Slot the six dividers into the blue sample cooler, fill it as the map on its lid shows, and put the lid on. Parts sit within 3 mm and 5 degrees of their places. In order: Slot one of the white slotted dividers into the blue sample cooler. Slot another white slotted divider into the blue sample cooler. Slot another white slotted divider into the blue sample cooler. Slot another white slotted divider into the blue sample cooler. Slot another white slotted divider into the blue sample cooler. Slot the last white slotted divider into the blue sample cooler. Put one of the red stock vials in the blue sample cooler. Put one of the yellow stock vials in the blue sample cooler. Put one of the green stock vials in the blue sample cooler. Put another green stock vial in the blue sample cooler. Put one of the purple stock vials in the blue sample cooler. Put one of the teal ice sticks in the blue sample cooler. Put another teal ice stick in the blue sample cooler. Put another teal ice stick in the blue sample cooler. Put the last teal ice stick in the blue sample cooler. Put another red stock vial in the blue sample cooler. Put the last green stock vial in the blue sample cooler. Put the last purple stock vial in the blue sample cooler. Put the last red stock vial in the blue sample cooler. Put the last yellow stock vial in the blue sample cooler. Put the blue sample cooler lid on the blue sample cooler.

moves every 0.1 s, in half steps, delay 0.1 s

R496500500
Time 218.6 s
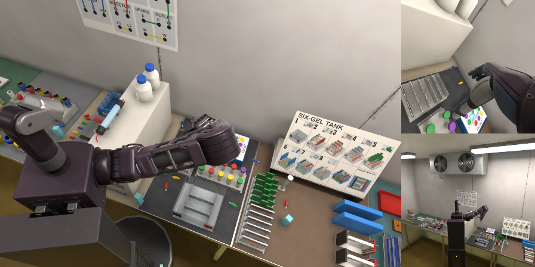C555 R507712404500600500488500599080t513490603i518589604m503590605r489590602l476588586e518623333

hold
Ri501500500r500491501l500498501
R498500502m501500500r500464495l502480506
Ri502500500m502500500r502447472l505455497
Rr502459456l506450473
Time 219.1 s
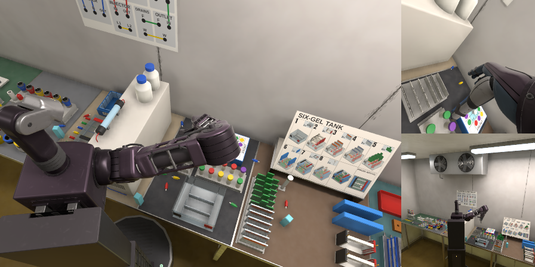C555 R507712405500600500488500599080t513490603i519589604m504590605r490551594l479563591e517623333

Rr502482464l503470461
Rl502491470
Rl500500487
Rt500501500i500499500m500499500r500501496
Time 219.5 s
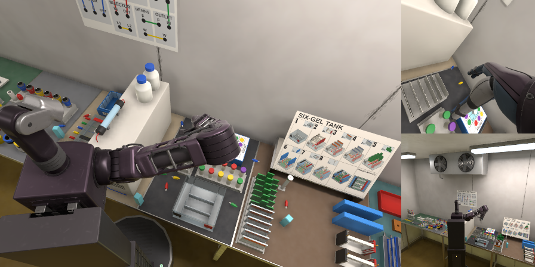C555 R507712405500600500488500599080t513489603i520589604m505590605r492533559l482532552e517623333

R483488504500502500500t500512501i500485501m500488500r500501497l500500498
R466472513500506498500t500512501
R446452520500510498500t500514501i500488500m500488500
R433438525500514498500t500513500i500489500m500488500
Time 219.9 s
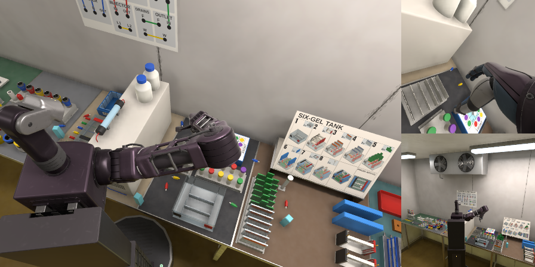C555 R500705407501600500493500600057t513504605i520573605m505576605r492534556l482532550e518624331

R427428528500516498500t500512500i500488500m500488500
R424424532500518498500t500512500i500488500m500488500
R424422530498520500500t500511500i500488500m500488500
R427422528496518502500t500510500i500495500m500488500e473460543
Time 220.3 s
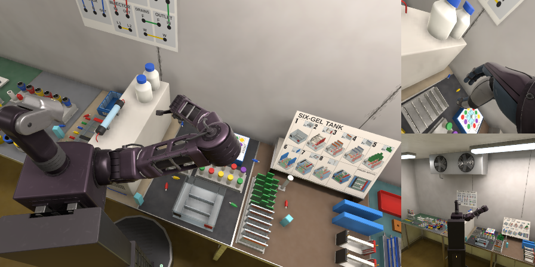C555 R487692412502600499504501600030t513517605i520559606m505562606r492534556l482532550e517622335

R425422526496516504500t500506500i500494500m500494500e459446544
R419422524495516506500t500504500m500495500e453446541
R414428519493510507500t500503499i500497499m500497499e463464542
R408438512491504509500t501513496i499493498m500492497r500500498l500501498e475480546
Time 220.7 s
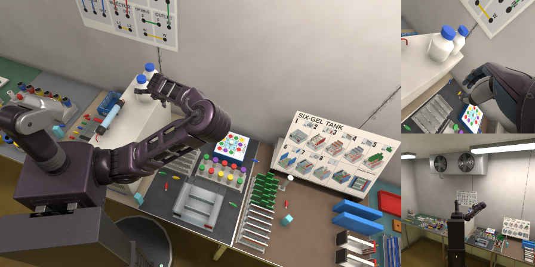C555 R471676417499600495515505599017t513524605i520553605m505553605r492534556l482532550e508611344

R403452504491496511500t500502500i500500501m500499500r500500499l500501500e481488550
R398468497491488511500t500498501i500502501m500502501e482492552
R392486491493480509500r500500501e482498558
R389502486493472509500e479502562
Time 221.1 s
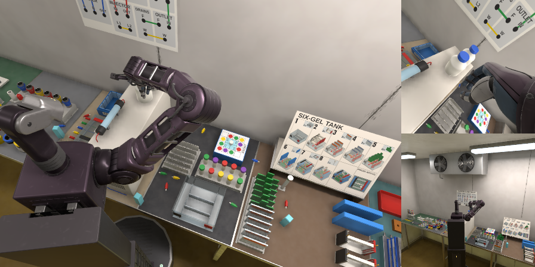C555 R449670416493599487506513599014t513526604i520553606m505553605r492534555l482533550e503609355

R393516485495470508500e477506566
R401526485495470506500l501499500e476510570
R421530488497474506500e483518567
R447530492500482504500e492522553
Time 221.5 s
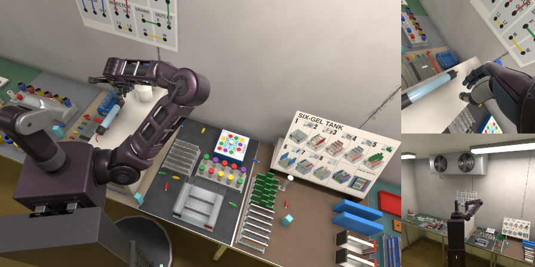C555 R432674413493598483489516598015t513526604i520553606m505553605r492534556l482533550e498610369

R470524495502490502500e498520534
R484514496500494502500e500512518
R492506497
hold
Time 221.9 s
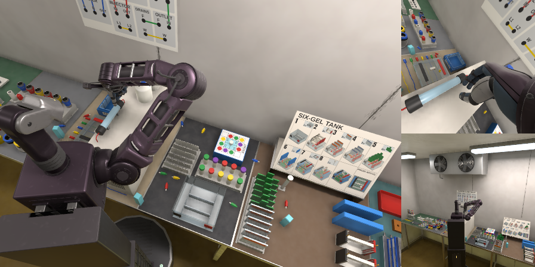C555 R428677412492598482484516597015t513525604i520553606m505553605r492534556l482532550e497612374

R496502500
hold
hold
hold
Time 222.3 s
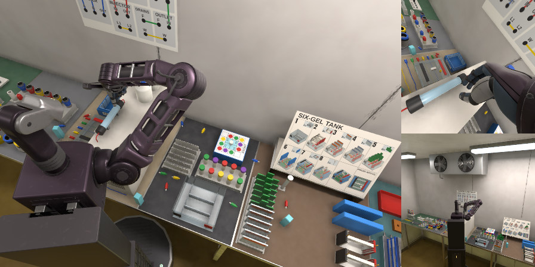C555 R428677412492598482484516597015t513525604i520553606m505553605r492534556l482532550e497612374

hold
hold
R496498498
hold
R496500498
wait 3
B499504506
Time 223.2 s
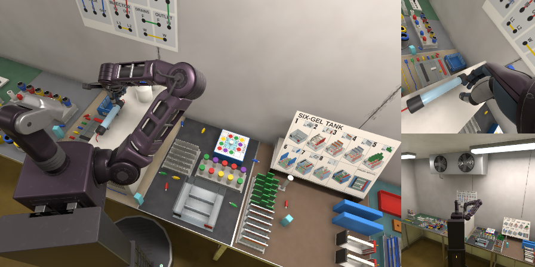C555 R428677412492598482484516597015t513525604i520553606m505553605r492534556l482532550e497612374

B498516520
B496530539
B494542554
B492547560
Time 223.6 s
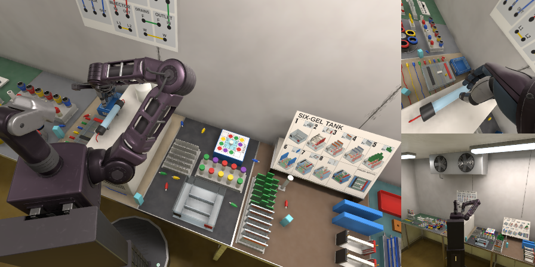C555 R408677410494598482474516595015t513525604i520553606m505553605r492534556l482532550e479611379

B492547559
B494540551
B496527535
B499511516
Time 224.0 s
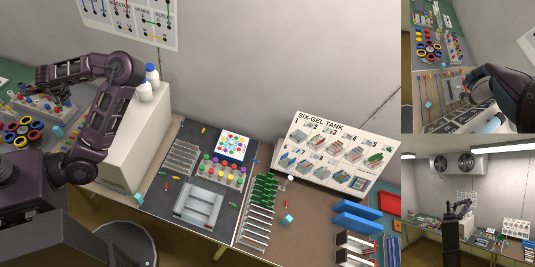C555 R375677402497598481460516590015t513525605i520553606m505553605r492534556l482532550e454612383

B508501513
B522499526
B535502545
B544505557
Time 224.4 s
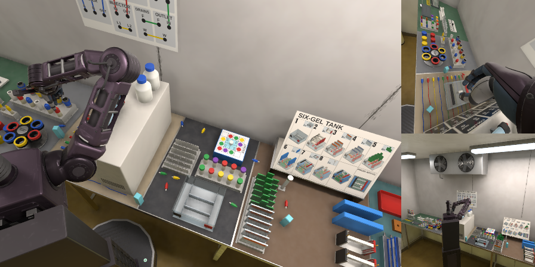C555 R369677408497598481453515587015t513525605i520553606m505553605r492534556l482532550e444612394

B548506561
B544505556
B533504543
B519502525
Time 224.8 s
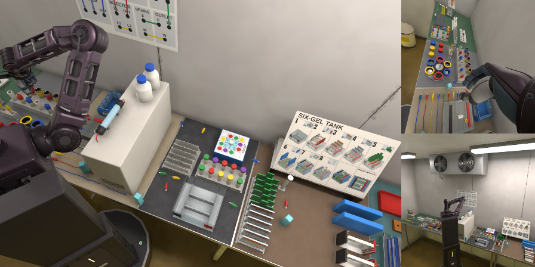C555 R340678421502598480440517578015t513525605i520553606m505553605r492534556l482532550e420612418

hold
hold
hold
hold
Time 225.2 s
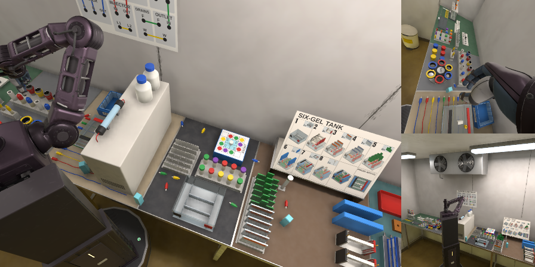C555 R340677420501598481439516578015t513525605i520553606m505553605r492534556l482532550e419612419

hold
hold
hold
hold
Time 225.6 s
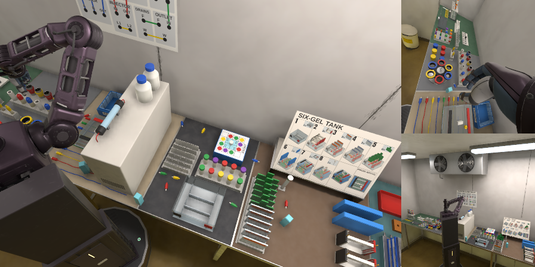C555 R339677421502598481439516578015t513525605i520553606m505553605r492534556l482532550e418612420

R506480497499506506500
R510460499497514514500
R516440500494522521500
R518430500493526525500
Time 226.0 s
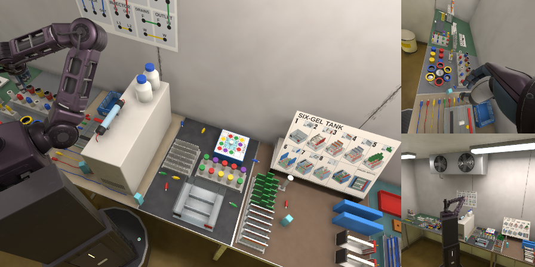C555 R342669421489597478446512583015t513525605i520553606m505553605r492534556l482532550e425613417

R520424498493526527500
R521424496493526527500
R521424492491524529500
R524426486489520529500
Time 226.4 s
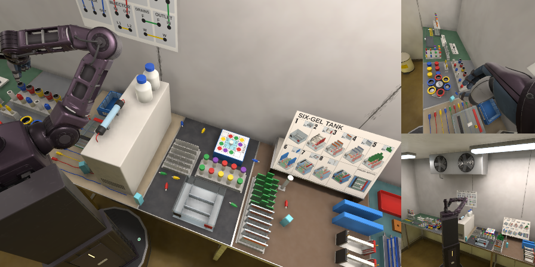C555 R346653420466591477460508591015t513525605i520553606m505553605r492534556l482532550e437616412

R526426485489518531500
R528426483489518531500
R531428477486516533500
R531428471486512535500
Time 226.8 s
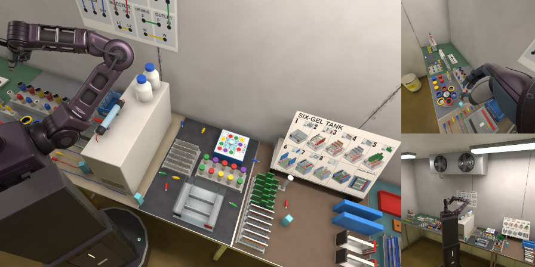C555 R351638416443578475469508595015t513525605i520553606m505553605r492534556l482532550e447622408

R533430469486510535500
R536430468484508535500
R538432464484504535500
R541434458484502535500
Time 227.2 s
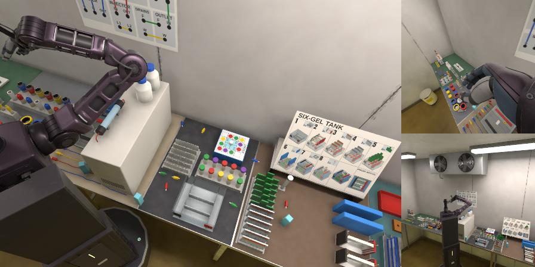C555 R359623409425559471471511595015t513525605i520553606m505553605r492534556l482532550e454631406

R543436454484498535500
R546438451482494534500
R548444447482492534500
R552448445482490534500
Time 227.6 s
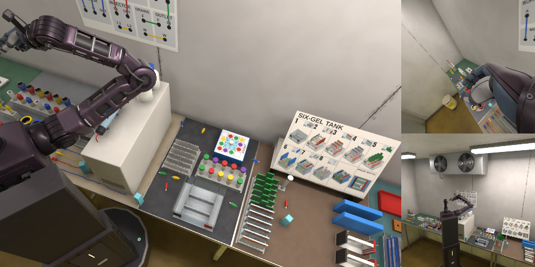C555 R367612400415538463466514593015t513525605i520553606m505553605r492534556l482532550e459640406

R555450441484486533500
R557454436485482531500
R560460432485478529500
R562466430485474527500
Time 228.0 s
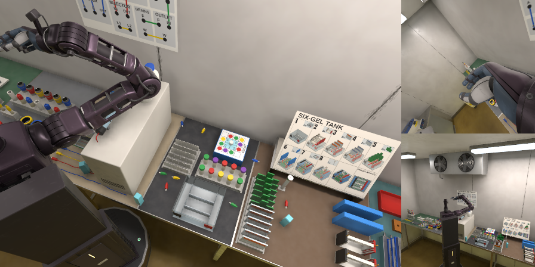C555 R380602387414515451453515587015t513525605i520553606m505553605r492534556l482532550e461648407

R564474426486472523500
R565480422486470521500
R565490420488466517500
R567498419489464513500
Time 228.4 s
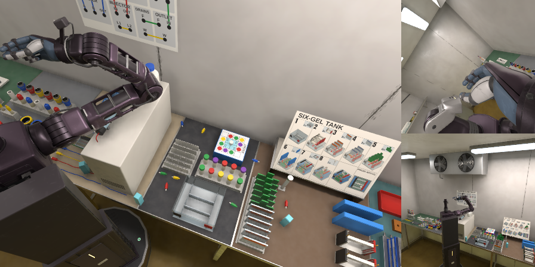C555 R396597369427495431432515571015t513525605i520553606m505553605r492534556l482532550e461655409

R565506420491464509500
R558514424493466505500
R545516436496472502500
R533514453498480500500
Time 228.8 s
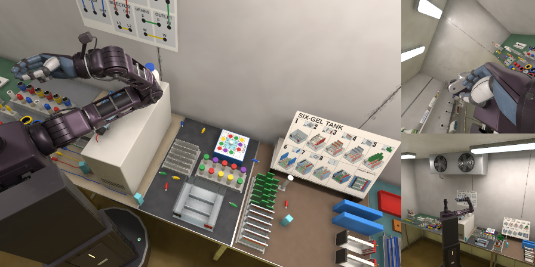C555 R407599356442489419419515556015t513525605i520553606m505553605r492534556l482532550e461659410

R517508474498488498500
hold
hold
hold
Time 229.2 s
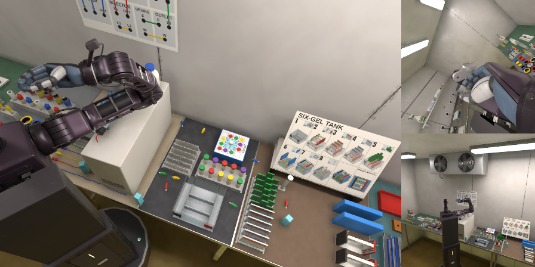C555 R410600353446489416416516552015t513525605i520553606m505553605r492534556l482532550e461659410

hold
hold
R492500501
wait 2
R496498502
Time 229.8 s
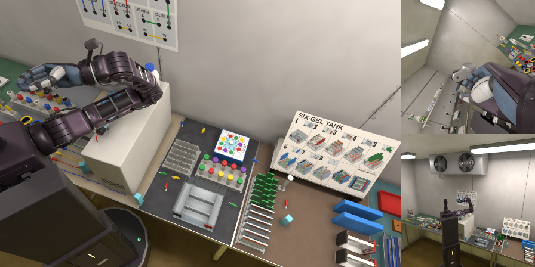C555 R410600353446489416416516552015t513525605i520553606m505553605r492534556l482532550e461659410

hold
hold
R512512479500490498500
R529526455501482494500
R545544436501474490500
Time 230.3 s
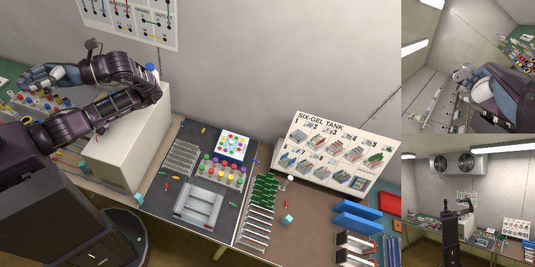C555 R413602349451490413413517547015t513525605i520553606m505553605r492534556l482532550e461660411

R550554427501472486500
R552564425502472482500
R550572429504474478500
R545580434507476475500
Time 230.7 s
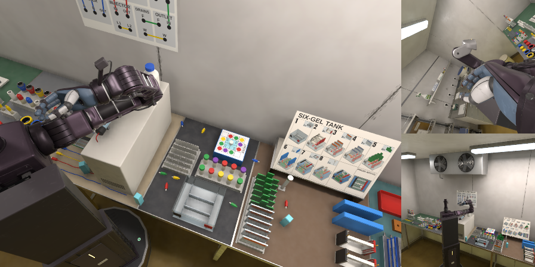C555 R423613336465495406409525533015t513525605i520553606m505553605r492534556l482532550e460662411

R543586438507480473500
R538592446507484469500
R535598451509488469500
R533602459512492467500
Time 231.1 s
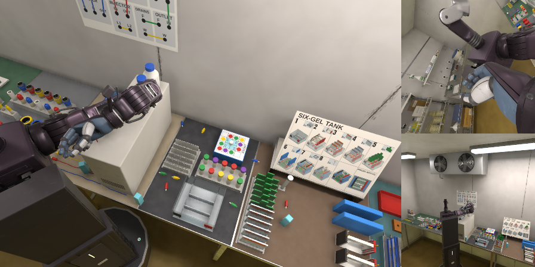C555 R433634322478506403413544522015t513525605i520553606m505553605r492534556l482532550e460663411

R528604465512496467500
R525606471512498467500
R523610476512502467500
R522612484514506467500
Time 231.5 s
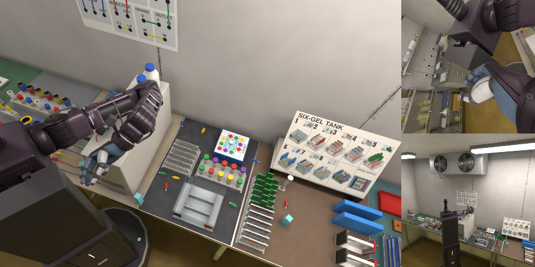C555 R440656316482517403424560525015t513525605i520553606m505553605r492534556l482532550e461664411

R519614490514510467500
R518614498514512467500
R518614504513514469500
R517612510515514471500
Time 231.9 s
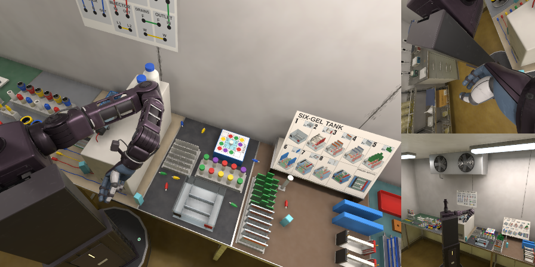C555 R444677315479529406439571535015t513525605i520553606m505553605r492534556l482532550e461665410

R519612514515516473500
R520612520517516474500
R521610526517516474500
R524604535519516474500
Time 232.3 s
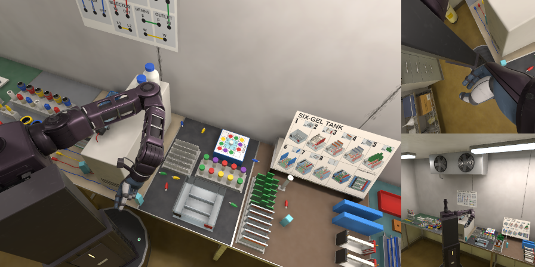C555 R448700318475542413458576549015t513525605i520553606m505553605r492534556l482532550e462666409

R528602541521516474500
R531598548523516474500
R533594552525514476500
R536588558527514477500
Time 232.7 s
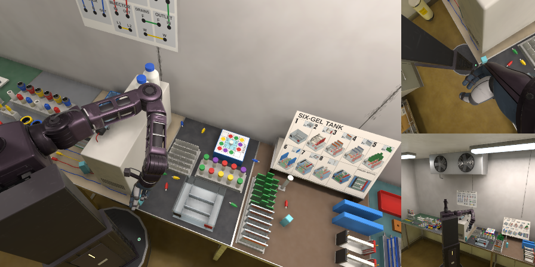C555 R455721327474558423477574563015t513525605i520553606m505553605r492534556l482532550e462667409

R539582565529514475500
R541570571529516475500
R542562575531516477500
R544552579533514477500
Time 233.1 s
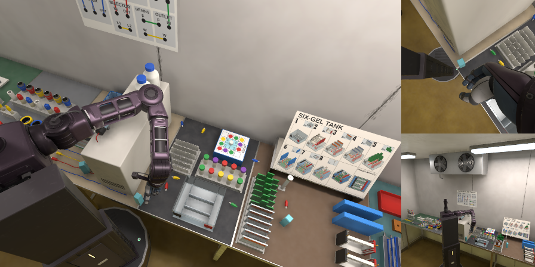C555 R463738341477575438496563578015t513525605i520553606m505553605r492534556l482532550e462668409

R546544581533514477500
R544532581532514479500
R544524579532514479500
R537514568528512483500
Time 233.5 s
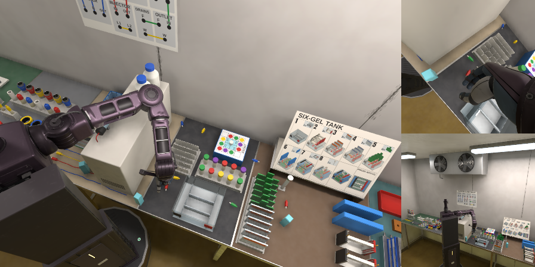C555 R474747360485591461514541590015t513525605i520553606m505553605r492534556l482532550e461668410

R528508555522510486500
R523504549519508490500
R521504545517508490500e500494504
R520500540517508492500
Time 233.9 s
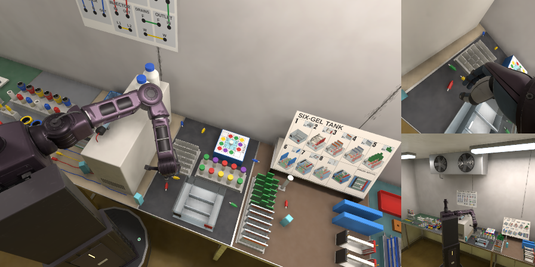C555 R480749371490596475523526594015t513525605i520553606m505553605r492534556l482532550e461668411

R516498536515506492500
R514496536515506494500
R514496536515506494500
R519502544517508492500
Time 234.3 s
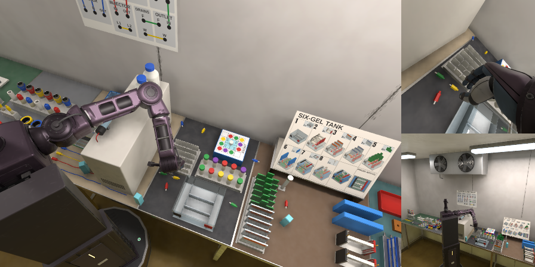C555 R484749378494599486528516595015t513525605i520553606m505553605r492534556l482532550e461665411

R528514559523510488500
R528526559525508489500
R514538536
R503536512
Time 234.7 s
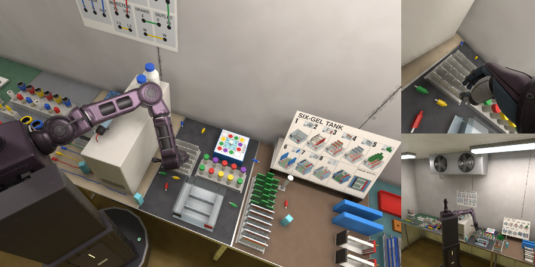C555 R489753389499600499533501594015t513525605i520553606m505553605r492534556l482532550e462667409

R498524500500502498500
R496510500
R496504500
R496502502500500500500
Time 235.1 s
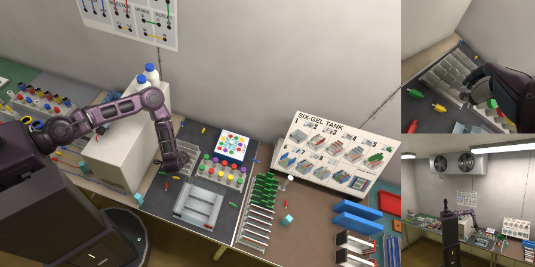C555 R490757389500600500534500594015t513525605i520553606m505553605r492534556l482532550e462668408

hold
R498500500
hold
hold
hold
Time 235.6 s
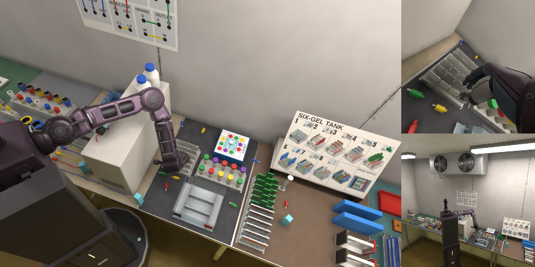C555 R490758389500600500534500594015t513525605i520553606m505553605r492534556l482532550e462669408

hold
hold
R498498500
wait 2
R498498502
hold
R498500502
R494518503
R489540505
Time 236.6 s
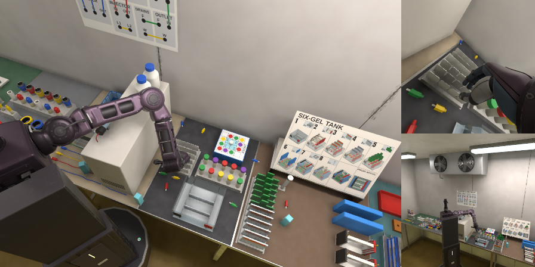C555 R490759389500600500534500594015t513525605i520553606m505553605r492534556l482532550e463669408

R491548505
R494544503500502500500
R496528502
hold
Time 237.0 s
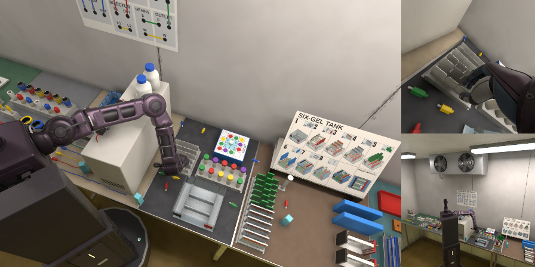C555 R489767390500600500535500594015t513525605i520553606m505553605r492534556l482532550e464674405

hold
Rt500505500i500494500m500495500
hold
Rt500505500i500494500m500495500
Rt500505500i500494500m500495500
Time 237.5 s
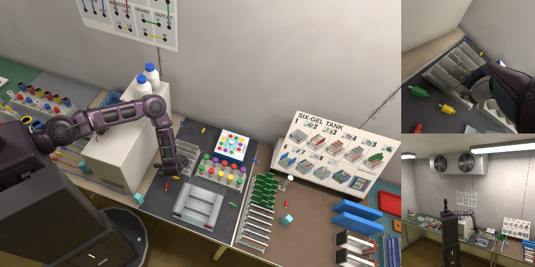C555 R489768390500600500535500594005t513530605i520548606m505548605r492534556l482532550e464674405

Rt500505500i500494500m500495500
Rt500505500m500495500
Rt500506498i499495498m500497498
Rt502521490i497489495m499492494r500500498l500501499
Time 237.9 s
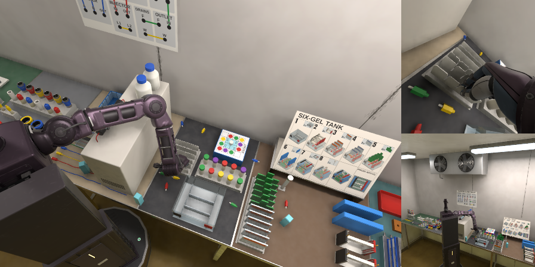C555 R489767390500600500535500594000t513532605i520544606m505544606r492534556l482532550e464674405

Rt505533480i495484492m499486491l500500498
Rt506537475i495483490m499485490r500500497
Rt506537476i494481490m499485491l501500498
Rt505536477r500500498l501500498
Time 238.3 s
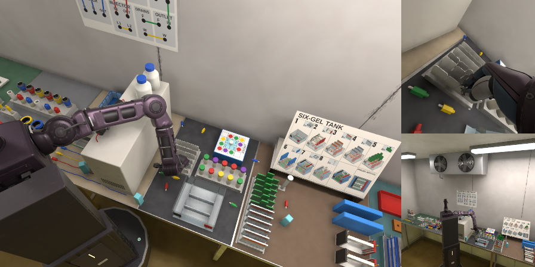C555 R489768390500600500535500594000t513535604i520543606m505543604r492534553l482533548e464674405

Rr500500498
Ri494480489m498484490r500500498l500500498
hold
Rr500500498l500500498
R498486500
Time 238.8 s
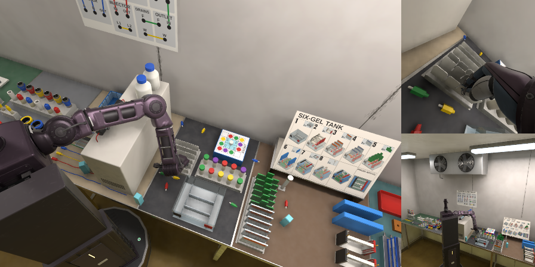C555 R489767390500600500535500594000t513535604i520543606m506543604r492533550l482533545e464674405

R498460500
R496442500i494480489r500501498l500501499
R494444501
R496452504
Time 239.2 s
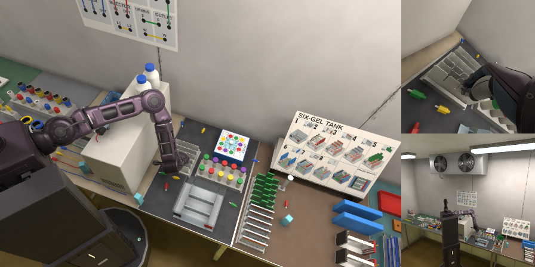C555 R489759390500600500535500594000t513535604i520542606m506543604r492534548l482534544e462668408

R497456506
R495456506
R491436509500500502500t506536477r499501499l500501499
R488406515498500504500e480414518
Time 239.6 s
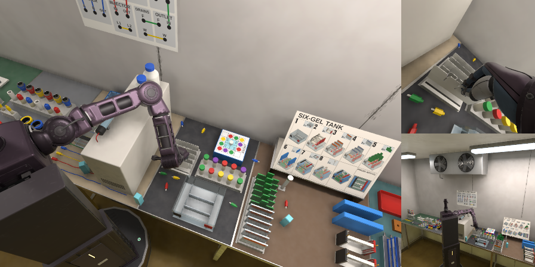C555 R488749391500600500535500594000t513535604i520542606m506543604r492535547l482534543e459662413

R484388522498502504500e470394521
R481384526498502504500e457394524
R477386532495502506500e448392517
R472388539495502508500e439382506
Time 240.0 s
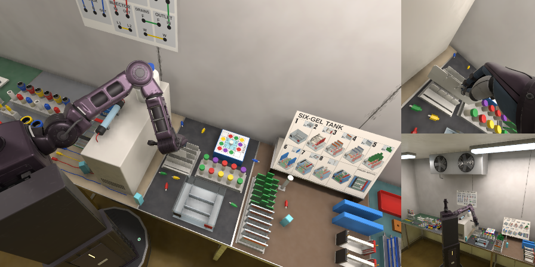C555 R484723397496600497536504593000t513535604i520542606m506543604r491535547l482535543e451641417

R469390541497502508500e429386503
R465394543497502508500e419408509
R463396546495502508500e410420511
R460398550495502508500e406420498
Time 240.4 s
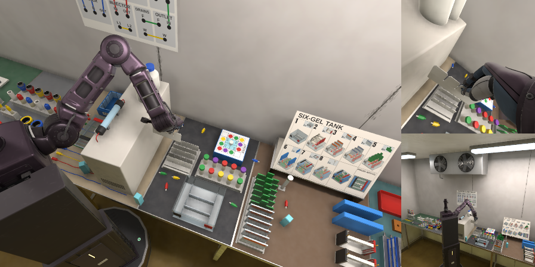C555 R477702406491599494537509592000t513535604i520542606m506543604r491535547l482535543e435620418

R458400552497500508500e406434498
R454404553497500508500e404448498
R450406557497500508500e405452490
R445408559497500508500m498485491r500501500e407456482
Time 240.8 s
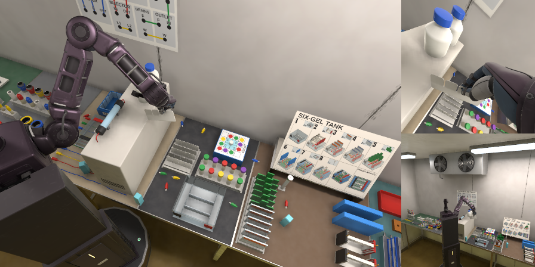C555 R468682417486599492537513592000t512535604i520542605m506543605r491535547l482535543e415607417

R441410558497500508500e414462475
R441414560499498508500e421464467
R437420562499498508500e425474472
R433424563501498508500e428486480
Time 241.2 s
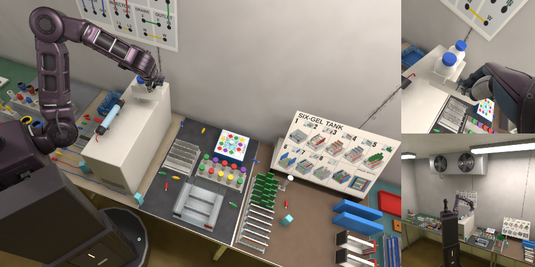C555 R456666429482598490535516592000t512535604i520542605m505543605r491536547l482535543e397600411

R425434564501496506500e430490478
R418444570502494504500e434492475
R414458569504494502500e438492473
R410474569506494501500e437504483
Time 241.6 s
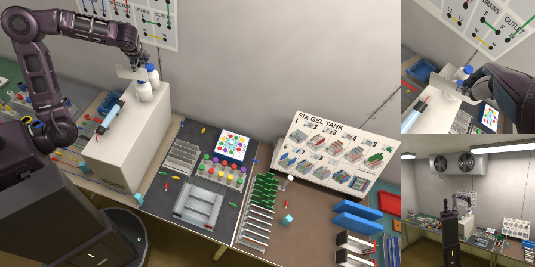C555 R442656442480597490532516593000t512535604i520542605m505543605r491536547l482535543e383599407

R408496567508492499500t508536476m498484490e434516497
R406520566508490497500e433528507
R411544563509492495500e436532511
R418562556509494495500e440536512
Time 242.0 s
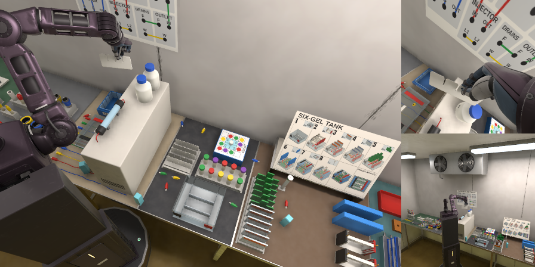C555 R422661457483598495526510596000t513535604i520542605m506543605r491536547l482535543e369604407

R428578549511496493500e457526505
R437588544511496493500e480510498
R444594538509496493500e502496496
R450598533509498493500e517496506
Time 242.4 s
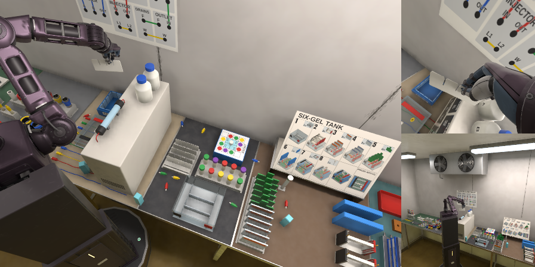C555 R410679466488599500524503597000t513535604i520542605m506543605r491536547l482535543e363607407

R456602532509500491500e522504522
R461608530507502491500e512524541
R465610526505502492500e496548554
R467612525505504492500e481570560
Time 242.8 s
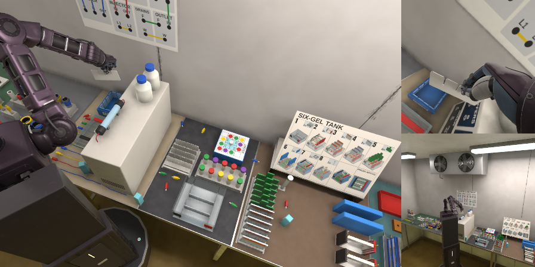C555 R402701473494600504524498597000t513535604i520542605m506543605r491536547l482535543e365611414

R471612525507504493500e474582560
R475612524507504493500e474590558
R478612522507504493500e468602551
R480612522505506494500e465608541
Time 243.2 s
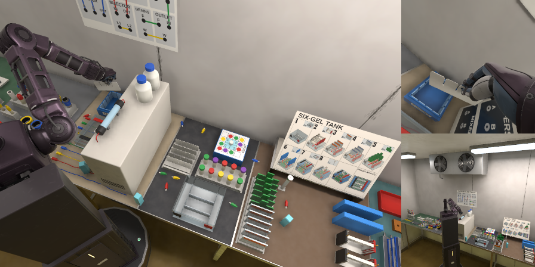C555 R398721477499600507526493596000t513535604i520542605m506543605r491536547l482535543e359629425

R484610518505506494500e472610533
R488608517503506494500e464622518
R491590511502504496500e459618504
R493566505e463596492
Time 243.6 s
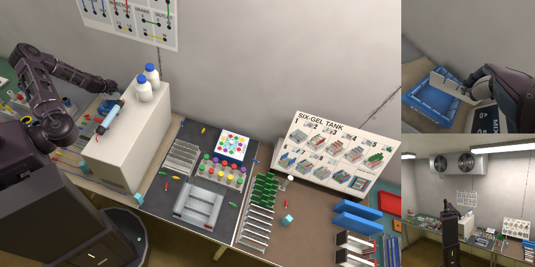C555 R395744481503600508530491595000t513535604i520542605m506543605r491536547l482535543e352653430

R496538500e479562492
R498518498e490536495
R500506498
hold
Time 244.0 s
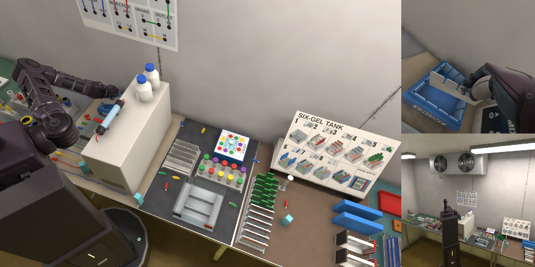C555 R395748482502600509530491595000t513535604i520542605m506543605r491536547l482535543e349661428

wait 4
Rt509536476i493480489
R500498496
R501498494
hold
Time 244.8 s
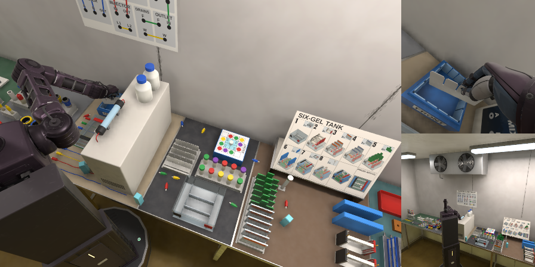C555 R395748481503600509530491595000t513535604i521542606m506543605r491536547l482535543e349662428

hold
hold
R500502496501506506500
R503504494503510512500e509506507
R503506494504512517500
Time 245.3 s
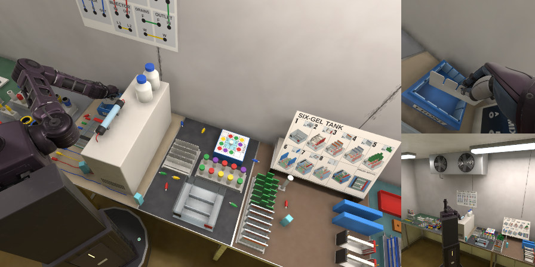C555 R395749481499600510534491594000t513535604i521542606m506543605r491536547l482535543e350662429

R503506492504512519500e509510507
R501508492504510517500e505512507
R501508494503506510500e504514504
R500504498502504504500e502508502
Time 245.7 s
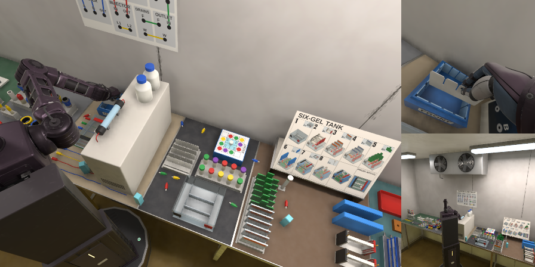C555 R395750480490599512540493591000t513535604i521542606m506543605r491536547l482535543e351664430

R500504496500502502500e500506500
hold
hold
hold
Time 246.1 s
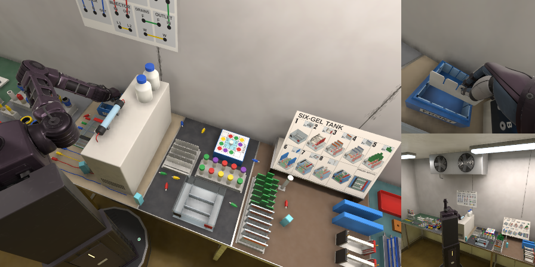C555 R395751480488599513541493591000t513535604i521542606m506543605r491536547l482535543e351665430

R500498498503496506500
R502498498507494513500
R504502498506492515500
R502504498505494511500
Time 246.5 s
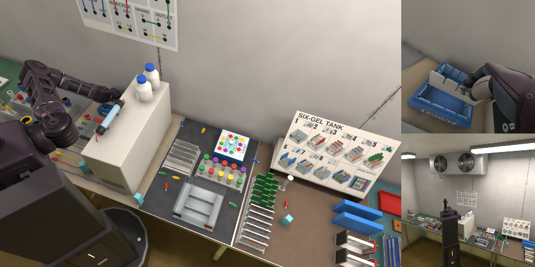C555 R396751480481597515539493592000t513535604i521542606m506543605r491536547l482535543e354665432

R500502498503496506500
R498500498
R498500498
hold
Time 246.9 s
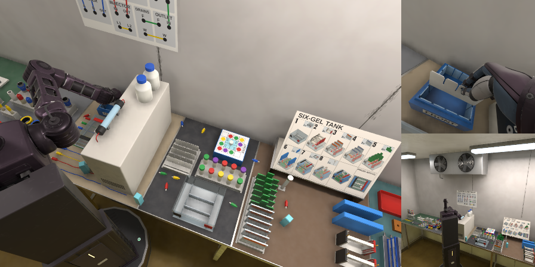C555 R395752481478596516537493593000t513535604i521542606m506543605r491536547l482535543e355666432

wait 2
R502498496501500506500
R504498496503500510500
R504502496
R502506498
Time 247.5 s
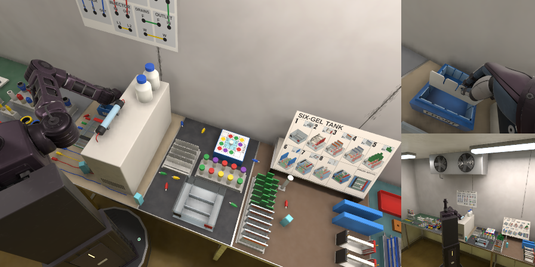C555 R396752481474595517538494592000t513535604i521542606m506543605r491536547l482535543e357667434

R500508498500500502500
R498508498
R500506496
R500504496i493479488m498484491
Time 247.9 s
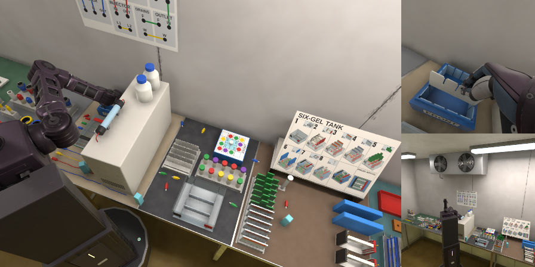C555 R396754481473595517538494592000t513535604i521542606m506543605r491536547l482535543e358668434

R500504498500500496500e489512493
R496504500499500494500e476524483
R494506497497500494500e474528481
R494506497499500494500e483524486
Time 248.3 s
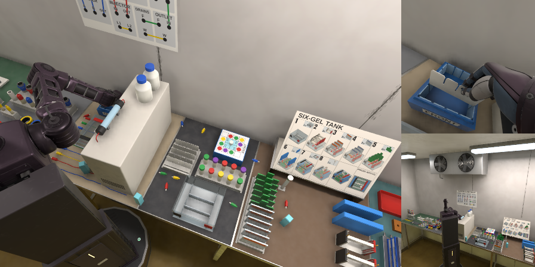C555 R396755481476596516537494593000t513535604i520543606m505543605r491536547l482535543e354672432

Re489514491
hold
R500500498
R498500498
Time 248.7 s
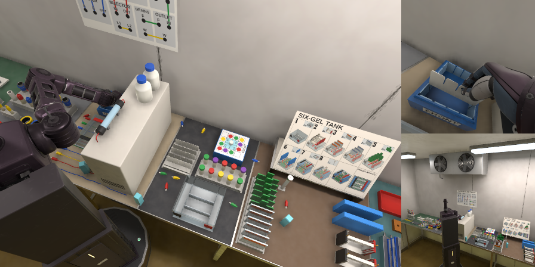C555 R396756481478596516537494593000t513535604i520543606m505543605r491536547l482535543e353674431

hold
hold
hold
R500506498498500500500
R498516498496500500500
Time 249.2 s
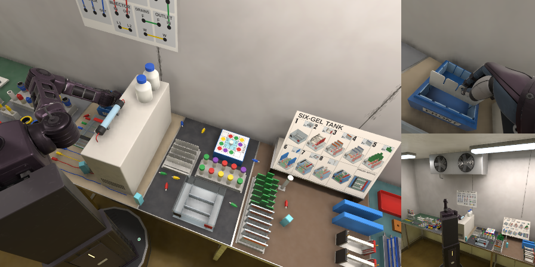C555 R396756481478596516537494593000t513535604i520543606m505543605r491536547l482535543e353674431

R498524498494500499500e513508507
R498524498494500499500
R500524498
R498524496
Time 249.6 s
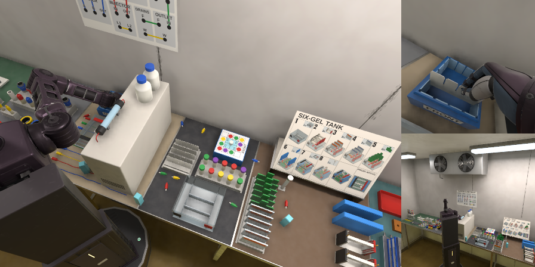C555 R396762481478597512537497593000t513535604i520542606m505544605r491536547l482535543e355676431

R498518496
R498512496t507529484i495484492m499487492e497520494
Rt502510496i498494498m500495498e495514493
Rt500499500i500501500m500501500
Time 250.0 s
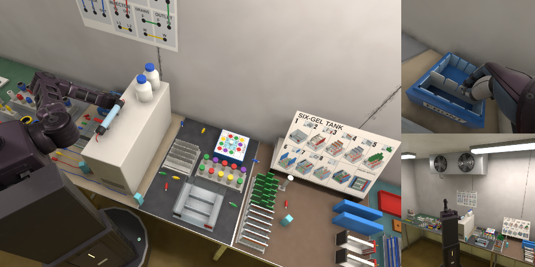C555 R396765481478597512537497593000t513534604i521543606m505544605r491536547l482535543e354680430

Rt500497500i500503500m500503500
R498500498498500500500t500496500i500505500m500505500
Rt500492500i500511499m500508500r500500503l500500502
Rt500494500i500511498m500506500r500499503l500499502
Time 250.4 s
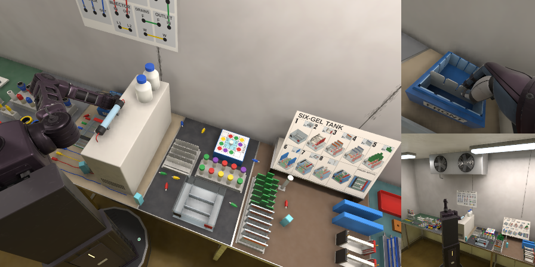C555 R395765481478597511537498593007t513529604i520547607m505550605r491536548l482535543e355680431

Rt500497500i500510499r500498506l501498505
Ri500502500r500499503l500499502
Rr500500503l500500501
Rr500500502l500500501
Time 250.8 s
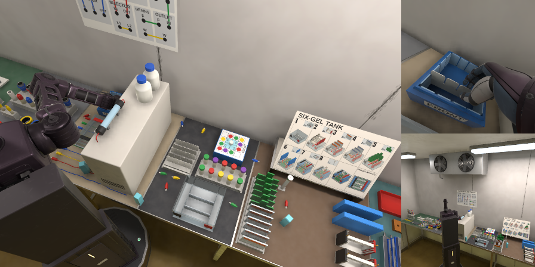C555 R395765481478597511537498593015t513526604i520555605m505553605r491534552l482533547e355680430

hold
Rr500500502
Rl501500501
Rr500500501l501500501
Rl500500501
R500484498l500500502
R500456498e505450513
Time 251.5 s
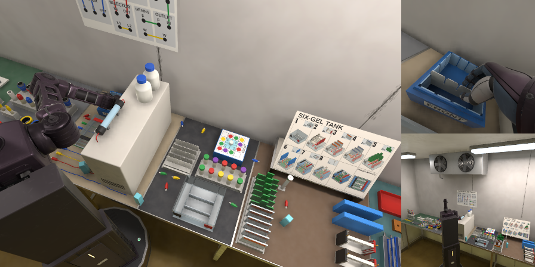C555 R395765481478597511537498593014t513526604i520553605m505553605r491534555l482533549e354679431

R500426496e501424512
R503406494502500498500e497406508
R505392492502502496500e502390502
R509384489e508380497
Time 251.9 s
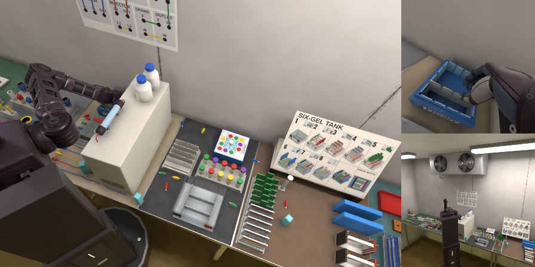C555 R396747480479597512538496592014t513526604i520553605m505553605r491534555l482533550e354661432

R516382486500504496500e517378490
R520380482501506494500e518378478
R522382478503506494500e523382470
R527384477503506494500e528384461
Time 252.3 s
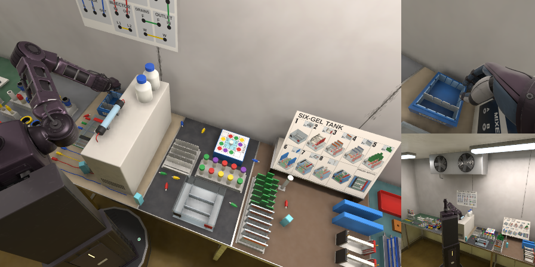C555 R400723477483598514541494591014t513526604i520553605m505553605r491534555l482533550e357636428

R531388473501506494500e539382454
R537388472501506492500e546386445
R542392468503504492500e551394437
R546392465503502492500e552402429
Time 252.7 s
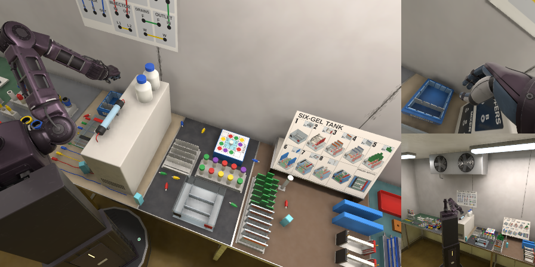C555 R406704473488598516544491589014t513526604i520553605m505553605r491534555l482533550e366614417

R549396459503502492500e556410424
R553400457501502492500e563418416
R557404456501500494500
R564408450501498494500e578436406
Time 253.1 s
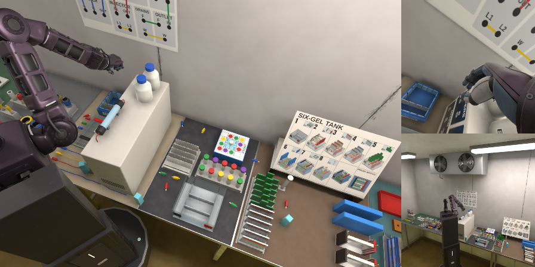C555 R418681464493598517544487589014t513526604i520553605m505553605r491534555l482533550e378596400

R570418447500496496500e565454414
R575424442500494496500e557468422
R577438438500492496500e547478439
R582450432498488496500e527490471
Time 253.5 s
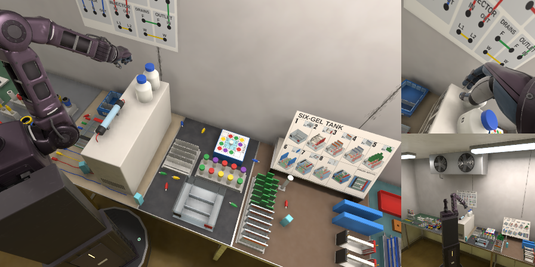C555 R434665453495598518540485590014t513526604i520553605m505553605r491534555l482533550e390589384

R584470429496486498500e522500504
R586488427494484499500e534504522
R586510425494484501500e555508534
R584530425494486501500e568512541
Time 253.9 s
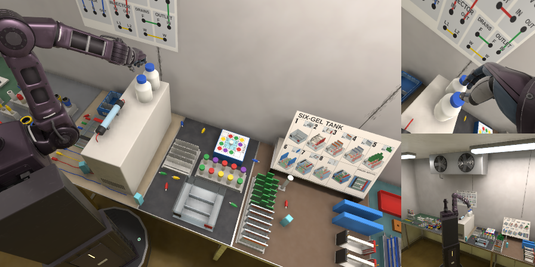C555 R449662440494599516532487594014t513526604i520553605m505553605r491534555l482533550e397589386

R576550428494488499500e577520550
R568566431492490499500e582530557
R559578436492492499500e586542563
R553586441492494499500e587554568
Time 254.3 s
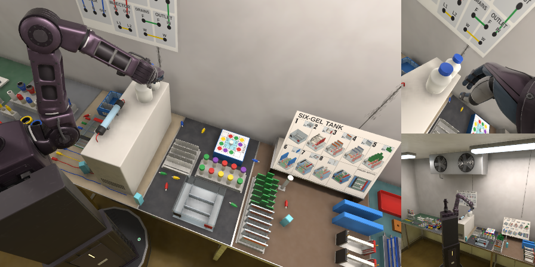C555 R465672426492599511524491597014t513526604i520553605m505553605r491534555l482533550e414594396

R544594446494496497500e587564570
R540598450494498497500e586574565
R533602451494502497500e588572542
R529606455494504495500e583576529
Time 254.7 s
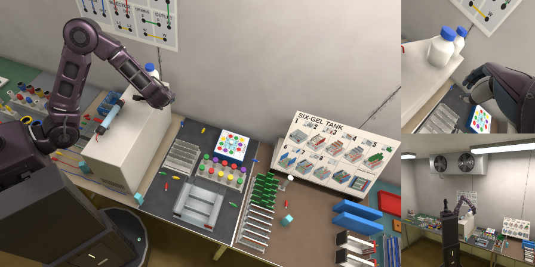C555 R475694414492600506522496597014t513526604i520553605m505553605r491534555l482533550e431608408

R525608458494504495500e580582525
R520610462494506495500e574588520
R518610466494506495500e568596519
R514614467496508496500e563604517
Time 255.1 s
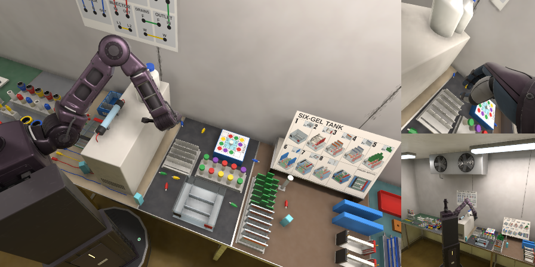C555 R480717406495600503525498597014t513526604i520553605m505553605r491534555l482533550e447626412

R513614471496508496500e553610514
R509614475497510494500e543612509
R507614477497510494500e536608504
R504610482498508496500e531600495
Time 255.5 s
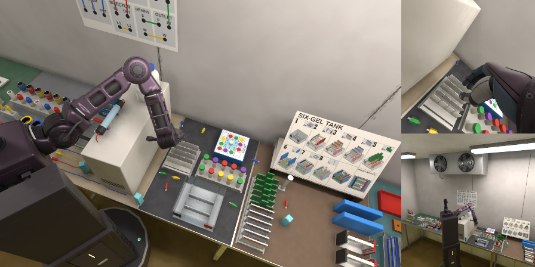C555 R483740400498600501531500595014t513526604i520553605m505553605r491534555l482533550e456648414

R501596488498506496500e526584485
R499570494e515558490
R496544498
R498522498
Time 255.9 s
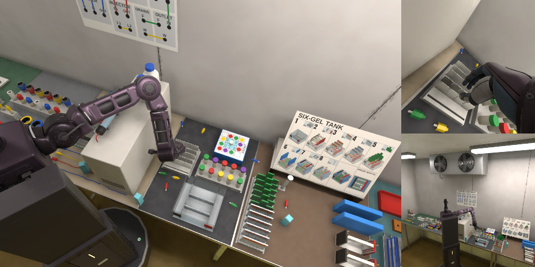C555 R484756398500600500534500594014t513526604i520553605m505553605r491534555l482533550e460661412

R496512500
hold
R498500502500502500500
hold
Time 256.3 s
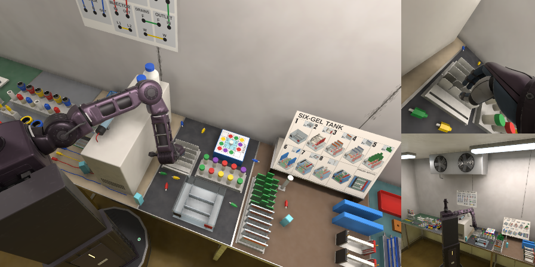C555 R484757398500600500534500594014t513526604i520553605m505553605r491534555l482533550e460662412

hold
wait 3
R496498502
hold
R496500502
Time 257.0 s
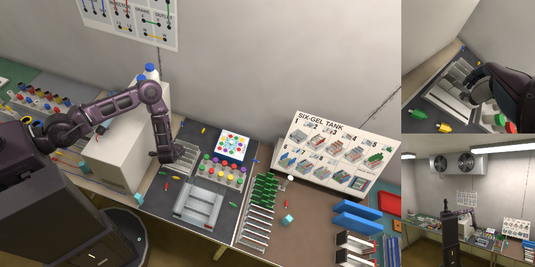C555 R484757399500600500535500594014t513526604i520553605m505553605r491534555l482533550e460662412

hold
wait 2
R497520508
R499540514
R499548512
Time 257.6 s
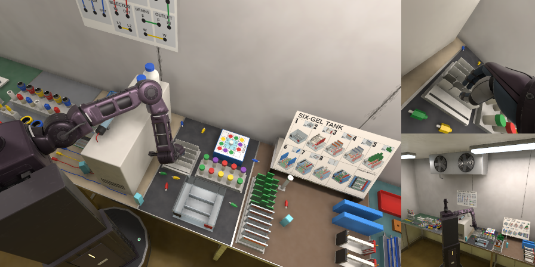C555 R484761400500600501535500594014t513526604i520553605m505553605r491534555l482533550e461664411

R500540504
R498524502
hold
R496502502
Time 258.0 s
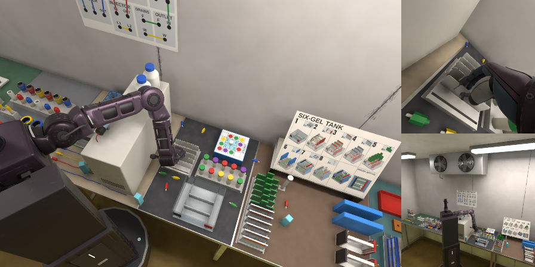C555 R484767401500600500535500594013t513526604i520553605m505551605r491534555l482533550e462668409

Rt500504500i500495500m500496500
hold
Rt500504500i500495500m500496500
Rt500504500i500495500m500496500
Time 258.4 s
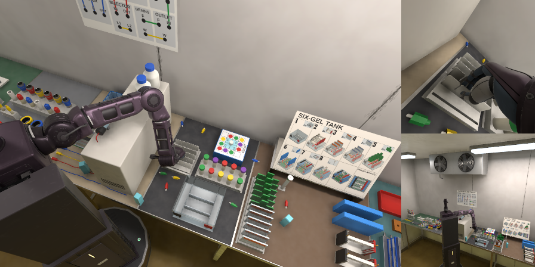C555 R484767401500600501535500594006t513529604i520549605m505548605r491534555l482533550e462669409

Rt500504500i500495500m500496500
Rt500504500i500495499m500496500
Rt500502500i500497500m500498500
Rt501514494i498493497m500494496r500500499l500500499
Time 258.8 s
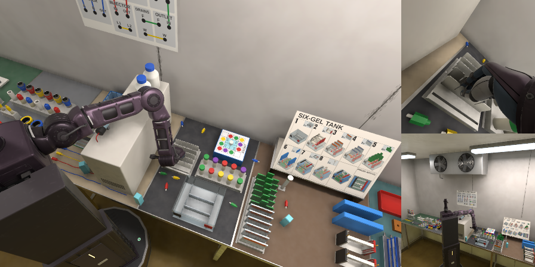C555 R484767401500600500535500594000t513532605i520544606m505544606r491534555l482533550e462669409

Rt504527485i496487493m499488492r500500497l500500498
Rt506535477i495482490m498484489l501500498
Rt506533479l501500498
Rt506532480i497482490r500500498l501501498
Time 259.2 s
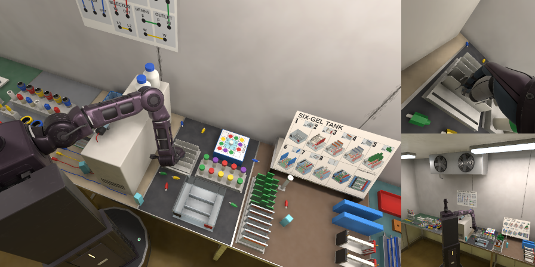C555 R484767401500600500535500594000t513535603i519543605m505543604r492534553l482533548e462669409

R498484500t505532480r500500498
R498458500m498484489r500500498l500500498
R498428502498500500500
R500408504498500498500i495483491r500500498l500500498e474436533
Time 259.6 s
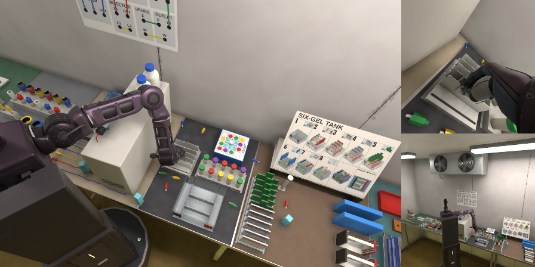C555 R484762401500600500535500594000t513535603i520543605m505543604r492534551l482534546e460663412

R501396506496498496500
R501388510496498496500
R498382516496498496500i495482490r500501498l500501499e453410529
R496382518496498496500e450406521
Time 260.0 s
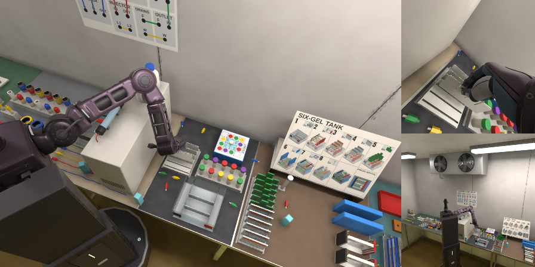C555 R485741402503600498534501594000t513535603i519543605m505543604r492534549l482534544e452647419

R494380517497498494500e445396508
R490382519497500494500e437402505
R488382521497500494500
R485382527497498494500e419416503
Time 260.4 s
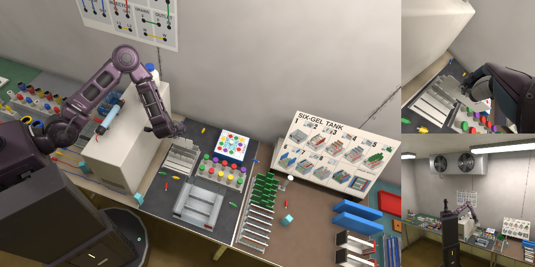C555 R484714407508600496533502594000t513535603i520543605m505543604r492535548l482535544e439627421

R481384530496498496500e416416493
R477386530498498496500e412426491
R475386529499498494500
R470388535499498494500
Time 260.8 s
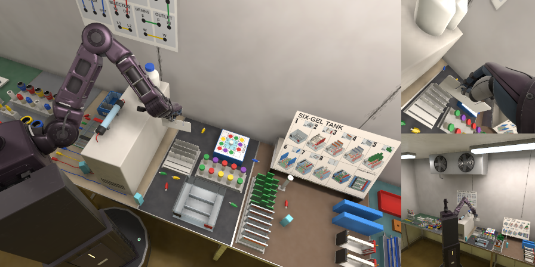C555 R481694412511599494532502595000t513535603i520543605m505543604r492535548l482535544e421612420

R464392540499496494500e405458490
R459394544e406458478
R455396543500498496500e408470480
R451402545502498496500e410478478
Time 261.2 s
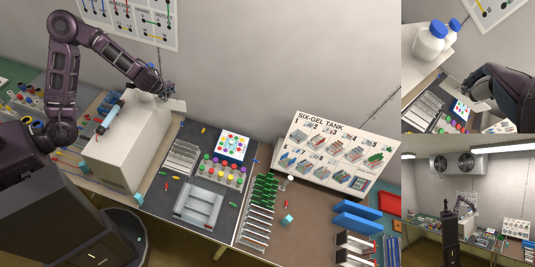C555 R473669421515599494530501595000t513535603i520543605m505543604r492535548l482535544e401605417

R444408552503498494500e412482475
R440414558502498496500e416492481
R431422561504498496500
R425434566504498498500
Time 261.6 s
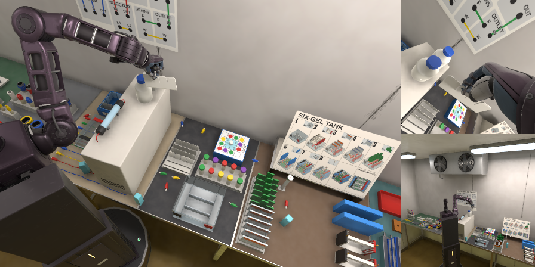C555 R461652432519598495529499596000t513535603i520543605m505543604r492535548l482535544e383603413

R418446570504498498500
R414462571506498499500
R410480573506498501500e429554523
R408496573506498503500e433580541
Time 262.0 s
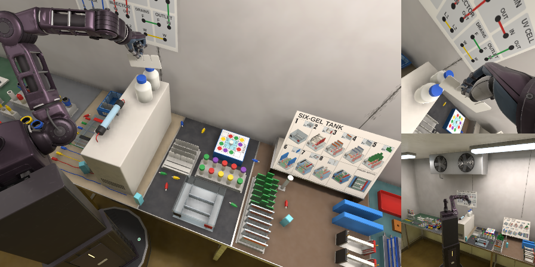C555 R446644445520598498528496596000t513535603i520543605m505543604r492535548l482535544e367611415

R408516573506498503500e439594546
R412532571508498505500e442588532
R414548567508498505500e444580516
R419558560508500505500e447580508
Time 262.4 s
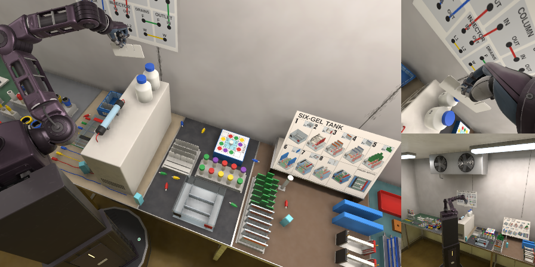C555 R428648460518598502527493596000t513535603i520543605m505543604r492535548l482535544e354629422

R426568554506500505500e453588509
R432576551505500507500e461596510
R437586548503500506500e467600507
R441592544503500506500e472600501
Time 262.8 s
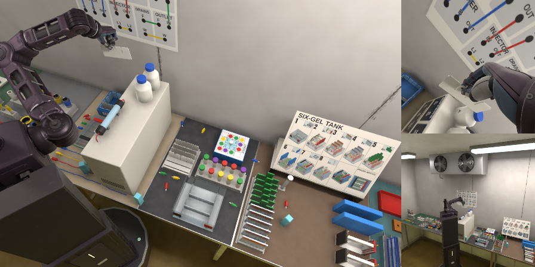C555 R412665473514599506528491596000t513535603i520543605m505543604r492535548l482535544e346648423

R446596538503500506500e478604498
R450600535503500506500
R456602532503500506500e491616489
R461604530503500506500e503624488
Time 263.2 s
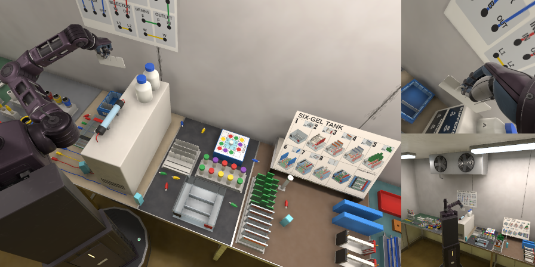C555 R402682481510599507528490595000t513535603i520543605m505543604r492535548l482535544e342669422

R463610526504500504500e514628483
R465612524502500504500e517620474
R470612521502502504500e525618469
R474612517501502506500e536614466
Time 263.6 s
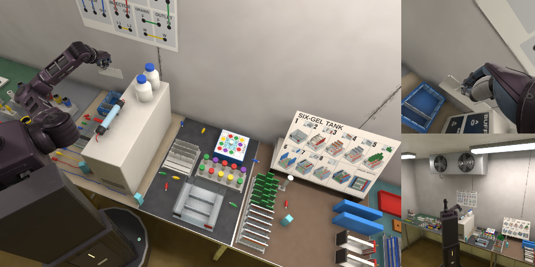C555 R394708487507599508529490595000t513535603i520543605m505543604r492535548l482535544e345694417

R478612514e546612463
R483614512502500504500e555606460
R487614511502500504500e563598456
R489612507e563584456
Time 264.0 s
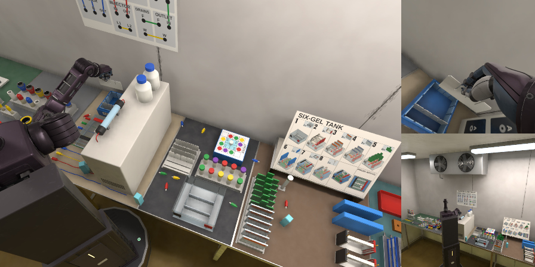C555 R390731490504600508530491595000t513535603i520543605m505543604r492535548l482535544e355715409

R494598503502500502500e544556464
R496572500e519528476
R498544498e501510486
R498522498
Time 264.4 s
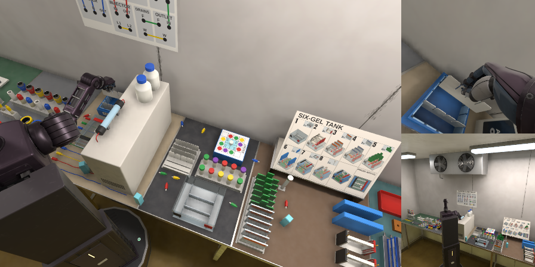C555 R390747491503600509530491595000t513535603i520543605m505543604r492535548l482535544e361723404

R498508500
R500502498
R500500498
hold
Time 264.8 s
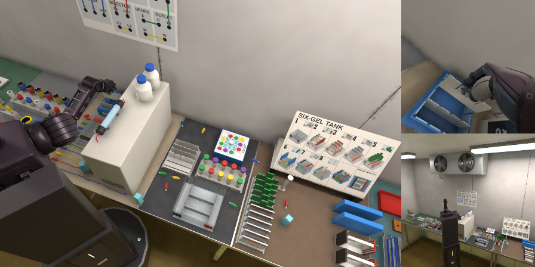C555 R390748491503600509530491595000t513535603i520543605m505543604r492535548l482535544e361723403

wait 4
R500498496
hold
R500498496
hold
hold
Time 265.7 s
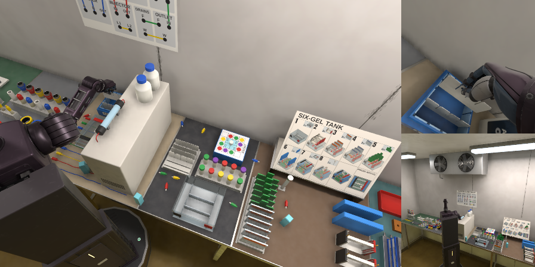C555 R390748491503600509530491595000t513535603i520543605m505543604r492535548l482535544e361723403

R498510498501500494500e492498495
R496520498501502490500e487496493
R494522497e489498493
R496514498e494500495
R498510498500500498500e498500498
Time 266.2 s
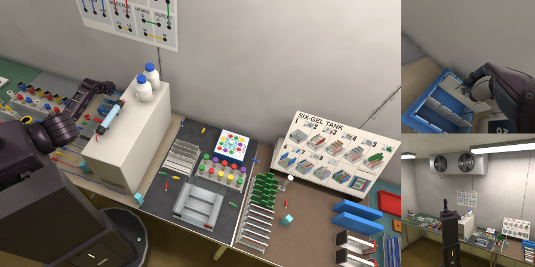C555 R389752491507599509531489594000t513535603i520543605m505543604r492535548l482535544e359722402

R498510498e498500498
R498508498e498500498
R498504498
R498502498502500504500
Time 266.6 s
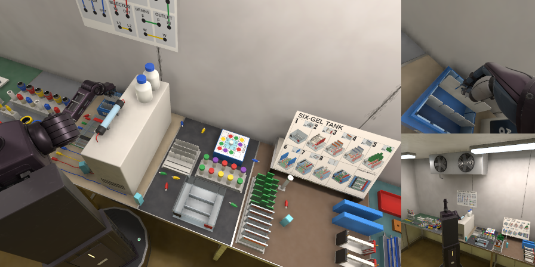C555 R389754491508599509531489595000t513535603i520543605m505543604r492535548l482535544e359722402

R502506496503500506500
R504506496503500506500
R504506496502500504500
hold
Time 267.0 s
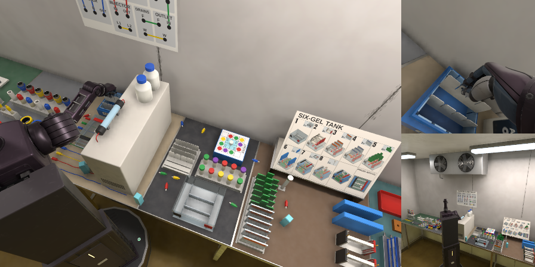C555 R390755491504599511531488594000t513535603i520543605m505543604r492535548l482535544e359723401

R500502498500500502500
hold
hold
hold
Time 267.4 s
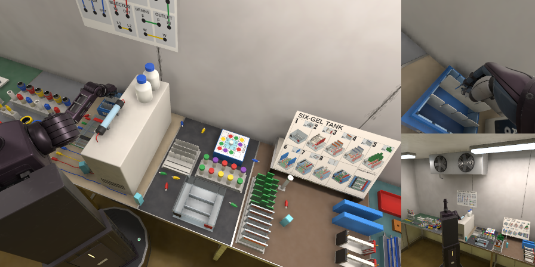C555 R390756491503599511531489594000t513535603i520543605m505543604r492535548l482535544e360723401

R498516498
R498536498
R498546496
R500542496t504525486i496486493m499487492r500501499l500500499
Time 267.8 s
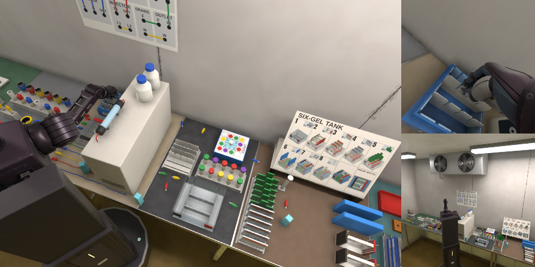C555 R390761491503599511531489594000t513535603i520543605m505543604r492535548l482535544e361724401

R500524498t501509497i499495498m499495498r500501500l500500499e500500498
R500508498t500499500i500501500m500501500r500499500l500500501
Rt500497500i501503500m501503500r500499500l500500501
Rt500496500i500505500m501505500
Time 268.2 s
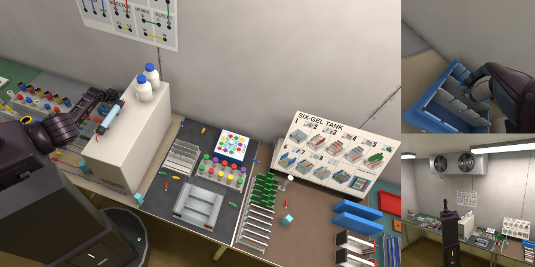C555 R390765491503599511531489594000t513532604i520545605m505545605r492535547l481535544e361724400

Rt500493500i501509500m501508500r500500503l500500501
Ri500507500r500499503l501498503
Rt500497500m500503500r500499506l501499503
Ri499501500
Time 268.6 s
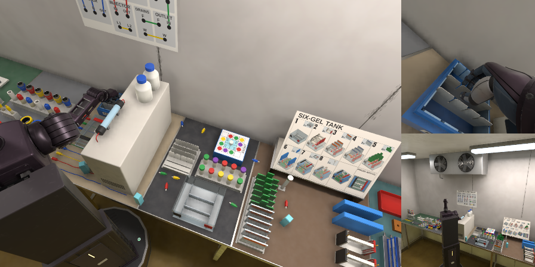C555 R390765491503599511531489594014t513526604i520553605m506553605r492534551l482533546e361724400

Rl500500501
Rt500500501m500500501r500500502l500500501
Rl500500501
Rl500500501
Rl500500501
R498484498m500501500l500499502
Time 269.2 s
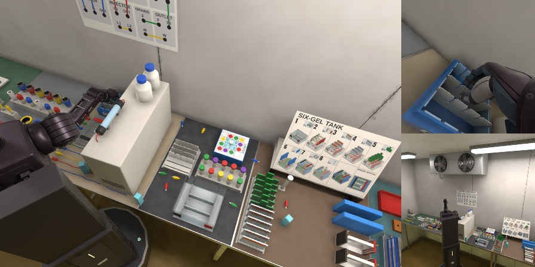C555 R390765491503599511531489594014t513526605i520553605m506553606r492533555l482533548e361724400

R498458498l500500501e498498502
R500430498l500500501e499496506
R502408498e504494515
R504394500e509490525
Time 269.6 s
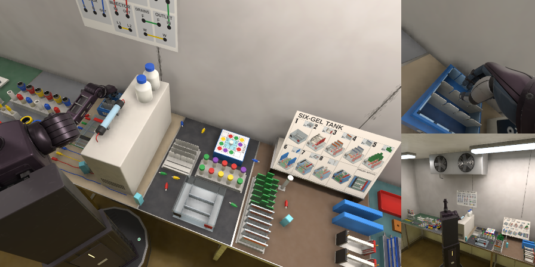C555 R390750491503599511531489594014t513526605i520553605m506553606r492533555l482533550e361724402

R508384503498498502500e516486538
R512382503e517478550
R520380504496498502500e479440562
R526382503496498500500e440392570
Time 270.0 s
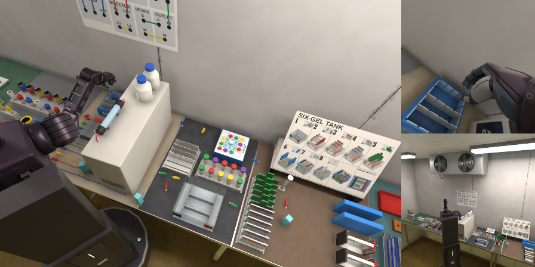C555 R394726492502600509530491595014t513526605i520553605m506553606r492533555l482533550e361718411

R528384501494496499500e430360571
R532390497494496499500e449354565
R543390497494496499500e472354559
R553394494494498497500e490360551
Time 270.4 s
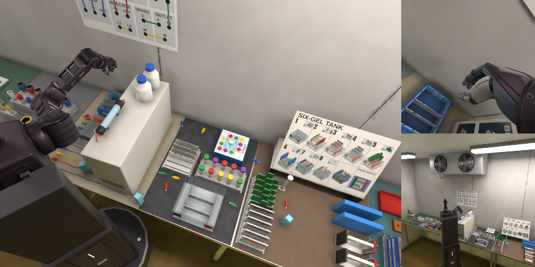C555 R400707492502600506528494596014t513526605i520553605m506553606r492533555l482533550e350690424

R559398490494498497500e511372545
R566402485494500495500e524380539
R570406481494500495500
R577412474495500493500e540388524
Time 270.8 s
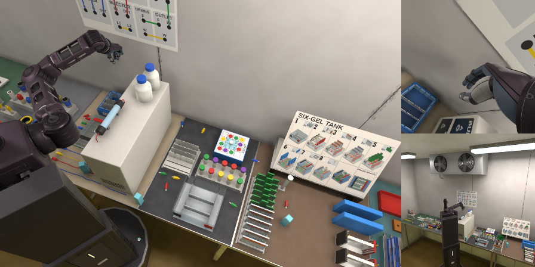C555 R415685489504600501527497596014t513526605i520553605m506553606r492533555l482533550e354665432

R580418468497500494500e541378512
R584426463499500494500e546376503
R587432457499502492500e553384496
R590440451497502492500e558388486
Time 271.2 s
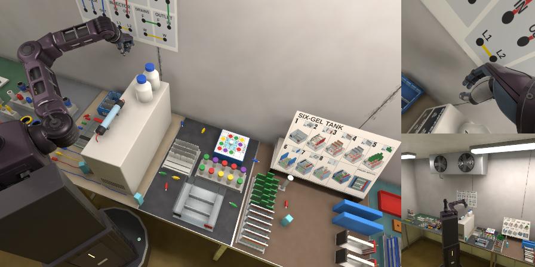C555 R432671482509600500527498596014t513526605i520553605m506553606r492533555l482533550e363641433

R590448445499502492500e562400483
R591458437499502492500e564424487
R592468431499504492500e563448493
R590478427501504494500e563460495
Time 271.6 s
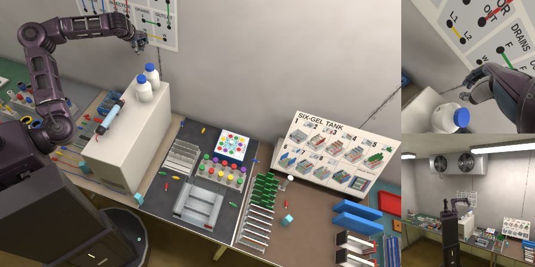C555 R451663470514599499529497596014t513526605i520553605m506553606r492533555l482533550e376624430

R586488425501504494500e566452485
R583500418501504494500e568452481
R580510414500504496500
R574524411502504498500
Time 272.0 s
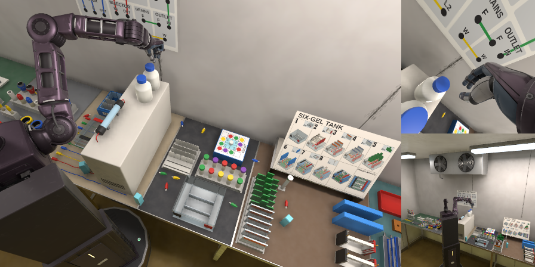C555 R467664456516599499531496595014t513526605i520553605m506553606r492533555l482533550e389616427

R566536412502504498500
R558548414502504500500
R549558415500504502500
R543570416500504504500
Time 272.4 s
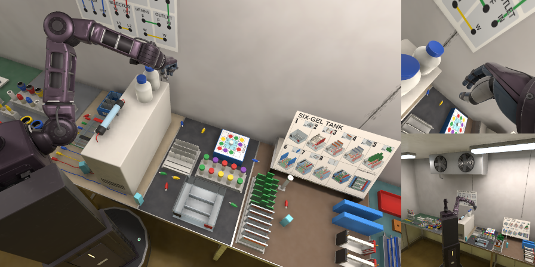C555 R479673439515599500533495594014t513526605i520553605m506553606r492533555l482533550e404613425

R535578419500502504500
R526586426501502506500
R519594432501500506500
R515600437499500506500
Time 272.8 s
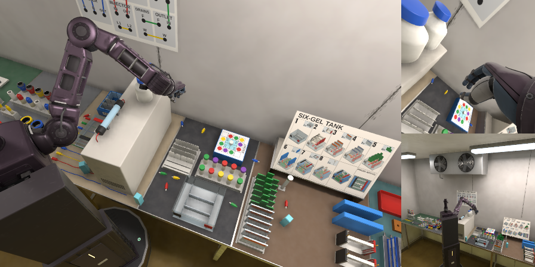C555 R486693422511599501534495594014t513526605i520553605m506553606r492533555l482533550e421617423

R510602443499500506500
R505604450499502508500
R501608454499500508500
R498610462499500506500
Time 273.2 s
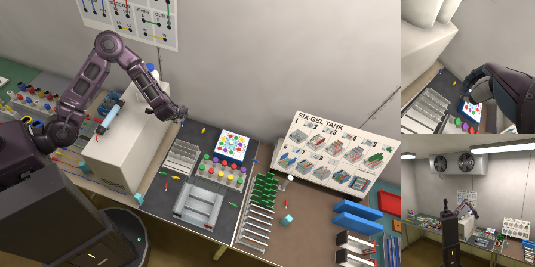C555 R487714412506600500535498594014t513526605i520553605m506553606r492533555l482533550e438627421

R498610466499500506500
R495614471499500506500
R494612477499500506500
R494612481500500504500
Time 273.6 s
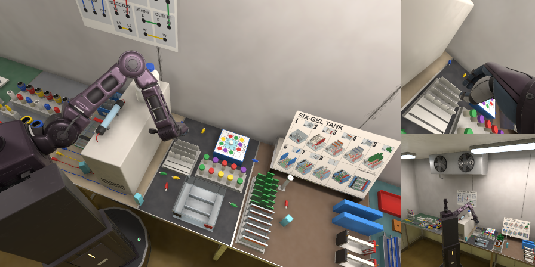C555 R487735407502600500535499594014t513526605i520553605m506553606r492533555l482533550e451643418

R493610487
R495594491500500500500
R494570495
R496542498500500500500
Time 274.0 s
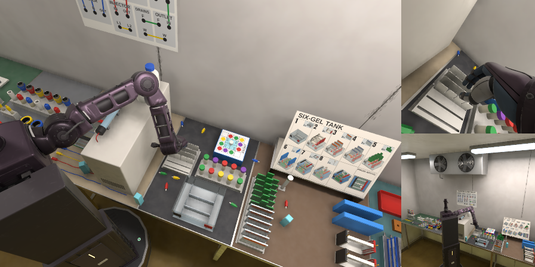C555 R487754405500600500535500594014t513526605i520553605m506553606r492533555l482533550e458657414

R496522500
R498510500
hold
hold
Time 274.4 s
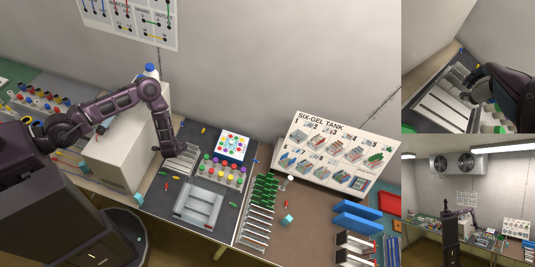C555 R486757405500600500535500594014t513526605i520553605m506553606r492533555l482533550e459660413

hold
hold
hold
R496500502
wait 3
R497520508
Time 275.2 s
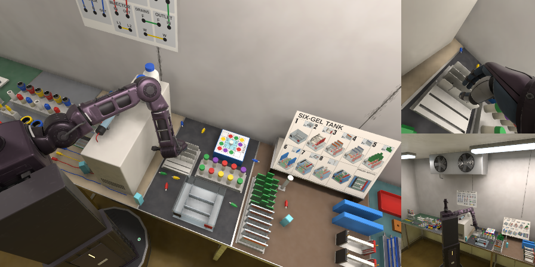C555 R486757405500600500535500594014t513526605i520553605m506553606r492533555l482533550e459660413

R497540514
R497548512
R497540506
R498524502500500500500
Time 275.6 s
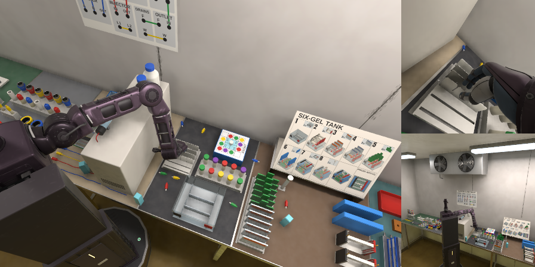C555 R486767407500600500535500594014t513526605i520553605m506552605r492533555l482533550e461665411

hold
hold
Rt500506500i500496500m500496500
hold
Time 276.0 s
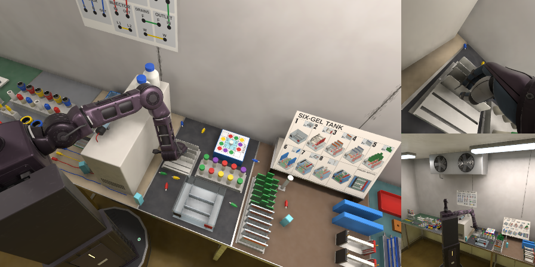C555 R486767407500600501535500594011t513527605i520552605m506550605r492533555l482533550e461666410

Rt500506500i500495500m500496500
Rt500506500i500495500m500495500
Rt500505500i500495500
Rt500501499i500495500m500495500
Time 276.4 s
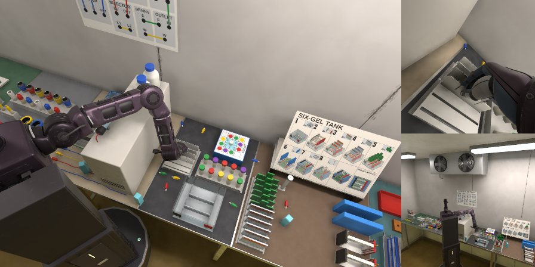C555 R486767408500600500535500594000t513533605i520546606m506545606r492533555l482533550e461666411

Rt501509497i499497499m499496498
Rt503524489i498491495m499490494r500501498l501500498
Rt505537479i496486492m498485490r500500497
Rt506538476i496483491m498483489
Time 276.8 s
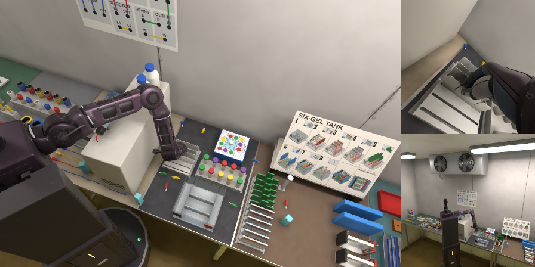C555 R486767408500600500535500594000t513535604i522544605m507544605r492534553l482533548e461666411

Rt505537476m497482488r500500498l500500498
Rr500500498
Rr500500498l500500498
Ri496482491r500500498l501501498
hold
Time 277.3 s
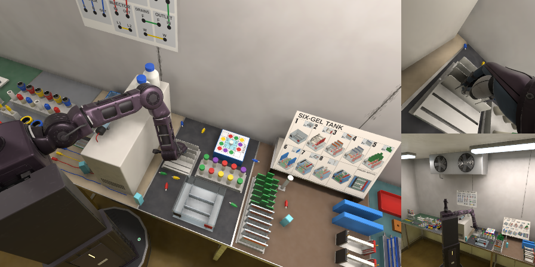C555 R486767407500600500535500594000t512536604i520544605m505544605r492533550l483534545e461666411

Rr500501498l500500498
R498486500
R498460500
R502432504
R509412511500498500500t506536477r499501499l500501499e475444529
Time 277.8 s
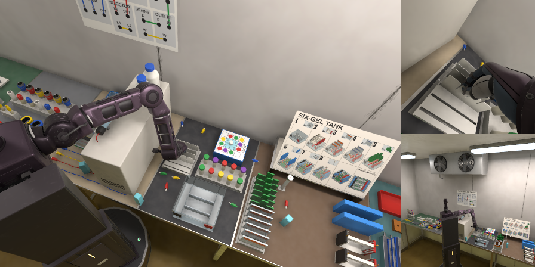C555 R487760408500600500535500594000t512536604i520545605m505544605r492534548l482533544e459661412

R518402518e469438531
R522394524500498500500
R521388528500498500500
R517386528
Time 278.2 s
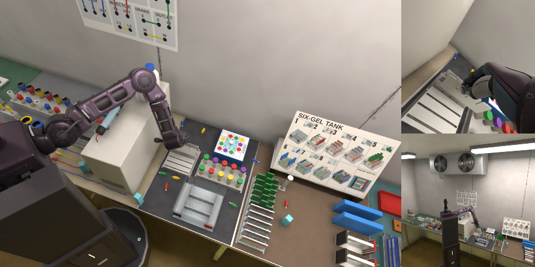C555 R490742411500600501534499594000t512536604i520545605m505544605r491535548l482534543e452647419

R513388530500498498500
R509388533500498498500e455430511
R504388535e456426501
R502384534500498498500e452430501
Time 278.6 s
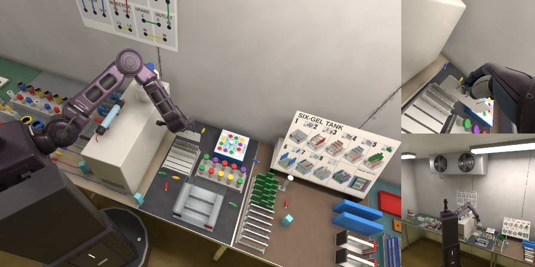C555 R493717419501600500532499595000t512536604i520545605m505544605r491535547l482534543e443633421

R496386534e447438502
R490388535498498500500e447434492
R486388539498498500500e445438490
R482388538498498498500e440450496
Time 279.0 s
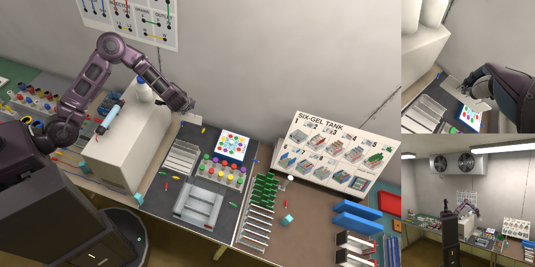C555 R493694426502600500531500595000t512536604i520545605m505544605r491535547l482534543e431619420

R474392539e439452491
R467394543e439450483
R461396544500500498500e435460489
R453400543498500498500e435464489
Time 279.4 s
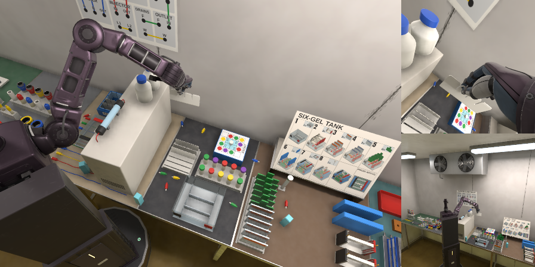C555 R488675433503600499531500595000t512536604i520545605m505544605r491535547l482534543e418610418

R447406547e433468487
R438408550e433474487
R432418551498500498500e431476485
R424426552e429482486
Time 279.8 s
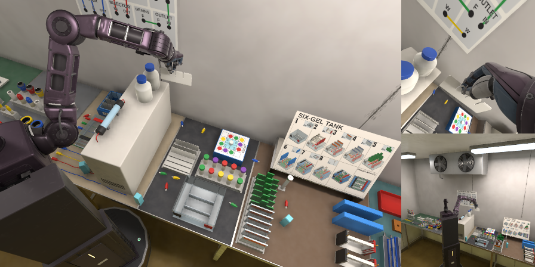C555 R475654444504600497531501595000t512536604i520545605m505544605r491535547l482534543e403604415

R416436553e429484482
R408448555500500500500e429496490
R403462556e423508502
R399478558e423520510
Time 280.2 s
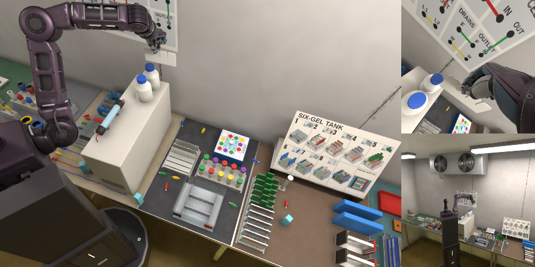C555 R458643455505600497531501595000t512536604i520545605m505544605r491535547l482534543e388603414

R397494559500500500500e420526512
R397510557e422532512
R400526554502502498500e425538510
R404540550
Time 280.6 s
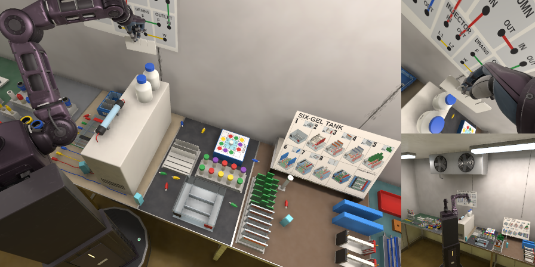C555 R437645467506600497532501595000t512536604i520545605m505544605r491535547l482534543e371609416

R411552547504500500500
R415562547
R421570544504500502500
R427578541504500502500
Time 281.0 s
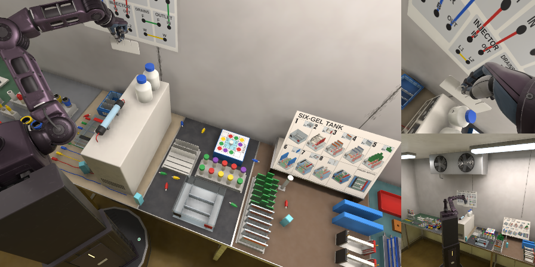C555 R422655476506600498532500595000t512536604i520545605m505544605r491535547l482534543e358619417

R434586537504500500500
R438590536504500500500e461550506
R444594534506500501500t506535478i496482490m498481487r500501499l500501500e474530499
R450596531e490508497
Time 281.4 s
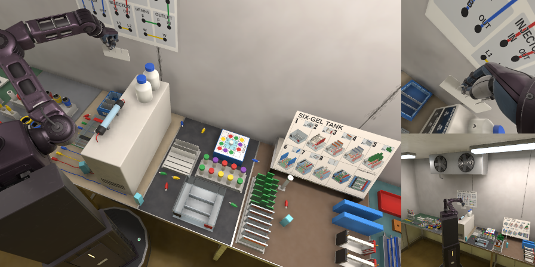C555 R407676486505600502532497595000t512536604i519545605m505544605r491535547l482535543e350629418

R457600528506500501500e504498502
R459604526506498503500e513498511
R463606524e522502520
R467606523504498500500e527512529
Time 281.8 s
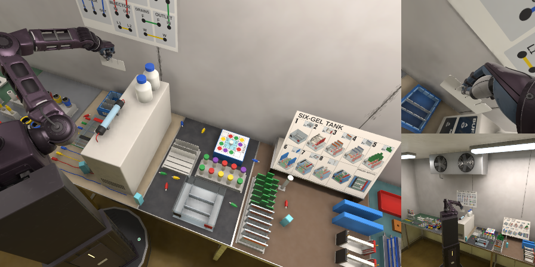C555 R399697492504600504531495595000t512536604i519545605m505544605r491536547l482535543e352629420

R472610521504498500500e522530535
R476612520506500501500e516552540
R480612516e506572539
R482612514504500502500e500584534
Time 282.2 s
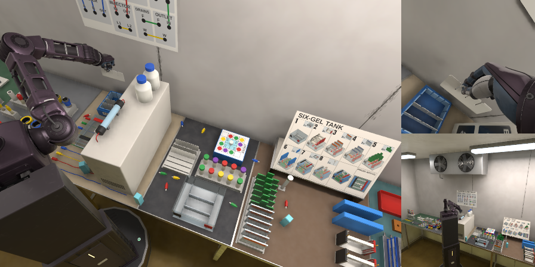C555 R394717496504600507531492595000t512536604i519545605m505544605r491536547l482535543e355638427

R487612511504498502500e501592530
R491608507e498596522
R496592504e493594511
R498568502e495574506
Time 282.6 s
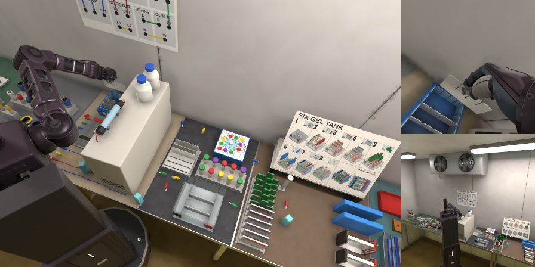C555 R392742499503600508530492595000t512536604i519545605m505544605r491536547l482535543e355657432

R498542500e496546500
R498520498502500500500e502522502
R498510496
hold
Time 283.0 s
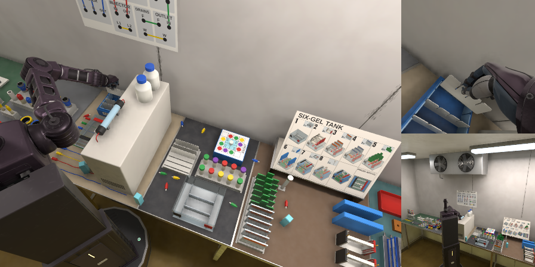C555 R392748499503600509530491595000t512536604i519545605m505544605r491536547l482535543e354663432

hold
hold
R500498498
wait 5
R501498494
hold
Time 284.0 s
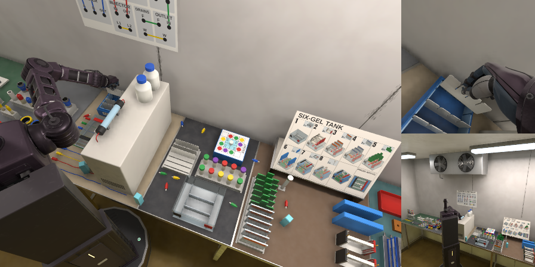C555 R392748499503600509530491595000t512536604i519545605m505544605r491536547l482535543e354664432

hold
hold
R496508496500494496500
R495518493503490492500e492528495
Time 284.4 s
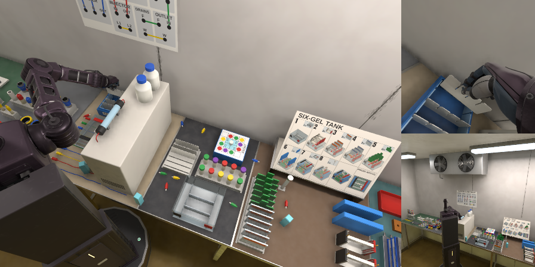C555 R392748499503600509530491595000t512536604i519545605m505544605r491536547l482535543e354665432

R494520495
R498514496
R500510498500500498500t505535478e508504505
R500510498
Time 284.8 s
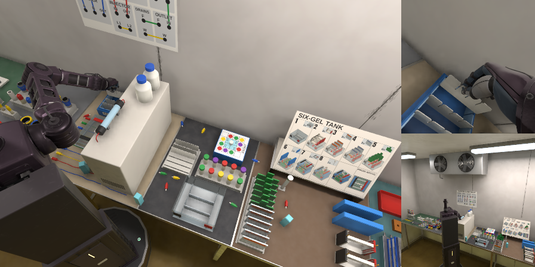C555 R392753498506599510526489596000t512536604i519545605m505544605r491536547l482535543e353668431

R498506498
R496504498
R498502496502500504500
R502504496501500506500
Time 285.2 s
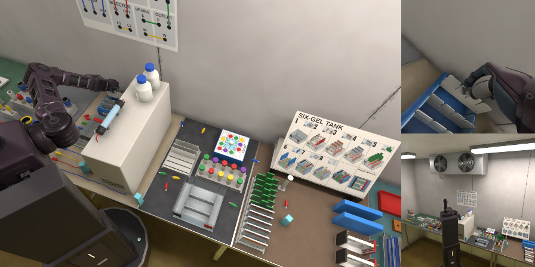C555 R391754498506599510526489596000t512536604i519545605m505544605r491536547l482535543e354669432

R507506495501500508500
R504506496501500506500
R502504496e498516498
Re494514495
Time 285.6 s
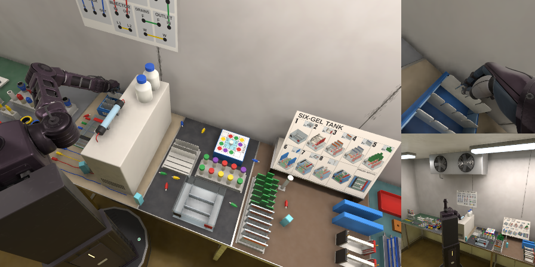C555 R392755498501599511526489596000t512536604i519545605m505544605r491536547l482535543e355670432

hold
R500500496
hold
hold
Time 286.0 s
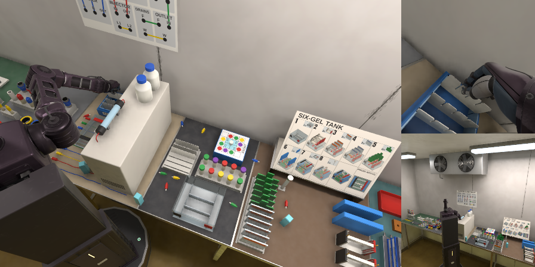C555 R392756498501599511526489596000t512536604i519545605m505544605r491536547l482535543e354672432

hold
R500516498
R500534498
R500542496
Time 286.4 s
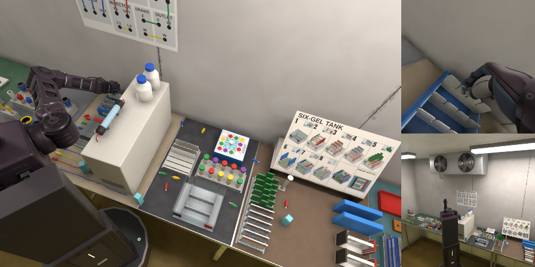C555 R392759498502599511526489596000t512536604i519545605m505544605r491536547l482535543e355675432

R500538496t503527485i498486493m498485490
R500524496t501510496i499495498m499494497
Rt500499500i501501500m500501500
Rt500497500i501503500m500503500
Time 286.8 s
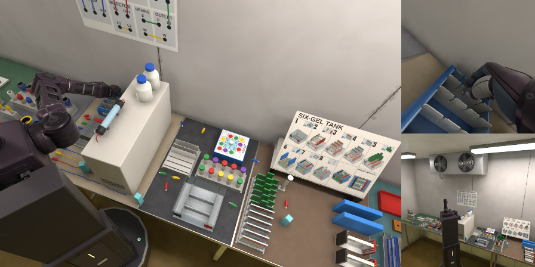C555 R392764498502599511526489596000t512535605i518546605m505545605r491536547l482535543e356680431

R500500496t500496500i501505500m500505500
Rt500491500i501508500m500508500r500499504l501498502
Rt500493500i502506500m500506500r500499503l501497503
Ri501502500m500503500r500498506l500499504
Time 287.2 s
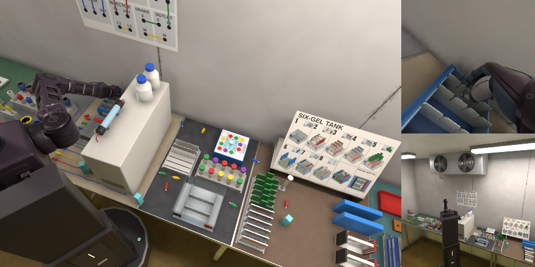C555 R392765498502599511526489596013t512527605i519553605m505553605r492535550l482533545e356680431

Rr500500503l500500503
Rm500499500r500500503l500500502
hold
Rr500499502l500500501
Rr500500502l500500501
Rl500500501
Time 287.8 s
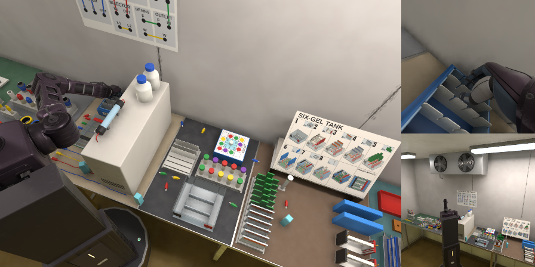C555 R392765498502599511526489596014t512526604i519553605m505552605r492534555l482533548e356680431

R500484498m500501500r500500501l501500501
R500458498l501500501
R500428496500496500500
R503408490498490502500l500500501
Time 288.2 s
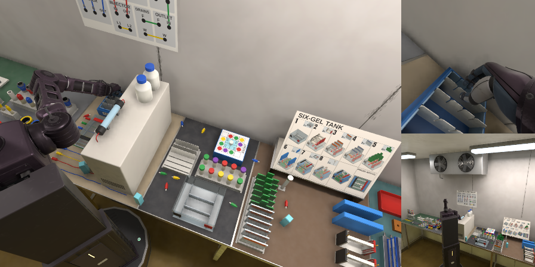C555 R392755498501599511525489596014t512526604i519553605m505553605r492534556l482533549e354673432

R506396485494482501500
R510392479488472503500
R515396471486466502500
R518404466486464502500
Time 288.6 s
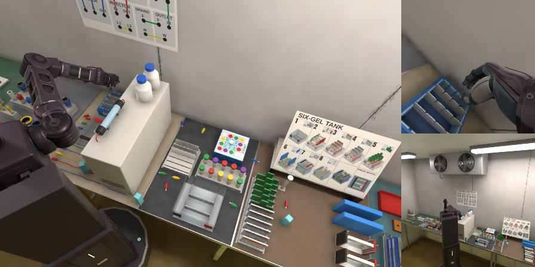C555 R394737494499600505509495600014t512526604i519553605m505553605r492534556l482533550e357653433

R516414462484464502500
R516422460484462502500
R519426458484462502500e545426495
R521430454484462502500
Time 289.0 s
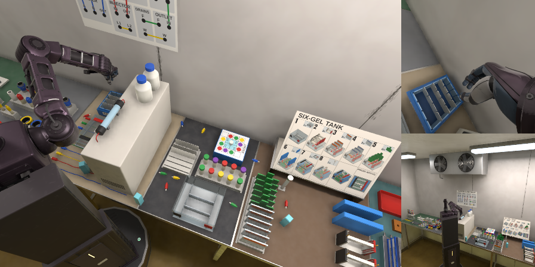C555 R397721486498600494483506598014t512526604i519553605m505553605r492534556l482533550e364637432

R521432452484462502500
R521436450482462500500
R521436450484464500500
R524438448484464500500
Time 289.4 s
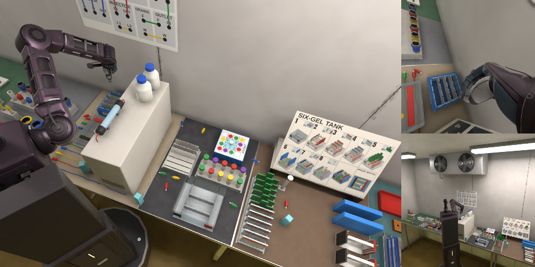C555 R402706475500598481456517588014t512526604i519553605m505553605r492534556l482533550e370626429

R526440444484462498500e542446482
R526444442484462498500e553436473
R529446439484462498500e560434468
R531448437484462496500e558442464
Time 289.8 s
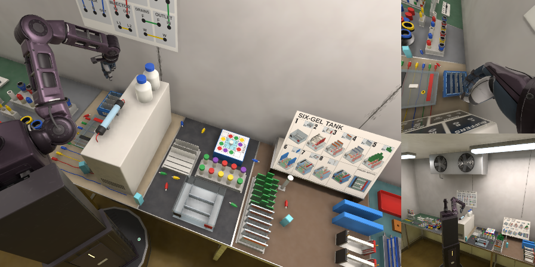C555 R408695464507596472435526572014t512526604i519553605m505553605r492534556l482533550e379614424

R531450435486462497500e556446462
R533454435486462497500e548456463
R535458433486460497500e546460461
R537460434488460495500e536466464
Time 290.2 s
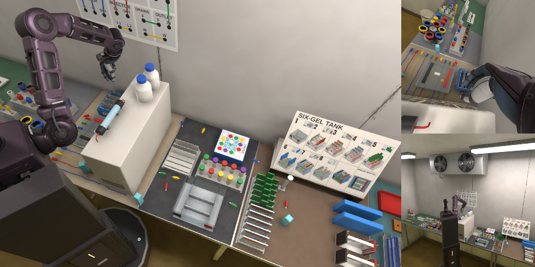C555 R414687452516593467421532553014t512526604i519553605m505553605r492534556l482533550e389604416

R541464432490460495500e527472469
R543468432490460495500e519478474
R545474432490460497500e521484476
R547480433492460497500e523484476
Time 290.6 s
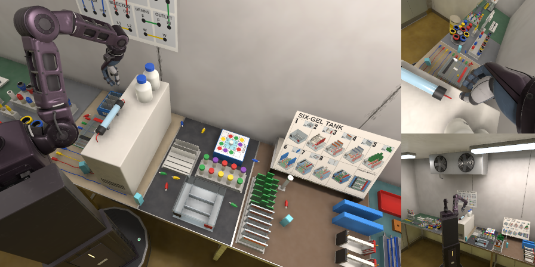C555 R423681439527591467411537527014t512526604i519553605m505553605r492534556l482533550e394599409

R551486435494460497500e525486476
R551490439494460499500e520490484
R553496441496460500500
R554502445498460502500
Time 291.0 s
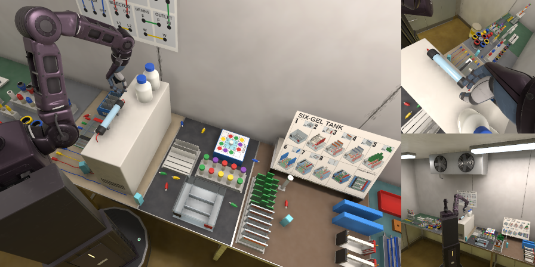C555 R436679425536590474407537497014t512526604i519553605m505553605r492534556l482533550e398596404

R556508450498460502500e526502501
R557514454498460504500e516510518
R555520460499462506500e515518528
R554526464499462508500e523520531
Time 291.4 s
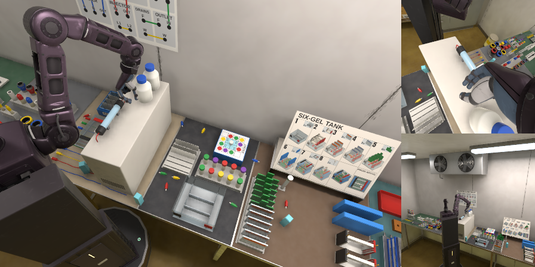C555 R447682416538591484410533472014t512526604i519553605m505553605r492534556l482533550e403597406

R556530468499462508500e531526533
R557536472501460510500e539528534
R557540476501462510500e547530531
R556546480499462512500e551536534
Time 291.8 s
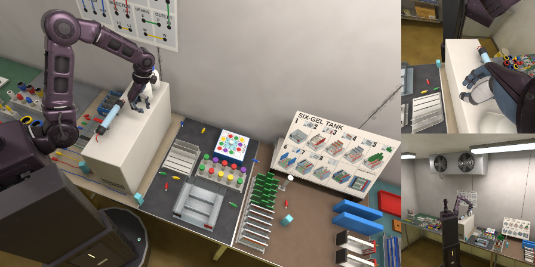C555 R459690411534594494418527449014t512526604i519553605m505553605r492534556l482533550e411602412

R556552484499462512500e552546538
R556558488499462514500e559550532
R553564492498464516500e568552523
R553570496498464516500e567562527
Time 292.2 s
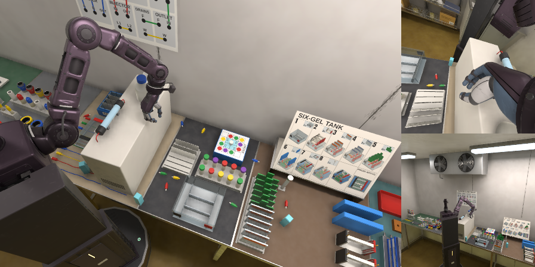C555 R470702410524597500431517429014t512526604i519553605m505553605r492534556l482533550e423612418

R555580498498464516500e570572526
R554588504496464518500
R550596507496466518500
R547602509496468516500
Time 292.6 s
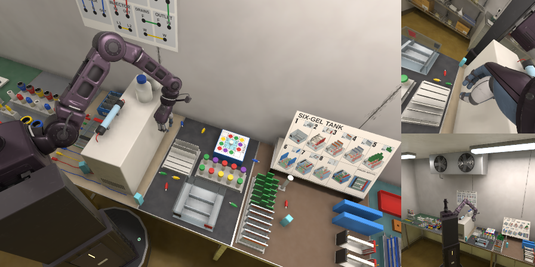C555 R481721411511599502449507414014t512526604i519553605m505553605r492534556l482533550e437627422

R541608508497472514500
R533608510497478514500
R525610511497482512500
R519608510497486508500
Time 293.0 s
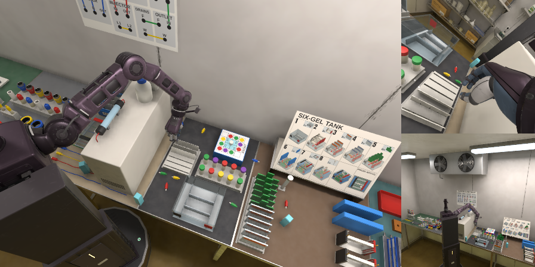C555 R487740412502600500461501408014t512526604i519553605m505553605r492534556l482533550e449648422

R512594505
R506570503500496500500
R500544502
R498522500
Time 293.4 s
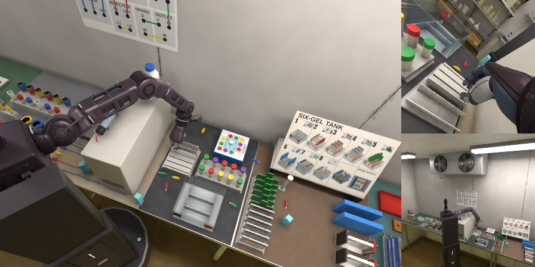C555 R489756413500600499465499406014t512526604i519553605m505553605r492534556l482533550e456662417

R496508500
R496502500
hold
R498500500
hold
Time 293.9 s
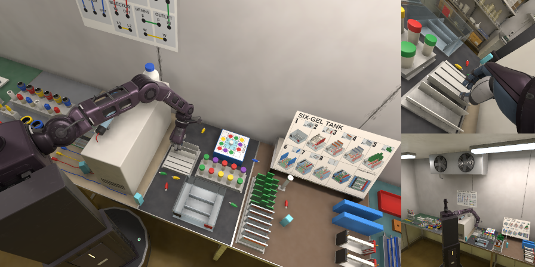C555 R489757413500600499465500406014t512526604i519553605m505553605r492534556l482533550e456663416

hold
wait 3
R496498502
R494498501
hold
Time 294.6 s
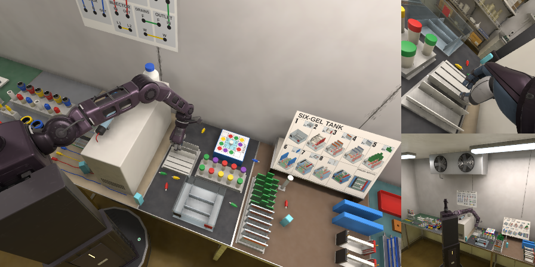C555 R489757414500600499465500406014t512526604i519553605m505553605r492534556l482533550e456663417

hold
hold
R502520500
R504542502
R504550500
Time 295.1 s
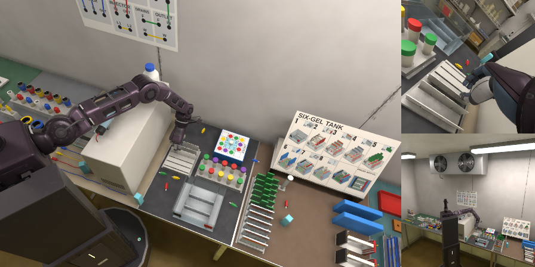C555 R489760414500600499465500406014t512526604i519553605m505553605r492534556l482533550e458668414

R500542500502500500500
R496524500
R496508500
hold
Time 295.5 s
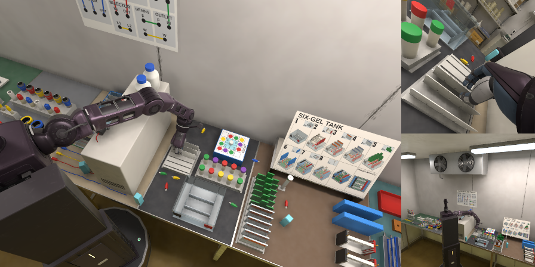C555 R490767414500600500465500406014t512526604i519553605m505553605r492534556l482533550e460674410

Rt500505500i500496500m500495500
hold
Rt500505500i500496500m500495500
R496498498t500505500i500496500m500495500
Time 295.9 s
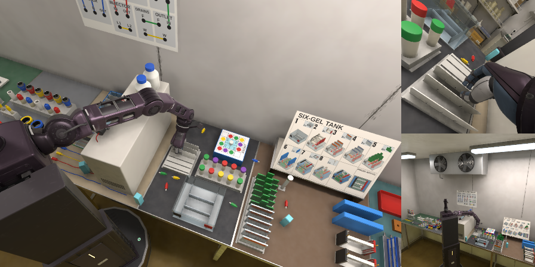C555 R490767414500600500465500406007t513530605i520550605m505549605r492534556l482533550e460674410

Rt500504500i500496500m500495500
Rt500505500i500495500m500499500
Ri500495500
Rt501514494i499494497m499492496r500500499l500500499
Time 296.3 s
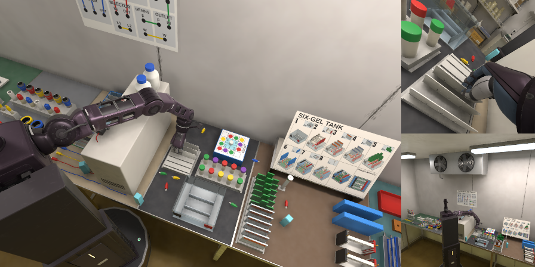C555 R490767414500600500465500406000t513534605i520546606m505547606r492534556l482533550e460674410

Rt504527485i497487493m499485492r500500497l500500498
Rt506535476i495482489m498481488l501500498
Rt506534477r500500498l501501498
Ri495483491r500500498l501501498
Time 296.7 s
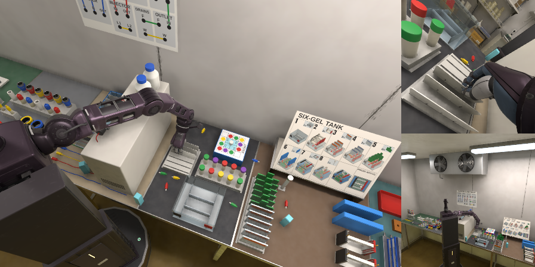C555 R490768414500600500465500406000t513536604i521544605m505545605r492534553l482533548e460674410

R498482500t505534478r500500498l500500498
R498458500m498482489r500500498l500500498
R502432500504496498500
R513412495508492497500r500500498l500500498
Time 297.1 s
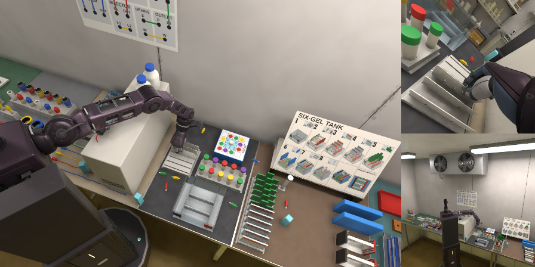C555 R490763414500600500466500406000t513536604i520545605m505544605r492534551l482534546e458666415

R519398492515486494500e464406538
R521390490519482492500e463398522
R517384488521478492500i496482490r500501498l500501499e463392508
R514380485521476492500e460394500
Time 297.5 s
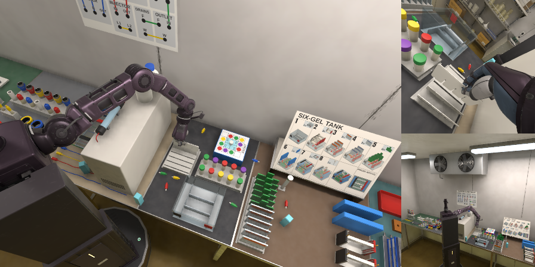C555 R494742413504599512476512404000t513536604i520545605m505544605r492534549l482534544e449645421

R505380488521472494500e454402497
R497380492519470496500e446412498
R488380495517468496500e448408482
R482384496516468498500
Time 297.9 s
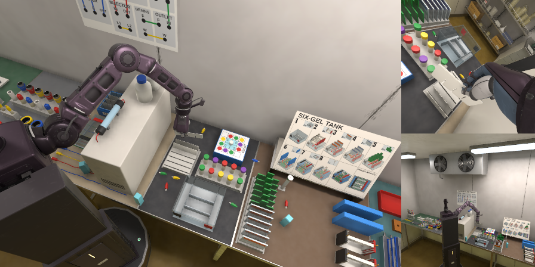C555 R495718412504596527495527404000t513536604i519545605m505544605r492535548l482535543e439625419

R474384497516466500500r500501499l500501499
R470386497514464499500
R462388502512464499500
R455390507510464501500
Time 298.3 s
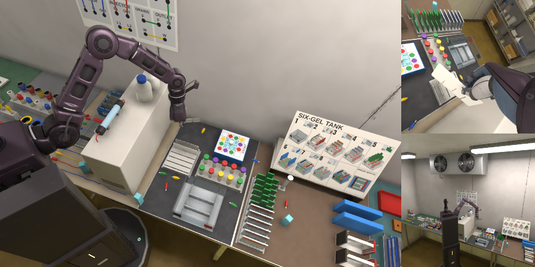C555 R489692412496592538521538410000t513536604i519545605m505544605r492536547l482536542e427606408

R449396511508462501500
R442400514508460501500
R436404519506460501500
R429410525504460502500
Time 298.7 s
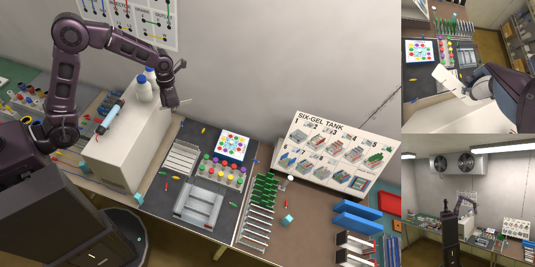C555 R478671415485590541544543421000t513536604i519545605m505544605r492536547l482536542e413594397

R423420528502460500500
R416428535500460498500
R409440543496462498500
R404450550496462496500
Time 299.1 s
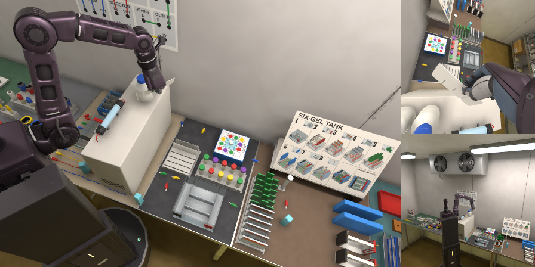C555 R461657421475591535564542436000t513536604i519545605m505544605r492536547l482536542e397590390

R400466556495462493500
R399482562493464491500
R400500566491468491500e443508502
R404516570491470489500e464506498
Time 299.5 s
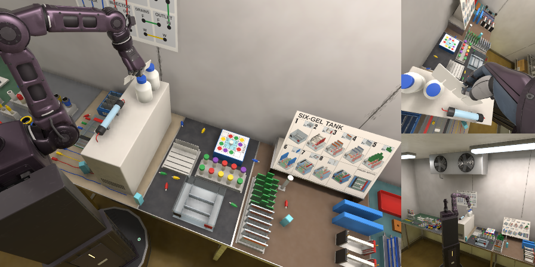C555 R441652433474594523581535452000t513536604i519545605m505544605r492536547l482536542e382591389

R410532571493474487500e480504502
R416544569494478485500e488508515
R422556570492482485500e495512532
R428566569492486485500e499518546
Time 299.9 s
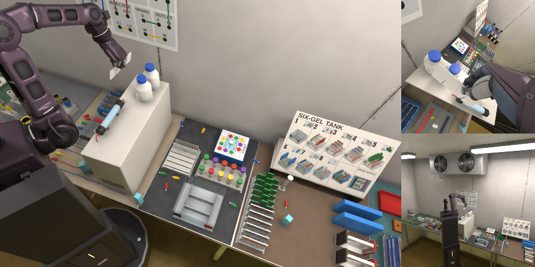C555 R426659445479597514590524464000t513536604i519545605m505544605r492536547l482536542e378593392

R434574567494490485500t505533478m498483490r499501500e492526559
R441580564496490485500
R447586561493492487500
R452592557493496487500
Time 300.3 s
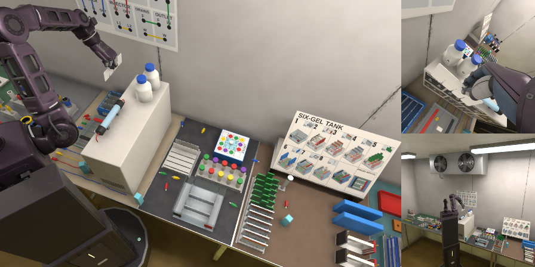C555 R414675458489599508594513470000t513537603i519545605m506545605r491536547l481536542e373601406

R458596554495498487500
R464600551495498487500
R469602547495498489500
R473604545495500489500
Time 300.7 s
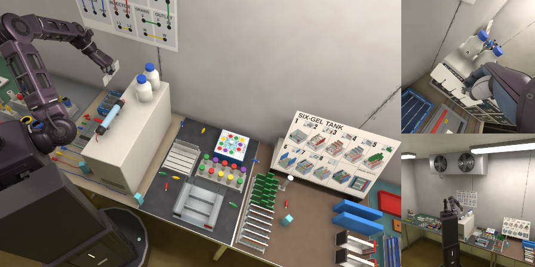C555 R406698471499600502596501471000t513537603i519545605m506545605r491536547l481536542e365618421

R475604542497500490500
R478608536497500492500t504532479i496481490m498482489
R483610530497500494500
R487610525497502494500
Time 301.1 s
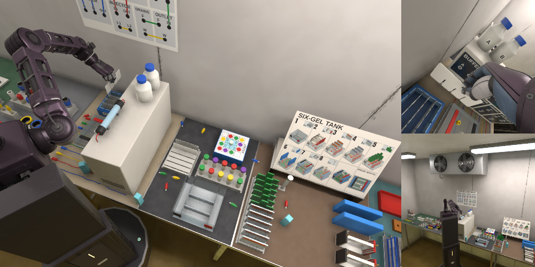C555 R402717478505600499596495471000t513537603i520545605m505545605r491536547l481536542e361639431

R492610521499502494500e497612528
R492608515500502496500e496616520
R495594510500500498500e499604512
R498568504500500500500
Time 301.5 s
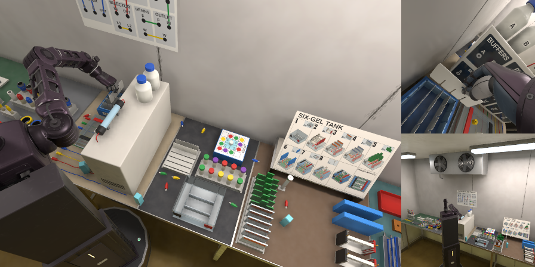C555 R400742483509600497595490470000t512537603i520545605m505545605r491536547l481536542e361661436

R498542500e502548500
R498522498
R498510498
hold
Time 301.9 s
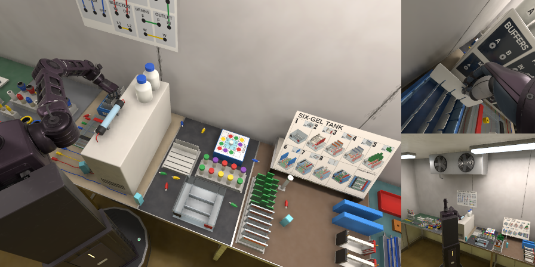C555 R400748483509600497595491470000t512537603i520545605m505545605r491536547l481536542e361668436

hold
hold
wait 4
R501498494
hold
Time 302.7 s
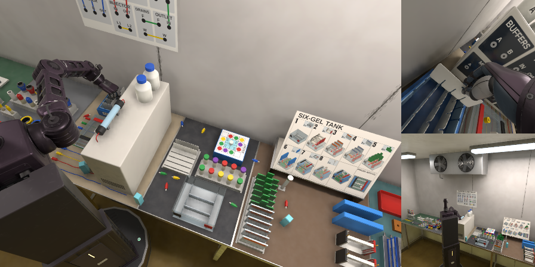C555 R400748483509600497595491470000t512537603i520545605m505545605r491536547l481536542e361668436

hold
hold
R500504498501496494500
R500510500501494490500t504532480m499482488
R498516500
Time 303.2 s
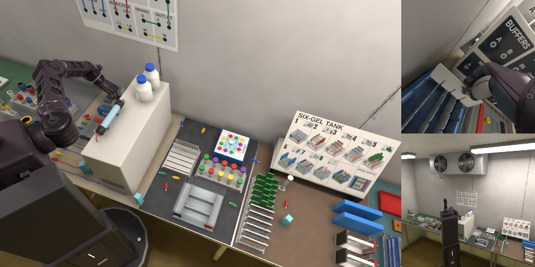C555 R400749483511599497595489471000t512537603i520545605m505545605r491536547l481536542e360670435

R498518498500498498500
R500520496
R500518496
R498512496502500500500
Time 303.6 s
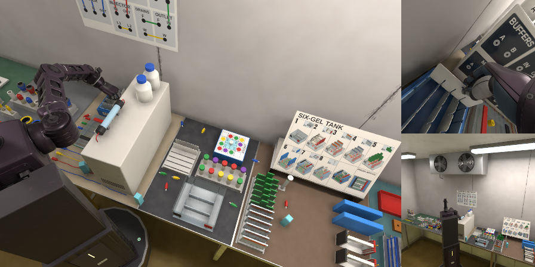C555 R400753483513599497595487473000t512537603i520545605m505545605r491536547l481536542e361674435

hold
R498502498498500500500
R500506498494500501500
R502508500492500503500e514522503
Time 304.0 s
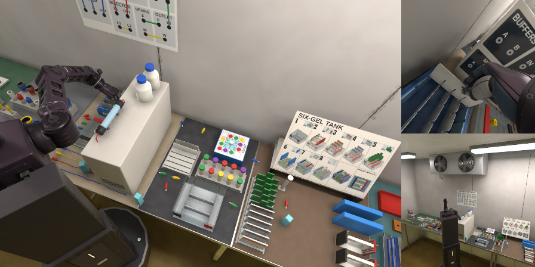C555 R400754484513599496595486473000t513537603i520545605m505545605r491536547l481536542e362675436

R502508498
R498506496
R497504494
R499504494
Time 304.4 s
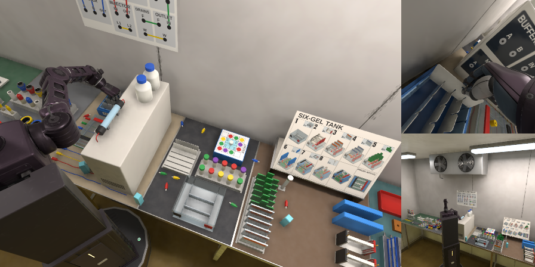C555 R400755484512599494595487473000t513537603i520545605m505545605r491536547l481536542e363678436

Ri495480489
hold
hold
R497490492
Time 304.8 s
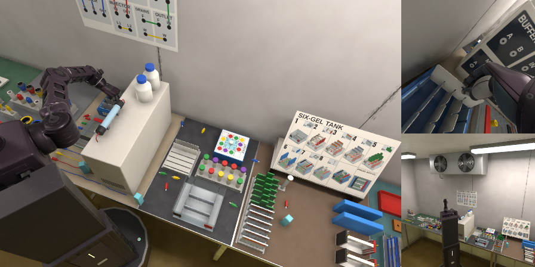C555 R400756484512599494595487473000t513537603i520545605m505545605r491536547l481536542e363678436

R497480492
R497480492504500496500
R499488494509500495500
R498496496508500497500
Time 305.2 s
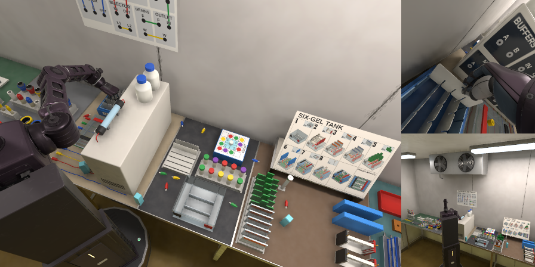C555 R400753483513599495595486473000t512537604i520545605m505545605r491536547l481536542e360675435

R498498498504500498500
hold
hold
hold
R498500498502502498500
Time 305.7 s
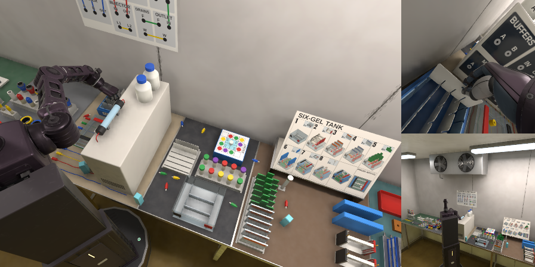C555 R400753483514599498595486472000t512537604i520545605m505545605r491536547l481536542e360675434

R498502500
hold
R500504498
R500504496
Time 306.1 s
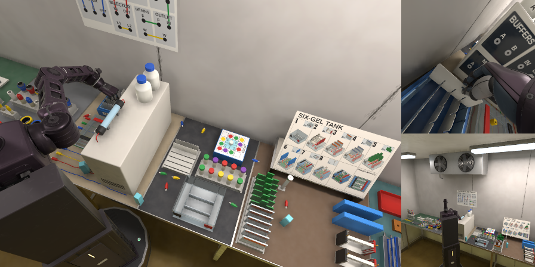C555 R400753484515599499595485472000t512537604i520545605m505545605r491536547l481536542e360676434

hold
R500504498498500502500t504531481
R500506500494500501500
R500506500494500501500
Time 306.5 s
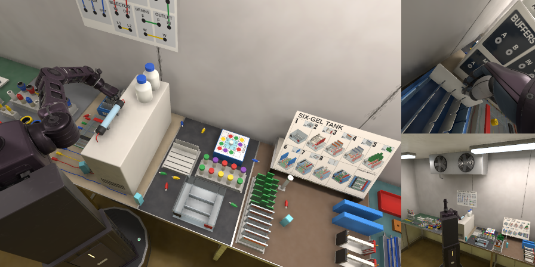C555 R400754484514599498595486472000t512536604i520545605m505544605r491536547l481536542e361678435

R500504500496500502500
R500504498498500502500
hold
R500502500
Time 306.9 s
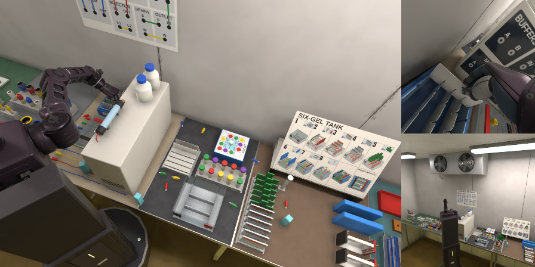C555 R400756484514599494595485472000t512536604i520545605m505544605r491536547l481536542e363679436

hold
hold
R500488500
R500478500i495480488
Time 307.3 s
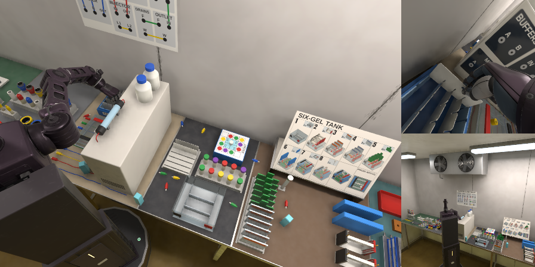C555 R400754484513599495595486472000t512536604i520545605m505544605r491536547l481536542e363679436

R500480500496500502500
R500486498492500501500
R500492498494500501500
hold
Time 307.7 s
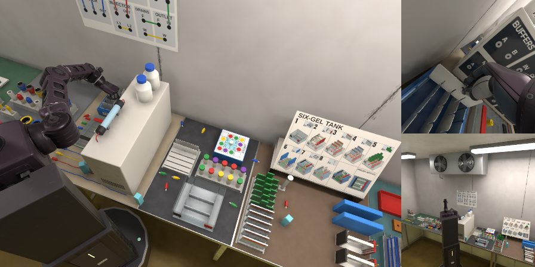C555 R400752485513599491595485473000t512536604i520545605m505544605r491536547l481536542e364677436

hold
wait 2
R498500496504500498500
R499500494508502497500
R497500492510502497500
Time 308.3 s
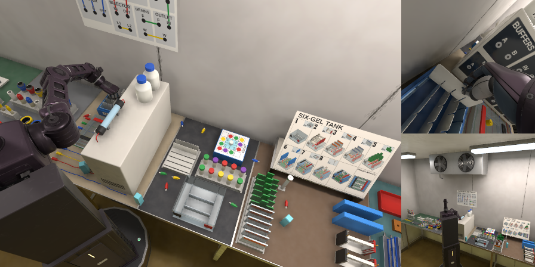C555 R400753484513599493595485472000t512536604i520545605m505544605r491536547l481536542e363677436

R497500492508500497500
R499504494506500499500
R500506496
R500506496
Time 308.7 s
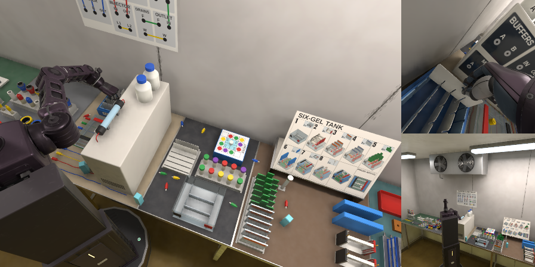C555 R400753484514599498595486471000t512536604i520545605m505544605r491536547l481536542e361676435

hold
R498504498496500500500
R500506500494500501500
R500506500494500503500
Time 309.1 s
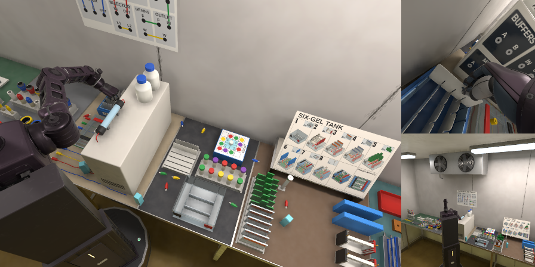C555 R400755484514599496595485471000t512536604i520544605m505544605r491536547l481536542e362678435

R502504500496500502500
R500504498
R500502498
hold
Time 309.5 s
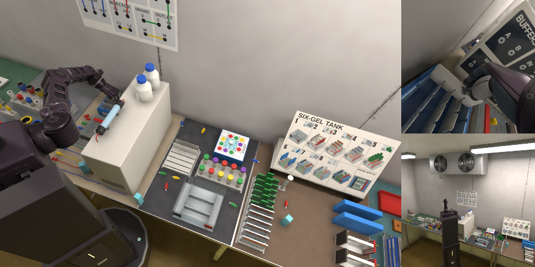C555 R400756484514599493595485471000t512536604i520544605m505544605r491536547l481536542e364680436

hold
hold
R500518496
R500534496
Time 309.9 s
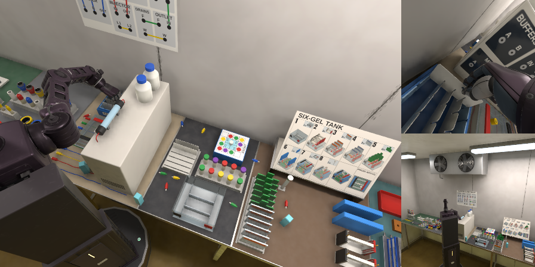C555 R400758484513599493595485471000t512536604i520544605m505544605r491536547l481536542e365681436

R500544496
R498540498t503525487i496484491m499486491
R498526498t501509497i499494498m500495498
Rt500499500i500501500m500501500
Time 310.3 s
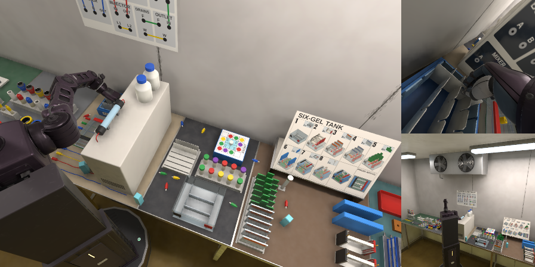C555 R400765484514599493595485471000t512535604i520544605m505545605r491536547l481536542e369689435

Rt500497500i499503500m500503500
Rt500496500i500505500m500505500
Rt500492500i500508500m500507500r500499503l500499503
Ri500509500m500505500l500499502
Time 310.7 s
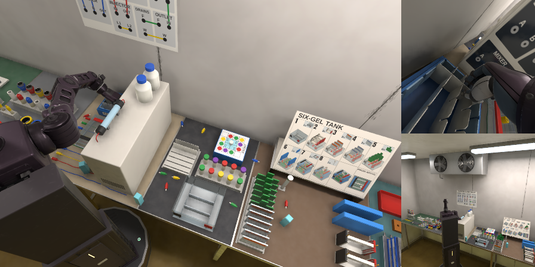C555 R400765484513599493595485471006t512530604i520549605m505550605r491536548l481535543e369689435

Ri500509500r500498505l500499503
Rr500500503l501498503
Ri500503501r500501503l501499504
Rr500500502
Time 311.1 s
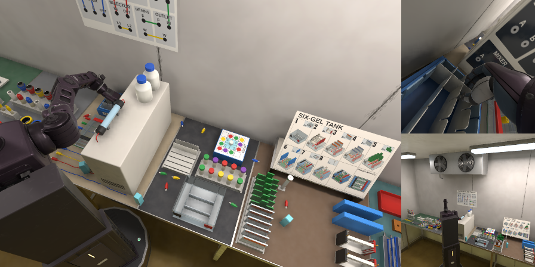C555 R400765484513599493595485471016t512526604i520557605m505553605r491535552l482533547e369689435

Rr500500502l501499502
Ri501499500l500500501
Ri501498500r500499501l500500501
R500484498t500501500i500499500m500499500r500499501
R500456498t501506499i499497499m500497499r500499500l501500500
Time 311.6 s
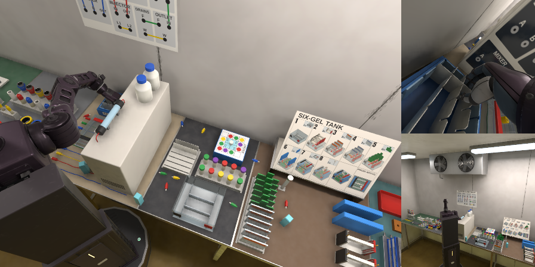C555 R400764484513599493595485471016t512526604i520557605m505553605r491534555l482533550e369688436

R500426498t501511497i499495499m500495498r500500498l501500498
R500404498t500498500i500497500m500502500r500500501l500500501
R502392498l500500501
R504384498500498500500
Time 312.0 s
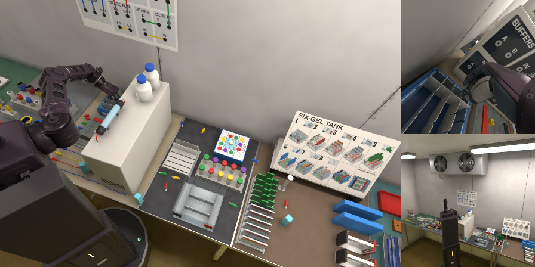C555 R400744485513599494595486472013t513527604i520553605m505553605r491534556l482533550e361672436

R510382499t500497501
R512378499500498500500e493406493
R516380500498496498500
R522380498498494498500
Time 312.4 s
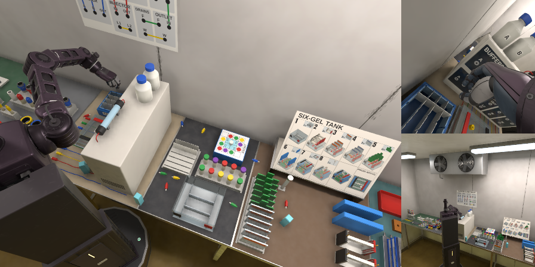C555 R403720485513599494595485474015t513525604i520553605m505553605r491534556l482533550e358654434

R528384497498494498500
R533384495500494498500
R539386492500492496500
R547390489500490496500
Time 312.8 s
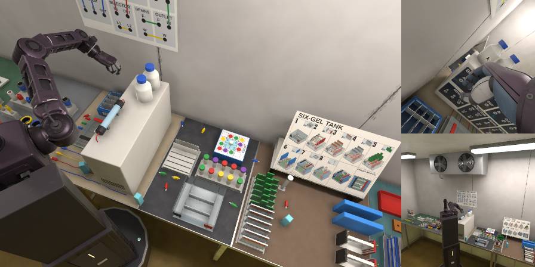C555 R409700485515599494596484478015t513525604i520553605m505553605r491534556l482533550e359639430

R554394486498488496500
R560398482499488494500
R569406479499486494500e527436477
R575412474501482494500
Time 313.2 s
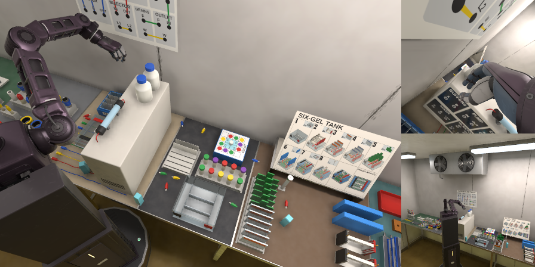C555 R421680482518598495597481487015t513525604i520553605m505553605r491534556l482533550e363626426

R584420469501480494500
R588430463501478494500
R595442458501476494500
R600454452501474494500
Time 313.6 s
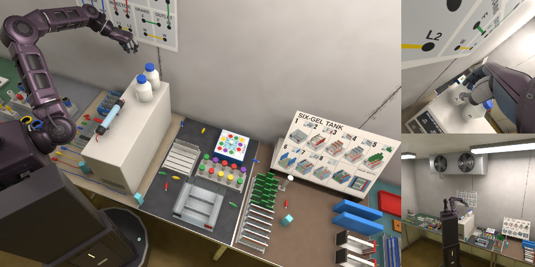C555 R442664475522597499597478504015t513525604i520553605m505553605r491534556l482533550e370613419

R602468447503472494500
R603482443503468494500
R601498438502466496500
R599512436504466498500
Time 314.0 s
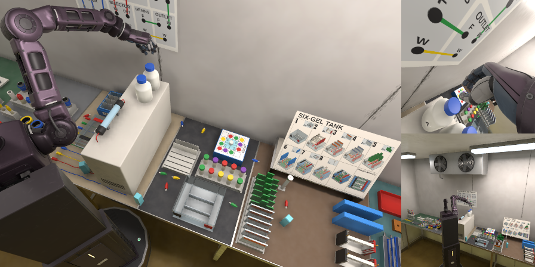C555 R463662464524597505593475525015t513525604i520553605m505553605r491534556l482533550e382603412

R596528434504466500500
R590540433504464500500
R584552433504462502500
R573562433504464504500
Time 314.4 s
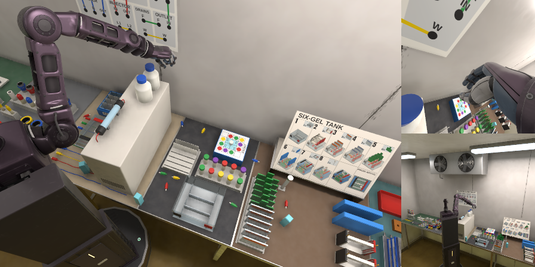C555 R479669453521597513586476545015t513525604i520553605m505553605r491534556l482533550e403596404

R567572437502466504500
R559578440501466506500e608528489
R548584443501466508500e591546516
R538592446499468510500e585560533
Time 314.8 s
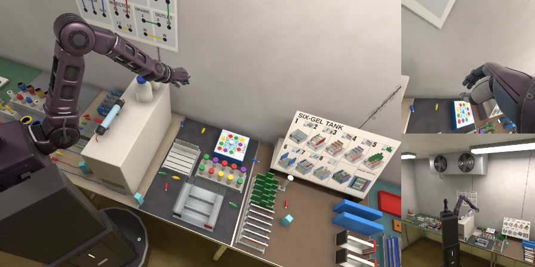C555 R493687439511598518572480566015t513525604i520553605m505553605r491534556l482533550e425601401

R532598449497468510500e584574539
R530602449497470510500e581590549
R523604450497470510500e573604554
R517606454495472512500e567618553
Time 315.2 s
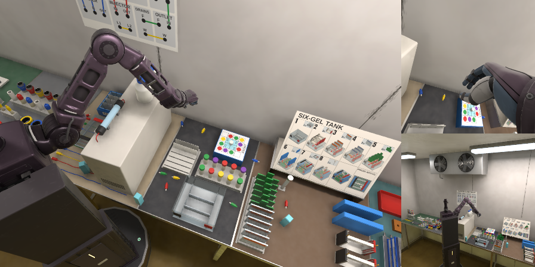C555 R499708429500599517558486580015t513525604i520553605m505553605r491534556l482533550e441617410

R510610459495474512500e560628545
R506612460495476510500e555632532
R504612462495476510500e551624511
R500612466493480509500
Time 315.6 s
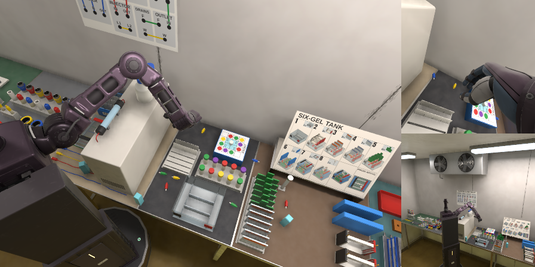C555 R500731421490599512544494590015t513525604i520553605m505553605r491534556l482533550e452642416

R495612471493482509500
R492610479493486507500
R492596485496488504500
R493574491498494502500
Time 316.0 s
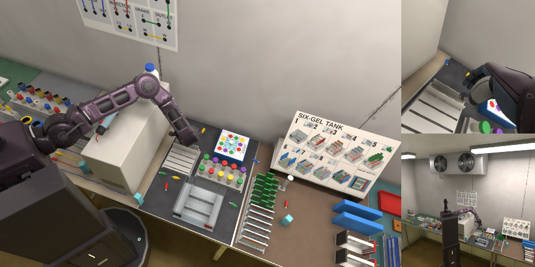C555 R499750417484599507536499593015t513525604i520553605m505553605r491534556l482533550e460660412

R494546495498498500500
R496524498
R496510500
R496504500500500500500
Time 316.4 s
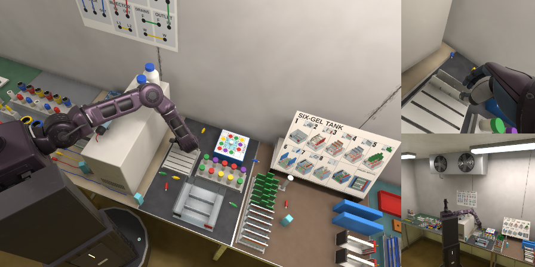C555 R499757416484599506535500594015t513525604i520553605m505553605r491534556l482533550e461665410

hold
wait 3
R498498502
R496498504
hold
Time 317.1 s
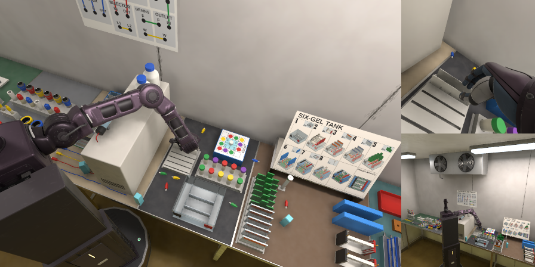C555 R499757416484598506535500594015t513525604i520553605m505553605r491534556l482533550e461665410

hold
hold
R495520506
R495542510
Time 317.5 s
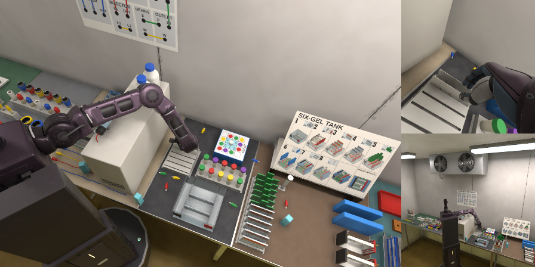C555 R499757416484599506535500594015t513525604i520553605m505553605r491534556l482533550e461666410

R497550510
R497542506
R498524502
R496510498500500500500
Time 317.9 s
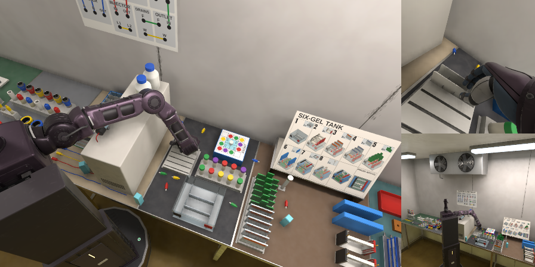C555 R499766418484598506534500594014t513525604i520553605m505552604r491534556l482533550e462672408

Rt500505500i500496500m500497501
Rm500497501
Rt500505500i500495500m500497501
Rt500505500i500495500m500497501
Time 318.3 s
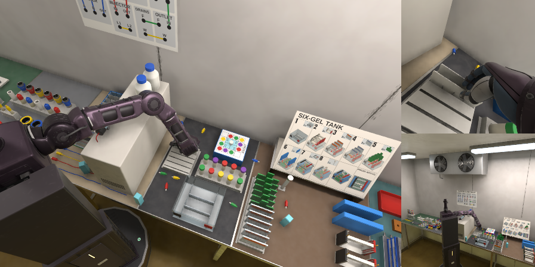C555 R499766418484598507534499594007t513529604i520550605m505548604r491534556l482533550e462672408

Rt500504500i500495500m500498501
Rt500504500i500495500m500497501
Rt500502500i500496500m500497501
Rt500507498i499497499m499500500r500500499
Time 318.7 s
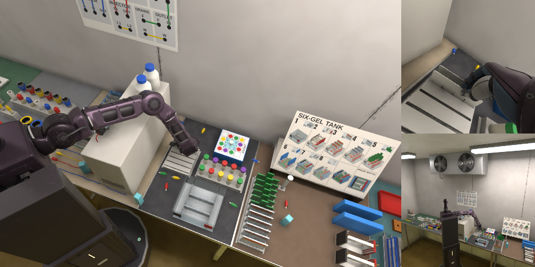C555 R499766418484599507534499594000t513532605i520544606m506544604r491534556l482533550e462672408

Rt502522489i497491495m499495496r500500498l500500498
Rt505534479i496485491m499489492r500500497
Rt506535477i496482490m499486492l501500498
Rt506533478m499486492r500500498l501501498
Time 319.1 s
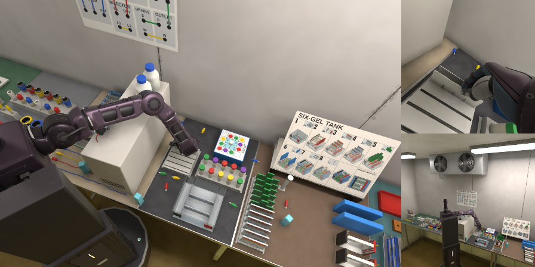C555 R498766418484598507534499594000t512536604i519544605m504544603r491534553l482533548e462672408

Rt506533479r500500498
Rr500500498l500500498
Rr500500498l500500498
R494504497
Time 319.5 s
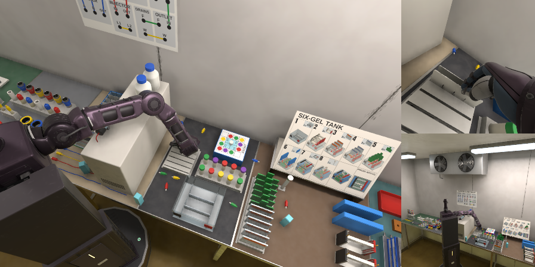C555 R499766418484599507534499594000t513536604i520544605m505544603r492534550l482534545e462672408

R494482497t505533479r500500498l500500498
R494452499
R494418499t504530482i496484491m498487492r500501498l500501498
R490400497498502498500t503525486i497486493m499489494e478428532
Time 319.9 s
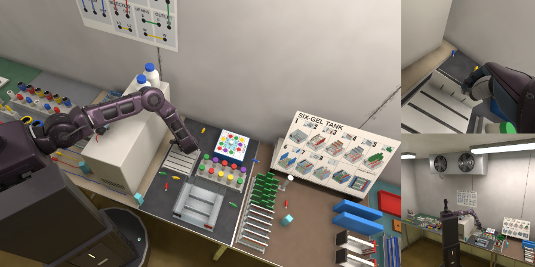C555 R499758418484598506535500594000t513536604i520544605m506544604r492534549l482534544e461665410

R487388495496502498500e468422537
R485384494494504497500t504528484i497484492m499488493r500501499e460422538
R481382494492504497500t506531481i499481490m502487492l500501500
R477382493492506495500t506532479i498480489r500501499e449416529
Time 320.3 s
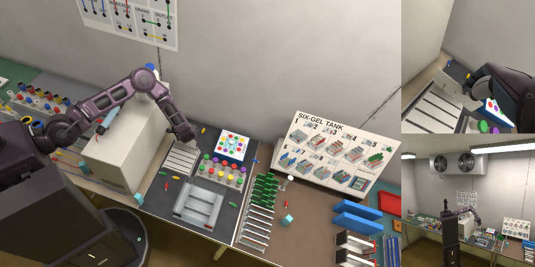C555 R496732416487599502537503593000t513536604i519544605m505543603r492536547l482535543e453648418

R473382493493508493500e446410518
R471382493491508493500t504532479i496481490e438410514
R469382493489508493500e431406507
R466384496489510493500e423416506
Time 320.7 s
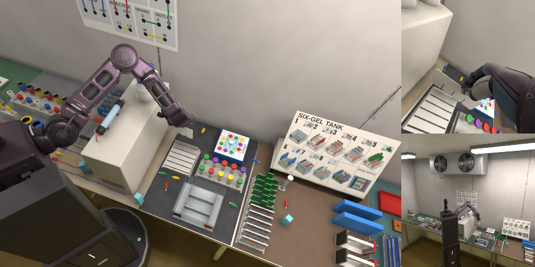C555 R490708415492600497543506590000t513536603i519544605m505543603r492536547l481535543e440630421

R466384498487512493500e412430511
R462386500487512493500
R459388504487512493500e401448507
R457388507485514492500e397450501
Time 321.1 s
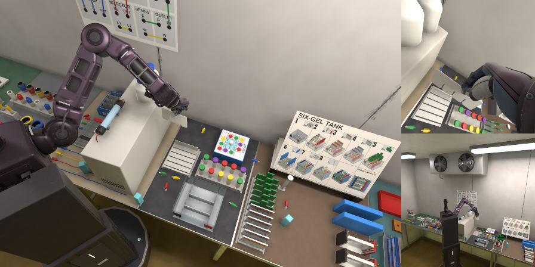C555 R484688415497599489550511586000t513536603i519544605m505543603r492536547l481535543e421617423

R455388509485516490500e393468507
R450392513485518490500e394490513
R446396520485518490500e395494505
R443398528483520492500e401500504
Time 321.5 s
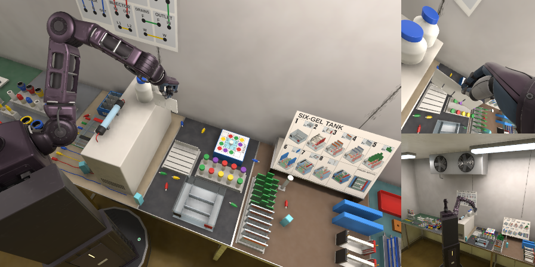C555 R473664418502597478563516576000t513536603i519544605m505543603r492536547l481535543e399612424

R440402536483524492500e405506500
R435410543485526490500e415524509
R430424555487528491500e422532512
R425436566487532493500t504531480m499486491e431530505
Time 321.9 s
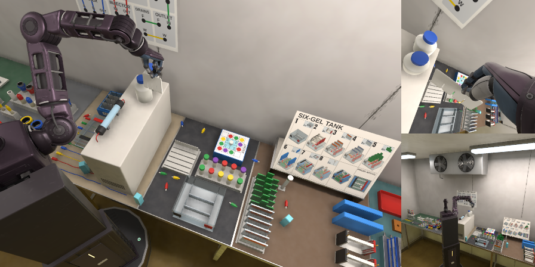C555 R462648426504595468575519564000t513536603i519544605m505543603r492536547l481535543e380616425

R421458576490536495500e438524497
R419478580495538493500e446522496
R421502584499536494500e454524499
R425522584501536494500e462524500
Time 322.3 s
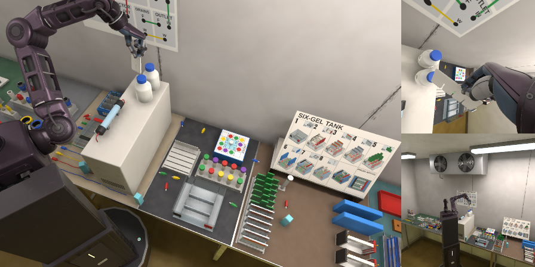C555 R444643444499593462590517540000t513536603i519544605m505543603r492536547l481535543e368621425

R429540583505534494500e469532507
R431552577509534495500e471536509
R436564572511532493500e473538509
R439572566513530493500e475536507
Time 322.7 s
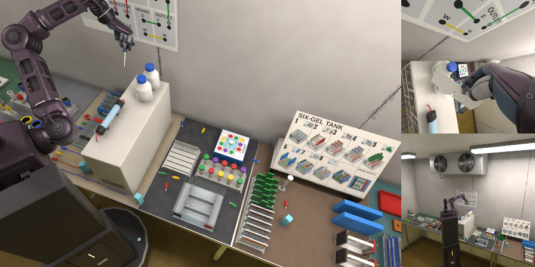C555 R431655460495594467598511519000t513536603i519544605m505543603r492536547l481535543e362628426

R441578560515528494500e475544509
R444584556515526494500e475552511
R444588550517524494500t503531481e473562511
R447594547517522492500e471570509
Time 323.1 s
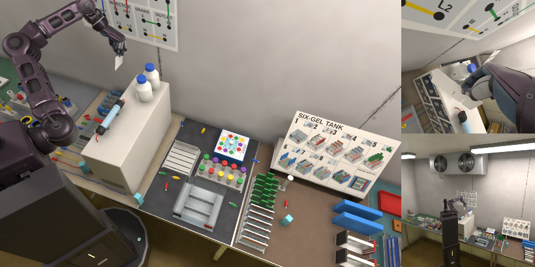C555 R421670471495597476600506504000t513536603i519544605m505543603r492536547l481535543e356638428

R449594541517522492500e473574507
R450598537517520492500t501525486i497484492m499489493e476562501
R450600531517518492500t501523488i497485493m499490494e478544496
R451600527519518490500e479534492
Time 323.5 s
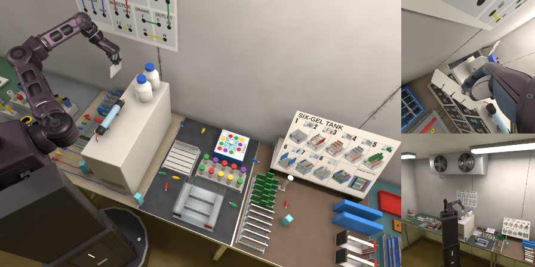C555 R410693480499599489599500489000t512535604i519543605m507543603r492536547l481535543e351651428

R453602521519516490500t502527485i497484491m497489493e483526492
R454606519519516490500t502527485i497486492e487530495
R456606515517514490500t501525487i497487493m497490494e492534499
R457608511517512490500t502528484i496487493m497488492e492538497
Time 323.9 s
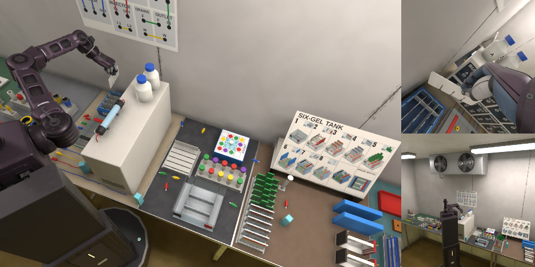C555 R402712484505600500598495479000t512535604i520542604m506544604r492536547l481535543e348657427

R459610508517510490500t504531481i495485492m497486491e498542502
R461612504517510492500t505532480m498484490e502544502
R468608501515510494500t504529483i495487493m498486491e509550507
R474604497513508493500t504528485m498486492e515548510
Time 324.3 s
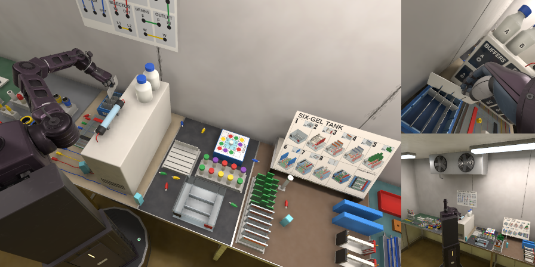C555 R394737486513599511595491471000t512536604i520542604m506544604r492536547l481535543e348666428

R484582496t504529483m498486491e517542510
R490556497504502498500t503523489i497489495m499489494e517526510
R496530498t503526486i496487494m498487493e513510505
R498514498502500500500t503523488i496490495m500489493e509506507
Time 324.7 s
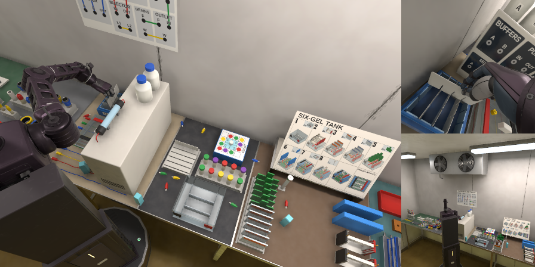C555 R392747486514598513595490469000t511538603i521539603m502544604r492536547l481535543e351673429

R498504496t505524487i496493496m502490495e506496505
R500502496t504522486i497491495m499489494e506496505
Rt504524484i497488494m498487493e506494505
Rt505526482i497487493m498486492
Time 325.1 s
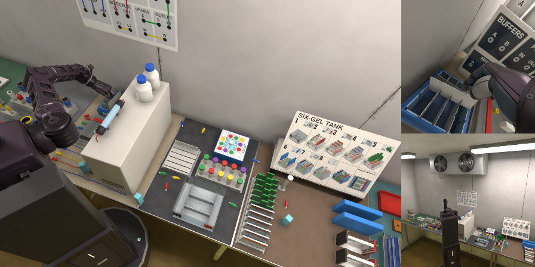C555 R392748486514598513595490470000t512543601i518538603m504542603r492536547l481535543e352672430

Rm499487492
hold
Rt505522485i497489494m500488493r500501499l500500499
Rt502515490i499493497m499492496r500501498
Rt501507496i500497500m500496499l500501498
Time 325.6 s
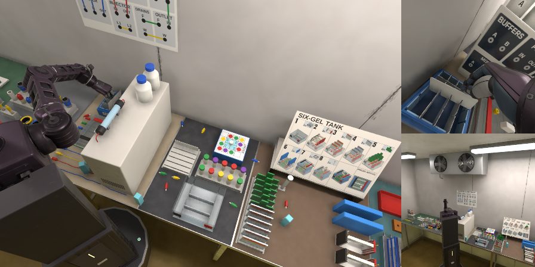C555 R392748486514598513595490470000t512545600i519538603m504542603r492536546l481536542e352672430

Rt499496501i500502502m502502502r499501498
Rt499487505i500505502m502508504r499500500l501500500
R501498494t498489505i500501500m501506503r500499502l501499502
Rt497490505r500499504l501498503
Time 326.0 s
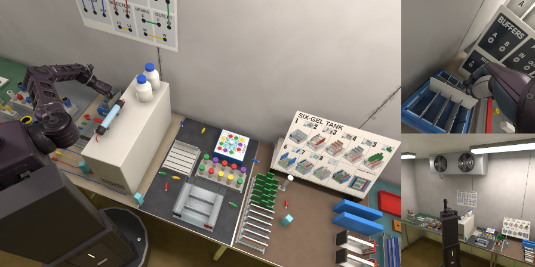C555 R392748486514598513595490470000t514548598i521542605m504537601r491536546l482536542e352672430

Rt497490506r500499504l501498503
Ri500500499r500499503l500499503
Rt496491505i500500498m500507504
Ri501500498m500506504
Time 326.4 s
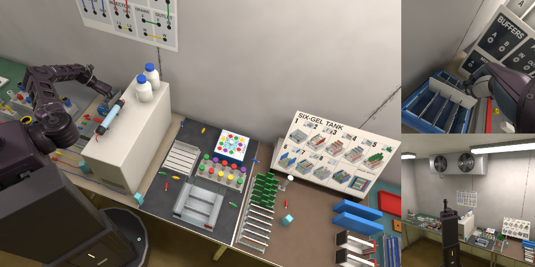C555 R392748486514598513595490470000t514547600i522541605m504537601r492535550l482534545e352671430

Rt496491504i501501498r500500501l501500501
Rt496492504i501500499
Rt495490504i501501500m500507503r500500501
Rt495483504i502508501m500512503r500500502l500499502
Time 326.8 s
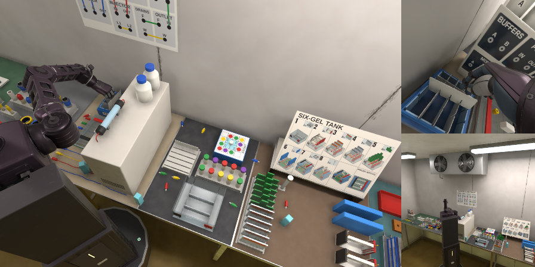C555 R392748486514598513595490470000t514547602i523541603m504539602r492535551l482534546e352671430

Rt495479504i502514501m500516503l500499503
Rt496482503i501514501m500515503r500500502l500499502
Rt497485501i499508500m501509501r500500502l500500501
Rt500492500i499503500m501503500l500500501
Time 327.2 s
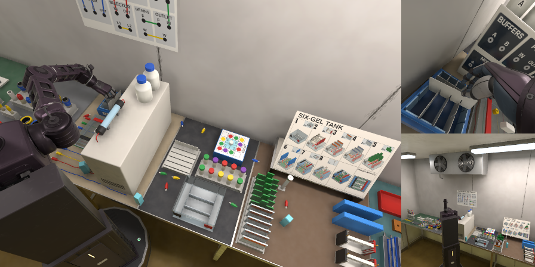C555 R392748486514598513595490470015t510528606i524555604m504555605r492535554l482533549e352671430

Ri499500501
Rt501499500i498500501r500499501
Rt501500499
Rt501500499i498499500m500499500
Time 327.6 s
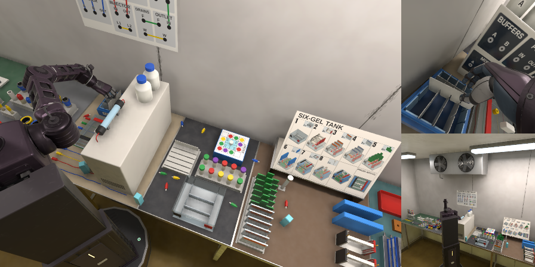C555 R392748486514598513595490470019t510524605i522556605m505555605r492534555l482533550e352671430

R500504498496500502500
R502512500487498505500t501500500
R504520500483496504500t502501500i499499501
R504520502485496504500
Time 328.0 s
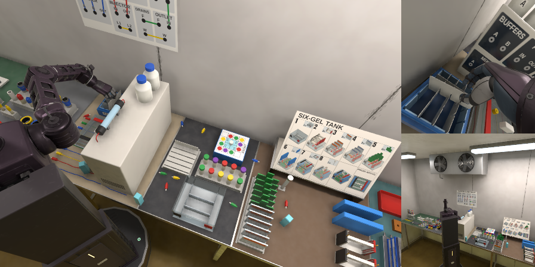C555 R392750486512599508595491471019t511523605i521555605m505555605r492534555l482533550e355674432

R502522500492498503500t501500500i499500500
R500522498496500502500e514532501
R500518496
hold
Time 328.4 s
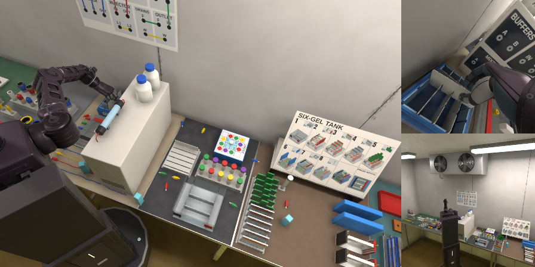C555 R393755486511599502596490473018t513524605i520555605m505555605r492534555l482533550e358679433

hold
Rt500503500i500498500m500498500
Rt500505500i500495500m500495500
Rt500505500m500495500
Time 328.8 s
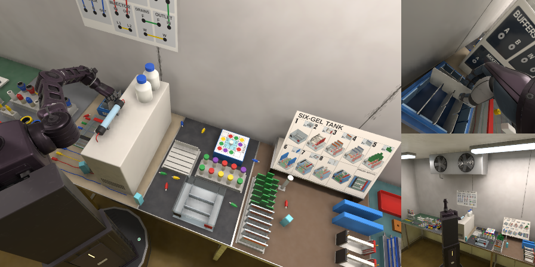C555 R393756486511599502596490472014t513526605i520553605m505552605r492534555l482533550e358679433

Rt500505500i500495500m500495500
Rt500505500i500495500m500495500
Rt500505500i500495500m500495500
Rt500505500i500495500m500495500
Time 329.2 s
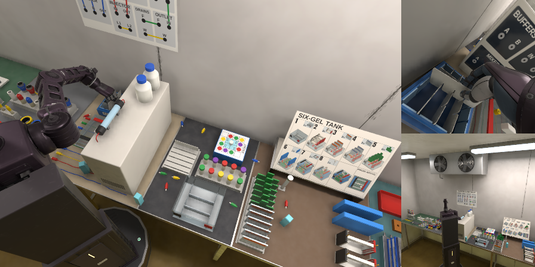C555 R393756486511599502596490472001t513532605i520547605m505546605r492534555l482533550e358679433

Rt500504499m500499499
Rt502517493i498492497m499493496r500500499l501500499
Rt504530483i497486492m499486491r500500497l501500498
Rt505535477i496482490m499483489
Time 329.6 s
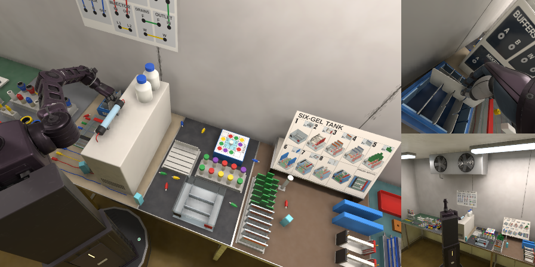C555 R393755486511599502596490472000t513535604i520545606m505545605r492534554l482533549e358679433

Rt505533478i494483490m499483489r500500498l501500498
Rt505534478i493483491m499482489r500500498l501500498
Ri495481490r500500498
Rr500500498l500500498
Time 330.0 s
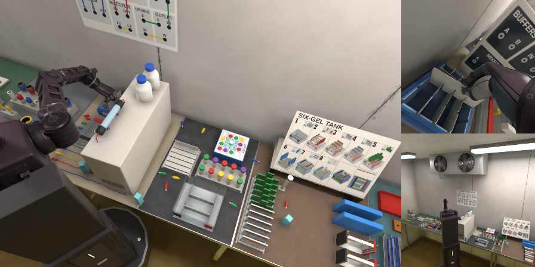C555 R393756486511599502596490472000t513536604i520545605m505544605r492534551l483533546e358679433

hold
R498496496r500500498l500500498
R498488496502500500500
R498482496504502498500
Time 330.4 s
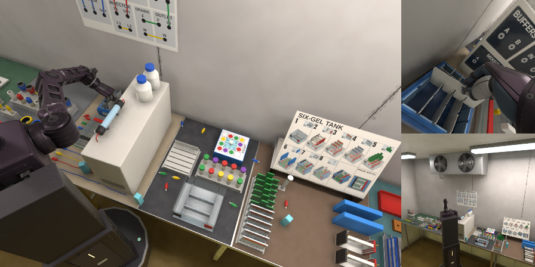C555 R393755486511599503596490472000t513536604i519545605m505544605r492534549l482533544e358679433

R496480496509504495500r500501499l500501499
R497482494513504493500
R496484496515504494500
R496488496511504493500e487490491
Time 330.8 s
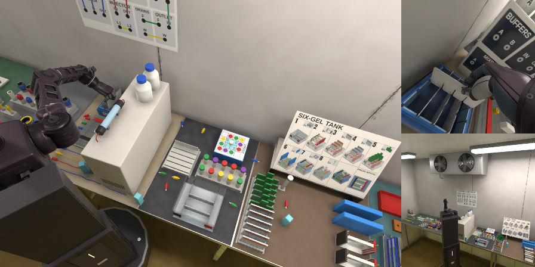C555 R392752486514598510595489469000t513536604i519545605m505544605r492534548l482534543e354676430

R496492496t505533479r499501499l500501500e498490500
R498496496502502498500e502492502
Re504492502
hold
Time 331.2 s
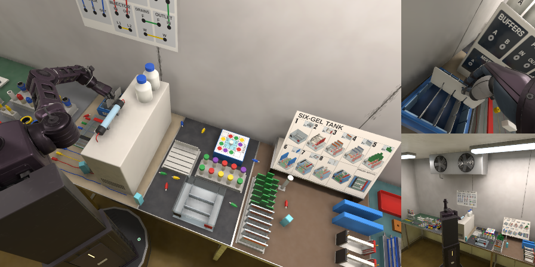C555 R392751486517598512594488467000t513536604i519545605m505544605r491535547l482535543e353675431

hold
R498502496504494496500
R499506494507490493500
R497506494509488491500
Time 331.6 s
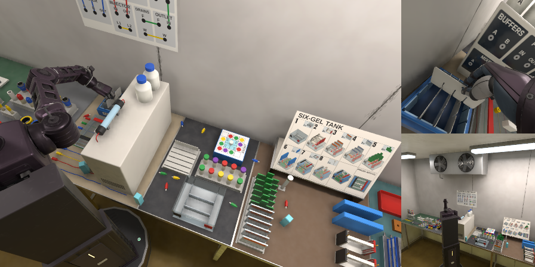C555 R392751486517597514594487470000t513536604i519545605m505544605r491535547l482535543e351675429

R499504494507490491500
hold
R500502496502498498500
hold
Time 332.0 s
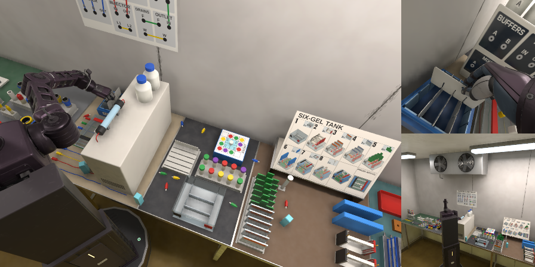C555 R392752485521596519595484474000t513536604i519545605m505544605r491535547l482535543e349677427

hold
hold
R498498496504500498500
R498498496508500497500
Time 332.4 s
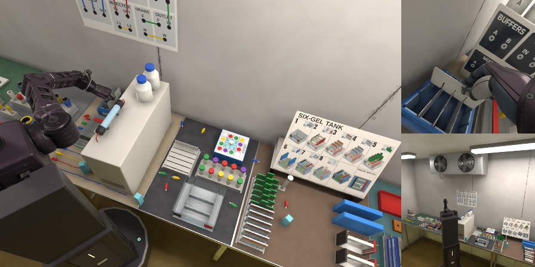C555 R392752485521596520595484474000t513536604i519545605m505544605r491535547l482535543e348677427

R498502496
R498504496t504533480r500501499
R498508496502500498500
R500508496
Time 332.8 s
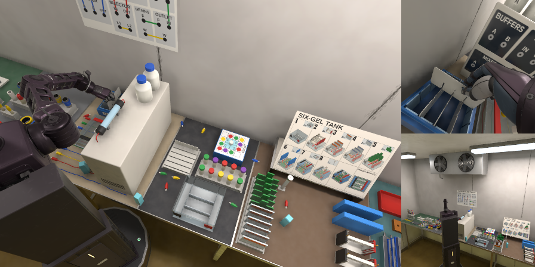C555 R392754485523594523595483474000t513536604i519545605m505544605r491536547l482535543e348679426

R498506496
R498502496500500500500
R498504498496500502500
R500506500494500503500
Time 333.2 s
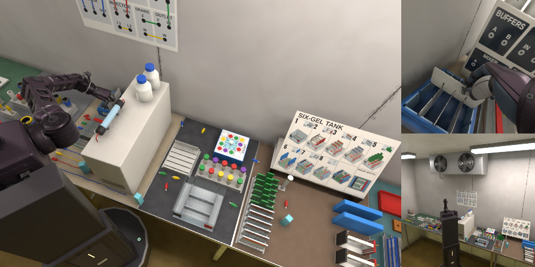C555 R392755485523595522595483474000t513536604i519545605m505544605r491536547l482535543e348680426

R502506500494500501500
R502506500496500502500
hold
R500502498
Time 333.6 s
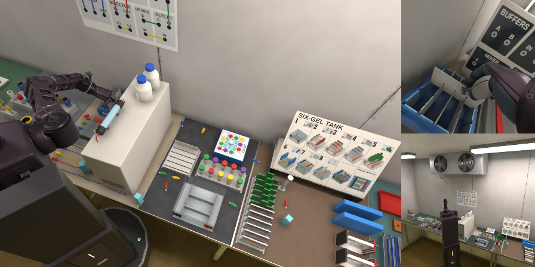C555 R392756485522596519595484474000t513536604i519545605m505544605r491536547l482535543e350681427

hold
hold
hold
R498516498
R498532498
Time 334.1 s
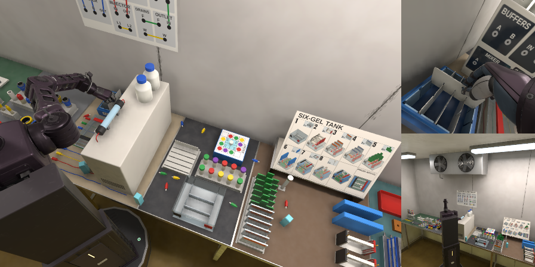C555 R392757486522596519595484474000t513536604i519545605m505544605r491536547l482535543e351682427

R500542498
R500538498500500500500t502526486i497485493m499487492e523532507
R500524498t500509497i499495498m500495498
Rt500499500i500501500m500501500
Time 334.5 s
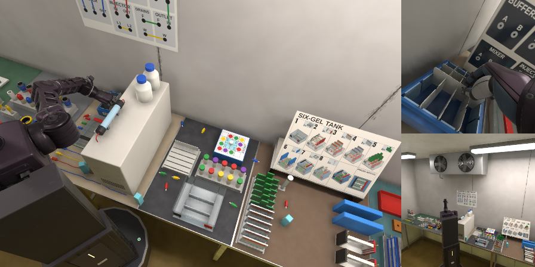C555 R392765486522596519595483474000t513535604i520545605m505544605r491536547l482535543e355688428

Rt500497500i500503500m500503500
R498502498t500496500i500505500m500505500
Rt500492500i500508500m500508500r500499504l500500501
Ri500505500m500506500r500499503l500498505
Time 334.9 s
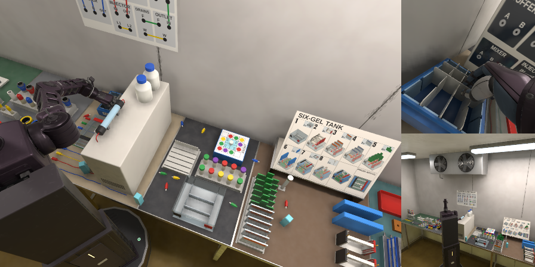C555 R392765486522596519595483474004t513532604i520549605m505548605r491536547l482535543e355688428

Rt500496500i500502500m500503500r500498505l500499503
Rr500500503
Rr500501503l501500501
R500498498r500500502
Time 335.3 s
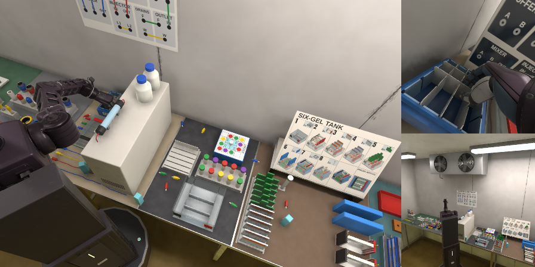C555 R392765485522596519595483474014t513526604i520553605m505553605r491535552l481534546e355688428

Rr500500502l500500501
Rl500500501
Rr500500501l500500501
R500484496t500499500r500499501l500500501
R500458498l500500501
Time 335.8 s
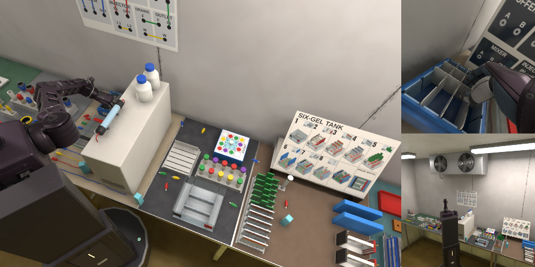C555 R392765485522596519595483474014t513526604i520553605m505553605r492534555l482533548e354688428

R500428498
R502408496498500502500l501500501e470418497
R509396493498498504500e472406497
R515390494495496506500e480402496
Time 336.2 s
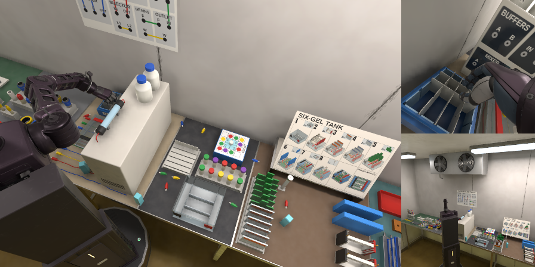C555 R392751485521596518595484475015t513525604i520553605m505553605r492534555l482533549e348673427

R523384492495492506500e487404495
R529384491495490508500e495400491
R533386489493490509500e507400493
R537388490493488509500
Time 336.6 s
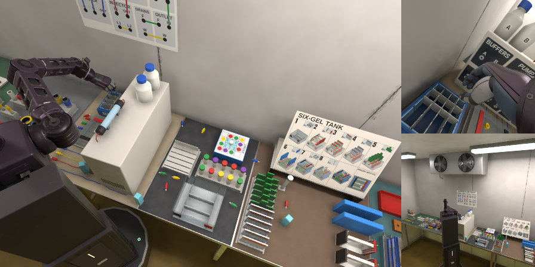C555 R397728484515598516598489481015t513525604i520553605m505553605r492534555l482533550e347652425

R543390491491486511500
R547390489491484513500
R552392487491484513500
R554394486491482513500
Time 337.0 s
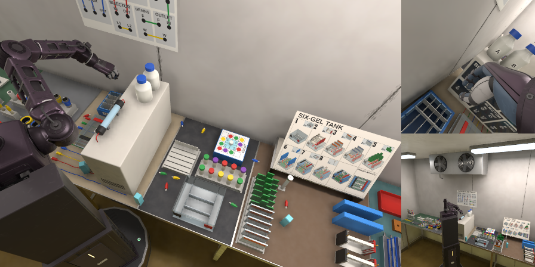C555 R407703482503599510600497493015t513525604i520553605m505553605r492534555l482533550e353633423

R558398486489480513500
R562398484489476513500
R566404485489476513500e555444490
R570406483487474513500e555456494
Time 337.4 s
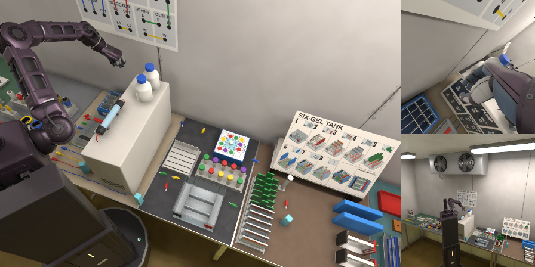C555 R417686480494600504600506506015t513525604i520553605m505553605r492534555l482533550e365618420

R574410484487472513500e561464498
R578414482486470515500e566470501
R585422479487468513500e572476506
R589428475489466513500e578482508
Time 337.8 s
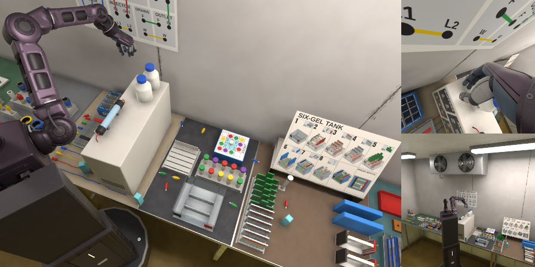C555 R433668477485599492596517524015t513525604i520553605m505553605r492534555l482533550e378611420

R594438472489464511500e582488509
R596450470491462509500e586494509
R600466464493462509500e586500509
R601486458495462508500e586504505
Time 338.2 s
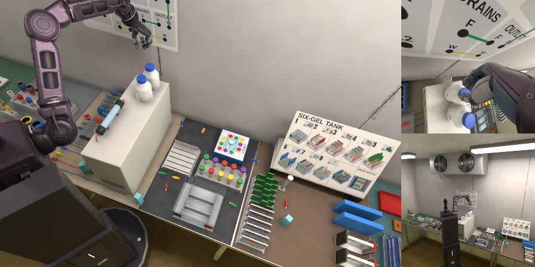C555 R452656471481596481585526545015t513525604i520553605m505553605r492534555l482533550e394609422

R600506452499462506500e585498493
R594528448504464504500e580500488
R586546445508468503500e567506491
R577562442510472501500e561510494
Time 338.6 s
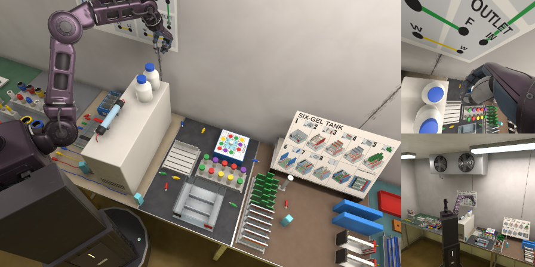C555 R474660461482596477568529567015t513525604i520553605m505553605r492534555l482533550e410609420

R566574443510474501500e560506488
R556582444512476499500e562506484
R548588443514480499500e560516488
R542592444514482499500e559528498
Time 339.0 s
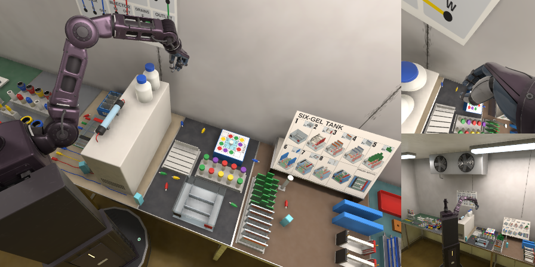C555 R487677450484597482556523580015t513525604i520553605m505553605r492534555l482533550e421611418

R538596446514484499500e560538504
R532598449514484499500e559546508
R528602449514486499500e561558511
R525602452514486499500e561570515
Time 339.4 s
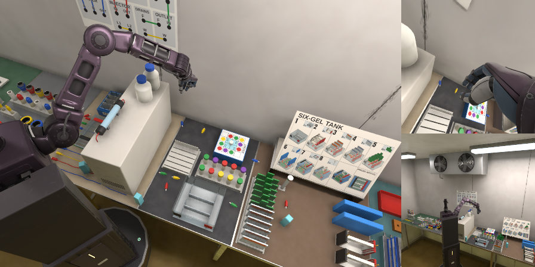C555 R494697440485598490547516587015t513525604i520553605m505553605r492534555l482533550e433619419

R523604454512488497500e561576511
R519606456512490497500e560582506
R514606459512490499500e561582496
R512608463512492499500e562582486
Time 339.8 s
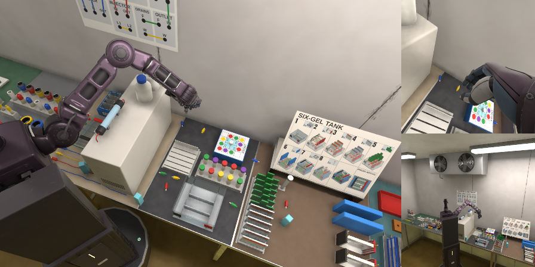C555 R499718431486599498540508591015t513525604i520553605m505553605r492534555l482533550e445635420

R509610469510492499500e556588484
R507612471508494499500e550592481
R505610476506494499500
R502606482504496498500
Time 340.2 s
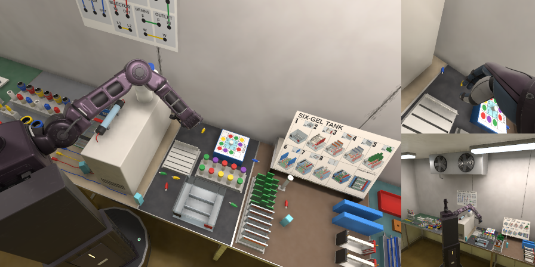C555 R501738426486599503536502593015t513525604i520553605m505553605r492534555l482533550e456652416

R499592488504498498500
R499568494
R498542498
R498522500
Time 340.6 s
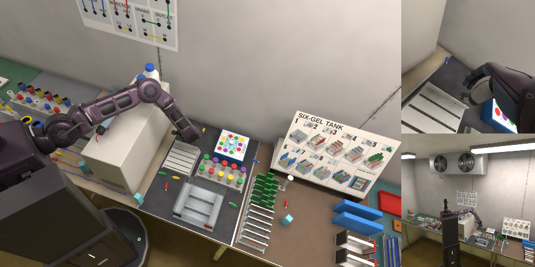C555 R502756424486599505535500594015t513525604i520553605m505553605r492534555l482533550e460663412

R498510500
hold
R496500500
R496500500
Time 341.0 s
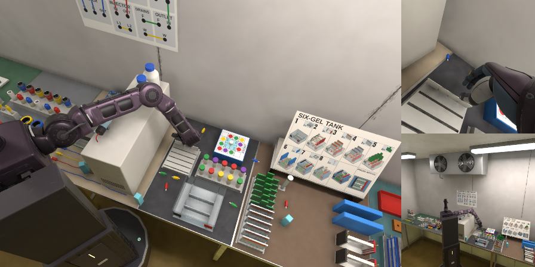C555 R502757424487599505535500594015t513525604i520553605m505553605r492534555l482533550e460665411

hold
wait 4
R496498504
hold
hold
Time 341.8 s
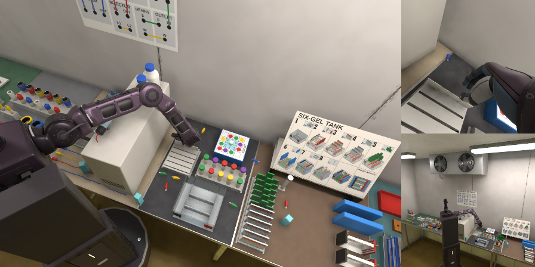C555 R502758424487599505535500594015t513525604i520553605m505553605r492534555l482533550e460664411

R496498500
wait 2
R494506495506500497500
R493514491515500494500
R491522487521500492500
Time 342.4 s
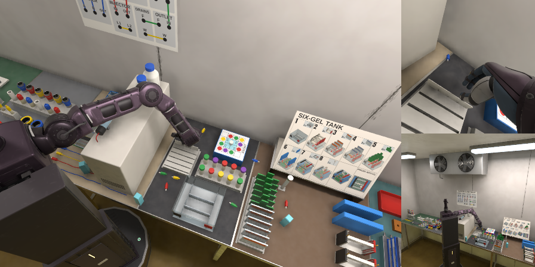C555 R501759423489599509535495594015t513525604i520553605m505553605r492534555l482533550e461666410

R491524487521500490500
R491524489519500492500
R493524493513500495500
R494526499506500499500
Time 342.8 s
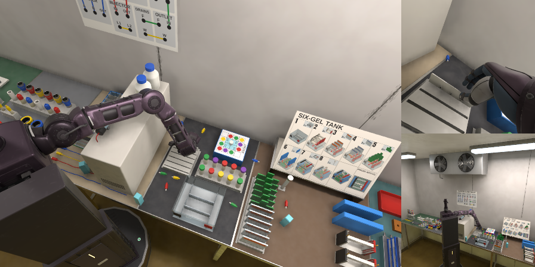C555 R500763422493598521534482592015t513525604i520553605m505553605r492534555l482533550e463673407

R498526502
R498516502
hold
hold
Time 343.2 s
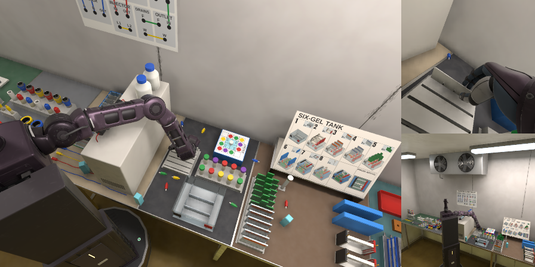C555 R500768422493597523534481592015t513525604i520553605m505553605r492534555l482533550e463676406

Rt500505500i500495500m500495500
hold
Ri500495500m500495500
Rt500504500i500494500m500495500
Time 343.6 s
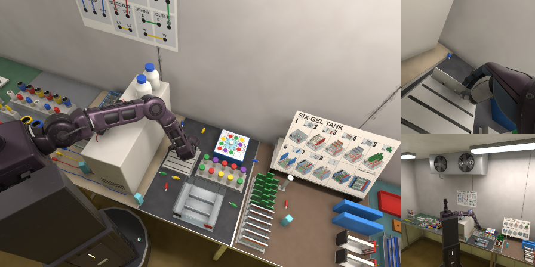C555 R500767422493597523534481592005t513530604i520548606m505547605r492534555l482533550e463676406

Rt500504500i500495500m500495500
Rt500504500m500499500
Rt500504500i500499499
Rt500506498i499495498m500496498
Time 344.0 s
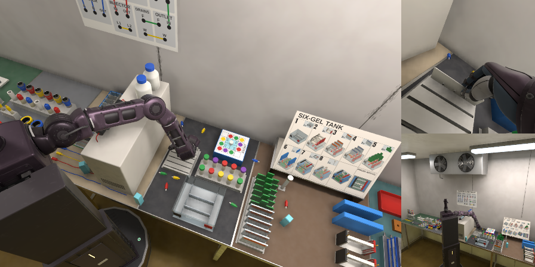C555 R500767422493597523534481592000t513534605i520546606m505546606r492534555l482533550e463676406

Rt502519491i497487495m499488494r500500498l500500499
Rt504530482i495481491m498482490l500500498
Rt505533478i494479489m498481488r500500497
Rl501500498
R496486498t505533479r500500498l501500498
R496462496r500500498
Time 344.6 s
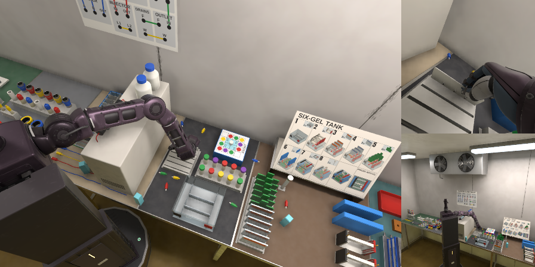C555 R500767422493597523534481592000t513536603i520544606m505544605r492534552l482533547e463676406

R497436494r500500498l500500498
R496420498
R498408504502502500500r500500498l500500498
R501392510502504500500
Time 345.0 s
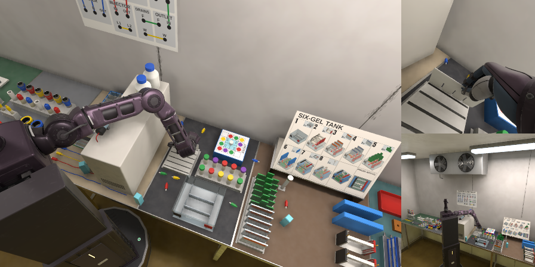C555 R500752421494597523535480592000t513535604i520544606m505544605r492533550l482533545e461665411

R502384516502508500500
R502382522502510498500r500501499l500501499
R501382524502512498500e461416524
R501382528500514498500e456412519
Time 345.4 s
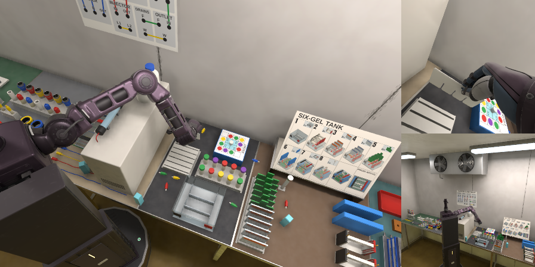C555 R501732425496597525540479589000t513535604i520544606m505544605r492534549l482534543e453648418

R499384530500516498500e453406509
R497382532500516498500r500501499l500501499e445410508
R492384533500518498500e437418509
R490386537498520498500e426428514
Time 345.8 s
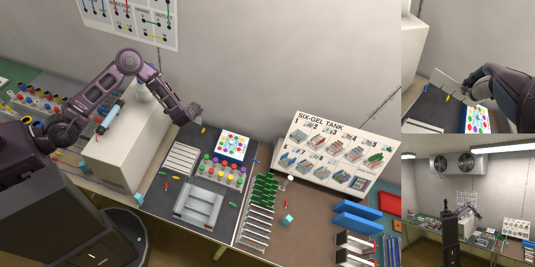C555 R501705432500597525550478584000t513535604i520544606m505544605r492535548l482535543e442630420

R486386541498522496500
R479388542496524496500
R473390545496526496500
R467392547494528495500
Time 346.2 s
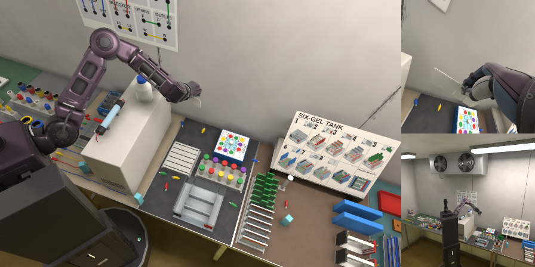C555 R499686439506597523561478576000t513535604i520544606m505544605r492535547l482535542e423618423

R461394548492530495500
R454400551490532497500
R444404554490534497500
R434414555490536499500
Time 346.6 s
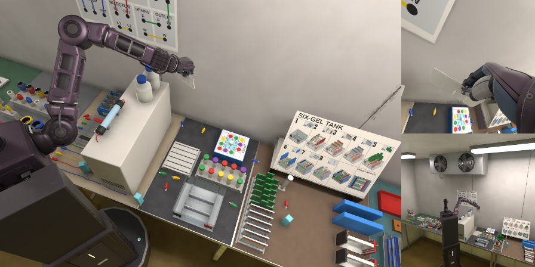C555 R490663450514598514577481560000t513535604i520544606m505544605r492535547l482535542e401616428

R424424556490538499500
R414438555488540501500
R404456554488540503500
R398472551490538503500
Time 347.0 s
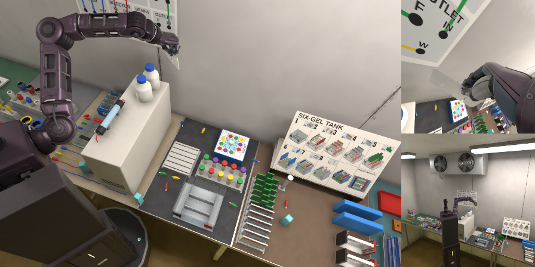C555 R476651460516599503589484542000t513535604i520543606m505544605r492535547l482535542e383627434

R394488549491538505500e446556514
R393506545493536505500e453550509
R391522539495532506500e450534499
R394538535497528506500e447518488
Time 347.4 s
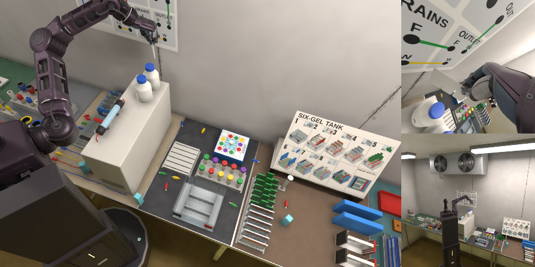C555 R452651470513599492598489517000t513535604i520543606m505544605r492535547l482535542e372638436

R398548531499526506500e448506480
R401556528501524506500e450506479
R405564524501522506500e456508481
R409572522504520504500e459520486
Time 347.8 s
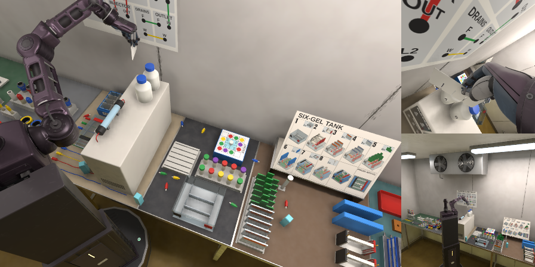C555 R434660476508599490600492502000t513535604i520543606m505544605r492535547l482535542e361640432

R413578521506520503500e461532488
R417582519506518501500
R422586518506514501500
R428590514508514501500e469550491
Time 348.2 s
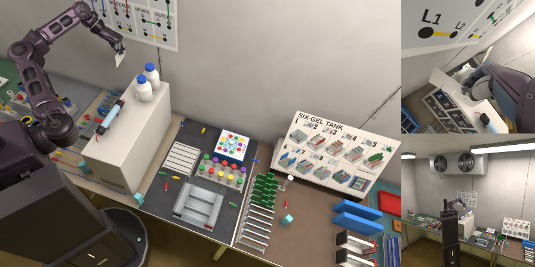C555 R414679481506600493599493488000t513535604i520543606m505544605r492535547l482535542e353649429

R430594513510514501500t506533479i494479489r499501499e471530485
R434596511510512499500e477520488
R437598509508510497500e481520488
R443600510508510497500e489516491
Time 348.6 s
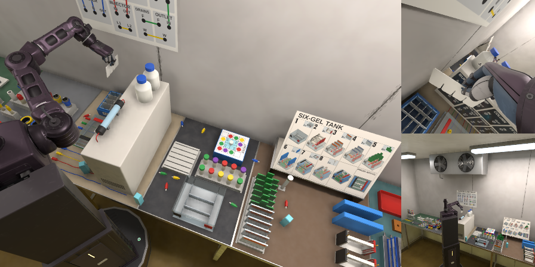C555 R403696484507600498598493480000t513535604i520543606m505544605r491536547l482535542e348655427

R445604510510508497500e494520497
R451606509510508497500e500530502
R453610507511506495500e505534507
R459610506511506495500e509542511
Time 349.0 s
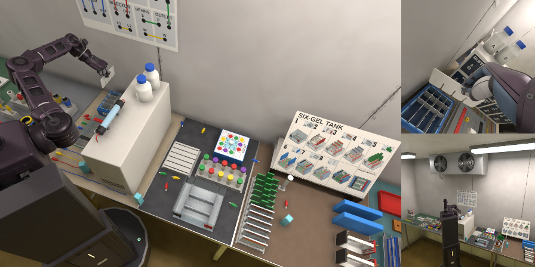C555 R392718487509599503596492474000t513535604i520543606m505544605r491536547l482535542e347661427

R465608504510506497500e518546516
R472608501508504497500e526552521
R480594502506502497500e529548515
R490570501e527540513
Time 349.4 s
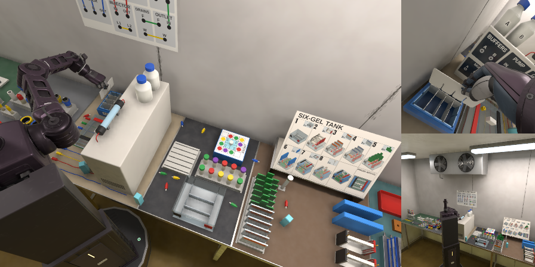C555 R385742488513599509595490470000t513535604i520543606m505544605r491536547l482535542e352671430

R496542498e519526510
R498522498e515512508
R498508498
R498502496
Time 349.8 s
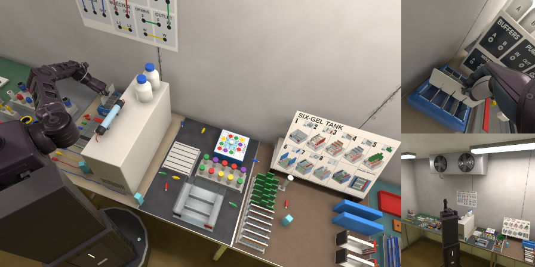C555 R384748489513599510595490470000t513535604i520543606m505544605r491536547l482535542e355674432

hold
R498498498502500500500
R500498498
hold
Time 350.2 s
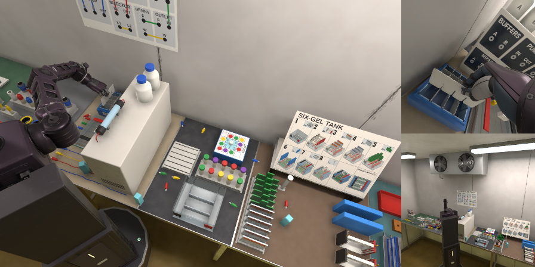C555 R384749489513599510595490470000t513535604i520543606m505544605r491536547l482535542e354674431

hold
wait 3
R501498494
hold
hold
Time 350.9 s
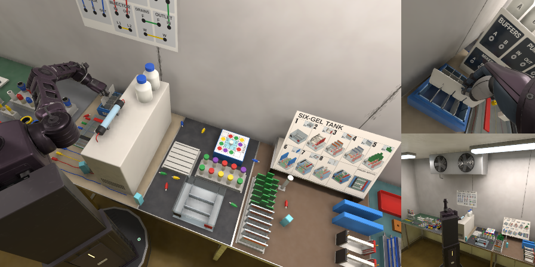C555 R385749488513599510595490470000t513535604i520543606m505544605r491536547l482535542e354674431

hold
R500500496504502496500
R501502494507504493500
R499502492509504491500
R499502494507504493500
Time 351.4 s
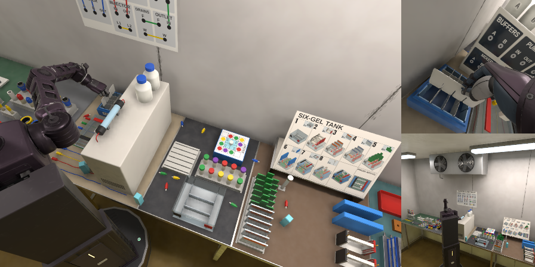C555 R385749488517598514594488467000t513535604i520543606m505544605r491536547l482535542e353675430

R498508496504502496500
R500514496
R500518496
R500518496
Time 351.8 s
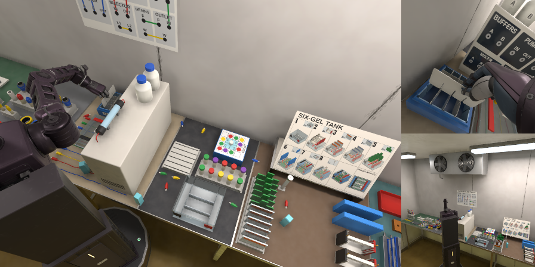C555 R385751488519597515593487466000t513535604i520543606m505544605r491536547l482535542e353678430

R498512496i494479487m498483489
R498506496
R500504498498500500500
R500506500494500501500
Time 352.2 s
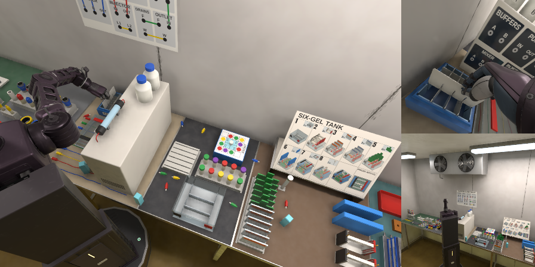C555 R385754488519597515593487466000t513535604i520543605m506544605r491536547l482535542e354680430

R502506500494500501500
R502506500496500502500
R500502500498500502500e506514501
R500502498
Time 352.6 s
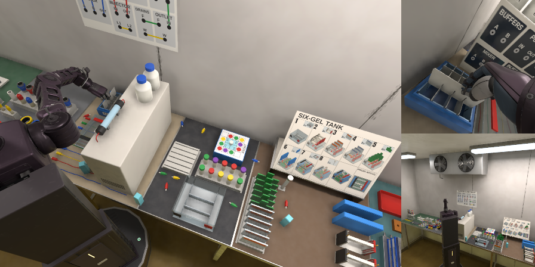C555 R385755488518598512593487467000t513535604i520543605m506544605r491536547l482535542e357683431

hold
hold
hold
R500516498498500500500e516528500
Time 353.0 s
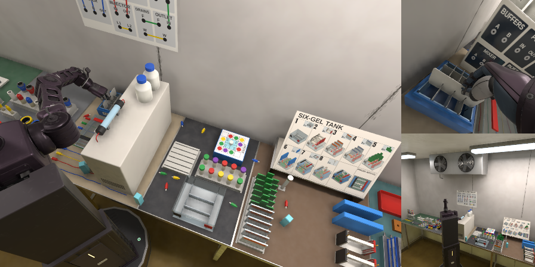C555 R385756488518598511593487467000t513535604i520543605m506544605r491536547l482535542e357684431

R500534500496500502500e536550504
R500546500e550558505
R500540500t504526486i495484492m498487492e553548508
R500524496t501509497i498494498m499495498e538530504
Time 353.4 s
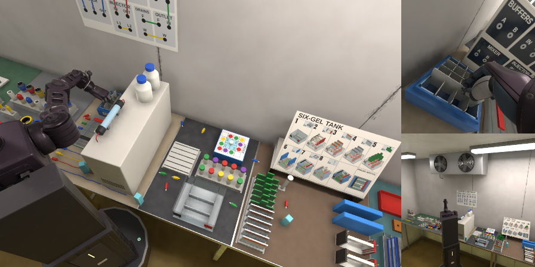C555 R385763488517598509593487467000t513535604i520543605m506544605r491536547l482535542e365694432

R500508496t500499500i500501500m500501500e518512502
Rt500497500i500503500m500503500
Rt500496499i500506500m500505499
R500500498t500492500i500509500m500508500r500499503l500499503
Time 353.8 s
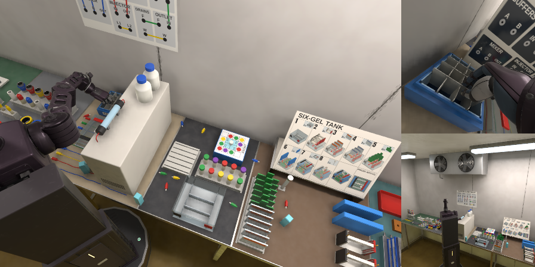C555 R385765488517598509594487467004t513531604i520548606m506548605r491536547l482535542e367695432

Ri499506499
Rt500497501i500503500m500503501r500499505l501498505
Rl500499502
Rl501498503
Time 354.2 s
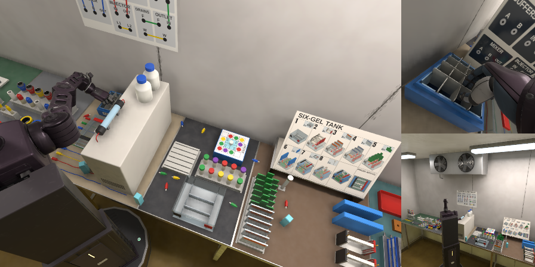C555 R385765488517598509594487467014t513526605i520553606m506553606r491534552l482532548e367695432

Rr500500502l501499502
hold
Rr500500502l500500501
Rl500500501
R498490498
R498476496r500499501
R500466496
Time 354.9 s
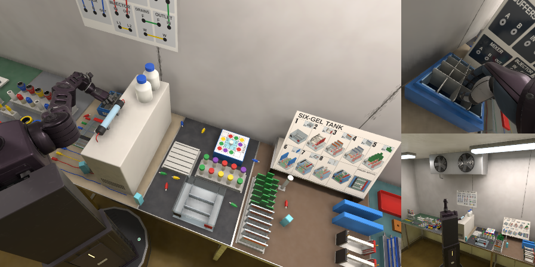C555 R385763488517598509594487467014t513526605i520553606m506553606r491534555l482532550e364693431

R498466496
R500476498
R500488498
hold
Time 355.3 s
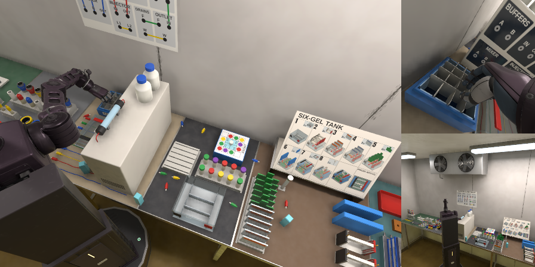C555 R385758488517598509594487467014t513526605i520553606m506553606r491533555l482532550e359689430

hold
hold
Rt500496501i500505501m499497497
R500498496t499485502i498517502m499488487
Rt499473501i497528501m499485473
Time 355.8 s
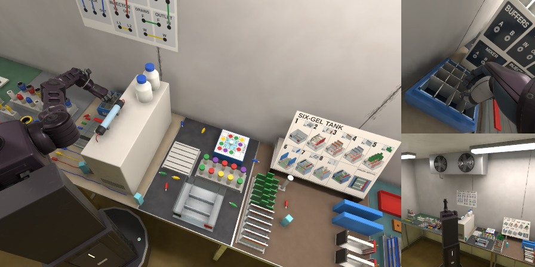C555 R385758488517598509594487467020t512521606i520560607m505547601r491533555l482532550e359689430

Rt500469498i495529498m499490467
Rt501478496i495518496m501496475
Ri496509497
Ri497503499m501499495
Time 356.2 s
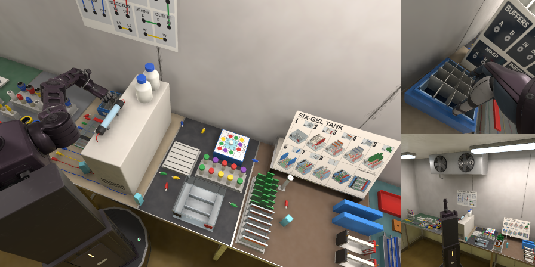C555 R385758488517598509594487467058t513491604i514588604m505536566r491533555l482532550e359689430

Rm500500496
Rt500499500
hold
hold
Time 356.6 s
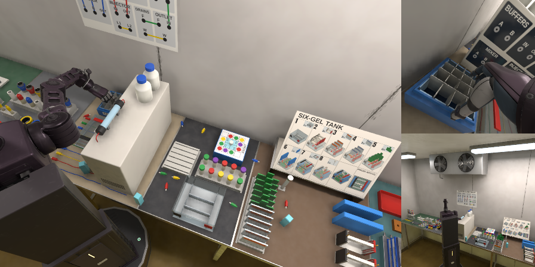C555 R385758488517598509594487467061t513489603i513589604m505536563r491533555l482532550e359689430

R500468498t500510502i500495502e482470498
R502434498t500517501i500489501e464438496
R504404496502500500500t500515501i500489501e456406495
R509392493502500498500t500511500i500489500e466392496
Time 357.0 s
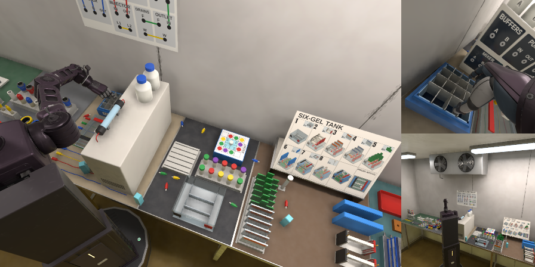C555 R386748489517598510594487467041t513504605i513578605m505536563r491533555l482532550e353678430

R513384493502500498500t500506500i500488500e478386498
R519382494502500498500t500507500i500490500e485400492
R525382495504502500500t500511499i500493500m500500499l500501500e487414487
R529384493504502500500t500502500i500498500m500501500e490422481
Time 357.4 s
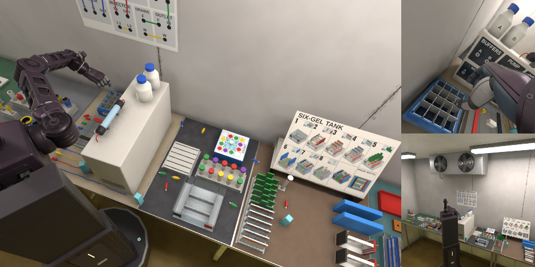C555 R389724488517598512594488467025t513513605i513566605m505536562r491533555l482532550e349658428

R535384492506502501500t500508499i501488498m500500499r500500499e498426486
R539388490504502498500t500497500i500501500m500500501r500501500e502434484
R547392489504504498500i500503500
R554394488504504500500r500500501
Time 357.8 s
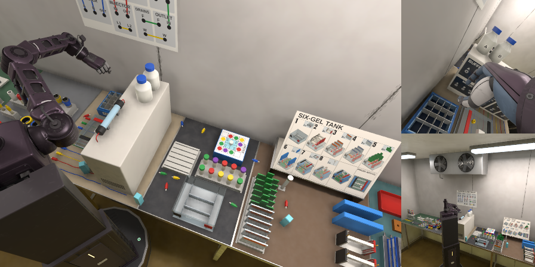C555 R399699487517597515593489465024t513514604i513565605m505537563r491534555l482533550e349643425

R562398484504506500500
R569404479502506500500
R575412476502506500500
R579416474500506502500
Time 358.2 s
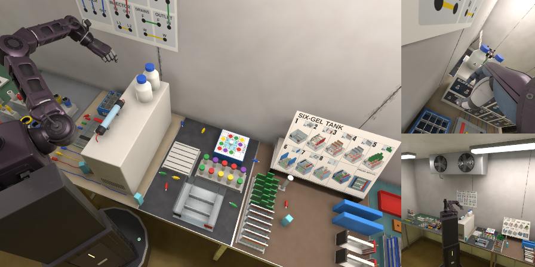C555 R413680483516597516592491461026t513513604i513566605m505537563r491534556l482533550e354632423

R586424469500506502500
R590434463498506502500e536472506
R595444458496508502500e533486512
R598452452496508502500e536498522
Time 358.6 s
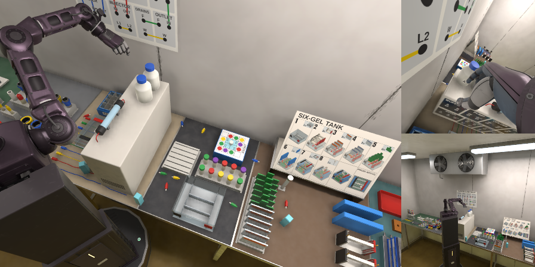C555 R429669477515598514590492457026t513513604i513566605m505537563r491534556l482533550e361626424

R600464448494508503500e538506524
R601472442494506503500e543514531
R599482438494506503500e547518533
R598492434494508503500e551522534
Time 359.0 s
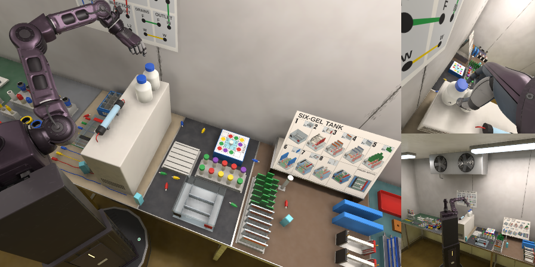C555 R449663466513599509588493453026t513513604i513566605m505537563r491534556l482533550e369627430

R598502432492508503500e559524534
R594508430491506505500e563516529
R590516427493506505500e566516525
R589522423494506503500
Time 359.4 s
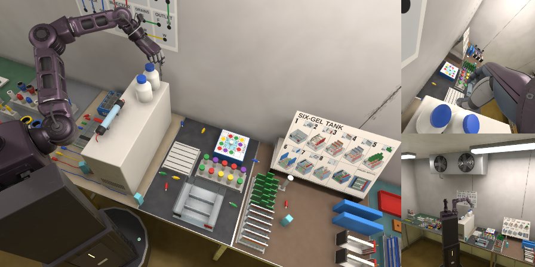C555 R471665451509600503586494449026t513513604i513566605m505537563r491534556l482533550e381631435

R587528421494506503500
R583532420496504504500
R579540420496504504500e574492500
R575544421496504504500e575492496
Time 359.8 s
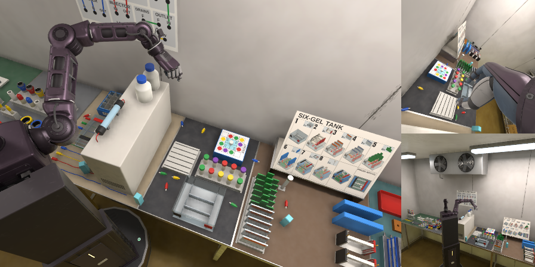C555 R486671437506600500585494447026t513513604i513566605m505537563r491534556l482533550e396630437

R571550421496504504500e579498494
R571552421498504502500e581504493
R567556421498502502500e582506489
R563560422500502502500e584508485
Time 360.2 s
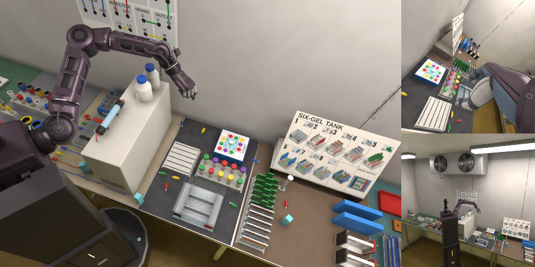C555 R501682422503600497584496445026t513513604i513566605m505537563r491534556l482533550e412630435

R558566424500502502500e583512481
R556570426500502502500e585518477
R554574425500502502500e585522473
R550576429e584526469
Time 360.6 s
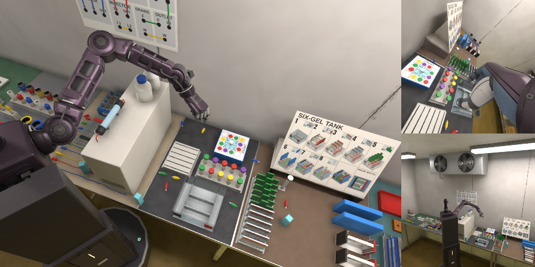C555 R514698405501600497583498444026t513513604i513566605m505537563r491534556l482533550e428633430

R545584432502502500500e582532467
R543588436e578538464
R539592440
R534598445502500500500
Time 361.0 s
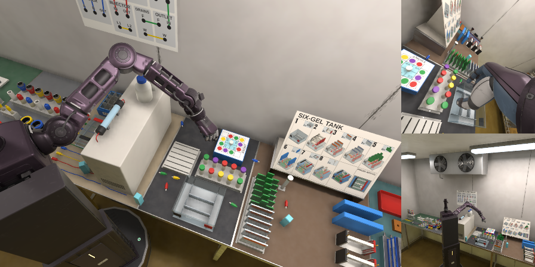C555 R523717392500600498582499443026t513513604i513566605m505537563r491534556l482533550e444639423

R527602453
R522606460504502498500
R515606469
R508602479
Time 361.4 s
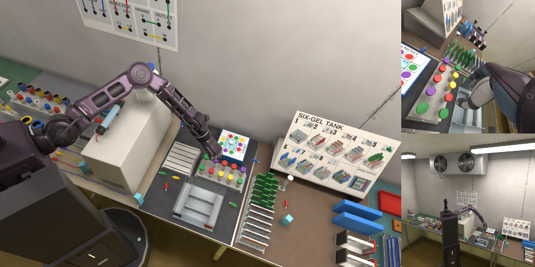C555 R528736386500600500582500443026t513513604i513566605m505537563r491534556l482533550e456653416

R503580486
R501554494
R498530498
R496516498
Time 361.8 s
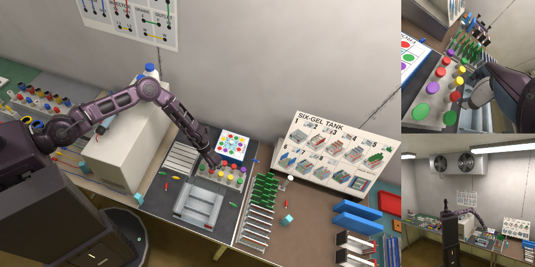C555 R529749384500600500582500443026t513513604i513566605m505537563r491534556l482533550e459662413

hold
R496500500
hold
hold
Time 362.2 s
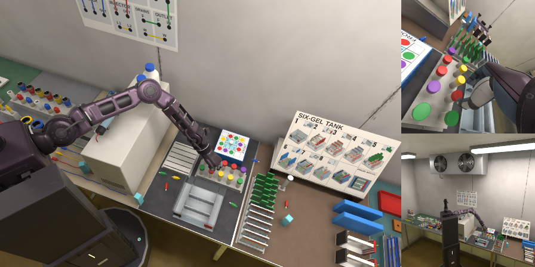C555 R529750384500600500582500443026t513513604i513566605m505537563r491534556l482533550e460663412

R496498498
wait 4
R494496499
R492496499
hold
hold
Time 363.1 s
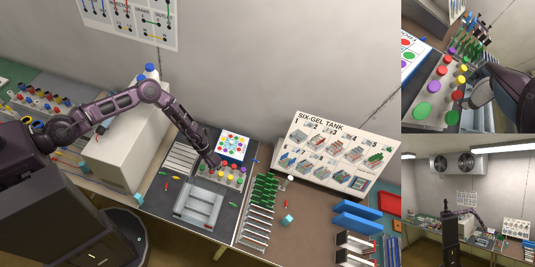C555 R528749384500600500582500443026t513513604i513566605m505537563r491534556l482533550e459662413

hold
R492520495
R491542493502500500500
R491550493
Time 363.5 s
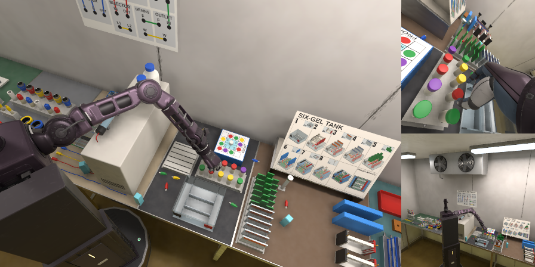C555 R527755383500600500582500443026t513513604i513566605m505537563r491534556l482533550e460665411

R494540495
R496522498
hold
R496498500
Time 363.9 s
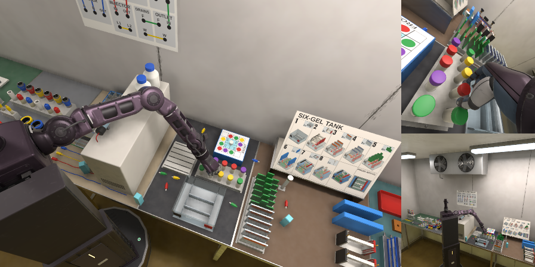C555 R527760383500600501582500443026t513513604i513566605m505537563r491534556l482533550e462668409

Rt500505500i500495500
hold
Rt500505500
Rt500504500i500496500
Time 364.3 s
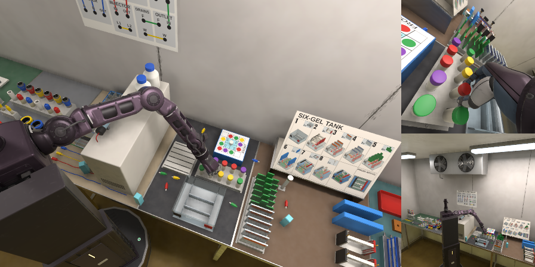C555 R527760383500600501582500443019t513517604i513561605m505537563r491534556l482533550e462668409

Rt500504500i500496500
Rt500504500i500496500
Rt500504500i500496500
Rt500501500i499500500
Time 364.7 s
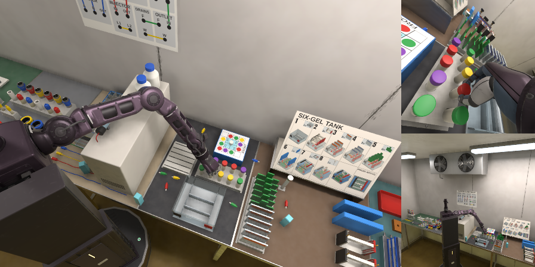C555 R527760383500600501582500443014t513521605i513558605m505537563r491534556l482533550e462668409

Rt500504499i500495499m500500499r500500499
Rt500510497i501489497m500500497r500500497l501500498
Rt501514496i502485496
Rm500500497r500500497l501500498
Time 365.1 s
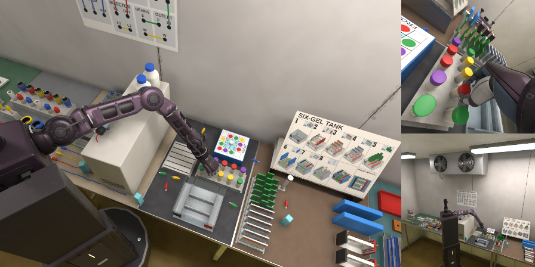C555 R527760383500600501582500443011t513522604i513557605m505537560r491534554l482533548e462668409

Rt501514496i502485496m500500497l500500498
Rr500500498
Rm500500497r500500498l500500498
hold
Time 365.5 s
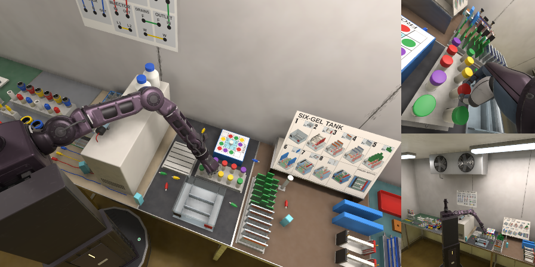C555 R527760383500600501582500443011t513522604i512556605m505537557r492533551l482533546e462668409

R496482498m500500497r500500498l500501498
R496456500
R496430500
R494416499m500501498r500501498l500501499
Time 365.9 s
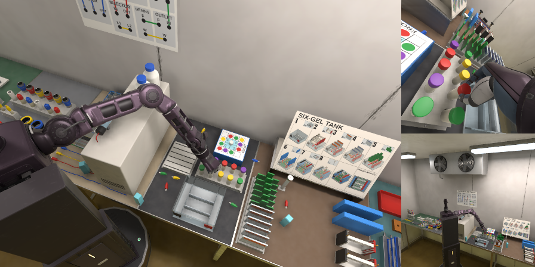C555 R527753383500600501582500443011t513522604i512556605m505537554r492533549l482534544e460663412

R488406499
R482394500498500500500e471424523
R473386505496500498500e463416524
R465384508496502498500
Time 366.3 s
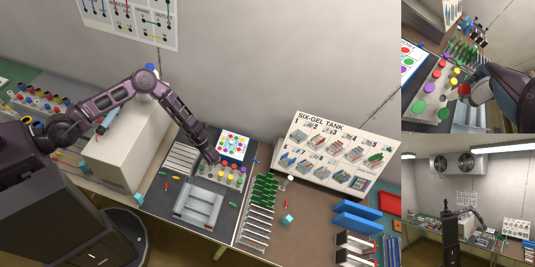C555 R525732384501600500582499442012t513522604i512556605m505538553r492534548l482535543e454648416

R456386513496502496500
R452390517
R445392522498500498500
R443396524498500498500
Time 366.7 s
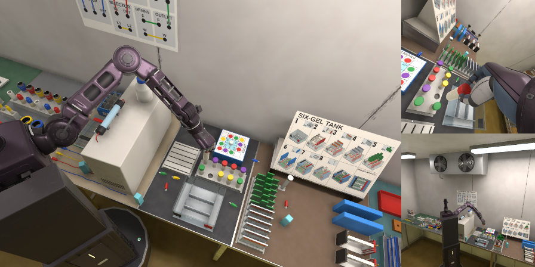C555 R516710387503600499581496442012t513522604i512556605m505538553r492534548l482535543e441633422

R441400528496500498500e412460535
R436402531496500498500e408468532
R434404535e404474530
R431408539498498498500
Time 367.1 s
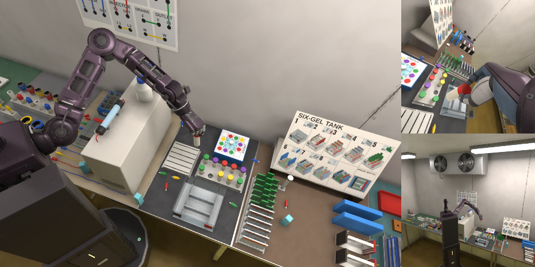C555 R504690393506600497581494442012t513522604i512556605m505538553r492534548l482535543e422624428

R431410543
R431414545500496500500
R428416549500496500500t500514496r500501499
R426420550500494500500e409498506
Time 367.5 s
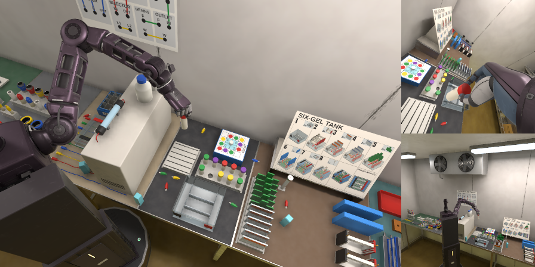C555 R488671403507600497583493444012t513522604i512556605m505538553r492535547l482535543e402622432

R424424554500494502500e411500501
R423428558500492502500e416502497
R423434562502490502500e422506494
R423438566502490502500e430518499
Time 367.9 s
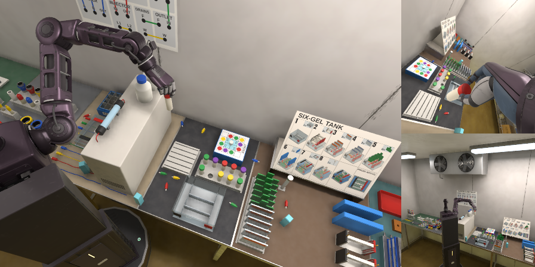C555 R473657416506600499586494449012t512523604i512556605m505538553r492535547l482535543e384623432

R420444568502490502500e439536508
R418450572502488504500e443534504
R417458578502484504500e447520492
R417464580502484504500e447510484
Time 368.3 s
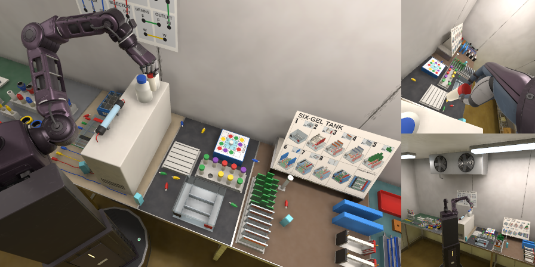C555 R457647431505600501590496457012t512523604i512556605m505538553r492535547l482535543e372628431

R417474580504482504500
R419486580503482506500e456500479
R419496584501480506500e458496475
R421504584501480506500e465492474
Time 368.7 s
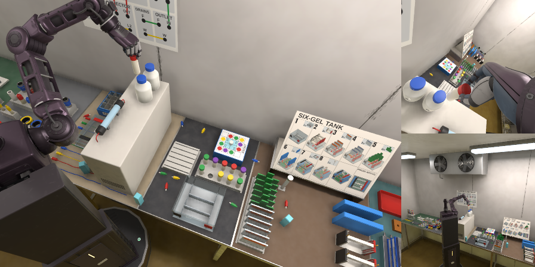C555 R440645447501600502595500469012t512523604i512556605m505538553r492535547l482535543e362629427

R419514584502478504500e467494474
R421526582504478504500e470496477
R423536580504476504500e473508487
R427546579502476504500e478520498
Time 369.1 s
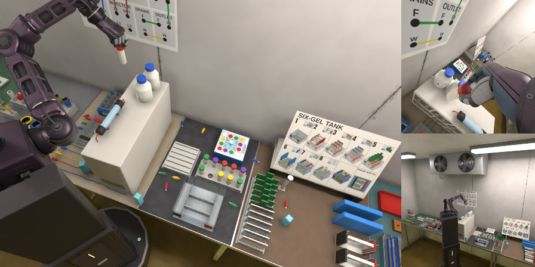C555 R424651464498600503599503485012t512523604i512556605m505538553r492535547l482535543e355629422

R432556575500478504500
R434564571502478504500
R437570566502478504500
R439576562500478502500
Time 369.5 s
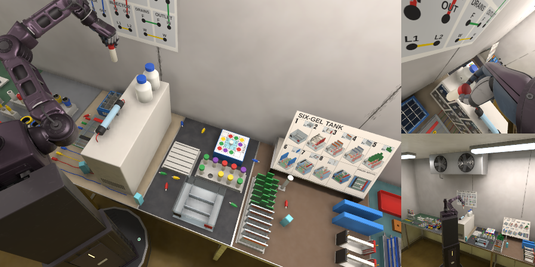C555 R413663477495600503600505498012t512523604i512556605m505538553r492535547l482535543e351637424

R443582558500480500500e487542507
R448588555500480500500e489540505
R451592549500482500500e489544505
R453594545500482500500
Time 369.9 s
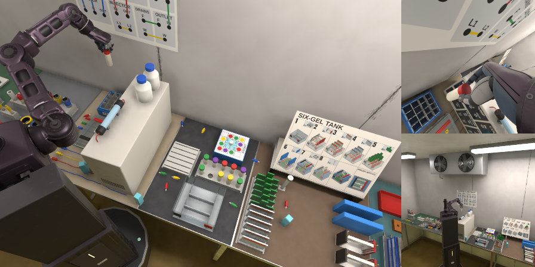C555 R402680489496600501599504512012t512523604i512556605m505538553r492535547l482535543e349646425

R453598541502482500500
R458600538502484498500
R462602534500486498500
R467604531500486498500e505562509
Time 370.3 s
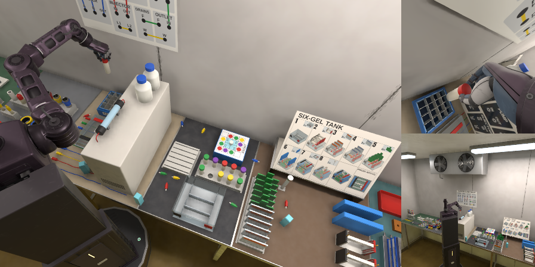C555 R392704498497600500597503524012t512523604i512556605m505538553r492535547l482535543e348659427

R469606527500486498500e509560509
R471610523500488496500e512562505
R476608520500490496500
R478608514502492498500
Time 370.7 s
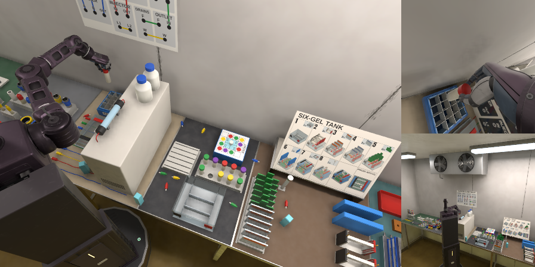C555 R387726504499600499595501532012t512523604i512556605m505538553r492535547l482535543e350672429

R485592508502494500500
R492570503
R496540500
R498520498
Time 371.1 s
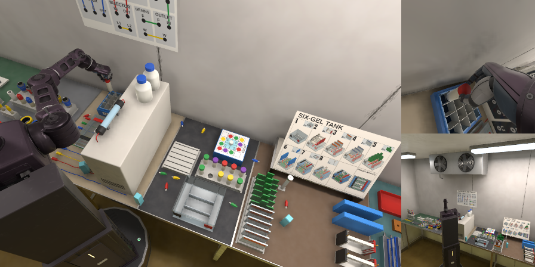C555 R385739505499600500594501533012t512523604i512556605m505538553r492535547l482535543e354681430

R498508498
hold
R500498498500498498500
R500498496
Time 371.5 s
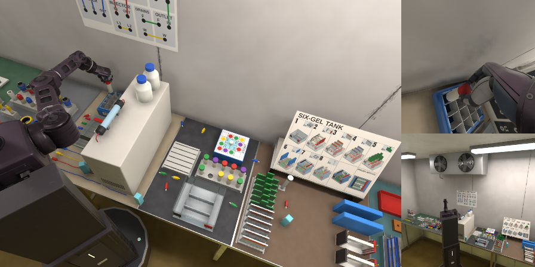C555 R385740505500600500594500534012t512523604i512556605m505538553r492535547l482535543e355682430

hold
hold
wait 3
R502498496
hold
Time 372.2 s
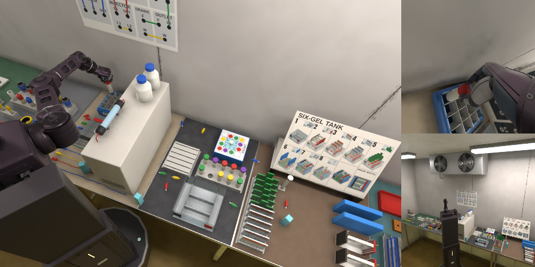C555 R386740505500600500594500534012t512523604i512556605m505538553r492535547l482535543e354682430

R502498496
hold
hold
hold
R500520496502500500500
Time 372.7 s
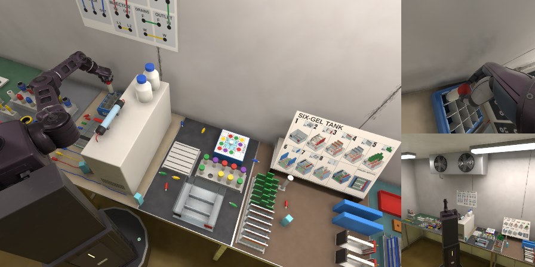C555 R386741505500600500594500534012t512523604i512556605m505538553r492535547l482535543e354682430

R500542496
R500556496502500500500
R500554498e522524502
R500550496
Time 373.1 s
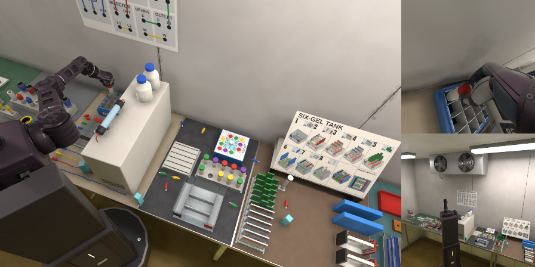C555 R386750505500600501594500534012t512523604i512556605m505538553r492535547l482535543e357688430

R498544496t501510498i502489497r500501500
R498528496t500503499i500496499
Rt500499500i500501500r500499500
Rt500497500i500503500r500499500
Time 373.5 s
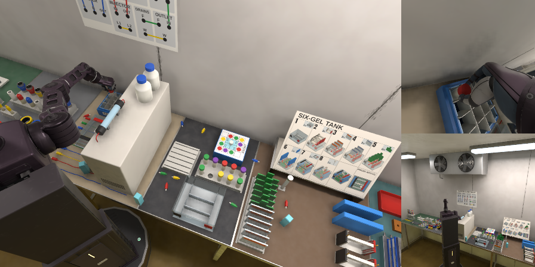C555 R386757505500600501594500534014t512521604i512558605m505538553r492535547l482535543e361691430

Rt500497500i500503500
hold
Ri500502500m500499503r500500501l500499502
Rm500500505r500499503l500499503
Rm500500505r500499506
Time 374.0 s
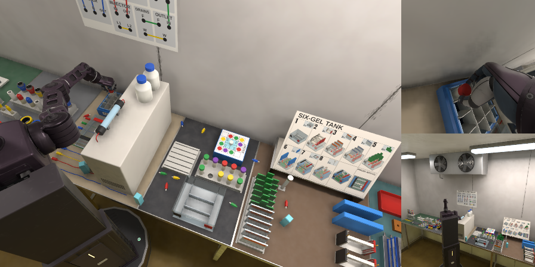C555 R386757505500600501594500534018t512518604i512561605m505537555r492535548l481534545e361691430

Rm500500505l500500503
Rm500500504l501498503
Rm500499503r500500503l501499503
Rm500500502r500500502
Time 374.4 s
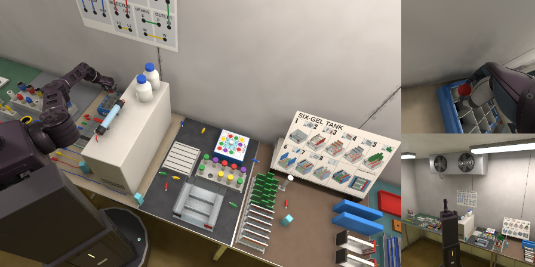C555 R386757505500600501594500534018t512518604i512561605m505536561r492534554l482533549e361691430

Rl500500501
R500482498t500495500i500504500m500500501
R500456498
R501428494t501496500
R505408490500502500500
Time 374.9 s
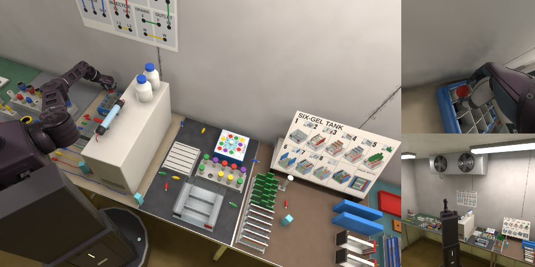C555 R386751505500600501594500534024t512514604i512565605m505536562r492534555l482533550e357687429

R510396485500504500500e461436492
R516388478500504502500e461428490
R523386470500504502500e463428486
R530388465500506500500e471432487
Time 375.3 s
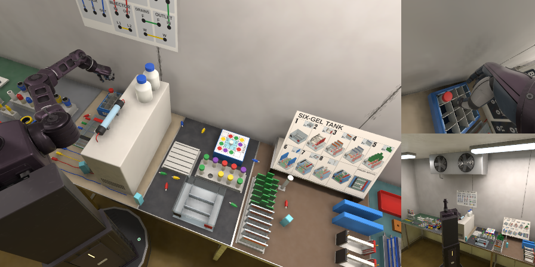C555 R388731502498600501595501532025t513513604i512565605m505536562r492534555l482533550e348674427

R534390461500508500500e479432490
R537394458500508500500e485430490
R541396454498508502500e491438491
R545400453498508502500e497438492
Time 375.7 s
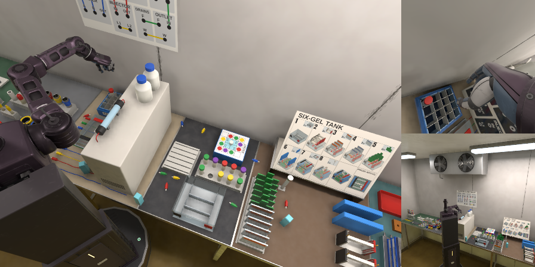C555 R395709495498600502596502528025t513513604i512565605m505536562r492534555l482533550e344660424

R552404449498508502500e501440492
R554408445498508500500e505440492
R559410442498510500500e509442493
R560416442498510500500e515444496
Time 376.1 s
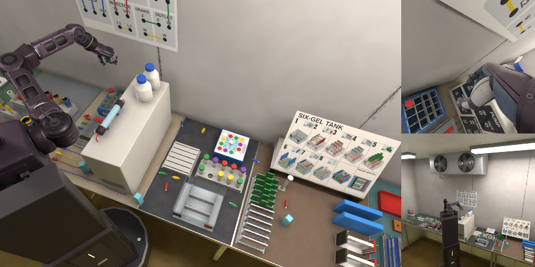C555 R406690485497600501597503522025t513513604i512565605m505536562r492534555l482533550e345648423

R567420439496510500500e520448500
R571428437496508500500e523470509
R575432434496510500500e526492519
R575438434496510500500e535506530
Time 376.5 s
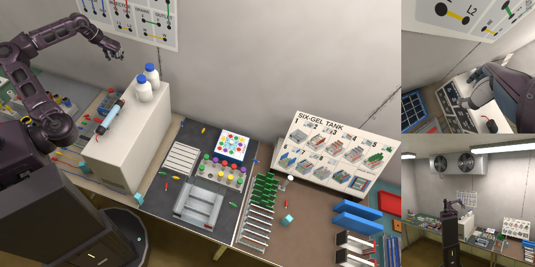C555 R422673471496600499599504515025t513513604i512565605m505536562r492534555l482533550e349640424

R580444432494510499500e542512537
R582452430494508499500e551490532
R588458429494508499500e554460518
R588466429494508499500e557450512
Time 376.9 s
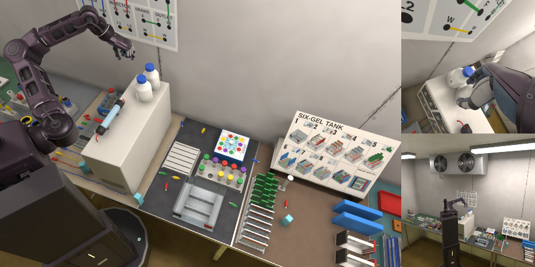C555 R439663458496600495600505509025t513513604i512565605m505536562r492534555l482533550e359638429

R590476427492508499500e561456513
R592484427492508499500
R594494428492508499500
R594502428492506497500
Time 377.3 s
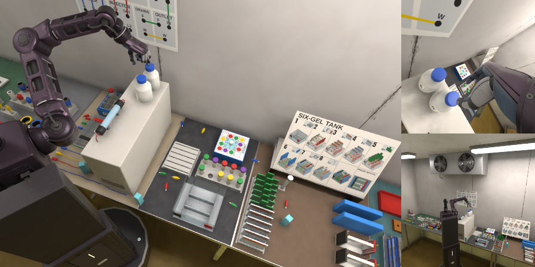C555 R457659443495599490600505503025t513513604i512565605m505536562r492534555l482533550e372630432

R592510429492506497500
R592518429492506497500
R592526431492506497500
R589534435492504497500
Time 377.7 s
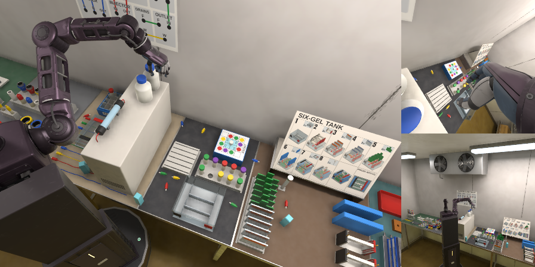C555 R474662431496599486600504499025t513513604i512565605m505536562r492534555l482533550e389627435

R587540437492504497500
R585546437492504499500
R583552436492504499500
R581558438492504497500e591512492
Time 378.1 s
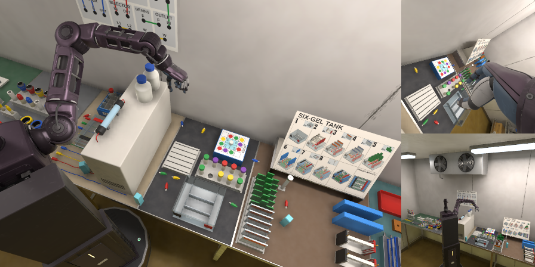C555 R492671419495598480600504496025t513513604i512565605m505536562r492534555l482533550e407628435

R579562440492502497500e588514487
R574566444494502497500e588522483
R570572443494502497500e586530481
R568574445494502497500e583534479
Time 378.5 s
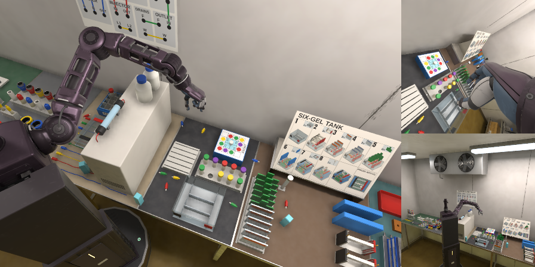C555 R510686405496597475600503494025t513513604i512565605m505536562r492534555l482533550e425632432

R566578449494502497500e581540476
R562582448496502498500
R560586450496502498500
R555588452
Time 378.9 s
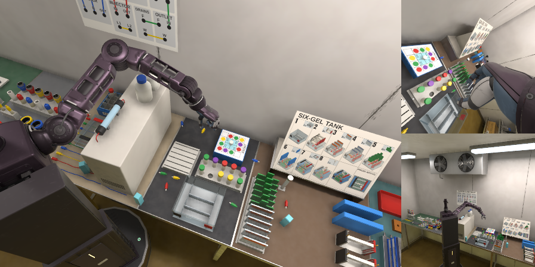C555 R522700396496596472600502492025t513513604i512565605m505536562r492534555l482533550e441641426

R551592455496500498500
R547596457
R540600462498502496500
R536604466
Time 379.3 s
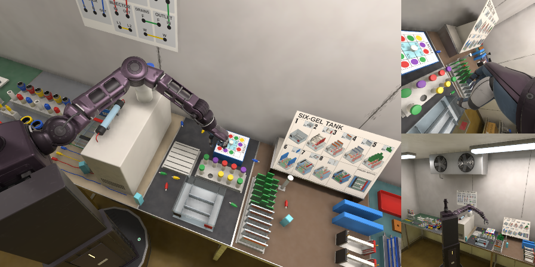C555 R533719386496595470600501492025t513513604i512565605m505536562r492534555l482533550e454653419

R529604469
R521602476
R512590485
R505568492
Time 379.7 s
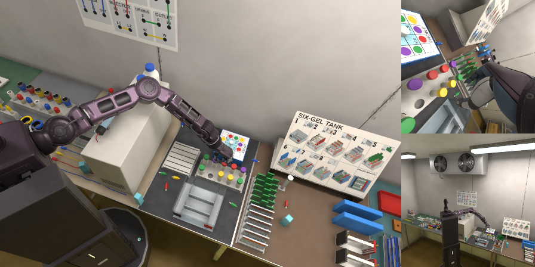C555 R539743380497595469600500491025t513513604i512565605m505536562r492534555l482533550e462666410

R498542498
R496522500
R496508500
R496502500
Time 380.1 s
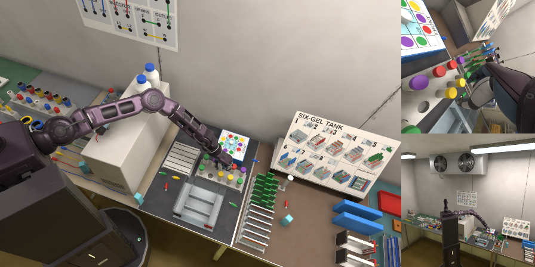C555 R540749380497595470600500491025t513513604i512565605m505536562r492534555l482533550e463670407

hold
hold
hold
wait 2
R492496499
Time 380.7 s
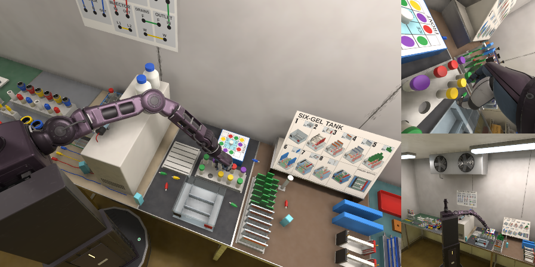C555 R540750380497595470600500491025t513513604i512565605m505536562r492534555l482533550e463670407

hold
hold
hold
R492520497
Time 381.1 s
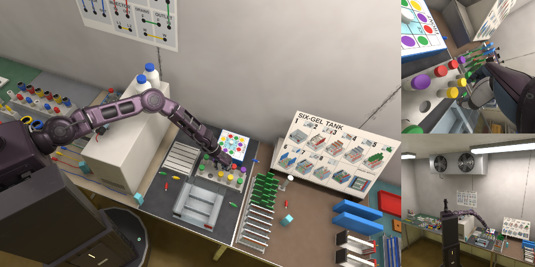C555 R539750380497595470600500491025t513513604i512565605m505536562r492534555l482533550e463669407

R488540495
R489550493
R492540497
R494524499
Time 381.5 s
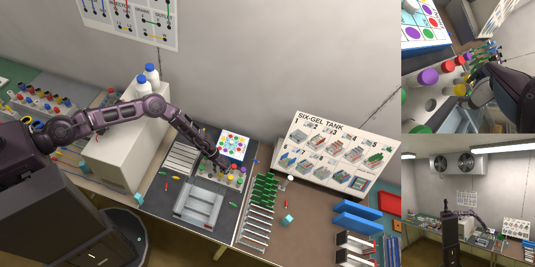C555 R538758379497595470600500491025t513513604i512565605m505536562r492534555l482533550e464674404

hold
hold
Rt500505500i500495500
hold
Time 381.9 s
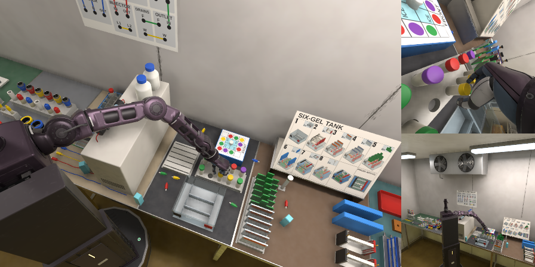C555 R538760380497595470600500491021t513516604i512563605m505536562r492534555l482533550e464675404

Ri500495500
Rt500504500i500495500
R496498498i500495500
Rt500503500i500494500
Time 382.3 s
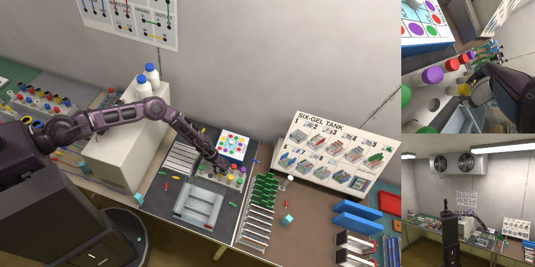C555 R538760380497595470600500491014t513520604i512558606m505536562r492534555l482533550e464675403

Rt500503500i501494500
Rt500501500i501497499
Rt500507499i501492498m500500499r500500499l500500499
Rt501513497i502487496m500500497r500500497l501500498
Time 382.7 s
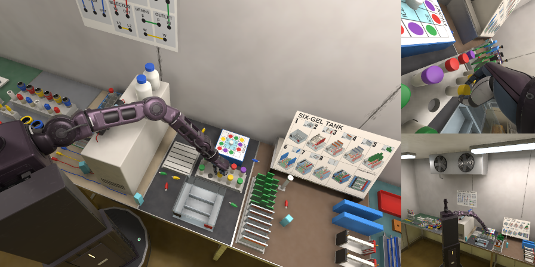C555 R538760380497595470600500491013t513520605i513556605m505536562r492534555l482533549e464675403

Rt501515496i502486496
Rt501516496i502485496m500500497r500500498l501501498
Ri502485495m500500497r500500498l500500498
Rr500500498l500500498
Rm500500497r500500498l500500498
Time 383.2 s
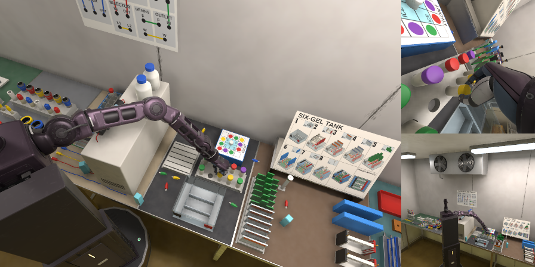C555 R538760380497595470600500491012t513521604i513555605m506537556r492534550l482533545e464675403

hold
R496482498m500500498r500500498l500501498
R496456498
R496430500t502516496m500501498r500501498
R492416503
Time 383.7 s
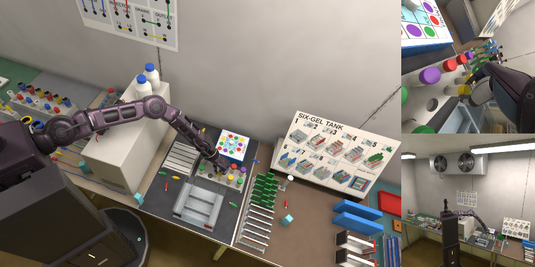C555 R538753380497595470600500491012t513521604i513555605m506537554r492534548l482534544e463671406

R485406510
R476398520502500502500
R467394531504500502500r499501499l500501499e463434546
R458394540506500505500e455428545
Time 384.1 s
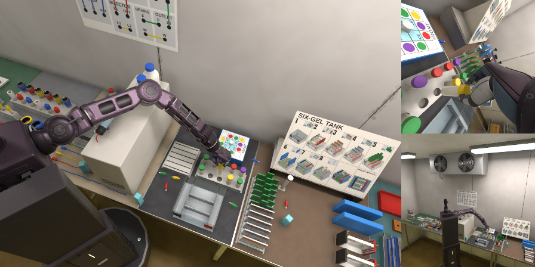C555 R535733384497596471600501491012t513521604i513555605m506538553r492535547l482534543e457659416

R453396545506498505500
R449402547506498505500
R447404549506498505500
R446408551504496504500
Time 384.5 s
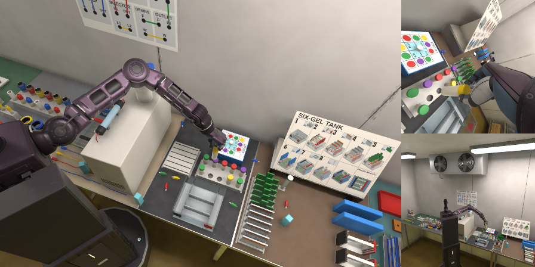C555 R525714393494597475600504493012t513521604i513555605m506538553r491535547l482535543e446645424

R444408552504496504500
R442410554504496504500e433454527
R440410554504494504500
R440412554504494504500
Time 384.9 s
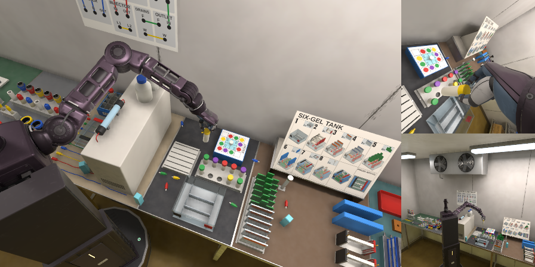C555 R514695404493597478600506497012t513521604i513555605m506538553r491535547l482535543e431635430

R440414554504494504500
R438416558504492504500
R436418557501490506500
R434418557501490506500e435472505
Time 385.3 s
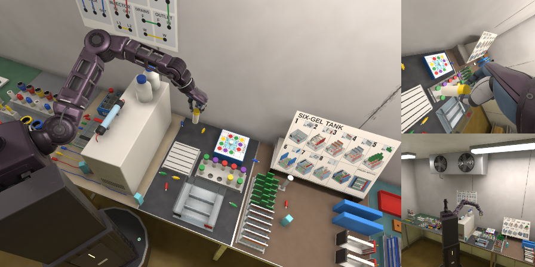C555 R502678416492597479600509502012t513521604i513555605m506538553r491535547l482535543e417629433

R432420557502490504500
R432422557502488504500
R429426559502488504500
R427430559500486504500
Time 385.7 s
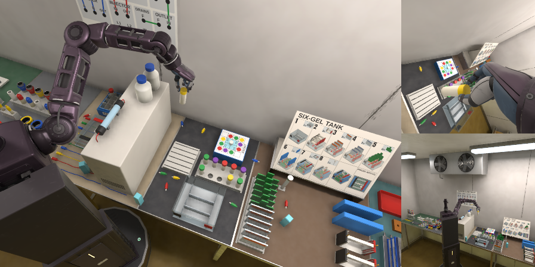C555 R490665426491597480599512509012t513521604i513555605m506538553r491535547l482535543e403625433

R423432562500484502500e440484494
R419438562500484502500e441474484
R417442564500482502500e442472478
R415450565498482502500e444472474
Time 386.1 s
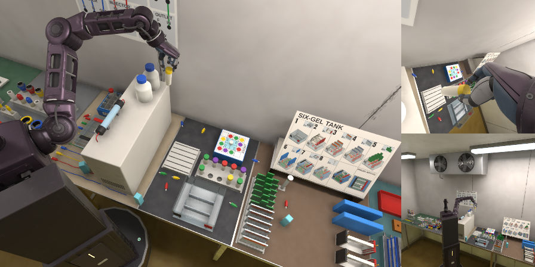C555 R473651441492597478597513521012t513521604i513555605m506538553r491535547l482535543e390620431

R412458567498480502500e446478476
R410468569498480500500e447492484
R408480571498478498500e447508492
R404496570496478498500e446518498
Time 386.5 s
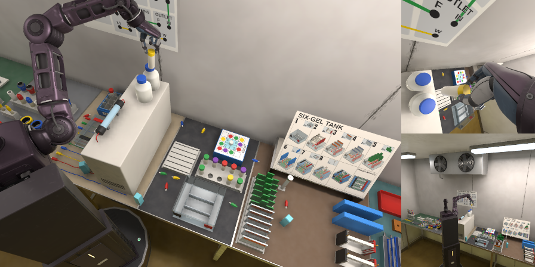C555 R457644453495597476594513532012t513521604i513555605m506538553r491535547l482535543e379618427

R404512570496478498500e446524498
R408526567498478496500e449518492
R413542565498478496500e449524492
R417554560498480496500e450534499
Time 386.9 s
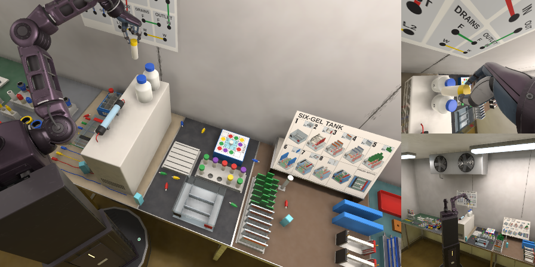C555 R439647467502596473588511546012t513521604i513555605m506538553r491535547l482535543e368623426

R424564556498484496500e453546505
R430574553501484494500e455564511
R434582551501486494500e456588517
R439588546501488494500e463602522
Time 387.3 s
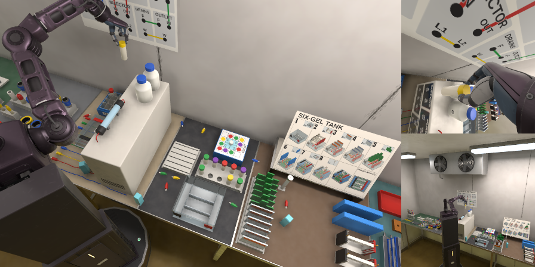C555 R422664480510596472582508557012t513521604i513555605m506538553r491535547l482535543e358636428

R443592542501490494500e470610519
R450596539502490496500e480616516
R454598537502492496500e489618511
R458600534502492496500
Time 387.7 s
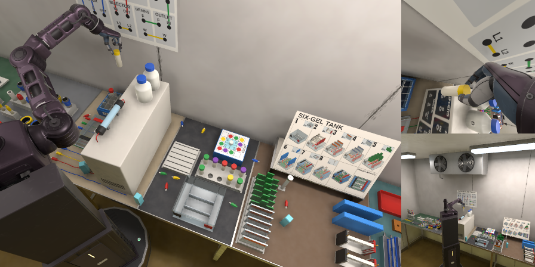C555 R412683489515595474578505563012t513521604i513555605m506538553r491535547l482535543e353659431

R461602530502494496500e506614501
R463604528502494496500e518622498
R467608527502496496500e527616495
R471610523502496498500
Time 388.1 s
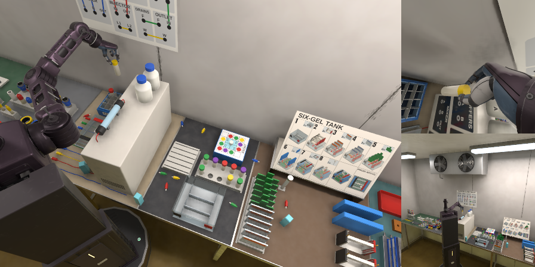C555 R405702495519595475575502566012t513521604i513555605m506538553r491535547l482535543e355682431

R478608518502498498500
R480606514502498498500
R485592510
R491568505e505518494
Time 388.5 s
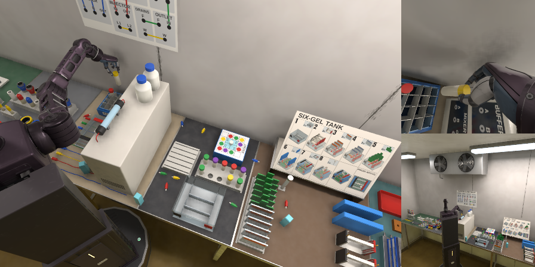C555 R401724499521595476574501567012t513521604i513555605m506538553r491535547l482535543e359693428

R498540502e500504496
R498522498e498500498
R498508498
Rt502516495i502486496r500501500
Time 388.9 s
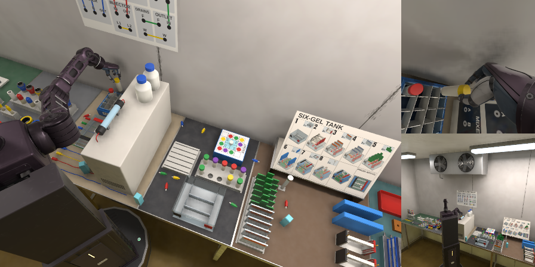C555 R400733500521595476574500567012t513521604i513555605m506538553r491535547l482535543e359694428

R500498498502500500500
hold
R498498496
R498498496
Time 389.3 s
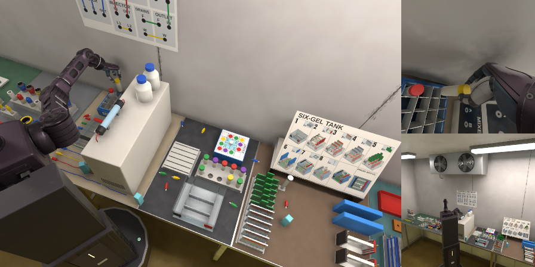C555 R400733500520595477574500567012t514522604i513556606m506538553r491536547l482535543e359694428

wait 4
R502498496
R505498494
hold
Rt500514496i502484495
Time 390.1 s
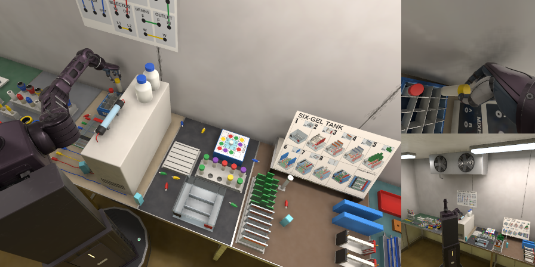C555 R401733500520595477574500567012t514522604i513556606m506538553r491536547l482535543e359694428

R498498498
hold
R498506498
R498528498496500500500
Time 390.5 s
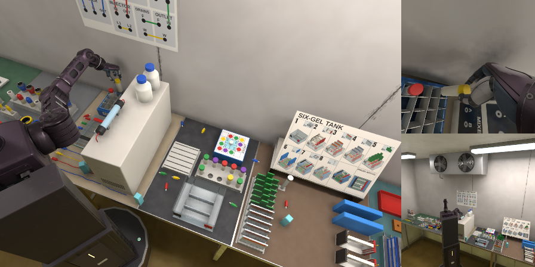C555 R401733500520595477574500567012t514522604i513556606m506538553r491536547l482535543e359694428

R500552500494500501500
R500564500
R500564498
R500560496
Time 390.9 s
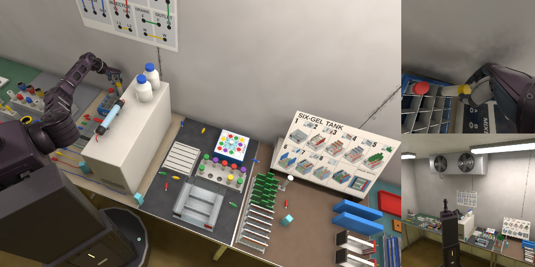C555 R401745501520595474574502567012t514522604i513556606m506538553r491536547l482535543e363698428

R500554496
R498550496
R498542496t500509498i501489497
R500524498t500502500i500497500
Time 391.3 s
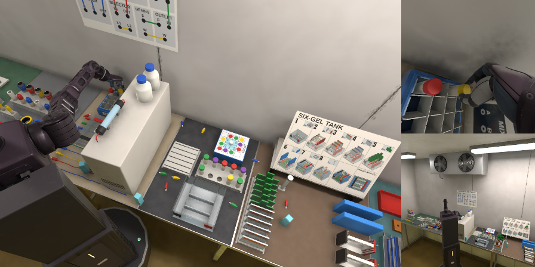C555 R401756500520595474574502567012t514522604i513556606m506538553r491536547l482535543e367702428

R500506498t500499500i500502500
Rt500497500i500504500
Rt501496500i501504500
hold
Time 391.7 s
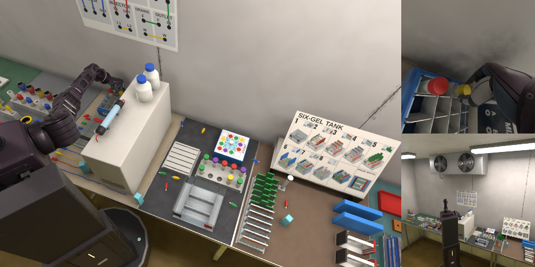C555 R401757500520595475574502567017t514519604i513560606m506538553r491536547l482535543e368702428

Rt499499500i500502500m500499504r500500501l500499501
Rm500499506r500498505l500498505
Rm500499506r500499504l500499503
Ri500500499m500500505r500499505l500500502
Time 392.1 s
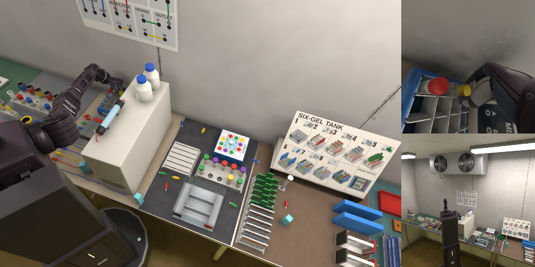C555 R401757500520595475574502567019t513518604i513561606m506536559r492535551l482533546e368702428

Rr500499504l500500501
hold
Rm500500501r500500502l500500501
Rt500497500i500503500l501500501
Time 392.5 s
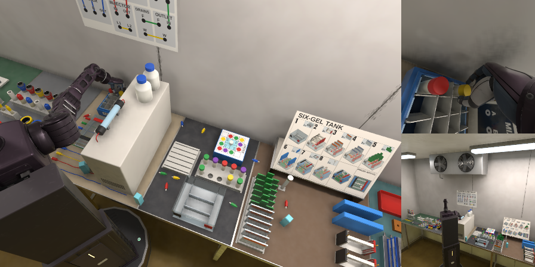C555 R401757500520595475574502567019t513518604i513561605m506536562r492534555l481533547e368702428

R498478498t500495500i500504500l501500501
R498450498l500500501
R498420496l500500501e468470501
R501404492l500500501e464462502
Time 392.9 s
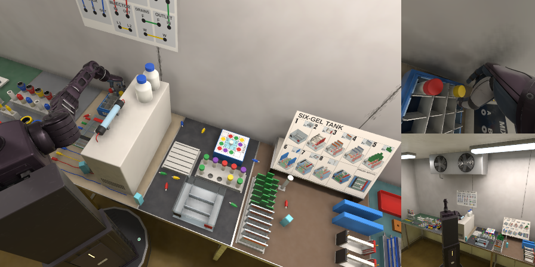C555 R401746500520595475574502567025t513513604i513565605m506536562r492534555l482533548e364700428

R503390488l500500501
R506384485498500498500e474468501
R508382481e482474500
R511382475500500498500l501500501e488478503
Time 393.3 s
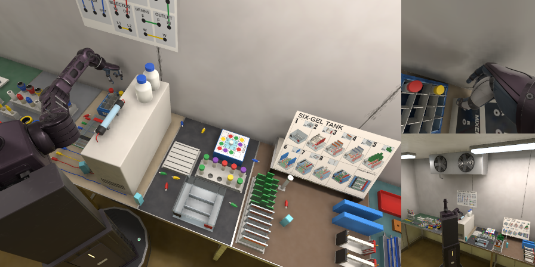C555 R402723498521594475574502567025t513513604i513565605m506536562r492534555l482533549e358693428

R515384469500500498500e482464502
R520386464e474448501
R525388458500500498500e474440503
R529392455500500496500e477440504
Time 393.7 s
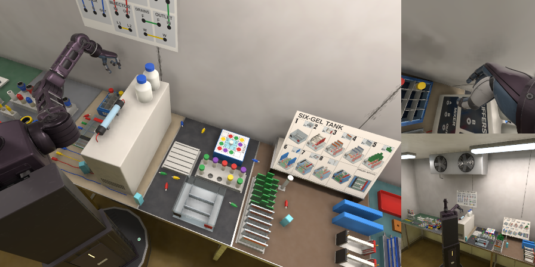C555 R406703492521595475574501567025t513513604i513565605m506536562r492534555l482533550e353684428

R538396450e483440504
R544400446500502498500e491444505
R551408441502502498500e499448508
R559416438e507450511
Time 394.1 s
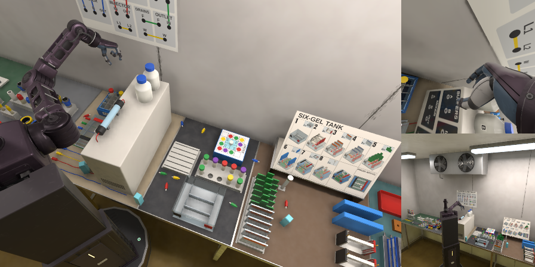C555 R416681480523594476574499567025t513513604i513565605m506536562r492534555l482533550e351672429

R565422435502502498500e513450513
R571428433502502498500e520454516
R578438430502502498500e526448517
R582446428504502500500e523426511
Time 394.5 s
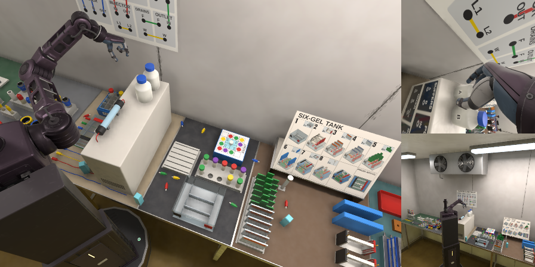C555 R431668467523595478575497566025t513513604i513565605m506536562r492534555l482533550e354662432

R586458427504504500500e520402500
R588464427504504500500e532404501
R590476427504502500500e549428509
R596484428504502500500e567444517
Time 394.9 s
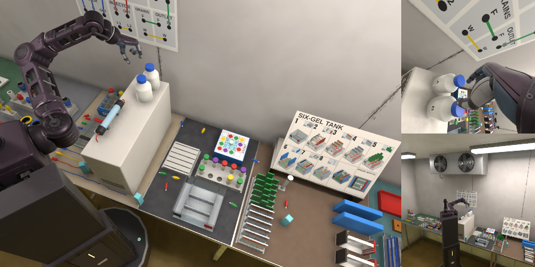C555 R446662455521596480576496565025t513513604i513565605m506536562r492534555l482533550e361644433

R598496430506502503500e575448516
R596504430506502503500
R594512426506502503500
R594518426506504503500
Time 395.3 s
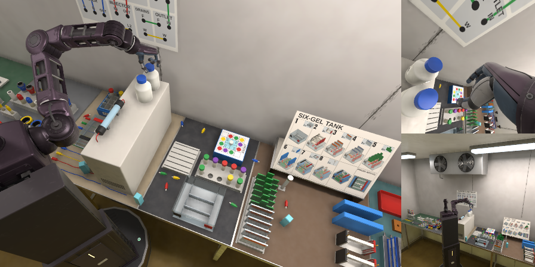C555 R466663441519597483577496563025t513513604i513565605m506536562r492534555l482533550e377634436

R592528429506502505500
R590538431506502505500
R586546431508502505500
R582552432508502505500
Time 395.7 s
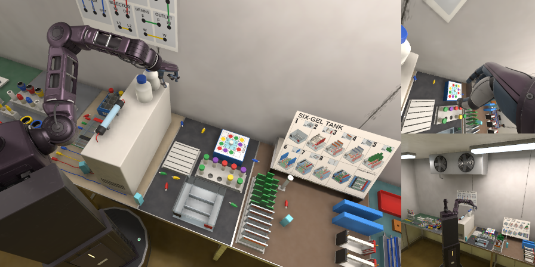C555 R487671426514598488579496562025t513513604i513565605m506536562r492534555l482533550e398628435

R575558434506500505500
R571566435506500505500
R565572437506500505500
R561578436505500507500
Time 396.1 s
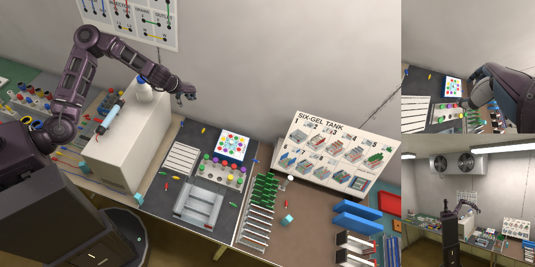C555 R502685413510599492579497562025t513513604i513565605m506536562r492534555l482533550e421629432

R553584439505500507500
R547590441506498505500
R540594444506498505500
R534596445506498505500
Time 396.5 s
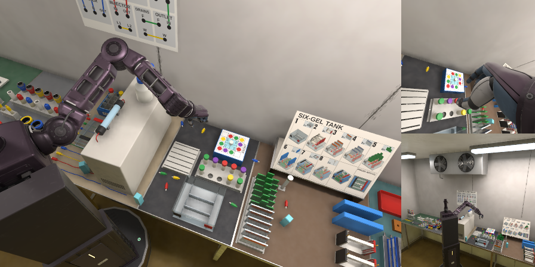C555 R511704402505600496578499563025t513513604i513565605m506536562r492534555l482533550e440637425

R528602449506500505500
R521604450504498504500
R513606455504498504500
R508608459504498502500
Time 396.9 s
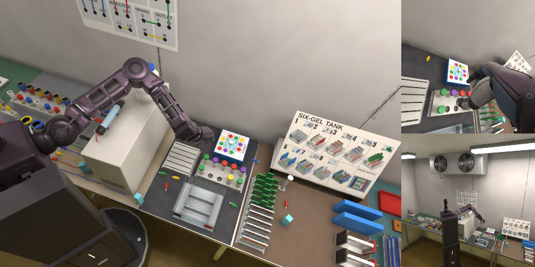C555 R516725392501600499577500564025t513513604i513565605m506536562r492534555l482533550e454651417

R504608466504498502500
R501606472
R496590481
R495564489500500500500
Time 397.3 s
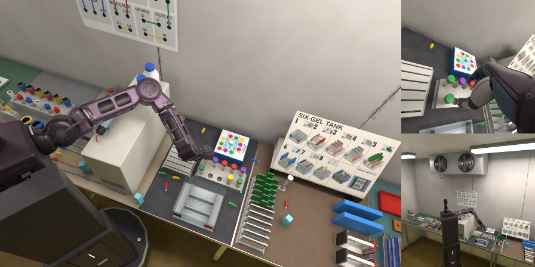C555 R516745387500600500577500564025t513513604i513565605m506536562r492534555l482533550e461664410

R496538496
R496518500
R496506500
R498502500
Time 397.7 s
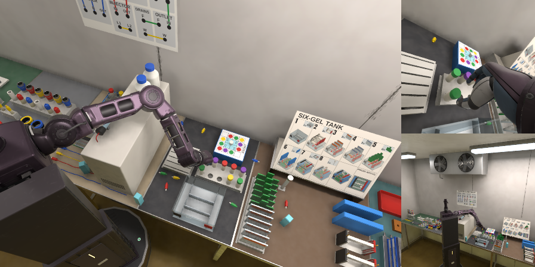C555 R516749387500600500577500564025t513513604i513565605m506536562r492534555l482533550e463667408

hold
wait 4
R494498501
R494498503
hold
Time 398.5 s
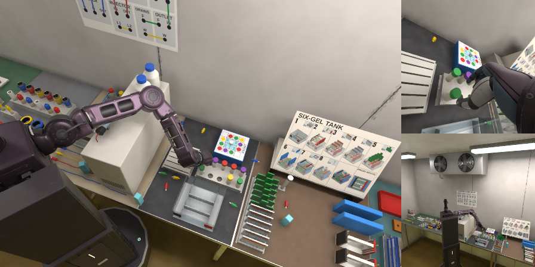C555 R516750387500600500577500564025t513513604i513565605m506536562r492534555l482533550e462667408

hold
R498502502
R498522502
R498542502
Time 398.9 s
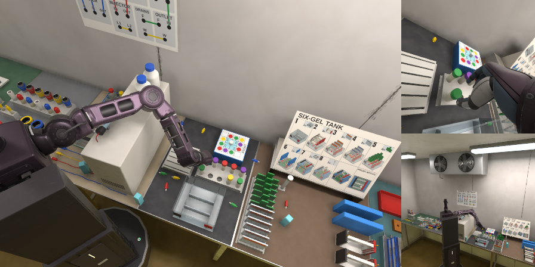C555 R516751387500600500577500564025t513513604i513565605m506536562r492534555l482533550e463668408

R498548502
R498542502
R496524502
hold
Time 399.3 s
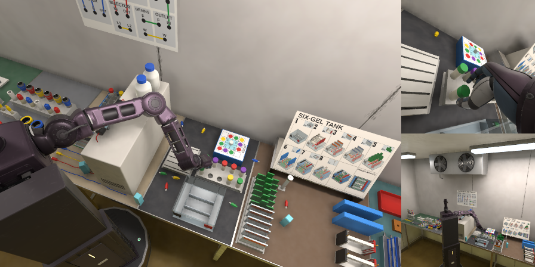C555 R516760387500600500577500564025t513513604i513565605m506536562r492534555l482533550e464673405

hold
R498498500t500505500i500495500
hold
Rt500505500i500496500
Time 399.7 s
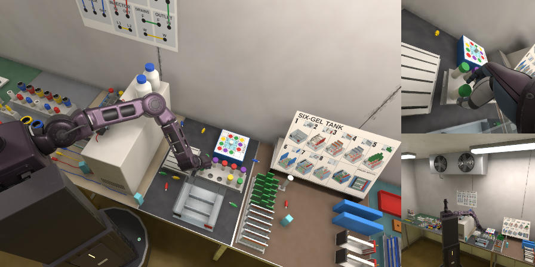C555 R516760387500600500577500564020t513516604i513562605m506536562r492534555l482533550e464673405

Rt500504500i500496500
Rt500504500i500496500
Rt500504500i500496500
Rt500504500i500496500
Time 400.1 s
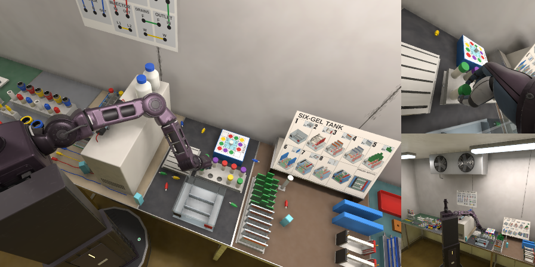C555 R516760387500600500577500564013t513521605i513557605m506536562r492534555l482533550e464673405

Rt499500500i499500500
Rt500505499i501495499
Rt501511497i502489497m500500498r500500497l500500498
Rt501515496i502485496m500500497
Rl500500498
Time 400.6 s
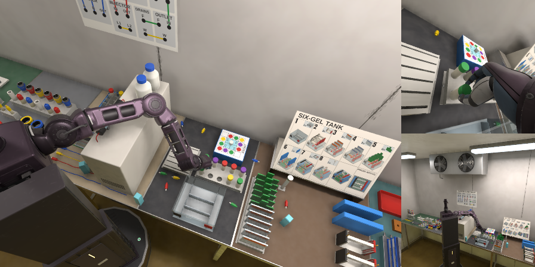C555 R516760387500600500577500564011t513522604i513556605m506536560r492534553l482533548e464673405

Rt501515496i502486496m500500497r500500498l500500498
Rr500500498
Rm500500497r500500498l501500498
Rr500500498
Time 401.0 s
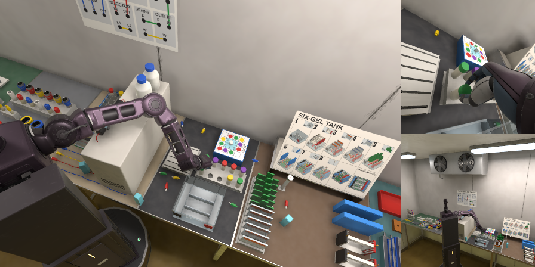C555 R516760387500600500577500564011t513522604i513556605m506536556r492534551l482533546e464673405

R496484500
R496458500m500500498r500500498l500500498
R496432504
R495418508
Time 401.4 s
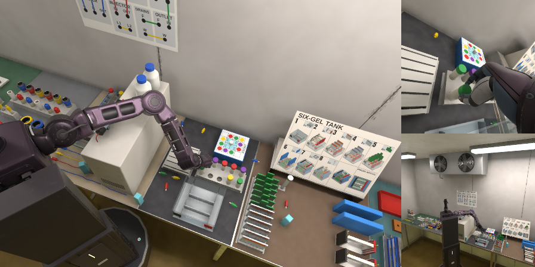C555 R516751388500600500577500564011t512522604i514556605m506536554r492534549l482534544e463669407

R492408519500498498500t502515496m500501498r500501499l500501499
R486398533500494496500
R481392544501492494500e464418538
R479394550501492494500
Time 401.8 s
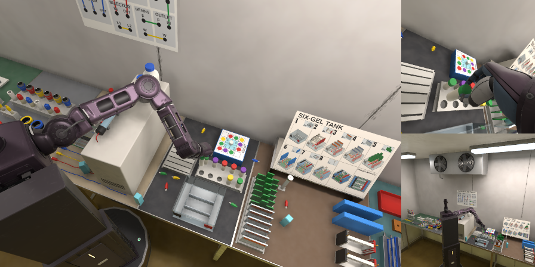C555 R514733393503600500574498567012t513522604i514556605m506537553r492535548l482534543e457655415

R474396552501492494500r499501499l500501499
R472396553501492494500
R470396557501490494500
R468396557500490496500
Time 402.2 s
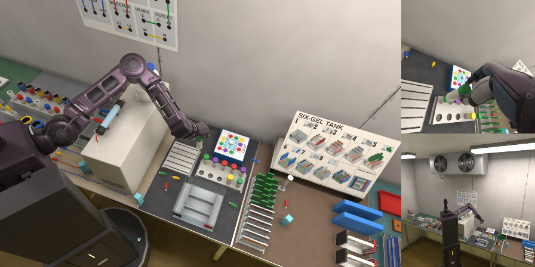C555 R509709406508600501569494572012t513522604i514556605m506537553r491535547l482535543e446640422

R464400556502490496500
R462402556502490496500e432432511
R460402558502488496500e430424501
R458402556502488498500t503515496r500501500e428434500
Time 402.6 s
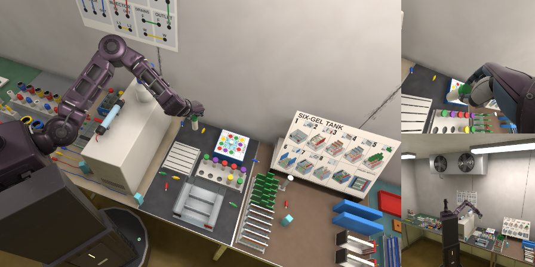C555 R502690417510599503564491576012t513522604i514556605m506537553r491535547l482535542e432626425

R454404555502488498500e427452504
R451406559502488498500e425458502
R447410561502488498500e427450488
R443410560502486500500e427452484
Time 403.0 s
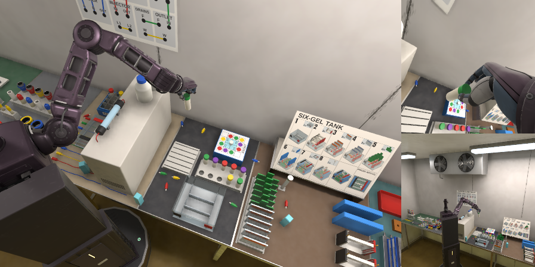C555 R493674428511599505558489581012t514522604i514556605m506537553r491536547l482535542e416616424

R439414560502486500500e431466489
R437418560502486500500e432478493
R431424563502486502500e434470481
R427430563502484502500e438474477
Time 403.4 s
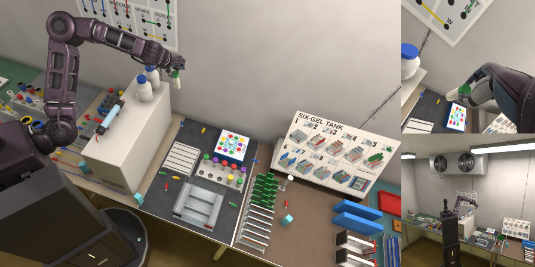C555 R479655442510599507549489586012t514522604i514556605m506537553r491536547l482535542e401609422

R423436562502484502500e441482484
R419446564502484504500e444484480
R412456567502484504500e446488482
R406468568500484504500e445500490
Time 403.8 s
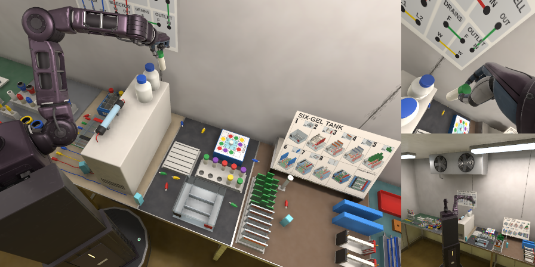C555 R465646453507599509541489591012t514522604i514556605m506537553r491536547l482535542e389606417

R402482568500484504500
R400498566499484506500
R403514564499486506500
R405530562497488506500
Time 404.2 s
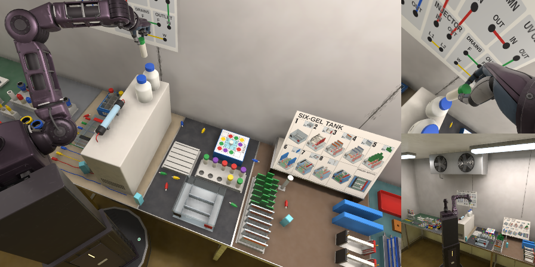C555 R443646469503600508530492595012t514522604i514556605m506537553r491536547l482535542e377609418

R407544558498488504500
R414554553498490504500e453536511
R418564550498490504500e457536509
R423572546498492504500
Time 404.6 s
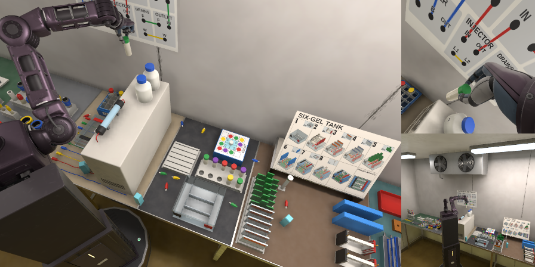C555 R425658480500600505523495597012t514522604i514556605m506537553r491536547l482535542e366617421

R427582544498494502500
R433586541498494502500
R437590540e468550515
R442594536498496502500e481530506
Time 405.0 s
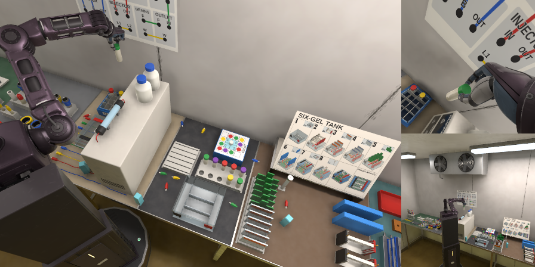C555 R413673488499600504520497598012t514522604i514556605m506537553r491536547l482535542e358628424

R446596532e494512503
R448600531498496500500e506502505
R453602529e515502512
R457602528498498500500e514520520
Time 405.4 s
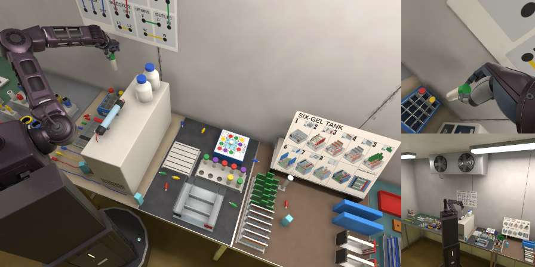C555 R402697496498600502518499598012t514522604i514556605m506537553r491536547l482535542e358630425

R459604526e503546526
R463608524498500498500e495566530
R468610521
R474606517500500498500
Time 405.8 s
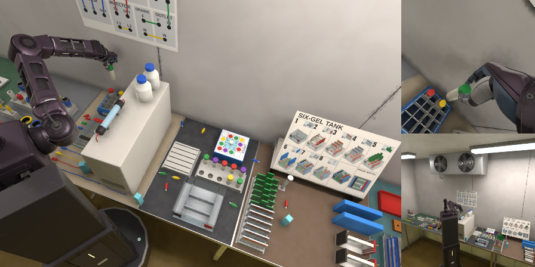C555 R395719501500600500518500598012t514522604i514556605m506537553r491536547l482535542e358641430

R483592510
R491570505
R496542500500500500500
R498522498
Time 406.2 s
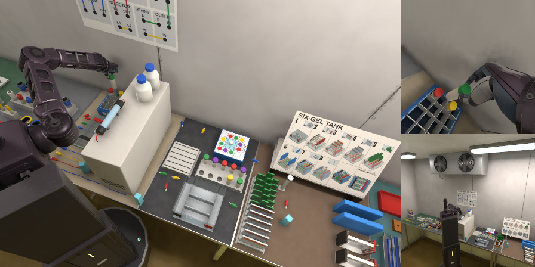C555 R393731503500600500518500598012t514522604i514556605m506537553r491536547l482535542e357653433

R498508498
R498502498
hold
hold
hold
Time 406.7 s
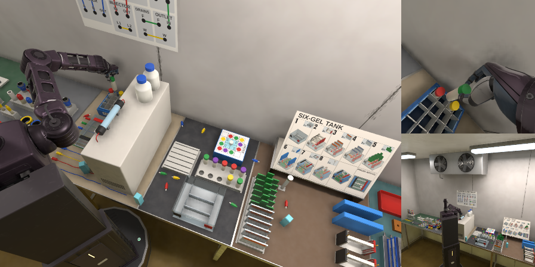C555 R393733503500600500518500598012t514522604i514556605m506537553r491536547l482535542e357655433

hold
Rt500514496
hold
R501498494
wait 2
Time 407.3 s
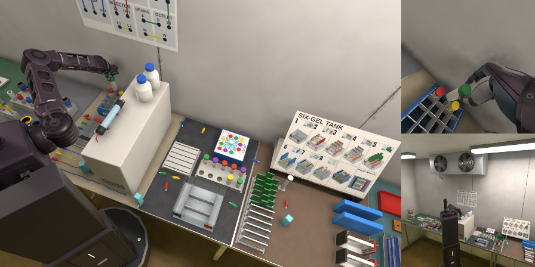C555 R393733502500600500518500598011t513522604i514556605m506537553r491536547l482535542e357655433

hold
R500524496502500498500
R501550494e502538504
R499566494
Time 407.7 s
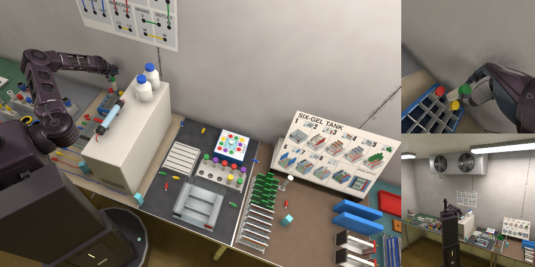C555 R393736502501600500518499598011t513522604i514556605m506537553r491536547l482535542e357658434

R500566496
R500560496t502514496
R500554496
R500550496
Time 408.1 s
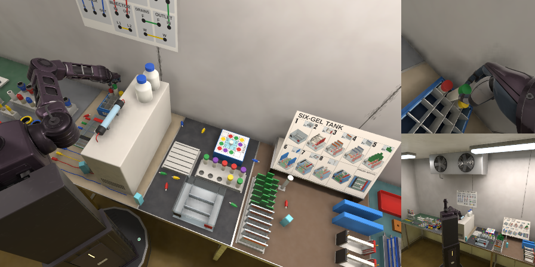C555 R393750502501600501518499598011t513522604i514556605m506537553r491536547l482535542e358669434

R500544496t502511497i501489497
R500528498t500504499i500496499
R498510498t500499500i500501500
Rt499497500i500503500
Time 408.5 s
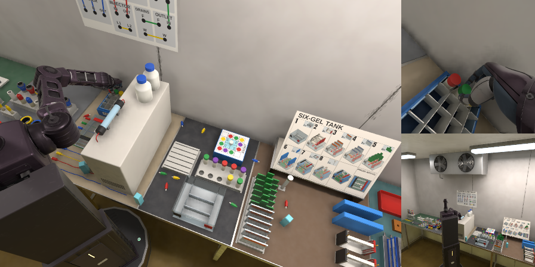C555 R394757502501600501518499598013t514522604i513556605m506537553r491536547l482535542e359675434

Rt500497500i501503500
hold
Rt500498500i500501500m500499503r500499502l500499502
Ri499501500m500499506r500498503l500499503
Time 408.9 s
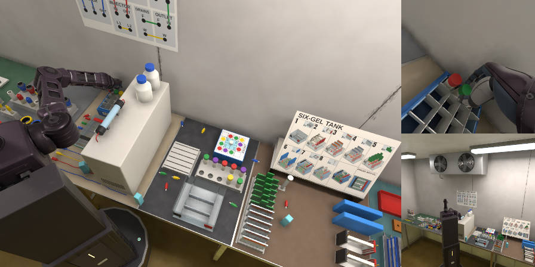C555 R393757502501600501518499598017t513518604i514560605m506537553r491536548l482535543e359675434

Rm500499506r500499505l501498505
Rm500500505r500499504l500499502
Rm500500504r500500503l501498503
hold
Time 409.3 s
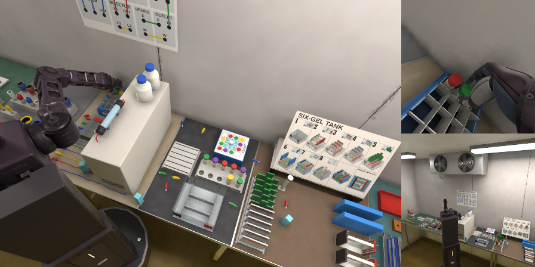C555 R393757502501600501518499598018t513518604i513560605m506536560r491534552l482533547e359675434

Ri500501500r500500502
Rl500500501
R500490496
R500476496r500500501
R500466498l500501501e498470502
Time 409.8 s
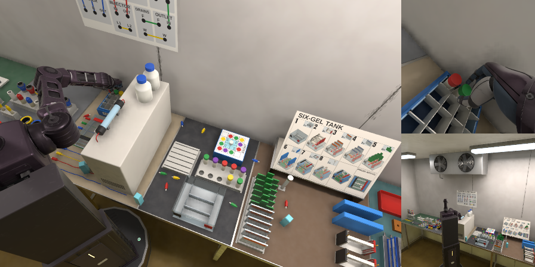C555 R393755502501600501518499598018t513518604i513561605m506536562r491534555l482532549e358673434

R498466498e502466504
R500476498e502474502
R500488496e502492502
hold
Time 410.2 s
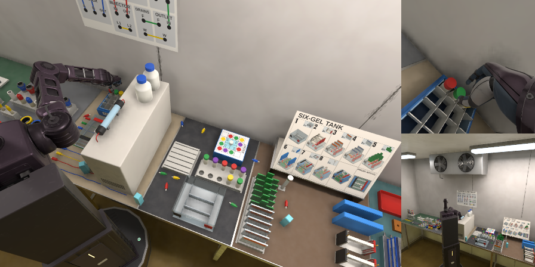C555 R393750502501600501518499598018t513518604i513561605m506536562r491534555l482533550e358668435

hold
hold
R500468496t500495500i500504500
R503436494
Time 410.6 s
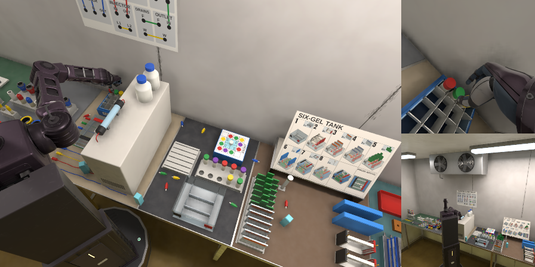C555 R393750502501600501518499598019t513517604i513562605m506536562r491534555l482533550e358667434

R507406491502500502500
R513392487504500504500e499414492
R520384484505500507500e507408491
R526384481507500509500e511410487
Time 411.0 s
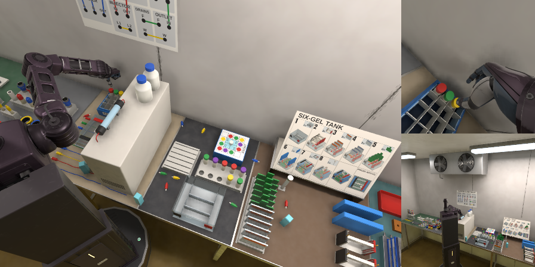C555 R396728500498600503518497598025t513513604i513565605m506536562r491534555l482533550e357651433

R533386477507502511500e516414486
R537388474507502511500e524416484
R543392470507502511500e530418483
R548396469507502511500e534424482
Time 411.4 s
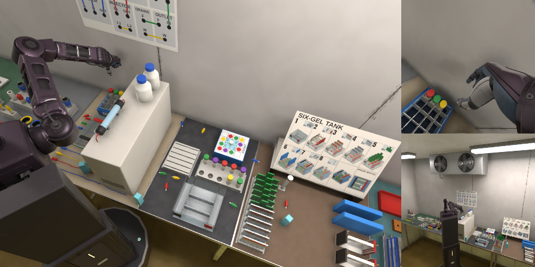C555 R403706496491599508520494598025t513513604i513565605m506536562r491534555l482533550e361634429

R554398468507504511500e538428480
R560402464509506509500e545430479
R564406463509506509500
R569412459507506509500
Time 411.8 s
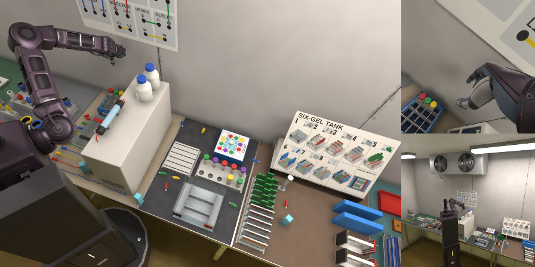C555 R413688491485598514523490597025t513513604i513565605m506536562r491534555l482533550e369620425

R575418456505506507500
R579424454506506505500
R584434451506508505500e561456478
R588442447506510505500e565460477
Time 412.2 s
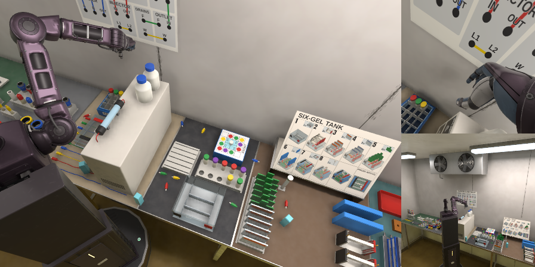C555 R430671481481596519528486595025t513513604i513565605m506536562r491534555l482533550e380610420

R593452444504510502500e564468481
R595462442502510498500e564478485
R595474438500512498500e564482487
R595486436498512496500e566488489
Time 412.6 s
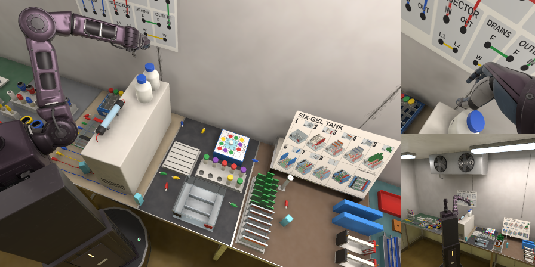C555 R450663470482596523535485592025t513513604i513565605m506536562r491534555l482533550e393604416

R593498436496512496500e567494493
R594510434496512496500e569500495
R590522433494512495500e571506496
R588530433495512493500
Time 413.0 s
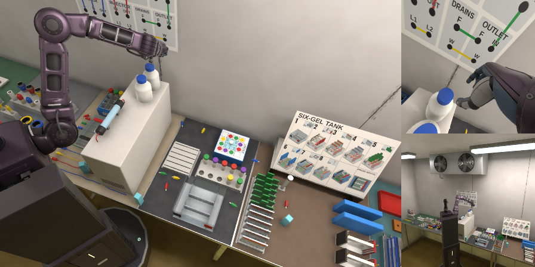C555 R469665457486597522542486589025t513513604i513565605m506536562r491534555l482533550e406604415

R584538433493510493500
R580544432493510493500e567532517
R576552432491510493500e566540519
R569558435491510493500
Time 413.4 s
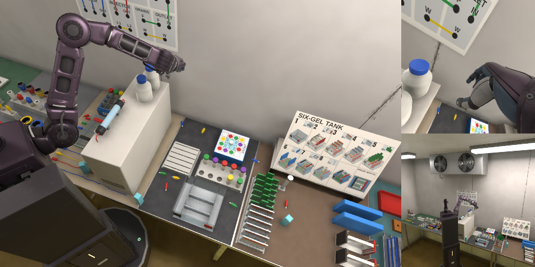C555 R487674443491598518548489587025t513513604i513565605m506536562r491534555l482533550e420609416

R565566435492508495500
R561568434492506495500e571556512
R559572434490506495500
R557576438490508495500
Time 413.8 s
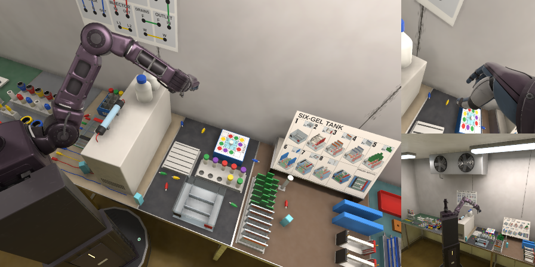C555 R499686431494599513551492585025t513513604i513565605m506536562r491534555l482533550e434619418

R553582439492506495500
R549586441492506495500e565572497
R544590442492504495500e560584500
R540590444492504495500
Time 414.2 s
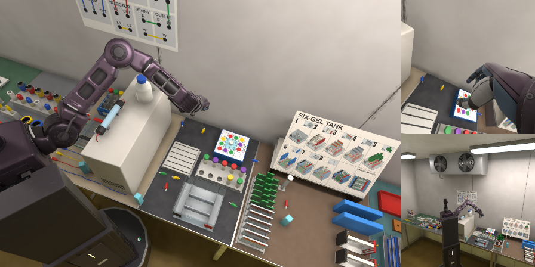C555 R511705418498600507555495583025t513513604i513565605m506536562r491534555l482533550e447632417

R536594448492504497500
R534598449494504497500e548592485
R529602455494502497500e544600483
R525604458e539592474
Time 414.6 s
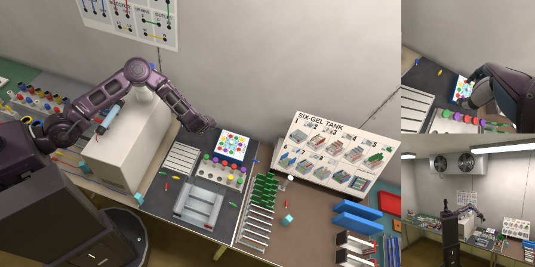C555 R518722408499600503557498582025t513513604i513565605m506536562r491534555l482533550e457650414

R518604468496502498500e533584471
R511600475e523578470
R506578485
R501554492498500500500
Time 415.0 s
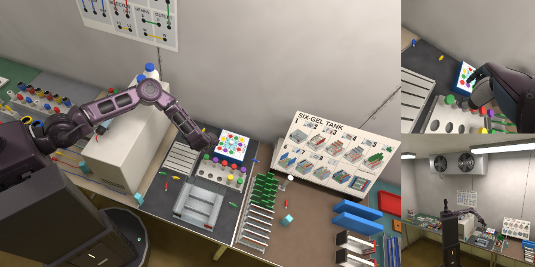C555 R522745402500600501557499582025t513513604i513565605m506536562r491534555l482533550e462666408

R498530498
R496516500
hold
hold
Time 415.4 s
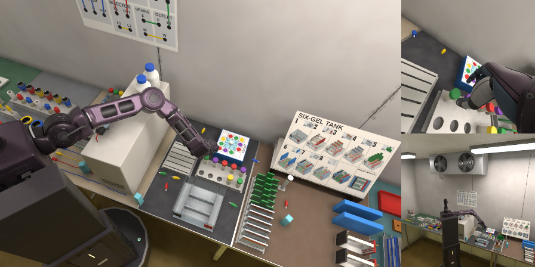C555 R522749401499600500557500582025t513513604i513565605m506536562r491534555l482533550e463669407

R498498500
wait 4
R496498502
R494500503
hold
hold
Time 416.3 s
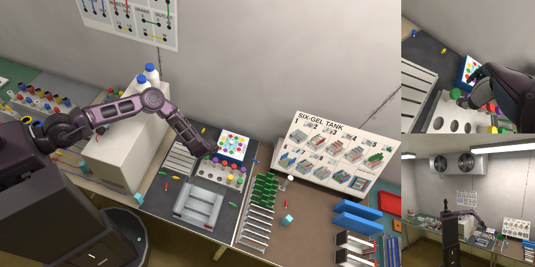C555 R522750402500600500557500582025t513513604i513565605m506536562r491534555l482533550e463669407

hold
R496514502
R496530502500500498500
R494538501
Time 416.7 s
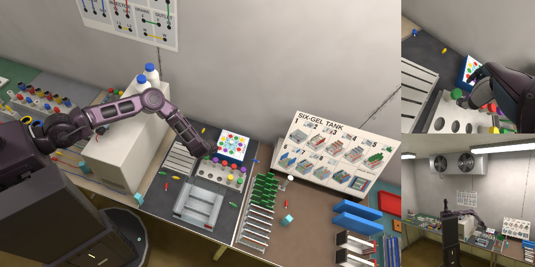C555 R522754402500600500557500582025t513513604i513565605m506536562r491534555l482533550e463670406

R496532502
R496528500
R496526500
R496516500
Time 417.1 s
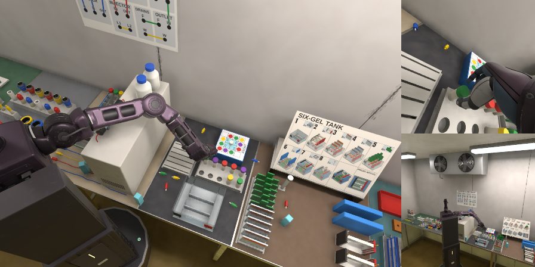C555 R522760402500600500557500582025t513513604i513565605m506536562r491534555l482533550e464675405

hold
hold
Rt500506500i500495500
hold
Rt500506500i500495500
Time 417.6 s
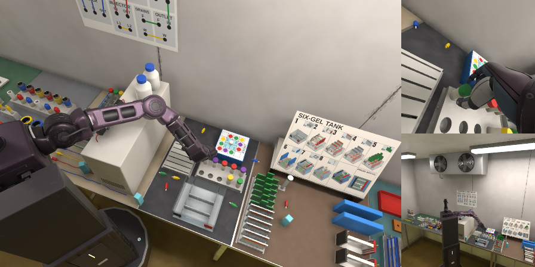C555 R522760402500600500557500582019t513517605i513562605m506536562r491534555l482533550e464675405

Rt500504500i500495500
Rt500504500i500495500
Rt500504500i500495500
Rt500502500i500499500
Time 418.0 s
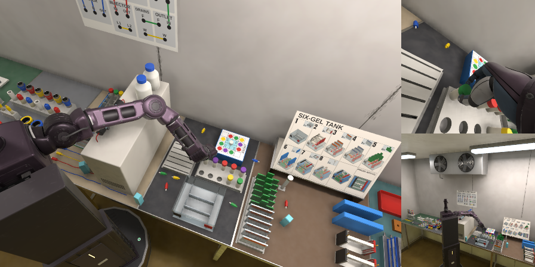C555 R522760402500600500557500582013t513521605i513557606m506536562r491534555l482533550e464675405

Rt500505499i501495499
Rt500509497i501490497m500500498r500500498l501500498
Rt501513496i502486496m500500497
Rr500500498l501500498
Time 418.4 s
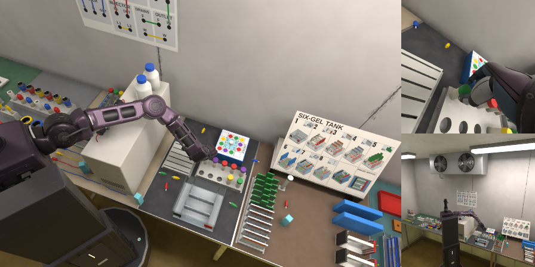C555 R522760402500600500557500582011t513522604i513556605m506536560r491534554l482533549e464675405

Rt501513497i502486496m500500497r500500498l501500498
Rt501514497r500500498
Rm500500497r500500498l500500498
Rt501515496r500500498l500500498
Rm500500497r500500498l500500498
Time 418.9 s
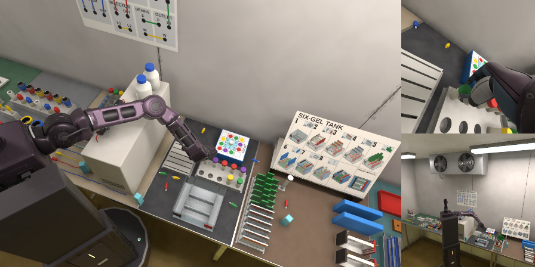C555 R522760402500600500557500582011t513522604i513556605m506536556r492534551l482533545e464675405

R496484502r500500498l500500498
R496456502r500501498
R498430504m500501499r500501498l500501499
R497418506
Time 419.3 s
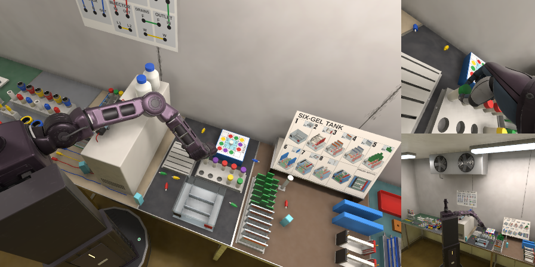C555 R522753402500600500557499582011t513522604i513556605m506537554r492535548l482533544e463670407

R496408518500498500500
R494398536500496500500
R489394551502494498500
R486394559502492498500e466430533
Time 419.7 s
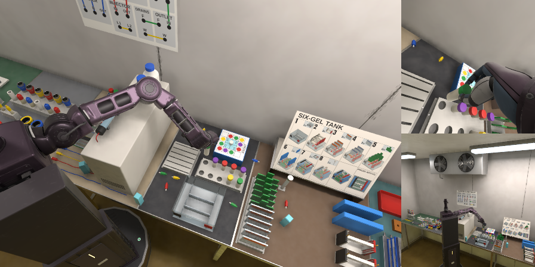C555 R521733408501600501555499583011t513522604i513556605m506537553r492535548l482534543e459655412

R481396562502492498500
R477396564502492500500
R473398562502494500500
R469398561500494500500
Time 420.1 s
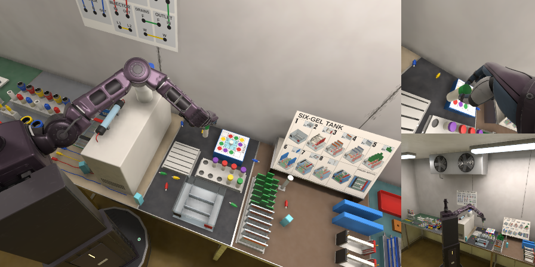C555 R517710422502600502551497586011t513522604i513556605m506537553r492535548l482534543e450642419

R466398559500494498500
R462398558500494498500t502514496m500501499r500501499l500501499
R458400556502494500500
R452402555500494500500e443442506
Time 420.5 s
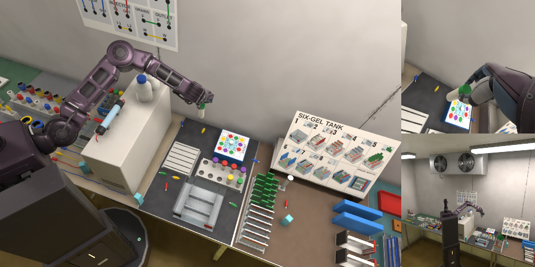C555 R509690434502600503547497588012t513522604i513556605m506538552r492536547l482535543e438631423

R448402553e440436498
R445402548500496498500e438446499
R439404546500496498500e436450497
R435410547500496500500e436452493
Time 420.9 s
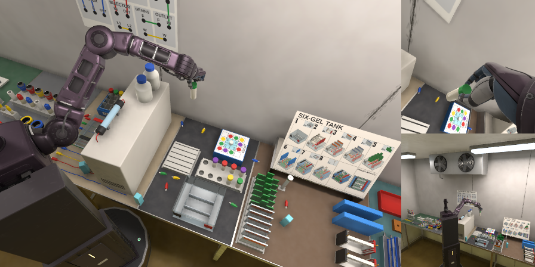C555 R500673443503600502545496589012t513522604i513556605m506538552r492536547l482535543e425619423

R429412547498494500500e432458493
R423416542498494500500e433460487
R417420539498494500500e429466488
R409426539498494500500e427466484
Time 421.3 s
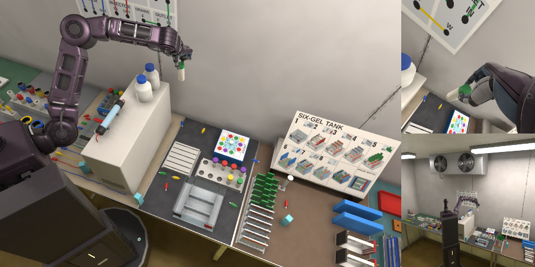C555 R483654453504600501541498591012t513522604i513556605m506538552r492536547l482535543e410610421

R403434538498494500500e425472484
R397444537498492500500e423478484
R391456537498490502500e424482478
R388470534498490502500e422488480
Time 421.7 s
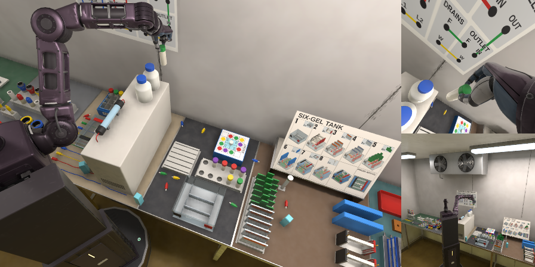C555 R462644461504600500536499593012t513522604i513556605m506538552r492536547l482535543e393605417

R386486532498490500500e419500487
R384500532498488500500
R384518532498486502500
R388532530500484502500
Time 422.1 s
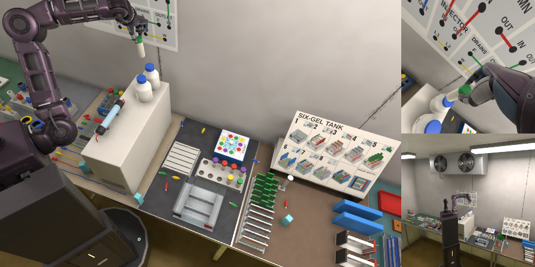C555 R439645467504600498528501596012t513522604i513556605m506538552r492536547l482535543e376607415

R393546527500484502500
R399556525500482502500
R405566526500482502500e444530494
R411574527500482502500e450530495
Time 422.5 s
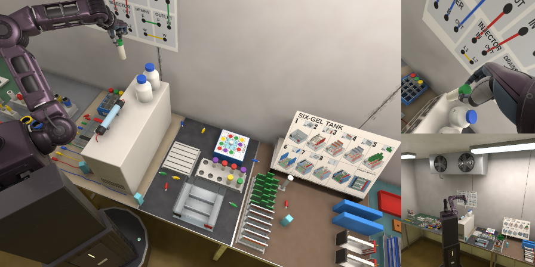C555 R421656472503600499517501598012t513522604i513556605m506538552r492536547l482535543e362613414

R417580525500484502500e460522494
R423586524500484502500e477504488
R427590522500482502500e498490486
R431594521502482502500e513484493
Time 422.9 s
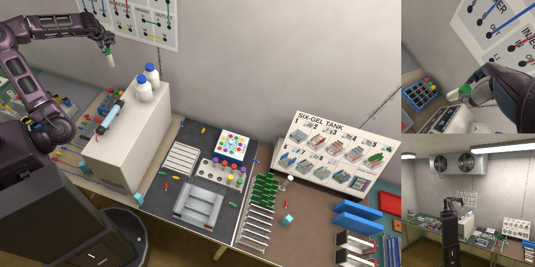C555 R403676478503600498504501600012t513522604i513556605m506538552r492536547l482535543e357615412

R437596521502484502500e526484505
R441598522502484502500e538490518
R443602522502482502500e541502533
R445604522502484502500e523528545
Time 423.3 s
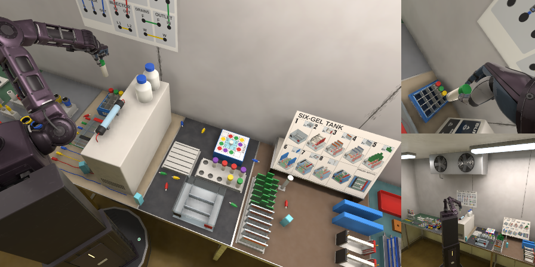C555 R392696483501600500492501600012t513522604i513556605m506538552r492536547l482535543e363614415

R451606521500484500500e496556552
R456608519500486500500e480578552
R462610518502486502500e477590550
R468608515502488502500t503514496e481594544
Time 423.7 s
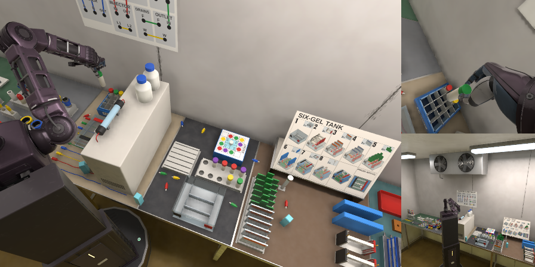C555 R383718488501600499483501598012t513522604i513556605m506538552r492536547l482535543e360627425

R479594510502490502500e486584535
R487570505e491568525
R494544501e494544515
R496522498502498500500e497524508
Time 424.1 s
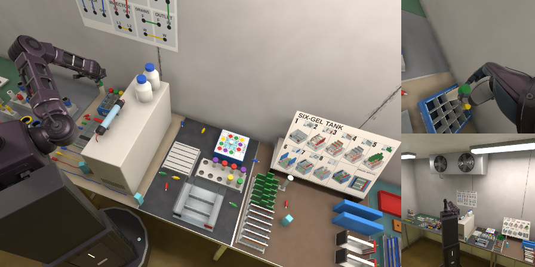C555 R381732489500600500479500598012t515522604i513556605m506538552r492536547l482535543e358641430

R498508498
Rt500514496
R500500498
hold
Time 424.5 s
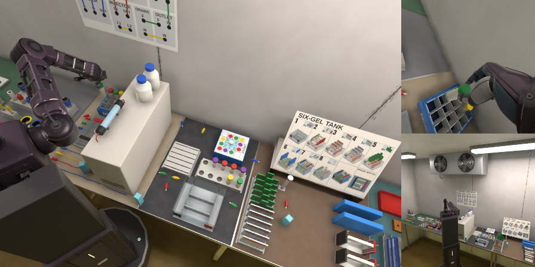C555 R381733490500600500479500598012t515522604i513556605m506538552r492536547l482535543e358642431

hold
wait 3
R501498494
R501498492
hold
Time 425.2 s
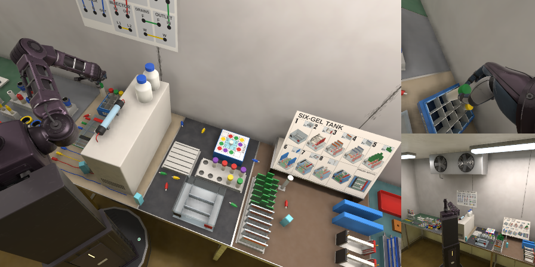C555 R381733489500600500479500598012t515522604i513556605m506538552r492536547l482535543e358642431

hold
hold
R498524498500500498500
R496550498502500496500t499514496
R496566498
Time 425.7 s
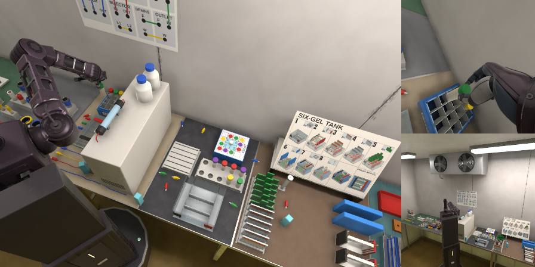C555 R381736489501600500479500598012t514522604i513556605m506538552r492536547l482535543e357647431

R498566498e497558510
R500562498
R502556498
R500550496
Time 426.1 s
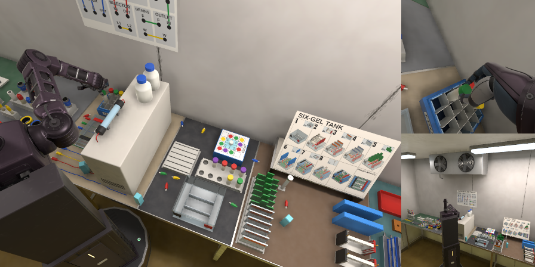C555 R381750489502600501479499598012t513523604i513556605m506538552r492536547l482535543e356659433

R498544496t501511497i501489497
R498526496t500504499i500496499
R498510498t500499500i500501500
Rt500497500i500503500
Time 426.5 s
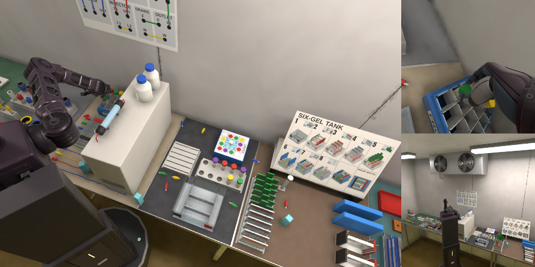C555 R381757489502600501479499598013t513521604i513557605m506538552r492536547l482535543e356665433

Rt500496500i500504500
hold
Rm500499503r500500501l500499502
Rm500499505r500499503
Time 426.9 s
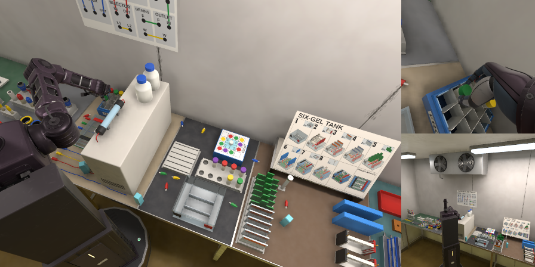C555 R381757489502600501479499598019t513518604i513561605m506538553r492536547l482535543e356665433

Rr500497504l500498505
Rm499500505r500499505l500500503
Rm499500505l500500502
Rr500500502l501500501
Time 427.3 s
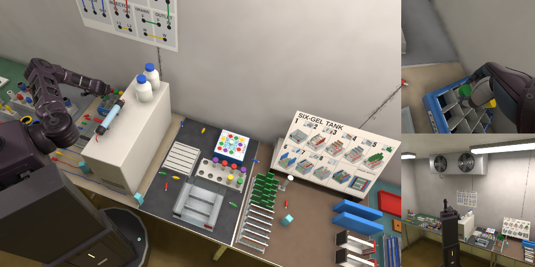C555 R381757489502600501479499598019t513518604i513561605m505537560r492534553l481534547e356665433

Rm500500502r500500503l501499503
Rm500500501r500500502
R500484496t500495500i500504500
R500456496e502460500
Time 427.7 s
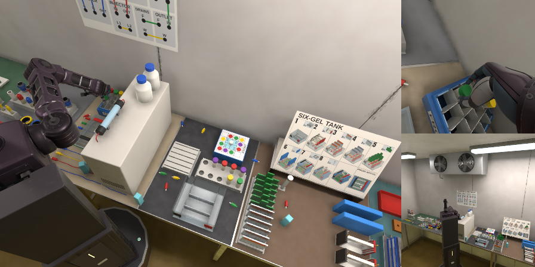C555 R381757489502600501479499598019t513517604i513561605m505537562r492534555l482533550e356664433

R502428496e500434496
R507406495e505414492
R515394494500498500500e511408489
R523388490502496500500e520402486
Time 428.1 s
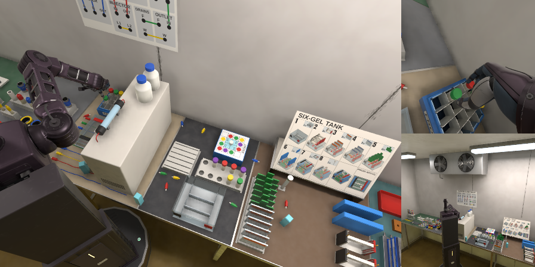C555 R382739489502600502478499598025t512513604i513565605m505537562r492534555l482533550e357649432

R532386487502494502500
R540388486502494502500
R546392483502494502500
R550394479504496502500e545416477
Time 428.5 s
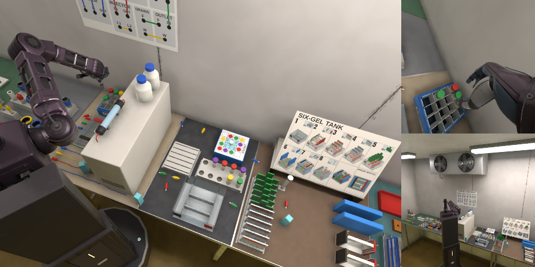C555 R390717487500600503474497597026t512513604i513565605m505537562r492534555l482533550e362630428

R555394476504496504500
R559398474502496504500
R563402473502496502500
R567404471502498502500
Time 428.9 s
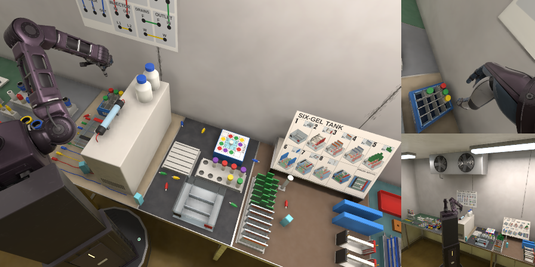C555 R400698483498600505472494596026t512513604i513565605m505537562r492534555l482533550e372615422

R568410467502500502500e550446465
R572414465502502502500
R576418462502504500500
R581422456502506500500
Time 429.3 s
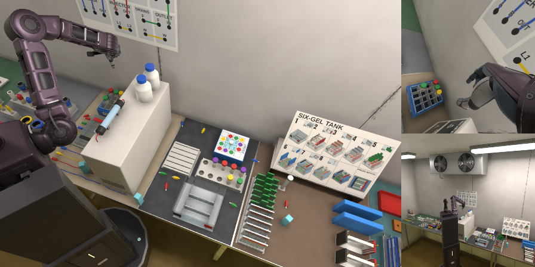C555 R414680477496600507472492596026t512513604i513565605m505537562r492534555l482533550e381605415

R584430453500508500500
R586438449500510498500
R588450445498512496500e547476475
R593460440498516496500
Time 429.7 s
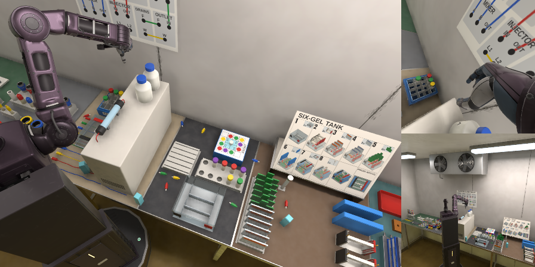C555 R434666466497600508479492597026t512513604i513565605m505537562r492534555l482533550e390599409

R595472436498518496500
R596486434499520494500
R592500433497522494500e537508510
R592512431495522491500e540512516
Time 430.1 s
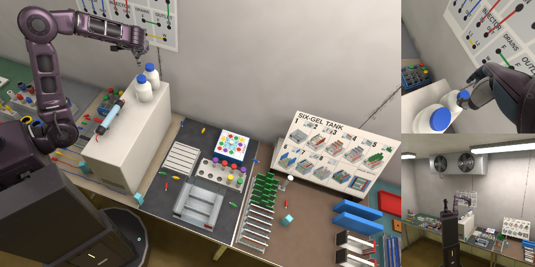C555 R454663453501600507493493600026t512513604i513565605m505537562r492534555l482533550e399598407

R590522433495522491500e549512511
R588534433495522491500e555516516
R586542433495522491500e556526524
R583548434495520489500e560530524
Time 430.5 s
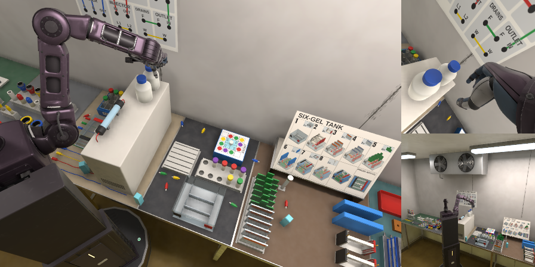C555 R470668441507600503506496600026t512513604i513565605m505537562r492534555l482533550e409601410

R579554438495518489500e564538527
R577558440495516489500e570540524
R577564442495516491500e574550524
R574568444497514492500e576556520
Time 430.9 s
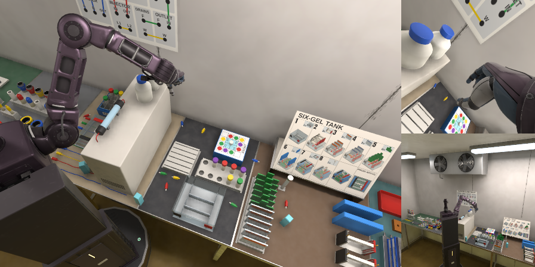C555 R489680427514599498519499598026t512513604i513565605m505537562r492534555l482533550e423609415

R572570443497514492500e577560514
R570574445495512489500e575570516
R568576447495510489500e574574508
R568580451497510490500
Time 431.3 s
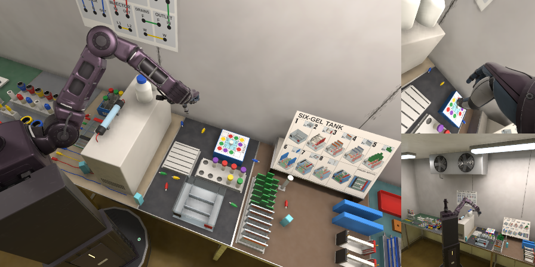C555 R504696416519598494527500596026t512513604i513565605m505537562r492534555l482533550e438622417

R565582453497508492500e573582494
R561586454497508492500e567592495
R559590456497506492500e561596490
R556592462499506492500e556604486
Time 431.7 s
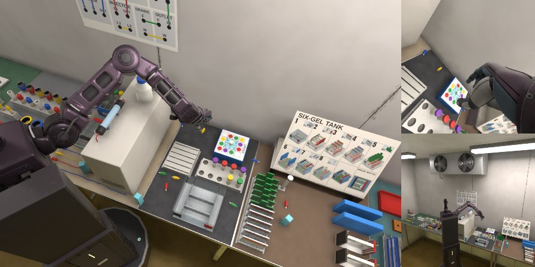C555 R517711407523597492532501595026t512513604i513565605m505537562r492534555l482533550e452639416

R552594463499504492500
R548598465499502492500
R541602472499502494500
R532604479
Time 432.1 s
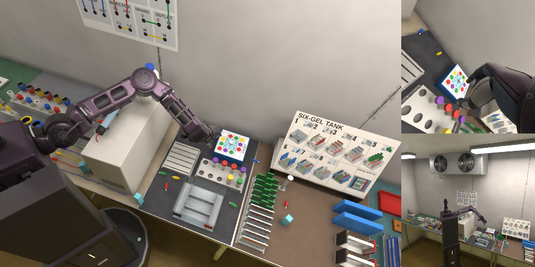C555 R529733399527596490534500594026t512513604i513565605m505537562r492534555l482533550e461660410

R521590488500500496500
R511568495
R502542498
R498522502
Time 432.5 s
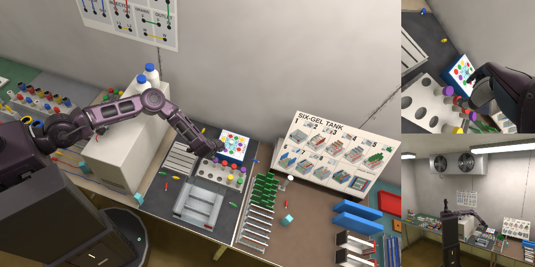C555 R532747397528595490534500594026t512513604i513565605m505537562r492534555l482533550e464672405

R496510502
hold
R498500500
hold
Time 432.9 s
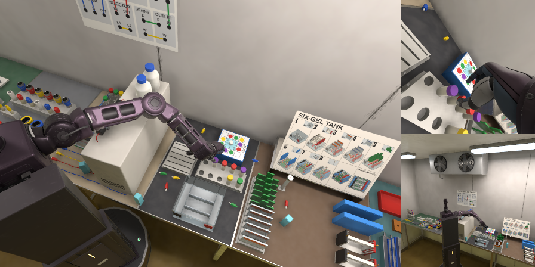C555 R532749397529595490534500594026t512513604i513565605m505537562r492534555l482533550e464673405

hold
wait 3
R494498501
R494498503
hold
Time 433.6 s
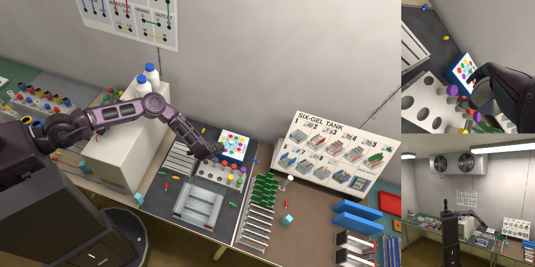C555 R532750397529595490534500594026t512513604i513565605m505537562r492534555l482533550e464673405

R496498504
hold
hold
R498520500
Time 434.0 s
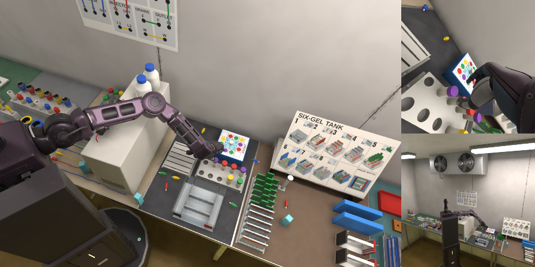C555 R532750398529595490534500594026t512513604i513565605m505537562r492534555l482533550e464672405

R498542502
R498550500
R498542502
R498526500
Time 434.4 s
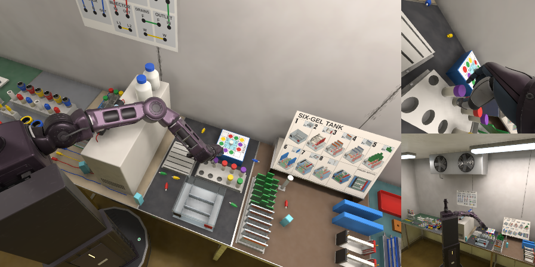C555 R533759398529595490534500594026t512513604i513565605m505537562r492534555l482533550e464679402

hold
hold
Rt500506500i500495500
hold
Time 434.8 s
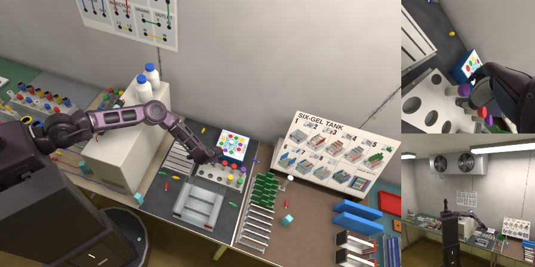C555 R533760398529595490534500594021t512516604i513563605m505537562r492534555l482533550e464680401

Rt500505500i500495500
Rt500504500i500495500
Rt500504500i500495500
Rt500504500i500495500
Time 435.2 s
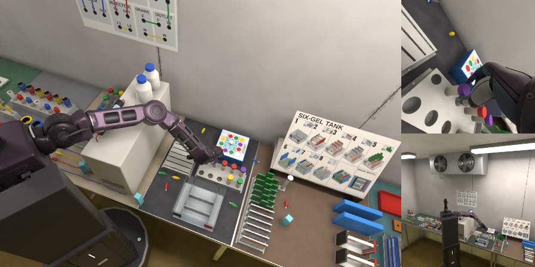C555 R533760398529595490534500594015t513520604i513558606m505537562r492534555l482533550e464680401

Rt500501500
Rt500505499i500494498
Rt501511497i501489496m500500498r500500498l500500498
Rt501515496i502486496m500500497
Rr500500497l501500498
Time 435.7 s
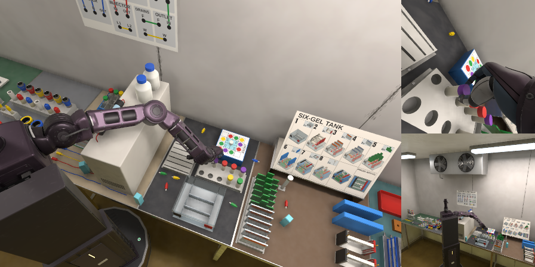C555 R533760398529595490534500594012t513521604i513556605m505537560r492534554l482533548e464680401

Rt501515496i502486496m500500497l501500498
Rr500500498
Rm500500497r500500498l500500498
hold
Rm500500498r500500498l500500498
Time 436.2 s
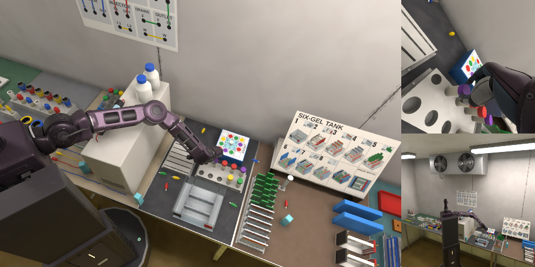C555 R533760398529595490534500594012t512522604i513555605m505537556r492534550l483533545e464680401

R496482502m500500498r500500498
R496456502
R496430502m500500498r499501498l500501499
R494416503
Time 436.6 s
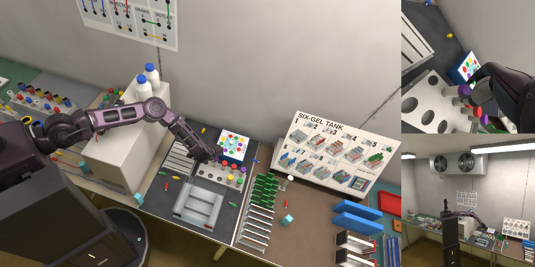C555 R532750398529595490534500594012t512522604i513555605m505537554r492534548l482533544e464674404

R493406511502500498500
R488394521504498498500
R483388530506496499500
R480384536508496499500
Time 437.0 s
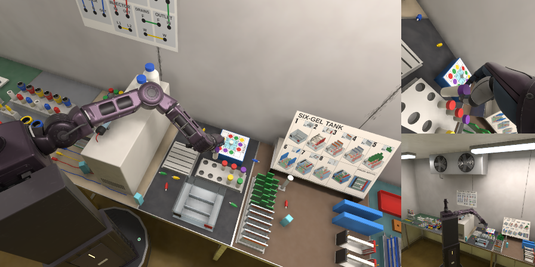C555 R531732402530595493533497594012t512522604i513555605m505537553r491534548l482534544e461660410

R475386542508496499500
R471390545508496499500
R469392549506496499500
R464396551506496499500e453426523
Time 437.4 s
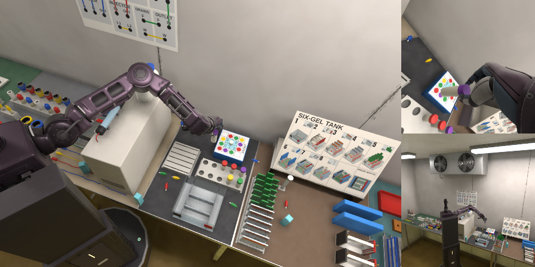C555 R526710411531595499530491595012t512522604i513555605m505537553r491534548l482534544e453645417

R462396552506496499500e450424519
R458398554508496499500e446426514
R454402555506496499500e443424506
R452406557506496499500e435428505
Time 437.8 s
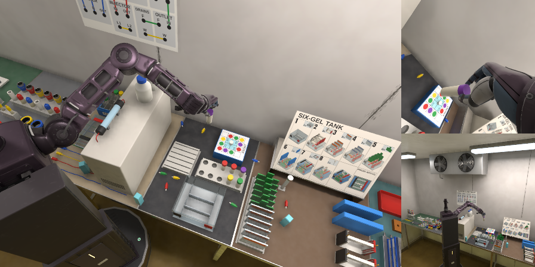C555 R518690422532594504528486595012t512522604i513555605m505537553r491534548l482534544e442629420

R447406559506496499500e433440509
R443410560e430456515
R439414562504496500500
R435420563502496500500e425460506
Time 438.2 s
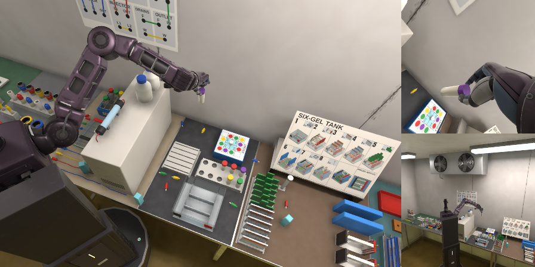C555 R506670436533594508525483595012t512522604i513555605m505537553r491534548l482534544e427619422

R429422565502494498500e422456498
R425426564502494498500e422464500
R423432564502494498500e423480506
R419440566500492500500
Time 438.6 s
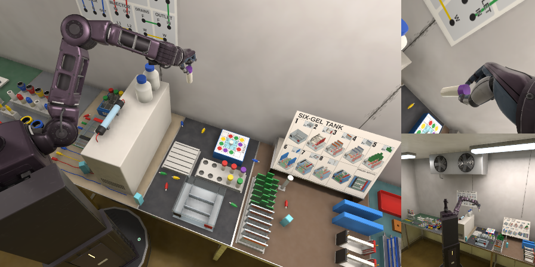C555 R493657447534594510522482596012t512522604i513555605m505537553r491534548l482534544e410611422

R415448565498492500500
R408454567498490500500
R405462564498490500500
R401470562498488500500
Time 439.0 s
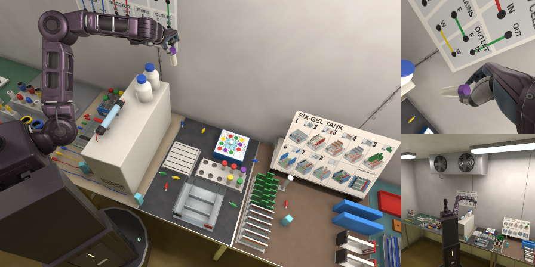C555 R475647461533594511516483597012t512522604i513555605m505537553r491534548l482534544e394612425

R399480560496486500500e430510501
R397488557496484500500
R394498555494482499500
R392508553494480499500
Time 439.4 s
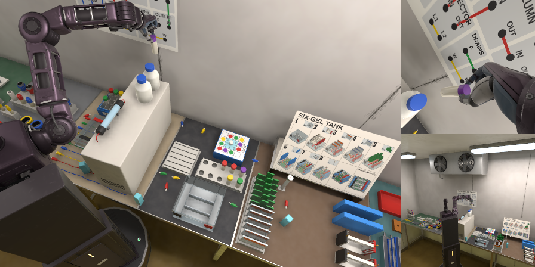C555 R455645473533594511505487599012t512522604i513555605m505537553r491534548l482534544e379615425

R392520551494478499500
R394530547494478499500
R397540541494476499500e446526494
R397548537494476499500e449526492
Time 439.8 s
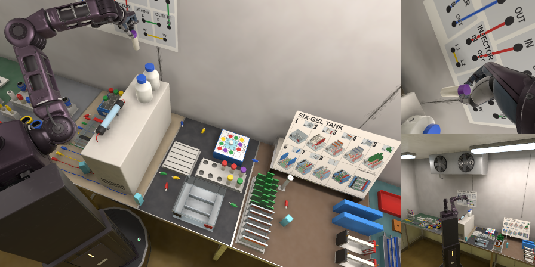C555 R433651483532594512490491599012t512522604i513555605m505537553r491534548l482534544e366621424

R402554534496474500500
R404562530496472500500
R409572526496472500500
R413578523494472499500
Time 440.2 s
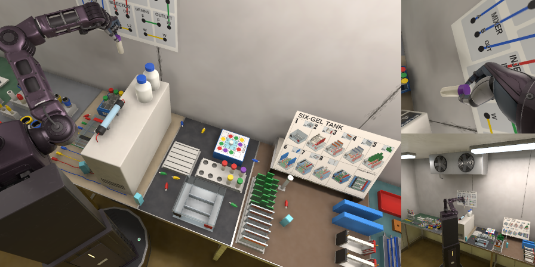C555 R414663490530594514472495596012t512522604i513555605m505537553r491534548l482534544e357628423

R417586519494472499500e470528495
R424590516496472500500e485504490
R430594511498474502500e497488490
R437596507498474502500e508488499
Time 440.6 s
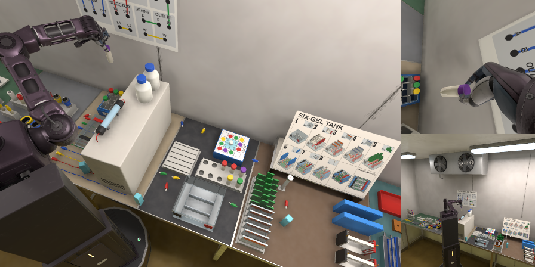C555 R398682494528595517454498589012t512522604i513555605m505537553r491534548l482534544e352631422

R445602506498476500500e517492508
R451606507498478500500e524498519
R455610503498480500500e529506525
R462612502498482500500e527526533
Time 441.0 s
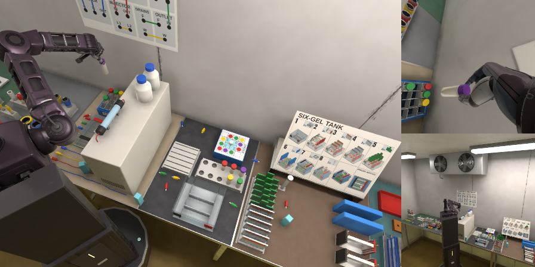C555 R387707496525595519439500579012t512522604i513555605m505537553r491534548l482534544e356631425

R470612499500484500500
R478610498500488502500
R486596497500492500500t500515496m500501500r500501499l500501499
R494570497
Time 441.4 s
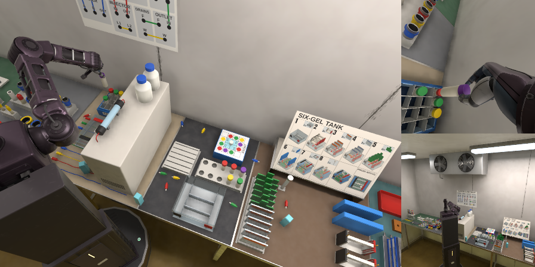C555 R383726497524595520434500575012t512522604i513555605m505537553r491535548l482534543e357644431

R498544496
R498522496
R498508496
hold
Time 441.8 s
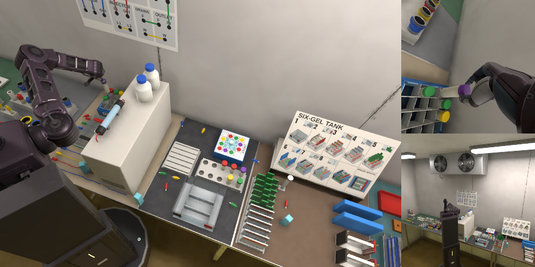C555 R383733496524595521433500575012t511522604i513556605m505538553r491535547l482535543e356650432

R500498498
R500498498
Rt502515496r500501500
hold
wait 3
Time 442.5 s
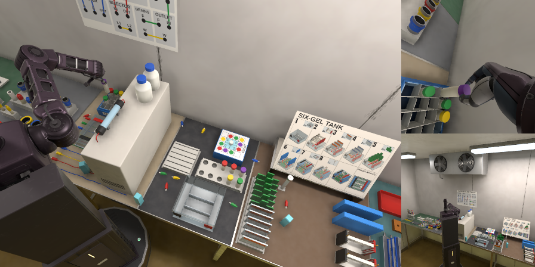C555 R383733497524595521433500575012t511522604i513556605m505538553r492536547l482535543e356650432

R501498494
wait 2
R500498496
Rt503515496
hold
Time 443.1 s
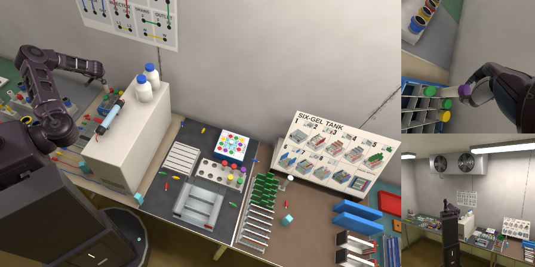C555 R383733496524595521433500575012t512522604i513555605m505538553r492536547l482535543e356650432

R500510498500500502500
R498534500502500504500
R498556500502500504500
R498566500e511552513
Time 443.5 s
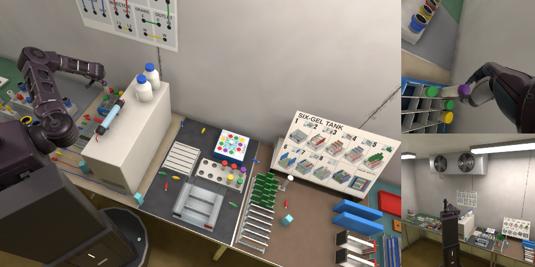C555 R383741497522595521433499575012t513522604i513555605m505538553r492536547l482535543e357655433

R498566498e513548511
R498560496
R498552496
R498548496
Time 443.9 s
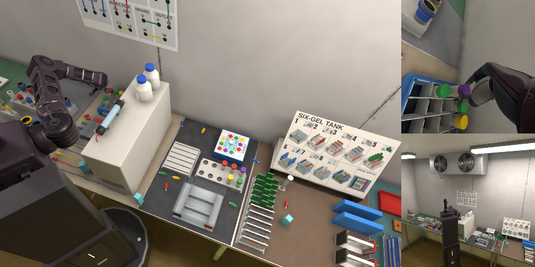C555 R383753497522595521433499575012t513522604i513555605m505538553r492536547l482535543e359665435

R500540496t501508498i501492498
Rt500501500i500499500
Rt500498500i500502500
Rt500496500i500504500
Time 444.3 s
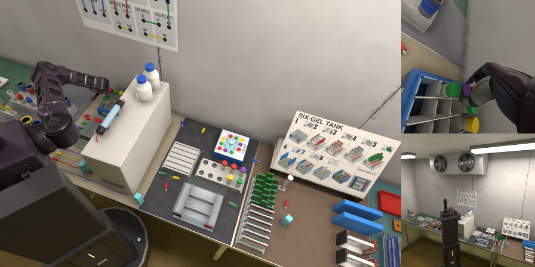C555 R383757497521595521433498575015t512520604i512557605m505538553r492536547l482535543e359670435

hold
hold
Ri500501500m500499504r500498502l501498502
Ri500501500m500498506r500498505l500499504
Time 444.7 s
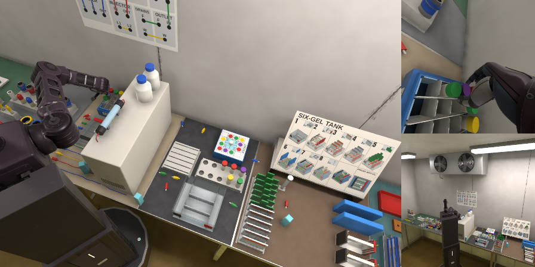C555 R383757497521595521433498575019t512517604i512560605m505537555r492535548l482533544e359670435

Rm500499506r500498505
Rm500500505r500500503l500500502
Rm500500502r500500502l500500501
Rm500500502r500500502l500500501
Rl500500501
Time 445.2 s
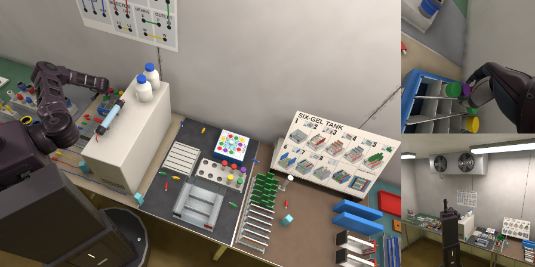C555 R383757497521595521433498575019t512517604i513561605m505536561r492534554l482533547e359670435

Rr500500502l500500501
R498486498l500500501
R498472498l501499502
R498466498e502468502
R500468496e502470502
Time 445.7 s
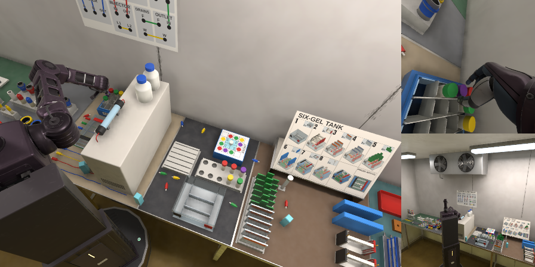C555 R383752497521595521433498575019t512517604i513561605m505536562r492534555l482532549e359666435

R500480496e500484502
hold
hold
R500498498
hold
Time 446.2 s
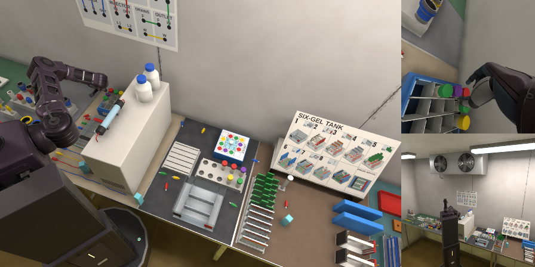C555 R383750497521595521433499575019t512517604i513561605m505536562r492534555l482532550e359664435

R501484494t500495500i500505500
R503456490500504498500
R508424485501510494500e482434484
R513400475503518490500m500500501e484400476
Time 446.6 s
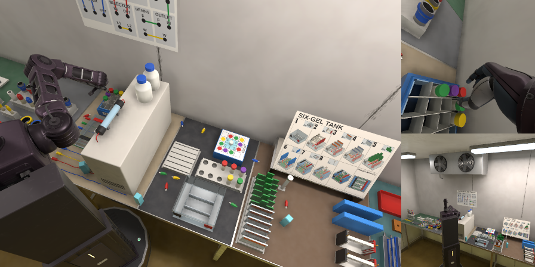C555 R384740495525595520437500578026t512513604i513566605m505536562r492534555l482532550e356657433

R518390466503524486500e497374470
R523390458502528484500e508366461
R527392455500530482500e517370452
R529396453500534482500e520382444
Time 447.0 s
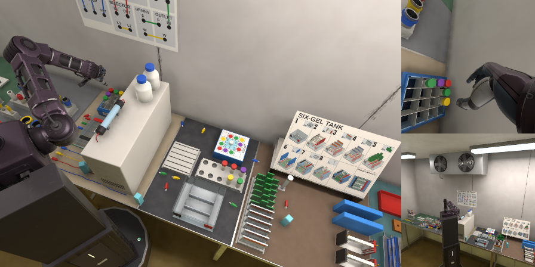C555 R389721488536592517451503587026t512512604i513566605m505536563r492534555l482532550e357632425

R531402451498536482500e511402439
R531408451496538483500
R533414453496540483500
R533420453498540484500
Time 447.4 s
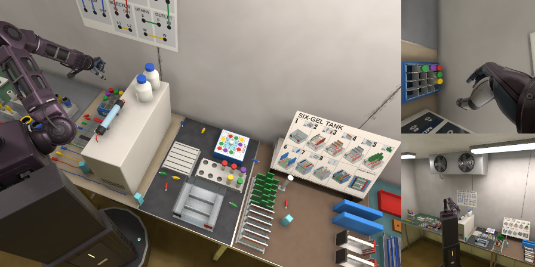C555 R397701478551586503479509597026t512512604i513566605m505536563r492534555l482532550e359615413

R535426453496540485500
R535432453495538487500e541444458
R535438455495540487500e552448467
R537442458495540487500e555456472
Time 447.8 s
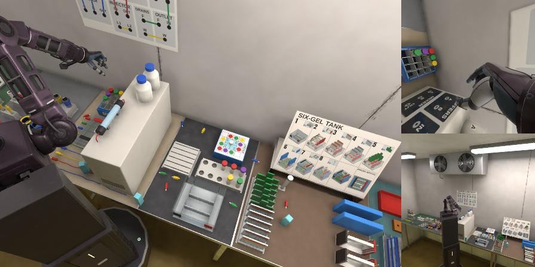C555 R404687468557581486507513599026t512512604i513566605m505536563r492534555l482532550e365604404

R535444457493540489500e553464477
R535450457493540491500e540474480
R535454457493540491500e532480485
R535458457495540491500e529484489
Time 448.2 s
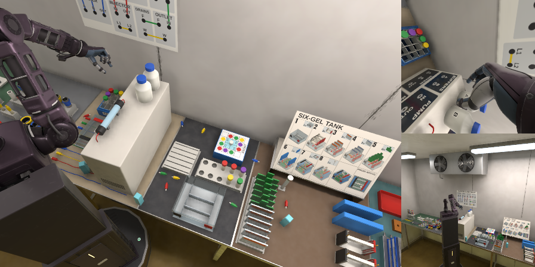C555 R411677459555577467534515593026t512512604i513566605m505536563r492534555l482532550e374597400

R535460457495540493500e523488490
R537464458495540493500e517494494
R537468458492540495500e510496497
R537472458492540495500e502500502
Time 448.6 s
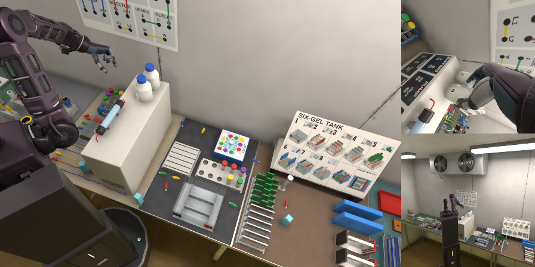C555 R419670451545574450559517579026t512512604i513566605m505536563r492534555l482532550e378595398

R535474457494540495500
R533478457494540495500
R533480457494540495500
R535482457494540497500e499506514
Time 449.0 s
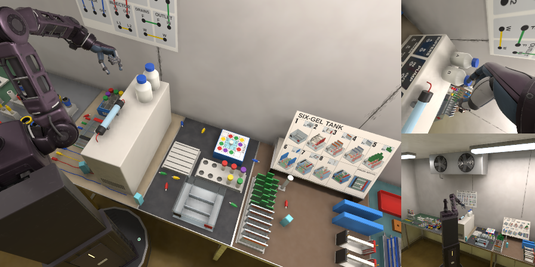C555 R426666442531570436579518559026t512512604i513566605m505536563r492534555l482532550e379596399

R535486457496540498500e486512517
R533488457496540498500e490512519
R531492457496540498500e500512522
R533494457498540498500e499514526
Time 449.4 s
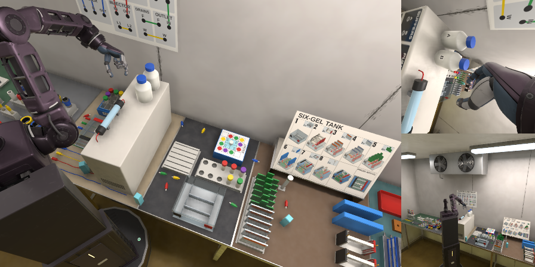C555 R431664434515569429591518537026t512512604i513566605m505536563r492534555l482532550e377597402

R535496457498540498500e505512527
R533498457498540498500e518508524
R531502455498542498500e528506521
R529504455498540498500
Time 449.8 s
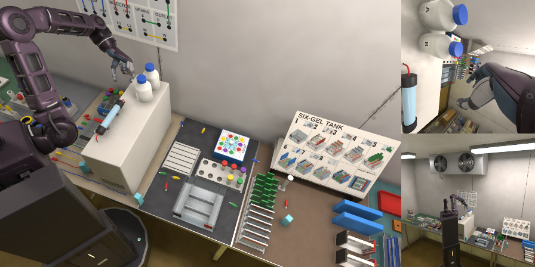C555 R438664425492568427598517506026t512512604i513566605m505536563r492534555l482532550e380599406

R529506453498540498500
R527508455498540498500e519516532
R527512455498540498500e518518534
R525512454500540498500e529514527
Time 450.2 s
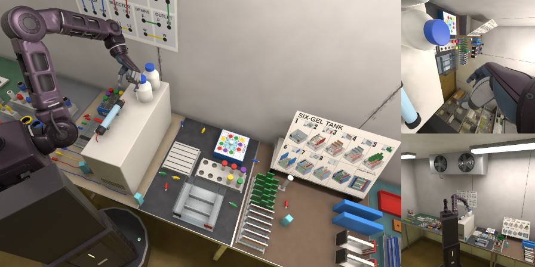C555 R443665417475568431597516481026t512512604i513566605m505536563r492534555l482532550e385601411

R523516454500540498500
R525518452500540498500
R523520452500540498500e533522532
R521522452500540496500e533526534
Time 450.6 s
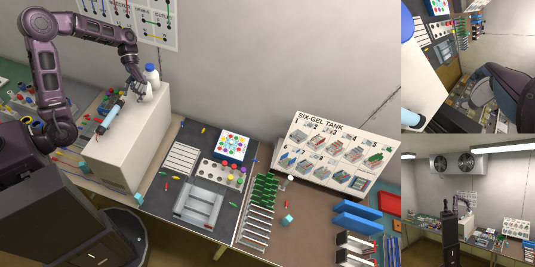C555 R448670407455568442586515451026t512512604i513566605m505536563r492534555l482532550e392604416

R519524454498540496500e537522528
R517528454498540496500
R517530450500540496500
R515532449501540494500
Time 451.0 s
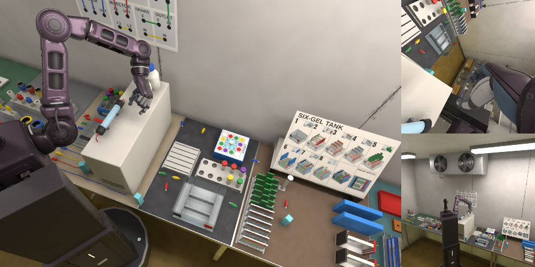C555 R451675400444569455572513432026t512512604i513566605m505536563r492534555l482532550e401608420

R513534449501540494500
R511538451499540494500
R511542451499540494500
R509544451499540494500
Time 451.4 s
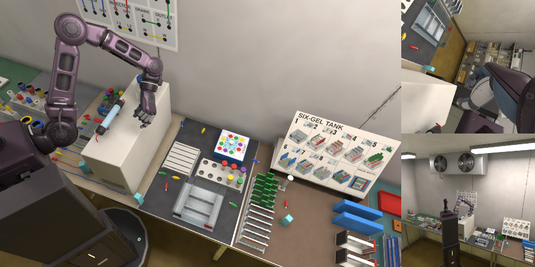C555 R454684389435572474547510412026t512512604i513566605m505536563r492534555l482532550e412611422

R508546449499540494500
R504548448499540494500
R502552448499540492500
R500556448497540492500
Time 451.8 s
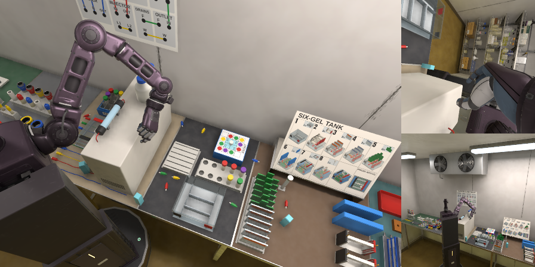C555 R456694380434575492521508403026t512512604i513566605m505536563r492534555l482532550e425617422

R498560447497538492500
R494562447497538492500
R492568445495538491500
R488574444495540491500e570566489
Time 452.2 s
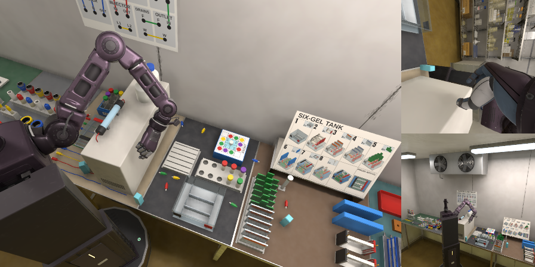C555 R455708369438578508494505400026t512512604i513566605m505536563r492534555l482532550e439626420

R486580444495538491500e567582491
R482588444493538491500e566588487
R478594443493536491500e562600484
R474600445493534491500
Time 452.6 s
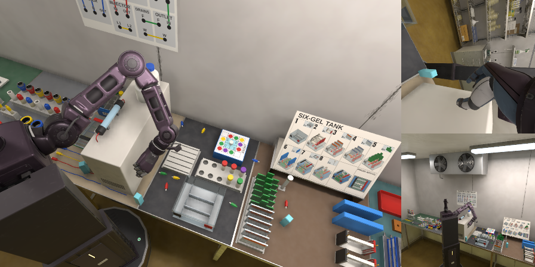C555 R452726358446582520468502405026t512512604i513566605m505536563r492534555l482532550e452643417

R473602451493530491500
R472604459495524493500
R477592469495516493500
R484572482496510496500
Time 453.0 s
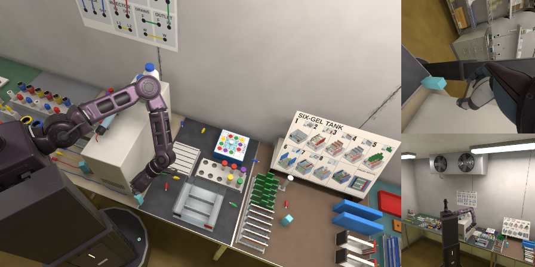C555 R448744351452584524455500411026t512512604i513566605m505536563r492534555l482532550e461662410

R491546493
R496526498
R496512500
hold
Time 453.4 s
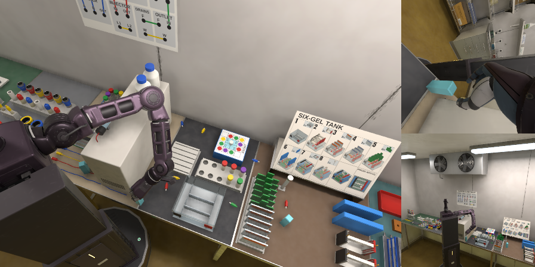C555 R447751350453585525453500412026t512512604i513566605m505536563r492534555l482532550e462668408

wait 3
R498500502
R498500504
R496500504
hold
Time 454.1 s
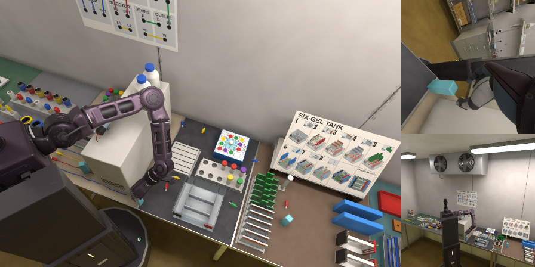C555 R447751351453585525453500412026t512512604i513566605m505536563r492534555l482532550e462668408

hold
hold
R494520499500502500500
R492542497
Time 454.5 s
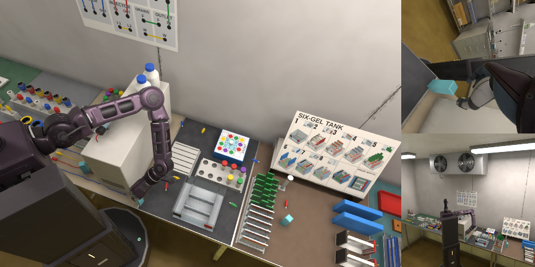C555 R447754351453585525452500412026t512512604i513566605m505536563r492534555l482532550e462669408

R492550497
R494542497
R496526500
hold
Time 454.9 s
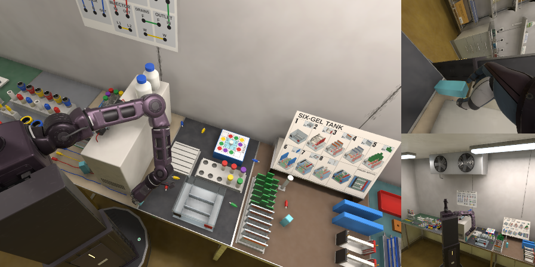C555 R446761350453585525452499412026t512512604i513566605m505536563r492534555l482532550e463675406

hold
Rt500505500i500495500
hold
Rt500505500i500495500
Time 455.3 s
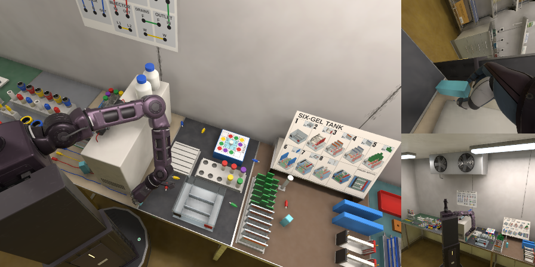C555 R446761350453585525452500412020t512516604i513562605m505536563r492534555l482532550e463675405

Rt500504500i500495500
Rt500504500i500494500
Rt500504500i500494500
Rt500504500i500494500
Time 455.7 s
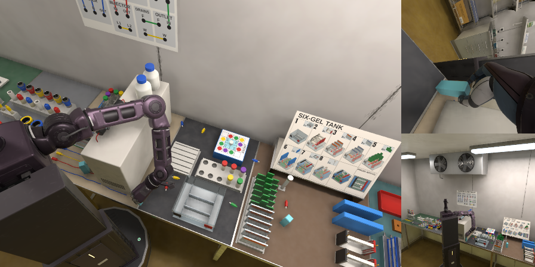C555 R446761350453585525452500412014t513520605i513557606m505536563r492534555l482532550e463675406

Rt500501500i500498500
Rt500506499i501493498m500500499
Rt501512497i502488496m500500497r500500498l500501498
Rt501515496i502485495l501500498
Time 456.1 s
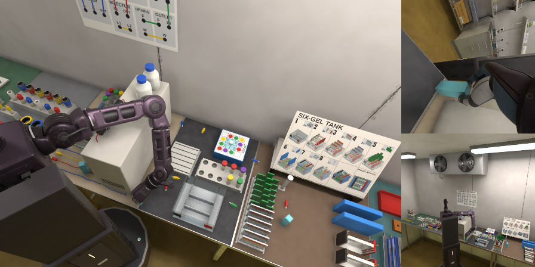C555 R446761350453585525452500412012t512521605i513555605m505536561r492534555l482533549e463675406

Rm500500497r500500497l501500498
Rt501516495i502485495m500500497l500500498
Rt501516496r500500498l500500498
Rm500500497r500500498l500500498
hold
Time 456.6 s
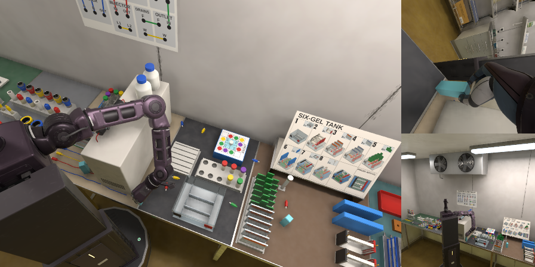C555 R446761350453585525452500412012t513521604i513554605m505536557r492533551l482533546e463675406

R498482500m500500497r500500498l500501498
R498452500
R502420500502498500500
R506398501502492500500m500501499r500501498l500501499
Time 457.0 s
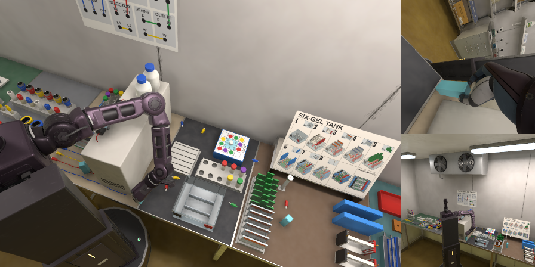C555 R447750350453585525453500412012t512521604i513554605m505537554r492533549l482534544e463669408

R512386501502486502500
R518382504502482502500
R521380506504478504500e464430538
R521382512504474504500
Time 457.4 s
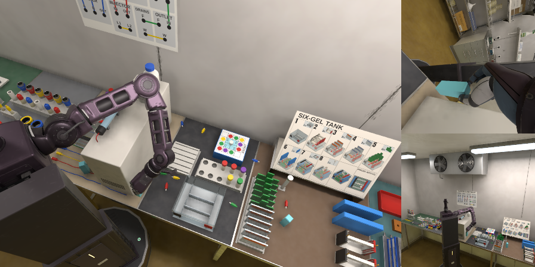C555 R450730350450584521463501407012t512521604i513554605m505537553r492534548l482535543e457653414

R520384518503468506500m500500499r499501499
R518386524503464508500
R515390530503462508500
R512398536503460508500
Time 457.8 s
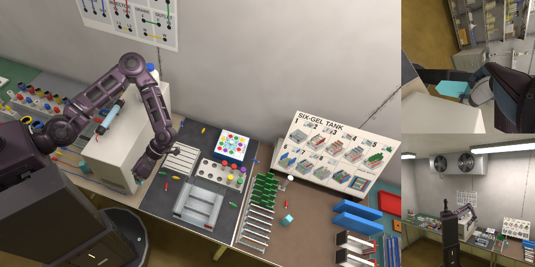C555 R455704356442581508489503401012t512521604i513554605m506537553r491535547l482535543e445640422

R510408541503460508500
R505416545501460508500
R501424546501460508500
R497430548501460508500
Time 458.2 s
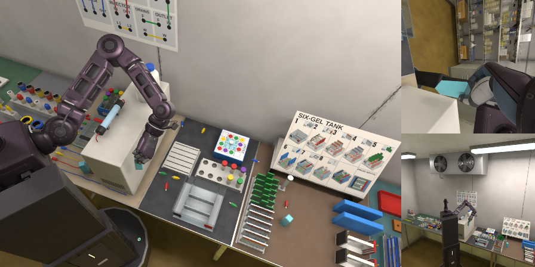C555 R456689363438578494514504401012t512521604i513554605m506537552r491535547l482535543e429629428

R494436552501460508500
R490440553499460508500
R488446555499460506500e418484513
R486450557499462506500e419486509
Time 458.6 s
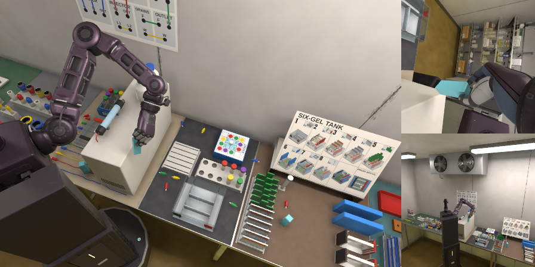C555 R454676374439574474544505410012t512521604i513554605m506537552r491535547l482535543e412623431

R486454559499462506500
R481456560499460506500
R479460562497460506500
R477464564497460506500
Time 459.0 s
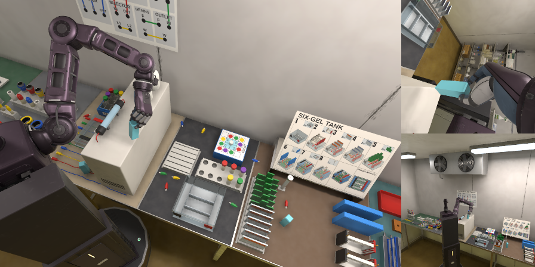C555 R452668385444572458565506424012t512521604i513554605m506537552r491535547l482535543e395620431

R475468564498460504500
R475470566498460504500
R471474563498460504500
R471476565498460504500
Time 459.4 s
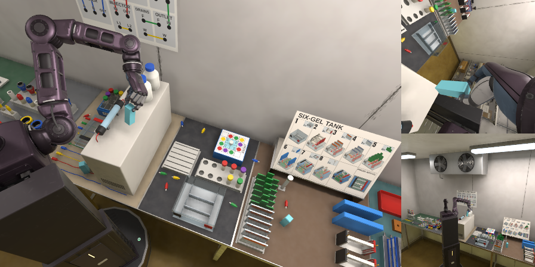C555 R447662398457569442583506445012t513521604i513554605m506537552r491535547l482535543e380619428

R469480567498460502500
R466482569500460502500
R465486567500462502500
R463488568500460502500
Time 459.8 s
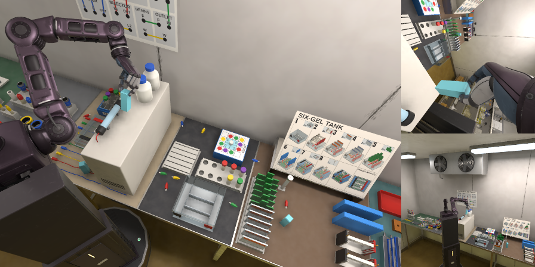C555 R441659412474568431595507470012t513521604i513554605m506537552r491535547l482535543e368619423

R463494568498460500500
R461496568500460500500e467488470
R461498568500460500500e480474462
R461500566502460500500e490468461
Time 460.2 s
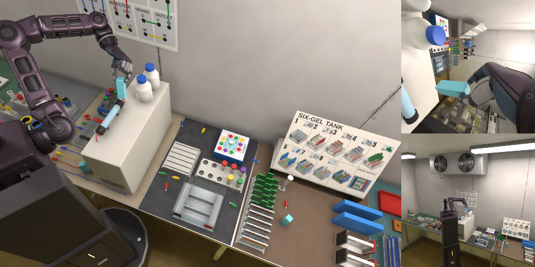C555 R433658428497567426600506502012t513521604i513554605m506537552r491535547l482535543e360617417

R459504566502460500500e493472467
R457508568502460500500e497474472
R454512570504460500500e503478476
R454516570504460500500e506480481
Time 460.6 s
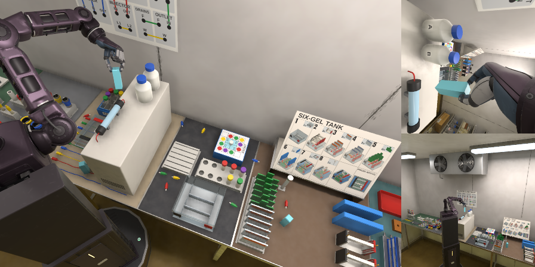C555 R427660440515568428596506526012t513521604i513554605m506537552r491535547l482535543e359613411

R455520568504460500500e509482487
R455526566506460501500e511486491
R453532563506460503500e513488495
R453536565508460503500e516492502
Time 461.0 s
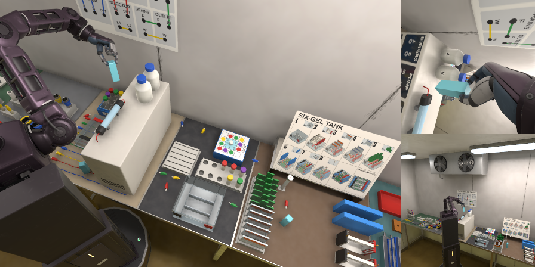C555 R417666457536570438583505555012t513521604i513554605m506537552r491535547l482535543e361610409

R453542561508460505500e519492506
R453550561510460505500e525494513
R453558559510460505500e528498519
R454568557509460507500e516510524
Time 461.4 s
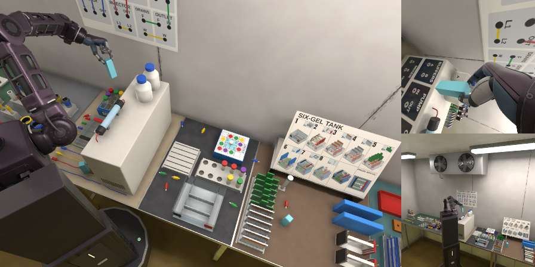C555 R409675469548574452567504574012t513521604i513554605m506537552r491535547l482535543e365609412

R454580551509462509500e491528525
R457592548511464509500e471542525
R462600540511468509500e465552528
R468606533509472511500
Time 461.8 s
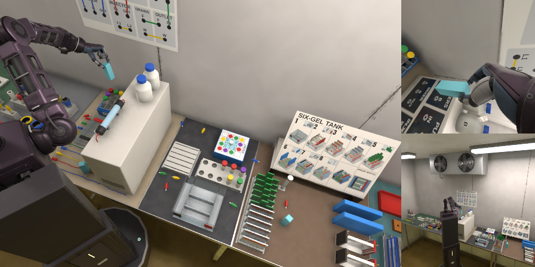C555 R399696481553580472544502590012t513521604i513554605m506537552r491535547l482535543e361616417

R477612524509476511500
R484614516507482509500e470574533
R489614509505486507500e476578534
R492612503503490506500e480582532
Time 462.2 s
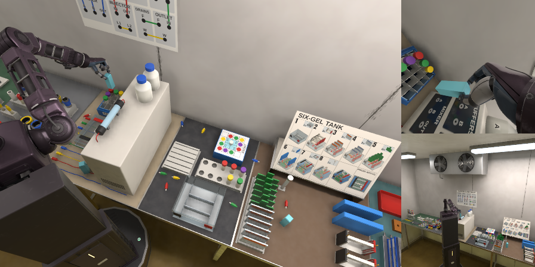C555 R396716484552584481534501594012t512521604i513554605m506537552r491535547l482535543e356631424

R496598500504494504500e481576524
R498572498e486562517
R498544498e493538509
R498522496
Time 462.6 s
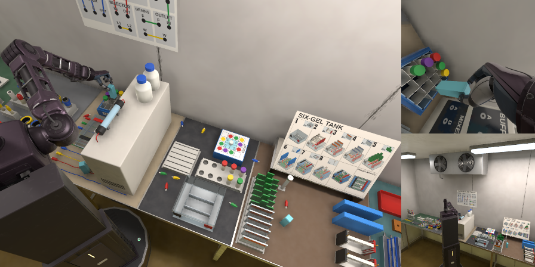C555 R395733485550585483531500595012t512521604i513554605m506537552r491535547l482535543e353643428

R498508498
hold
R500498498
hold
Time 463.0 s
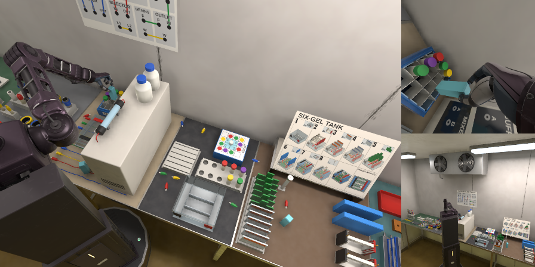C555 R395734485550585483531500595012t512521604i513554605m506537552r491535547l482535543e353645428

R500498496
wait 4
R501498494
hold
hold
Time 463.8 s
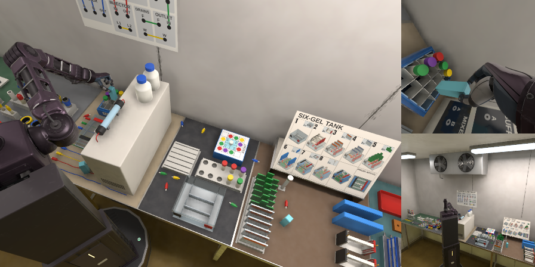C555 R396734485550585483531500595012t512521604i513554605m506537552r491535547l482535543e352645428

hold
R500524498
R502550498500500502500
R502566498
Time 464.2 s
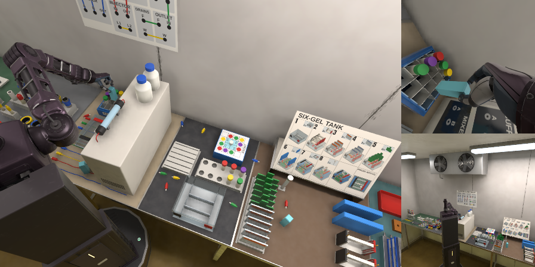C555 R396738485550585483531501595012t512521604i513554605m506537552r491535547l482535543e352649429

R500566498
R498562496
R498554496500500500500
R500548496
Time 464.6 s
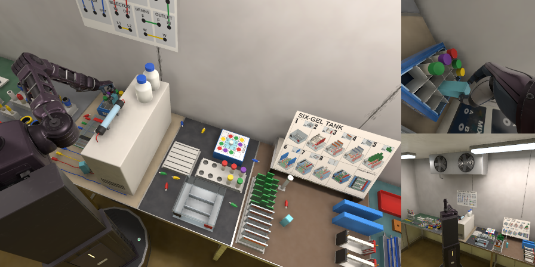C555 R396751485550585483531501595012t512521604i513554605m506537552r491535547l482535543e352661430

R500544498t501512497i502489497r500501500
R500528498t500504499i500496499
Rt500499500i500501500r500499500
Rt500497500i500503500r500499500
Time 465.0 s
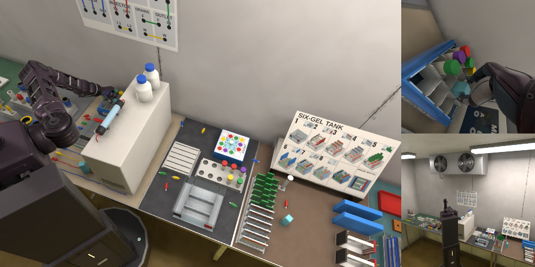C555 R396758485550585483531501595014t512520604i512556605m506537552r491535547l482535543e352666431

Rt500496500i500504500
hold
Rt500499500i500502500m500499503r500500502l500500501
Ri500501500m500499506r500499503l501498502
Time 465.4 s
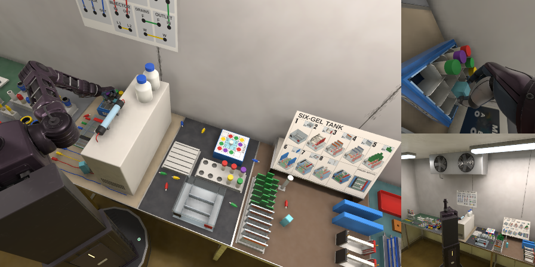C555 R396757485550585483531501595019t512517604i512560605m506537553r491535548l482535543e352666431

Rt500501500i500501500m500499507l500499504
Rm500500505r500499505l500499503
Rm500500504r500500504
Rm500500502r500500503l500500501
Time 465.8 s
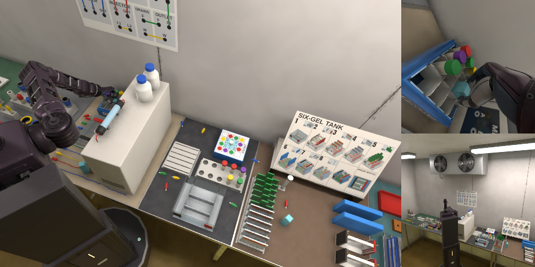C555 R396757485550585483531501595018t512518604i512561605m506536561r491533553l482533547e352666431

Rr500500502l500500501
Rm500501501l501500501
R500484498t500495500i500505500l501500501
R500458498l500500501
R506428501500502502500l500500502
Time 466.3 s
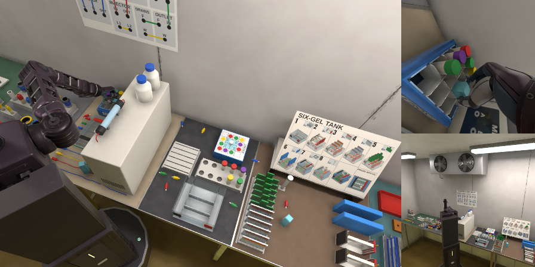C555 R396756485550585483531501595022t512515605i512563606m506537562r492533555l482533548e352663431

R517408506499506508500
R531396511499512512500e549396513
R541392512500516516500e565392511
R547392509500518516500e574394504
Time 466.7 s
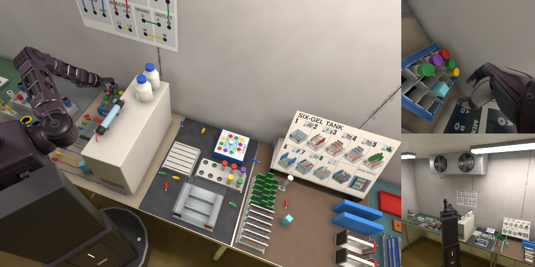C555 R401735487542589480538504593026t512513604i512566605m506537562r492533555l482533550e360643432

R552390506500520516500e585398497
R556390500500522516500e590404489
R559394496502522516500e585414481
R561394490504522515500e577422472
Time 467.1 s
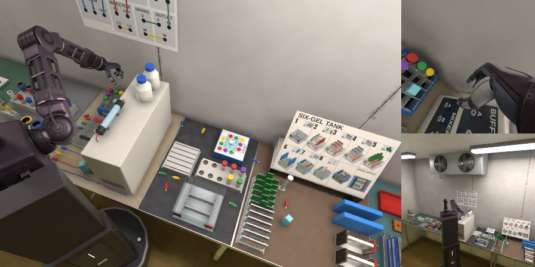C555 R410716488529592475548508587026t512513604i512566605m506537562r492533555l482533550e377624430

R562394486505524513500
R560396480505524511500
R559396476505524511500e559440456
R558398470507522511500e543448452
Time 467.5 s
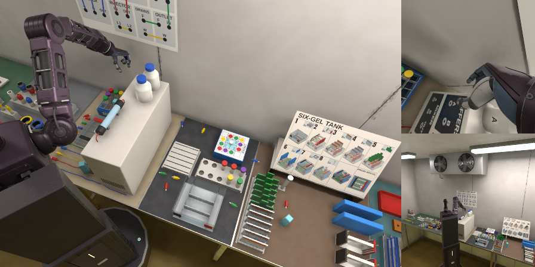C555 R422695486517595475561510579026t512513604i512566605m506537562r492533555l482533550e391610422

R556398466507522509500e527452451
R553398459507522507500e522456446
R545398453507522507500e512458445
R536398448509518507500e511458437
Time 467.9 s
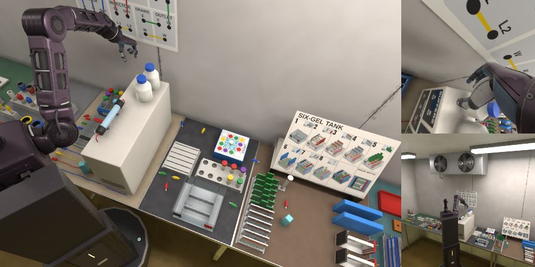C555 R433675479506597478572511569026t512513604i512566605m506537562r492533555l482533550e395600411

R524398442510514505500
R505400438510510505500
R483408438507504507500
R466426446507498507500
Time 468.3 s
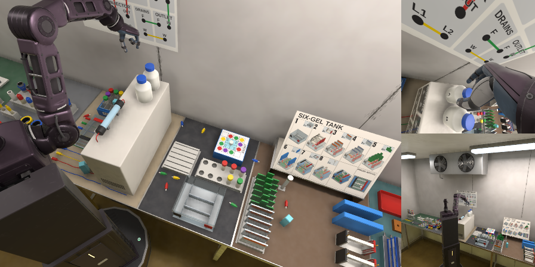C555 R437655468500599485577510563026t512513604i512566605m506537562r492533555l482533550e396592395

R458446461506494505500e476482445
R464470478504494502500e473492471
R479486494500496502500
R492498499
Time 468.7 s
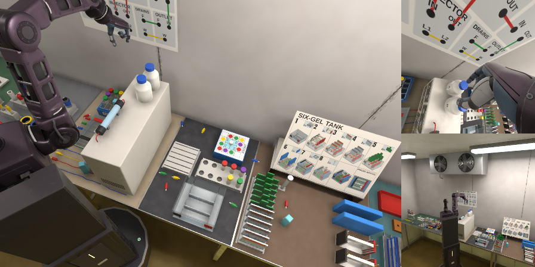C555 R430645461497599489575510566026t512513604i512566605m506537562r492533555l482533550e392589387

hold
hold
hold
R496498498 B495498499
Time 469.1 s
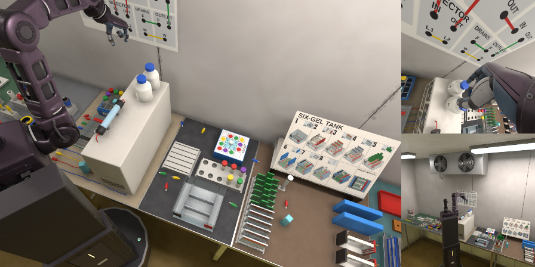C555 R430645461497599488575511566026t512513604i512566605m506537562r492533555l482533550e392589387

B487494498
B478489497
B469485496
B460481494
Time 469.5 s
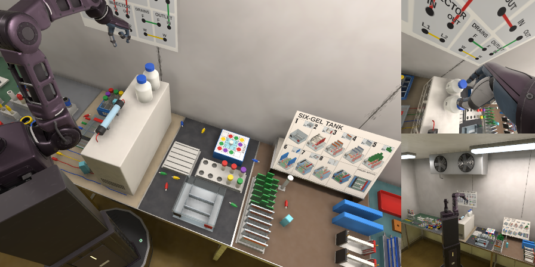C555 R438645457497599487575510565026t512513604i512566605m506537562r492533555l482533550e401589382

B453477493
B448475492
B444473491
B440471491
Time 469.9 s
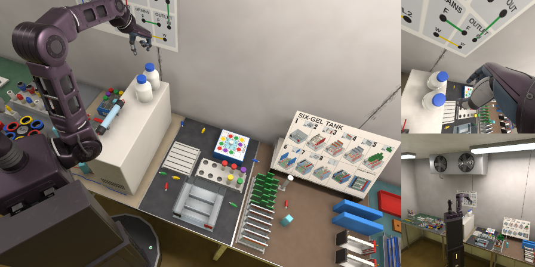C555 R463645443496599488577511563026t512513604i512566605m506537562r492533555l482533550e423589370

B437469491
B436469490
B437470490
B440472491
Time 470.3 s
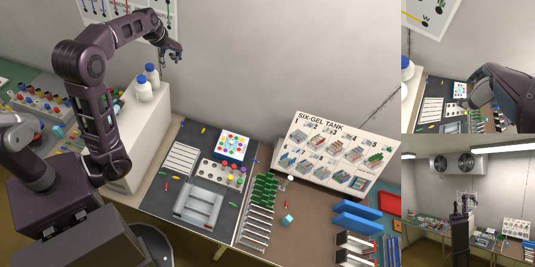C555 R489645428496599488578511561026t512513604i512566605m506537562r492533555l482533550e450589354

B443473491
B449475492
B456478493
B462482495
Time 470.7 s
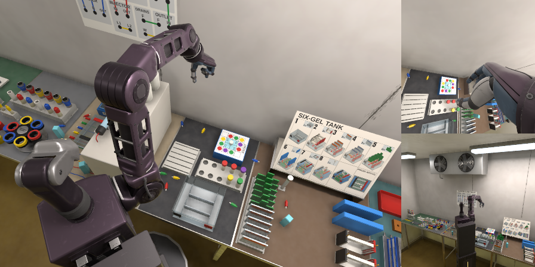C555 R514645412496599488580510560026t512513604i512566605m506537562r492533555l482533550e472589340

B471486496
B479490497
B489494498
hold
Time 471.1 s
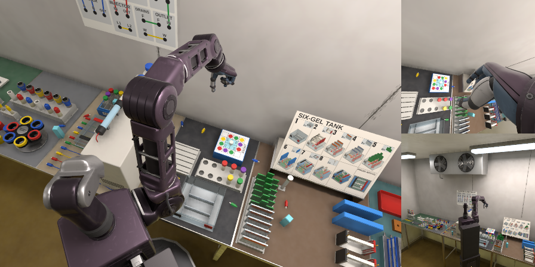C555 R526645404496599488580511559026t512513604i512566605m506537562r492533555l482533550e481589334

hold
hold
hold
hold
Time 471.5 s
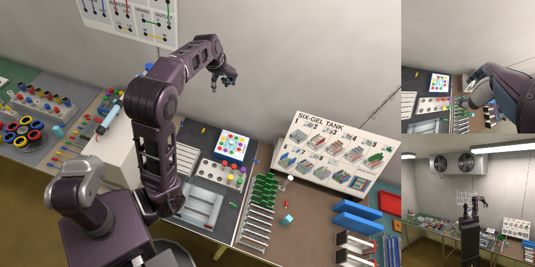C555 R525645405496599488580510559026t512513604i512566605m506537562r492533555l482533550e481589334

R519524490498504498500t500499500i500501500
R534550486497506494500
R548574481497508492500
R559584476497510490500
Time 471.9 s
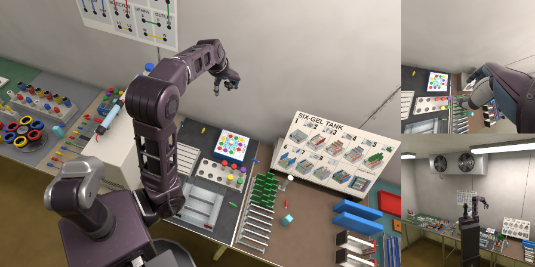C555 R532654402498599487583509556027t512512604i512566605m506537562r492533555l482533550e482590337

R566590469497510488500
R568590463497510488500
R567588459497508490500
R567584455497506490500
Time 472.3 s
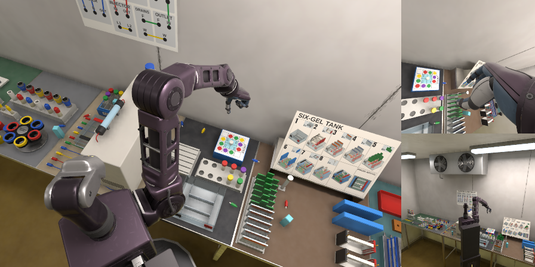C555 R546672396505599484587504550027t512512604i512567605m506537562r492533555l482533550e485594347

R567582453499506490500
R568580449501504490500
R568578445501502492500
R569578441501502492500
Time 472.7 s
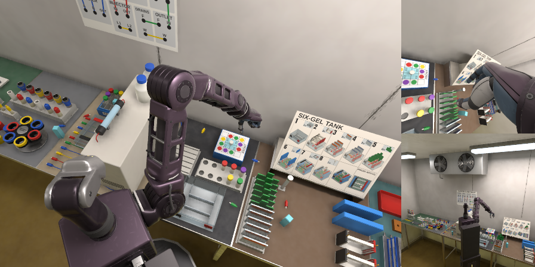C555 R559687387510598484588499548027t512512604i512567605m506537562r492533555l482533550e492600358

R569574439503500492500
R567572437505498494500
R568572433504496496500
R566570431504496496500e598554508
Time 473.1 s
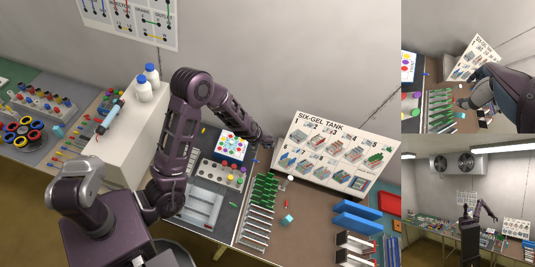C555 R573702375513598486588495548027t512512604i512567605m506537562r492533555l482533550e507610365

R566568429504494496500e598560502
R564568426506494499500e597570500
R564568426508492501500e593580496
R562568426508490503500e589590491
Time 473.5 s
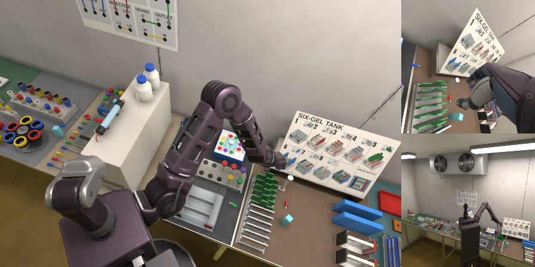C555 R587716361514598490586493551027t512512604i512567605m506537562r492533555l482533550e527623365

R560568424508490505500e586596483
R558568424507490507500e579602478
R558572424507490509500e576612468
R556576426505490509500
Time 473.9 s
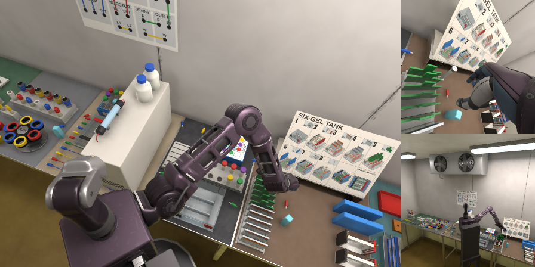C555 R600730346510599496582494557027t512512604i512567605m506537562r492533555l482533550e543644360

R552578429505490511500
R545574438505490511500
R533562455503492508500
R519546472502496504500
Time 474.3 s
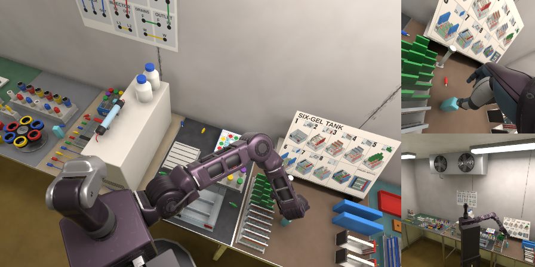C555 R610746333502600500578499563027t512512604i512567605m506537562r492533555l482533550e553665350

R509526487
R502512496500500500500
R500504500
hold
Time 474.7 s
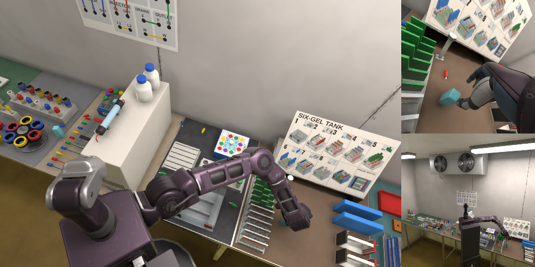C555 R612751330500600500577500564027t512512604i512567605m506537562r492533555l482533550e554670347

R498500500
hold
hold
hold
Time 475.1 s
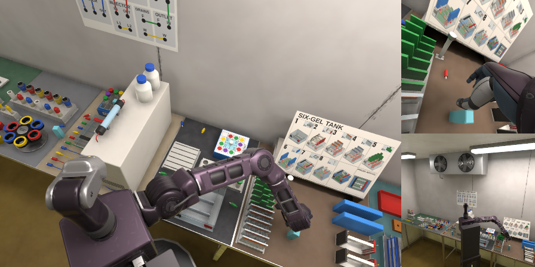C555 R612751330500600500577500564027t512512604i512567605m506537562r492533555l482533550e554670347

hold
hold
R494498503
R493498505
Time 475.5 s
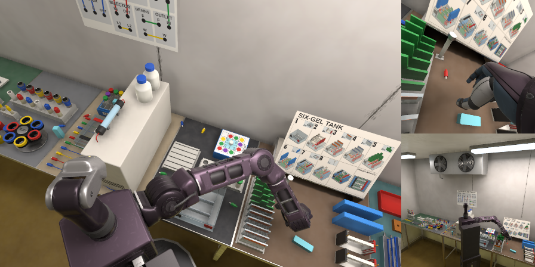C555 R612751330500600500577500564027t512512604i512567605m506537562r492533555l482533550e554670347

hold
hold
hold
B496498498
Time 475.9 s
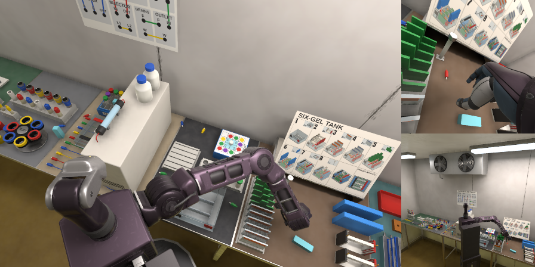C555 R612751330500600500577500564027t512512604i512567605m506537562r492533555l482533550e554669347

B484492494
B470485489
B458480485
B453478483
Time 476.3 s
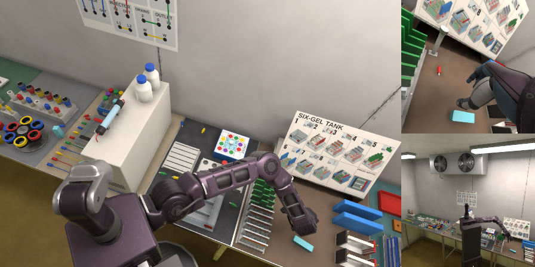C555 R626752317500600500579500561027t512512604i512567605m506537562r492533555l482533550e566670338

B456479483
B465483487
B479490492
hold
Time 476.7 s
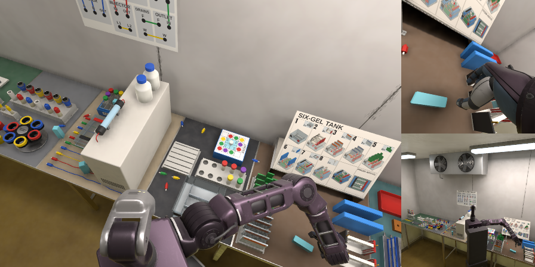C555 R640752302500600500581500558027t512512604i512567605m506537562r492533555l482533550e582669324

hold
hold
hold
hold
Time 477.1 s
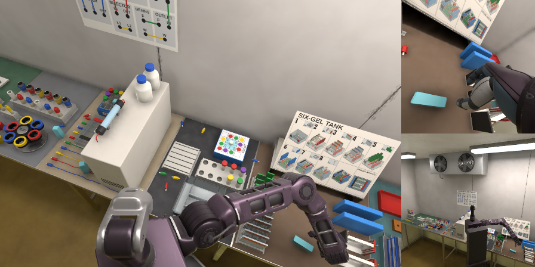C555 R638751304500600500581500558027t512512604i512567605m506537562r492533555l482533550e582669324

hold
hold
hold
hold
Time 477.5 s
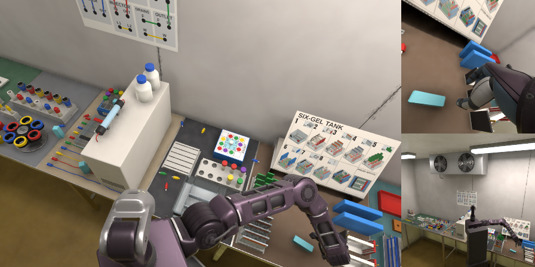C555 R639751303500600500581500558027t512512604i512567605m506537562r492533555l482533550e582669324

hold
hold
R492514499500492500500
R488530501500482500500
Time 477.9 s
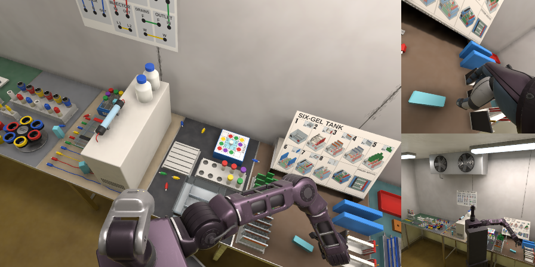C555 R638752303500600500580500560027t512512604i512567605m506537562r492533555l482533550e582670323

R482544500500472502500
R480546500500468502500
R480542498500466500500
R482536498500468498500
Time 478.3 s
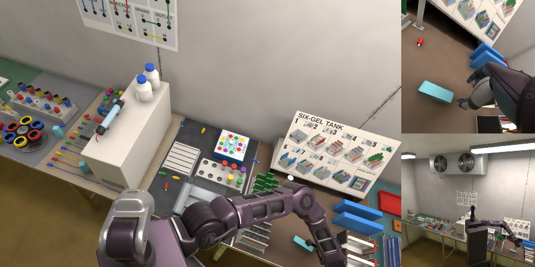C555 R635761303499600500566501575027t512512604i512567605m506537562r492533555l482533550e583678318

R486530499500474498500
R490524499500482498500
R494514499
R496506500500496500500
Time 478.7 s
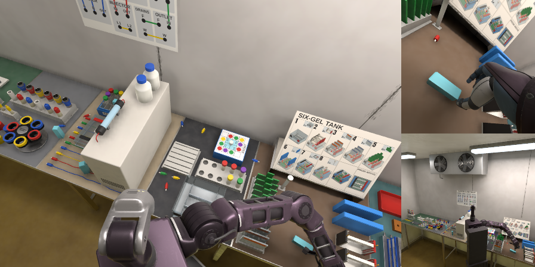C555 R634767302500600500555500583027t512512604i512567605m506537562r492533555l482533550e583683315

hold
hold
hold
hold
R496522500
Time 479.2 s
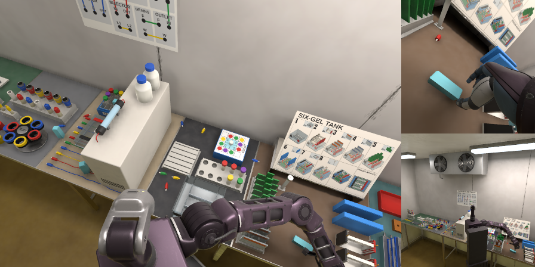C555 R634767302500600500555500584027t512512604i512567605m506537562r492533555l482533550e583683314

R496542500
R496550500
R498542500
R496524502
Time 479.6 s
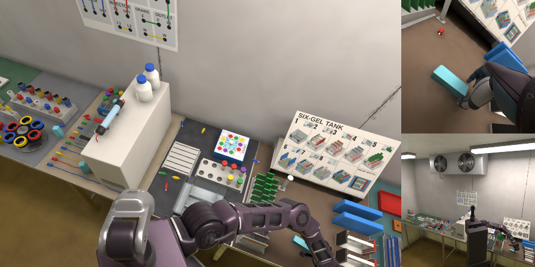C555 R634777302499600500555500584027t512512604i512567605m506537562r492533555l482533550e581690310

R496508502
R498498502500500498500
R498498502t500505500i500495500
hold
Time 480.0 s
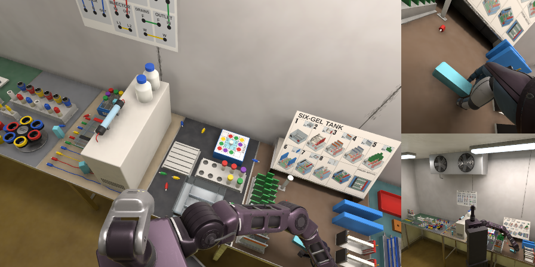C555 R634777302500600500555500584025t512513605i512565605m506537562r492533555l482533550e581691310

Rt500505500i500494500
Rt500504500i500494500
Rt500504500i500494500
Rt500504500i500494500
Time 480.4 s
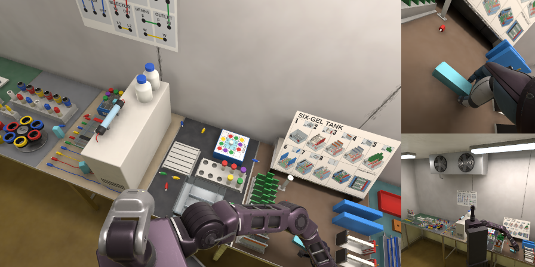C555 R634777302500600500555500584016t512519605i512558606m506537562r492533555l482533550e581691310

Rt500504500i500494500
Rt500501500i500498500
Rt501505499i501494498m500500499l500500499
Rt501507499i501493498m500500497r500500498l500500498
Rt500508498i501492498l501500498
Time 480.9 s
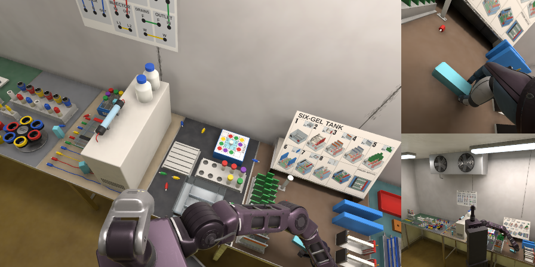C555 R634777302500600500555500584013t513520605i513555605m506537562r492533555l482533550e581691310

Rm500500497r500500497l501500498
Rm500500497l501500498
Rr500500498l500500498
hold
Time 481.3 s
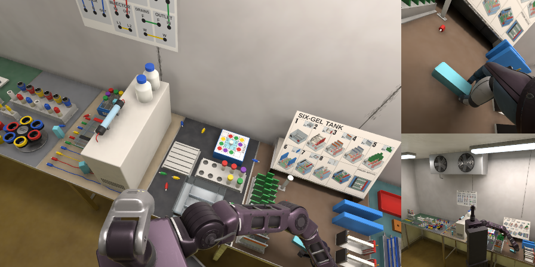C555 R634777302500600500555500584013t512520604i512555606m506537557r492533551l482533546e581691310

Rt501507499m500500498r500501499l500501499
R496488502t501506499i501494499m500500499
R492472503t501505499i501495499
R489458507t501505499m500500501
R483456510t500504499i500496499m500500502r500501501l500499501
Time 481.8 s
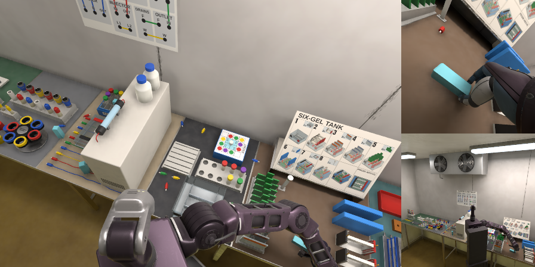C555 R633773302500600500555500584013t512520605i513555606m506537556r492534551l482534546e582687313

R478458514
R474462515m499500502r500500502l500500502
R470466519t501503500
R466472520i501496499m500500502
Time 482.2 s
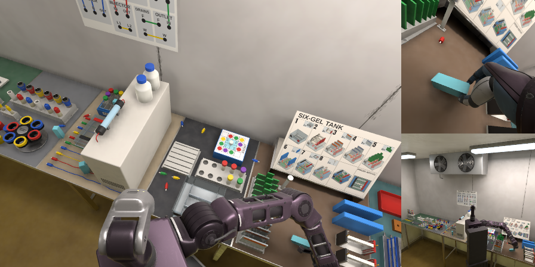C555 R628765305501600500555500584014t512520604i512555606m505537559r492534553l482534548e582678319

R463476522l501500501
R463480524i500497499r500500501
R461486524t500504499
R461490524
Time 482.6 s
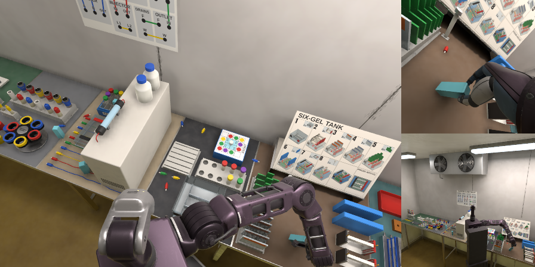C555 R621761310501600500555500584014t513520605i512555605m506537560r492534554l482534548e581670324

R470486519
R485474512
R494468503
R498468500
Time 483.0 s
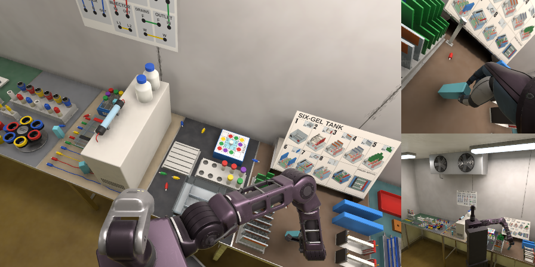C555 R618758312500600500555500584014t513520604i512555605m506537560r492534554l482534548e581665327

R496474500
R498482502
R498490500
R498494500
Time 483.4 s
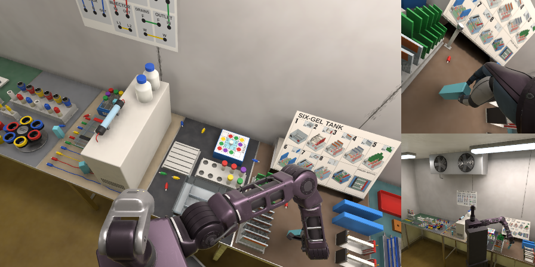C555 R618754312500600500555500584014t513520604i512555605m506537560r492534554l482534548e580663328

hold
hold
hold
hold
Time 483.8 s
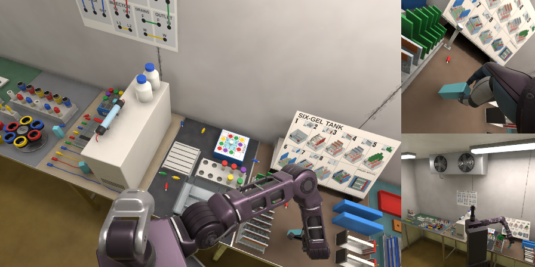C555 R618753312500600500555500584014t513520604i512555605m506537560r492534554l482534548e580662328

Rt500508499i501493499
Rt500513497i502488497m500500499r500500498l500500499
Rt501517496i503483495m500500497l500500498
Rr500500498
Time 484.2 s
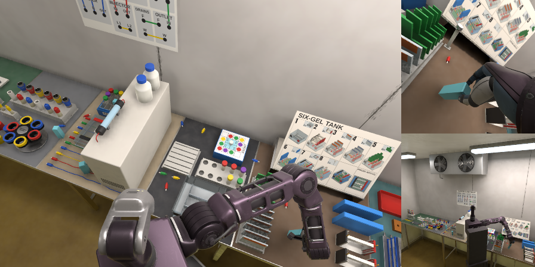C555 R618753312500600500555500584012t512521604i513555606m506537559r492534553l482534548e580662328

Rm500500497r500500498l500500498
Rm500500497r500500498
Rr500500498l500500498
R494482501500502500500
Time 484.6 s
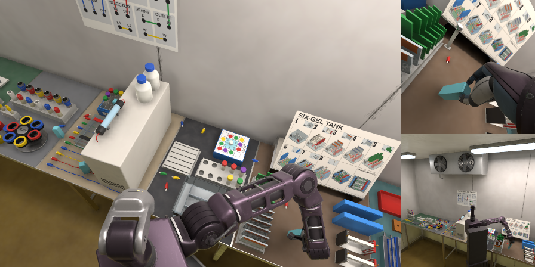C555 R618753312500600500555500584012t512521605i513554606m506537555r492534550l482534546e580662328

R490456503500504502500m500501498r500501498l500501498
R483426504500506504500
R475404505497508506500e472436537
R469392505497510506500
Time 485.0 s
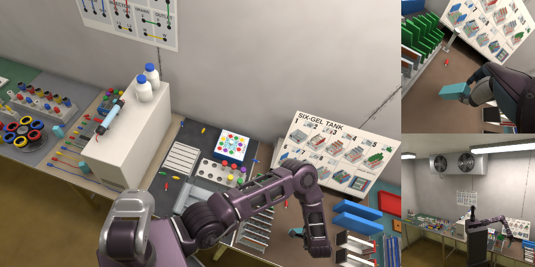C555 R615740313498600500558502581012t512521605i513554606m506538553r492535548l482535543e577653333

R465390506497512508500t502516495r499501499e458422536
R465390506499514508500e455412525
R465390504499516506500e452408515
R466390502499518506500e445408510
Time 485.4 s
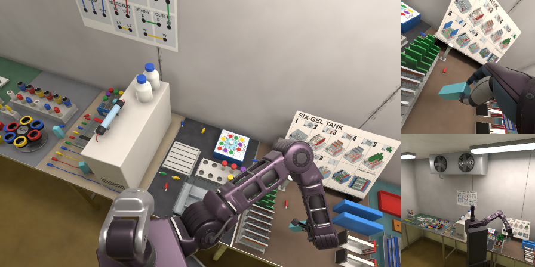C555 R609718314494600499566505575012t512521604i513555606m506538553r491536547l482535543e567636339

R464390502500516504500e437406503
R462388500500518504500e430410501
R462388500502518502500e427426506
R462390500500518502500e421432504
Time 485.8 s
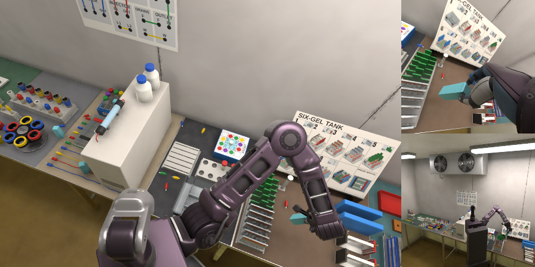C555 R602699314491600500573507568012t512521604i513555606m506538553r491536547l482535543e553618340

R462392500500518500500e416434499
R462392498500518498500e411444501
R458392496500518498500e406450496
R456390495500518496500e405462500
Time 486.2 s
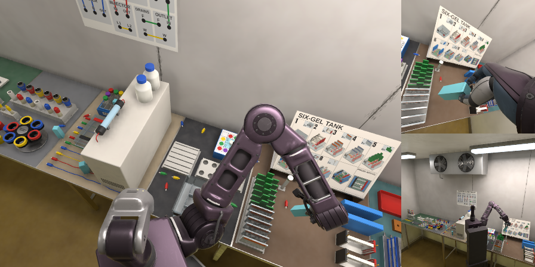C555 R594675314492600501582506556012t512521604i513555606m506538553r491536547l482535543e535606340

R454392495498520496500e404468498
R452396495499520494500t503516496e402474498
R450404495499520494500e406484498
R452418495499518494500e423500508
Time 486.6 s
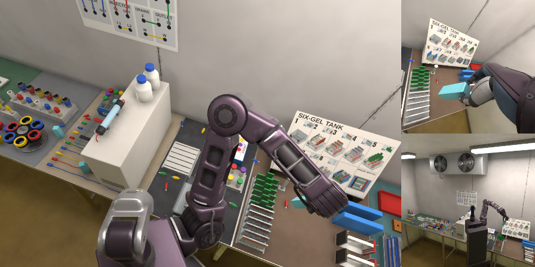C555 R585654312497600501590502544012t513521604i513554606m506538553r491536547l482535543e515600339

R458438496497516494500e439506510
R470462497496510496500e457502503
R484482498
R494496497500502500500
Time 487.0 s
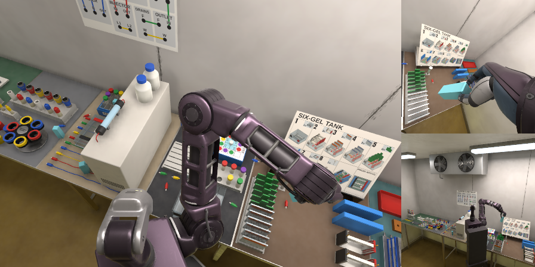C555 R579645312500600500593500537012t514521604i513554606m506538553r491536547l482535543e505601340

hold
hold
hold
R496498500
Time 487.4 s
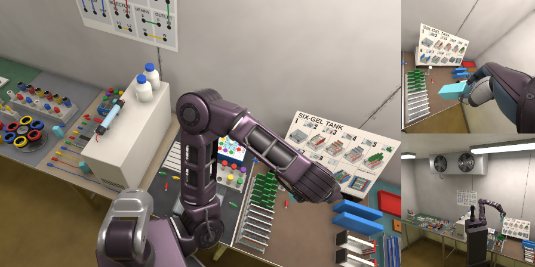C555 R579645312500600500593500536012t514521604i513554606m506538553r491536547l482535543e505601340

R496498498
hold
R498498498
hold
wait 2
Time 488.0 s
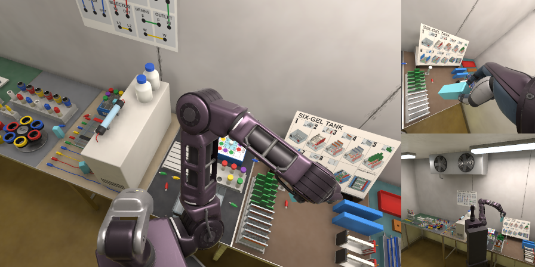C555 R579645311500600500593500536012t514521604i513554606m506538553r491536547l482535543e505601340

B502500502
B508502508
B517504518
B526506528
B534508537
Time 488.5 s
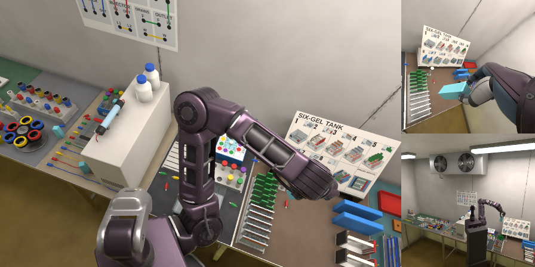C555 R573645320500600500591500541012t514521604i513554606m506538553r491536547l482535543e497601346

B542511546
B549513553
B555515560
B560516565
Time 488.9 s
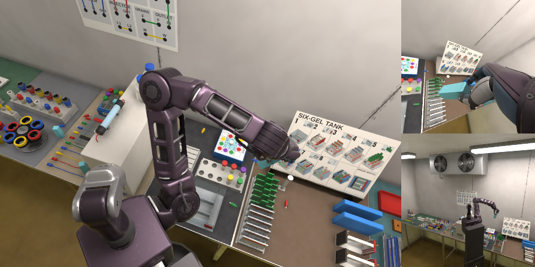C555 R553645345500600500585500552012t514521604i513554606m506538553r491536547l482535543e471601363

B564518570
B567519573
B568519575
B569519576
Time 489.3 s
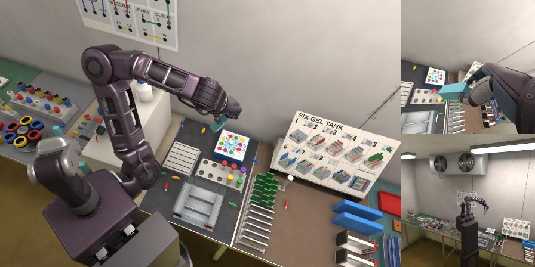C555 R515645379500600500573500569012t514521604i513554606m506538553r491536547l482535543e430601379

B569520576
B568519574
Rt500516496 B564518570
B560516566
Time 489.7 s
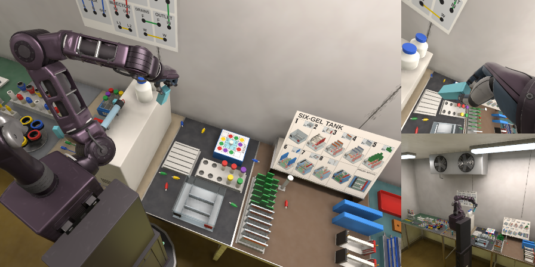C555 R467645405500600500556500583012t514521604i513554606m506538553r491536547l482535543e385601386

B556515561
B549513554
B543511546
B535509538
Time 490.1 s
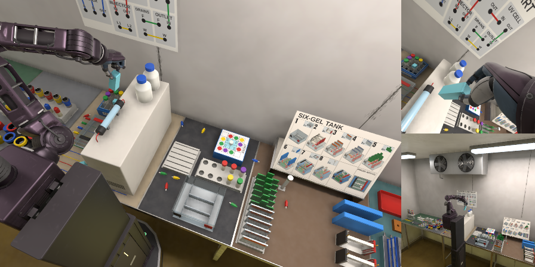C555 R422645418501600500539500592012t512521605i513554606m506538553r491536547l482535543e351601386

B527507530
R506500497 B518504520
B510502510
hold
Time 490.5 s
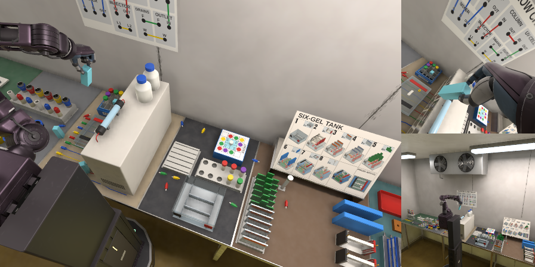C555 R407645421501600500533500594012t512521605i513554606m506538553r491536547l482535543e338600384

hold
Rt503516495
hold
hold
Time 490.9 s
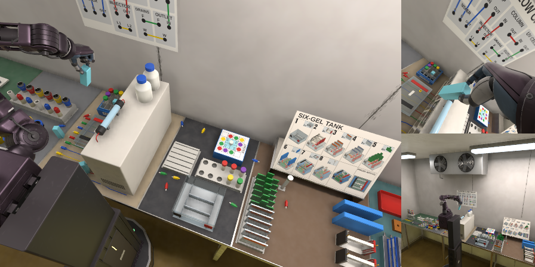C555 R408645421500600500533500594012t513521604i513555606m506538553r491536547l482535543e338601384

hold
hold
hold
R492518517498500498500
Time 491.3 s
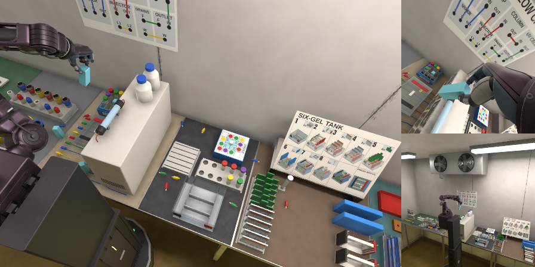C555 R408645421500600500533500594012t514521604i513555606m506538553r491536547l482535543e338601384

R484538538
R476558560496500496500
R472570569497500494500t500516496i502483494
R472578573495500491500
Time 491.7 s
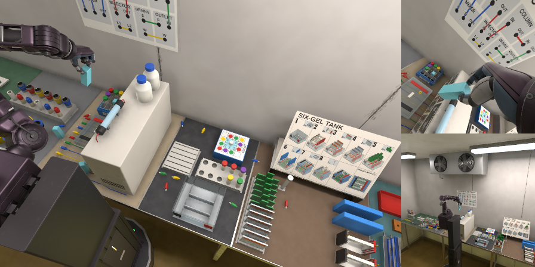C555 R404655431503600497533501594012t514521604i513555606m506538553r491536547l482535543e334607391

R474580572495500491500
R476582572495500491500
R478582572497500490500
R478584572497498490500
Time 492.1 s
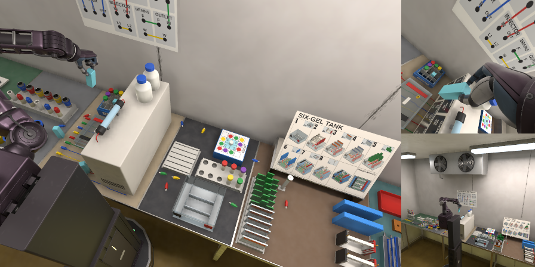C555 R400670444509599493534503594012t513521605i513554606m506538553r491536547l482535543e329618401

R478584570497498490500
R480584570497498490500
R482584573499498488500
R480584572499498488500e496564536
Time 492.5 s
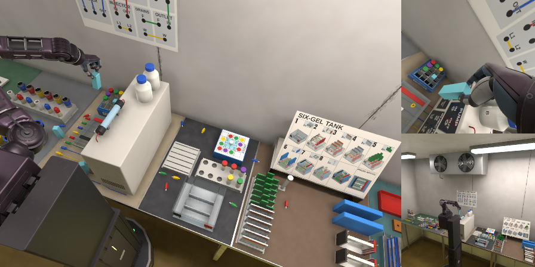C555 R396687459516598491533504594012t513521605i513554606m506538553r491536547l482535543e326631410

R480584570501498488500
R480586570501496490500
R481586568501496490500
R479588564503496490500
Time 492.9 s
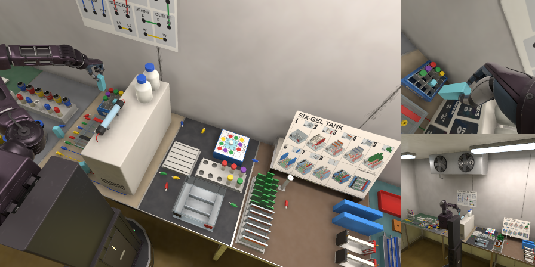C555 R392707475525596490531502595012t513521605i513554605m506538553r491536547l482535543e327645416

R480592558503496490500
R483594548503496492500
R488588539503498494500e520564522
R491572523e516548516
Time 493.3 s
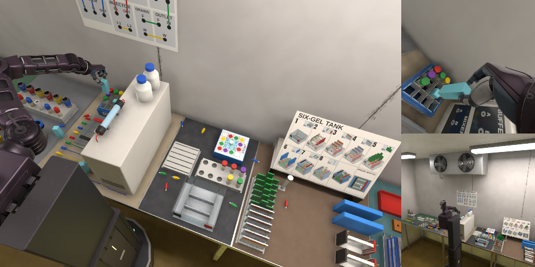C555 R389723485530595492530499595012t513521605i513554605m506538553r491536547l482535543e329659420

R495550512e511536509
R498528502e507520507
R500514498
R500504498
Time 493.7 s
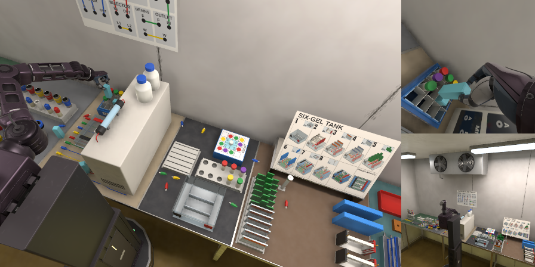C555 R389733487531595492530498596012t513521605i513554605m506538553r491536547l482535543e330664422

hold
hold
hold
hold
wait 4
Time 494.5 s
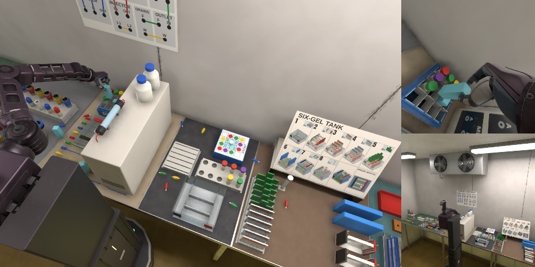C555 R389733488531595492529498596012t513521605i513554605m506538553r491536547l482535543e330664422

R500524498500500498500
R498550498498502496500
R498566498
R498566498
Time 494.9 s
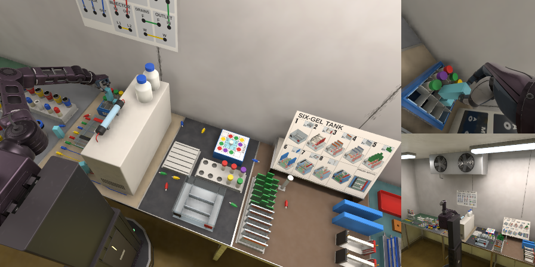C555 R388742488533594491530498595012t513521605i513554605m506538553r491536547l482535543e331670422

R500560496
R500554496
R500550496e519532506
R500544498t501512497i502488496
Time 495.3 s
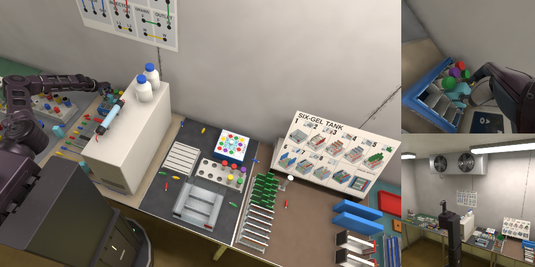C555 R388755488533594491530498595012t513521605i513554605m506538553r491536547l482535543e334678423

R500528498t500504499i500496499
Rt500499500i500501500
Rt500497500i500503500
Rt500495500i500505500
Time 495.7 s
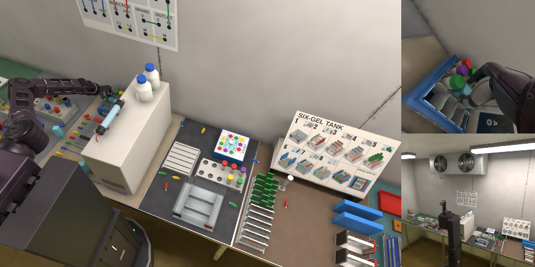C555 R388757488533594491530498595016t513518605i512557606m506538553r491536547l482535543e335680423

hold
Rt500499500i500503500m500500501r500500501l500500501
Rt500501500m500499504
Rt500502500m500500505r500498505l501498504
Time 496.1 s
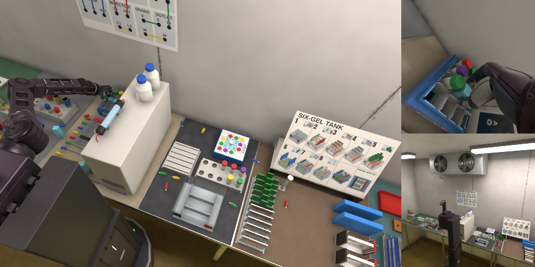C555 R388757488533594491530498595020t512516605i512561606m506538555r491536548l481535544e335680423

Rm500500505r500499503
Rm500500505l500499502
Rr500500502l500500501
Rl500500501
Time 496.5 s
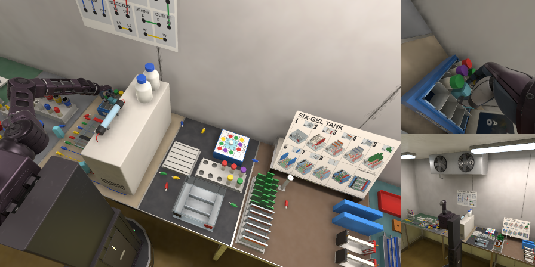C555 R388757488533594491530498595019t513518605i512561606m506537561r491534553l482533548e335680423

hold
R500484496t500494500i500506500m500499501r500500502l500500501
R501460494500502500500l501500501
R500450484502508502500r500500502l501500501
R500460466504522504500l500500501
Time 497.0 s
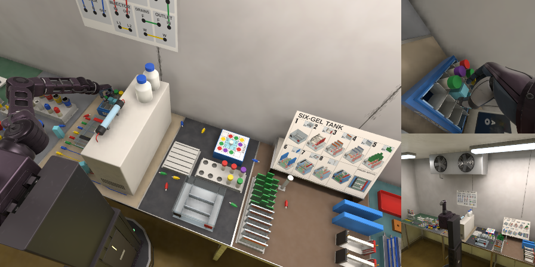C555 R388751487532594491532498595026t512512605i512566606m506536562r491534555l482533549e333676422

R499478452503532506500l500500501
R498486447503538508500
R498490447505538509500
R499490450505540509500
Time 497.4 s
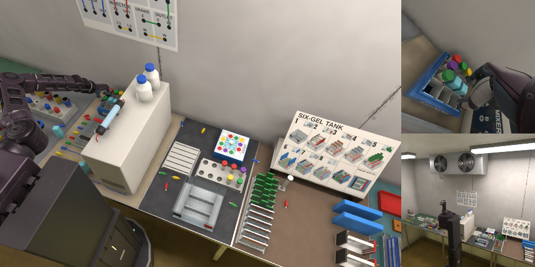C555 R388748479525596487551498586027t512512605i512567606m506536562r491534555l482533550e328671420

R499492452505540509500
R499494452505540509500
R499496454507540507500
R499498456507540507500
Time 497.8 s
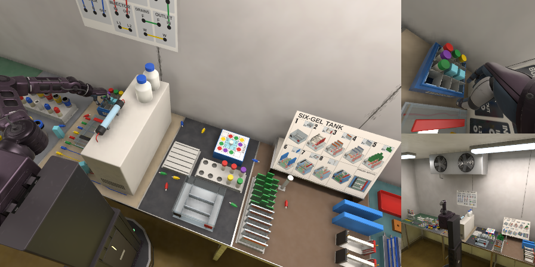C555 R387747469515598486573499569027t512512605i512567606m506536562r491534555l482533550e322673415

R499498456508540505500
R497500455508540505500
R497500455508540505500
R497500455508538505500e487504487
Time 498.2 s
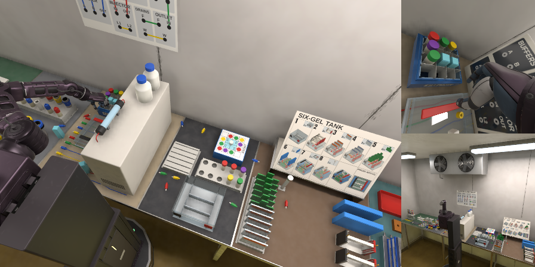C555 R386747460507599488590498543027t512512605i512567606m506536562r491534555l482533550e318677410

R499500456510538505500
R497502455510540505500
R497500455510540503500
R495502453508540501500
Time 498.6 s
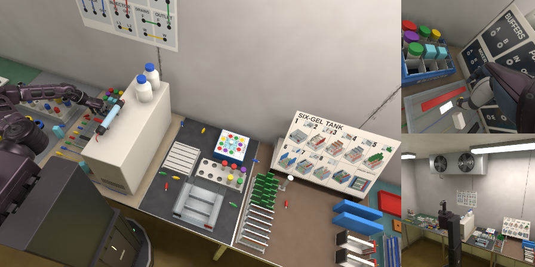C555 R385748451502600494599499516027t512512605i512567606m506536562r491534555l482533550e316677407

R495502453508538501500
R495502453508538501500
R495502453510540501500
R495504451510540501500
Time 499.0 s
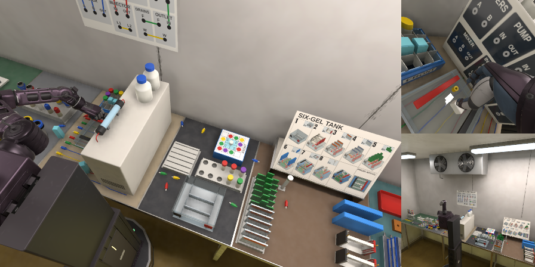C555 R384748443500600500599500489027t512512605i512567606m506536562r491534555l482533550e313679403

R493504449510540499500e490500485
R493504449508538499500
R492502447508538497500
R492502445508540497500
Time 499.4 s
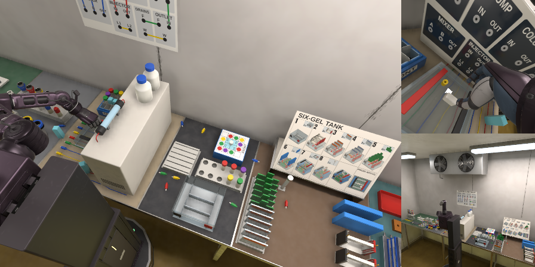C555 R383749434501600506594501466027t512512605i512567606m506536562r491534555l482533550e310680399

R492502443509540495500
R490504441509540495500
R490504441509538495500
R488502438509538495500
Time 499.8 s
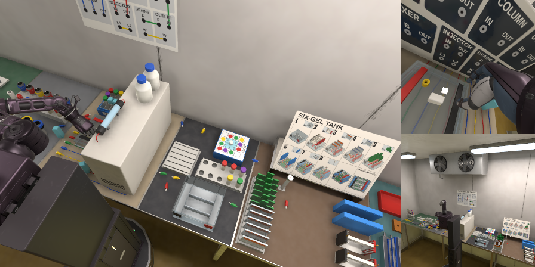C555 R381750422508599512579501439027t512512605i512567606m506536562r491534555l482533550e307681393

R489500436507538493500e488494479
R487500432505540492500
R488502428505540492500
R486502424505540490500
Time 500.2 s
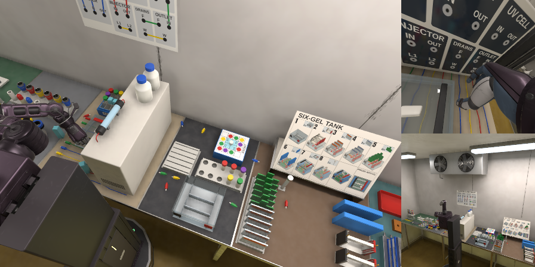C555 R379750408517598513559501419027t512512605i512567606m506536562r491534555l482533550e304680388

R486500422505538490500
R484500420503536490500
R486502428503532490500
R490506445501524492500e491488487
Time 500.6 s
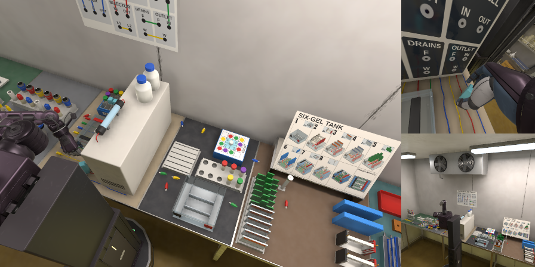C555 R376750395526596511540500408027t512512605i512567606m506536562r491534555l482533550e302679381

R494506463500514496500e499484506
R496504479500508498500e501480514
R499502490
R499500494
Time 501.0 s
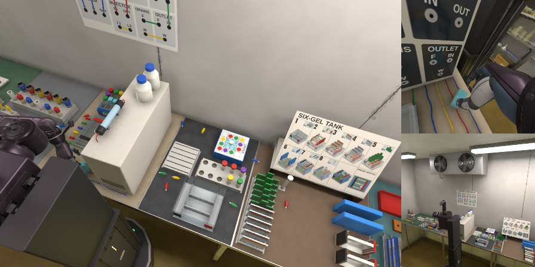C555 R375751388530595509530500405027t512512605i512567606m506536562r491534555l482533550e301676382

hold
hold
hold
hold
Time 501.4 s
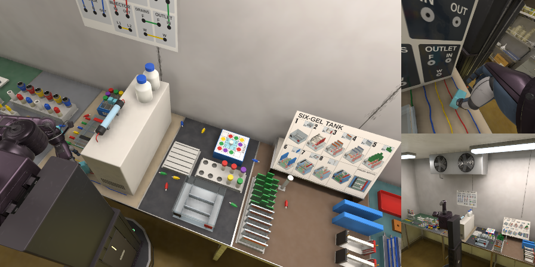C555 R375751388530595509530499405027t512512605i512567606m506536562r491534555l482533550e301676382

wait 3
R502502498
hold
R500500498
hold
hold
R501522494
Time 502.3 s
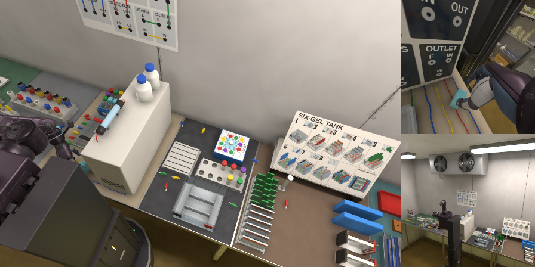C555 R375751388530595509530499405027t512512605i512567606m506536562r491534555l482533550e301676382

R501542494
R501550494
R500542496
R500526498
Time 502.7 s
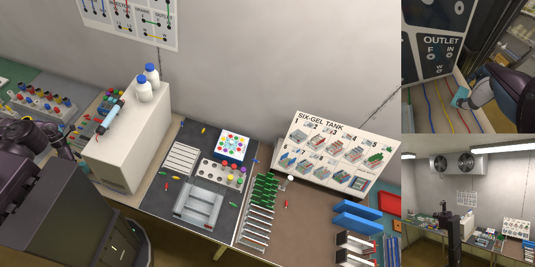C555 R375759387530595509530499405027t512512605i512567606m506536562r491534555l482533550e303683381

hold
R500500498
Rt500505500i500495500
hold
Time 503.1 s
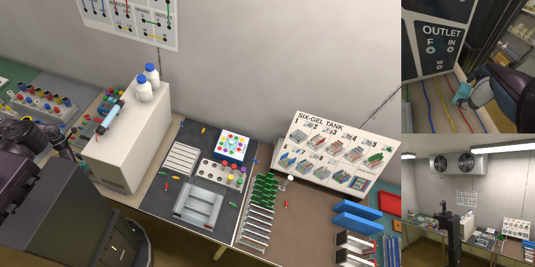C555 R375761387530595509530499405026t513513605i512566606m506536562r491534555l482533550e303684381

Rt500505500i500494500
Rt500504500i500494500
Rt500504500i500494500
Rt500504500i500493500
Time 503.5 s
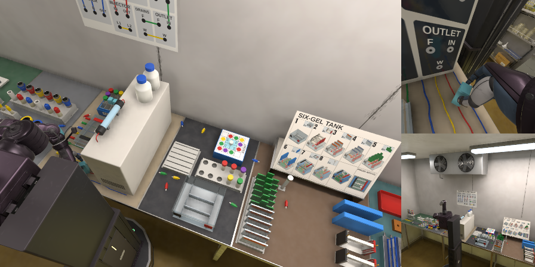C555 R375761387530595509530499405015t513519605i512557606m506536562r491534555l482533550e303684381

Rt500504500i500493500
Rt500501500i500497500
Rt500506499i501493498
Rt501512497i502488496m500500498r500500497l500500498
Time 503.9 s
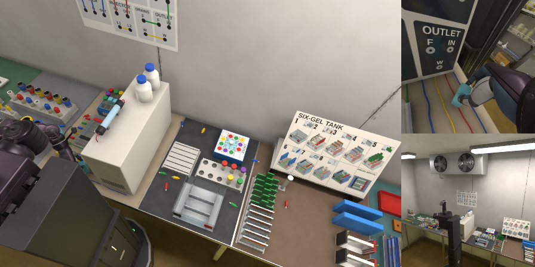C555 R375761387530595509530499405013t513520605i513554606m506536562r491534555l482533550e303684381

Rt502517495i503485494m500500497l501500498
hold
Rt501517496i502484495m500500497r500500498l501501498
Rr500500498
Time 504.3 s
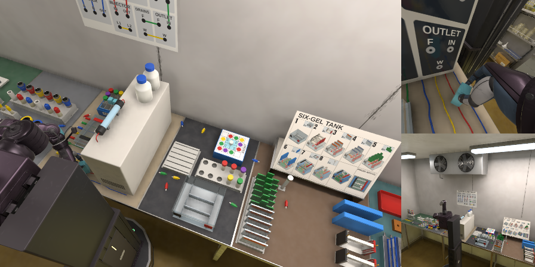C555 R375761387530595509530499405012t513521604i513554605m506536559r492534552l482533547e303684381

Rm500500497r500500498l500500498
hold
R500484500m500500497r500500498l500500498
R502454504502498500500
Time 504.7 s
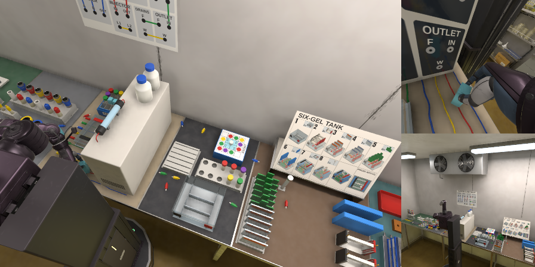C555 R375759388530595509531500405012t513521605i513554606m506536555r492534550l482533545e303683381

R504428523500496500500
R505414547500492500500m500501498r500501498l500501499
R508416571498490498500e503446530
R513424590498486498500e508456537
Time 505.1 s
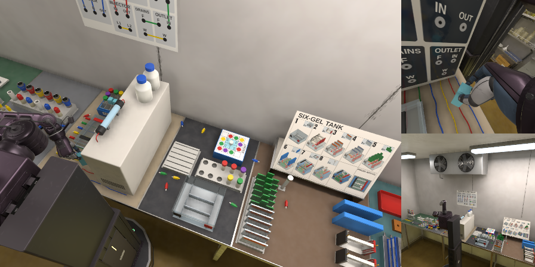C555 R376745396529595510535499406012t513521605i513554606m506537553r492535548l482534544e302673385

R515436600500484498500e516472542
R519444607500480498500e519482544
R521452607500478498500e521484547
R523460609502476498500e527494549
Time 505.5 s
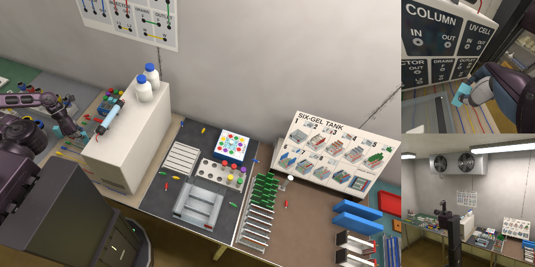C555 R379733418528595513547498412012t513521605i513554606m506537553r492535548l482534544e305668394

R524468611502474498500e529498549
R526474611502472498500e533496552
R530480612502468500500
R532484614502466502500
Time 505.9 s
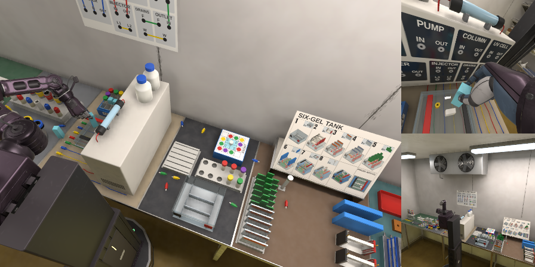C555 R384728441526595519562498422012t513521605i513554606m506537553r492535548l482534544e312667404

R532490614502466502500e548508555
R534496614502464502500e551506554
R536502614502462502500e558506557
R536508612502460502500e563510553
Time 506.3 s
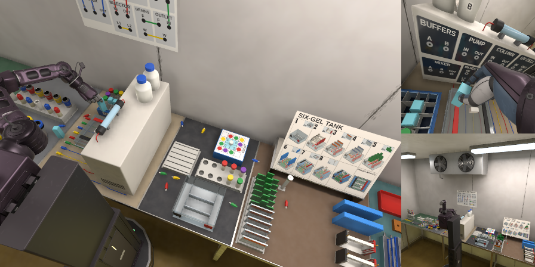C555 R391727464519595524579499439012t513521605i513554606m506537553r492535548l482534544e322668415

R534512612502458502500e569512552
R533518606502460502500e572518546
R529524590502466500500e568524541
R519522564502476500500
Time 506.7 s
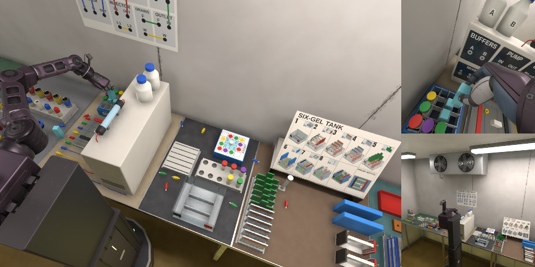C555 R398731487512595528593499464012t513521605i513554606m506537553r492535548l482534544e336671425

R510520537502484500500
R502512516
R502506504502496500500
R500502500
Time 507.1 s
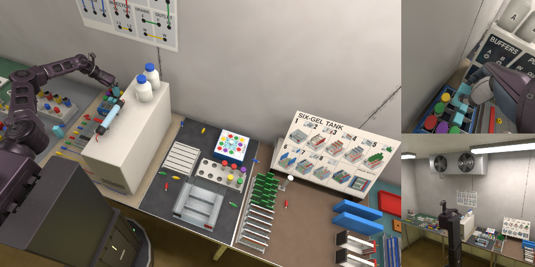C555 R398733491510595529595500469012t513521605i513554606m506537553r492535548l482534544e340674427

hold
hold
hold
hold
hold
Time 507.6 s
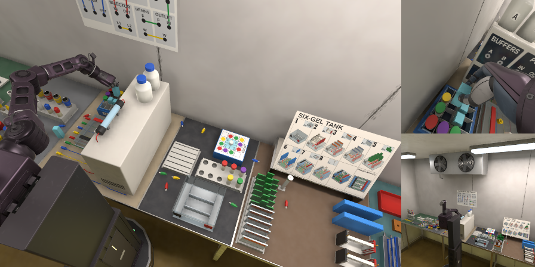C555 R399734491510595529595500469012t513521605i513554606m506537553r492535548l482534544e340674427

hold
hold
R498498496
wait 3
R500522498
R502548498
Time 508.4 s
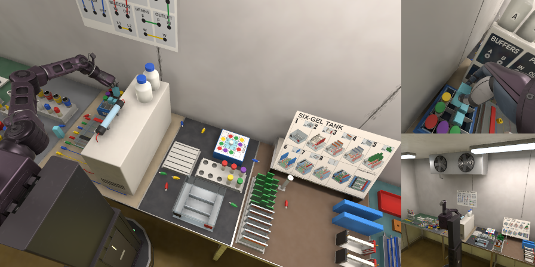C555 R398736491510595529595500469012t513521605i513554606m506537553r492535548l482534544e340675427

R502564498502502500500
R502566498
R500560498
R500554496e528534501
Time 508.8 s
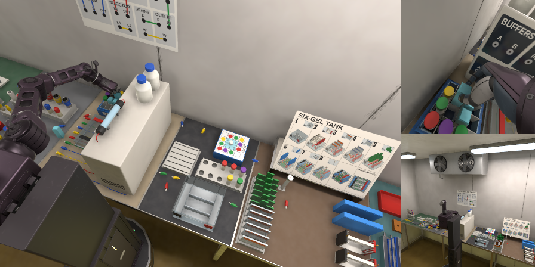C555 R399748492510595530595500468012t513521605i513554606m506537553r492535548l482534544e345685426

R500548496
R500544496t501512497i502488496r500501499l500501499
R500528496t501504499i501496499l500500499
Rt500499500i500501500r500499500l500500501
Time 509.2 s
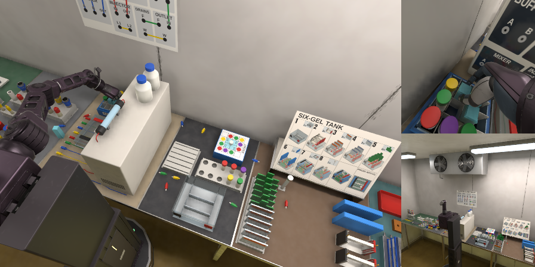C555 R399757492510595530595500468013t513520605i513555606m506537553r492536547l482535543e349690426

Rt500497500i500503500r500499501l500499501
Rt500495500i500505500
Ri500506500m500499504r500500502l501499502
Rt500499500i500503500m500500505r500499505l501498503
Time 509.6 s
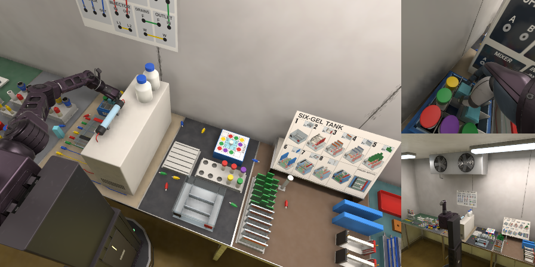C555 R399757491510595530595500468020t513516605i513560606m506537554r492535548l482534544e349690426

Rt500502500m499500506l501499504
Rm499500505r500500502l500500503
Rm500500504r500500502l500500502
Rm500500502
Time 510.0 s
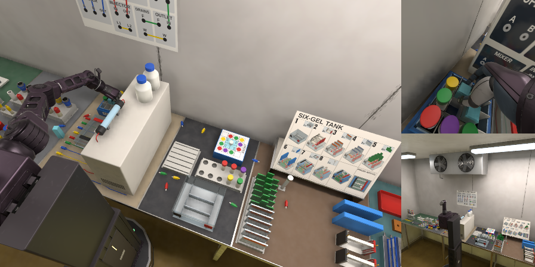C555 R399757491510595530595500468018t513518605i513561606m505537561r492534553l482533549e349690426

Rm500500502r500500502l500500502
Rr500500502
hold
R498484498t500494500i500505500
R496458496498498500500
R478448484492496501500
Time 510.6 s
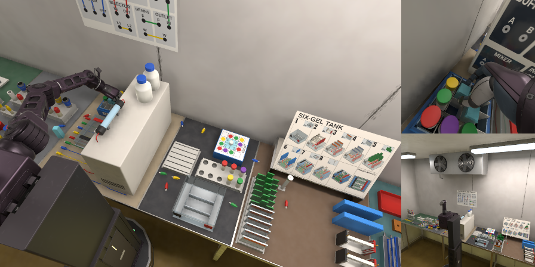C555 R399754492510595529595500469024t513514605i513565606m505537563r492534555l482533550e347688426

R446460462481494504500e449456492
R420478443471490505500e439460483
R409488434465490506500
R407492430465490506500
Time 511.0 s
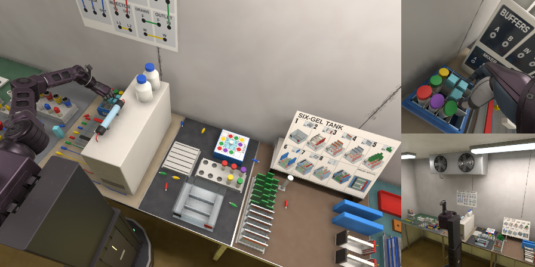C555 R382748480504599510597498475026t513512605i513566606m505537563r492534555l482533550e335680423

R407496428467490505500
R407498426470490503500e446482464
R407500426470490503500e451482465
R407500426473490505500e452484461
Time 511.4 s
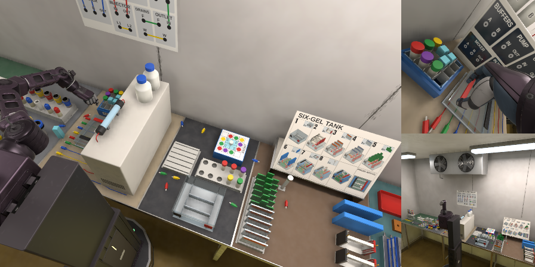C555 R366748467502600492598496482026t513512605i513566606m505537563r492534555l482533550e323675415

R407500426477490506500e451488454
R405500426479490504500e455484455
R407498428481490504500
R407498430483490504500
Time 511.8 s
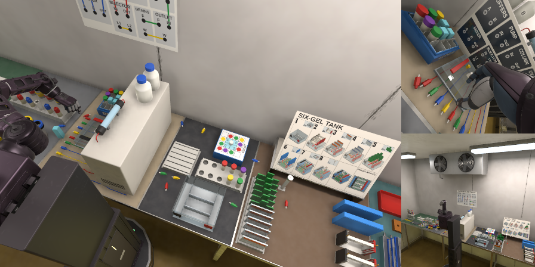C555 R344748450500597476600497490026t513512605i513566606m505537563r492534555l482533550e313672404

R410500434487490507500
R424506444489492505500
R446510460494494503500e486496478
R469512475496496504500e493502487
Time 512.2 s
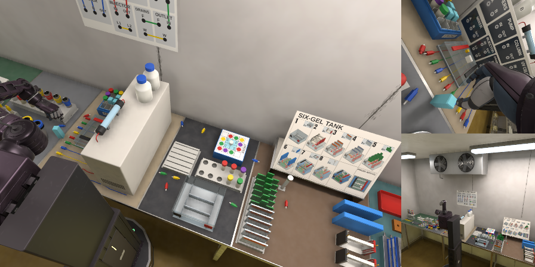C555 R331749440500596470600499496027t513512605i513566606m505537563r492534555l482533550e307671395

R483508488e498504498
R495504493e500504500
hold
R500500496500500500500
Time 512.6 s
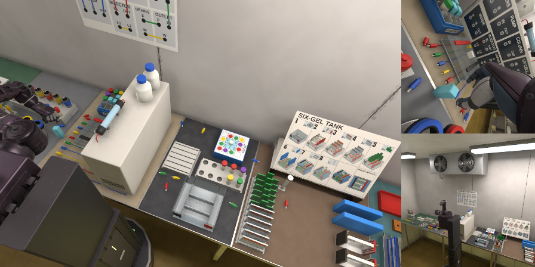C555 R329750439499595469600500496027t513512605i513566606m505537563r492534555l482533550e306671395

hold
hold
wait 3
R504498498
hold
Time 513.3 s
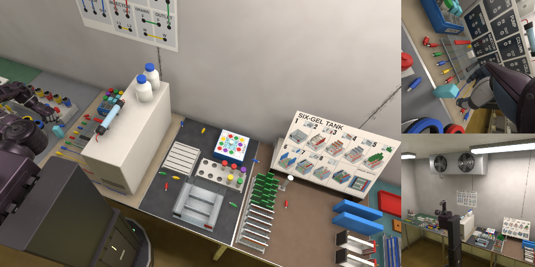C555 R329751439499595469600500497027t513512605i513566606m505537563r492534555l482533550e306671395

hold
hold
R503520494
R505542492
R505552494
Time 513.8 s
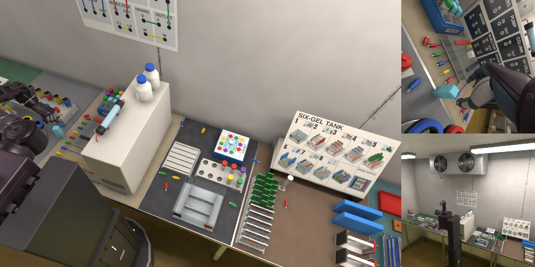C555 R329755438499595469600500497027t513512605i513566606m505537563r492534555l482533550e307675395

R502542498
R502526498
hold
hold
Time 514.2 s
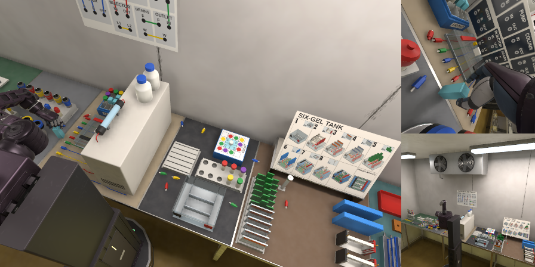C555 R330761438499595469600500496027t513512605i513566606m505537563r492534555l482533550e308680396

Rt500507500i500494500
hold
Rt500506500i500493500
Rt500505500i500493500
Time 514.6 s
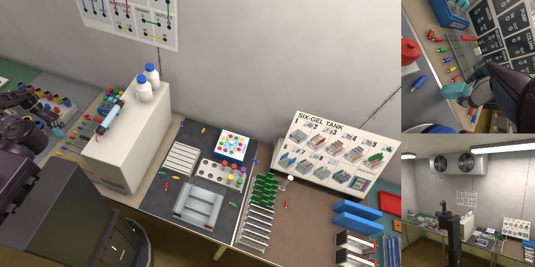C555 R330761438499595469600500496018t513518605i513561606m505537563r492534555l482533550e308679396

Rt500505500i500493500
Rt500505500i501493500
Rt500503499i501495499
Rt500509497i501490496m500500498r500500498l501500498
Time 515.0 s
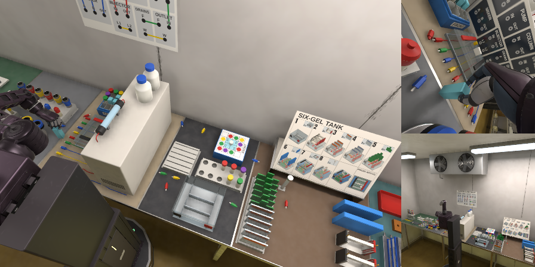C555 R330761438499595469600500496013t513520605i513556606m505537563r492534555l482533550e308679396

Rt501515495i502485494m500500497
Rt501517495i502485495r500500497l501500498
Rm500500497l501500498
Rr500500498
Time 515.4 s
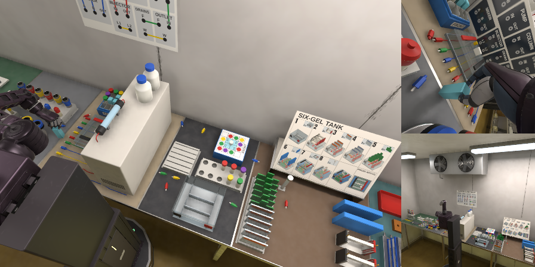C555 R330761438499595469600500496012t513521604i513555605m505537559r492534553l483533548e308679396

Rt502515496m500500497r500500498l500500498
hold
Rm500500497r500500498l500500498
hold
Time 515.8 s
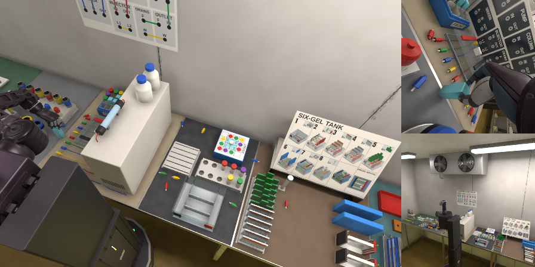C555 R330761438499595469600500497012t513521604i513555605m505537557r492533551l483533546e308679396

R506488503500496500500m500500498r500500498l500501498
R515470514500492500500e499480506
R529458531500482500500m500501498r499501499e502470514
R547456551500472500500
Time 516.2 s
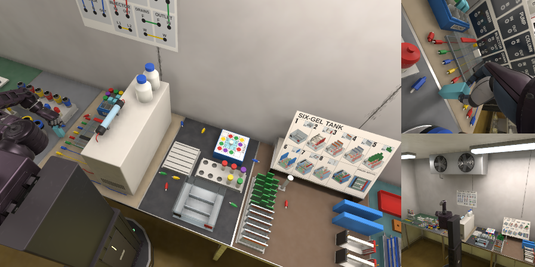C555 R331757440500595469600500500012t513521604i513555605m505537554r492533549l482534544e308676397

R561456565500466502500e512488521
R569456570500462502500r500501499l500501499e514498524
R567454568500462502500e514498522
R567454566500462502500e519488530
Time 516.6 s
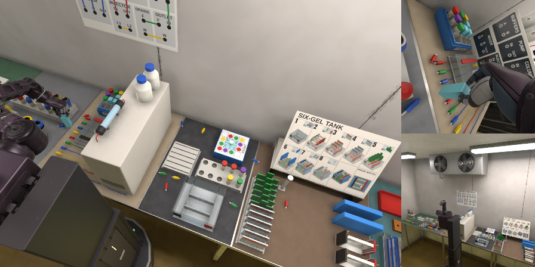C555 R345747456507595469596502527012t513521604i513555605m505538553r492535548l482535543e311674401

R566454563498462502500e524474537
R570454562498460502500
R566456557498462502500
R566458555498462500500
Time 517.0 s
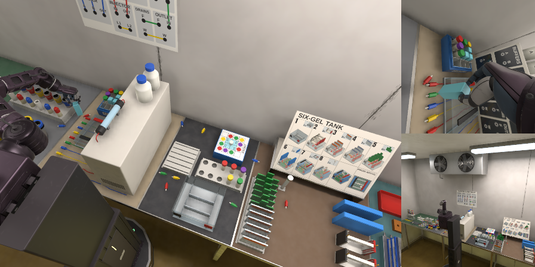C555 R357740467513595470587504549012t513521604i513555605m505538553r492535547l482535543e316668409

R565462553500460500500
R563464549500460500500
R561468547500462500500
R562472545502462498500
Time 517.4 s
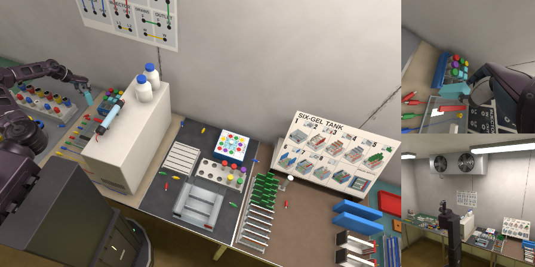C555 R370732478520594473571505570012t513521604i513555605m505538553r492535547l482535543e323661416

R560478545504462498500
R558484540504462500500
R556490538504462500500
R552498536506464501500
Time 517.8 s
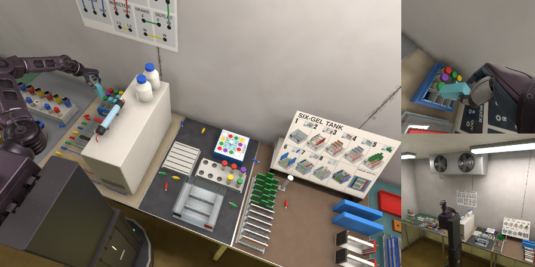C555 R382729488526595481550503587012t513521604i513555605m505538553r492535547l482535543e335652424

R541508529506470501500
R528518519504478500500
R515518510504488500500
R508512505502494500500
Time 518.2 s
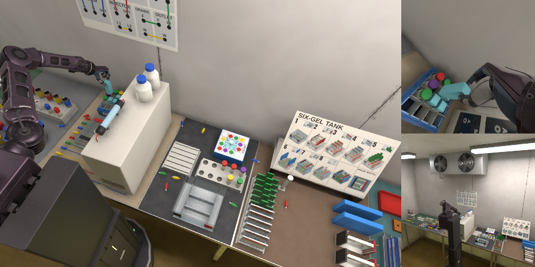C555 R390732494529595490532501595012t513521604i513555605m505538553r492535547l482535543e346649428

R502506500
R502502498
hold
hold
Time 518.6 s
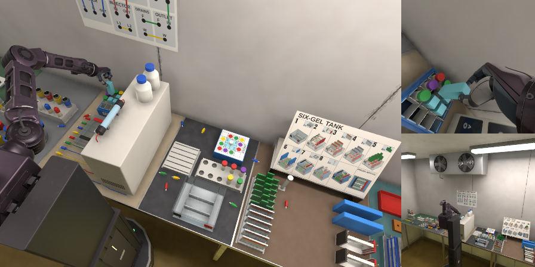C555 R391733495529595490531501595012t513521604i513555605m505538553r492535547l482535543e348649429

R500498498502498500500
hold
R500500496500500500500
hold
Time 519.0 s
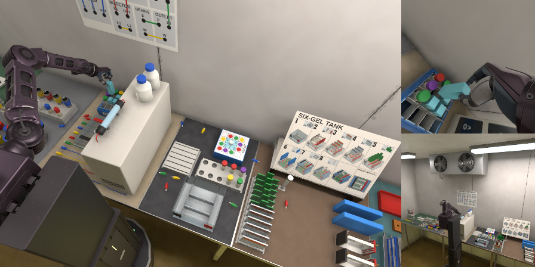C555 R391733495529595491531500595012t513521604i513555605m505538553r492535547l482535543e348649429

hold
hold
hold
R498496496
hold
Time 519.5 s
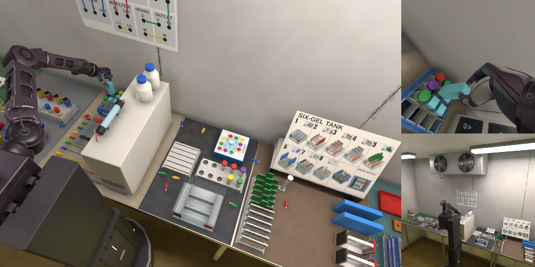C555 R391733495529595490531500595012t513521604i513555605m505538553r492535547l482535543e348649429

hold
hold
R498520500500500498500
R498540500500498496500
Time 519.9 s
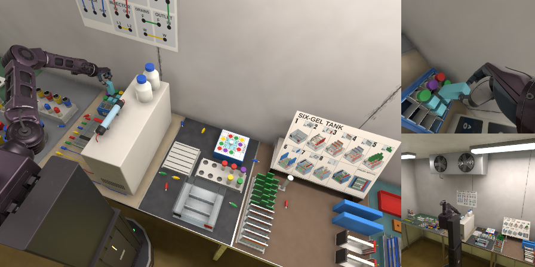C555 R390734495529595490531500595012t513521604i513555605m505538553r492535547l482535543e347650429

R500554500
R500556500
R500552498
R500546496
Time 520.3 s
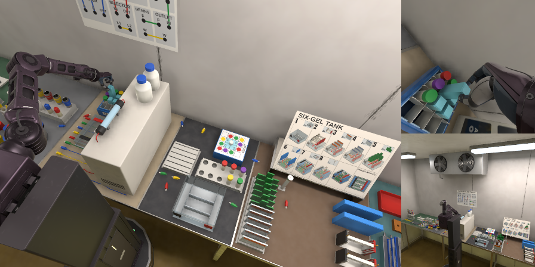C555 R390744495531595491530500595012t513521604i513555605m505538553r492535547l482535543e347660430

R500540496
R500534498t500512497i502489497r500501500
R500520498t500504499i501496499
Rt500499500i500501500r500499500
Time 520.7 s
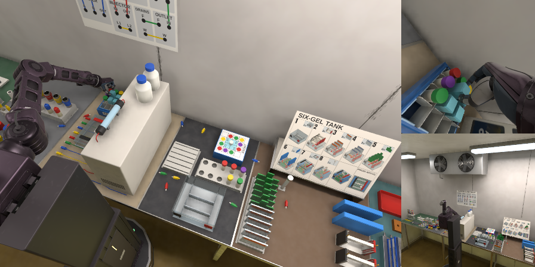C555 R391752495531595491530500595013t513521604i513555605m505538553r492536547l482535543e348667431

Rt500497500i499503500r500499500
R498498496t500496500i499503500
Ri500502500
Rt500499500i500503500m500499503r500500503l500500502
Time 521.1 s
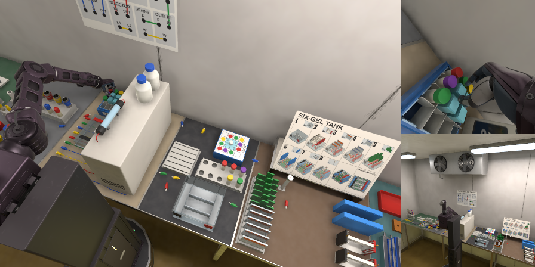C555 R390753495531595491530500595018t513517604i512558606m505538553r492535547l482535543e348667431

Rt500501500m500500505r500499503l500499503
Rm500500505r500499506l501498503
Rm500500505l500499504
Rm500500502
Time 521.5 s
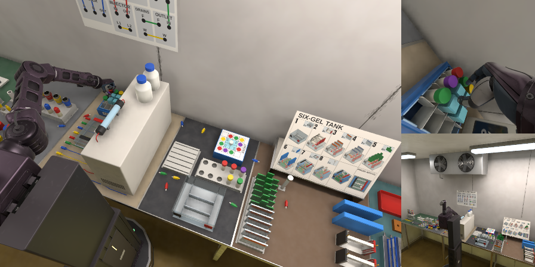C555 R390753495531595491530500595018t513518604i512561606m506537559r492533553l482533547e348667431

Rm500500502r500500502l500500503
Rm500500502
hold
R500484498t500495500i500505500
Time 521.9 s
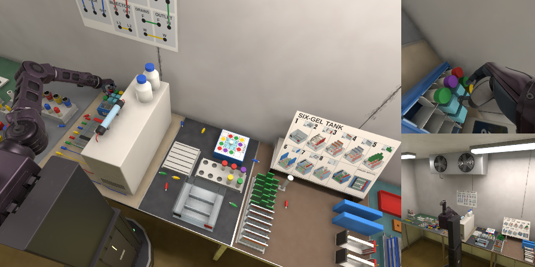C555 R390752495531595491530500595019t513518604i512561606m506537561r492533555l482533550e348667431

R500458496m500500501
R501430492498500500500
R502410484496500498500
R506400479496500498500
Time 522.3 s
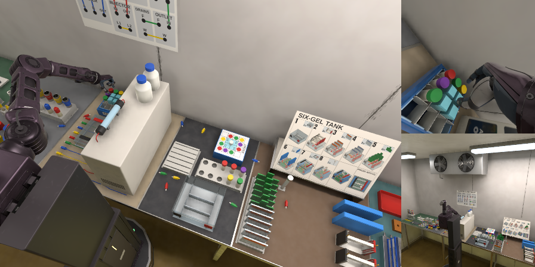C555 R391741494531594490530501595025t513513604i512566606m506537562r492533555l482533550e347656430

R507394475494500499500
R509392471494500501500
R509390469494500503500
R511392469496498504500
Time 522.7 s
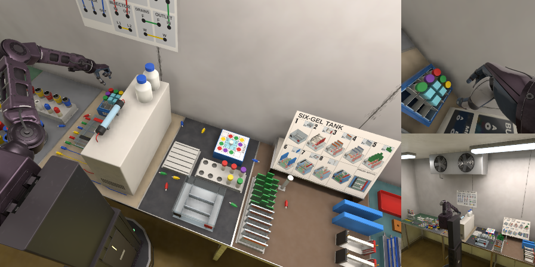C555 R392716488530595486529505595026t513513604i512566606m506537562r492533555l482533550e347636425

R511392469497498506500
R511392469499498508500
R511392469499498508500
R513394469499498510500
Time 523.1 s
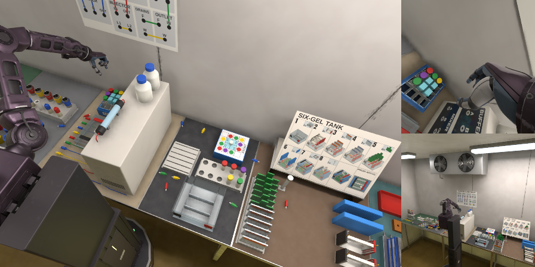C555 R395695482525596486527507596026t513513604i512566606m506537562r492533555l482533550e350619416

R513392469501498512500
R512394467502496514500e515446453
R512392467504494515500e509454455
R512392467506492517500e513456453
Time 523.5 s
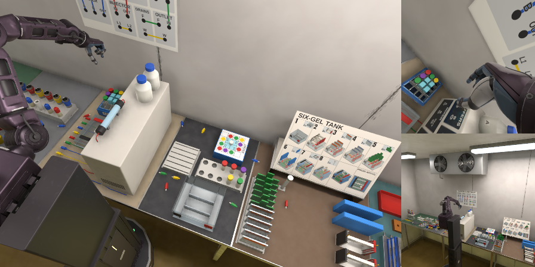C555 R397673476515598489523507597026t513513604i512566606m506537562r492533555l482533550e353607406

R510394467508492517500e515462457
R510396465510490517500e510470459
R506402462510490517500e506476464
R504414466509488513500e505478468
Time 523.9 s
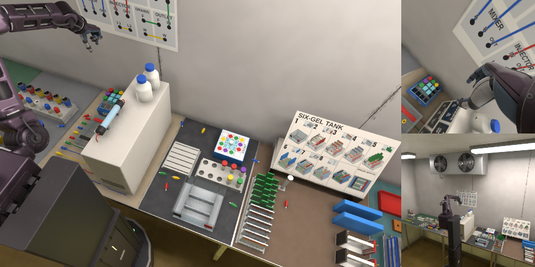C555 R399653470503600497516503599026t513513604i512566606m506537562r492533555l482533550e355600397

R499432470507488509500e505482474
R498458478506492505500e502492484
R497480490
R498496496
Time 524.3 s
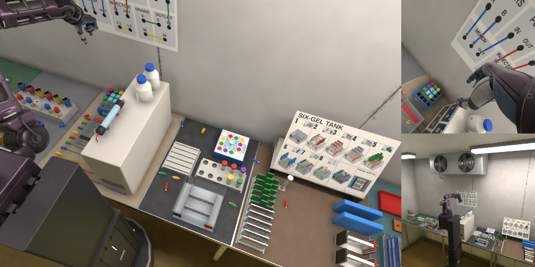C555 R398645467501600500511500599026t513513604i512566606m506537562r492533555l482533550e355598392

hold
hold
hold
hold
hold
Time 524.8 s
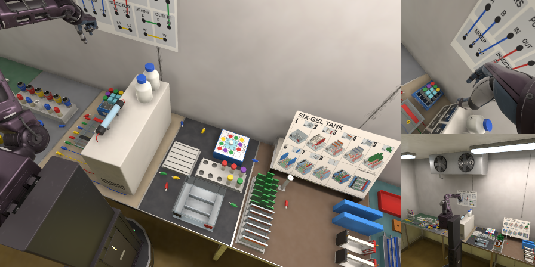C555 R398646466501600500511500599026t513513604i512566606m506537562r492533555l482533550e355598392

R496500498
hold
hold
R498498498
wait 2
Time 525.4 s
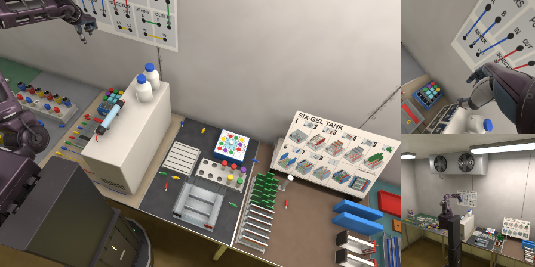C555 R398646467501600500511500599026t513513604i512566606m506537562r492533555l482533550e354598392

B500500494
B500499484
B499499471
B499498460
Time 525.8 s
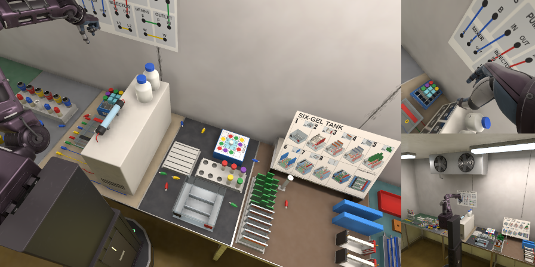C555 R404646466501600500516500599026t513513604i512566606m506537562r492533555l482533550e358598394

B499498450
B499497441
B498497434
B498497429
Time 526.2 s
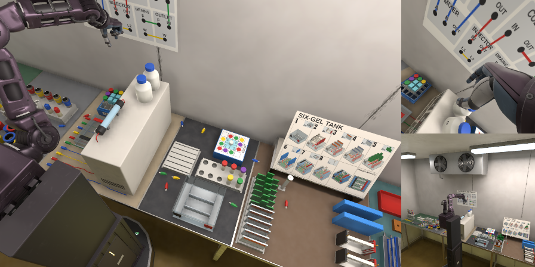C555 R434646460501600500534500594026t513513604i512566606m506537562r492533555l482533550e372598397

B499497424
B499497420
B498497419
B498497421
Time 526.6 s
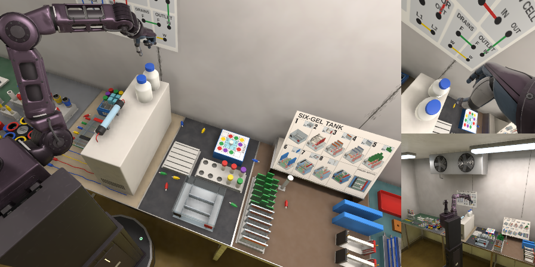C555 R464646447500600499553500585026t513513604i512566606m506537562r492533555l482533550e393598398

B498497424
B499497428
B499497435
B499498443
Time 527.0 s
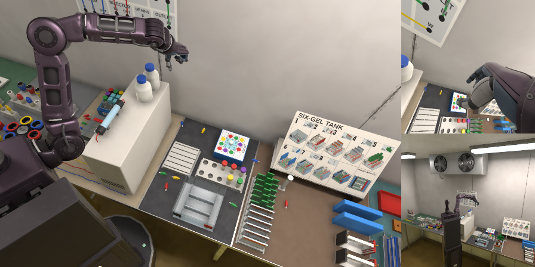C555 R494646424500600500571500570026t513513604i512566606m506537562r492533555l482533550e411598395

B499498453
B499499462
B499499473
B499499485
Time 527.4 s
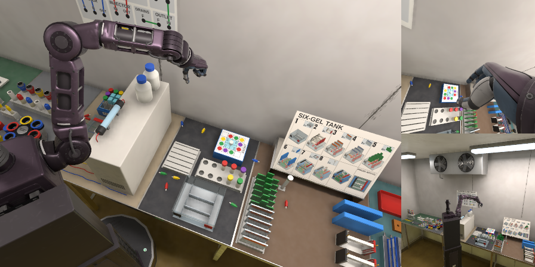C555 R504646413500600500578500563026t513513604i512566606m506537562r492533555l482533550e421598391

hold
hold
hold
hold
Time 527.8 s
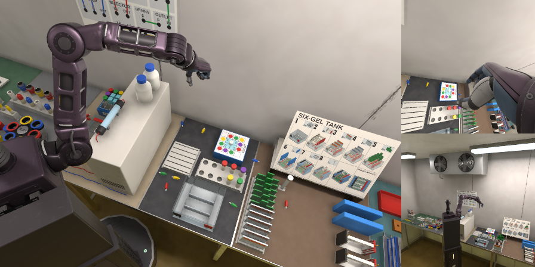C555 R505646413500600499578500562026t513513604i512566606m506537562r492533555l482533550e422598391

hold
hold
R512522497500502500500
R529548495502504500500e532520522
R543576491502508500500
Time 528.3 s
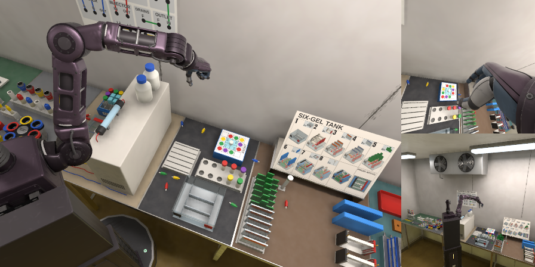C555 R506648412500600499579500562026t513513604i512566606m506537562r492533555l482533550e425599392

R549590489502510500500e553534530
R548596487500510500500e558536526
R546598483500512498500e560540522
R542598480500512500500e562548525
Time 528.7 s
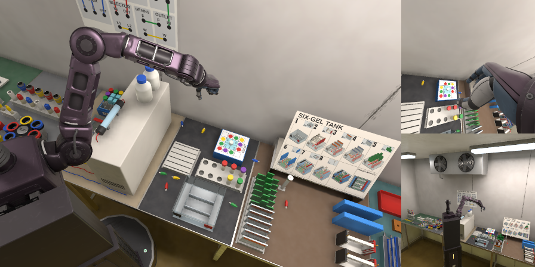C555 R518669410500600500583500556026t513513604i512566606m506537562r492533555l482533550e436606397

R540598480500510500500e564550521
R540600480498510500500e564558523
R540600480498510500500e562564519
R539600478498510500500
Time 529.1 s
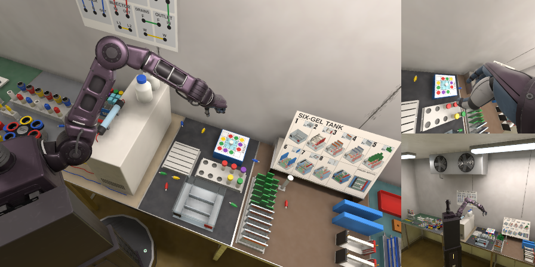C555 R527690406499600499587501549026t513513604i512566606m506537562r492533555l482533550e448617402

R535602476498508500500
R531604475498508500500e562568501
R531602475500508500500e556578504
R531602475500506500500
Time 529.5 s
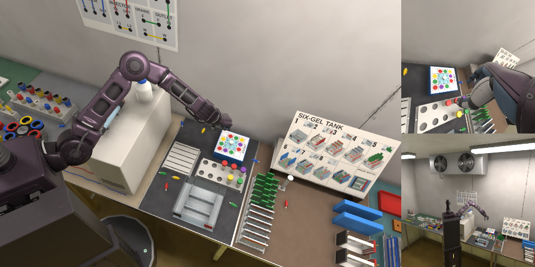C555 R533708402498600498589502545026t513513604i512566606m506537562r492533555l482533550e460630402

R529602475500504500500
R527602475500504498500
R525604474
R522600478502502496500
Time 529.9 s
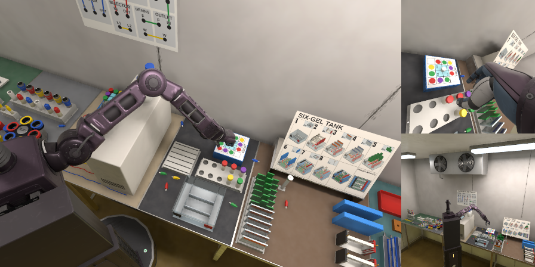C555 R540729397498600498591502542026t513513604i512566606m506537562r492533555l482533550e471646399

R518592482502500496500
R509574487
R505550492502500498500
R500528498
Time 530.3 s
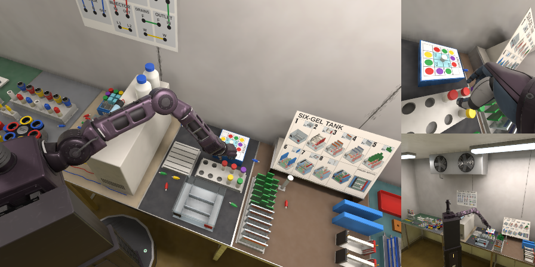C555 R544747393499600500591501542026t513513604i512566606m506537562r492533555l482533550e476658394

R498514500
R496506500
hold
hold
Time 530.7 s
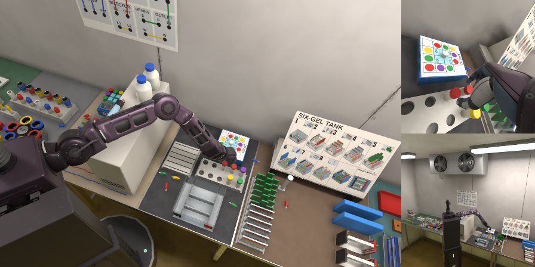C555 R544750393500600500591500542026t513513604i512566606m506537562r492533555l482533550e477660393

hold
hold
hold
R498498502
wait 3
R496520502
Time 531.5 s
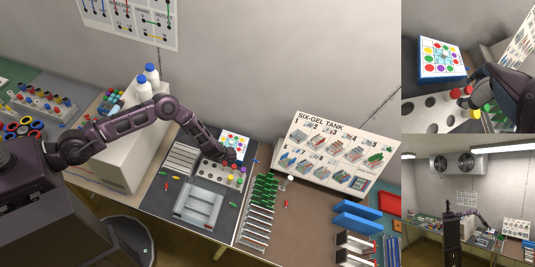C555 R544750393500600500591500542026t513513604i512566606m506537562r492533555l482533550e477660393

R496542504
R498552502
R498542502500498498500
R498524500
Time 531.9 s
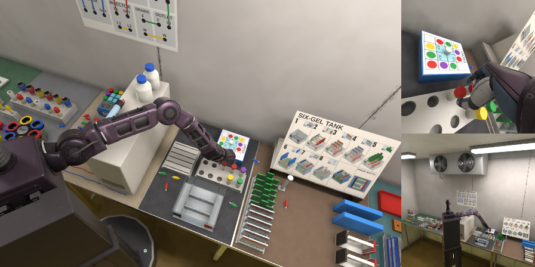C555 R544757394500600500591500542026t513513604i512566606m506537562r492533555l482533550e479666390

hold
R496498502500500500500
Rt500505500i500494500
hold
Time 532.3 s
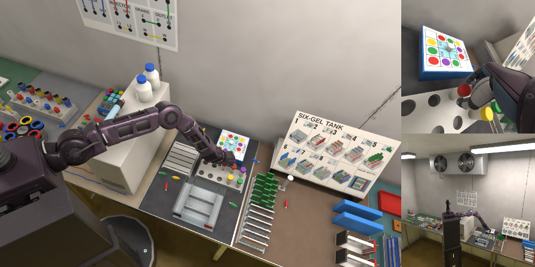C555 R544759394500600500591500542025t513513604i512566606m506537562r492533555l482533550e479667390

R496500500t500505500i500494500
Rt500504500i500494500
Rt500503500i500494500
Rt500503500i501493500
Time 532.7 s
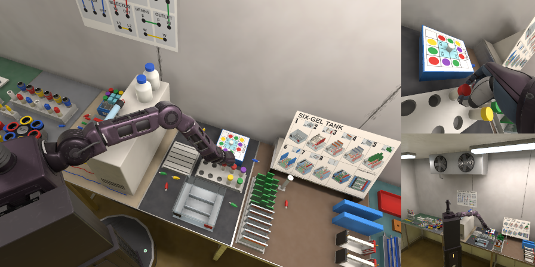C555 R544760394500600500591500542015t513519604i512557606m506537562r492533555l482533550e479667390

Rt499499500i500498499
Rt500506499i501493498
Rt501512497i502489496m500500497r500500498l500500498
Rt502516496i502486496l501500498
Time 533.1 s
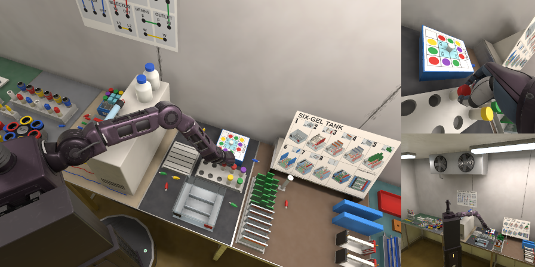C555 R544760394500600500591500542014t513519604i513554605m506537562r492533555l482533550e479667390

Rr500500497
Rm500500497l501500498
Ri502486495r500500498
Rm500500497r500500498l500500498
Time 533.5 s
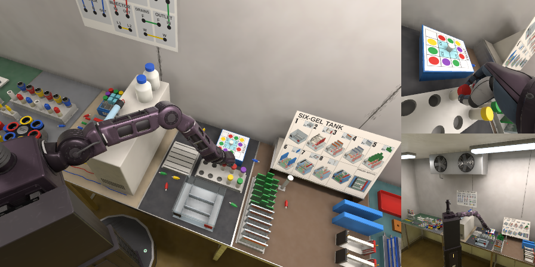C555 R544760394500600500591500542013t513520604i513554605m506537557r492533552l483533547e479667390

hold
Rt501515496i502486496m500500498r500500498l500500498
R496482500
R496456500m500500498r500501498l500501498
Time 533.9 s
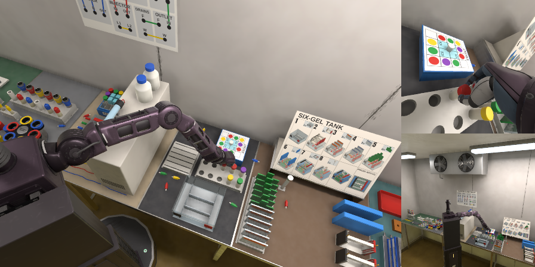C555 R544759394500600500591500542013t513520604i513554605m506537555r492533549l482533545e479667390

R496430502
R494416503
R489404509500498502500
R484394516500496502500m500501499r499501499l500501499e471426525
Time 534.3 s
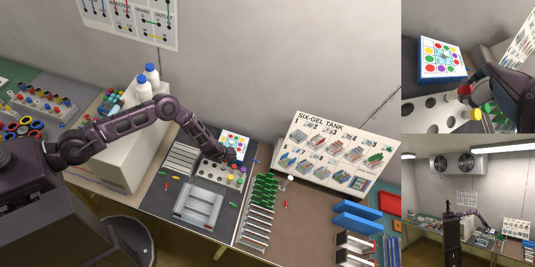C555 R544743394500600500590500543012t513521604i513554605m506537554r492534548l482534543e475656396

R477386524500494502500
R469386531502494502500
R460388536502492504500
R455392541500490504500r500501499
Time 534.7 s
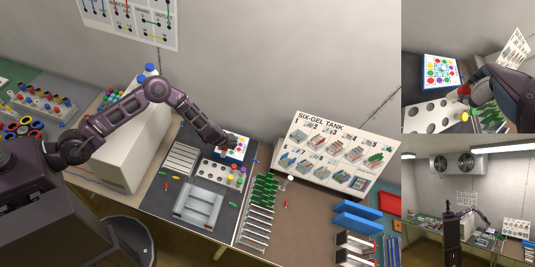C555 R539724399499600501589501546013t513521604i513554605m506538553r491535547l482535543e466639401

R451396545500490504500
R447400547502490504500e438436517
R443402548502488504500e436438513
R440404550500488504500e432446513
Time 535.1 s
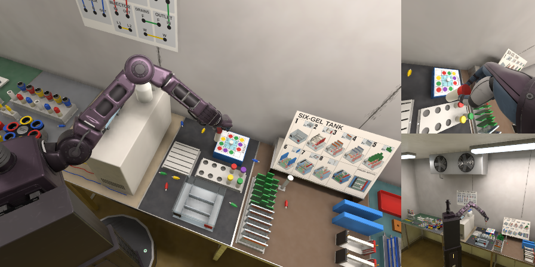C555 R530703408496600501585502552013t513521604i513554605m506538553r491536547l482535542e453625405

R438408552500488502500
R434410551502488502500
R432414553502486502500
R430416553502486504500
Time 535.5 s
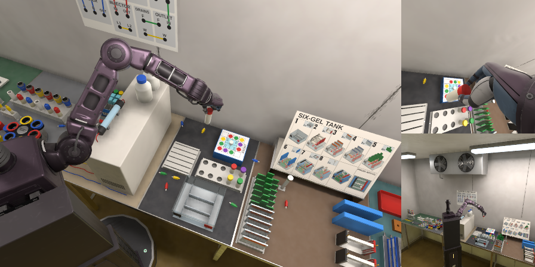C555 R517684419495600501581503559013t513521604i513554605m506538553r491536547l482535542e437617408

R428420555500486502500
R424420556500486502500
R422424556500486502500e432480501
R420428556502486502500
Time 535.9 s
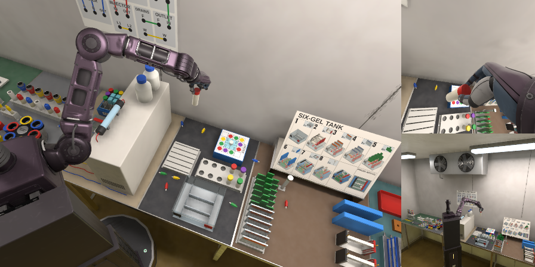C555 R501667431493600501574505568013t513521604i513554605m506538553r491536547l482535542e422612409

R415432557502486502500
R413436557500486502500
R411440561500486502500
R409446561502484500500e444498494
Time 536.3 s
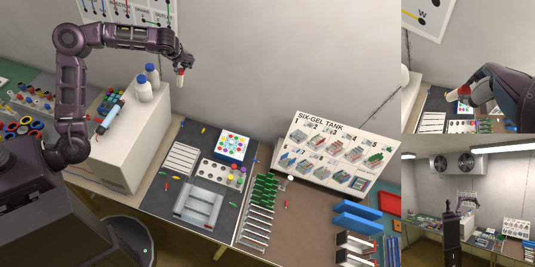C555 R484654443492600500567505574013t513521604i513554605m506538553r491536547l482535542e408611409

R405454560502484500500e445500492
R403460560502484500500e446504494
R401468562500484500500e448512500
R399480564500484500500e450516501
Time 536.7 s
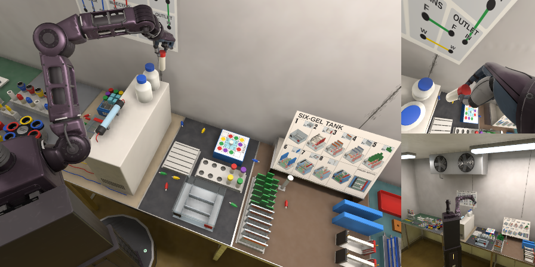C555 R464645456493600500558504581013t513521604i513554605m506538553r491536547l482535542e396612408

R397494563502484500500e450520501
R397506561502482498500e449524503
R399518558502484498500e449528505
R402534556500484498500e451534507
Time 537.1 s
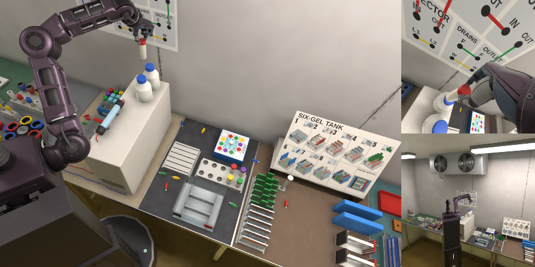C555 R446646468494600499549504587013t513521604i513554605m506538553r491536547l482535542e386617408

R406550552500486498500e451540507
R413564547502486498500e453544507
R421576542502488498500e455548507
R430586537502490496500e457552507
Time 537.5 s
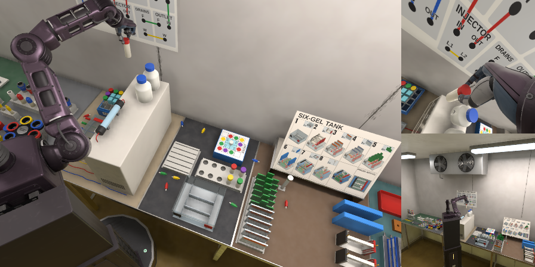C555 R428657478495600499541503591013t513521604i513554605m506538553r491536547l482535542e376626409

R439594530500492496500e463550506
R445602524500492498500e472534501
R453606521502492498500e486516499
R460608518502494498500e496508502
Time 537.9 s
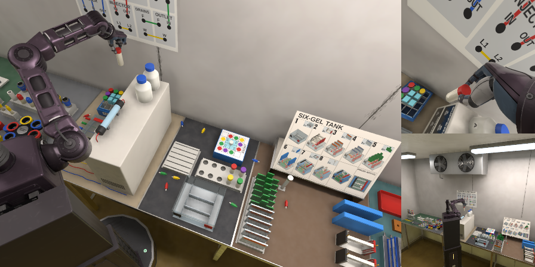C555 R415680486498600499535501594013t513521604i513554605m506538553r491536547l482535542e370633410

R466612513502496498500e505506507
R471614511500496498500e517504514
R477616508e528506521
R481616506500498498500e539510528
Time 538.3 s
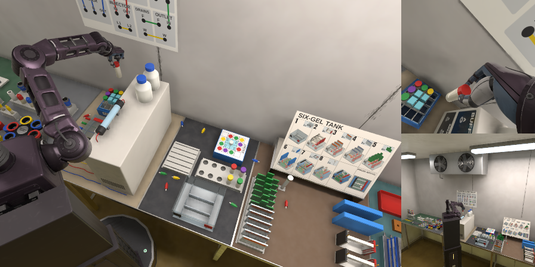C555 R409703489499600499532501595013t513521604i513554605m506538553r491536547l482535542e372634412

R483616504502498498500e541520533
R488610503
R492594499e511556527
R496574498e498554516
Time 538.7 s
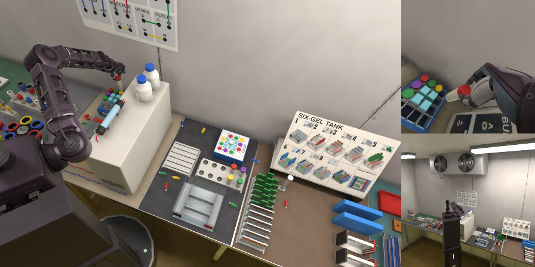C555 R407724490500600500531500595013t513521604i513554605m506538553r491536547l482535542e378642419

R496544498
R498522496
R498508498
hold
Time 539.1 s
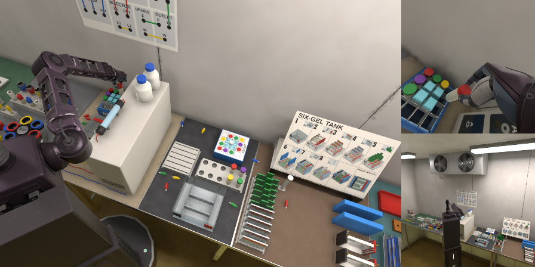C555 R406732490500600500531500595013t513521604i513554605m506538553r491536547l482535542e377647420

R500500498
hold
hold
R498498496
hold
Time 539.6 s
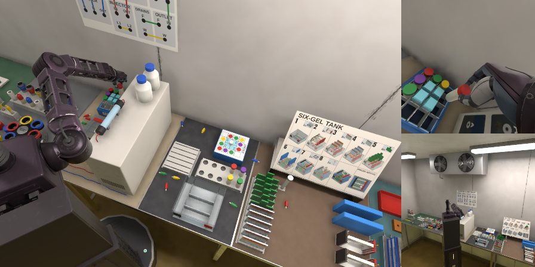C555 R406733490500600500531500595013t513521604i513554605m506538553r491536547l482535542e378647420

hold
hold
hold
R500498496
R503498494
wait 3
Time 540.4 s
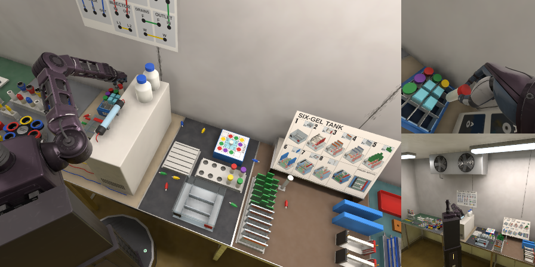C555 R407733490500600500531500595013t513521604i513554605m506538553r491536547l482535542e377647420

R498524498
R498550498502500498500
R498566498
R498566498
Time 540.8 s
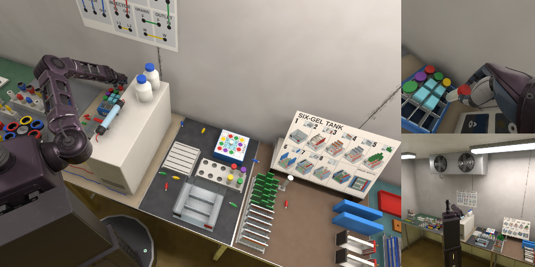C555 R407741490501600501531499595013t513521604i513554605m506538553r491536547l482535542e376655421

R498560498
R498554496
R500548496
R500544496t500511498i502489497
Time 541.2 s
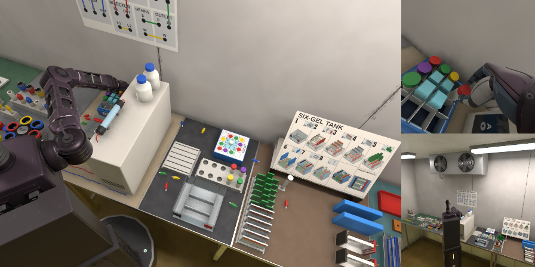C555 R407752490501600501531499595013t513521604i513554605m506538553r491536547l482535542e376667421

R500528498t500504499i501496499
Rt500499500i500501500
Rt500497500i499503500
Rt501496500i500504500
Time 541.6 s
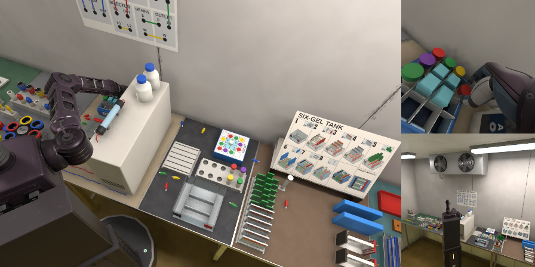C555 R407757490501600501531499595015t513519604i513556606m506538553r491536547l482535542e376670421

Rt500497500
Rt499500500i500504500m500499503r500500501l500499502
Rt500501500m500499506r500499505l500498504
Rt500501500m500498506r500499504l500499503
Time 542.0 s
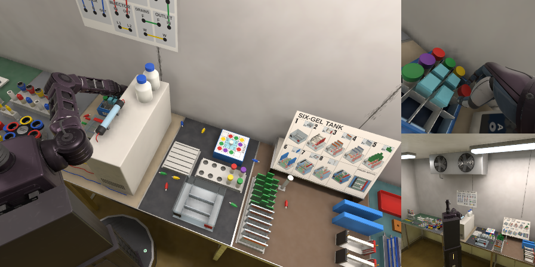C555 R407757490501600501531499595019t513517604i512561606m506537556r492535548l482534544e376670421

Rm499500505r500499506l501499505
Rm499500504
Rm500500502r500500504
Ri500499500m500500502l500500501
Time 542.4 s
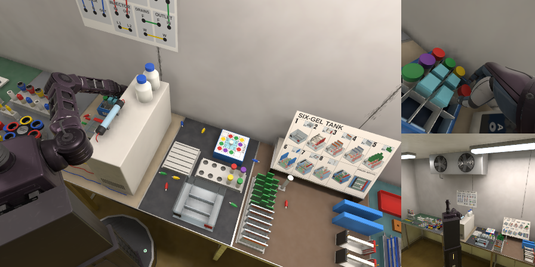C555 R407757490501600501531499595019t513517604i512562606m505536561r492534554l482533549e376670421

Rr500500501l500500501
hold
R500498496
Rt500504500i500494499
hold
Rt500504500i500494500
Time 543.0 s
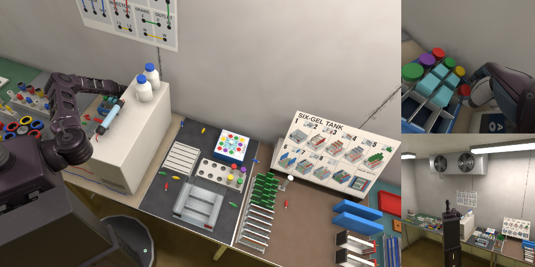C555 R407757490501600501531499595014t513520604i512557605m505536562r492534555l482533550e376670421

Rt500501500i500498500
Rt500504499i501496499
Rt501510498i502491497m500500498r500500497l500500498
Rt501515496i502487496m500500497l501500498
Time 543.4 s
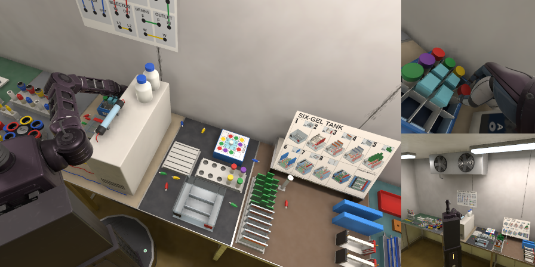C555 R407757490501600501531499595013t513521604i513556605m505536562r492534555l482533549e376670421

Rl501500498
Ri502487496m500500497r500500498l501500498
R498494498r500500498
R498494500m500500497r500500498l500500498
R498498500r500500498l500500498
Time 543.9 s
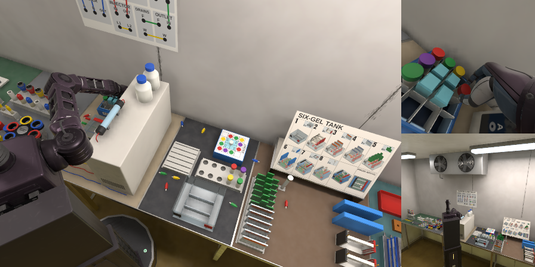C555 R407756490501600501531499595012t513522604i514555605m505537557r492534551l483533546e376670421

R498502500
Rm500500498r500500498l500501498
Rt501507498i500493498m500500499r500500499l500500499
Rt500499500i500499500m500500501r500500501l500500501
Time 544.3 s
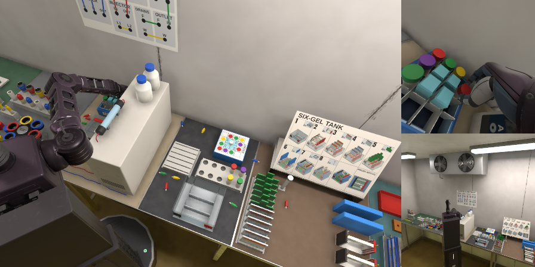C555 R406757490501600501531499595012t513521604i514556605m505537555r492534549l482533544e377670421

Rt500498500i500502500
Rt500498500i501503500
hold
Ri500501500
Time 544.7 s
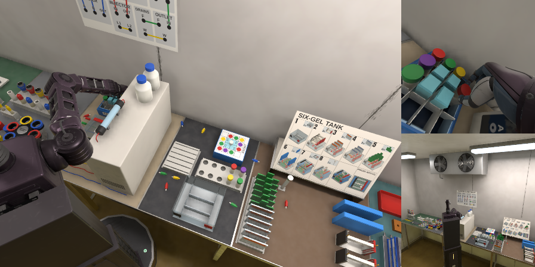C555 R406757490501600501531499595016t513519604i514558605m505537557r492534550l482533545e377670421

Ri499501500m500500502r500500502l500500501
Rt500499500i499502500m500500504
Rm500500504l500500501
Rm500500503r500500502l500500501
Rm500500502l500500501
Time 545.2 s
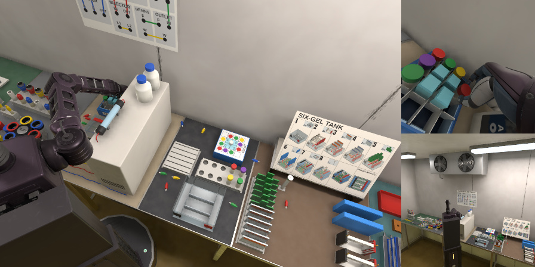C555 R406757490501600501531499595018t513518604i513561605m505536561r492534553l482533547e377670421

R500494496t500495500i499505500r500500502l500500501
R500470496r500500502l500500501e504470504
R498442498l500500501
R500416498l501500502
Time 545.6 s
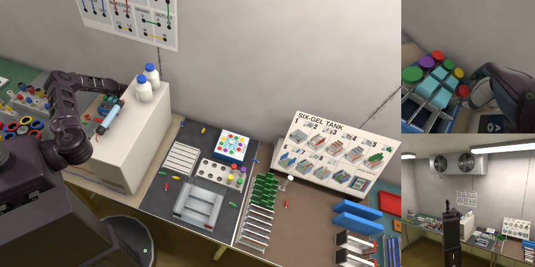C555 R407751490501600501531499595024t513514604i512565605m505536562r492534555l482533548e377665422

R502402496
R507390495500500502500
R509384495e510406485
R515380496500502502500e502418478
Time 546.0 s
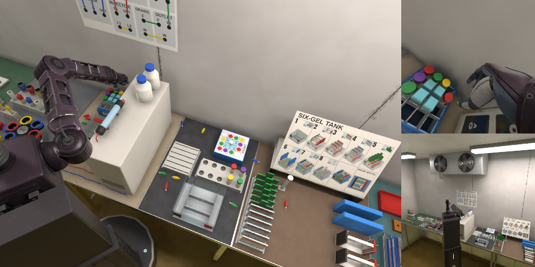C555 R408730490500600501531499595025t513513604i512565605m505536562r492534555l482533550e377646420

R519382492498502504500
R525382491498502504500e509430477
R529386489500504504500e512434477
R536388486500504504500e515440475
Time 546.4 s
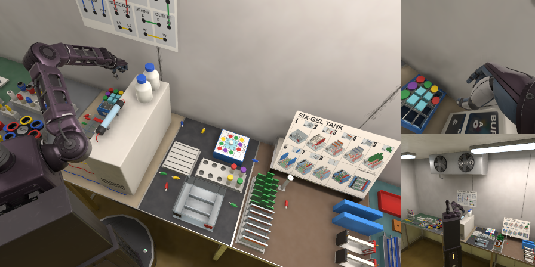C555 R412707489497600501533500594025t513513604i512565605m505536562r492534555l482533550e379632415

R542390482500504504500e521442476
R549394477500506504500e527444477
R555398474500508504500e530448479
R564404469498508504500e532452479
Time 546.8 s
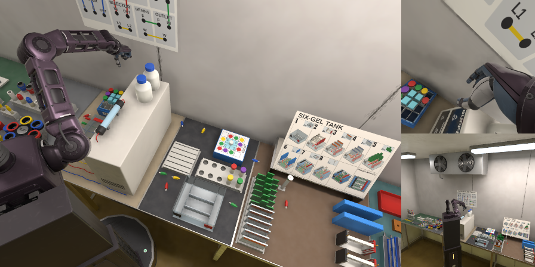C555 R423683485494600501537502593025t513513604i512565605m505536562r492534555l482533550e383620409

R570412463498508504500
R577422458500508504500
R584430451500510504500
R588442445500512504500
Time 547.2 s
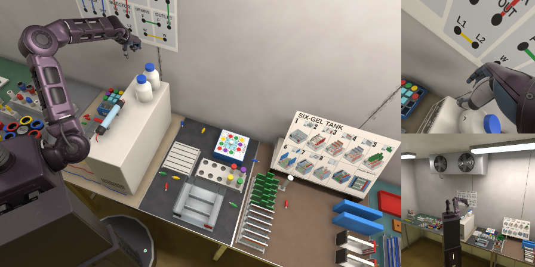C555 R437670478491600500542503591025t513513604i512565605m505536562r492534555l482533550e391611406

R593452442500512502500e554466480
R593466440500512502500e558468480
R595476436500512502500e558472482
R596488432500512502500e558478484
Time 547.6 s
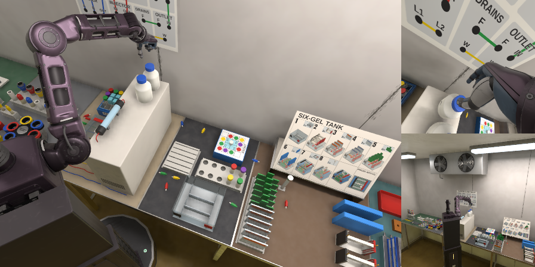C555 R459662464489599501551505586025t513513604i512565605m505536562r492534555l482533550e402605401

R594498432500514500500e560482484
R594506430498514500500e562486484
R592514429498514500500e564490485
R590520429498512498500e566494485
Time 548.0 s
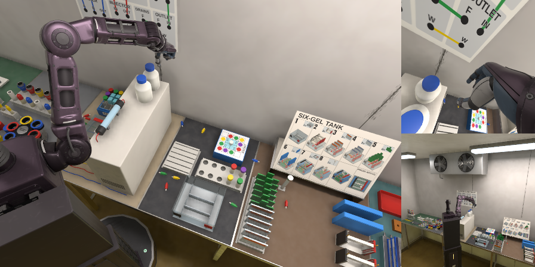C555 R476663452488599502557505582025t513513604i512565605m505536562r492534555l482533550e414601398

R588528429500512498500e568496483
R586534429500514498500e565504493
R584538429500514498500e557518510
R582542430498512498500e554528518
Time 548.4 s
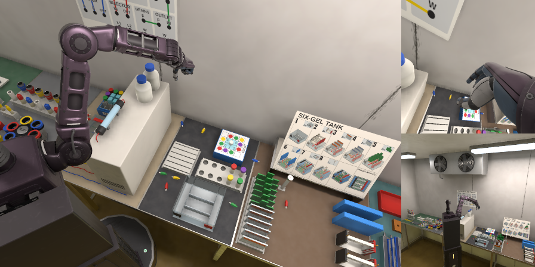C555 R496671436489599503565505575025t513513604i512565605m505536562r492534555l482533550e427602396

R578546432498512498500e556536522
R576548432498512498500e558542522
R576552430498514496500e565542515
R574556429498514496500e569546511
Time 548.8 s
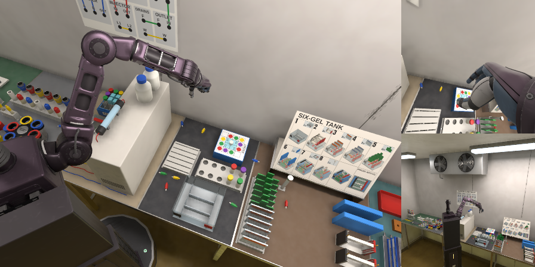C555 R510680425491600503571505570025t513513604i512565605m505536562r492534555l482533550e438609400

R572560429498512496500e571554514
R570562431498512498500e571560512
R568564433498512496500e572566506
R565566435498512496500e568568499
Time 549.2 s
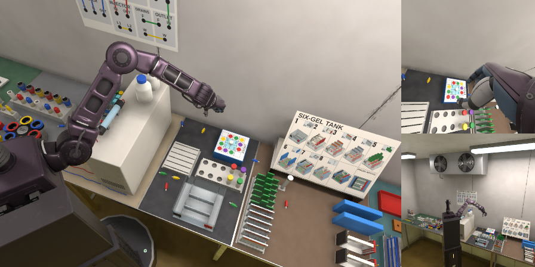C555 R525692411492600502577504564025t513513604i512565605m505536562r492534555l482533550e452620401

R564570432498512496500e569572493
R559572434498512496500e565578493
R557574434500512496500e564582487
R557576434498512496500e563584477
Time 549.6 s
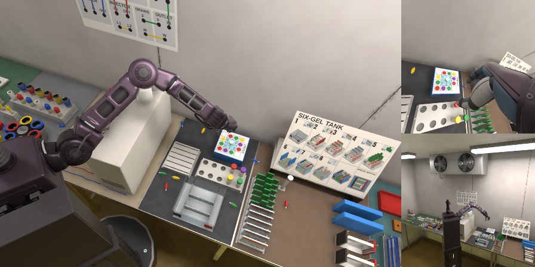C555 R538707397495600502582503558025t513513604i512565605m505536562r492534555l482533550e465635400

R555578437498512496500e557588472
R551580439498512496500e549596473
R549584437498512496500e546594463
R547586439498512496500
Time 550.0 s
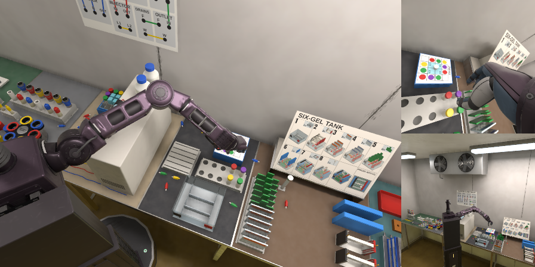C555 R551726383497600501587502550025t513513604i512565605m505536562r492534555l482533550e476653394

R544588442498512496500
R540588446499510494500
R533586453498510496500
R522570466498508496500
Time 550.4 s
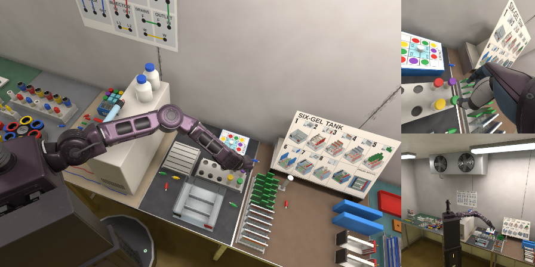C555 R559743372499600500590501544025t513513604i512565605m505536562r492534555l482533550e482672383

R510550481
R503530492
R498514498
R498504500
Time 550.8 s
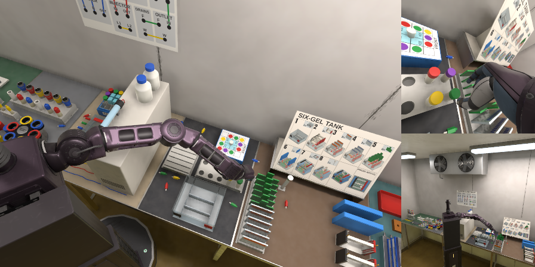C555 R561749370500600500590500543025t513513604i512565605m505536562r492534555l482533550e483679378

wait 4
R496498502
R494498503
R493498505
hold
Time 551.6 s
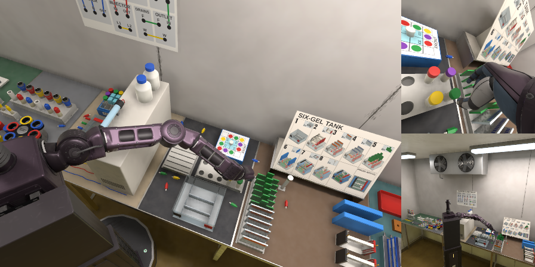C555 R561749371500600500590500543025t513513604i512565605m505536562r492534555l482533550e483678378

hold
R496502500
R494520501500502500500
R494540501
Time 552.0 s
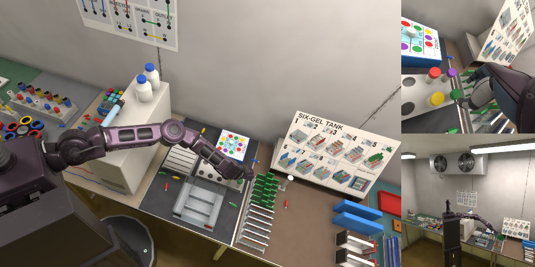C555 R561750371500600500590500543025t513513604i512565605m505536562r492534555l482533550e483679378

R496548502
R496542502
R496524502
hold
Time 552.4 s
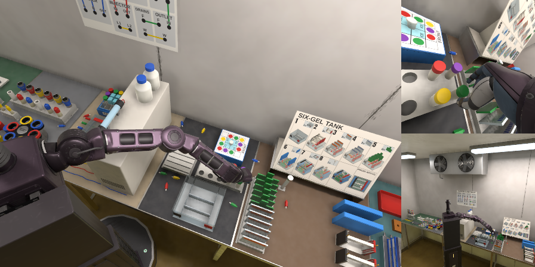C555 R560759371500600500591500542025t513513604i512565605m505536562r492534555l482533550e483685374

hold
Rt500505500i500495500
hold
hold
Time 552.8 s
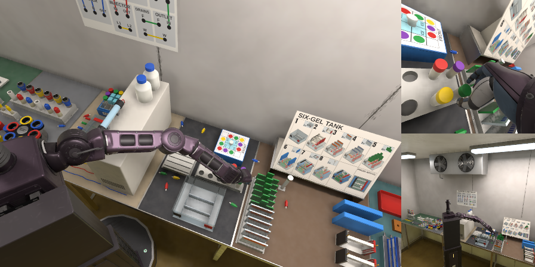C555 R560759371500600500591500542021t513516604i512563605m505536562r492534555l482533550e483685374

Rt500503500i500496500
Rt500503500i500496500
Rt500503500i500496500
Rt500503500i500496500
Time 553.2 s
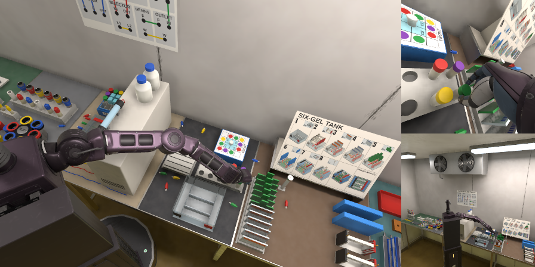C555 R560759371500600500591500542014t513520604i513558605m505536562r492534555l482533550e483685374

Rt500503500i500496500
Rt500501500i500498500
Rt500507498i501493498m500500499r500500499l500500499
Rt501513497i502488496m500500497r500500497l500500498
Rt501514497i502487496
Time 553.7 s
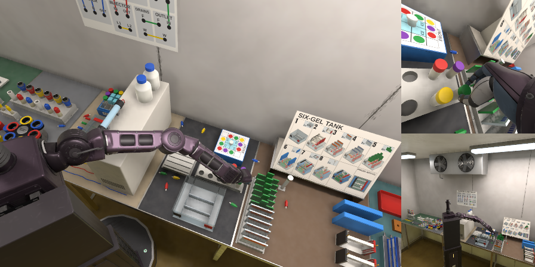C555 R561759371500600500591500542012t513521604i513556605m505536561r492534554l482533549e483685374

Rt501514496i502487496m500500497l500500498
Rt501512497i502489497m500500497r500500498l500500498
Rt501507499i501493499r500500498
Rt500505499i500495499m500500497r500500498l500501498
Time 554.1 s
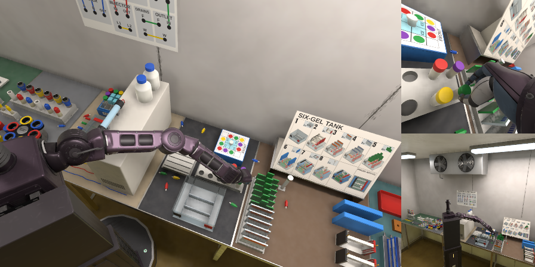C555 R560759371500600500591500542012t513522604i513556605m505536557r492534551l482533546e483685374

Rr500500498
Rm500501498r500501498
R496484500t501506499l500501499
R496458500
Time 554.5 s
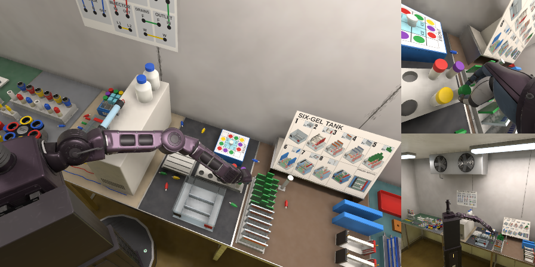C555 R560759371500600500591500542013t513521604i512556605m505537554r492534549l482534545e483685374

R494434501
R490420503498498502500
R481410508495496506500
R468402513493490511500t500507498i501493498r499501500
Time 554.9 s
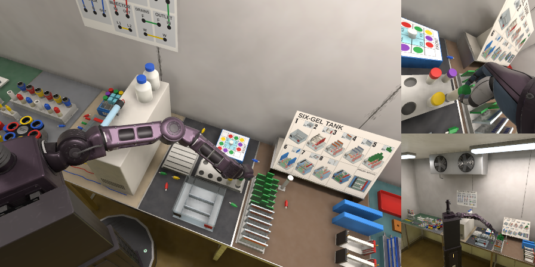C555 R559744372499600499590502543013t513521604i512556605m505537554r492534549l482535544e482674382

R454396519490488515500t500508498i501492498r499501499
R443396522488486519500t501510498i502490498m500500499l500500499
R437398523488486521500t501512497i502489497r500501499
R433404523488486523500t501513497i502488497r500501499
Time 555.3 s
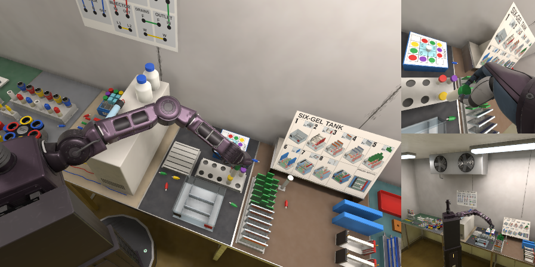C555 R547721376486599490584517551012t513522604i513556605m505537553r491536548l482535543e478657391

R431406525488488521500t502514496i502486496
R429408527488490521500
R425412528488490521500r500500499e457430530
R422414530488492521500e451418521
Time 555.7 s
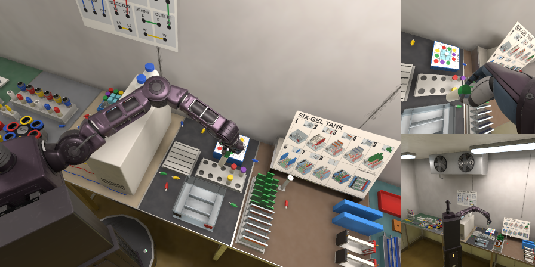C555 R535706380475595482578531555012t513522604i513556605m505537553r491536547l482535543e469643399

R420416530490494519500e446414514
R418418529490496519500e442422512
R416420531490496519500e439424508
R416422533490496517500e436426501
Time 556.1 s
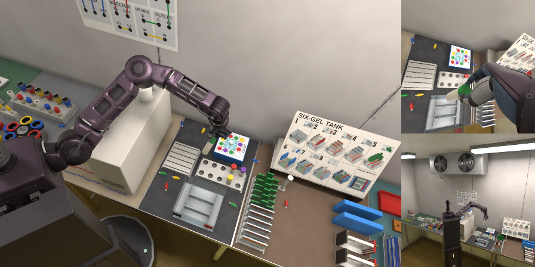C555 R519689386465590475571544555012t513522604i513556605m505537553r491536547l482535543e457626402

R414426537492498515500e432428497
R412428537492500515500e430438499
R411432541495502513500e428444496
R411436543495502512500e426450492
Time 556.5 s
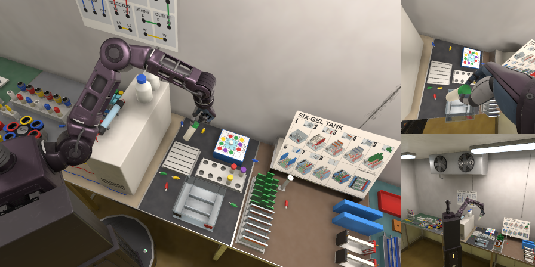C555 R499674394455584470566553553012t513522604i513556605m505537553r491536547l482535543e442613402

R409442545497504512500e423454488
R407444546497504510500e421458484
R404448548497506508500e421466490
R404454550499506506500e421470486
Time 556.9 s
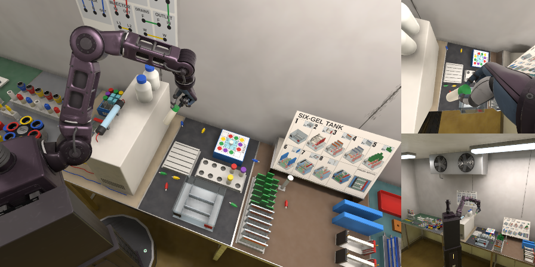C555 R481663404450581470565558549012t513522604i513556605m505537553r491536547l482535543e425604399

R403460556502506504500e422474480
R403466558504506500500e422480480
R405474560504508498500e419492489
R405482564506508497500e423496488
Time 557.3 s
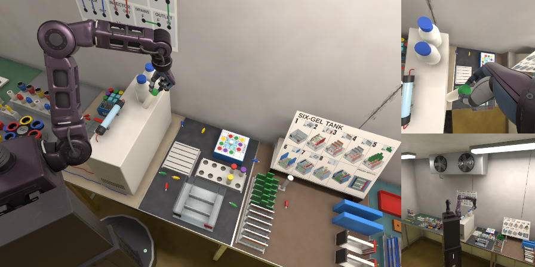C555 R464657414449582473567558548012t513522604i513556605m505537553r491536547l482535543e408600396

R406490568506508497500e427496482
R406496570507506493500e432498479
R410506571509506491500e438500477
R412514573509506487500e444502476
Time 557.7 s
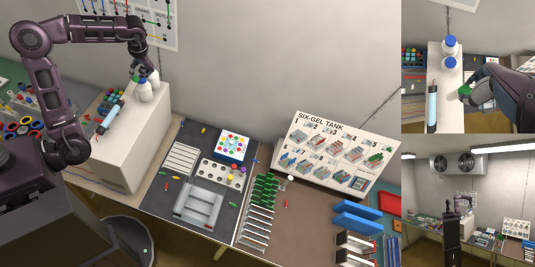C555 R445657429452585479571552547012t513522604i513556605m505537553r491536547l482535543e393600392

R416522575510504485500e456502479
R419532576510504483500e463506486
R423540576510504483500e468510497
R428548575510502481500e471516507
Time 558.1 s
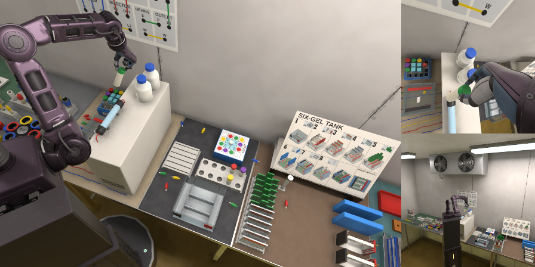C555 R429663444461591486578541547012t513522604i513556605m505537553r491536547l482535543e385601389

R434556573510502481500e474520515
R438566572510500479500e477528526
R442572568510500479500e478534534
R449578567510500479500e480542540
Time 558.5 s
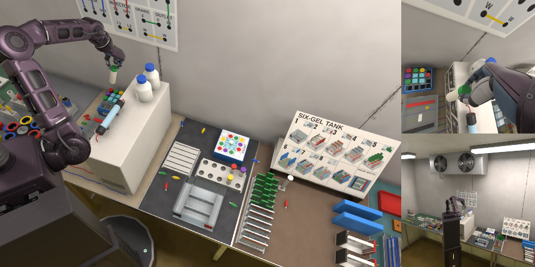C555 R417676460475596491583526549012t513522604i513556605m505537553r491536547l482535543e379607394

R453582561508500481500e481548546
R460588558508498481500e481558548
R464594552508498483500e477568550
R469600547506498483500e469582549
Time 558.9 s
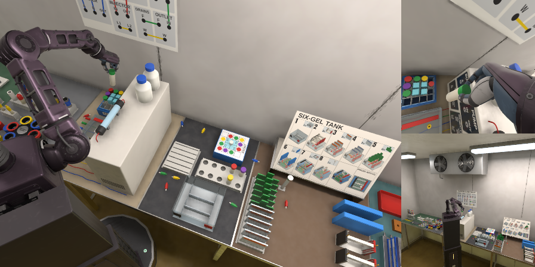C555 R409694472488599496585512551012t513522604i513556605m505537553r491536547l482535543e375618403

R474602539506498485500e465592545
R478606534505498487500e470596539
R483606526505500490500e478594534
R488604517503500492500e485590529
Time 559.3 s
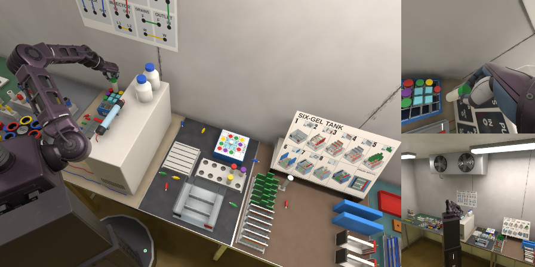C555 R404719481498600499585502552012t513522604i513556605m505537553r491536547l482535543e369637411

R493592509
R496568504502498498500
R498540500
R500520498t502509498i501491497m500501499
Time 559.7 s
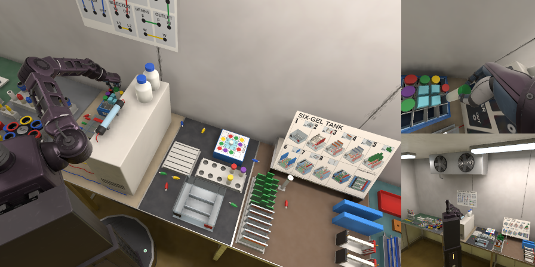C555 R404732482500600500585500553012t513522604i513556605m505537553r491536547l482535543e367650415

R500508498t502505499i500494498
Rt501505499m500500501r500500501
hold
R498498496i501494499l500500501
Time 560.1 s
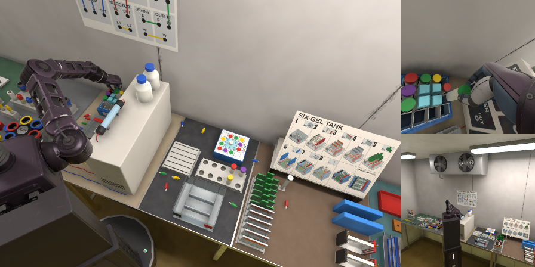C555 R404732482500600500585500553013t514521604i512556605m505538554r492536548l482535543e368651415

R498498496
hold
hold
hold
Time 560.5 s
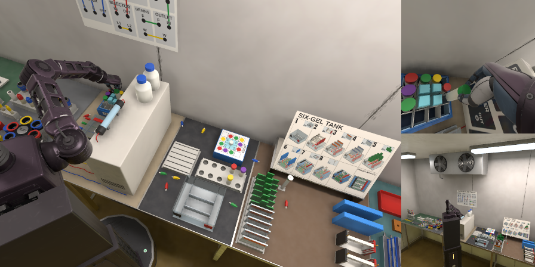C555 R404732482500600500585500553013t514521604i513556605m505538554r491536548l481535544e367651415

hold
R503498494
Rt499506499m500500501r500500501
hold
R500498496
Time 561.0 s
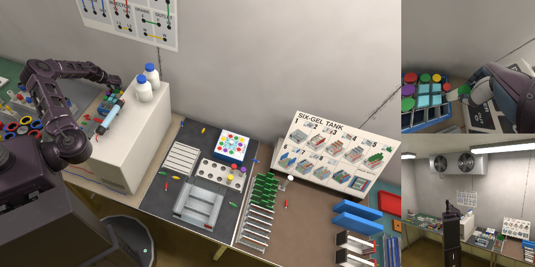C555 R404732482500600500585500553013t514521604i513556605m505538554r492536549l481535544e367651415

hold
hold
R498520500498500498500
R498540502
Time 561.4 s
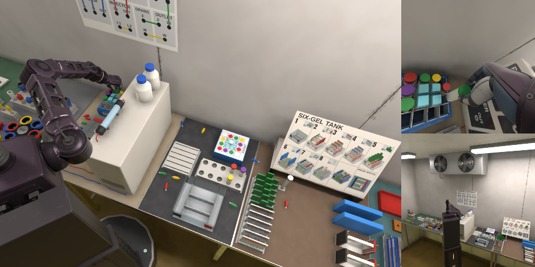C555 R404733482500600500585500553013t513521604i513556605m505538555r492536549l481535544e367652415

R498556502498500498500
R500558502e509546509
R500554498
R498548496
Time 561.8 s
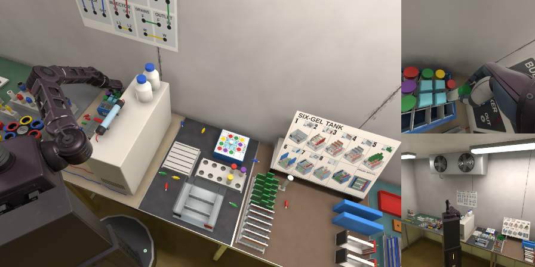C555 R404745483501600498585500553013t513521604i513556605m505538555r492536549l481535544e369662417

R498540496
R498536498t500504499i500495499
R500522498t500501500i500498500
Rt500499500i500501500
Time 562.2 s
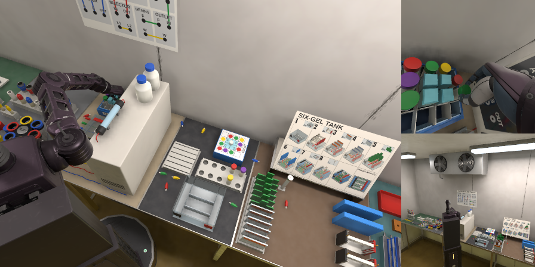C555 R404752482501600499585500553013t513521604i512556605m505538555r492536549l481535544e369669417

Rt500497500i500503500
R498498496t500497500i500503500
Ri500503500m500500501r500500501l500500501
Rm500499504r500498503
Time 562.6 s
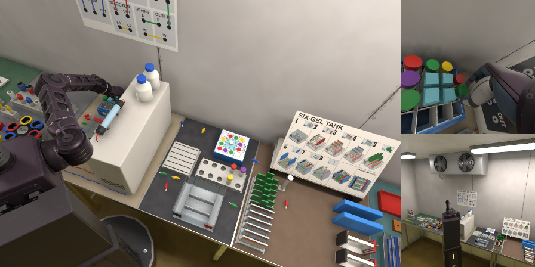C555 R404753482501600499585500553018t513518605i512560605m505538555r492536549l481535544e369669417

Rm500499505l501498503
Rm500500505r500500502l500499503
Rm500500503r500500502
Rl500500501
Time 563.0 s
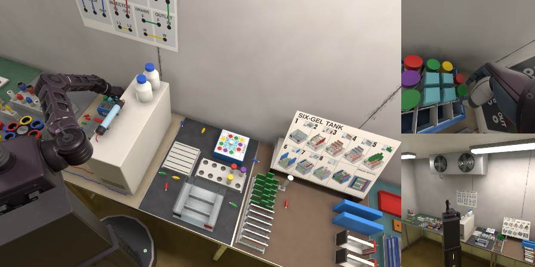C555 R404753482501600499585500553019t513518605i512561605m506537561r492535552l481534548e369669417

Rm500500501r500500502l501500501
Rm500500501
Rr500500502l500500501
R500482498t500495500i500505500l500500501
R500456498
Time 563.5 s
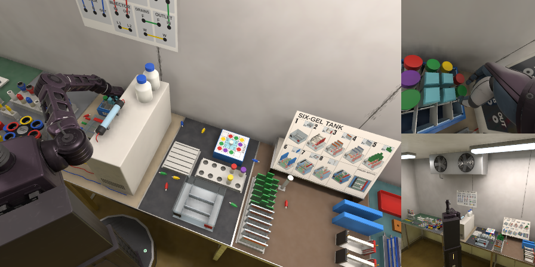C555 R404753482501600499585500553019t513517605i513561605m506537562r492534555l482534549e369668417

R500424498e494436495
R500400496i500501500l500499501e496420496
R504386496e499408488
R508382497e504410484
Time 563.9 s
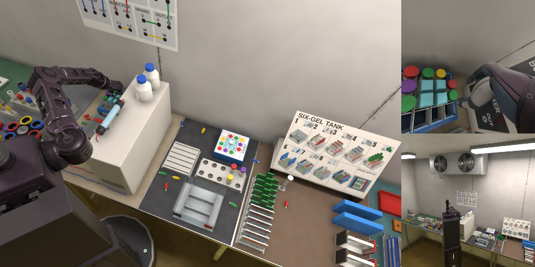C555 R404737483501600499585500553026t513513605i512566605m506537562r492534555l482533550e368653416

R512380499l501500500
R516380500498500498500
R523382496498502498500
R529384493500502498500
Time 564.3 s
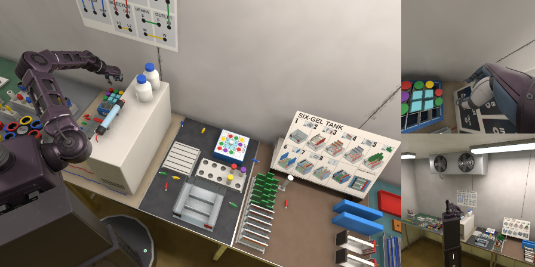C555 R408710483501600498585500553026t513513605i512566605m506537562r492534556l482533550e370637412

R537386492
R543390489500502500500
R552394485500504500500
R560398480502504500500
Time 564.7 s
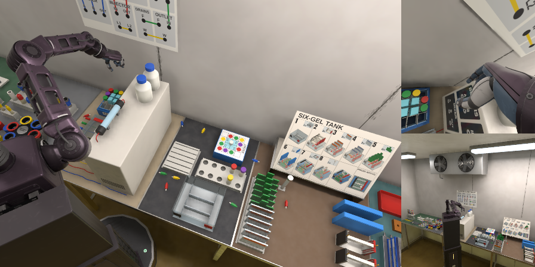C555 R415691482502600499586499552026t513513605i512566605m506537562r492534556l482533550e374624408

R567404475502506500500
R574412470502508500500
R582420463502508500500
R589430459502508500500
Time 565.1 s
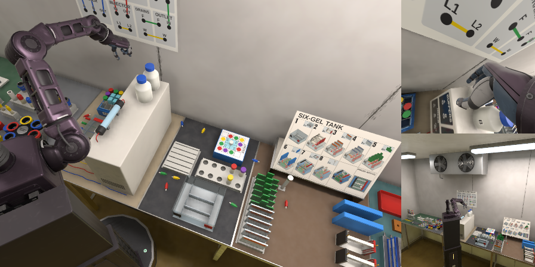C555 R429672477501600500588499548026t513513605i512566605m506537562r492534556l482533550e382614404

R591440453504510502500
R596446450504510502500e535474490
R598454446504510502500e528486499
R597464444504512500500e528494505
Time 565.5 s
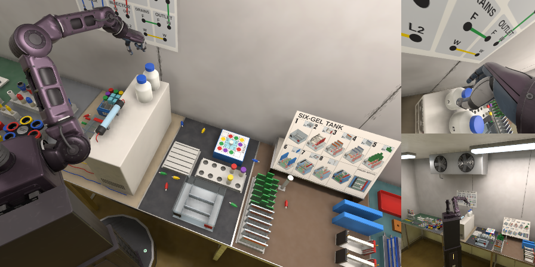C555 R449660468499600502591500542026t513513605i512566605m506537562r492534556l482533550e389608401

R597470442504512500500e533496508
R599476438506512503500e537500512
R599484436506512503500e542502517
R600490434506514503500e551498511
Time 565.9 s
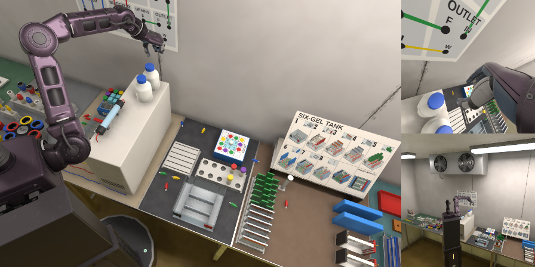C555 R471654455497600506594500534026t513513605i512566605m506537562r492534556l482533550e396608403

R598494432506514503500e562488501
R598498432506514501500e572482490
R598506430506514501500e573488492
R596512430506514501500e575496496
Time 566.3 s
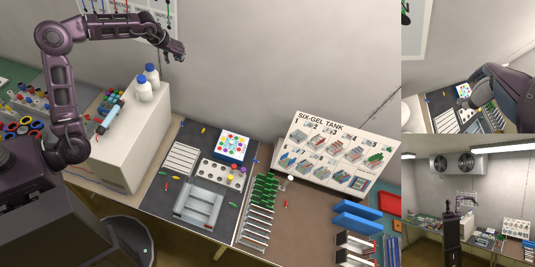C555 R492654442496599511597501525026t513513605i512566605m506537562r492534556l482533550e410605402

R594516430506512501500
R592520431506512501500
R592526429506514501500e583508491
R590530429506514501500e584514489
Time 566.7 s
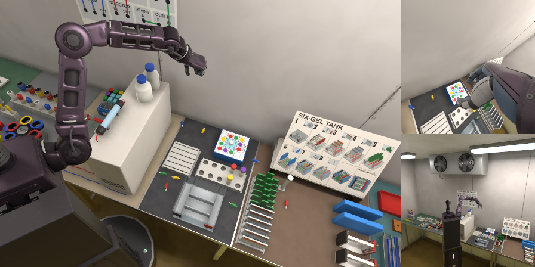C555 R509658430496599515599502517026t513513605i512566605m506537562r492534556l482533550e426605400

R588536431506512501500e584518489
R586542433508512501500e584526489
R584548433506512499500e581536495
R579554434506512499500e580548501
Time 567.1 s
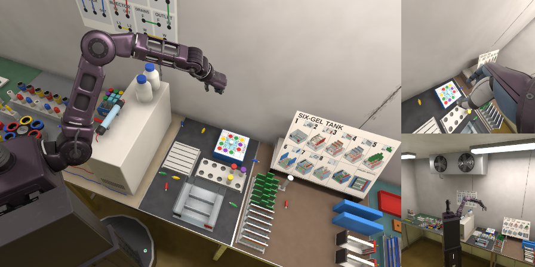C555 R527666417496598520600502509026t513513605i512566605m506537562r492534556l482533550e442609397

R575560436506512499500e580558505
R573566439506512499500e578570504
R569572441506510499500e578580504
R564578443506510499500e574588502
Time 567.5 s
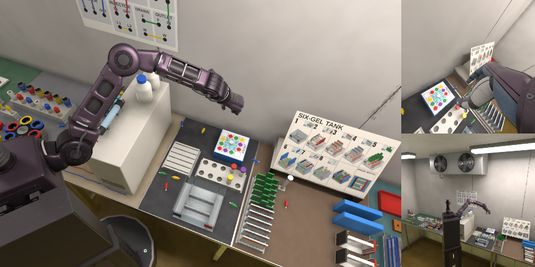C555 R543678404498597524600502501026t513513605i512566605m506537562r492534556l482533550e458622398

R560584446504508496500e568596501
R553592451504508496500e565602495
R547596457504508496500e558594484
R540602462504506498500e551590475
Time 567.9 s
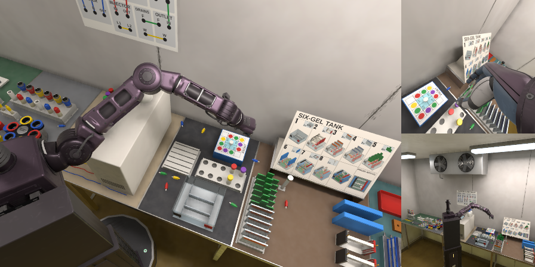C555 R557699393500596528600501495026t513513605i512566605m506537562r492534556l482533550e470641397

R534604467504504498500e545588471
R527610471504504498500e540590468
R523614476502504496500
R516614482
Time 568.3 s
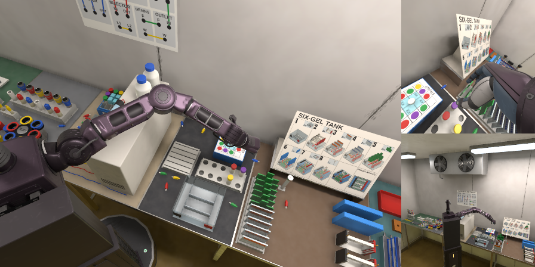C555 R564721387502595530600501492026t513513605i512566605m506537562r492534556l482533550e478658391

R509612489502502498500
R505610492502502498500
R503594494
R498570498
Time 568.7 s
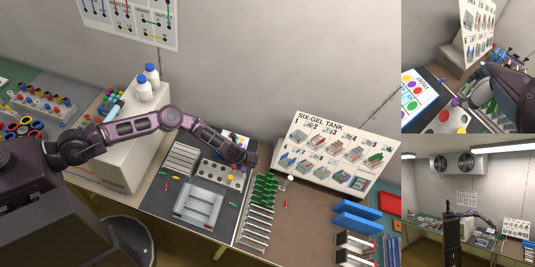C555 R566741385503595531600500491026t513513605i512566605m506537562r492534556l482533550e482673383

R496544500
R496522502
R496508500
R496502500
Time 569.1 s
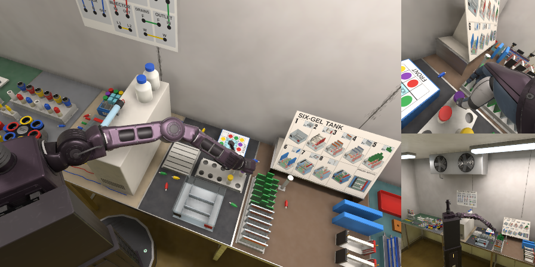C555 R566750385503595531600500491026t513513605i512566605m506537562r492534556l482533550e482678380

hold
hold
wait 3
R492496503
hold
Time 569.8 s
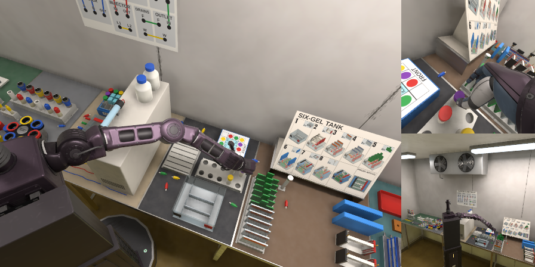C555 R566750385503595531600500491026t513513605i512566605m506537562r492534556l482533550e482678381

R492498503
hold
hold
R496502500
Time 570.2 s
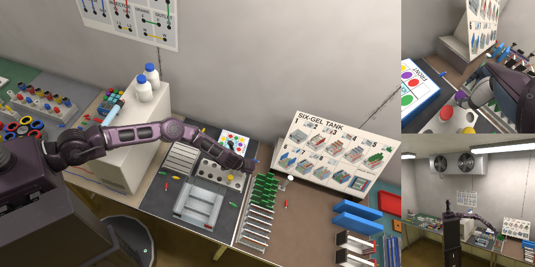C555 R566750385503595531600500491026t513513605i512566605m506537562r492534556l482533550e482678381

R494520499
R494540499
R496548502
R496542500
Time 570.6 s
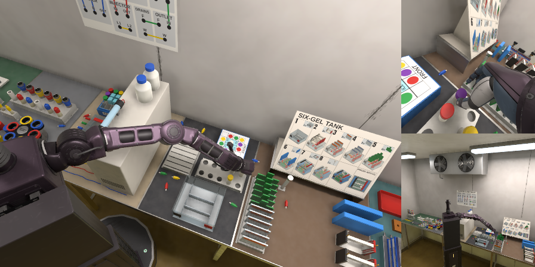C555 R566756385503595531600500491026t513513605i512566605m506537562r492534556l482533550e482684378

R494524499
hold
hold
Rt500505500i500495500
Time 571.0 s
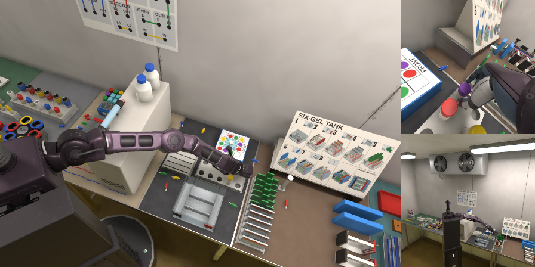C555 R566760385503595531600500491026t513513605i512566605m506537562r492534556l482533550e482687375

hold
Rt500505500i500494500
Rt500505500i500494500
Ri500494500
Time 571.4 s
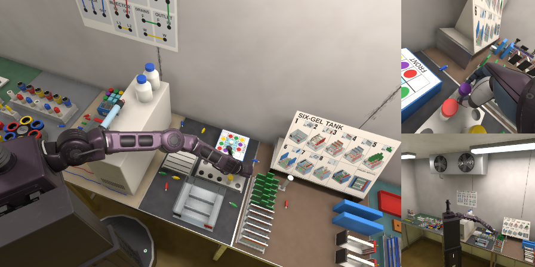C555 R566760385503595531600500491017t513518605i513559606m506537562r492534556l482533550e482687375

Rt499504500i500494500
Rt500502500i500499500
Rt500506498i501494498
Rt501511497i502488496m500500498r500500498l500500498
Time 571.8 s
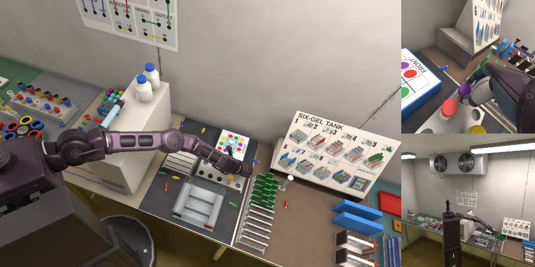C555 R566760385503595531600500491014t513520605i512557606m506537562r492534556l482533550e482687375

Rt501515496i502484495m500500497
Rr500500498l501500498
Rm500500497r500500498l501500498
Rt502515496r500500498
Rm500500497r500500498l500500498
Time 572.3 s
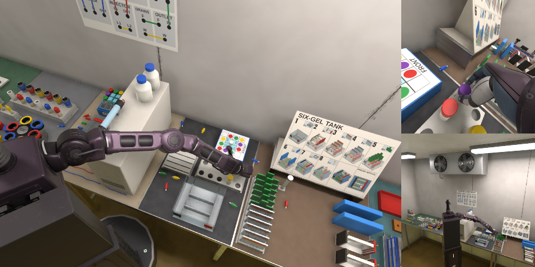C555 R566760385503595531600500491012t513521604i513555605m506537557r492534551l483533546e482687375

hold
Rm500500497r500500498l500500498
R496482500
R496456500m500500498r500500498l500501498
R494430503
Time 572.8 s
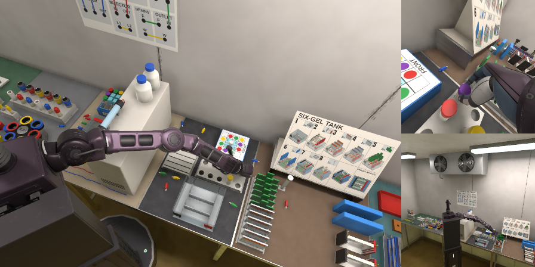C555 R566755385503595531600500491012t513521604i513555605m506537554r492534549l482534544e482684377

R489416509500500498500m500501499r500501498
R482408522500500496500
R472402539499498492500
R464398554499498490500e470394559
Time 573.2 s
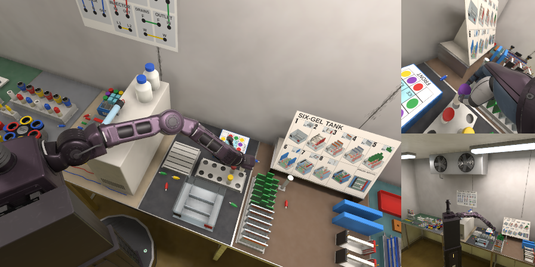C555 R563736391507595531600495491013t513521604i513555605m506538553r492535548l482534543e480666388

R455400562499498490500
R451404565499498490500r499501499l500501499
R449406567501500490500
R447408565501500490500
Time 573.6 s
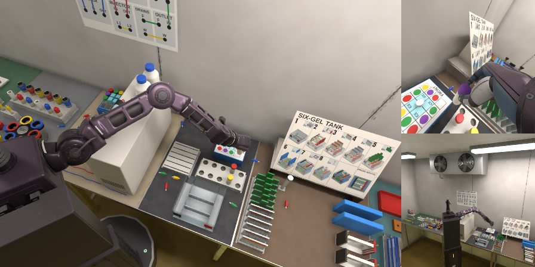C555 R555719402513594531599489492013t513521604i513555605m506538553r491536547l482535543e471646399

R445410565501500492500
R443412564503500492500
R441414564503500492500
R439414564503500492500
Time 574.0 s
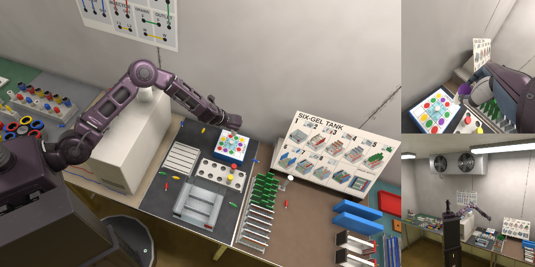C555 R543699417520592533598482491013t513521604i513555605m506538553r491536547l482535543e456631406

R435416563503500494500
R433418563502502496500
R431420561504502496500e438428479
R429422561504502496500
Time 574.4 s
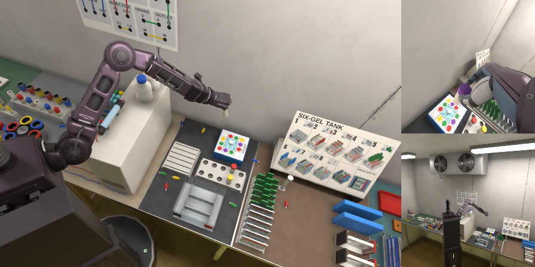C555 R530683430523591535597479490013t513521604i513555605m506538553r491536547l482535543e441618407

R427424561504500496500
R425424558504500496500
R423428558504502496500e463446452
R419430560e464456456
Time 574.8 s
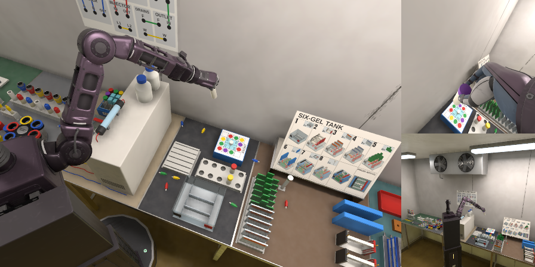C555 R515668442526589537596477488013t513521604i513555605m506538553r491536547l482535543e430605398

R415434559504502500500e466466464
R413436557e467472472
R409440557504502500500e464478480
R408444555504502500500e457486491
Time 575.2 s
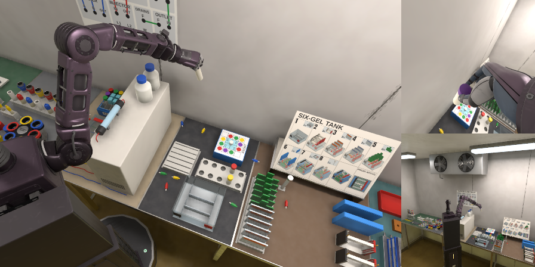C555 R498656454527588539596477486013t513521604i513555605m506538553r491536547l482535543e422599392

R404448554504502502500e450494501
R400454554504502502500e449498503
R396460551504502504500e453500503
R394468547504500504500e457504505
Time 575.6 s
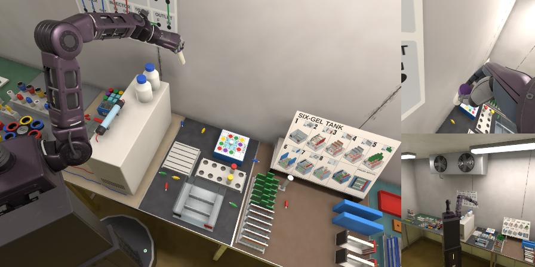C555 R480648463526588540596479484013t513521604i513555605m506538553r491536547l482535543e412598392

R390474547503500506500e457506507
R389484542503500506500e457510511
R387494540503502506500e454514513
R386508536503500508500
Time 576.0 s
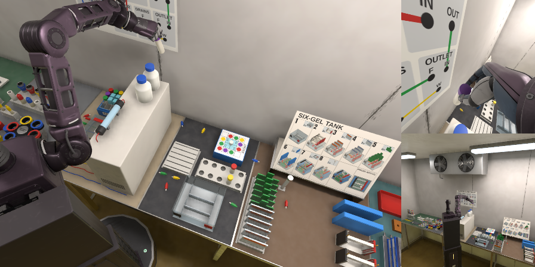C555 R455645473522588542597484482013t513521604i513555605m506538553r491536547l482535543e402600394

R386518530501500508500
R389530524499498508500
R391544521499498510500
R398556515499498510500
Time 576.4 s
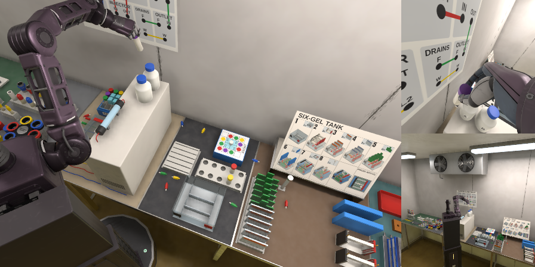C555 R433652479517589542598490483013t513521604i513555605m506538553r491536547l482535543e392604397

R402566510497498510500e462524514
R409576504495496508500e472524515
R417584501495496508500e470528515
R424592498495494508500e456538515
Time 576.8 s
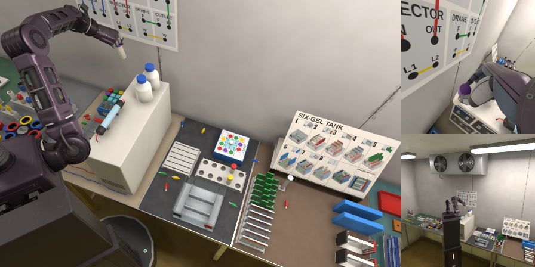C555 R417666480512591540599494485013t513521604i513555605m506538553r491536547l482535543e384609400

R430596495495494508500e448544515
R436600493495494508500e448550517
R445604492493496505500e454554517
R453608491493494505500e458558520
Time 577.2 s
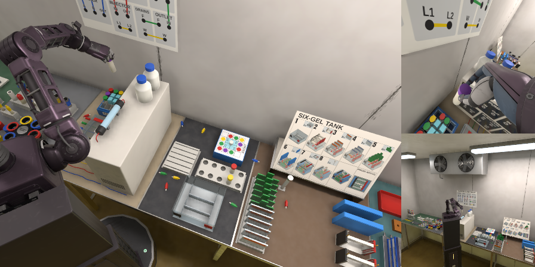C555 R404686480507593537599497489013t513521604i513555605m506538553r491536547l482535543e374619403

R459610490494494503500e460562518
R465610488494494503500e464566518
R467614488496496504500
R475612489496496504500
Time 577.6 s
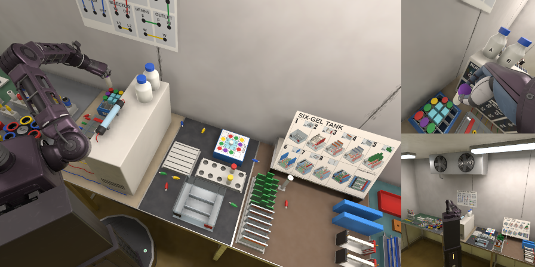C555 R396709478503594533600499493013t513521604i513555605m506538553r491536547l482535543e366633407

R481610490496496502500
R489596493
R493572493
R497544494
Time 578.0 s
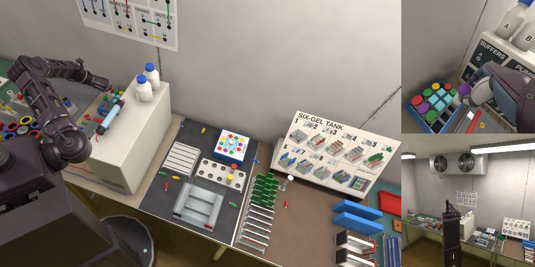C555 R393730477502595531600500494013t513521604i513555605m506538553r491536547l482535543e363646411

R498522496
R500508498
R500502498
hold
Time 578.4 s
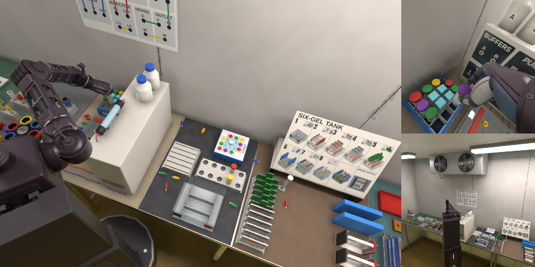C555 R393733477502595531600500494013t513521604i513555605m506538553r491536547l482535543e363649411

hold
R498498496
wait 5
R503498494
hold
R503498494
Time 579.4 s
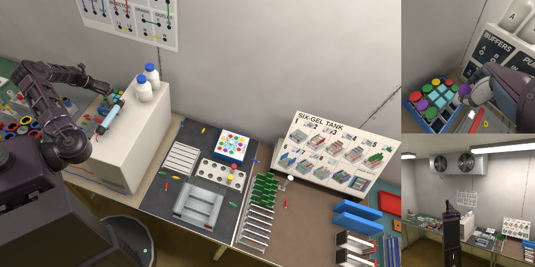C555 R394733476502595531600500494013t513521604i513555605m506538553r491536547l482535543e363649411

hold
hold
hold
R500524498500500502500
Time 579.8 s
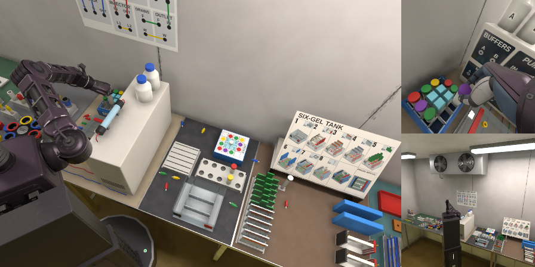C555 R394733476502595531600500494013t513521604i513555605m506538553r491536547l482535543e363649411

R500550498500500504500
R500566498
R498566498
R498562496
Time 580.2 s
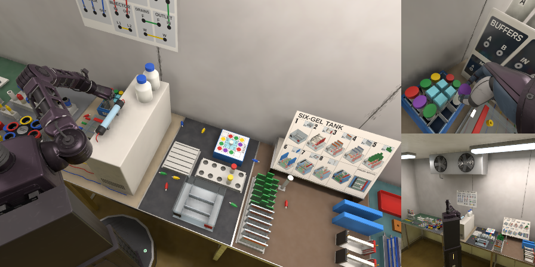C555 R394745477500595531600501494013t513521604i513555605m506538553r491536547l482535543e364658413

R498554496
R500548496
R500544498t502512497i502490497
R500528498t501504499i501496499
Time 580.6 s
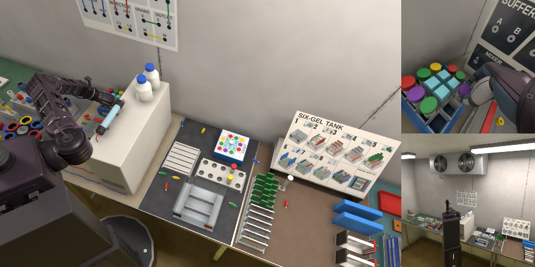C555 R394756476500595531600502494013t513521604i513555605m506538553r491536547l482535543e365667415

Rt500499500i500501500
Rt500497500i500503500
Rt500497500i500503500
hold
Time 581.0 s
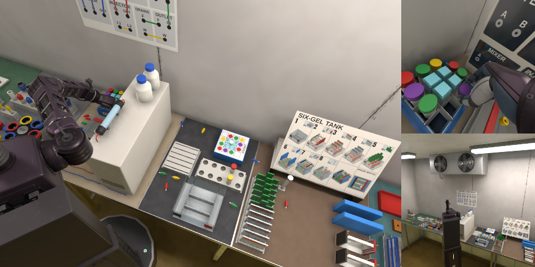C555 R394757476500595531600502494018t513518604i513559605m506538553r491536547l482535543e365669415

Ri500502500m500499503r500500501l500499502
Ri500502500m500499506r500499503
Rm500499506r501497504l500499505
Rm499500505r500499505l500500503
Rm499500503l500500502
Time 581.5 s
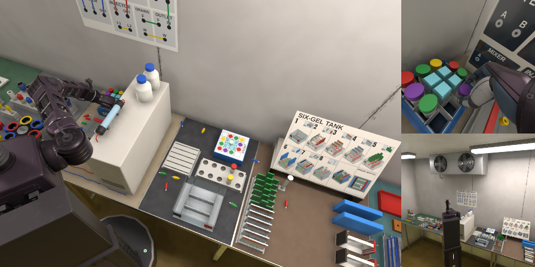C555 R394757476500595531600502494019t513517604i513561605m505536560r492533552l481534547e365669415

Rm500500502r500501503l500500501
Rm500500502r500500502l500500501
Rr500500502l501500501
R498484498t500496500i500505500l501500501
R498456498
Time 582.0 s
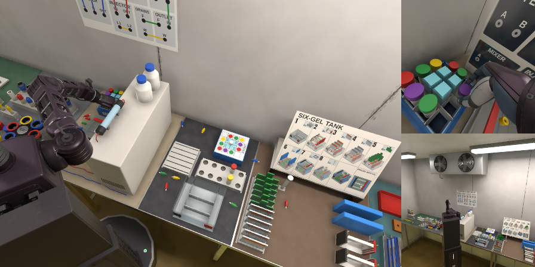C555 R394756476500595531600502494020t513516604i513562605m505536562r492534555l482534548e365668415

R498426498l500500501
R500406498500498500500i500501500
R502392500
R504382502498496498500l500499501
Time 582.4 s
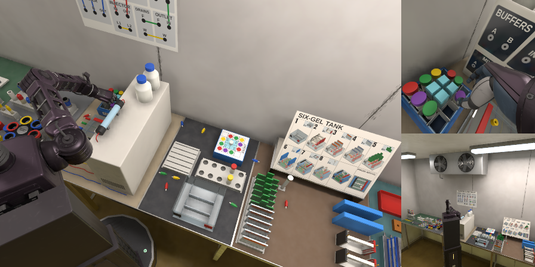C555 R394739477500595531600502495025t513513604i513566605m505536563r492534555l482534549e364653412

R508378505496494498500
R511380507496494498500
R515380510494492495500
R521382510492492495500
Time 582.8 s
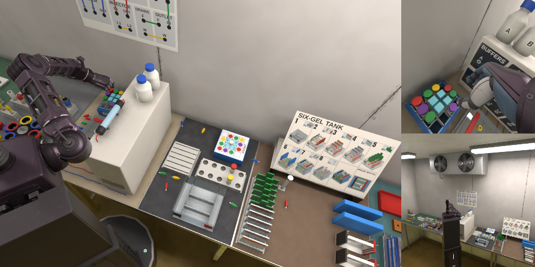C555 R396715479500596528600500500025t513513604i513566605m505536563r492534555l482533550e366636409

R531382509493490493500e541426488
R542386506491490493500e549430489
R550392503489488491500e551436489
R560398502489488491500e553444490
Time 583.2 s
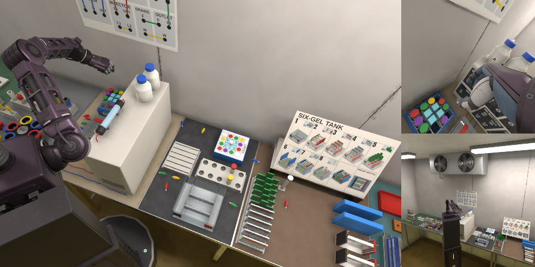C555 R404692481503598522600495508025t513513604i513566605m505536563r492534555l482533550e376622407

R573406498489488489500e551452489
R583414493487488489500e541464490
R590424487487488489500e537468490
R596436482487490487500e543470493
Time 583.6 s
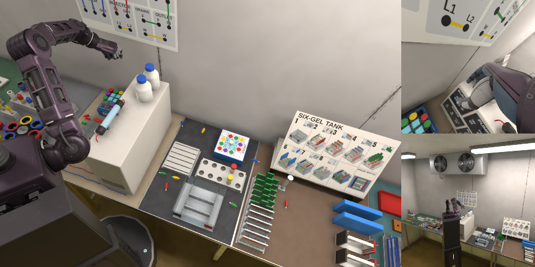C555 R421674480508599514598489517025t513513604i513566605m505536563r492534555l482533550e385613404

R603446477487492487500
R606456471487492487500
R608466467487492487500
R609474463489492489500
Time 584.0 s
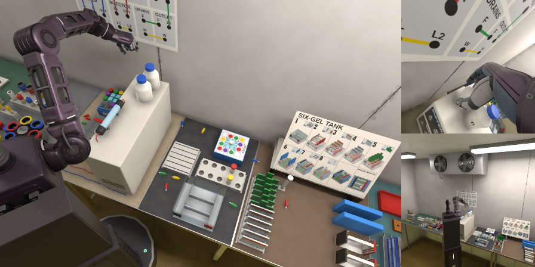C555 R442665475517598505595483524025t513513604i513566605m505536563r492534555l482533550e395607402

R609482459491494489500
R609488455491494489500
R608494453491494489500
R608500451491494491500
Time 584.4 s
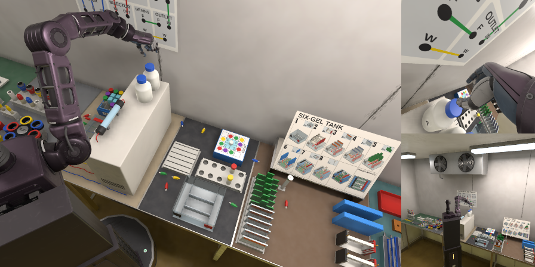C555 R462663468522597500593478529025t513513604i513566605m505536563r492534555l482533550e405604400

R606506449491494491500
R604510447493492491500
R600514444493492493500
R599520442493492493500
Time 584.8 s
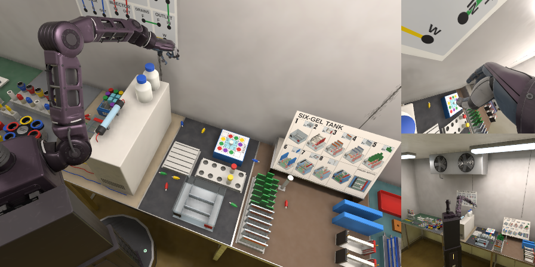C555 R487665456528596495590475536025t513513604i513566605m505536563r492534555l482533550e415603399

R599524440492492495500
R597530438494492495500
R595534436494492497500
R591538435494490497500
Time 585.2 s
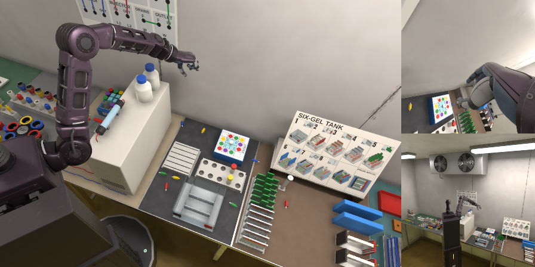C555 R507671444531595493587475542025t513513604i513566605m505536563r492534555l482533550e427604399

R590542433494490499500
R586546433496488500500
R582550430496488500500
R578556430496486502500
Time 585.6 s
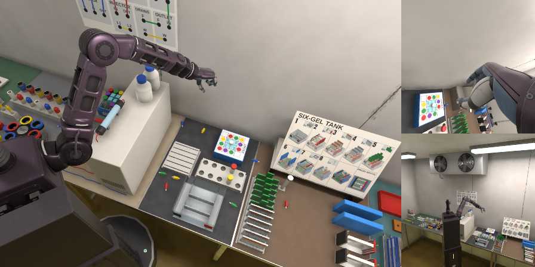C555 R523679433531595492584477549025t513513604i513566605m505536563r492534555l482533550e441609398

R572560431496486504500e577542490
R570566429496484504500e575554498
R564570430495484506500e567568511
R558574432495482508500e562584519
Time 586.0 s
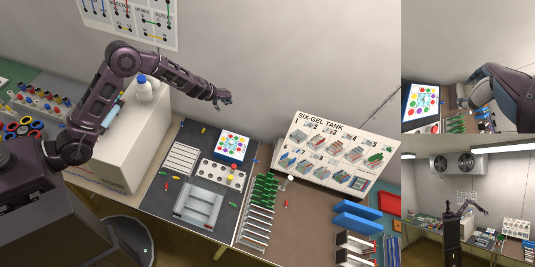C555 R540694417529595492578481560025t513513604i513566605m505536563r492534555l482533550e455618397

R551580433495482508500e562600521
R545586432495482508500e561608513
R539590436495482510500e563610497
R533594437495480512500e562614483
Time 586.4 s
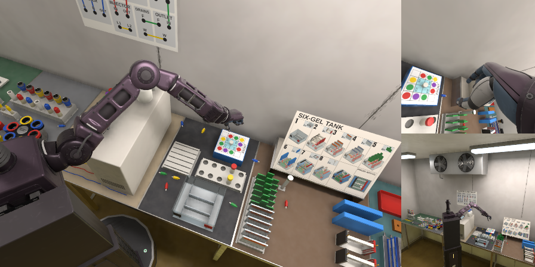C555 R550711404523597492571489570025t513513604i513566605m505536563r492534555l482533550e467639399

R524600442495480512500e560606466
R518604448495482510500
R511608457495484510500
R504606466497486508500
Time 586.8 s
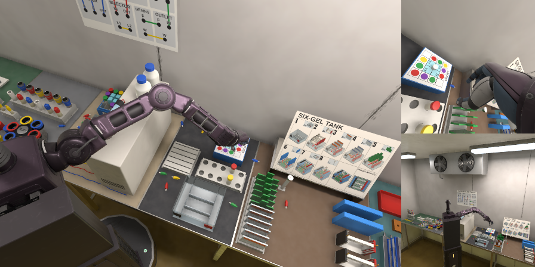C555 R555732393517598490561497579025t513513604i513566605m505536563r492534555l482533550e478659392

R498594478497490506500
R497572490
R496544498500498500500
R496522500
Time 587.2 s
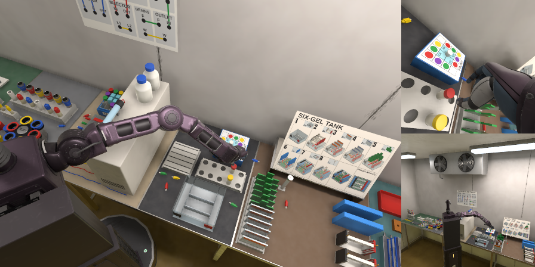C555 R555748390514599490558500582025t513513604i513566605m505536563r492534555l482533550e481671385

R496508500
R496502500
hold
hold
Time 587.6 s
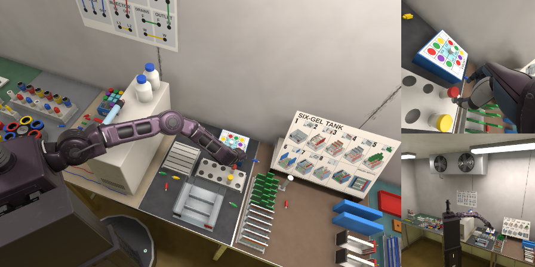C555 R555749389514599490557500582025t513513604i513566605m505536563r492534555l482533550e481672385

hold
hold
R496498502
R494498503
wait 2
R496498502
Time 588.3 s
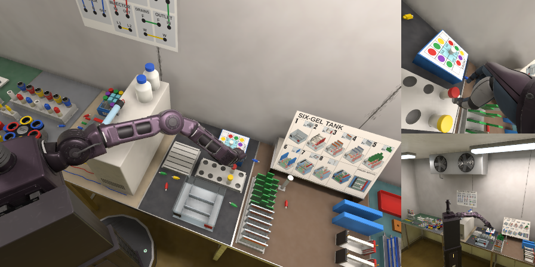C555 R554749390514599490557500582025t513513604i513566605m505536563r492534555l482533550e481671385

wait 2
R496520500
R498542498498500500500
R498550498
R498542500
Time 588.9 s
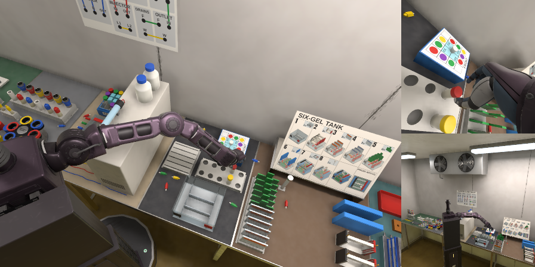C555 R555756390514598489557501582025t513513604i513566605m505536563r492534555l482533550e482677382

R496524502
hold
hold
Rt500505500i500495500
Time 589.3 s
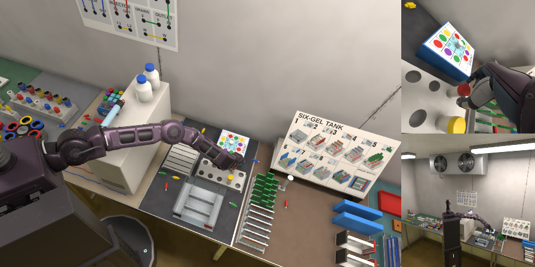C555 R555759390514598489558501582025t513513604i513566605m505536563r492534555l482533550e482679381

hold
R496498500i500495500
Rt500504500i500495500
Ri500495500
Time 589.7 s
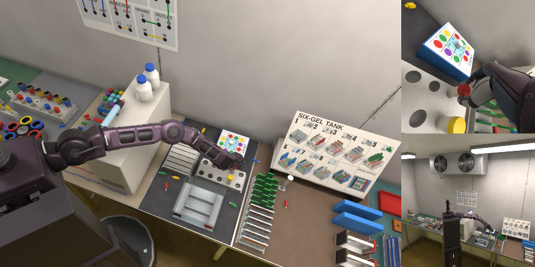C555 R555759390514598489557500582017t513518604i513560605m505536563r492534555l482533550e482679381

Rt500504500i500495500
Rt500504500i500495500
Rt499500500i500498500
Rt500506499i501493498m500500499r500500499l501500499
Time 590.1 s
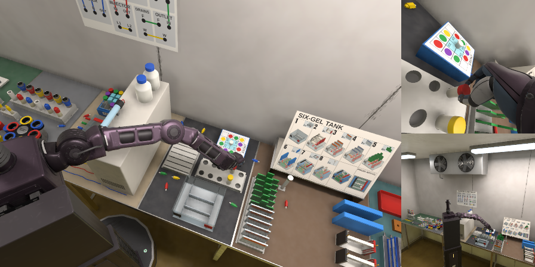C555 R555759390514598489557500582014t513520605i513557606m505536563r492534555l482533550e482679381

Rt501512497i502488496m500500497r500500497l501500498
Rt501515496i502486495
Rm500500497l501500498
Rt501516496i501486496m500500497r500500498l501500498
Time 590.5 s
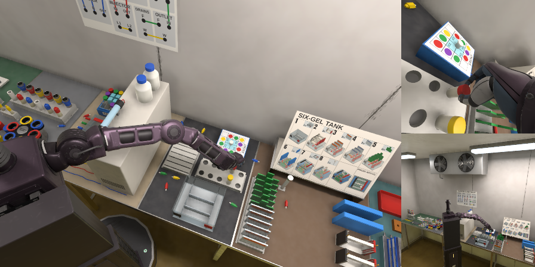C555 R555759390514598489557501582012t513521604i513555605m505537559r492534553l483533548e482679381

Rr500500498
Rm500500497r500500498l500500498
hold
R496482500m500500498r500500498l500500498
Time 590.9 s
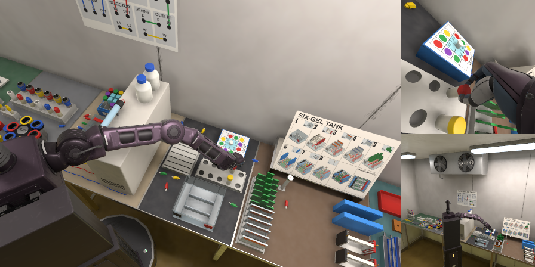C555 R555759390514598489557501582012t513522604i512555605m505537556r492534550l482533545e482679381

R496456500t501515496m500500498r500500498
R496430504
R491416507
R482408516500498500500m500501499r500501499l500501499
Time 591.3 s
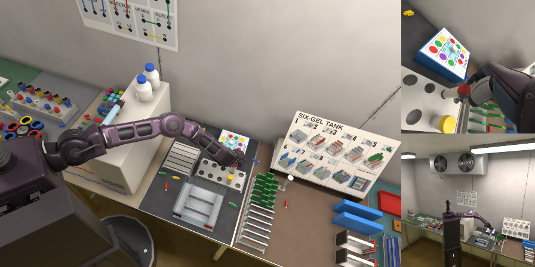C555 R554746390514598490557500582012t513522604i512555605m505537554r492534549l482533544e481670386

R473400529500496500500
R461394542500494500500
R453396549500494500500
R448400553502494500500r500501499l500501499
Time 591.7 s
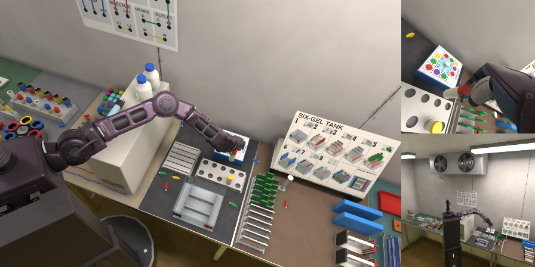C555 R548728398515598491555500584012t513522604i512555605m505538553r492534548l482534543e475652395

R444404554502492502500e452418533
R442404554502492502500e447418528
R440406554502492502500e443424524
R436408553502490500500
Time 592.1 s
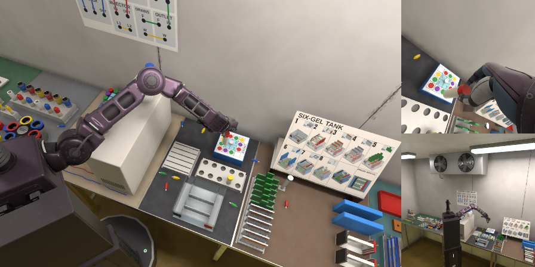C555 R536706410515599493550499587012t513522604i512555605m505538553r492535547l482535543e463635402

R434410553502488500500
R432412551502488502500
R430412551504488502500
R428414549504488502500
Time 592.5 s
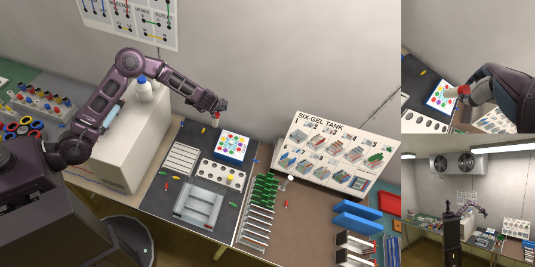C555 R522689420515599496542497591012t513522604i512555605m505538553r492535547l482535543e449623406

R427414546504486502500
R425416546502486502500e432458501
R421418546502484502500
R419420544504484502500
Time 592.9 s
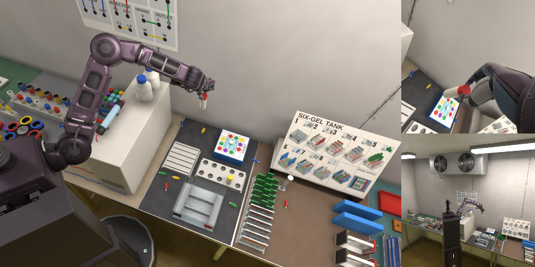C555 R507672430514599499533496594012t513522604i512555605m505538553r492535547l482535543e433614407

R415424543504482504500
R413426543504482504500
R411430541504482504500
R407434540504480502500e436468475
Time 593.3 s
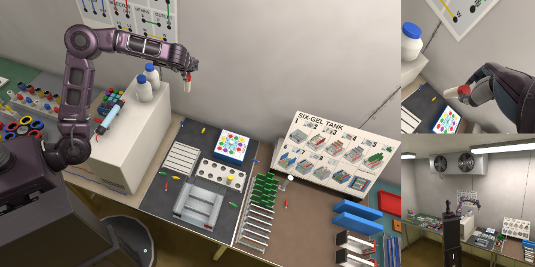C555 R490658439512599503521494598012t513522604i512555605m505538553r492535547l482535543e419609406

R401438538502478502500e439464465
R400444536502478504500e441472468
R396450535502478504500e445478468
R393460539504476504500e448478464
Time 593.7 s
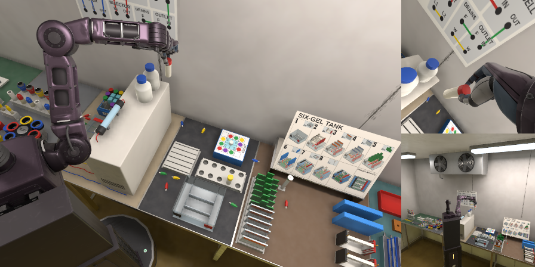C555 R469647447509599506506493600012t513522604i512555605m505538553r492535547l482535543e406603399

R389468538502474502500e447486470
R388480534502474502500e449490472
R384494534502474502500e453490469
R384508534500474502500e466484462
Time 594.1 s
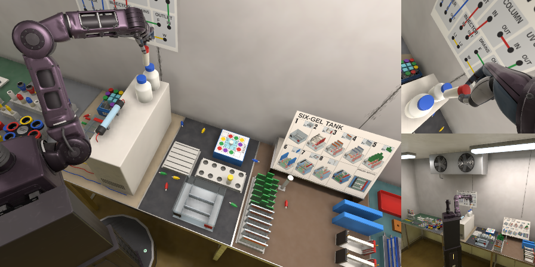C555 R446644454507599508488493599012t513522604i512555605m505538553r492535547l482535543e395600393

R386522532500474502500e478482459
R392536531500476500500e492482465
R396550531500476500500e501486472
R402562530498478498500e512488483
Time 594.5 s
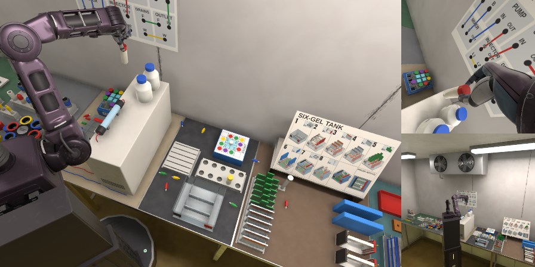C555 R425653461506599508471494596012t513522604i512555605m505538553r492535547l482535543e391597385

R408570530498480498500e523492494
R415578527498482496500e525498509
R421584528500484496500e509512527
R427590526500484496500
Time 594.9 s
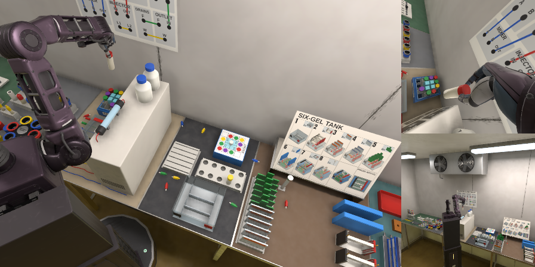C555 R410667466507599508461495592012t513522604i512555605m505538553r492535547l482535543e394597387

R431596527500486496500
R437600525500488496500
R443604524500490496500
R451604523500490496500e487552561
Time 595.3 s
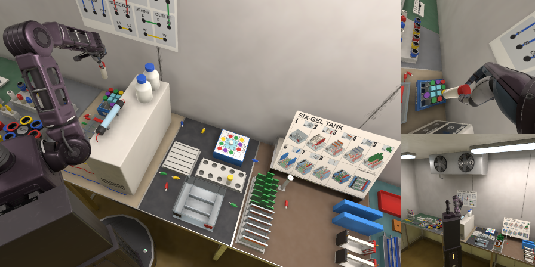C555 R398687472510599508453497588012t513522604i512555605m505538553r492535547l482535543e393604398

R455606521501492494500e461568560
R459608522501492494500e445582559
R460612520500494496500e442592554
R468612517500494496500
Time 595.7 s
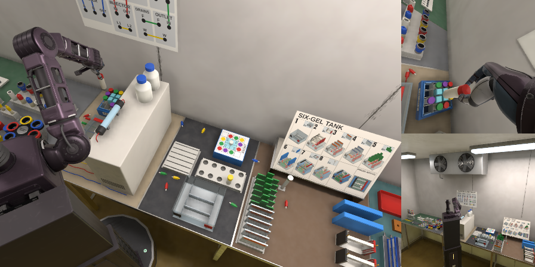C555 R389709477513599508448500585012t513522604i512555605m505538553r492535547l482535543e383619409

R476610514500496496500
R483594508
R490570503
R496542500
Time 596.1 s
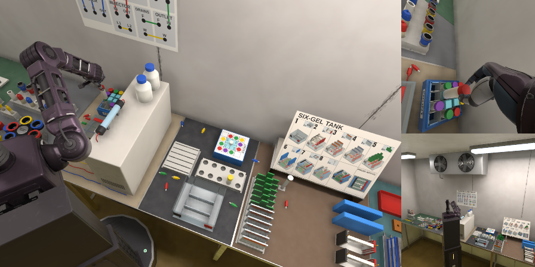C555 R386730479515599508446501584012t513522604i512555605m505538553r492535547l482535543e377636416

R498522498
R498508498
R498502498
hold
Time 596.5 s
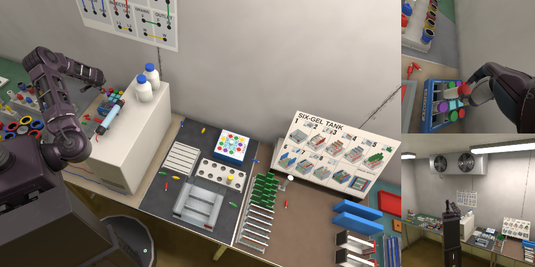C555 R386732480515599509446500584012t513522604i512555605m505538553r492535547l482535543e376640417

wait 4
R500498496
R503498494
hold
R501498494
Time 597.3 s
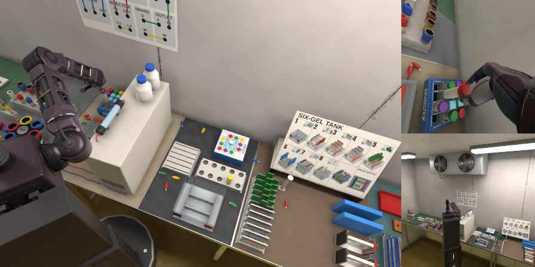C555 R386732479514599509446500584012t513522604i512555605m505538553r492535547l482535543e376640417

hold
hold
hold
R498524498500498498500
R496552498e495544512
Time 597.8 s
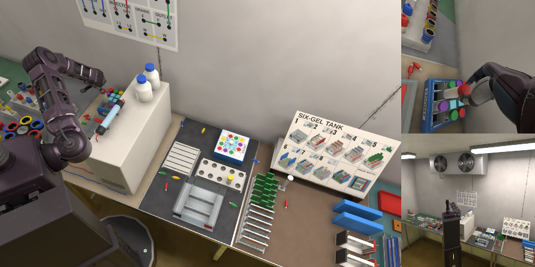C555 R386734479515599509446501584012t513522604i512555605m505538553r492535547l482535543e375641417

R496568496500500498500e495556513
R498566498
R500560496
R500554496
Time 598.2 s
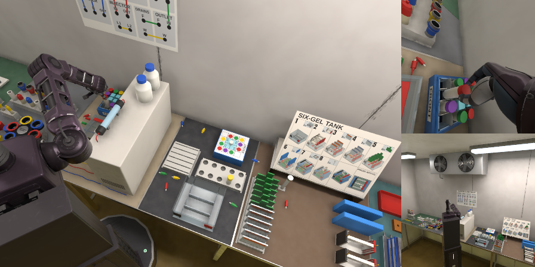C555 R386746479516598509446501584012t513522604i512555605m505538553r492535547l482535543e374653419

R498550496
R498544498t501511497i502489497
R500528498t500504499i500496499
Rt500499500i500501500
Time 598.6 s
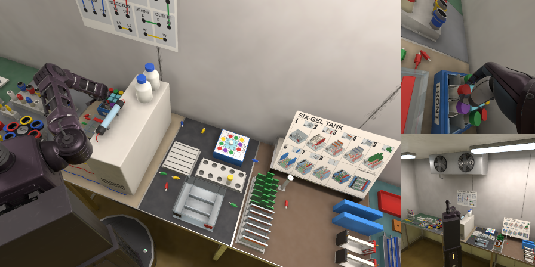C555 R386756479516598509446501584012t513521604i513555605m505538553r492535547l482535543e374661420

Rt500497500i500503500
Rt500496500i500504500
hold
R498498498t500499500i500502500m500499503r500500501l500500501
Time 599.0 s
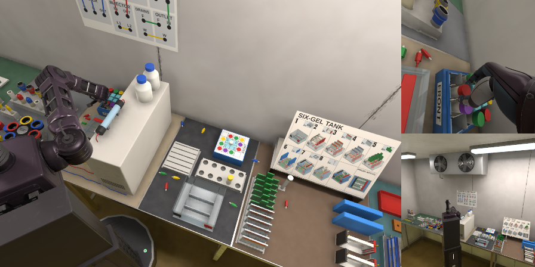C555 R386757479516598509446501584018t513518604i512559605m505538553r492535547l482535543e374661420

Ri500501500m500500505r500499503l500499503
Rm500500505l500498505
Rm500500505r500499505
Rm500499503l500500503
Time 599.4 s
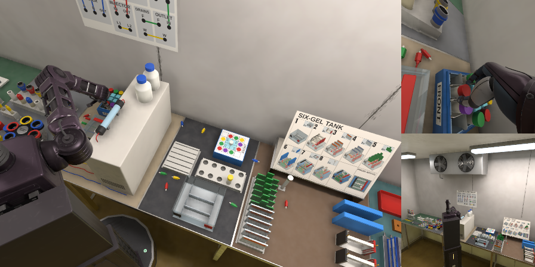C555 R386757479516598509446501584019t512517604i512561605m505537559r492534551l482533547e374661420

Rm500499503r500500504l500500502
Rm500500502l501500502
hold
R500484498t500496500i500505500e508482503
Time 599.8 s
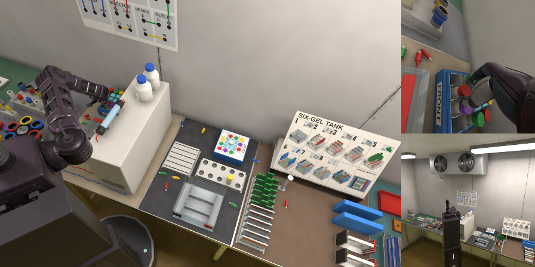C555 R386756479516598509446501584019t512517604i512561605m505536562r492534555l482533550e374661420

R500456498
R502428496
R509406495500500502500t500498500i500501500
R517394496500500504500
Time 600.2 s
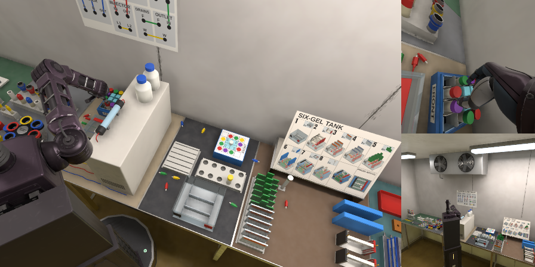C555 R387741479515598509446500584025t512513604i512566605m505536562r492534555l482533550e374650419

R529386495499500506500e520410484
R537384494497500508500
R543384493497502508500
R547388493497502508500
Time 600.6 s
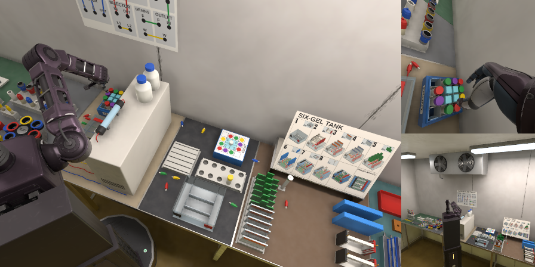C555 R394719478510599508447498585025t512513604i512566605m505536562r492534555l482533550e379632415

R551390491497502508500e553422477
R555392490495502510500e555428476
R560394488495504510500e551438473
R564398487495506508500e543448472
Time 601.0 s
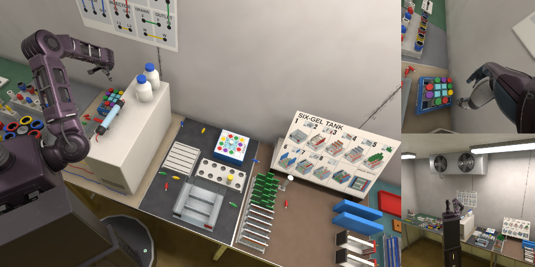C555 R406697477503600505449497586025t512513604i512566605m505536562r492534555l482533550e389617410

R568400483495508508500e543452472
R571404479493508507500e547456473
R575406480493510505500e547464475
R581412476491512505500e543472478
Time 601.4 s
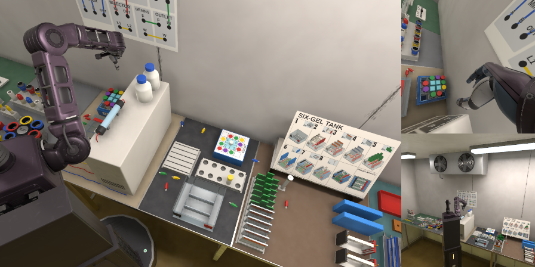C555 R420678473499600501454499589025t512513604i512566605m505536562r492534555l482533550e398608404

R583418473490514503500e538478484
R586428467490516503500
R591436461490520503500
R597448456488524501500
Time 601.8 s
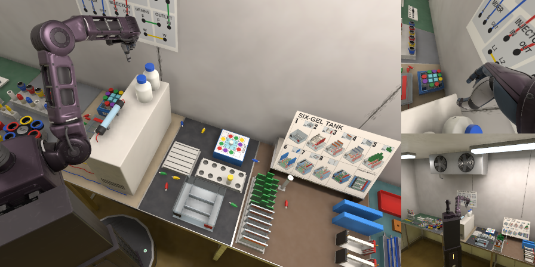C555 R436666468496600495464504593025t512513604i512566605m505536562r492534555l482533550e406604401

R600460450486528499500
R600476444486530499500e543496495
R601490440486532499500e545498495
R599504436488534499500e544502499
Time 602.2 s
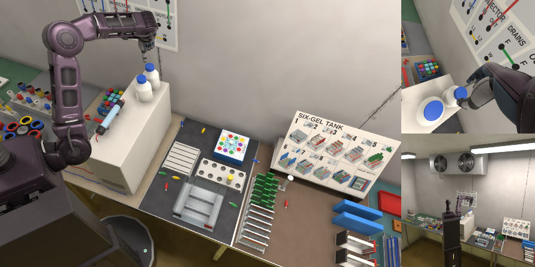C555 R457660457494599486484513598025t512513604i512566605m505536562r492534555l482533550e414603400

R598516434488536497500e540506504
R592528433488538497500e540510506
R590540431488538497500e539518514
R584548433490536497500e538522516
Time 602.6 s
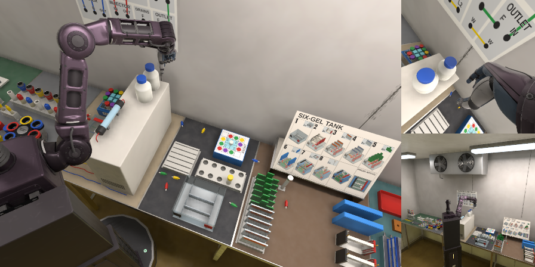C555 R476665444491598480509521597025t512513604i512566605m505536562r492534555l482533550e422605401

R582552432492536497500
R578556432494536497500
R576560432494536497500
R574564431496536496500
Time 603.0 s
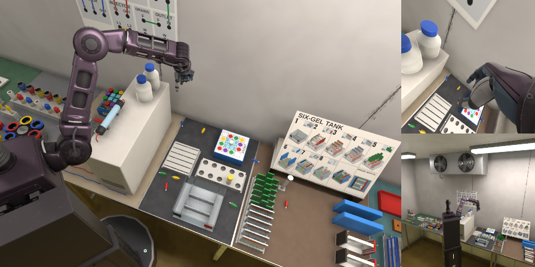C555 R495678428486597479537525590025t512513604i512566605m505536562r492534555l482533550e431609403

R572568431496536496500e560526500
R568570433498534496500
R566572433498534496500
R566574433500536496500
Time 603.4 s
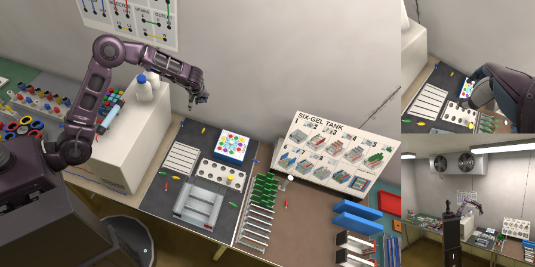C555 R509693415483597481558525578025t512513604i512566605m505536562r492534555l482533550e443614402

R565574435501536494500
R563576434503534492500e565554497
R563576434503534492500e563560497
R561578434503534492500e561568498
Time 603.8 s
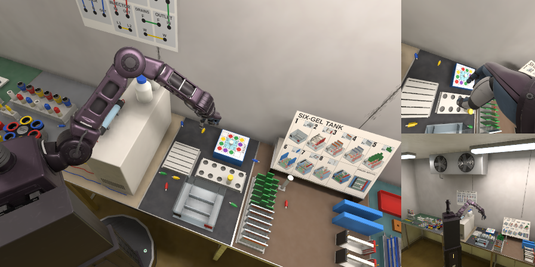C555 R522708402483598487576521562025t512513604i512566605m505536562r492534555l482533550e456624401

R559578436503534490500e559574496
R559578436503534488500
R557580438505532488500
R557582438505532487500e550584481
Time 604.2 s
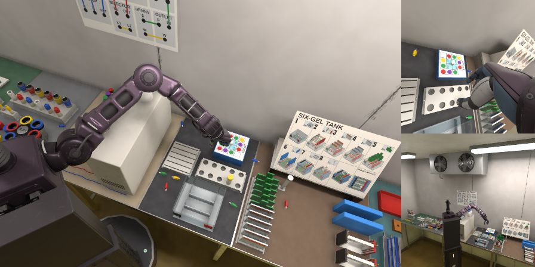C555 R535725389487599493589514543025t512513604i512566605m505536562r492534555l482533550e468638399

R557584438505532487500e547592479
R555582441504532484500
R550584447504530484500
R541574458504524484500
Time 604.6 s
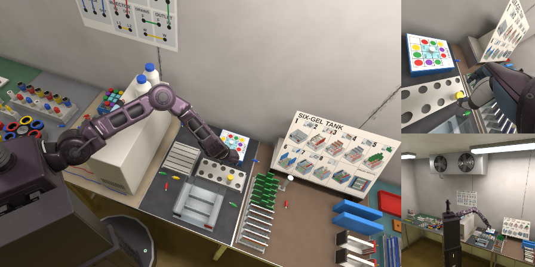C555 R545740379495600497597506525025t512513604i512566605m505536562r492534555l482533550e476656394

R525558473503514488500
R513538487503508492500
R504520496
R500508500
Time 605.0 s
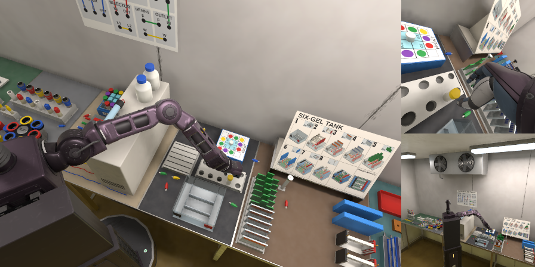C555 R550749375500600499598500518025t512513604i512566605m505536562r492534555l482533550e479664390

hold
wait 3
R496500502
R494500503
hold
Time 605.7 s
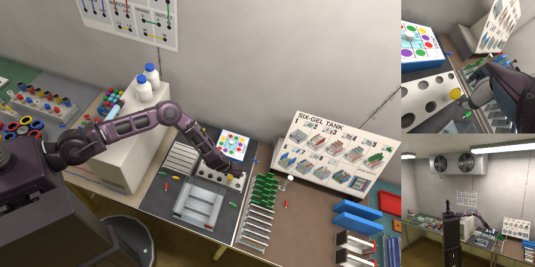C555 R550750375500600499598500518025t512513604i512566605m505536562r492534555l482533550e479664390

R496498504
hold
hold
R496498500
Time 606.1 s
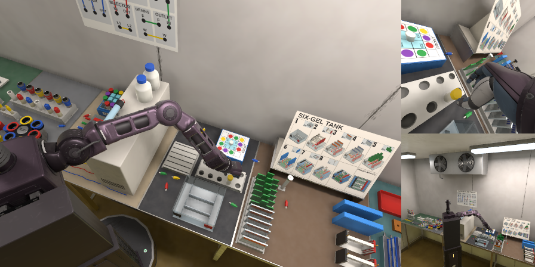C555 R550750375500600500598500518025t512513604i512566605m505536562r492534555l482533550e479664390

R496504500
R496524498500502500500
R496544498
R498548500502502498500
R498538502
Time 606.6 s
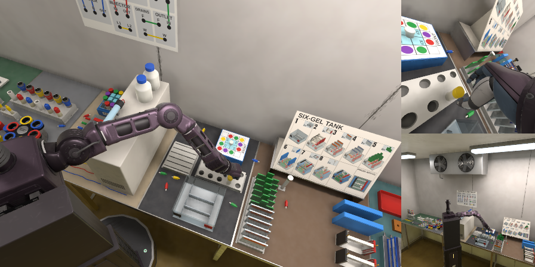C555 R550757375500600500599500517025t512513604i512566605m505536562r492534555l482533550e480669387

R496520502
hold
hold
R496498500t500505500i500495500
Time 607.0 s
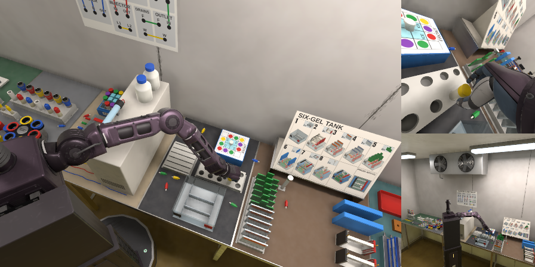C555 R550759375500600500599500517025t512513604i512566605m505536562r492534555l482533550e481671386

hold
Rt500505500i500495500
Rt500504500i500494500
Rt500504500i500494500
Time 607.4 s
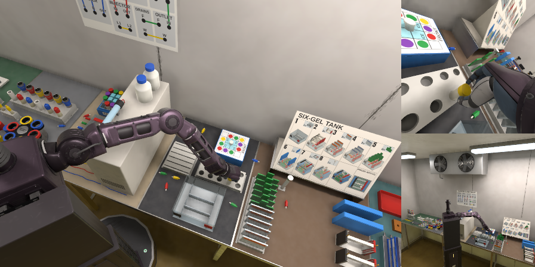C555 R550759375500600500599500517017t512519605i512559606m505536562r492534555l482533550e481671386

Rt500504500i500494500
Rt500505500i500494500
Rt501504499i501495499
Rt501509498i502490497m500500498r500500498l500500499
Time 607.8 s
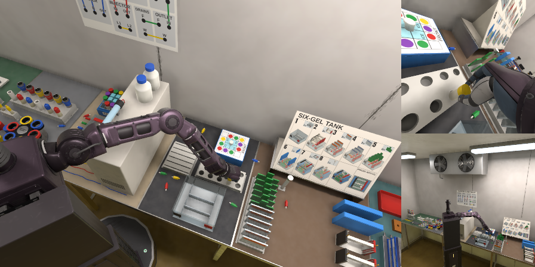C555 R550759375500600500599499517013t513520605i513556606m505537562r492534555l482533550e481671386

Rt501515496i502485495m500500497l500500498
Rt501515496r500500498
Rt501517495i502485495m500500497r500500498l501500498
Rr499500498l501500498
Rm500500497r499500498
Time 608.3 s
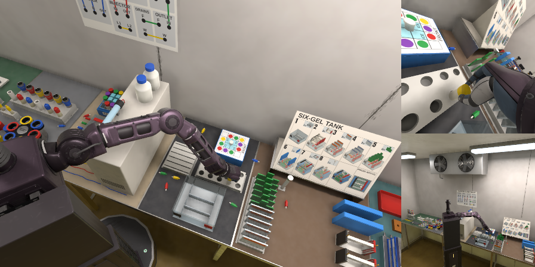C555 R550759375500600500599499517012t513522604i512555605m506537557r491534551l483533546e481671386

Rt501516496r500500498l500500498
hold
R496478500i503484495m500500498r500500498l500500498
R496450500
R496426502
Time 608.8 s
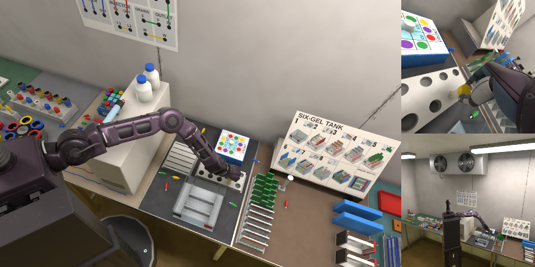C555 R550753375501600500599499517012t512521605i513555606m506537555r492534549l482533544e480668388

R494414503m500501498r500501499l500501499
R491402505
R487390507500500502500
R483382512
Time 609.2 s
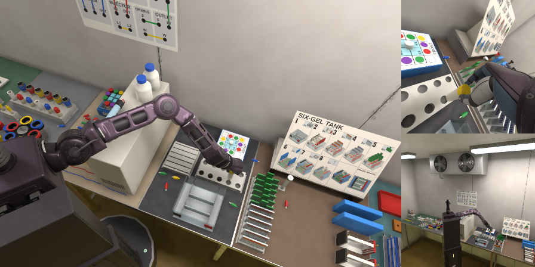C555 R549736376500600500599499517012t512521605i513555606m506538553r492535548l482534543e476656394

R476382518502498502500t502516496r500501499l500501499e465426528
R469384523502498502500
R465388526502498504500
R460390534
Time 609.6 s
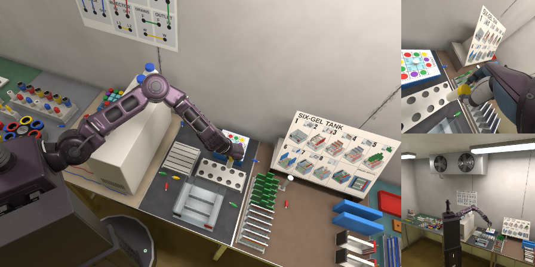C555 R544713380499600501598501518012t512521605i513555606m506538553r492536547l482535542e468641400

R456392540502500504500
R451396545500500504500
R449402549499498506500
R446404553
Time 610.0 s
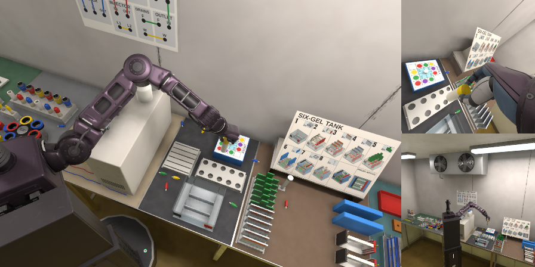C555 R535692389496600502598503518012t512521605i513555606m506538553r492536547l482535542e455630406

R444406556500498504500
R441412560499498506500t503516495
R439416564499498506500
R439420566497498506500e434482519
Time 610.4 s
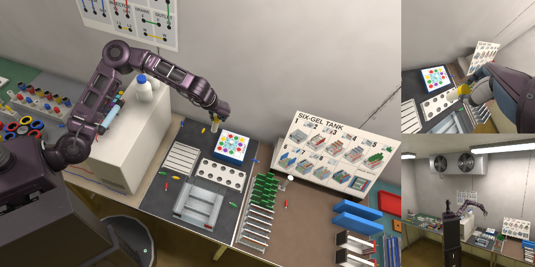C555 R523674400493600501598507519012t513522604i513555606m506538553r492536547l482535542e440624412

R434422567497498506500
R432426569
R430430571498498504500
R428434573497498506500e439486504
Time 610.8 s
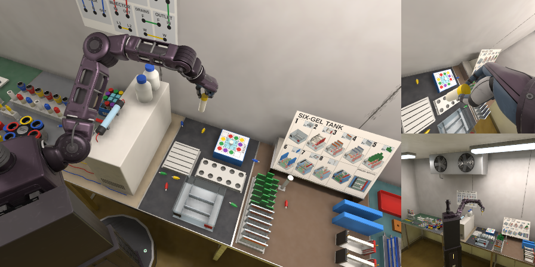C555 R508658416490599499597510520012t514522604i513555606m506538553r492536547l482535542e426622416

R426440573497498506500e441468488
R422444572498498504500e439466483
R420446572496496504500e446470482
R416452573e452476483
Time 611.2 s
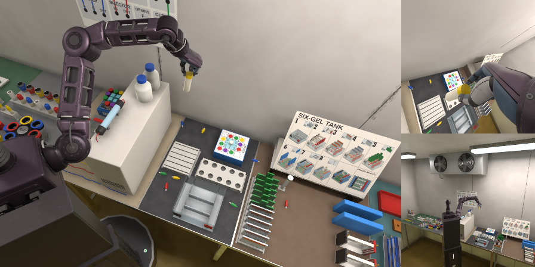C555 R493647431487599496597513522012t514522604i513555606m506538553r492536547l482535542e413616413

R416458575498496504500e456478481
R412466575498496502500e457486485
R410472573498496502500e461492490
R404480570498494500500e460504498
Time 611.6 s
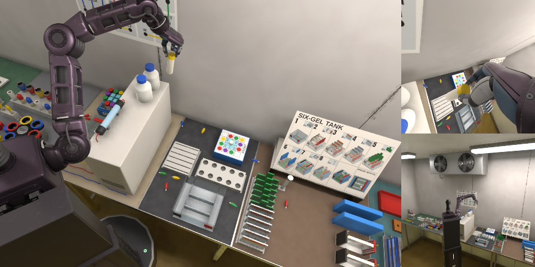C555 R475640447486599493596515524012t514522604i513555606m506538553r492536547l482535542e404613410

R400488570498494500500e460510502
R398498566498494500500e460510500
R399508562500494500500e458514502
R400520556500494498500e451520503
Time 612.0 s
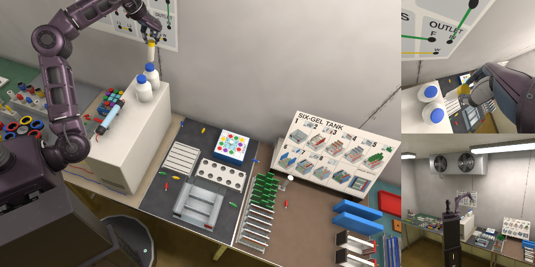C555 R455641460488599492595514528012t514522604i513555606m506538553r492536547l482535542e395615410

R396530551500494498500e446522498
R397542545502492496500e440526498
R401552540502492496500e438534497
R406566530502492496500e434544497
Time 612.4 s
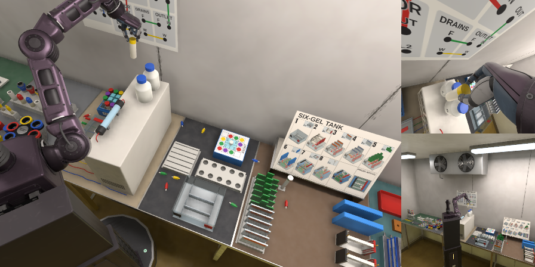C555 R437649469491599492594511532012t514522604i513555606m506538553r492536547l482535542e382621410

R413574525504494496500e433544491
R420582518505494494500e437532483
R424590512505494494500e448518476
R433596507505494494500e458512475
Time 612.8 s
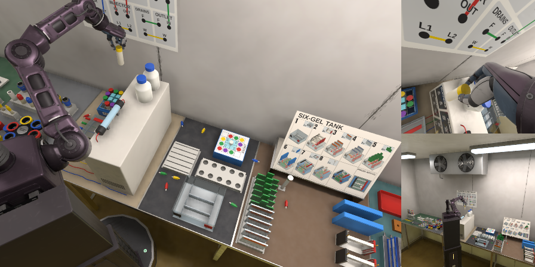C555 R419668474495600494593507537012t514522604i513555606m506538553r492536547l482535542e370628407

R437600505504494496500e466512480
R445604502504494496500e473514487
R452608501504496496500e479518492
R460610498504496496500e486520499
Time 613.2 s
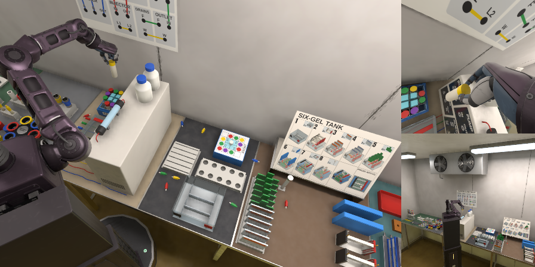C555 R409687475498600496592503540012t514522604i513555606m506538553r492536547l482535542e364631404

R464612496504496496500e491524507
R470614495504496498500e497530514
R476616495504498498500e502536520
R482614496e505546527
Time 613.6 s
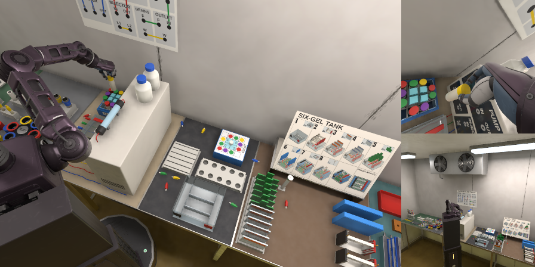C555 R403714475500600499591500542012t514522604i513555606m506538553r492536547l482535542e363637406

R486610497502498500500e503554526
R492590495e500554520
R496564496e499546514
R496538496e501526508
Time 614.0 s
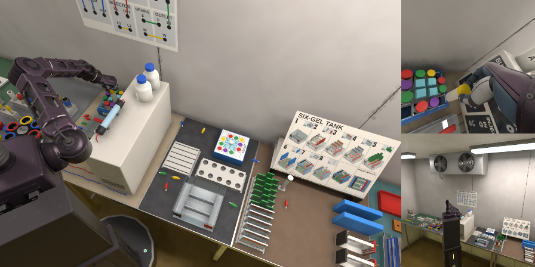C555 R401731475500600500590500543012t514522604i513555606m506538553r492536547l482535542e363647410

R498518496
R498506496
hold
hold
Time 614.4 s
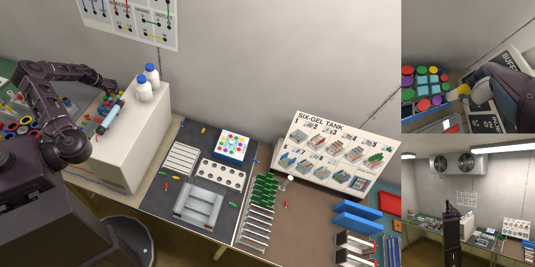C555 R401732474500600500590500543012t514522604i513555606m506538553r492536547l482535542e363649411

R500498498
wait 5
R501498494
hold
R501498494
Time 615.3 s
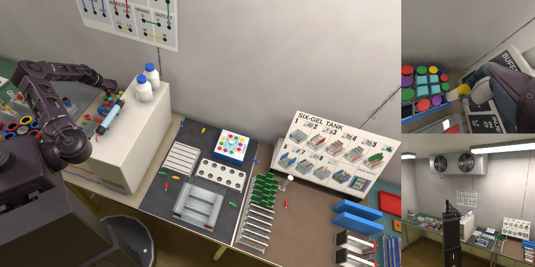C555 R401733474500600500590500543012t514522604i513555606m506538553r492536547l482535542e363649411

hold
hold
hold
R500524500500500498500
R500550500500500496500
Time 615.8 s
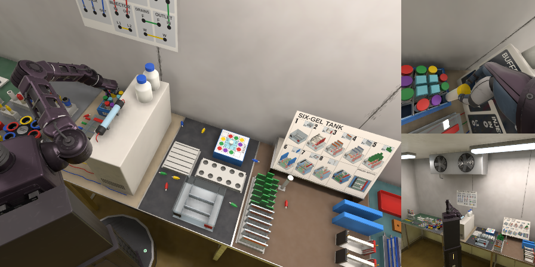C555 R402734474500600500590500543012t514522604i513555606m506538553r492536547l482535542e363650411

R500568500e503558512
R500568498e505556511
R500562496e507548509
R500556496e507546507
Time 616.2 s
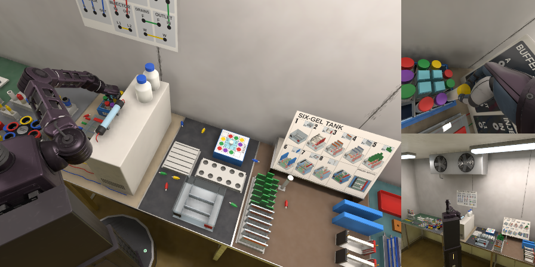C555 R402746474502600500590499543012t514522604i513555606m506538553r492536547l482535542e363662413

R498548498
R498546498t501512497i501488496
R498526498t500504499i500496499
Rt500499500i500501500
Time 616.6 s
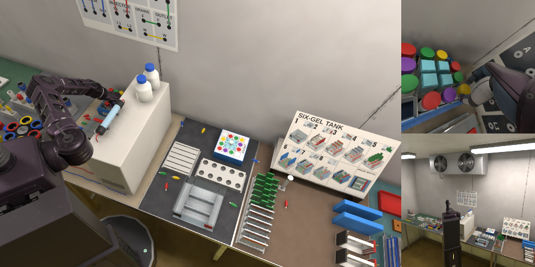C555 R402756474501600500590499543012t514521604i513555605m506538553r492536547l482535542e364670414

Rt500497500i501503500
Rt500496500i501504500
hold
Rt500499500i500503500m500499503r500500501l500499502
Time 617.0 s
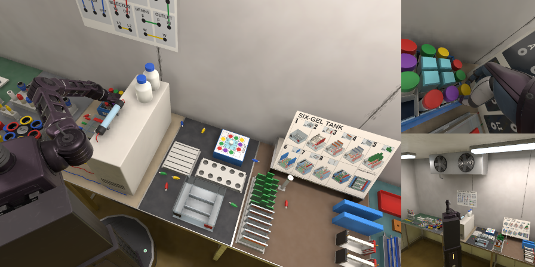C555 R402756474501600500590499543019t513517604i514560606m506538553r492536547l482535542e364670414

Ri499502500m500499506r500499503
Ri499501500m500499506l500498505
Rt499500500m500500505r500499505l500500503
Rm500500504l500500502
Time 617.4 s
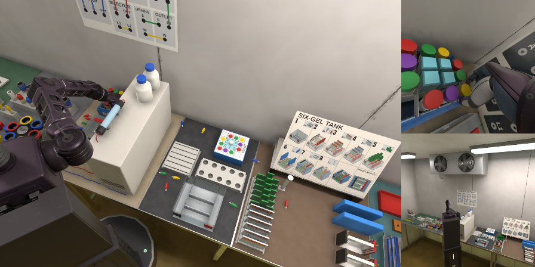C555 R402756474501600500590499543019t513517604i513561606m506536559r492534551l482533547e364669414

Rr500500504l501500501
Rl501499503
hold
R500484498t500496500i500504500
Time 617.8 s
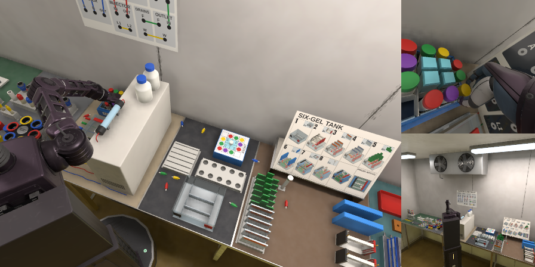C555 R402756474501600500590499543019t512517604i513561606m506536562r492534555l482533549e364669414

R500458498
R500426500
R502404502500498500500e500418496
R507392509500494502500e510410499
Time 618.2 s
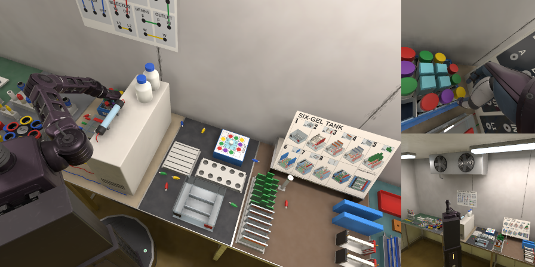C555 R402747475501600500590499543024t512514604i513565606m506536562r492534555l482533550e363659413

R516386518498490502500
R525386527496486504500
R533388532498482504500
R541392533499476506500
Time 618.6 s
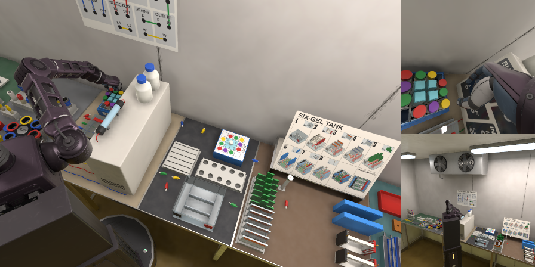C555 R405724479499600498587502550025t512513604i513565606m506536562r492534555l482533550e369641413

R549392529499472506500
R554392524501468506500e565422497
R554392518504466504500e563426491
R553394508504466504500e566428483
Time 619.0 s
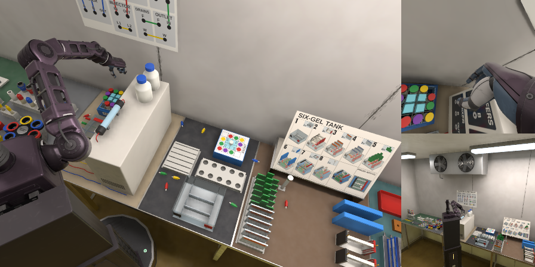C555 R415703485495600498575505566025t512513604i513565606m506536562r492534555l482533550e382625413

R554394500504464504500e571428475
R555392490506462505500e572430467
R554392482506462505500e569432461
R549392471506464505500e565438455
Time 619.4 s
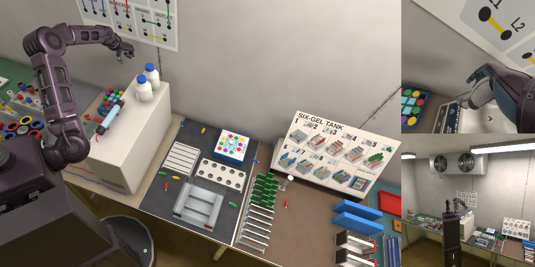C555 R428679485492600500553505585025t512513604i513565606m506536562r492534555l482533550e396611406

R544392462506462503500e558442450
R538396450506462501500e544448444
R533400439504462498500e532454441
R522410428503462494500e515460439
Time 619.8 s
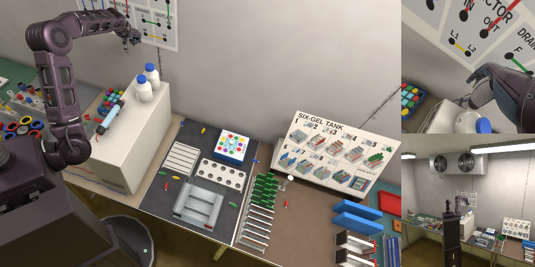C555 R436658476490600501530502596025t512513604i513565606m506536562r492534555l482533550e405600395

R511422419501464490500e493464437
R497440419501470488500e474472443
R486464428499478488500e463482454
R485486450499486490500e469492471
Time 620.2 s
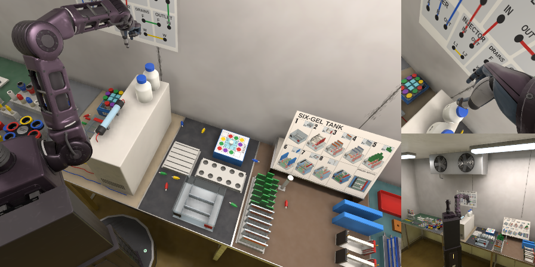C555 R438646463496600501511499599025t512513604i513565606m506536562r492534555l482533550e401594383

R490496477
hold
hold
hold
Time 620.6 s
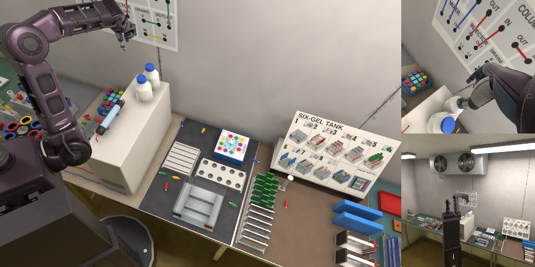C555 R436645458499600501506499600025t512513604i513565606m506536562r492534555l482533550e399593381

hold
hold
hold
R496500498
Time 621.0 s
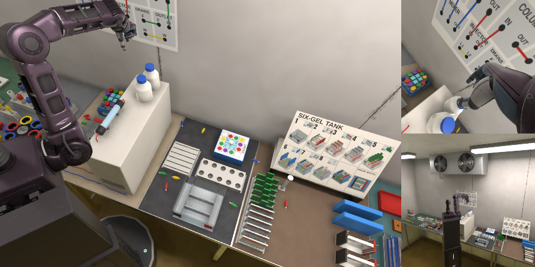C555 R436646458499600501506499600025t512513604i513565606m506536562r492534555l482533550e399593381

hold
hold
R496498498
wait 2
B495497501
B488491503
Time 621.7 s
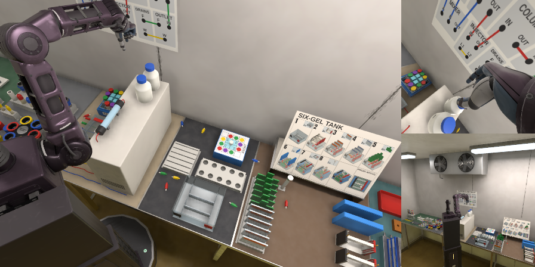C555 R436646458500600501506499600025t512513604i513565606m506536562r492534555l482533550e399593380

B479484506
B470478509
B462472510
B455467512
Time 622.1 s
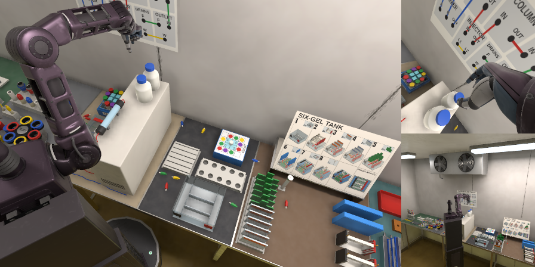C555 R448645453499600501504499600025t512513604i513565606m506536562r492534555l482533550e411593375

B451463513
B448461515
B446459515
B445459515
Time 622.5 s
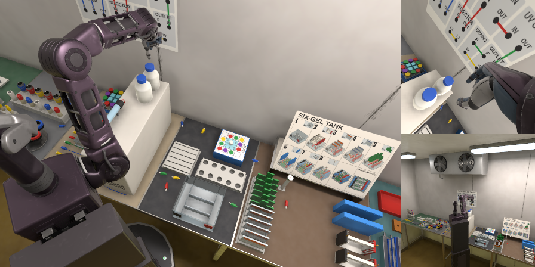C555 R469646445499600501499499600025t512513604i513565606m506536562r492534555l482533550e434593366

B446460515
B448462514
B453465513
B458468512
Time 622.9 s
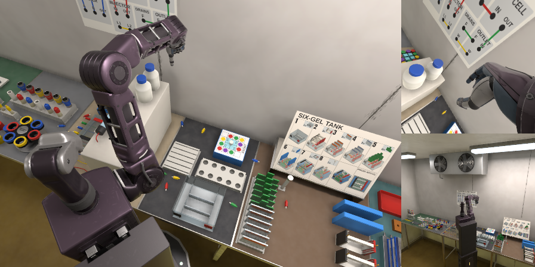C555 R489645437499600501495499600025t512513604i513565606m506536562r492534555l482533550e457593357

B464473510
B471479508
B480486505
B489492503
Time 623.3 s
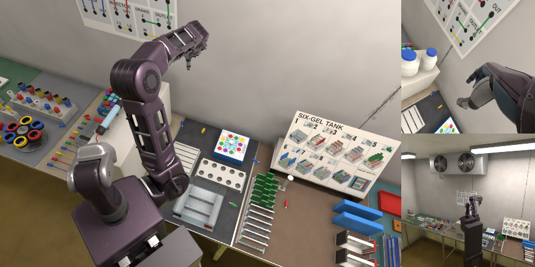C555 R499645434499600501493499600025t512513604i513565606m506536562r492534555l482533550e471593353

hold
hold
hold
hold
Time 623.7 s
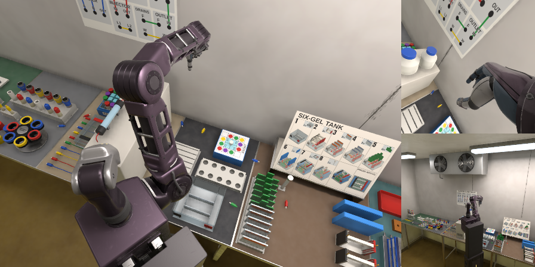C555 R497645435499600501493499600025t512513604i513565606m506536562r492534555l482533550e471593352

hold
hold
hold
hold
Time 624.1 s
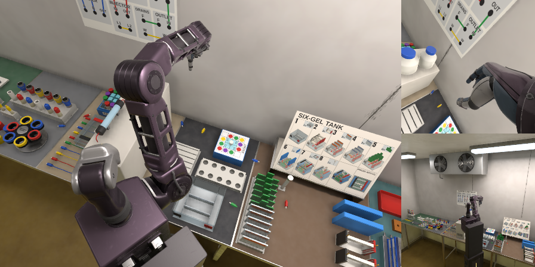C555 R498645434499600501493499600025t512513604i513565606m506536562r492534555l482533550e472593353

R504526504496494498500
R515554512492486495500
R526580519491478493500
R534592522491474493500e561516553
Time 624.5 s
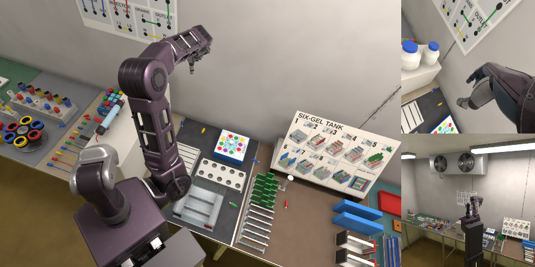C555 R501655437502600497485504599025t512513604i513565606m506536562r492534555l482533550e476595358

R538600520490472495500
R540598516492472497500e564532563
R545598515496472500500e555542566
R547596511498470500500
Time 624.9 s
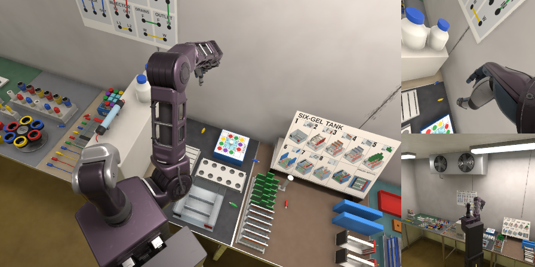C555 R511677441506599492463510593025t512513604i513565606m506536562r492534555l482533550e489601371

R551596508500470502500
R556596504500470502500e579558551
R559594498502470504500e578562545
R557592494502470502500e583566535
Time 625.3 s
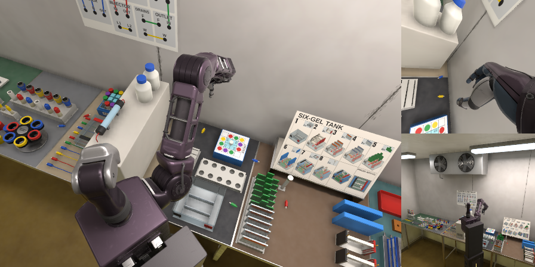C555 R521695442505600492447509584025t512513604i513565606m506536562r492534555l482533550e504612381

R557592490504468502500
R558592484506468503500
R557590478508468503500
R557592474510468501500e567580513
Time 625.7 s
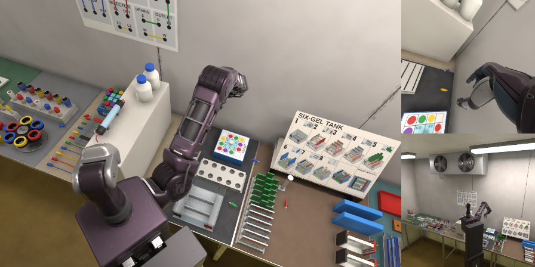C555 R534716439504600497427505568025t512513604i513565606m506536562r492534555l482533550e521626384

R555590472510468499500
R554592468512468497500
R550592463513468495500
R548592461515470496500
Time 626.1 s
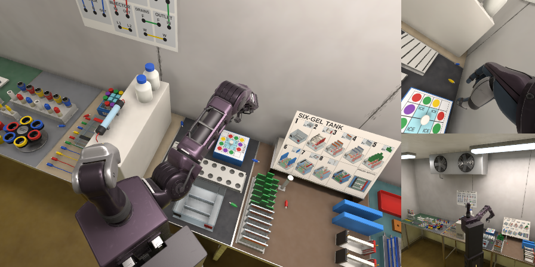C555 R546735433505600507414501551025t512513604i513565606m506536562r492534555l482533550e533642385

R542588460517472494500
R536582462517474494500
R525564469513480493500
R514546479509488495500
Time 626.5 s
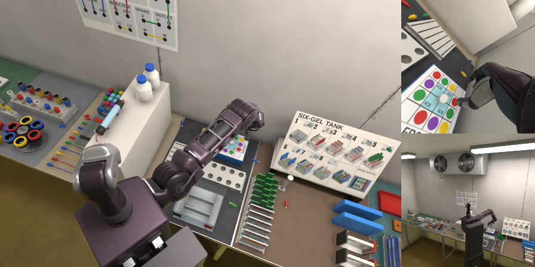C555 R553750427507598518407500536025t512513604i513565606m506536562r492534555l482533550e542656381

R505526488504494496500
R501512494
R498504496502498500500
hold
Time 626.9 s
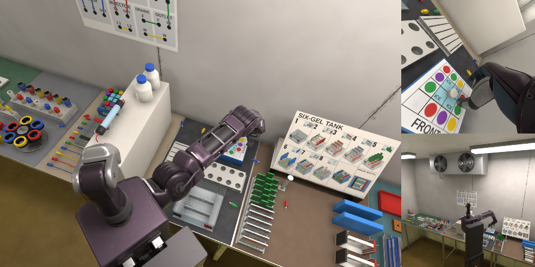C555 R554753426507598519406500534025t512513604i513565606m506536562r492534555l482533550e544660380

hold
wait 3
R498498500
hold
hold
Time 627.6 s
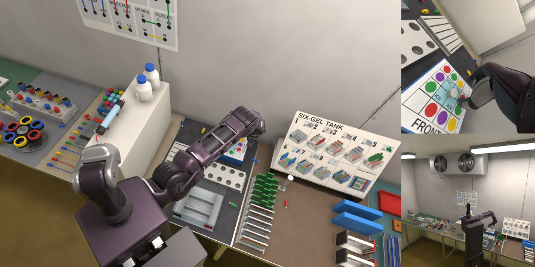C555 R554753426507598520406500534025t512513604i513565606m506536562r492534555l482533550e544660380

hold
R500514496
R505530492500502498500
R505536492
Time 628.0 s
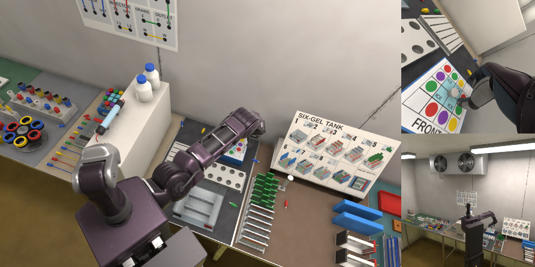C555 R554756426507598520406500534025t512513604i513565606m506536562r492534555l482533550e545663378

R503530494500502500500
R500528496
R498526496
R498516498
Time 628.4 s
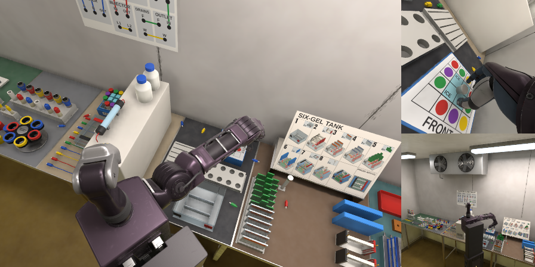C555 R555763425507598519406500535025t512513604i513565606m506536562r492534555l482533550e548670375

hold
hold
Rt500506500i500494500
hold
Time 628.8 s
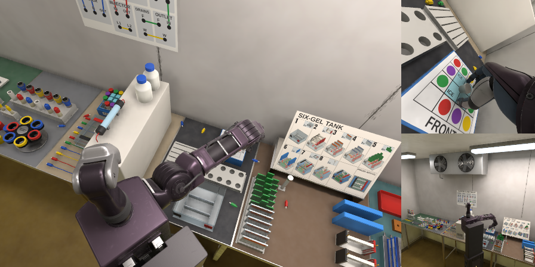C555 R555763425507598519406500535020t512516604i513562606m506536562r492534555l482533550e548672375

Rt500505500i500494500
Rt500504500i500494500
Rt500504500i500494500
Rt500504500i500494500
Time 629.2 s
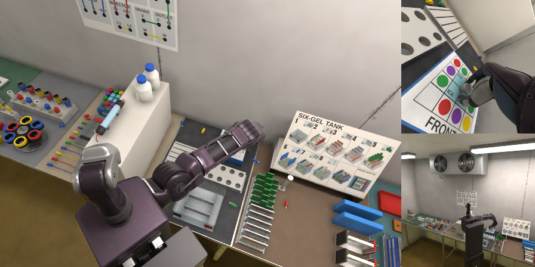C555 R555763425507598519406500535013t513521604i513556606m506536562r492534555l482533550e548672375

Rt500504500i500494500
Rt500504500i500498499
Rt500504500i500499499
Rt500501500i500496499
Rt500505498i501490498
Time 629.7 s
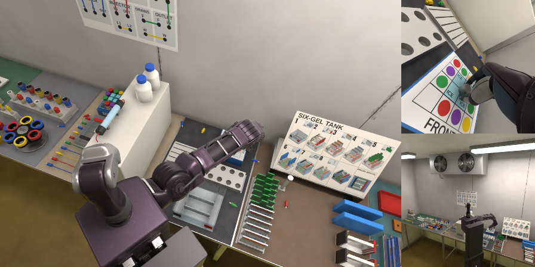C555 R555763425507598519406500535007t513525605i513553606m506536562r492534555l482533550e548672375

Rt501510497i503485496m500500497r500500497l500500498
Rt501513496i502485495
Rt501514496m500500497l501500498
Rm500500497r499500498l501501498
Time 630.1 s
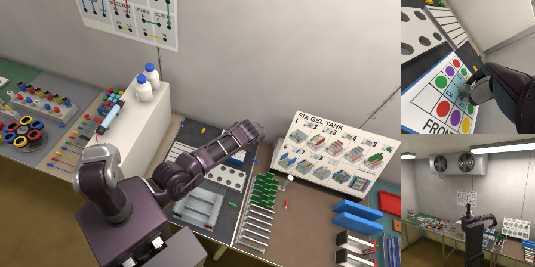C555 R555763425507598519406500535006t513525604i513550605m506537559r492534552l482533548e548672375

Ri502487495r499500498
Rt501515495m500500497r500500498l500500498
Ri502486495r500500498l500500498
R494482497498502500500m500500497r500500498
R492454495496504500500r500501498l500500498
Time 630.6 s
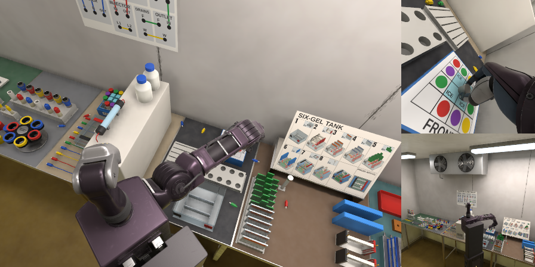C555 R555763425507598519407500536005t513525604i513550605m506537555r492534549l482533545e548671375

R488422495492512499500e468410537
R485398492490524499500i503485494m500501499r500501498l500501499e460388536
R481384492488532501500
R481380490490536501500
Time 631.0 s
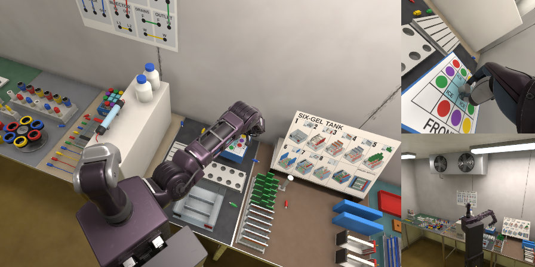C555 R552742424510599511414503551006t513526604i514550605m506538553r492535547l482534543e540649382

R479382494492536501500
R476382497494538501500e429398506
R472384499494538499500e421408504
R472386499496538500500e418414495
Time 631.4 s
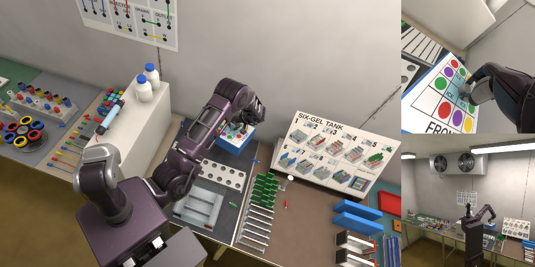C555 R549721423511599505428505569006t513526604i514550605m506538553r492535547l482534543e525627383

R470384499498536500500e408424496
R470384499500536500500
R468384501500538498500
R468388499500538498500t503515496m500500499r500501500l500501499
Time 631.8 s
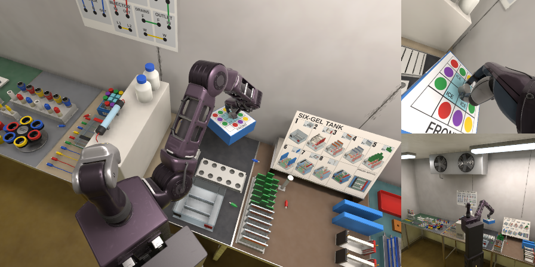C555 R543698423513599501449505586006t512526604i514550605m506538553r492535547l482534543e506611380

R468386499500540496500
R468386499500538496500
R466388496500538496500e403472468
R464390494502540496500e407482468
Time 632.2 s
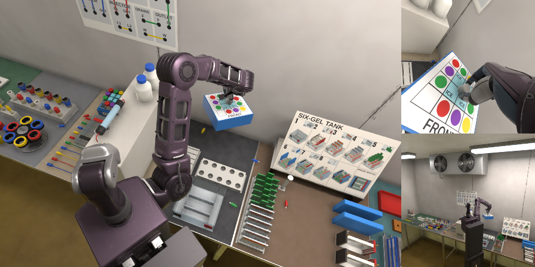C555 R537675423515599498474506596006t514526604i514550605m506538552r492536547l482535542e486603373

R465390492502540496500e406492472
R465390492503540494500e410502478
R463394490503540494500e418508481
R463398488503540494500e422522492
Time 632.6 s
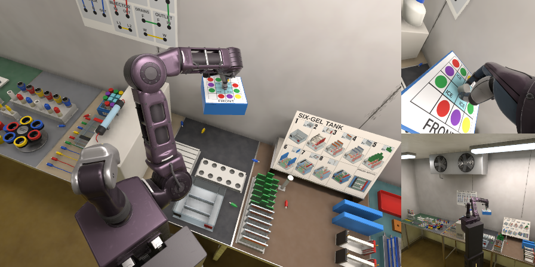C555 R530653422518598496502504600006t514526604i514550605m506538552r492536547l482535542e467602368

R463402484502538496500e428540512
R464406480502538496500e437552527
R468422480502532496500e457548530
R476444481502524498500e475538526
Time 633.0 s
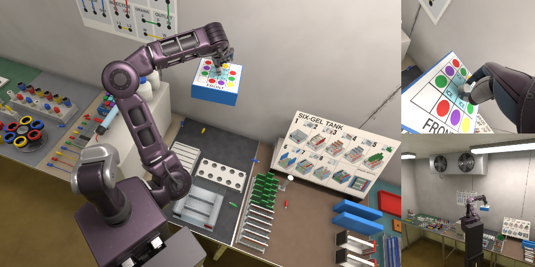C555 R523634418520598493529501596006t514526604i514550605m506538552r492536547l482535542e454611371

R486466484502514500500e490526519
R493480487502508500500e496516516
R497490492
R498494496500502500500
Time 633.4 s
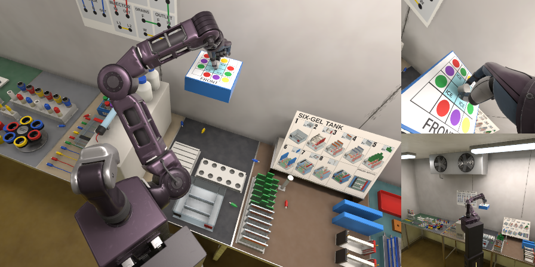C555 R521630416519598493534500594006t514526604i514550605m506538552r492536547l482535542e452615374

hold
hold
R498498496
hold
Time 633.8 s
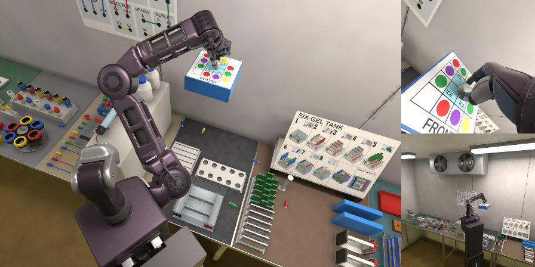C555 R521630416519598492534501594006t514526604i514550605m506538552r492536547l482535542e452615374

hold
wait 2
R500498496
hold
hold
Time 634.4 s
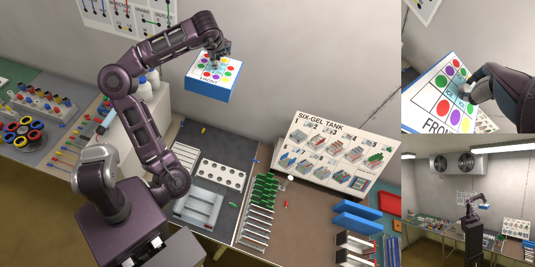C555 R522630416519598492534501594006t514526604i514550605m506538552r492536547l482535542e452615374

R498498496
hold
hold
B502501501
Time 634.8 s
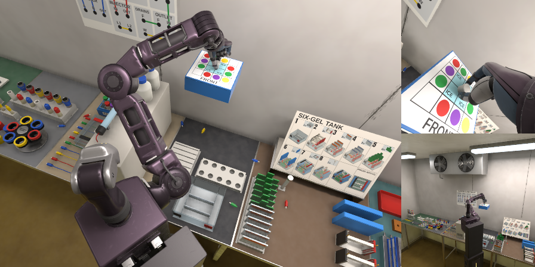C555 R522630416519598492534501594006t514526604i514550605m506538552r492536547l482535542e452615374

B509504504
B519509509
B530514513
B539518517
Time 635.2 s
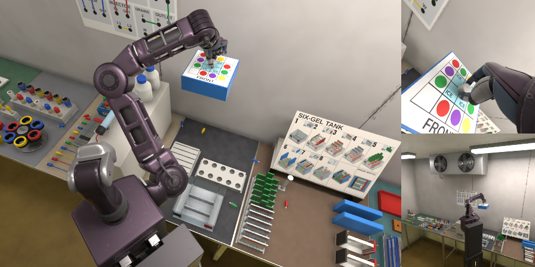C555 R513630420519598493532500595006t514526604i514550605m506538552r492536547l482535542e443615377

R485500504 B546522521
B553525525
B557528527
B560529527
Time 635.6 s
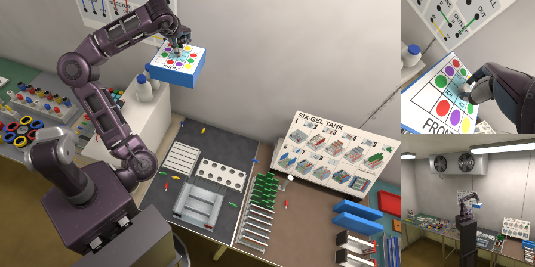C555 R476630436520598494525501597006t514526604i514550605m506538552r492536547l482535542e415615385

B561530528
B561529528
B559529528
B555526525
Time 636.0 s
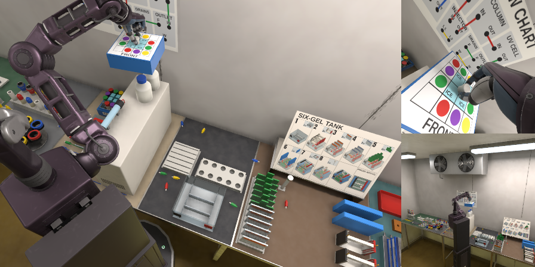C555 R442630447520598496518501598006t514526604i514550605m506538552r492536547l482535542e382615393

Rt501515495i501486495 B550524523
B543520520
B534516516
B525512511
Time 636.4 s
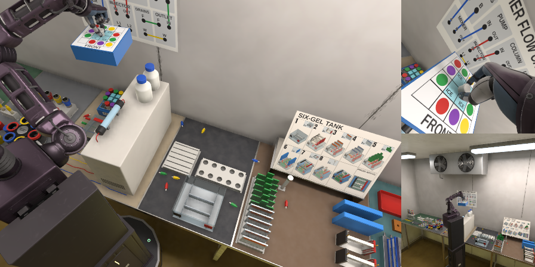C555 R414630454521598497512501599005t514526604i513551606m506538552r492536547l482535542e357615397

B515507506
hold
hold
R506522515e494522519 B500500500
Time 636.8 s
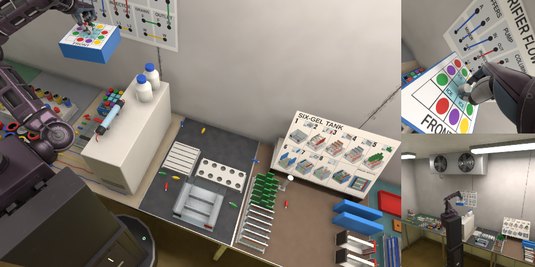C555 R409630455520598497511501599005t514526604i513551606m506538552r492536547l482535542e352615398

R500550536500502500500e493534531
R490578555500504500500e495526524
R489592561500504502500e498520520
R496598560500504504500e501530530
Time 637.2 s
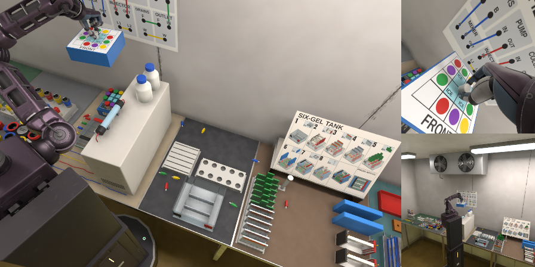C555 R408647467519598496513501599005t514526604i513551606m506538552r492536547l482535542e351620402

R500602556500504504500e502544542
R498604556500506504500e501552544
R492608553497506506500
R487608547495506506500
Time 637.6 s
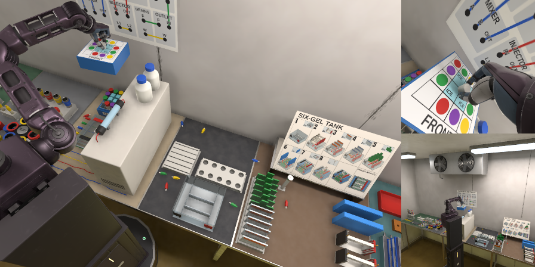C555 R408666477516598494516503599005t514526604i513551606m506538552r492536547l482535542e351630411

R486608541495504506500
R484610533495504506500
R481614524495506508500t500514495e501560526
R479614512495506506500e496558518
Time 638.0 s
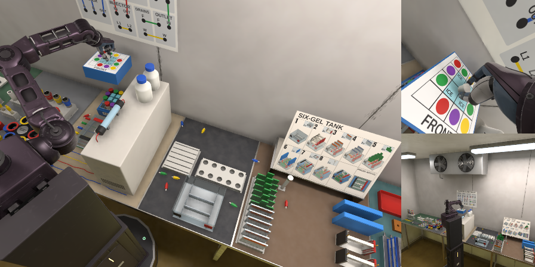C555 R404692485511599489520509598005t514526604i513551606m506538552r492536547l482535542e351643418

R477614504496504502500e487566509
R478614498500502496500e482572502
R480614498507502491500e477578493
R486614501511502487500e475586487
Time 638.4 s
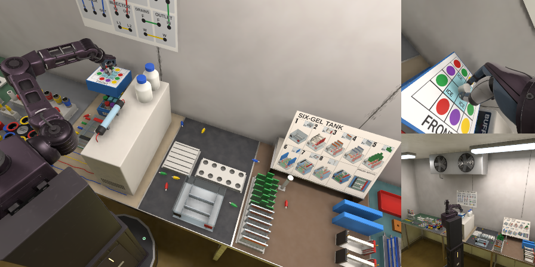C555 R400712486514598489522508597005t514526604i513551606m506538552r492536547l482535542e347657418

R492606503514502485500
R496586504509500487500
R500560502507500493500
R500530500504500496500
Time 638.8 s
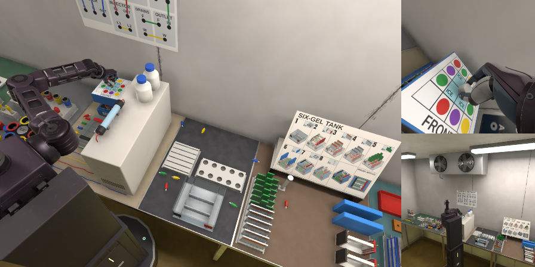C555 R399731487522597495523500597005t514526604i513551606m506538552r492536547l482535542e345672416

R500514498
Rt499514495i503485494
R500498498
hold
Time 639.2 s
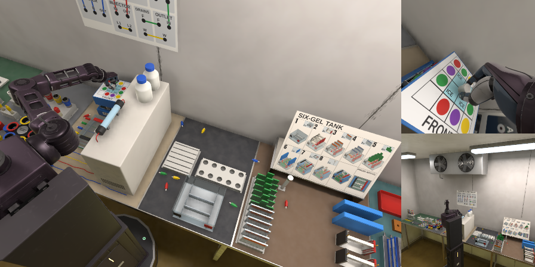C555 R399733487523597496523498597006t512526604i514550605m506538552r492536547l482535542e345674416

R500498498
hold
hold
Rt503515495i501486495
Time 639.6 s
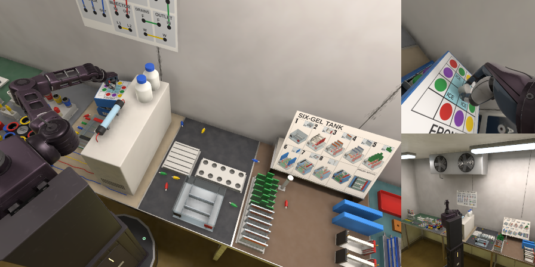C555 R399733488523597496523498597005t511526604i514550605m506538552r492536547l482535542e345674416

hold
hold
hold
hold
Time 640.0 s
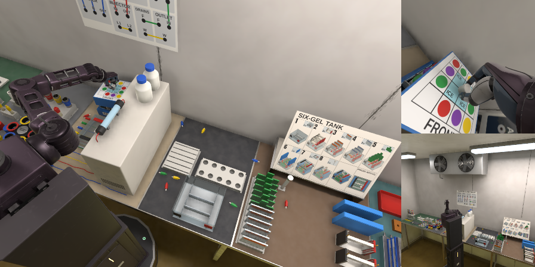C555 R399733488523597496523498597005t513526604i513551605m506538552r492536547l482535542e345674416

R500496496
hold
hold
R500496498
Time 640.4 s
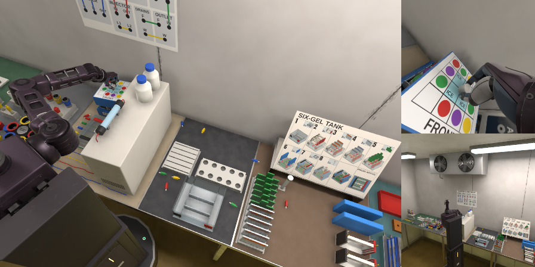C555 R399733488522597496523498597005t513526604i513551605m506538552r492536547l482535542e345674416

hold
hold
R489498505502504498500
R479498512504510498500
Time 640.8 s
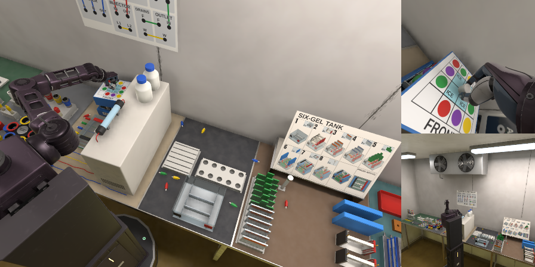C555 R399733488523597496524498597005t513526604i513551605m506538552r492536547l482535542e345674416

R474500515504512498500
R478498514504510498500e498494498
R487498509504506500500
hold
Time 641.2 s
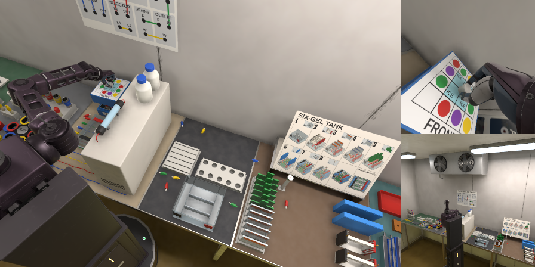C555 R394733492523597498530495595005t513526604i513551605m506538552r492536547l482535542e345673415

hold
R500498496
hold
hold
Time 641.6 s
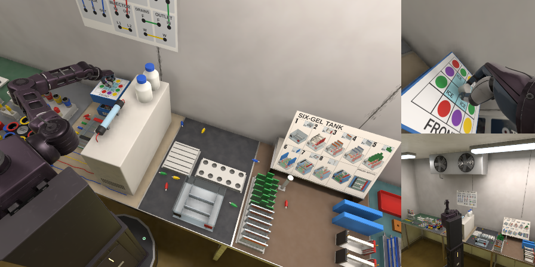C555 R394733492523597498530495595005t513526604i513551605m506538552r492536547l482535542e345673415

R500508496
R500522496
R500534496
R500540496
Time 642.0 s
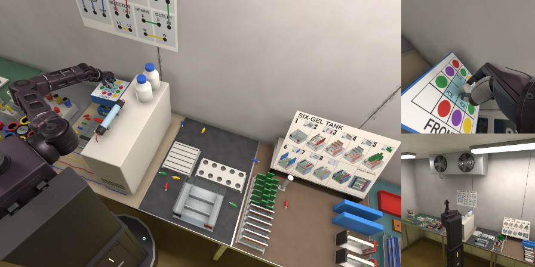C555 R394739491523597498530495595005t513526604i513551605m506538552r492536547l482535542e345676415

R500542496
R500542496
R500534496
R500524498
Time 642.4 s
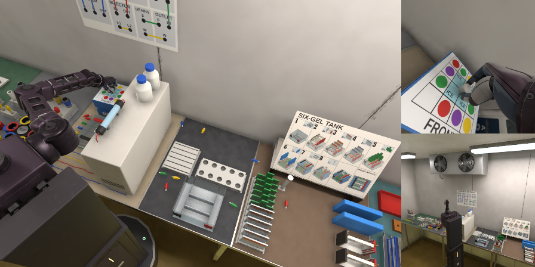C555 R394746491523597498530495595005t513526604i513551605m506538552r492536547l482535542e347682415

R500518498
R500516496
R500516496
R502514496
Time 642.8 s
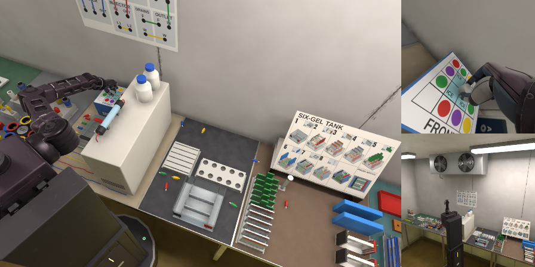C555 R394750491523597498530495595005t513526604i513551605m506538552r492536547l482535542e348685415

R500510496
hold
Rt503513496
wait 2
R500502498
R500498498t502510497i502488496
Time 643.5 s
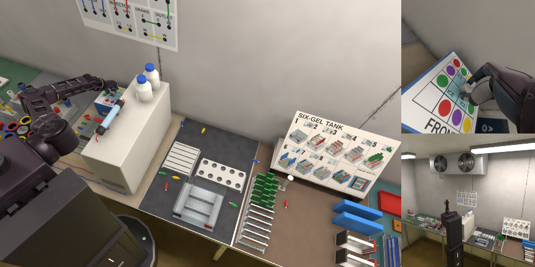C555 R394750491523597498530495595005t513527604i513551606m506538552r492536547l482535542e348685415

R500496498t501504499i501496499
Rt500499500i500501500e500492504
Rt500498500i500503500
Rt500496500i499505500
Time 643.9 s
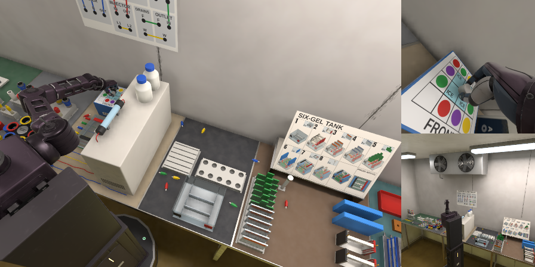C555 R394750491523597498530495595008t513524604i513552606m506538552r492536547l482535542e348684415

Rt500488500i500513499m500499504r500498502l500499503
Rt500491501i500510500m500499505r500499503
Rt500495501m500500505r500498506l501498505
Ri500501500m499500505l500499502
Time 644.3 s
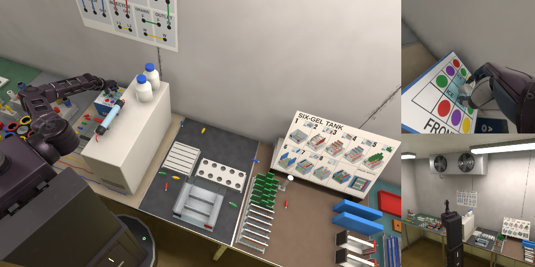C555 R394750491523597498530495595023t513515605i513564605m506537557r492535551l482534546e348684415

Rm499500505r500500503l500500501
R500494496r500500502l500500501
R500472496m500500502
R498446496t500495500i500505500r500500502
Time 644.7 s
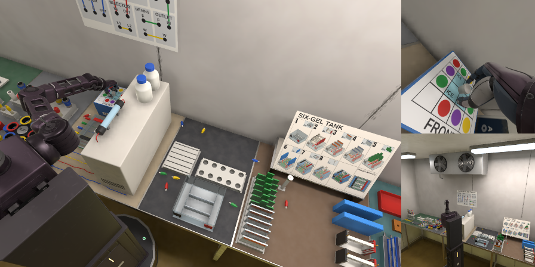C555 R395748491523597498530495595023t513515605i513564605m505537562r492534554l482533548e347683415

R489430489t500488500i500512500l501500502
R476426479
R463428470e463440474
R457430465l500500501e461424468
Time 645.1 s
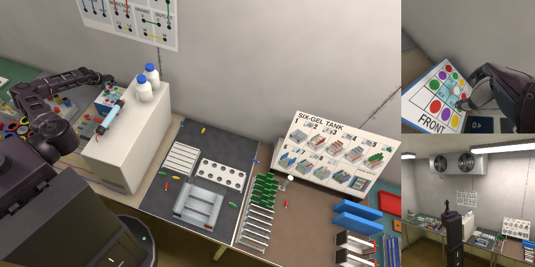C555 R391736489523597498530495595039t513504605i513575605m505537562r492534556l482533549e341673412

R461444468e472426477
R471460475
R483476486e493458489
R493486491e500466498
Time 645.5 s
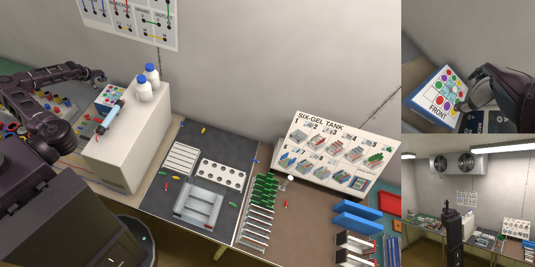C555 R384726483523597498530495595041t513503605i513576605m505537562r492534556l482533550e337662407

Re506472505
hold
Re506486505
Re506486505
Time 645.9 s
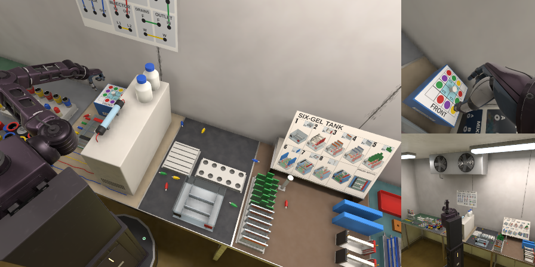C555 R384725483523597498530495595041t513503605i513576605m505537562r492534556l482533550e338657408

R500496498
hold
R498498496
hold
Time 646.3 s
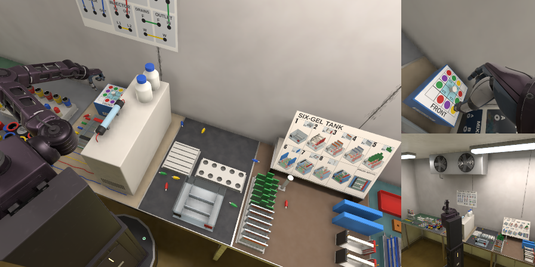C555 R384725483523597498530495595041t513503605i513576605m505537562r492534556l482533550e338656408

hold
hold
hold
hold
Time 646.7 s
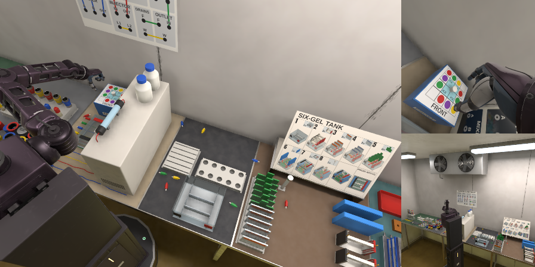C555 R383725483523597498530495595041t513503605i513576605m505537562r492534556l482533550e338656408

hold
hold
hold
hold
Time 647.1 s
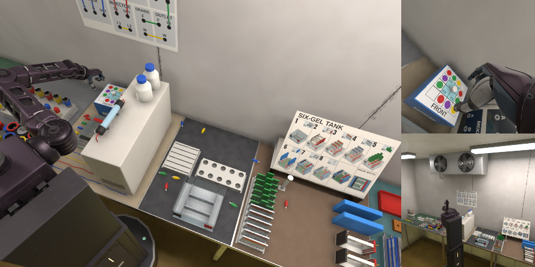C555 R383725483523597498530495595041t513503605i513576605m505537562r492534556l482533550e338656408

hold
hold
hold
hold
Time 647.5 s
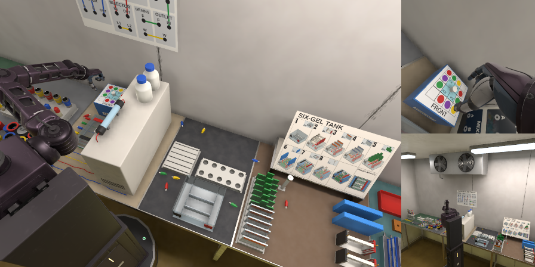C555 R383725483523597498530495595041t513503605i513576605m505537562r492534556l482533550e338656408

done
